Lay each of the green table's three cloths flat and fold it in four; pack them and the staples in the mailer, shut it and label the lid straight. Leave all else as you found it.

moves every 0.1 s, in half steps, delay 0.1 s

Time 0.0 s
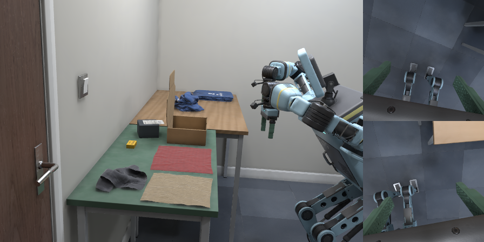C516 R631621756500600500495500600110e687570809 L607630655501600501494499600110e638588585

hold
R500496500 L500496500
R500486500e504486499 L500486500e492510502
R502474500e506470497 L502472502e489508504
R502464500e507458497 L502462500500500502500e493498505
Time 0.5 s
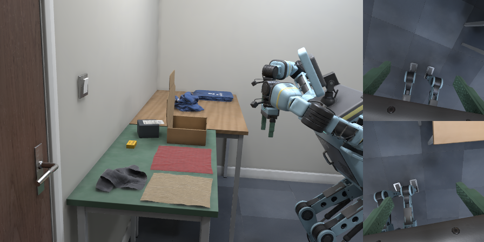C516 R631619756500600500495500600110e688569808 L607628655501600501494499600110e637589585

R500454500e507454495 L500454500e495488507
R500450500e507454495 L500452500e496482509
R500456500500500500500e506458497 L500456500e498478509
R500460500e506458497 L500460500e499476506
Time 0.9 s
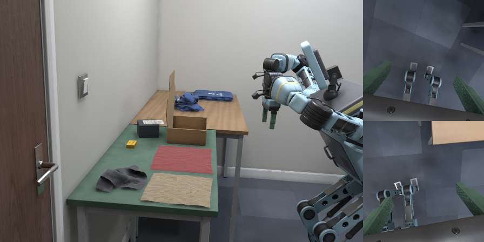C516 R631609756500600500495500600110e689559807 L608618655500600501494499600110e636586587

R500460500e506458497 L500460500e501472506
R500460500e504458497 L500460500e501472506
R500460500e504458497 L500458500e501470506
R500460500500500502500e504458497 L500460500e501470506
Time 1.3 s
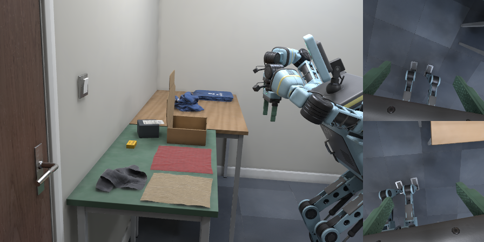C516 R631600756500600500495500600110e690550806 L608609654500600501494499600110e636581588

R500458500e506456497 L498456500e501468506
R500456500e503456495 L500458500e501468506
R500458500e503456495 L500460500e503468506
R500460500e503456495 L500460500e503468506
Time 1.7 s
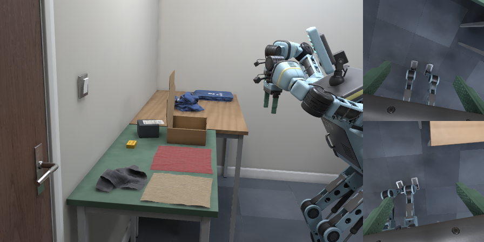C516 R631591756499600500495500600110e691541806 L608600654500600501494499600110e637574589

R500460500e502456498 L500460500e503466506
R500460502e502454498 L500460500e503466506
R498462502e501452496 L500460500e503466506
R498470500500500498500e499454496 L498468500e505472505
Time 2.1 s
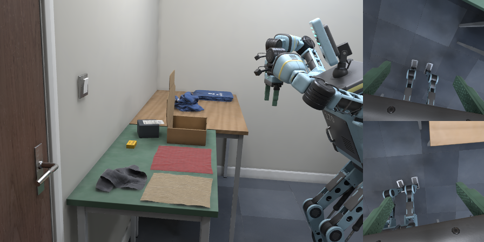C516 R631582756499600500495500600110e692531805 L608591654500600501494499600110e637567590

R498480498e498466498 L498482500e503484504
R498494500 L498496500e499500504
L500502500500500498500
L500500500
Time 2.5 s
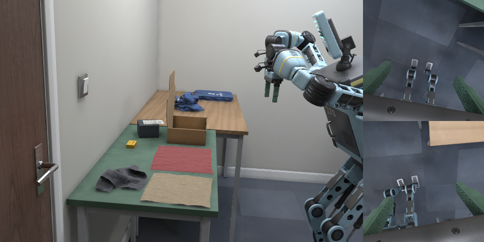C516 R631579756500600500495500600110e691524804 L607588655500600501494499600110e638563591

hold
hold
hold
B504501499
B511503498
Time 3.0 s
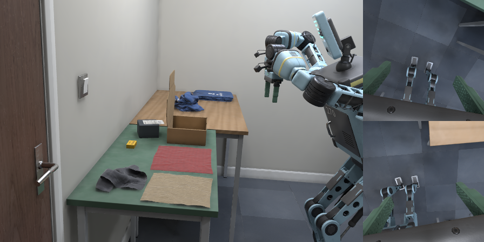C516 R631579756500600500495500600110e691524805 L607588654501600500494500600110e638564591

B521505497
B530508496
B538510495
B545511493
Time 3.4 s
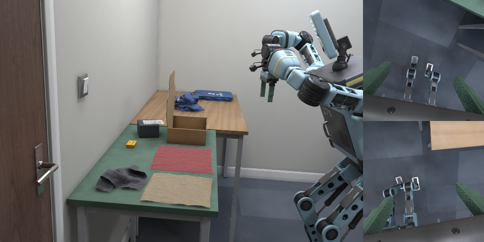C516 R624579755499600500495500600110e684524802 L600588653501600500495500600110e629564590

R498500498 B552512492
B557514492
B561516491
B565516490
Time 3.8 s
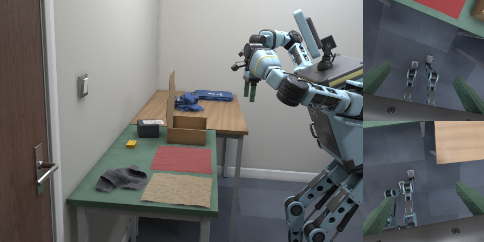C516 R604579750499600500498500600110e666524797 L578588650501600500497500600110e606564585

B567516490
B568517490
B568517490
B566516490
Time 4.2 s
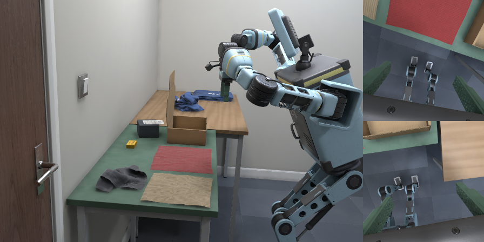C516 R581579746500600500500500600110e641524790 L552588646501600500500500600110e574564580

B563515491
B559515491
B553514492
B548512493
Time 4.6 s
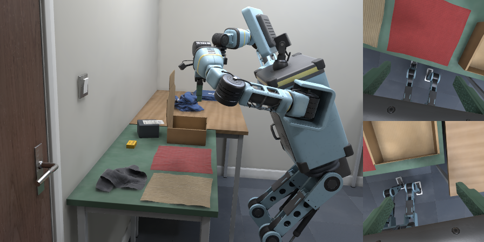C516 R552579741500600500503500600110e617524784 L520588642501600500503500600110e544564576

B541510494
B533508495
B525506496
B517504498
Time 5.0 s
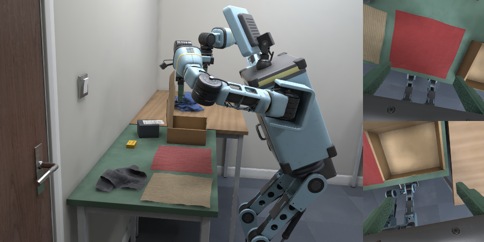C516 R535579739500600500505500600110e601524781 L501588640501600500505500600110e524564574

hold
hold
hold
hold
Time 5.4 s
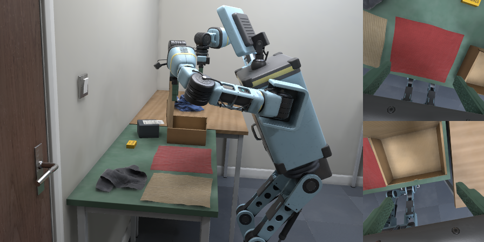C516 R531579738500600500506500600110e597524780 L496588640501600500505500600110e520564574

hold
hold
hold
hold
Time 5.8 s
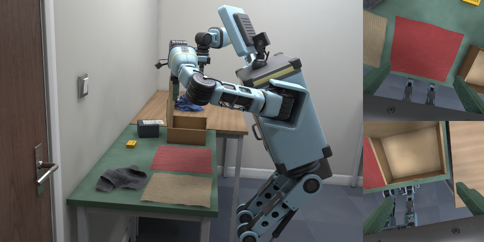C516 R531579738500600500506500600110e597524780 L497588640501600500505500600110e520564574

hold
hold
hold
B500502500
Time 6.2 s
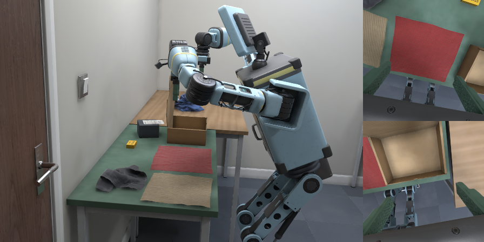C516 R532579738500600500506500600110e597524780 L497588640501600500505500600110e520564574

B499505500
B499510499
B498514499
B498519499
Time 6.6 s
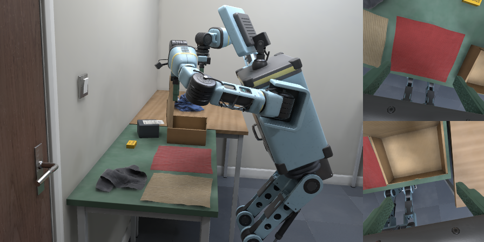C516 R532579737500600500506500600110e597524778 L497588639501600500505500600110e520564572

B497523499
B497526499
B497529499
B496532499
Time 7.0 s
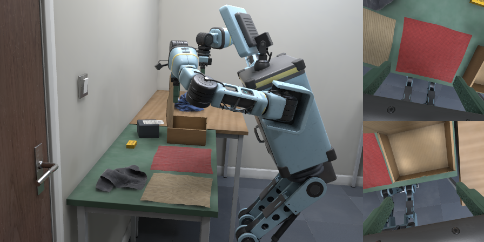C516 R533579727500600500506500600110e598524768 L498588629501600500505500600110e520564563

B496534498
B496536498
B496537498
B496538498
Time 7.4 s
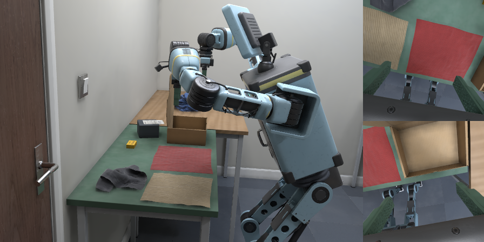C516 R534579713500600500507500600110e600524754 L498588615501600500506500600110e521563549

B496538498
B495538498
B495537498
B496535499
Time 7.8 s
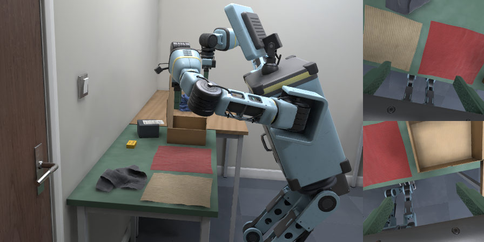C516 R535579699500600500507500600110e601524737 L499588601501600500506500600110e521564533

B496533499
B497531498
B497528498
B497525499
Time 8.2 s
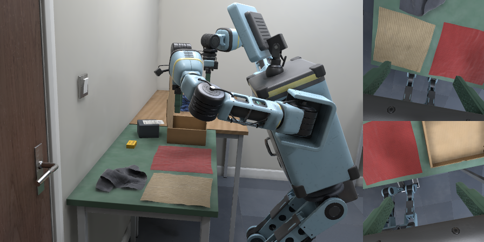C516 R536579682500600500508500600110e602524723 L500588585501600500507500600110e521564518

B497521499
B498517499
B499513500
B499509500
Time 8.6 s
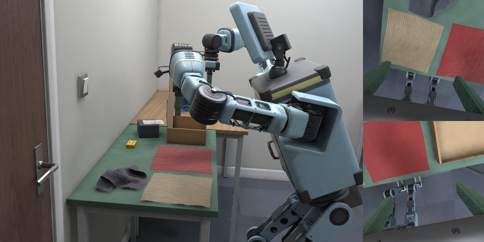C516 R537578673500600500508500600110e603524713 L500588576501600501507499600110e522564509

hold
hold
hold
hold
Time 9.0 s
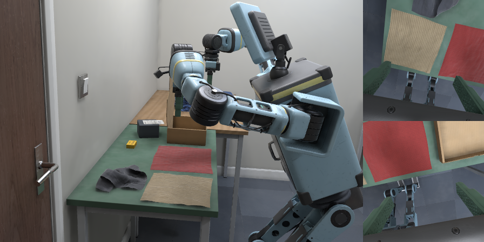C516 R537579671500600500508500600110e603524711 L500588573501600500507499600110e522564507

hold
hold
hold
hold
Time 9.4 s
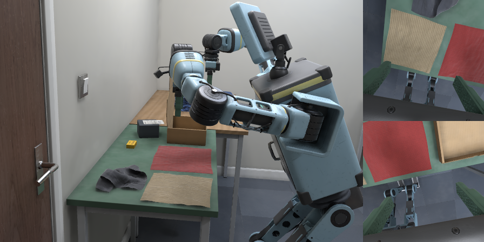C516 R537579671500600500508500600110e603524711 L500588574501600500507500600110e522564507

hold
L500500502
L503502506504500497500
L508504511507498495500
L511506516511498494500e501502494
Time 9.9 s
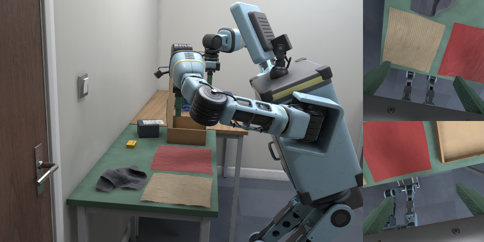C516 R537579671500600500508500600110e603524711 L501588575502600502507498600110e522564507

L514506522513498491500e501504494
L517504525516496489500e499508496
L523504532519494484500e499510496
L525502536521494482500e501506494
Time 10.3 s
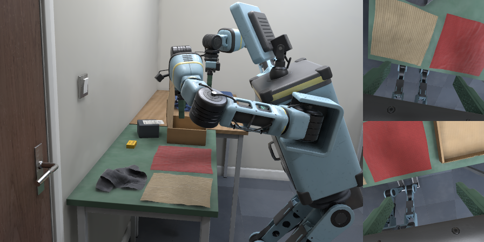C516 R537579671500600500508500600110e603524711 L504589580509599513504487599110e521565506

L528500539524492479500e500508492
L533498545526490475500e499516494
L536490548529488472500e499516494
L538482550531486470500e499516494
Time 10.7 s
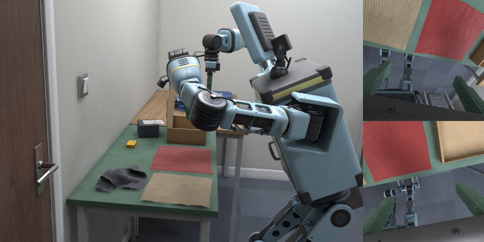C516 R537579671500600500508500600110e603524711 L511589589524592531494469595110e521567505

L538476550532484463500e500516490
L537468552533482459500e500518490
L534458550532478455500e502518487
L529448547531476451500e502520487
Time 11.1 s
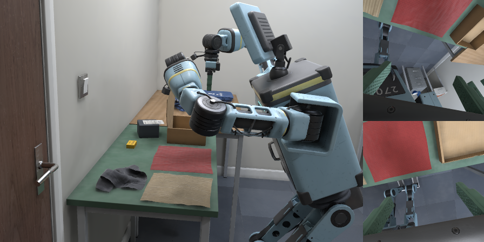C516 R537579671500600500508500600110e603524711 L518583600541572556471453583110e521571503

L523440544532476445500e502524487
L512434542531474439500e502524487
L499426539530472435500e502524489
L486424531528470432500e504526487
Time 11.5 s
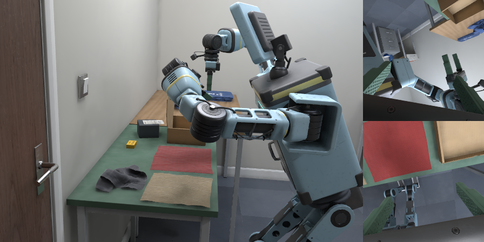C516 R537579671500600500508500600110e603524711 L522569610551537578436456563110e522575501

L472420524526468426500e505524483
L454426517524468422500e504526487
L436434508521470419500e505526485
L421442501520470415500e506528487
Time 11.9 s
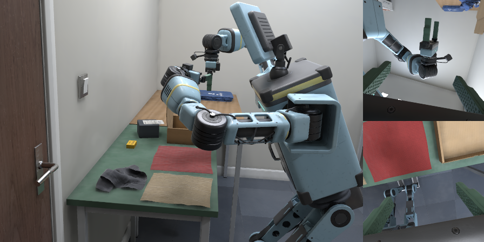C516 R537579671500600500508500600110e603524711 L514553614539495592408491539110e523580498

L407460493519468411500e507530484
L396478488517470407500e507528484
L386500481514470404500e508526486
L383522476512470402500
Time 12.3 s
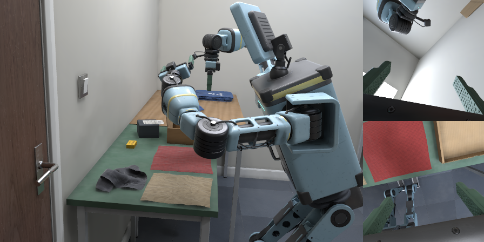C516 R537579671500600500508500600110e603524711 L494546612504467594416550521110e524585495

L386544471510472404500
L390570466508472403500
L399590462504472405500
L413608460501472408500e508522488
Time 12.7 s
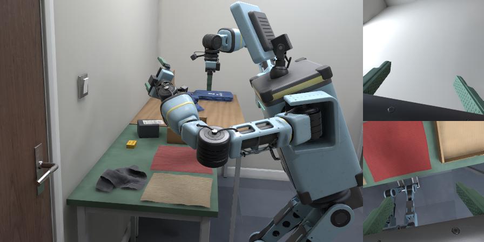C516 R537579671500600500508500600110e603523711 L470557605461474588467594513110e526591492

L427618457497470413500
L445628456494470418500e509526492
L460628453489472423500e507520495
L478632451486476425500e507520495
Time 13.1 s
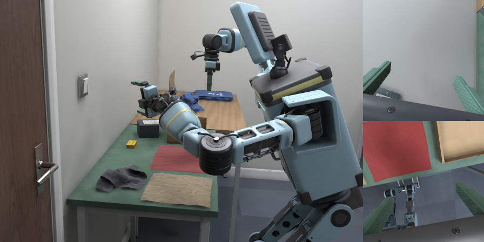C516 R537579671500600500508500600110e603524711 L456584596436510577527596510110e528595489

L497630452482478430500e507518495
L513626451481480434500e507516495
L525612450480484439500e505512495
L533600449477486445500e506512497
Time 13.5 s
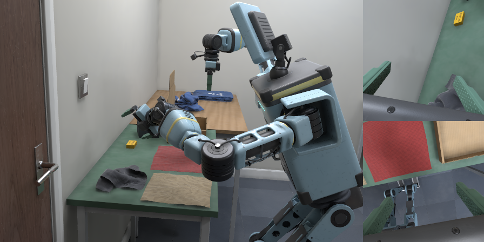C516 R537579671500600500508500600110e603524711 L456611585441551563570571508110e529600488

L535584448472490452500e502510502
L534568447472494459500e500506502
L530556445471496465500e499504504
L524542444470498473500e499500504
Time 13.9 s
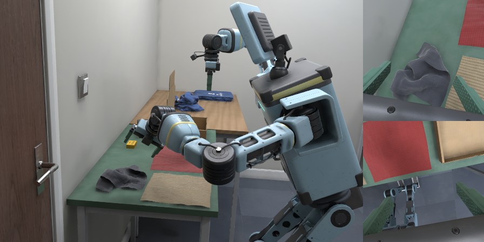C516 R537579671500600500508500600110e603524711 L463627575458576549588547503110e530602488

L522532445469500477500e497498507
L520526445470500479500e497500507
L519518450472500481500e495500507
L519514450476502482500e497500505
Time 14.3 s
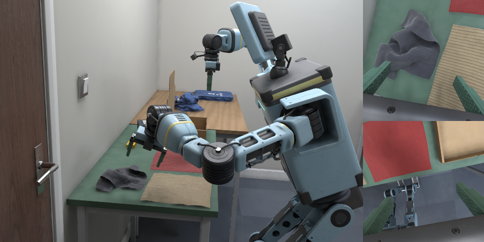C516 R537579671500600500508500600110e603524711 L469635562475593528596528495110e530602488

L518508454478502482500e497498505
L516506458479502484500e497496507
L518504464481502485500e497498507
L516502466483502487500e499500504
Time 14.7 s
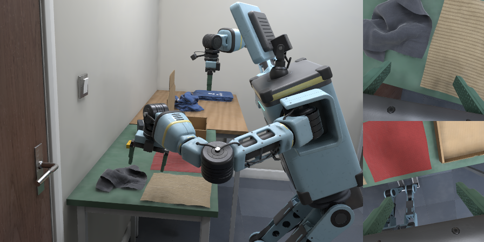C516 R537578671500600500508500600110e603524711 L473637552487598513598514490110e529602489

L515502471486502489500e498500502
L514500475488502490500e498500502
L512498479490502490500e498500502
L509498484492502491500e498500502
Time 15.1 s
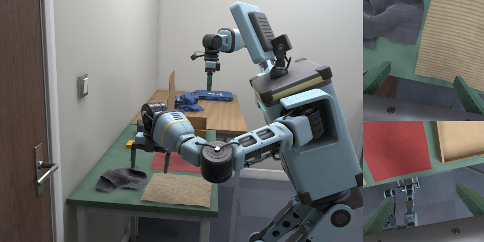C516 R537579671500600500508500600110e603524711 L476637547495600504599506487110e529602490

L506498489495500495500
L505500493497500496500
L503500495
hold
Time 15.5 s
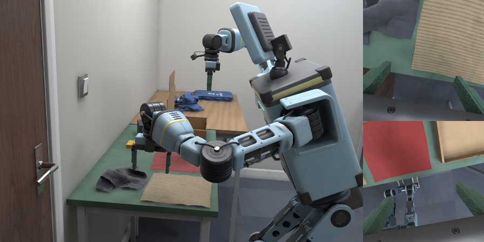C516 R537579671500600500508500600110e603524711 L478636544500600500599500486110e529602490

hold
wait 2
R501500506
R503502514498502500500
R507504523498504502500
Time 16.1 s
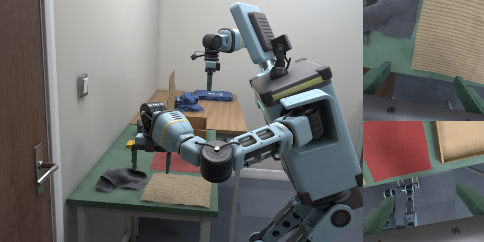C516 R537579672500600500508500600110e604524711 L478636544500600500599500486110e529602490

R508506533498506502500e524518518
R512508540496508503500e529524523
R515512544494508503500e532534528
R518518550494508501500e533546532
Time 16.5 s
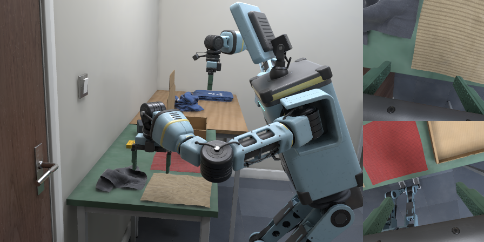C516 R539580678498600498512502599110e608528715 L478636544500600500599500486110e529601490

R518526550492508502500e533554534
R517534548490506502500e531564535
R519542543490504500500
R517550535489502498500
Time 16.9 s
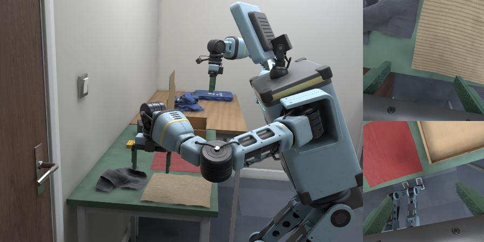C516 R543586690496599491518510598110e616540723 L478637544500600500599500486110e529601490

R511554524490498500500
R506560511490494500500e499588527
R500562498489490498500e484594523
R493564485489484498500e471596518
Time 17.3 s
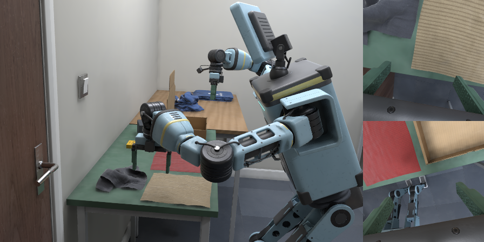C516 R545598695497598482516518597110e618559730 L478636544500600500599500486110e529601490

R485564472491480498500e460594512
R478558459494478499500e446586506
R476552450496474499500e441578499
R471542443498470502500e427564490
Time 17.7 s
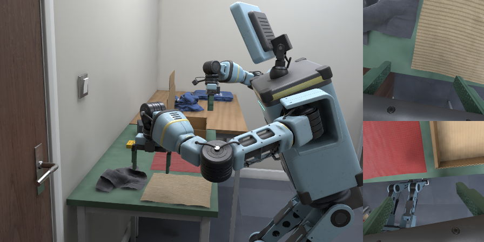C516 R542612688501597476501524597110e610579732 L478636544500600500599500486110e529601490

R469536437502468502500e420556485
R469528433507468503500e417544479
R471520432507468505500e418530475
R473514436509468506500e421520472
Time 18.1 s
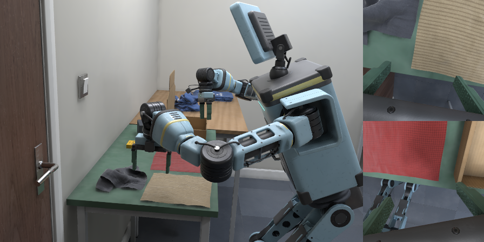C516 R535619675505598479478522595110e593591729 L478636544500600500599500486110e529601490

R476510439511470506500e423514468
R477504445514472508500e429502469
R480502451514474508500e437494471
R483500456511476506500e446492472
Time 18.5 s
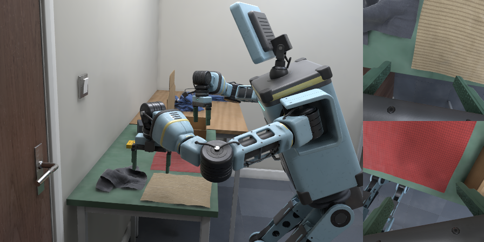C516 R530621662504599489457511589110e576594723 L478637544500600500599500486110e529601490

R485498464511480506500e454490474
R489498474511484506500e463490479
R492498479507488505500e472492483
R495496485505492503500e481494487
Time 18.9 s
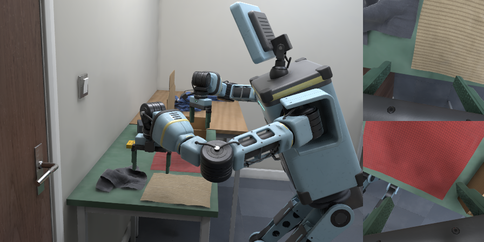C516 R527621655501600498444502583110e566592717 L478637544500600500599500486110e529601490

R497498493502496502500
hold
R500502500
hold
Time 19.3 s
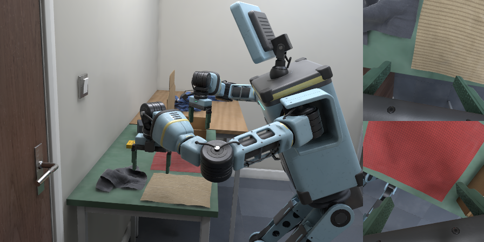C516 R526620653500600500442500581110e563591716 L478636544500600500599500486110e529601490

hold
R488500480500494500497e482484489 L500500500500500500497
R475502456500486500491e461470475 L500500498500500500491e499494496
R462504432500480500500e443460458 L500502498e499488494
R456506419500476500493e434456443 L500504498500500500493e499488494
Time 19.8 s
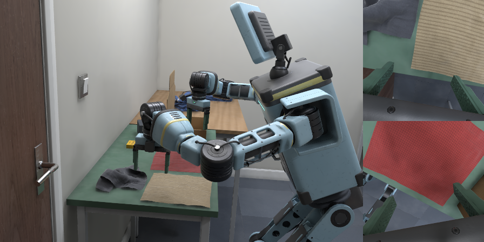C516 R523621647500600500436500577101e559588713 L478636544500600500599500486101e529601490

R451510416500474502500e435472435 L500506500e499490494
R452514418500474502494e440494430 L500508500500500500494e499490496
R454518421500474500500 L498508498
R457522425500474500494 L498510498500500500494
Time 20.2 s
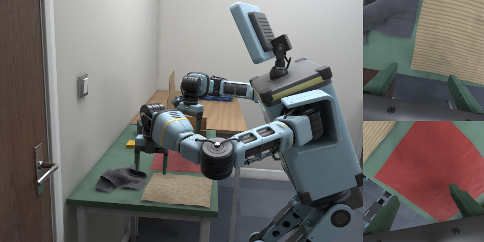C516 R512623629500600500423500564088e545582699 L478638544500600500599500486088e529599489

R458526429500474500500 L500514498
R458526433498472502494 L500512500500500500494
R461528434498474502500 L500514500
R461532436500474502494 L500516500500500500494
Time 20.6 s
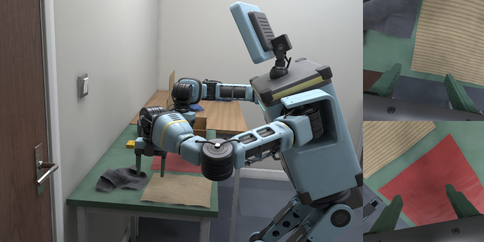C516 R503628614500600500412500547076e536585684 L478640543500600500599500486076e529599489

R462534440500474500500 L500516500
R463534444500474500494 L500516500500500500494
R463536448500474502500 L500518500
R465538448500474502492e489506441 L500522500500500500492
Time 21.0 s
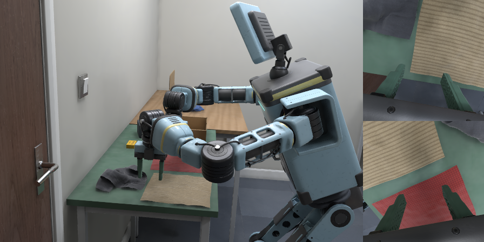C516 R495636602500600501404500529064e531588670 L478644543500600500599500486064e529601489

R466540450498478502500 L500522500
R469544453500482500489 L500524500500500500489
R472556459500490500500 L500532500
R472564463500496502495 L500540500500500500495
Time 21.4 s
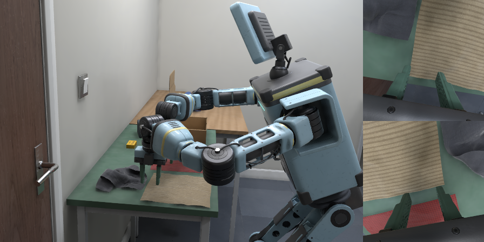C516 R487645591500600500401500514045e529590656 L478649543500600500599500486045e530603489

R479556474 L500536500
R486540482 L498526500
R493520493 L500514500
R498506498
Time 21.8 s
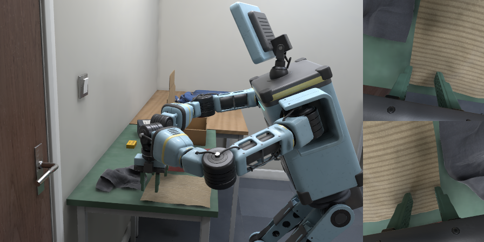C516 R483655586500600501401500513040e530596646 L478656543500600500599500486040e531606489

hold
hold
R500502500 L500502500
R496510501 L500510500
R493518503 L502518500
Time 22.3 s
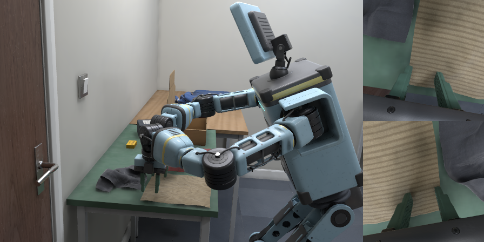C516 R483656586499600501401499513040e530596646 L478656543500600500599500486040e531607489

R493518503 L502518500
R496512501 L500512500
R500506500 L500508500
R500508500 L500506500
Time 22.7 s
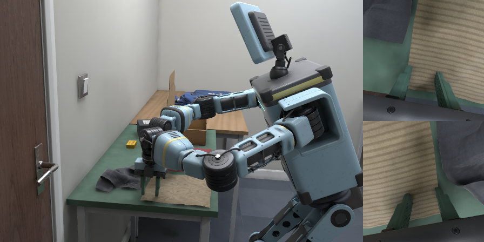C516 R482659587500600500401500513040e531598645 L478660543500600500599500486040e532608489

L498506500
R500506500500500500500 L498506500
L498508500
L500508500
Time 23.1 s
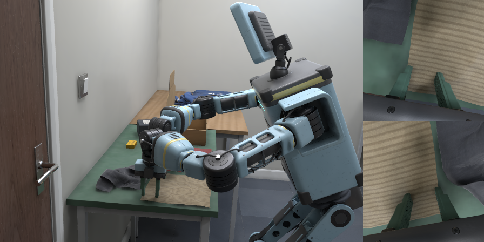C516 R482659587500600500401500513040e531598645 L478661543500600500599500486040e532609489

L500506500
L500508500
hold
hold
R500508500
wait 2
R500506500500500500500 L500506500
hold
R500506500500500500495 L500506500500500500495
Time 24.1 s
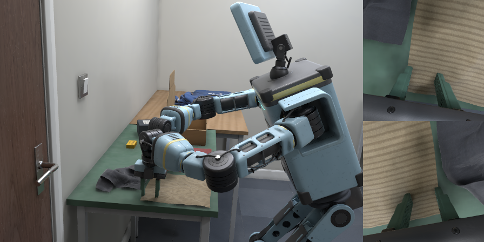C516 R482659587500600500401500513040e531598645 L478661543500600500599500486040e532609490

hold
hold
L498508500
R498508500500500500494 L498508500502500500494
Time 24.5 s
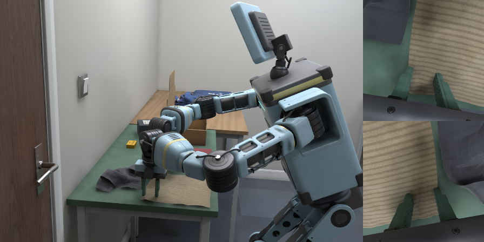C516 R482659586500600500401500513035e531598645 L478661543501600499599499486035e532609490

hold
hold
R498506500
R498506500500500500494 L498506500500500500494
hold
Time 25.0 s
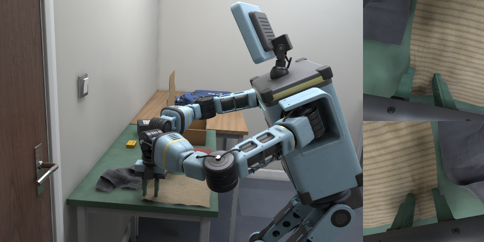C516 R482659586501600500401501513031e531598645 L478661543501600500599499486031e532609489

hold
hold
R498508500502500500494 L498508500500500500494
hold
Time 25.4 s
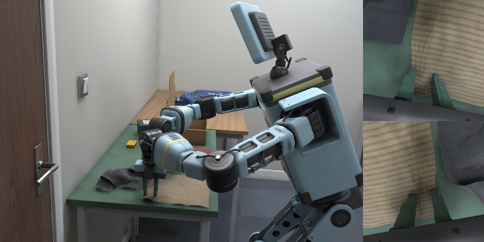C516 R482659586501600500401501513026e531598645 L478661543501600500599499486026e532609490

hold
hold
R498506500500500500494 L498506498500500500494
hold
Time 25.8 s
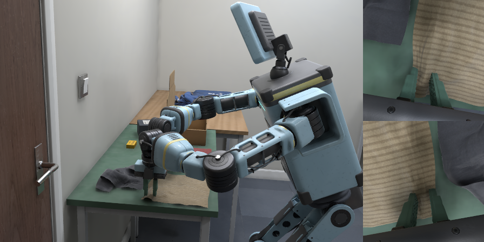C516 R482659586501600500401501513017e531598645 L478661543501600500599499487016e532609490

hold
hold
R500508502500500500493 L498508500500500500494
hold
hold
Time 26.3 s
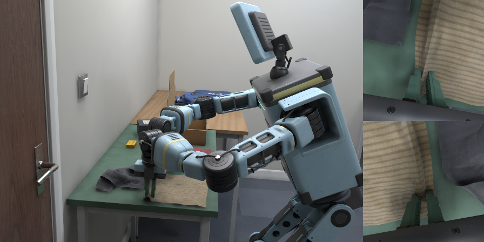C516 R482659586500600500401500513012e531598645 L478661543501600500599499487011e532609490

L500506498
R500508500500500500496 L500508498500500500497
L500508498500500500497
R500506502
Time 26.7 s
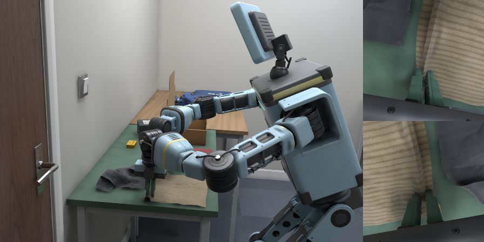C516 R482659586500600500401500513010e531598645 L478661543501600500599499487006e532609490

L498506498
R500508500502500500495
hold
L500508498500500500495
hold
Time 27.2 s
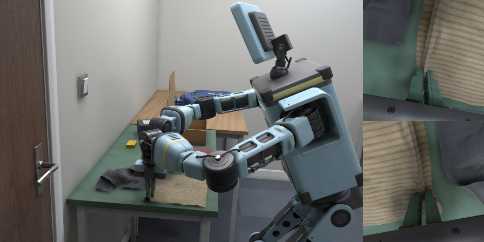C516 R482659586500600500401500513008e531598645 L478661543501600500599499487005e532609490

hold
hold
R498506502
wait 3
R500508500
hold
hold
R500498502 L500498498
R502488502 L504488497498500500500
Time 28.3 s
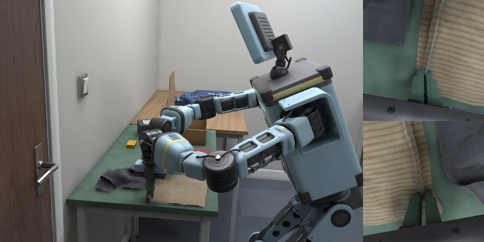C516 R482659586500600500401500513006e531598645 L478661543501600500599499487002e532609490

R508476498 L508476498498500502500
R512468498500502500500 L512468498
R516468499501502504500 L516468497501500506500
R518470499502500508500 L518470497502500508500
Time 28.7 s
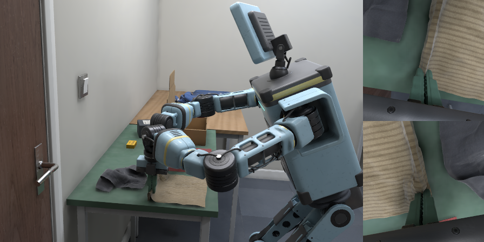C516 R484654586500600500401500514002e530596647 L480656543499600500599501487002e532608488

R522472498500500510500 L524474497502500510500
R526474497500500512500 L526474495502500510500
R528476497502500512500 L530478496500500510500
R530480496502500510500 L530482496500500512500
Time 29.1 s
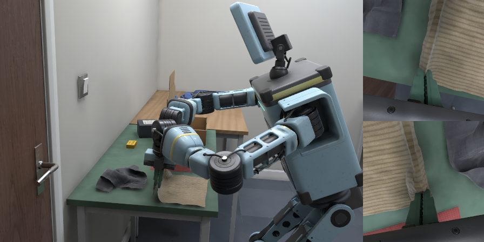C516 R488649586493600501401492514002e530594652 L484651542492600501599508487002e535606482

R530486496502500510500 L531488494502500512500
R530492496500500512500e499490515 L529492494502500512500
R532494496501500514500 L532494496503500514500
R532496496503500514500 L532496496503500514500
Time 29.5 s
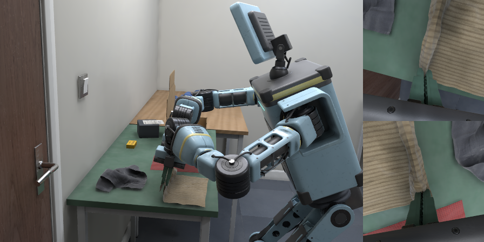C516 R495645585482598502403482514002e530592655 L491647541482598502597518487002e539606476

R534496496503500514500 L534496496503500514500
R534496496503500514500 L534498496501500514500
R528498497502500510500 L527498495500500510500
R518498499502500508500 L520500496501500506500
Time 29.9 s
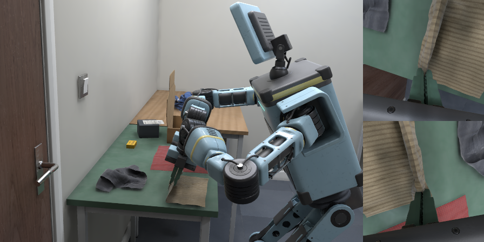C516 R503644584472596504405472513002e530591657 L499646540471596503595529487002e544607470

R510500498 L508500498501500504500
L502500500
hold
hold
hold
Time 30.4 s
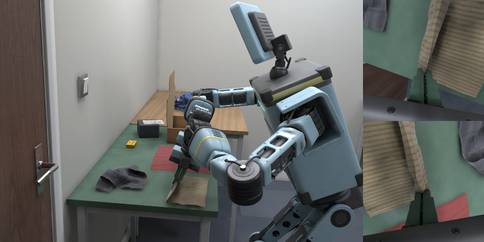C516 R504644583470595505406469513002e530591657 L500646540469595504594531487002e546607468

hold
L500502500
R506502501499500504500 L508502498500500502500
R514504499499500506500 L516504497501500506500
R524506497502500510500 L522506498502500510500
R527506495502500512500 L528508497502500512500
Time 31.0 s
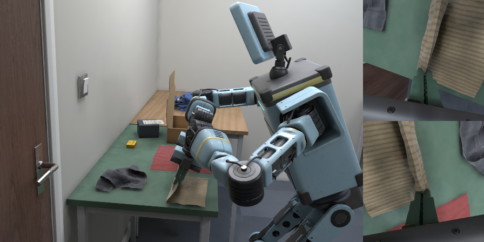C516 R506644583468594504406467513002e530592657 L502647540467594504594533487002e547607467

R527510495501500514500 L529510494503500514500
R526512495501500514500 L528512497503500514500
R526512495502500512500 L526514497502500512500
R526514497502500512500 L524514497502500512500
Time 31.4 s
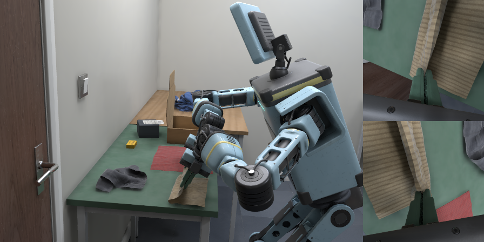C516 R511646582459591505410459513002e530593655 L507648539459591505590541488002e552609463

R524516497500500510500 L524516497502500512500
R524518495500500510500 L522520498502500510500
R522522496502500510500 L522524498502500508500e519504490
R520524496502500508500 L520524498502500508500
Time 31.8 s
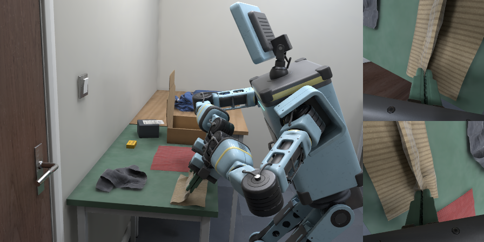C516 R517650582451587506414450512002e530595653 L513652539451587507586550489002e557611460

R516520497501500506500 L514518497502500508500
R510514498501500504500e500502492 L510514498
hold
R502500500
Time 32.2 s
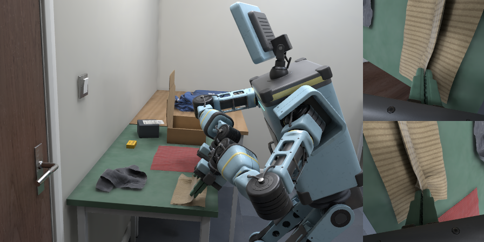C516 R520654581447584507417446512002e530598650 L516656538447584508583554489002e561612459

hold
R500500500 L500500500
hold
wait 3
R500500500500500502510 L500500500500500502510
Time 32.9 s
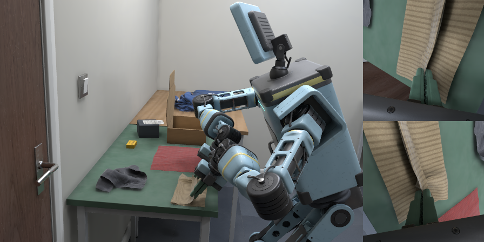C516 R520654581446584507417446512002e530597650 L516656538447584508583554489002e561612459

R500498500500500502520 L500500500500500502520
L500498500
R500498500500500500510 L500498500500500500510
R500498500 L500498500
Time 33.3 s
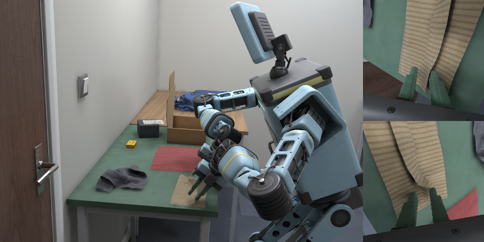C516 R520654581446584507417445512022e530597650 L516656538446584508583555489022e561612459

R500498500500500500510 L500498500500500500509
R500498500 L500496500
R500498500
hold
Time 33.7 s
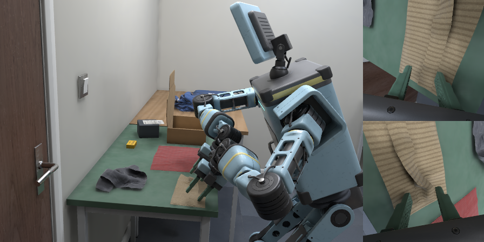C516 R520654581446584507417445511042e530597650 L516656538446584508583555489042e561612459

hold
hold
R498494500498500492496 L498496500498500492496
R494486503499500484489 L496492501497500484489
R491482504497500476500 L494490503495500476500
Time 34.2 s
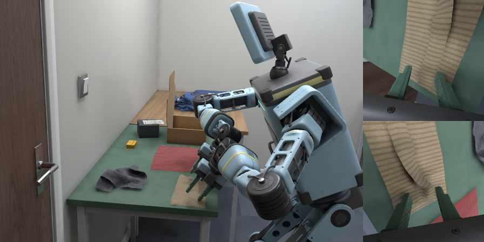C516 R520653581448585507416447512042e530597650 L516655538448585507584553489042e560611459

R489484504497500472494 L494490503494500471494
R487488505496500468500 L491492504494500469500
R484496503496498468495 L491498504494500469495
R482504503496500468500 L489504506496500468500
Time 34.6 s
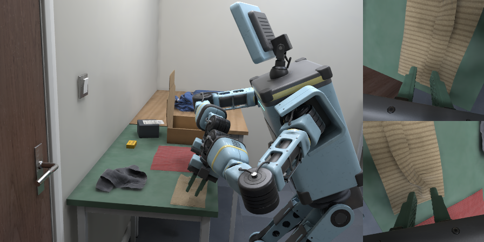C516 R518649582466594505407465513025e530595655 L515653539466594504593535487024e554610463

R480512504496500468494 L489510506496500468495
R477518507496500470500 L487516505496500468500
R477522507496500470500 L485520505496500470500
R480522504497500476500 L489518504495500476500
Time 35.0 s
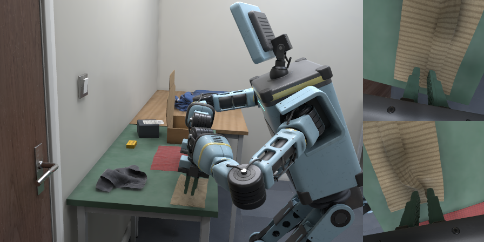C516 R514651583489599501402489513014e531598657 L512655540489599501598511487014e547610469

R486518503497500484500 L493514503497500484500
R492510502498500492500
R498504500500500498497 L500502500500500498497
hold
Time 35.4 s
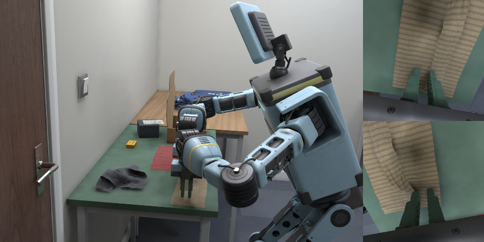C516 R510655583502600499401502513014e532600657 L511658541502600499599498487014e544611473

hold
hold
hold
R500502502 L500502500
R500508500 L500504500
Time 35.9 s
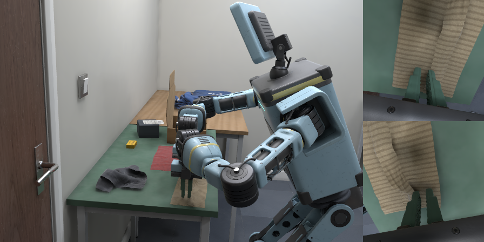C516 R510655583502600499401502513011e532600657 L511658541502600499599498487011e544611473

R500510500 L500506500
R500508500
L500504500
R500502500
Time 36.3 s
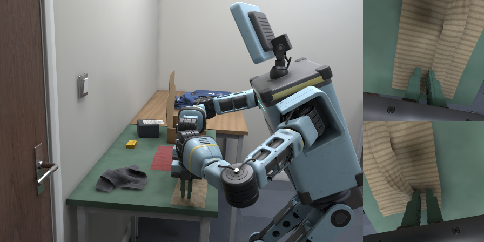C516 R510657583502600499401502513011e532601657 L511659541502600499599498487011e544612473

L500502500
R500502500 L500502500
R500502500 L500504500
R500504500
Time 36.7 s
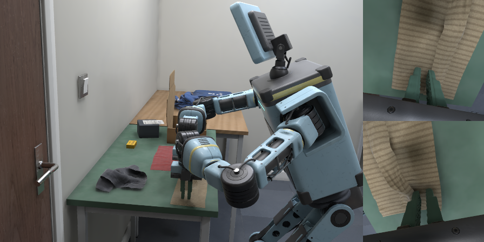C516 R510657583502600499401502513011e532601657 L511660541502600499599498487011e544612473

L500504500
R500502500
R500502500 L500502500
L500502500
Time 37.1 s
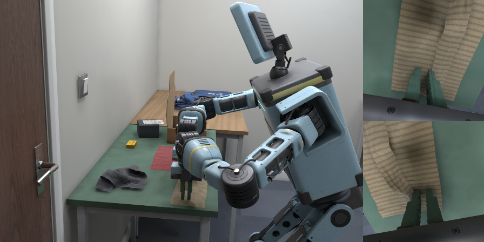C516 R510658583502600499401502513011e532602657 L511661541502600499599498487011e544612473

R500502500 L500504500
R500502500
R500502500
R500502500
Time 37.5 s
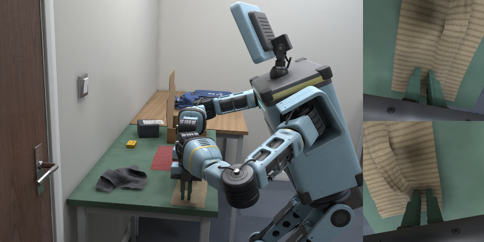C516 R510658583502600499401502513011e532602657 L511661541502600499599498487011e544612473

hold
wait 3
R500504500
hold
R500504500
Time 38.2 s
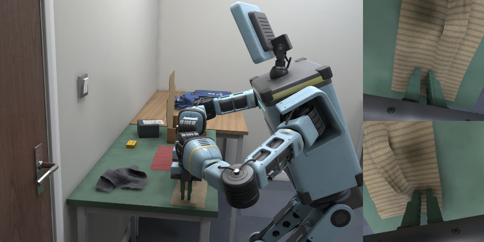C516 R511659583502600499401502513011e532602657 L511661541502600499599498487011e544612473

hold
R500504500
L500504500
hold
R502502500500500500509 L502502500500500500507
R504502499 L506502499
R508504498500500500517 L508504498500500500512
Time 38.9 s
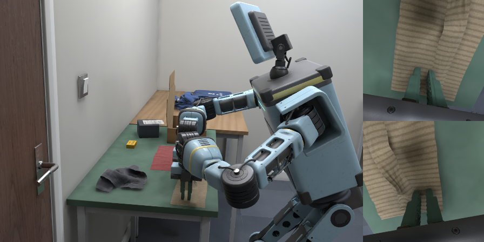C516 R511659583502600499401502513011e532602657 L511661541502600499599498487018e544612473

R510502498 L508504498
R512502500502500500524 L508502498500500500507
R510504500 L508502498
R510502498500500500510 L508504498500500500506
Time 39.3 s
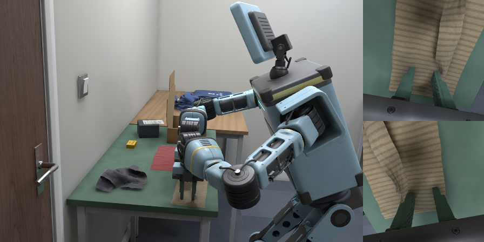C516 R513659583502600500401502513034e532603657 L512661541502600499599498486030e545612473

R510502498 L508504498
R510502498500500498508 L508502498500500498507
R510502498 L507502497
R510502498500500500508 L507502497500500500507
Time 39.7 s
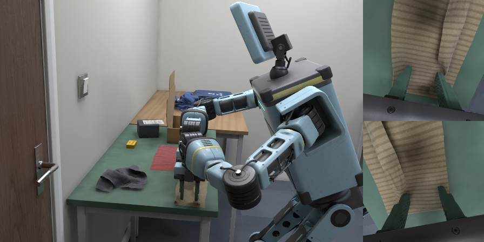C516 R514659583502600500401502513050e532603657 L514661540502600499599498486041e545612472

R510502500 L508504498
R508502500500500500508 L508502498500500500506
R510502498 L508502498
R510502498500500500508 L508504498500500500506
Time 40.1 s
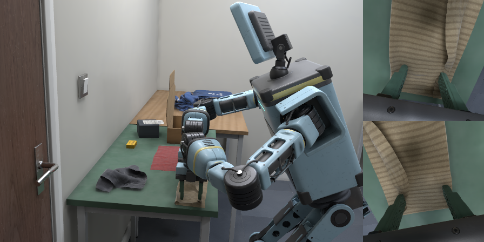C516 R516659583502600500401502513065e532603657 L515661540502600499599498486054e546612471

R510502498 L508502498
R508502500500500500507 L508502498500500498506
R510502500 L507502497
R508502498500500498508 L507504497500500500506
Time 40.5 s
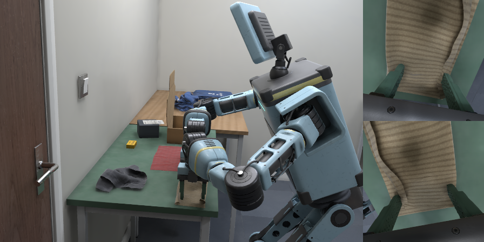C516 R518659582501600500401501513080e533604657 L517661540502600499599498486066e547613471

R510502498 L508504498
R508502498500500500508 L508502498500500500506
R510502498 L508502498
R506502499
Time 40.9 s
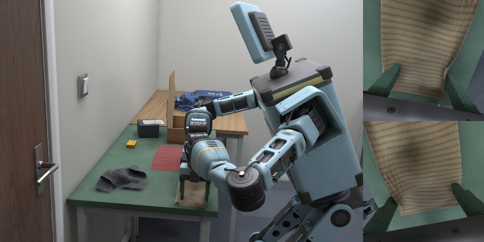C516 R520659582502600500401502513096e533604657 L518661540502600499599498486078e548613470

R504502499500500498497
L502504500
hold
hold
hold
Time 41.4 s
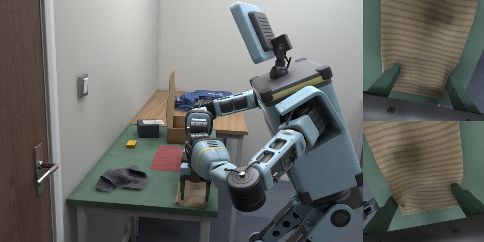C516 R521659582501600499401502513094e533604657 L519661540501600500599499486078e548613470

hold
R508500500500500498512 L508500498500500498512
R514496499500500498516 L516496497500500498516
R514482499 L516482497
R510466498500500500496 L510468498
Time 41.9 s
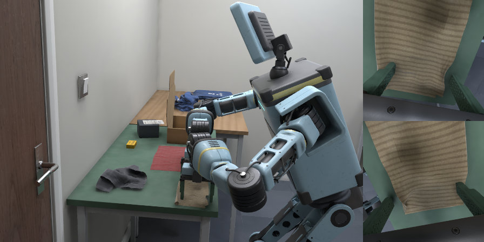C516 R522659582502600499401502513110e533605658 L520661539501600499599498487094e548613469

R506454499500504500500 L506454499500504498500
R506450501500506500489 L502450500500506498492
R505450503500512500500 L498450498500512500500
R505452505500520500489 L491454498500516500492e485466497
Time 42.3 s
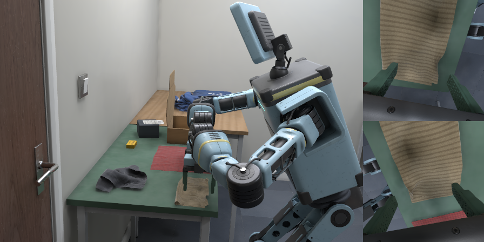C516 R524650582502600499401502516096e532601658 L522652539502600499599498484088e547609469

R505454507500522500500 L485456495500518500500e483454495
R506456509502522500490 L480456494500518500493e485452495
R506456511502522502500e495472507 L476456492500518502500e487462498
R507458513500522502495e494462511 L472458491500518502497e490472500
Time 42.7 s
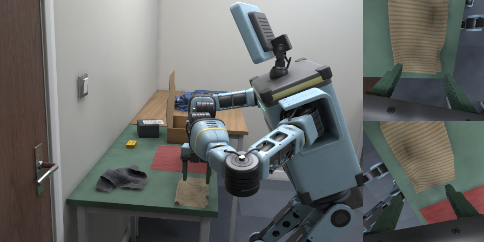C516 R526638584501600500405501533075e531597659 L518640538502600499595498470073e544601468

R504468511500518500500e496470513 L474468493500514500500e492478502
R502478510500512500500 L481478496500510500500e494480501
R501488504 L489490498e496486501
L496498499
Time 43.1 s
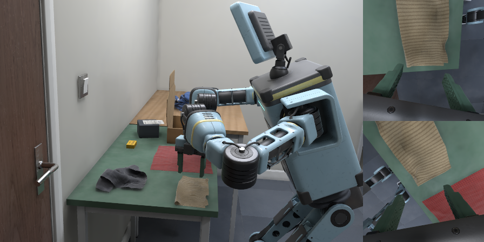C516 R526632586500600500410500543069e530591661 L513634537501600500592499461070e542595468

hold
R500500500
R502502500500502500500
R505502495498508500500 L491502504502506500500
R510502488496514503500 L481504508502514498500
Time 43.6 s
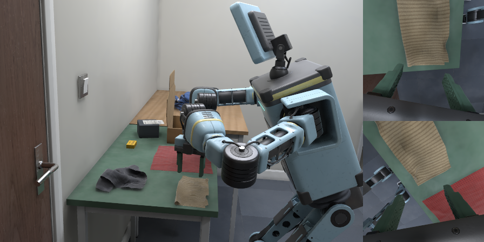C516 R527632586500600500410500543069e530591661 L513634537501600499592499461070e542595468

R515504481495522505500 L472506514504522497500
R518508478493528505500 L467508517506528497500
R520510476493532505500 L465510517506530497500
R518510476493532505500 L467510519506528497500
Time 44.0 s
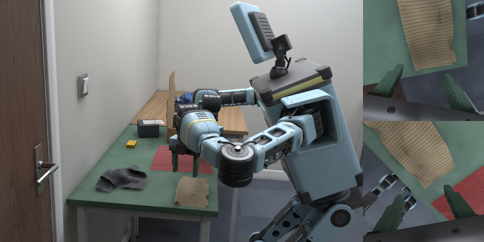C516 R529633582497600496418499557069e530592659 L507635539503600502585498448070e539595471

R514510475493530507500 L471510520506528497500
R510512476493530507500 L477512519506530497500
R508514476493532505500 L483514519506530497500
R506514477493532505500 L489514518506530497500
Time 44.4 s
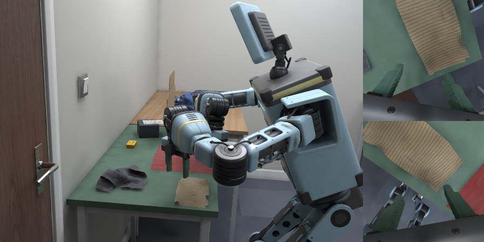C516 R532635577490599493434499575069e530595655 L501638543507600505572498430070e536597476

R502514477493530505500e500506480 L496514519504530497500
R498514478495530505495 L499516518504530497495
R495516476497530505500 L502518520502532498500
R495518476498528502497 L502518520500532500497
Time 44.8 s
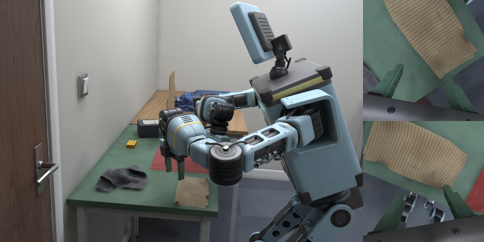C516 R533638572484598492453500588064e530597651 L500641547511599506554499416065e534599480

R496520478500528502500 L504520520500532500500
R494522479500528502497 L506520519502532498497
R492524477499528504500 L506524521502532498500
R490526478499528504496 L508524523500532498496
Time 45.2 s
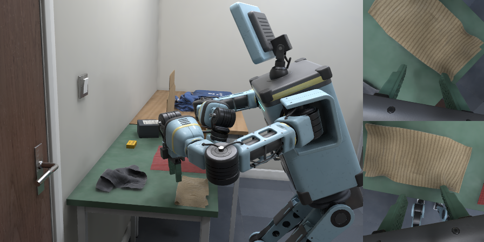C516 R532643567481598496473499596058e531600644 L501645552514599504532500405059e532601484

R488526478498528502500 L510526522500532498500e490504522
R488528478498528502497 L513528524500532498497
R485530476499528504500 L515528524502532498500
R484528479499528504500 L517528523502532498500
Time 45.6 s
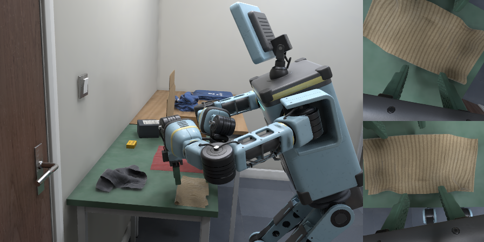C516 R529649562478598499494499600051e533604638 L503651557516599501508499400052e530602489

R486522482498522502500 L514522518500524500500
R489516488498516502500 L511516512500516500500
R495508495 L505508507500508500500
R498504498500502500500
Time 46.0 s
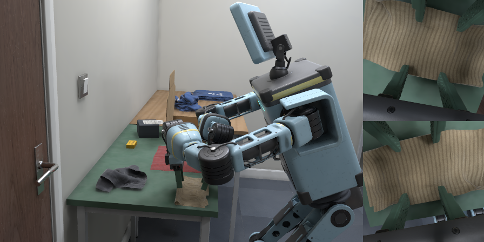C516 R526654559476597503511500599051e535606633 L506656560517599498490500401052e529605492

hold
hold
R500502502 L500502500
R497512507 L502512498
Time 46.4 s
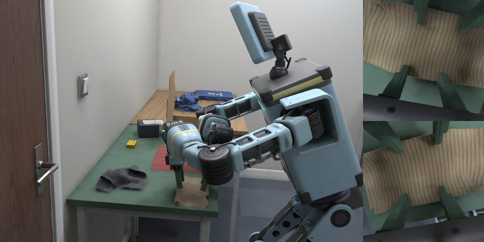C516 R526654558476597503512500599051e535607633 L506656561517599498488500401052e529605493

R494522511 L501524496
R496520511 L502522498
R497512505 L502512500500500500497
R498508500 L502506500
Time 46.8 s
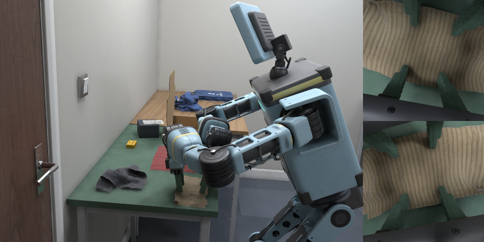C516 R525658560476597503512500599051e535608635 L506660560517599498489500401052e530606492

R498506500 L502506500
R498506500 L502508500
R498506500500500500497 L502508500
R498508500500500500508 L502510500
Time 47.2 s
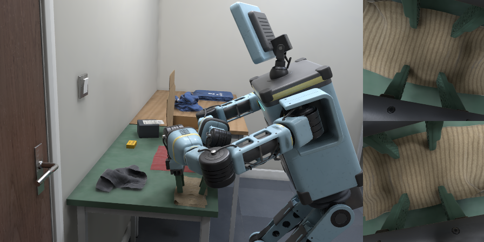C516 R525659560476597503512500599051e535609635 L506661560516599498489500401049e530607492

hold
L502508500
hold
R500506498
R500506498500500500495 L502508500500500498496
L502506500
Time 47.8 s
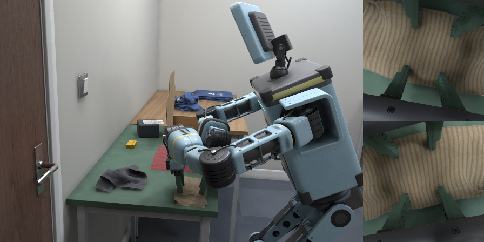C516 R525659560476597503512500599049e535609635 L506661560516599498488500401049e530607492

hold
hold
R498506500498500500495 L502508500500500498494
hold
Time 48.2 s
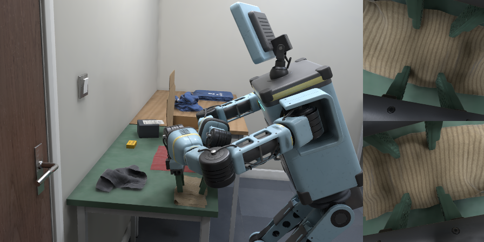C516 R525659560476597503512500599041e535609634 L506661560516599498488500401040e530607492

R500506500500500500494 L502508500500500498494
hold
R500506498500500500494 L502506498500500498494
hold
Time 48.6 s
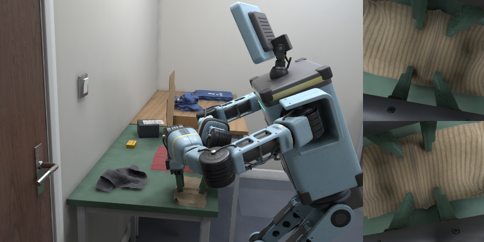C516 R525659560476597503512500599030e535609635 L506661560517599498488500401030e530607492

R500506500500500500495 L500508500500500500495
hold
R500506500498500498494 L502508500500500500493
hold
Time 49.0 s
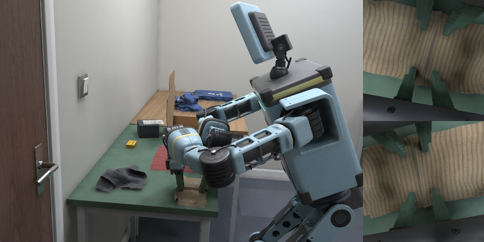C516 R525659560476597503512500599020e535609635 L506661560516599498488500401021e530607492

R500506500500500500495 L502508500502500498494
hold
R498508498500500500494 L502506500500500498495
hold
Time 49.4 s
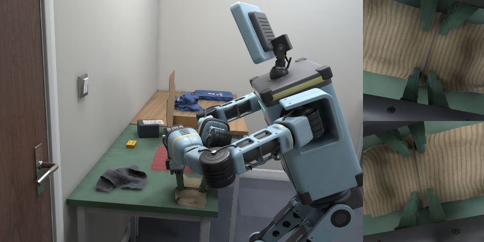C516 R525659560476597503512500599011e535609635 L506661560517599498488500401011e530607492

R500506500500500500496 L500508500500500500496
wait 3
R500508500
hold
hold
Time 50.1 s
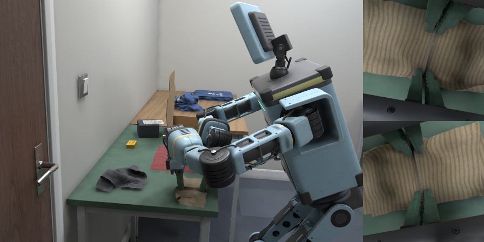C516 R524659560476597503512500599005e535609635 L507661560516599498488500401006e530607492

hold
hold
hold
hold
hold
R500506500
hold
R500508498
hold
hold
hold
hold
R500506500
hold
hold
R500508500
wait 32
R500506500
hold
hold
R498502498 L498504498
R494498499 L496500499
R490496500500500498495 L492498500
R488496502 L488498500500500500495
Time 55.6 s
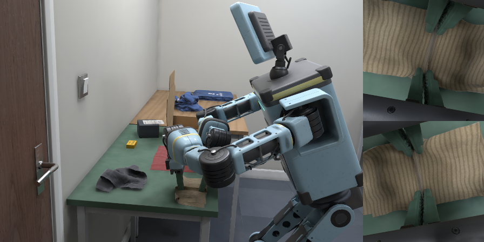C516 R524659560476597503512500599004e535609635 L506661560517599498488500401005e530607492

R488498502 L486498503
R488500500500500500513 L488500502
R492500500
R498496500500500502522
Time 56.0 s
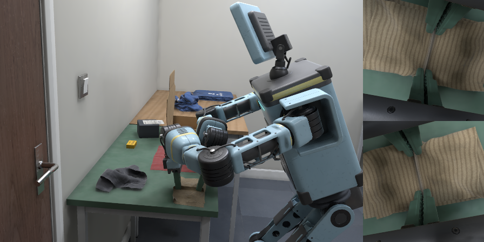C516 R521658561477597503512500599010e535608635 L504660561517599498488500401002e529606493

R504494499
R508496500500500500521
R514498499
R518500499
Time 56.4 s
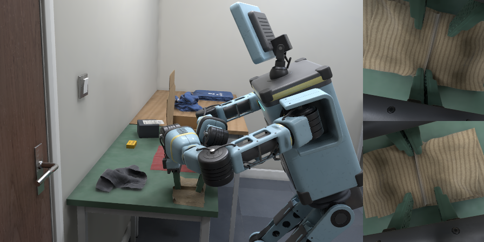C516 R522657561476597503512500599038e535608635 L504660561517599498488500401002e529606494

R520500498
R518500499
L498500500
hold
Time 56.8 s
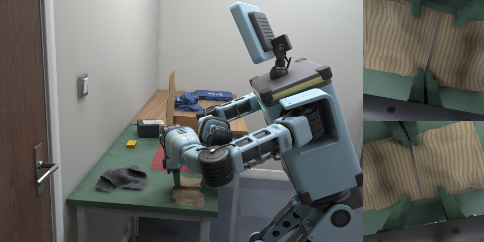C516 R526657560476597503512500599050e535609635 L504660561517599498488500401002e529606493

R500502500
hold
hold
R502506498
R504510497
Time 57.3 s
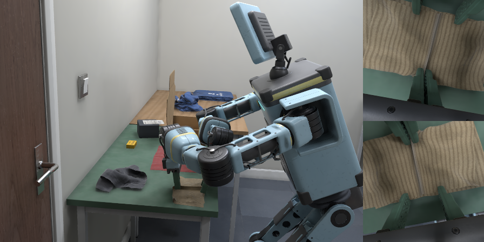C516 R526657560476597503512500599050e535609635 L503660561517599498488500401002e529606494

R504510499
R502508500
R500506500
R498506500
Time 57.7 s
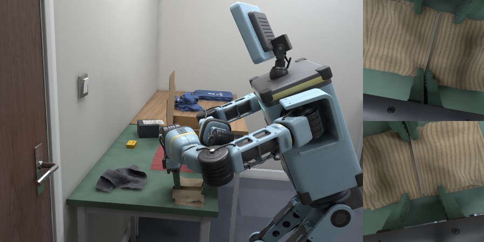C516 R527659560476597503512500599050e536610634 L503660561517599498488500401002e529606494

R498506500
hold
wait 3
R498506500498500500493
hold
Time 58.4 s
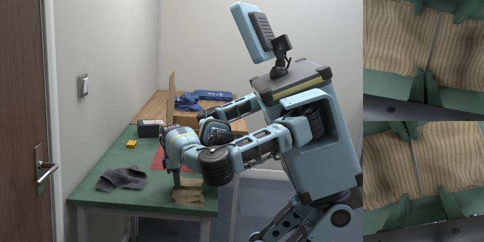C516 R527659560476597503512499599050e536610634 L503660561517599498488500401002e529606494

hold
hold
R498504498498500500492
hold
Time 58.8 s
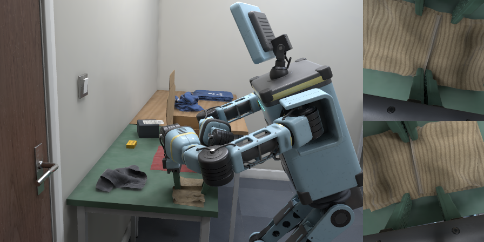C516 R527659560476597504512499599044e536610634 L503660561517599498488500401002e529606494

hold
hold
R500506498500498500492
hold
R499506496498500500492
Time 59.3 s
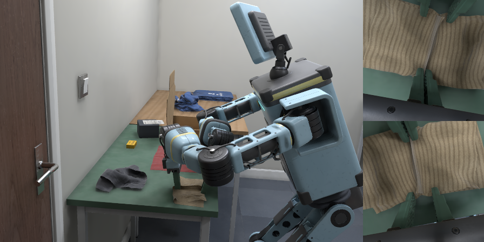C516 R527659560476597504512499599029e536610634 L503660561517599498488500401002e529606494

hold
R498504500500500498492
hold
R498506500500500500500
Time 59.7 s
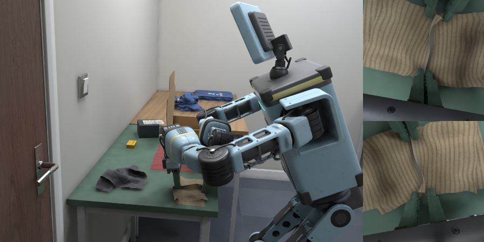C516 R527659560476597503512500599015e536610634 L503660561517599498488500401002e529606494

hold
R498506500500500500494
hold
R500506502500500500495
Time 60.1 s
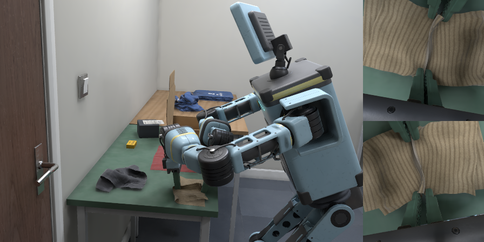C516 R526659560476597503512500599010e536610634 L503660561517599498488500401002e529606494

R500506502500500500495
hold
hold
hold
hold
hold
hold
hold
R498506502
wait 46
R500500502 L500494500
R500492502 L500488500
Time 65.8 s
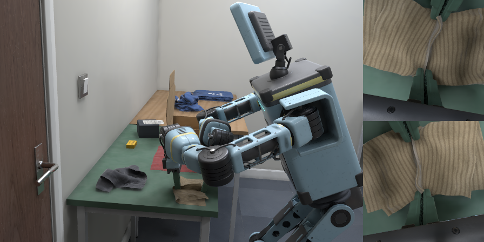C516 R526659560476597502512501599002e536610634 L503660561517599498488500401002e529606494

R498480502 L500478500
R498470500 L502472500
R498468500 L502468500
R500470500 L502470500
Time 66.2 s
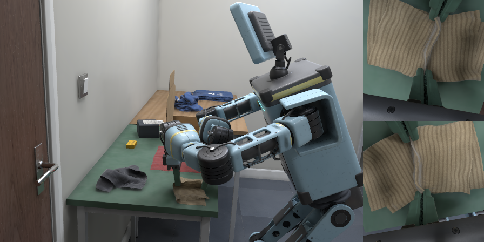C516 R526656560476597503512500599002e535609634 L503656561517599498489500401002e529605493

R500474500e494478499 L502476500
R500482500e492474500 L500484500
R500492500 L500492500
R500498500 L500498500
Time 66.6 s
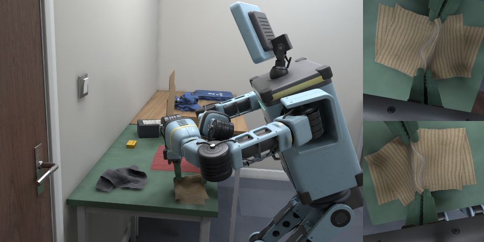C516 R526650560476597503512500599002e534605634 L504650560517599498488500401002e528602493

hold
hold
hold
R500484498 L500486500
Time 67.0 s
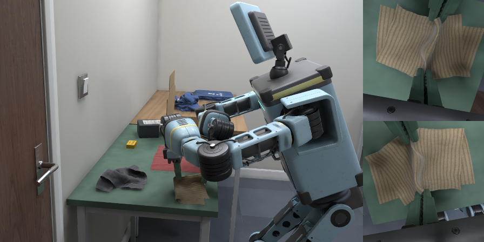C516 R526650560476597503512500599002e534604634 L504650560517599498488500401002e528602493

R499466496500498500500e491466496 L502470502500498498500
R499450496500496500500e485444497 L502452502500496498500e489460498
R498442498500494500500e484432499 L502444502500496500500e489446494
R498436502502490500500e487432505 L500438500500490500500e490440492
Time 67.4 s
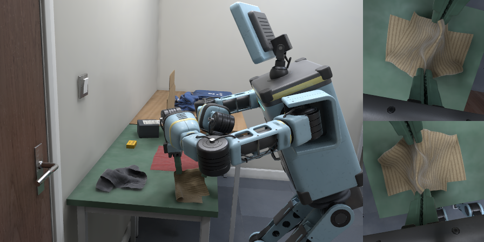C516 R526642559476597502510500600002e532598634 L504643561517598498490500400002e527598493

R495436505502484500500e491444508 L498438498500486498500e495446493
R487442509500478500500e493460518 L488442492500478498500e498460492
R478450512500470500500 L481448487500470500500e500474492
R473468509500468500500 L477468484500466500500e504484487
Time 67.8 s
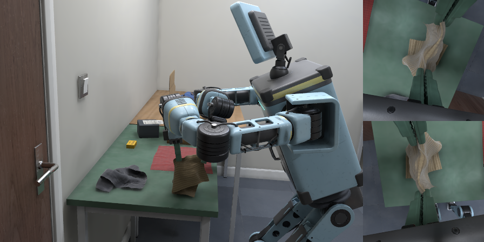C516 R524628561476597499496500600002e530586636 L502630560518598500504500400002e525587492

R472484503500468500500 L476486482500466500500
R471496499500468500500 L477494478502468500500
R467498498500468502500 L475496474502468500500
R467498496500468502500 L474498472500468500500
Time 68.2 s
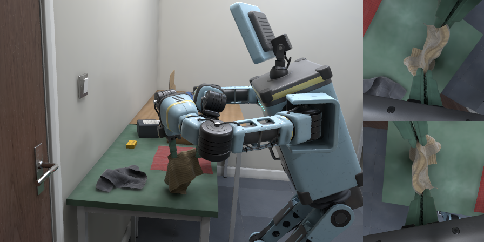C516 R518625561477597493472500596002e529583640 L497626555517598505528500404002e526585488

R465498497500466500500 L474498472500468500500
R463498499500466500500 L474498472500466500500
R463500499500468500500 L477500474500466500500
R465500497500468500500 L477500476500468500500
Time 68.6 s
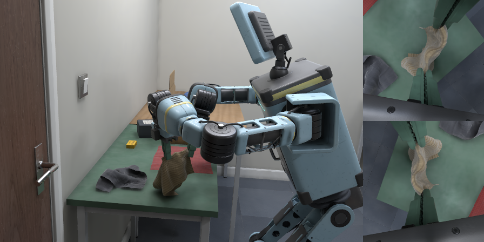C516 R511625561479597488452500588002e529583643 L492626550516598509548500412002e528585485

R463502497500468500500 L475500478500468500500
R459502498500468502500 L474500481500468500500
R457502498500466502500 L472500481500468500500
R457500498500466500500 L472500481500468500500e504492491
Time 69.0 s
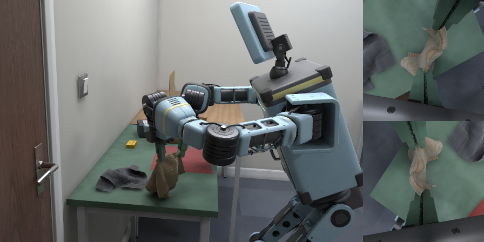C516 R502625560482597483430500571002e529583643 L486626545513598513570500429002e530585482

R457500498502468500500 L474500483500466502500
R456500496502468500500 L476500482500466502500
R456500496500466502500 L479502484500468500500
R459502500500466502500 L483502485500468500500
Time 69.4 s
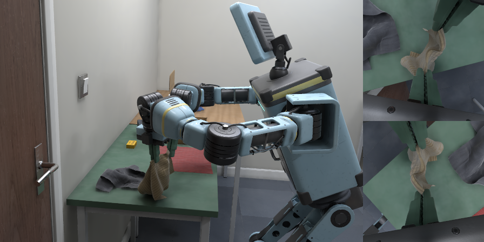C516 R494625560487597480416500555002e529583641 L481626541509598515584500446002e531584480

R463504499500468502500 L488502488500468500500
R467504498501468504500 L492502491501468504500
R469504498501468506500 L495502493503468506500
R471504497502468510500 L497504493503470507500
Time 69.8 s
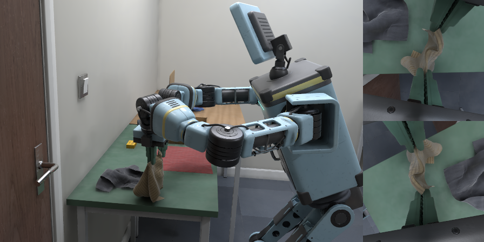C516 R485625560491597477405499532002e529583637 L478627539505598517595501468002e532585478

R473506499502470510500 L497506493502470510500
R480506500502476508500 L497506496502476508500
R487504498501484506500 L498504498501484506500
R494502499 L498502500500492502500
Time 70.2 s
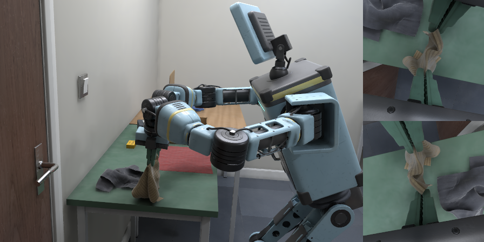C516 R480626559490597476401492510002e530583634 L478628537494598518599508490002e535586474

R498500500500498502500
L500500500
hold
hold
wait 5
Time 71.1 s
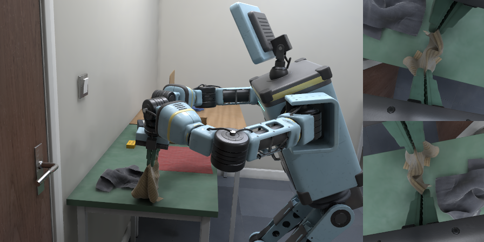C516 R479627559489597476401491508002e530583634 L477628537493598518599508492002e535586474

R513498504501500496500e500492508 L513498504500500498500
R528498509501500494500 L528498507499500496500
R540496515500500492500 L543498512501500494500
R549498519498500490500 L550498517500500490500
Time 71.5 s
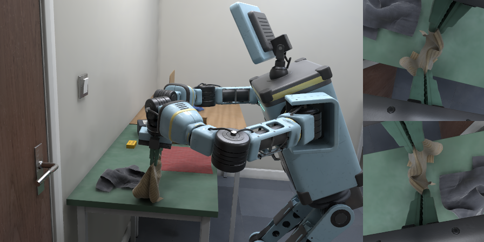C516 R482626560491597477401493508002e529582636 L480628538494598518599507492002e536586473

R549498523500500492500 L549498521498498490500
R546502526500500492500 L548500525498500492500
R544506528 L545506530
R543510532 L543512532
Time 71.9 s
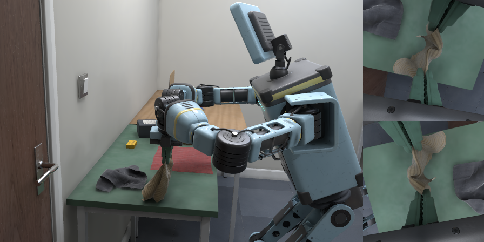C516 R492626565497597476400499508002e529585645 L491627542500598517600501492002e536587473

R541516535 L541518535
R536522538e504514550 L537522536
R528526537e505512548 L528526537
R522526539 L522526539
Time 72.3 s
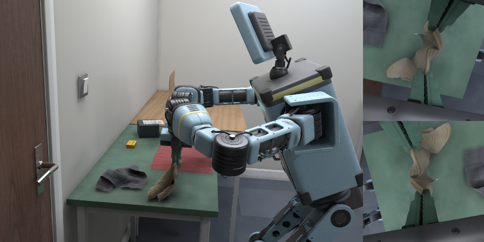C516 R501629572498597476400500508002e529588656 L499631550501598517600501492002e535589474

R516526540 L516528540
R512528540 L512528540
R510532539500498498500 L510530541
R508534539 L508534539
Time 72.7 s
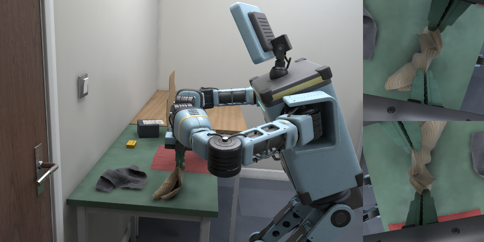C516 R505636582498597476400500508002e531592665 L503637560501598518600501492002e533592479

R508536539 L508538539
R506536540 L506536540
R504530532 L504530532
R502522522 L502520522
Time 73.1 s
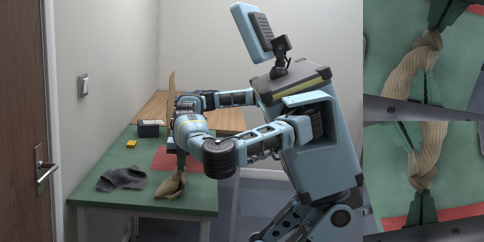C516 R506643589499597476400500507002e534596673 L505644567501598517600501492002e530597485

R502512510 L502510510
L500504502
hold
hold
L500500500500500498511
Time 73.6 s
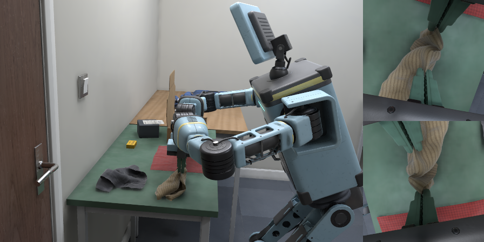C516 R507646592499597476400501507002e535598676 L505647570501598517600501492002e529599488

hold
L498498500
hold
L500498500500500502525
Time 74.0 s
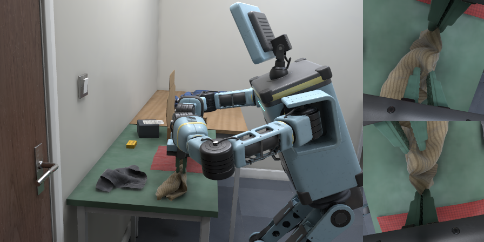C516 R507646592499597476400501507002e535598676 L505647570502598517600500492013e529599488

L502494500
L501484496500498500536
L499464484
L497450472500500500525e504468479
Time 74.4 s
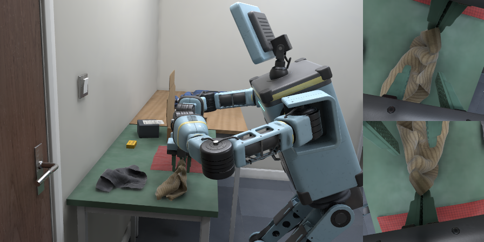C516 R507646592499597476400501507002e535598676 L505646570501598517600501492045e529598488

L497452462496500501500
L496464456492500500510
L492474447487500498500
L488478439486500501510
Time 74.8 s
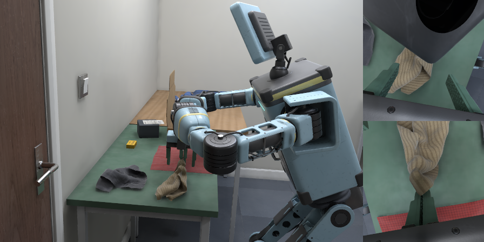C516 R507646592499597476400500507002e535598676 L505637563500599516600501493083e530592483

L487482431484500501500
L486488427484500501504
L486492438488500500500
L489498453492500500500
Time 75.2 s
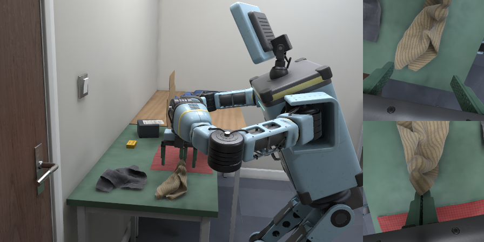C516 R507646592499597476400501507002e535598676 L502632548500600504600500493100e533588477

L493500477
L498500492
L500500500
hold
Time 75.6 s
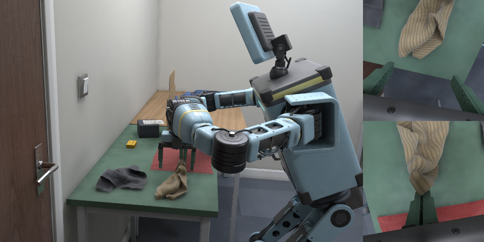C516 R507646592499597476400501507002e535598676 L500631541500600500600500493100e535587474

hold
hold
R497484493496500501500 L497500486504498499500
R494466481492500502500 L494498471508500500500
R494448469490500502500 L491498455514500499500e538496454
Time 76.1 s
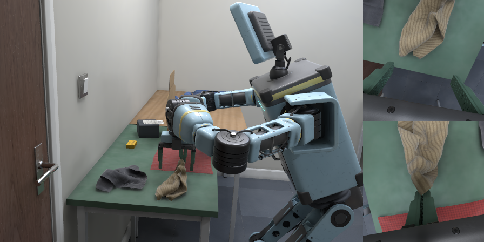C516 R506644591498597474400500507002e535598676 L500631540501600502600500493100e536587473

R494440460488500500500 L490498447518500499500e545496449
R490434459486502501500 L489496443520500498500
R490436457486502501500e490474480 L490496447520500498500
R489434455484500501500 L491496451518500499500
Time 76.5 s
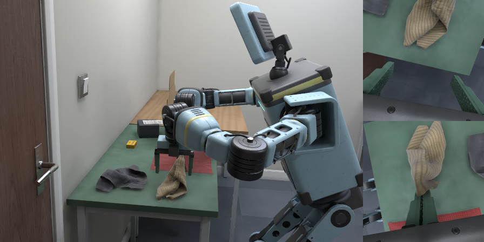C516 R505630583497594466400500508002e533594672 L498631528502599515600500493100e545587463

R489438453484500501500 L491496453518500499500
R489440453484500503500 L492498457518500499500
R486438450483498505500 L490496457518500501500
R486440450481498506500 L490496459518500499500
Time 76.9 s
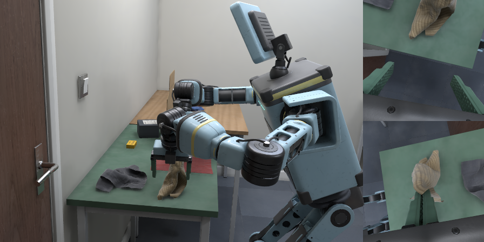C516 R502617572496589455400499508002e531589667 L496630518502596529600500493100e553587456

R486440448479500506500 L492494461516500499500
R484440448479500506500 L493496465516500499500
R484442446481500506500 L493496465518500499500
R483444444481498506500e494482467 L491496465518500499500
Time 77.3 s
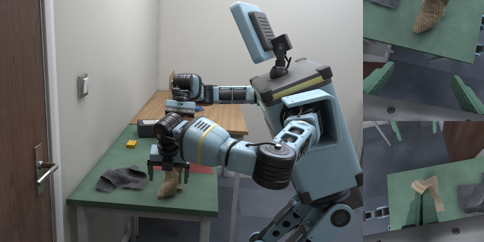C516 R499604561492581442400496507002e530587661 L494629510503591541600500493100e559587452

R481444445481498506500 L492496467516500499500
R481444445481500506500 L495496473516500499500
R483446444481500506500 L495494474516500499500
R485458454485500505500 L496496480514500499500
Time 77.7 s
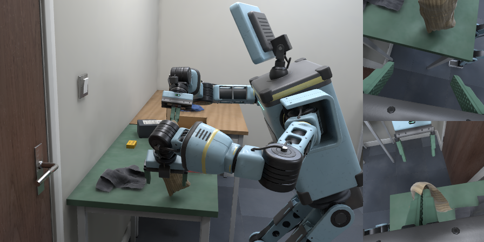C516 R495592549490572431401493507002e528583653 L493628503504585552600500493100e563588450

R490472467489500504500 L495498487510500498500
R493484485
L500500500
hold
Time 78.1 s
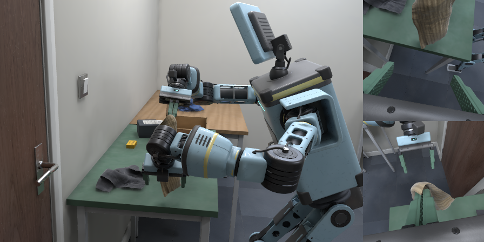C516 R493586543488567427401491508002e528582647 L492628501505582557600499493100e564588450

hold
hold
hold
hold
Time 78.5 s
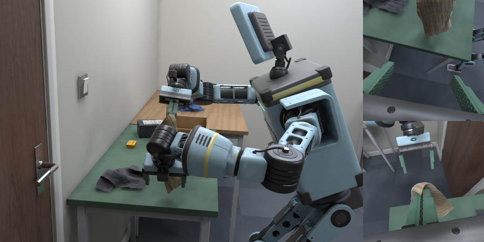C516 R493586543488567426401491508002e528582647 L492628501505582557600499493100e564588450

hold
hold
hold
hold
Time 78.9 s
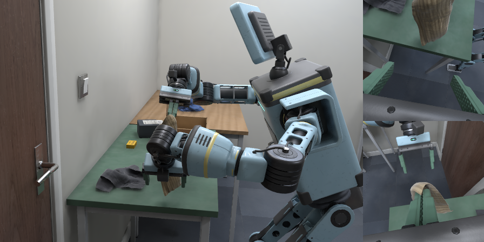C516 R493586543488567427401491508002e528582647 L492628501505582557600499493100e564588450

hold
hold
hold
hold
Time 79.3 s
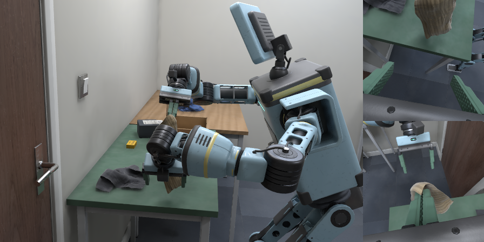C516 R493586543488567427401491508002e528582647 L492628501505582557600499493100e564588450

hold
hold
hold
hold
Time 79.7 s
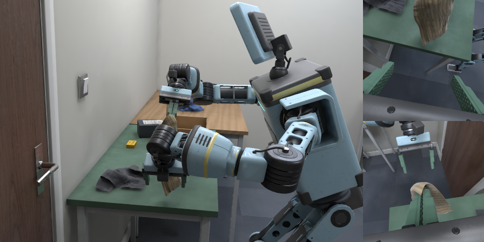C516 R493586543488567427401491508002e528582647 L492628501505582557600499493100e564588450

hold
hold
hold
hold
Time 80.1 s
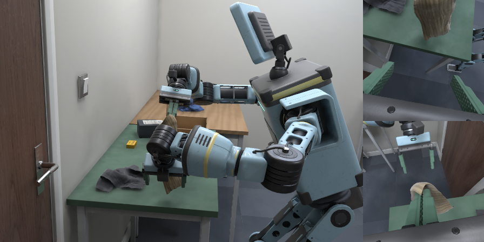C516 R493586543488567427401491508002e528582647 L492628501505582557600499493100e564588450

hold
hold
hold
hold
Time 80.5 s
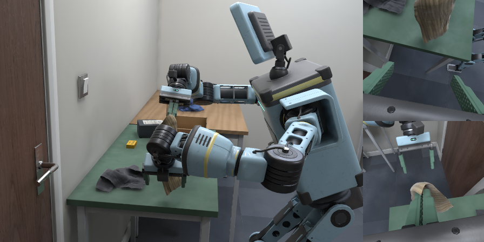C516 R493586543488567427401491508002e528582647 L492628501505582557600499493100e564588450

hold
hold
hold
hold
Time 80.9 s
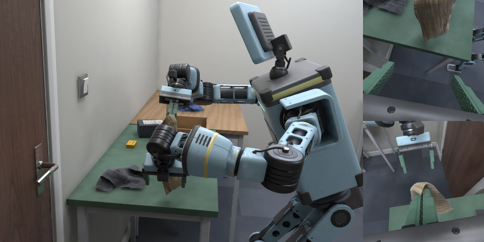C516 R493586543488567427401491508002e528582647 L492628501505582557600499493100e564588450

hold
hold
hold
hold
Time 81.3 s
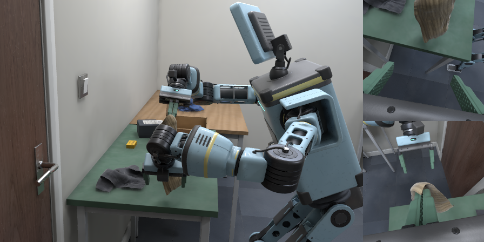C516 R493586543488567427401491508002e528582647 L492628501505582557600499493100e564588450

hold
hold
hold
hold
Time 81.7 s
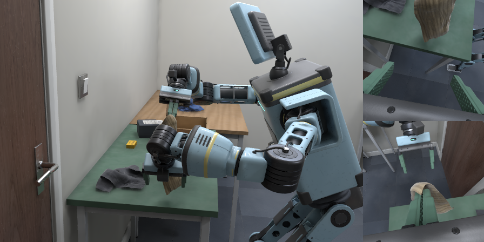C516 R493586543488567427401491508002e528582647 L492628501505582557600499493100e564588450

hold
hold
hold
hold
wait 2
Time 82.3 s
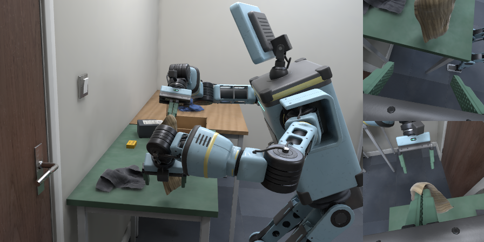C516 R493586543488567427401491508002e528582647 L492628501505582557600499493100e564588450

hold
R487512496 L494500503
R473524495502500500500 L489500508
R471536495506500499500 L489500514
R477542498508500500500 L489500518498500500500
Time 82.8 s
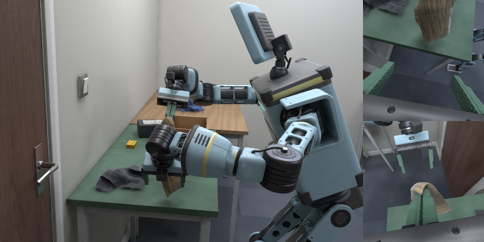C516 R490589543488567427401491508002e528583646 L491628502505582557600499493100e563589450

R493546507510498500500 L491500518494500501500e487492507
R508546519513498502500 L494498520490500502500
R520546531513498502500 L496498519488500502500
R526546538513498502500e502512540 L496500521488500502500
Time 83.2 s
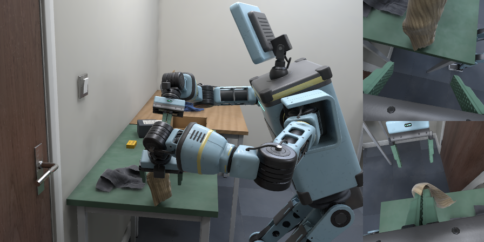C516 R488598544489573432401490506002e529585645 L489628505504584554600500493100e560588452

R531546543513498502500 L496498521488500502500
R534546548511498502500 L496496523490500500500
R537548552513498502500 L498498523490500500500
R537546552513496502500 L500496522488500502500
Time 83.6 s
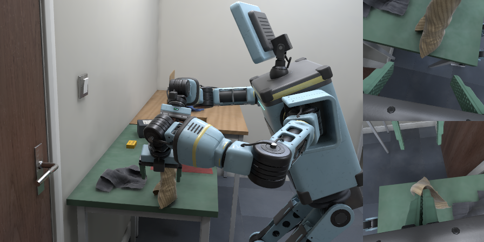C516 R494609553488578439401489504002e529589655 L488627510503589546600500493100e556587454

R536544550513496502500 L500496522488500502500
R534546548513498502500 L502498522490500500500
R533546545511496502500 L503498524490500500500
R530546541511494502500 L501498526490500502500
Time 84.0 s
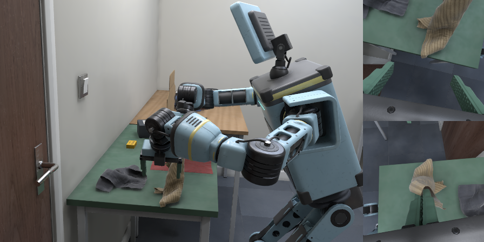C516 R502619564488583446401487501002e531593665 L488627515503592539600500493100e553587456

R530544539509494504500e511510535 L501498526490500500500
R528544537509494504500e511508537 L503498526490500500500
R528546539509494504500 L503498528490500500500
R528546539509494504500 L501498528490500502500
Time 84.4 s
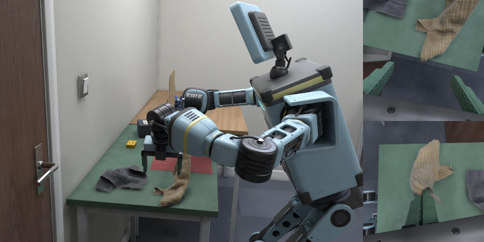C516 R509628573488586451401484496002e534595673 L489626521502595532600500493100e549586459

R528546537509494504500 L501498528490500502500
R528546537509494504500 L503498528488500500500
R530546539509494504500 L504498530488500500500
R530544539507494505500 L502498532490500502500
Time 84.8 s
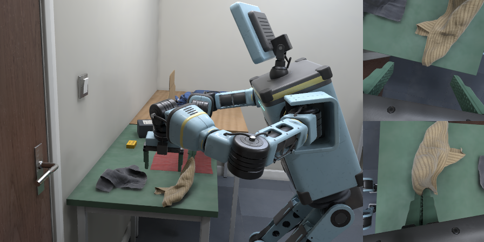C516 R515639581487589457402481490002e537599680 L489626527501597524600500493100e545586463

R528544537507494505500 L502498532490500502500
R527544535509496504500 L504498530490500500500
R522534528507496505500 L503500524492500500500
R516524519505496503500 L501500516
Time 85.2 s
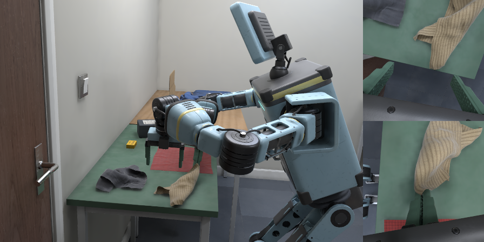C516 R520647589485591461403478486002e541603686 L490625533501599517600501493100e540585468

R508512511 L502500508498500500500
hold
hold
hold
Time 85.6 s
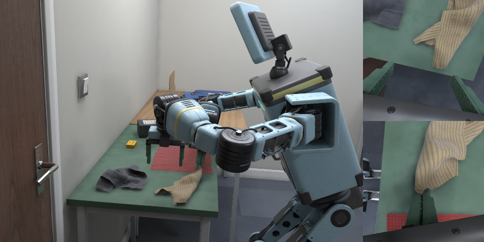C516 R523652592484592463404477483002e543604688 L490625536501599514600500493100e538585470

R500500500500500500511
hold
R500500502500500500533
R499496506
R498488511500500500531
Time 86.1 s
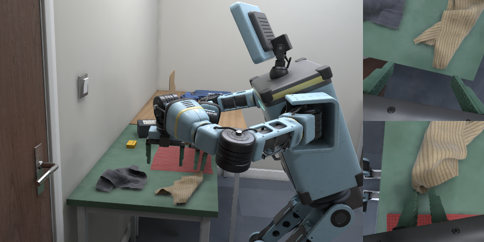C516 R523652592484592463404477483026e543604688 L490625536501599514600500493100e538585470

R496462513
R492440514502502500518
R490442510505510495500e485456495
R487456505511520492509
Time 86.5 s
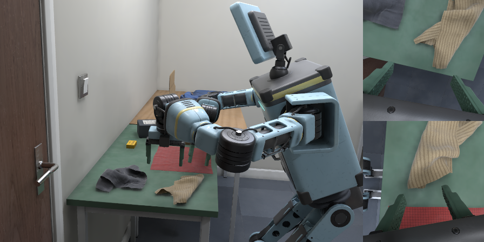C516 R522644595484592463404477484068e542600690 L490625536501599514600500493100e538585470

R484466501515526491500
R481470498514528489509 L498498500
R478476494514528489500
R478478490514528489509
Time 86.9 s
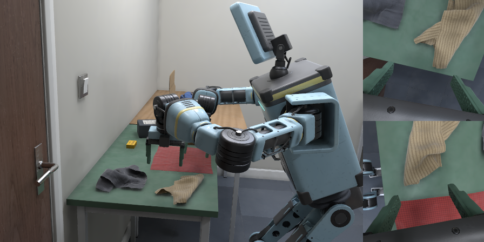C516 R519636595485596475401485499087e538592685 L490625536501599514600500493100e538585470

R475482485515528491500
R472488481515526491504
R477494484513522491500
R485498487509516494500
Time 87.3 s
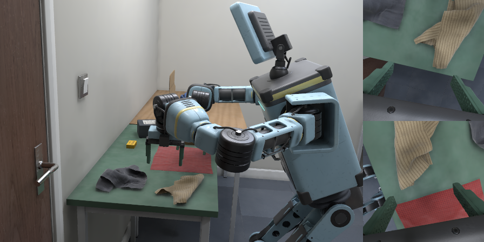C516 R514632592489599488402491518100e533588674 L490625536501599514600500493100e538585470

R493500493
R498500498500502500500
hold
hold
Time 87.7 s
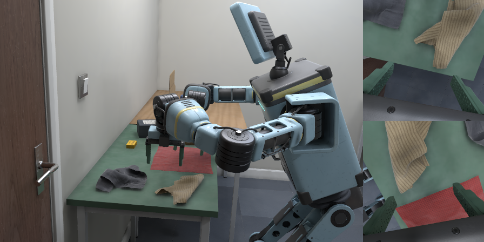C516 R512631591491599492403493525100e531587669 L490625536501599514600500493100e538585470

R501506494502498498493 L512512498498500500492
R504510487504494497479 L524524495496500499478
R507518482505492495500 L531536494492500500500
R507524482505490495483 L537544493490500500484e512508488
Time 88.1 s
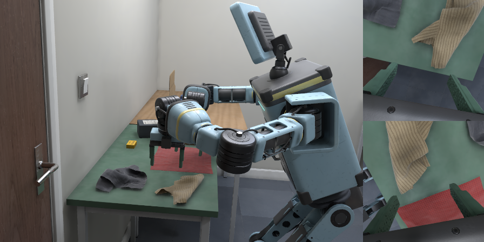C516 R512633590492599493403494523082e531587668 L492628536501599512600500492081e539586469

R507532482505490495500 L537552493490500500500e512508488
R505534483507490495486 L533552494490500502486
R503536485507490493500 L531552492490500500500
R504538487505490495487 L527554493492500500485
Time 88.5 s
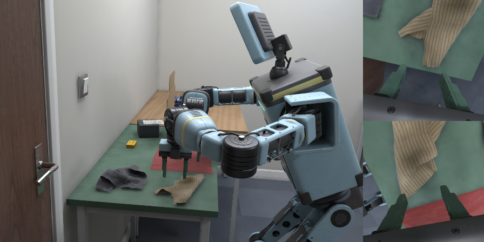C516 R513639586497600497401497516052e530590662 L500638534500600505600500492052e541588467

R502542489504490497500 L522558498494500499500
R500544492502492498494 L518556501498500500492
R498538492500494500500e502512491 L514544499
R501528494 L508530498500500500500
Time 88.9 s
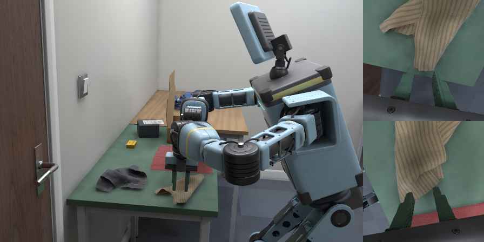C516 R514647584500600500400500510034e530594658 L505648533500600500600500492031e543593466

R500514498 L504516499
R500506502
hold
R500500500
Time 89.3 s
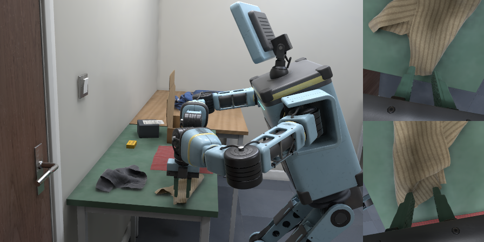C516 R513652583500600500400500508033e530595657 L506654533500600500600500492030e544595466

R500504500 L498502500
R498522498 L494518503
R496538499 L491534508
R498532498 L493530505
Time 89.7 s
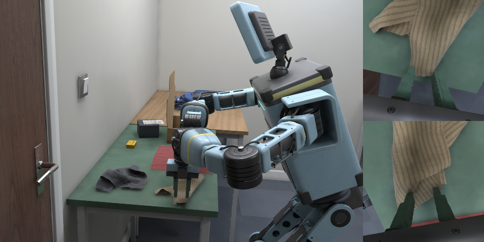C516 R513653583500600500400500508033e531596657 L506656533500600500600500492030e543595466

R500516498 L498514500
L500506500
R500506500 L500506500
L498506500
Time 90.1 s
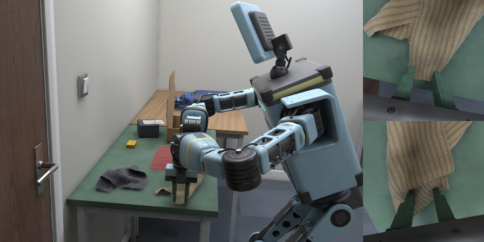C516 R513658582500600500400500508033e531599657 L505660534500600500600500492030e543597468

L500506500
R500502500 L500506500
R500504500 L500506500
R500506500 L500508500
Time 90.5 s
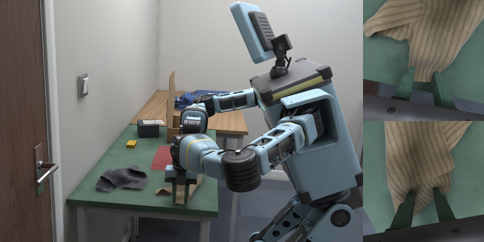C516 R513658582500600500400500508033e531599657 L505661534500600500600500492030e543598468

R500506500500500500495 L500508500500500500495
R502506500 L502506500
R504506499500500500491 L504506499500500500492
R504506501 L504506499
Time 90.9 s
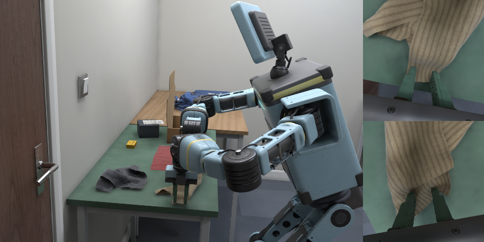C516 R513659582500600500400500508028e531599656 L506661534500600500600500492025e543598468

R502506502500500500496 L504506497498500500496
R504506501 L504506499
R504506501502500500495 L504506499500500500495
R504506501 L506506499
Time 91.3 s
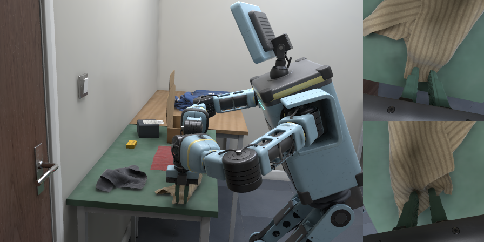C516 R514659582500600499400500508019e531599657 L506661534500600500600500492017e543598467

R504506499500500500495 L504506497500500500496
R506506501 L506506497
R506506501500500500497 L504506497498500500497
R506506501 L506506499
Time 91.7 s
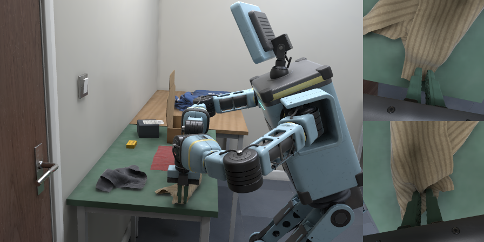C516 R515659582500600500400500508010e531600657 L507661534500600500600500492008e544598467

R506506499 L506506499
R506506501502498500495 L506506499
R508506500 L508506498
R506506499500500500500
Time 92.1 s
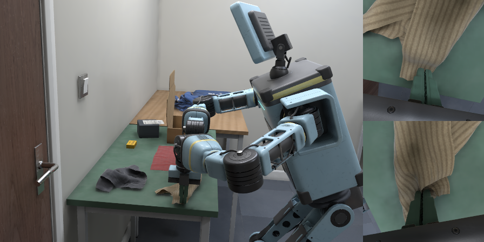C516 R516659582500600500400500507002e531600657 L508661534500600500600500492001e544598467

hold
hold
hold
hold
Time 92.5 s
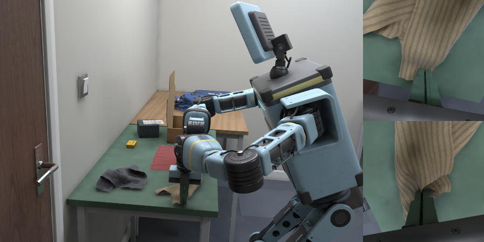C516 R517659582499600500400499508002e531600657 L508661534500600500600500492001e544598466

hold
L502496500
L504492499500500498517
L500490498
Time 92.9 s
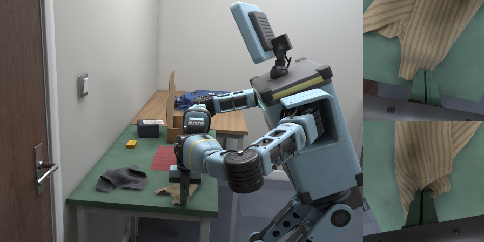C516 R517659582499600500400499508002e531600657 L509660534500600500600500492001e544598466

L497490496500500500526
L491494498500500498500
L487498498501500494500
L487504498
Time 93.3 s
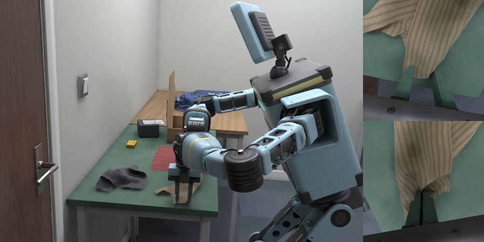C516 R517659582499600500400499508002e531600657 L508659533501600500600499492032e544597466

L492510500500500498500
hold
hold
L498500498
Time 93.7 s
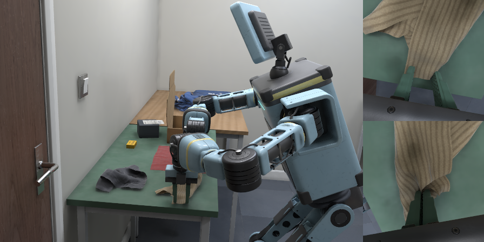C516 R517659582499600500400499508002e531600657 L506660533503600500600497492032e543598467

hold
hold
L500502500
L500504500
L500508500
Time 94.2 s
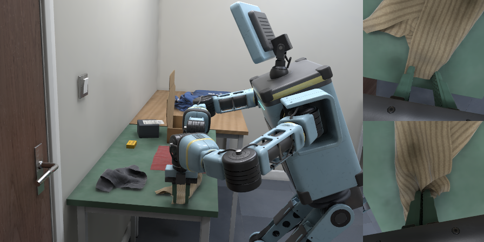C516 R517659582499600500400499508002e531600657 L506660533503600500600497492032e543598467

L500508500
L502508500
L502508500
hold
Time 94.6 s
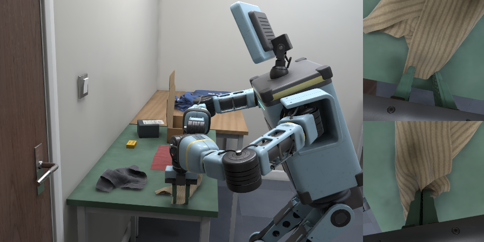C516 R517659582499600500400499508002e531600657 L506661533503600500600497492031e543598467

hold
hold
hold
L500506500
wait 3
L502506500500500498494
L504506499
L506506501500500498493
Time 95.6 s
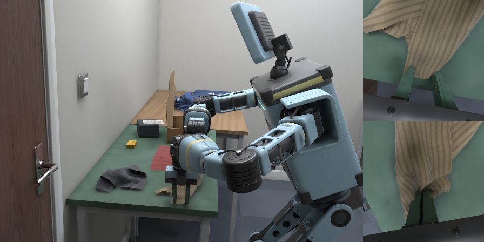C516 R517659582499600500400499508002e532600657 L506661533502600500600498492027e543598467

L510506500
L510506500499500496494
L510506498
L510506498501500496494
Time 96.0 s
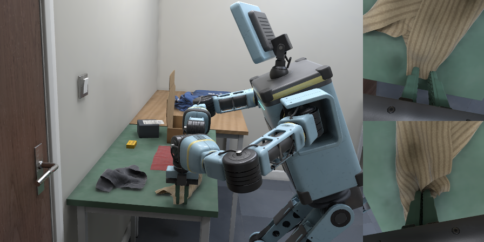C516 R517659582500600500400500507002e531600657 L507661533503600499600497492016e543598467

L512508500
L512506500499500496496
L512506500499500494500
L512508498499500494495
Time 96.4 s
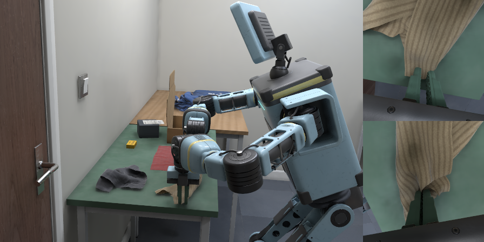C516 R517659582500600500400500507002e531600657 L508661533504600500600496492010e544598467

L512508498499500496495
L512506498
hold
hold
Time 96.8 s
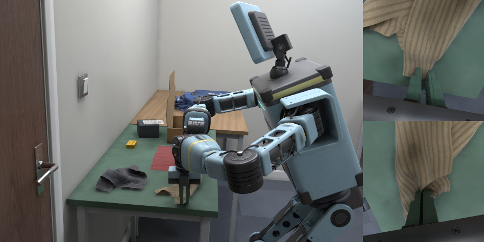C516 R517659582500600500400500507002e531600657 L509661533505600500600495493009e544598466

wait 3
R502502502 L506504499
R502498502 L506500499
R502496500 L504496499
R500492500 L502494502
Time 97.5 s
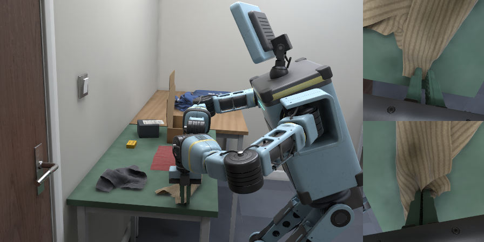C516 R517658582500600500400500507002e531600657 L510660533506600500600494493008e544598466

R500486500 L500488502500500502500
R500482500 L500484500501502504500
R500474500 L500474500501500506500
R500466500 L498466500500500508500
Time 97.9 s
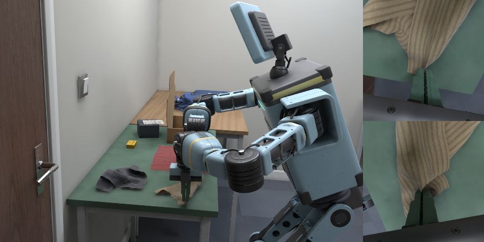C516 R517655582500600500400500507002e531598657 L510657533504600500600496492002e545597466

R500462500 L498462500
R500464500 L500464500
R500476500 L500476500
hold
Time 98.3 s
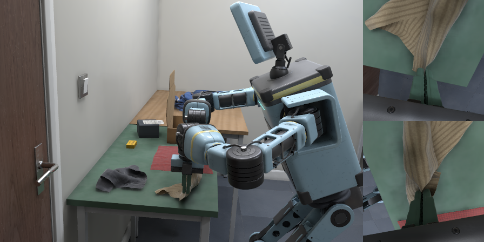C516 R517647582500600500400500507002e530595658 L510650533501600500600499492002e545594465

hold
hold
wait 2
R500498500 L500498500502500500500
R500484500496500501500 L502484500506500501500
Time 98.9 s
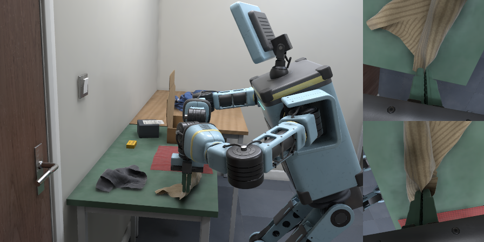C516 R517647582500600500400500507002e530594658 L510649533501600500600499492002e544594465

R498464500491500504500 L504464499511500504500
R498444500485500507500 L504444499516500507500
R498432502481500510500 L504432499520500506500
R498426502480498510500e503470538 L506426499522502508500
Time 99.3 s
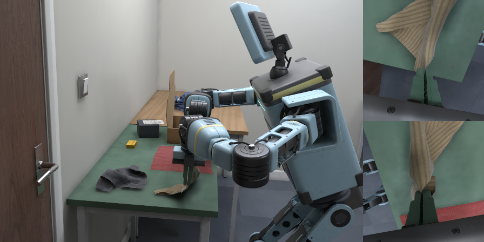C516 R517640582497600493400497507002e530592661 L510642533498600507600503492002e548591461

R498426502480498510500e503470538 L506424497524502508500
R496424503477498508500e505476538 L506424497523502506500e535470471
R499426504477498507500e508484539 L506426497525502503500
R497422505475498507500e510482539 L504422497525502503500
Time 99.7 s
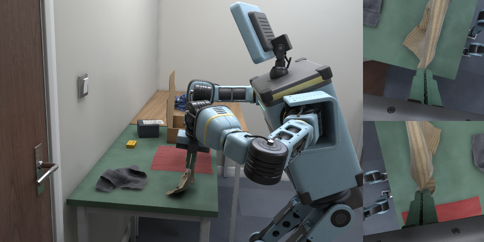C516 R517624583490597478401491507002e531586669 L511626532493597524599509492002e555586455

R497426505477498507500 L504426497525502503500
R499440504481498506500 L504440497519502502500
R499460504487498505500 L504460497513502502500
R498480502 L502480498506502501500
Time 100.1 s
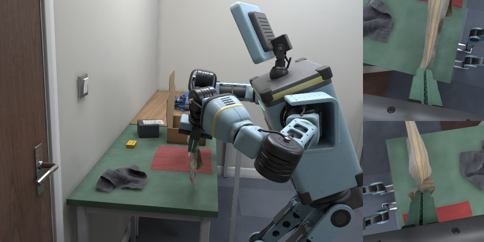C516 R516607584485591461401487507002e533583677 L512609532491591541599514493002e561582451

R498494500498500500500
hold
hold
hold
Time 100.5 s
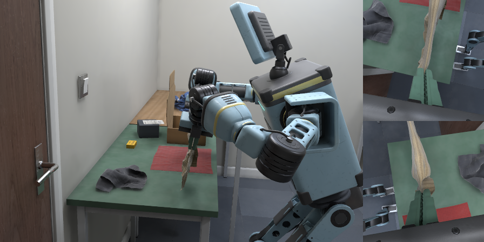C516 R516606584484590459401486507002e534583678 L512608532491590543599514493002e562581450

hold
hold
hold
hold
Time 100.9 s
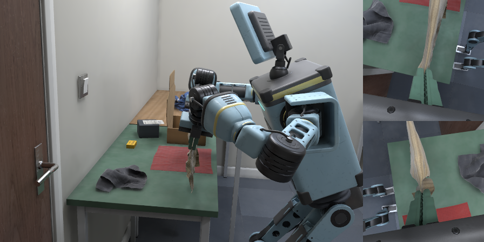C516 R516606584484590459401486507002e534583678 L512608532491590543599514493002e562581450

hold
hold
hold
hold
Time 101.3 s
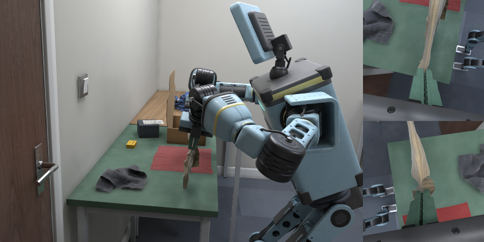C516 R516606584484590459401486507002e534583678 L512608532491590543599514492002e562581450

hold
hold
hold
hold
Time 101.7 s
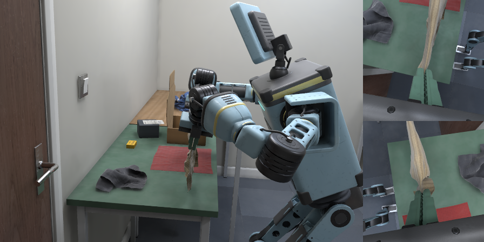C516 R516606584484590459401486507002e534583678 L512608532491590543599514492002e562581450

hold
hold
hold
hold
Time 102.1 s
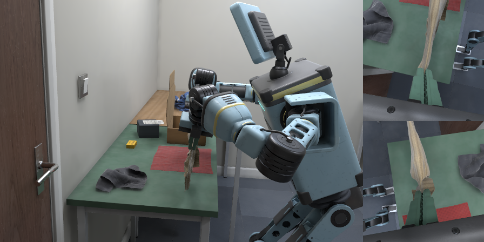C516 R516606584484590459401486507002e534583678 L512608532491590543599514492002e562581450

hold
hold
hold
hold
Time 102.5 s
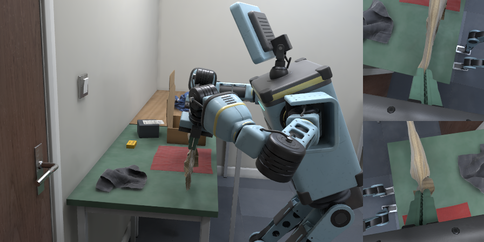C516 R516606584484590459401486507002e534583678 L512608532491590543599514492002e562581450

hold
hold
hold
hold
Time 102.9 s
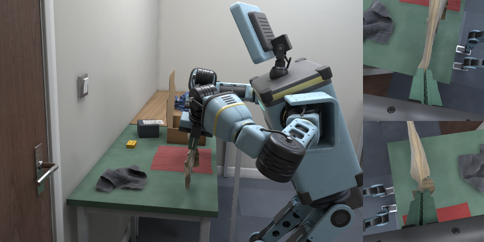C516 R516606584484590459401486507002e534583678 L512608532491590543599514492002e562581450

hold
hold
hold
hold
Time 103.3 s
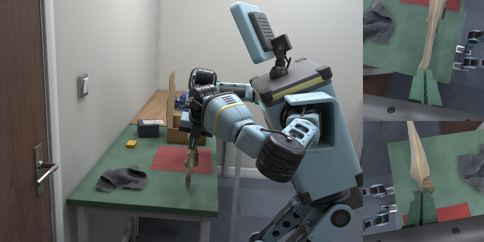C516 R516606584484590459401486507002e534583678 L512608532491590543599514492002e562581450

hold
hold
R520498500501500496500 L520500498499500496500
R544498498502500491500 L544500498497500493500
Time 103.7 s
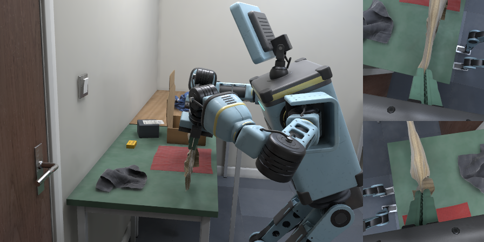C516 R516606584484590459401486507002e534583678 L512608532491590543599514492002e562581450

R564496494504500487500 L566500495493500487500
R576498493505500485500 L578500493493500485500
R580502495507500482500 L580504493493500483500
R580508495506500480500 L580508495491500483500
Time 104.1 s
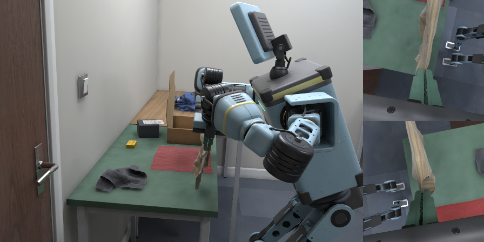C516 R531606583493592462400496507002e533582676 L527608531499592539600504492002e566580448

R580524495506500480500 L580526495490500481500
R578542495507500482500e497518482 L576544493490500481500
R560556496507500482500e499526486 L558558495489500484500
R538564497507498484500 L536564497489502488500
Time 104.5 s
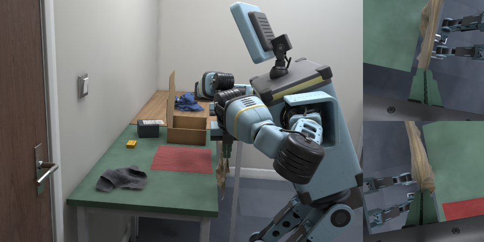C516 R547612581505594467401509508002e532584672 L544614530511594533599491493002e572580445

R518576499510498490500 L516574499490502492500
R506580499510498498500 L504580499489502498500e489516506
R502582500510498500500 L498584498488502500500
R500582500510498500500 L498582500488500502500
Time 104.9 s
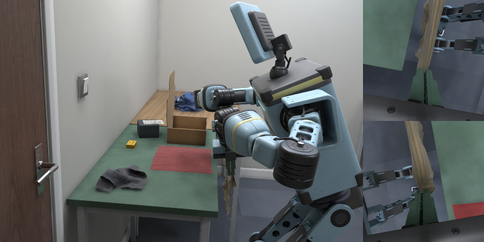C516 R551629581511596473401514507002e532592669 L547631529516596525599486492002e571583446

R490578502511500504500 L490576502491500506500
R474568501512500508500 L476566503492500510500
R452560503510498510500 L452558503490502512500
R432552505510498510500 L432552505490502512500
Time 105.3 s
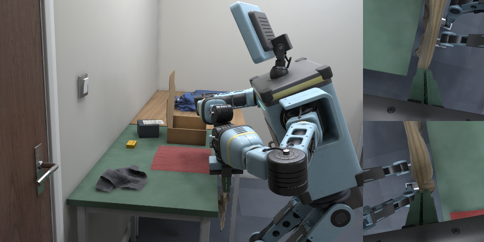C516 R547645581509598482401510508002e533599667 L544647530512598518599489493002e567589448

R422536507510500508500 L422536507492500510500
R423522505509500506500 L424520507493500507500
R423512505507500507500 L422510507493500507500e457506529
R420510505507500505500 L420508505493500507500
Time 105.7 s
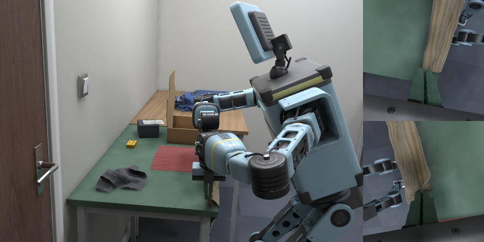C516 R531652583503599489400504508002e533600665 L527654531506599512600495492002e558595454

R416508508507500505500e493482485 L416506506493500507500
R416506506507500505500 L416506508493500505500
R418506506507500505500 L418506508493500503500
R420508505507500503500 L420506505494500503500
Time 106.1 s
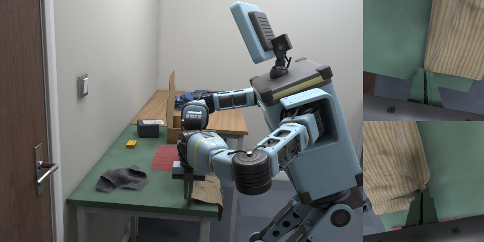C516 R513653584501600494400501508002e531597662 L510656532502600506600499492002e549596462

R420506505506500501500 L418506506494500503500
R420506505504500501500 L420506507
R420506505504500501500 L420504507496500501500
R424506507504500501500 L424504507494500501500e464494546
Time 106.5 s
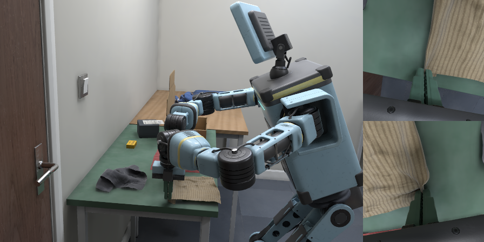C516 R498655585501600497400501507002e530596655 L494657533501600503600499492002e540598471

R440504504504500501500 L438502506
R458502502 L458502502
R480502502 L480502500
R494500501
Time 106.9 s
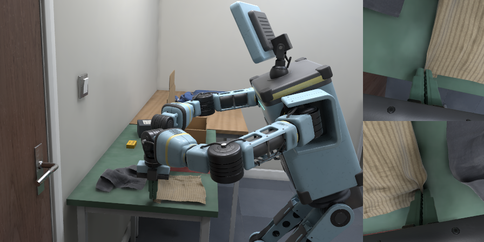C516 R484656586500600500400501507002e530594647 L481658534501600501600499492002e534597479

L500498500498500502500
R500500500 L500498500
hold
hold
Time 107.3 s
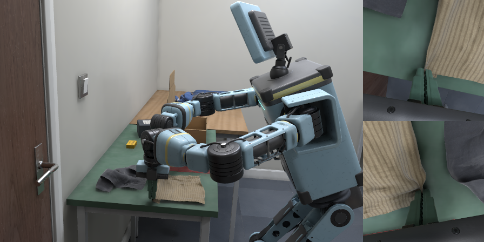C516 R484656586500600500400500507002e530594647 L480658534500600500600500492002e534597480

R504490499500500502500 L504490499500500502500
R508480498501500504500 L508480500501500504500
R512470498501500504500e496478513 L514470499501498504500
R518466497501500506500 L520468498501500506500
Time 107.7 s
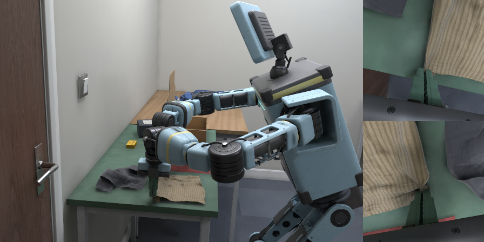C516 R485653586498600500400498507002e530593648 L481655534498600500600502492002e534596478

R524468497500500508500 L526468497500500508500
R530472498500500510500 L530472496500500510500
R534476497500500512500 L534476497502500512500
R538480497500500512500 L538482497502500512500
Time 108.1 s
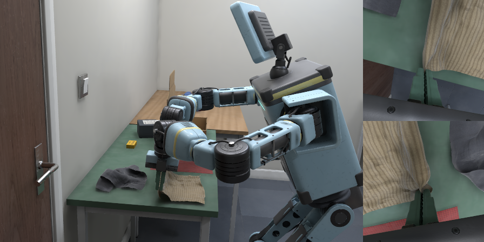C516 R490646586491600501401491507002e529589653 L487648534491600501599509493002e537594473

R540488496500500512500 L540490496500500512500
R538494497500500512500 L538496499500500512500
R538500497503500514500 L538500499501500514500
R538500499503500514500 L540502496503500514500
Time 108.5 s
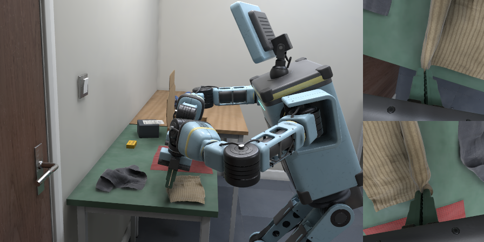C516 R498644585483599501402483507002e529588657 L494646533483599501598517493002e543593467

R540500496501500514500e500492508 L540502494503500514500
R540500496501500514500 L538500497500500512500e522494477
R532500498500500510500 L532500498500500510500
R522500498499500506500 L522500498502500508500
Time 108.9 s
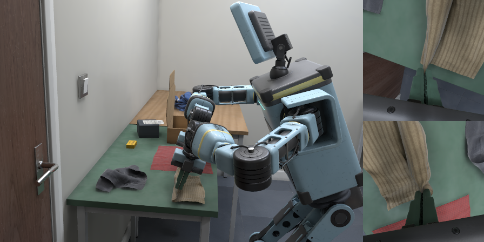C516 R507644584471596502405471507002e529587659 L504646533471596502596529493002e548593461

L512502500
R504500499500500502500
R500500500
hold
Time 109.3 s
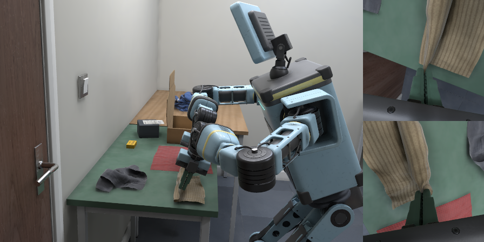C516 R509644584469595502405469507002e529587659 L506646532469595503595531493002e551593459

hold
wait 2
R488500502 L488500500498500502500
R476500503501500504500 L476500501499500504500
R464500503501500506500 L464502503501500506500
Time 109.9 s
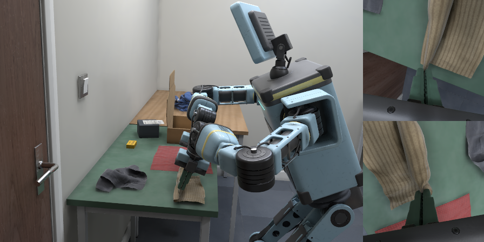C516 R508644584469595502405469507002e529587659 L504646533468595502595532493002e550593460

R456502504501500506500 L456500504501500506500
R452502503501500506500 L454500503499500506500
R452502503502500508500 L452502505500500508500
R450504504500500512500 L448504504500500512500
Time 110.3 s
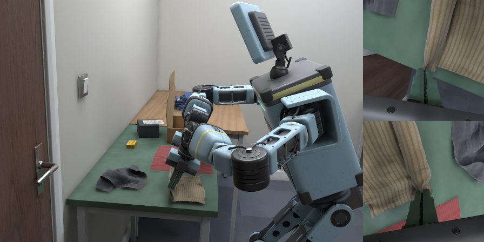C516 R498644585465593503407464507002e529587658 L495646533464593502593536493002e548594462

R446506504501500516500 L446504504501500514500
R448508504501500516500e499498496 L448508504501500516500
R456512502501498516500e499500496 L454512505501500518500
R476520501499500516500e502510498 L476522503501500518500
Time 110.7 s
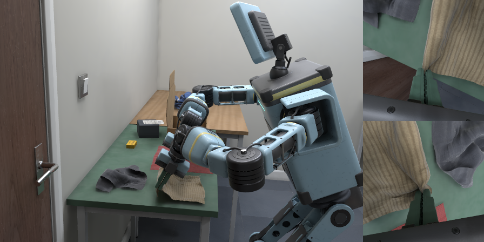C516 R488646586456590504410456507002e529587657 L485648534456590503589544493002e545596465

R500528500499500516500e502516500 L500528500503500516500
R520530498501500514500 L518530499503500514500
R528530499502500510500 L528530497502500510500
R526522497500500508500 L526522497502500508500
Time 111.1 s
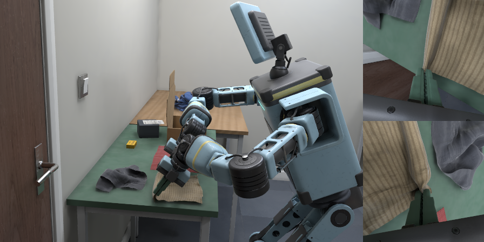C516 R487651586446584504416446506002e530590657 L483653534446584504584554494002e548600464

R520514498 L520514498
R510506500 L510506500
R502502502
L500502500
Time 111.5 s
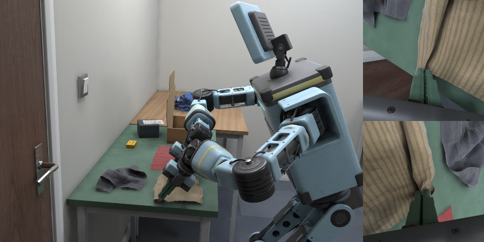C516 R491654586443582504418443507002e530592657 L488656534443582505582557494002e550602462

hold
hold
hold
R500498500500500500510 L500498500500500500510
R500496500500500500529 L500496500500500500529
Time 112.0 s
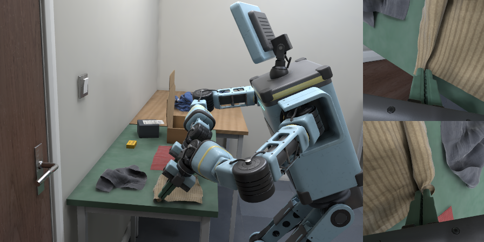C516 R491655586443582504418443507002e530592657 L488657534443582504582557494002e550602462

R502492500501500496500 L502492500499498496500e494488501
R506484499500500492521 L506484499498500492525
R512468500499500484500 L512466498497500484500
R516456501500500478506 L518454499497500476506
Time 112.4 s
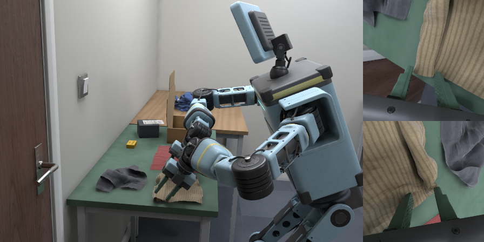C516 R491653586445583505417445506037e530591657 L488655534445583504583556494038e549600462

R518452501499500474500 L520454500497500474500
R520460500499500472500 L522460500497500472500
R521466502499500472500 L523466502498500470500
R519470504498500470500 L523468506498500470500
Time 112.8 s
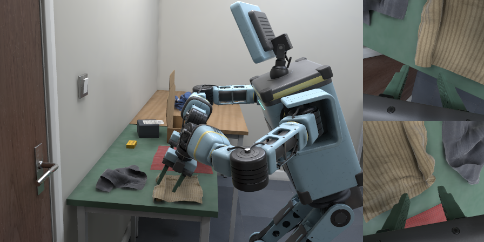C516 R496643585462593503408462507050e529586659 L492645534462592502592538493050e546594463

R518474507498500470500 L526474509496500470500
R518476511498500470500 L527476511496500470500
R514482510497500476500e499490506 L522482510497500476500
R509490506499500484500 L516488507499500484500
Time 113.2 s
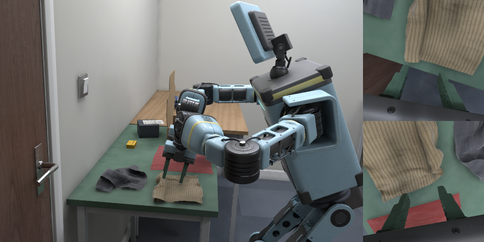C516 R499638586481598502402481507050e529585659 L497640535481598501598519493050e542591467

R505496503500500492500 L509494502500500492500
hold
hold
hold
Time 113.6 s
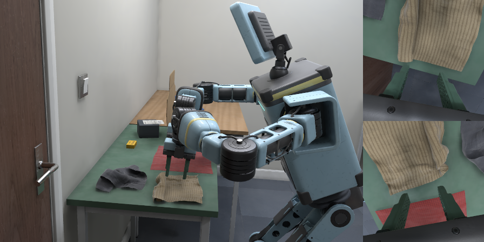C516 R501636588491600501401491507050e529583660 L500637536491600501599509493050e540590468

hold
R498506500500500498500 L496512501500500498495e497496505
R494512499499500496496 L494522503499500496486
R490520500501500494500 L491532504499500494500
R488528500501500494500 L491540504498500492491
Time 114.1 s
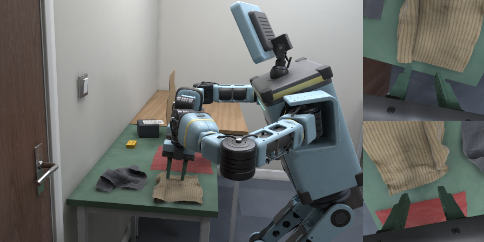C516 R501637588493600501401493507046e529584659 L499640537492600500599508493036e540590469

R487530498499500494500 L490540502498500492500
R489530498498500492496 L493540503500500492493
R492532500498500492500 L496540503501500494500
R492534500499502494500 L498540500499500494500
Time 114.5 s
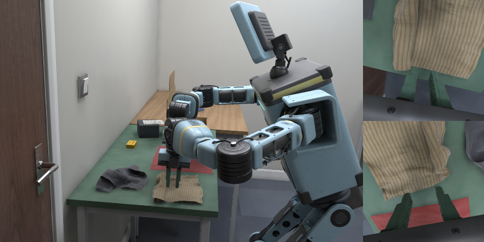C516 R498643587498600500400498507042e529588657 L498648537499600500600501493020e538594472

R492538502 L500542500
R492542502 L498542500500500500512
R496540499 L496532501
R498536498 L492520500500500500513
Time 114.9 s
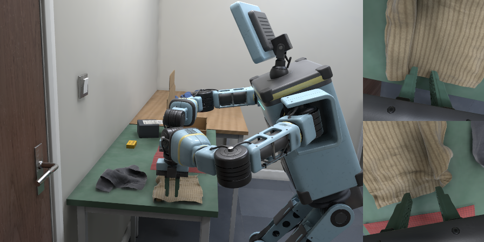C516 R496651588501600500400501508042e530592656 L497658537501600499600499492029e538598473

R500528500 L488510500
R500518500 L484504503
R500508500
L496498501
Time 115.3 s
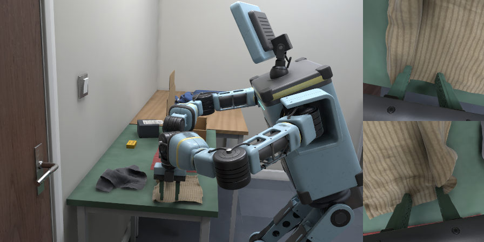C516 R496657587501600500400501508042e530596655 L495660537501600499600499492042e537599475

hold
hold
hold
R500502500 L500504500
R500506500 L500506500
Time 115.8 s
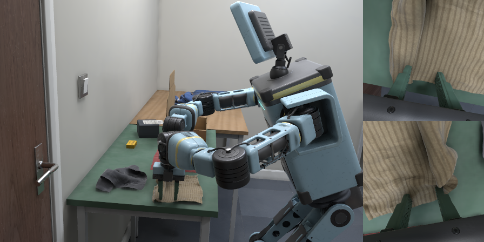C516 R496658587501600500400501508042e530596655 L495660538501600499600499492042e537599475

R500508500 L500508500
R500506500 L500508500
R500506500 L502508500
R500506500
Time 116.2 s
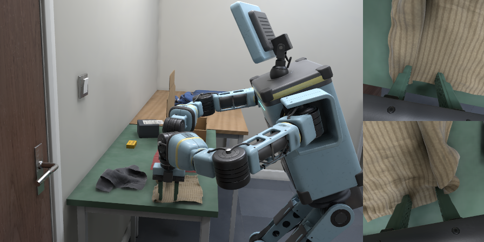C516 R496659588501600500400501508042e531597655 L494661538501600499600499492042e537600475

R498506500
R498508500
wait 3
L498506500500500498508
L494506499
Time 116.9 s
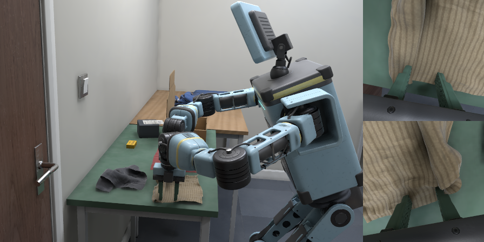C516 R496659588501600500400501508042e531597655 L495661538500600499600500493042e537600475

L492504500500500498513
L488504500
L488504500500500498509
L488504500
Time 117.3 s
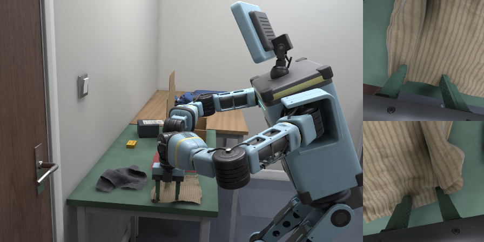C516 R496659587501600500400501508042e531597655 L493661538501600499600499493057e537600476

L488504500500500500509
L486504501
L486504501500500500509
L488504500
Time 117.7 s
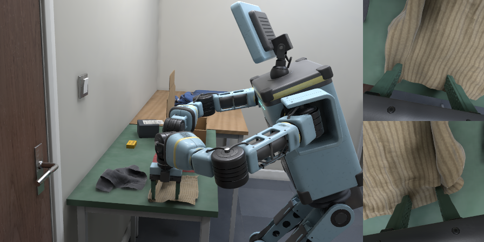C516 R496659587501600500400501508042e531597655 L491661538501600499600499492073e536600477

L490504500
hold
hold
hold
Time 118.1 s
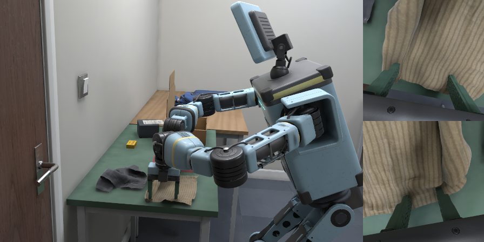C516 R496659587501600500400501508042e531597655 L490661538500600499600499492082e536600478

L498500500
L498494500
L498490498500500498486
L504488499
L510492500500500500474
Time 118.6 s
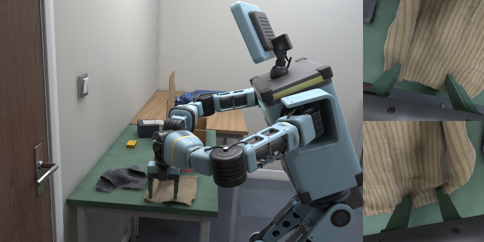C516 R496659587501600500400501508042e531597655 L490659538501600499600499492070e535599478

L516496499
L516500497500500500487
L516502497
L512506500
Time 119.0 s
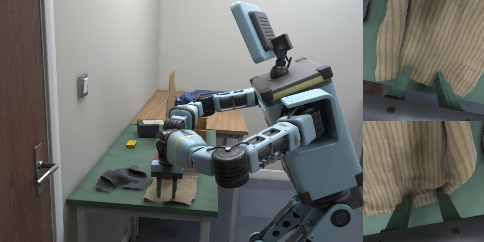C516 R496659587501600500400501508042e531597655 L493659538501600499600499492042e537599476

L508508500
L502510500
hold
hold
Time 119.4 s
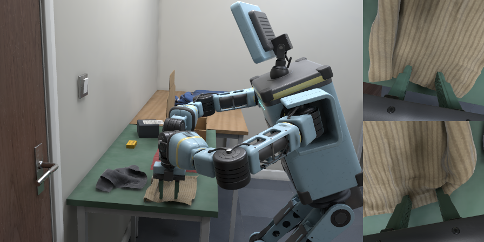C516 R496659587501600500400501508042e531597655 L495660538501600499600499492042e537600475

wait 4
L496502499
hold
hold
L500500500
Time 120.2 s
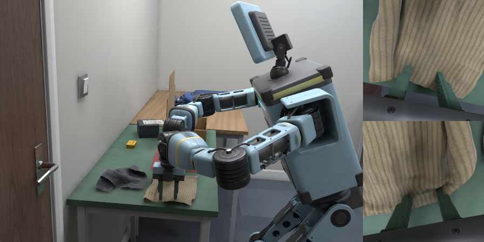C516 R496659587501600500400501508042e531597655 L494660538501600499600499492042e537600475

hold
L500504500
L498506500
L498508500
L498508500
L500508500
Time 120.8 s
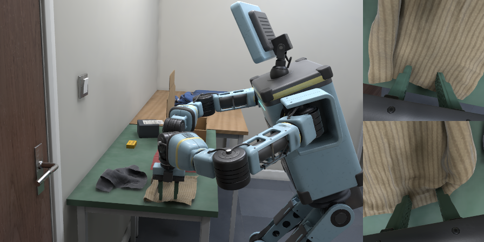C516 R496659587501600500400501508042e531597655 L494661538501600499600499492042e537600475

L500510500
hold
L500508500
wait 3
L500492500
L496484499
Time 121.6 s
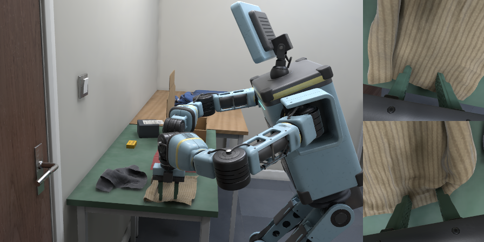C516 R496659587501600500400501508042e531597655 L494661538501600499600499493042e537600475

L469480500
L443484503
L432492505
L436504504500500502500
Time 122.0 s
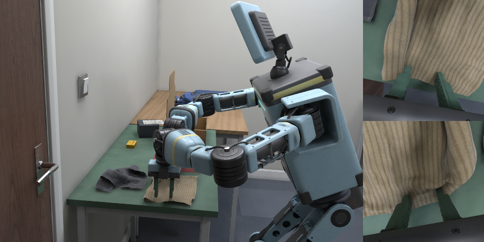C516 R496659587501600500400501508042e531597655 L490658537501600499600499493042e535599478

L460514502
L486520501
L498516498
hold
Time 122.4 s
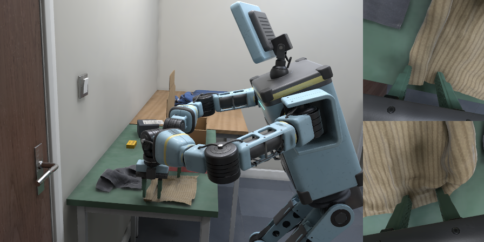C516 R496659587501600500400501508042e531597655 L480660538500600499600500493042e532600483

hold
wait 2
L498502500
L498506500
L500508500
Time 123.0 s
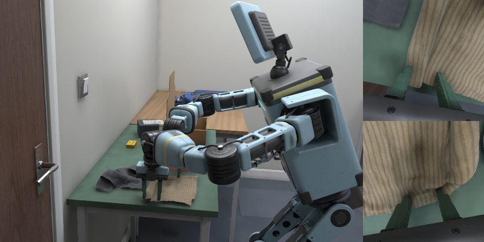C516 R496659587501600500400501508042e531597655 L480661538500600499600500493042e532600483

L500510500
L500510500
hold
L500510500
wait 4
L500510500500500500507
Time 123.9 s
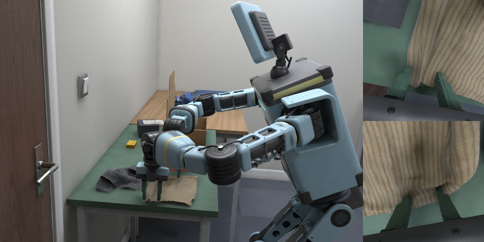C516 R496659588501600500400501508042e531597655 L480661538500600499600500492042e532600483

L504510499
L510508498500500498508
L512510500
L512510498500500500508
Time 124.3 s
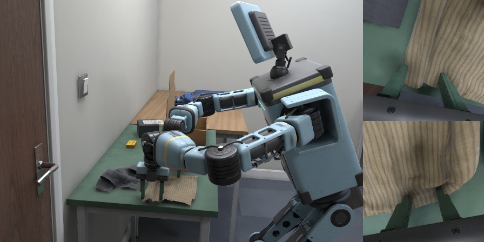C516 R496659587501600500400501508042e531597655 L480661538500600499600500492054e533600483

L512510498
L512510498500500498509
L514510497
L514510497500500498508
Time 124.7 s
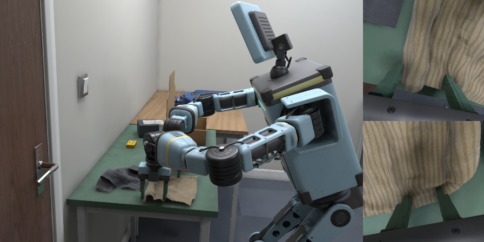C516 R496659587501600500400501508042e531597655 L481661538499600500600501492068e533601482

L512510498
L512510498500500500508
L514510497
L514512497500500500508
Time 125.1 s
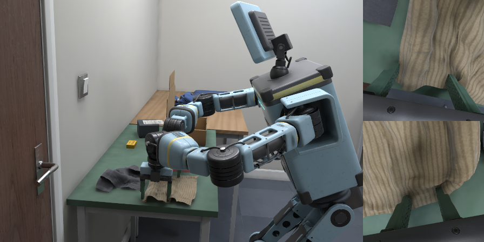C516 R496659588501600500400501508042e531597655 L483661538500600500600500493082e534601481

L512512498
L512510498
hold
hold
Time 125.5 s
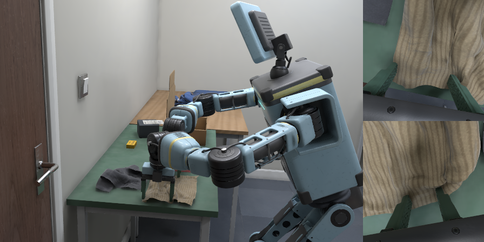C516 R496659587501600500400501508042e531597655 L485661538499600500600501493088e535601480

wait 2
L500508498500500498500
L493508497
L485506497
L479504498
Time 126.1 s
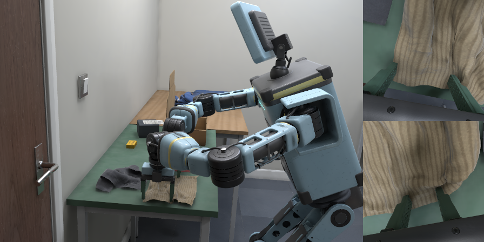C516 R496659588501600500400501508042e531597655 L485661538501600500600499492089e534601480

L477504498
L478504500
L477504498
L478504500
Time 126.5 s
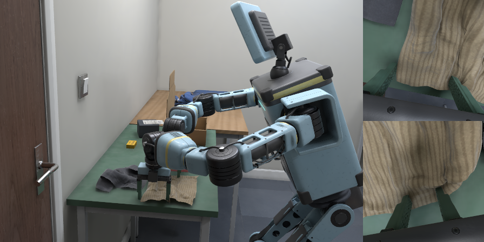C516 R496659587501600500400501508042e531597655 L481661538501600500600499492090e533601482

L482504499
L486504501
L490504500
hold
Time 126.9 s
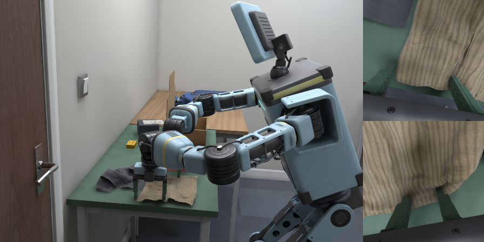C516 R496659587501600500400501508042e531597655 L478661538501600500600499492090e532601484

hold
L498500500500500500500
L498494498
L498486498500500500490
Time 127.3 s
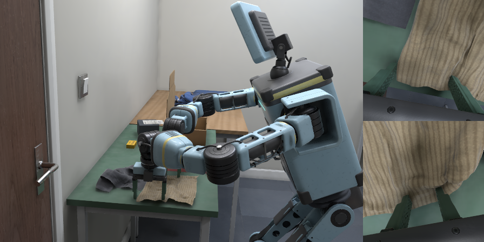C516 R496659587501600500400501508042e531597655 L478661538501600500600499492090e532601485

L502480498500500500492
L510480498500500500484
L524484497
L536490497500500500478
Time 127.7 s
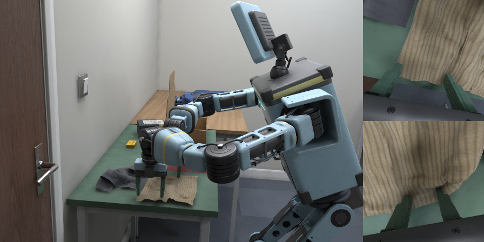C516 R496659587501600500400501508042e531597655 L479657537501600500600499492068e532599483

L538498497
L534502497500500500490
L526508499
L518510499
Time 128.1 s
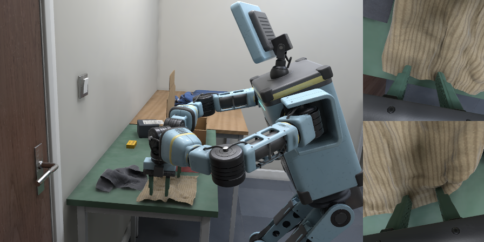C516 R496659587501600500400501508042e531597655 L487656537500600499600500492044e535599478

L508508498
hold
L498502500
hold
L500502500
L505512503
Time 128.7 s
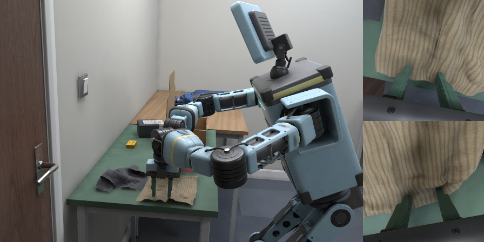C516 R496659587501600500400501508042e531597655 L489657537500600499600500492044e536600477

R500506500 L509520504
L509518502
L504512501
L500508500
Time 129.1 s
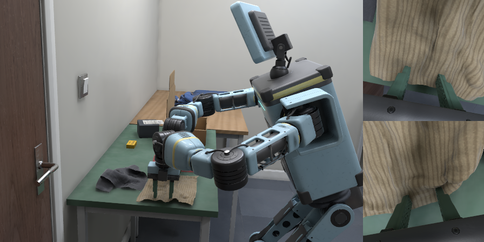C516 R496659587501600500400501508042e531597655 L490660537500600499600500492044e537602477

L498508500
L500508500
L500508500
R498508500 L500510500
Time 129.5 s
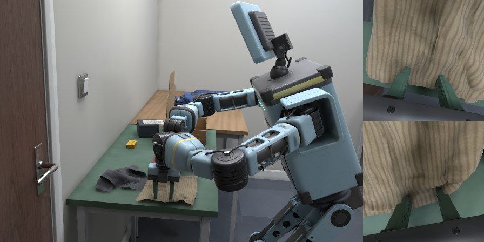C516 R496659588501600500400501508042e531597655 L490661537501600499600499492044e537602477

hold
L500508500
R500506500500498500494 L500508500500500500494
L500506500
hold
R498506500
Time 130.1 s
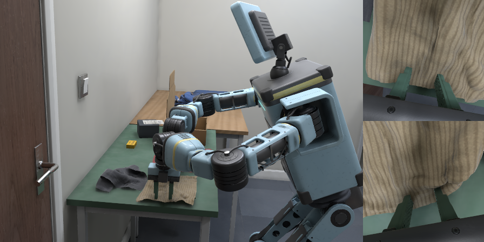C516 R496659587501600500400501507037e531597655 L490661538501600499600499492039e537602477

R498506500502500500494 L498506500500500500493
R498508500
R498508500500500500493 L500508500500500500494
hold
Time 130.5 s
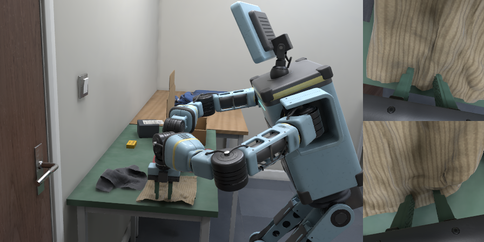C516 R496659587501600500400501507032e531597655 L490661538501600499600499492033e537602478

R500506500500500500494 L500506498500500500493
hold
R498508500500500500493 L498508498500500500493
hold
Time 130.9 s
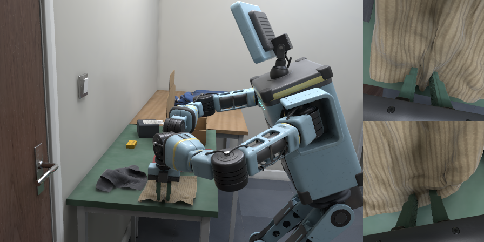C516 R496659587501600500400501507022e531597655 L490661538501600500600499492023e537602477

R498506502500500500494 L500506498500500500494
hold
R498506500500500500496 L498508498500500500496
hold
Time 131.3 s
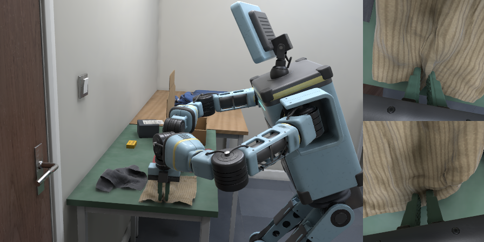C516 R496659587501600500400501507011e531597655 L490661538501600500600499492012e537602477

R500508500502500500495
hold
R500508500500500498500
L498506500
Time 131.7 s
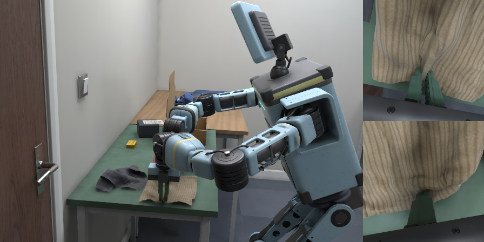C516 R496659587500600500400500507000e531597655 L490661538501600500600499492008e537602477

hold
R500506500
hold
hold
L498508498
R500508500
L498506498
hold
hold
hold
R500506500 L498508500
hold
hold
R500508500 L498506498
hold
hold
hold
R500506500 L498508500
hold
hold
R500508500 L498506498
hold
hold
hold
L498508500
R500506500
hold
R500508500 L498506498
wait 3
R500506500
L498508500
hold
R500508500
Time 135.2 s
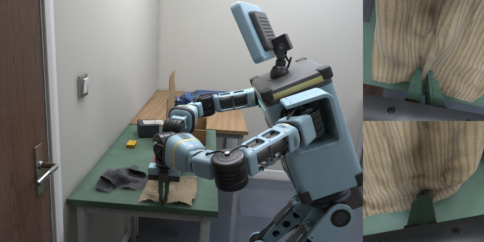C516 R496659587501600500400501507000e531597655 L490661538501600500600499492008e537602477

L498506498
hold
hold
hold
R500506500 L498508500
hold
hold
R500508500 L498506498
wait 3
L498508500
R500506500
hold
R500508500 L498506498
hold
hold
R500500502 L498502500
R498492502500500500520 L498496498
R496480501 L498490498
R496474499500500500537 L500482498500500500495
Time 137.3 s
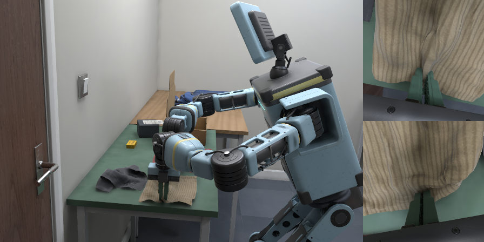C516 R496658588501600500400501507010e531597655 L490661537501600500600499492006e537602477

R494476499 L502478498
R490482500500500500528 L500478498
R488488502 L500482498
R490494502 L500486500
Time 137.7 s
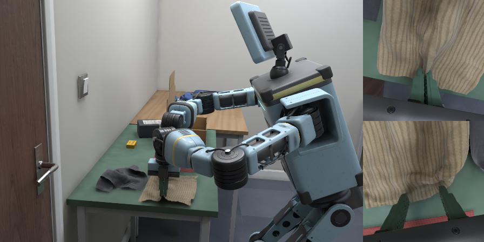C516 R494653588501600500400501507059e530594655 L490656537501600500600499492002e537600477

R494498501 L500492500
hold
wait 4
L502502502
hold
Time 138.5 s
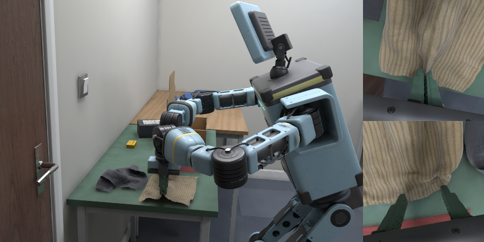C516 R493653588501600500400501507059e530594654 L490655537501600500600499492002e536600476

hold
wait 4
R501516494
R504536487
R504538489
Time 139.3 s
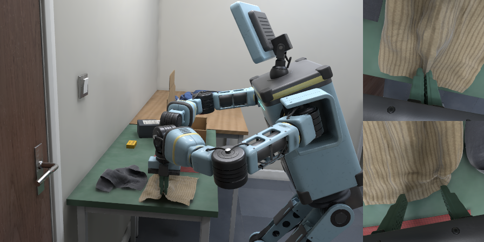C516 R493653588501600500400501508059e530595654 L490655537501600500600499492002e536600476

R501520496
R500510500
R500508500
R500510500
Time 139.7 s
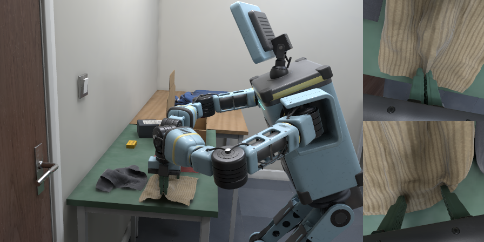C516 R494659586501600500400501508059e531597652 L490655537501600500600499492002e536600476

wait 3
R502508500
hold
hold
R500508500500500500495
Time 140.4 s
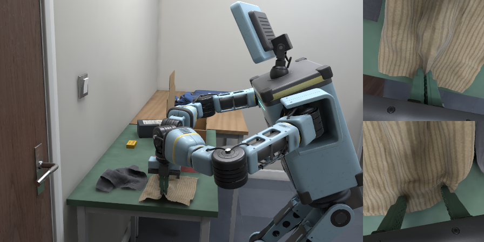C516 R494659586501600500400501507059e531598652 L490655537501600500600499492002e536600476

hold
R500508498
hold
R500508500500500500494
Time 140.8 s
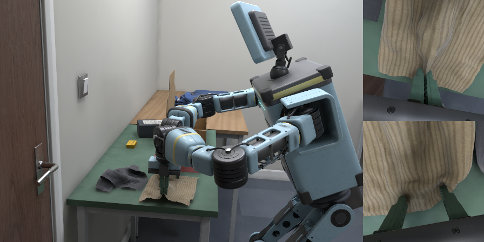C516 R494659586501600500400501507056e531598652 L490655537501600500600499492002e536600476

hold
hold
hold
R500506500500500500493
hold
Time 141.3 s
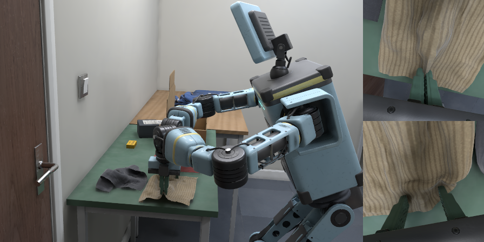C516 R494659586501600500400501507051e531598652 L490655537501600500600499492002e536600476

R500508500
hold
R500508500500500500494
hold
R500508502
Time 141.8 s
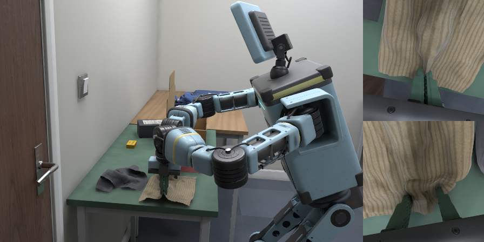C516 R494659586501600500400501507041e531598652 L490655537501600500600499492002e536600476

hold
R500508502502500500493
R500508500
R500508500500500500494
hold
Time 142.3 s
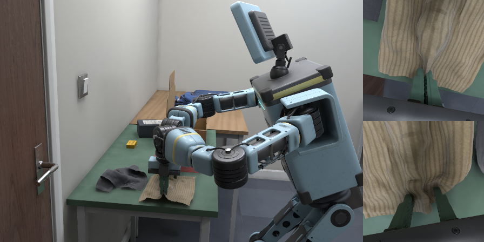C516 R494659586501600500400501507036e531598652 L490655537501600500600499492002e536600476

R500508502
hold
R500508502502500500493
hold
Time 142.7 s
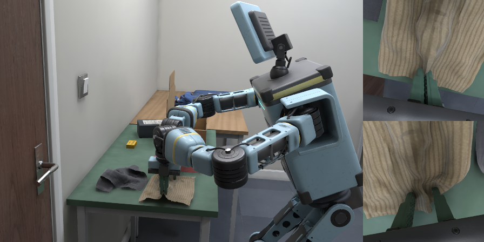C516 R494659586500600500400500507031e531598652 L490655537501600500600499492002e536600476

R500508500500500500494
hold
R500508502500500498493
hold
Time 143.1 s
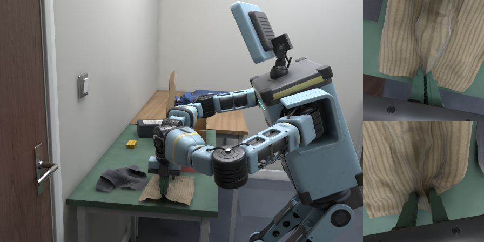C516 R494659586500600500400500507021e531598652 L490655537501600500600499492002e536600476

R500508502502500500495
hold
hold
hold
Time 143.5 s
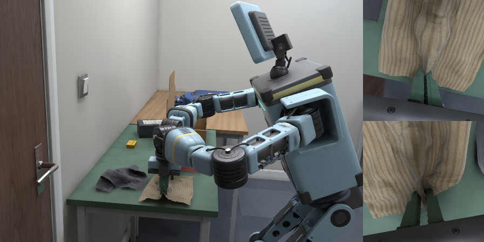C516 R494659586501600500400501507012e531598652 L490655537501600500600499492002e536600476

R500508502500500498496
hold
hold
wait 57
R502496502 L500498498
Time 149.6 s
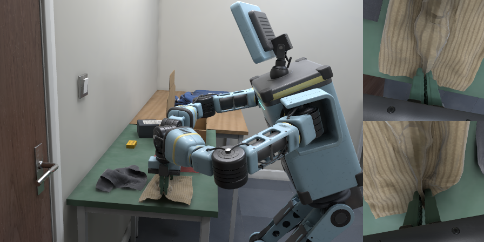C516 R494659586501600500400501507006e531598652 L490655537501600500600499492002e536600476

R502480502500502502500 L500494498
R502458502500502502495 L500486500502500502500
R502444502 L500478500
R504440501496500501500 L502466498504498501500
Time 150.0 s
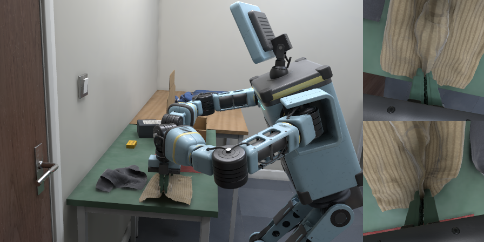C516 R494653586500600500400500508002e530596653 L490653537500600501600500492002e537599476

R504440501494500501500 L504452497506498499500
R507442503494500501500 L508440498506500499500
R511442502492500500500e498472521 L512434498508502498500
R515444503492500500500 L516440497508500498500
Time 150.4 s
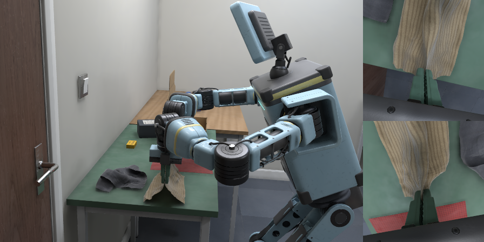C516 R495640586499600496400500508002e530590656 L491642537500600505600500493002e537596474

R517446503492500500500 L518444497508500498500
R525450501492500500500 L526448497508500498500
R531452500492500500500 L532452496508500498500
R530464498494500499500 L529464494506500499500e514480479
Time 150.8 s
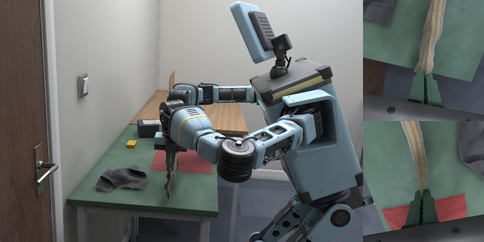C516 R500629587499599489400500508002e530586662 L496629536501599511600500493002e539592470

R520476500496500501500 L522476496504500499500
R510488500498500500500 L512490498
L504498499502500500500
hold
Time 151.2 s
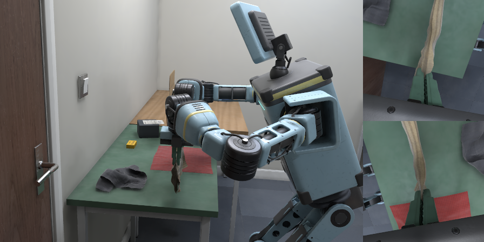C516 R504624587499599487400500508002e530584664 L500625535501599514600500493002e542589467

hold
hold
hold
hold
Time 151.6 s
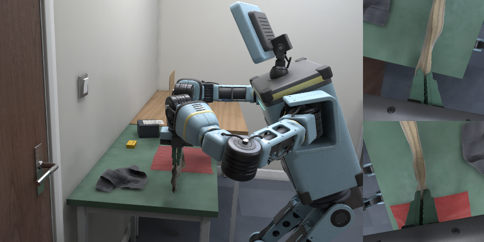C516 R504624587499599487400500508002e530584664 L500625535501599514600500493002e542589466

hold
hold
hold
hold
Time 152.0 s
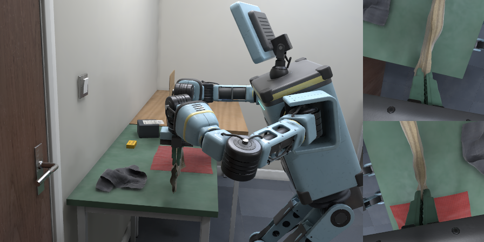C516 R504624587499599487400500508002e530584664 L500625535501599514600500493002e542589466

hold
hold
hold
B500501500
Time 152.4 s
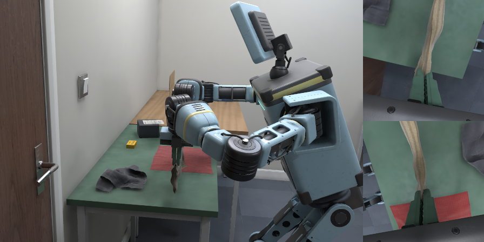C516 R504624587499599487400500508002e530584664 L500625535501599514600500493002e542589467

B501505500
B502512500
B504519500
B505525500
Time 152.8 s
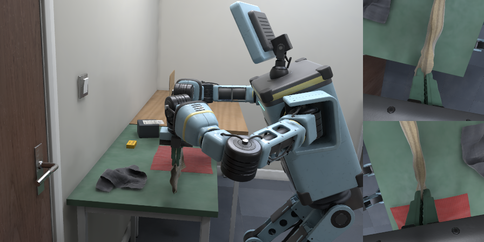C516 R503624584499599487400500508002e529584662 L499625533501599514600500493002e541589464

B506530499
B507532499
B507533500
R500500500 B507532500
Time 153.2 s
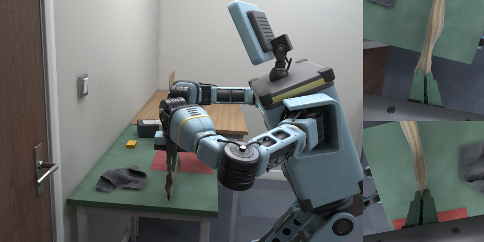C516 R499624571499599487400500508002e526584650 L495625520501599514600500493002e538589453

B506530499
B505525499
B504520500
B503513500
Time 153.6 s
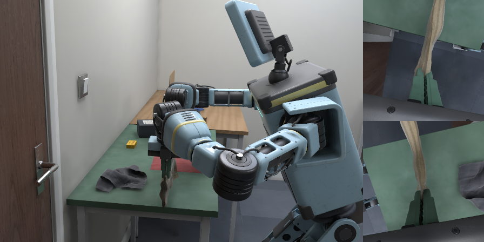C516 R496624559499599487400500508002e523584638 L492625507501599514600500493002e534589440

hold
hold
hold
hold
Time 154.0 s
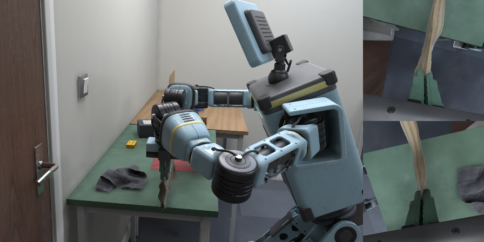C516 R495624557499599487400500508002e522584635 L491625505501599514600500493002e533589437

L500500498
hold
hold
hold
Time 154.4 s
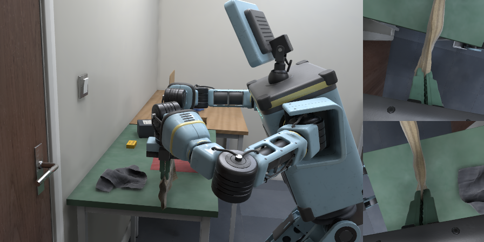C516 R495624557499599487400500508002e522584635 L491625506501599514600500493002e533589437

hold
R509498496500508498500 L494500499500508498500
R519498494500516498500 L488500500500516498500
R529498490497524496500 L484500503497524496500
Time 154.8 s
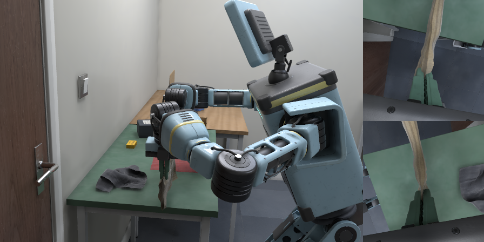C516 R497624557499599487401501512002e522584635 L490625506502599514599499489002e532589437

R536496487497530494500 L482500503497530496500
R538496485497532494500 L480500504497534494500
R538498485497532494500 L480500502497534494500
R535498483497532494500 L480498504497534496500
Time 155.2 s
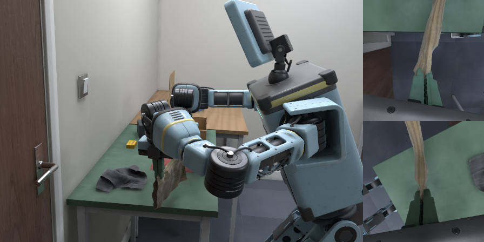C516 R503623554499599485405503531002e522585635 L487625506508599512595496470002e529589442

R533498481497534493500 L483498505497534496500
R533498481497534493500 L485500505497532494500e480480524
R533500479497532493500e498498490 L485500505495532495500e482472522
R530500478497532493500 L483500507493532497500e482468524
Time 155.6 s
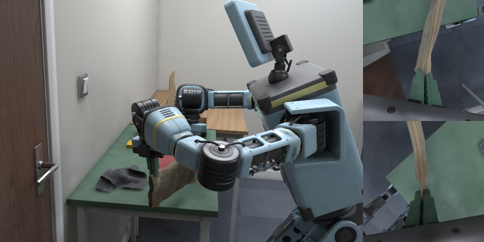C516 R511623550500599483417509555002e521587633 L483625507515599506583491445002e524587447

R530500478497532493500 L484502511493532497500e481468528
R530502476497532493500 L485502515491532498500e480468532
R528502474495532493500 L485502517491534498500e481472536
R528502474495532493500 L487502519491534498500e481480538
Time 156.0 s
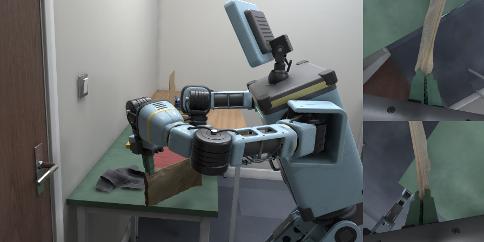C516 R517623545500598481431514571002e521587630 L480625510518598498569486429002e520580453

R525502473494530491500 L488502521492532500500e482478536
R525506473496530491500 L492504522492532500500e483478538
R521502472497532493500 L494502522492532500500e485480538
R519502470495532493500 L496502521490532500500e488478535
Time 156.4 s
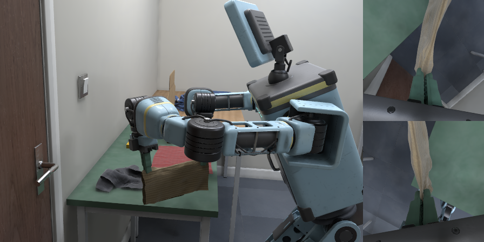C516 R523624539501597477453521586002e521589626 L477626515517598487546480414002e516575461

R516506468493530493500 L500506520490532500500e490474532
R516504466493530495500 L500504522492532502500
R516504464493530495500 L500504522492532502500
R513506463491530496500 L498506523490534502500
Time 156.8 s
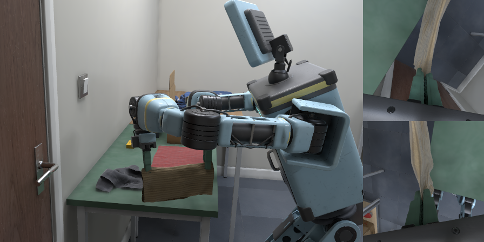C516 R526625532499596473476526593002e521590621 L477627519513596476524474407002e514571468

R510506466491532494500 L499508525491534504500
R509508472493532493500 L499508529493532503500
R506510478493528495500 L500510531492530502500e494494532
R505516493489520498500 L500516533490524502500e491488547
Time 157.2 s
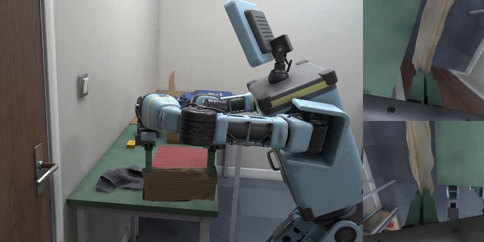C516 R528627525496595468499532595002e521593616 L477629525505595468501468405002e512571475

R504522509487512498500 L499522537488514502500e492486554
R504532532485506499500 L500534543486506503500e492498565
R505542548485500499500 L499542545486502503500
R508548553485498499500 L501548547486500503500
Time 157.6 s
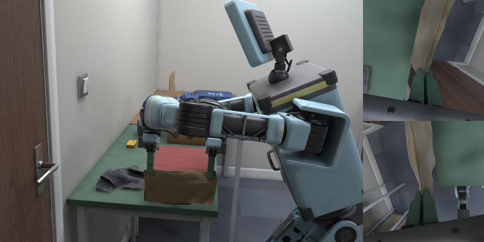C516 R528632528493591460507541591002e523599622 L478634533501591459492459409002e511569486

R508546551488498500500 L501546547488498502500
R507542548490498500500 L501542547493498503500
R507542548492498500500e527526566 L500542545494500503500
R507542548494498499500 L501542547494500503500
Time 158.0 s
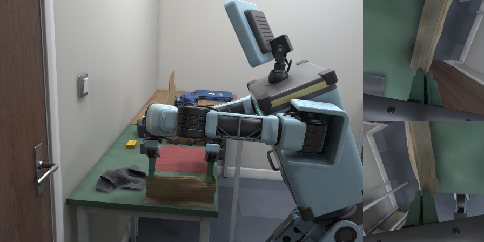C516 R529642539492588452507548587002e528609638 L478644543500588452493452412002e510576501

R507542548494498499500 L501542547492500502500
R507542548494498499500 L501540549492500502500
R507540548494498499500 L501540547494500503500
R505532538494498501500 L499532537496500503500
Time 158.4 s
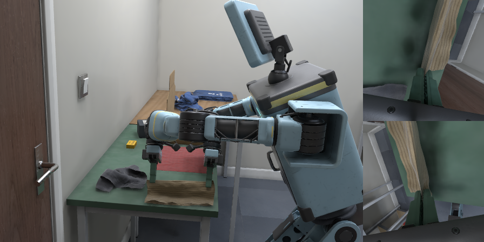C516 R530651549492585448507552585002e535614652 L479653553500585447493447415002e513583515

R505522527496498501500 L499522525496500503500
R505512513 L498512513
hold
hold
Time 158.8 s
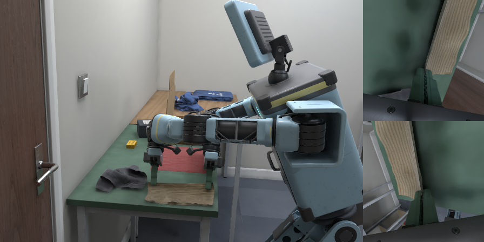C516 R530655554492584446507554584002e540616659 L480657558499584445493445417002e516588524

R502500502 L496500499
hold
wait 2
R500504500500498500510 L500500498500498500510
R498506500500498500524 L502498500500498500524
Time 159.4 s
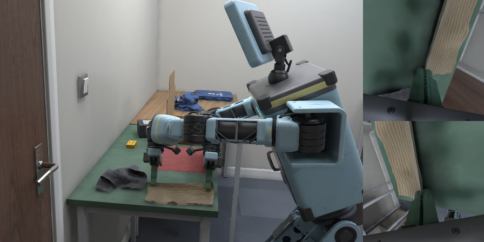C516 R530655554492584446507554584002e540616659 L479657558499584445493445417002e516588524

R496500503 L504496501
R497492505500500500515 L502490502500500500513
R500486508 L501484506
R500482512500500500507 L502480510500500500506
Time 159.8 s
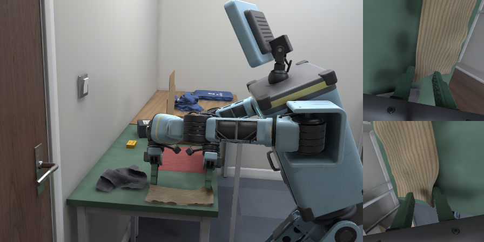C516 R530654554492584446506554584035e541616660 L480656558500584445494445417036e516587524

R501472516 L503474516e505480513
R502466520500500500503 L502468520500500500503
R500470520 L502468520
R501478514 L501478514
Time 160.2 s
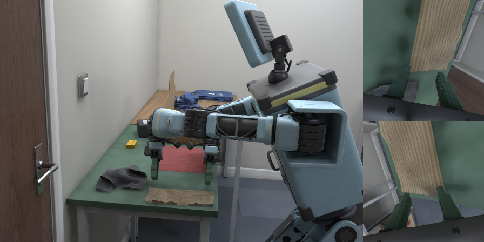C516 R530649557492584446506555584045e541613663 L480650561499584445494445416045e517583526

R500486508 L500486508
R500496502
Re496492501
hold
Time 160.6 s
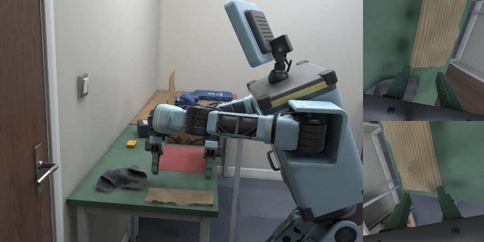C516 R530646559492584446506554584045e541611665 L480647563500584445493445417045e517582528

hold
R497496505502494502500 L500498490504494501500
R494490509507486503500 L498492478508486500500
R488486512509480504500 L497488466510478500500
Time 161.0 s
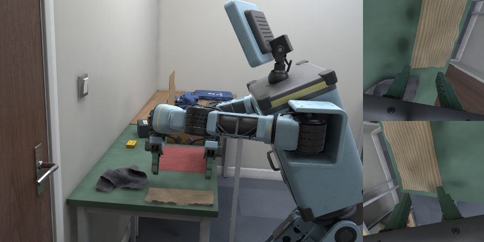C516 R530645560493584446505554584045e540609665 L480647563500584446495446416045e517582527

R484486513511474506500 L498486460512472500500
R483486516513472506500 L498486458513470502500
R482486514513472506500 L498486460515470501500
R480486512511474506500 L499488464515470501500
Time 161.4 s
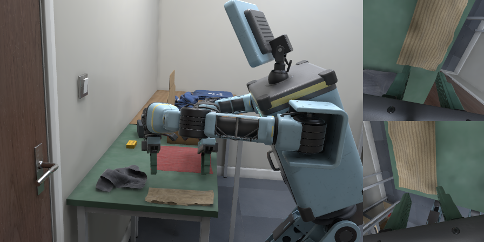C516 R527643562498587451490548587045e537603664 L480644556508588453509453412045e512580514

R480488512511474506500 L499488465514470499500e491488441
R478490512513472506500 L500490467512470500500
R478490510514472508500 L498492470512470500500
R477492508514474508500 L499496474515470501500
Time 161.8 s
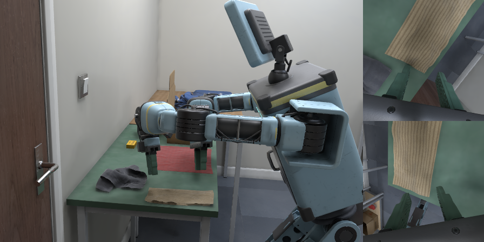C516 R523639565504592461468538586045e534598662 L479641547517593467532463413045e510578501

R475494507511474506500 L500496478515470501500
R475498507511472506500 L501496482514472499500
R473500507511472506500 L499498486513472502500
R472500503508472509500 L499500486511470504500
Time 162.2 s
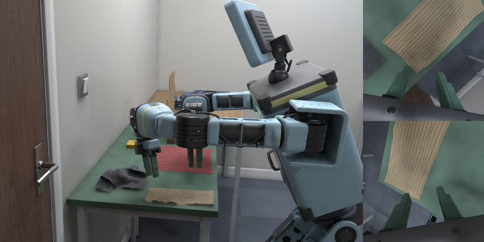C516 R518638567506595469451530582045e531594658 L479640542522595479549471418045e510579489

R470500502504472511500 L500500488509468504500
R469502500502470512500 L502500489509468504500e505498462
R469502498502470510500 L502502489509470506500
R467502496502470510500 L502502489507470507500
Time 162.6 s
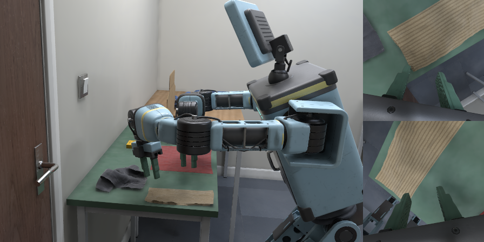C516 R512638567506597475433522570045e529592654 L479640539522597492568478430045e511579480

R466502494502470510500 L504504489507470507500
R464502493502470510500 L504502491509470506500
R464502491500470512500 L506502491509468506500
R461504489500470512500 L507504493507468505500
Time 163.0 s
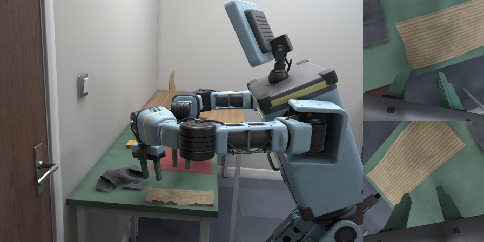C516 R504638566504597477415516551045e527591650 L480641537517598504584487448045e513580471

R461504489502472510500 L507504493507470505500
R461506487502472510500 L507506495509470506500e513500463
R459508488502470510500 L507508495509470506500
R459510486502470510500 L509508496509470506500
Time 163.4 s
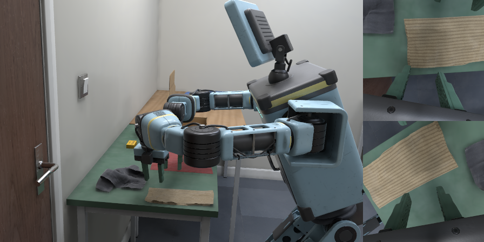C516 R495639564501598479405508531045e525591646 L482642536511599513595494469045e516581463

R458508484500472512500 L508508498507470507500
R467508486500478510500 L508508498507476505500
R478506490501484506500 L506506501505484503500
R487504496500492502500 L502504500502492502500
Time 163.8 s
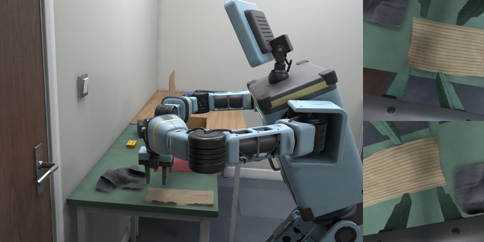C516 R487641561499598479401501511045e523591640 L483643535503598520599500489045e518582457

hold
L500500500
hold
hold
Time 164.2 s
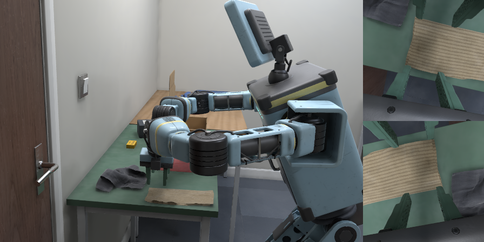C516 R485642560498598479400500508045e523591638 L484644535501598521600500493045e519583456

hold
R494506499e500496498 L495506505494500499500
R487514498498500498500e499502496 L487514509487500498500
R484524499495500497500e501514496 L484524511483500497500
R482532499495500497500e501520494 L482532512479500498500
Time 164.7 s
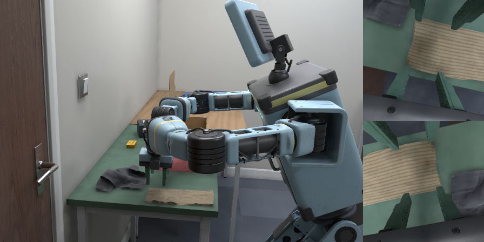C516 R484643560499598479400500508045e523591638 L482645536502599517600499493045e517582459

R481532498493500497500e503520493 L483534507477502498500
R485534499 L486536503479502498500
R489534498496500499500 L490536500488500500500
R493538497 L494540499
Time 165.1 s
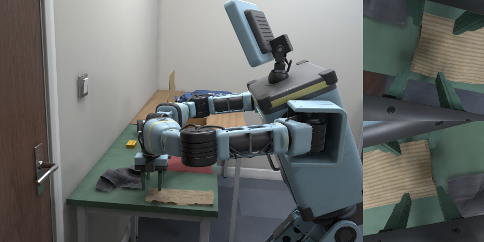C516 R481649560501597475400503508045e523595636 L479651537504600503600497492045e513583470

R496530499 L494530501
R498522498 L498522500
hold
R500504500 L500504500
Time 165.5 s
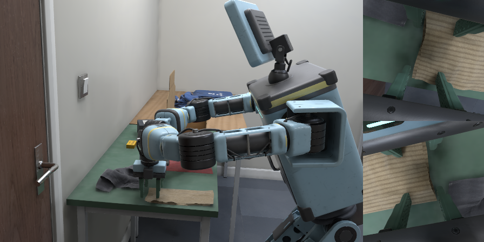C516 R479656560501596474400504507045e524599635 L478659537504600499600496492045e513587473

hold
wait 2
R502504500 L500504500
R502506498 L500506500
R500508498 L500508500
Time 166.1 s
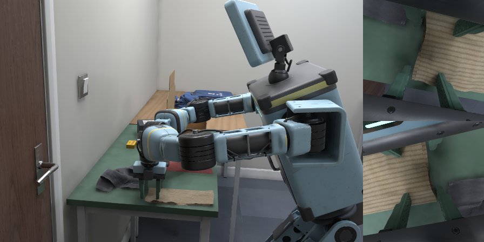C516 R479657560501596474400503508045e524599635 L478659537503600499600497492045e513587473

R500506498 L500508500
R500508498 L502508500
R500508498 L502508500
R502508498 L500510500
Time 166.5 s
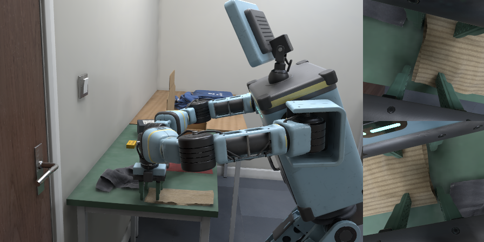C516 R479659559501597474400503508045e524600635 L478661537503600499600497492045e513588473

hold
hold
R500508498 L500508500
hold
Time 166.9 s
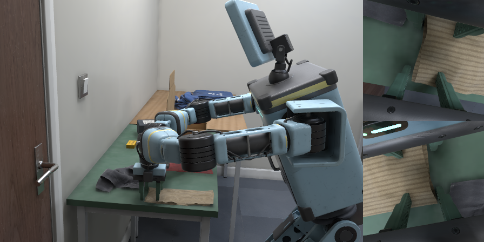C516 R479659559502597474400504508045e524600634 L478661537504600499600496492045e513588473

L500508500500500500500
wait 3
R500508498500500498500 L500506500500500498500
R502508498499500496495 L502506500499500496495
R504508497 L504508499
R506506499500500498494 L506508499500500498495
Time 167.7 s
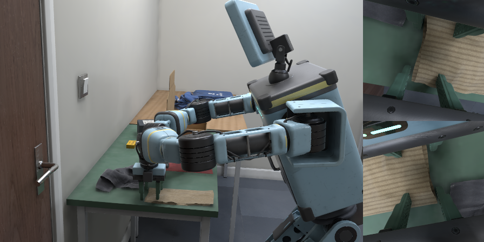C516 R479659559502596474400505508045e524600634 L478661537505600499600495492045e513588473

R508506498 L508508500
R508508498502500498495 L510508500499500496494
R510508498 L512508500
R508508498499498496496 L510506498499500496495
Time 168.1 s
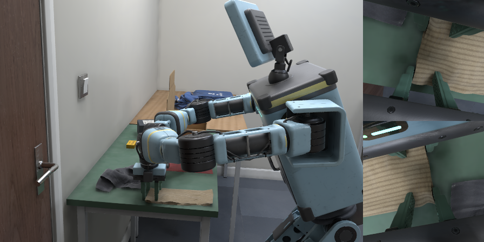C516 R480659559503597474400505508032e524600634 L479661537505600499600495493032e513589473

R510506498 L510506498
R508508498499500496495 L508508498499500496496
R510508498 L508508498499500494500
R510508498501500496494 L510506498499502494495
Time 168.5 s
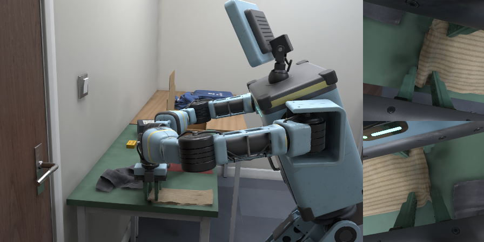C516 R481659559504596474400506507025e524600634 L480661537506600499600494493025e513589473

R510506500 L510508498
R510508498499500494495 L510508500501500494495
R510508498499500494500 L512508500
R508506498501500494496 L512506498498500492495
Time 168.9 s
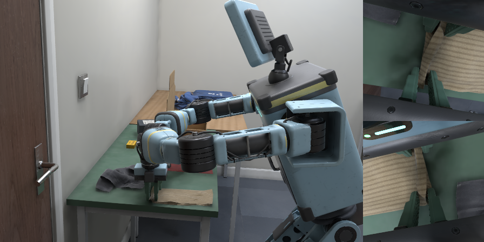C516 R482658559506596474401508508016e524601634 L480661537508600499599492493017e513589473

R510506500501500494500 L512506498
R510508500498500492496 L510506498498500492496
R510508500500498492500 L510506500500500490500
R512508498500498492496 L510506500500500490497
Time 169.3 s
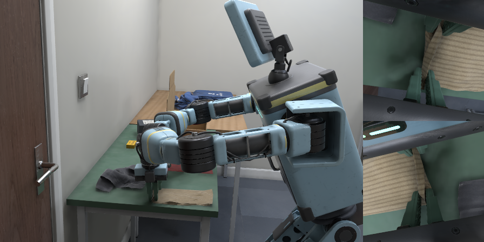C516 R483658559509596473401511508011e524601634 L481661537511599499599489493009e513589473

R512508498500500490500 L512508500498500492500
R512508498 L512508498499500494500
R514508499 L512506498
hold
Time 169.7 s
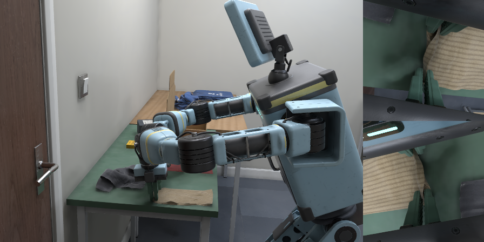C516 R483658559512595473401515508005e524601633 L482661537515599499599485493005e513590474

L508506498499500496490
L506508499
R508508498
hold
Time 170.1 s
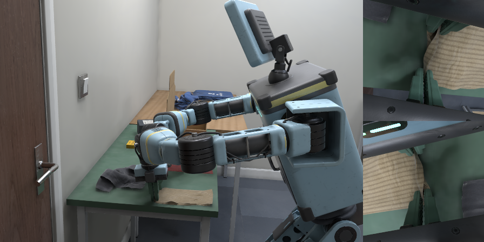C516 R484658559512595473401515508005e524601634 L483661537516599499598484493004e513590474

hold
R510498498502498498500 L508496498502500500500
R512488498504498501500 L510486498505500503500
R512474498505500505495 L510470498508498509500
R512464500506500509500 L514464497508498511500
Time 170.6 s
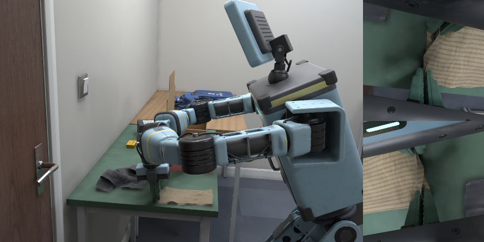C516 R485657559512596474401515507004e524601634 L484660537515599500599485492004e513589472

R518464501504498511500 L520464498507500513500
R524468499503500514500 L524466499503500516500
R528470499501500516500 L530470498501500516500
R534472497501500516500 L534474496501500516500
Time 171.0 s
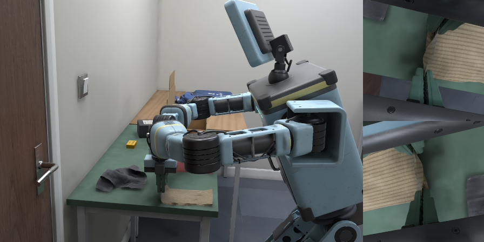C516 R490649558503597478400504507002e524597637 L489651537504600505600497493004e515585464

R536478497501500516500 L536480495501500516500
R536484497501500516500 L536486495501500516500
R536488497501500518500e501486516 L538490497501500516500e508486480
R538492497501500518500e501486514 L538492497501500518500
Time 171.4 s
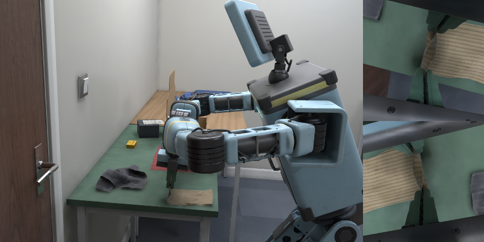C516 R498645558490597479401492507002e525594642 L496647536491599506599509493004e517583459

R540494498501500518500 L540494496501500518500
R540494496501500518500 L540496496501500518500
R540498496501500518500 L540498496501500518500
R540500496501500518500 L538502497501500518500
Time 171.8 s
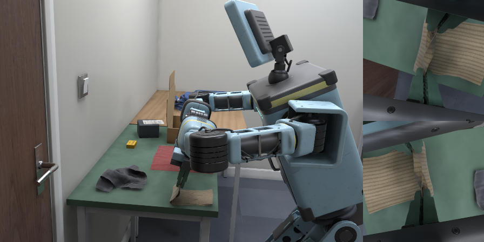C516 R505643557478595480402479507002e525592644 L504646535479597507597522493004e519581456

R538508499501498516500 L538510497501500516500
R536514497501498516500 L536518497501500516500
R528516499500500512500 L526518497500500512500
R518512499500500508500 L518512497500500508500
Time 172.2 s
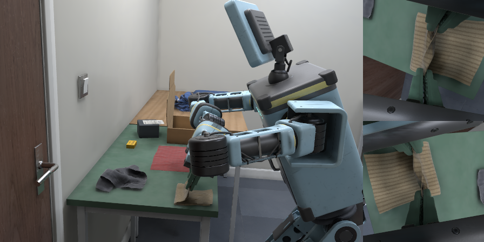C516 R513645556466592481406467506002e525594643 L512647535466594508594534493004e519584455

R508508500501500504500 L510506498499500504500
hold
R500500500 L500502500
hold
R502500500
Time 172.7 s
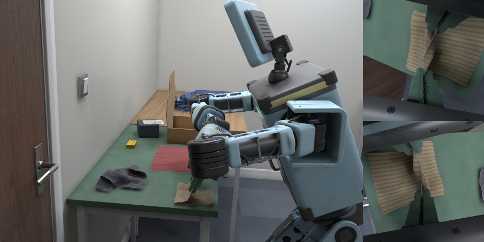C516 R516647556462591481407463506002e525595642 L514649535463592508592538493004e519585456

R506502501498500502500 L506502501500500502500
R513506502 L515506503
R521508504501502504500 L521510504501500504500e494504511
R525510503501502504500 L523512504501500504500
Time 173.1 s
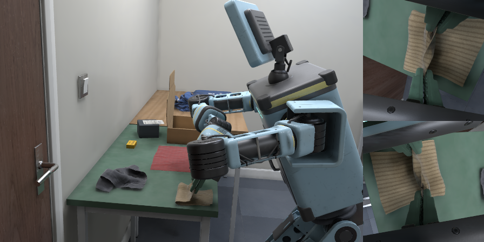C516 R517647556461590480408462507002e525596642 L516650535462592508592539493004e519586457

R525514501499500504500 L525514503501500504500
R523518502499500504500 L525518503
R523520502 L523520502500500502500
R520522500500500502500e501510494 L518522501500500502500
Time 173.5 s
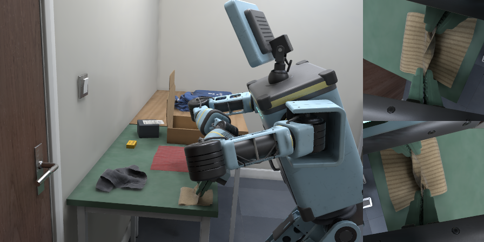C516 R522650557458589481409459507002e526599641 L521653536460591509591541493004e517589460

R516518501500500502500 L515520501500500502500
R510514500500500502500 L510514500500500502500
R506508501 L504508501
hold
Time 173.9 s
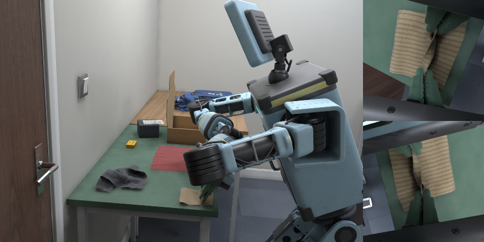C516 R526654557457588481410458507002e526601640 L525657536458590509590542493004e517593462

L500500500
hold
R498500500500500500510 L500500500500500500510
L500500500500500500509
R500498500
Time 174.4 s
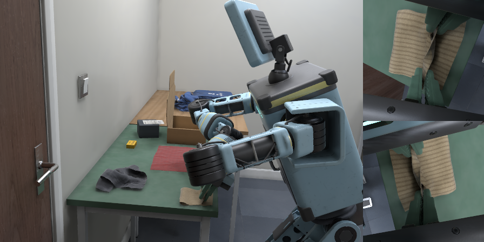C516 R526655557457588481410458507002e526601640 L525657536458590509590542493007e517593462

L500498500
R500498500500500500518 L500498500500500500518
R502496500499500496500 L502494500499500496500
R504490499498498490514 L504490499498500490524
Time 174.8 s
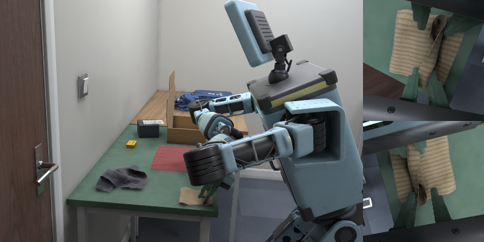C516 R526654557457588481410458507030e526601640 L525657536459591509590542493023e517593462

R508484500499498484500 L508484498497500484500
R510478500498500480500 L512480498498500480500
R508476498500500478500 L508476498498500478500
R502478500500500478500 L502478500498500478500
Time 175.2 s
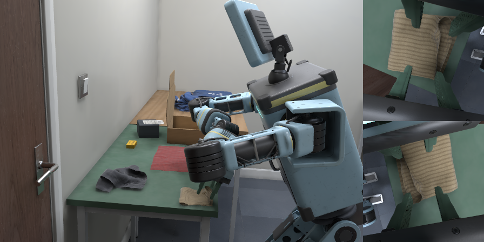C516 R527651557467592479406468507040e526599642 L526653536468594508594532493040e517590460

R496480501498500478500 L496478501498500478500
R494480501498500478500 L494478501498500478500
R492484502499500482500 L494482501499500482500
R492488502500500488500 L494488501500500488500
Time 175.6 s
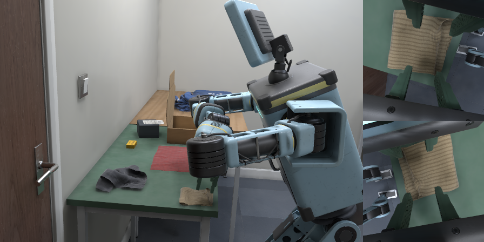C516 R527646557482596478402484508040e526597644 L526649536484599506598516492040e518585458

L496494501501500494500
hold
R500500500500500500500
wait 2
B500498500
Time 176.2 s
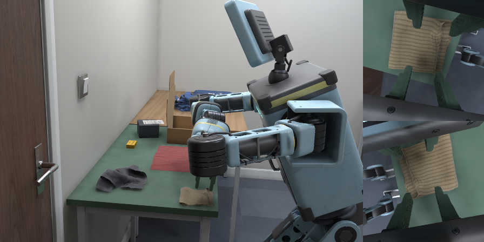C516 R526644557488597478401489507040e526596645 L525647536490599506599510492040e518584457

B500493500
B499488500
B499484500
B499480500
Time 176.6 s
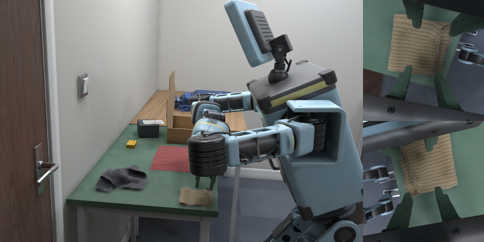C516 R526644559488597478401489507040e526596648 L525647538490599506599510492040e519584460

B499477500
B499473500
B499470500
B499467501
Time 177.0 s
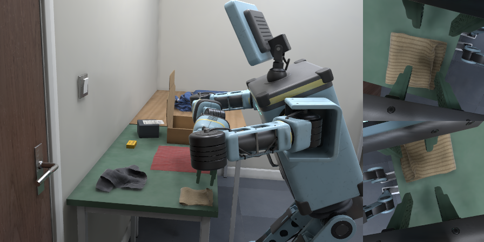C516 R528644569488597478401489507040e528596657 L527647548490599506599510492040e520584469

R500500500 B499465501
B499463500
B498463500
B498463500
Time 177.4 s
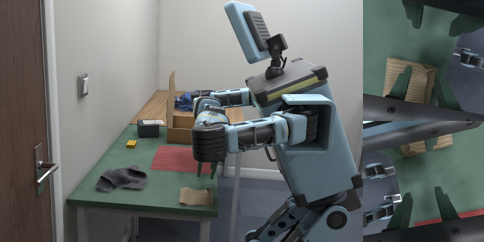C516 R529644582488597478401489507040e529596672 L528647561490599506599510493040e522584484

B498463500
B499463500
B499464501
B499466501
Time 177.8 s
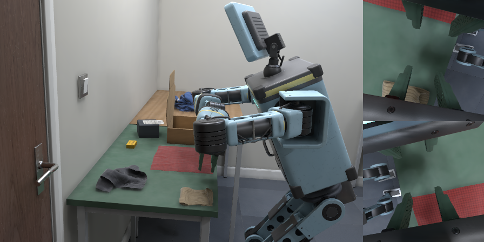C516 R531644600488597478401489507040e531596688 L531647579490599506599511493040e524584500

B498468500
B498471500
B499475500
B500479500
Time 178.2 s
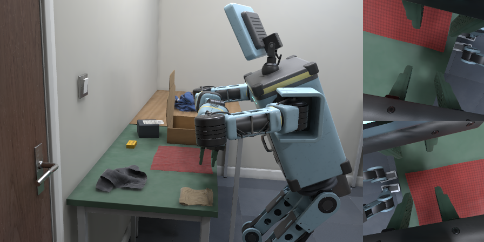C516 R533644614488597478401489507040e533596702 L532647593490599506599511493040e526584514

B500483500
B499487500
B499491500
hold
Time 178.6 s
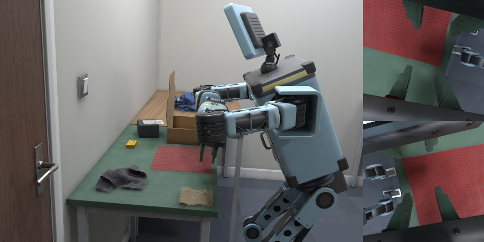C516 R534644622488597478401489507040e534596710 L533647601490599506599510493040e526584522

hold
hold
hold
hold
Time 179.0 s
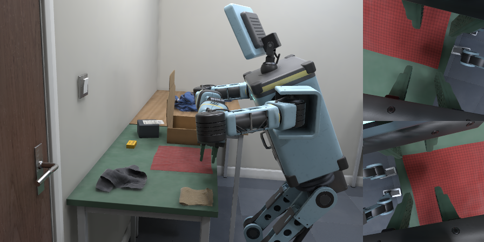C516 R534644622488597478401489507040e534596711 L533647601490599506599510493040e527584523

R501498506500508498500 L489496504500506500500
R502494512501516496503 L475492507498514498503
R505492517503524495500 L461488512497522496500
R506492521503530495500 L456486515497528496504
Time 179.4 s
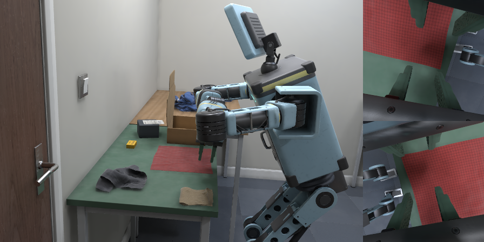C516 R534644623488597478401490511040e534596711 L532646602490599506599510489040e526584523

R507492523503534493500 L452486517497530496500
R506494521503534493503 L453486519497530496500
R506496521503534493500 L453490521497530496500
R506496519503534493500 L455492521497530496503
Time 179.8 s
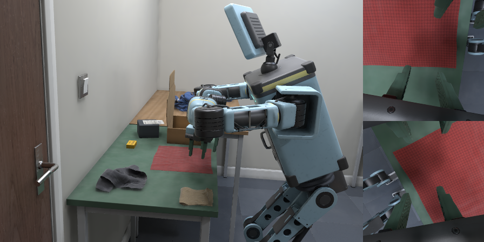C516 R536642628488598484407494536046e534596713 L521643606495600505594506467044e525581526

R506498519503534493500 L457492522497528496500
R505498517503534493503 L457494522500528498500e490490531
R503498516502532491500 L460496524498530498500
R503498514502532491500e501496504 L462496526497530496503
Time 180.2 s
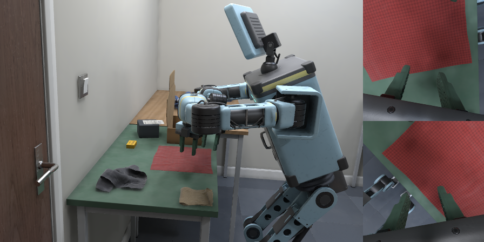C516 R537642633489599489419497559049e535597714 L511642610499600504585503447047e522580532

R501500514503534493500 L462498526497530496500
R502500512503534495503 L462500526498532498500
R502502512503532495500 L463502528498532500500
R502504510501530496500 L465502531500534502503
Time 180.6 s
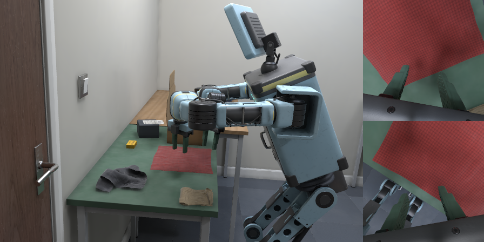C516 R537641635492599493434500575052e535597715 L504641615502600503572500431050e520579540

R500506510501530496500 L466504533500534502500
R500508510501530496503 L466508535500534502500
R500508510501530496500 L466510537500534502500
R500510508501530496500 L469512539498534502503
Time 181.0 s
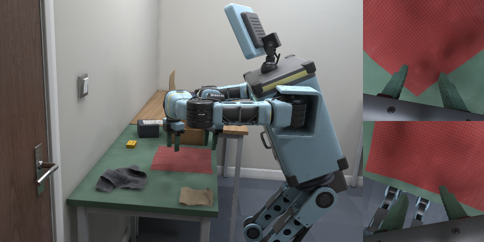C516 R538642637494600496453500588055e536599715 L496642622503600502553500415053e519581549

R500512508501530496500 L469512541498534502500
R500514508501532496503 L470516543500534502500e500502553
R499516506501532496500 L472518544501534504500
R499516504501530496500e503508504 L472518546501534504503
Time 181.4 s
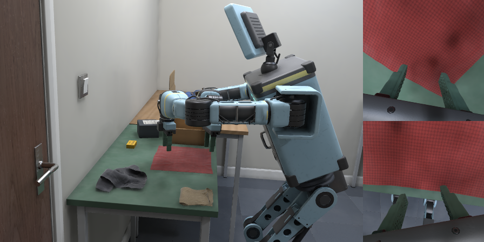C516 R538645639496600498474501597058e537601716 L490645630502600501529500404056e518582561

R499518504501530496500 L475520548498534502500
R499518504502530498500 L474520546498534502500
R498514502502524498500 L481516538500528502500
R498510500500516498503 L487512527500518502500
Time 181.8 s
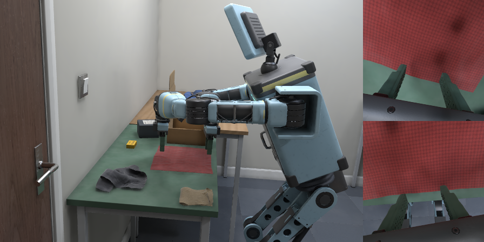C516 R537649641499600500500500600058e538604716 L483650641501600500501500400059e520585575

L494506513500508502500
R500502500500502500500
hold
hold
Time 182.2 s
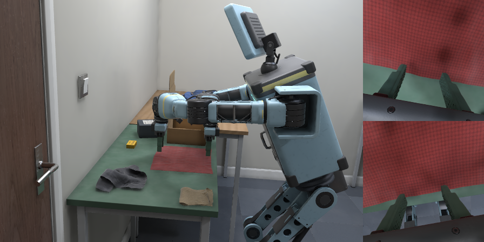C516 R537650641500600500508500600061e539605716 L482651645500600500492500400059e521586580

hold
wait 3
L498498498
hold
L498500500
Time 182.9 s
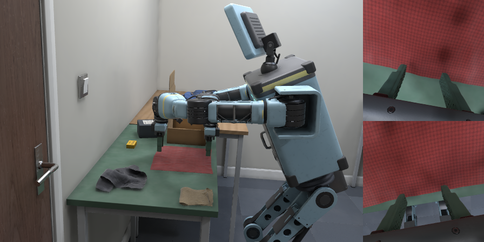C516 R537650641500600500507500600061e539605716 L481651645500600500493500400059e521586579

hold
hold
R500502500 L500504500
R497518505 L498520500
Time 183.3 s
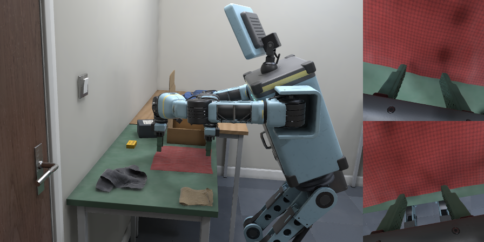C516 R537650641500600500507500600061e539605716 L481651645500600500493500400059e521586580

R494536509 L494538499
R492542512 L494546499
R494538509 L496540501
R497526507 L498526500
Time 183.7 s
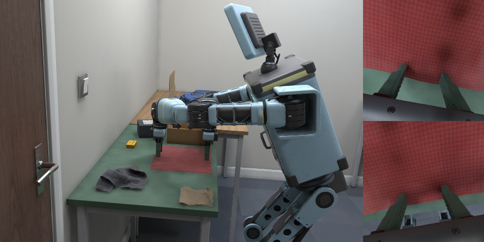C516 R536657642500600500508500600061e540608718 L480659645500600500493500400059e522590581

R498512502 L498514500
R500506500 L498508500
L500510500
R500506500500500500497
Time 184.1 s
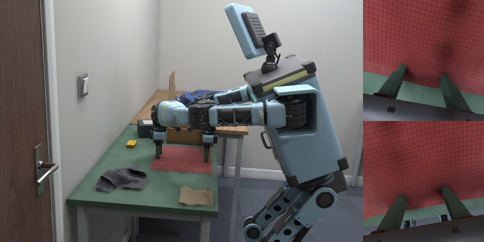C516 R536659643500600500508500600061e541609719 L480661645500600500493500400059e522592582

hold
R500508500
hold
R500506500 L500508500
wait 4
R500506500498500498494 L500508500500500500493
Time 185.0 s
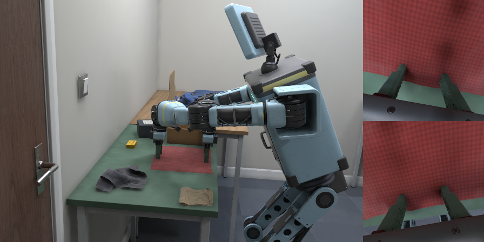C516 R536660643499600501508499600059e541609719 L480661645500600500493500400059e522592582

hold
hold
R500506498500500500500
R500506498500500500492 L500508500502502500492
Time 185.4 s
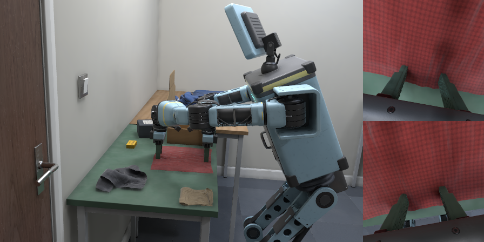C516 R536660643500600500508500600054e542609719 L480661645500600500493500400054e522592582

hold
L500508500500500500500
hold
R500506500498500500492 L498508500500500498493
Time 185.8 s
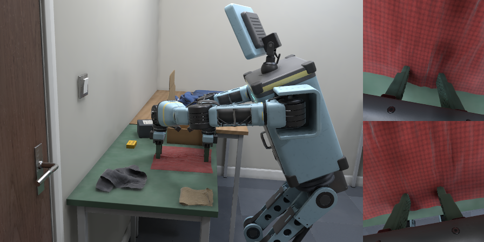C516 R536660643500600501508499600047e541609719 L480661645499600500492500400047e522592582

hold
hold
L500510500
R500508498500500498493 L500510500502500502492
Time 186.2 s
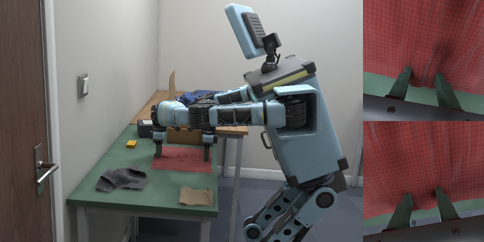C516 R536659643500600500508500600040e542609719 L480661645500600500492500400041e522592583

L500508500
R500506498 L500508500500500500500
R500506498498500500500
R500506498498500500492 L500510502500500500493
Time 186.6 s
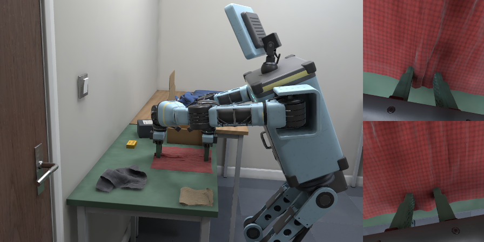C516 R536660643500600501507499600034e541609719 L480661645500600500492500400033e522592582

hold
L500508500
hold
R500506498500500500492 L500508500502500500491
hold
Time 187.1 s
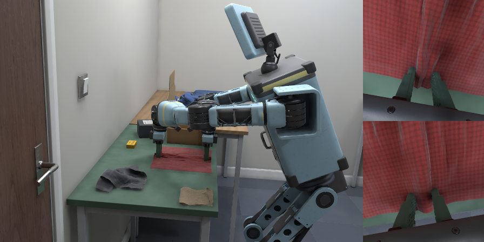C516 R536660643500600500507500600027e541609719 L480661645500600500492500400028e522592582

hold
L500510502
R498500500500500500500 L498502500
hold
hold
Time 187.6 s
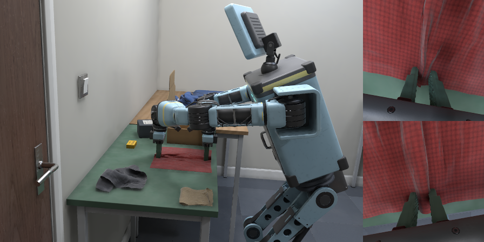C516 R535659643500600501507499600019e541609719 L480661645500600500492500400019e522592582

hold
L500502500
R500502500
R500506500 L500506500
R500506500500500500490 L500506500500500500490
R500506500500500500490 L500506500500500500490
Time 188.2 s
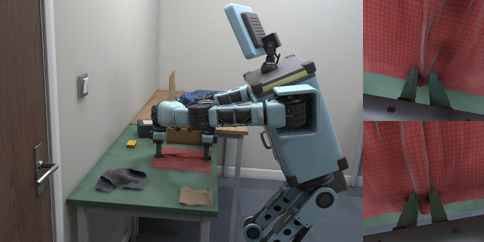C516 R535659643500600501507499600019e541609719 L480661645500600500492500400019e522592581

R500506500500500500495 L500506502500500500494
hold
R500506500500500500494 L500506500500500500495
R500506500500500500494 L500506500500500500495
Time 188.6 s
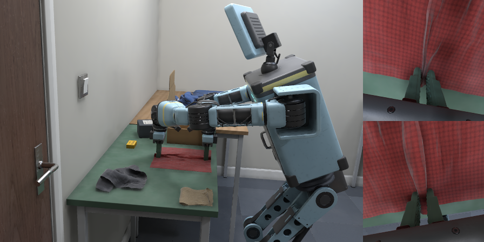C516 R535660643499600501507499600012e541609719 L480661645499600500492500400011e522592582

R500504500500500498494
hold
R500504500500500500500
hold
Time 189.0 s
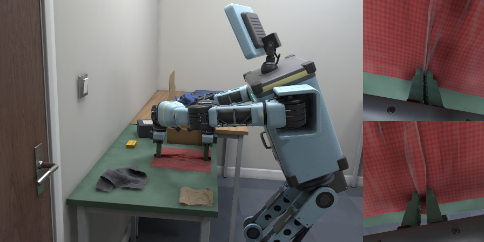C516 R535659643500600501507499600010e541609719 L480661644499600500492500400004e522592582

R500506500
hold
hold
R500504500
hold
hold
hold
hold
hold
L500504502
R500506500 L500506502
hold
R500504500
hold
hold
hold
hold
L500504502
R500506500
L500506502
R500504500
hold
hold
hold
hold
hold
R500506500
hold
R500504500
hold
hold
hold
hold
R500506500
hold
R500504500
hold
hold
hold
hold
R500506500 L500504502
hold
R500504500 L500506502
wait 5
R500502502 L500502502
R500498502 L500498502
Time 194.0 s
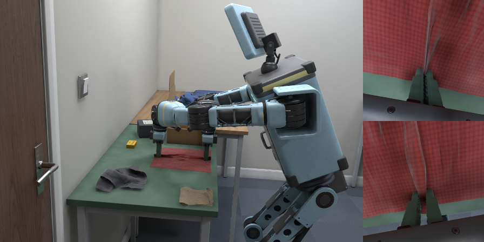C516 R535659643500600501507499600010e541609719 L480661644499600500492500400003e522592582

R500492500 L500494502
R500488500 L500488500
R500486500 L500484498
R500484500 L500482500
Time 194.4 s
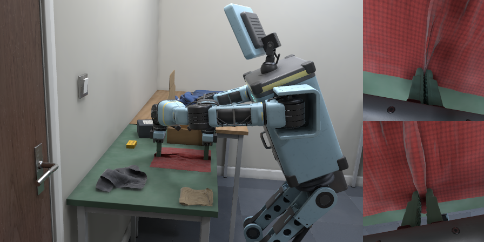C516 R535658643500600501507499600010e541609719 L480660645499600500492500400003e522591581

R500482500 L500482500
R500482500 L500484500
R500490500 L500490500
hold
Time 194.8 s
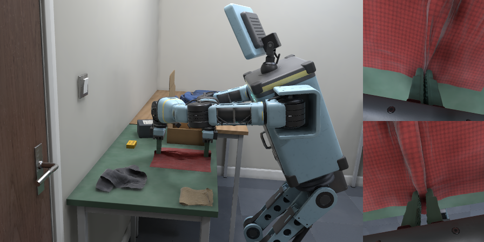C516 R535655643500600501507499600010e540607719 L480657645499600500492500400003e521589580

R500500500
hold
R500498500 L500498500
R500486500502500500500 L500486502502500500500
R500472502 L500472502
R500458502504500499500e485464497 L500456502504500499500
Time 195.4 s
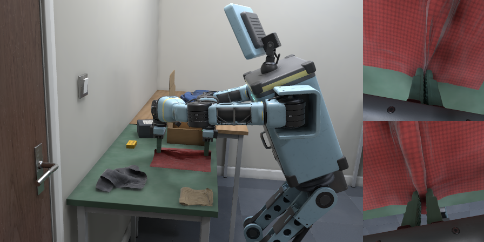C516 R535653643500600501507499600010e540606718 L480655645499600501492501400003e521589580

R499448506504500499500e481442498 L501446506506500499500
R500442508506500499500e483440497 L501442506506500497500
R500440508506500499500e485438499 L502442508506500497500
R500440510506500499500e487430494 L502440512506500499500
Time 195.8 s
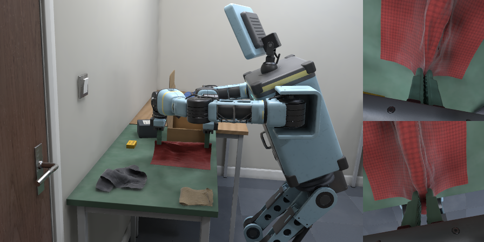C516 R535642644500600504507496600010e537596718 L480644646500600504493504400003e520584578

R500442512508500498500e489424498 L502440512508502500500
R501442516510500498500e493424497 L503440514510502500500
R501442518512500498500e498422498 L501442516510500498500
R500446522512500500500e502426502 L502446522512500498500
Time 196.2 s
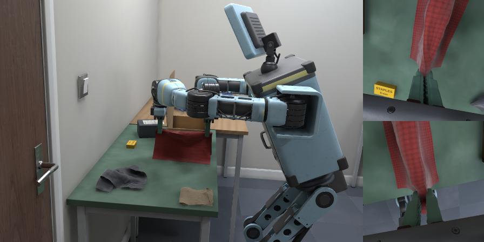C516 R536630646501600509507491599010e534581718 L480632648501600509492509401003e520578577

R501448526514500499500e507426503 L503448528514500499500
R501462526512500498500e509442504 L503462526512500500500
R500472520510500498500e509454504 L502472520508500498500
R501488514e505482503 L502488512504500499500
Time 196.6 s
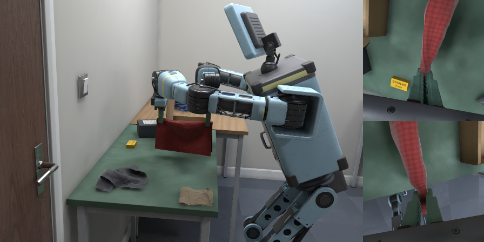C516 R536618652501598518507482598010e536565718 L481620654501598519492519402003e520574578

Re502492502
hold
R500500498
hold
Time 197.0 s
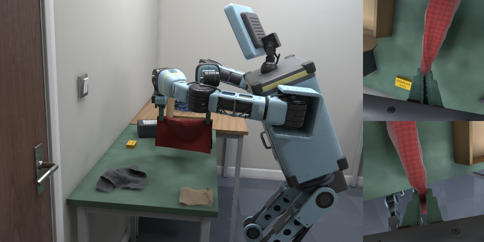C516 R536616653502598521507479598010e536562718 L481618655502598521492521402003e521573579

hold
hold
hold
hold
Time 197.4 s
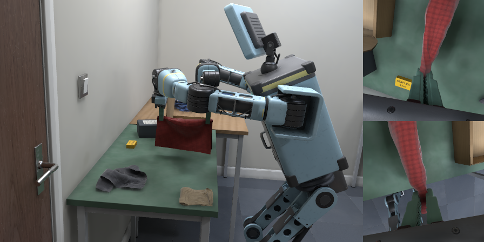C516 R536617653502598521507479598010e536563718 L481618655502598521492521402003e520573579

hold
hold
hold
R501512504504502501500 L498512502504500499500
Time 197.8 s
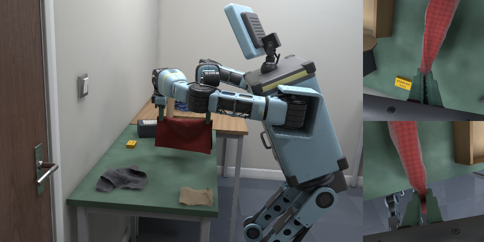C516 R536617653502598521507479598010e536563718 L481618655502598521492521402003e520573579

R501526504509502502500 L499526504508500498500
R500534498512500500500e489500476 L500534498512500500500
R500536488512500500500e488484460 L500534488512500500500
R499534472510500500500 L496532470512500500500
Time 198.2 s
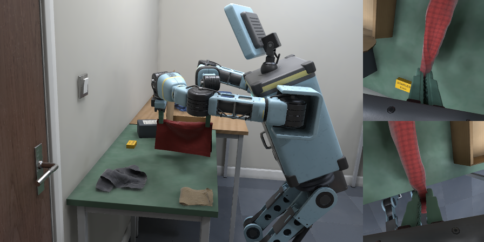C516 R536621654502597526508474596010e535563715 L481623655502597526492526404003e520577576

R498530458510500500500 L496532458512500498500
R497530452510500500500 L495532452510500498500
R497530452510500500500 L495528452510500498500e498522435
R498532456508500498500 L498530456510500498500
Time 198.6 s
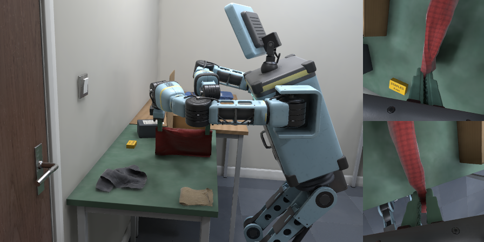C516 R536628646502594534508466594010e531564702 L480630647503594534493534406003e518584564

R498532460506498499500 L498532460508500500500
R497532462506498501500 L497532464508500500500
R499536464508500500500e495516444 L497534462508500498500
R499534462508500500500e497516443 L495536462508500498500
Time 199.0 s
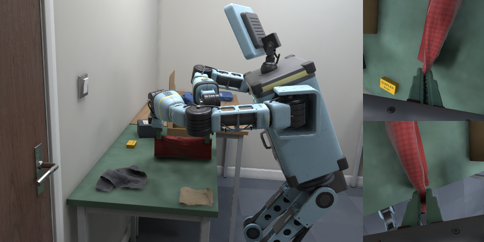C516 R535635637502592540507460592010e528568689 L480637638503592540493540409003e519589552

R497534462506500501500e500520445 L495534462508500498500
R497536464506500499500 L497536464508500498500
R497534464506500499500 L497534464508500500500
R499536464508500500500 L497536464508500500500
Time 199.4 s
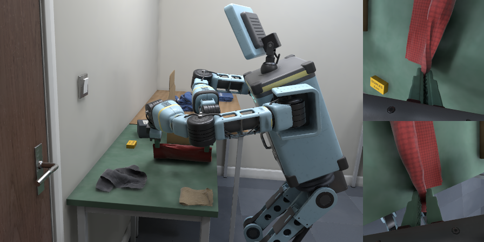C516 R534643629503589545507455589010e528573677 L479644630504589545493545411003e521595543

R499536464508500500500 L495536464508500498500
R497536464508500500500 L497536464508500498500
R497534466506500501500e511536453 L497536466508500500500
R499528472504500499500e510538468 L497528474
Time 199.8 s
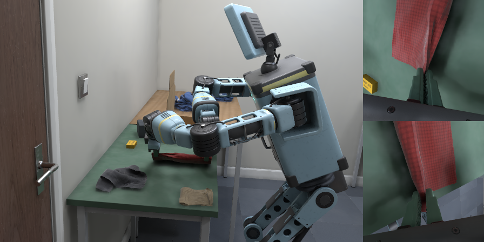C516 R534650621503586551507449586010e530579665 L478652622504586550494550414003e525601535

R499520482502498500500e508532478 L499520482504500499500
R498510492e504518489 L498508492
R502504498500500500500
hold
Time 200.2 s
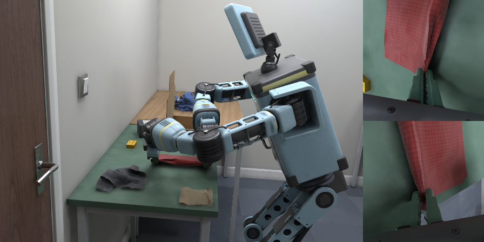C516 R533655617503585553507447585010e532585660 L478657618504585553494553416003e527604532

hold
hold
R500498500500500500510 L500500500500500500507
R498498498500500500523e500510502 L500498500500500500526
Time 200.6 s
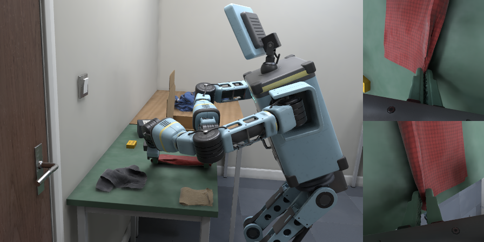C516 R533655617504585553507447585010e532586660 L478657618504585553494553416003e527604532

R498494498e500510502 L502494498
R499490496500500500513e501504496 L501490496500500500516
R500484492e501500496 L501484494
R500482490500500500505e501502494 L500480490500500500506
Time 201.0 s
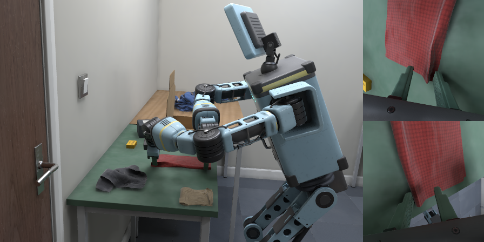C516 R533654616504585553507447585037e532587661 L478656618504585553493553416036e527603531

Re501502496 L499472484
R500496498 L498468480
L499478486
L501496494
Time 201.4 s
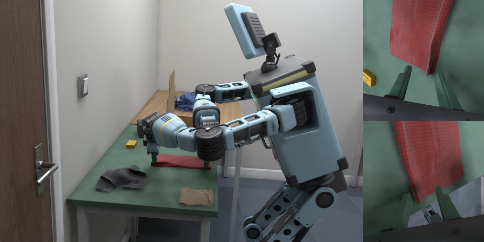C516 R533651615504585553507447585042e532587660 L478649614504585553493553416042e527600528

hold
hold
R495492507498494500500 L499496496498494498500
R491486516494486499500e490472522 L500490490495486497500
R486480525492478500500e486454535 L499486486491480496500e500478488
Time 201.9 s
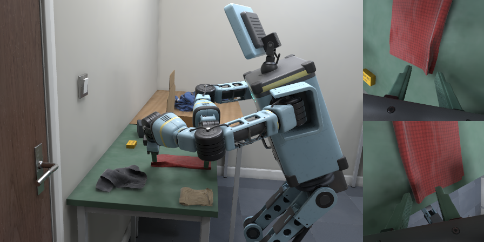C516 R533651615503585552506448585042e532586661 L478649613504585553495553415042e527600528

R483476530490472500500e486456545 L499484484489474494500e498472488
R481474530487470498500e488466555 L499480484489472494500
R479476528487470498500 L501486484489474494500
R477478529487470498500 L499486486489474494500
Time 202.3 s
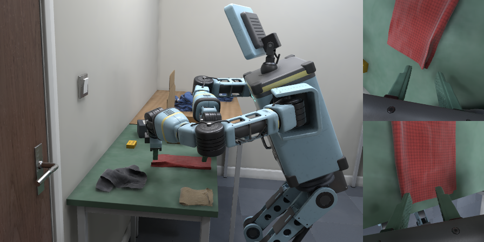C516 R530646621494589545489455588042e529578670 L478645610498589546513546412042e527595525

R477480527487472498500 L500488488489472494500
R475482527487472498500 L500488492489472494500
R474484525487470498500 L500490492489474494500
R474488523489470498500 L501494494489474494500
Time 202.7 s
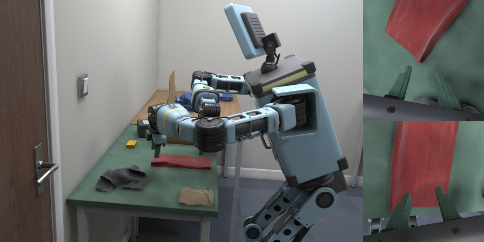C516 R524642627486593534469463588042e528574683 L478642607493592538533538413042e527591524

R472490522490470500500 L503494493489472494500
R471494520488472500500 L503496493489472494500
R471496520487472498500 L501498496488472492500
R471500520491470494500 L502500498490472492500
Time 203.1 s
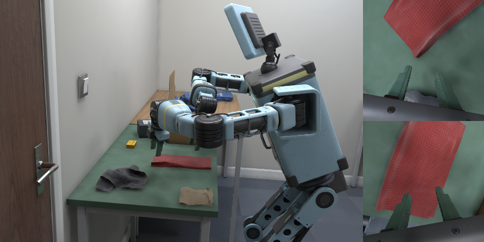C516 R519639632480596521450471581042e529572695 L478641606491595528551529419042e525589526

R469500520495470493500e508512541 L502500500495470493500
R469502518497470493500 L504502501495470493500
R469502518496470491500 L505502505494470491500
R465502521496470491500 L504504509494470491500
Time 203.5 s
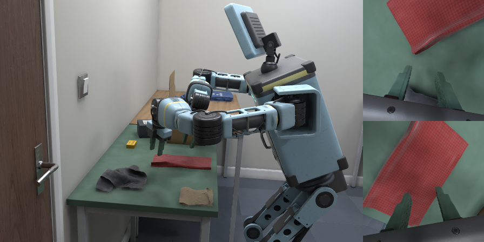C516 R512639636481597512431478569042e530574705 L479641606491597521569521431042e524587529

R463502519497470493500 L504504509497470493500
R463504517497468493500 L504504511497470493500e492492520
R461506518496468491500 L505506513494470491500
R459506518496470491500 L505506515494470491500
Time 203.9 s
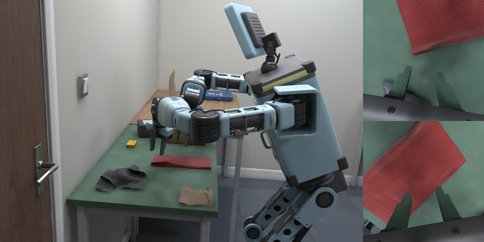C516 R504640640485599505416485552042e532575711 L480642608493599515584514448042e523587533

R459506518497470493500 L506508519495470493500
R456508517497470493500 L506508519495468493500
R456512515497468493500 L506508521495468493500
R454514513497468493500 L507510523496470491500
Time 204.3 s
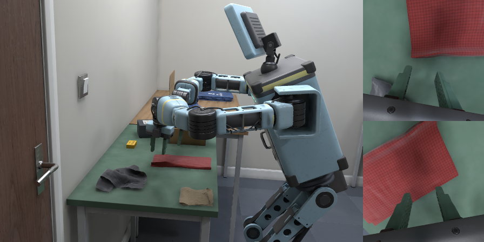C516 R495641644492600499406493532042e533578713 L481644612496599510595507469042e521587539

R456512513498470492500 L507512523497472493500
R463510511498476492500 L504510520497478494500
R475508507497484496500 L503508514497484496500
R486506503498492498500 L503504507498492498500
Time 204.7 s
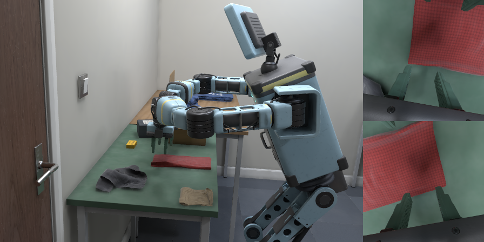C516 R487644647498600496401498513042e532581711 L482646616499600506599502487042e520588546

R496502501500498500500 L503502504
L500500500500500500500
hold
R498502500 L498502500
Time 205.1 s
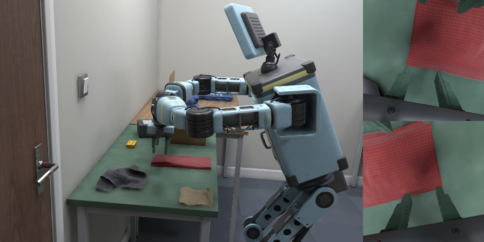C516 R484644647499600495400500508042e532582710 L482646617500600505600500493042e519588548

R492508500502500498500 L493508503500500498500
R484516499 L489516504497500496500
R479528498501500496500e493508475 L485526505497500496500
R478536500503500495500 L483534507495500497500
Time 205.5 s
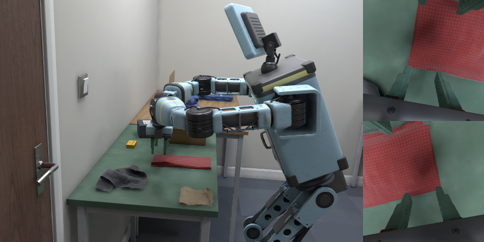C516 R483646647500600495400501508042e531583708 L481648618502600504600499493042e519589550

R482538499 L485540505
R490540500 L490540502498500498500
R496534501500500500500 L496534499
R498524500 L498524500
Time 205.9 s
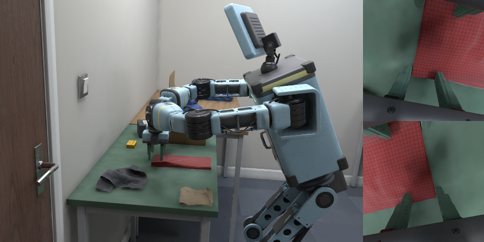C516 R479653647503600496400503508042e530587703 L478655619503600502600497493042e519593555

R498512500 L500512502
Le498494500
L500500500
hold
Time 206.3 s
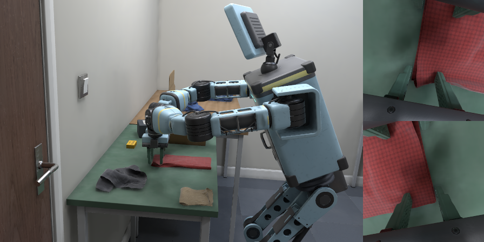C516 R479658647503600496400503508042e530589702 L478659619504600502600496493042e519594556

hold
hold
R502504500 L500504500
R502506500 L500506500
R500508500 L500508500
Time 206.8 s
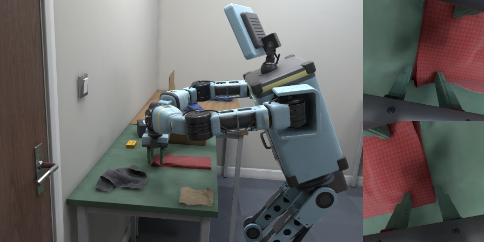C516 R479658647503600496400503508042e530589702 L478660619504600502600496493042e519594555

R498508500
R500508500 L500508502
R500508500
L500502500
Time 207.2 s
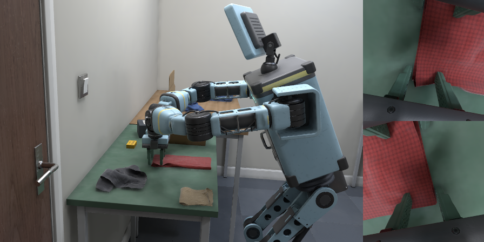C516 R479659647503600496400503508043e530590702 L478661619504600502600496493042e519594556

R500508500500500500497 L500504500
L498508500
L498508500
hold
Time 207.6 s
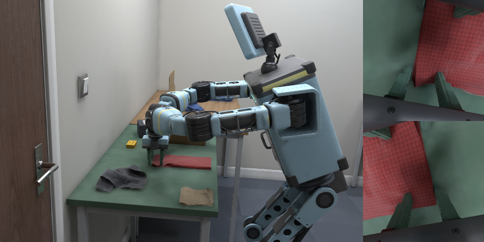C516 R479659647503600497400504508040e530590702 L478661619504600502600496493042e520594556

hold
hold
R498508500500500500503
hold
hold
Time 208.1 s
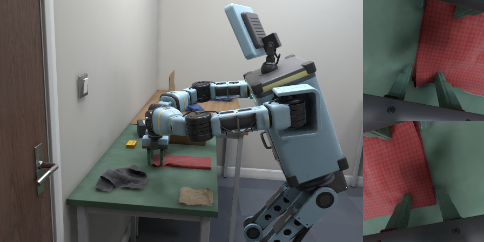C516 R479659647503600497400504508043e530590702 L478661619504600502600496493042e520595556

hold
L500508500500500498500
R500508500500498498500 L498508500500500492500
R500508500499498496500
L500508500499500496500
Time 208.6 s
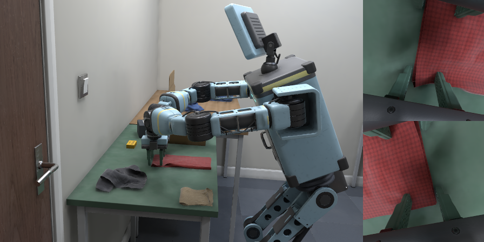C516 R479659647504600497400504507043e530590702 L478661619508600502599493493041e520595557

hold
hold
hold
R500508500500500498497
R502508500 L502510500
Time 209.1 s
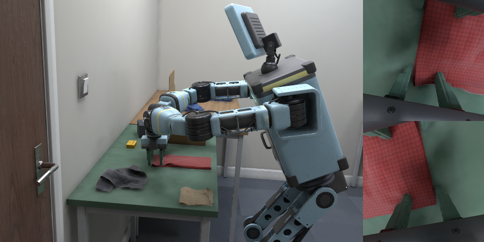C516 R479659647504600497400505507043e530590701 L478661619508600501599492493041e520595558

R506508499500500498495 L504508499502500498495
R508508498499500496500 L506508499501500496500
R510508498499500496495 L508508498499502494495
R510508500499500496500 L510508500
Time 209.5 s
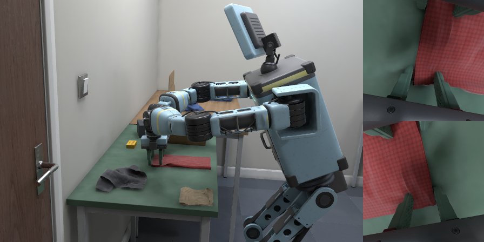C516 R479659647505600497400505508034e530590702 L478661619508600502599492493034e519595557

R512508500499500496494 L512510500499500494494
R512508500 L514508499
R510508500499500496495 L514508499499500494494
R512508500501500494500 L512508500499500494500
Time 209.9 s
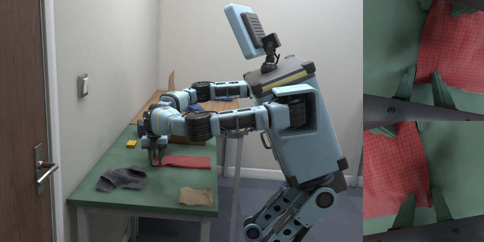C516 R480659647505600496400505508025e530590702 L479661619509600501599491493025e520595557

R510508500501500494495 L512508500500500492494
R510508498 L512508500500500492500
R512508498499500494495 L512508500498500492495
R512508500 L514508499498500490500
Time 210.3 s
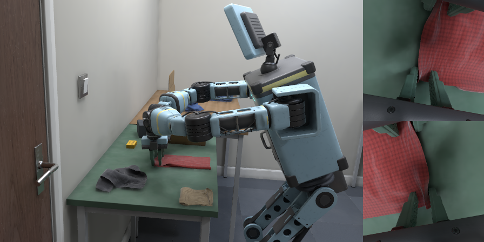C516 R481659647507600497401507508018e530590702 L480661619512599501599489493018e520595557

R512508500499500494495 L514508499500500490494
R512508500500500492500 L512506500500500490500
R510508500500500492496 L512506500498500490495
R510508500500500490500 L512508500
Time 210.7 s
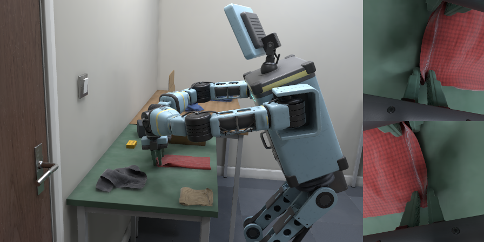C516 R482659647509599496401510508013e530590702 L481661619516599501599484493013e520595559

R512508500498500490497 L510508500499500496497
R512508500498500492500 L512506500
R510508500500500492500
R510508500 L510506498
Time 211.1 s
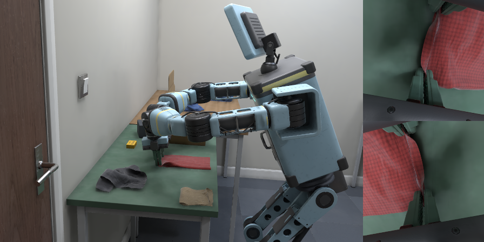C516 R483659647514599495401514508005e530591701 L482661619518598500598482493004e520596559

R512508500 L510506498
hold
hold
hold
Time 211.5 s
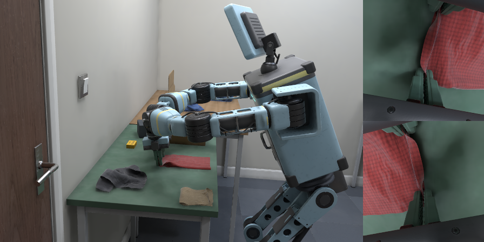C516 R484659647515599496402516508005e530591701 L483661618518598500598482493004e520596558

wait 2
R512500500500500500500 L510500500500500500500
R518492499 L518490499500500502500
R522478500499498504495 L522478498501500506500
R524470499499498506500 L524468497502500510500
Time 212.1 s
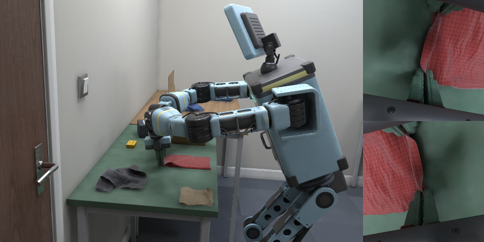C516 R486657647515599496401515508004e530591702 L485660618517599501598483493004e520596556

R526468499500500510500 L526470497500500512500
R526470499500500512500 L528472497501502514500
R528470499501500514500 L530472496501502514500
R528472499501500514500 L530470496501500514500
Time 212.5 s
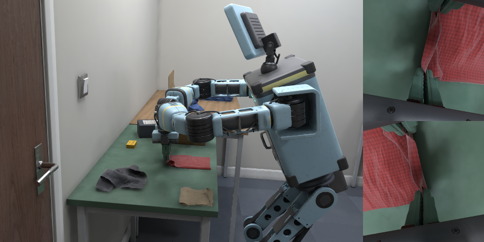C516 R492651646506600496400507507003e532587709 L491653618506600502599494492004e520593549

R530474498501500516500e507474525 L530474496501500516500
R532478498501500516500 L532480498501500516500
R534482497501500516500 L534486497501500516500
R535488499501500516500 L536488497501500516500e502486481
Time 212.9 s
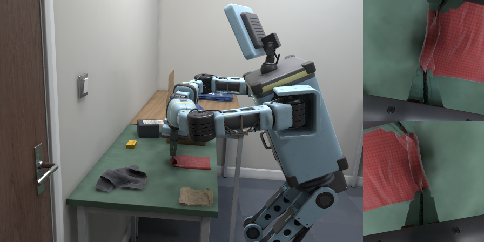C516 R499645646494600497400494507003e534582716 L497648617494600502600506492004e520590543

R536492499501500516500 L538492497501500516500
R538492499501500516500 L538492497501500516500
R538494499501500516500 L538494497501500516500
R538494497501500516500 L538496499501500516500
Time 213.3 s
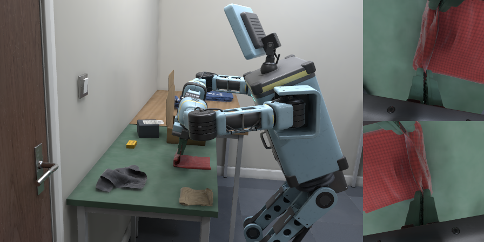C516 R506643645481598498402482507003e535579720 L506645617482598504598519492004e521588539

R538498499501500516500 L538500499501500514500
R538502499501500514500 L538504497501500514500
R538510499501500514500e500500500 L538510497501500514500
R536514499500500512500e499502496 L534516497500500512500
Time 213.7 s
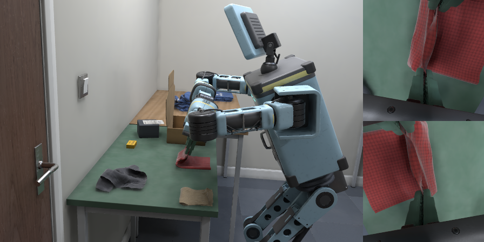C516 R515643645470595499405470507003e536579721 L514646617470595504595530493004e521588538

R528514499500500510500 L528516499500500510500
R518512501501500506500 L520512500
R508508500 L510508500500500502500
hold
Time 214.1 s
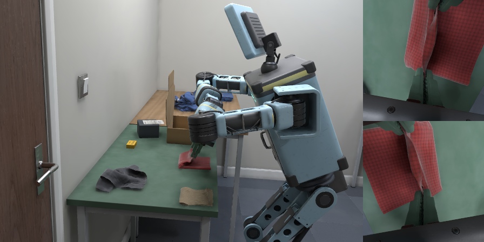C516 R520646645464593499407464507003e536580720 L519648617465593505593536493004e521590539

R500502500500500500500
hold
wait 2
R508502500500500502500 L506502499498500502500
R517504503501500504500 L514504499499500504500
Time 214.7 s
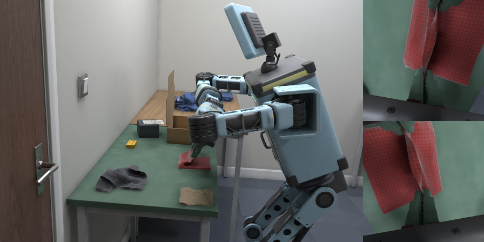C516 R520646645464593499407464507003e536581720 L519649617464593505593536493004e521591539

R525508503501500504500 L523510502499500506500
R529512503499502506500 L529514501501498506500
R529516503 L529516501501498504500
R527518503501500504500 L527518501499500504500
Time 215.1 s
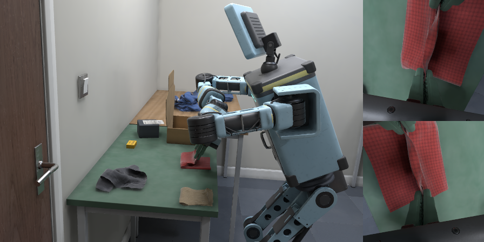C516 R524647645461592499408461507003e536583720 L523650617461592504592539493004e521593541

R525522505501500504500 L525522501499500504500
R523524504 L523524502e499514516
R519520502500500502500 L519520502500500502500
R513516502e497504494 L511514502
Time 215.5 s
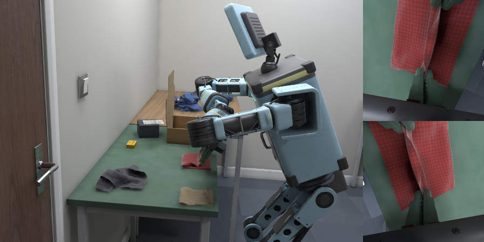C516 R530652646458591499409458507003e535587719 L529655617458591504591542493004e521596545

Re499498496
L502504500
hold
L500500500
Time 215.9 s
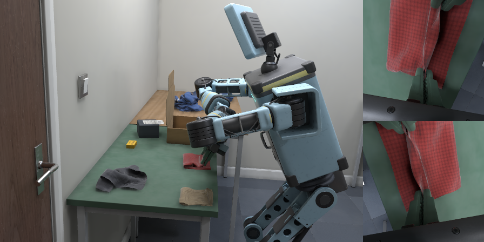C516 R532654646457590499410458507003e535588718 L531657617458590504590543493004e521597546

R500500502500500500510 L500498500500500500509
hold
hold
R500498500
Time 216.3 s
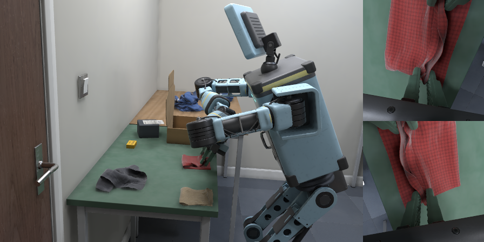C516 R532655646458591499410458507012e535588718 L531657617458590504590543493013e521597546

hold
hold
hold
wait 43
R500500500500500500518 L500498500500500500518
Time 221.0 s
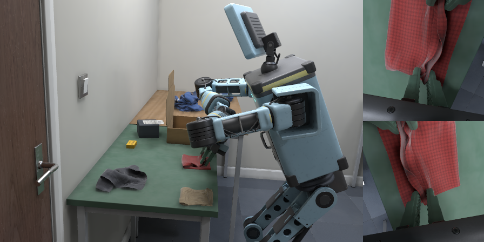C516 R532654646458591499410458507013e535588718 L531657617458590504590543493013e521597546

R502496500501500496500 L502494500499500496500
R506488499500500490518 L504488499500500490520
R508480498499500484500 L508482498499500482500
R510476500500500478500 L512476498498500478500
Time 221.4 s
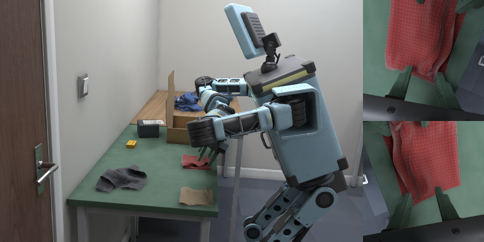C516 R533653646462593499408462507040e535587719 L532655617462593504592538493040e521597545

R506474501500500480500 L508474498498500480500
R500474500499500484500 L502474500499500482500
R496476499499500484500 L496474499499500484500
R491476498499500484500 L490474500499500486500
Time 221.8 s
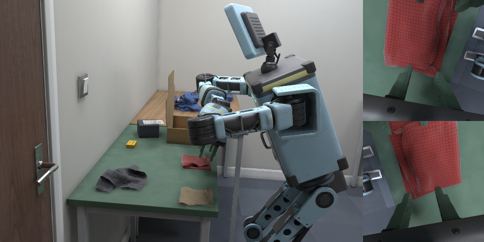C516 R534647646476597499403476507040e536582721 L533649617476597503597524493040e521594543

R485476499499500484500 L485476499499500486500
R482478499499500486500 L484478499499500486500
R482482499500500490500 L484482499500500488500
R488488500498500492500 L488488500500500492500
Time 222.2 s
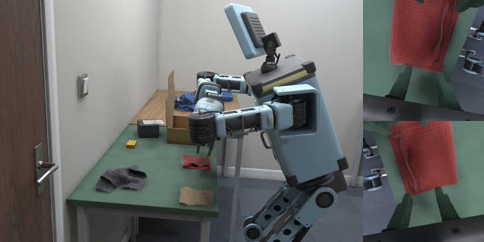C516 R531642646486599498401486507040e537579723 L530645617486599503599515493040e521591540

R494494499 L494494499499500496500
hold
hold
hold
B501502500
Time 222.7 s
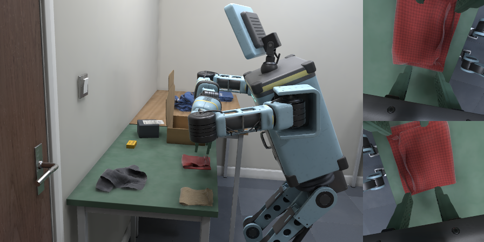C516 R530641646489599497401489507040e537579723 L528643617489599503599511493040e521590540

B504507500
B507515500
B511523500
R497500496 B514528500
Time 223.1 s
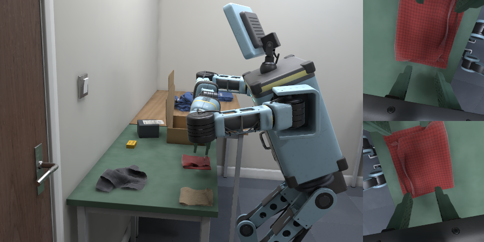C516 R527641642489599497401489507040e535579720 L526643613489599502599511493040e519590537

B515531499
B515532499
B515530500
B513526500
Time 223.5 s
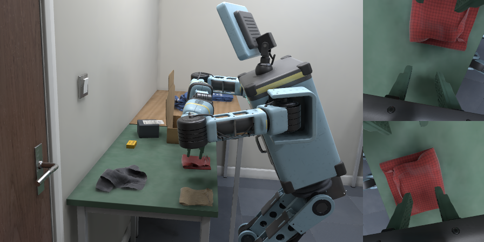C516 R520641629489599497401489508040e528579708 L518643600489599503599511492040e512590525

B510521500
B506513500
B502505500
R503500504500500500500
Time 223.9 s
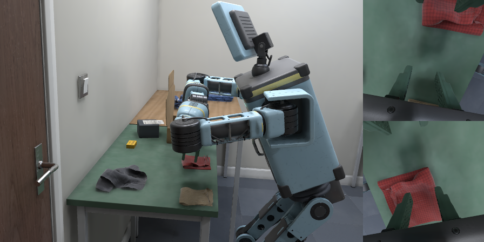C516 R515641621489599497401489507040e523579699 L514643592490599503599511493040e507590516

B500500500
B501502500
B502504500
B502504500
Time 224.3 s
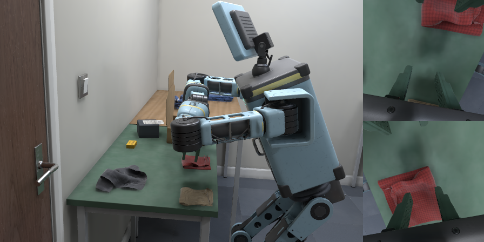C516 R515641621489599497401489508040e523579699 L514643592489599503599511492040e507590515

B502505500
B503505500
B503506500
B503507500
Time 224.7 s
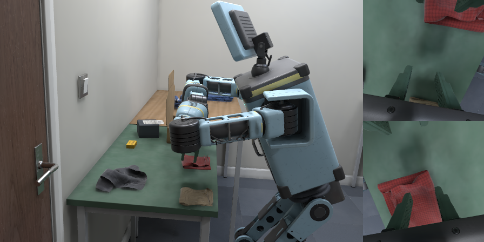C516 R514641620489599497401489508040e522579697 L513643591489599503599511492040e505590513

B504508499
B504508499
B504508500
B504508500
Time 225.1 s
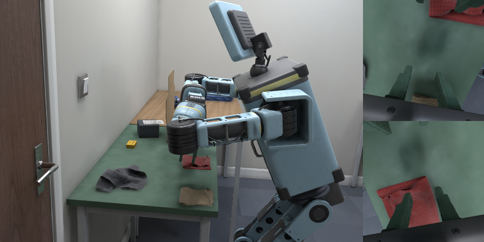C516 R512641616489599497401490508040e520579694 L511643587489599503599511492040e504590510

B504509500
B505509500
B505510500
B505510500
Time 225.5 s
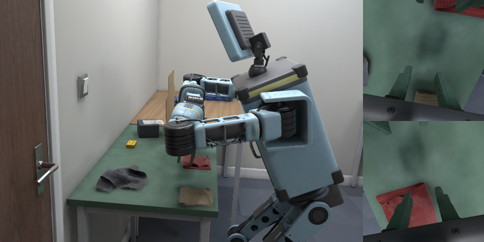C516 R510641613489599497401489508040e518579690 L509643584489599503599511492040e501590507

B505510500
B505510500
B504509500
B504509500
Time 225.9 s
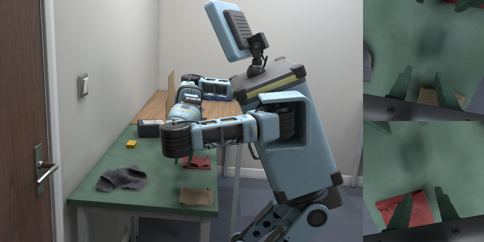C516 R508641609489599497401489508040e515579686 L506643580489599503599511492040e499590503

B504509500
B505509500
B504509500
B504509500
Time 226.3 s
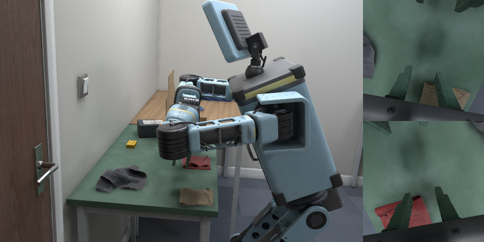C516 R506641605489599497401489508040e513579682 L504643576489599503599511492040e497590499

B504508500
B504507500
B503506500
B503505500
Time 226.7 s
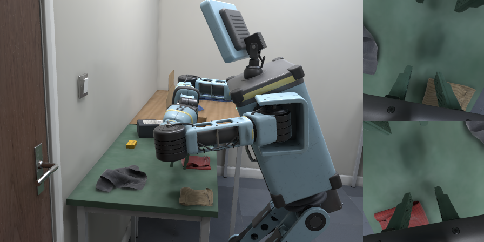C516 R503641601489599497401490508040e511579679 L502643572489599503599511492040e495590496

B502505500
B502505499
B502504499
B501503500
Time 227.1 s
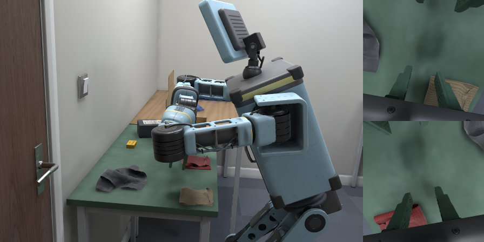C516 R502641599489599497401489508040e510579677 L501643570489599503599511492040e493590494

hold
hold
hold
hold
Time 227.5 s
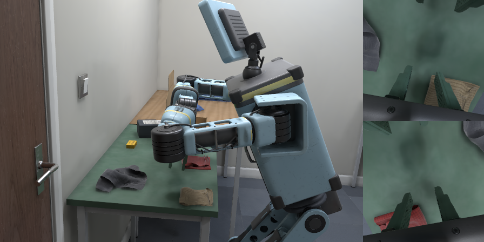C516 R502641599489599497401489508040e510579676 L501643570489599503599511492040e493590493

hold
hold
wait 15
R493498493500508500500 L489496486502494500500
R485496485500516498500 L477492468502486498500
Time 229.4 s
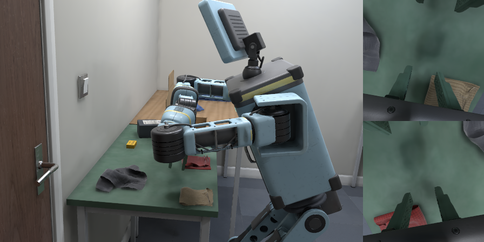C516 R502641599489599497401490508040e510579676 L501643570489599503599511492040e493590493

R479496476500522498500 L466488452502480498500
R474496470500528498500 L458486443504474497500
R472496469499532496500 L454484440505472495500
R472496469497532496500 L454486442503472495500
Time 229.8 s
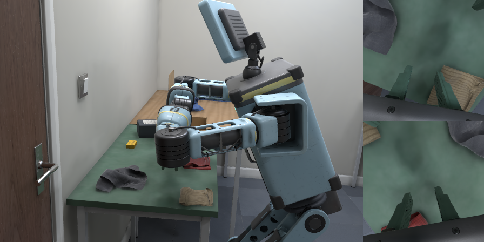C516 R497640593491600499404491527040e507579671 L493640559491600503599509509040e496589482

R472496469498532498500 L453488446504472497500
R472498471500532498500 L455488448504472497500
R472500471500532498500 L456490449503472495500
R474500470498532498500e490498467 L454492454503472495500
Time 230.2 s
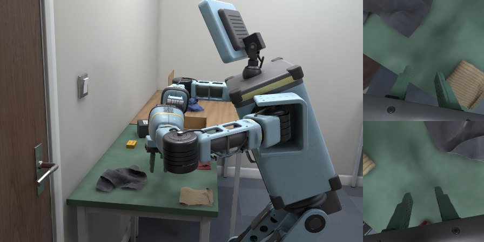C516 R491639587493600500413494549040e504580663 L483637547493600504595505530040e502588471

R474500470498532498500e492496467 L453494458504472497500e515490473
R474500472500532498500 L454496462504472497500
R474500472500532498500 L457496466503472495500
R476502472498532498500 L457500470505472495497
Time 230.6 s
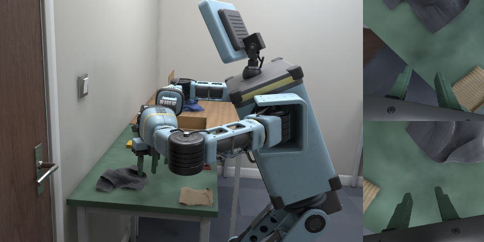C516 R485639581494600501427495569040e502580656 L473636538495600506587501549040e505586465

R476502472498532498500 L455500470505472495500
R476504472498532498497 L456500472505472495500
R476506472498532498500 L456500474503470495500
R476506472500530498500 L456500474503470495500
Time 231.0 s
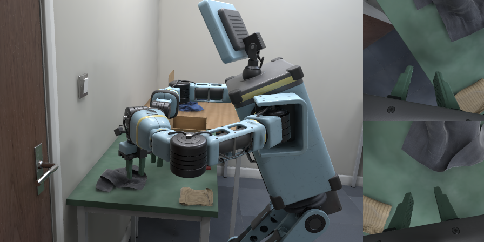C516 R480640575496600501446497584037e501581649 L464636531498600509574496567037e507587463

R477508474500530498500 L457500476505472495500
R477510474500532500500 L457502476505472495500
R479512474498532500500e500502467 L457504478505472495500
R479512474498532498497 L456502482505472495497
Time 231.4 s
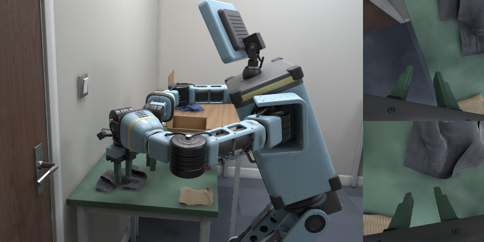C516 R475642569498600501467498594037e501583641 L454637526500599511558491581037e506587463

R479514474498532498497 L456502484503472495500
R481516473500532498500 L459506486503472495500
R481516473500532500500 L457506488506472497500
R481514475498530500500 L457506490506472497500
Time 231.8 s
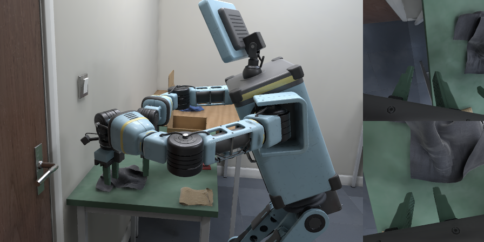C516 R471644564500600501488499599034e501585634 L446638523501599514541487590034e505587466

R484512483498524500500 L466506492503478495500
R489508488500516500500 L477504498502486498500
R495506493500508500500 L490502500500492500500
L496500499
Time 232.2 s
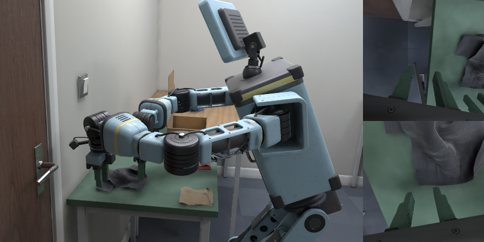C516 R467647559500600500507500600034e501587628 L439639521501599517525483595034e502588470

hold
hold
R496506503
R493514505502500500500
R491524508504502499500
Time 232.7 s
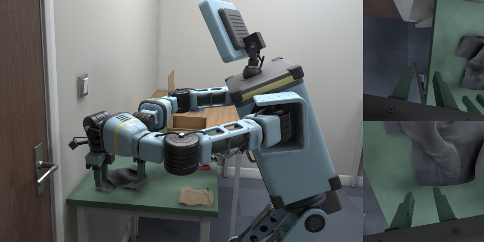C516 R467648560500600500507500600034e502587627 L439639521501599517524483596034e502588470

R491530506506500499500
R491532506504500499500
R493532503
R496526503
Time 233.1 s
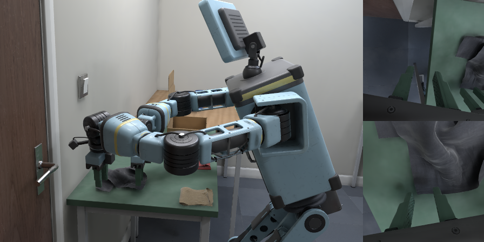C516 R465654561501600503508497600034e502590625 L439639521501599517525483596034e502588470

R498518502e497502496
R500510500 Le500494498
R500502500
L500498500
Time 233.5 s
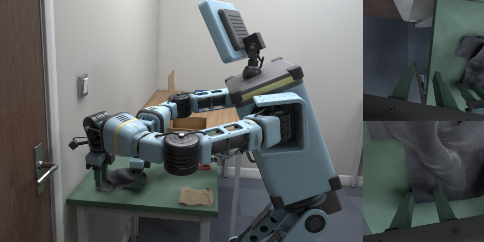C516 R464658562501600503508496600034e502591625 L439639521501599517524483595034e502588470

hold
hold
R500504500
R500506500
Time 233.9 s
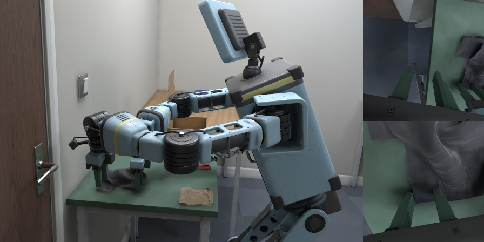C516 R464658561501600503508497600034e502591625 L439639521501599517525483595034e502587470

R500508500
R500508500
R500508500
R500508500
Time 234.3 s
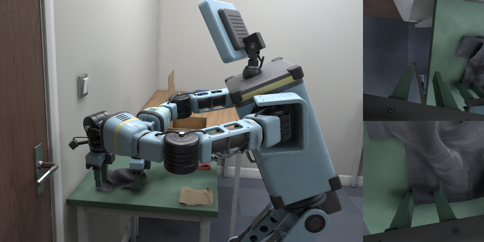C516 R464659561501600503508497600034e503592625 L439639521501599517525483596034e502587470

hold
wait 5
R500506500
R500506502502500500496
R501506504
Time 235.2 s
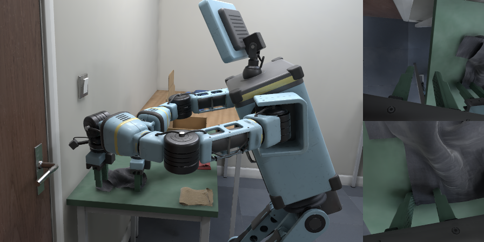C516 R464659561501600503508497600034e503592625 L439639521501599517525483596034e502587470

R501506506502500500495
R500508508
R500508508502500500495
R500506510504500499500
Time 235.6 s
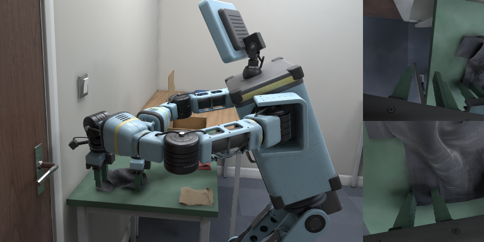C516 R464659561501600503508497600026e503592625 L439639521501599517525483595034e502587470

R500506508504500499496
R500508508
R500508510502500502495
R500508512
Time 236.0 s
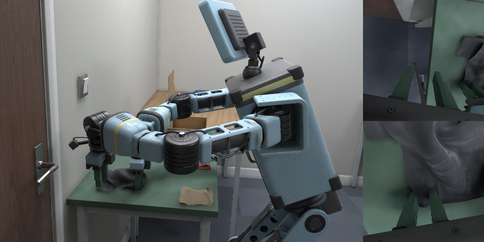C516 R464659562501600504508496600020e502592625 L439639521501599517525483595034e502587470

R500508510504500499496
R500506510
R500508510504500499497
R500508510506502499500
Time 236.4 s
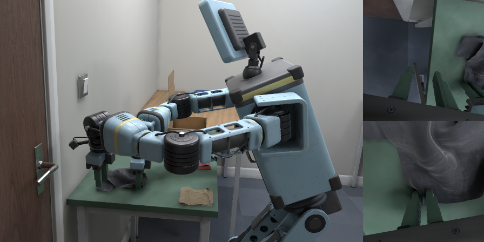C516 R464659563500600505507495600010e502592626 L439639521501599517525483595034e502587470

R500506508506500499497
R500506510506500499500
R500508510
R500508510504500501500
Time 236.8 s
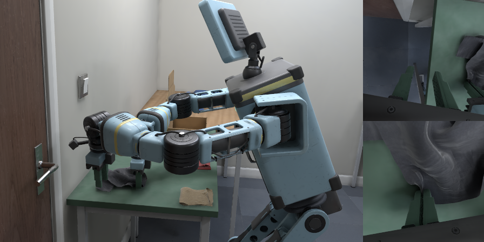C516 R465659564501600508507492599002e502592625 L439639521501599517525483595034e502587470

hold
R500506508504502499500
hold
R500508508
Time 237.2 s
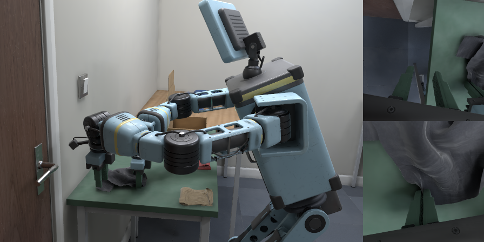C516 R465659565501600509508491599002e502592625 L439639521501599517525483595034e502587470

hold
hold
R500498510500492500500 L499500506
R498486513500482498500 L498502511
R496470511496474499500 L499502516
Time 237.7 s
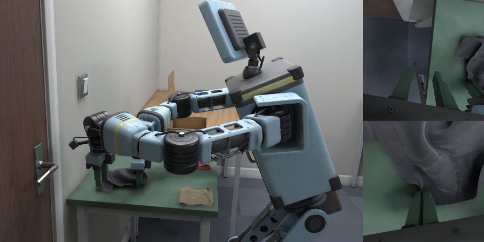C516 R465659566500600509504491599002e502592626 L439639522501599517525483595034e502588470

R496462509493470497500 L500504520
R492466514496468499500 L500506522
R491472516496466499500 L498506523498498500500
R489476518496466499500 L498506523
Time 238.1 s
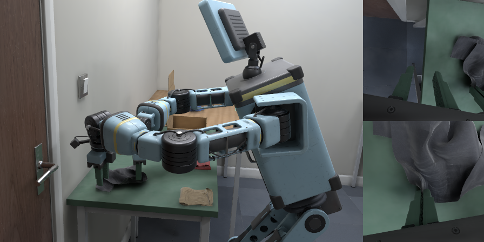C516 R463652569500600506481494598002e501588631 L438640526501599517524484596034e501588472

R489478518494466499500 L501506524498498498500
R488480521494466501500 L500508522496498499500
R488480521496466501500 L501508524
R486482521496466499500e498486523 L501508524496498501500
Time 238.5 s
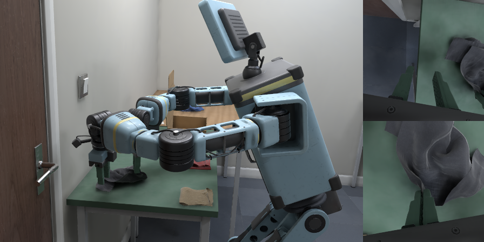C516 R461647573498600501457498590002e501586637 L438641531501599514523486596034e499589476

R486484521496466499500 L501510524
R486488523496468501500 L501508526496498499500
R486488523494466501500 L501508526
R486490523494466501500 L499510527496500501500
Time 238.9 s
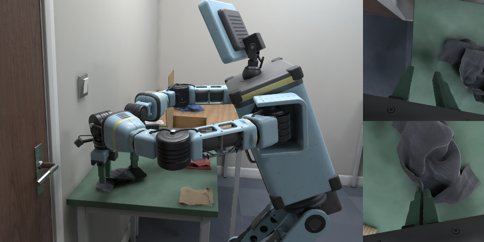C516 R458643577499600498436501577002e501584642 L439643537501599512522488597034e497589480

R486492523496466501500 L499512527496500501500e492496522
R488492521496466503500 L499510529496500501500
R486492523494468503500 L501510528496500501500
R488494523494468503500 L501512528496500501500
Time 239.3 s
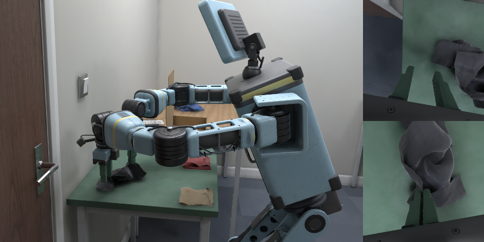C516 R455641582498600493418502558002e501584647 L438645542501600509522491597034e495589486

R488496525494466503500 L499514529496500501500
R488496523494466503500 L499514529496500501500
R488496523494468503500 L500514531494500501500
R489498518496474503500e503494516 L501512524
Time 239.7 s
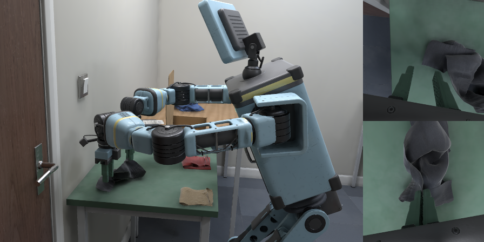C516 R452640587498599488407502536002e502584652 L438648549500600506522494597034e493590491

R492500514498482502500 L501508516
L499504506
R500500500500498500500
hold
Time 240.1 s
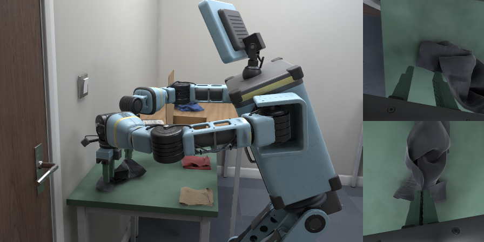C516 R451640590498599487403501525002e502584655 L438650552500600504522496598034e493591495

hold
L500506500
L500516500498500498500
L498524500
L498528500
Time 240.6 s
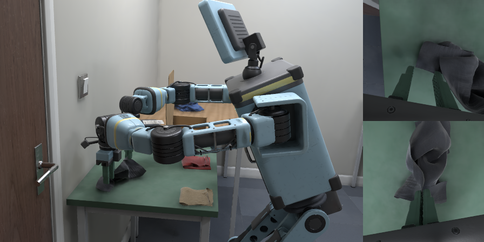C516 R451640590498599487403501525002e502584655 L438652552501600503522497598034e493592496

L498532500498498500500
L500532500
L500524502
L498516500
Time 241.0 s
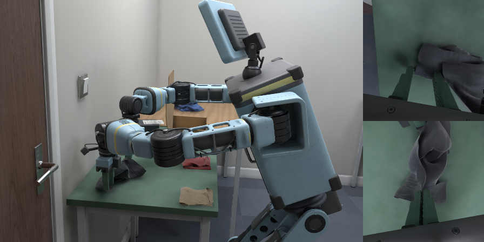C516 R451640590498599487403501525002e502584655 L438658552501600502521498598034e493595498

hold
L500504498
hold
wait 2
L500504500
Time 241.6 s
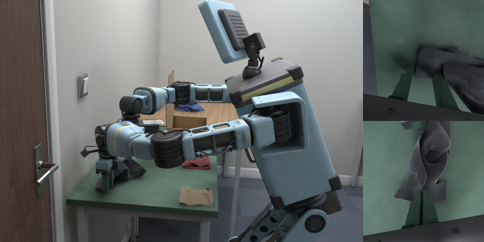C516 R451640590498599487403501525002e502584655 L438660552501600502521498598034e493596498

L500506500
L500508502
L500508502
L500508500
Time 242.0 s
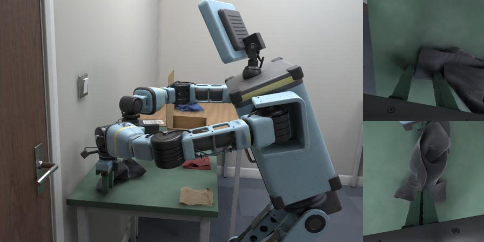C516 R451640590498599487403501525002e502584655 L438661552501600502521498598034e493596498

L500508500
hold
hold
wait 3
L502508500500500500500
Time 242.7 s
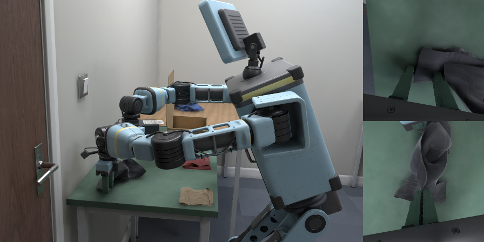C516 R451640590498599487403501525002e502584655 L438662552500600503521497598034e493597498

L502508500502500500496
L500508502
L501508504500500498495
L501508506
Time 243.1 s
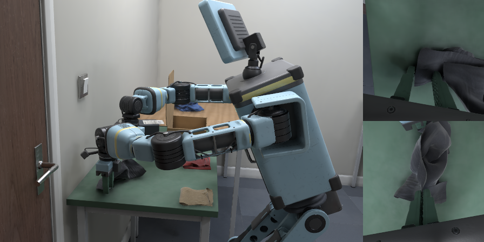C516 R451640590498599487403501525002e502584655 L438662552500600504521496598031e493597498

L501508504500500498497
L503508506
L503508504500500500496
L501506506
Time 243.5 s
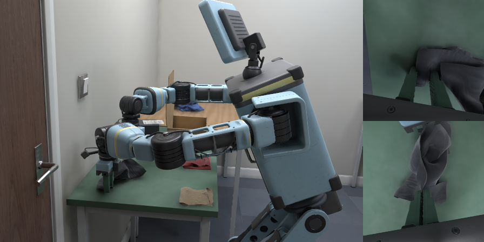C516 R451640590498599487403501525002e502584655 L438662553501600504521496598019e493597499

L501508504502500500497
L503508506
L503508504502500498496
L501508506
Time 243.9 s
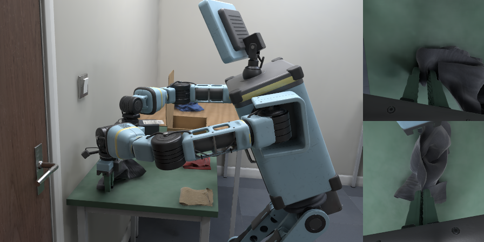C516 R451640590498599487403501525002e502584655 L438662554500600506521494598011e493597498

L501508506502500498497
hold
L503508504504500499497
L503508506
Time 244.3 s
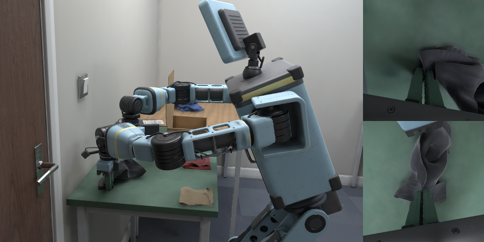C516 R451640590498599487403501525002e502584655 L439662555501600507521493598002e493598499

L503508506504500497500
L503508506504502497500
L503508506
hold
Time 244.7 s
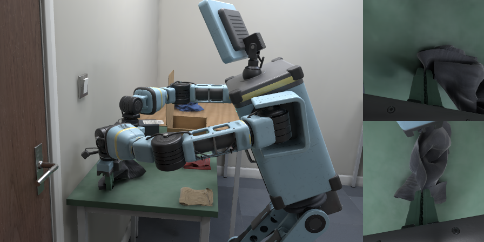C516 R451640590498599487403501525002e502584655 L439662555502600510521490597002e494598498

hold
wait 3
R499496504500496500500 L503496506500508500500
R497490507 L503482506498516500500
R498484509502494500500 L501462504498524502500
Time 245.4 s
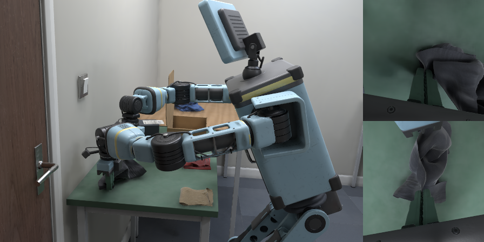C516 R451639590498599487403501523002e502584655 L439661556502600509525490596002e494598498

R498480511504492499500 L500448502499532504500
R496476513504492501500 L500444500497534505500
R494474513504492501500 L500446500495534505500
R493472516503494506500 L500446502496532509500
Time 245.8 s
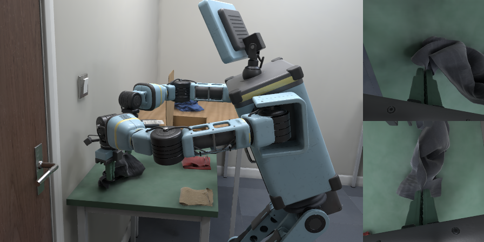C516 R451635593499599489402501518002e502581655 L439650556501600507546493588002e493593498

R491470516503496507500 L500448500496532511500
R489466518504496509500 L500448498496532511500e498466488
R490466520504496509500 L502448500496532511500e500464488
R490462520504498509500 L502446500496532511500
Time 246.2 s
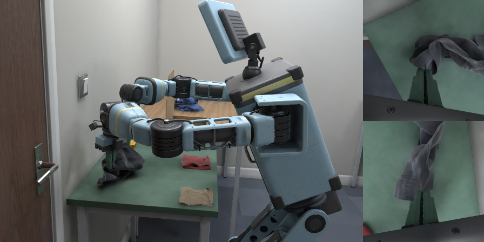C516 R449628596493599492401494515002e503577658 L439639557495600505566500575002e492587496

R490460520504498509500 L502446500496532511500
R490460520504496509500 L502446500496532509500
R488456521504496509500 L500444500496532511500
R488454521504496509500 L500442500496532511500
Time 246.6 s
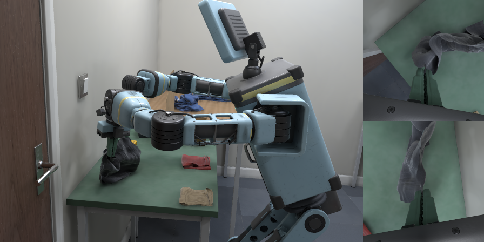C516 R447620600487599494402488513002e504573661 L439628556489599504580507559002e492580494

R488452521504498511500 L500440498494532511500
R486450521505498513500e509464513 L496436499492530514500
R486444521505498513500e511464514 L494434499491528516500
R486440521505500515500 L494432499489528516500
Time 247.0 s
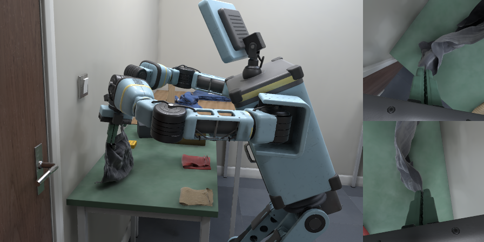C516 R444608605478597497403478510002e505567664 L438613556479598504592518536002e493574492

R484438523505500515500 L492430500489526518500e507456495
R482432522505498515500 L492426500491528518500
R484428521505498515500 L491424498491528516500
R484426523505500515500 L487422498489528516500
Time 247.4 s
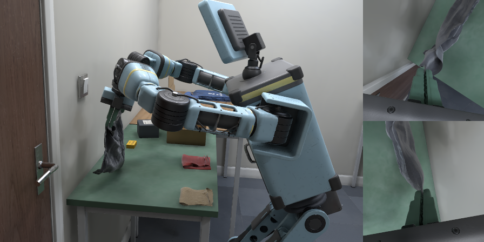C516 R440594610467594500406467508002e507560666 L437597556467595502594532514002e494565492

R482426524505500515500e516462507 L487424498489526516500
R485440519505500513500 L490440500492520514500
R490458512502500510500 L494458499496514509500
R495480505 L496480499497508505500
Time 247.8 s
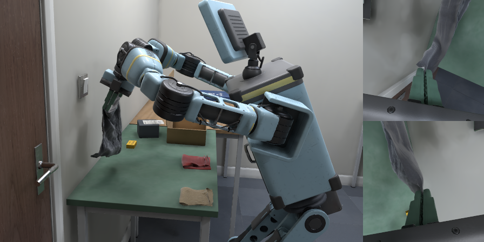C516 R438581614458591503410458507002e510553667 L435584556459591502591541497002e495558492

hold
L498500500
hold
hold
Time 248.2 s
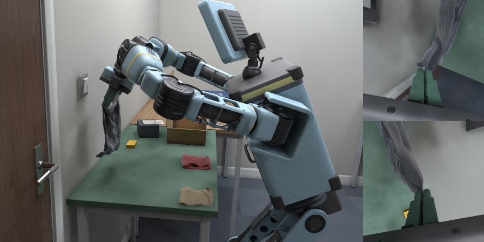C516 R437578615456590503410456507002e510552667 L434581556457590503590543493002e495557492

R500500500
hold
hold
hold
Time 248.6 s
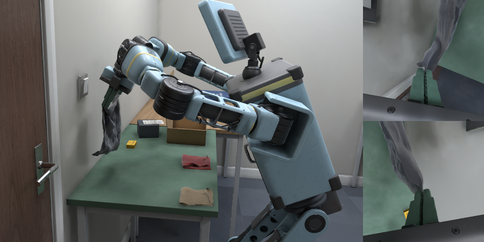C516 R437578615456590503410456507002e510552667 L434581556457590503590543493002e495557492

hold
hold
hold
hold
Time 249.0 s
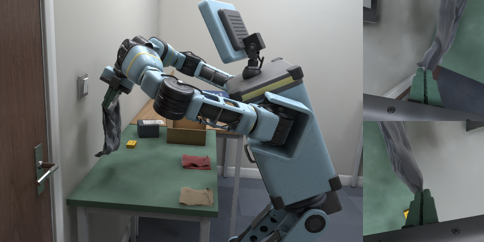C516 R437578615456590503410456507002e510552667 L434581556457590503590543493002e495557492

hold
hold
hold
hold
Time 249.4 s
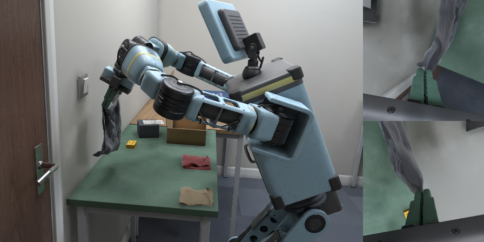C516 R437578615456590503410456507002e510552667 L434581556457590503590543493002e495557492

R494494503501500504500 L496492499501500504500
R491486506502500508500 L491484498502500508500
R486478511502500512500 L487474496502500512500
R482472514501500514500 L483470495503500516500
R481470516501500516500 L479468496501500516500
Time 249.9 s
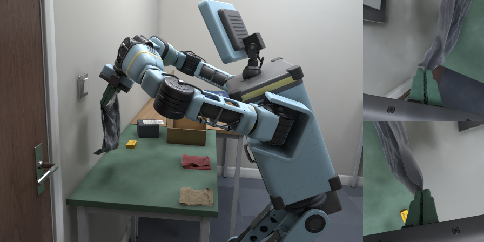C516 R435576616452588504413452506002e511551668 L432578555452588503588548494002e496556492

R482470514501500516500 L481470496501500516500
R486476511502500512500 L485474497501500514500e507486493
R489484508502500508500 L489482496502500510500
L495490497
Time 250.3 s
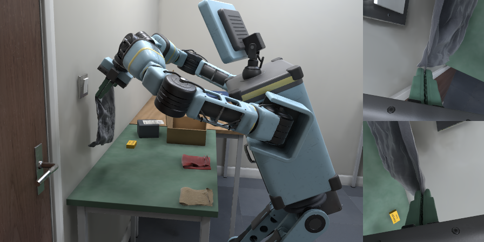C516 R432570619444582504418443506002e512550669 L428572554443582504582557494002e497554490

R498498502
hold
hold
hold
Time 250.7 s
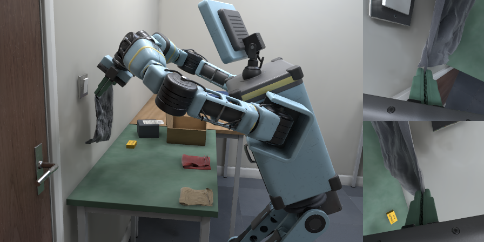C516 R431569620442581504419441506002e512549670 L427571554441581505580559495002e497553490

hold
hold
hold
hold
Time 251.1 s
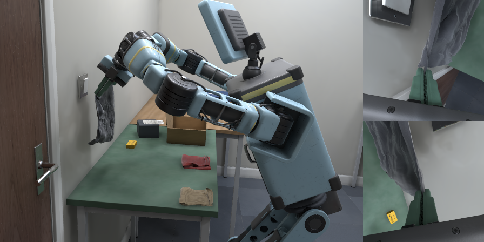C516 R431569620442581504419441506002e512549670 L428571554441581505580559495002e497553490

hold
hold
hold
hold
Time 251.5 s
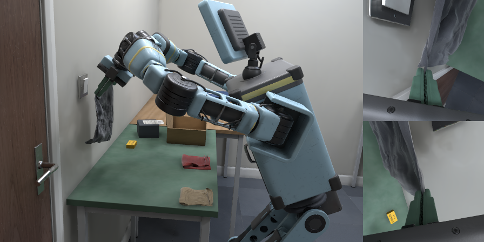C516 R431569620442581505419442505002e512549670 L428571554441581505581559495002e497553490

hold
hold
hold
hold
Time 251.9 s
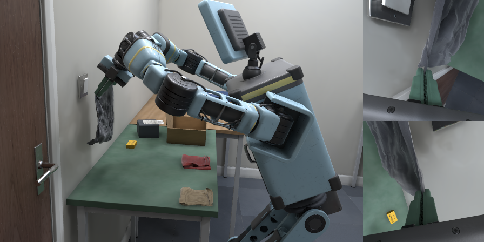C516 R431569619442581504419442505002e512549669 L428571554441581505581559495002e497553490

R494512501500500502500 L492512500498500502500
R488524502501500504500 L486526501
R482538503501500506500 L482540501501500504500
R482544501499500506500e498518511 L480546502501500506500
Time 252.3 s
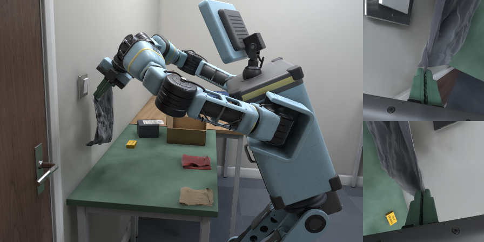C516 R430571620441580505420440505002e512551670 L426573554440580504580560494002e497554490

R484550501499502506500 L484550499499500506500
R488550502499502506500 L488550500499500506500
R494556503501500504500 L494554501499500504500
R500552500501500504500 L498554500
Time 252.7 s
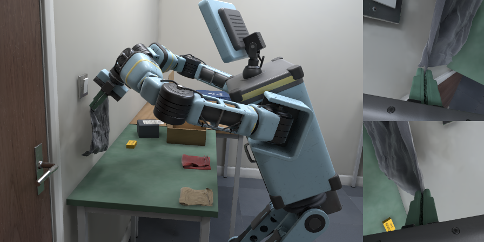C516 R426582620437578505423437506002e511556672 L423584554437578505577563494002e496560488

R504554499500500502500 L502554500500500502500
R506554499 L504554497
R510550500 L510550498500500498500
R518546501500500498500e505516515 L518546499
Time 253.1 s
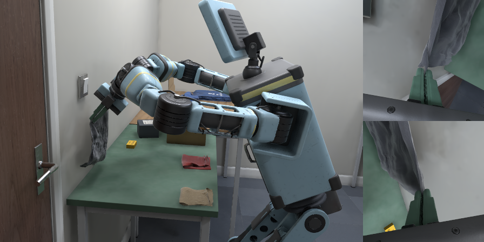C516 R426592620436577505424436506002e511562675 L423594555436577505576564494002e495567486

R529544501499500496500e507508517 L528544497499500496500
R538542499499500496500 L538542495499500496500e506514478
R542540496499500496500 L544542496499500496500e506510480
R542538498499500494500 L542538496499500496500
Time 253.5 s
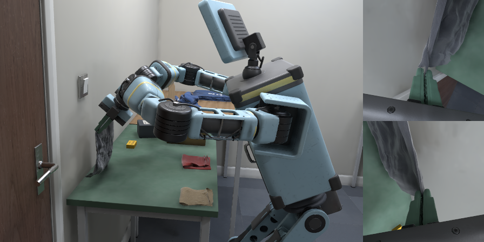C516 R431602620437578505423437506002e512565678 L427604554437578505578563494002e496571483

R542538498501500494500 L540540496499500494500
R542538498501500496500 L540540494
R542536498499500496500 L542536496499500496500
R542536498499500496500 L542536496499500494500
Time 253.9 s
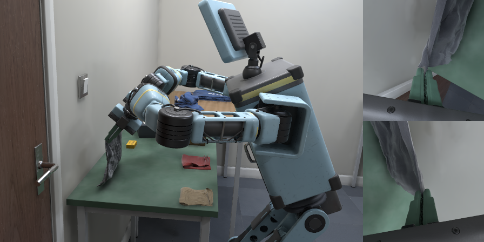C516 R441611619440580505421440506002e514568682 L438614553440580504579560494002e497574479

R542534498501500496500 L542534496
R542536498501500494500 L542536496499500496500
R542536498 L542536496499500496500
R542534498499500496500 L542538494499500494500
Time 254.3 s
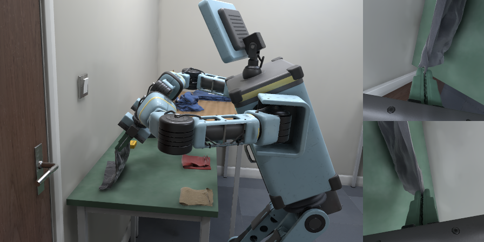C516 R451619618443582505419442506002e515571684 L447621553442581504581558493002e498578476

R542536498499500496500 L542536494499498494500e504510491
R542536498499500496500 L540536496e503508493
R542536498499500496500e503510504 L542536496499500496500
R542536498501500494500 L542538496499500494500
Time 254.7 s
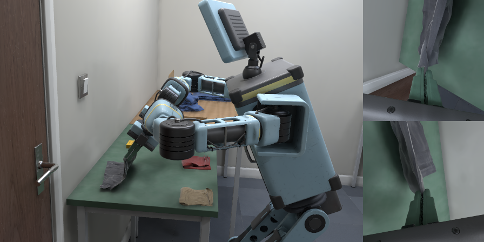C516 R460627617445583504417444506002e516575687 L456629552445583504583556494002e499581474

R542534498 L542534496499500496500
R542536498499500496500 L542536496499500496500
R542534498499500496500 L542536494
R542536498 L540536494499500496500
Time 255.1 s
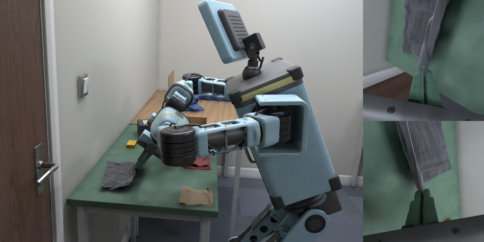C516 R468634617447585504416447506002e517578688 L464636551447585504584553493002e500585473

R542536496500500498500 L542536496
R540534496499502496500 L540536496499500496500
R533526500 L532528496
R522520500502500498500 L520518498
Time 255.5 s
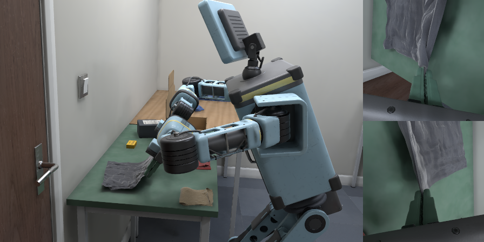C516 R478642616449586504414449507002e518583688 L474644551449586504586551493002e501590472

R510510500 L512510498
hold
R500500500
L498500500
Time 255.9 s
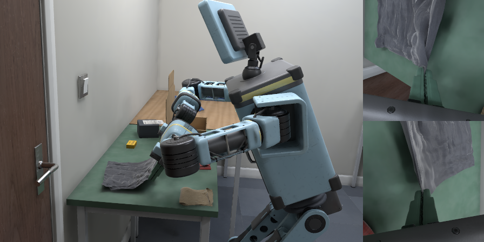C516 R481645616450587504414450507002e518585688 L477647550450586504586550493002e502592472

L500500500
R506504501 L506506499
R512510500e500500500 L512512498
R520518498500500500500 L520518498
R526522497 L524522499
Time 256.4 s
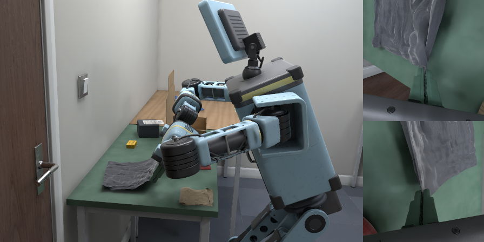C516 R483646616450586504414450507002e518585688 L479649550450586504586550493002e502592472

R530526498 L528526499
R528524499 L528524497
R528524499 L530524496500498498500e501512504
R528522499 L528524497
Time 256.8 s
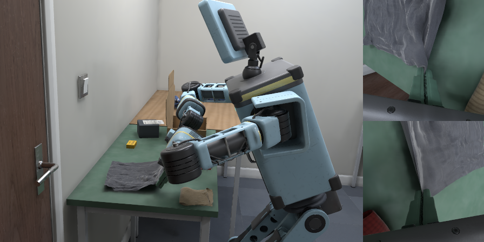C516 R489652615450586504414450507002e518589688 L485654550450586504586550493002e502596472

R524518499 L522518498
R516512499 L516512499
R508506500 L508506498
hold
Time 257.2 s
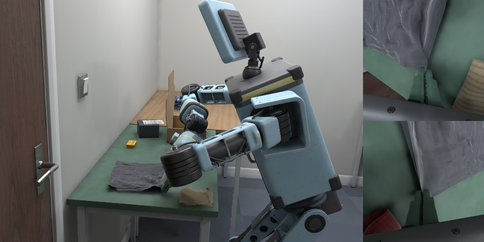C516 R493655615450586504414450507002e518592687 L490657550450587504587550494002e503599473

hold
hold
R498500500500500500511 L498500498500500500511
R500498500500500498532 L500498498500500498532
R506488501498500492500 L506488497498500492500
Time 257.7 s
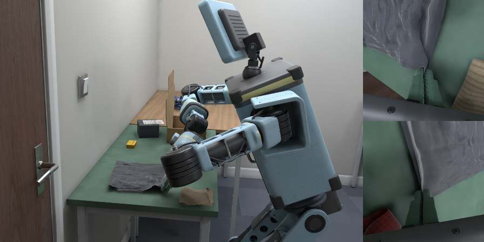C516 R493655615450587504414450507008e518592687 L490658549451587503587549494011e503599473

R509478502497500484528 L510476498497502486525
R507468503498500480500 L508466498499502482500
R501460504500500478506e500458508 L502462498498500478505
R489458504500500478500 L489458498498500478500
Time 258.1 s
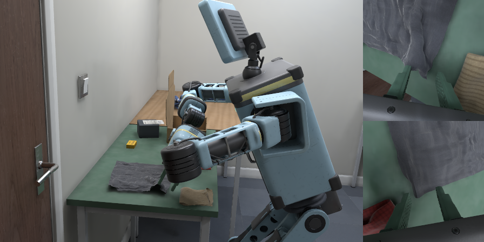C516 R495650615461592503408461507049e519588689 L491652549460592503592540493049e502595472

R478458502498500478505 L480458500498500480506
R472462503498500480500 L472462501498500480500
R468466504500500480500 L468464504498500480500
R466470503499500484500 L468468504499500482500
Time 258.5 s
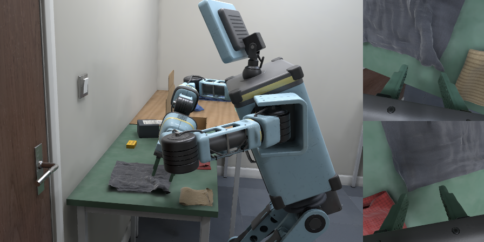C516 R491642616474597501404474508055e519581690 L487644549473596501596527492055e501589471

R465474501499500486503 L466472504499500486503
R464476501500500488500 L464476505500500488500
R460478502500500488500 L460476506500500488500e490480514
R457482500500500488500 L458480504500500488500
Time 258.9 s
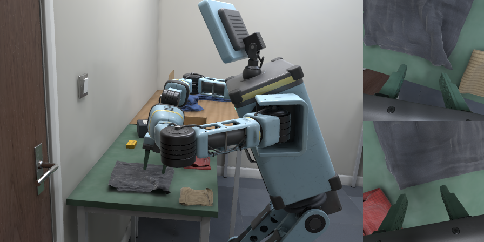C516 R483635616486599500401486508058e517577688 L479637550486599501599514492058e500585473

R457486500500500488500 L456484506498500490500
R465490499500500492500e488490482 L464488505498500492500
R476494501499500494503 L474492503499500494503
R486496501 L486496503
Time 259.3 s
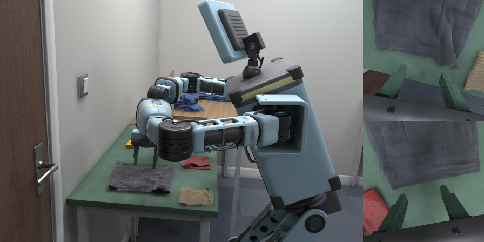C516 R474632616494600500400494508058e514576684 L471634551494600500600506492059e498582477

R496500501
L500500500500500500500
hold
hold
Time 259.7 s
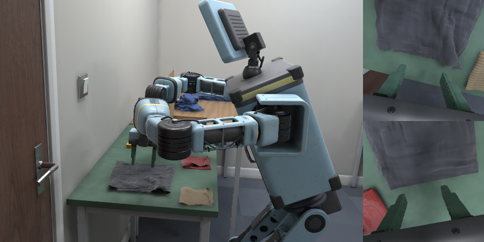C516 R473632616495600499400495508061e514576683 L470634551495600500600505492061e497582478

hold
R492514500502500500500 L496514503500498498500
R484528499502498498497 L491528508500498498497
R477544498501496496500 L486544513501498496500
R475552497501496496500 L484552513501496496500
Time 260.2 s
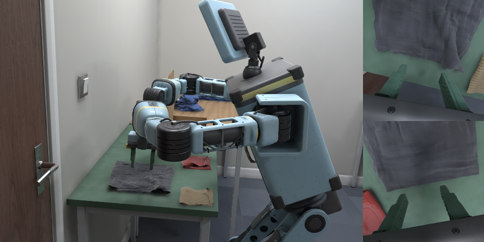C516 R471636616496600500400496507058e513577682 L468638552496600500600504493058e497583480

R477558498501496496500 L486558511499496496500
R484560499499496496500 L487558509499496496500
R488560500500498498500e493526485 L491560508
R490558500e496522489 L493558505
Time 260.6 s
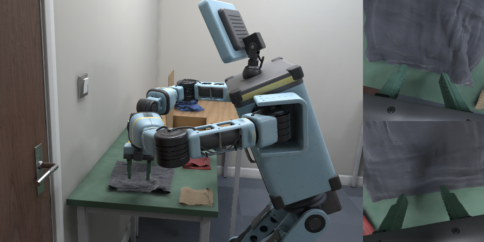C516 R467649616500600500400500504058e511584678 L465650554500600500600500496058e496590484

R494546499500500500500 L494548503
R496532501 L496532503502500500500
R500518500 L498516500
R500506500 L500506500
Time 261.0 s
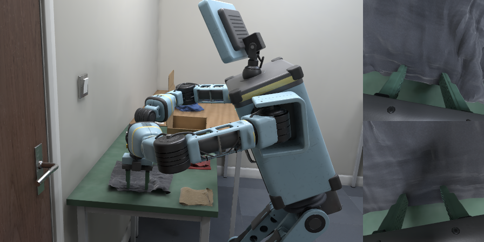C516 R465658616500600501400500504058e510588676 L465660555500600500600500496058e496595486

hold
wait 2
R500502500 L500502500
R500506500 L500506500
R500510500 L500510500
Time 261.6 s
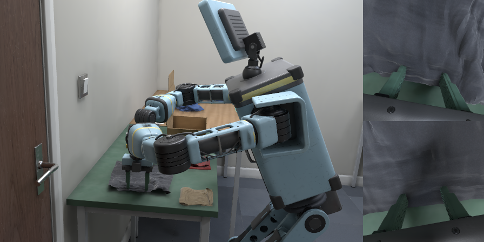C516 R465658616500600500400500504058e510589676 L465660555500600500600500496058e496595485

R500510500 L500510500
R500508500500500500497 L500508500500500500497
R500510500500500500508 L500510500
hold
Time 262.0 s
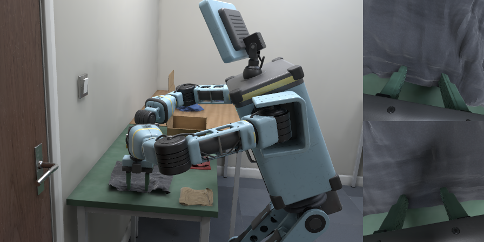C516 R465659616500600500400500504056e510589675 L465661555500600500600500496055e496596486

hold
hold
L498508500
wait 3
R500508500500500500500
L498508500500500500500
hold
R498508500500500500493 L498508500500498500494
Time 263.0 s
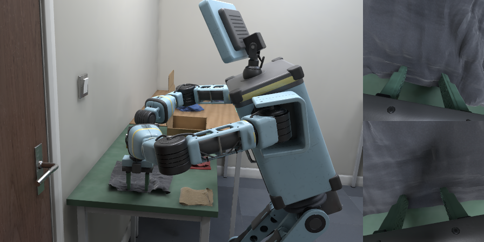C516 R465659616500600500400500504056e510589675 L465661555501600500600499496055e496596486

hold
L498508500500500500500
hold
R500510500500500500493 L498508500500500500492
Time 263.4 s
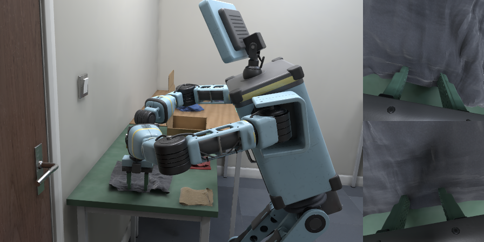C516 R465659616500600500400500504050e510589675 L465661555501600500600499496051e496596486

hold
hold
R500508500
R500508500502500500492 L498510498500500500493
L498508498
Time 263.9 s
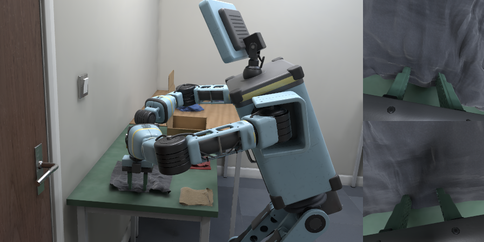C516 R465659616500600500400500504044e510590675 L465661555501600500600499496044e496596486

R500510500500500500500
hold
R500508500500500500492 L500510498500500500492
hold
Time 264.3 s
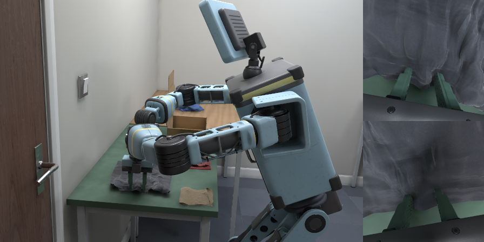C516 R465659616500600500400500504038e510589675 L465661555501600500600499496038e496596486

R498510500
L498508498
R498510500500500500493 L498508498500500500492
L498510498
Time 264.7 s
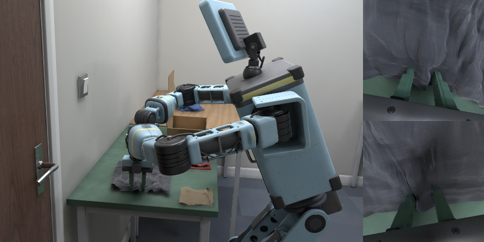C516 R465659616500600500400500504031e510590675 L465661555501600500600499496032e496596486

R500508502
hold
R498510500500500500492 L498508498498500500493
hold
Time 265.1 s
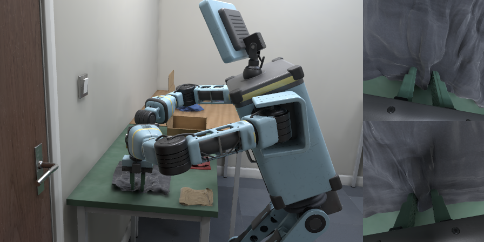C516 R465659616500600500400500504025e510590675 L465661555501600500600499496025e496596486

L498510498500500500500
hold
R498510502502500500493 L498508498500500500492
hold
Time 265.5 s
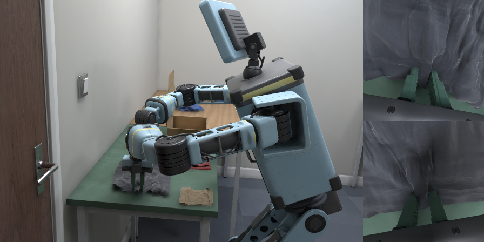C516 R465659616500600500400500504019e510590675 L465661555500600500600500496020e496596486

hold
hold
R500510502500500500494 L498510498500500500494
hold
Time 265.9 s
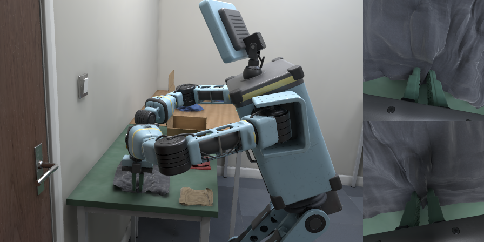C516 R465659616500600500400500504011e510590675 L465661555500600500600500496008e496596486

hold
hold
R500510500502500498495
L500508500
R500508502500500500500
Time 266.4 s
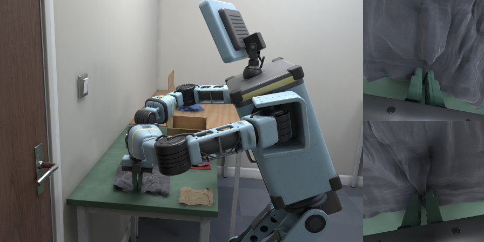C516 R465659616500600500400500504010e510590675 L465661555500600500600500496007e496596486

R500510502
hold
hold
L500510500
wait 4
L500508500
R500508502
hold
hold
R500510502 L500510500
hold
hold
L500508500
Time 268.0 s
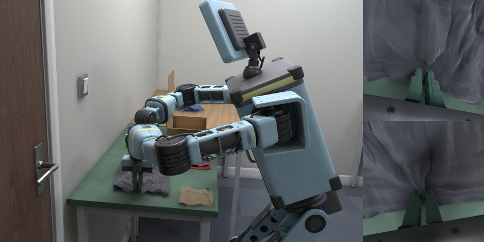C516 R465659616500600500400500504009e510590676 L465661555500600500600500496007e496596486

hold
hold
L500510500
R500508502
hold
R500510500 L500508500
hold
hold
L500510500
hold
R500508502
hold
R500510500 L500508500
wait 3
L500510500
hold
R500508502
hold
R500510500
L500508500
hold
hold
L500510500
R500508502
hold
R500510500 L500508500
hold
hold
L500510500
hold
R500508502
hold
R500510500 L500508500
hold
hold
R500506502 L500504500
R500502502 L500500500
R500498502 L500496500
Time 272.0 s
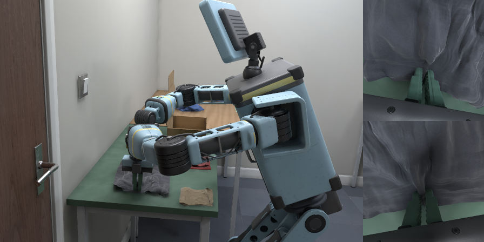C516 R465659616500600500400500504009e510590675 L465661555500600500600500496007e496596486

R500492500 L500490500500500500495
R500486500 L500484500
R500482500 L500482500
R500482500 L500484498
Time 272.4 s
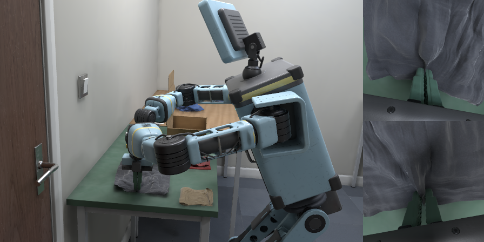C516 R465657616500600500400500504009e510589676 L465659555500600500600500496002e496596486

R500484500 L500484498
R500490500 L500490500
hold
R500500500
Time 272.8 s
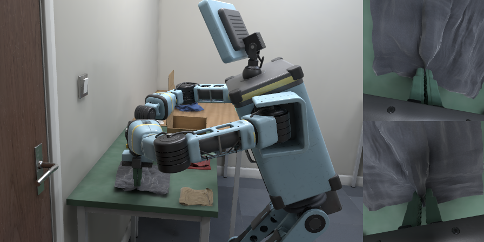C516 R465654616500600500400500504009e510587676 L465656555500600500600500496002e496594485

hold
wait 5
R500486500 L500486500
R500468500 L500468500
R502450500500502500500 L500450500
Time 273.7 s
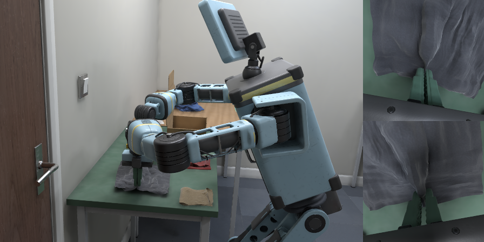C516 R465654616501600500400501504009e510587676 L465656555500600500600500496002e496594485

R504440501 L498440500
R506434501500504500500e501462506 L496434501498504500500
R513436502500510500500 L494434503498510500500
R519434504500516500500 L491434506500516500500
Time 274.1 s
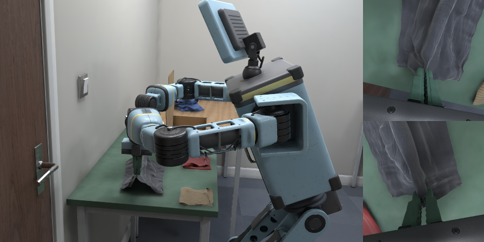C516 R466641616500600500400500505009e511581678 L464643555500600500600500495002e495588485

R528434507500520500500 L487436509500520500500e492462514
R534442506500522500500 L486442513500520500500e492462520
R536452505500522500500 L485452517500522500500
R535466503500526500500 L483466519500526502500
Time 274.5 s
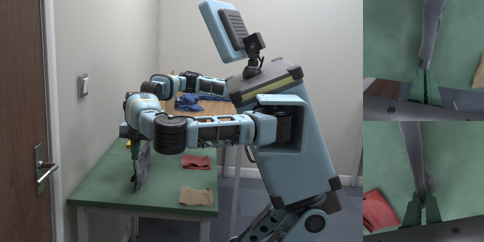C516 R472627617500600500402500519008e513574681 L462629557500600500598500482002e494580488

R536478499502530500500 L481478520500530502500
R538484497502532502500 L480484524501532504500
R540486496503532504500e508484509 L479486530503532504500
R542488498501532504500e511482512 L478488535503532504500
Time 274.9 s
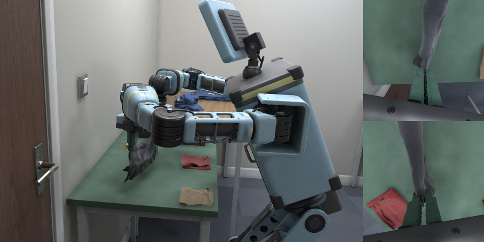C516 R480621617499600501408499540008e515571684 L458623561499600501592501461002e492577493

R542490498500532502500 L479488537501534504500
R542492498500534502500 L481490538501534504500
R540492496502534502500 L481492540503532504500
R538494497502532502500 L483494540503532504500
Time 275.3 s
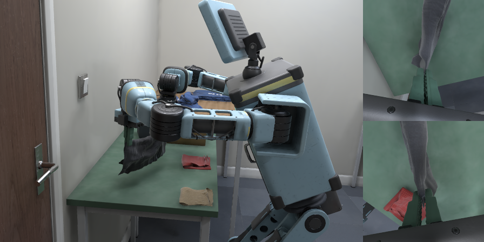C516 R488619616497600503419496558008e517568686 L454621568497600502581503442002e491576501

R536494497500532502500 L487496539501532504500
R532496498500532502500 L492498542503532504500
R530498498502532502500 L496498544503532504500
R528500497504532501500 L498500543504534501500
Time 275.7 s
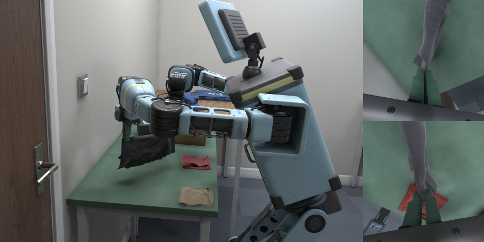C516 R497617616496600505438494578008e518566687 L450620578496600505563506422002e490575509

R526500495506532501500e493484487 L500500543506534501500e500496531
R523502492506532501500e491482483 L500502545507532503500e501496528
R522502490507532503500 L501502547507532503500
R522504490507532503500 L503504548507532503500
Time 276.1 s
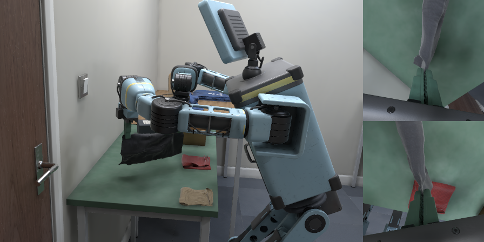C516 R502617615497600509456490589003e516564685 L450620586496600509544510411002e490575516

R520506488506532501500 L504506550507532503500
R518506486506534501500 L504506550507532503500
R517506484506534501500 L504506552506532501500
R517508484504532501500 L504508554506532501500
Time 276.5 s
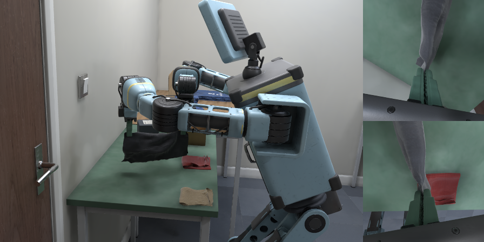C516 R507619612499599516482484597003e514562679 L451621598498599515518515403002e491576525

R515508485505530503500 L504508554507530503500
R510508486504524501500 L504508544505524503500
R504506491504518501500 L504506530502516502500
R503504495 L501504514502510502500
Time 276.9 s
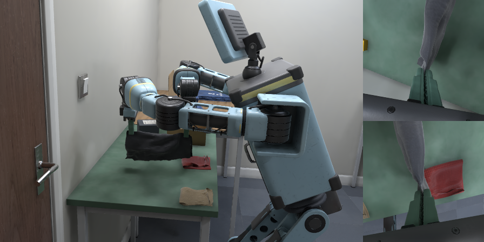C516 R510620609501598520504480598003e511561674 L452622609501598520497520402002e493577535

hold
hold
hold
hold
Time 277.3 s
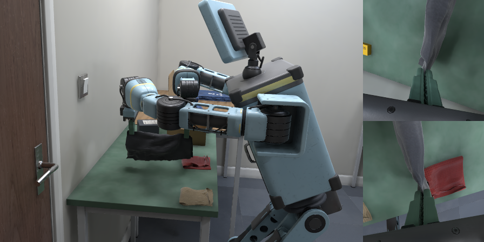C516 R510621608502598521507479598003e510561673 L452623611501598521492521402002e494578536

hold
hold
hold
hold
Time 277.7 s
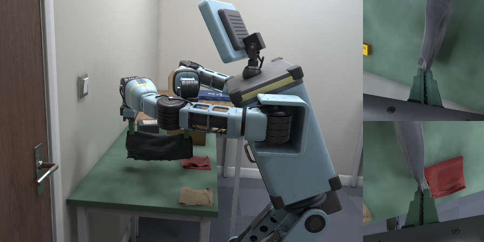C516 R510621608502598521507479598003e510561673 L452623611501598521493521402002e494578536

R500512498502500500500 L500512500504500499500
R499526496506500499500 L500524498506500499500
R500538490510500500500e484510469 L498536490509500496500
R501542484512500500500e480512459 L497540484512500498500
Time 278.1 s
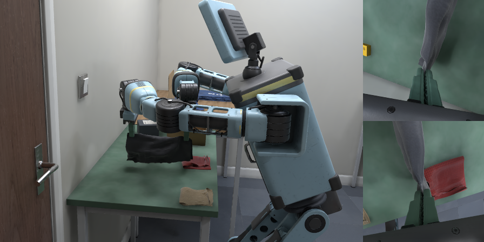C516 R510624608502597523507476597003e509563671 L452626611502597523493523403002e493580535

R499540476512500500500e478514449 L497540476514500497500e490530449
R498536468510500500500 L496536470512500498500
R497530462510500500500 L497530462512500500500
R498530460510500498500 L498530458512500500500
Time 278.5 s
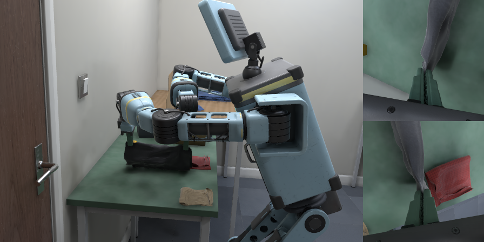C516 R510633602502595532507468594003e505565661 L451634605503595532493532406002e492586525

R498530460510500498500 L496530458510500498500
R498532460510500500500 L497532462510500498500
R497532462510500500500 L497532464510500498500
R497534462508500500500 L497534462510500500500
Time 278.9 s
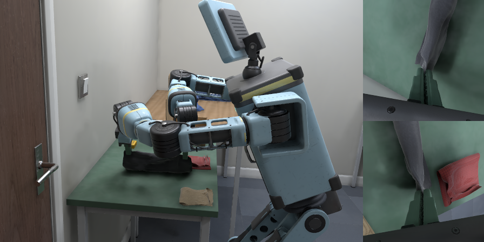C516 R509639593503592539507460592003e501570647 L451641596503592539494540408002e491593513

R499534462508500500500 L495534462508500500500
R499534464508500500500 L495534464508500498500
R497532464508498500500 L497532464510500498500
R497532464508498498500 L497532464510500500500
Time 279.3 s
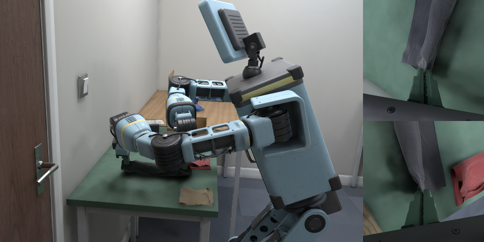C516 R509647585504589546507454589003e500575634 L450649588504589545494546411002e493600503

R499534462508500498500 L497534462510500500500
R497532464508500500500 L497532466508500498500e512518467
R499526474506500501500 L497526472506500499500e509512474
R499516482504500501500 L496518480504500499500
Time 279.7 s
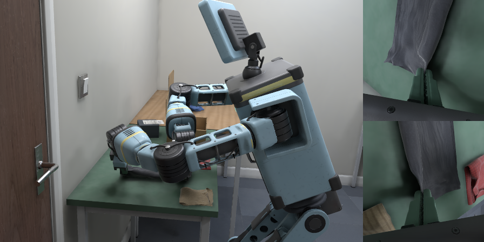C516 R508653578504586551506449586003e502581622 L449655581504586551494551414002e496605495

R500508490502500500500 L500510492
hold
L500500500
hold
R500500500500500500509 L500500500500500500510
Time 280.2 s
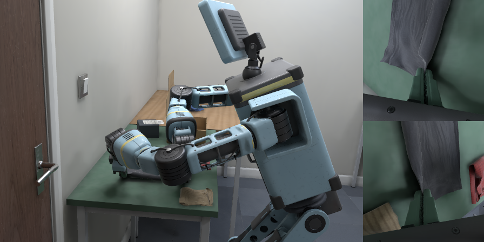C516 R508655576504585552506447585003e503583618 L449657579505585552494552415002e497606493

R498500500 L500498500502500502508
R498498500500500500528 L500498500502500502519
R498494498e501490496 L502494498500500500500
R499490496500500500512 L501490496500502498517
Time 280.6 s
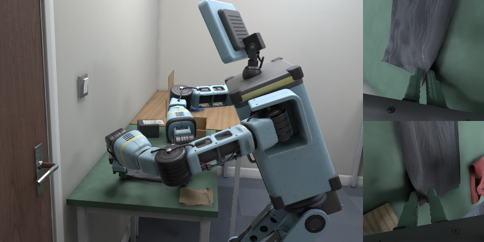C516 R508655576504585552506447585025e503583619 L449657579504585553494553416018e498607492

R498486492 L500484492
R500480490500500500505 L500482488500500500506
R499472484 L499470484
R498468478 L500466480500500500503
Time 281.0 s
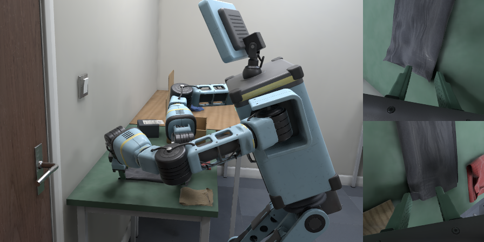C516 R508652574504585552506447585042e503580617 L449654577505585553494553415041e498605491

R498470480 L498470480
R499476484e502500489 L499478484
R500488492 L498488492
L500496498
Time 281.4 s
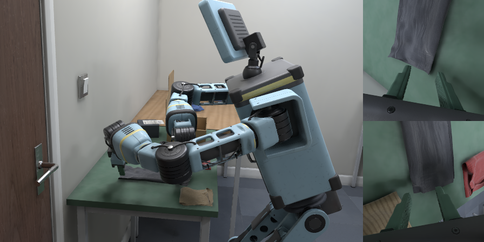C516 R507646570504585552506447585042e504578615 L449648573505585553494553416044e498603487

hold
hold
R494496511498494500500 L499498496496494499500
R488492523494486499500 L498494490493486497500
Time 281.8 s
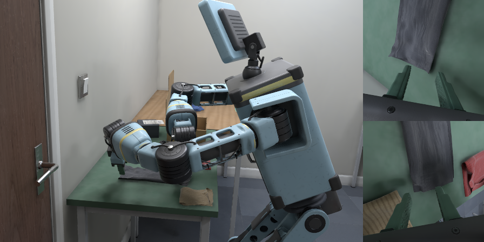C516 R507645570504585552506448585042e504579615 L449647573505585553494553415044e498602487

R480488534490478500500e490468545 L498488488491480498500
R477488541490472500500e492452553 L500488488491476496500
R474486544487470498500e493458560 L500488488489472494500
R473488542487470498500 L499490486488472492500
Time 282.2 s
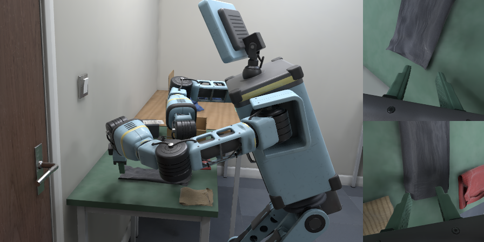C516 R504643576496588547493453588042e502572623 L449645571500588548507548413044e498600485

R471488540487470498500 L498488490489472494500
R473492538487472498500 L500492490489472494500
R472490534488472500500 L502492491489474494500
R472492532488470500500 L500492492489474494500
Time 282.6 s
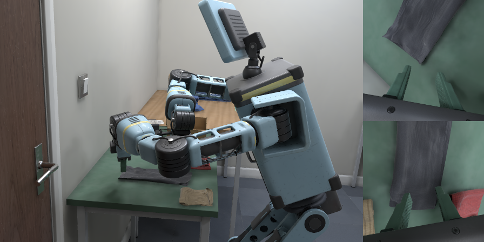C516 R498641585488592536473462588042e501568638 L449643568495592540528540413044e497597485

R469494528487470498500 L501494496489474494500e491480508
R468496526489470498500 L501498496489472494500
R468496523490472500500e509510557 L501498496489472494500
R467498519488472500500e511512557 L501498496489474494500
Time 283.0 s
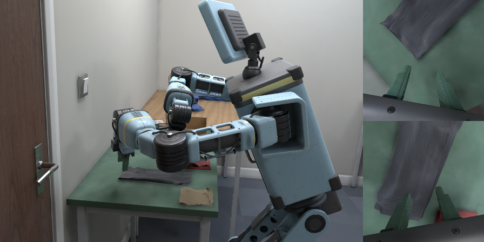C516 R491640592482595524453470583042e502567652 L449642567492595530547531417044e495593486

R467502519491470496500e511508549 L502500498491472494500
R467502519495470493500e511502537 L504502499494470491500
R464500515495470493500e511502535 L502500502497470493500
R464504515495470493500 L505504505494470491500
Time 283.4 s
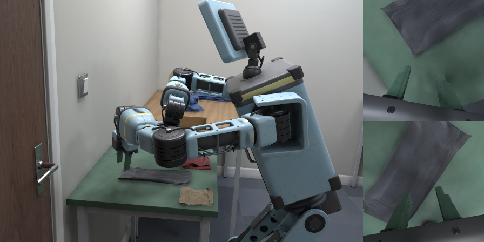C516 R484639596480597513435477573042e505569662 L449641566491597522565523427044e494591489

R465506517494468491500 L505506507494470491500
R462502515495468493500 L504500509495470493500
R462504513495470493500 L504504511495470493500
R461506512495470493500 L505506513495470493500
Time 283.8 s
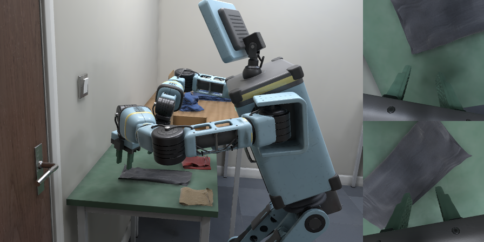C516 R476640599484599504419484557042e507571668 L450642568493598516581516444044e493591493

R460508514495470493500 L505508513494470491500
R458508512495468493500 L507508517496470491500
R457508510495468493500 L508508519497468493500
R457508508495470493500 L508508519495468493500
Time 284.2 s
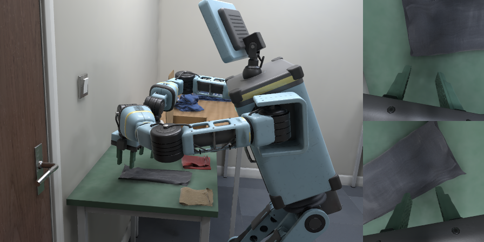C516 R468641602489599497408491537042e507574671 L451643571496599511593508463044e492591498

R456512506494470491500 L508510521494470491500
R456512506495470493500 L506512521495472493500
R466510503497476494500 L505510517497478494500
R476508501497484496500 L504508511497484496500
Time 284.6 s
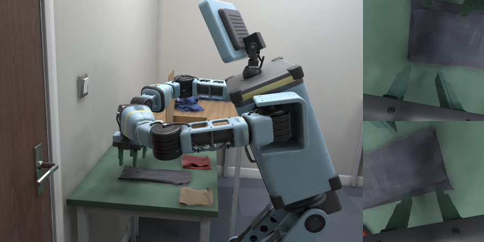C516 R459643603496600491402498518042e506578668 L453645575499600507598502482044e492592505

R488504500500490498500 L503504506
R496500501500496500500 L501502504500498498500
hold
R500500500 L500500500500500500500
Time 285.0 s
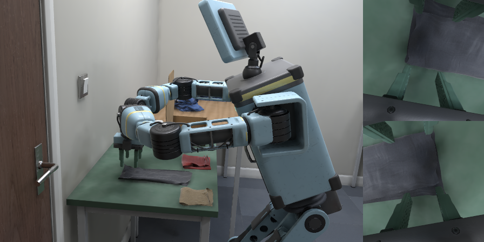C516 R455644604500599489400500507042e505580666 L453647577501600505600500492044e492593508

hold
R500502500
R491506496496500499500 L493506503502500500500
R482514489491500498500 L485514507504500497500
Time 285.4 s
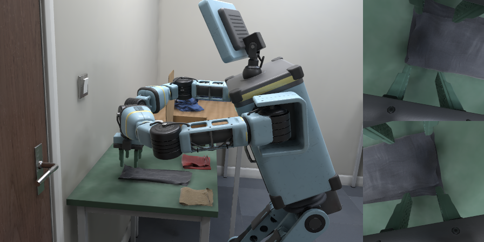C516 R455645604499599489400500507042e506580666 L454647577501600505600500492044e492593508

R477526484489502498500 L479526508503500495500
R476534482487502498500e494522481 L477532507503500495500
R481538485487500498500 L483538505503500495500
R488538490491500498500 L489538504
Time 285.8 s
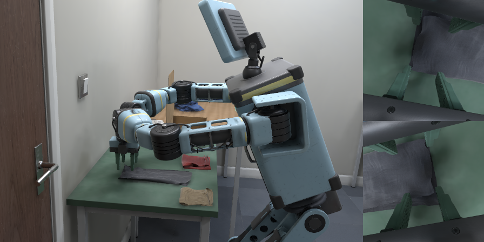C516 R450650601501598482400502508042e505584663 L450652578504600507600497492044e492595512

R495534493496500499500 L496534503
R497524496 L498524500
R500512500
R500504500
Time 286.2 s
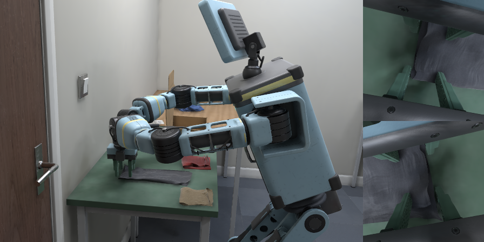C516 R448656599502597478400504508042e504589661 L448658579505600508600496492044e493598514

L500500500
hold
hold
R502504500 L500502500
R502506498 L500506500
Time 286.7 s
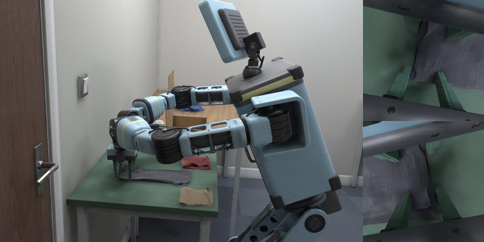C516 R448657599502597478400503508042e504589661 L448659579505600508600496492044e493599514

R500508498 L500508502
R500508498 L500508502
R500508498 L500508502
R500508498 L500508500
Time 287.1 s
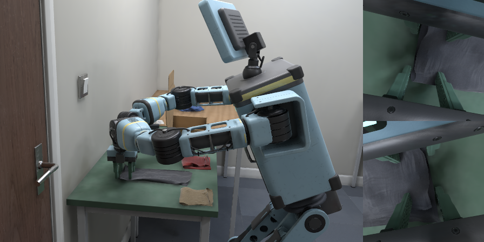C516 R449658599502597478400503508043e504590660 L448661579505600508600496492044e493599514

L500508500
L500508500
L500510500
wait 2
R500508498500500498500
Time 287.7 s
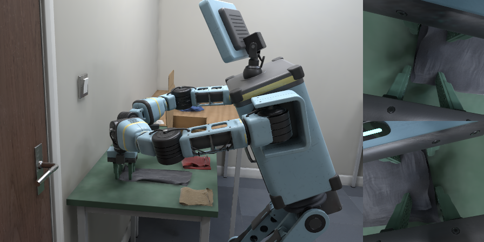C516 R449658599502597478400504508043e504590660 L448661579505600508600496492044e493600515

R500508498499500496500 L500508500502500498500
R500508498499500496500
hold
R500508498500500498503
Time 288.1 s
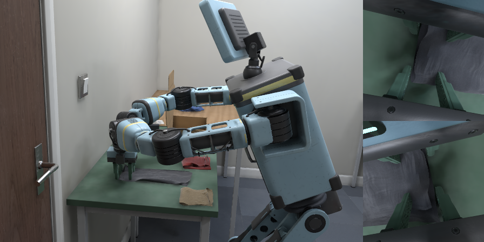C516 R448658599503597478400505508042e504590659 L448661579505599509600495492044e493600515

R500508498500500498503
L500508500500500498500
hold
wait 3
R500508498500500498496 L500508500500500498496
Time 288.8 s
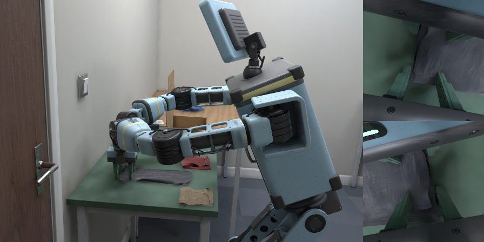C516 R449658599504597478400505508044e504590659 L448661579505600508600495492044e493600515

R502508500 L502510500
R506508499499500496495 L506510501500500498495
R508508498 L508508500
R510508498499498496495 L508508500501500496494
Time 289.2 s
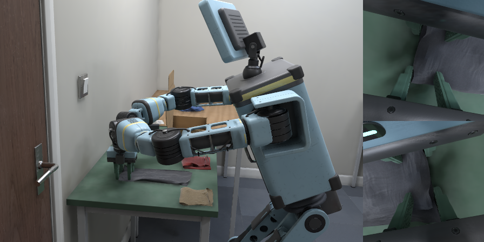C516 R448658599503597478401505508037e504590659 L448661579505600508600496493037e493600515

R512508498 L508508500
R512508498499500494495 L508508500499500496496
R514508497 L510508500
R512508500499500494494 L510508500499500496494
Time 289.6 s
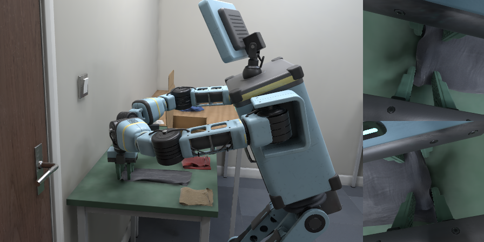C516 R449658599504597477400506508029e504590660 L449661579506599508600494493029e493600515

R514508499 L512510500
R512508500500500492495 L510508498501500494496
R512508500 L510508498
R512508498500500492494 L510508498499500494495
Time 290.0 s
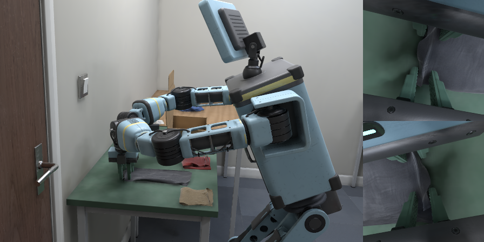C516 R450658599506597477401508508021e504591660 L450661579508599508599493493021e493600514

R514508499 L510508500499500494500
R514508497500498492494 L510508500499500494495
R514508497500498490500 L512508500498500492500
R514508497500500490496 L512508500500500492495
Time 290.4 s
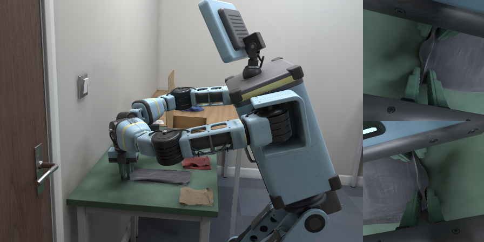C516 R451658599508597477401510508013e504591659 L451661579509599508599491493014e493600515

R514508497498500490500 L512508500500500490500
R514508499498500492496 L512508500498500490497
L514508499498500490500
R512508498501500496500 L512508500
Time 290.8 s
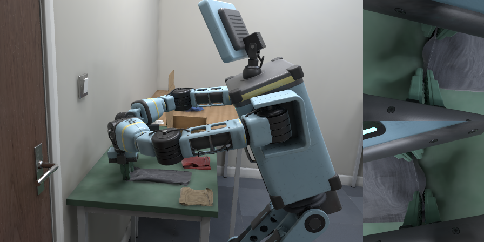C516 R452658599513596476401515508006e504591658 L452661579514599508599487493005e493600516

R512508498 L512508498
hold
hold
R508506498
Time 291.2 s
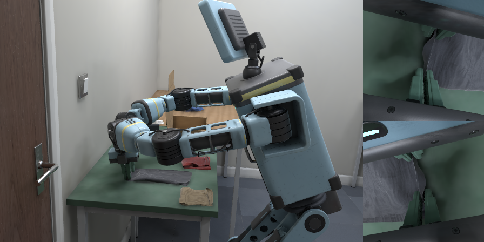C516 R453658599513596477402516508006e504591658 L453661579516598508599485493005e493601516

hold
R506508499
hold
L508508498499500496500
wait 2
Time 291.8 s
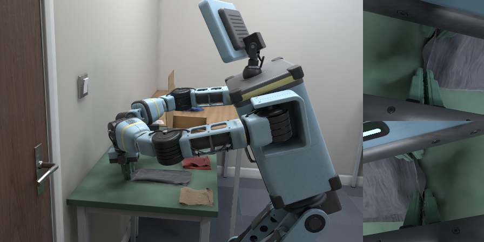C516 R453658599514596477402516508006e504591659 L453661579516598508599485493005e493601516

hold
R512500500500500500500 L512500500500500498500
R518492499498498502500 L518490499500500500500
R522478498499498504490 L524478497501500504500
R524470497500500508500 L526470497501500506500
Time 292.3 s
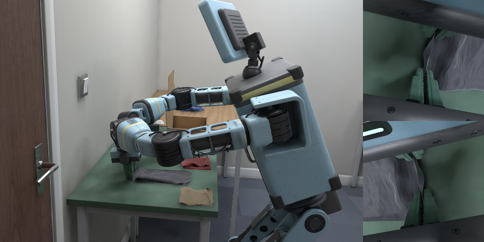C516 R456657598513596477401515507004e505591661 L455660579515599508599485493004e493601514

R526468499500500510500 L526470497500500508500
R528470499500500512500 L528470497500500512500
R528470499501500514500 L530470496501500514500
R530470498501500514500 L530472496501500514500
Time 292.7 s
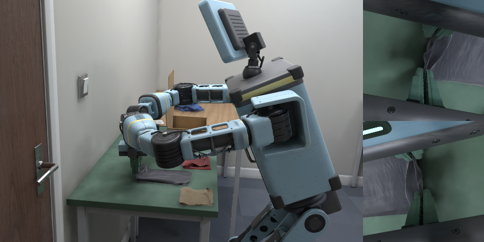C516 R461650598504597477400506507002e507587668 L461653578507599508600493493004e493599507

R530474498501500514500 L530476496501500514500
R530478498501500514500e512476528 L532480498501500514500
R532484498501498514500 L534484497501500514500
R534486497501498514500 L536488495501500514500
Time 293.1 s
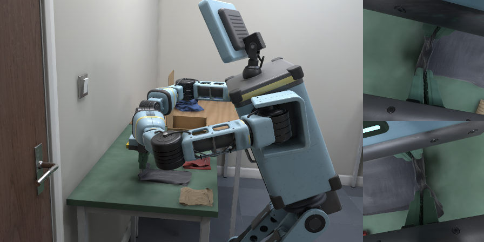C516 R468645597493597478400495508002e509582675 L468648578496600509600505493004e493598501

R538488497501500514500 L538490497501500514500
R538490499501500514500 L538492497501500514500
R538492499501500514500 L538494497501500514500e501494484
R540494496501500514500 L540496496501500514500
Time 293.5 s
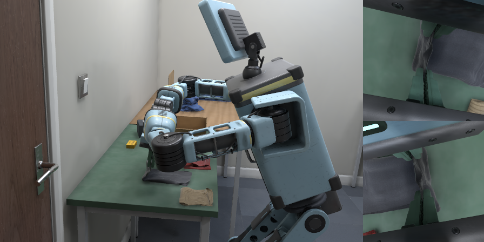C516 R475642597484596478401485507002e511580679 L475645577486599510599515493004e494598496

R540496496501500516500 L540498494501500514500
R538496499501500516500e506492509 L540500494501500514500
R538500499500500512500e503492506 L538504497500500512500
R538506497500500510500 L538506497500500510500
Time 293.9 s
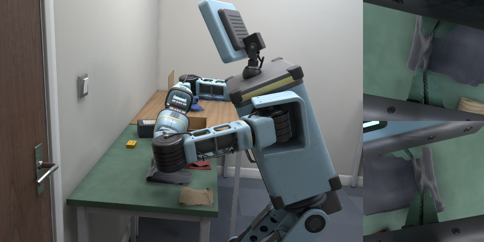C516 R485641596472594479404472507002e513579682 L485644576474596511596527493004e494597494

R538512497500500510500 L538514497500500510500
R536514497500500510500 L536516497502500510500
R530514498502500508500 L530516498502502508500
R520510498501500506500 L520510498499500506500
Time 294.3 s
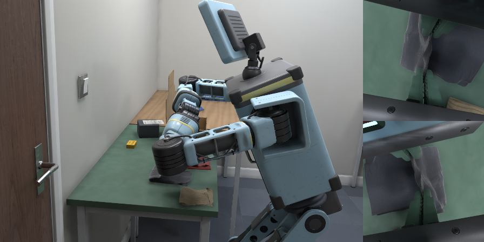C516 R493644595465591480406465507002e513580682 L492647576467594512594534493004e495600494

R510506500 L510506498
hold
hold
R500500500
hold
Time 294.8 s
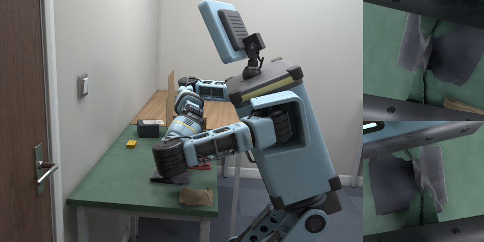C516 R494645595463591480407464507002e513582681 L494648576465593511593536493004e495602495

R502500500
R508502498500500502500 L506504499
R514506497 L511506496500500502500
R520508498501500504500 L518508497501502504500
R526510497501500504500 L522510496501502506500
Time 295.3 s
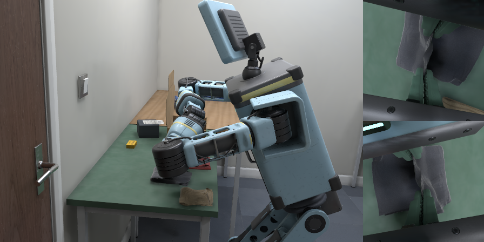C516 R496646595462590480408463507002e513583681 L496649575464593512593537493004e495602495

R527514495501500504500 L524514495499500504500
R526514495501500504500 L522514496499500504500
R524514495499500504500 L520516496
R524516497 L520518496500500502500
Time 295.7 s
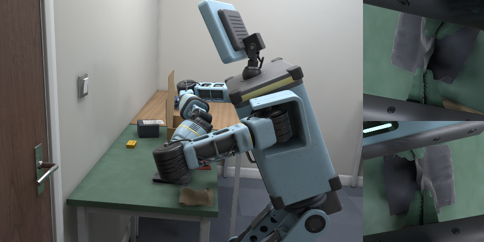C516 R501648594459589481409460506002e512586679 L500651575461591512591540493004e496605496

R524520497500500502500 L518520497
R520520498e497514486 L516520497500500502500
R516516497500500502500e496508491 L512516498
R512510498 L508512498
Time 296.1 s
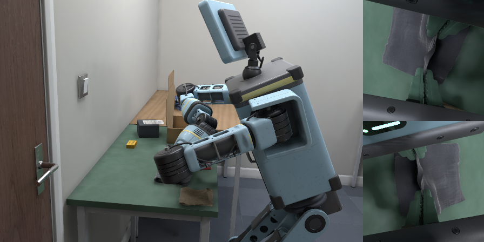C516 R506653593458588481409458507002e511590677 L504656574459591512591542493004e497608496

hold
hold
R500500500
R500500500500500500510 L500500500498500502508
R500500500500500500509
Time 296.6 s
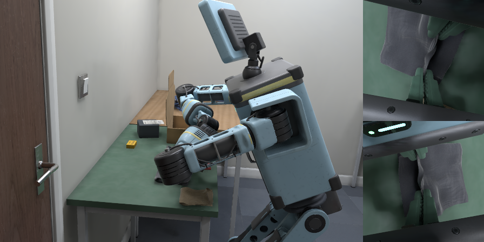C516 R508654593457588481410458507002e511591676 L505657574460591512591542493004e497609496

L500500500500500500500
hold
hold
hold
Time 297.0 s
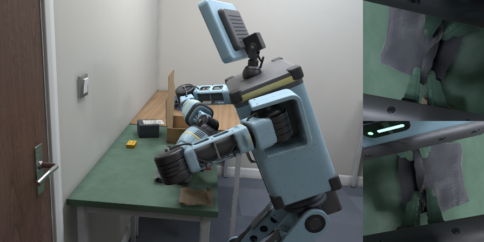C516 R508654593457588481410458507011e511591676 L505657574459590512590542492012e497609497

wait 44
R500500500500500500518 L500498500500500500518
R502496500500500498500 L502496500500500498500
R502492502499500494528 L502492500499498494526
R506486501499500486500 L506484499500498488500
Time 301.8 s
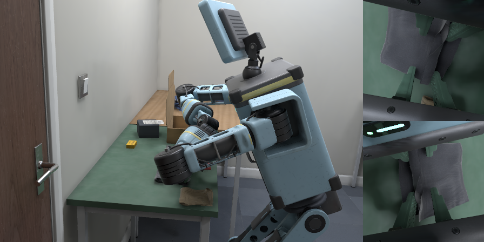C516 R508653593458589480409459507034e511591676 L506656574460591512591541493036e497609497

R510478500500500480500 L512478500499500482500
R508474500500500480500 L510476500498500480500
R504476501501500484500 L504476499497500484500
R498478502501502485500 L498476498497500486500e493480497
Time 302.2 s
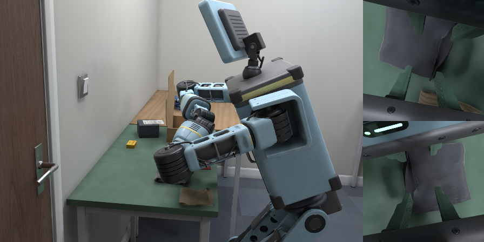C516 R510649593470593480404471507040e511586678 L507652574472595511595529493040e497607496

R494478503501502485503 L496478499499500486503e495480495
R491478506501500485500 L492478500499500486500
R489478506502500487500 L487478498500500488500
R485478505502500487500 L485478499500500488500
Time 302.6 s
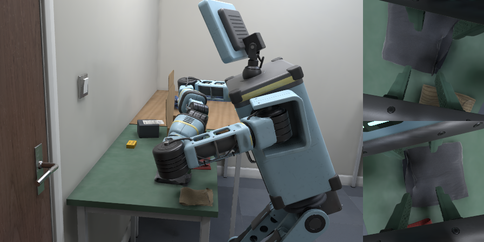C516 R508644594480596481402481507043e512582680 L506646574481598510598519493043e496603495

R481478506502500487500 L482478499499500486500
R481482506502500487500 L482482499498500488500
R485488505500500492500 L484488501498500492500
R491494504 L490492502
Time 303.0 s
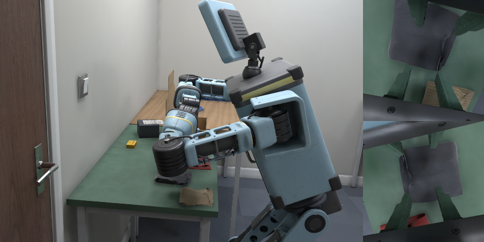C516 R505639595489598482401490507043e512578681 L502642573490599509599510492043e495600494

hold
hold
hold
R489502504501500496500 L490502500499500496500
R475502507501500494496 L478502502499500494497
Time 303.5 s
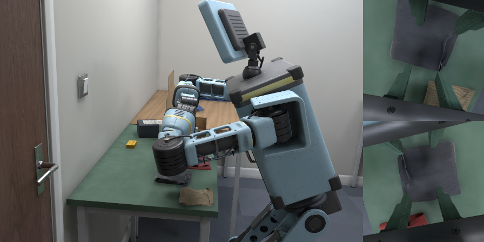C516 R504639595490598482401491507043e513578681 L501642573491599509599510492043e495600494

R461506512500502492500 L466504504498500490500
R454508513502502489495 L459506508498500488500
R451512511504500487500 L457510508498500488500
R455516509504500487500e491504485 L459514508498500488500
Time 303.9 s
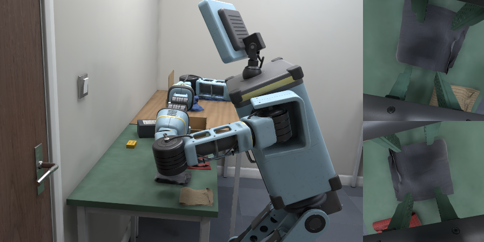C516 R498640597495598482400496508038e513579682 L496642574497600508600504492040e495600494

R457524508504500487500e491508485 L460522506497500486500
R461528510504500487500e491514483 L462528505495500487497
R471528508502500489500e493514485 L471526506496500491500
R480522504503500493500 L478520504499500494497
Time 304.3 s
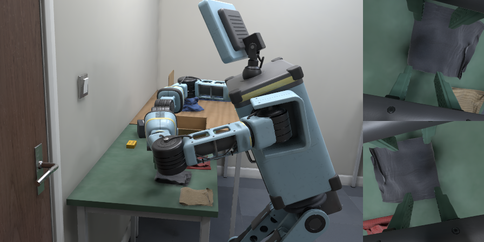C516 R487644599506599485401507508038e511581679 L486647576508600505599492492040e494601498

R488510500502500498500 L488510502
hold
hold
R502500502500500500500
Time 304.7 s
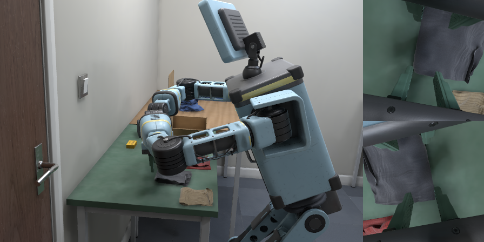C516 R484647600510599486401511508038e510582677 L483650576511599505599489492037e495602499

hold
R500500500
hold
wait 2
R498512500 L498512500
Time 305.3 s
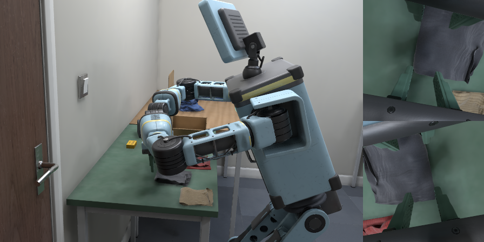C516 R484647600510599486401511508038e510582677 L483650576511599505599490492037e495602499

R498524500 L498524502
R498530500 L496530503
R496528501 L496528503500498498500
R496530501 L496528503
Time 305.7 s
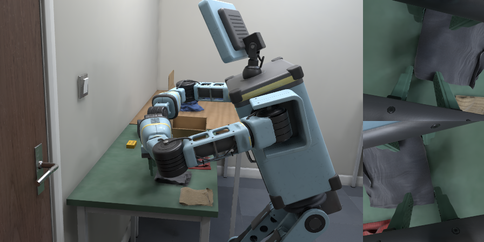C516 R484652600510599486401511508038e510585676 L483655576511599504599489493037e495604500

R498528500498500500500 L496526503
R500518500 L498516502
R500506502
L500500500
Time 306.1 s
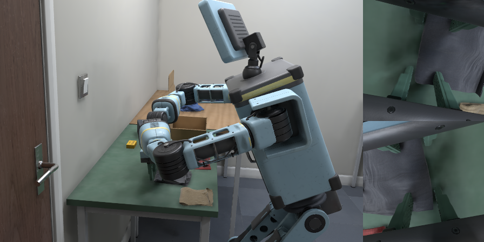C516 R483657600510598485401511508038e510588676 L483659577512599504599489493037e496606501

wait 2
R500502500 L500502500
R500506500 L500506500
R500508498 L500508500
R500508498 L500508500
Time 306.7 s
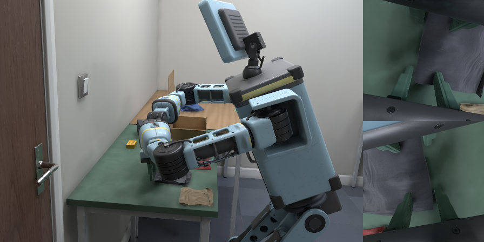C516 R484657600509598485401511508038e511588676 L483659577512599504599489493037e496606501

R502508498 L500508500
R502508500 L500508500
R502508498 L502508500
hold
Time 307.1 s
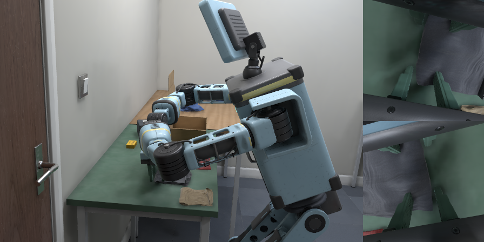C516 R484658600509598485401510508038e510589676 L483661577511599504599489493037e496607501

hold
hold
hold
R502508498500498500500 L500508500500500500500
R502508500501498504500 L500506500501500504500
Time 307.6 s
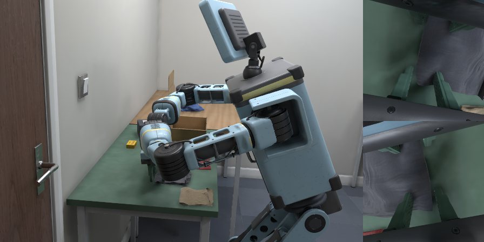C516 R483658600508599485401510508038e510589676 L483661577510599504599490493037e496607501

R502506498499500504500 L502506500501500504500
R502506498
L500506500
hold
hold
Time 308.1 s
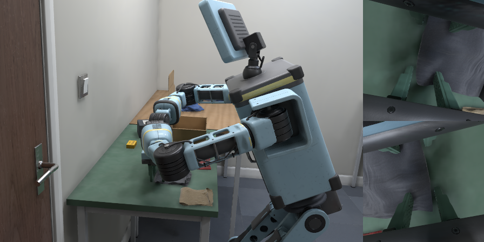C516 R484659600505599486401507508038e511589676 L483661577508600504599492493037e496607500

hold
R502506498500498498496 L502508500500500500497
R504508499 L504506501
R506506499500500498495 L506506501500502498493
R508506498
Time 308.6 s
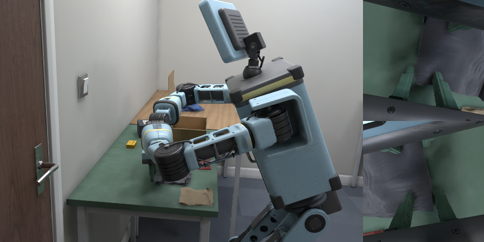C516 R484659600506599486401507507031e511589676 L483661577508600504599492493031e496607500

R506506499499500496496 L504506499502500498496
R508508498 L506508499
R506508499499500496496 L506506499499500496495
R508506498 L508506498
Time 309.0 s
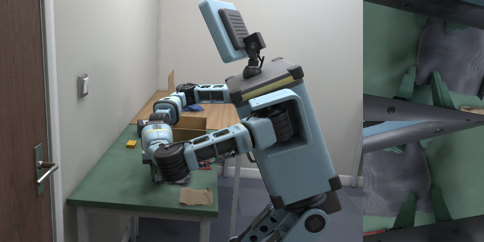C516 R484659600507599486401508508024e511589676 L484661577509599505599491493024e496607500

R510508498499500496494 L506508499499500496495
R510508498499500496500 L508508498
R508506500499500494495 L508506498499500496494
R508508500 L508506498499500494500
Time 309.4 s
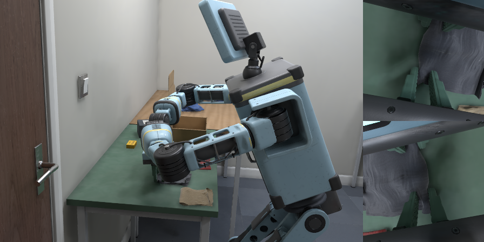C516 R485659600509599485401510508019e511589676 L484661577511599504599489493020e496607500

R508508500501500494496 L506508501501500494495
R510508500500500492500 L506506501501500494500
R510508500500498492495 L506506499499500494496
R512508500500498490500 L508508498498502492500
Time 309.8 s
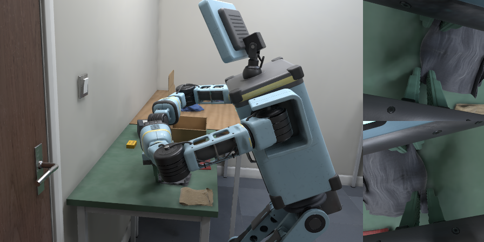C516 R486659600512598485401513508014e511590676 L485661577515599504599485493013e496608500

R513508502500500492494 L508508500499502494497
L508506500499500496500
R513508502502500498495
R513508502502498498495 L508506500
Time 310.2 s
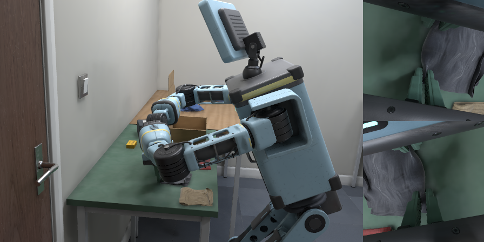C516 R487658599515598484402517508010e511590676 L486661577518598503598482493007e496608501

R511506502502498498495
hold
L506506499
hold
hold
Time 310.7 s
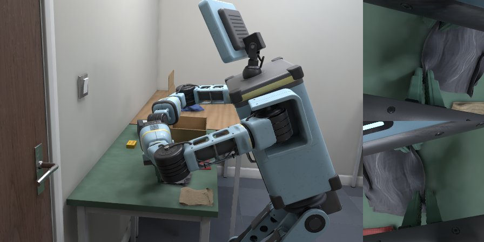C516 R487658599516598485402517508009e511590676 L487661577518598504598482493006e496608501

hold
R511494502 L508492498
R515478501 L514476499500502500500
R518460499 L516458499500502502495
R520444498500500502500 L520446498501500504500
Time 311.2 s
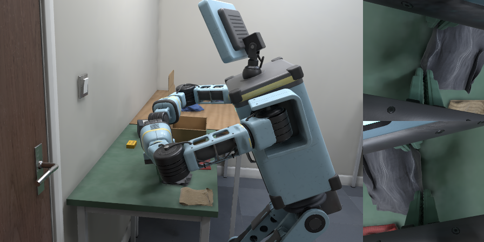C516 R489656600516597485402518507003e511589676 L488658577518598503598482493005e496607500

R526440499501500504500 L528442497501500506500
R532442498501500506500 L534442496502500508500
R530444498500500508500e504462511 L532444496502500508500
R524444499500500508500 L526444497500500508500
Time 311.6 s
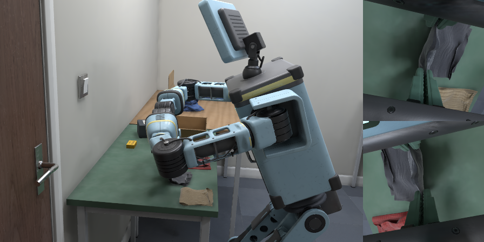C516 R494645599514598485401515507003e512583679 L493648576515599504599486492003e495603499

R513442504502500510500 L515442501500500510500e489456504
R503440507502500512500 L503440506500500512500e485432505
R499438515501500514500 L500440512501500514500e486434513
R498438523501500516500 L500438520501500514500e488444525
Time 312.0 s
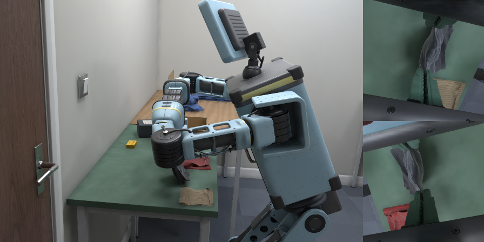C516 R498631599505599486400506508003e513574681 L497633577506600505600495492003e493593499

R498438531501500516500 L499438529501502516500e491432528
R496444533501500514500 L498446531501500516500e494432532
R495452536503500516500 L496452533501500516500e497446535
R495460536503500516500 L495458536501500514500
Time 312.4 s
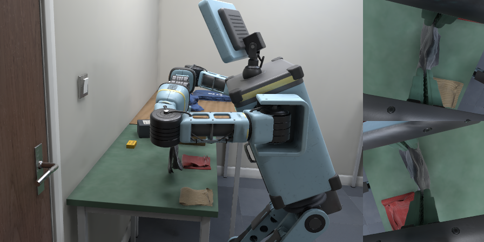C516 R498619604495599486400496508003e518566687 L497622582496600506600505492003e491579504

R489460539501500514500 L491460538501500514500
R486462545501500514500 L488464543501500514500
R483464550503500514500 L483464548501500516500
R480466553503500514500 L480466553501500516500
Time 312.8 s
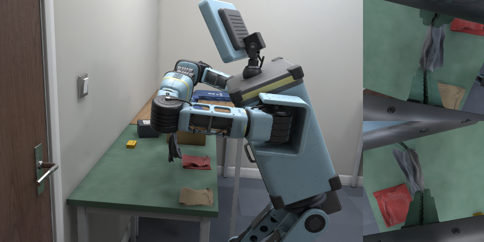C516 R496609614482598487402483508003e525563694 L495611591484598507598517492003e490572513

R476468557503500516500 L476470556501500516500
R473472562503500516500 L475472560501500516500
R472476565501500514500 L472476565501500516500
R470480565501500514500 L472480565501500514500
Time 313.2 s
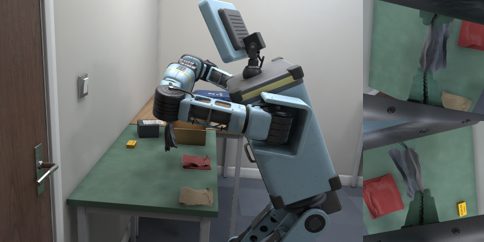C516 R491602626472595488404472507003e534563702 L490604603472596508596528493003e492566525

R476486556502500512500 L476486554500500512500
R483492540502500508500 L481492538502500508500
R489496518 L489498518501500504500
L495500505500500502500
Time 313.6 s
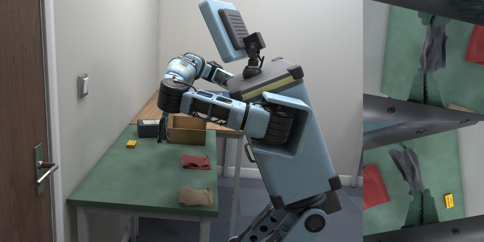C516 R486599637464593488407464507003e542565709 L485601615465593508593536493003e495563535

R500500500
hold
hold
hold
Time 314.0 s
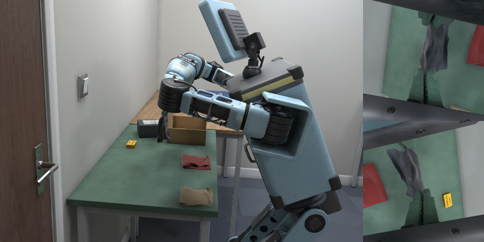C516 R486599638464592489407464507003e543565709 L485601615464593508593537493003e495563536

hold
hold
hold
hold
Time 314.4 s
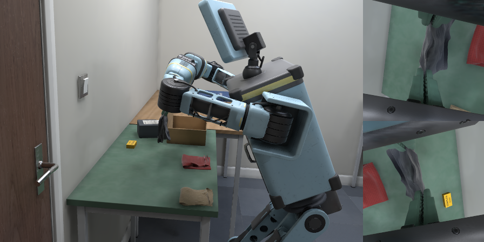C516 R486599638464592489407464507003e543565709 L485601615464593508593537493003e495563536

hold
hold
B499499500
B497495500
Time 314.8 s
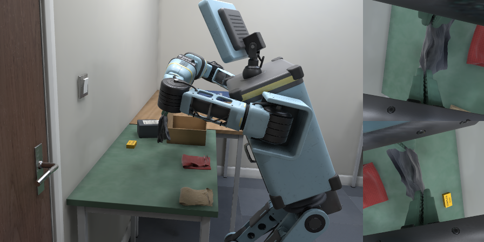C516 R486599638464592489407464507003e543565709 L485601615464593508593537493003e495563536

B493488500
B488481500
B483475500
R503500504500500502500 B480470500
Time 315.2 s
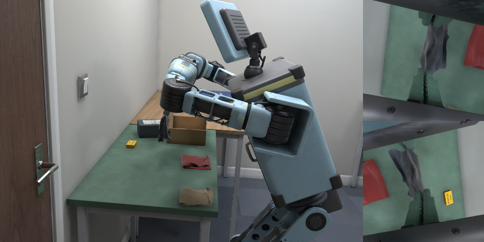C516 R488599641464593489407464506003e546565713 L487601618464593508593536493003e498563540

B478468499
B478467499
B479468500
B481470500
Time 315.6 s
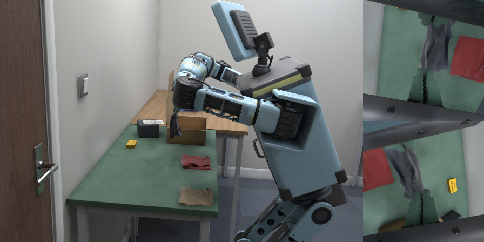C516 R499599655463592489407464507003e556565726 L498601632464593508593537493003e508563553

B483475500
B487480500
B491487500
R498500498
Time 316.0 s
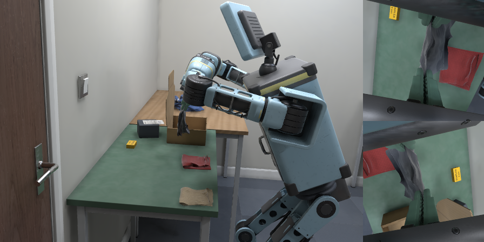C516 R507599665463592489407463507003e564565737 L506601643464593508593537493003e517563564

B500498500
B501496500
B500491500
B500486500
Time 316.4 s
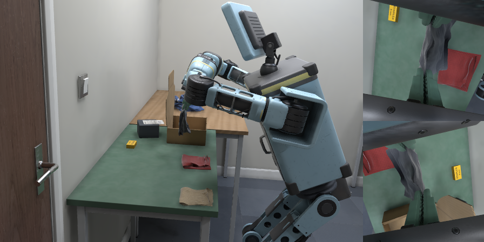C516 R508599667463592489407464506003e566565739 L507601644464593508593537493003e518563566

B500481500
B500478500
B500475500
B500472500
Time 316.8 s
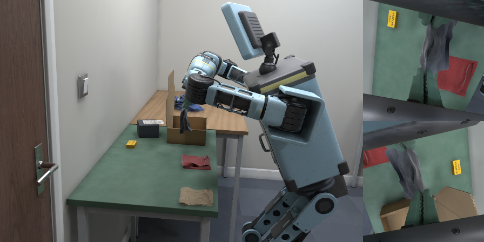C516 R509599674463592489407464507003e566565746 L508601651464593508593537493003e518563573

B500469500
B500467500
B500466500
B500464500
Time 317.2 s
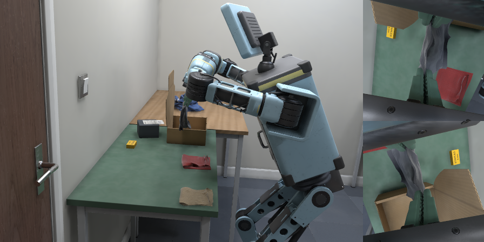C516 R510599686463592489407464507003e567565759 L509601664464593508593537493003e519563586

B500462500
B500462500
B500462500
B500462500
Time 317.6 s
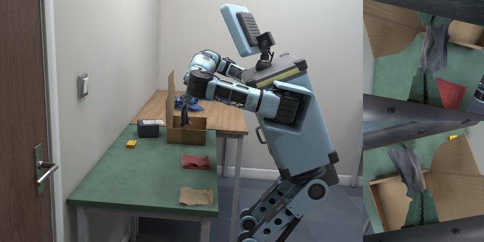C516 R511599704463592489407464507003e569565775 L511601682464593508593537493003e521563602

B500462500
B500464500
B500465500
B500467500
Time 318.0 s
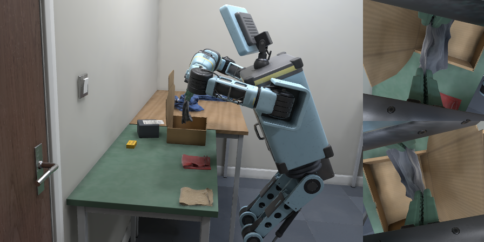C516 R513599721463592489407464507003e570565791 L512601698464593508593537493003e522563618

B500470500
B500473500
B500476500
B500479500
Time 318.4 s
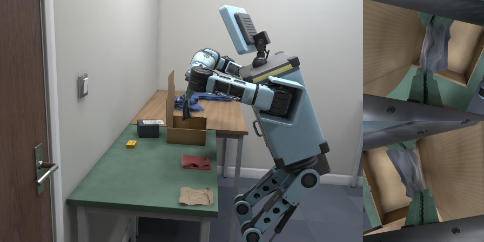C516 R514599734463592489407464507003e571565805 L513601711464593508593537493003e523563631

B500482500
B500486500
B500490500
B500495500
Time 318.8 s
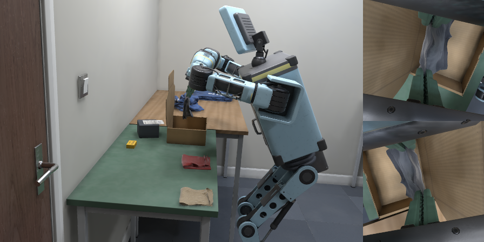C516 R515599742463592489407464507003e572565813 L514601719464593508593537493003e524563639

hold
hold
L500500498
hold
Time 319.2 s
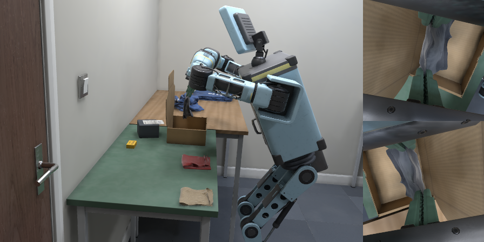C516 R515599743463592489407464507003e572565814 L514601720464593508593537493003e524563641

hold
R500500500
hold
R496502501500500502500 L498502500500500502500
R488510500500500508500 L490510502502500508500
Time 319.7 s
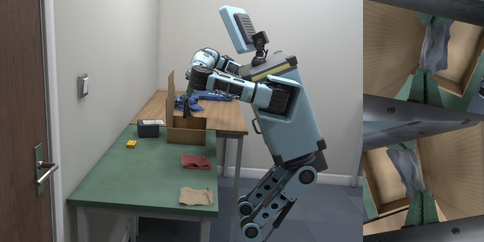C516 R515599743463592489407464507003e572565814 L514601720464593508593537493003e524563641

R480520502501500516500 L480520502501500516500
R470530502501500524500 L470530502501500524500
R465534501501500528500 L466536503501500528500
R465536501502500530500 L468538502504500530500
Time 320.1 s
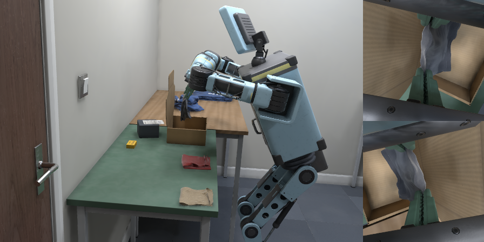C516 R510603743453588490412454506003e573568815 L510605721454588509588547493003e524564640

R470536502502500530500 L468538502503500528500
R472538501501500528500 L470538502503500528500
R474540501501500528500 L472538501503500528500
R474540501501500528500 L474540501501500528500
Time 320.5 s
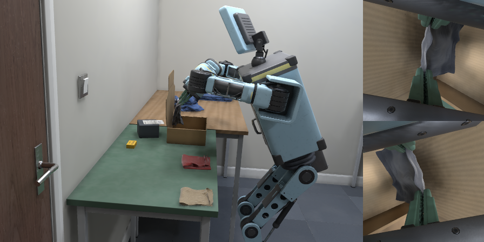C516 R503611744435576491424436506003e574574816 L503613721436576510576564494003e523567640

R478536500501500524500 L478538502501500524500
R484526499500498520500 L484528503501500518500
R492518500501498514500 L490518502502500512500
L496508499501500506500e500500502
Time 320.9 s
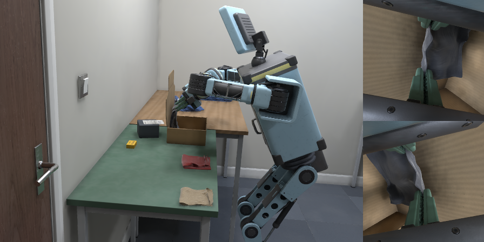C516 R499618744424564492435424505003e575581817 L498621721425565511565576495003e523571642

Le500496500
Re500492502
hold
R498500500
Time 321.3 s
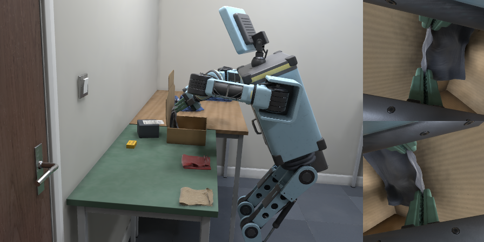C516 R498620744421561492438421504003e575582817 L498622721422562511561579495003e523571642

hold
hold
hold
hold
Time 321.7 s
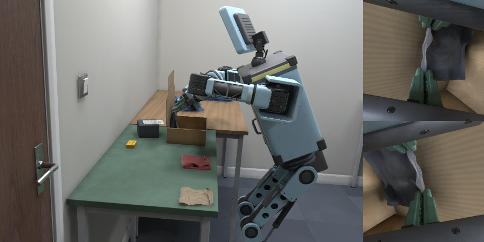C516 R498620744421561492438421504003e575581817 L497622721422562511562579495003e523571642

hold
R498510500 L498510500
R498520500500502498500 L496522501500500498500
R498530500499502494500 L496530501499500494500
R500534500500500492500 L500534498498500492500
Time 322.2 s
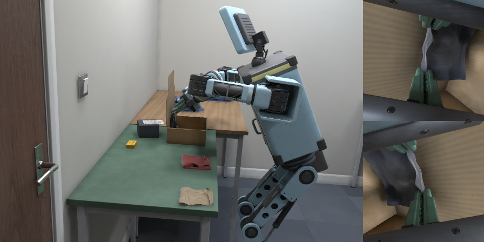C516 R498622744422562492438422505003e575582816 L497624721422562511562578495003e523572642

R510534498500500488500 L512534498500500488500
R522532498499500484500 L522532498499500484500
R532528498499500482500 L532528498499500482500
R536528499499500482500 L536526497499500482500e500510502
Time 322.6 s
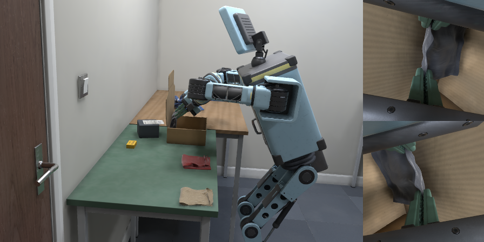C516 R500629744427568492431428505003e574584816 L499632721428569511569572495003e523577642

R536528499499500482500 L536528497499500482500e500510502
R534528497498500480500 L534528497498500480500
R534526497500500480500 L534528497498500480500
R534526497500500480500 L532528496498500480500
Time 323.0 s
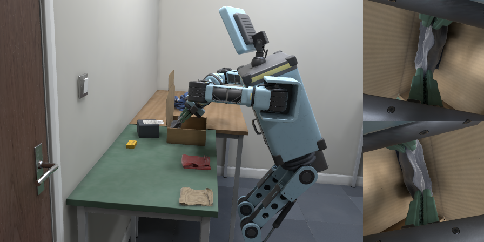C516 R507635743438578491422438506003e575584817 L507637720438578510578562494003e523580642

R534528497498500480500 L532528498498500480500
R532528498499500482500 L532528498498500480500
R532528498498500480500e498496498 L534528497498500480500
R532528498498500480500 L532528498498500480500
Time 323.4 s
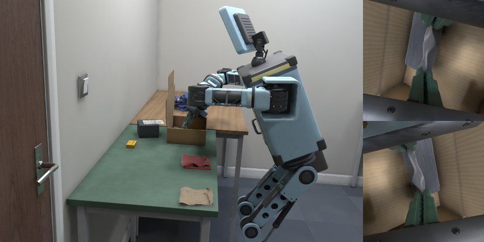C516 R515641743449586490414450507003e575585817 L514644720451587509586550493003e523584641

R532528498500500480500 L532528498498500480500
R532530498500500478500 L532528498498500480500
R532530498498500478500 L532528496498500480500
R530528498498500480500 L530528496498500480500
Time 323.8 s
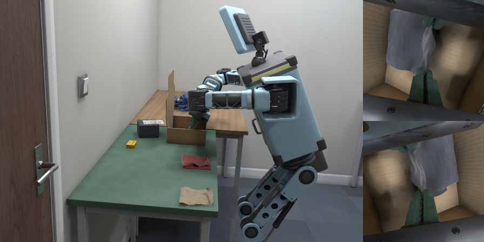C516 R522647742463592489407464507003e574585816 L521650719464593508593536493003e523589641

R524522499499500484500 L524524497499500484500
R516516499500500490500 L516516499500500488500
R508508500 L508508500
R502502500500500498500
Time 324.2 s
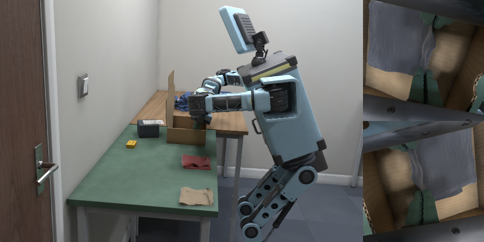C516 R527652742474596488403475508003e574586816 L526655719476597507597525493003e524593640

R500500500
R500500500
hold
R504502499499500496500 L504504499499500494500
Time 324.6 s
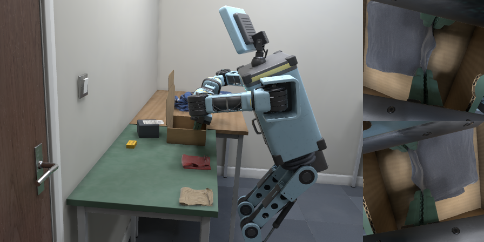C516 R527652742475596488403476508003e574586816 L527655719476597507597524493003e524593640

R508506500500500490500 L508506498498500490500
R508508500500500488500 L508508498500500488500
R506506499500500490500 L506508499500500490500
R504504499499500494500
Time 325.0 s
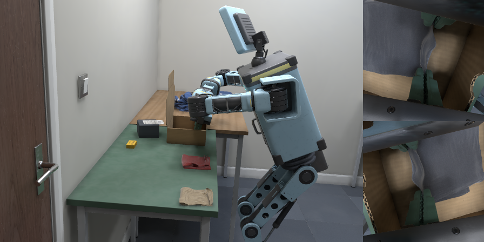C516 R529653742482598488402483508003e573586815 L528656719483598507598517493003e524595640

L502502500500500498500
L502500500
hold
hold
hold
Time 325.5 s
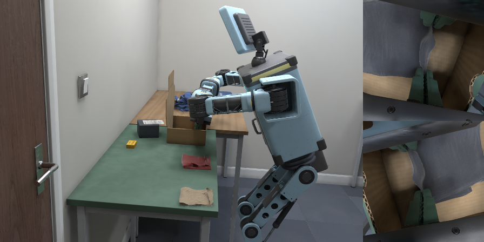C516 R529654742483598487402484508003e573587815 L529656719485599506598516493003e524596640

hold
L500500498
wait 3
R500500500500500500512 L500498500500500500512
R500498500
R502496500 L500496500
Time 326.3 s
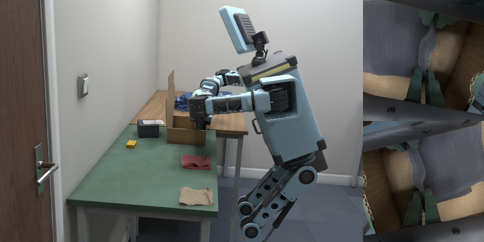C516 R529654741483598487402484508014e573587815 L529656719485599506598516493015e524595640

R504494501 L502494500500500498500
R508490500501500496500 L508488498499500494500e498488500
R510482500500500490500 L512482500498500492500
R508472498500500490500 L510472500500500492500
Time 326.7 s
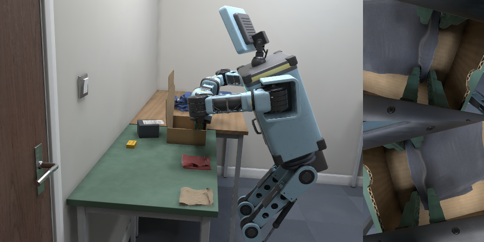C516 R530653742484598487401485508015e573586815 L529655718487599506599514493015e524594639

R506466499500500490500 L508466498500500490500
R502462500 L502462500
R496460501499500496504 L496460501499500496504
R494460501 L494460501
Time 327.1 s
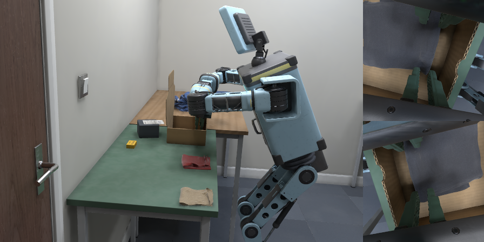C516 R531644741491599487401492508015e573583815 L531647718492600506599508492015e523592639

R490462502500500500509e498476500 L492462500500500500505
R488464502 L488462500
R486464501500500502505 L486464501500500500506
R482464501 L484464501
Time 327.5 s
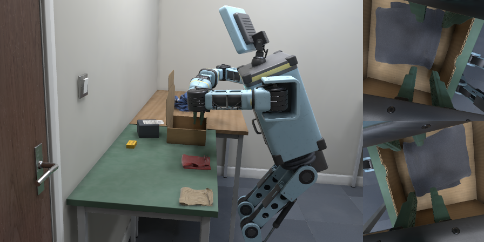C516 R529636742491599487401492508029e572579815 L528638718493600506599507492030e523587639

R480464502500500500506 L480464502498500502505
R476466501 L478466502
R476468501 L476468503500500502503
R478474502500500502500 L478474502
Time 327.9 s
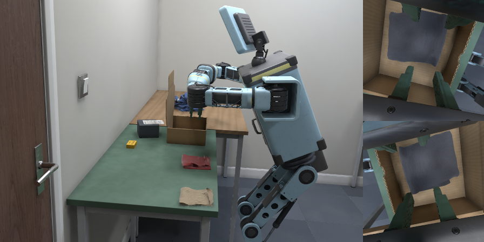C516 R525628742491599487401492508036e570576814 L524631719492600505599508492038e522583640

R484482501 L484482501
R492492502
R498498500500500500503
hold
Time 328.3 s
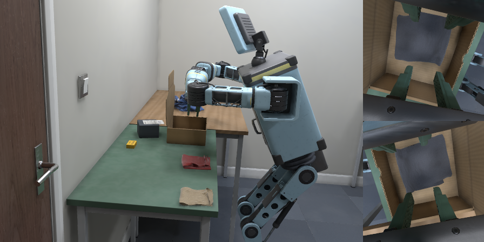C516 R522625742490599487401491507036e569574813 L521628719492599506599509492038e522581640

L500500500
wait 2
B500501500
B500503500
B500506500
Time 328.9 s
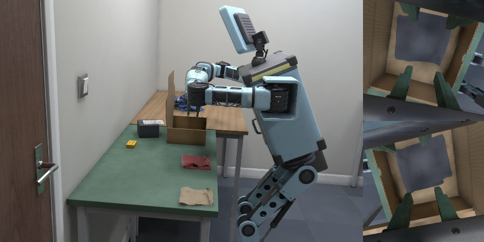C516 R522625742490599487401491507039e569574813 L521628719492599506599509492038e522581639

B500510500
B500514500
B500517501
B500519501
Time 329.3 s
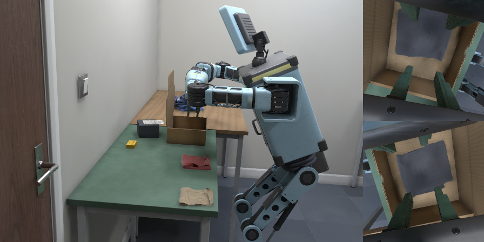C516 R521625737490599487401491507039e569574809 L521628714492599506599509492038e522581636

B500522501
B500525500
B499528500
B499530501
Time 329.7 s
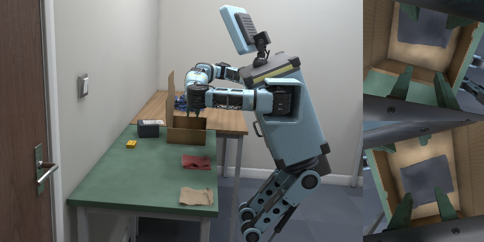C516 R521625727490599487401491507039e568574800 L520628704492599506599509493038e521581626

B500532501
B500534501
B500535501
B500537501
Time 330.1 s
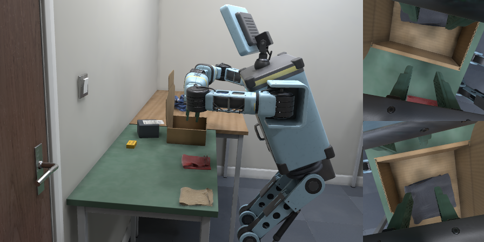C516 R520625715490599487401491507039e566574786 L519628692492599506599509493038e520581612

B500538501
B499539501
B499539501
B500539500
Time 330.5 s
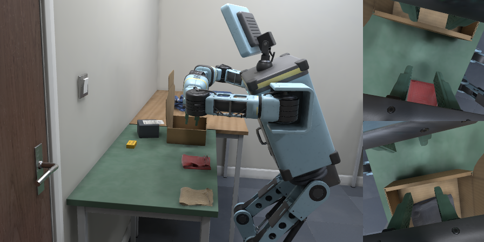C516 R518625698490599487401491507039e565574769 L518628675492599506599509493038e519581595

B500539500
B500539501
B499539501
B499538501
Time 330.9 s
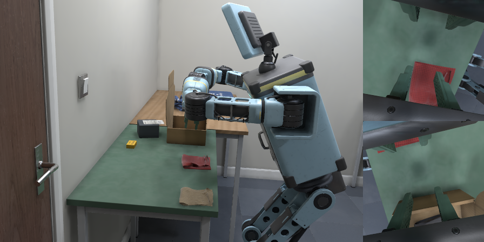C516 R517625681490599487401491507039e564574752 L517628658492599506599509493038e518581578

B500536501
B500534501
B500532501
B500531501
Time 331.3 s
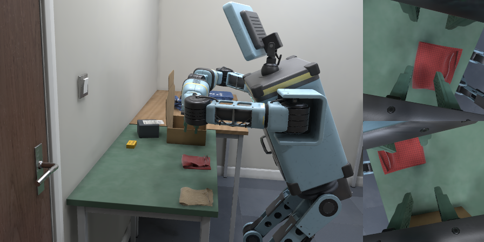C516 R516625665490599487401491506039e562574736 L515628641492599506599509494038e517581562

B500529501
B499526500
B499523500
B500520500
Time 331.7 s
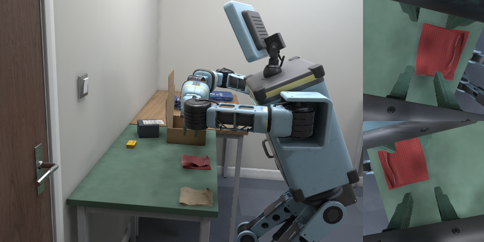C516 R515625650491599487401491506039e561574724 L515628627492599506599509494038e517581549

L500500502 B500517501
B500515501
B500512500
B500508500
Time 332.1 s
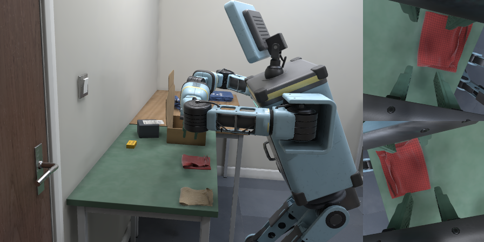C516 R514625644491599487401491506039e560574716 L514628621492599506599509494038e516581542

B500504500
hold
hold
hold
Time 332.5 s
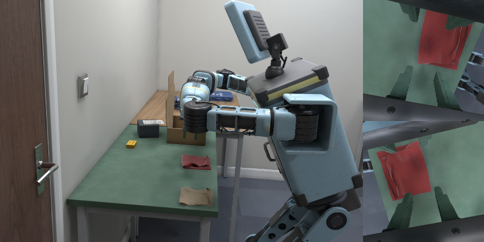C516 R514625642490599487401491506039e560574714 L514628619492599506599509494038e516581539

hold
R500500478 L498500478
R497502454500500498500 L497500454500500498500
R495502430499500496500 L492502428499500496500
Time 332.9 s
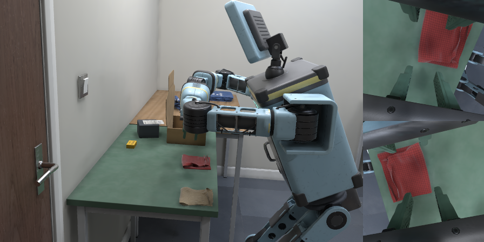C516 R514625639491599486401491506039e559574713 L514628616492599506599509494038e516581538

R494504416499500496500 L492506414499500496500
R495506409499500496500e430496434 L492508408501502496500
R497508409499502496500e433494427 L493508410501502494500
R495510409499502496500e439498428 L493508412
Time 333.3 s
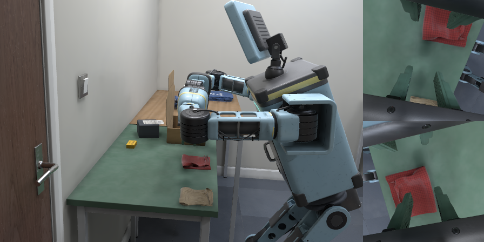C516 R513626623493599486400494506039e546574702 L512629600494600506600506493038e514584521

R495512411499500496500e445502425 L493512412499500496500
R496514413499500496500 L493514412499500496500
R494514414499500496500 L492514414499500494500
R494516414499500496500 L492516414
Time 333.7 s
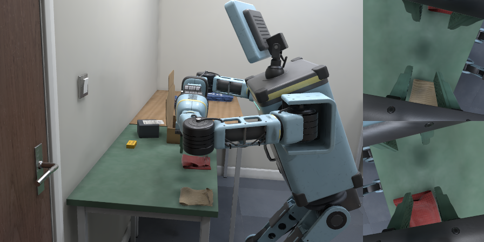C516 R512629602497599486400498507039e533574685 L511631578498600506600503493038e515586501

R494516416499502496500 L494516416497502496500e525502420
R496518415499502496500 L494518416499502494500
R496522417499500496500e477510421 L492524418499500494500
R494530418499500496500e481512420 L492532418499500494500
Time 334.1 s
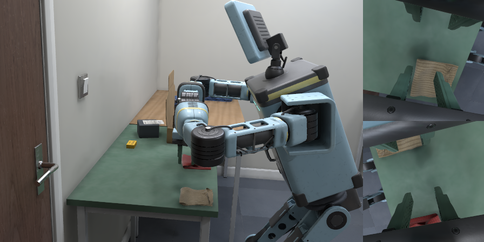C516 R510633584500599486400501508039e525577668 L509635560502600505600499492038e521587484

R495538420499500496500e485520421 L493536420499500494500
R497546421499500494500e491530420 L493542420499500494500
R495542423e495528423 L493542424499500496500
R496536440497500496500e498524439 L495536440499500496500
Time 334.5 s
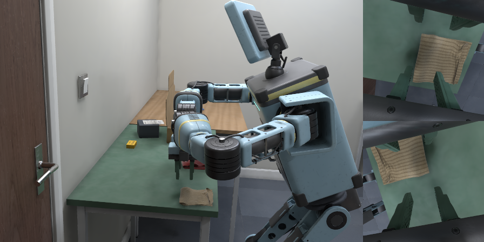C516 R509640568504599486400505508039e522581650 L508642545505600505600495492038e530590469

R498526460 L496528460
R496512480 L497512482
R499504494500500500500
hold
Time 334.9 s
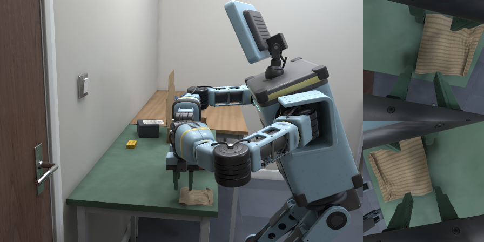C516 R508646558506599485401507508039e522585641 L507648535507600505599493492038e535592463

hold
hold
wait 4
R500508500 L500508500
R500518500 L500516500
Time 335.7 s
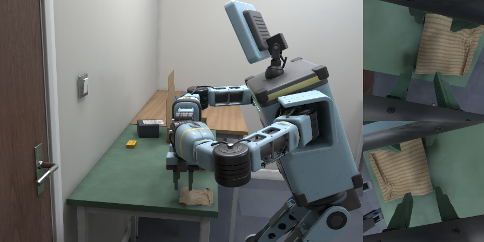C516 R508646558506599486401507508039e522585641 L507648535507600505599493492038e535592463

R500528500 L502526500500500498500
R500532498 L502530500
R500534498 L502534498
R500532498 L502532498502498500500
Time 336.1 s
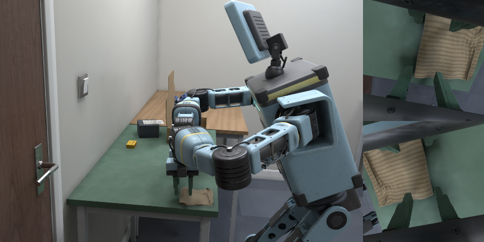C516 R508652558506599486401507508039e522588640 L508654535508600504599492492038e536594463

R500526500500498498500 L500526498
R500518500 L500518500
R500510500500500500500 L500510500
hold
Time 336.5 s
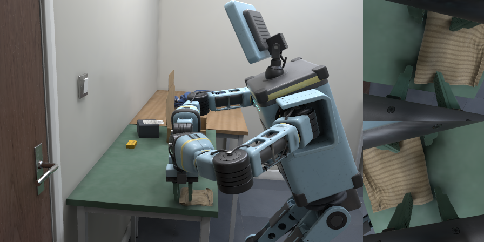C516 R508657558507599486401508507039e523592639 L508659535508600505599492493038e537597463

hold
hold
R500502500
R500504500 L500504500
R500506500 L500506500
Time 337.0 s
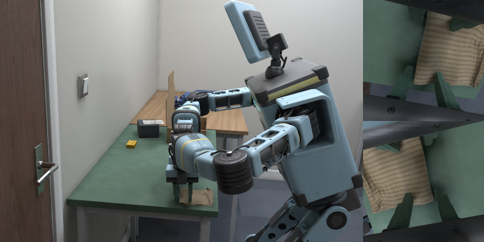C516 R508657558506599486401508507039e523592639 L508659535508600505599492493038e537597463

R502506498 L502508500
R502508498 L502508502
R500508498 L500508502
R500508500 L500508502
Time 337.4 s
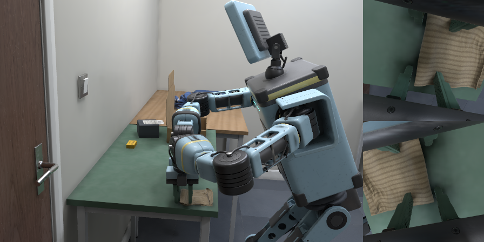C516 R508659558507599486401508507039e523593639 L508661535508600505599492493038e537598463

hold
hold
hold
R502508500500500500496 L502508502500502498496
L502506502
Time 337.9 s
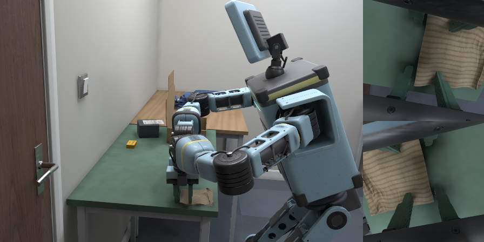C516 R508659558506599486401507507039e523593639 L508661535507600505600493493038e537598463

R504506499500500498492 L504506501502500498492
R506506499 L508506500
R504506499500500498495 L506506499502500498496
R506506499 L506506501499500496500
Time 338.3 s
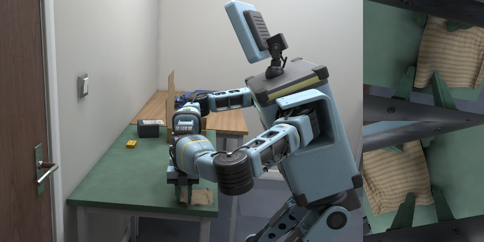C516 R509659558507599486401508507029e523593639 L509661535508600505599492493027e537598463

R506508499500500498494 L506506499499500496496
R506506501499500496500 L508506500
R506506501501500496494 L506506499501500496496
R506508501501500496500 L508506498
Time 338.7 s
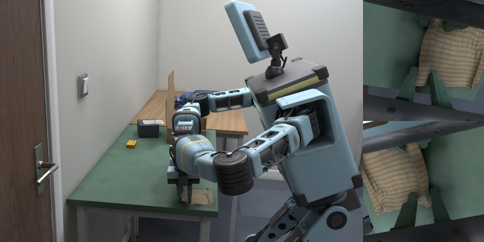C516 R510659558509598485401510507021e523594639 L510661535510599505599490493020e537598463

R506508501501500496494 L506506499499500496496
R506506501499500496500 L508508498499500494500
R504506501499500496496 L506508497499500494495
R506506501501500494500 L507506497499500494500
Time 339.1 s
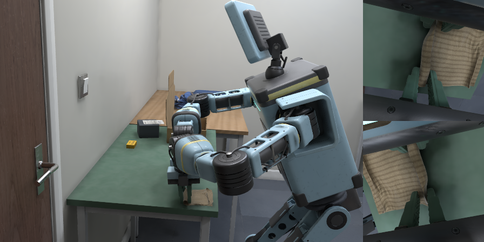C516 R511659557511598485401512507013e523594639 L510661535513599505599488493014e537598463

R506508501501500494496 L510506498498500492495
R508508500500500492500 L510508498498500490500
R508506500500500492496 L510508498498500492494
R510506500 L512506498
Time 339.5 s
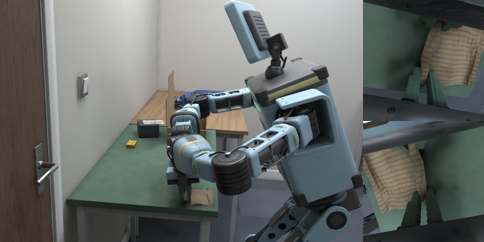C516 R511659558516598485402517507009e524595639 L511661535516599504598484493012e536598464

R510506500 L514506497
R510506500 L514506497
R510506500
hold
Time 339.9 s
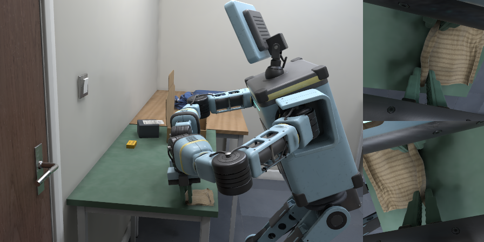C516 R512659557516597485402518507008e524595639 L512661535517598504598483493012e536598464

hold
R504508501 L506508499
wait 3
R506502501 L508504498
R508496500 L510498498499502496500
R510488500500502500500 L512490498
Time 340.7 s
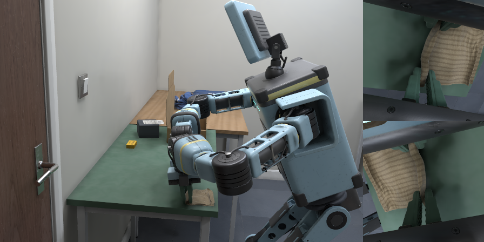C516 R513659558517597485402518507007e524595639 L512661535517598504598483493012e536598464

R508480500500502502500 L510480498
R508476500 L508476498
R508476500 L508478498
R506476499500500502495 L508478498
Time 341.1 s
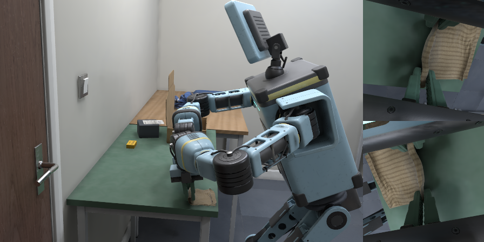C516 R515655557516598485402517508005e523594640 L515657534518598504598482492012e537597463

R506478499 L508478498500500502500
R506482499 L506482499
R504488501 L504488501
L502494502
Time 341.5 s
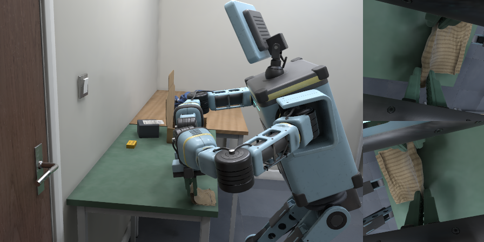C516 R516650557515598485402516508004e523591640 L516652534517598504598483492012e537595462

L500498500
hold
hold
R502498500 L500498500
R508482498500500502500 L506484499501500504500
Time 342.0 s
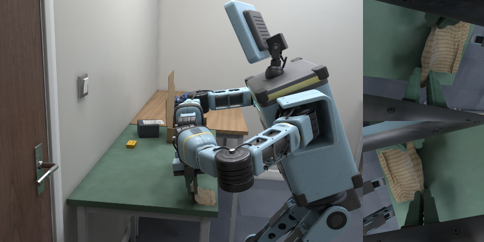C516 R516649557515598485402516508004e523591640 L516652534518598504598483492012e537595462

R512464498501500506500 L512464498499500506500
R514446499502500508500e496458501 L514446499500500510500
R513434502502500510500 L513434502500500512500
R505428513500500512500 L506428511500500512500
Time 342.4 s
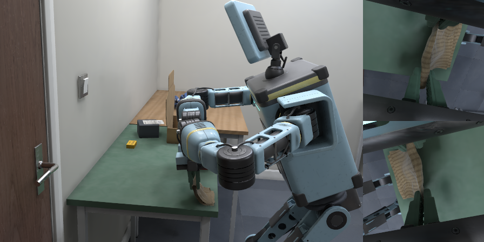C516 R518644557512598485401513508004e522586641 L518646534514599504599486492012e538592460

R499430525501500514500 L499430525501500514500
R491430540501500516500 L494432542501500516500
R490434553503500516500 L494436552501500514500e461464540
R491444557503500514500 L493444556501500514500
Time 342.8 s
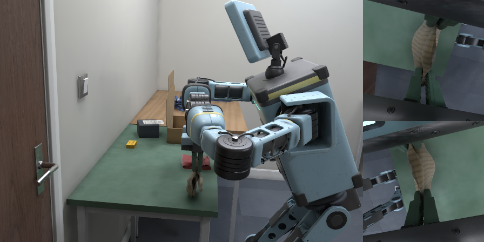C516 R519627562500599486400502508004e522575646 L518629539502600505600499493009e534586463

R491452559500500512500e509462557 L491452557501500514495
R489462561500500512500 L491460561502500512500
R488464565502500512500 L488464565502500510500
R485468572502500510500 L487468570500500510500
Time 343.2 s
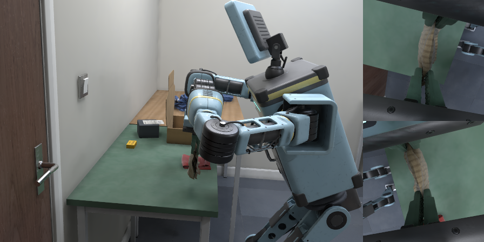C516 R517616575490599487401491508004e524567658 L516618552492600506599509493008e526579474

R484470574502500510500 L488472574500500512500
R485474578502500512500 L486474576500500512500
R487476578502500512500 L487476578502500512500
R487478578502500512500e537488574 L488478578502500512500e480472575
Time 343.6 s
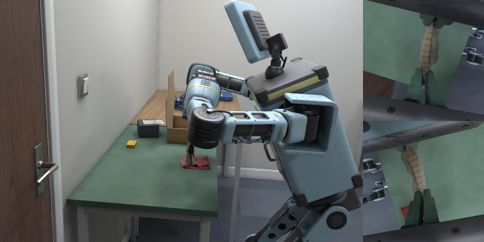C516 R514609590482598488402483508004e528564673 L513612568484599506598517493008e518575490

R487480580502500510500e541488576 L488480578500500512500
R489482580502500510500 L490482577500500510500
R490486577502500510500 L492486577502500508500
R490486575502500510500 L492488575502500510500
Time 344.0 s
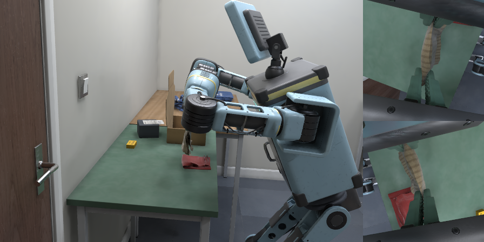C516 R511605607475596488403475507004e537563689 L511607585476597506597525493008e515569507

R492486577502500508500 L492488575502500510500
R493486579502500508500 L494488576502500508500
R493490579502500508500 L495488578500500508500
R495492578502502508500 L495492578500500510500
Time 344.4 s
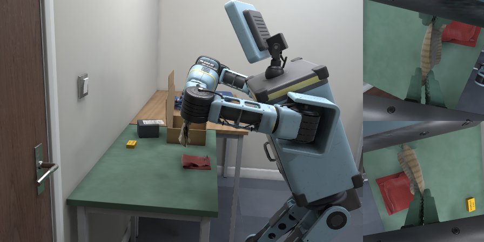C516 R510602624468594489405469507004e548565702 L509604601470595507595531493008e514566523

R494492576500502508500 L494494574502502510500
R496494562502500508500e555506540 L495496560
R498498543501500506500e542502527 L498498541501500504500e511488537
R498500521 L498500519
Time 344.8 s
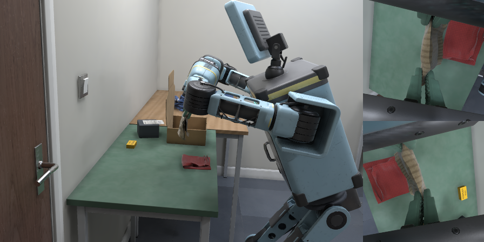C516 R509601638463592489407464507004e561567713 L508603616465593508593536493008e517564538

L499500504500500502500
hold
hold
hold
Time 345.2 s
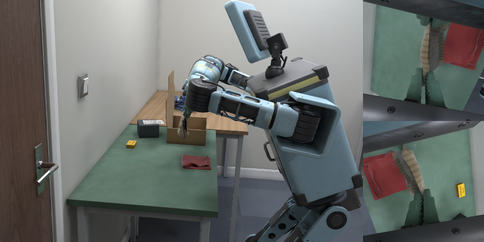C516 R509601642462592489408462507004e563568715 L508603620463593508592538493008e518562540

hold
hold
hold
hold
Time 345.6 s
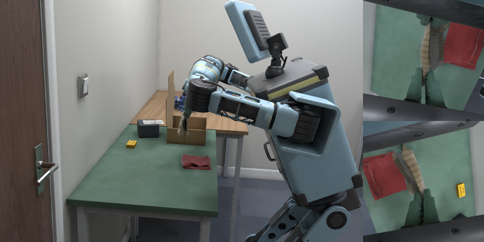C516 R509601642462592489408462507004e563568715 L508603620463593508592538493008e518563540

B500499500
B500497500
B500493500
B500489500
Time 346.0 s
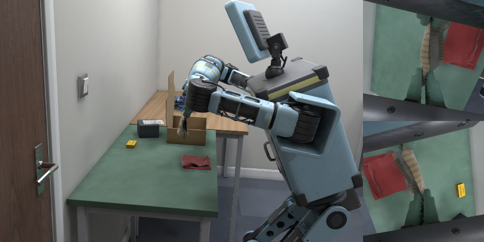C516 R509601642462592490408462507004e563568715 L508603620463593508592538493008e518563541

R501500504 B500486500
B500484500
B500481500
B501477500
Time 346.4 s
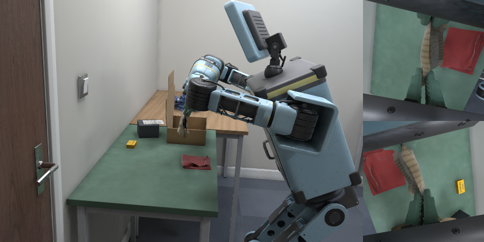C516 R509601648462592489408462507004e564568721 L509603626463593508592538493008e518563546

B501474500
L498500502 B500472500
B500470500
B500468500
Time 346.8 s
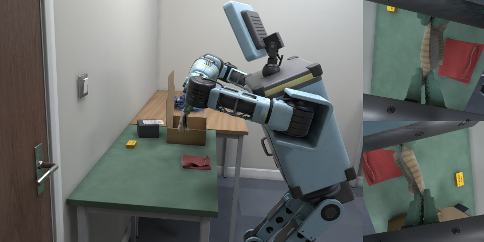C516 R510601659462592489408462507004e564568732 L509603637463593508592538493008e519563557

B501466500
B501465500
B501463500
B500462500
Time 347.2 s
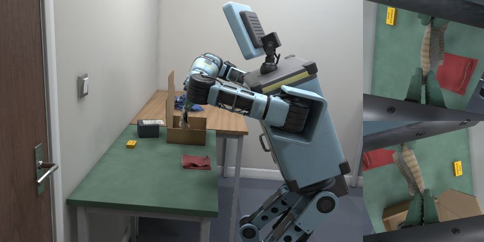C516 R510600672462592490408462507004e565568746 L510603649463593508592538493008e520563571

B500461500
B500461499
B501460499
B501461500
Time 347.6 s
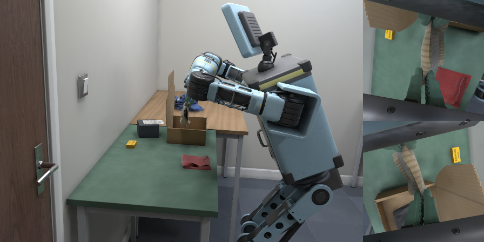C516 R512600690462592490408462507004e566568763 L511603668463593508592538493008e521563588

B500461500
B500462500
B501463500
B501464500
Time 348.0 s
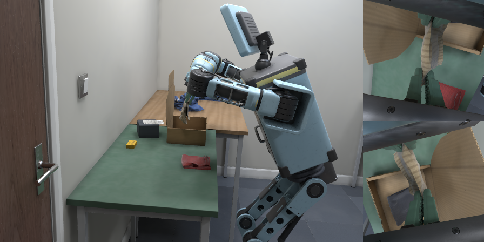C516 R513601707462592490408462507004e567568780 L512603685463593508592538493008e521563605

B500465500
B500467500
B500470500
B501472500
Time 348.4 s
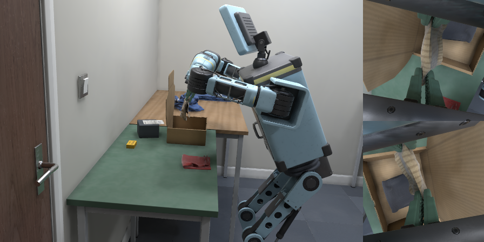C516 R513601723462592489408462507004e568568795 L513603700463593508592538493008e522563620

B501474500
B500477500
B500480500
B500483500
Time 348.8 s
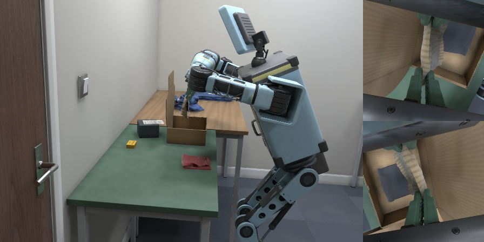C516 R514601733462592489408462507004e568568806 L513603710463593508592538493008e523563632

B500486500
B500489500
B500492500
hold
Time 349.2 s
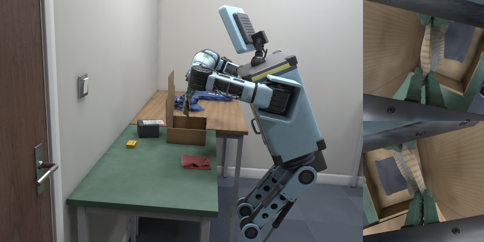C516 R514601740462592489408462507004e569568813 L514603717463593508592538493008e523563638

hold
hold
hold
hold
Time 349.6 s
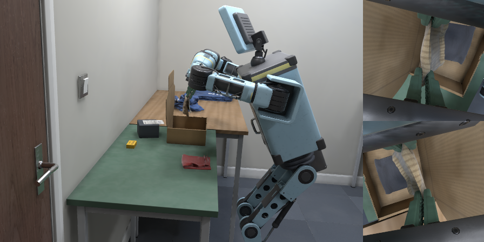C516 R514601741462592490408462507004e569568813 L514603718463593508592538493008e523563639

hold
hold
hold
R500500500 L500500500
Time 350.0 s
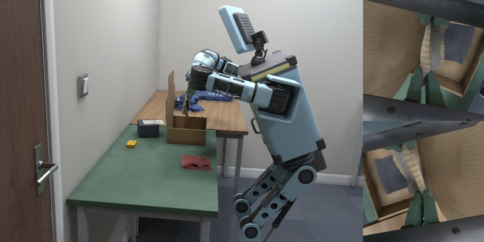C516 R514601741462592489408462507004e569568813 L514603718463593508592538493008e523563639

hold
hold
hold
hold
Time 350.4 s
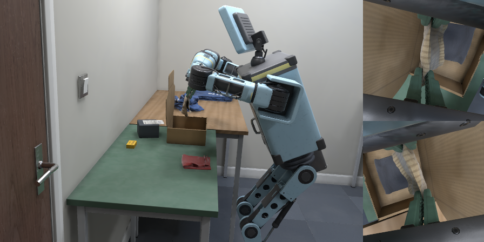C516 R514601741462592490408462507004e569568813 L514603718463593508592538493008e523563639

hold
R492508502501500506500 L492508502501500506500
R485516505500500512500 L484516503500500512500
R477524507501500516500 L477524507501500516500
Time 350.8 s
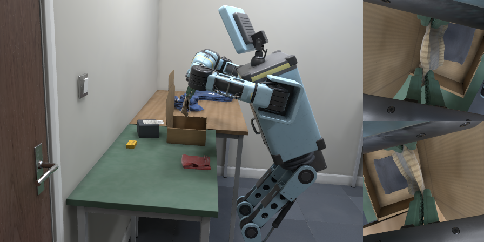C516 R514601741460591490408461507004e569568813 L513603719461592508592539493008e523563639

R473528507502500522500 L473528509502500520500
R471532508503498524500 L473532505502500522500
R473532505501498524500 L474534505503500524500
R474534503500500522500 L474534503503500524500
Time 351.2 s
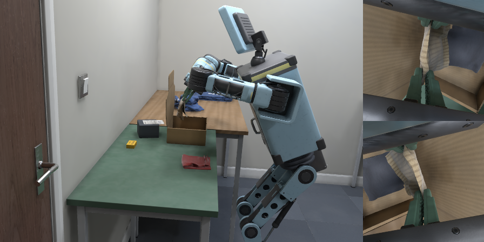C516 R508607743448585491415448506004e571572815 L508609720449586509585552493008e523565639

R476534503500500522500 L474534503502500522500
R476534503502500522500 L474534501502500520500
R476536503502500520500 L474536501502500520500
R478536500500500520500 L476536501502500520500
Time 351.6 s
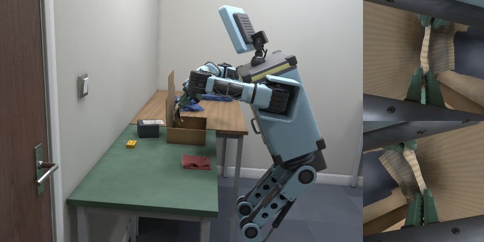C516 R502615744434575492424435506004e573578816 L502617721435576510576565494008e523568640

R482536499500500520500 L480536502501500518500
R488538500501500514500 L486538501501500514500e502514510
R494542501 L492542500
R498542500500500500500 L498542500500500498500
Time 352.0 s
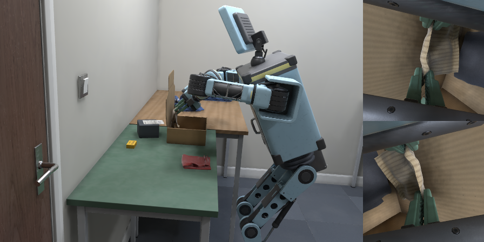C516 R498623744425566492434425505004e574584816 L498625721426566511566575495008e523572641

R504540499501500494500 L504540499500500492500
R520532498499500486500e498494500 L520532498499500486500
R538526497498500480500e503488504 L538528497499500482500
R544524498498500478500e507496505 L546526497498500478500
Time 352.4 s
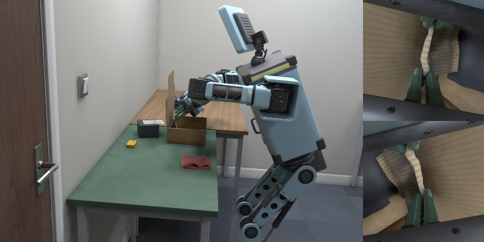C516 R500631744428569492430429505004e573586816 L499633721429570511570571495008e523576642

R544526498500500478500 L544526496498500478500
R540528498500500478500 L540526496498500478500
R540528498498500478500 L540530496498500478500
R540530498498500478500 L540530496497500476500
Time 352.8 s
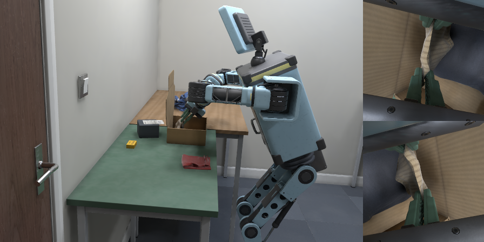C516 R509637743440580491420441506004e574586817 L509639720441580510580559494008e523580641

R540530498499500476500 L540528496497500476500e499516496
R538530497499500474500 L538530497497500476500e502518498
R538530497499500474500 L538532497497500476500e501522496
R540532498499500474500 L538532497499500474500e501524496
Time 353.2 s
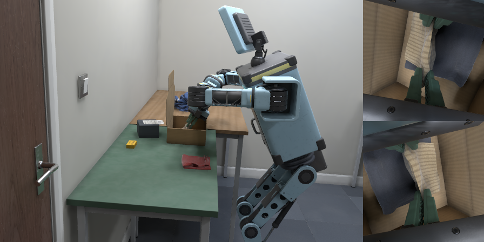C516 R518643742455589490411456507004e574586817 L517645719456590508589544493008e523585641

R538532499499500474500 L536530497499500474500
R528524499498500480500 L528522499498500478500
R520518498499500486500 L520516498499500484500
R512508500498500492500 L512510498
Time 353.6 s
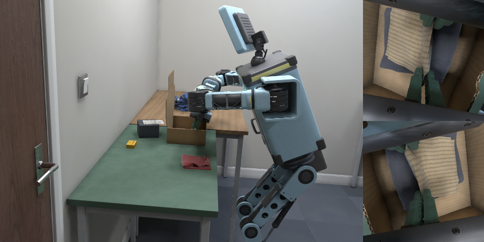C516 R525649742472595489404472507004e574587816 L525652719473596507596527493008e523590640

hold
hold
hold
hold
R500504502501500496500 L502502500499500496500
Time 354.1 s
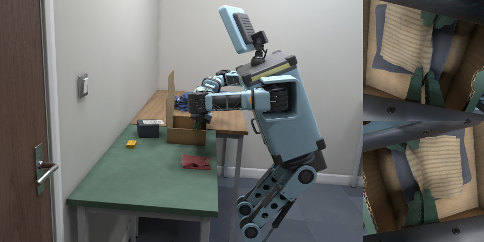C516 R527650741475596488403476507004e574587816 L526653719476597508597524492008e523591640

R504508501500500492500 L506506501498498492500
R506508501500500492500 L506508501498498490500
R506508501500500492500 L506508499498500492500
R504504501499500494500 L504504499
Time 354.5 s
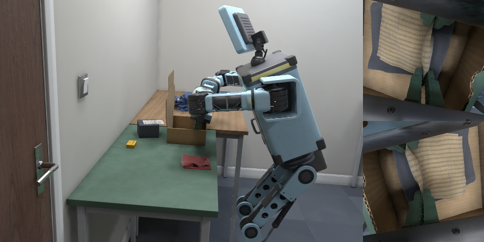C516 R527651742479597488402479507004e573587816 L527654719480598507598520493008e524592640

hold
hold
hold
R498500500500500500516 L500498500498500500512
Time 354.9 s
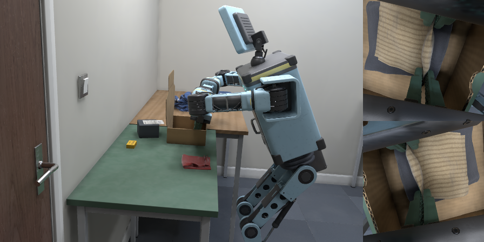C516 R528652742482598487402483507004e573588816 L528654719483598507598518493008e524593640

R498498500
R500496500 L500498500
R504494499 L502494500500500498500
R510488498501500494500 L508488498501500494500
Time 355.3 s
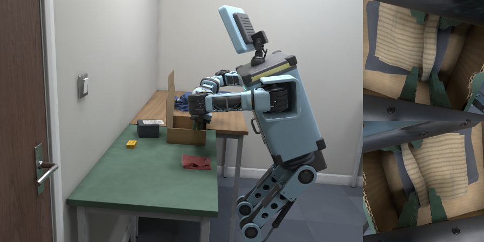C516 R528652742482598487402483508020e573587816 L528654719482598506598518492020e524592641

R514482499500500488500 L514480497500500490500
R510470500500500488500 L512470498500500488500
R506462501500500488500 L506460501500500488500
R500458500 L500458500498500492500
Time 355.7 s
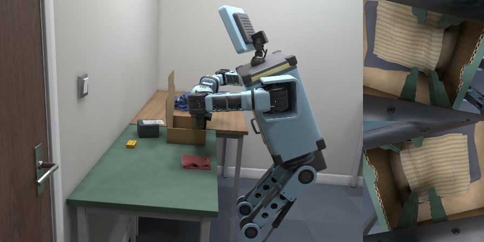C516 R530649742487598487401488508020e573586816 L530651718488599506599513493020e523591640

R496458499499500496506e493478497 L496458501499500496506
R490458500500500498500e493478497 L492458500500500498500
R485458499500500498505e491480498 L487460498500500500511
R483460497500500500500 L483460497500500500500
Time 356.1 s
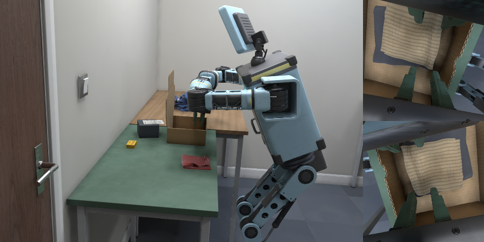C516 R530638742492599487401493508026e571581815 L529641718493600505599507492026e523587639

R479462496500500500505 L481462496500500500505
R475462495 L475460495500500500500
R474466493 L472464493
R477474494 L477472494e498476492
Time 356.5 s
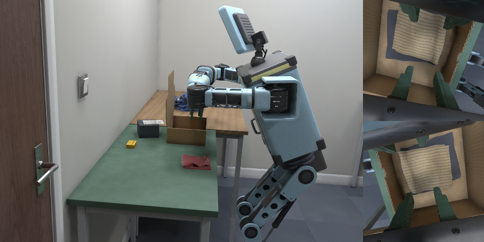C516 R526631741492599486401493508036e568578814 L526633718493600506599507492036e522583638

R481482496 L483482497
R491490498
R498498500502500500503 L498500498500500500503
hold
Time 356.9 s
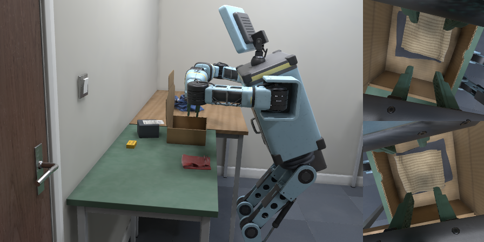C516 R521626740492599486401493507036e566576812 L521628717493600505599507492036e522579638

hold
hold
hold
R498500480 L498500480
R496500458 L496500456500500498500
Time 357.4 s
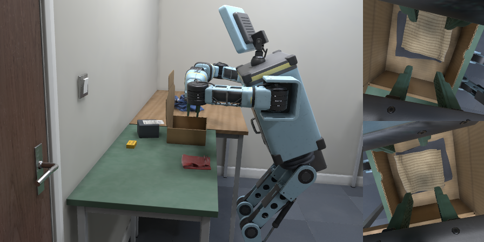C516 R521625740492599487401493507039e565576812 L521628717493600506599507493039e522579637

R494502436500500498500 L491500432
R492502424 L488502419499500496500
R492502418502500498500e433494440 L490502414497500496500
R492502416501500496500e434492431 L492502414497500496500
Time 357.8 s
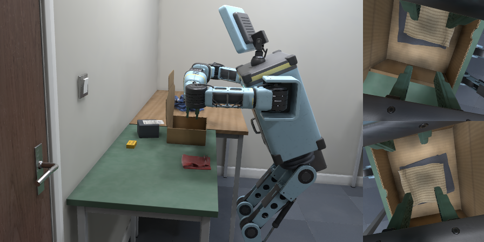C516 R520626728493599487400494507039e555576804 L519628704495600505600506493039e519581625

R492502418e442496432 L492502414
R493502420500500498500e448500431 L490502414499500496500
R493506420502500498500e452500430 L490506416e511500418
R491506420502500498500e455502425 L490506416497500496500
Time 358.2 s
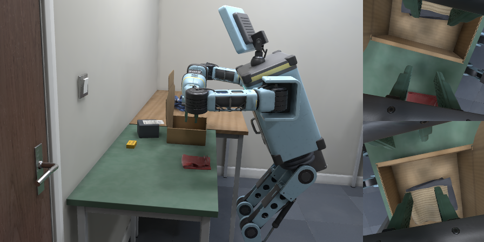C516 R518626710496599488400497507039e542575790 L518628685497600504600504492039e519582607

R491504422500500498500e461498426 L488502417
R493508422499500496500e468502429 L490506418499500496500
R493506422e471502426 L490506418499500496500
R491506422500500498500e475502423 L491506420
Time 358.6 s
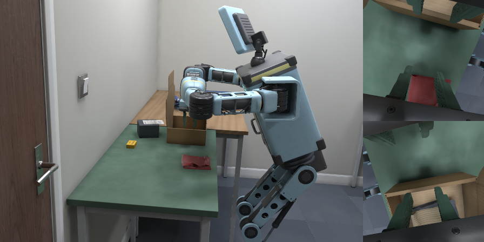C516 R516627695498599489400499507039e534575773 L516629669498600504600502492039e523583589

R492514424501500496500 L491514420497500496500
R492514424502500498500 L489514421497498496500
R494524426502500498500 L491522420499498494500
R494528426501500496500 L491528422499500496500
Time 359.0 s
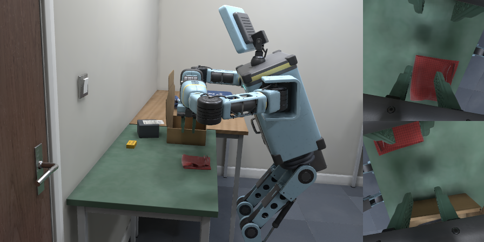C516 R514630676501599490400502508039e529577756 L513632650501600503600499493039e531584574

R492534426501500496500 L492536424497500496500
R492540426502500498500e499518421 L492540424497500496500
R492544426502500498500e503518420 L490542425499500496500
R495542430501500496500 L490542427499500496500
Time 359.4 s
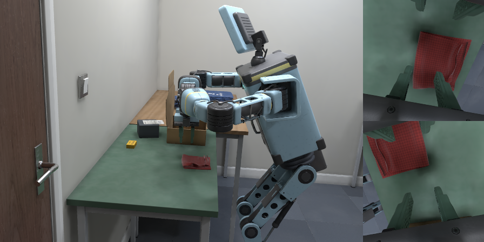C516 R513637660504600491400505508039e528581739 L512639633504600502600496493039e540587562

R495534444 L493536442e533502469
R495524462 L494524460498500498500
R497512482 L496512480
R499504496500500500500
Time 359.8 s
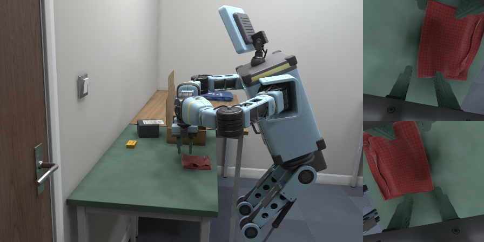C516 R511644648506600492401507508039e529585725 L510646621507600501600494493039e547588554

L500500500500500500500
hold
R502500500500500500494 L502500502500500500493
R512500500498500502500 L513502504502500502500
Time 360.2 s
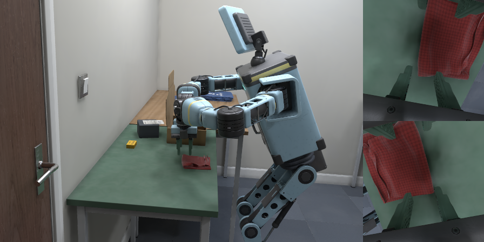C516 R511645647506600492401507508039e530585724 L510647619507600501599493493039e547588554

R524502499498500502484 L528504507503500504488
R536508499497500505500 L540508509503500506500
R542514496497500507490 L545514510505500505490
R540520496497500507500 L542520508505500505500
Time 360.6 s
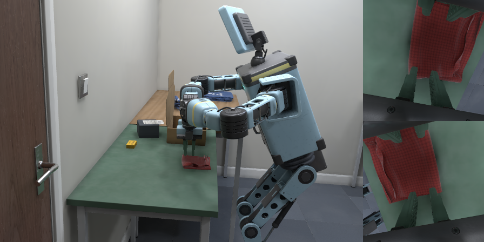C516 R517647647503600491400504508016e529586726 L516649621504600503600496493016e550589552

R536524497497500507500 L538524509505500505500
R532530498 L534530508503500504500
R529534501 L528536507
R520532500e502512498 L519534502
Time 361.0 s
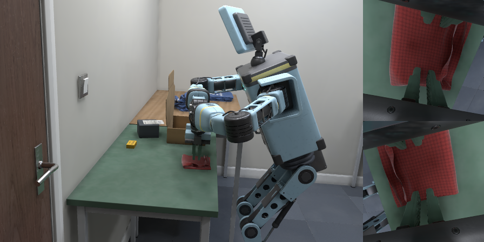C516 R524652646499599490400500508012e529588728 L524654622501600505600500492012e554591549

R512526500e502506498 L511526502
R506514499 L506514501
hold
L500500500
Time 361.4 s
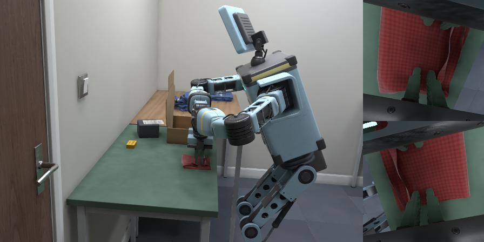C516 R527657646499599490400500508012e530590727 L527659623501600505600500492012e555594549

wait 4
R500502500 L500502500
R500504500 L500504500
R500506500 L500506500
hold
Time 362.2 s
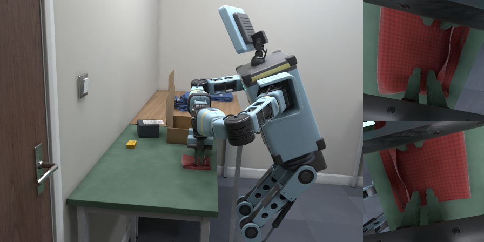C516 R527657646499599490400500508012e530591727 L527659623501600505600500492012e555594549

R500504500 L500504500
R500504498 L500504502
R500504498 L500506502
R500504500 L500504500
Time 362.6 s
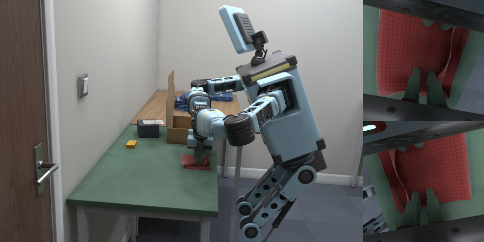C516 R527658646499599490400500508012e530591727 L527660623501600505600500492012e555594550

hold
hold
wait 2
R500502500500500498500 L500504500501500496500
R500504500 L500504500501500494500
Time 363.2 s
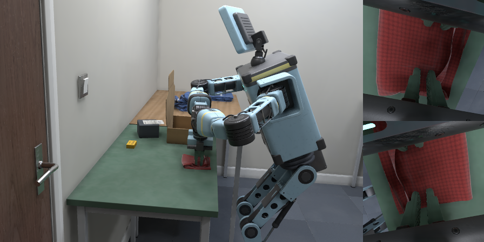C516 R527659646499599490400500508012e530592727 L527660623501600505600500492012e555594550

R500504500500500498500
R502504500500500498506 L502504500500500500506
R504504499 L504504499500500500500
R506504499500500500506 L506504501500500500510
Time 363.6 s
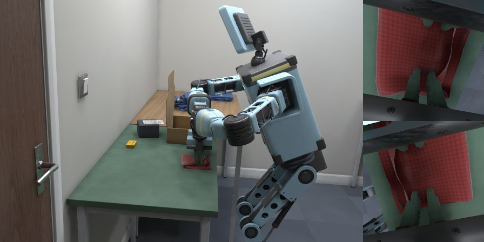C516 R527659646501599489400502508017e530592727 L527660623503600505600498492014e555594550

R506504499 L508504500
R506504499500500500506 L508504498500500498506
R508504500 L508504498
R508504500500500500507 L508504498500500500506
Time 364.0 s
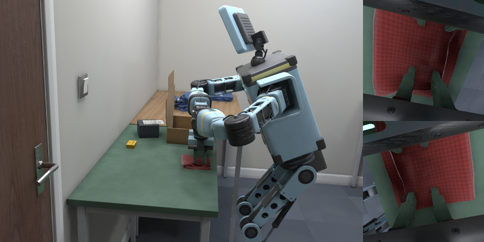C516 R528659646501599489400501508028e530592727 L528660623503600505600498492028e555594550

R510504498 L510504498
R508504498500500500506 L508504498502500498507
R508504498 L508504498
R506504499500500500506 L508504498500500500506
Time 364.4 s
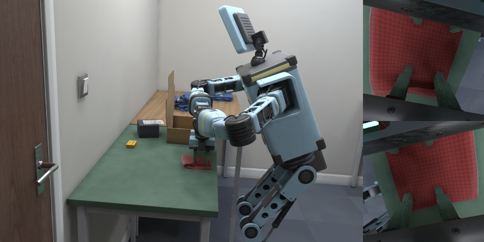C516 R530659646500599489400501508040e530592727 L530660623503600505600498492041e556594549

R508504498 L510504500
R508504500500500498506 L508504498500500498506
R510504500 L508504498
R508504498500500500506 L506504499500500498506
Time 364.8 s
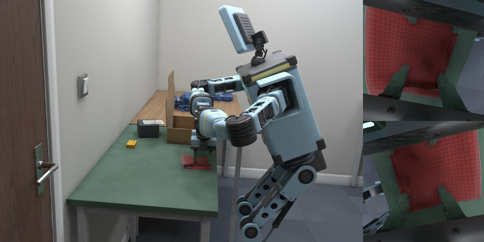C516 R531659646500599489400501508051e530592727 L531660623502600505600498492051e556594548

R508504498 L508504498
R506504499 L506504499
L506504499500500498497
hold
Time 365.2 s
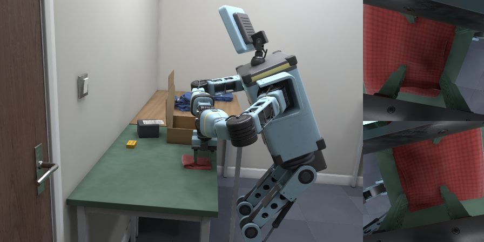C516 R532659646500599489400501508058e530592727 L532660622503600505600498492059e557594548

hold
hold
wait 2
R502492500 L504490499
R502478500500500498496 L502476500500500498497
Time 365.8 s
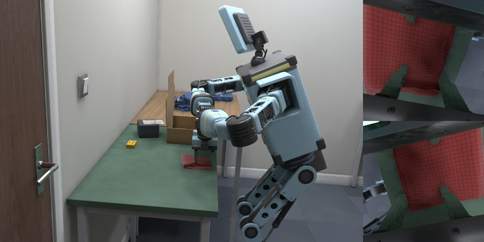C516 R532659646500599489400501508058e530592727 L532660622503600505600498492056e557594548

R494466499501500496500 L494466499
R486460501501498496491 L485464497500500498495
R468462502501498496500 L468466494499500496500
R452470503503500495495 L452472493497498496495
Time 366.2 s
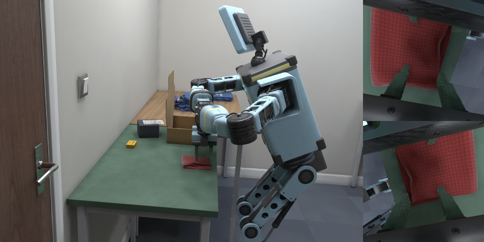C516 R531652646502599490400503507048e530589727 L531654622503600505600497492048e556592548

R446482504503500495500 L448482494497500496500
R448494504501500496496 L448492494497500496496
R450502504501500496500 L450502493497500496500
R452508503504500497500 L453508497497500496500
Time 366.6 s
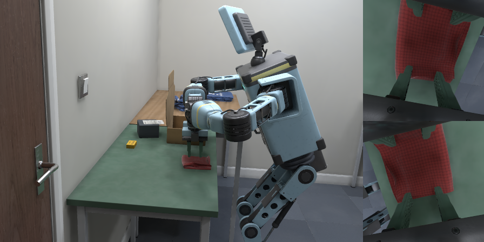C516 R520648647506599491400506507039e529588727 L520650621506600503600494493039e552591551

R460510502504500497500 L461510497498500498500
R472510501e502498489 L473508497
R486506501 L487506498
hold
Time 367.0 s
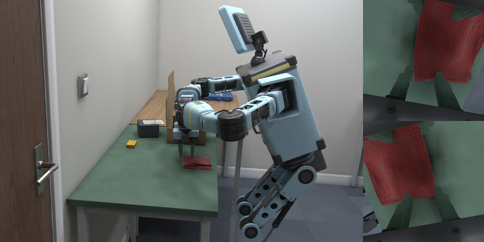C516 R512649647508599493401509507039e530588724 L512651620508600502599492493039e548592554

hold
hold
R498510500 L500510502
R498520500498500500500 L498520502e495500505
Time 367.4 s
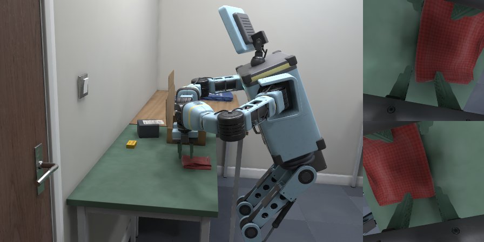C516 R511650647508599493401508507039e530588724 L512652620508600502599492493039e548592554

R498524500 L497524505
R498524500498500500500 L497522505498500500500
R498524500498502500500 L499524504
R498522500498502500500 L499522504
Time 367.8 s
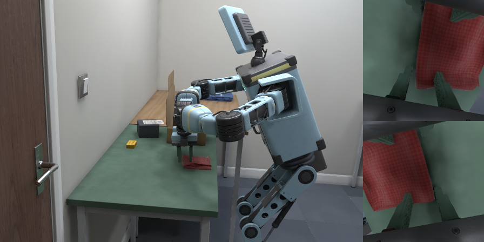C516 R511655647508599491401508507039e530591724 L511657621508600501599492493039e547593555

L498514502
R500504500 L500506500
hold
hold
hold
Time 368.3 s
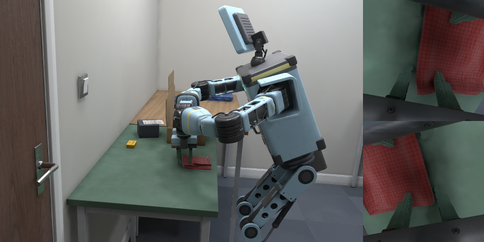C516 R511657647508599491401508508039e531593724 L511659621508600501599492493039e547594556

hold
R500502500 L500502500
R500504500 L500504500
R500506500 L500506500
R500508500 L500508500
R500508500 L500508500
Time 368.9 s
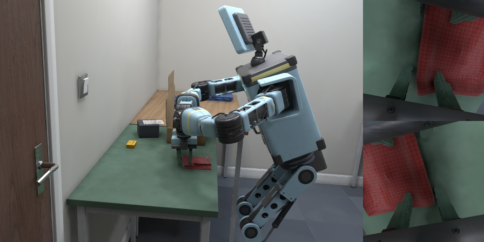C516 R511658647507599491401508508039e531593724 L511660621508600501599492493039e547595556

R502506498 L500508500
R502508498 L502508502
hold
hold
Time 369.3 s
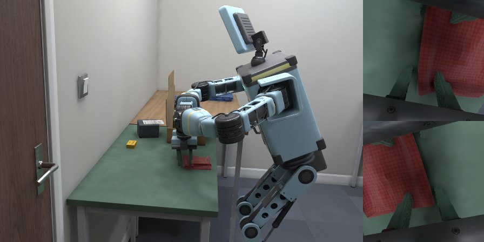C516 R511659647507599491401508508039e531594724 L511661621508600500599493493039e547595556

hold
R502508498498498498495 L502508502502500498495
R504508497 L504506501
R506506499500500498492 L506506501502502498495
R510506498 L506506499
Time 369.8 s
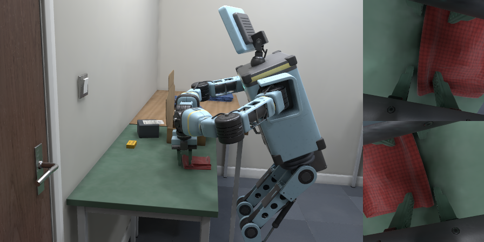C516 R510659647507599491401507508036e531594724 L511661621508600501599492493035e547595556

R508506498500500498496 L506506499500500498495
L506506499
R506506499499500496496 L506506499500500498496
R508506498
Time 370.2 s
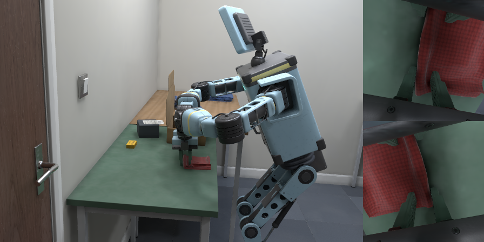C516 R512659647507599491401508508025e531594724 L513661621509600500599491493023e547595556

R508506498499500496494 L506506499501500496496
R510506498
R510508498499500496495 L506506499499500496495
R510508498501498494500 L508506498499500496500
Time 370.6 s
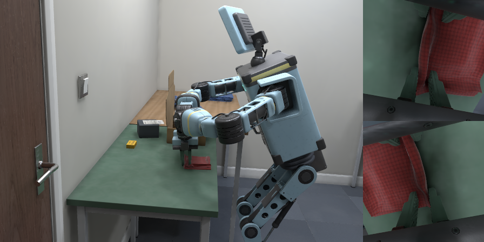C516 R512659647509599490401510508017e531594724 L513661621511599501599489492017e547595556

R510506500501498494494 L508506498499500494494
R508506500499500494500 L508506498499500494500
R506506501498502492497 L508506498500500492495
R506508501500500492500 L510506498500500492500
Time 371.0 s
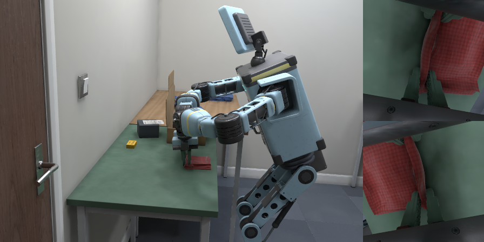C516 R513659647512599490401513507011e531595724 L514661621514599500599487493013e547595556

R508508500501500494497 L510506498498500492495
R510506500 L510508498
R512506500499500496495 L510508500499500496495
R510506500 L512506500
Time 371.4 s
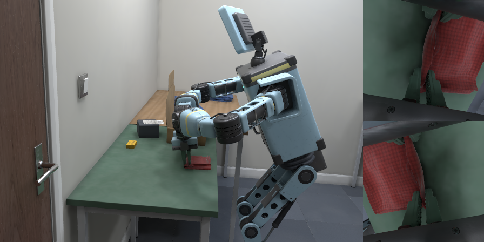C516 R514659647516598490402517508009e531595724 L514661621517599500598483493011e546595557

R508506500
L510506498
L508506498
R506506501502500500490
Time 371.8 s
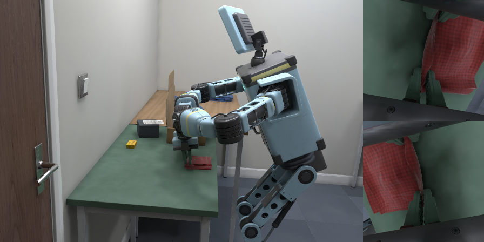C516 R515659647517598489402517508005e531596724 L515661621517598500598483493010e546595557

hold
hold
hold
R508500500500498498500 L508500498
R510494500 L510494498
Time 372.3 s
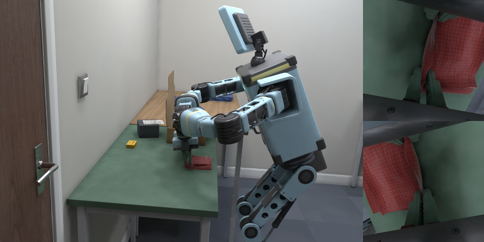C516 R515659647516598490402517508003e531596724 L515661621518598500598482493010e546595557

R510484500 L510484498500500500500
R510476500502500500500 L510476498
R510472500 L510472498500500502500
R510472500500500502500 L510472498
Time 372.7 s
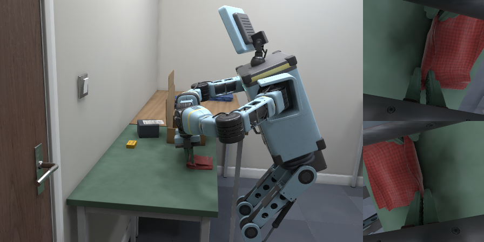C516 R517655646517598490402518507003e531594724 L518657621518598500598482493010e547594556

R508474500 L510474498
R508474500 L510474500500500502500
R506480501 L508480498
R504486499 L506486499
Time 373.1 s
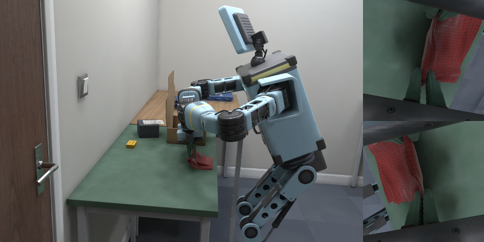C516 R519650646516598490402517507003e530591725 L519652621516599501598484493010e549592554

R502494500 L502494500
L500498500
hold
hold
R508482500501500504500 L506482499500502502500
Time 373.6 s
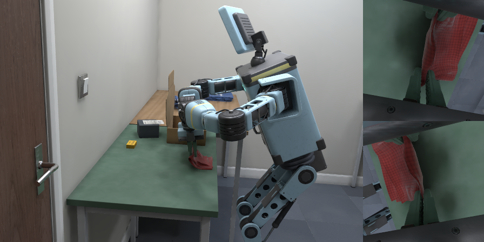C516 R519648646516598490402517507003e530591726 L520650620516599501598484493010e549591553

R514462499502500508500e495468507 L512464498501502506500
R516442499500500512500 L514444499500500510500
R515432501500500512500 L512432500500500510500
R506424509501500514500 L505426507500500512500e501464496
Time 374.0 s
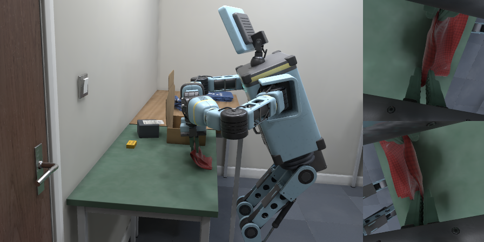C516 R522641646511599490401511507003e529585727 L522642620512599501599488492010e550588552

R498424519501500514500 L499426516501500514500
R492426532503500516500 L492426532501500516500
R488430545503500516500 L490428545501500516500
R486434552501500516500 L489434551501500516500
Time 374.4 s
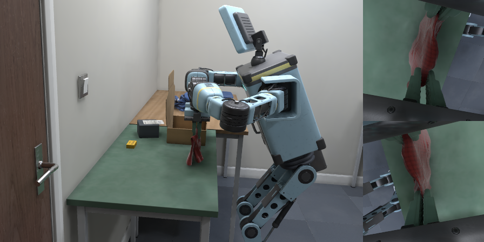C516 R522626649501600491400502507003e528575731 L522628623503600502600497492010e549582552

R486442556501500516500e500458555 L490442553501500516500
R485450560503500516500e503460558 L487448558501500516500
R483452562503500514500e505466558 L485454562501500514500
R481456569501500514500e509470566 L483458569501500514500e454468560
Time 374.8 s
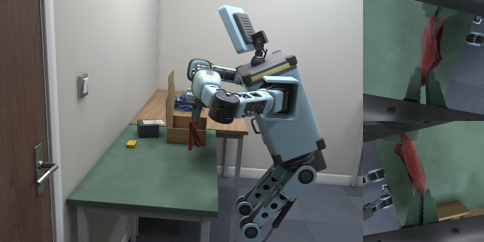C516 R519611662487599492401488507003e528565742 L519613636489599503599511492010e540576561

R480462575501500516500 L479460573501500516500
R481466579501500516500 L480466577501500516500
R483474581503502514500 L483476579501500514500e465462572
R485484580503500514500 L487484578501500514500e473454570
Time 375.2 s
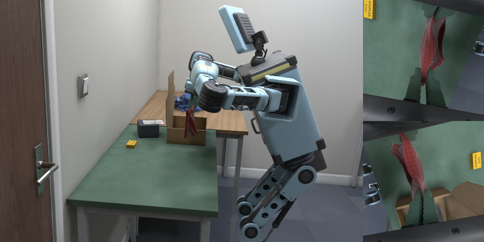C516 R516603675477597492403478507003e531560757 L516605649479598503597521492010e530570575

R487492580502500512500 L488492578501500514500e475466572
R491498581502500510500 L493498581502500510500e476480576
R494498585502500508500 L496502584502500508500
R497500588502500508500 L496502586500500508500
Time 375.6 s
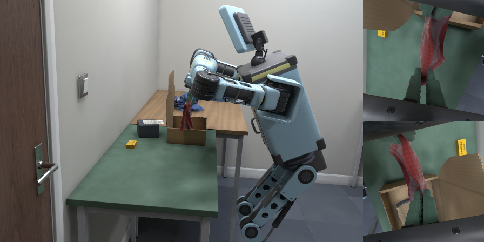C516 R513600692468595493405469507003e536560774 L513602667470595504595531492010e524562591

R499500590502502508500 L499502588500500508500
R499500590502502508500 L499500588502500508500
R499500588502500508500e558508578 L498502586502500510500
R498500584502500508500 L498502584502500508500
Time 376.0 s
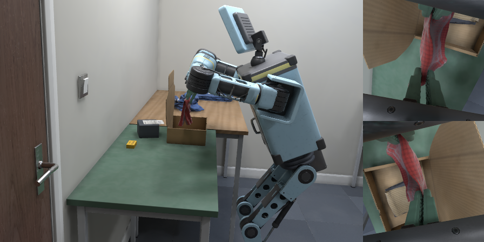C516 R513600714462592494408462507003e545563791 L513602688464593504593537492010e521560610

R496498582502500508500 L495502580500500508500e507486576
R492498577502500508500 L492502575500500508500
R491502571502500510500 L491504571502500510500
R482512567503502516500 L482512565503500516500
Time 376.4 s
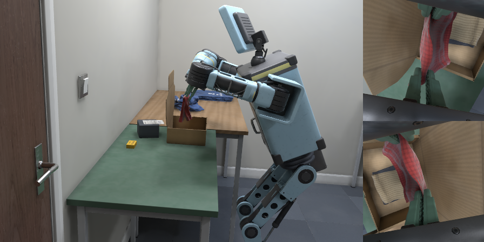C516 R512600729457590494410457506003e559565806 L512602704458591504590542493010e522558628

R473518560503500524500 L471520559503500524500
R464532548501500528500 L462536548502500530500
R458544535502500532500 L456548535502500532500
R459552518503500534500 L456554517503502534500
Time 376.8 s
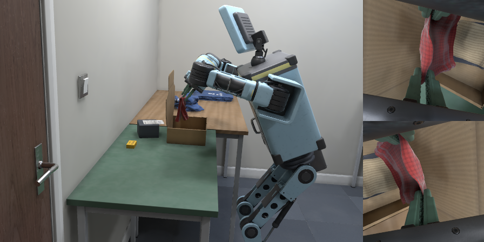C516 R508603743445583495416445506003e570571815 L508605717446584506584554493010e524559640

R466550504503500534500 L462552505504502532500e495536507
R477540498501500526500 L474542501503500526500e498528509
R487530496499500518500 L484532499501500518500e499518506
R493514497500500510500 L492516500500500510500
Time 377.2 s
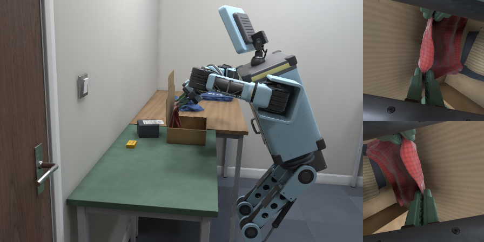C516 R499615747426567497433426505003e574580817 L499616721427568507568573495007e524565643

hold
hold
hold
hold
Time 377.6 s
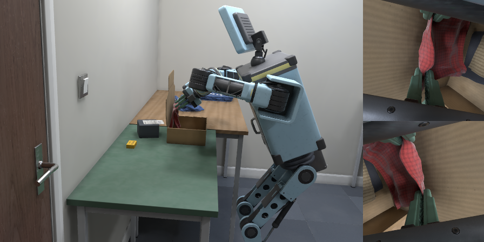C516 R498616746423564498436423505003e574581817 L498618721424565507564576495007e524566644

hold
L500502498
hold
hold
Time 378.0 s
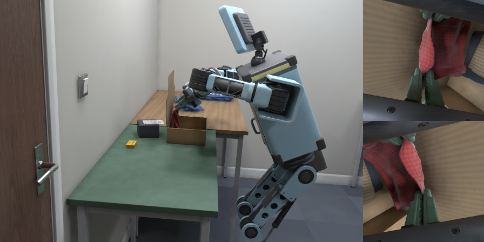C516 R498616746423564497436423505003e574581817 L498619721424565507564576495007e524566644

hold
hold
hold
hold
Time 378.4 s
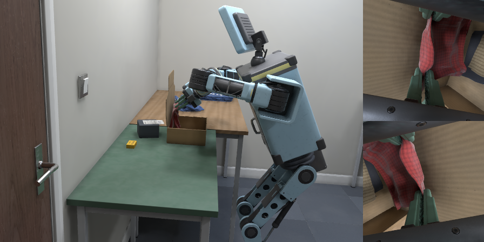C516 R498616746423564497436423505003e574581817 L498619721424565507564576495007e524566643

hold
hold
R498512500 L498510500
R496524501500500498500 L498522500500500498500
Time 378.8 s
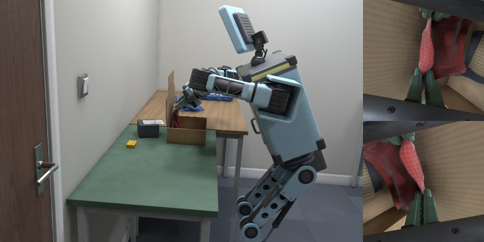C516 R498616746423564497436423505003e574581817 L498619721424565507564576495007e524566643

R498534500499500496500 L498532500501500496500
R502538502499500494500 L502536500501500494500
R514538499498500488500e503498504 L514536497500500490500
R526532499499500482500e503494504 L526532497499500484500
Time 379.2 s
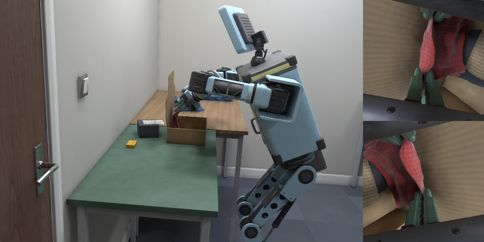C516 R498623746425566497434425505003e574584816 L498625721426567507566575495007e524570644

R536528499498500480500 L536528497499500482500
R540530498499500482500 L540528496498500480500
R540528498499500482500 L540530496498500480500
R538528499501500482500 L538530497499500482500
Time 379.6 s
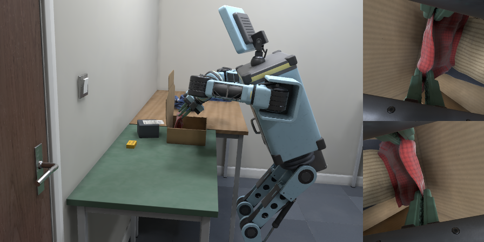C516 R505630746434575496425434506003e575584817 L505631720435576507575565494007e523574643

R536530497501500482500 L536530497499500482500
R536530497499500482500 L536530497499500482500
R536530499498500480500 L536530495499500482500
R538530499498500480500 L538530497499500482500e500514500
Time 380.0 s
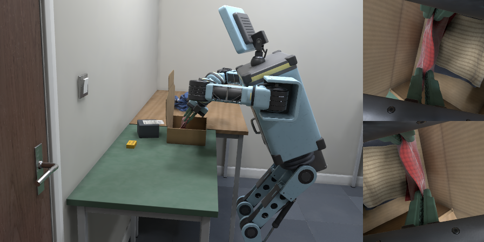C516 R512635745443582495418444506003e575585817 L512637720445583506583556494007e523578643

R538530499498500480500 L538530497498500480500
R536530499500500480500 L536528497498500478500
R536530497500500478500 L536530495498500478500
R536530497498500478500 L534530496498500478500
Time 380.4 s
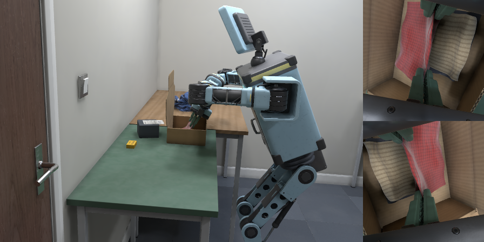C516 R521642745458590494409458507003e576586818 L521644719459591505591541493004e523582643

R528524499499500482500 L528524499499500482500
R518518501499500486500 L520516500500500488500
R510508500 L510508500501500494500
R502502500
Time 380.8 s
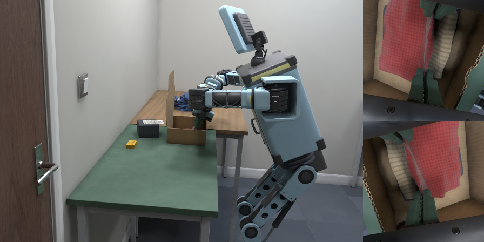C516 R527648744471595493405471507003e576587817 L527649719471596504595529493004e524587643

Re495492497
hold
R500500500
R502502500500500498500 L500502500498500498500
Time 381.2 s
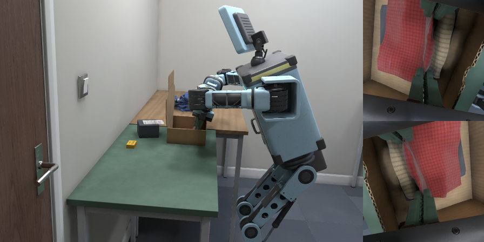C516 R528648744471596493404472507003e575586817 L528650719472596505596528493004e524587642

R506502499501500494500 L504504499498500492500
R510504500500500488500 L510504498498500488500
R510504498499500486500 L510504498497500486500
R510504498499500486500 L512504500497500486500
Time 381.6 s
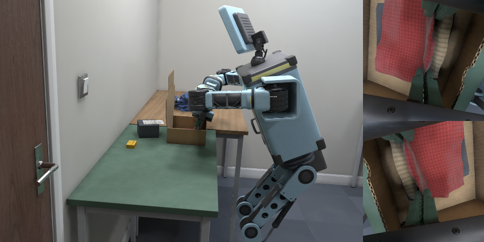C516 R529649744476597493403476507003e575586817 L529650718477597503597524492004e524588642

hold
R502500500499500496500 L502502500
hold
hold
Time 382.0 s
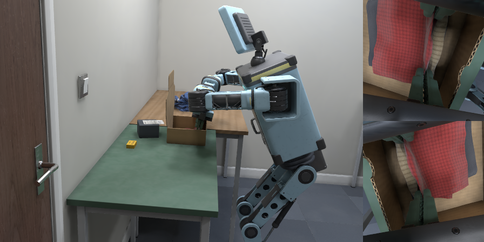C516 R530649744482598492402483507003e574586816 L530651718483598502598518492004e524590642

hold
R500500502500500500515 L500498500500500500514
hold
R502498500 L500496500
R502494500 L502494500500500498500
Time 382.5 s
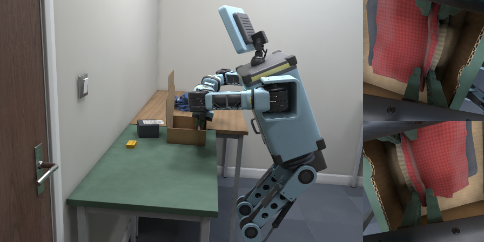C516 R530649744483598492402483507018e574586816 L530651718483598502598518492018e524590642

R506488499501500496500 L508490498501500494500
R512482500500500490500 L512484500500500490500
R512474500500500488500 L512474500498500488500
R508466500500500488500 L508464500498500488500
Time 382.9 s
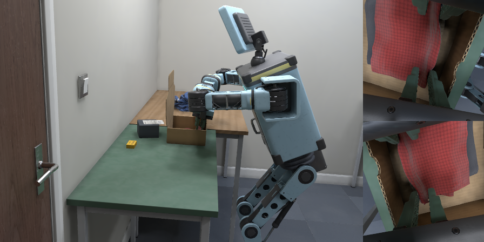C516 R531647744485599492401485507018e573585816 L531649718486599503599515492018e524589642

R502462500500500492500 L502460500498500492500
R496462501499500496505 L498460498499500496506
R492462500500500498500 L494462499500500498500
R490464500500500498511 L490464500500500498511e498476498
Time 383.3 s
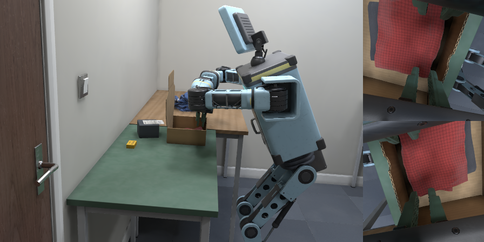C516 R533640744492599492401492507018e573582816 L532642718492600501599508492018e523586642

R485464499 L485466499e497474496
R481466498500500500506 L483466497500500500507
R479468496 L479466496
R477468494502500500507 L475468495500500500506
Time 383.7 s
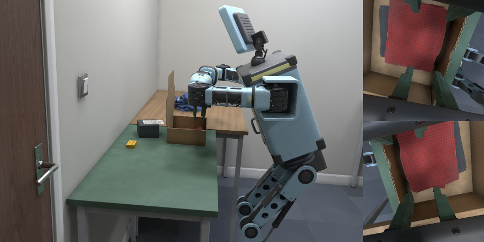C516 R530631744493599491400493507036e571579815 L529633718493600501599507492036e523581641

R471470495 L472470493
R470472492 L470472494500500500503
R475478495 L475476495
R481484496e488486492 L481484498
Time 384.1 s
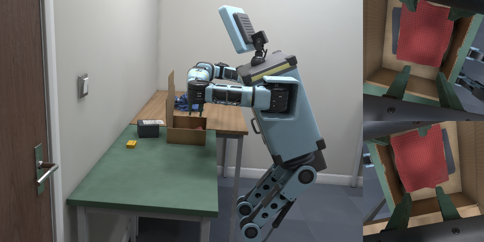C516 R525625743493599492400494507043e566576812 L524627717494600501599507492045e522578639

hold
R498498498500500500503
L500500500
hold
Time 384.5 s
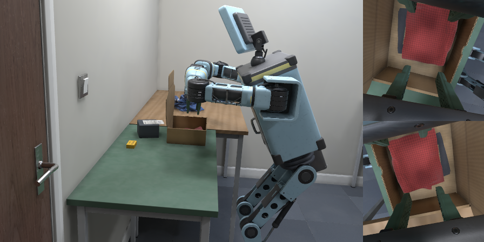C516 R521622742493599492400494507046e564574811 L521624716494600501599506492045e522577639

hold
hold
R501498506 L497498474500494500500
R500496510 L496496446500488500500
R501494514498502498500 L493494420502482500500
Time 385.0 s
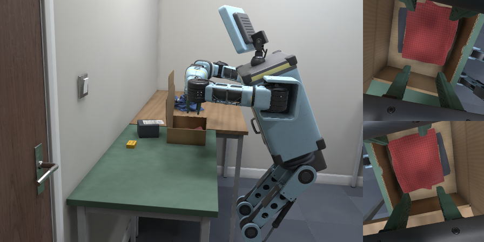C516 R522622742493599492400494507046e565574811 L521624714493600501600507494045e521577637

R501492518 L492492404502480500500e487498409
R502492522498500498500 L491492400500478498500e492496404
R503490524 L490494404500476498500e498500407
R503490526500500498500 L488496409502476498500e505502409
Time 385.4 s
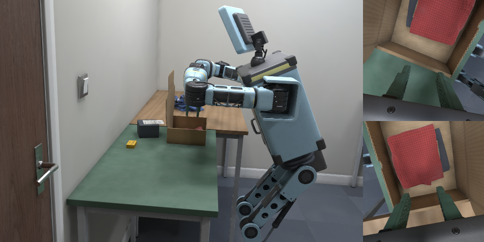C516 R522620746494599490400495508046e568575814 L519622695493600501599506508045e519577618

R503490524 L489498412500478498503
R502490522500500498500 L488498419500476500500
R503488524497500496497 L483500424502474500507
R501486526 L473500426502470502500
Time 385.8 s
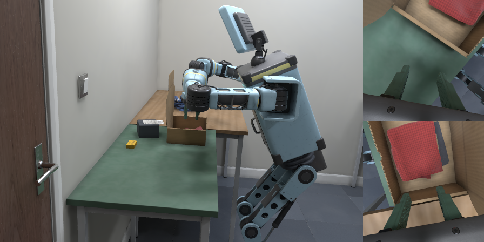C516 R522618751495599490400496508046e572574816 L517622676494600501596506526048e521578600

R501486526498500498500 L461504424503468504506
R503486526498500498500 L449506426503466506500
R503484526498500498500 L440506432503466506506
R501484526496500499500 L436508441503468504500
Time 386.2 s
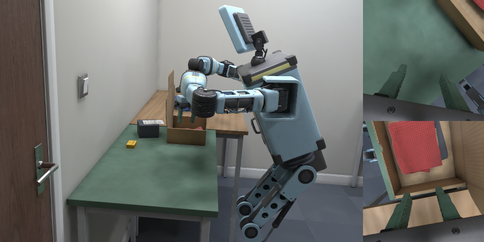C516 R523615757497599488400498508043e577574818 L509622660491600502587507548059e525579584

R501484526495500497500 L431510450503468506505
R501484526497500496497 L430510465503466506500e507500484
R501484526498500498500 L431510479505466505506e500498500
R499484527 L432512497505468505500
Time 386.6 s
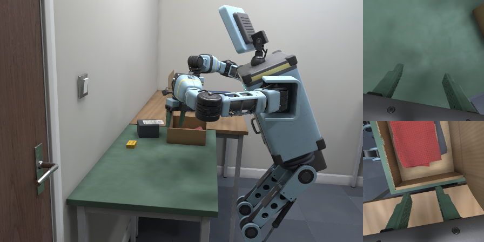C516 R523611762498599485400499508039e581573820 L495624649487599501572509568070e529580577

R499482527498500498495 L431514509505468507506
R499484525496500499500 L428520520507468505500
R499484525 L423520525507468505505
R499482525496500501500 L422522529507468507500
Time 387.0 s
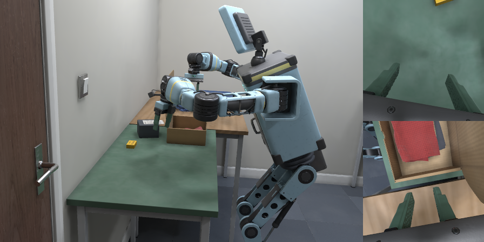C516 R523608768499598482400500508034e584573821 L480628650484599502553507584082e526582582

R499482525496500501495 L425524533507468507505
R498482523496500501500 L430526536507468507500e481506561
R496482521 L434528539505468507500
R498482521496500499500 L440532548505474507500
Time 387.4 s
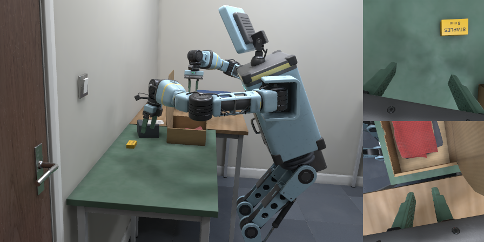C516 R523604773498598479400500508029e587573822 L463634656479598502531505595092e522584595

R498482521496500499500 L446536557505480505500
R498484519494502501500 L450540571505482505500
R497484517494500501500 L456542576505484505500
R497486515496500501500 L468536567505488503500
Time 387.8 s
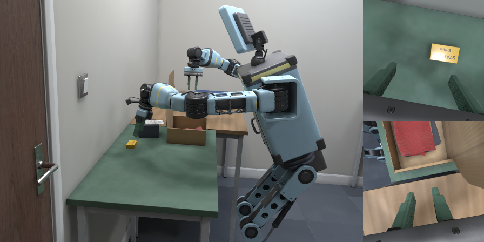C516 R523600777498597477400500508029e588572822 L453640665476597501516503599092e519587613

R498490509498500500500 L479524549503492504500
R498496502 L491512526502496502500
R500498500 L498504509
hold
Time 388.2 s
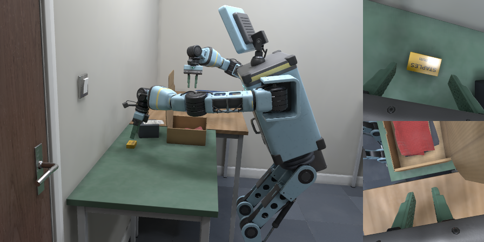C516 R522598779498597474400500508029e589572822 L447647678474597502507500600092e521589629

hold
hold
hold
L498510500
L496520501500500500497
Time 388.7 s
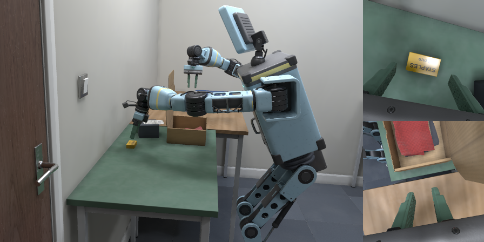C516 R522598779498597474400500508029e589572822 L447647678474597502507500600092e521589629

L494530501
L492534502500500502497
L492538502
L492538502
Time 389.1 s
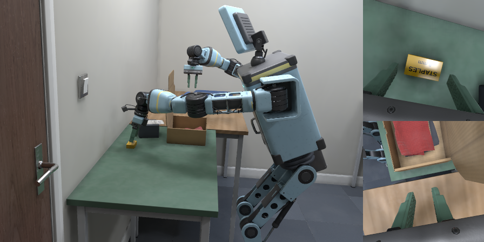C516 R522598779498597474400500508029e589572822 L445653678474597502507500600087e522592632

L494530501
L496520503
L498510500
hold
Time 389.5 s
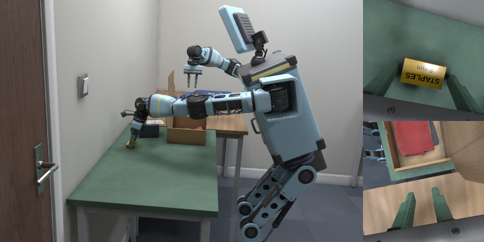C516 R522598779498597474400500508029e589572822 L444660678474596502507500600087e523595637

L500500500
hold
L500500500498500500496
L500500500
L500500500500500500496
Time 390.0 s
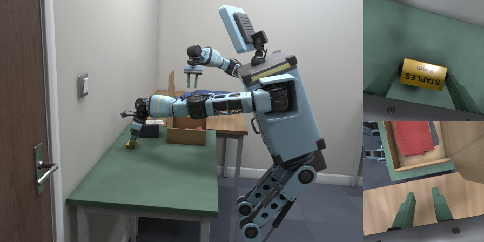C516 R522598779498597474400500508029e589572822 L444660679474596501508501600083e523595637

hold
L500500500500500500496
L500500500
L500500500500500500496
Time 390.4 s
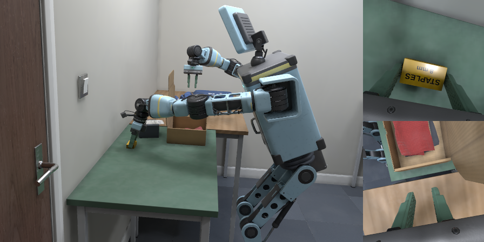C516 R522598779498597474400500508029e589572822 L444660678474596502508501600075e523595637

hold
L500500500500500500496
hold
L500500500500500500496
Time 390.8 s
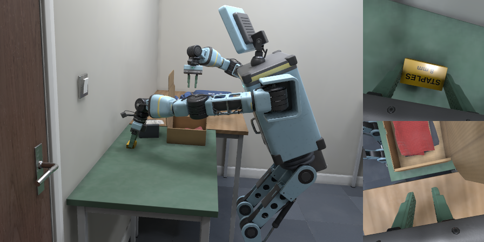C516 R522598779498597474400500508029e589572822 L444660678474596502507500600070e523595637

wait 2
L502478498
L507454495
L513434483502504498500e482470436
R500500500 L521430472502508498500
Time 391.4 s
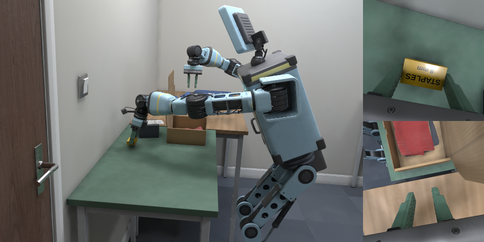C516 R522598779498597474400500508029e589572822 L445654678474596502508500600069e522593633

L532434453500512498500
L541440439500514500500
L547448428500516500506
L553454429500516498500
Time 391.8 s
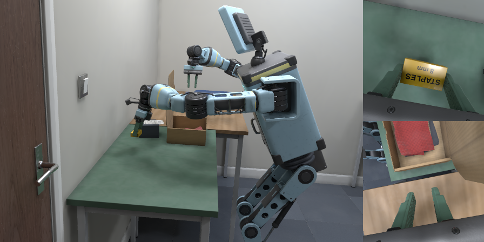C516 R522598779498597474400500508029e589572822 L452640667474596504517500599069e519588612

L558462440500520498500e518484403
L562466453500526498500e521486417
L568470462500530498500e524490424
L573472468500534498500e527492428
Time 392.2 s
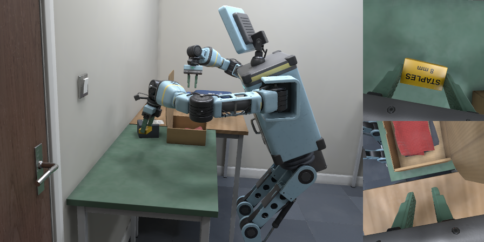C516 R522598779498597474400500508029e589572822 L463633656475597508530500595069e523585591

L576476471500536500500e530492431
L578478473500536500500
L577482479500536498500
L573488486500534498500
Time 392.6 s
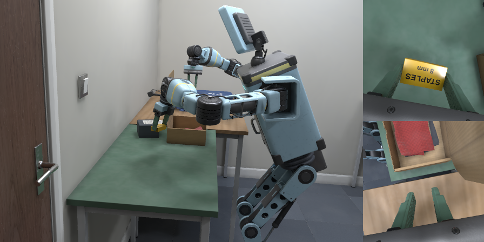C516 R522598779498597474400500508029e589572822 L481626649478596515556500583069e529584576

L567492497500534498500
L567494509500536498500
L568496528500536500500
L570496544500534500500e494496509
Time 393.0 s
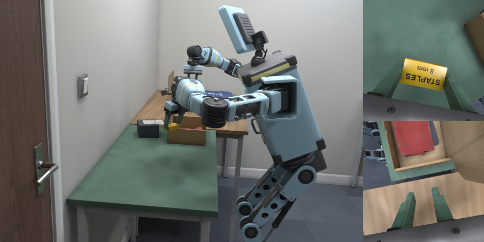C516 R522598779498597474400500508029e589572822 L496625649483597519575500566069e534584569

L566498559500534498500e483494526
L562498568500536498500
L553498575500536500500
L543498577500534500500
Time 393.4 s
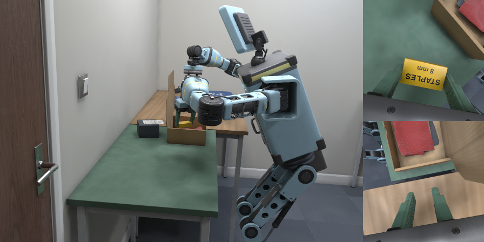C516 R522598779498597474400500508029e589572822 L510624662489597523590500544069e531584574

L529498578500530500500
L517500578500528500500
L512504583500526500500
L509506590500524500500e475498584
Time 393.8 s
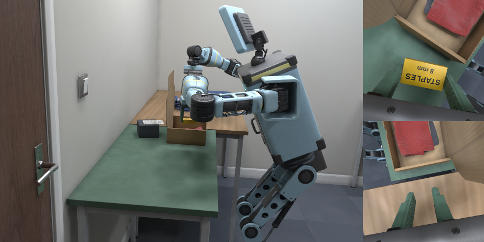C516 R522598779498597474400500508029e589572822 L515624680495597525597500523069e524584589

L508508594502522500500e480498587
L508510596502522502500e486500588
L508516594500522502500
L508518592500520500500
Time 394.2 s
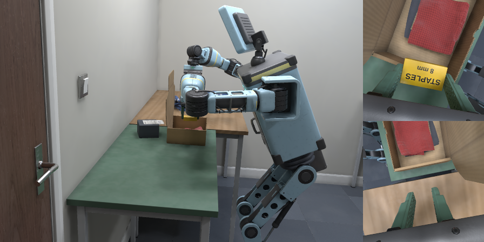C516 R522598779498597474400500508029e589572822 L517626700499597526600500505069e520584608

L509524588500516500500
L508530582502512502500
L505542578502506502500
L504550573500504500500
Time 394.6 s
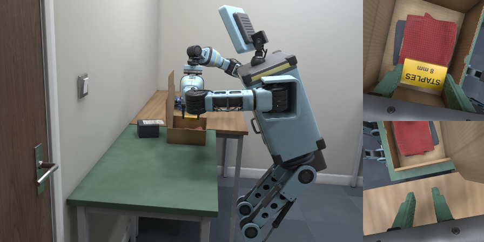C516 R522598779498597474400500508029e589572822 L519632719502597526600500494069e520587626

L505546556
L503532538
L501516518e505504513
Le500498502
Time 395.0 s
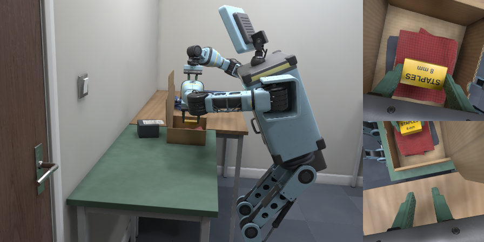C516 R522598779498597474400500508029e589572822 L520641730502597525600500493069e523591639

hold
L498500498502502500500
hold
L500498500500500500500
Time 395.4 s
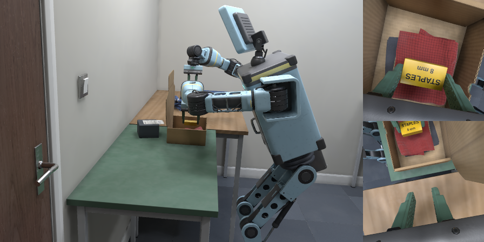C516 R522598779498597474400500508029e589572822 L519642730502597526600500492069e523591639

hold
L500500500
L500512500
L500522500
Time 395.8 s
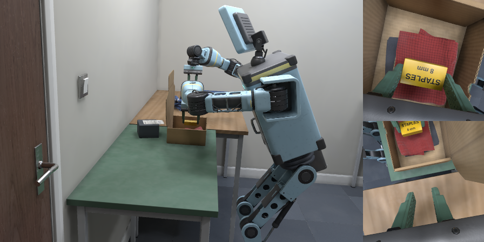C516 R522598779498597474400500508029e589572822 L520641730502597526600500492069e523591639

L500528500
L500526500
L500516500
hold
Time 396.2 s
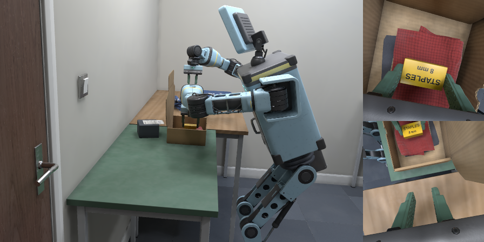C516 R522598779498597474400500508029e589572822 L519647730502597526600500492069e524594639

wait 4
L500504500
L500508500
L500512500
L500512500
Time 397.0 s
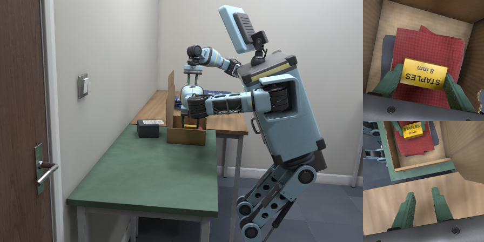C516 R522598779498597474400500508029e589572822 L519648730502597526600500492069e524595639

L500512500
L500510500
L500510500
L500510500
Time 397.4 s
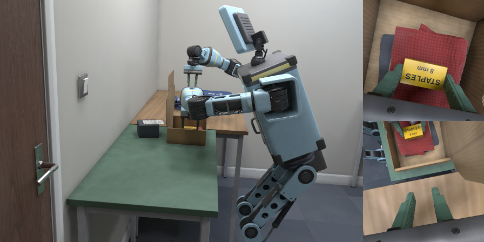C516 R522598779498597474400500508029e589572822 L520651730502597526600500492069e524597639

L500510500
L500512500
L500512500
L500510500
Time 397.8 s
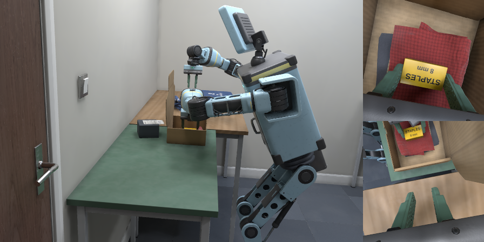C516 R522598779498597474400500508029e589572822 L520654730502597526600500492069e525598639

L500510500e500498500
L500510500
L500510500
L500512500
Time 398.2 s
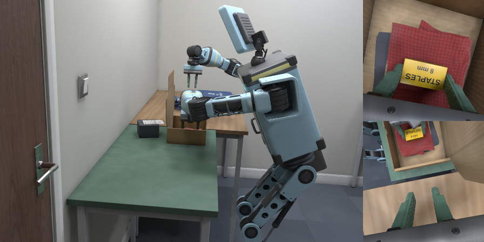C516 R522598779498597474400500508029e589572822 L520656730502597526600500492069e525598639

L500498500
L500496498
hold
hold
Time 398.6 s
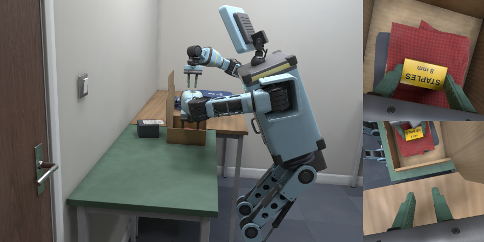C516 R522598779498597474400500508029e589572822 L520656730502597526600500492069e525598639

L500500500
hold
L500500500500500500513
hold
hold
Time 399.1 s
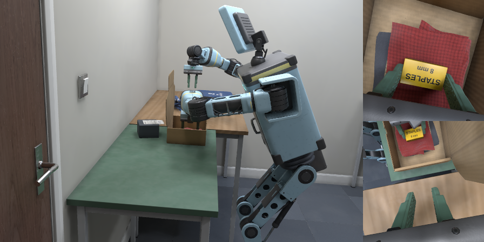C516 R522598779498597474400500508029e589572822 L520656730502597526600500492074e525598639

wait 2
L500498500
L500492500
L499482496
L498468492
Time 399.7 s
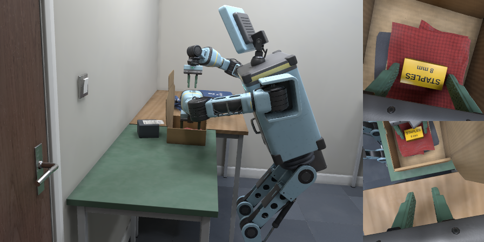C516 R522598779498597474400500508029e589572822 L520655730502597526600500492082e525598639

L500454488
L499444486
L499436484
L499432482500500500488
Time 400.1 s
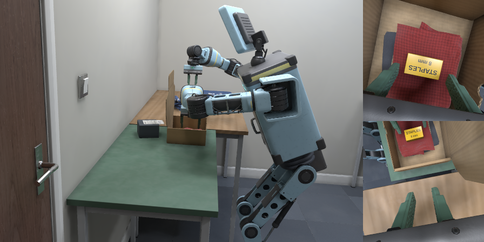C516 R522598779498597474400500508029e589572822 L519646727502597526600500492082e523594637

L501432482e491458483
L499436482500500500482
L499446484
L499464486
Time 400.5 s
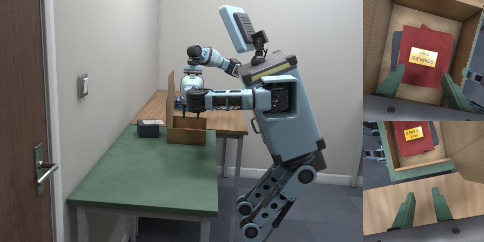C516 R522598779497597474400500508029e589572822 L519631724502596526600500492057e521586633

L501480494
hold
hold
hold
hold
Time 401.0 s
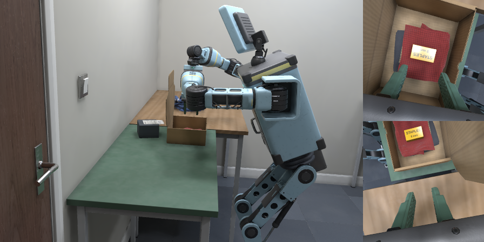C516 R522598779498597474400500508029e589572822 L519626722502596526600500493055e521583632

B499499500
B494494500
B487487499
L503500504498500500500 B480479499
B475473499
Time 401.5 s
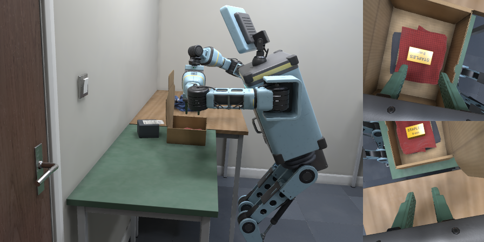C516 R525598782498597474400500508029e591572825 L522626725502596526600500492055e523583634

B471469499
B470468498
B471469498
B473472498
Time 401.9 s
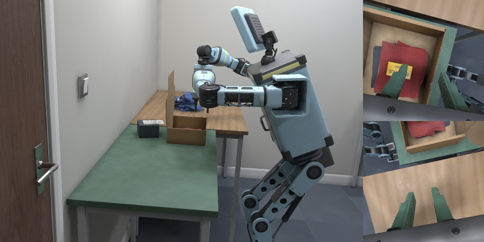C516 R540598796497597474400500509029e605572837 L536626738502597525600500492055e536583647

B478477499
B484483499
B492491500
hold
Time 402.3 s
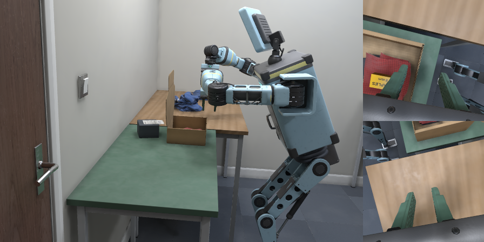C516 R550598804497596474400499509029e616572846 L546626747502597525600500492055e546583657

hold
hold
hold
hold
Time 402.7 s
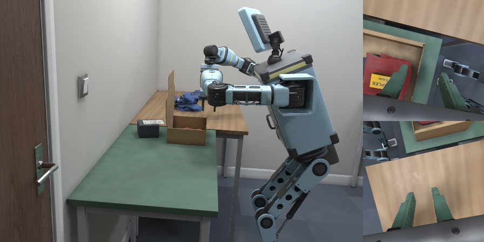C516 R549598804497597474400500509029e616572847 L545626747502597526600500492055e547583657

hold
L500500500
hold
hold
R493498495 L497490482500500500497
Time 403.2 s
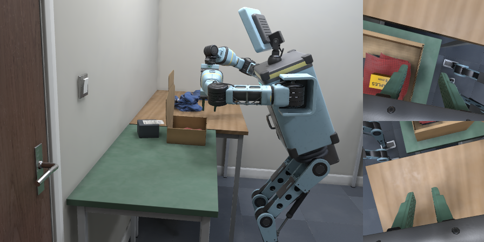C516 R549598804497597474400500509029e616572847 L546626747502597526600500492055e547583657

R486494490 L490480461500500500493
R479490484 L482470440
R474488481 L478464429502500500496
R470488479498498500500 L475460423
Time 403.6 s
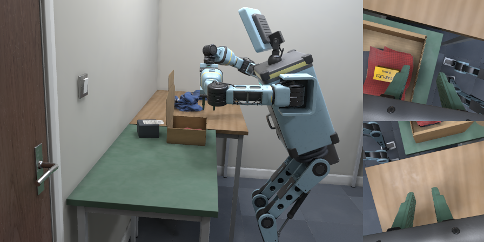C516 R547597803497597474400500509029e613571846 L545623742502597526600500492048e545582650

R468488480 L473458424500500500496
R468488480 L470460428500498500500e502480435
R465488478 L468462429500498500496e504480436
R465488478 L468460429500500500500e507482440
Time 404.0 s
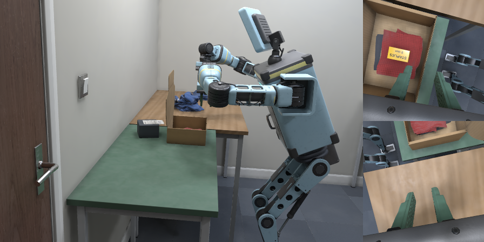C516 R540594798498596473400500508029e605570843 L538614724502596527600500492040e545579635

R465488478 L466460431e509484443
R463488479 L462460432502500500500
R463490477 L460458430500500500497
R463488477 L457454427
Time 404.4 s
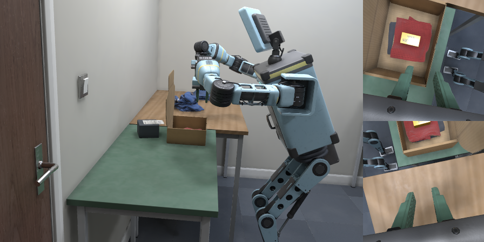C516 R532591794498596473400500508029e597568839 L531605708502596528600500492036e547576622

R463484477 L455452425
R461486475 L451454426
R459486475 L446456431500500500497
R455490476 L442462444
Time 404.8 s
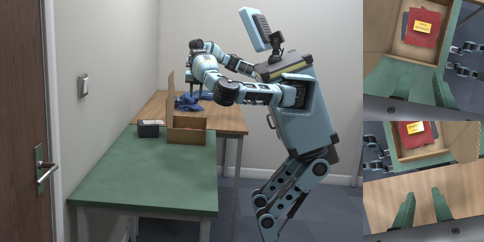C516 R524588789498596473400500508029e589566833 L521595692502596527600500492033e550572613

R451492477 L441474458e502478500
R445498478498500500500e458486459 L437486478
R437502480e458486453 L429496491502500502500
R427510479496500501500 L418504499504500501500
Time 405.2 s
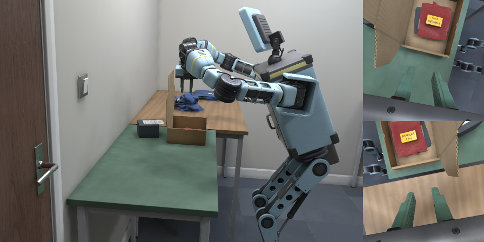C516 R513587784498596472400500508029e580564825 L508589683502596528600500492030e550568613

R421512479 L413506503504498501500
R432522485498500498500 L427520504502498500500
R451510491498500500500 L448510504
R477506496498500502500 L472504503500500502500
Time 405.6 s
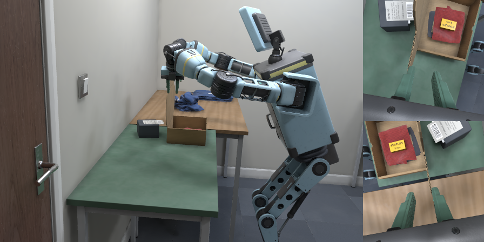C516 R498589780499595470400501508029e569562811 L491591683503595530600499493030e548566623

R494502499
hold
hold
R499510496e494514501 L496512501e496516501
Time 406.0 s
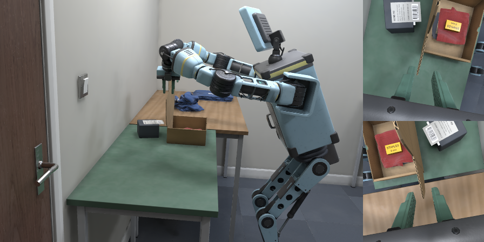C516 R495590779498595469400500507029e567562808 L488591683502595531600500492030e547565627

R500520490500502498497 L493522503502500498497
R504530487 L491532506
R503526483500502498494 L491526508500502500493
R503542483 L496542509500502498500
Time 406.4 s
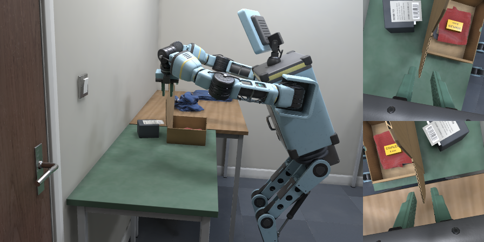C516 R495593778498595469400501508027e567566809 L487595683503595531600499492027e546569628

R499542484500500498496 L498542509500502498495
R498532490 L500532508
R501522494 L502522508
R502510498 L503510504
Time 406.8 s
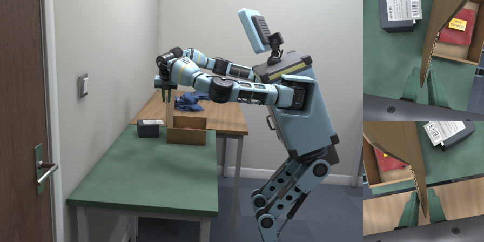C516 R495601774500595469400503509016e566570809 L486604685505595531600498491016e546573629

hold
hold
hold
R502500500500508500492 L502500502500494498493
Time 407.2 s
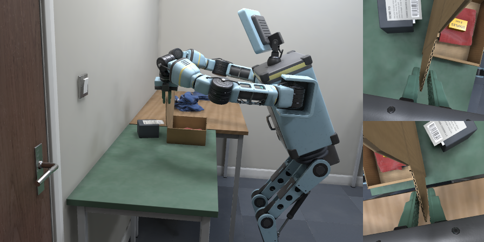C516 R495603774499595469400502509016e567571809 L486605686504595531600498491016e546574629

R506500499498514502500 L506500501500488498500
R510500498498520502500 L510500500500480500500
R512498498500526500500 L510500500500476500500
R512498498500528500500e519496525 L510500500500472500500
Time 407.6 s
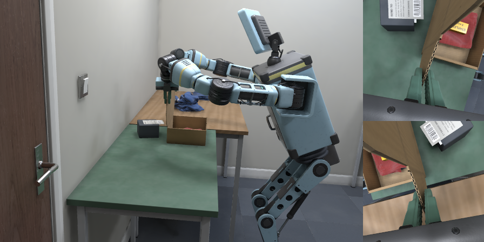C516 R496603774496595469402502518007e569572813 L487605686502595531600498500007e546575626

R511500496500528502500 L513500502500472500500
R511500496500528500500 L513500502500472500500
R511500496500528500500 L513500504500472500497
R509500494500528500500 L511500504500472500500e504494481
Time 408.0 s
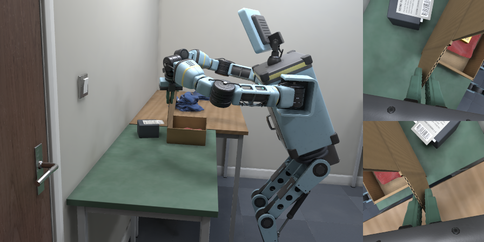C516 R498603773490595471407501536007e572572817 L490605686497595530598498518008e547576621

R509500494500526500500 L511500504500472500500e505496483
R511500492500526500500 L511500504500472500503e504498487
R509498492500528500500 L509500504500472500500
R509498492500528500500 L509500506500472498500
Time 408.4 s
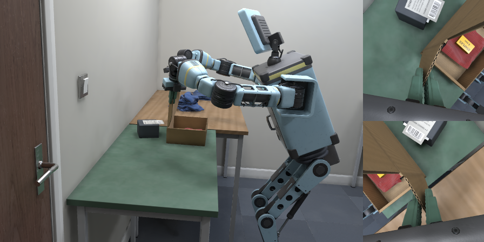C516 R501603772484595474417502556009e574572820 L492605687489595528592499540008e548576618

R508498490500528502500 L510498508500472500500
R508498488500528502500 L510498510500472500500
R506498487500528500500 L510498510500474500500
R504498489500522500500e500490498 L508500509500478500500
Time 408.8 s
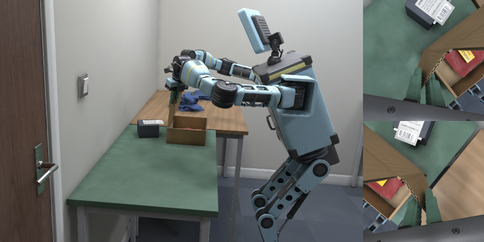C516 R503603771479595478431501573009e576571822 L494605688484595525581498558009e548575616

R502498491500514500500e500490498 L505500507500484500500
R501498496
R501502496500502500500
hold
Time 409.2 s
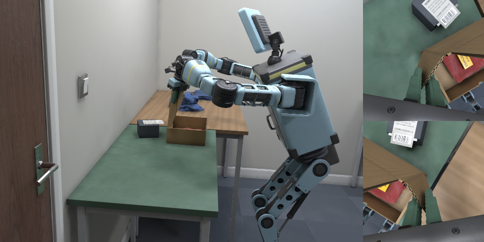C516 R503603770477595481440501580008e576570822 L495605689481596523574499568009e548575617

hold
R501498494500506502497 L503498506500494502497
R502496491500514502500 L505498507500486502500
R506496489500522500500 L508496509500476500500
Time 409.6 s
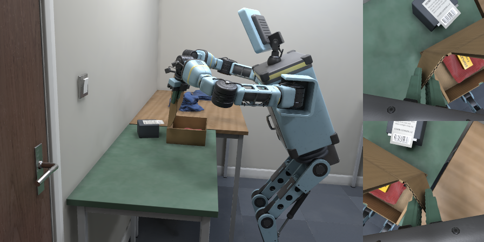C516 R503603769477596482441501581008e576570822 L495605689481596522573499568009e548575617

R506496489500528500500 L508498509500470500500
R506498487500530502500 L508500511500470500500
R506498487500532500500 L509500513500470500500
R504498487500532500503 L507500513500468500509
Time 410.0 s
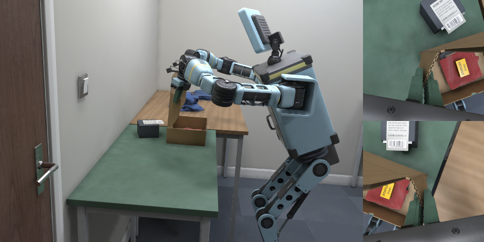C516 R504602767473595487456500590004e576569822 L497604691476595518560499580005e548574618

R504500489498524500500 L504500509500474500500
R502500491498512500500 L503500506
Re500490498
L500500502502500500500
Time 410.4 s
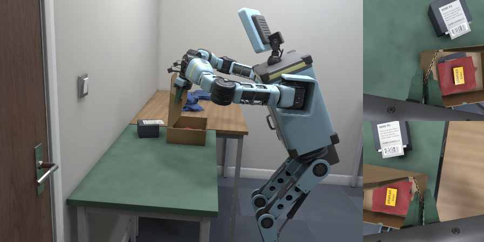C516 R505602765471595493475500597005e575569820 L498604693473595513543500591005e547573621

R500498498
hold
R500500500500500500500 L500500500500500500500
hold
hold
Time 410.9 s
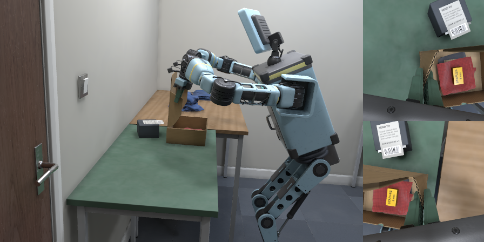C516 R505602765471595493476500597004e575567820 L498604693473595513542499591005e547574621

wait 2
L500500500500500500490
R502500498500502500500 L500500502500496500500
R501500496500508500500 L503500504500490500510
R502502491500518500500 L503500507500482500505
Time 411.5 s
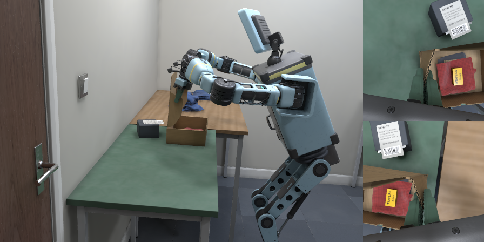C516 R505602765471595493477500597005e575567820 L498605693473596512540500591003e547574621

R502500487500524500500 L504500509500474500500
R501500485500528500500 L504500511500470500500
R501500485500530500500 L505500513500470500500
R502500487500530500500 L502500512500470500500
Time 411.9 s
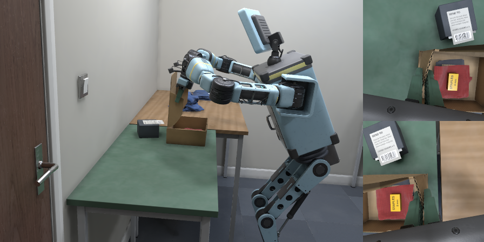C516 R506603763471596499496500600005e573567818 L499605695471596506522500597006e546573624

R499498486500530500500 L503500514500470500500
R499498484500530500500 L503500514500470500500
R497498484500530500500e488490480 L501500514500470500500
R497498486500530500500e488488478 L501500514500470500500
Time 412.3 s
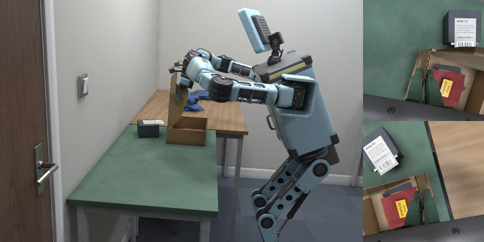C516 R506603760471596506519500598005e570566814 L499605697471596499500501600006e546572629

R497500486500530500500e485490474 L501500514500470500500
R495500485500530500500 L499500515500470500500
R495502485500530500500 L499502515500470500500
R495496487500524502500 L496498513500472500500e501486526
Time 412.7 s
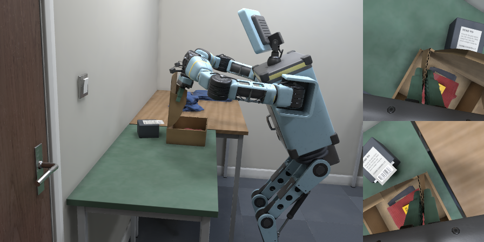C516 R505603758473596512538499592005e568564809 L499605700472596493480501598006e545572636

R498498488500518500500 L498498511500480500500e502482520
R498498492500512500500 L500498508502488500500e502486510
hold
hold
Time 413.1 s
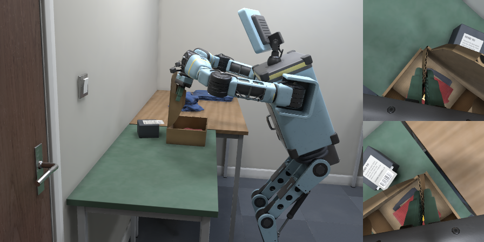C516 R504602756475596516552499586005e566563806 L499605701473596489465501594006e545569640

hold
R503500495498494502500 L502500500500506502500
R506500497499488504500 L506500497501510504500
R508500498499484504500 L509502496501514506500
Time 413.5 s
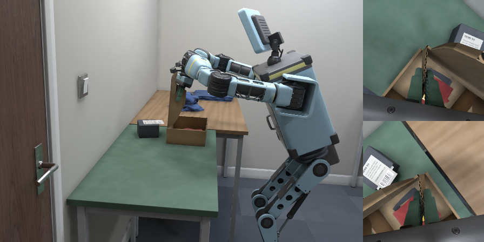C516 R504603756474595516550500586005e566563806 L499605701472595489467501594006e545569639

R511502502499482506500 L511502496502518508497
R513502502501480506500 L511504494502520508500
R513502502502478508500 L511504496502522508500
R515502501500478508500 L513506495500522508504
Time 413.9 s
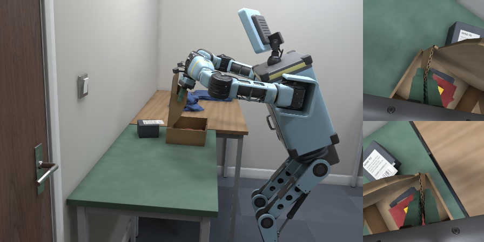C516 R506603757469594513541501591006e568564810 L501605700467594493476499597003e545570634

R515504501500480508500 L513504495500520508500
R511504502501484506500 L511504496500516508500
R508502500501488504500 L507504497501512506500
R504502499498492502500 L506502499
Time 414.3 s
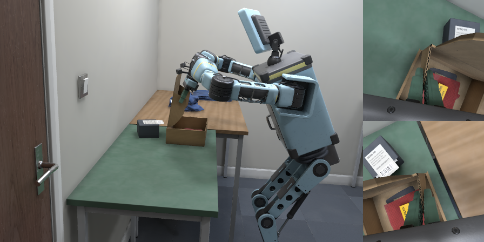C516 R509604758462592510528502596005e571565815 L503606698459591498491498600005e546571628

hold
R502500498500498500500
hold
hold
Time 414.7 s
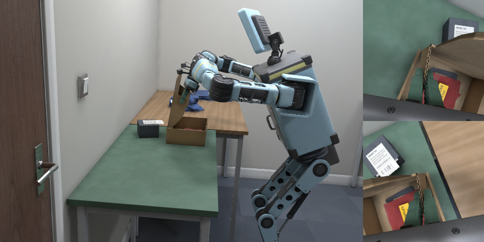C516 R510604758461591509526502596005e572566817 L504606698459591499492498600005e546572627

L500500500
R500500498500498500497 L500500500500500500497
hold
hold
hold
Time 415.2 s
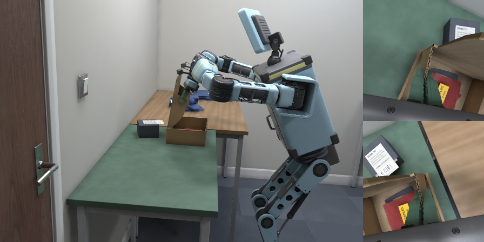C516 R510604759461591509527502596003e572566817 L503606698459591498491498600003e546572626

hold
L501500506500504500500
R501500494500496500506 L501500506500504500506
hold
hold
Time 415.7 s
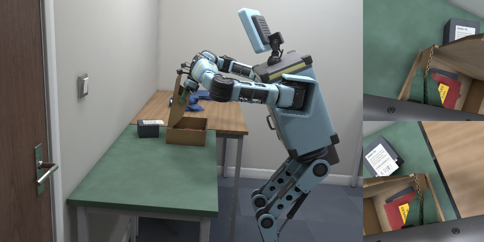C516 R510604759461592509527502596003e572566817 L503606698459591498491498600003e546572626

hold
hold
R505502493501496504500 L507502503501504504500
R513504491500496510500 L515506503502504510500
R519508492501494516500 L521508502503504514500
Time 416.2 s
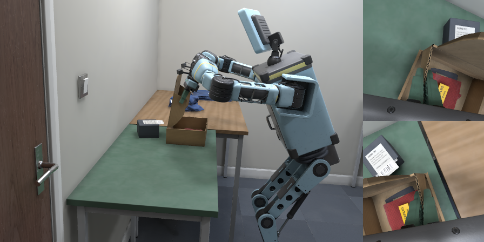C516 R510604759460591509526502596003e573566817 L504606698458591498492498600004e546572626

R523510493501492518500 L525512503501506516500
R525512493502494520500e516506519 L525514503501506518500
R525514491502494520500e516506521 L525516503504506520500
R523514492502494520500e514508518 L525516501504506520506
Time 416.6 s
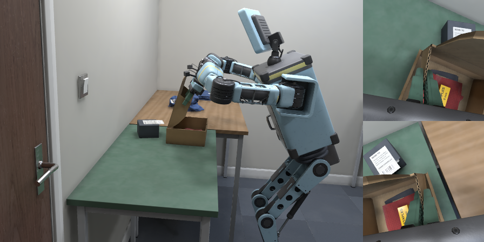C516 R514606758448585510525503597003e576568821 L508608697447585500494497600004e547573622

R523516492501494518500 L524518499502506520500e503506485
R521516494501492518500 L523518502501506518500
R521518494501492518500 L523518502501506518500
R517516495501494516500 L519516502501504514500
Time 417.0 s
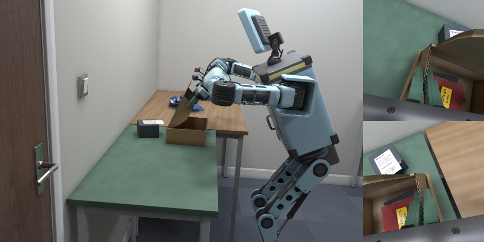C516 R519610758435576511522505597003e578570825 L513612697435576502497495600005e547575619

R513510493500494510500 L513510502502504510500
L507506503
L503502504500504502500
hold
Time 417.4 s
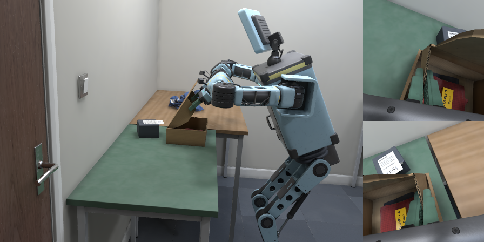C516 R521612758429570511520505598003e580572826 L515614696429570503498494600004e548577618

hold
R501502496500496500500 L503502506
R503504495500496502500 L505504505501502504500
R507506495499496506500 L507506505501504506500
R507508497499496506500 L507506505501504506500
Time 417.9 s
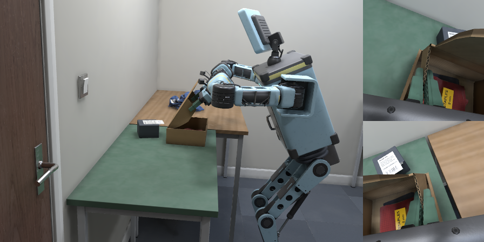C516 R522612758428568511520505598003e580573826 L516615696427569503498494600004e548578618

R507508497501496506500 L507508505501504506500
R507510497501496506500 L507508505499504506500
R507510495499496506500 L507508503499504506500
R507510497499496506500 L507508503501504506500
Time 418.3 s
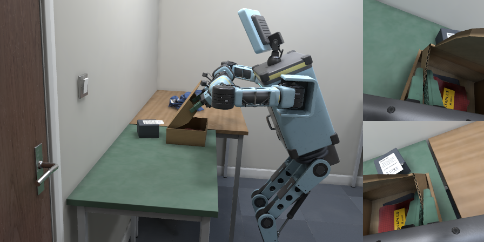C516 R523614758424564511519505598003e580574827 L517616696424565503500495600005e548579618

R507510497501496504500 L507508503501504506500
R507510497501496504500 L507508503501504506500
R507510497499496506500 L507508505499504506500
R507512497499496506500 L507508505499504506500
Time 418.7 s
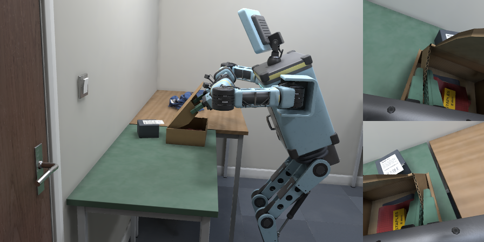C516 R524615758421560511518505598003e580576827 L518618696420561504501494600004e548580618

R507510497501496504500 L507508505501504506500
R507510497501494504500 L507510503501504506500
R507512497501494506500 L507508503500504508500
R507512497499496506500e502504502 L507508503500502508500e499500504
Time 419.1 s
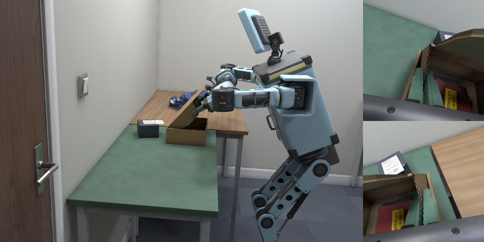C516 R525617758418556511516505599003e581578827 L519619696417556505502494600004e548582618

R505512495499496504500e502504502 L507508503501502506500
R505510495501496504500 L505508503501504506500
R506512497501496506500 L505510503499504506500
R506512497499496506500 L507510503499502506500
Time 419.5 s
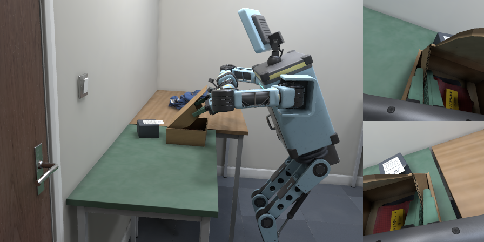C516 R526619758415551511516505599003e581580827 L520621696414551505503494600004e548583619

R506512497499498506500 L507508505501502506500
R506512497499498504500 L505508505502502508500
R505512495501496504500 L505510503500502508500
R505512495501496506500 L505510503499504506500
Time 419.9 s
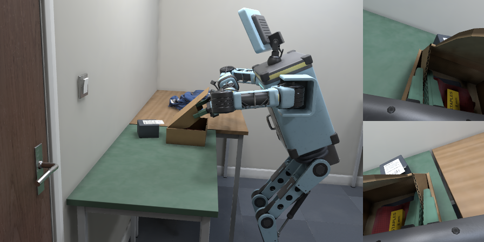C516 R527620758412547511516506599003e581583827 L521623696412547505503494600004e547585620

R505512495499496506500 L505508503501504506500
R505512495499496506500 L505508503501502506500
R506512497501496506500 L505508505499502506500
R506512497501496504500 L503510506499502506500
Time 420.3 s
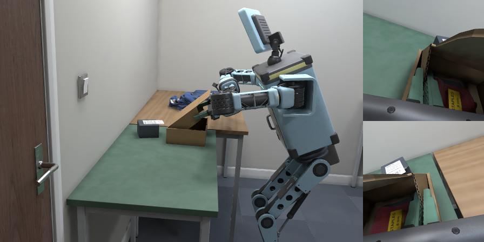C516 R528622758409541512515506599003e581586827 L522625695409542506503494600004e548587621

R505512495499498504500 L503510504502502508500
R503510495499498504500 L503508504501502506500
R503508495
hold
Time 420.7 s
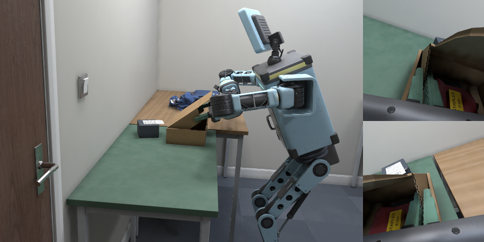C516 R529624758408537512515506599003e580589826 L523626695407537506504493600004e548589622

hold
L503498504500502500510
L507498503500502500518
L518494501e497494505
Re500492502 L536490495498502498500e496494509
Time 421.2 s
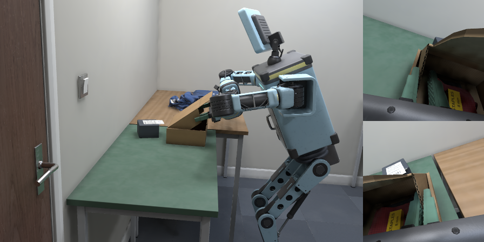C516 R529624758408537512515506599003e580589826 L523626696407537506504493600017e547589622

L549484491497502496500e498498509
L557480487498502490500e499498506
L550480486494502481500e500492498
L540478486493502473500e500482490
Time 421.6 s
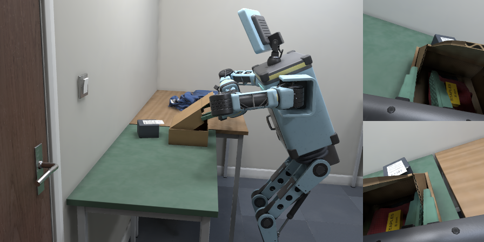C516 R529625757408537510514506599003e580588826 L533623694409541507505494600023e547588623

L532476486492504469500e501464482
L528474486490504467500e501450482
L524468489492504467500e502440481
L524462495494502467500e503432483
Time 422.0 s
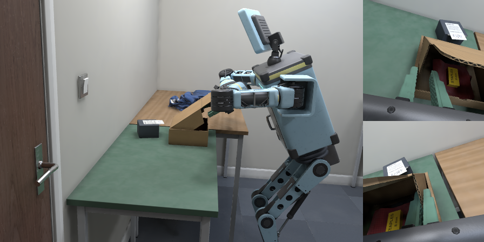C516 R529625757408537510514506599003e580588826 L541618691420560507507499600022e547581621

L525454501496502466500e508422488
L524446508496500466500e514408497
Re500498500 L521444512496498466500e518406499
L518444519497500466500e522412500
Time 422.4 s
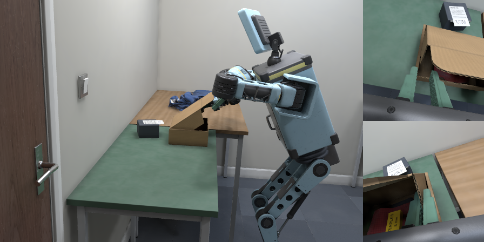C516 R529625757408537510514506599003e580588826 L545609691435576506509500600022e549564618

L511446526498500470500e514442510
L501446535497500476500e505464527
L490450545498500478500
L486454552498500480500
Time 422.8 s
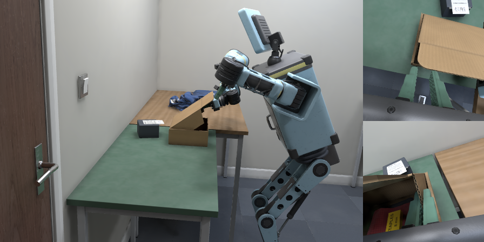C516 R529625757408537511514506599003e580588826 L548597696454588504509499600022e552551621

L480470555498500480500
L474486554499500484500
L462504556500500488500
L456516555500500492500
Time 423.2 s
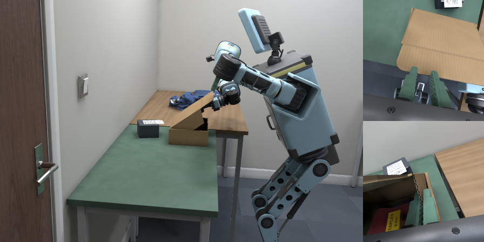C516 R529625757408537510514506599003e580588826 L544589708469595503508500600022e550549632

L460530544499500494500
L469536530499500496500
L485536515
L497530505
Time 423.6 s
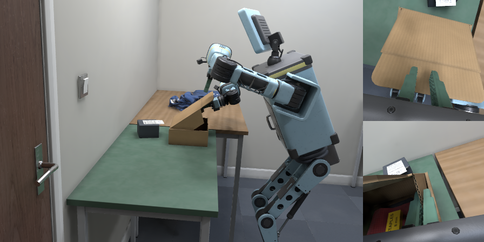C516 R529625757408537510514506599003e580588826 L536594718475597502508500600022e548553641

L502518502
hold
hold
hold
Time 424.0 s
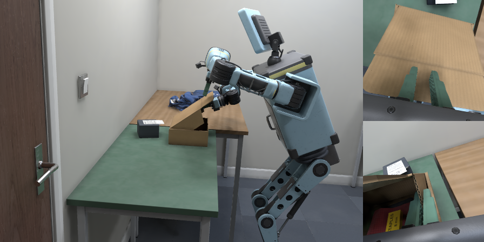C516 R529625757408537510514506599003e580588826 L535598719475597502508500600022e548556641

R500500500502498500510 L514508499
R500500500505496503517 L529518501
R504502501508492511500 L529518501500498500500e500500500
R511504502510490520500 L522512500e500498502
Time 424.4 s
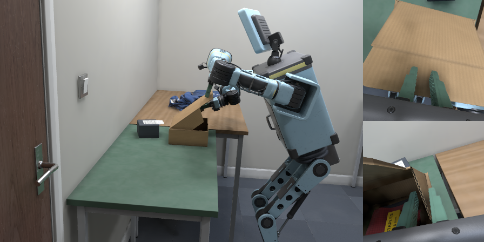C516 R529624757407536510512505599020e581588827 L538600719474597503508500600022e548556641

R518504501510494529500 L512506500e500500498
R526502499504498534500 Le500500498
R536506497501500535500e504558489
R542506498501500535500e517570493
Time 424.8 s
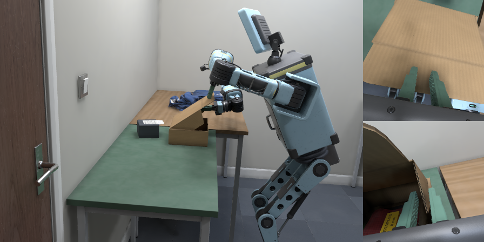C516 R534625757401514507507500600020e581593826 L541602719474597502508500600022e548556641

R542506506502500532500e529566501
R536502519501500528493e541550514
R515502548e575518551
R492500575500496502497e605480578
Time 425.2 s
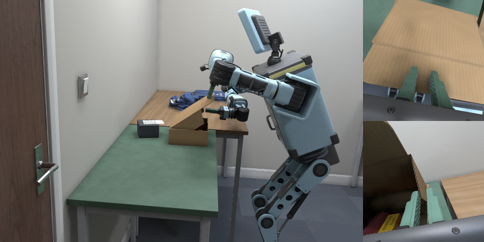C516 R542627760400493507507500600013e587606827 L541602719474597502508500600022e548556642

R463498581501490485500e605440580
R442500570501486473500e585420563
R434496549500488467500
R437496531501490465500
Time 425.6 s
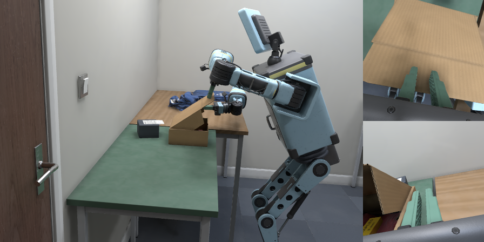C516 R533626776400505501501500600010e608596842 L541602719474597502508500600022e548556642

R444494517501492463500
R451492511503496463497
R455492509503498463500
R456492506503498463490
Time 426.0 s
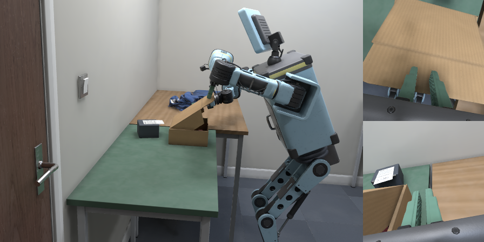C516 R521625780405532496496499600004e611586845 L541602719474597502508500600022e548556641

R458492506503498463500
R460494506503500463500e465454488
R463496507503500463500e460454481
R462498505501500463500e459458479
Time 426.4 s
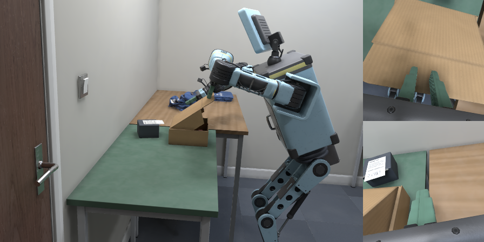C516 R512623781417556496495499600000e605577843 L541602719474597502508500600022e548556642

R461504497501502463500e447460469
R459504488501506465500
R456504474501508465500
R453504458499510464500
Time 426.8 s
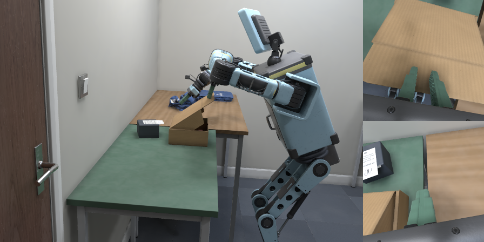C516 R504623780434575497497500600000e594569837 L541602719474597502508500600022e548556642

R454504444499510464500
R459504435501510465500
R466504429501508465500
R471504426500508467500e432490403
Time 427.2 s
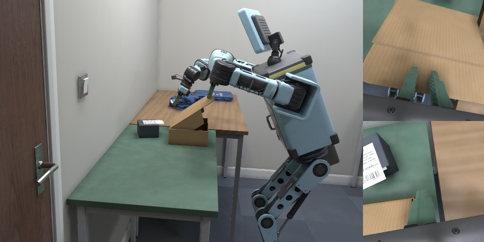C516 R494623767457590501503501600000e576564820 L541602719474597502508500600022e548556642

R482506426501508471500
R490506427499506476500
R493512422498502480500
R493516420499500484500
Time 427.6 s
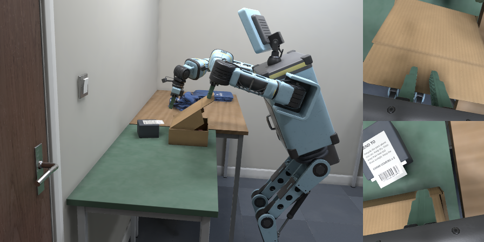C516 R490625751477597501508500600000e563563800 L541602719474597502508500600022e548556642

R494522414499500486500
R496526413500500488500e474520409
R496522427500500490500e485514421
R499516451500500492500
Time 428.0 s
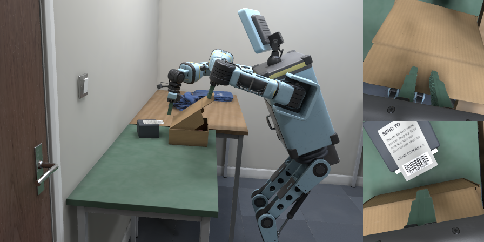C516 R489630732487599501507500600000e556568782 L541602719474597502508500600022e548556642

R499508476
hold
hold
hold
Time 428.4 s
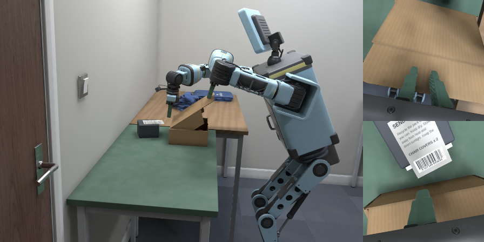C516 R489631728490600501508500600000e555570773 L541602719474597502508500600022e548556642

hold
L504504499
L506508499
L506512501
L506512501
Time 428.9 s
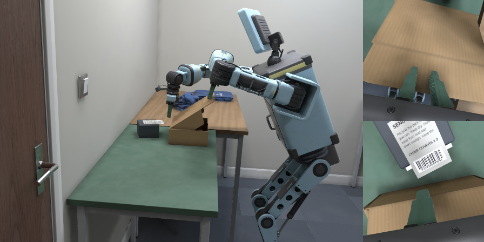C516 R489631728490599501508500600000e555570773 L542602719474597502508500600022e548556641

L508510500
L508510498
L506510499
L506510499
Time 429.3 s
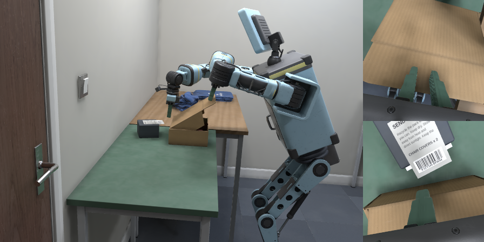C516 R489631728490599501508500600000e555570773 L543605719474597502508500600022e547557642

L506510501
L506512501
L506512499
L506510499
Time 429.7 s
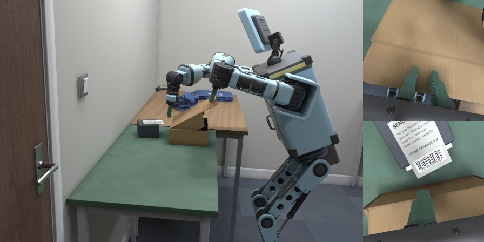C516 R489631728490599501508500600000e555570773 L544607719474597502508500600022e547558642

L506510499
L506510499
L506510499
L506510499
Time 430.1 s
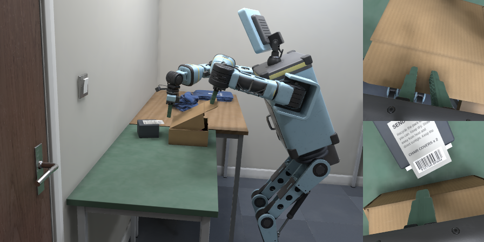C516 R489631728490599501508500600000e555570774 L546609719474597502508500600022e547559642

L506512499
L506512499
L504512499
L504510499
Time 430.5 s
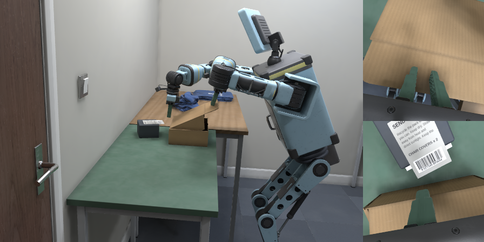C516 R489631728490599501508500600000e555570774 L547611718474597502508500600022e547561642

L504510499
L506512499
L506512499
L504510501
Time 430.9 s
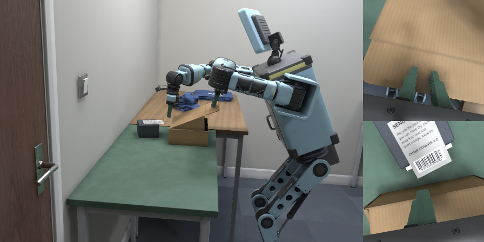C516 R489631728490599501508500600000e555570773 L548613718474597502508500600022e546562642

L504510501
L504512499
L504512499
L504512499
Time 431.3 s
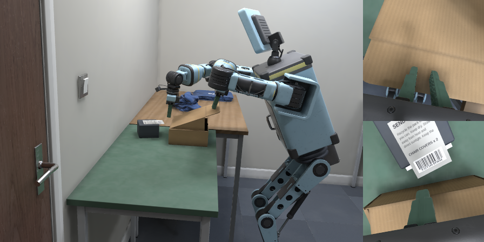C516 R489631728490599501508500600000e555570773 L549616718474597502508500600023e546563642

L504512499
L504510499
L504510499e500498502
L504512499
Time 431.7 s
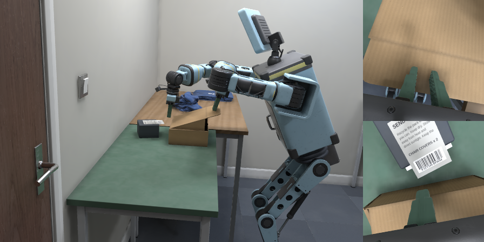C516 R489631728490599501508500600000e555570773 L550618718474597502508500600022e546564642

L504512499
L504510499
L504512499
L504512499
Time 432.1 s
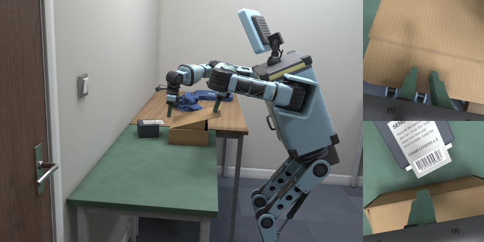C516 R489631728490599501508500600000e555570774 L551620718474597502508500600022e546565642

L504512499
L504512499
L502512500
L502512500
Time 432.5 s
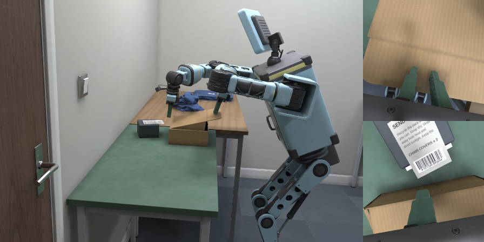C516 R489631728490599501508500600000e555570774 L551623718474597502508500600022e545566643

L502512500
L502512500
L502512500
L502512500
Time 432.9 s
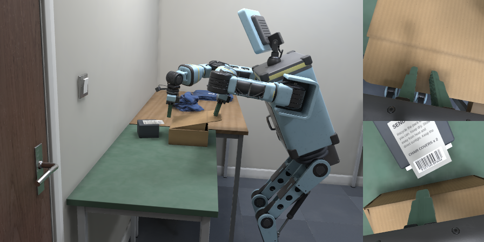C516 R489631728490599501508500600000e555570774 L552625718474597502508500600022e545567643

L502512500
L502512500
L502512500
L502512500
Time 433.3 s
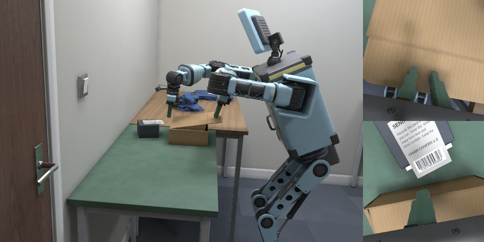C516 R489631728490599501508500600000e555570774 L552628718474597502508500600022e545569643

L502512500
L502512500
L502512500
L502512500
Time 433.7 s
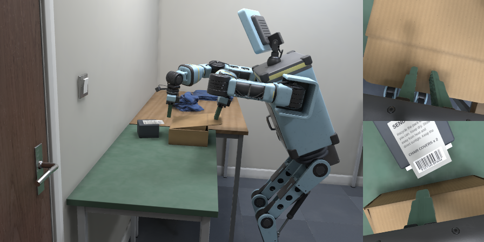C516 R489631728490599501508500600000e555570774 L553630718474597502508500600022e545570643

L502512500
L502512500
L502512500
L500512500
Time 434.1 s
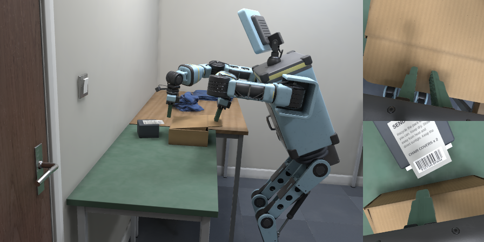C516 R489631728490599501508500600000e555570774 L553633718474597502508500600022e545572644

L500512500
L500512500
L500512500
L500512500
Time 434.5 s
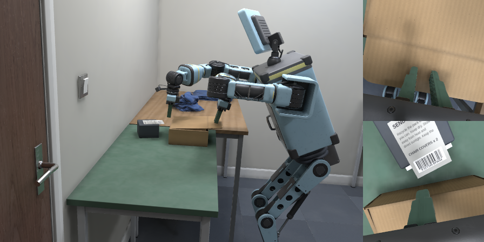C516 R489631728490599501508500600000e555570774 L553635718474597502508500600022e545573644

L500512500e500498502
L500510500
hold
hold
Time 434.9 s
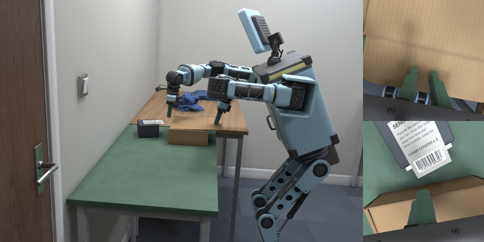C516 R489631728490599501508500600000e555570774 L554637718474597502508500600023e545574644

hold
R506506499
R512514500
R512518500
R510518500
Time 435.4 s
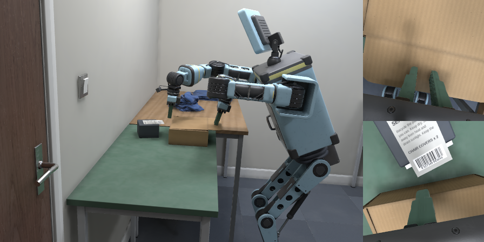C516 R490632728490599501507500600000e555570775 L554638718474597502508500600022e545574644

R510518500
R508518500
hold
R502504500
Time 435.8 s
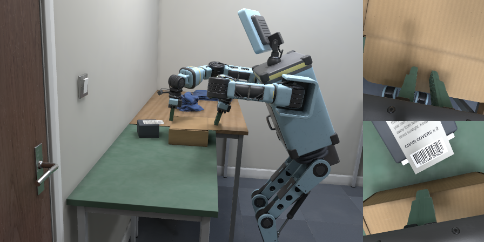C516 R492636728490599501508500600000e555572777 L554638718474597502508500600022e545574644

hold
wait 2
R498502500
R498506500
R500510500
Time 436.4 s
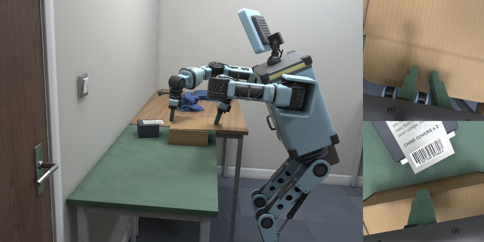C516 R492637728490599501508500600000e555572777 L554638718474597502508500600022e545574644

R500510500
R500510500
hold
L500500500
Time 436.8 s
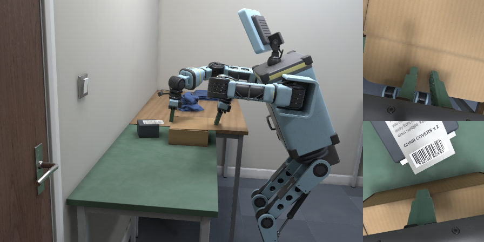C516 R492637728490599501508500600000e555573777 L554638718474597502508500600022e545574644

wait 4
L498504500
L500508502
L500512502498500502500
L500512500
L500512500500500502500
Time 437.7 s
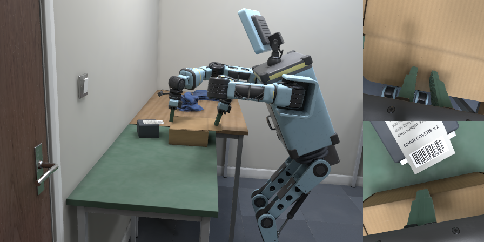C516 R492637728490599501508500600000e555573777 L554639718474597502508500600023e545574645

L500512500501500504500
L502512500501500504500
L502514500501500504500
L502516500501500506500
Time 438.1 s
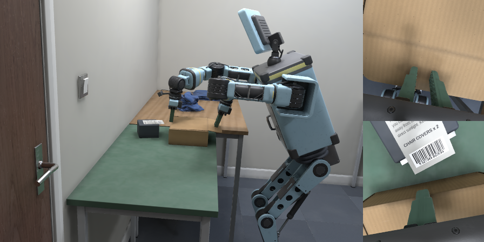C516 R492637728490599501508500600000e555573777 L554641718471596502508500600022e545575645

L502516500501500506500
L500518500501500506500
L500518500499500506500
L500518500499500506500
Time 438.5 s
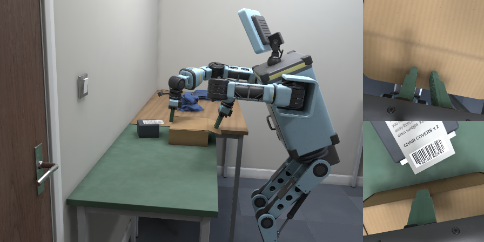C516 R492637728490599501508500600000e555573777 L554643718465594503507500600023e545576646

L500520500501500506500
L498520500501500504500
L496520499501502504500
L492520500501500506500
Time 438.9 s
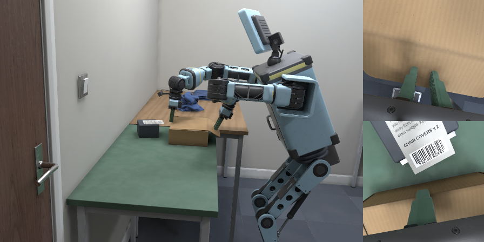C516 R492637728490599501508500600000e555573777 L553645718459591503507500600023e545577648

L490520500501500506500
L488520500499500506500
L486518501500500508500
L500498500501500496500
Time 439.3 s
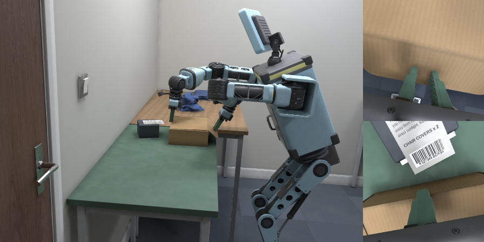C516 R492637728489599501508500600000e555573777 L552646718454589503508500600023e545577650

hold
hold
hold
hold
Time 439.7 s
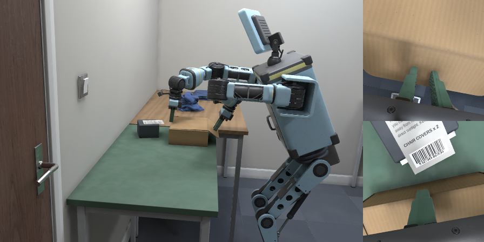C516 R492637728490599501508500600000e555573777 L553645718455589504508500600023e545577649

hold
L498506500500500500500
L502506500500500502500
R500512500 L506508499
L510508498
R500510500 L510508498500500500500
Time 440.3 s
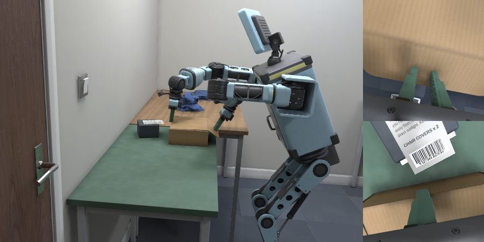C516 R492637728490599501508500600000e555573777 L553646718454589504507500600022e545578650

L508508498500500502500
L510510498500500502500
L510510498500500502500
L506512499500500502500
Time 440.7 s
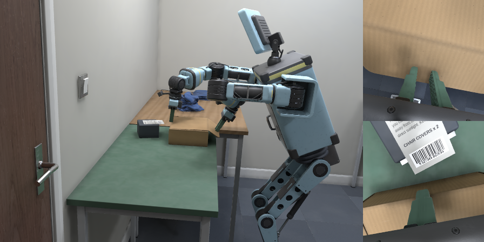C516 R492637728490599501508500600000e555573777 L556647718452588504508500600022e545578651

L502514500498500502500
L498514498
L494512499500500500500
L490512500
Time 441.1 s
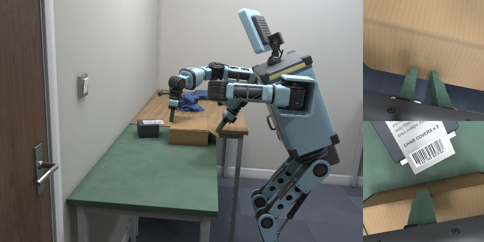C516 R492637728490599501508500600000e555573777 L556648718450586503508501600022e545579653

L488512500
L485510499
L484508499
L482506499
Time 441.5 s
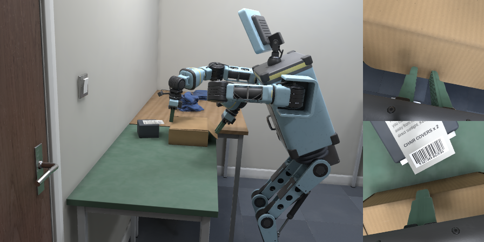C516 R492637728490599501508500600000e555573777 L555649718450587504508500600022e545580652

L480504500e499494494
L478502500e499492496
R500510500 L478500502
L482496501
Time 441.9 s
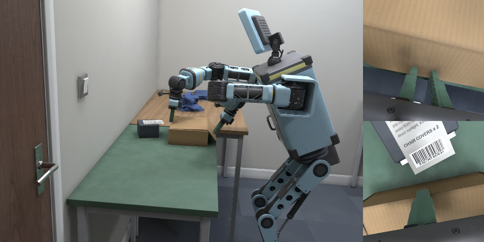C516 R492637728489599501508500600000e555573777 L553650718451587503508500600023e545579651

L482492501
L482492501
L482492501
L484490501
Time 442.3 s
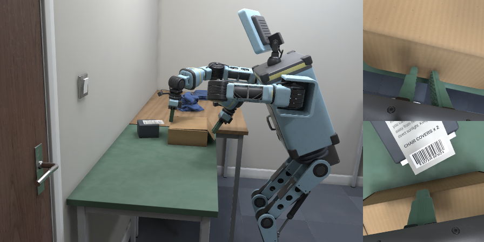C516 R492637728489599501508500600000e555573777 L551649718451587503508501600023e545579650

R502512500 L484490501
L484488501
L484488501
L485488499
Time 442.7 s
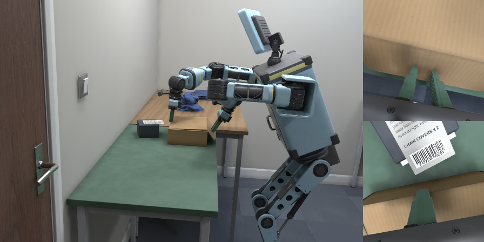C516 R492637728489599501508500600000e555573777 L550647718451587503508501600023e545577650

L487492498
R502512500500500498500
hold
hold
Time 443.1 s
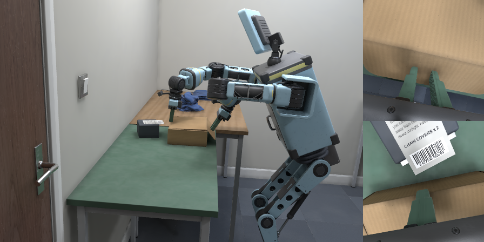C516 R492637728489599501508500600000e555573777 L549645718451587503508500600022e545577649

hold
L494504501500500500500
L498508500500500498500
L502512500502500498500
L506514499501500496500
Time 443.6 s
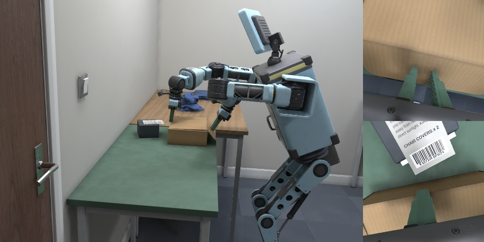C516 R492637728489599501508500600000e555573777 L549646718451587503508500600022e545577649

L506516499
L506516499499500494500
L506518499
R500510500 L506518499501500494500
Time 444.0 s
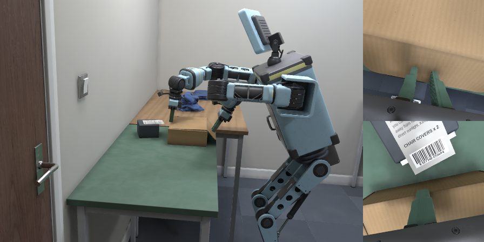C516 R492637728489599501508500600000e555573777 L551647718453588503508500600022e545578649

L508518498501500494500
L506516499501500494500
L506516499501500494500e500502498
L506516499501500494500e500502498
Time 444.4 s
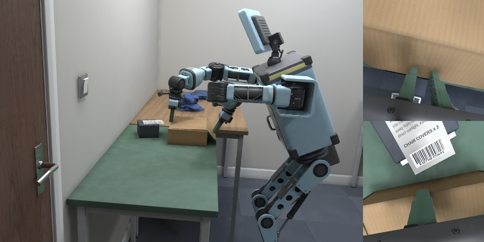C516 R492637728490599501508500600000e555573777 L553650718456590504508500600022e545580649

L508516498499500494500
L508516498498498492500
L506516499
L506514499501500494500
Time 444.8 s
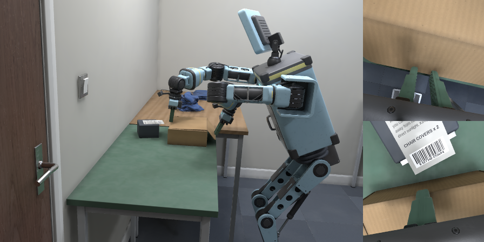C516 R492637728490599501508500600000e555573777 L555652718460591503507500600022e545581649

L504516499
L500516500
L496516499
L496518499
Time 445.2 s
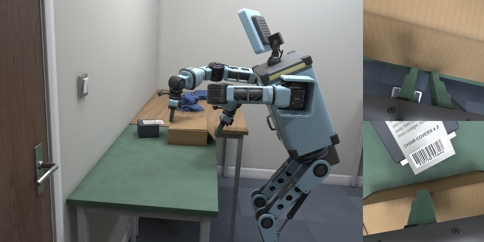C516 R492637728490599501508500600000e555573777 L555654718461592503507500600023e545582649

L496516499
L498500500500500500500
R500512500 L498498500500500498500
hold
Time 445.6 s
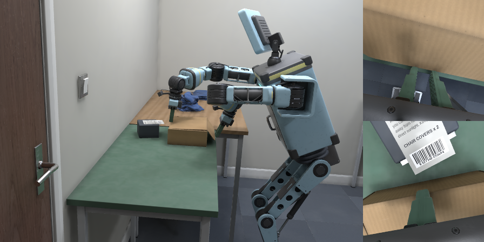C516 R492637728490599501508500600000e555573777 L556654718461592503507500600023e545583649

hold
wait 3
L500504500
L502506500
L504508499
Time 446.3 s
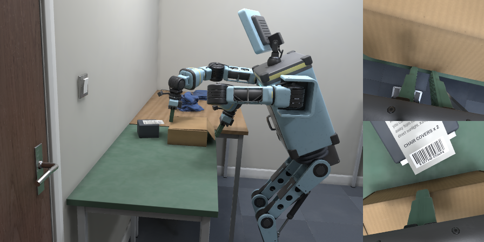C516 R492637728490599501508500600000e555573777 L556654718461592503507500600022e545583649

L502510500
R500510500 L498510500
L494508499
hold
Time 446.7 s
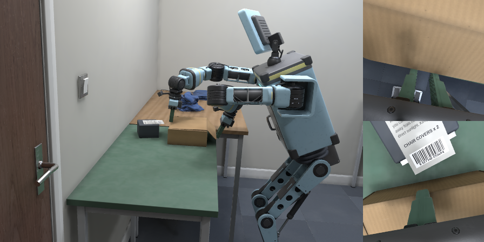C516 R492637728490599501508500600000e555573777 L557656718462592503507500600022e545584649

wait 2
L496500501
L492496502
L490492500500500498500
L488488500
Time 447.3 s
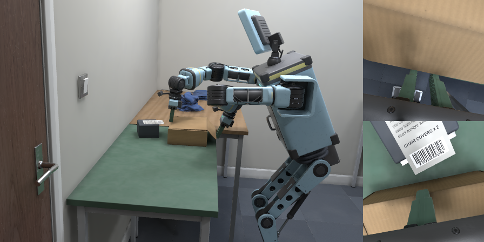C516 R492637728490599501508500600000e555573777 L556656718462592503508500600023e545584649

L488490500
L486490501
L484492501
L484492501
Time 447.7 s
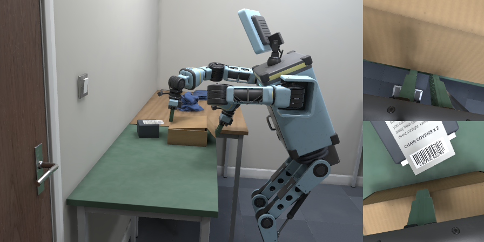C516 R492637728489599501508500600000e555573777 L555654718463593503508500600023e545583648

L484492501
L484490501
L486490501
L486490501
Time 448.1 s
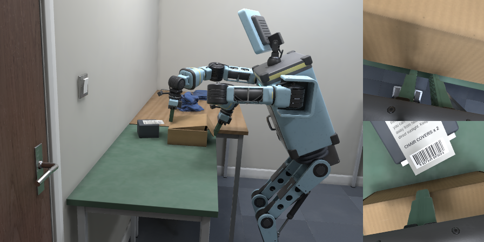C516 R492637728489599501508500600000e555573777 L553652718463593503508500600023e545582647

L486490501
L488488500
R504512499 L488488502500500502500
L488488502
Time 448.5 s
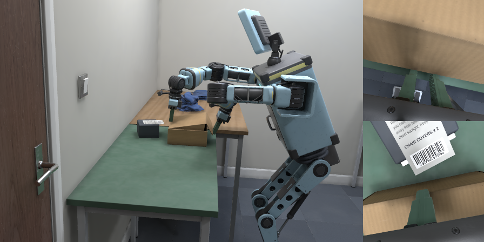C516 R492637728489599501508500600000e555573777 L551650718463593503508500600023e545581647

R504512499 L488488502
L488488502501500504500
R504512499 L490488502
L490488502
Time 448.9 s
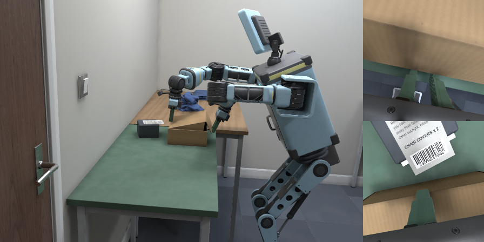C516 R492637728489599501508500600000e555573777 L550648718462592503508500600023e545579646

L490488502e500486498
R504512499 L490488502
L490488502500500502500
R504510499 L490488502
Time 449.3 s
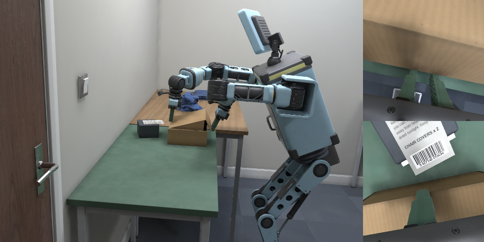C516 R492637728489599501508500600000e555573777 L549646718461592503508500600023e545577646

L490488502
L490488502500500502500
L492488502
L492488502
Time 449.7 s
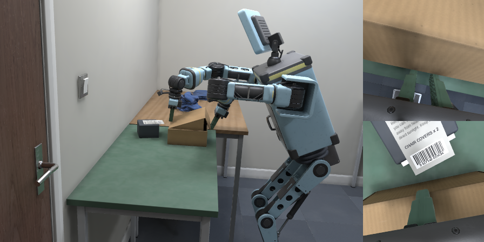C516 R492637728489599501508500600000e555573777 L547643718461592503508500600023e545576646

L490488502500500502500
L488488502501500504500
L488488502
L490488502
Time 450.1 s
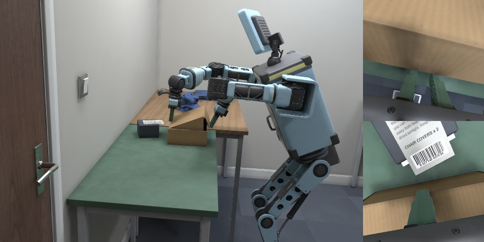C516 R492636728489599501508500600000e555573777 L547642718460591503508500600023e545575646

L488488502
L488490502501500504500
L488490500
L490490502
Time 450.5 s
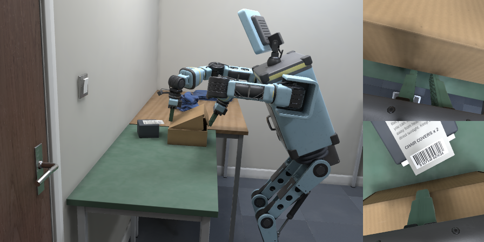C516 R492636728489599501508500600000e555573777 L545639719458591503508500600023e545574645

L488490500
L486490501500500502500
R506512499 L486490501
L486490501501500504500
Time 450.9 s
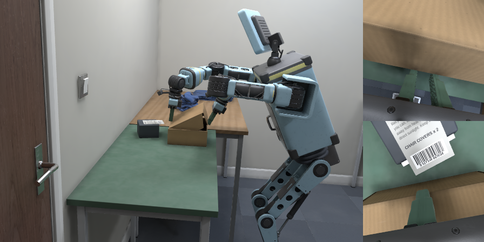C516 R491636728489599501508500600000e555573777 L543637719458590503508500600023e545572645

L488492502
hold
L496498501
R506512499
hold
L500496500
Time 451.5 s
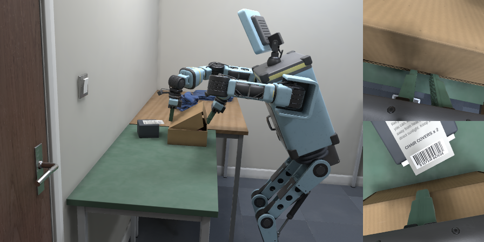C516 R491636728489599501508500600000e555572777 L542636719456590503508500600023e545572644

L508494498
L518488499e501488504
L526484499e501484504
L528478499e503482507
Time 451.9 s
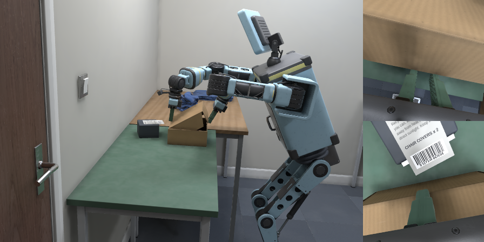C516 R491636728489599501508500600000e555573777 L544635719456590503508500600022e545571645

L528474497
L528474497
L528472497
L524470499
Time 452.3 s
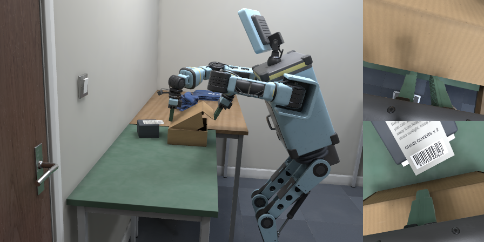C516 R491636728489599501508500600000e555572777 L550630718456590503508500600022e545567646

L524470499
L520468498
L516464499
L512468498
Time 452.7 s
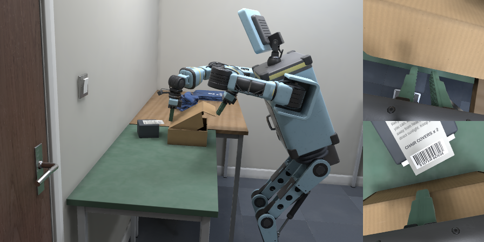C516 R491636728489599501508500600000e555572777 L556622718456590504508500600022e546564647

L506474499
L502484500
hold
hold
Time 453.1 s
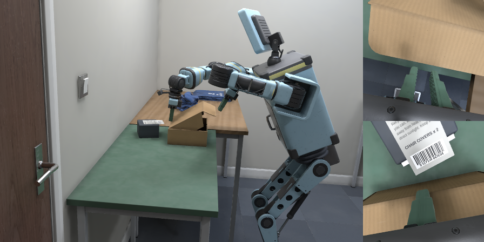C516 R491636728489599501508500600000e555572777 L557617718456590504508500600022e547561647

L500500500
hold
R506510499 L498498500
L490494502
L482492501
R506512499 L476492503
L472496503
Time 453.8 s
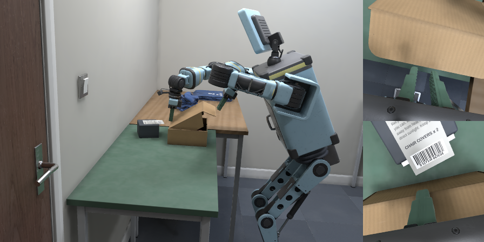C516 R491636728489599501508500600000e555572777 L555616718456590503508500600022e547560647

L470500504e501496494
L472508501
L476512501
R506510499 L480518502
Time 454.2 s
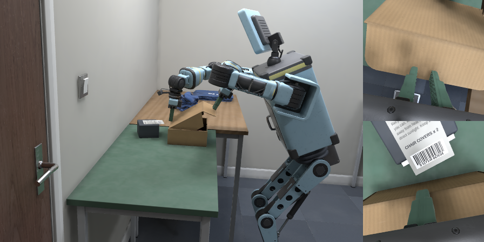C516 R491636728489599501508500600000e555572777 L549616718456590503508500600022e547560645

L484524503
L484528501
L482526501
L480524502
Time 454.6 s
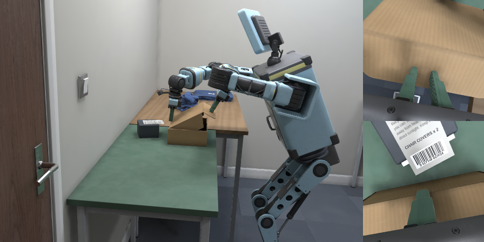C516 R492636728489599501508500600000e555572777 L545621719457590503508500600022e546563644

L478526502
R506512499 L480524502
L486520501
L492514502
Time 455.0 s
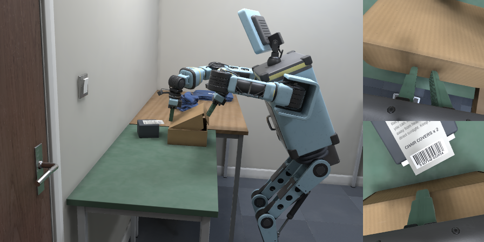C516 R492636728489599501508500600000e555572777 L542626719457590503508500600023e545567644

hold
R504512499
L492502500
hold
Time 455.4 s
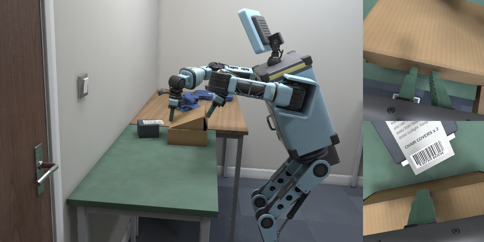C516 R492636728489599501508500600000e555573777 L542628719457590503508500600022e545568644

L492500500
L490496500
L488494500
L486494501500498502500
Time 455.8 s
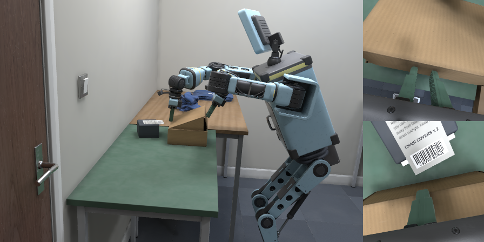C516 R492636728489599501508500600000e555573777 L541627719457590503508500600022e545567644

L484496501
hold
hold
hold
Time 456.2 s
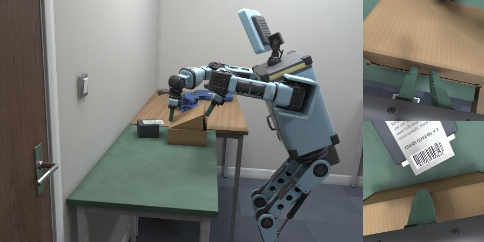C516 R491636728489599501508500600000e555573777 L540626719457590503507500600022e545567643

hold
L494502499
L496508499
L496512499
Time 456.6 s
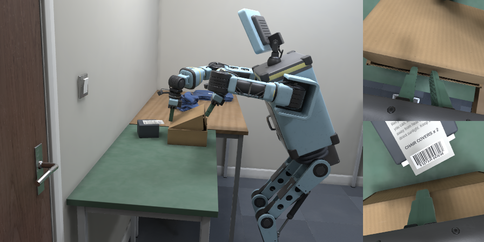C516 R491636728489599501508500600000e555573777 L540626719456590503507500600022e545567643

L498512500
L498512500
L498512500
R506512499 L498512500e500498502
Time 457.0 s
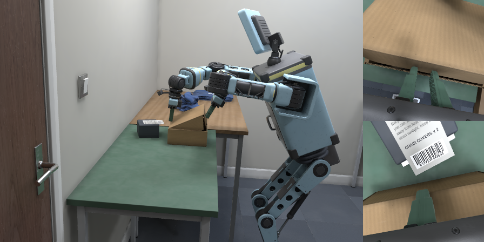C516 R491636728489599501508500600000e555573777 L541629719456590503507500600022e545568644

L500512500
L500510500
L500512500
L498512500
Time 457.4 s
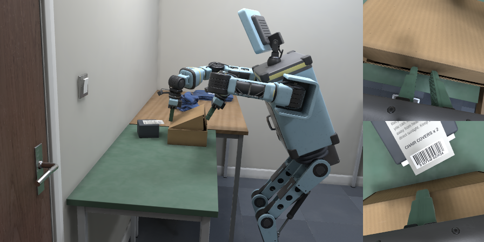C516 R492636728489599501508500600000e555572777 L541631719456590503507500600022e545569644

L500512500
L500512500
L500512500
L500512500
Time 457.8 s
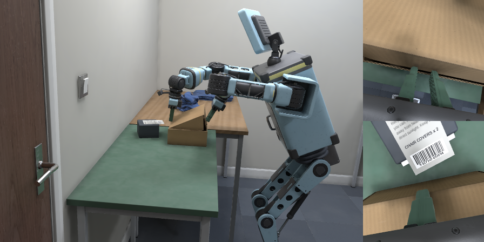C516 R492636728489599501508500600000e555572777 L542634719456590503507500600022e545570644

L500512500
L500512500
L500512500
L500510500
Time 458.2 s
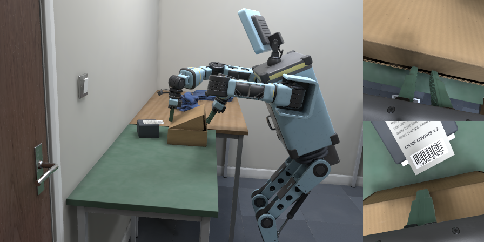C516 R492636728489599501508500600000e555572777 L542636719456590503507500600022e545572645

L500508500
hold
hold
hold
R504506499 L506492499
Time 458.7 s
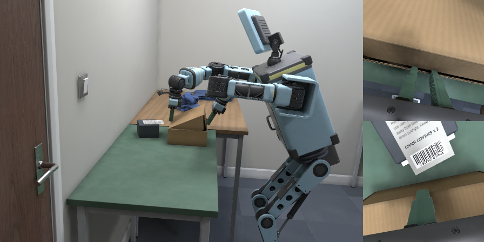C516 R492636728489599501508500600000e555572777 L542637719456590503507500600022e545573645

R504500499 L512486500
R508490500 L508486500
R512480500 L504492499500502500500
R518478499
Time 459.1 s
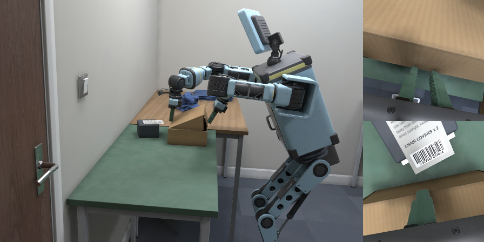C516 R492636728490599501508500600000e555572777 L544635719456590503507500600022e545572645

R528484499 L498500500
R532486498 L498500500
R530486498
R532488498
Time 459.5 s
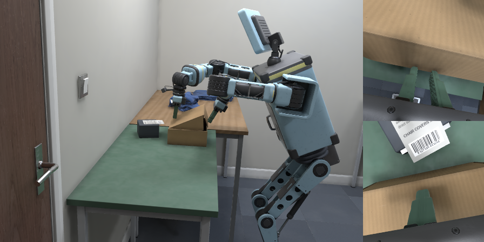C516 R498631727490599501508500600000e556569782 L544635719456590504508500600022e545571645

R532492498e505484517
R528498499
R522506500 L496502501
R512508500 L488502500
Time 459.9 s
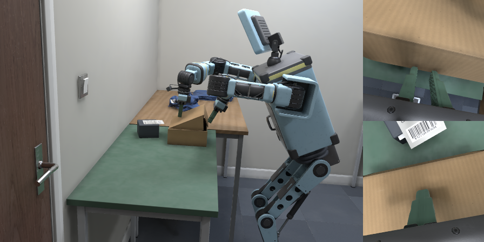C516 R505630727490599501508500600000e557566785 L544635719456590504508500600022e545572645

R506508499 L480504502
L484504501
R500506500 Le499498496
hold
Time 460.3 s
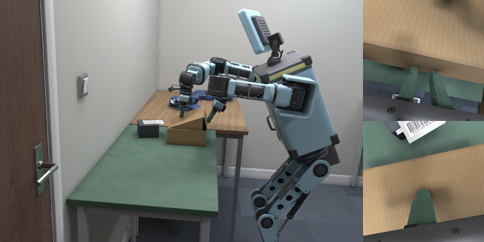C516 R506630727489599501508500600000e558566787 L543635719457590504508500600022e545572644

hold
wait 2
L494494501
L494486501
L494482501
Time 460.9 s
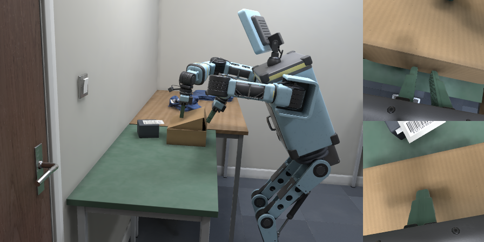C516 R506631727490599501508500600000e558566786 L542634719457590504508500600022e545571644

L494482501
R498498498 L494484499
R498496498 L494486499
R498494500 L492484502
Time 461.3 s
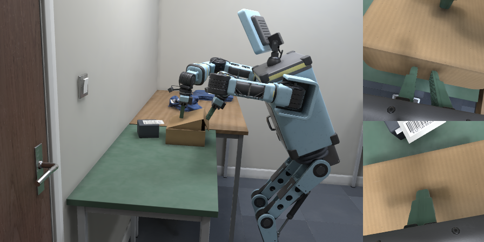C516 R506631727490599501508500600000e557566786 L541630719456590504508500600023e545569644

R498494500 L490484502e501486496
R498496500 L490484502e501488496
R498496500 L490488500e502490498
L490494500
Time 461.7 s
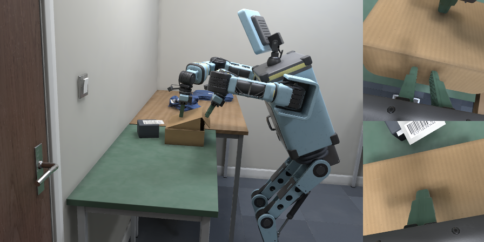C516 R506630727490599501508500600000e558566786 L540627719456590504508500600022e545567643

L490498502
L492500502
hold
hold
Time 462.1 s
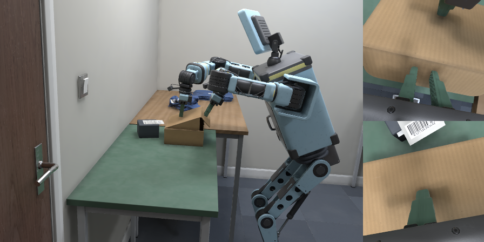C516 R506629727490599501508500600000e558566786 L539626719457590504508500600022e545566643

hold
R494494501 L504488501496506501500
R490488502 L511474502492514502504
R486490503 L509474504488524500500
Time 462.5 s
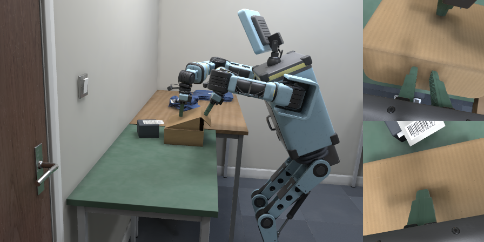C516 R505628727490599501508500600000e558566786 L539624719456590503511502599022e545566643

R485498505 L505484505484532501508
R483502505 L501488506482534501500
R483502507 L499492504484534501505
R485504507 L499494504484534501500
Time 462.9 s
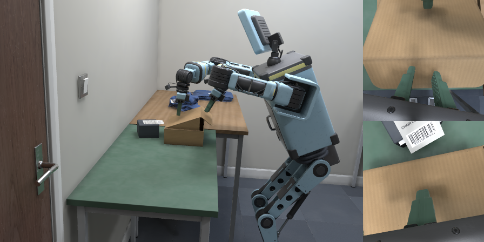C516 R501628728490600501508500600000e557566785 L540620720456590503533513593035e546562644

R485506505 L499494504484534501504e503484506
R485506505 L499494506482534501500
R485506505 L499496504482534501505
R483506505 L499500504484534501500
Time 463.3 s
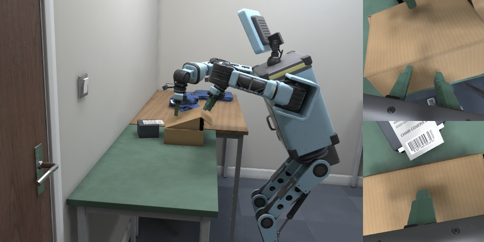C516 R498629729490600501508500600000e557567783 L540619721456590503556525579044e547559645

R483504505 L497500507484534501504
R483504505 L497500507484532501500
R483506505 L500500508484532503504
R483506505 L498500509484534503500e505490513
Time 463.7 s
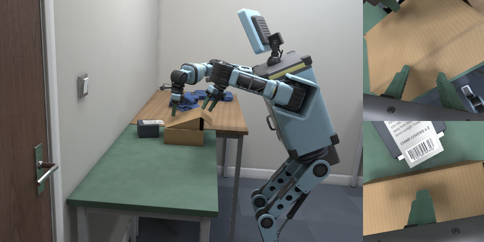C516 R494630730490600501508500600000e556569782 L539619723456590503573534559052e547558646

R483506505 L498502509482534503504e504488511
R483506505 L498502509482534501500e505490513
R483508505e497502486 L498504509484534501504
R483508505 L495504507484532503500
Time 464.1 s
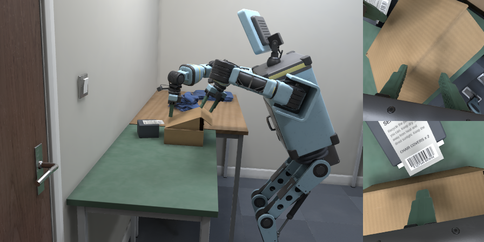C516 R491631732490600501508500600000e556571779 L539620725456590503585541534060e548556649

R483510505 L495504507484532503504
R485518505 L497508505482534501500
R482516503 L496508501484532501500
R486516501 L496510501488526500500
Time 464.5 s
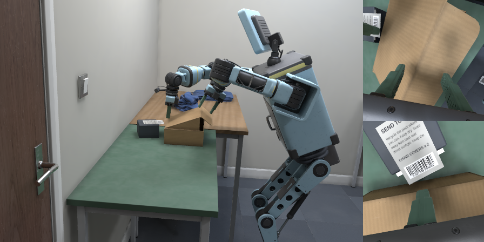C516 R487634733490600501508500600000e555572777 L538621726455589503589545506064e548555650

R490514500 L498508498490518502500
L500504500
L500502500498502500500
R500500502
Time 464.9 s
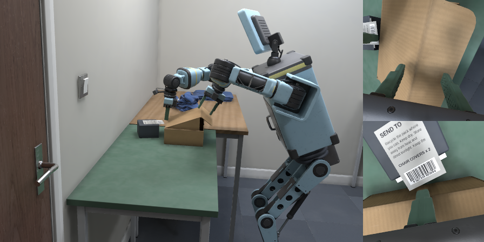C516 R485636733490599501508500600000e555574774 L537622726454589503589546494064e548555651

L500500500
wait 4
L500498502
hold
L500500500
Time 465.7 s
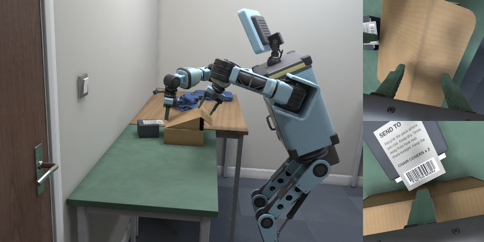C516 R485636733490599501508500600000e555574774 L537622726455589503589546494064e548555651

hold
R500502500
R502508500
R502512500
R500512500
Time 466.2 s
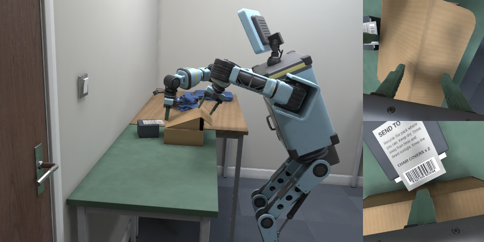C516 R485637733490599501508500600000e555575775 L537622726455589503589546494064e548555651

R500514500
R500512500
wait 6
L498502500
L496506501
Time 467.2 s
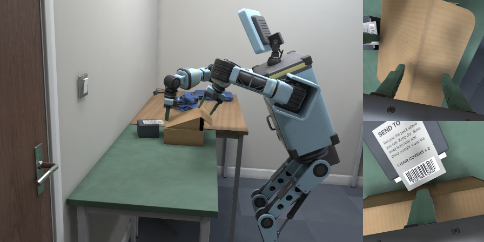C516 R486637733490599501508500600000e555575775 L538622726454589503589546494064e548555651

L492510502500502502500
L492512500
L494510499500502502500
L492508502502500508500
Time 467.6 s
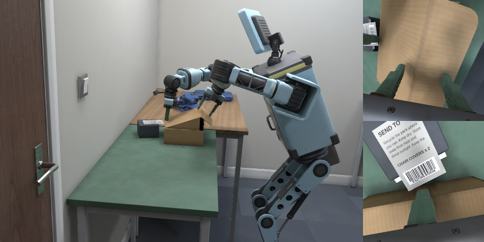C516 R486637733490599501508500600000e555575775 L536624726454589503588547493064e548556651

L490506502503500516500
L492504500502500520500
L492502500502500522500
L492502500502500522500
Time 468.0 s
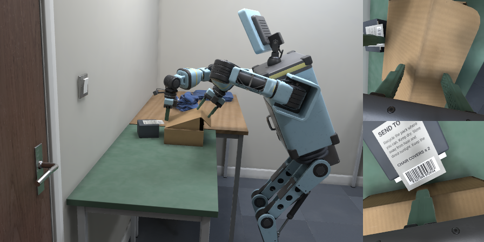C516 R486637733490599501508500600000e555575775 L535625726445584505583555494065e548556652

L492502500502500520500
L492500500500500520500
L492498502500500520500e506492519
L492496502502500522500e508488523
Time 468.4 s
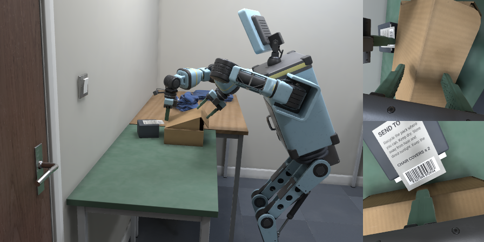C516 R486637733490599501508500600000e555575775 L534625726431573506572569494065e549556655

L492494500502500522500e508488519
L492490500501500518500e505494513
L492490500501500514500
L490488500500500512500
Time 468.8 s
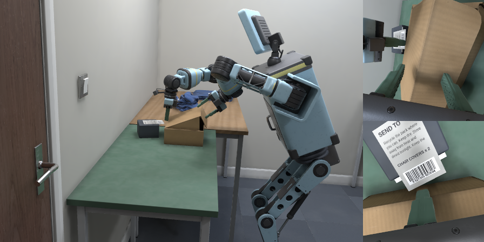C516 R485637733490599500508500600000e555575775 L533623726422562507562578496065e550554659

L490488502500500510500
L490488500
L490490500
L490490500
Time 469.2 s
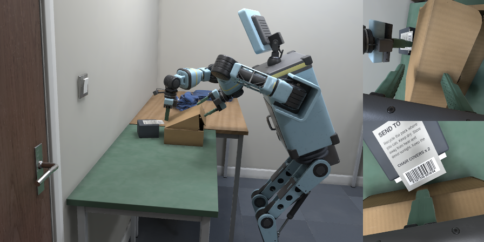C516 R485637733489599501508500600000e555575775 L532621726419558507558582496065e551553660

L490490500
L490494500
hold
hold
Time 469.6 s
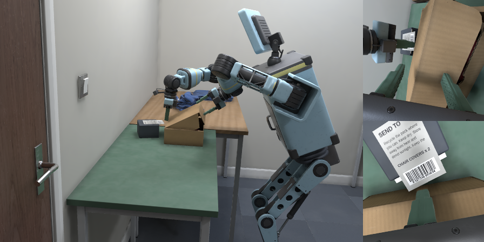C516 R485637733489599500508500600000e555575775 L531619726419558507558582496065e551552659

L496500501
hold
L494502499500500502495
L494506499498498502500
L492510500498498500491
L492512500
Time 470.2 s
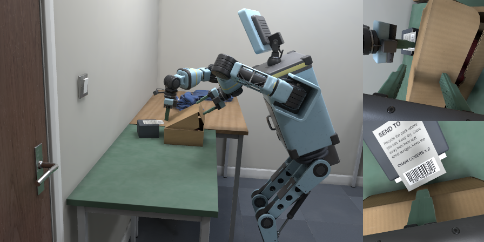C516 R485637733489599500508500600000e555575775 L531619726418557507557582496060e551552659

L494512499500500500495
L496512501
L494510501
L494510499
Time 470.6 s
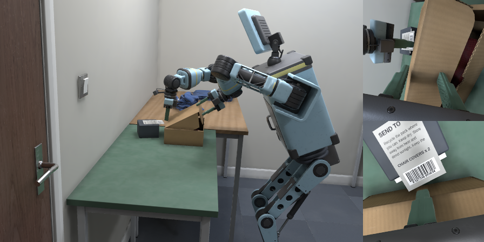C516 R485637733489599501508500600000e555575775 L531621727418557506557582496051e551553660

L494510499
hold
L496504499500498500497
L496502499
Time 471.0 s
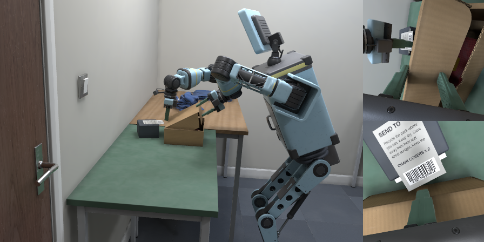C516 R485637733489599501508500600000e555575775 L530622726418557506557582496051e551554660

hold
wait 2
L496504501
L498510500
L498514500
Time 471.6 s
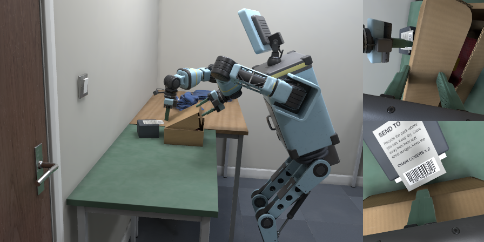C516 R485637733489599501508500600000e555575775 L530622726418557506557582496048e551554660

L498514500
L498514500
L500514498
L500514498
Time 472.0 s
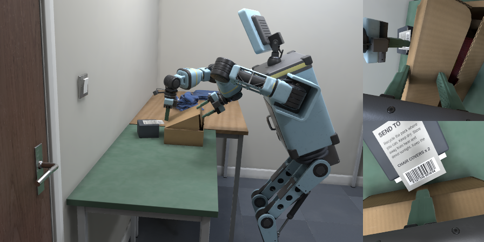C516 R485637733489599501508500600000e555575775 L531625727418557506557582496049e550556661

L498514498e501502506
L498514500
L498514500
L500514500
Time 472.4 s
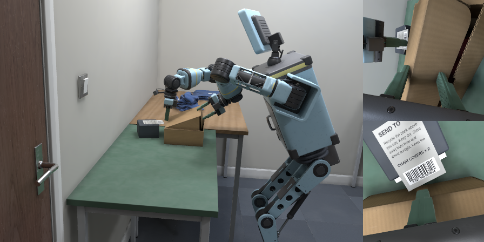C516 R485637733489599501508500600000e555575775 L532627726418557506557582496049e550556662

L500514498
L500514498
L500514500
L500514500
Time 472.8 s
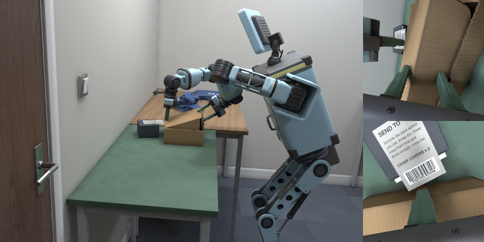C516 R485637733489599501508500600000e555575775 L532630726418557506557582496049e550558663

L498510500
hold
L496504499
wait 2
L498502500498500492500
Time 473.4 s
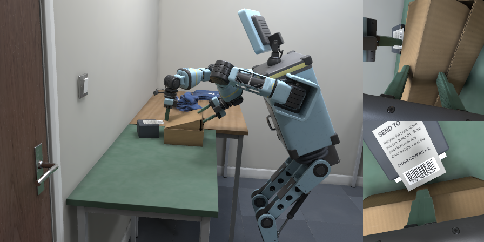C516 R485637733489599501508500600000e555575775 L533631726418557506557582496049e550559663

L500500500498500480500
L502502500499500472500
L504504499498500468500
L506508501498502468500e493500475
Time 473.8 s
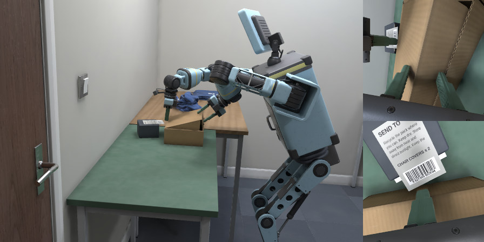C516 R485637733490599501508500600000e555575775 L533631726425566505566575495048e549559660

L506510501498502470500e494502479
L506512501499500472500e495506483
L506516499497500474500
L504514499498500478500
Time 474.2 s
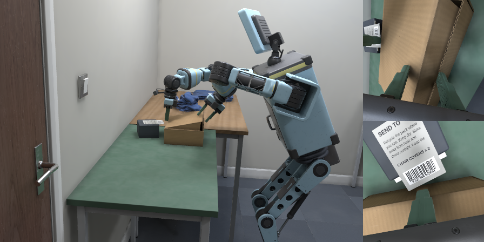C516 R486637733490599501508500600000e555575775 L535633726442581505581558494048e548559655

R498512500 L504514499499500486500
L502514500500500492500
L502514500499500494500
L500514500
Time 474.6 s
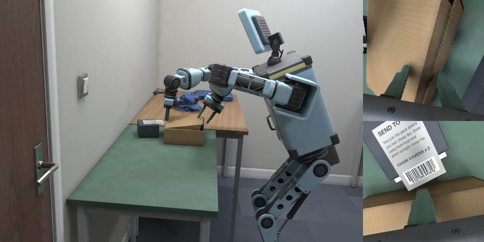C516 R486637733490599501508500600000e555575774 L536635726452588504587548493048e547562653

L500514500500500498500
L500514500499500496500
L500512500
L498514500
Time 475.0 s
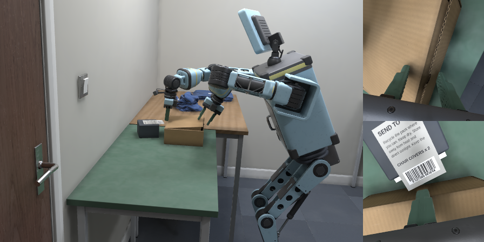C516 R486637733490599501508500600000e555575774 L536638726453588503588547493048e547564653

L498514500
L498514500
L498512500
L498512500
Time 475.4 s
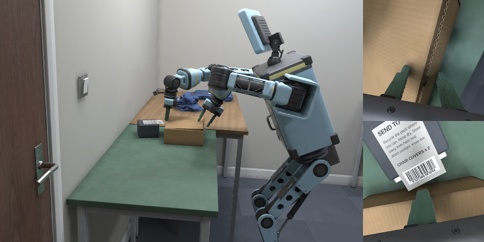C516 R486637733490600501508500600000e555575774 L536641726454589503589546493048e547565653

L498514500
L498514500
L498512500
hold
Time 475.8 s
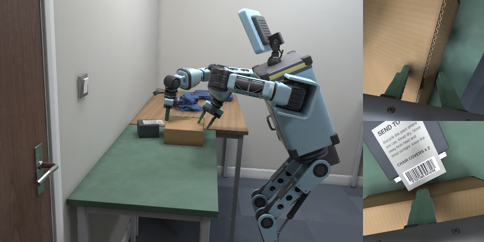C516 R486637733490600501508500600000e555575774 L536643726454589503589546493048e546567654

hold
R496512501
hold
R496504501 L498496500
R496488501500498500500 L498476500502500498500
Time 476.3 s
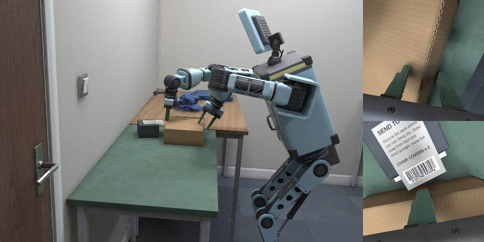C516 R486637733490600501508500600000e555575774 L537643726454589503588546493048e546567654

R501472506502490502512 L499456494501500494500
R513466516502476502500 L499448482500500490500e503466471
R525474524504466501522 L495452473500500488503
R528484531504464499500 L489466465500500488500
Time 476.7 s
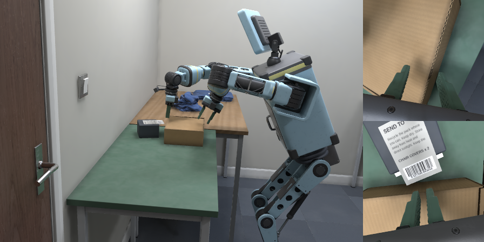C516 R487633734490599501499499600012e555572778 L536636724458591504590542493048e547562650

R529490533504464499507 L486478460498500488503
R527496534504464497500 L486486458498500490500
R526496532504464497508e514488542 L484490458500500490504
R527498534504464497500 L483494454500498490500
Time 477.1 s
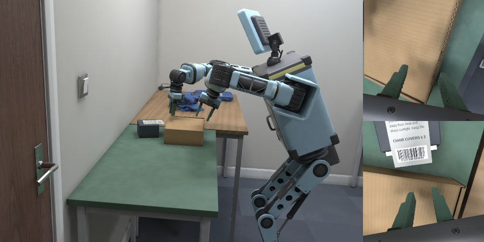C516 R493630741489599501472496596029e558570789 L534630716466594503594535493054e547560640

R527498534502464498508 L481496453498498490504
R525502534503464495500 L480498451498500490500
R525500534504464497508 L478496449498500492504
R524500532504464497500 L477496445498500492500e509498449
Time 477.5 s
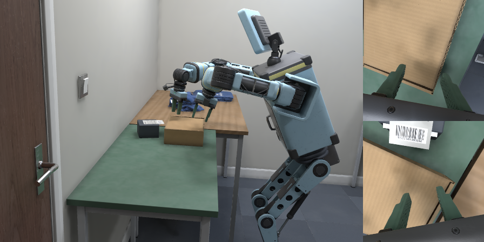C516 R499630749491600500444495583051e561569798 L529629705473596502596527493066e547560629

R524500532504464497507 L479498443500500490504e511498449
R522500530504464497500 L476500441500500490500
R522500530504464497507 L474500440498500492505
R524504530501464496500e518498531 L474500438498500492500
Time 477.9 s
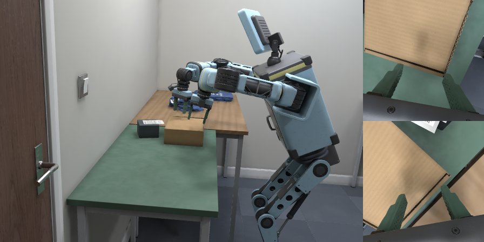C516 R504630756492600500424494564066e565569806 L524628692480598502598520493075e550561618

R526506530501466496507e518498529 L473502434498500490506
R526510528502464498500e518504529 L470504428498500490500
R523514526502464498508e517506527 L470506426500500490505
R521516524502464498500 L469508424500500492500
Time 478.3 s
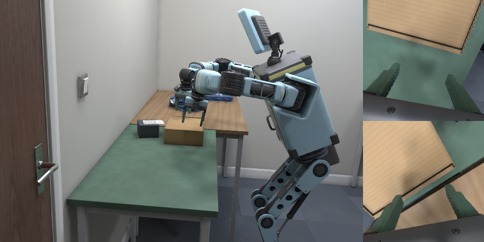C516 R510631762494600500409495541080e569569813 L518629677487599501599513493086e553563607

R518518521504466497506 L469508423498500492504
R516520517503466495500 L471508422498500492500
R512524512501472496500 L470516420498500492500
R508530509500482498500 L467530413499500494500e521516463
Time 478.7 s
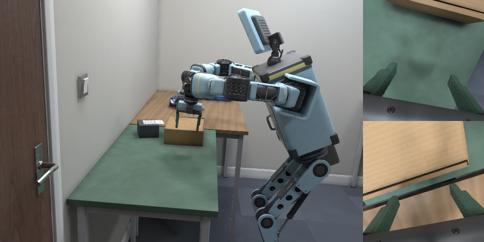C516 R514635767496600500402496517088e572571817 L512631660493600501599507492090e558566597

R505536505500488500500 L470546416499500494500e517522470
R502542502500492500500 L477558435e514524477
R502542500500494500500 L488564458500498498500
R499534496 L494558479
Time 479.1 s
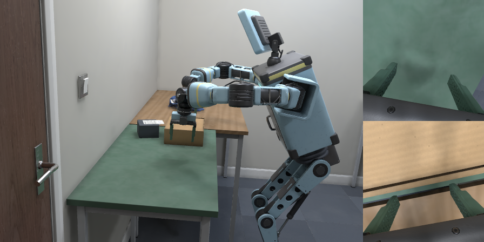C516 R515643767497600500400497508088e572575818 L506641644497600500600503492090e561571591

R501528496 L500546492
hold
L500502500
hold
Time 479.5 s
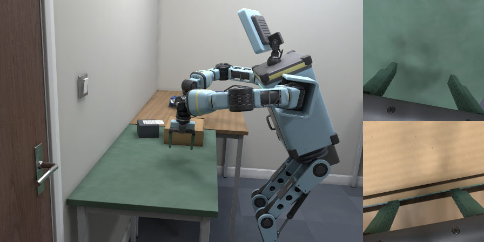C516 R515648767497600500400497507088e572577817 L506649642497600500600503493090e561575590

R500500498
R499500496
R498498490
R499496486
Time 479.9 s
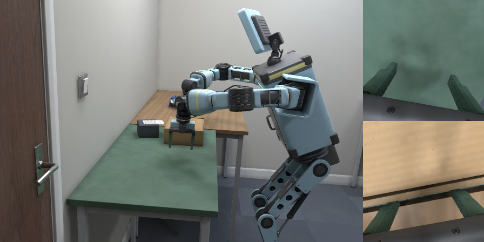C516 R515648766497600500400497507088e571577817 L506649642497600500600503493090e561575590

R499496484
R501498482
R499498476
R501500465e486494480
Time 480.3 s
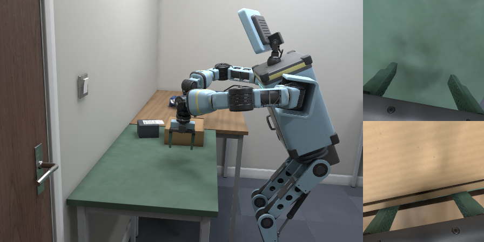C516 R514647763497600500400497508089e570577815 L506649643497600500600503493090e561575590

R501500451e480494471
R501500441e477498464
R501500433e476500458
R500500429e475500454
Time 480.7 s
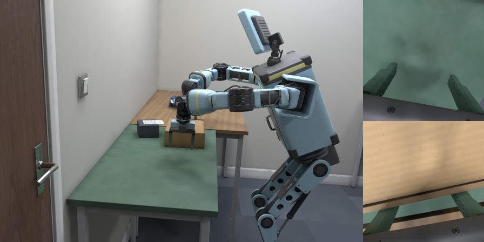C516 R514647754497600500400497508088e566576810 L506649642497600500600503493090e561575590

R500500429e474502450
R500500429e476502448
R500500427
R501500433
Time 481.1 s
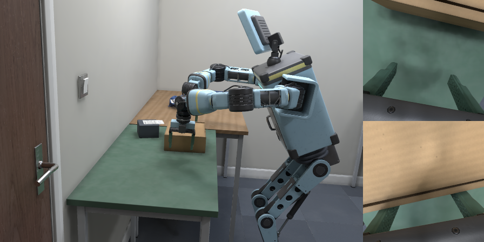C516 R514647737497600500400497507088e561577799 L506648642497600500600503493090e561575590

R501500441
R501500451
R500502459
R499500472
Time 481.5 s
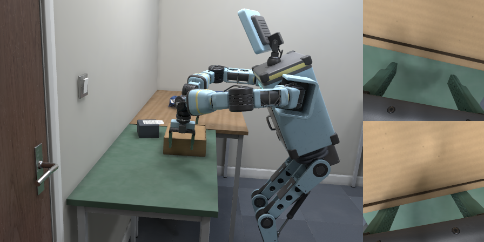C516 R515647726497600500400497508088e557578789 L506649642497600500600503493090e561575590

hold
R500500498
hold
hold
hold
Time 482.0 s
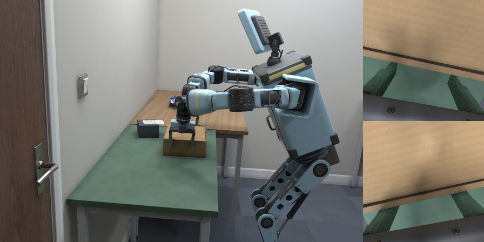C516 R515647723497600500400497507088e557578786 L506649642497600500600503493090e561575590

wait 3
R497492515500500510495
R494484532501500518486e512476539
R490480541501496526500e515470546
R487484539500494533492
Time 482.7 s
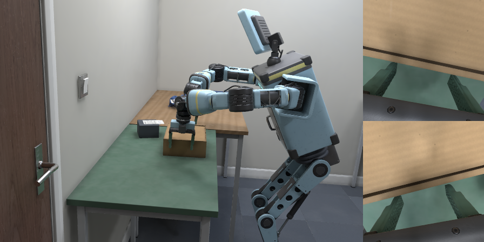C516 R514645727488599501401488507074e558576790 L506649642497600500600503493090e561575590

R482484536501492536500
R478486533501490536493
R475486527499490535500
R476488525499492535492
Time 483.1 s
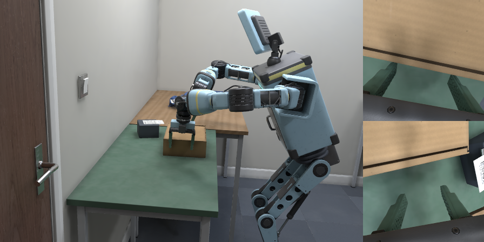C516 R510642735462592500408462501059e562572801 L506649642497600500600503493090e561575590

R475490517499492537500
R473492509499490537494
R474494503499490535500e510510519
R476494501497492535495e507516513
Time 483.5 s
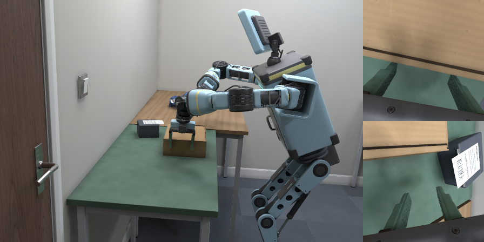C516 R505640738441581496419441496045e565574808 L506649642497600500600503493090e561575590

R477496498495492536500e507526513
R477500498495492536496
R475498499495492538500
R475500497495494538495
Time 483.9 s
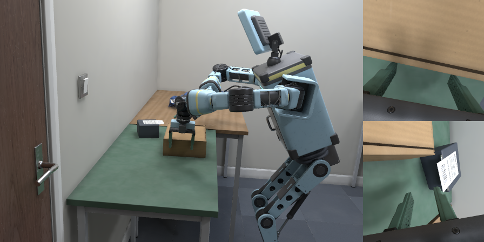C516 R499639738420560490441420493036e567579811 L506649642497600500600503493090e561575590

R473500497495494536500
R471500497495492536496
R469502496495494538500e506548497
R464502495493496536500e502548487
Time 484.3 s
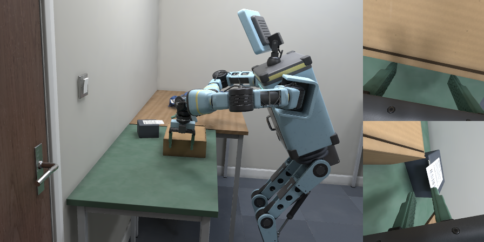C516 R493639738408536484464407494027e569589813 L506649642497600500600503493090e561575590

R468500492494498530500e499540484
R477502494496500521500
R489500496
hold
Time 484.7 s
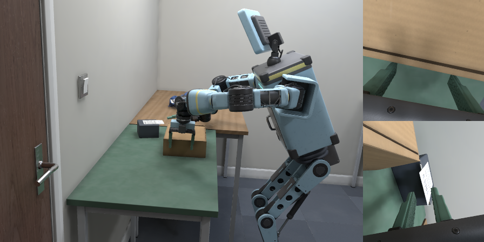C516 R487640737403517482483402497027e569597810 L506649642497600500600503493090e561575590

R498498500
hold
R498500500500500502497
R494500499500500502497
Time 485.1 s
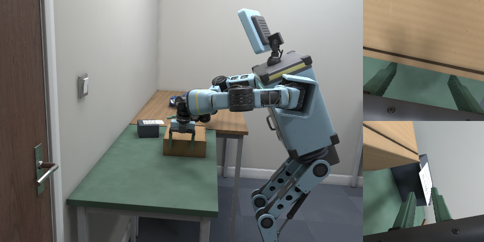C516 R486640737403517482483401497027e568598809 L506649642497600500600503493090e561575590

R485502499
R475504499
R469506498502500498495
R467504496
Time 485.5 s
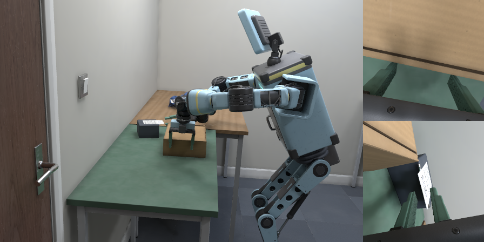C516 R483640737403516482484401497024e568599808 L506649642497600500600503493090e561575590

R469502496
R477504494
R485502495
R492500500
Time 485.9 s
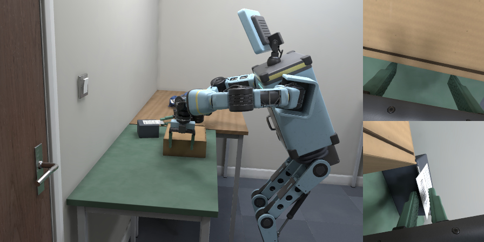C516 R476641736403517482483402496019e566599804 L506649642497600500600503493090e561575590

hold
hold
R500500500500500500481
hold
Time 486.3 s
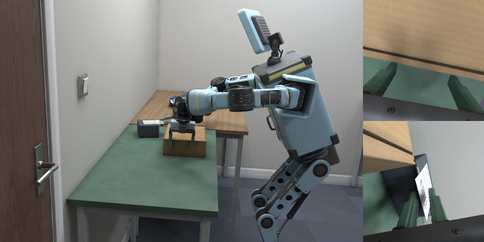C516 R476641736403517482483402496018e566599804 L506649642497600500600503493090e561575590

hold
hold
hold
hold
R500504500
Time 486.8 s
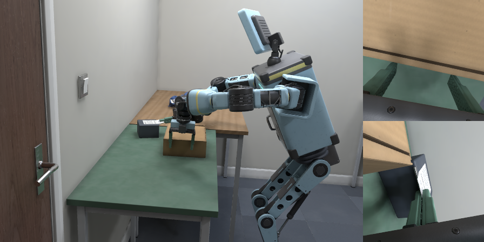C516 R476640736403516482484401497000e566599804 L506649642497600500600503493090e561575590

R500500500
R500496500501500496500e496484499
R500492500501500496500
R500488498501500496500
R500490500
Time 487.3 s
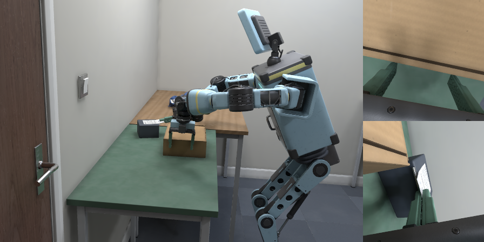C516 R475639736403518483482402497000e565597804 L506649642497600500600503493090e561575590

R498488500502500498500
R498488500501500496500 L500500500
R498488498501500496500
R498490498501500496500
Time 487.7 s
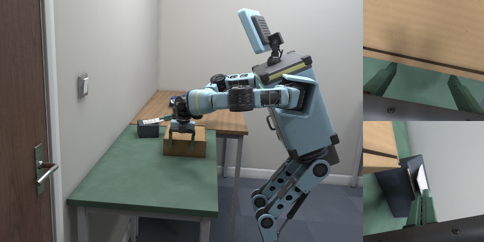C516 R475637736404521483479402496000e565594804 L506649642497600500600503493090e561575590

R498492500501500496500
R498490500501500496500
R498490500501500494500
R496490499501500494500
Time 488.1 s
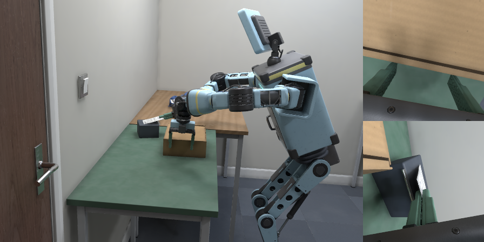C516 R475635736404524483476403496000e564591804 L506649642497600500600503493090e561575590

R496490501501500496500
R496492501501500496500
R496492501501500496500
R496490499501500496500
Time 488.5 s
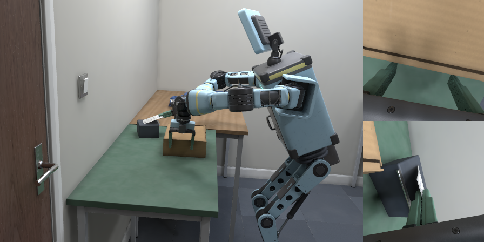C516 R474632735406528483472404495000e564588804 L506649642497600500600503493090e561575590

R496490499501500496500
R496492499501500496500
R496492499501500496500
R496490499501500496500
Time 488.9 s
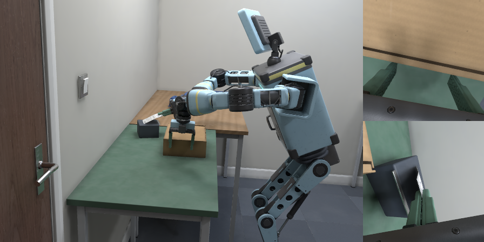C516 R473631735407531483469405494000e563586804 L506649642497600500600503493090e561575590

R496490499501500496500
R496490499501500496500
R496490499501500496500
R496490501501500496500
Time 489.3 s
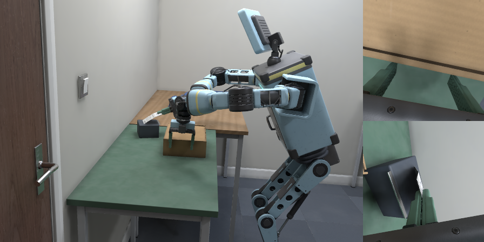C516 R472628735408535483466406493000e563583803 L506649642497600500600503493090e561575590

R496492501
R496490501499500496500
R496490499
R496488499502500498500
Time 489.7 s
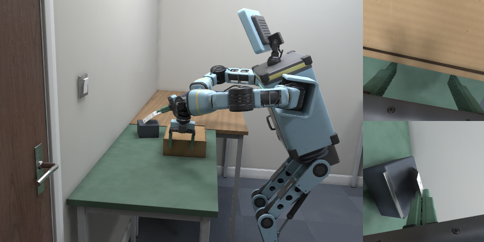C516 R472626735409537483463407493000e563580803 L506649642497600500600503493090e561575590

R498490500502500498500
R498488500502500498500e497480494
R500490500501500496500
R500490500
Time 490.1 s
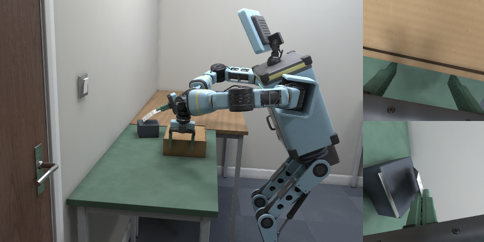C516 R471624735409539483462408493000e562577802 L506649642497600500600503493090e561575590

R500488500500500498500
R500490500
R500488500500500498500
R500488502
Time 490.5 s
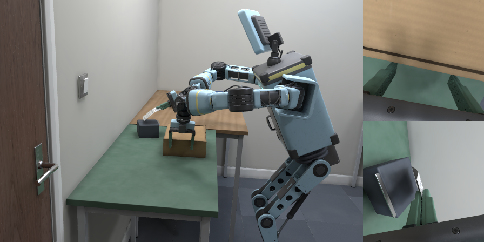C516 R471622735410541483460409492000e562574802 L506649642497600500600503493090e561575590

R500488502
R502490500502500498500
R502490500
hold
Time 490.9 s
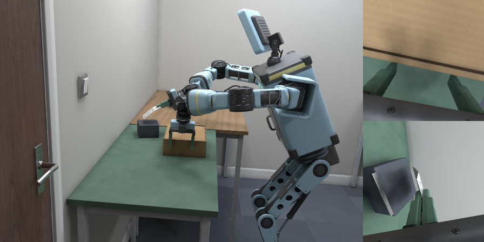C516 R471619735411542484459409492000e563572803 L506649642497600500600503493090e561575590

hold
L500500502
R508496500500502500500 L500500508
R516492499500504500500 L501500514
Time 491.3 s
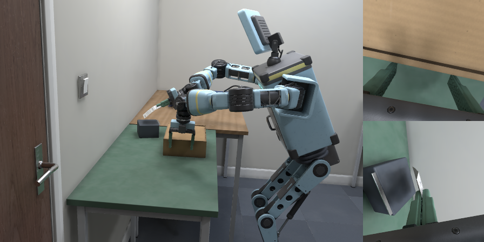C516 R471618735411542484459409492000e563571803 L506649643497600500600503493090e561575590

R526488499498506500500 L501500518
R532488498498508500500 L502500520
R536492497500508500500 L503500524
R536496497500508500500e502490502 L503500528e489494516
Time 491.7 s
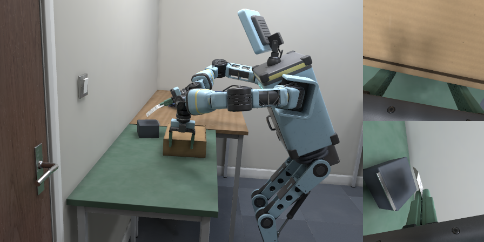C516 R476617735410542486458409494000e564570804 L506649646497600500600503493090e560575592

R536498497500506500500 L504500542e486492523
R536498495500506500500 L504500554e480496532
R536500495500506500500 L507500566e477498539
R538502495500506500500 L508502572
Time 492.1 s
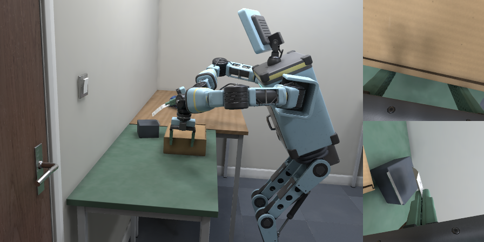C516 R485615734410542492458409496000e564569804 L507649654497600500600503493090e557574597

R538498495500506500500 L505500577
R537502493500506500500 L507500576
R537500493500506500500 L507500576
R537500493500506500500 L506500574e478500555
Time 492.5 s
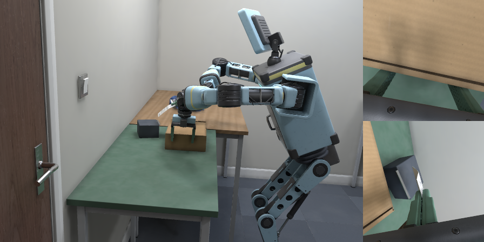C516 R493616732409542496458409498000e564569804 L508649670497600500600503493090e551575608

R537500493500508500500 L505500568e482498552
R537500493500506500500 L504498562e485498550
R535500493500506500500 L504498550e490498541
R536502495500506500500 L503498538500502500497
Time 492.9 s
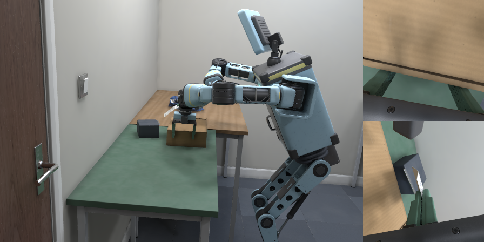C516 R501616730409542500458409500000e563569802 L509649684497600500600503493090e547575619

R538504495500506500500e494498491 L501484514
R538504495e495498487 L500464498500500500479
R536506495500504500500e495502487 L497442493
R536508495498504500500e494506489 L496430499500500500471
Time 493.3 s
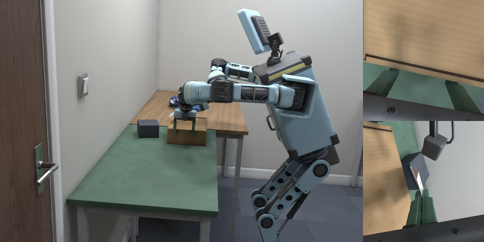C516 R509617729409542504458409501000e562569800 L510645689497600500600503492073e547573622

R538514495 L491432508
R536512495500504500500 L487436519500500500471
R526504495500504500500 L481440536e497470539
R520508496 L479456551500502500478e495474558
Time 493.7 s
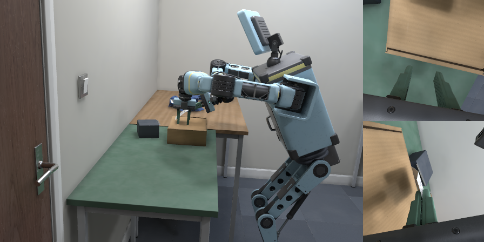C516 R517618728409542506459409503000e560571797 L507630690497600501600503493031e547567623

R510504500 L478470563
L480484565498500500490
L486494556
L490496541500500502500
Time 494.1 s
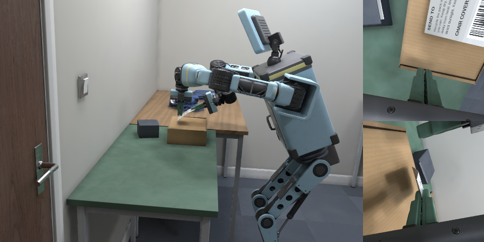C516 R519619728409542506458409503000e560572796 L504624701497600501600503492002e546564638

L494498522
hold
hold
hold
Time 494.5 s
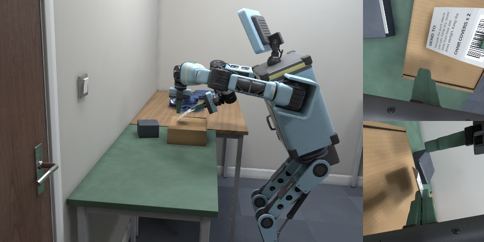C516 R519619728410542506458409503000e560572796 L502623708497600500600503492000e546564644

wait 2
R500504498500502500500
R499510496500504500500
R499512496500504500500
R499512496500504500500
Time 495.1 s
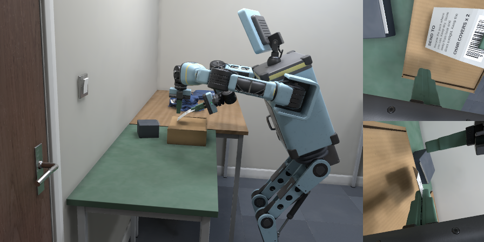C516 R519620728410542507458409504000e559572795 L502623708497600500600503492000e546564644

R500510498
R500510500500502500500
R500512500
R500514500
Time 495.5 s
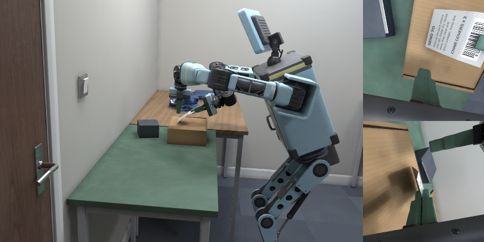C516 R519623727410542510458409505000e559574793 L502623708497600500600503492000e546564644

R500512500
R502510500
R506510499
R508510498
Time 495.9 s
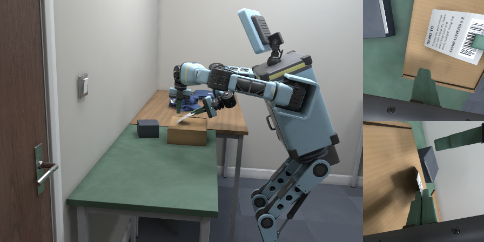C516 R519625727410542510458409505000e558576792 L502623708497600500600503492000e546564644

R508508498
R506508499
R506510501
R506512501
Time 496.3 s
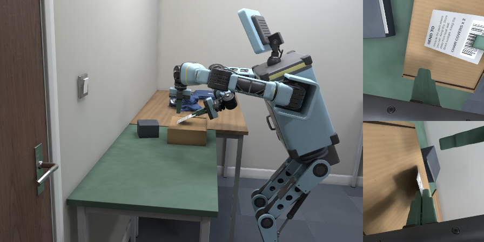C516 R521627727410542510458409505000e558578792 L502623708497600500600503492000e546564644

R504510499
R504510499
R504510499
R504512499
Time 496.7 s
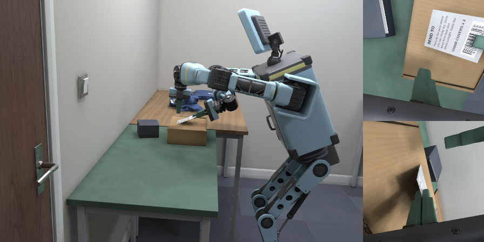C516 R522629727410542510458409505000e558579791 L502623708497600500600503492000e546564644

R504512499
R504510499
R504510499
R502512500e497500496
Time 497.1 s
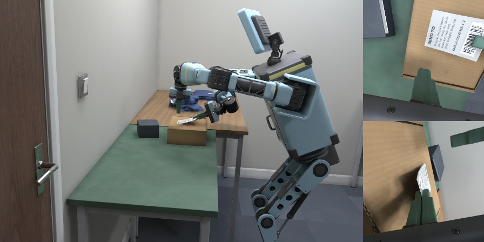C516 R523632727410542510458409505000e558581791 L502623708497600500600503492000e546564644

R502512502
R502510500
R502510500
R500508500
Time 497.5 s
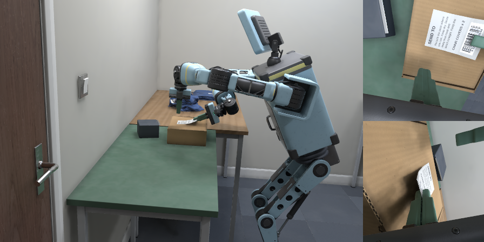C516 R523634727410542510458409505000e557582790 L502623708497600500600503492000e546565644

R500504500
hold
hold
L500506512501500504500
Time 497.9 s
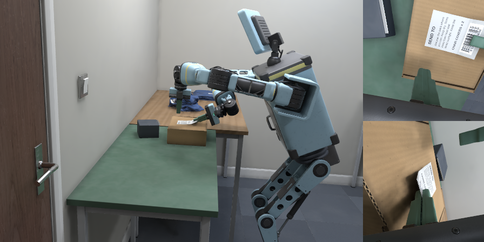C516 R523635727410542510458409505000e558583790 L502623708497600500600503492000e546565644

L501512526502500508500
L501520538500500510500
L502526544501498514500e501504528
L503532548501498516500e502504532
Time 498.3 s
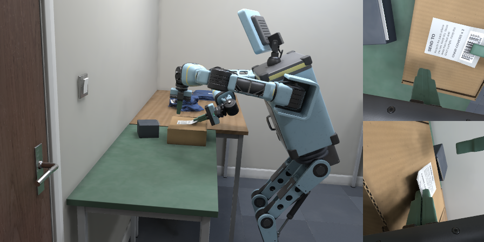C516 R523635727410542510458409505000e557583790 L502624712493600501599507492000e546566647

L505532546503500516500e501508528
L506536540503500516500e501510524
L506538533501500514500
L504536520500500510500
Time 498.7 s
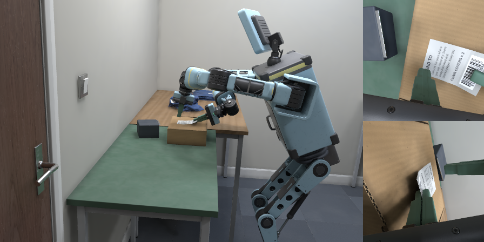C516 R523635727410542510458409505000e558583790 L503632723480598502598520493000e546567653

L500526508501500504500
L498516502
hold
L500500500
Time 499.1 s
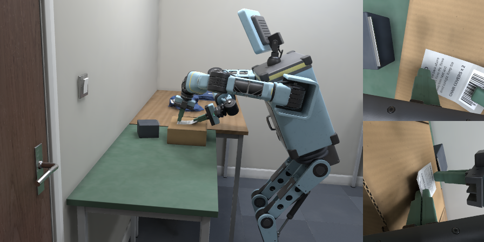C516 R523635727410542510458409505000e558583790 L503638725476597502597524493000e546570655

hold
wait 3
L500502500
L498506500
L498506500
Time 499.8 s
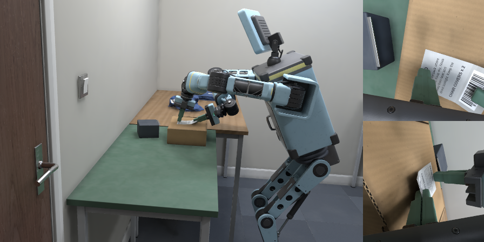C516 R523635727410542510458409505000e558583790 L503638726476597502597524493000e546570655

L498506500
L498506500
L500506500
L498506500
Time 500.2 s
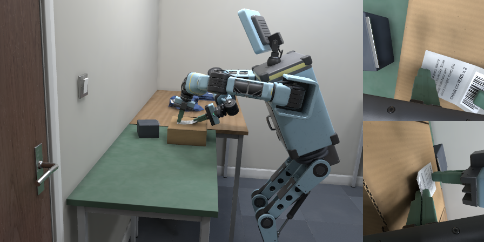C516 R523635727410542510458409505000e558583790 L503639726476597502597524493000e546571655

L498506500
hold
hold
hold
R498498500500500500514
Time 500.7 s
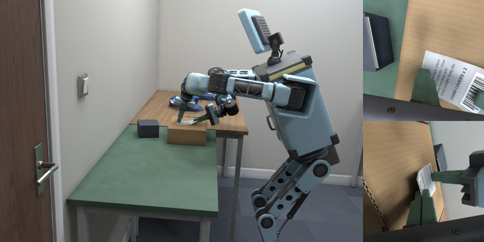C516 R523635727410542510458409505000e558583790 L503640726476597502597524493000e546571655

R498496500
R500494500
R502494500
R516492499
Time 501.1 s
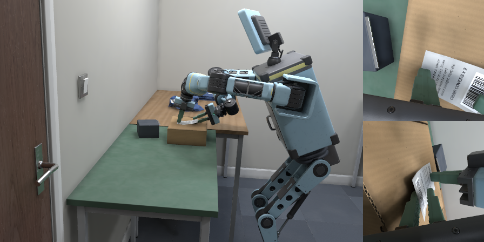C516 R523634727410542510458409505014e558582790 L503640726476597502597524493000e546571655

R533488500500502498506
R546478505499500496500
R548470515498498492517
R537462536499496486500e515464548
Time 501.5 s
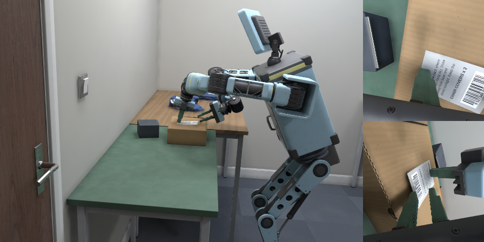C516 R531631727411544510456410505026e558582790 L503640726476597502597524493000e546571655

R523458557500496480520e530448582
R511462565499496474500e547448595
R505468566498498470518
R496474566498500468500
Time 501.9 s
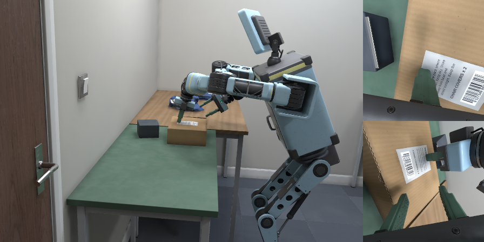C516 R536622739419558507442418504060e564573805 L503640726476597502597524493000e546571655

R493478569500500467517
R489476569500500467500 L498506500
R487476568498502468514
R486476564497502466500
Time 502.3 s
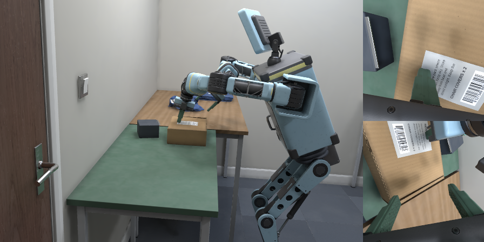C516 R535617753435576505424435505090e578566824 L503640726476597502597524493000e546571655

R485474562499500465509
R481470559500500467500
R480470555498502468505
R484474544499500474500
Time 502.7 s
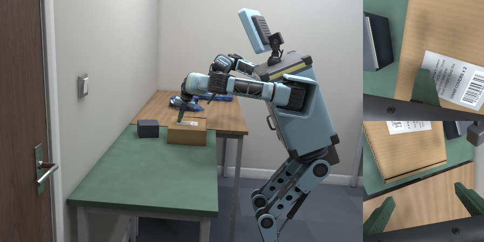C516 R532611764453588504412453506105e589563832 L503640726476597502597524493000e546571656

R487482529499500482500e509488504
R493492516
hold
hold
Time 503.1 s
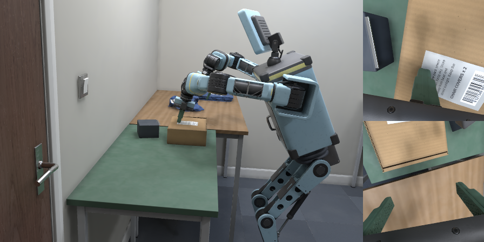C516 R530607771466594502406466507110e591561833 L503640726476597502597524493000e546571655

hold
hold
hold
R498502500
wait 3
L502506500
L504506499
L510506498
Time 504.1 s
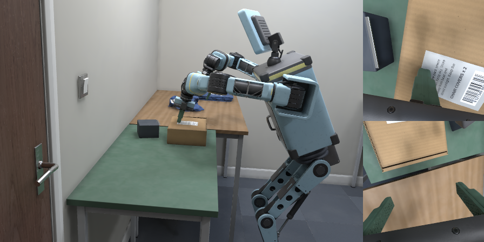C516 R530607771466594503406466507110e591561833 L503640726476597502597524493000e546571655

L518508499
L524510497
L526510497
L526512497
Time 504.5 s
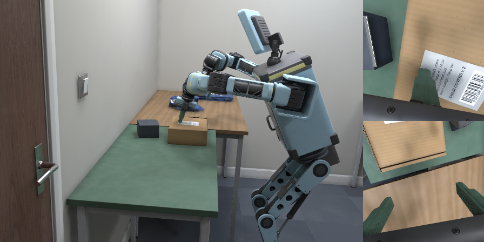C516 R530607771466594503406466507110e591561833 L505640725475597502597525493000e546570654

L526512499
L522512498
hold
hold
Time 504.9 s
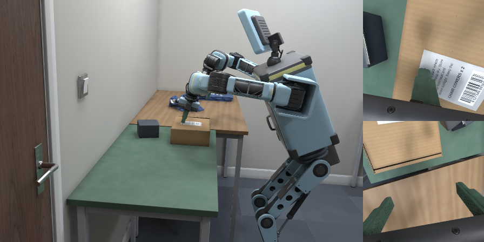C516 R530607771466594503406466507110e591561833 L509640725475597502596525493000e546570652

hold
hold
L504510499
L500506500
L500500500
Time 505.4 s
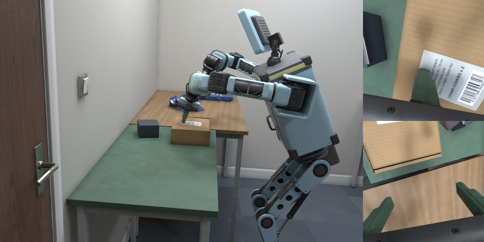C516 R530607771466594503406466507110e591561833 L509640725475597502597525493000e546570652

L504492499
L522488498
L542490496
L548502495
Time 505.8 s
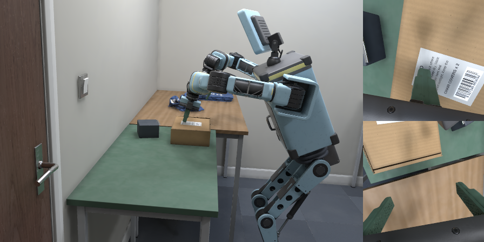C516 R530607771466594503406466507110e591561833 L512638725476597502597524493000e546569652

L540508496e501488494
L522508498e501492496
hold
hold
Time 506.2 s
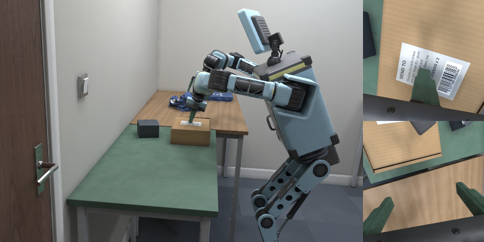C516 R530607771466594503406466507110e591561833 L519639724476597502597524493000e546567650

hold
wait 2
L500502500
L498504500
L498506500
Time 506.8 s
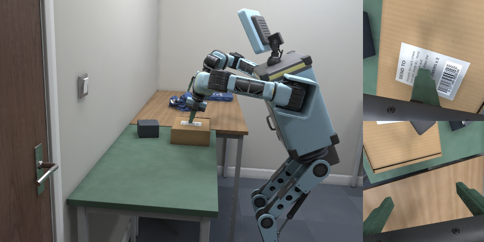C516 R530607771466594503406466507110e591561833 L519639724476597502597524493000e546567650

L498506500
L498506500
L498508500
L498506500
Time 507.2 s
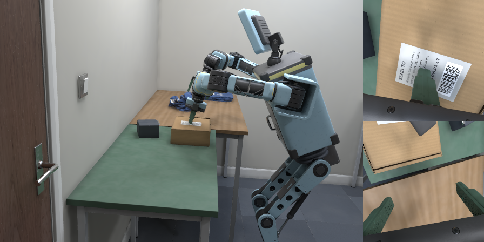C516 R530607771466594503406466507110e591561833 L518640724476597502597524493000e546568650

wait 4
L500496500
L504490499
L522490498
L540494496
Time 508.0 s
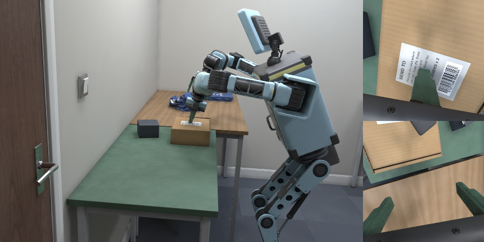C516 R530608771466594503406466507110e591561833 L519639724476597502597524493000e546567650

L544500496
L540506496
L524508497
hold
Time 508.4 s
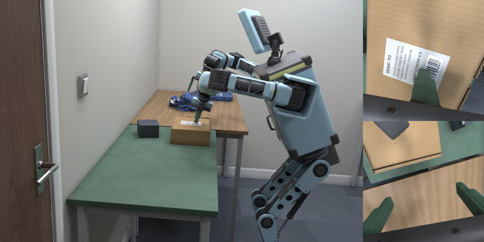C516 R530607771466594503406466507110e591561833 L527638724476597502597524493000e546566648

hold
hold
hold
L500504500
L498506500
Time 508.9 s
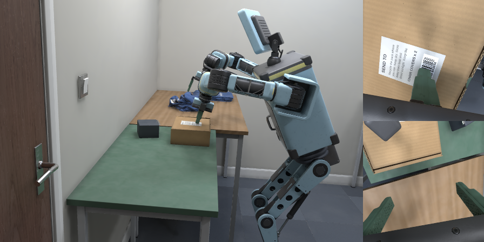C516 R530607771466594503406466507110e591561833 L528639723476597502597524493000e546566648

L498506500
L498504500
L498506500
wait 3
L498504500
hold
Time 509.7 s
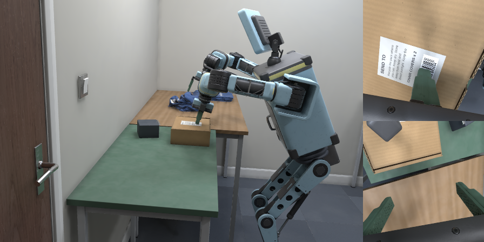C516 R530607771466594503406466507110e591561833 L528640723476597502597524493000e546567648

hold
L502482500
L504460497500500500524
L502440481500500502500
L501432461499500504540
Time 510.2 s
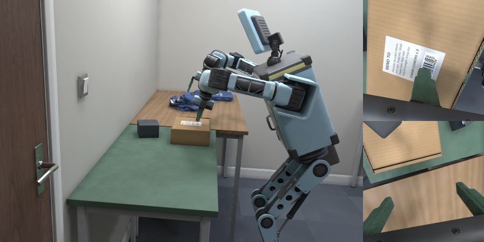C516 R530607771466594503406466507110e591561833 L529634723476597502597524493004e546565647

L496430440499500506536e511454439
L496436425501500504540e514456426
L495444422501500504500
L495452423500500502529
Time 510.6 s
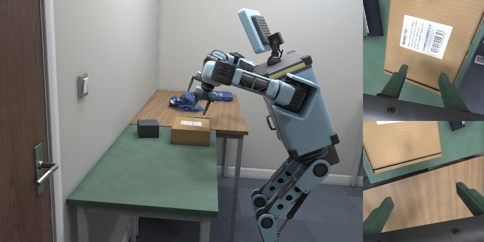C516 R530607771466594503406466507110e591561833 L528621712473596502596527493055e548556635

L495454423498500502500
L495458420498500502522
L494462418e532484421
L494468416500500502513e534490424
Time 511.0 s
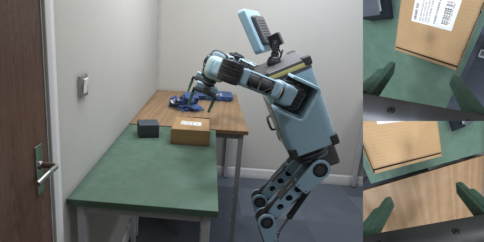C516 R530607771466594503406466507110e591561833 L527611695470596502595530493097e553552617

L493476432e529498437
L495486452e521500459
L497494476
hold
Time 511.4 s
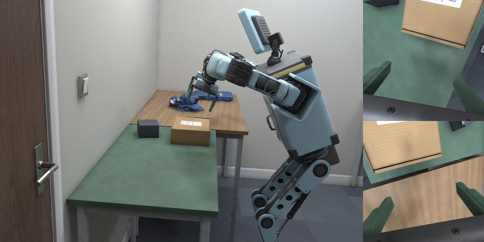C516 R530607771466594503406466507110e591561833 L526606679470595503595531493110e559551603

hold
hold
hold
hold
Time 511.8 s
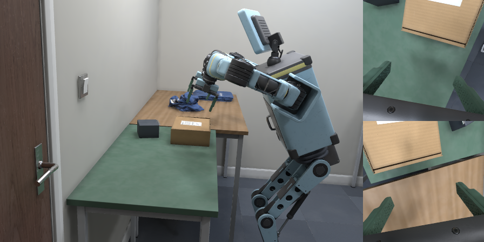C516 R530607771466594503406466507110e591561833 L526606679470595503595530493110e559550603

hold
hold
hold
hold
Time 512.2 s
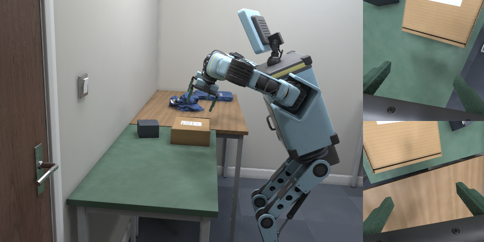C516 R530607771466594503406466507110e591561833 L526606679470595502595530493110e559550603

hold
hold
hold
hold
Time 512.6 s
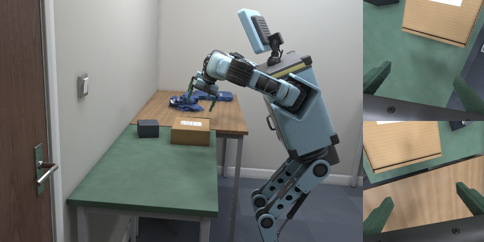C516 R530607771466594503406466507110e591561833 L526606679470595502595530493110e559550603

done
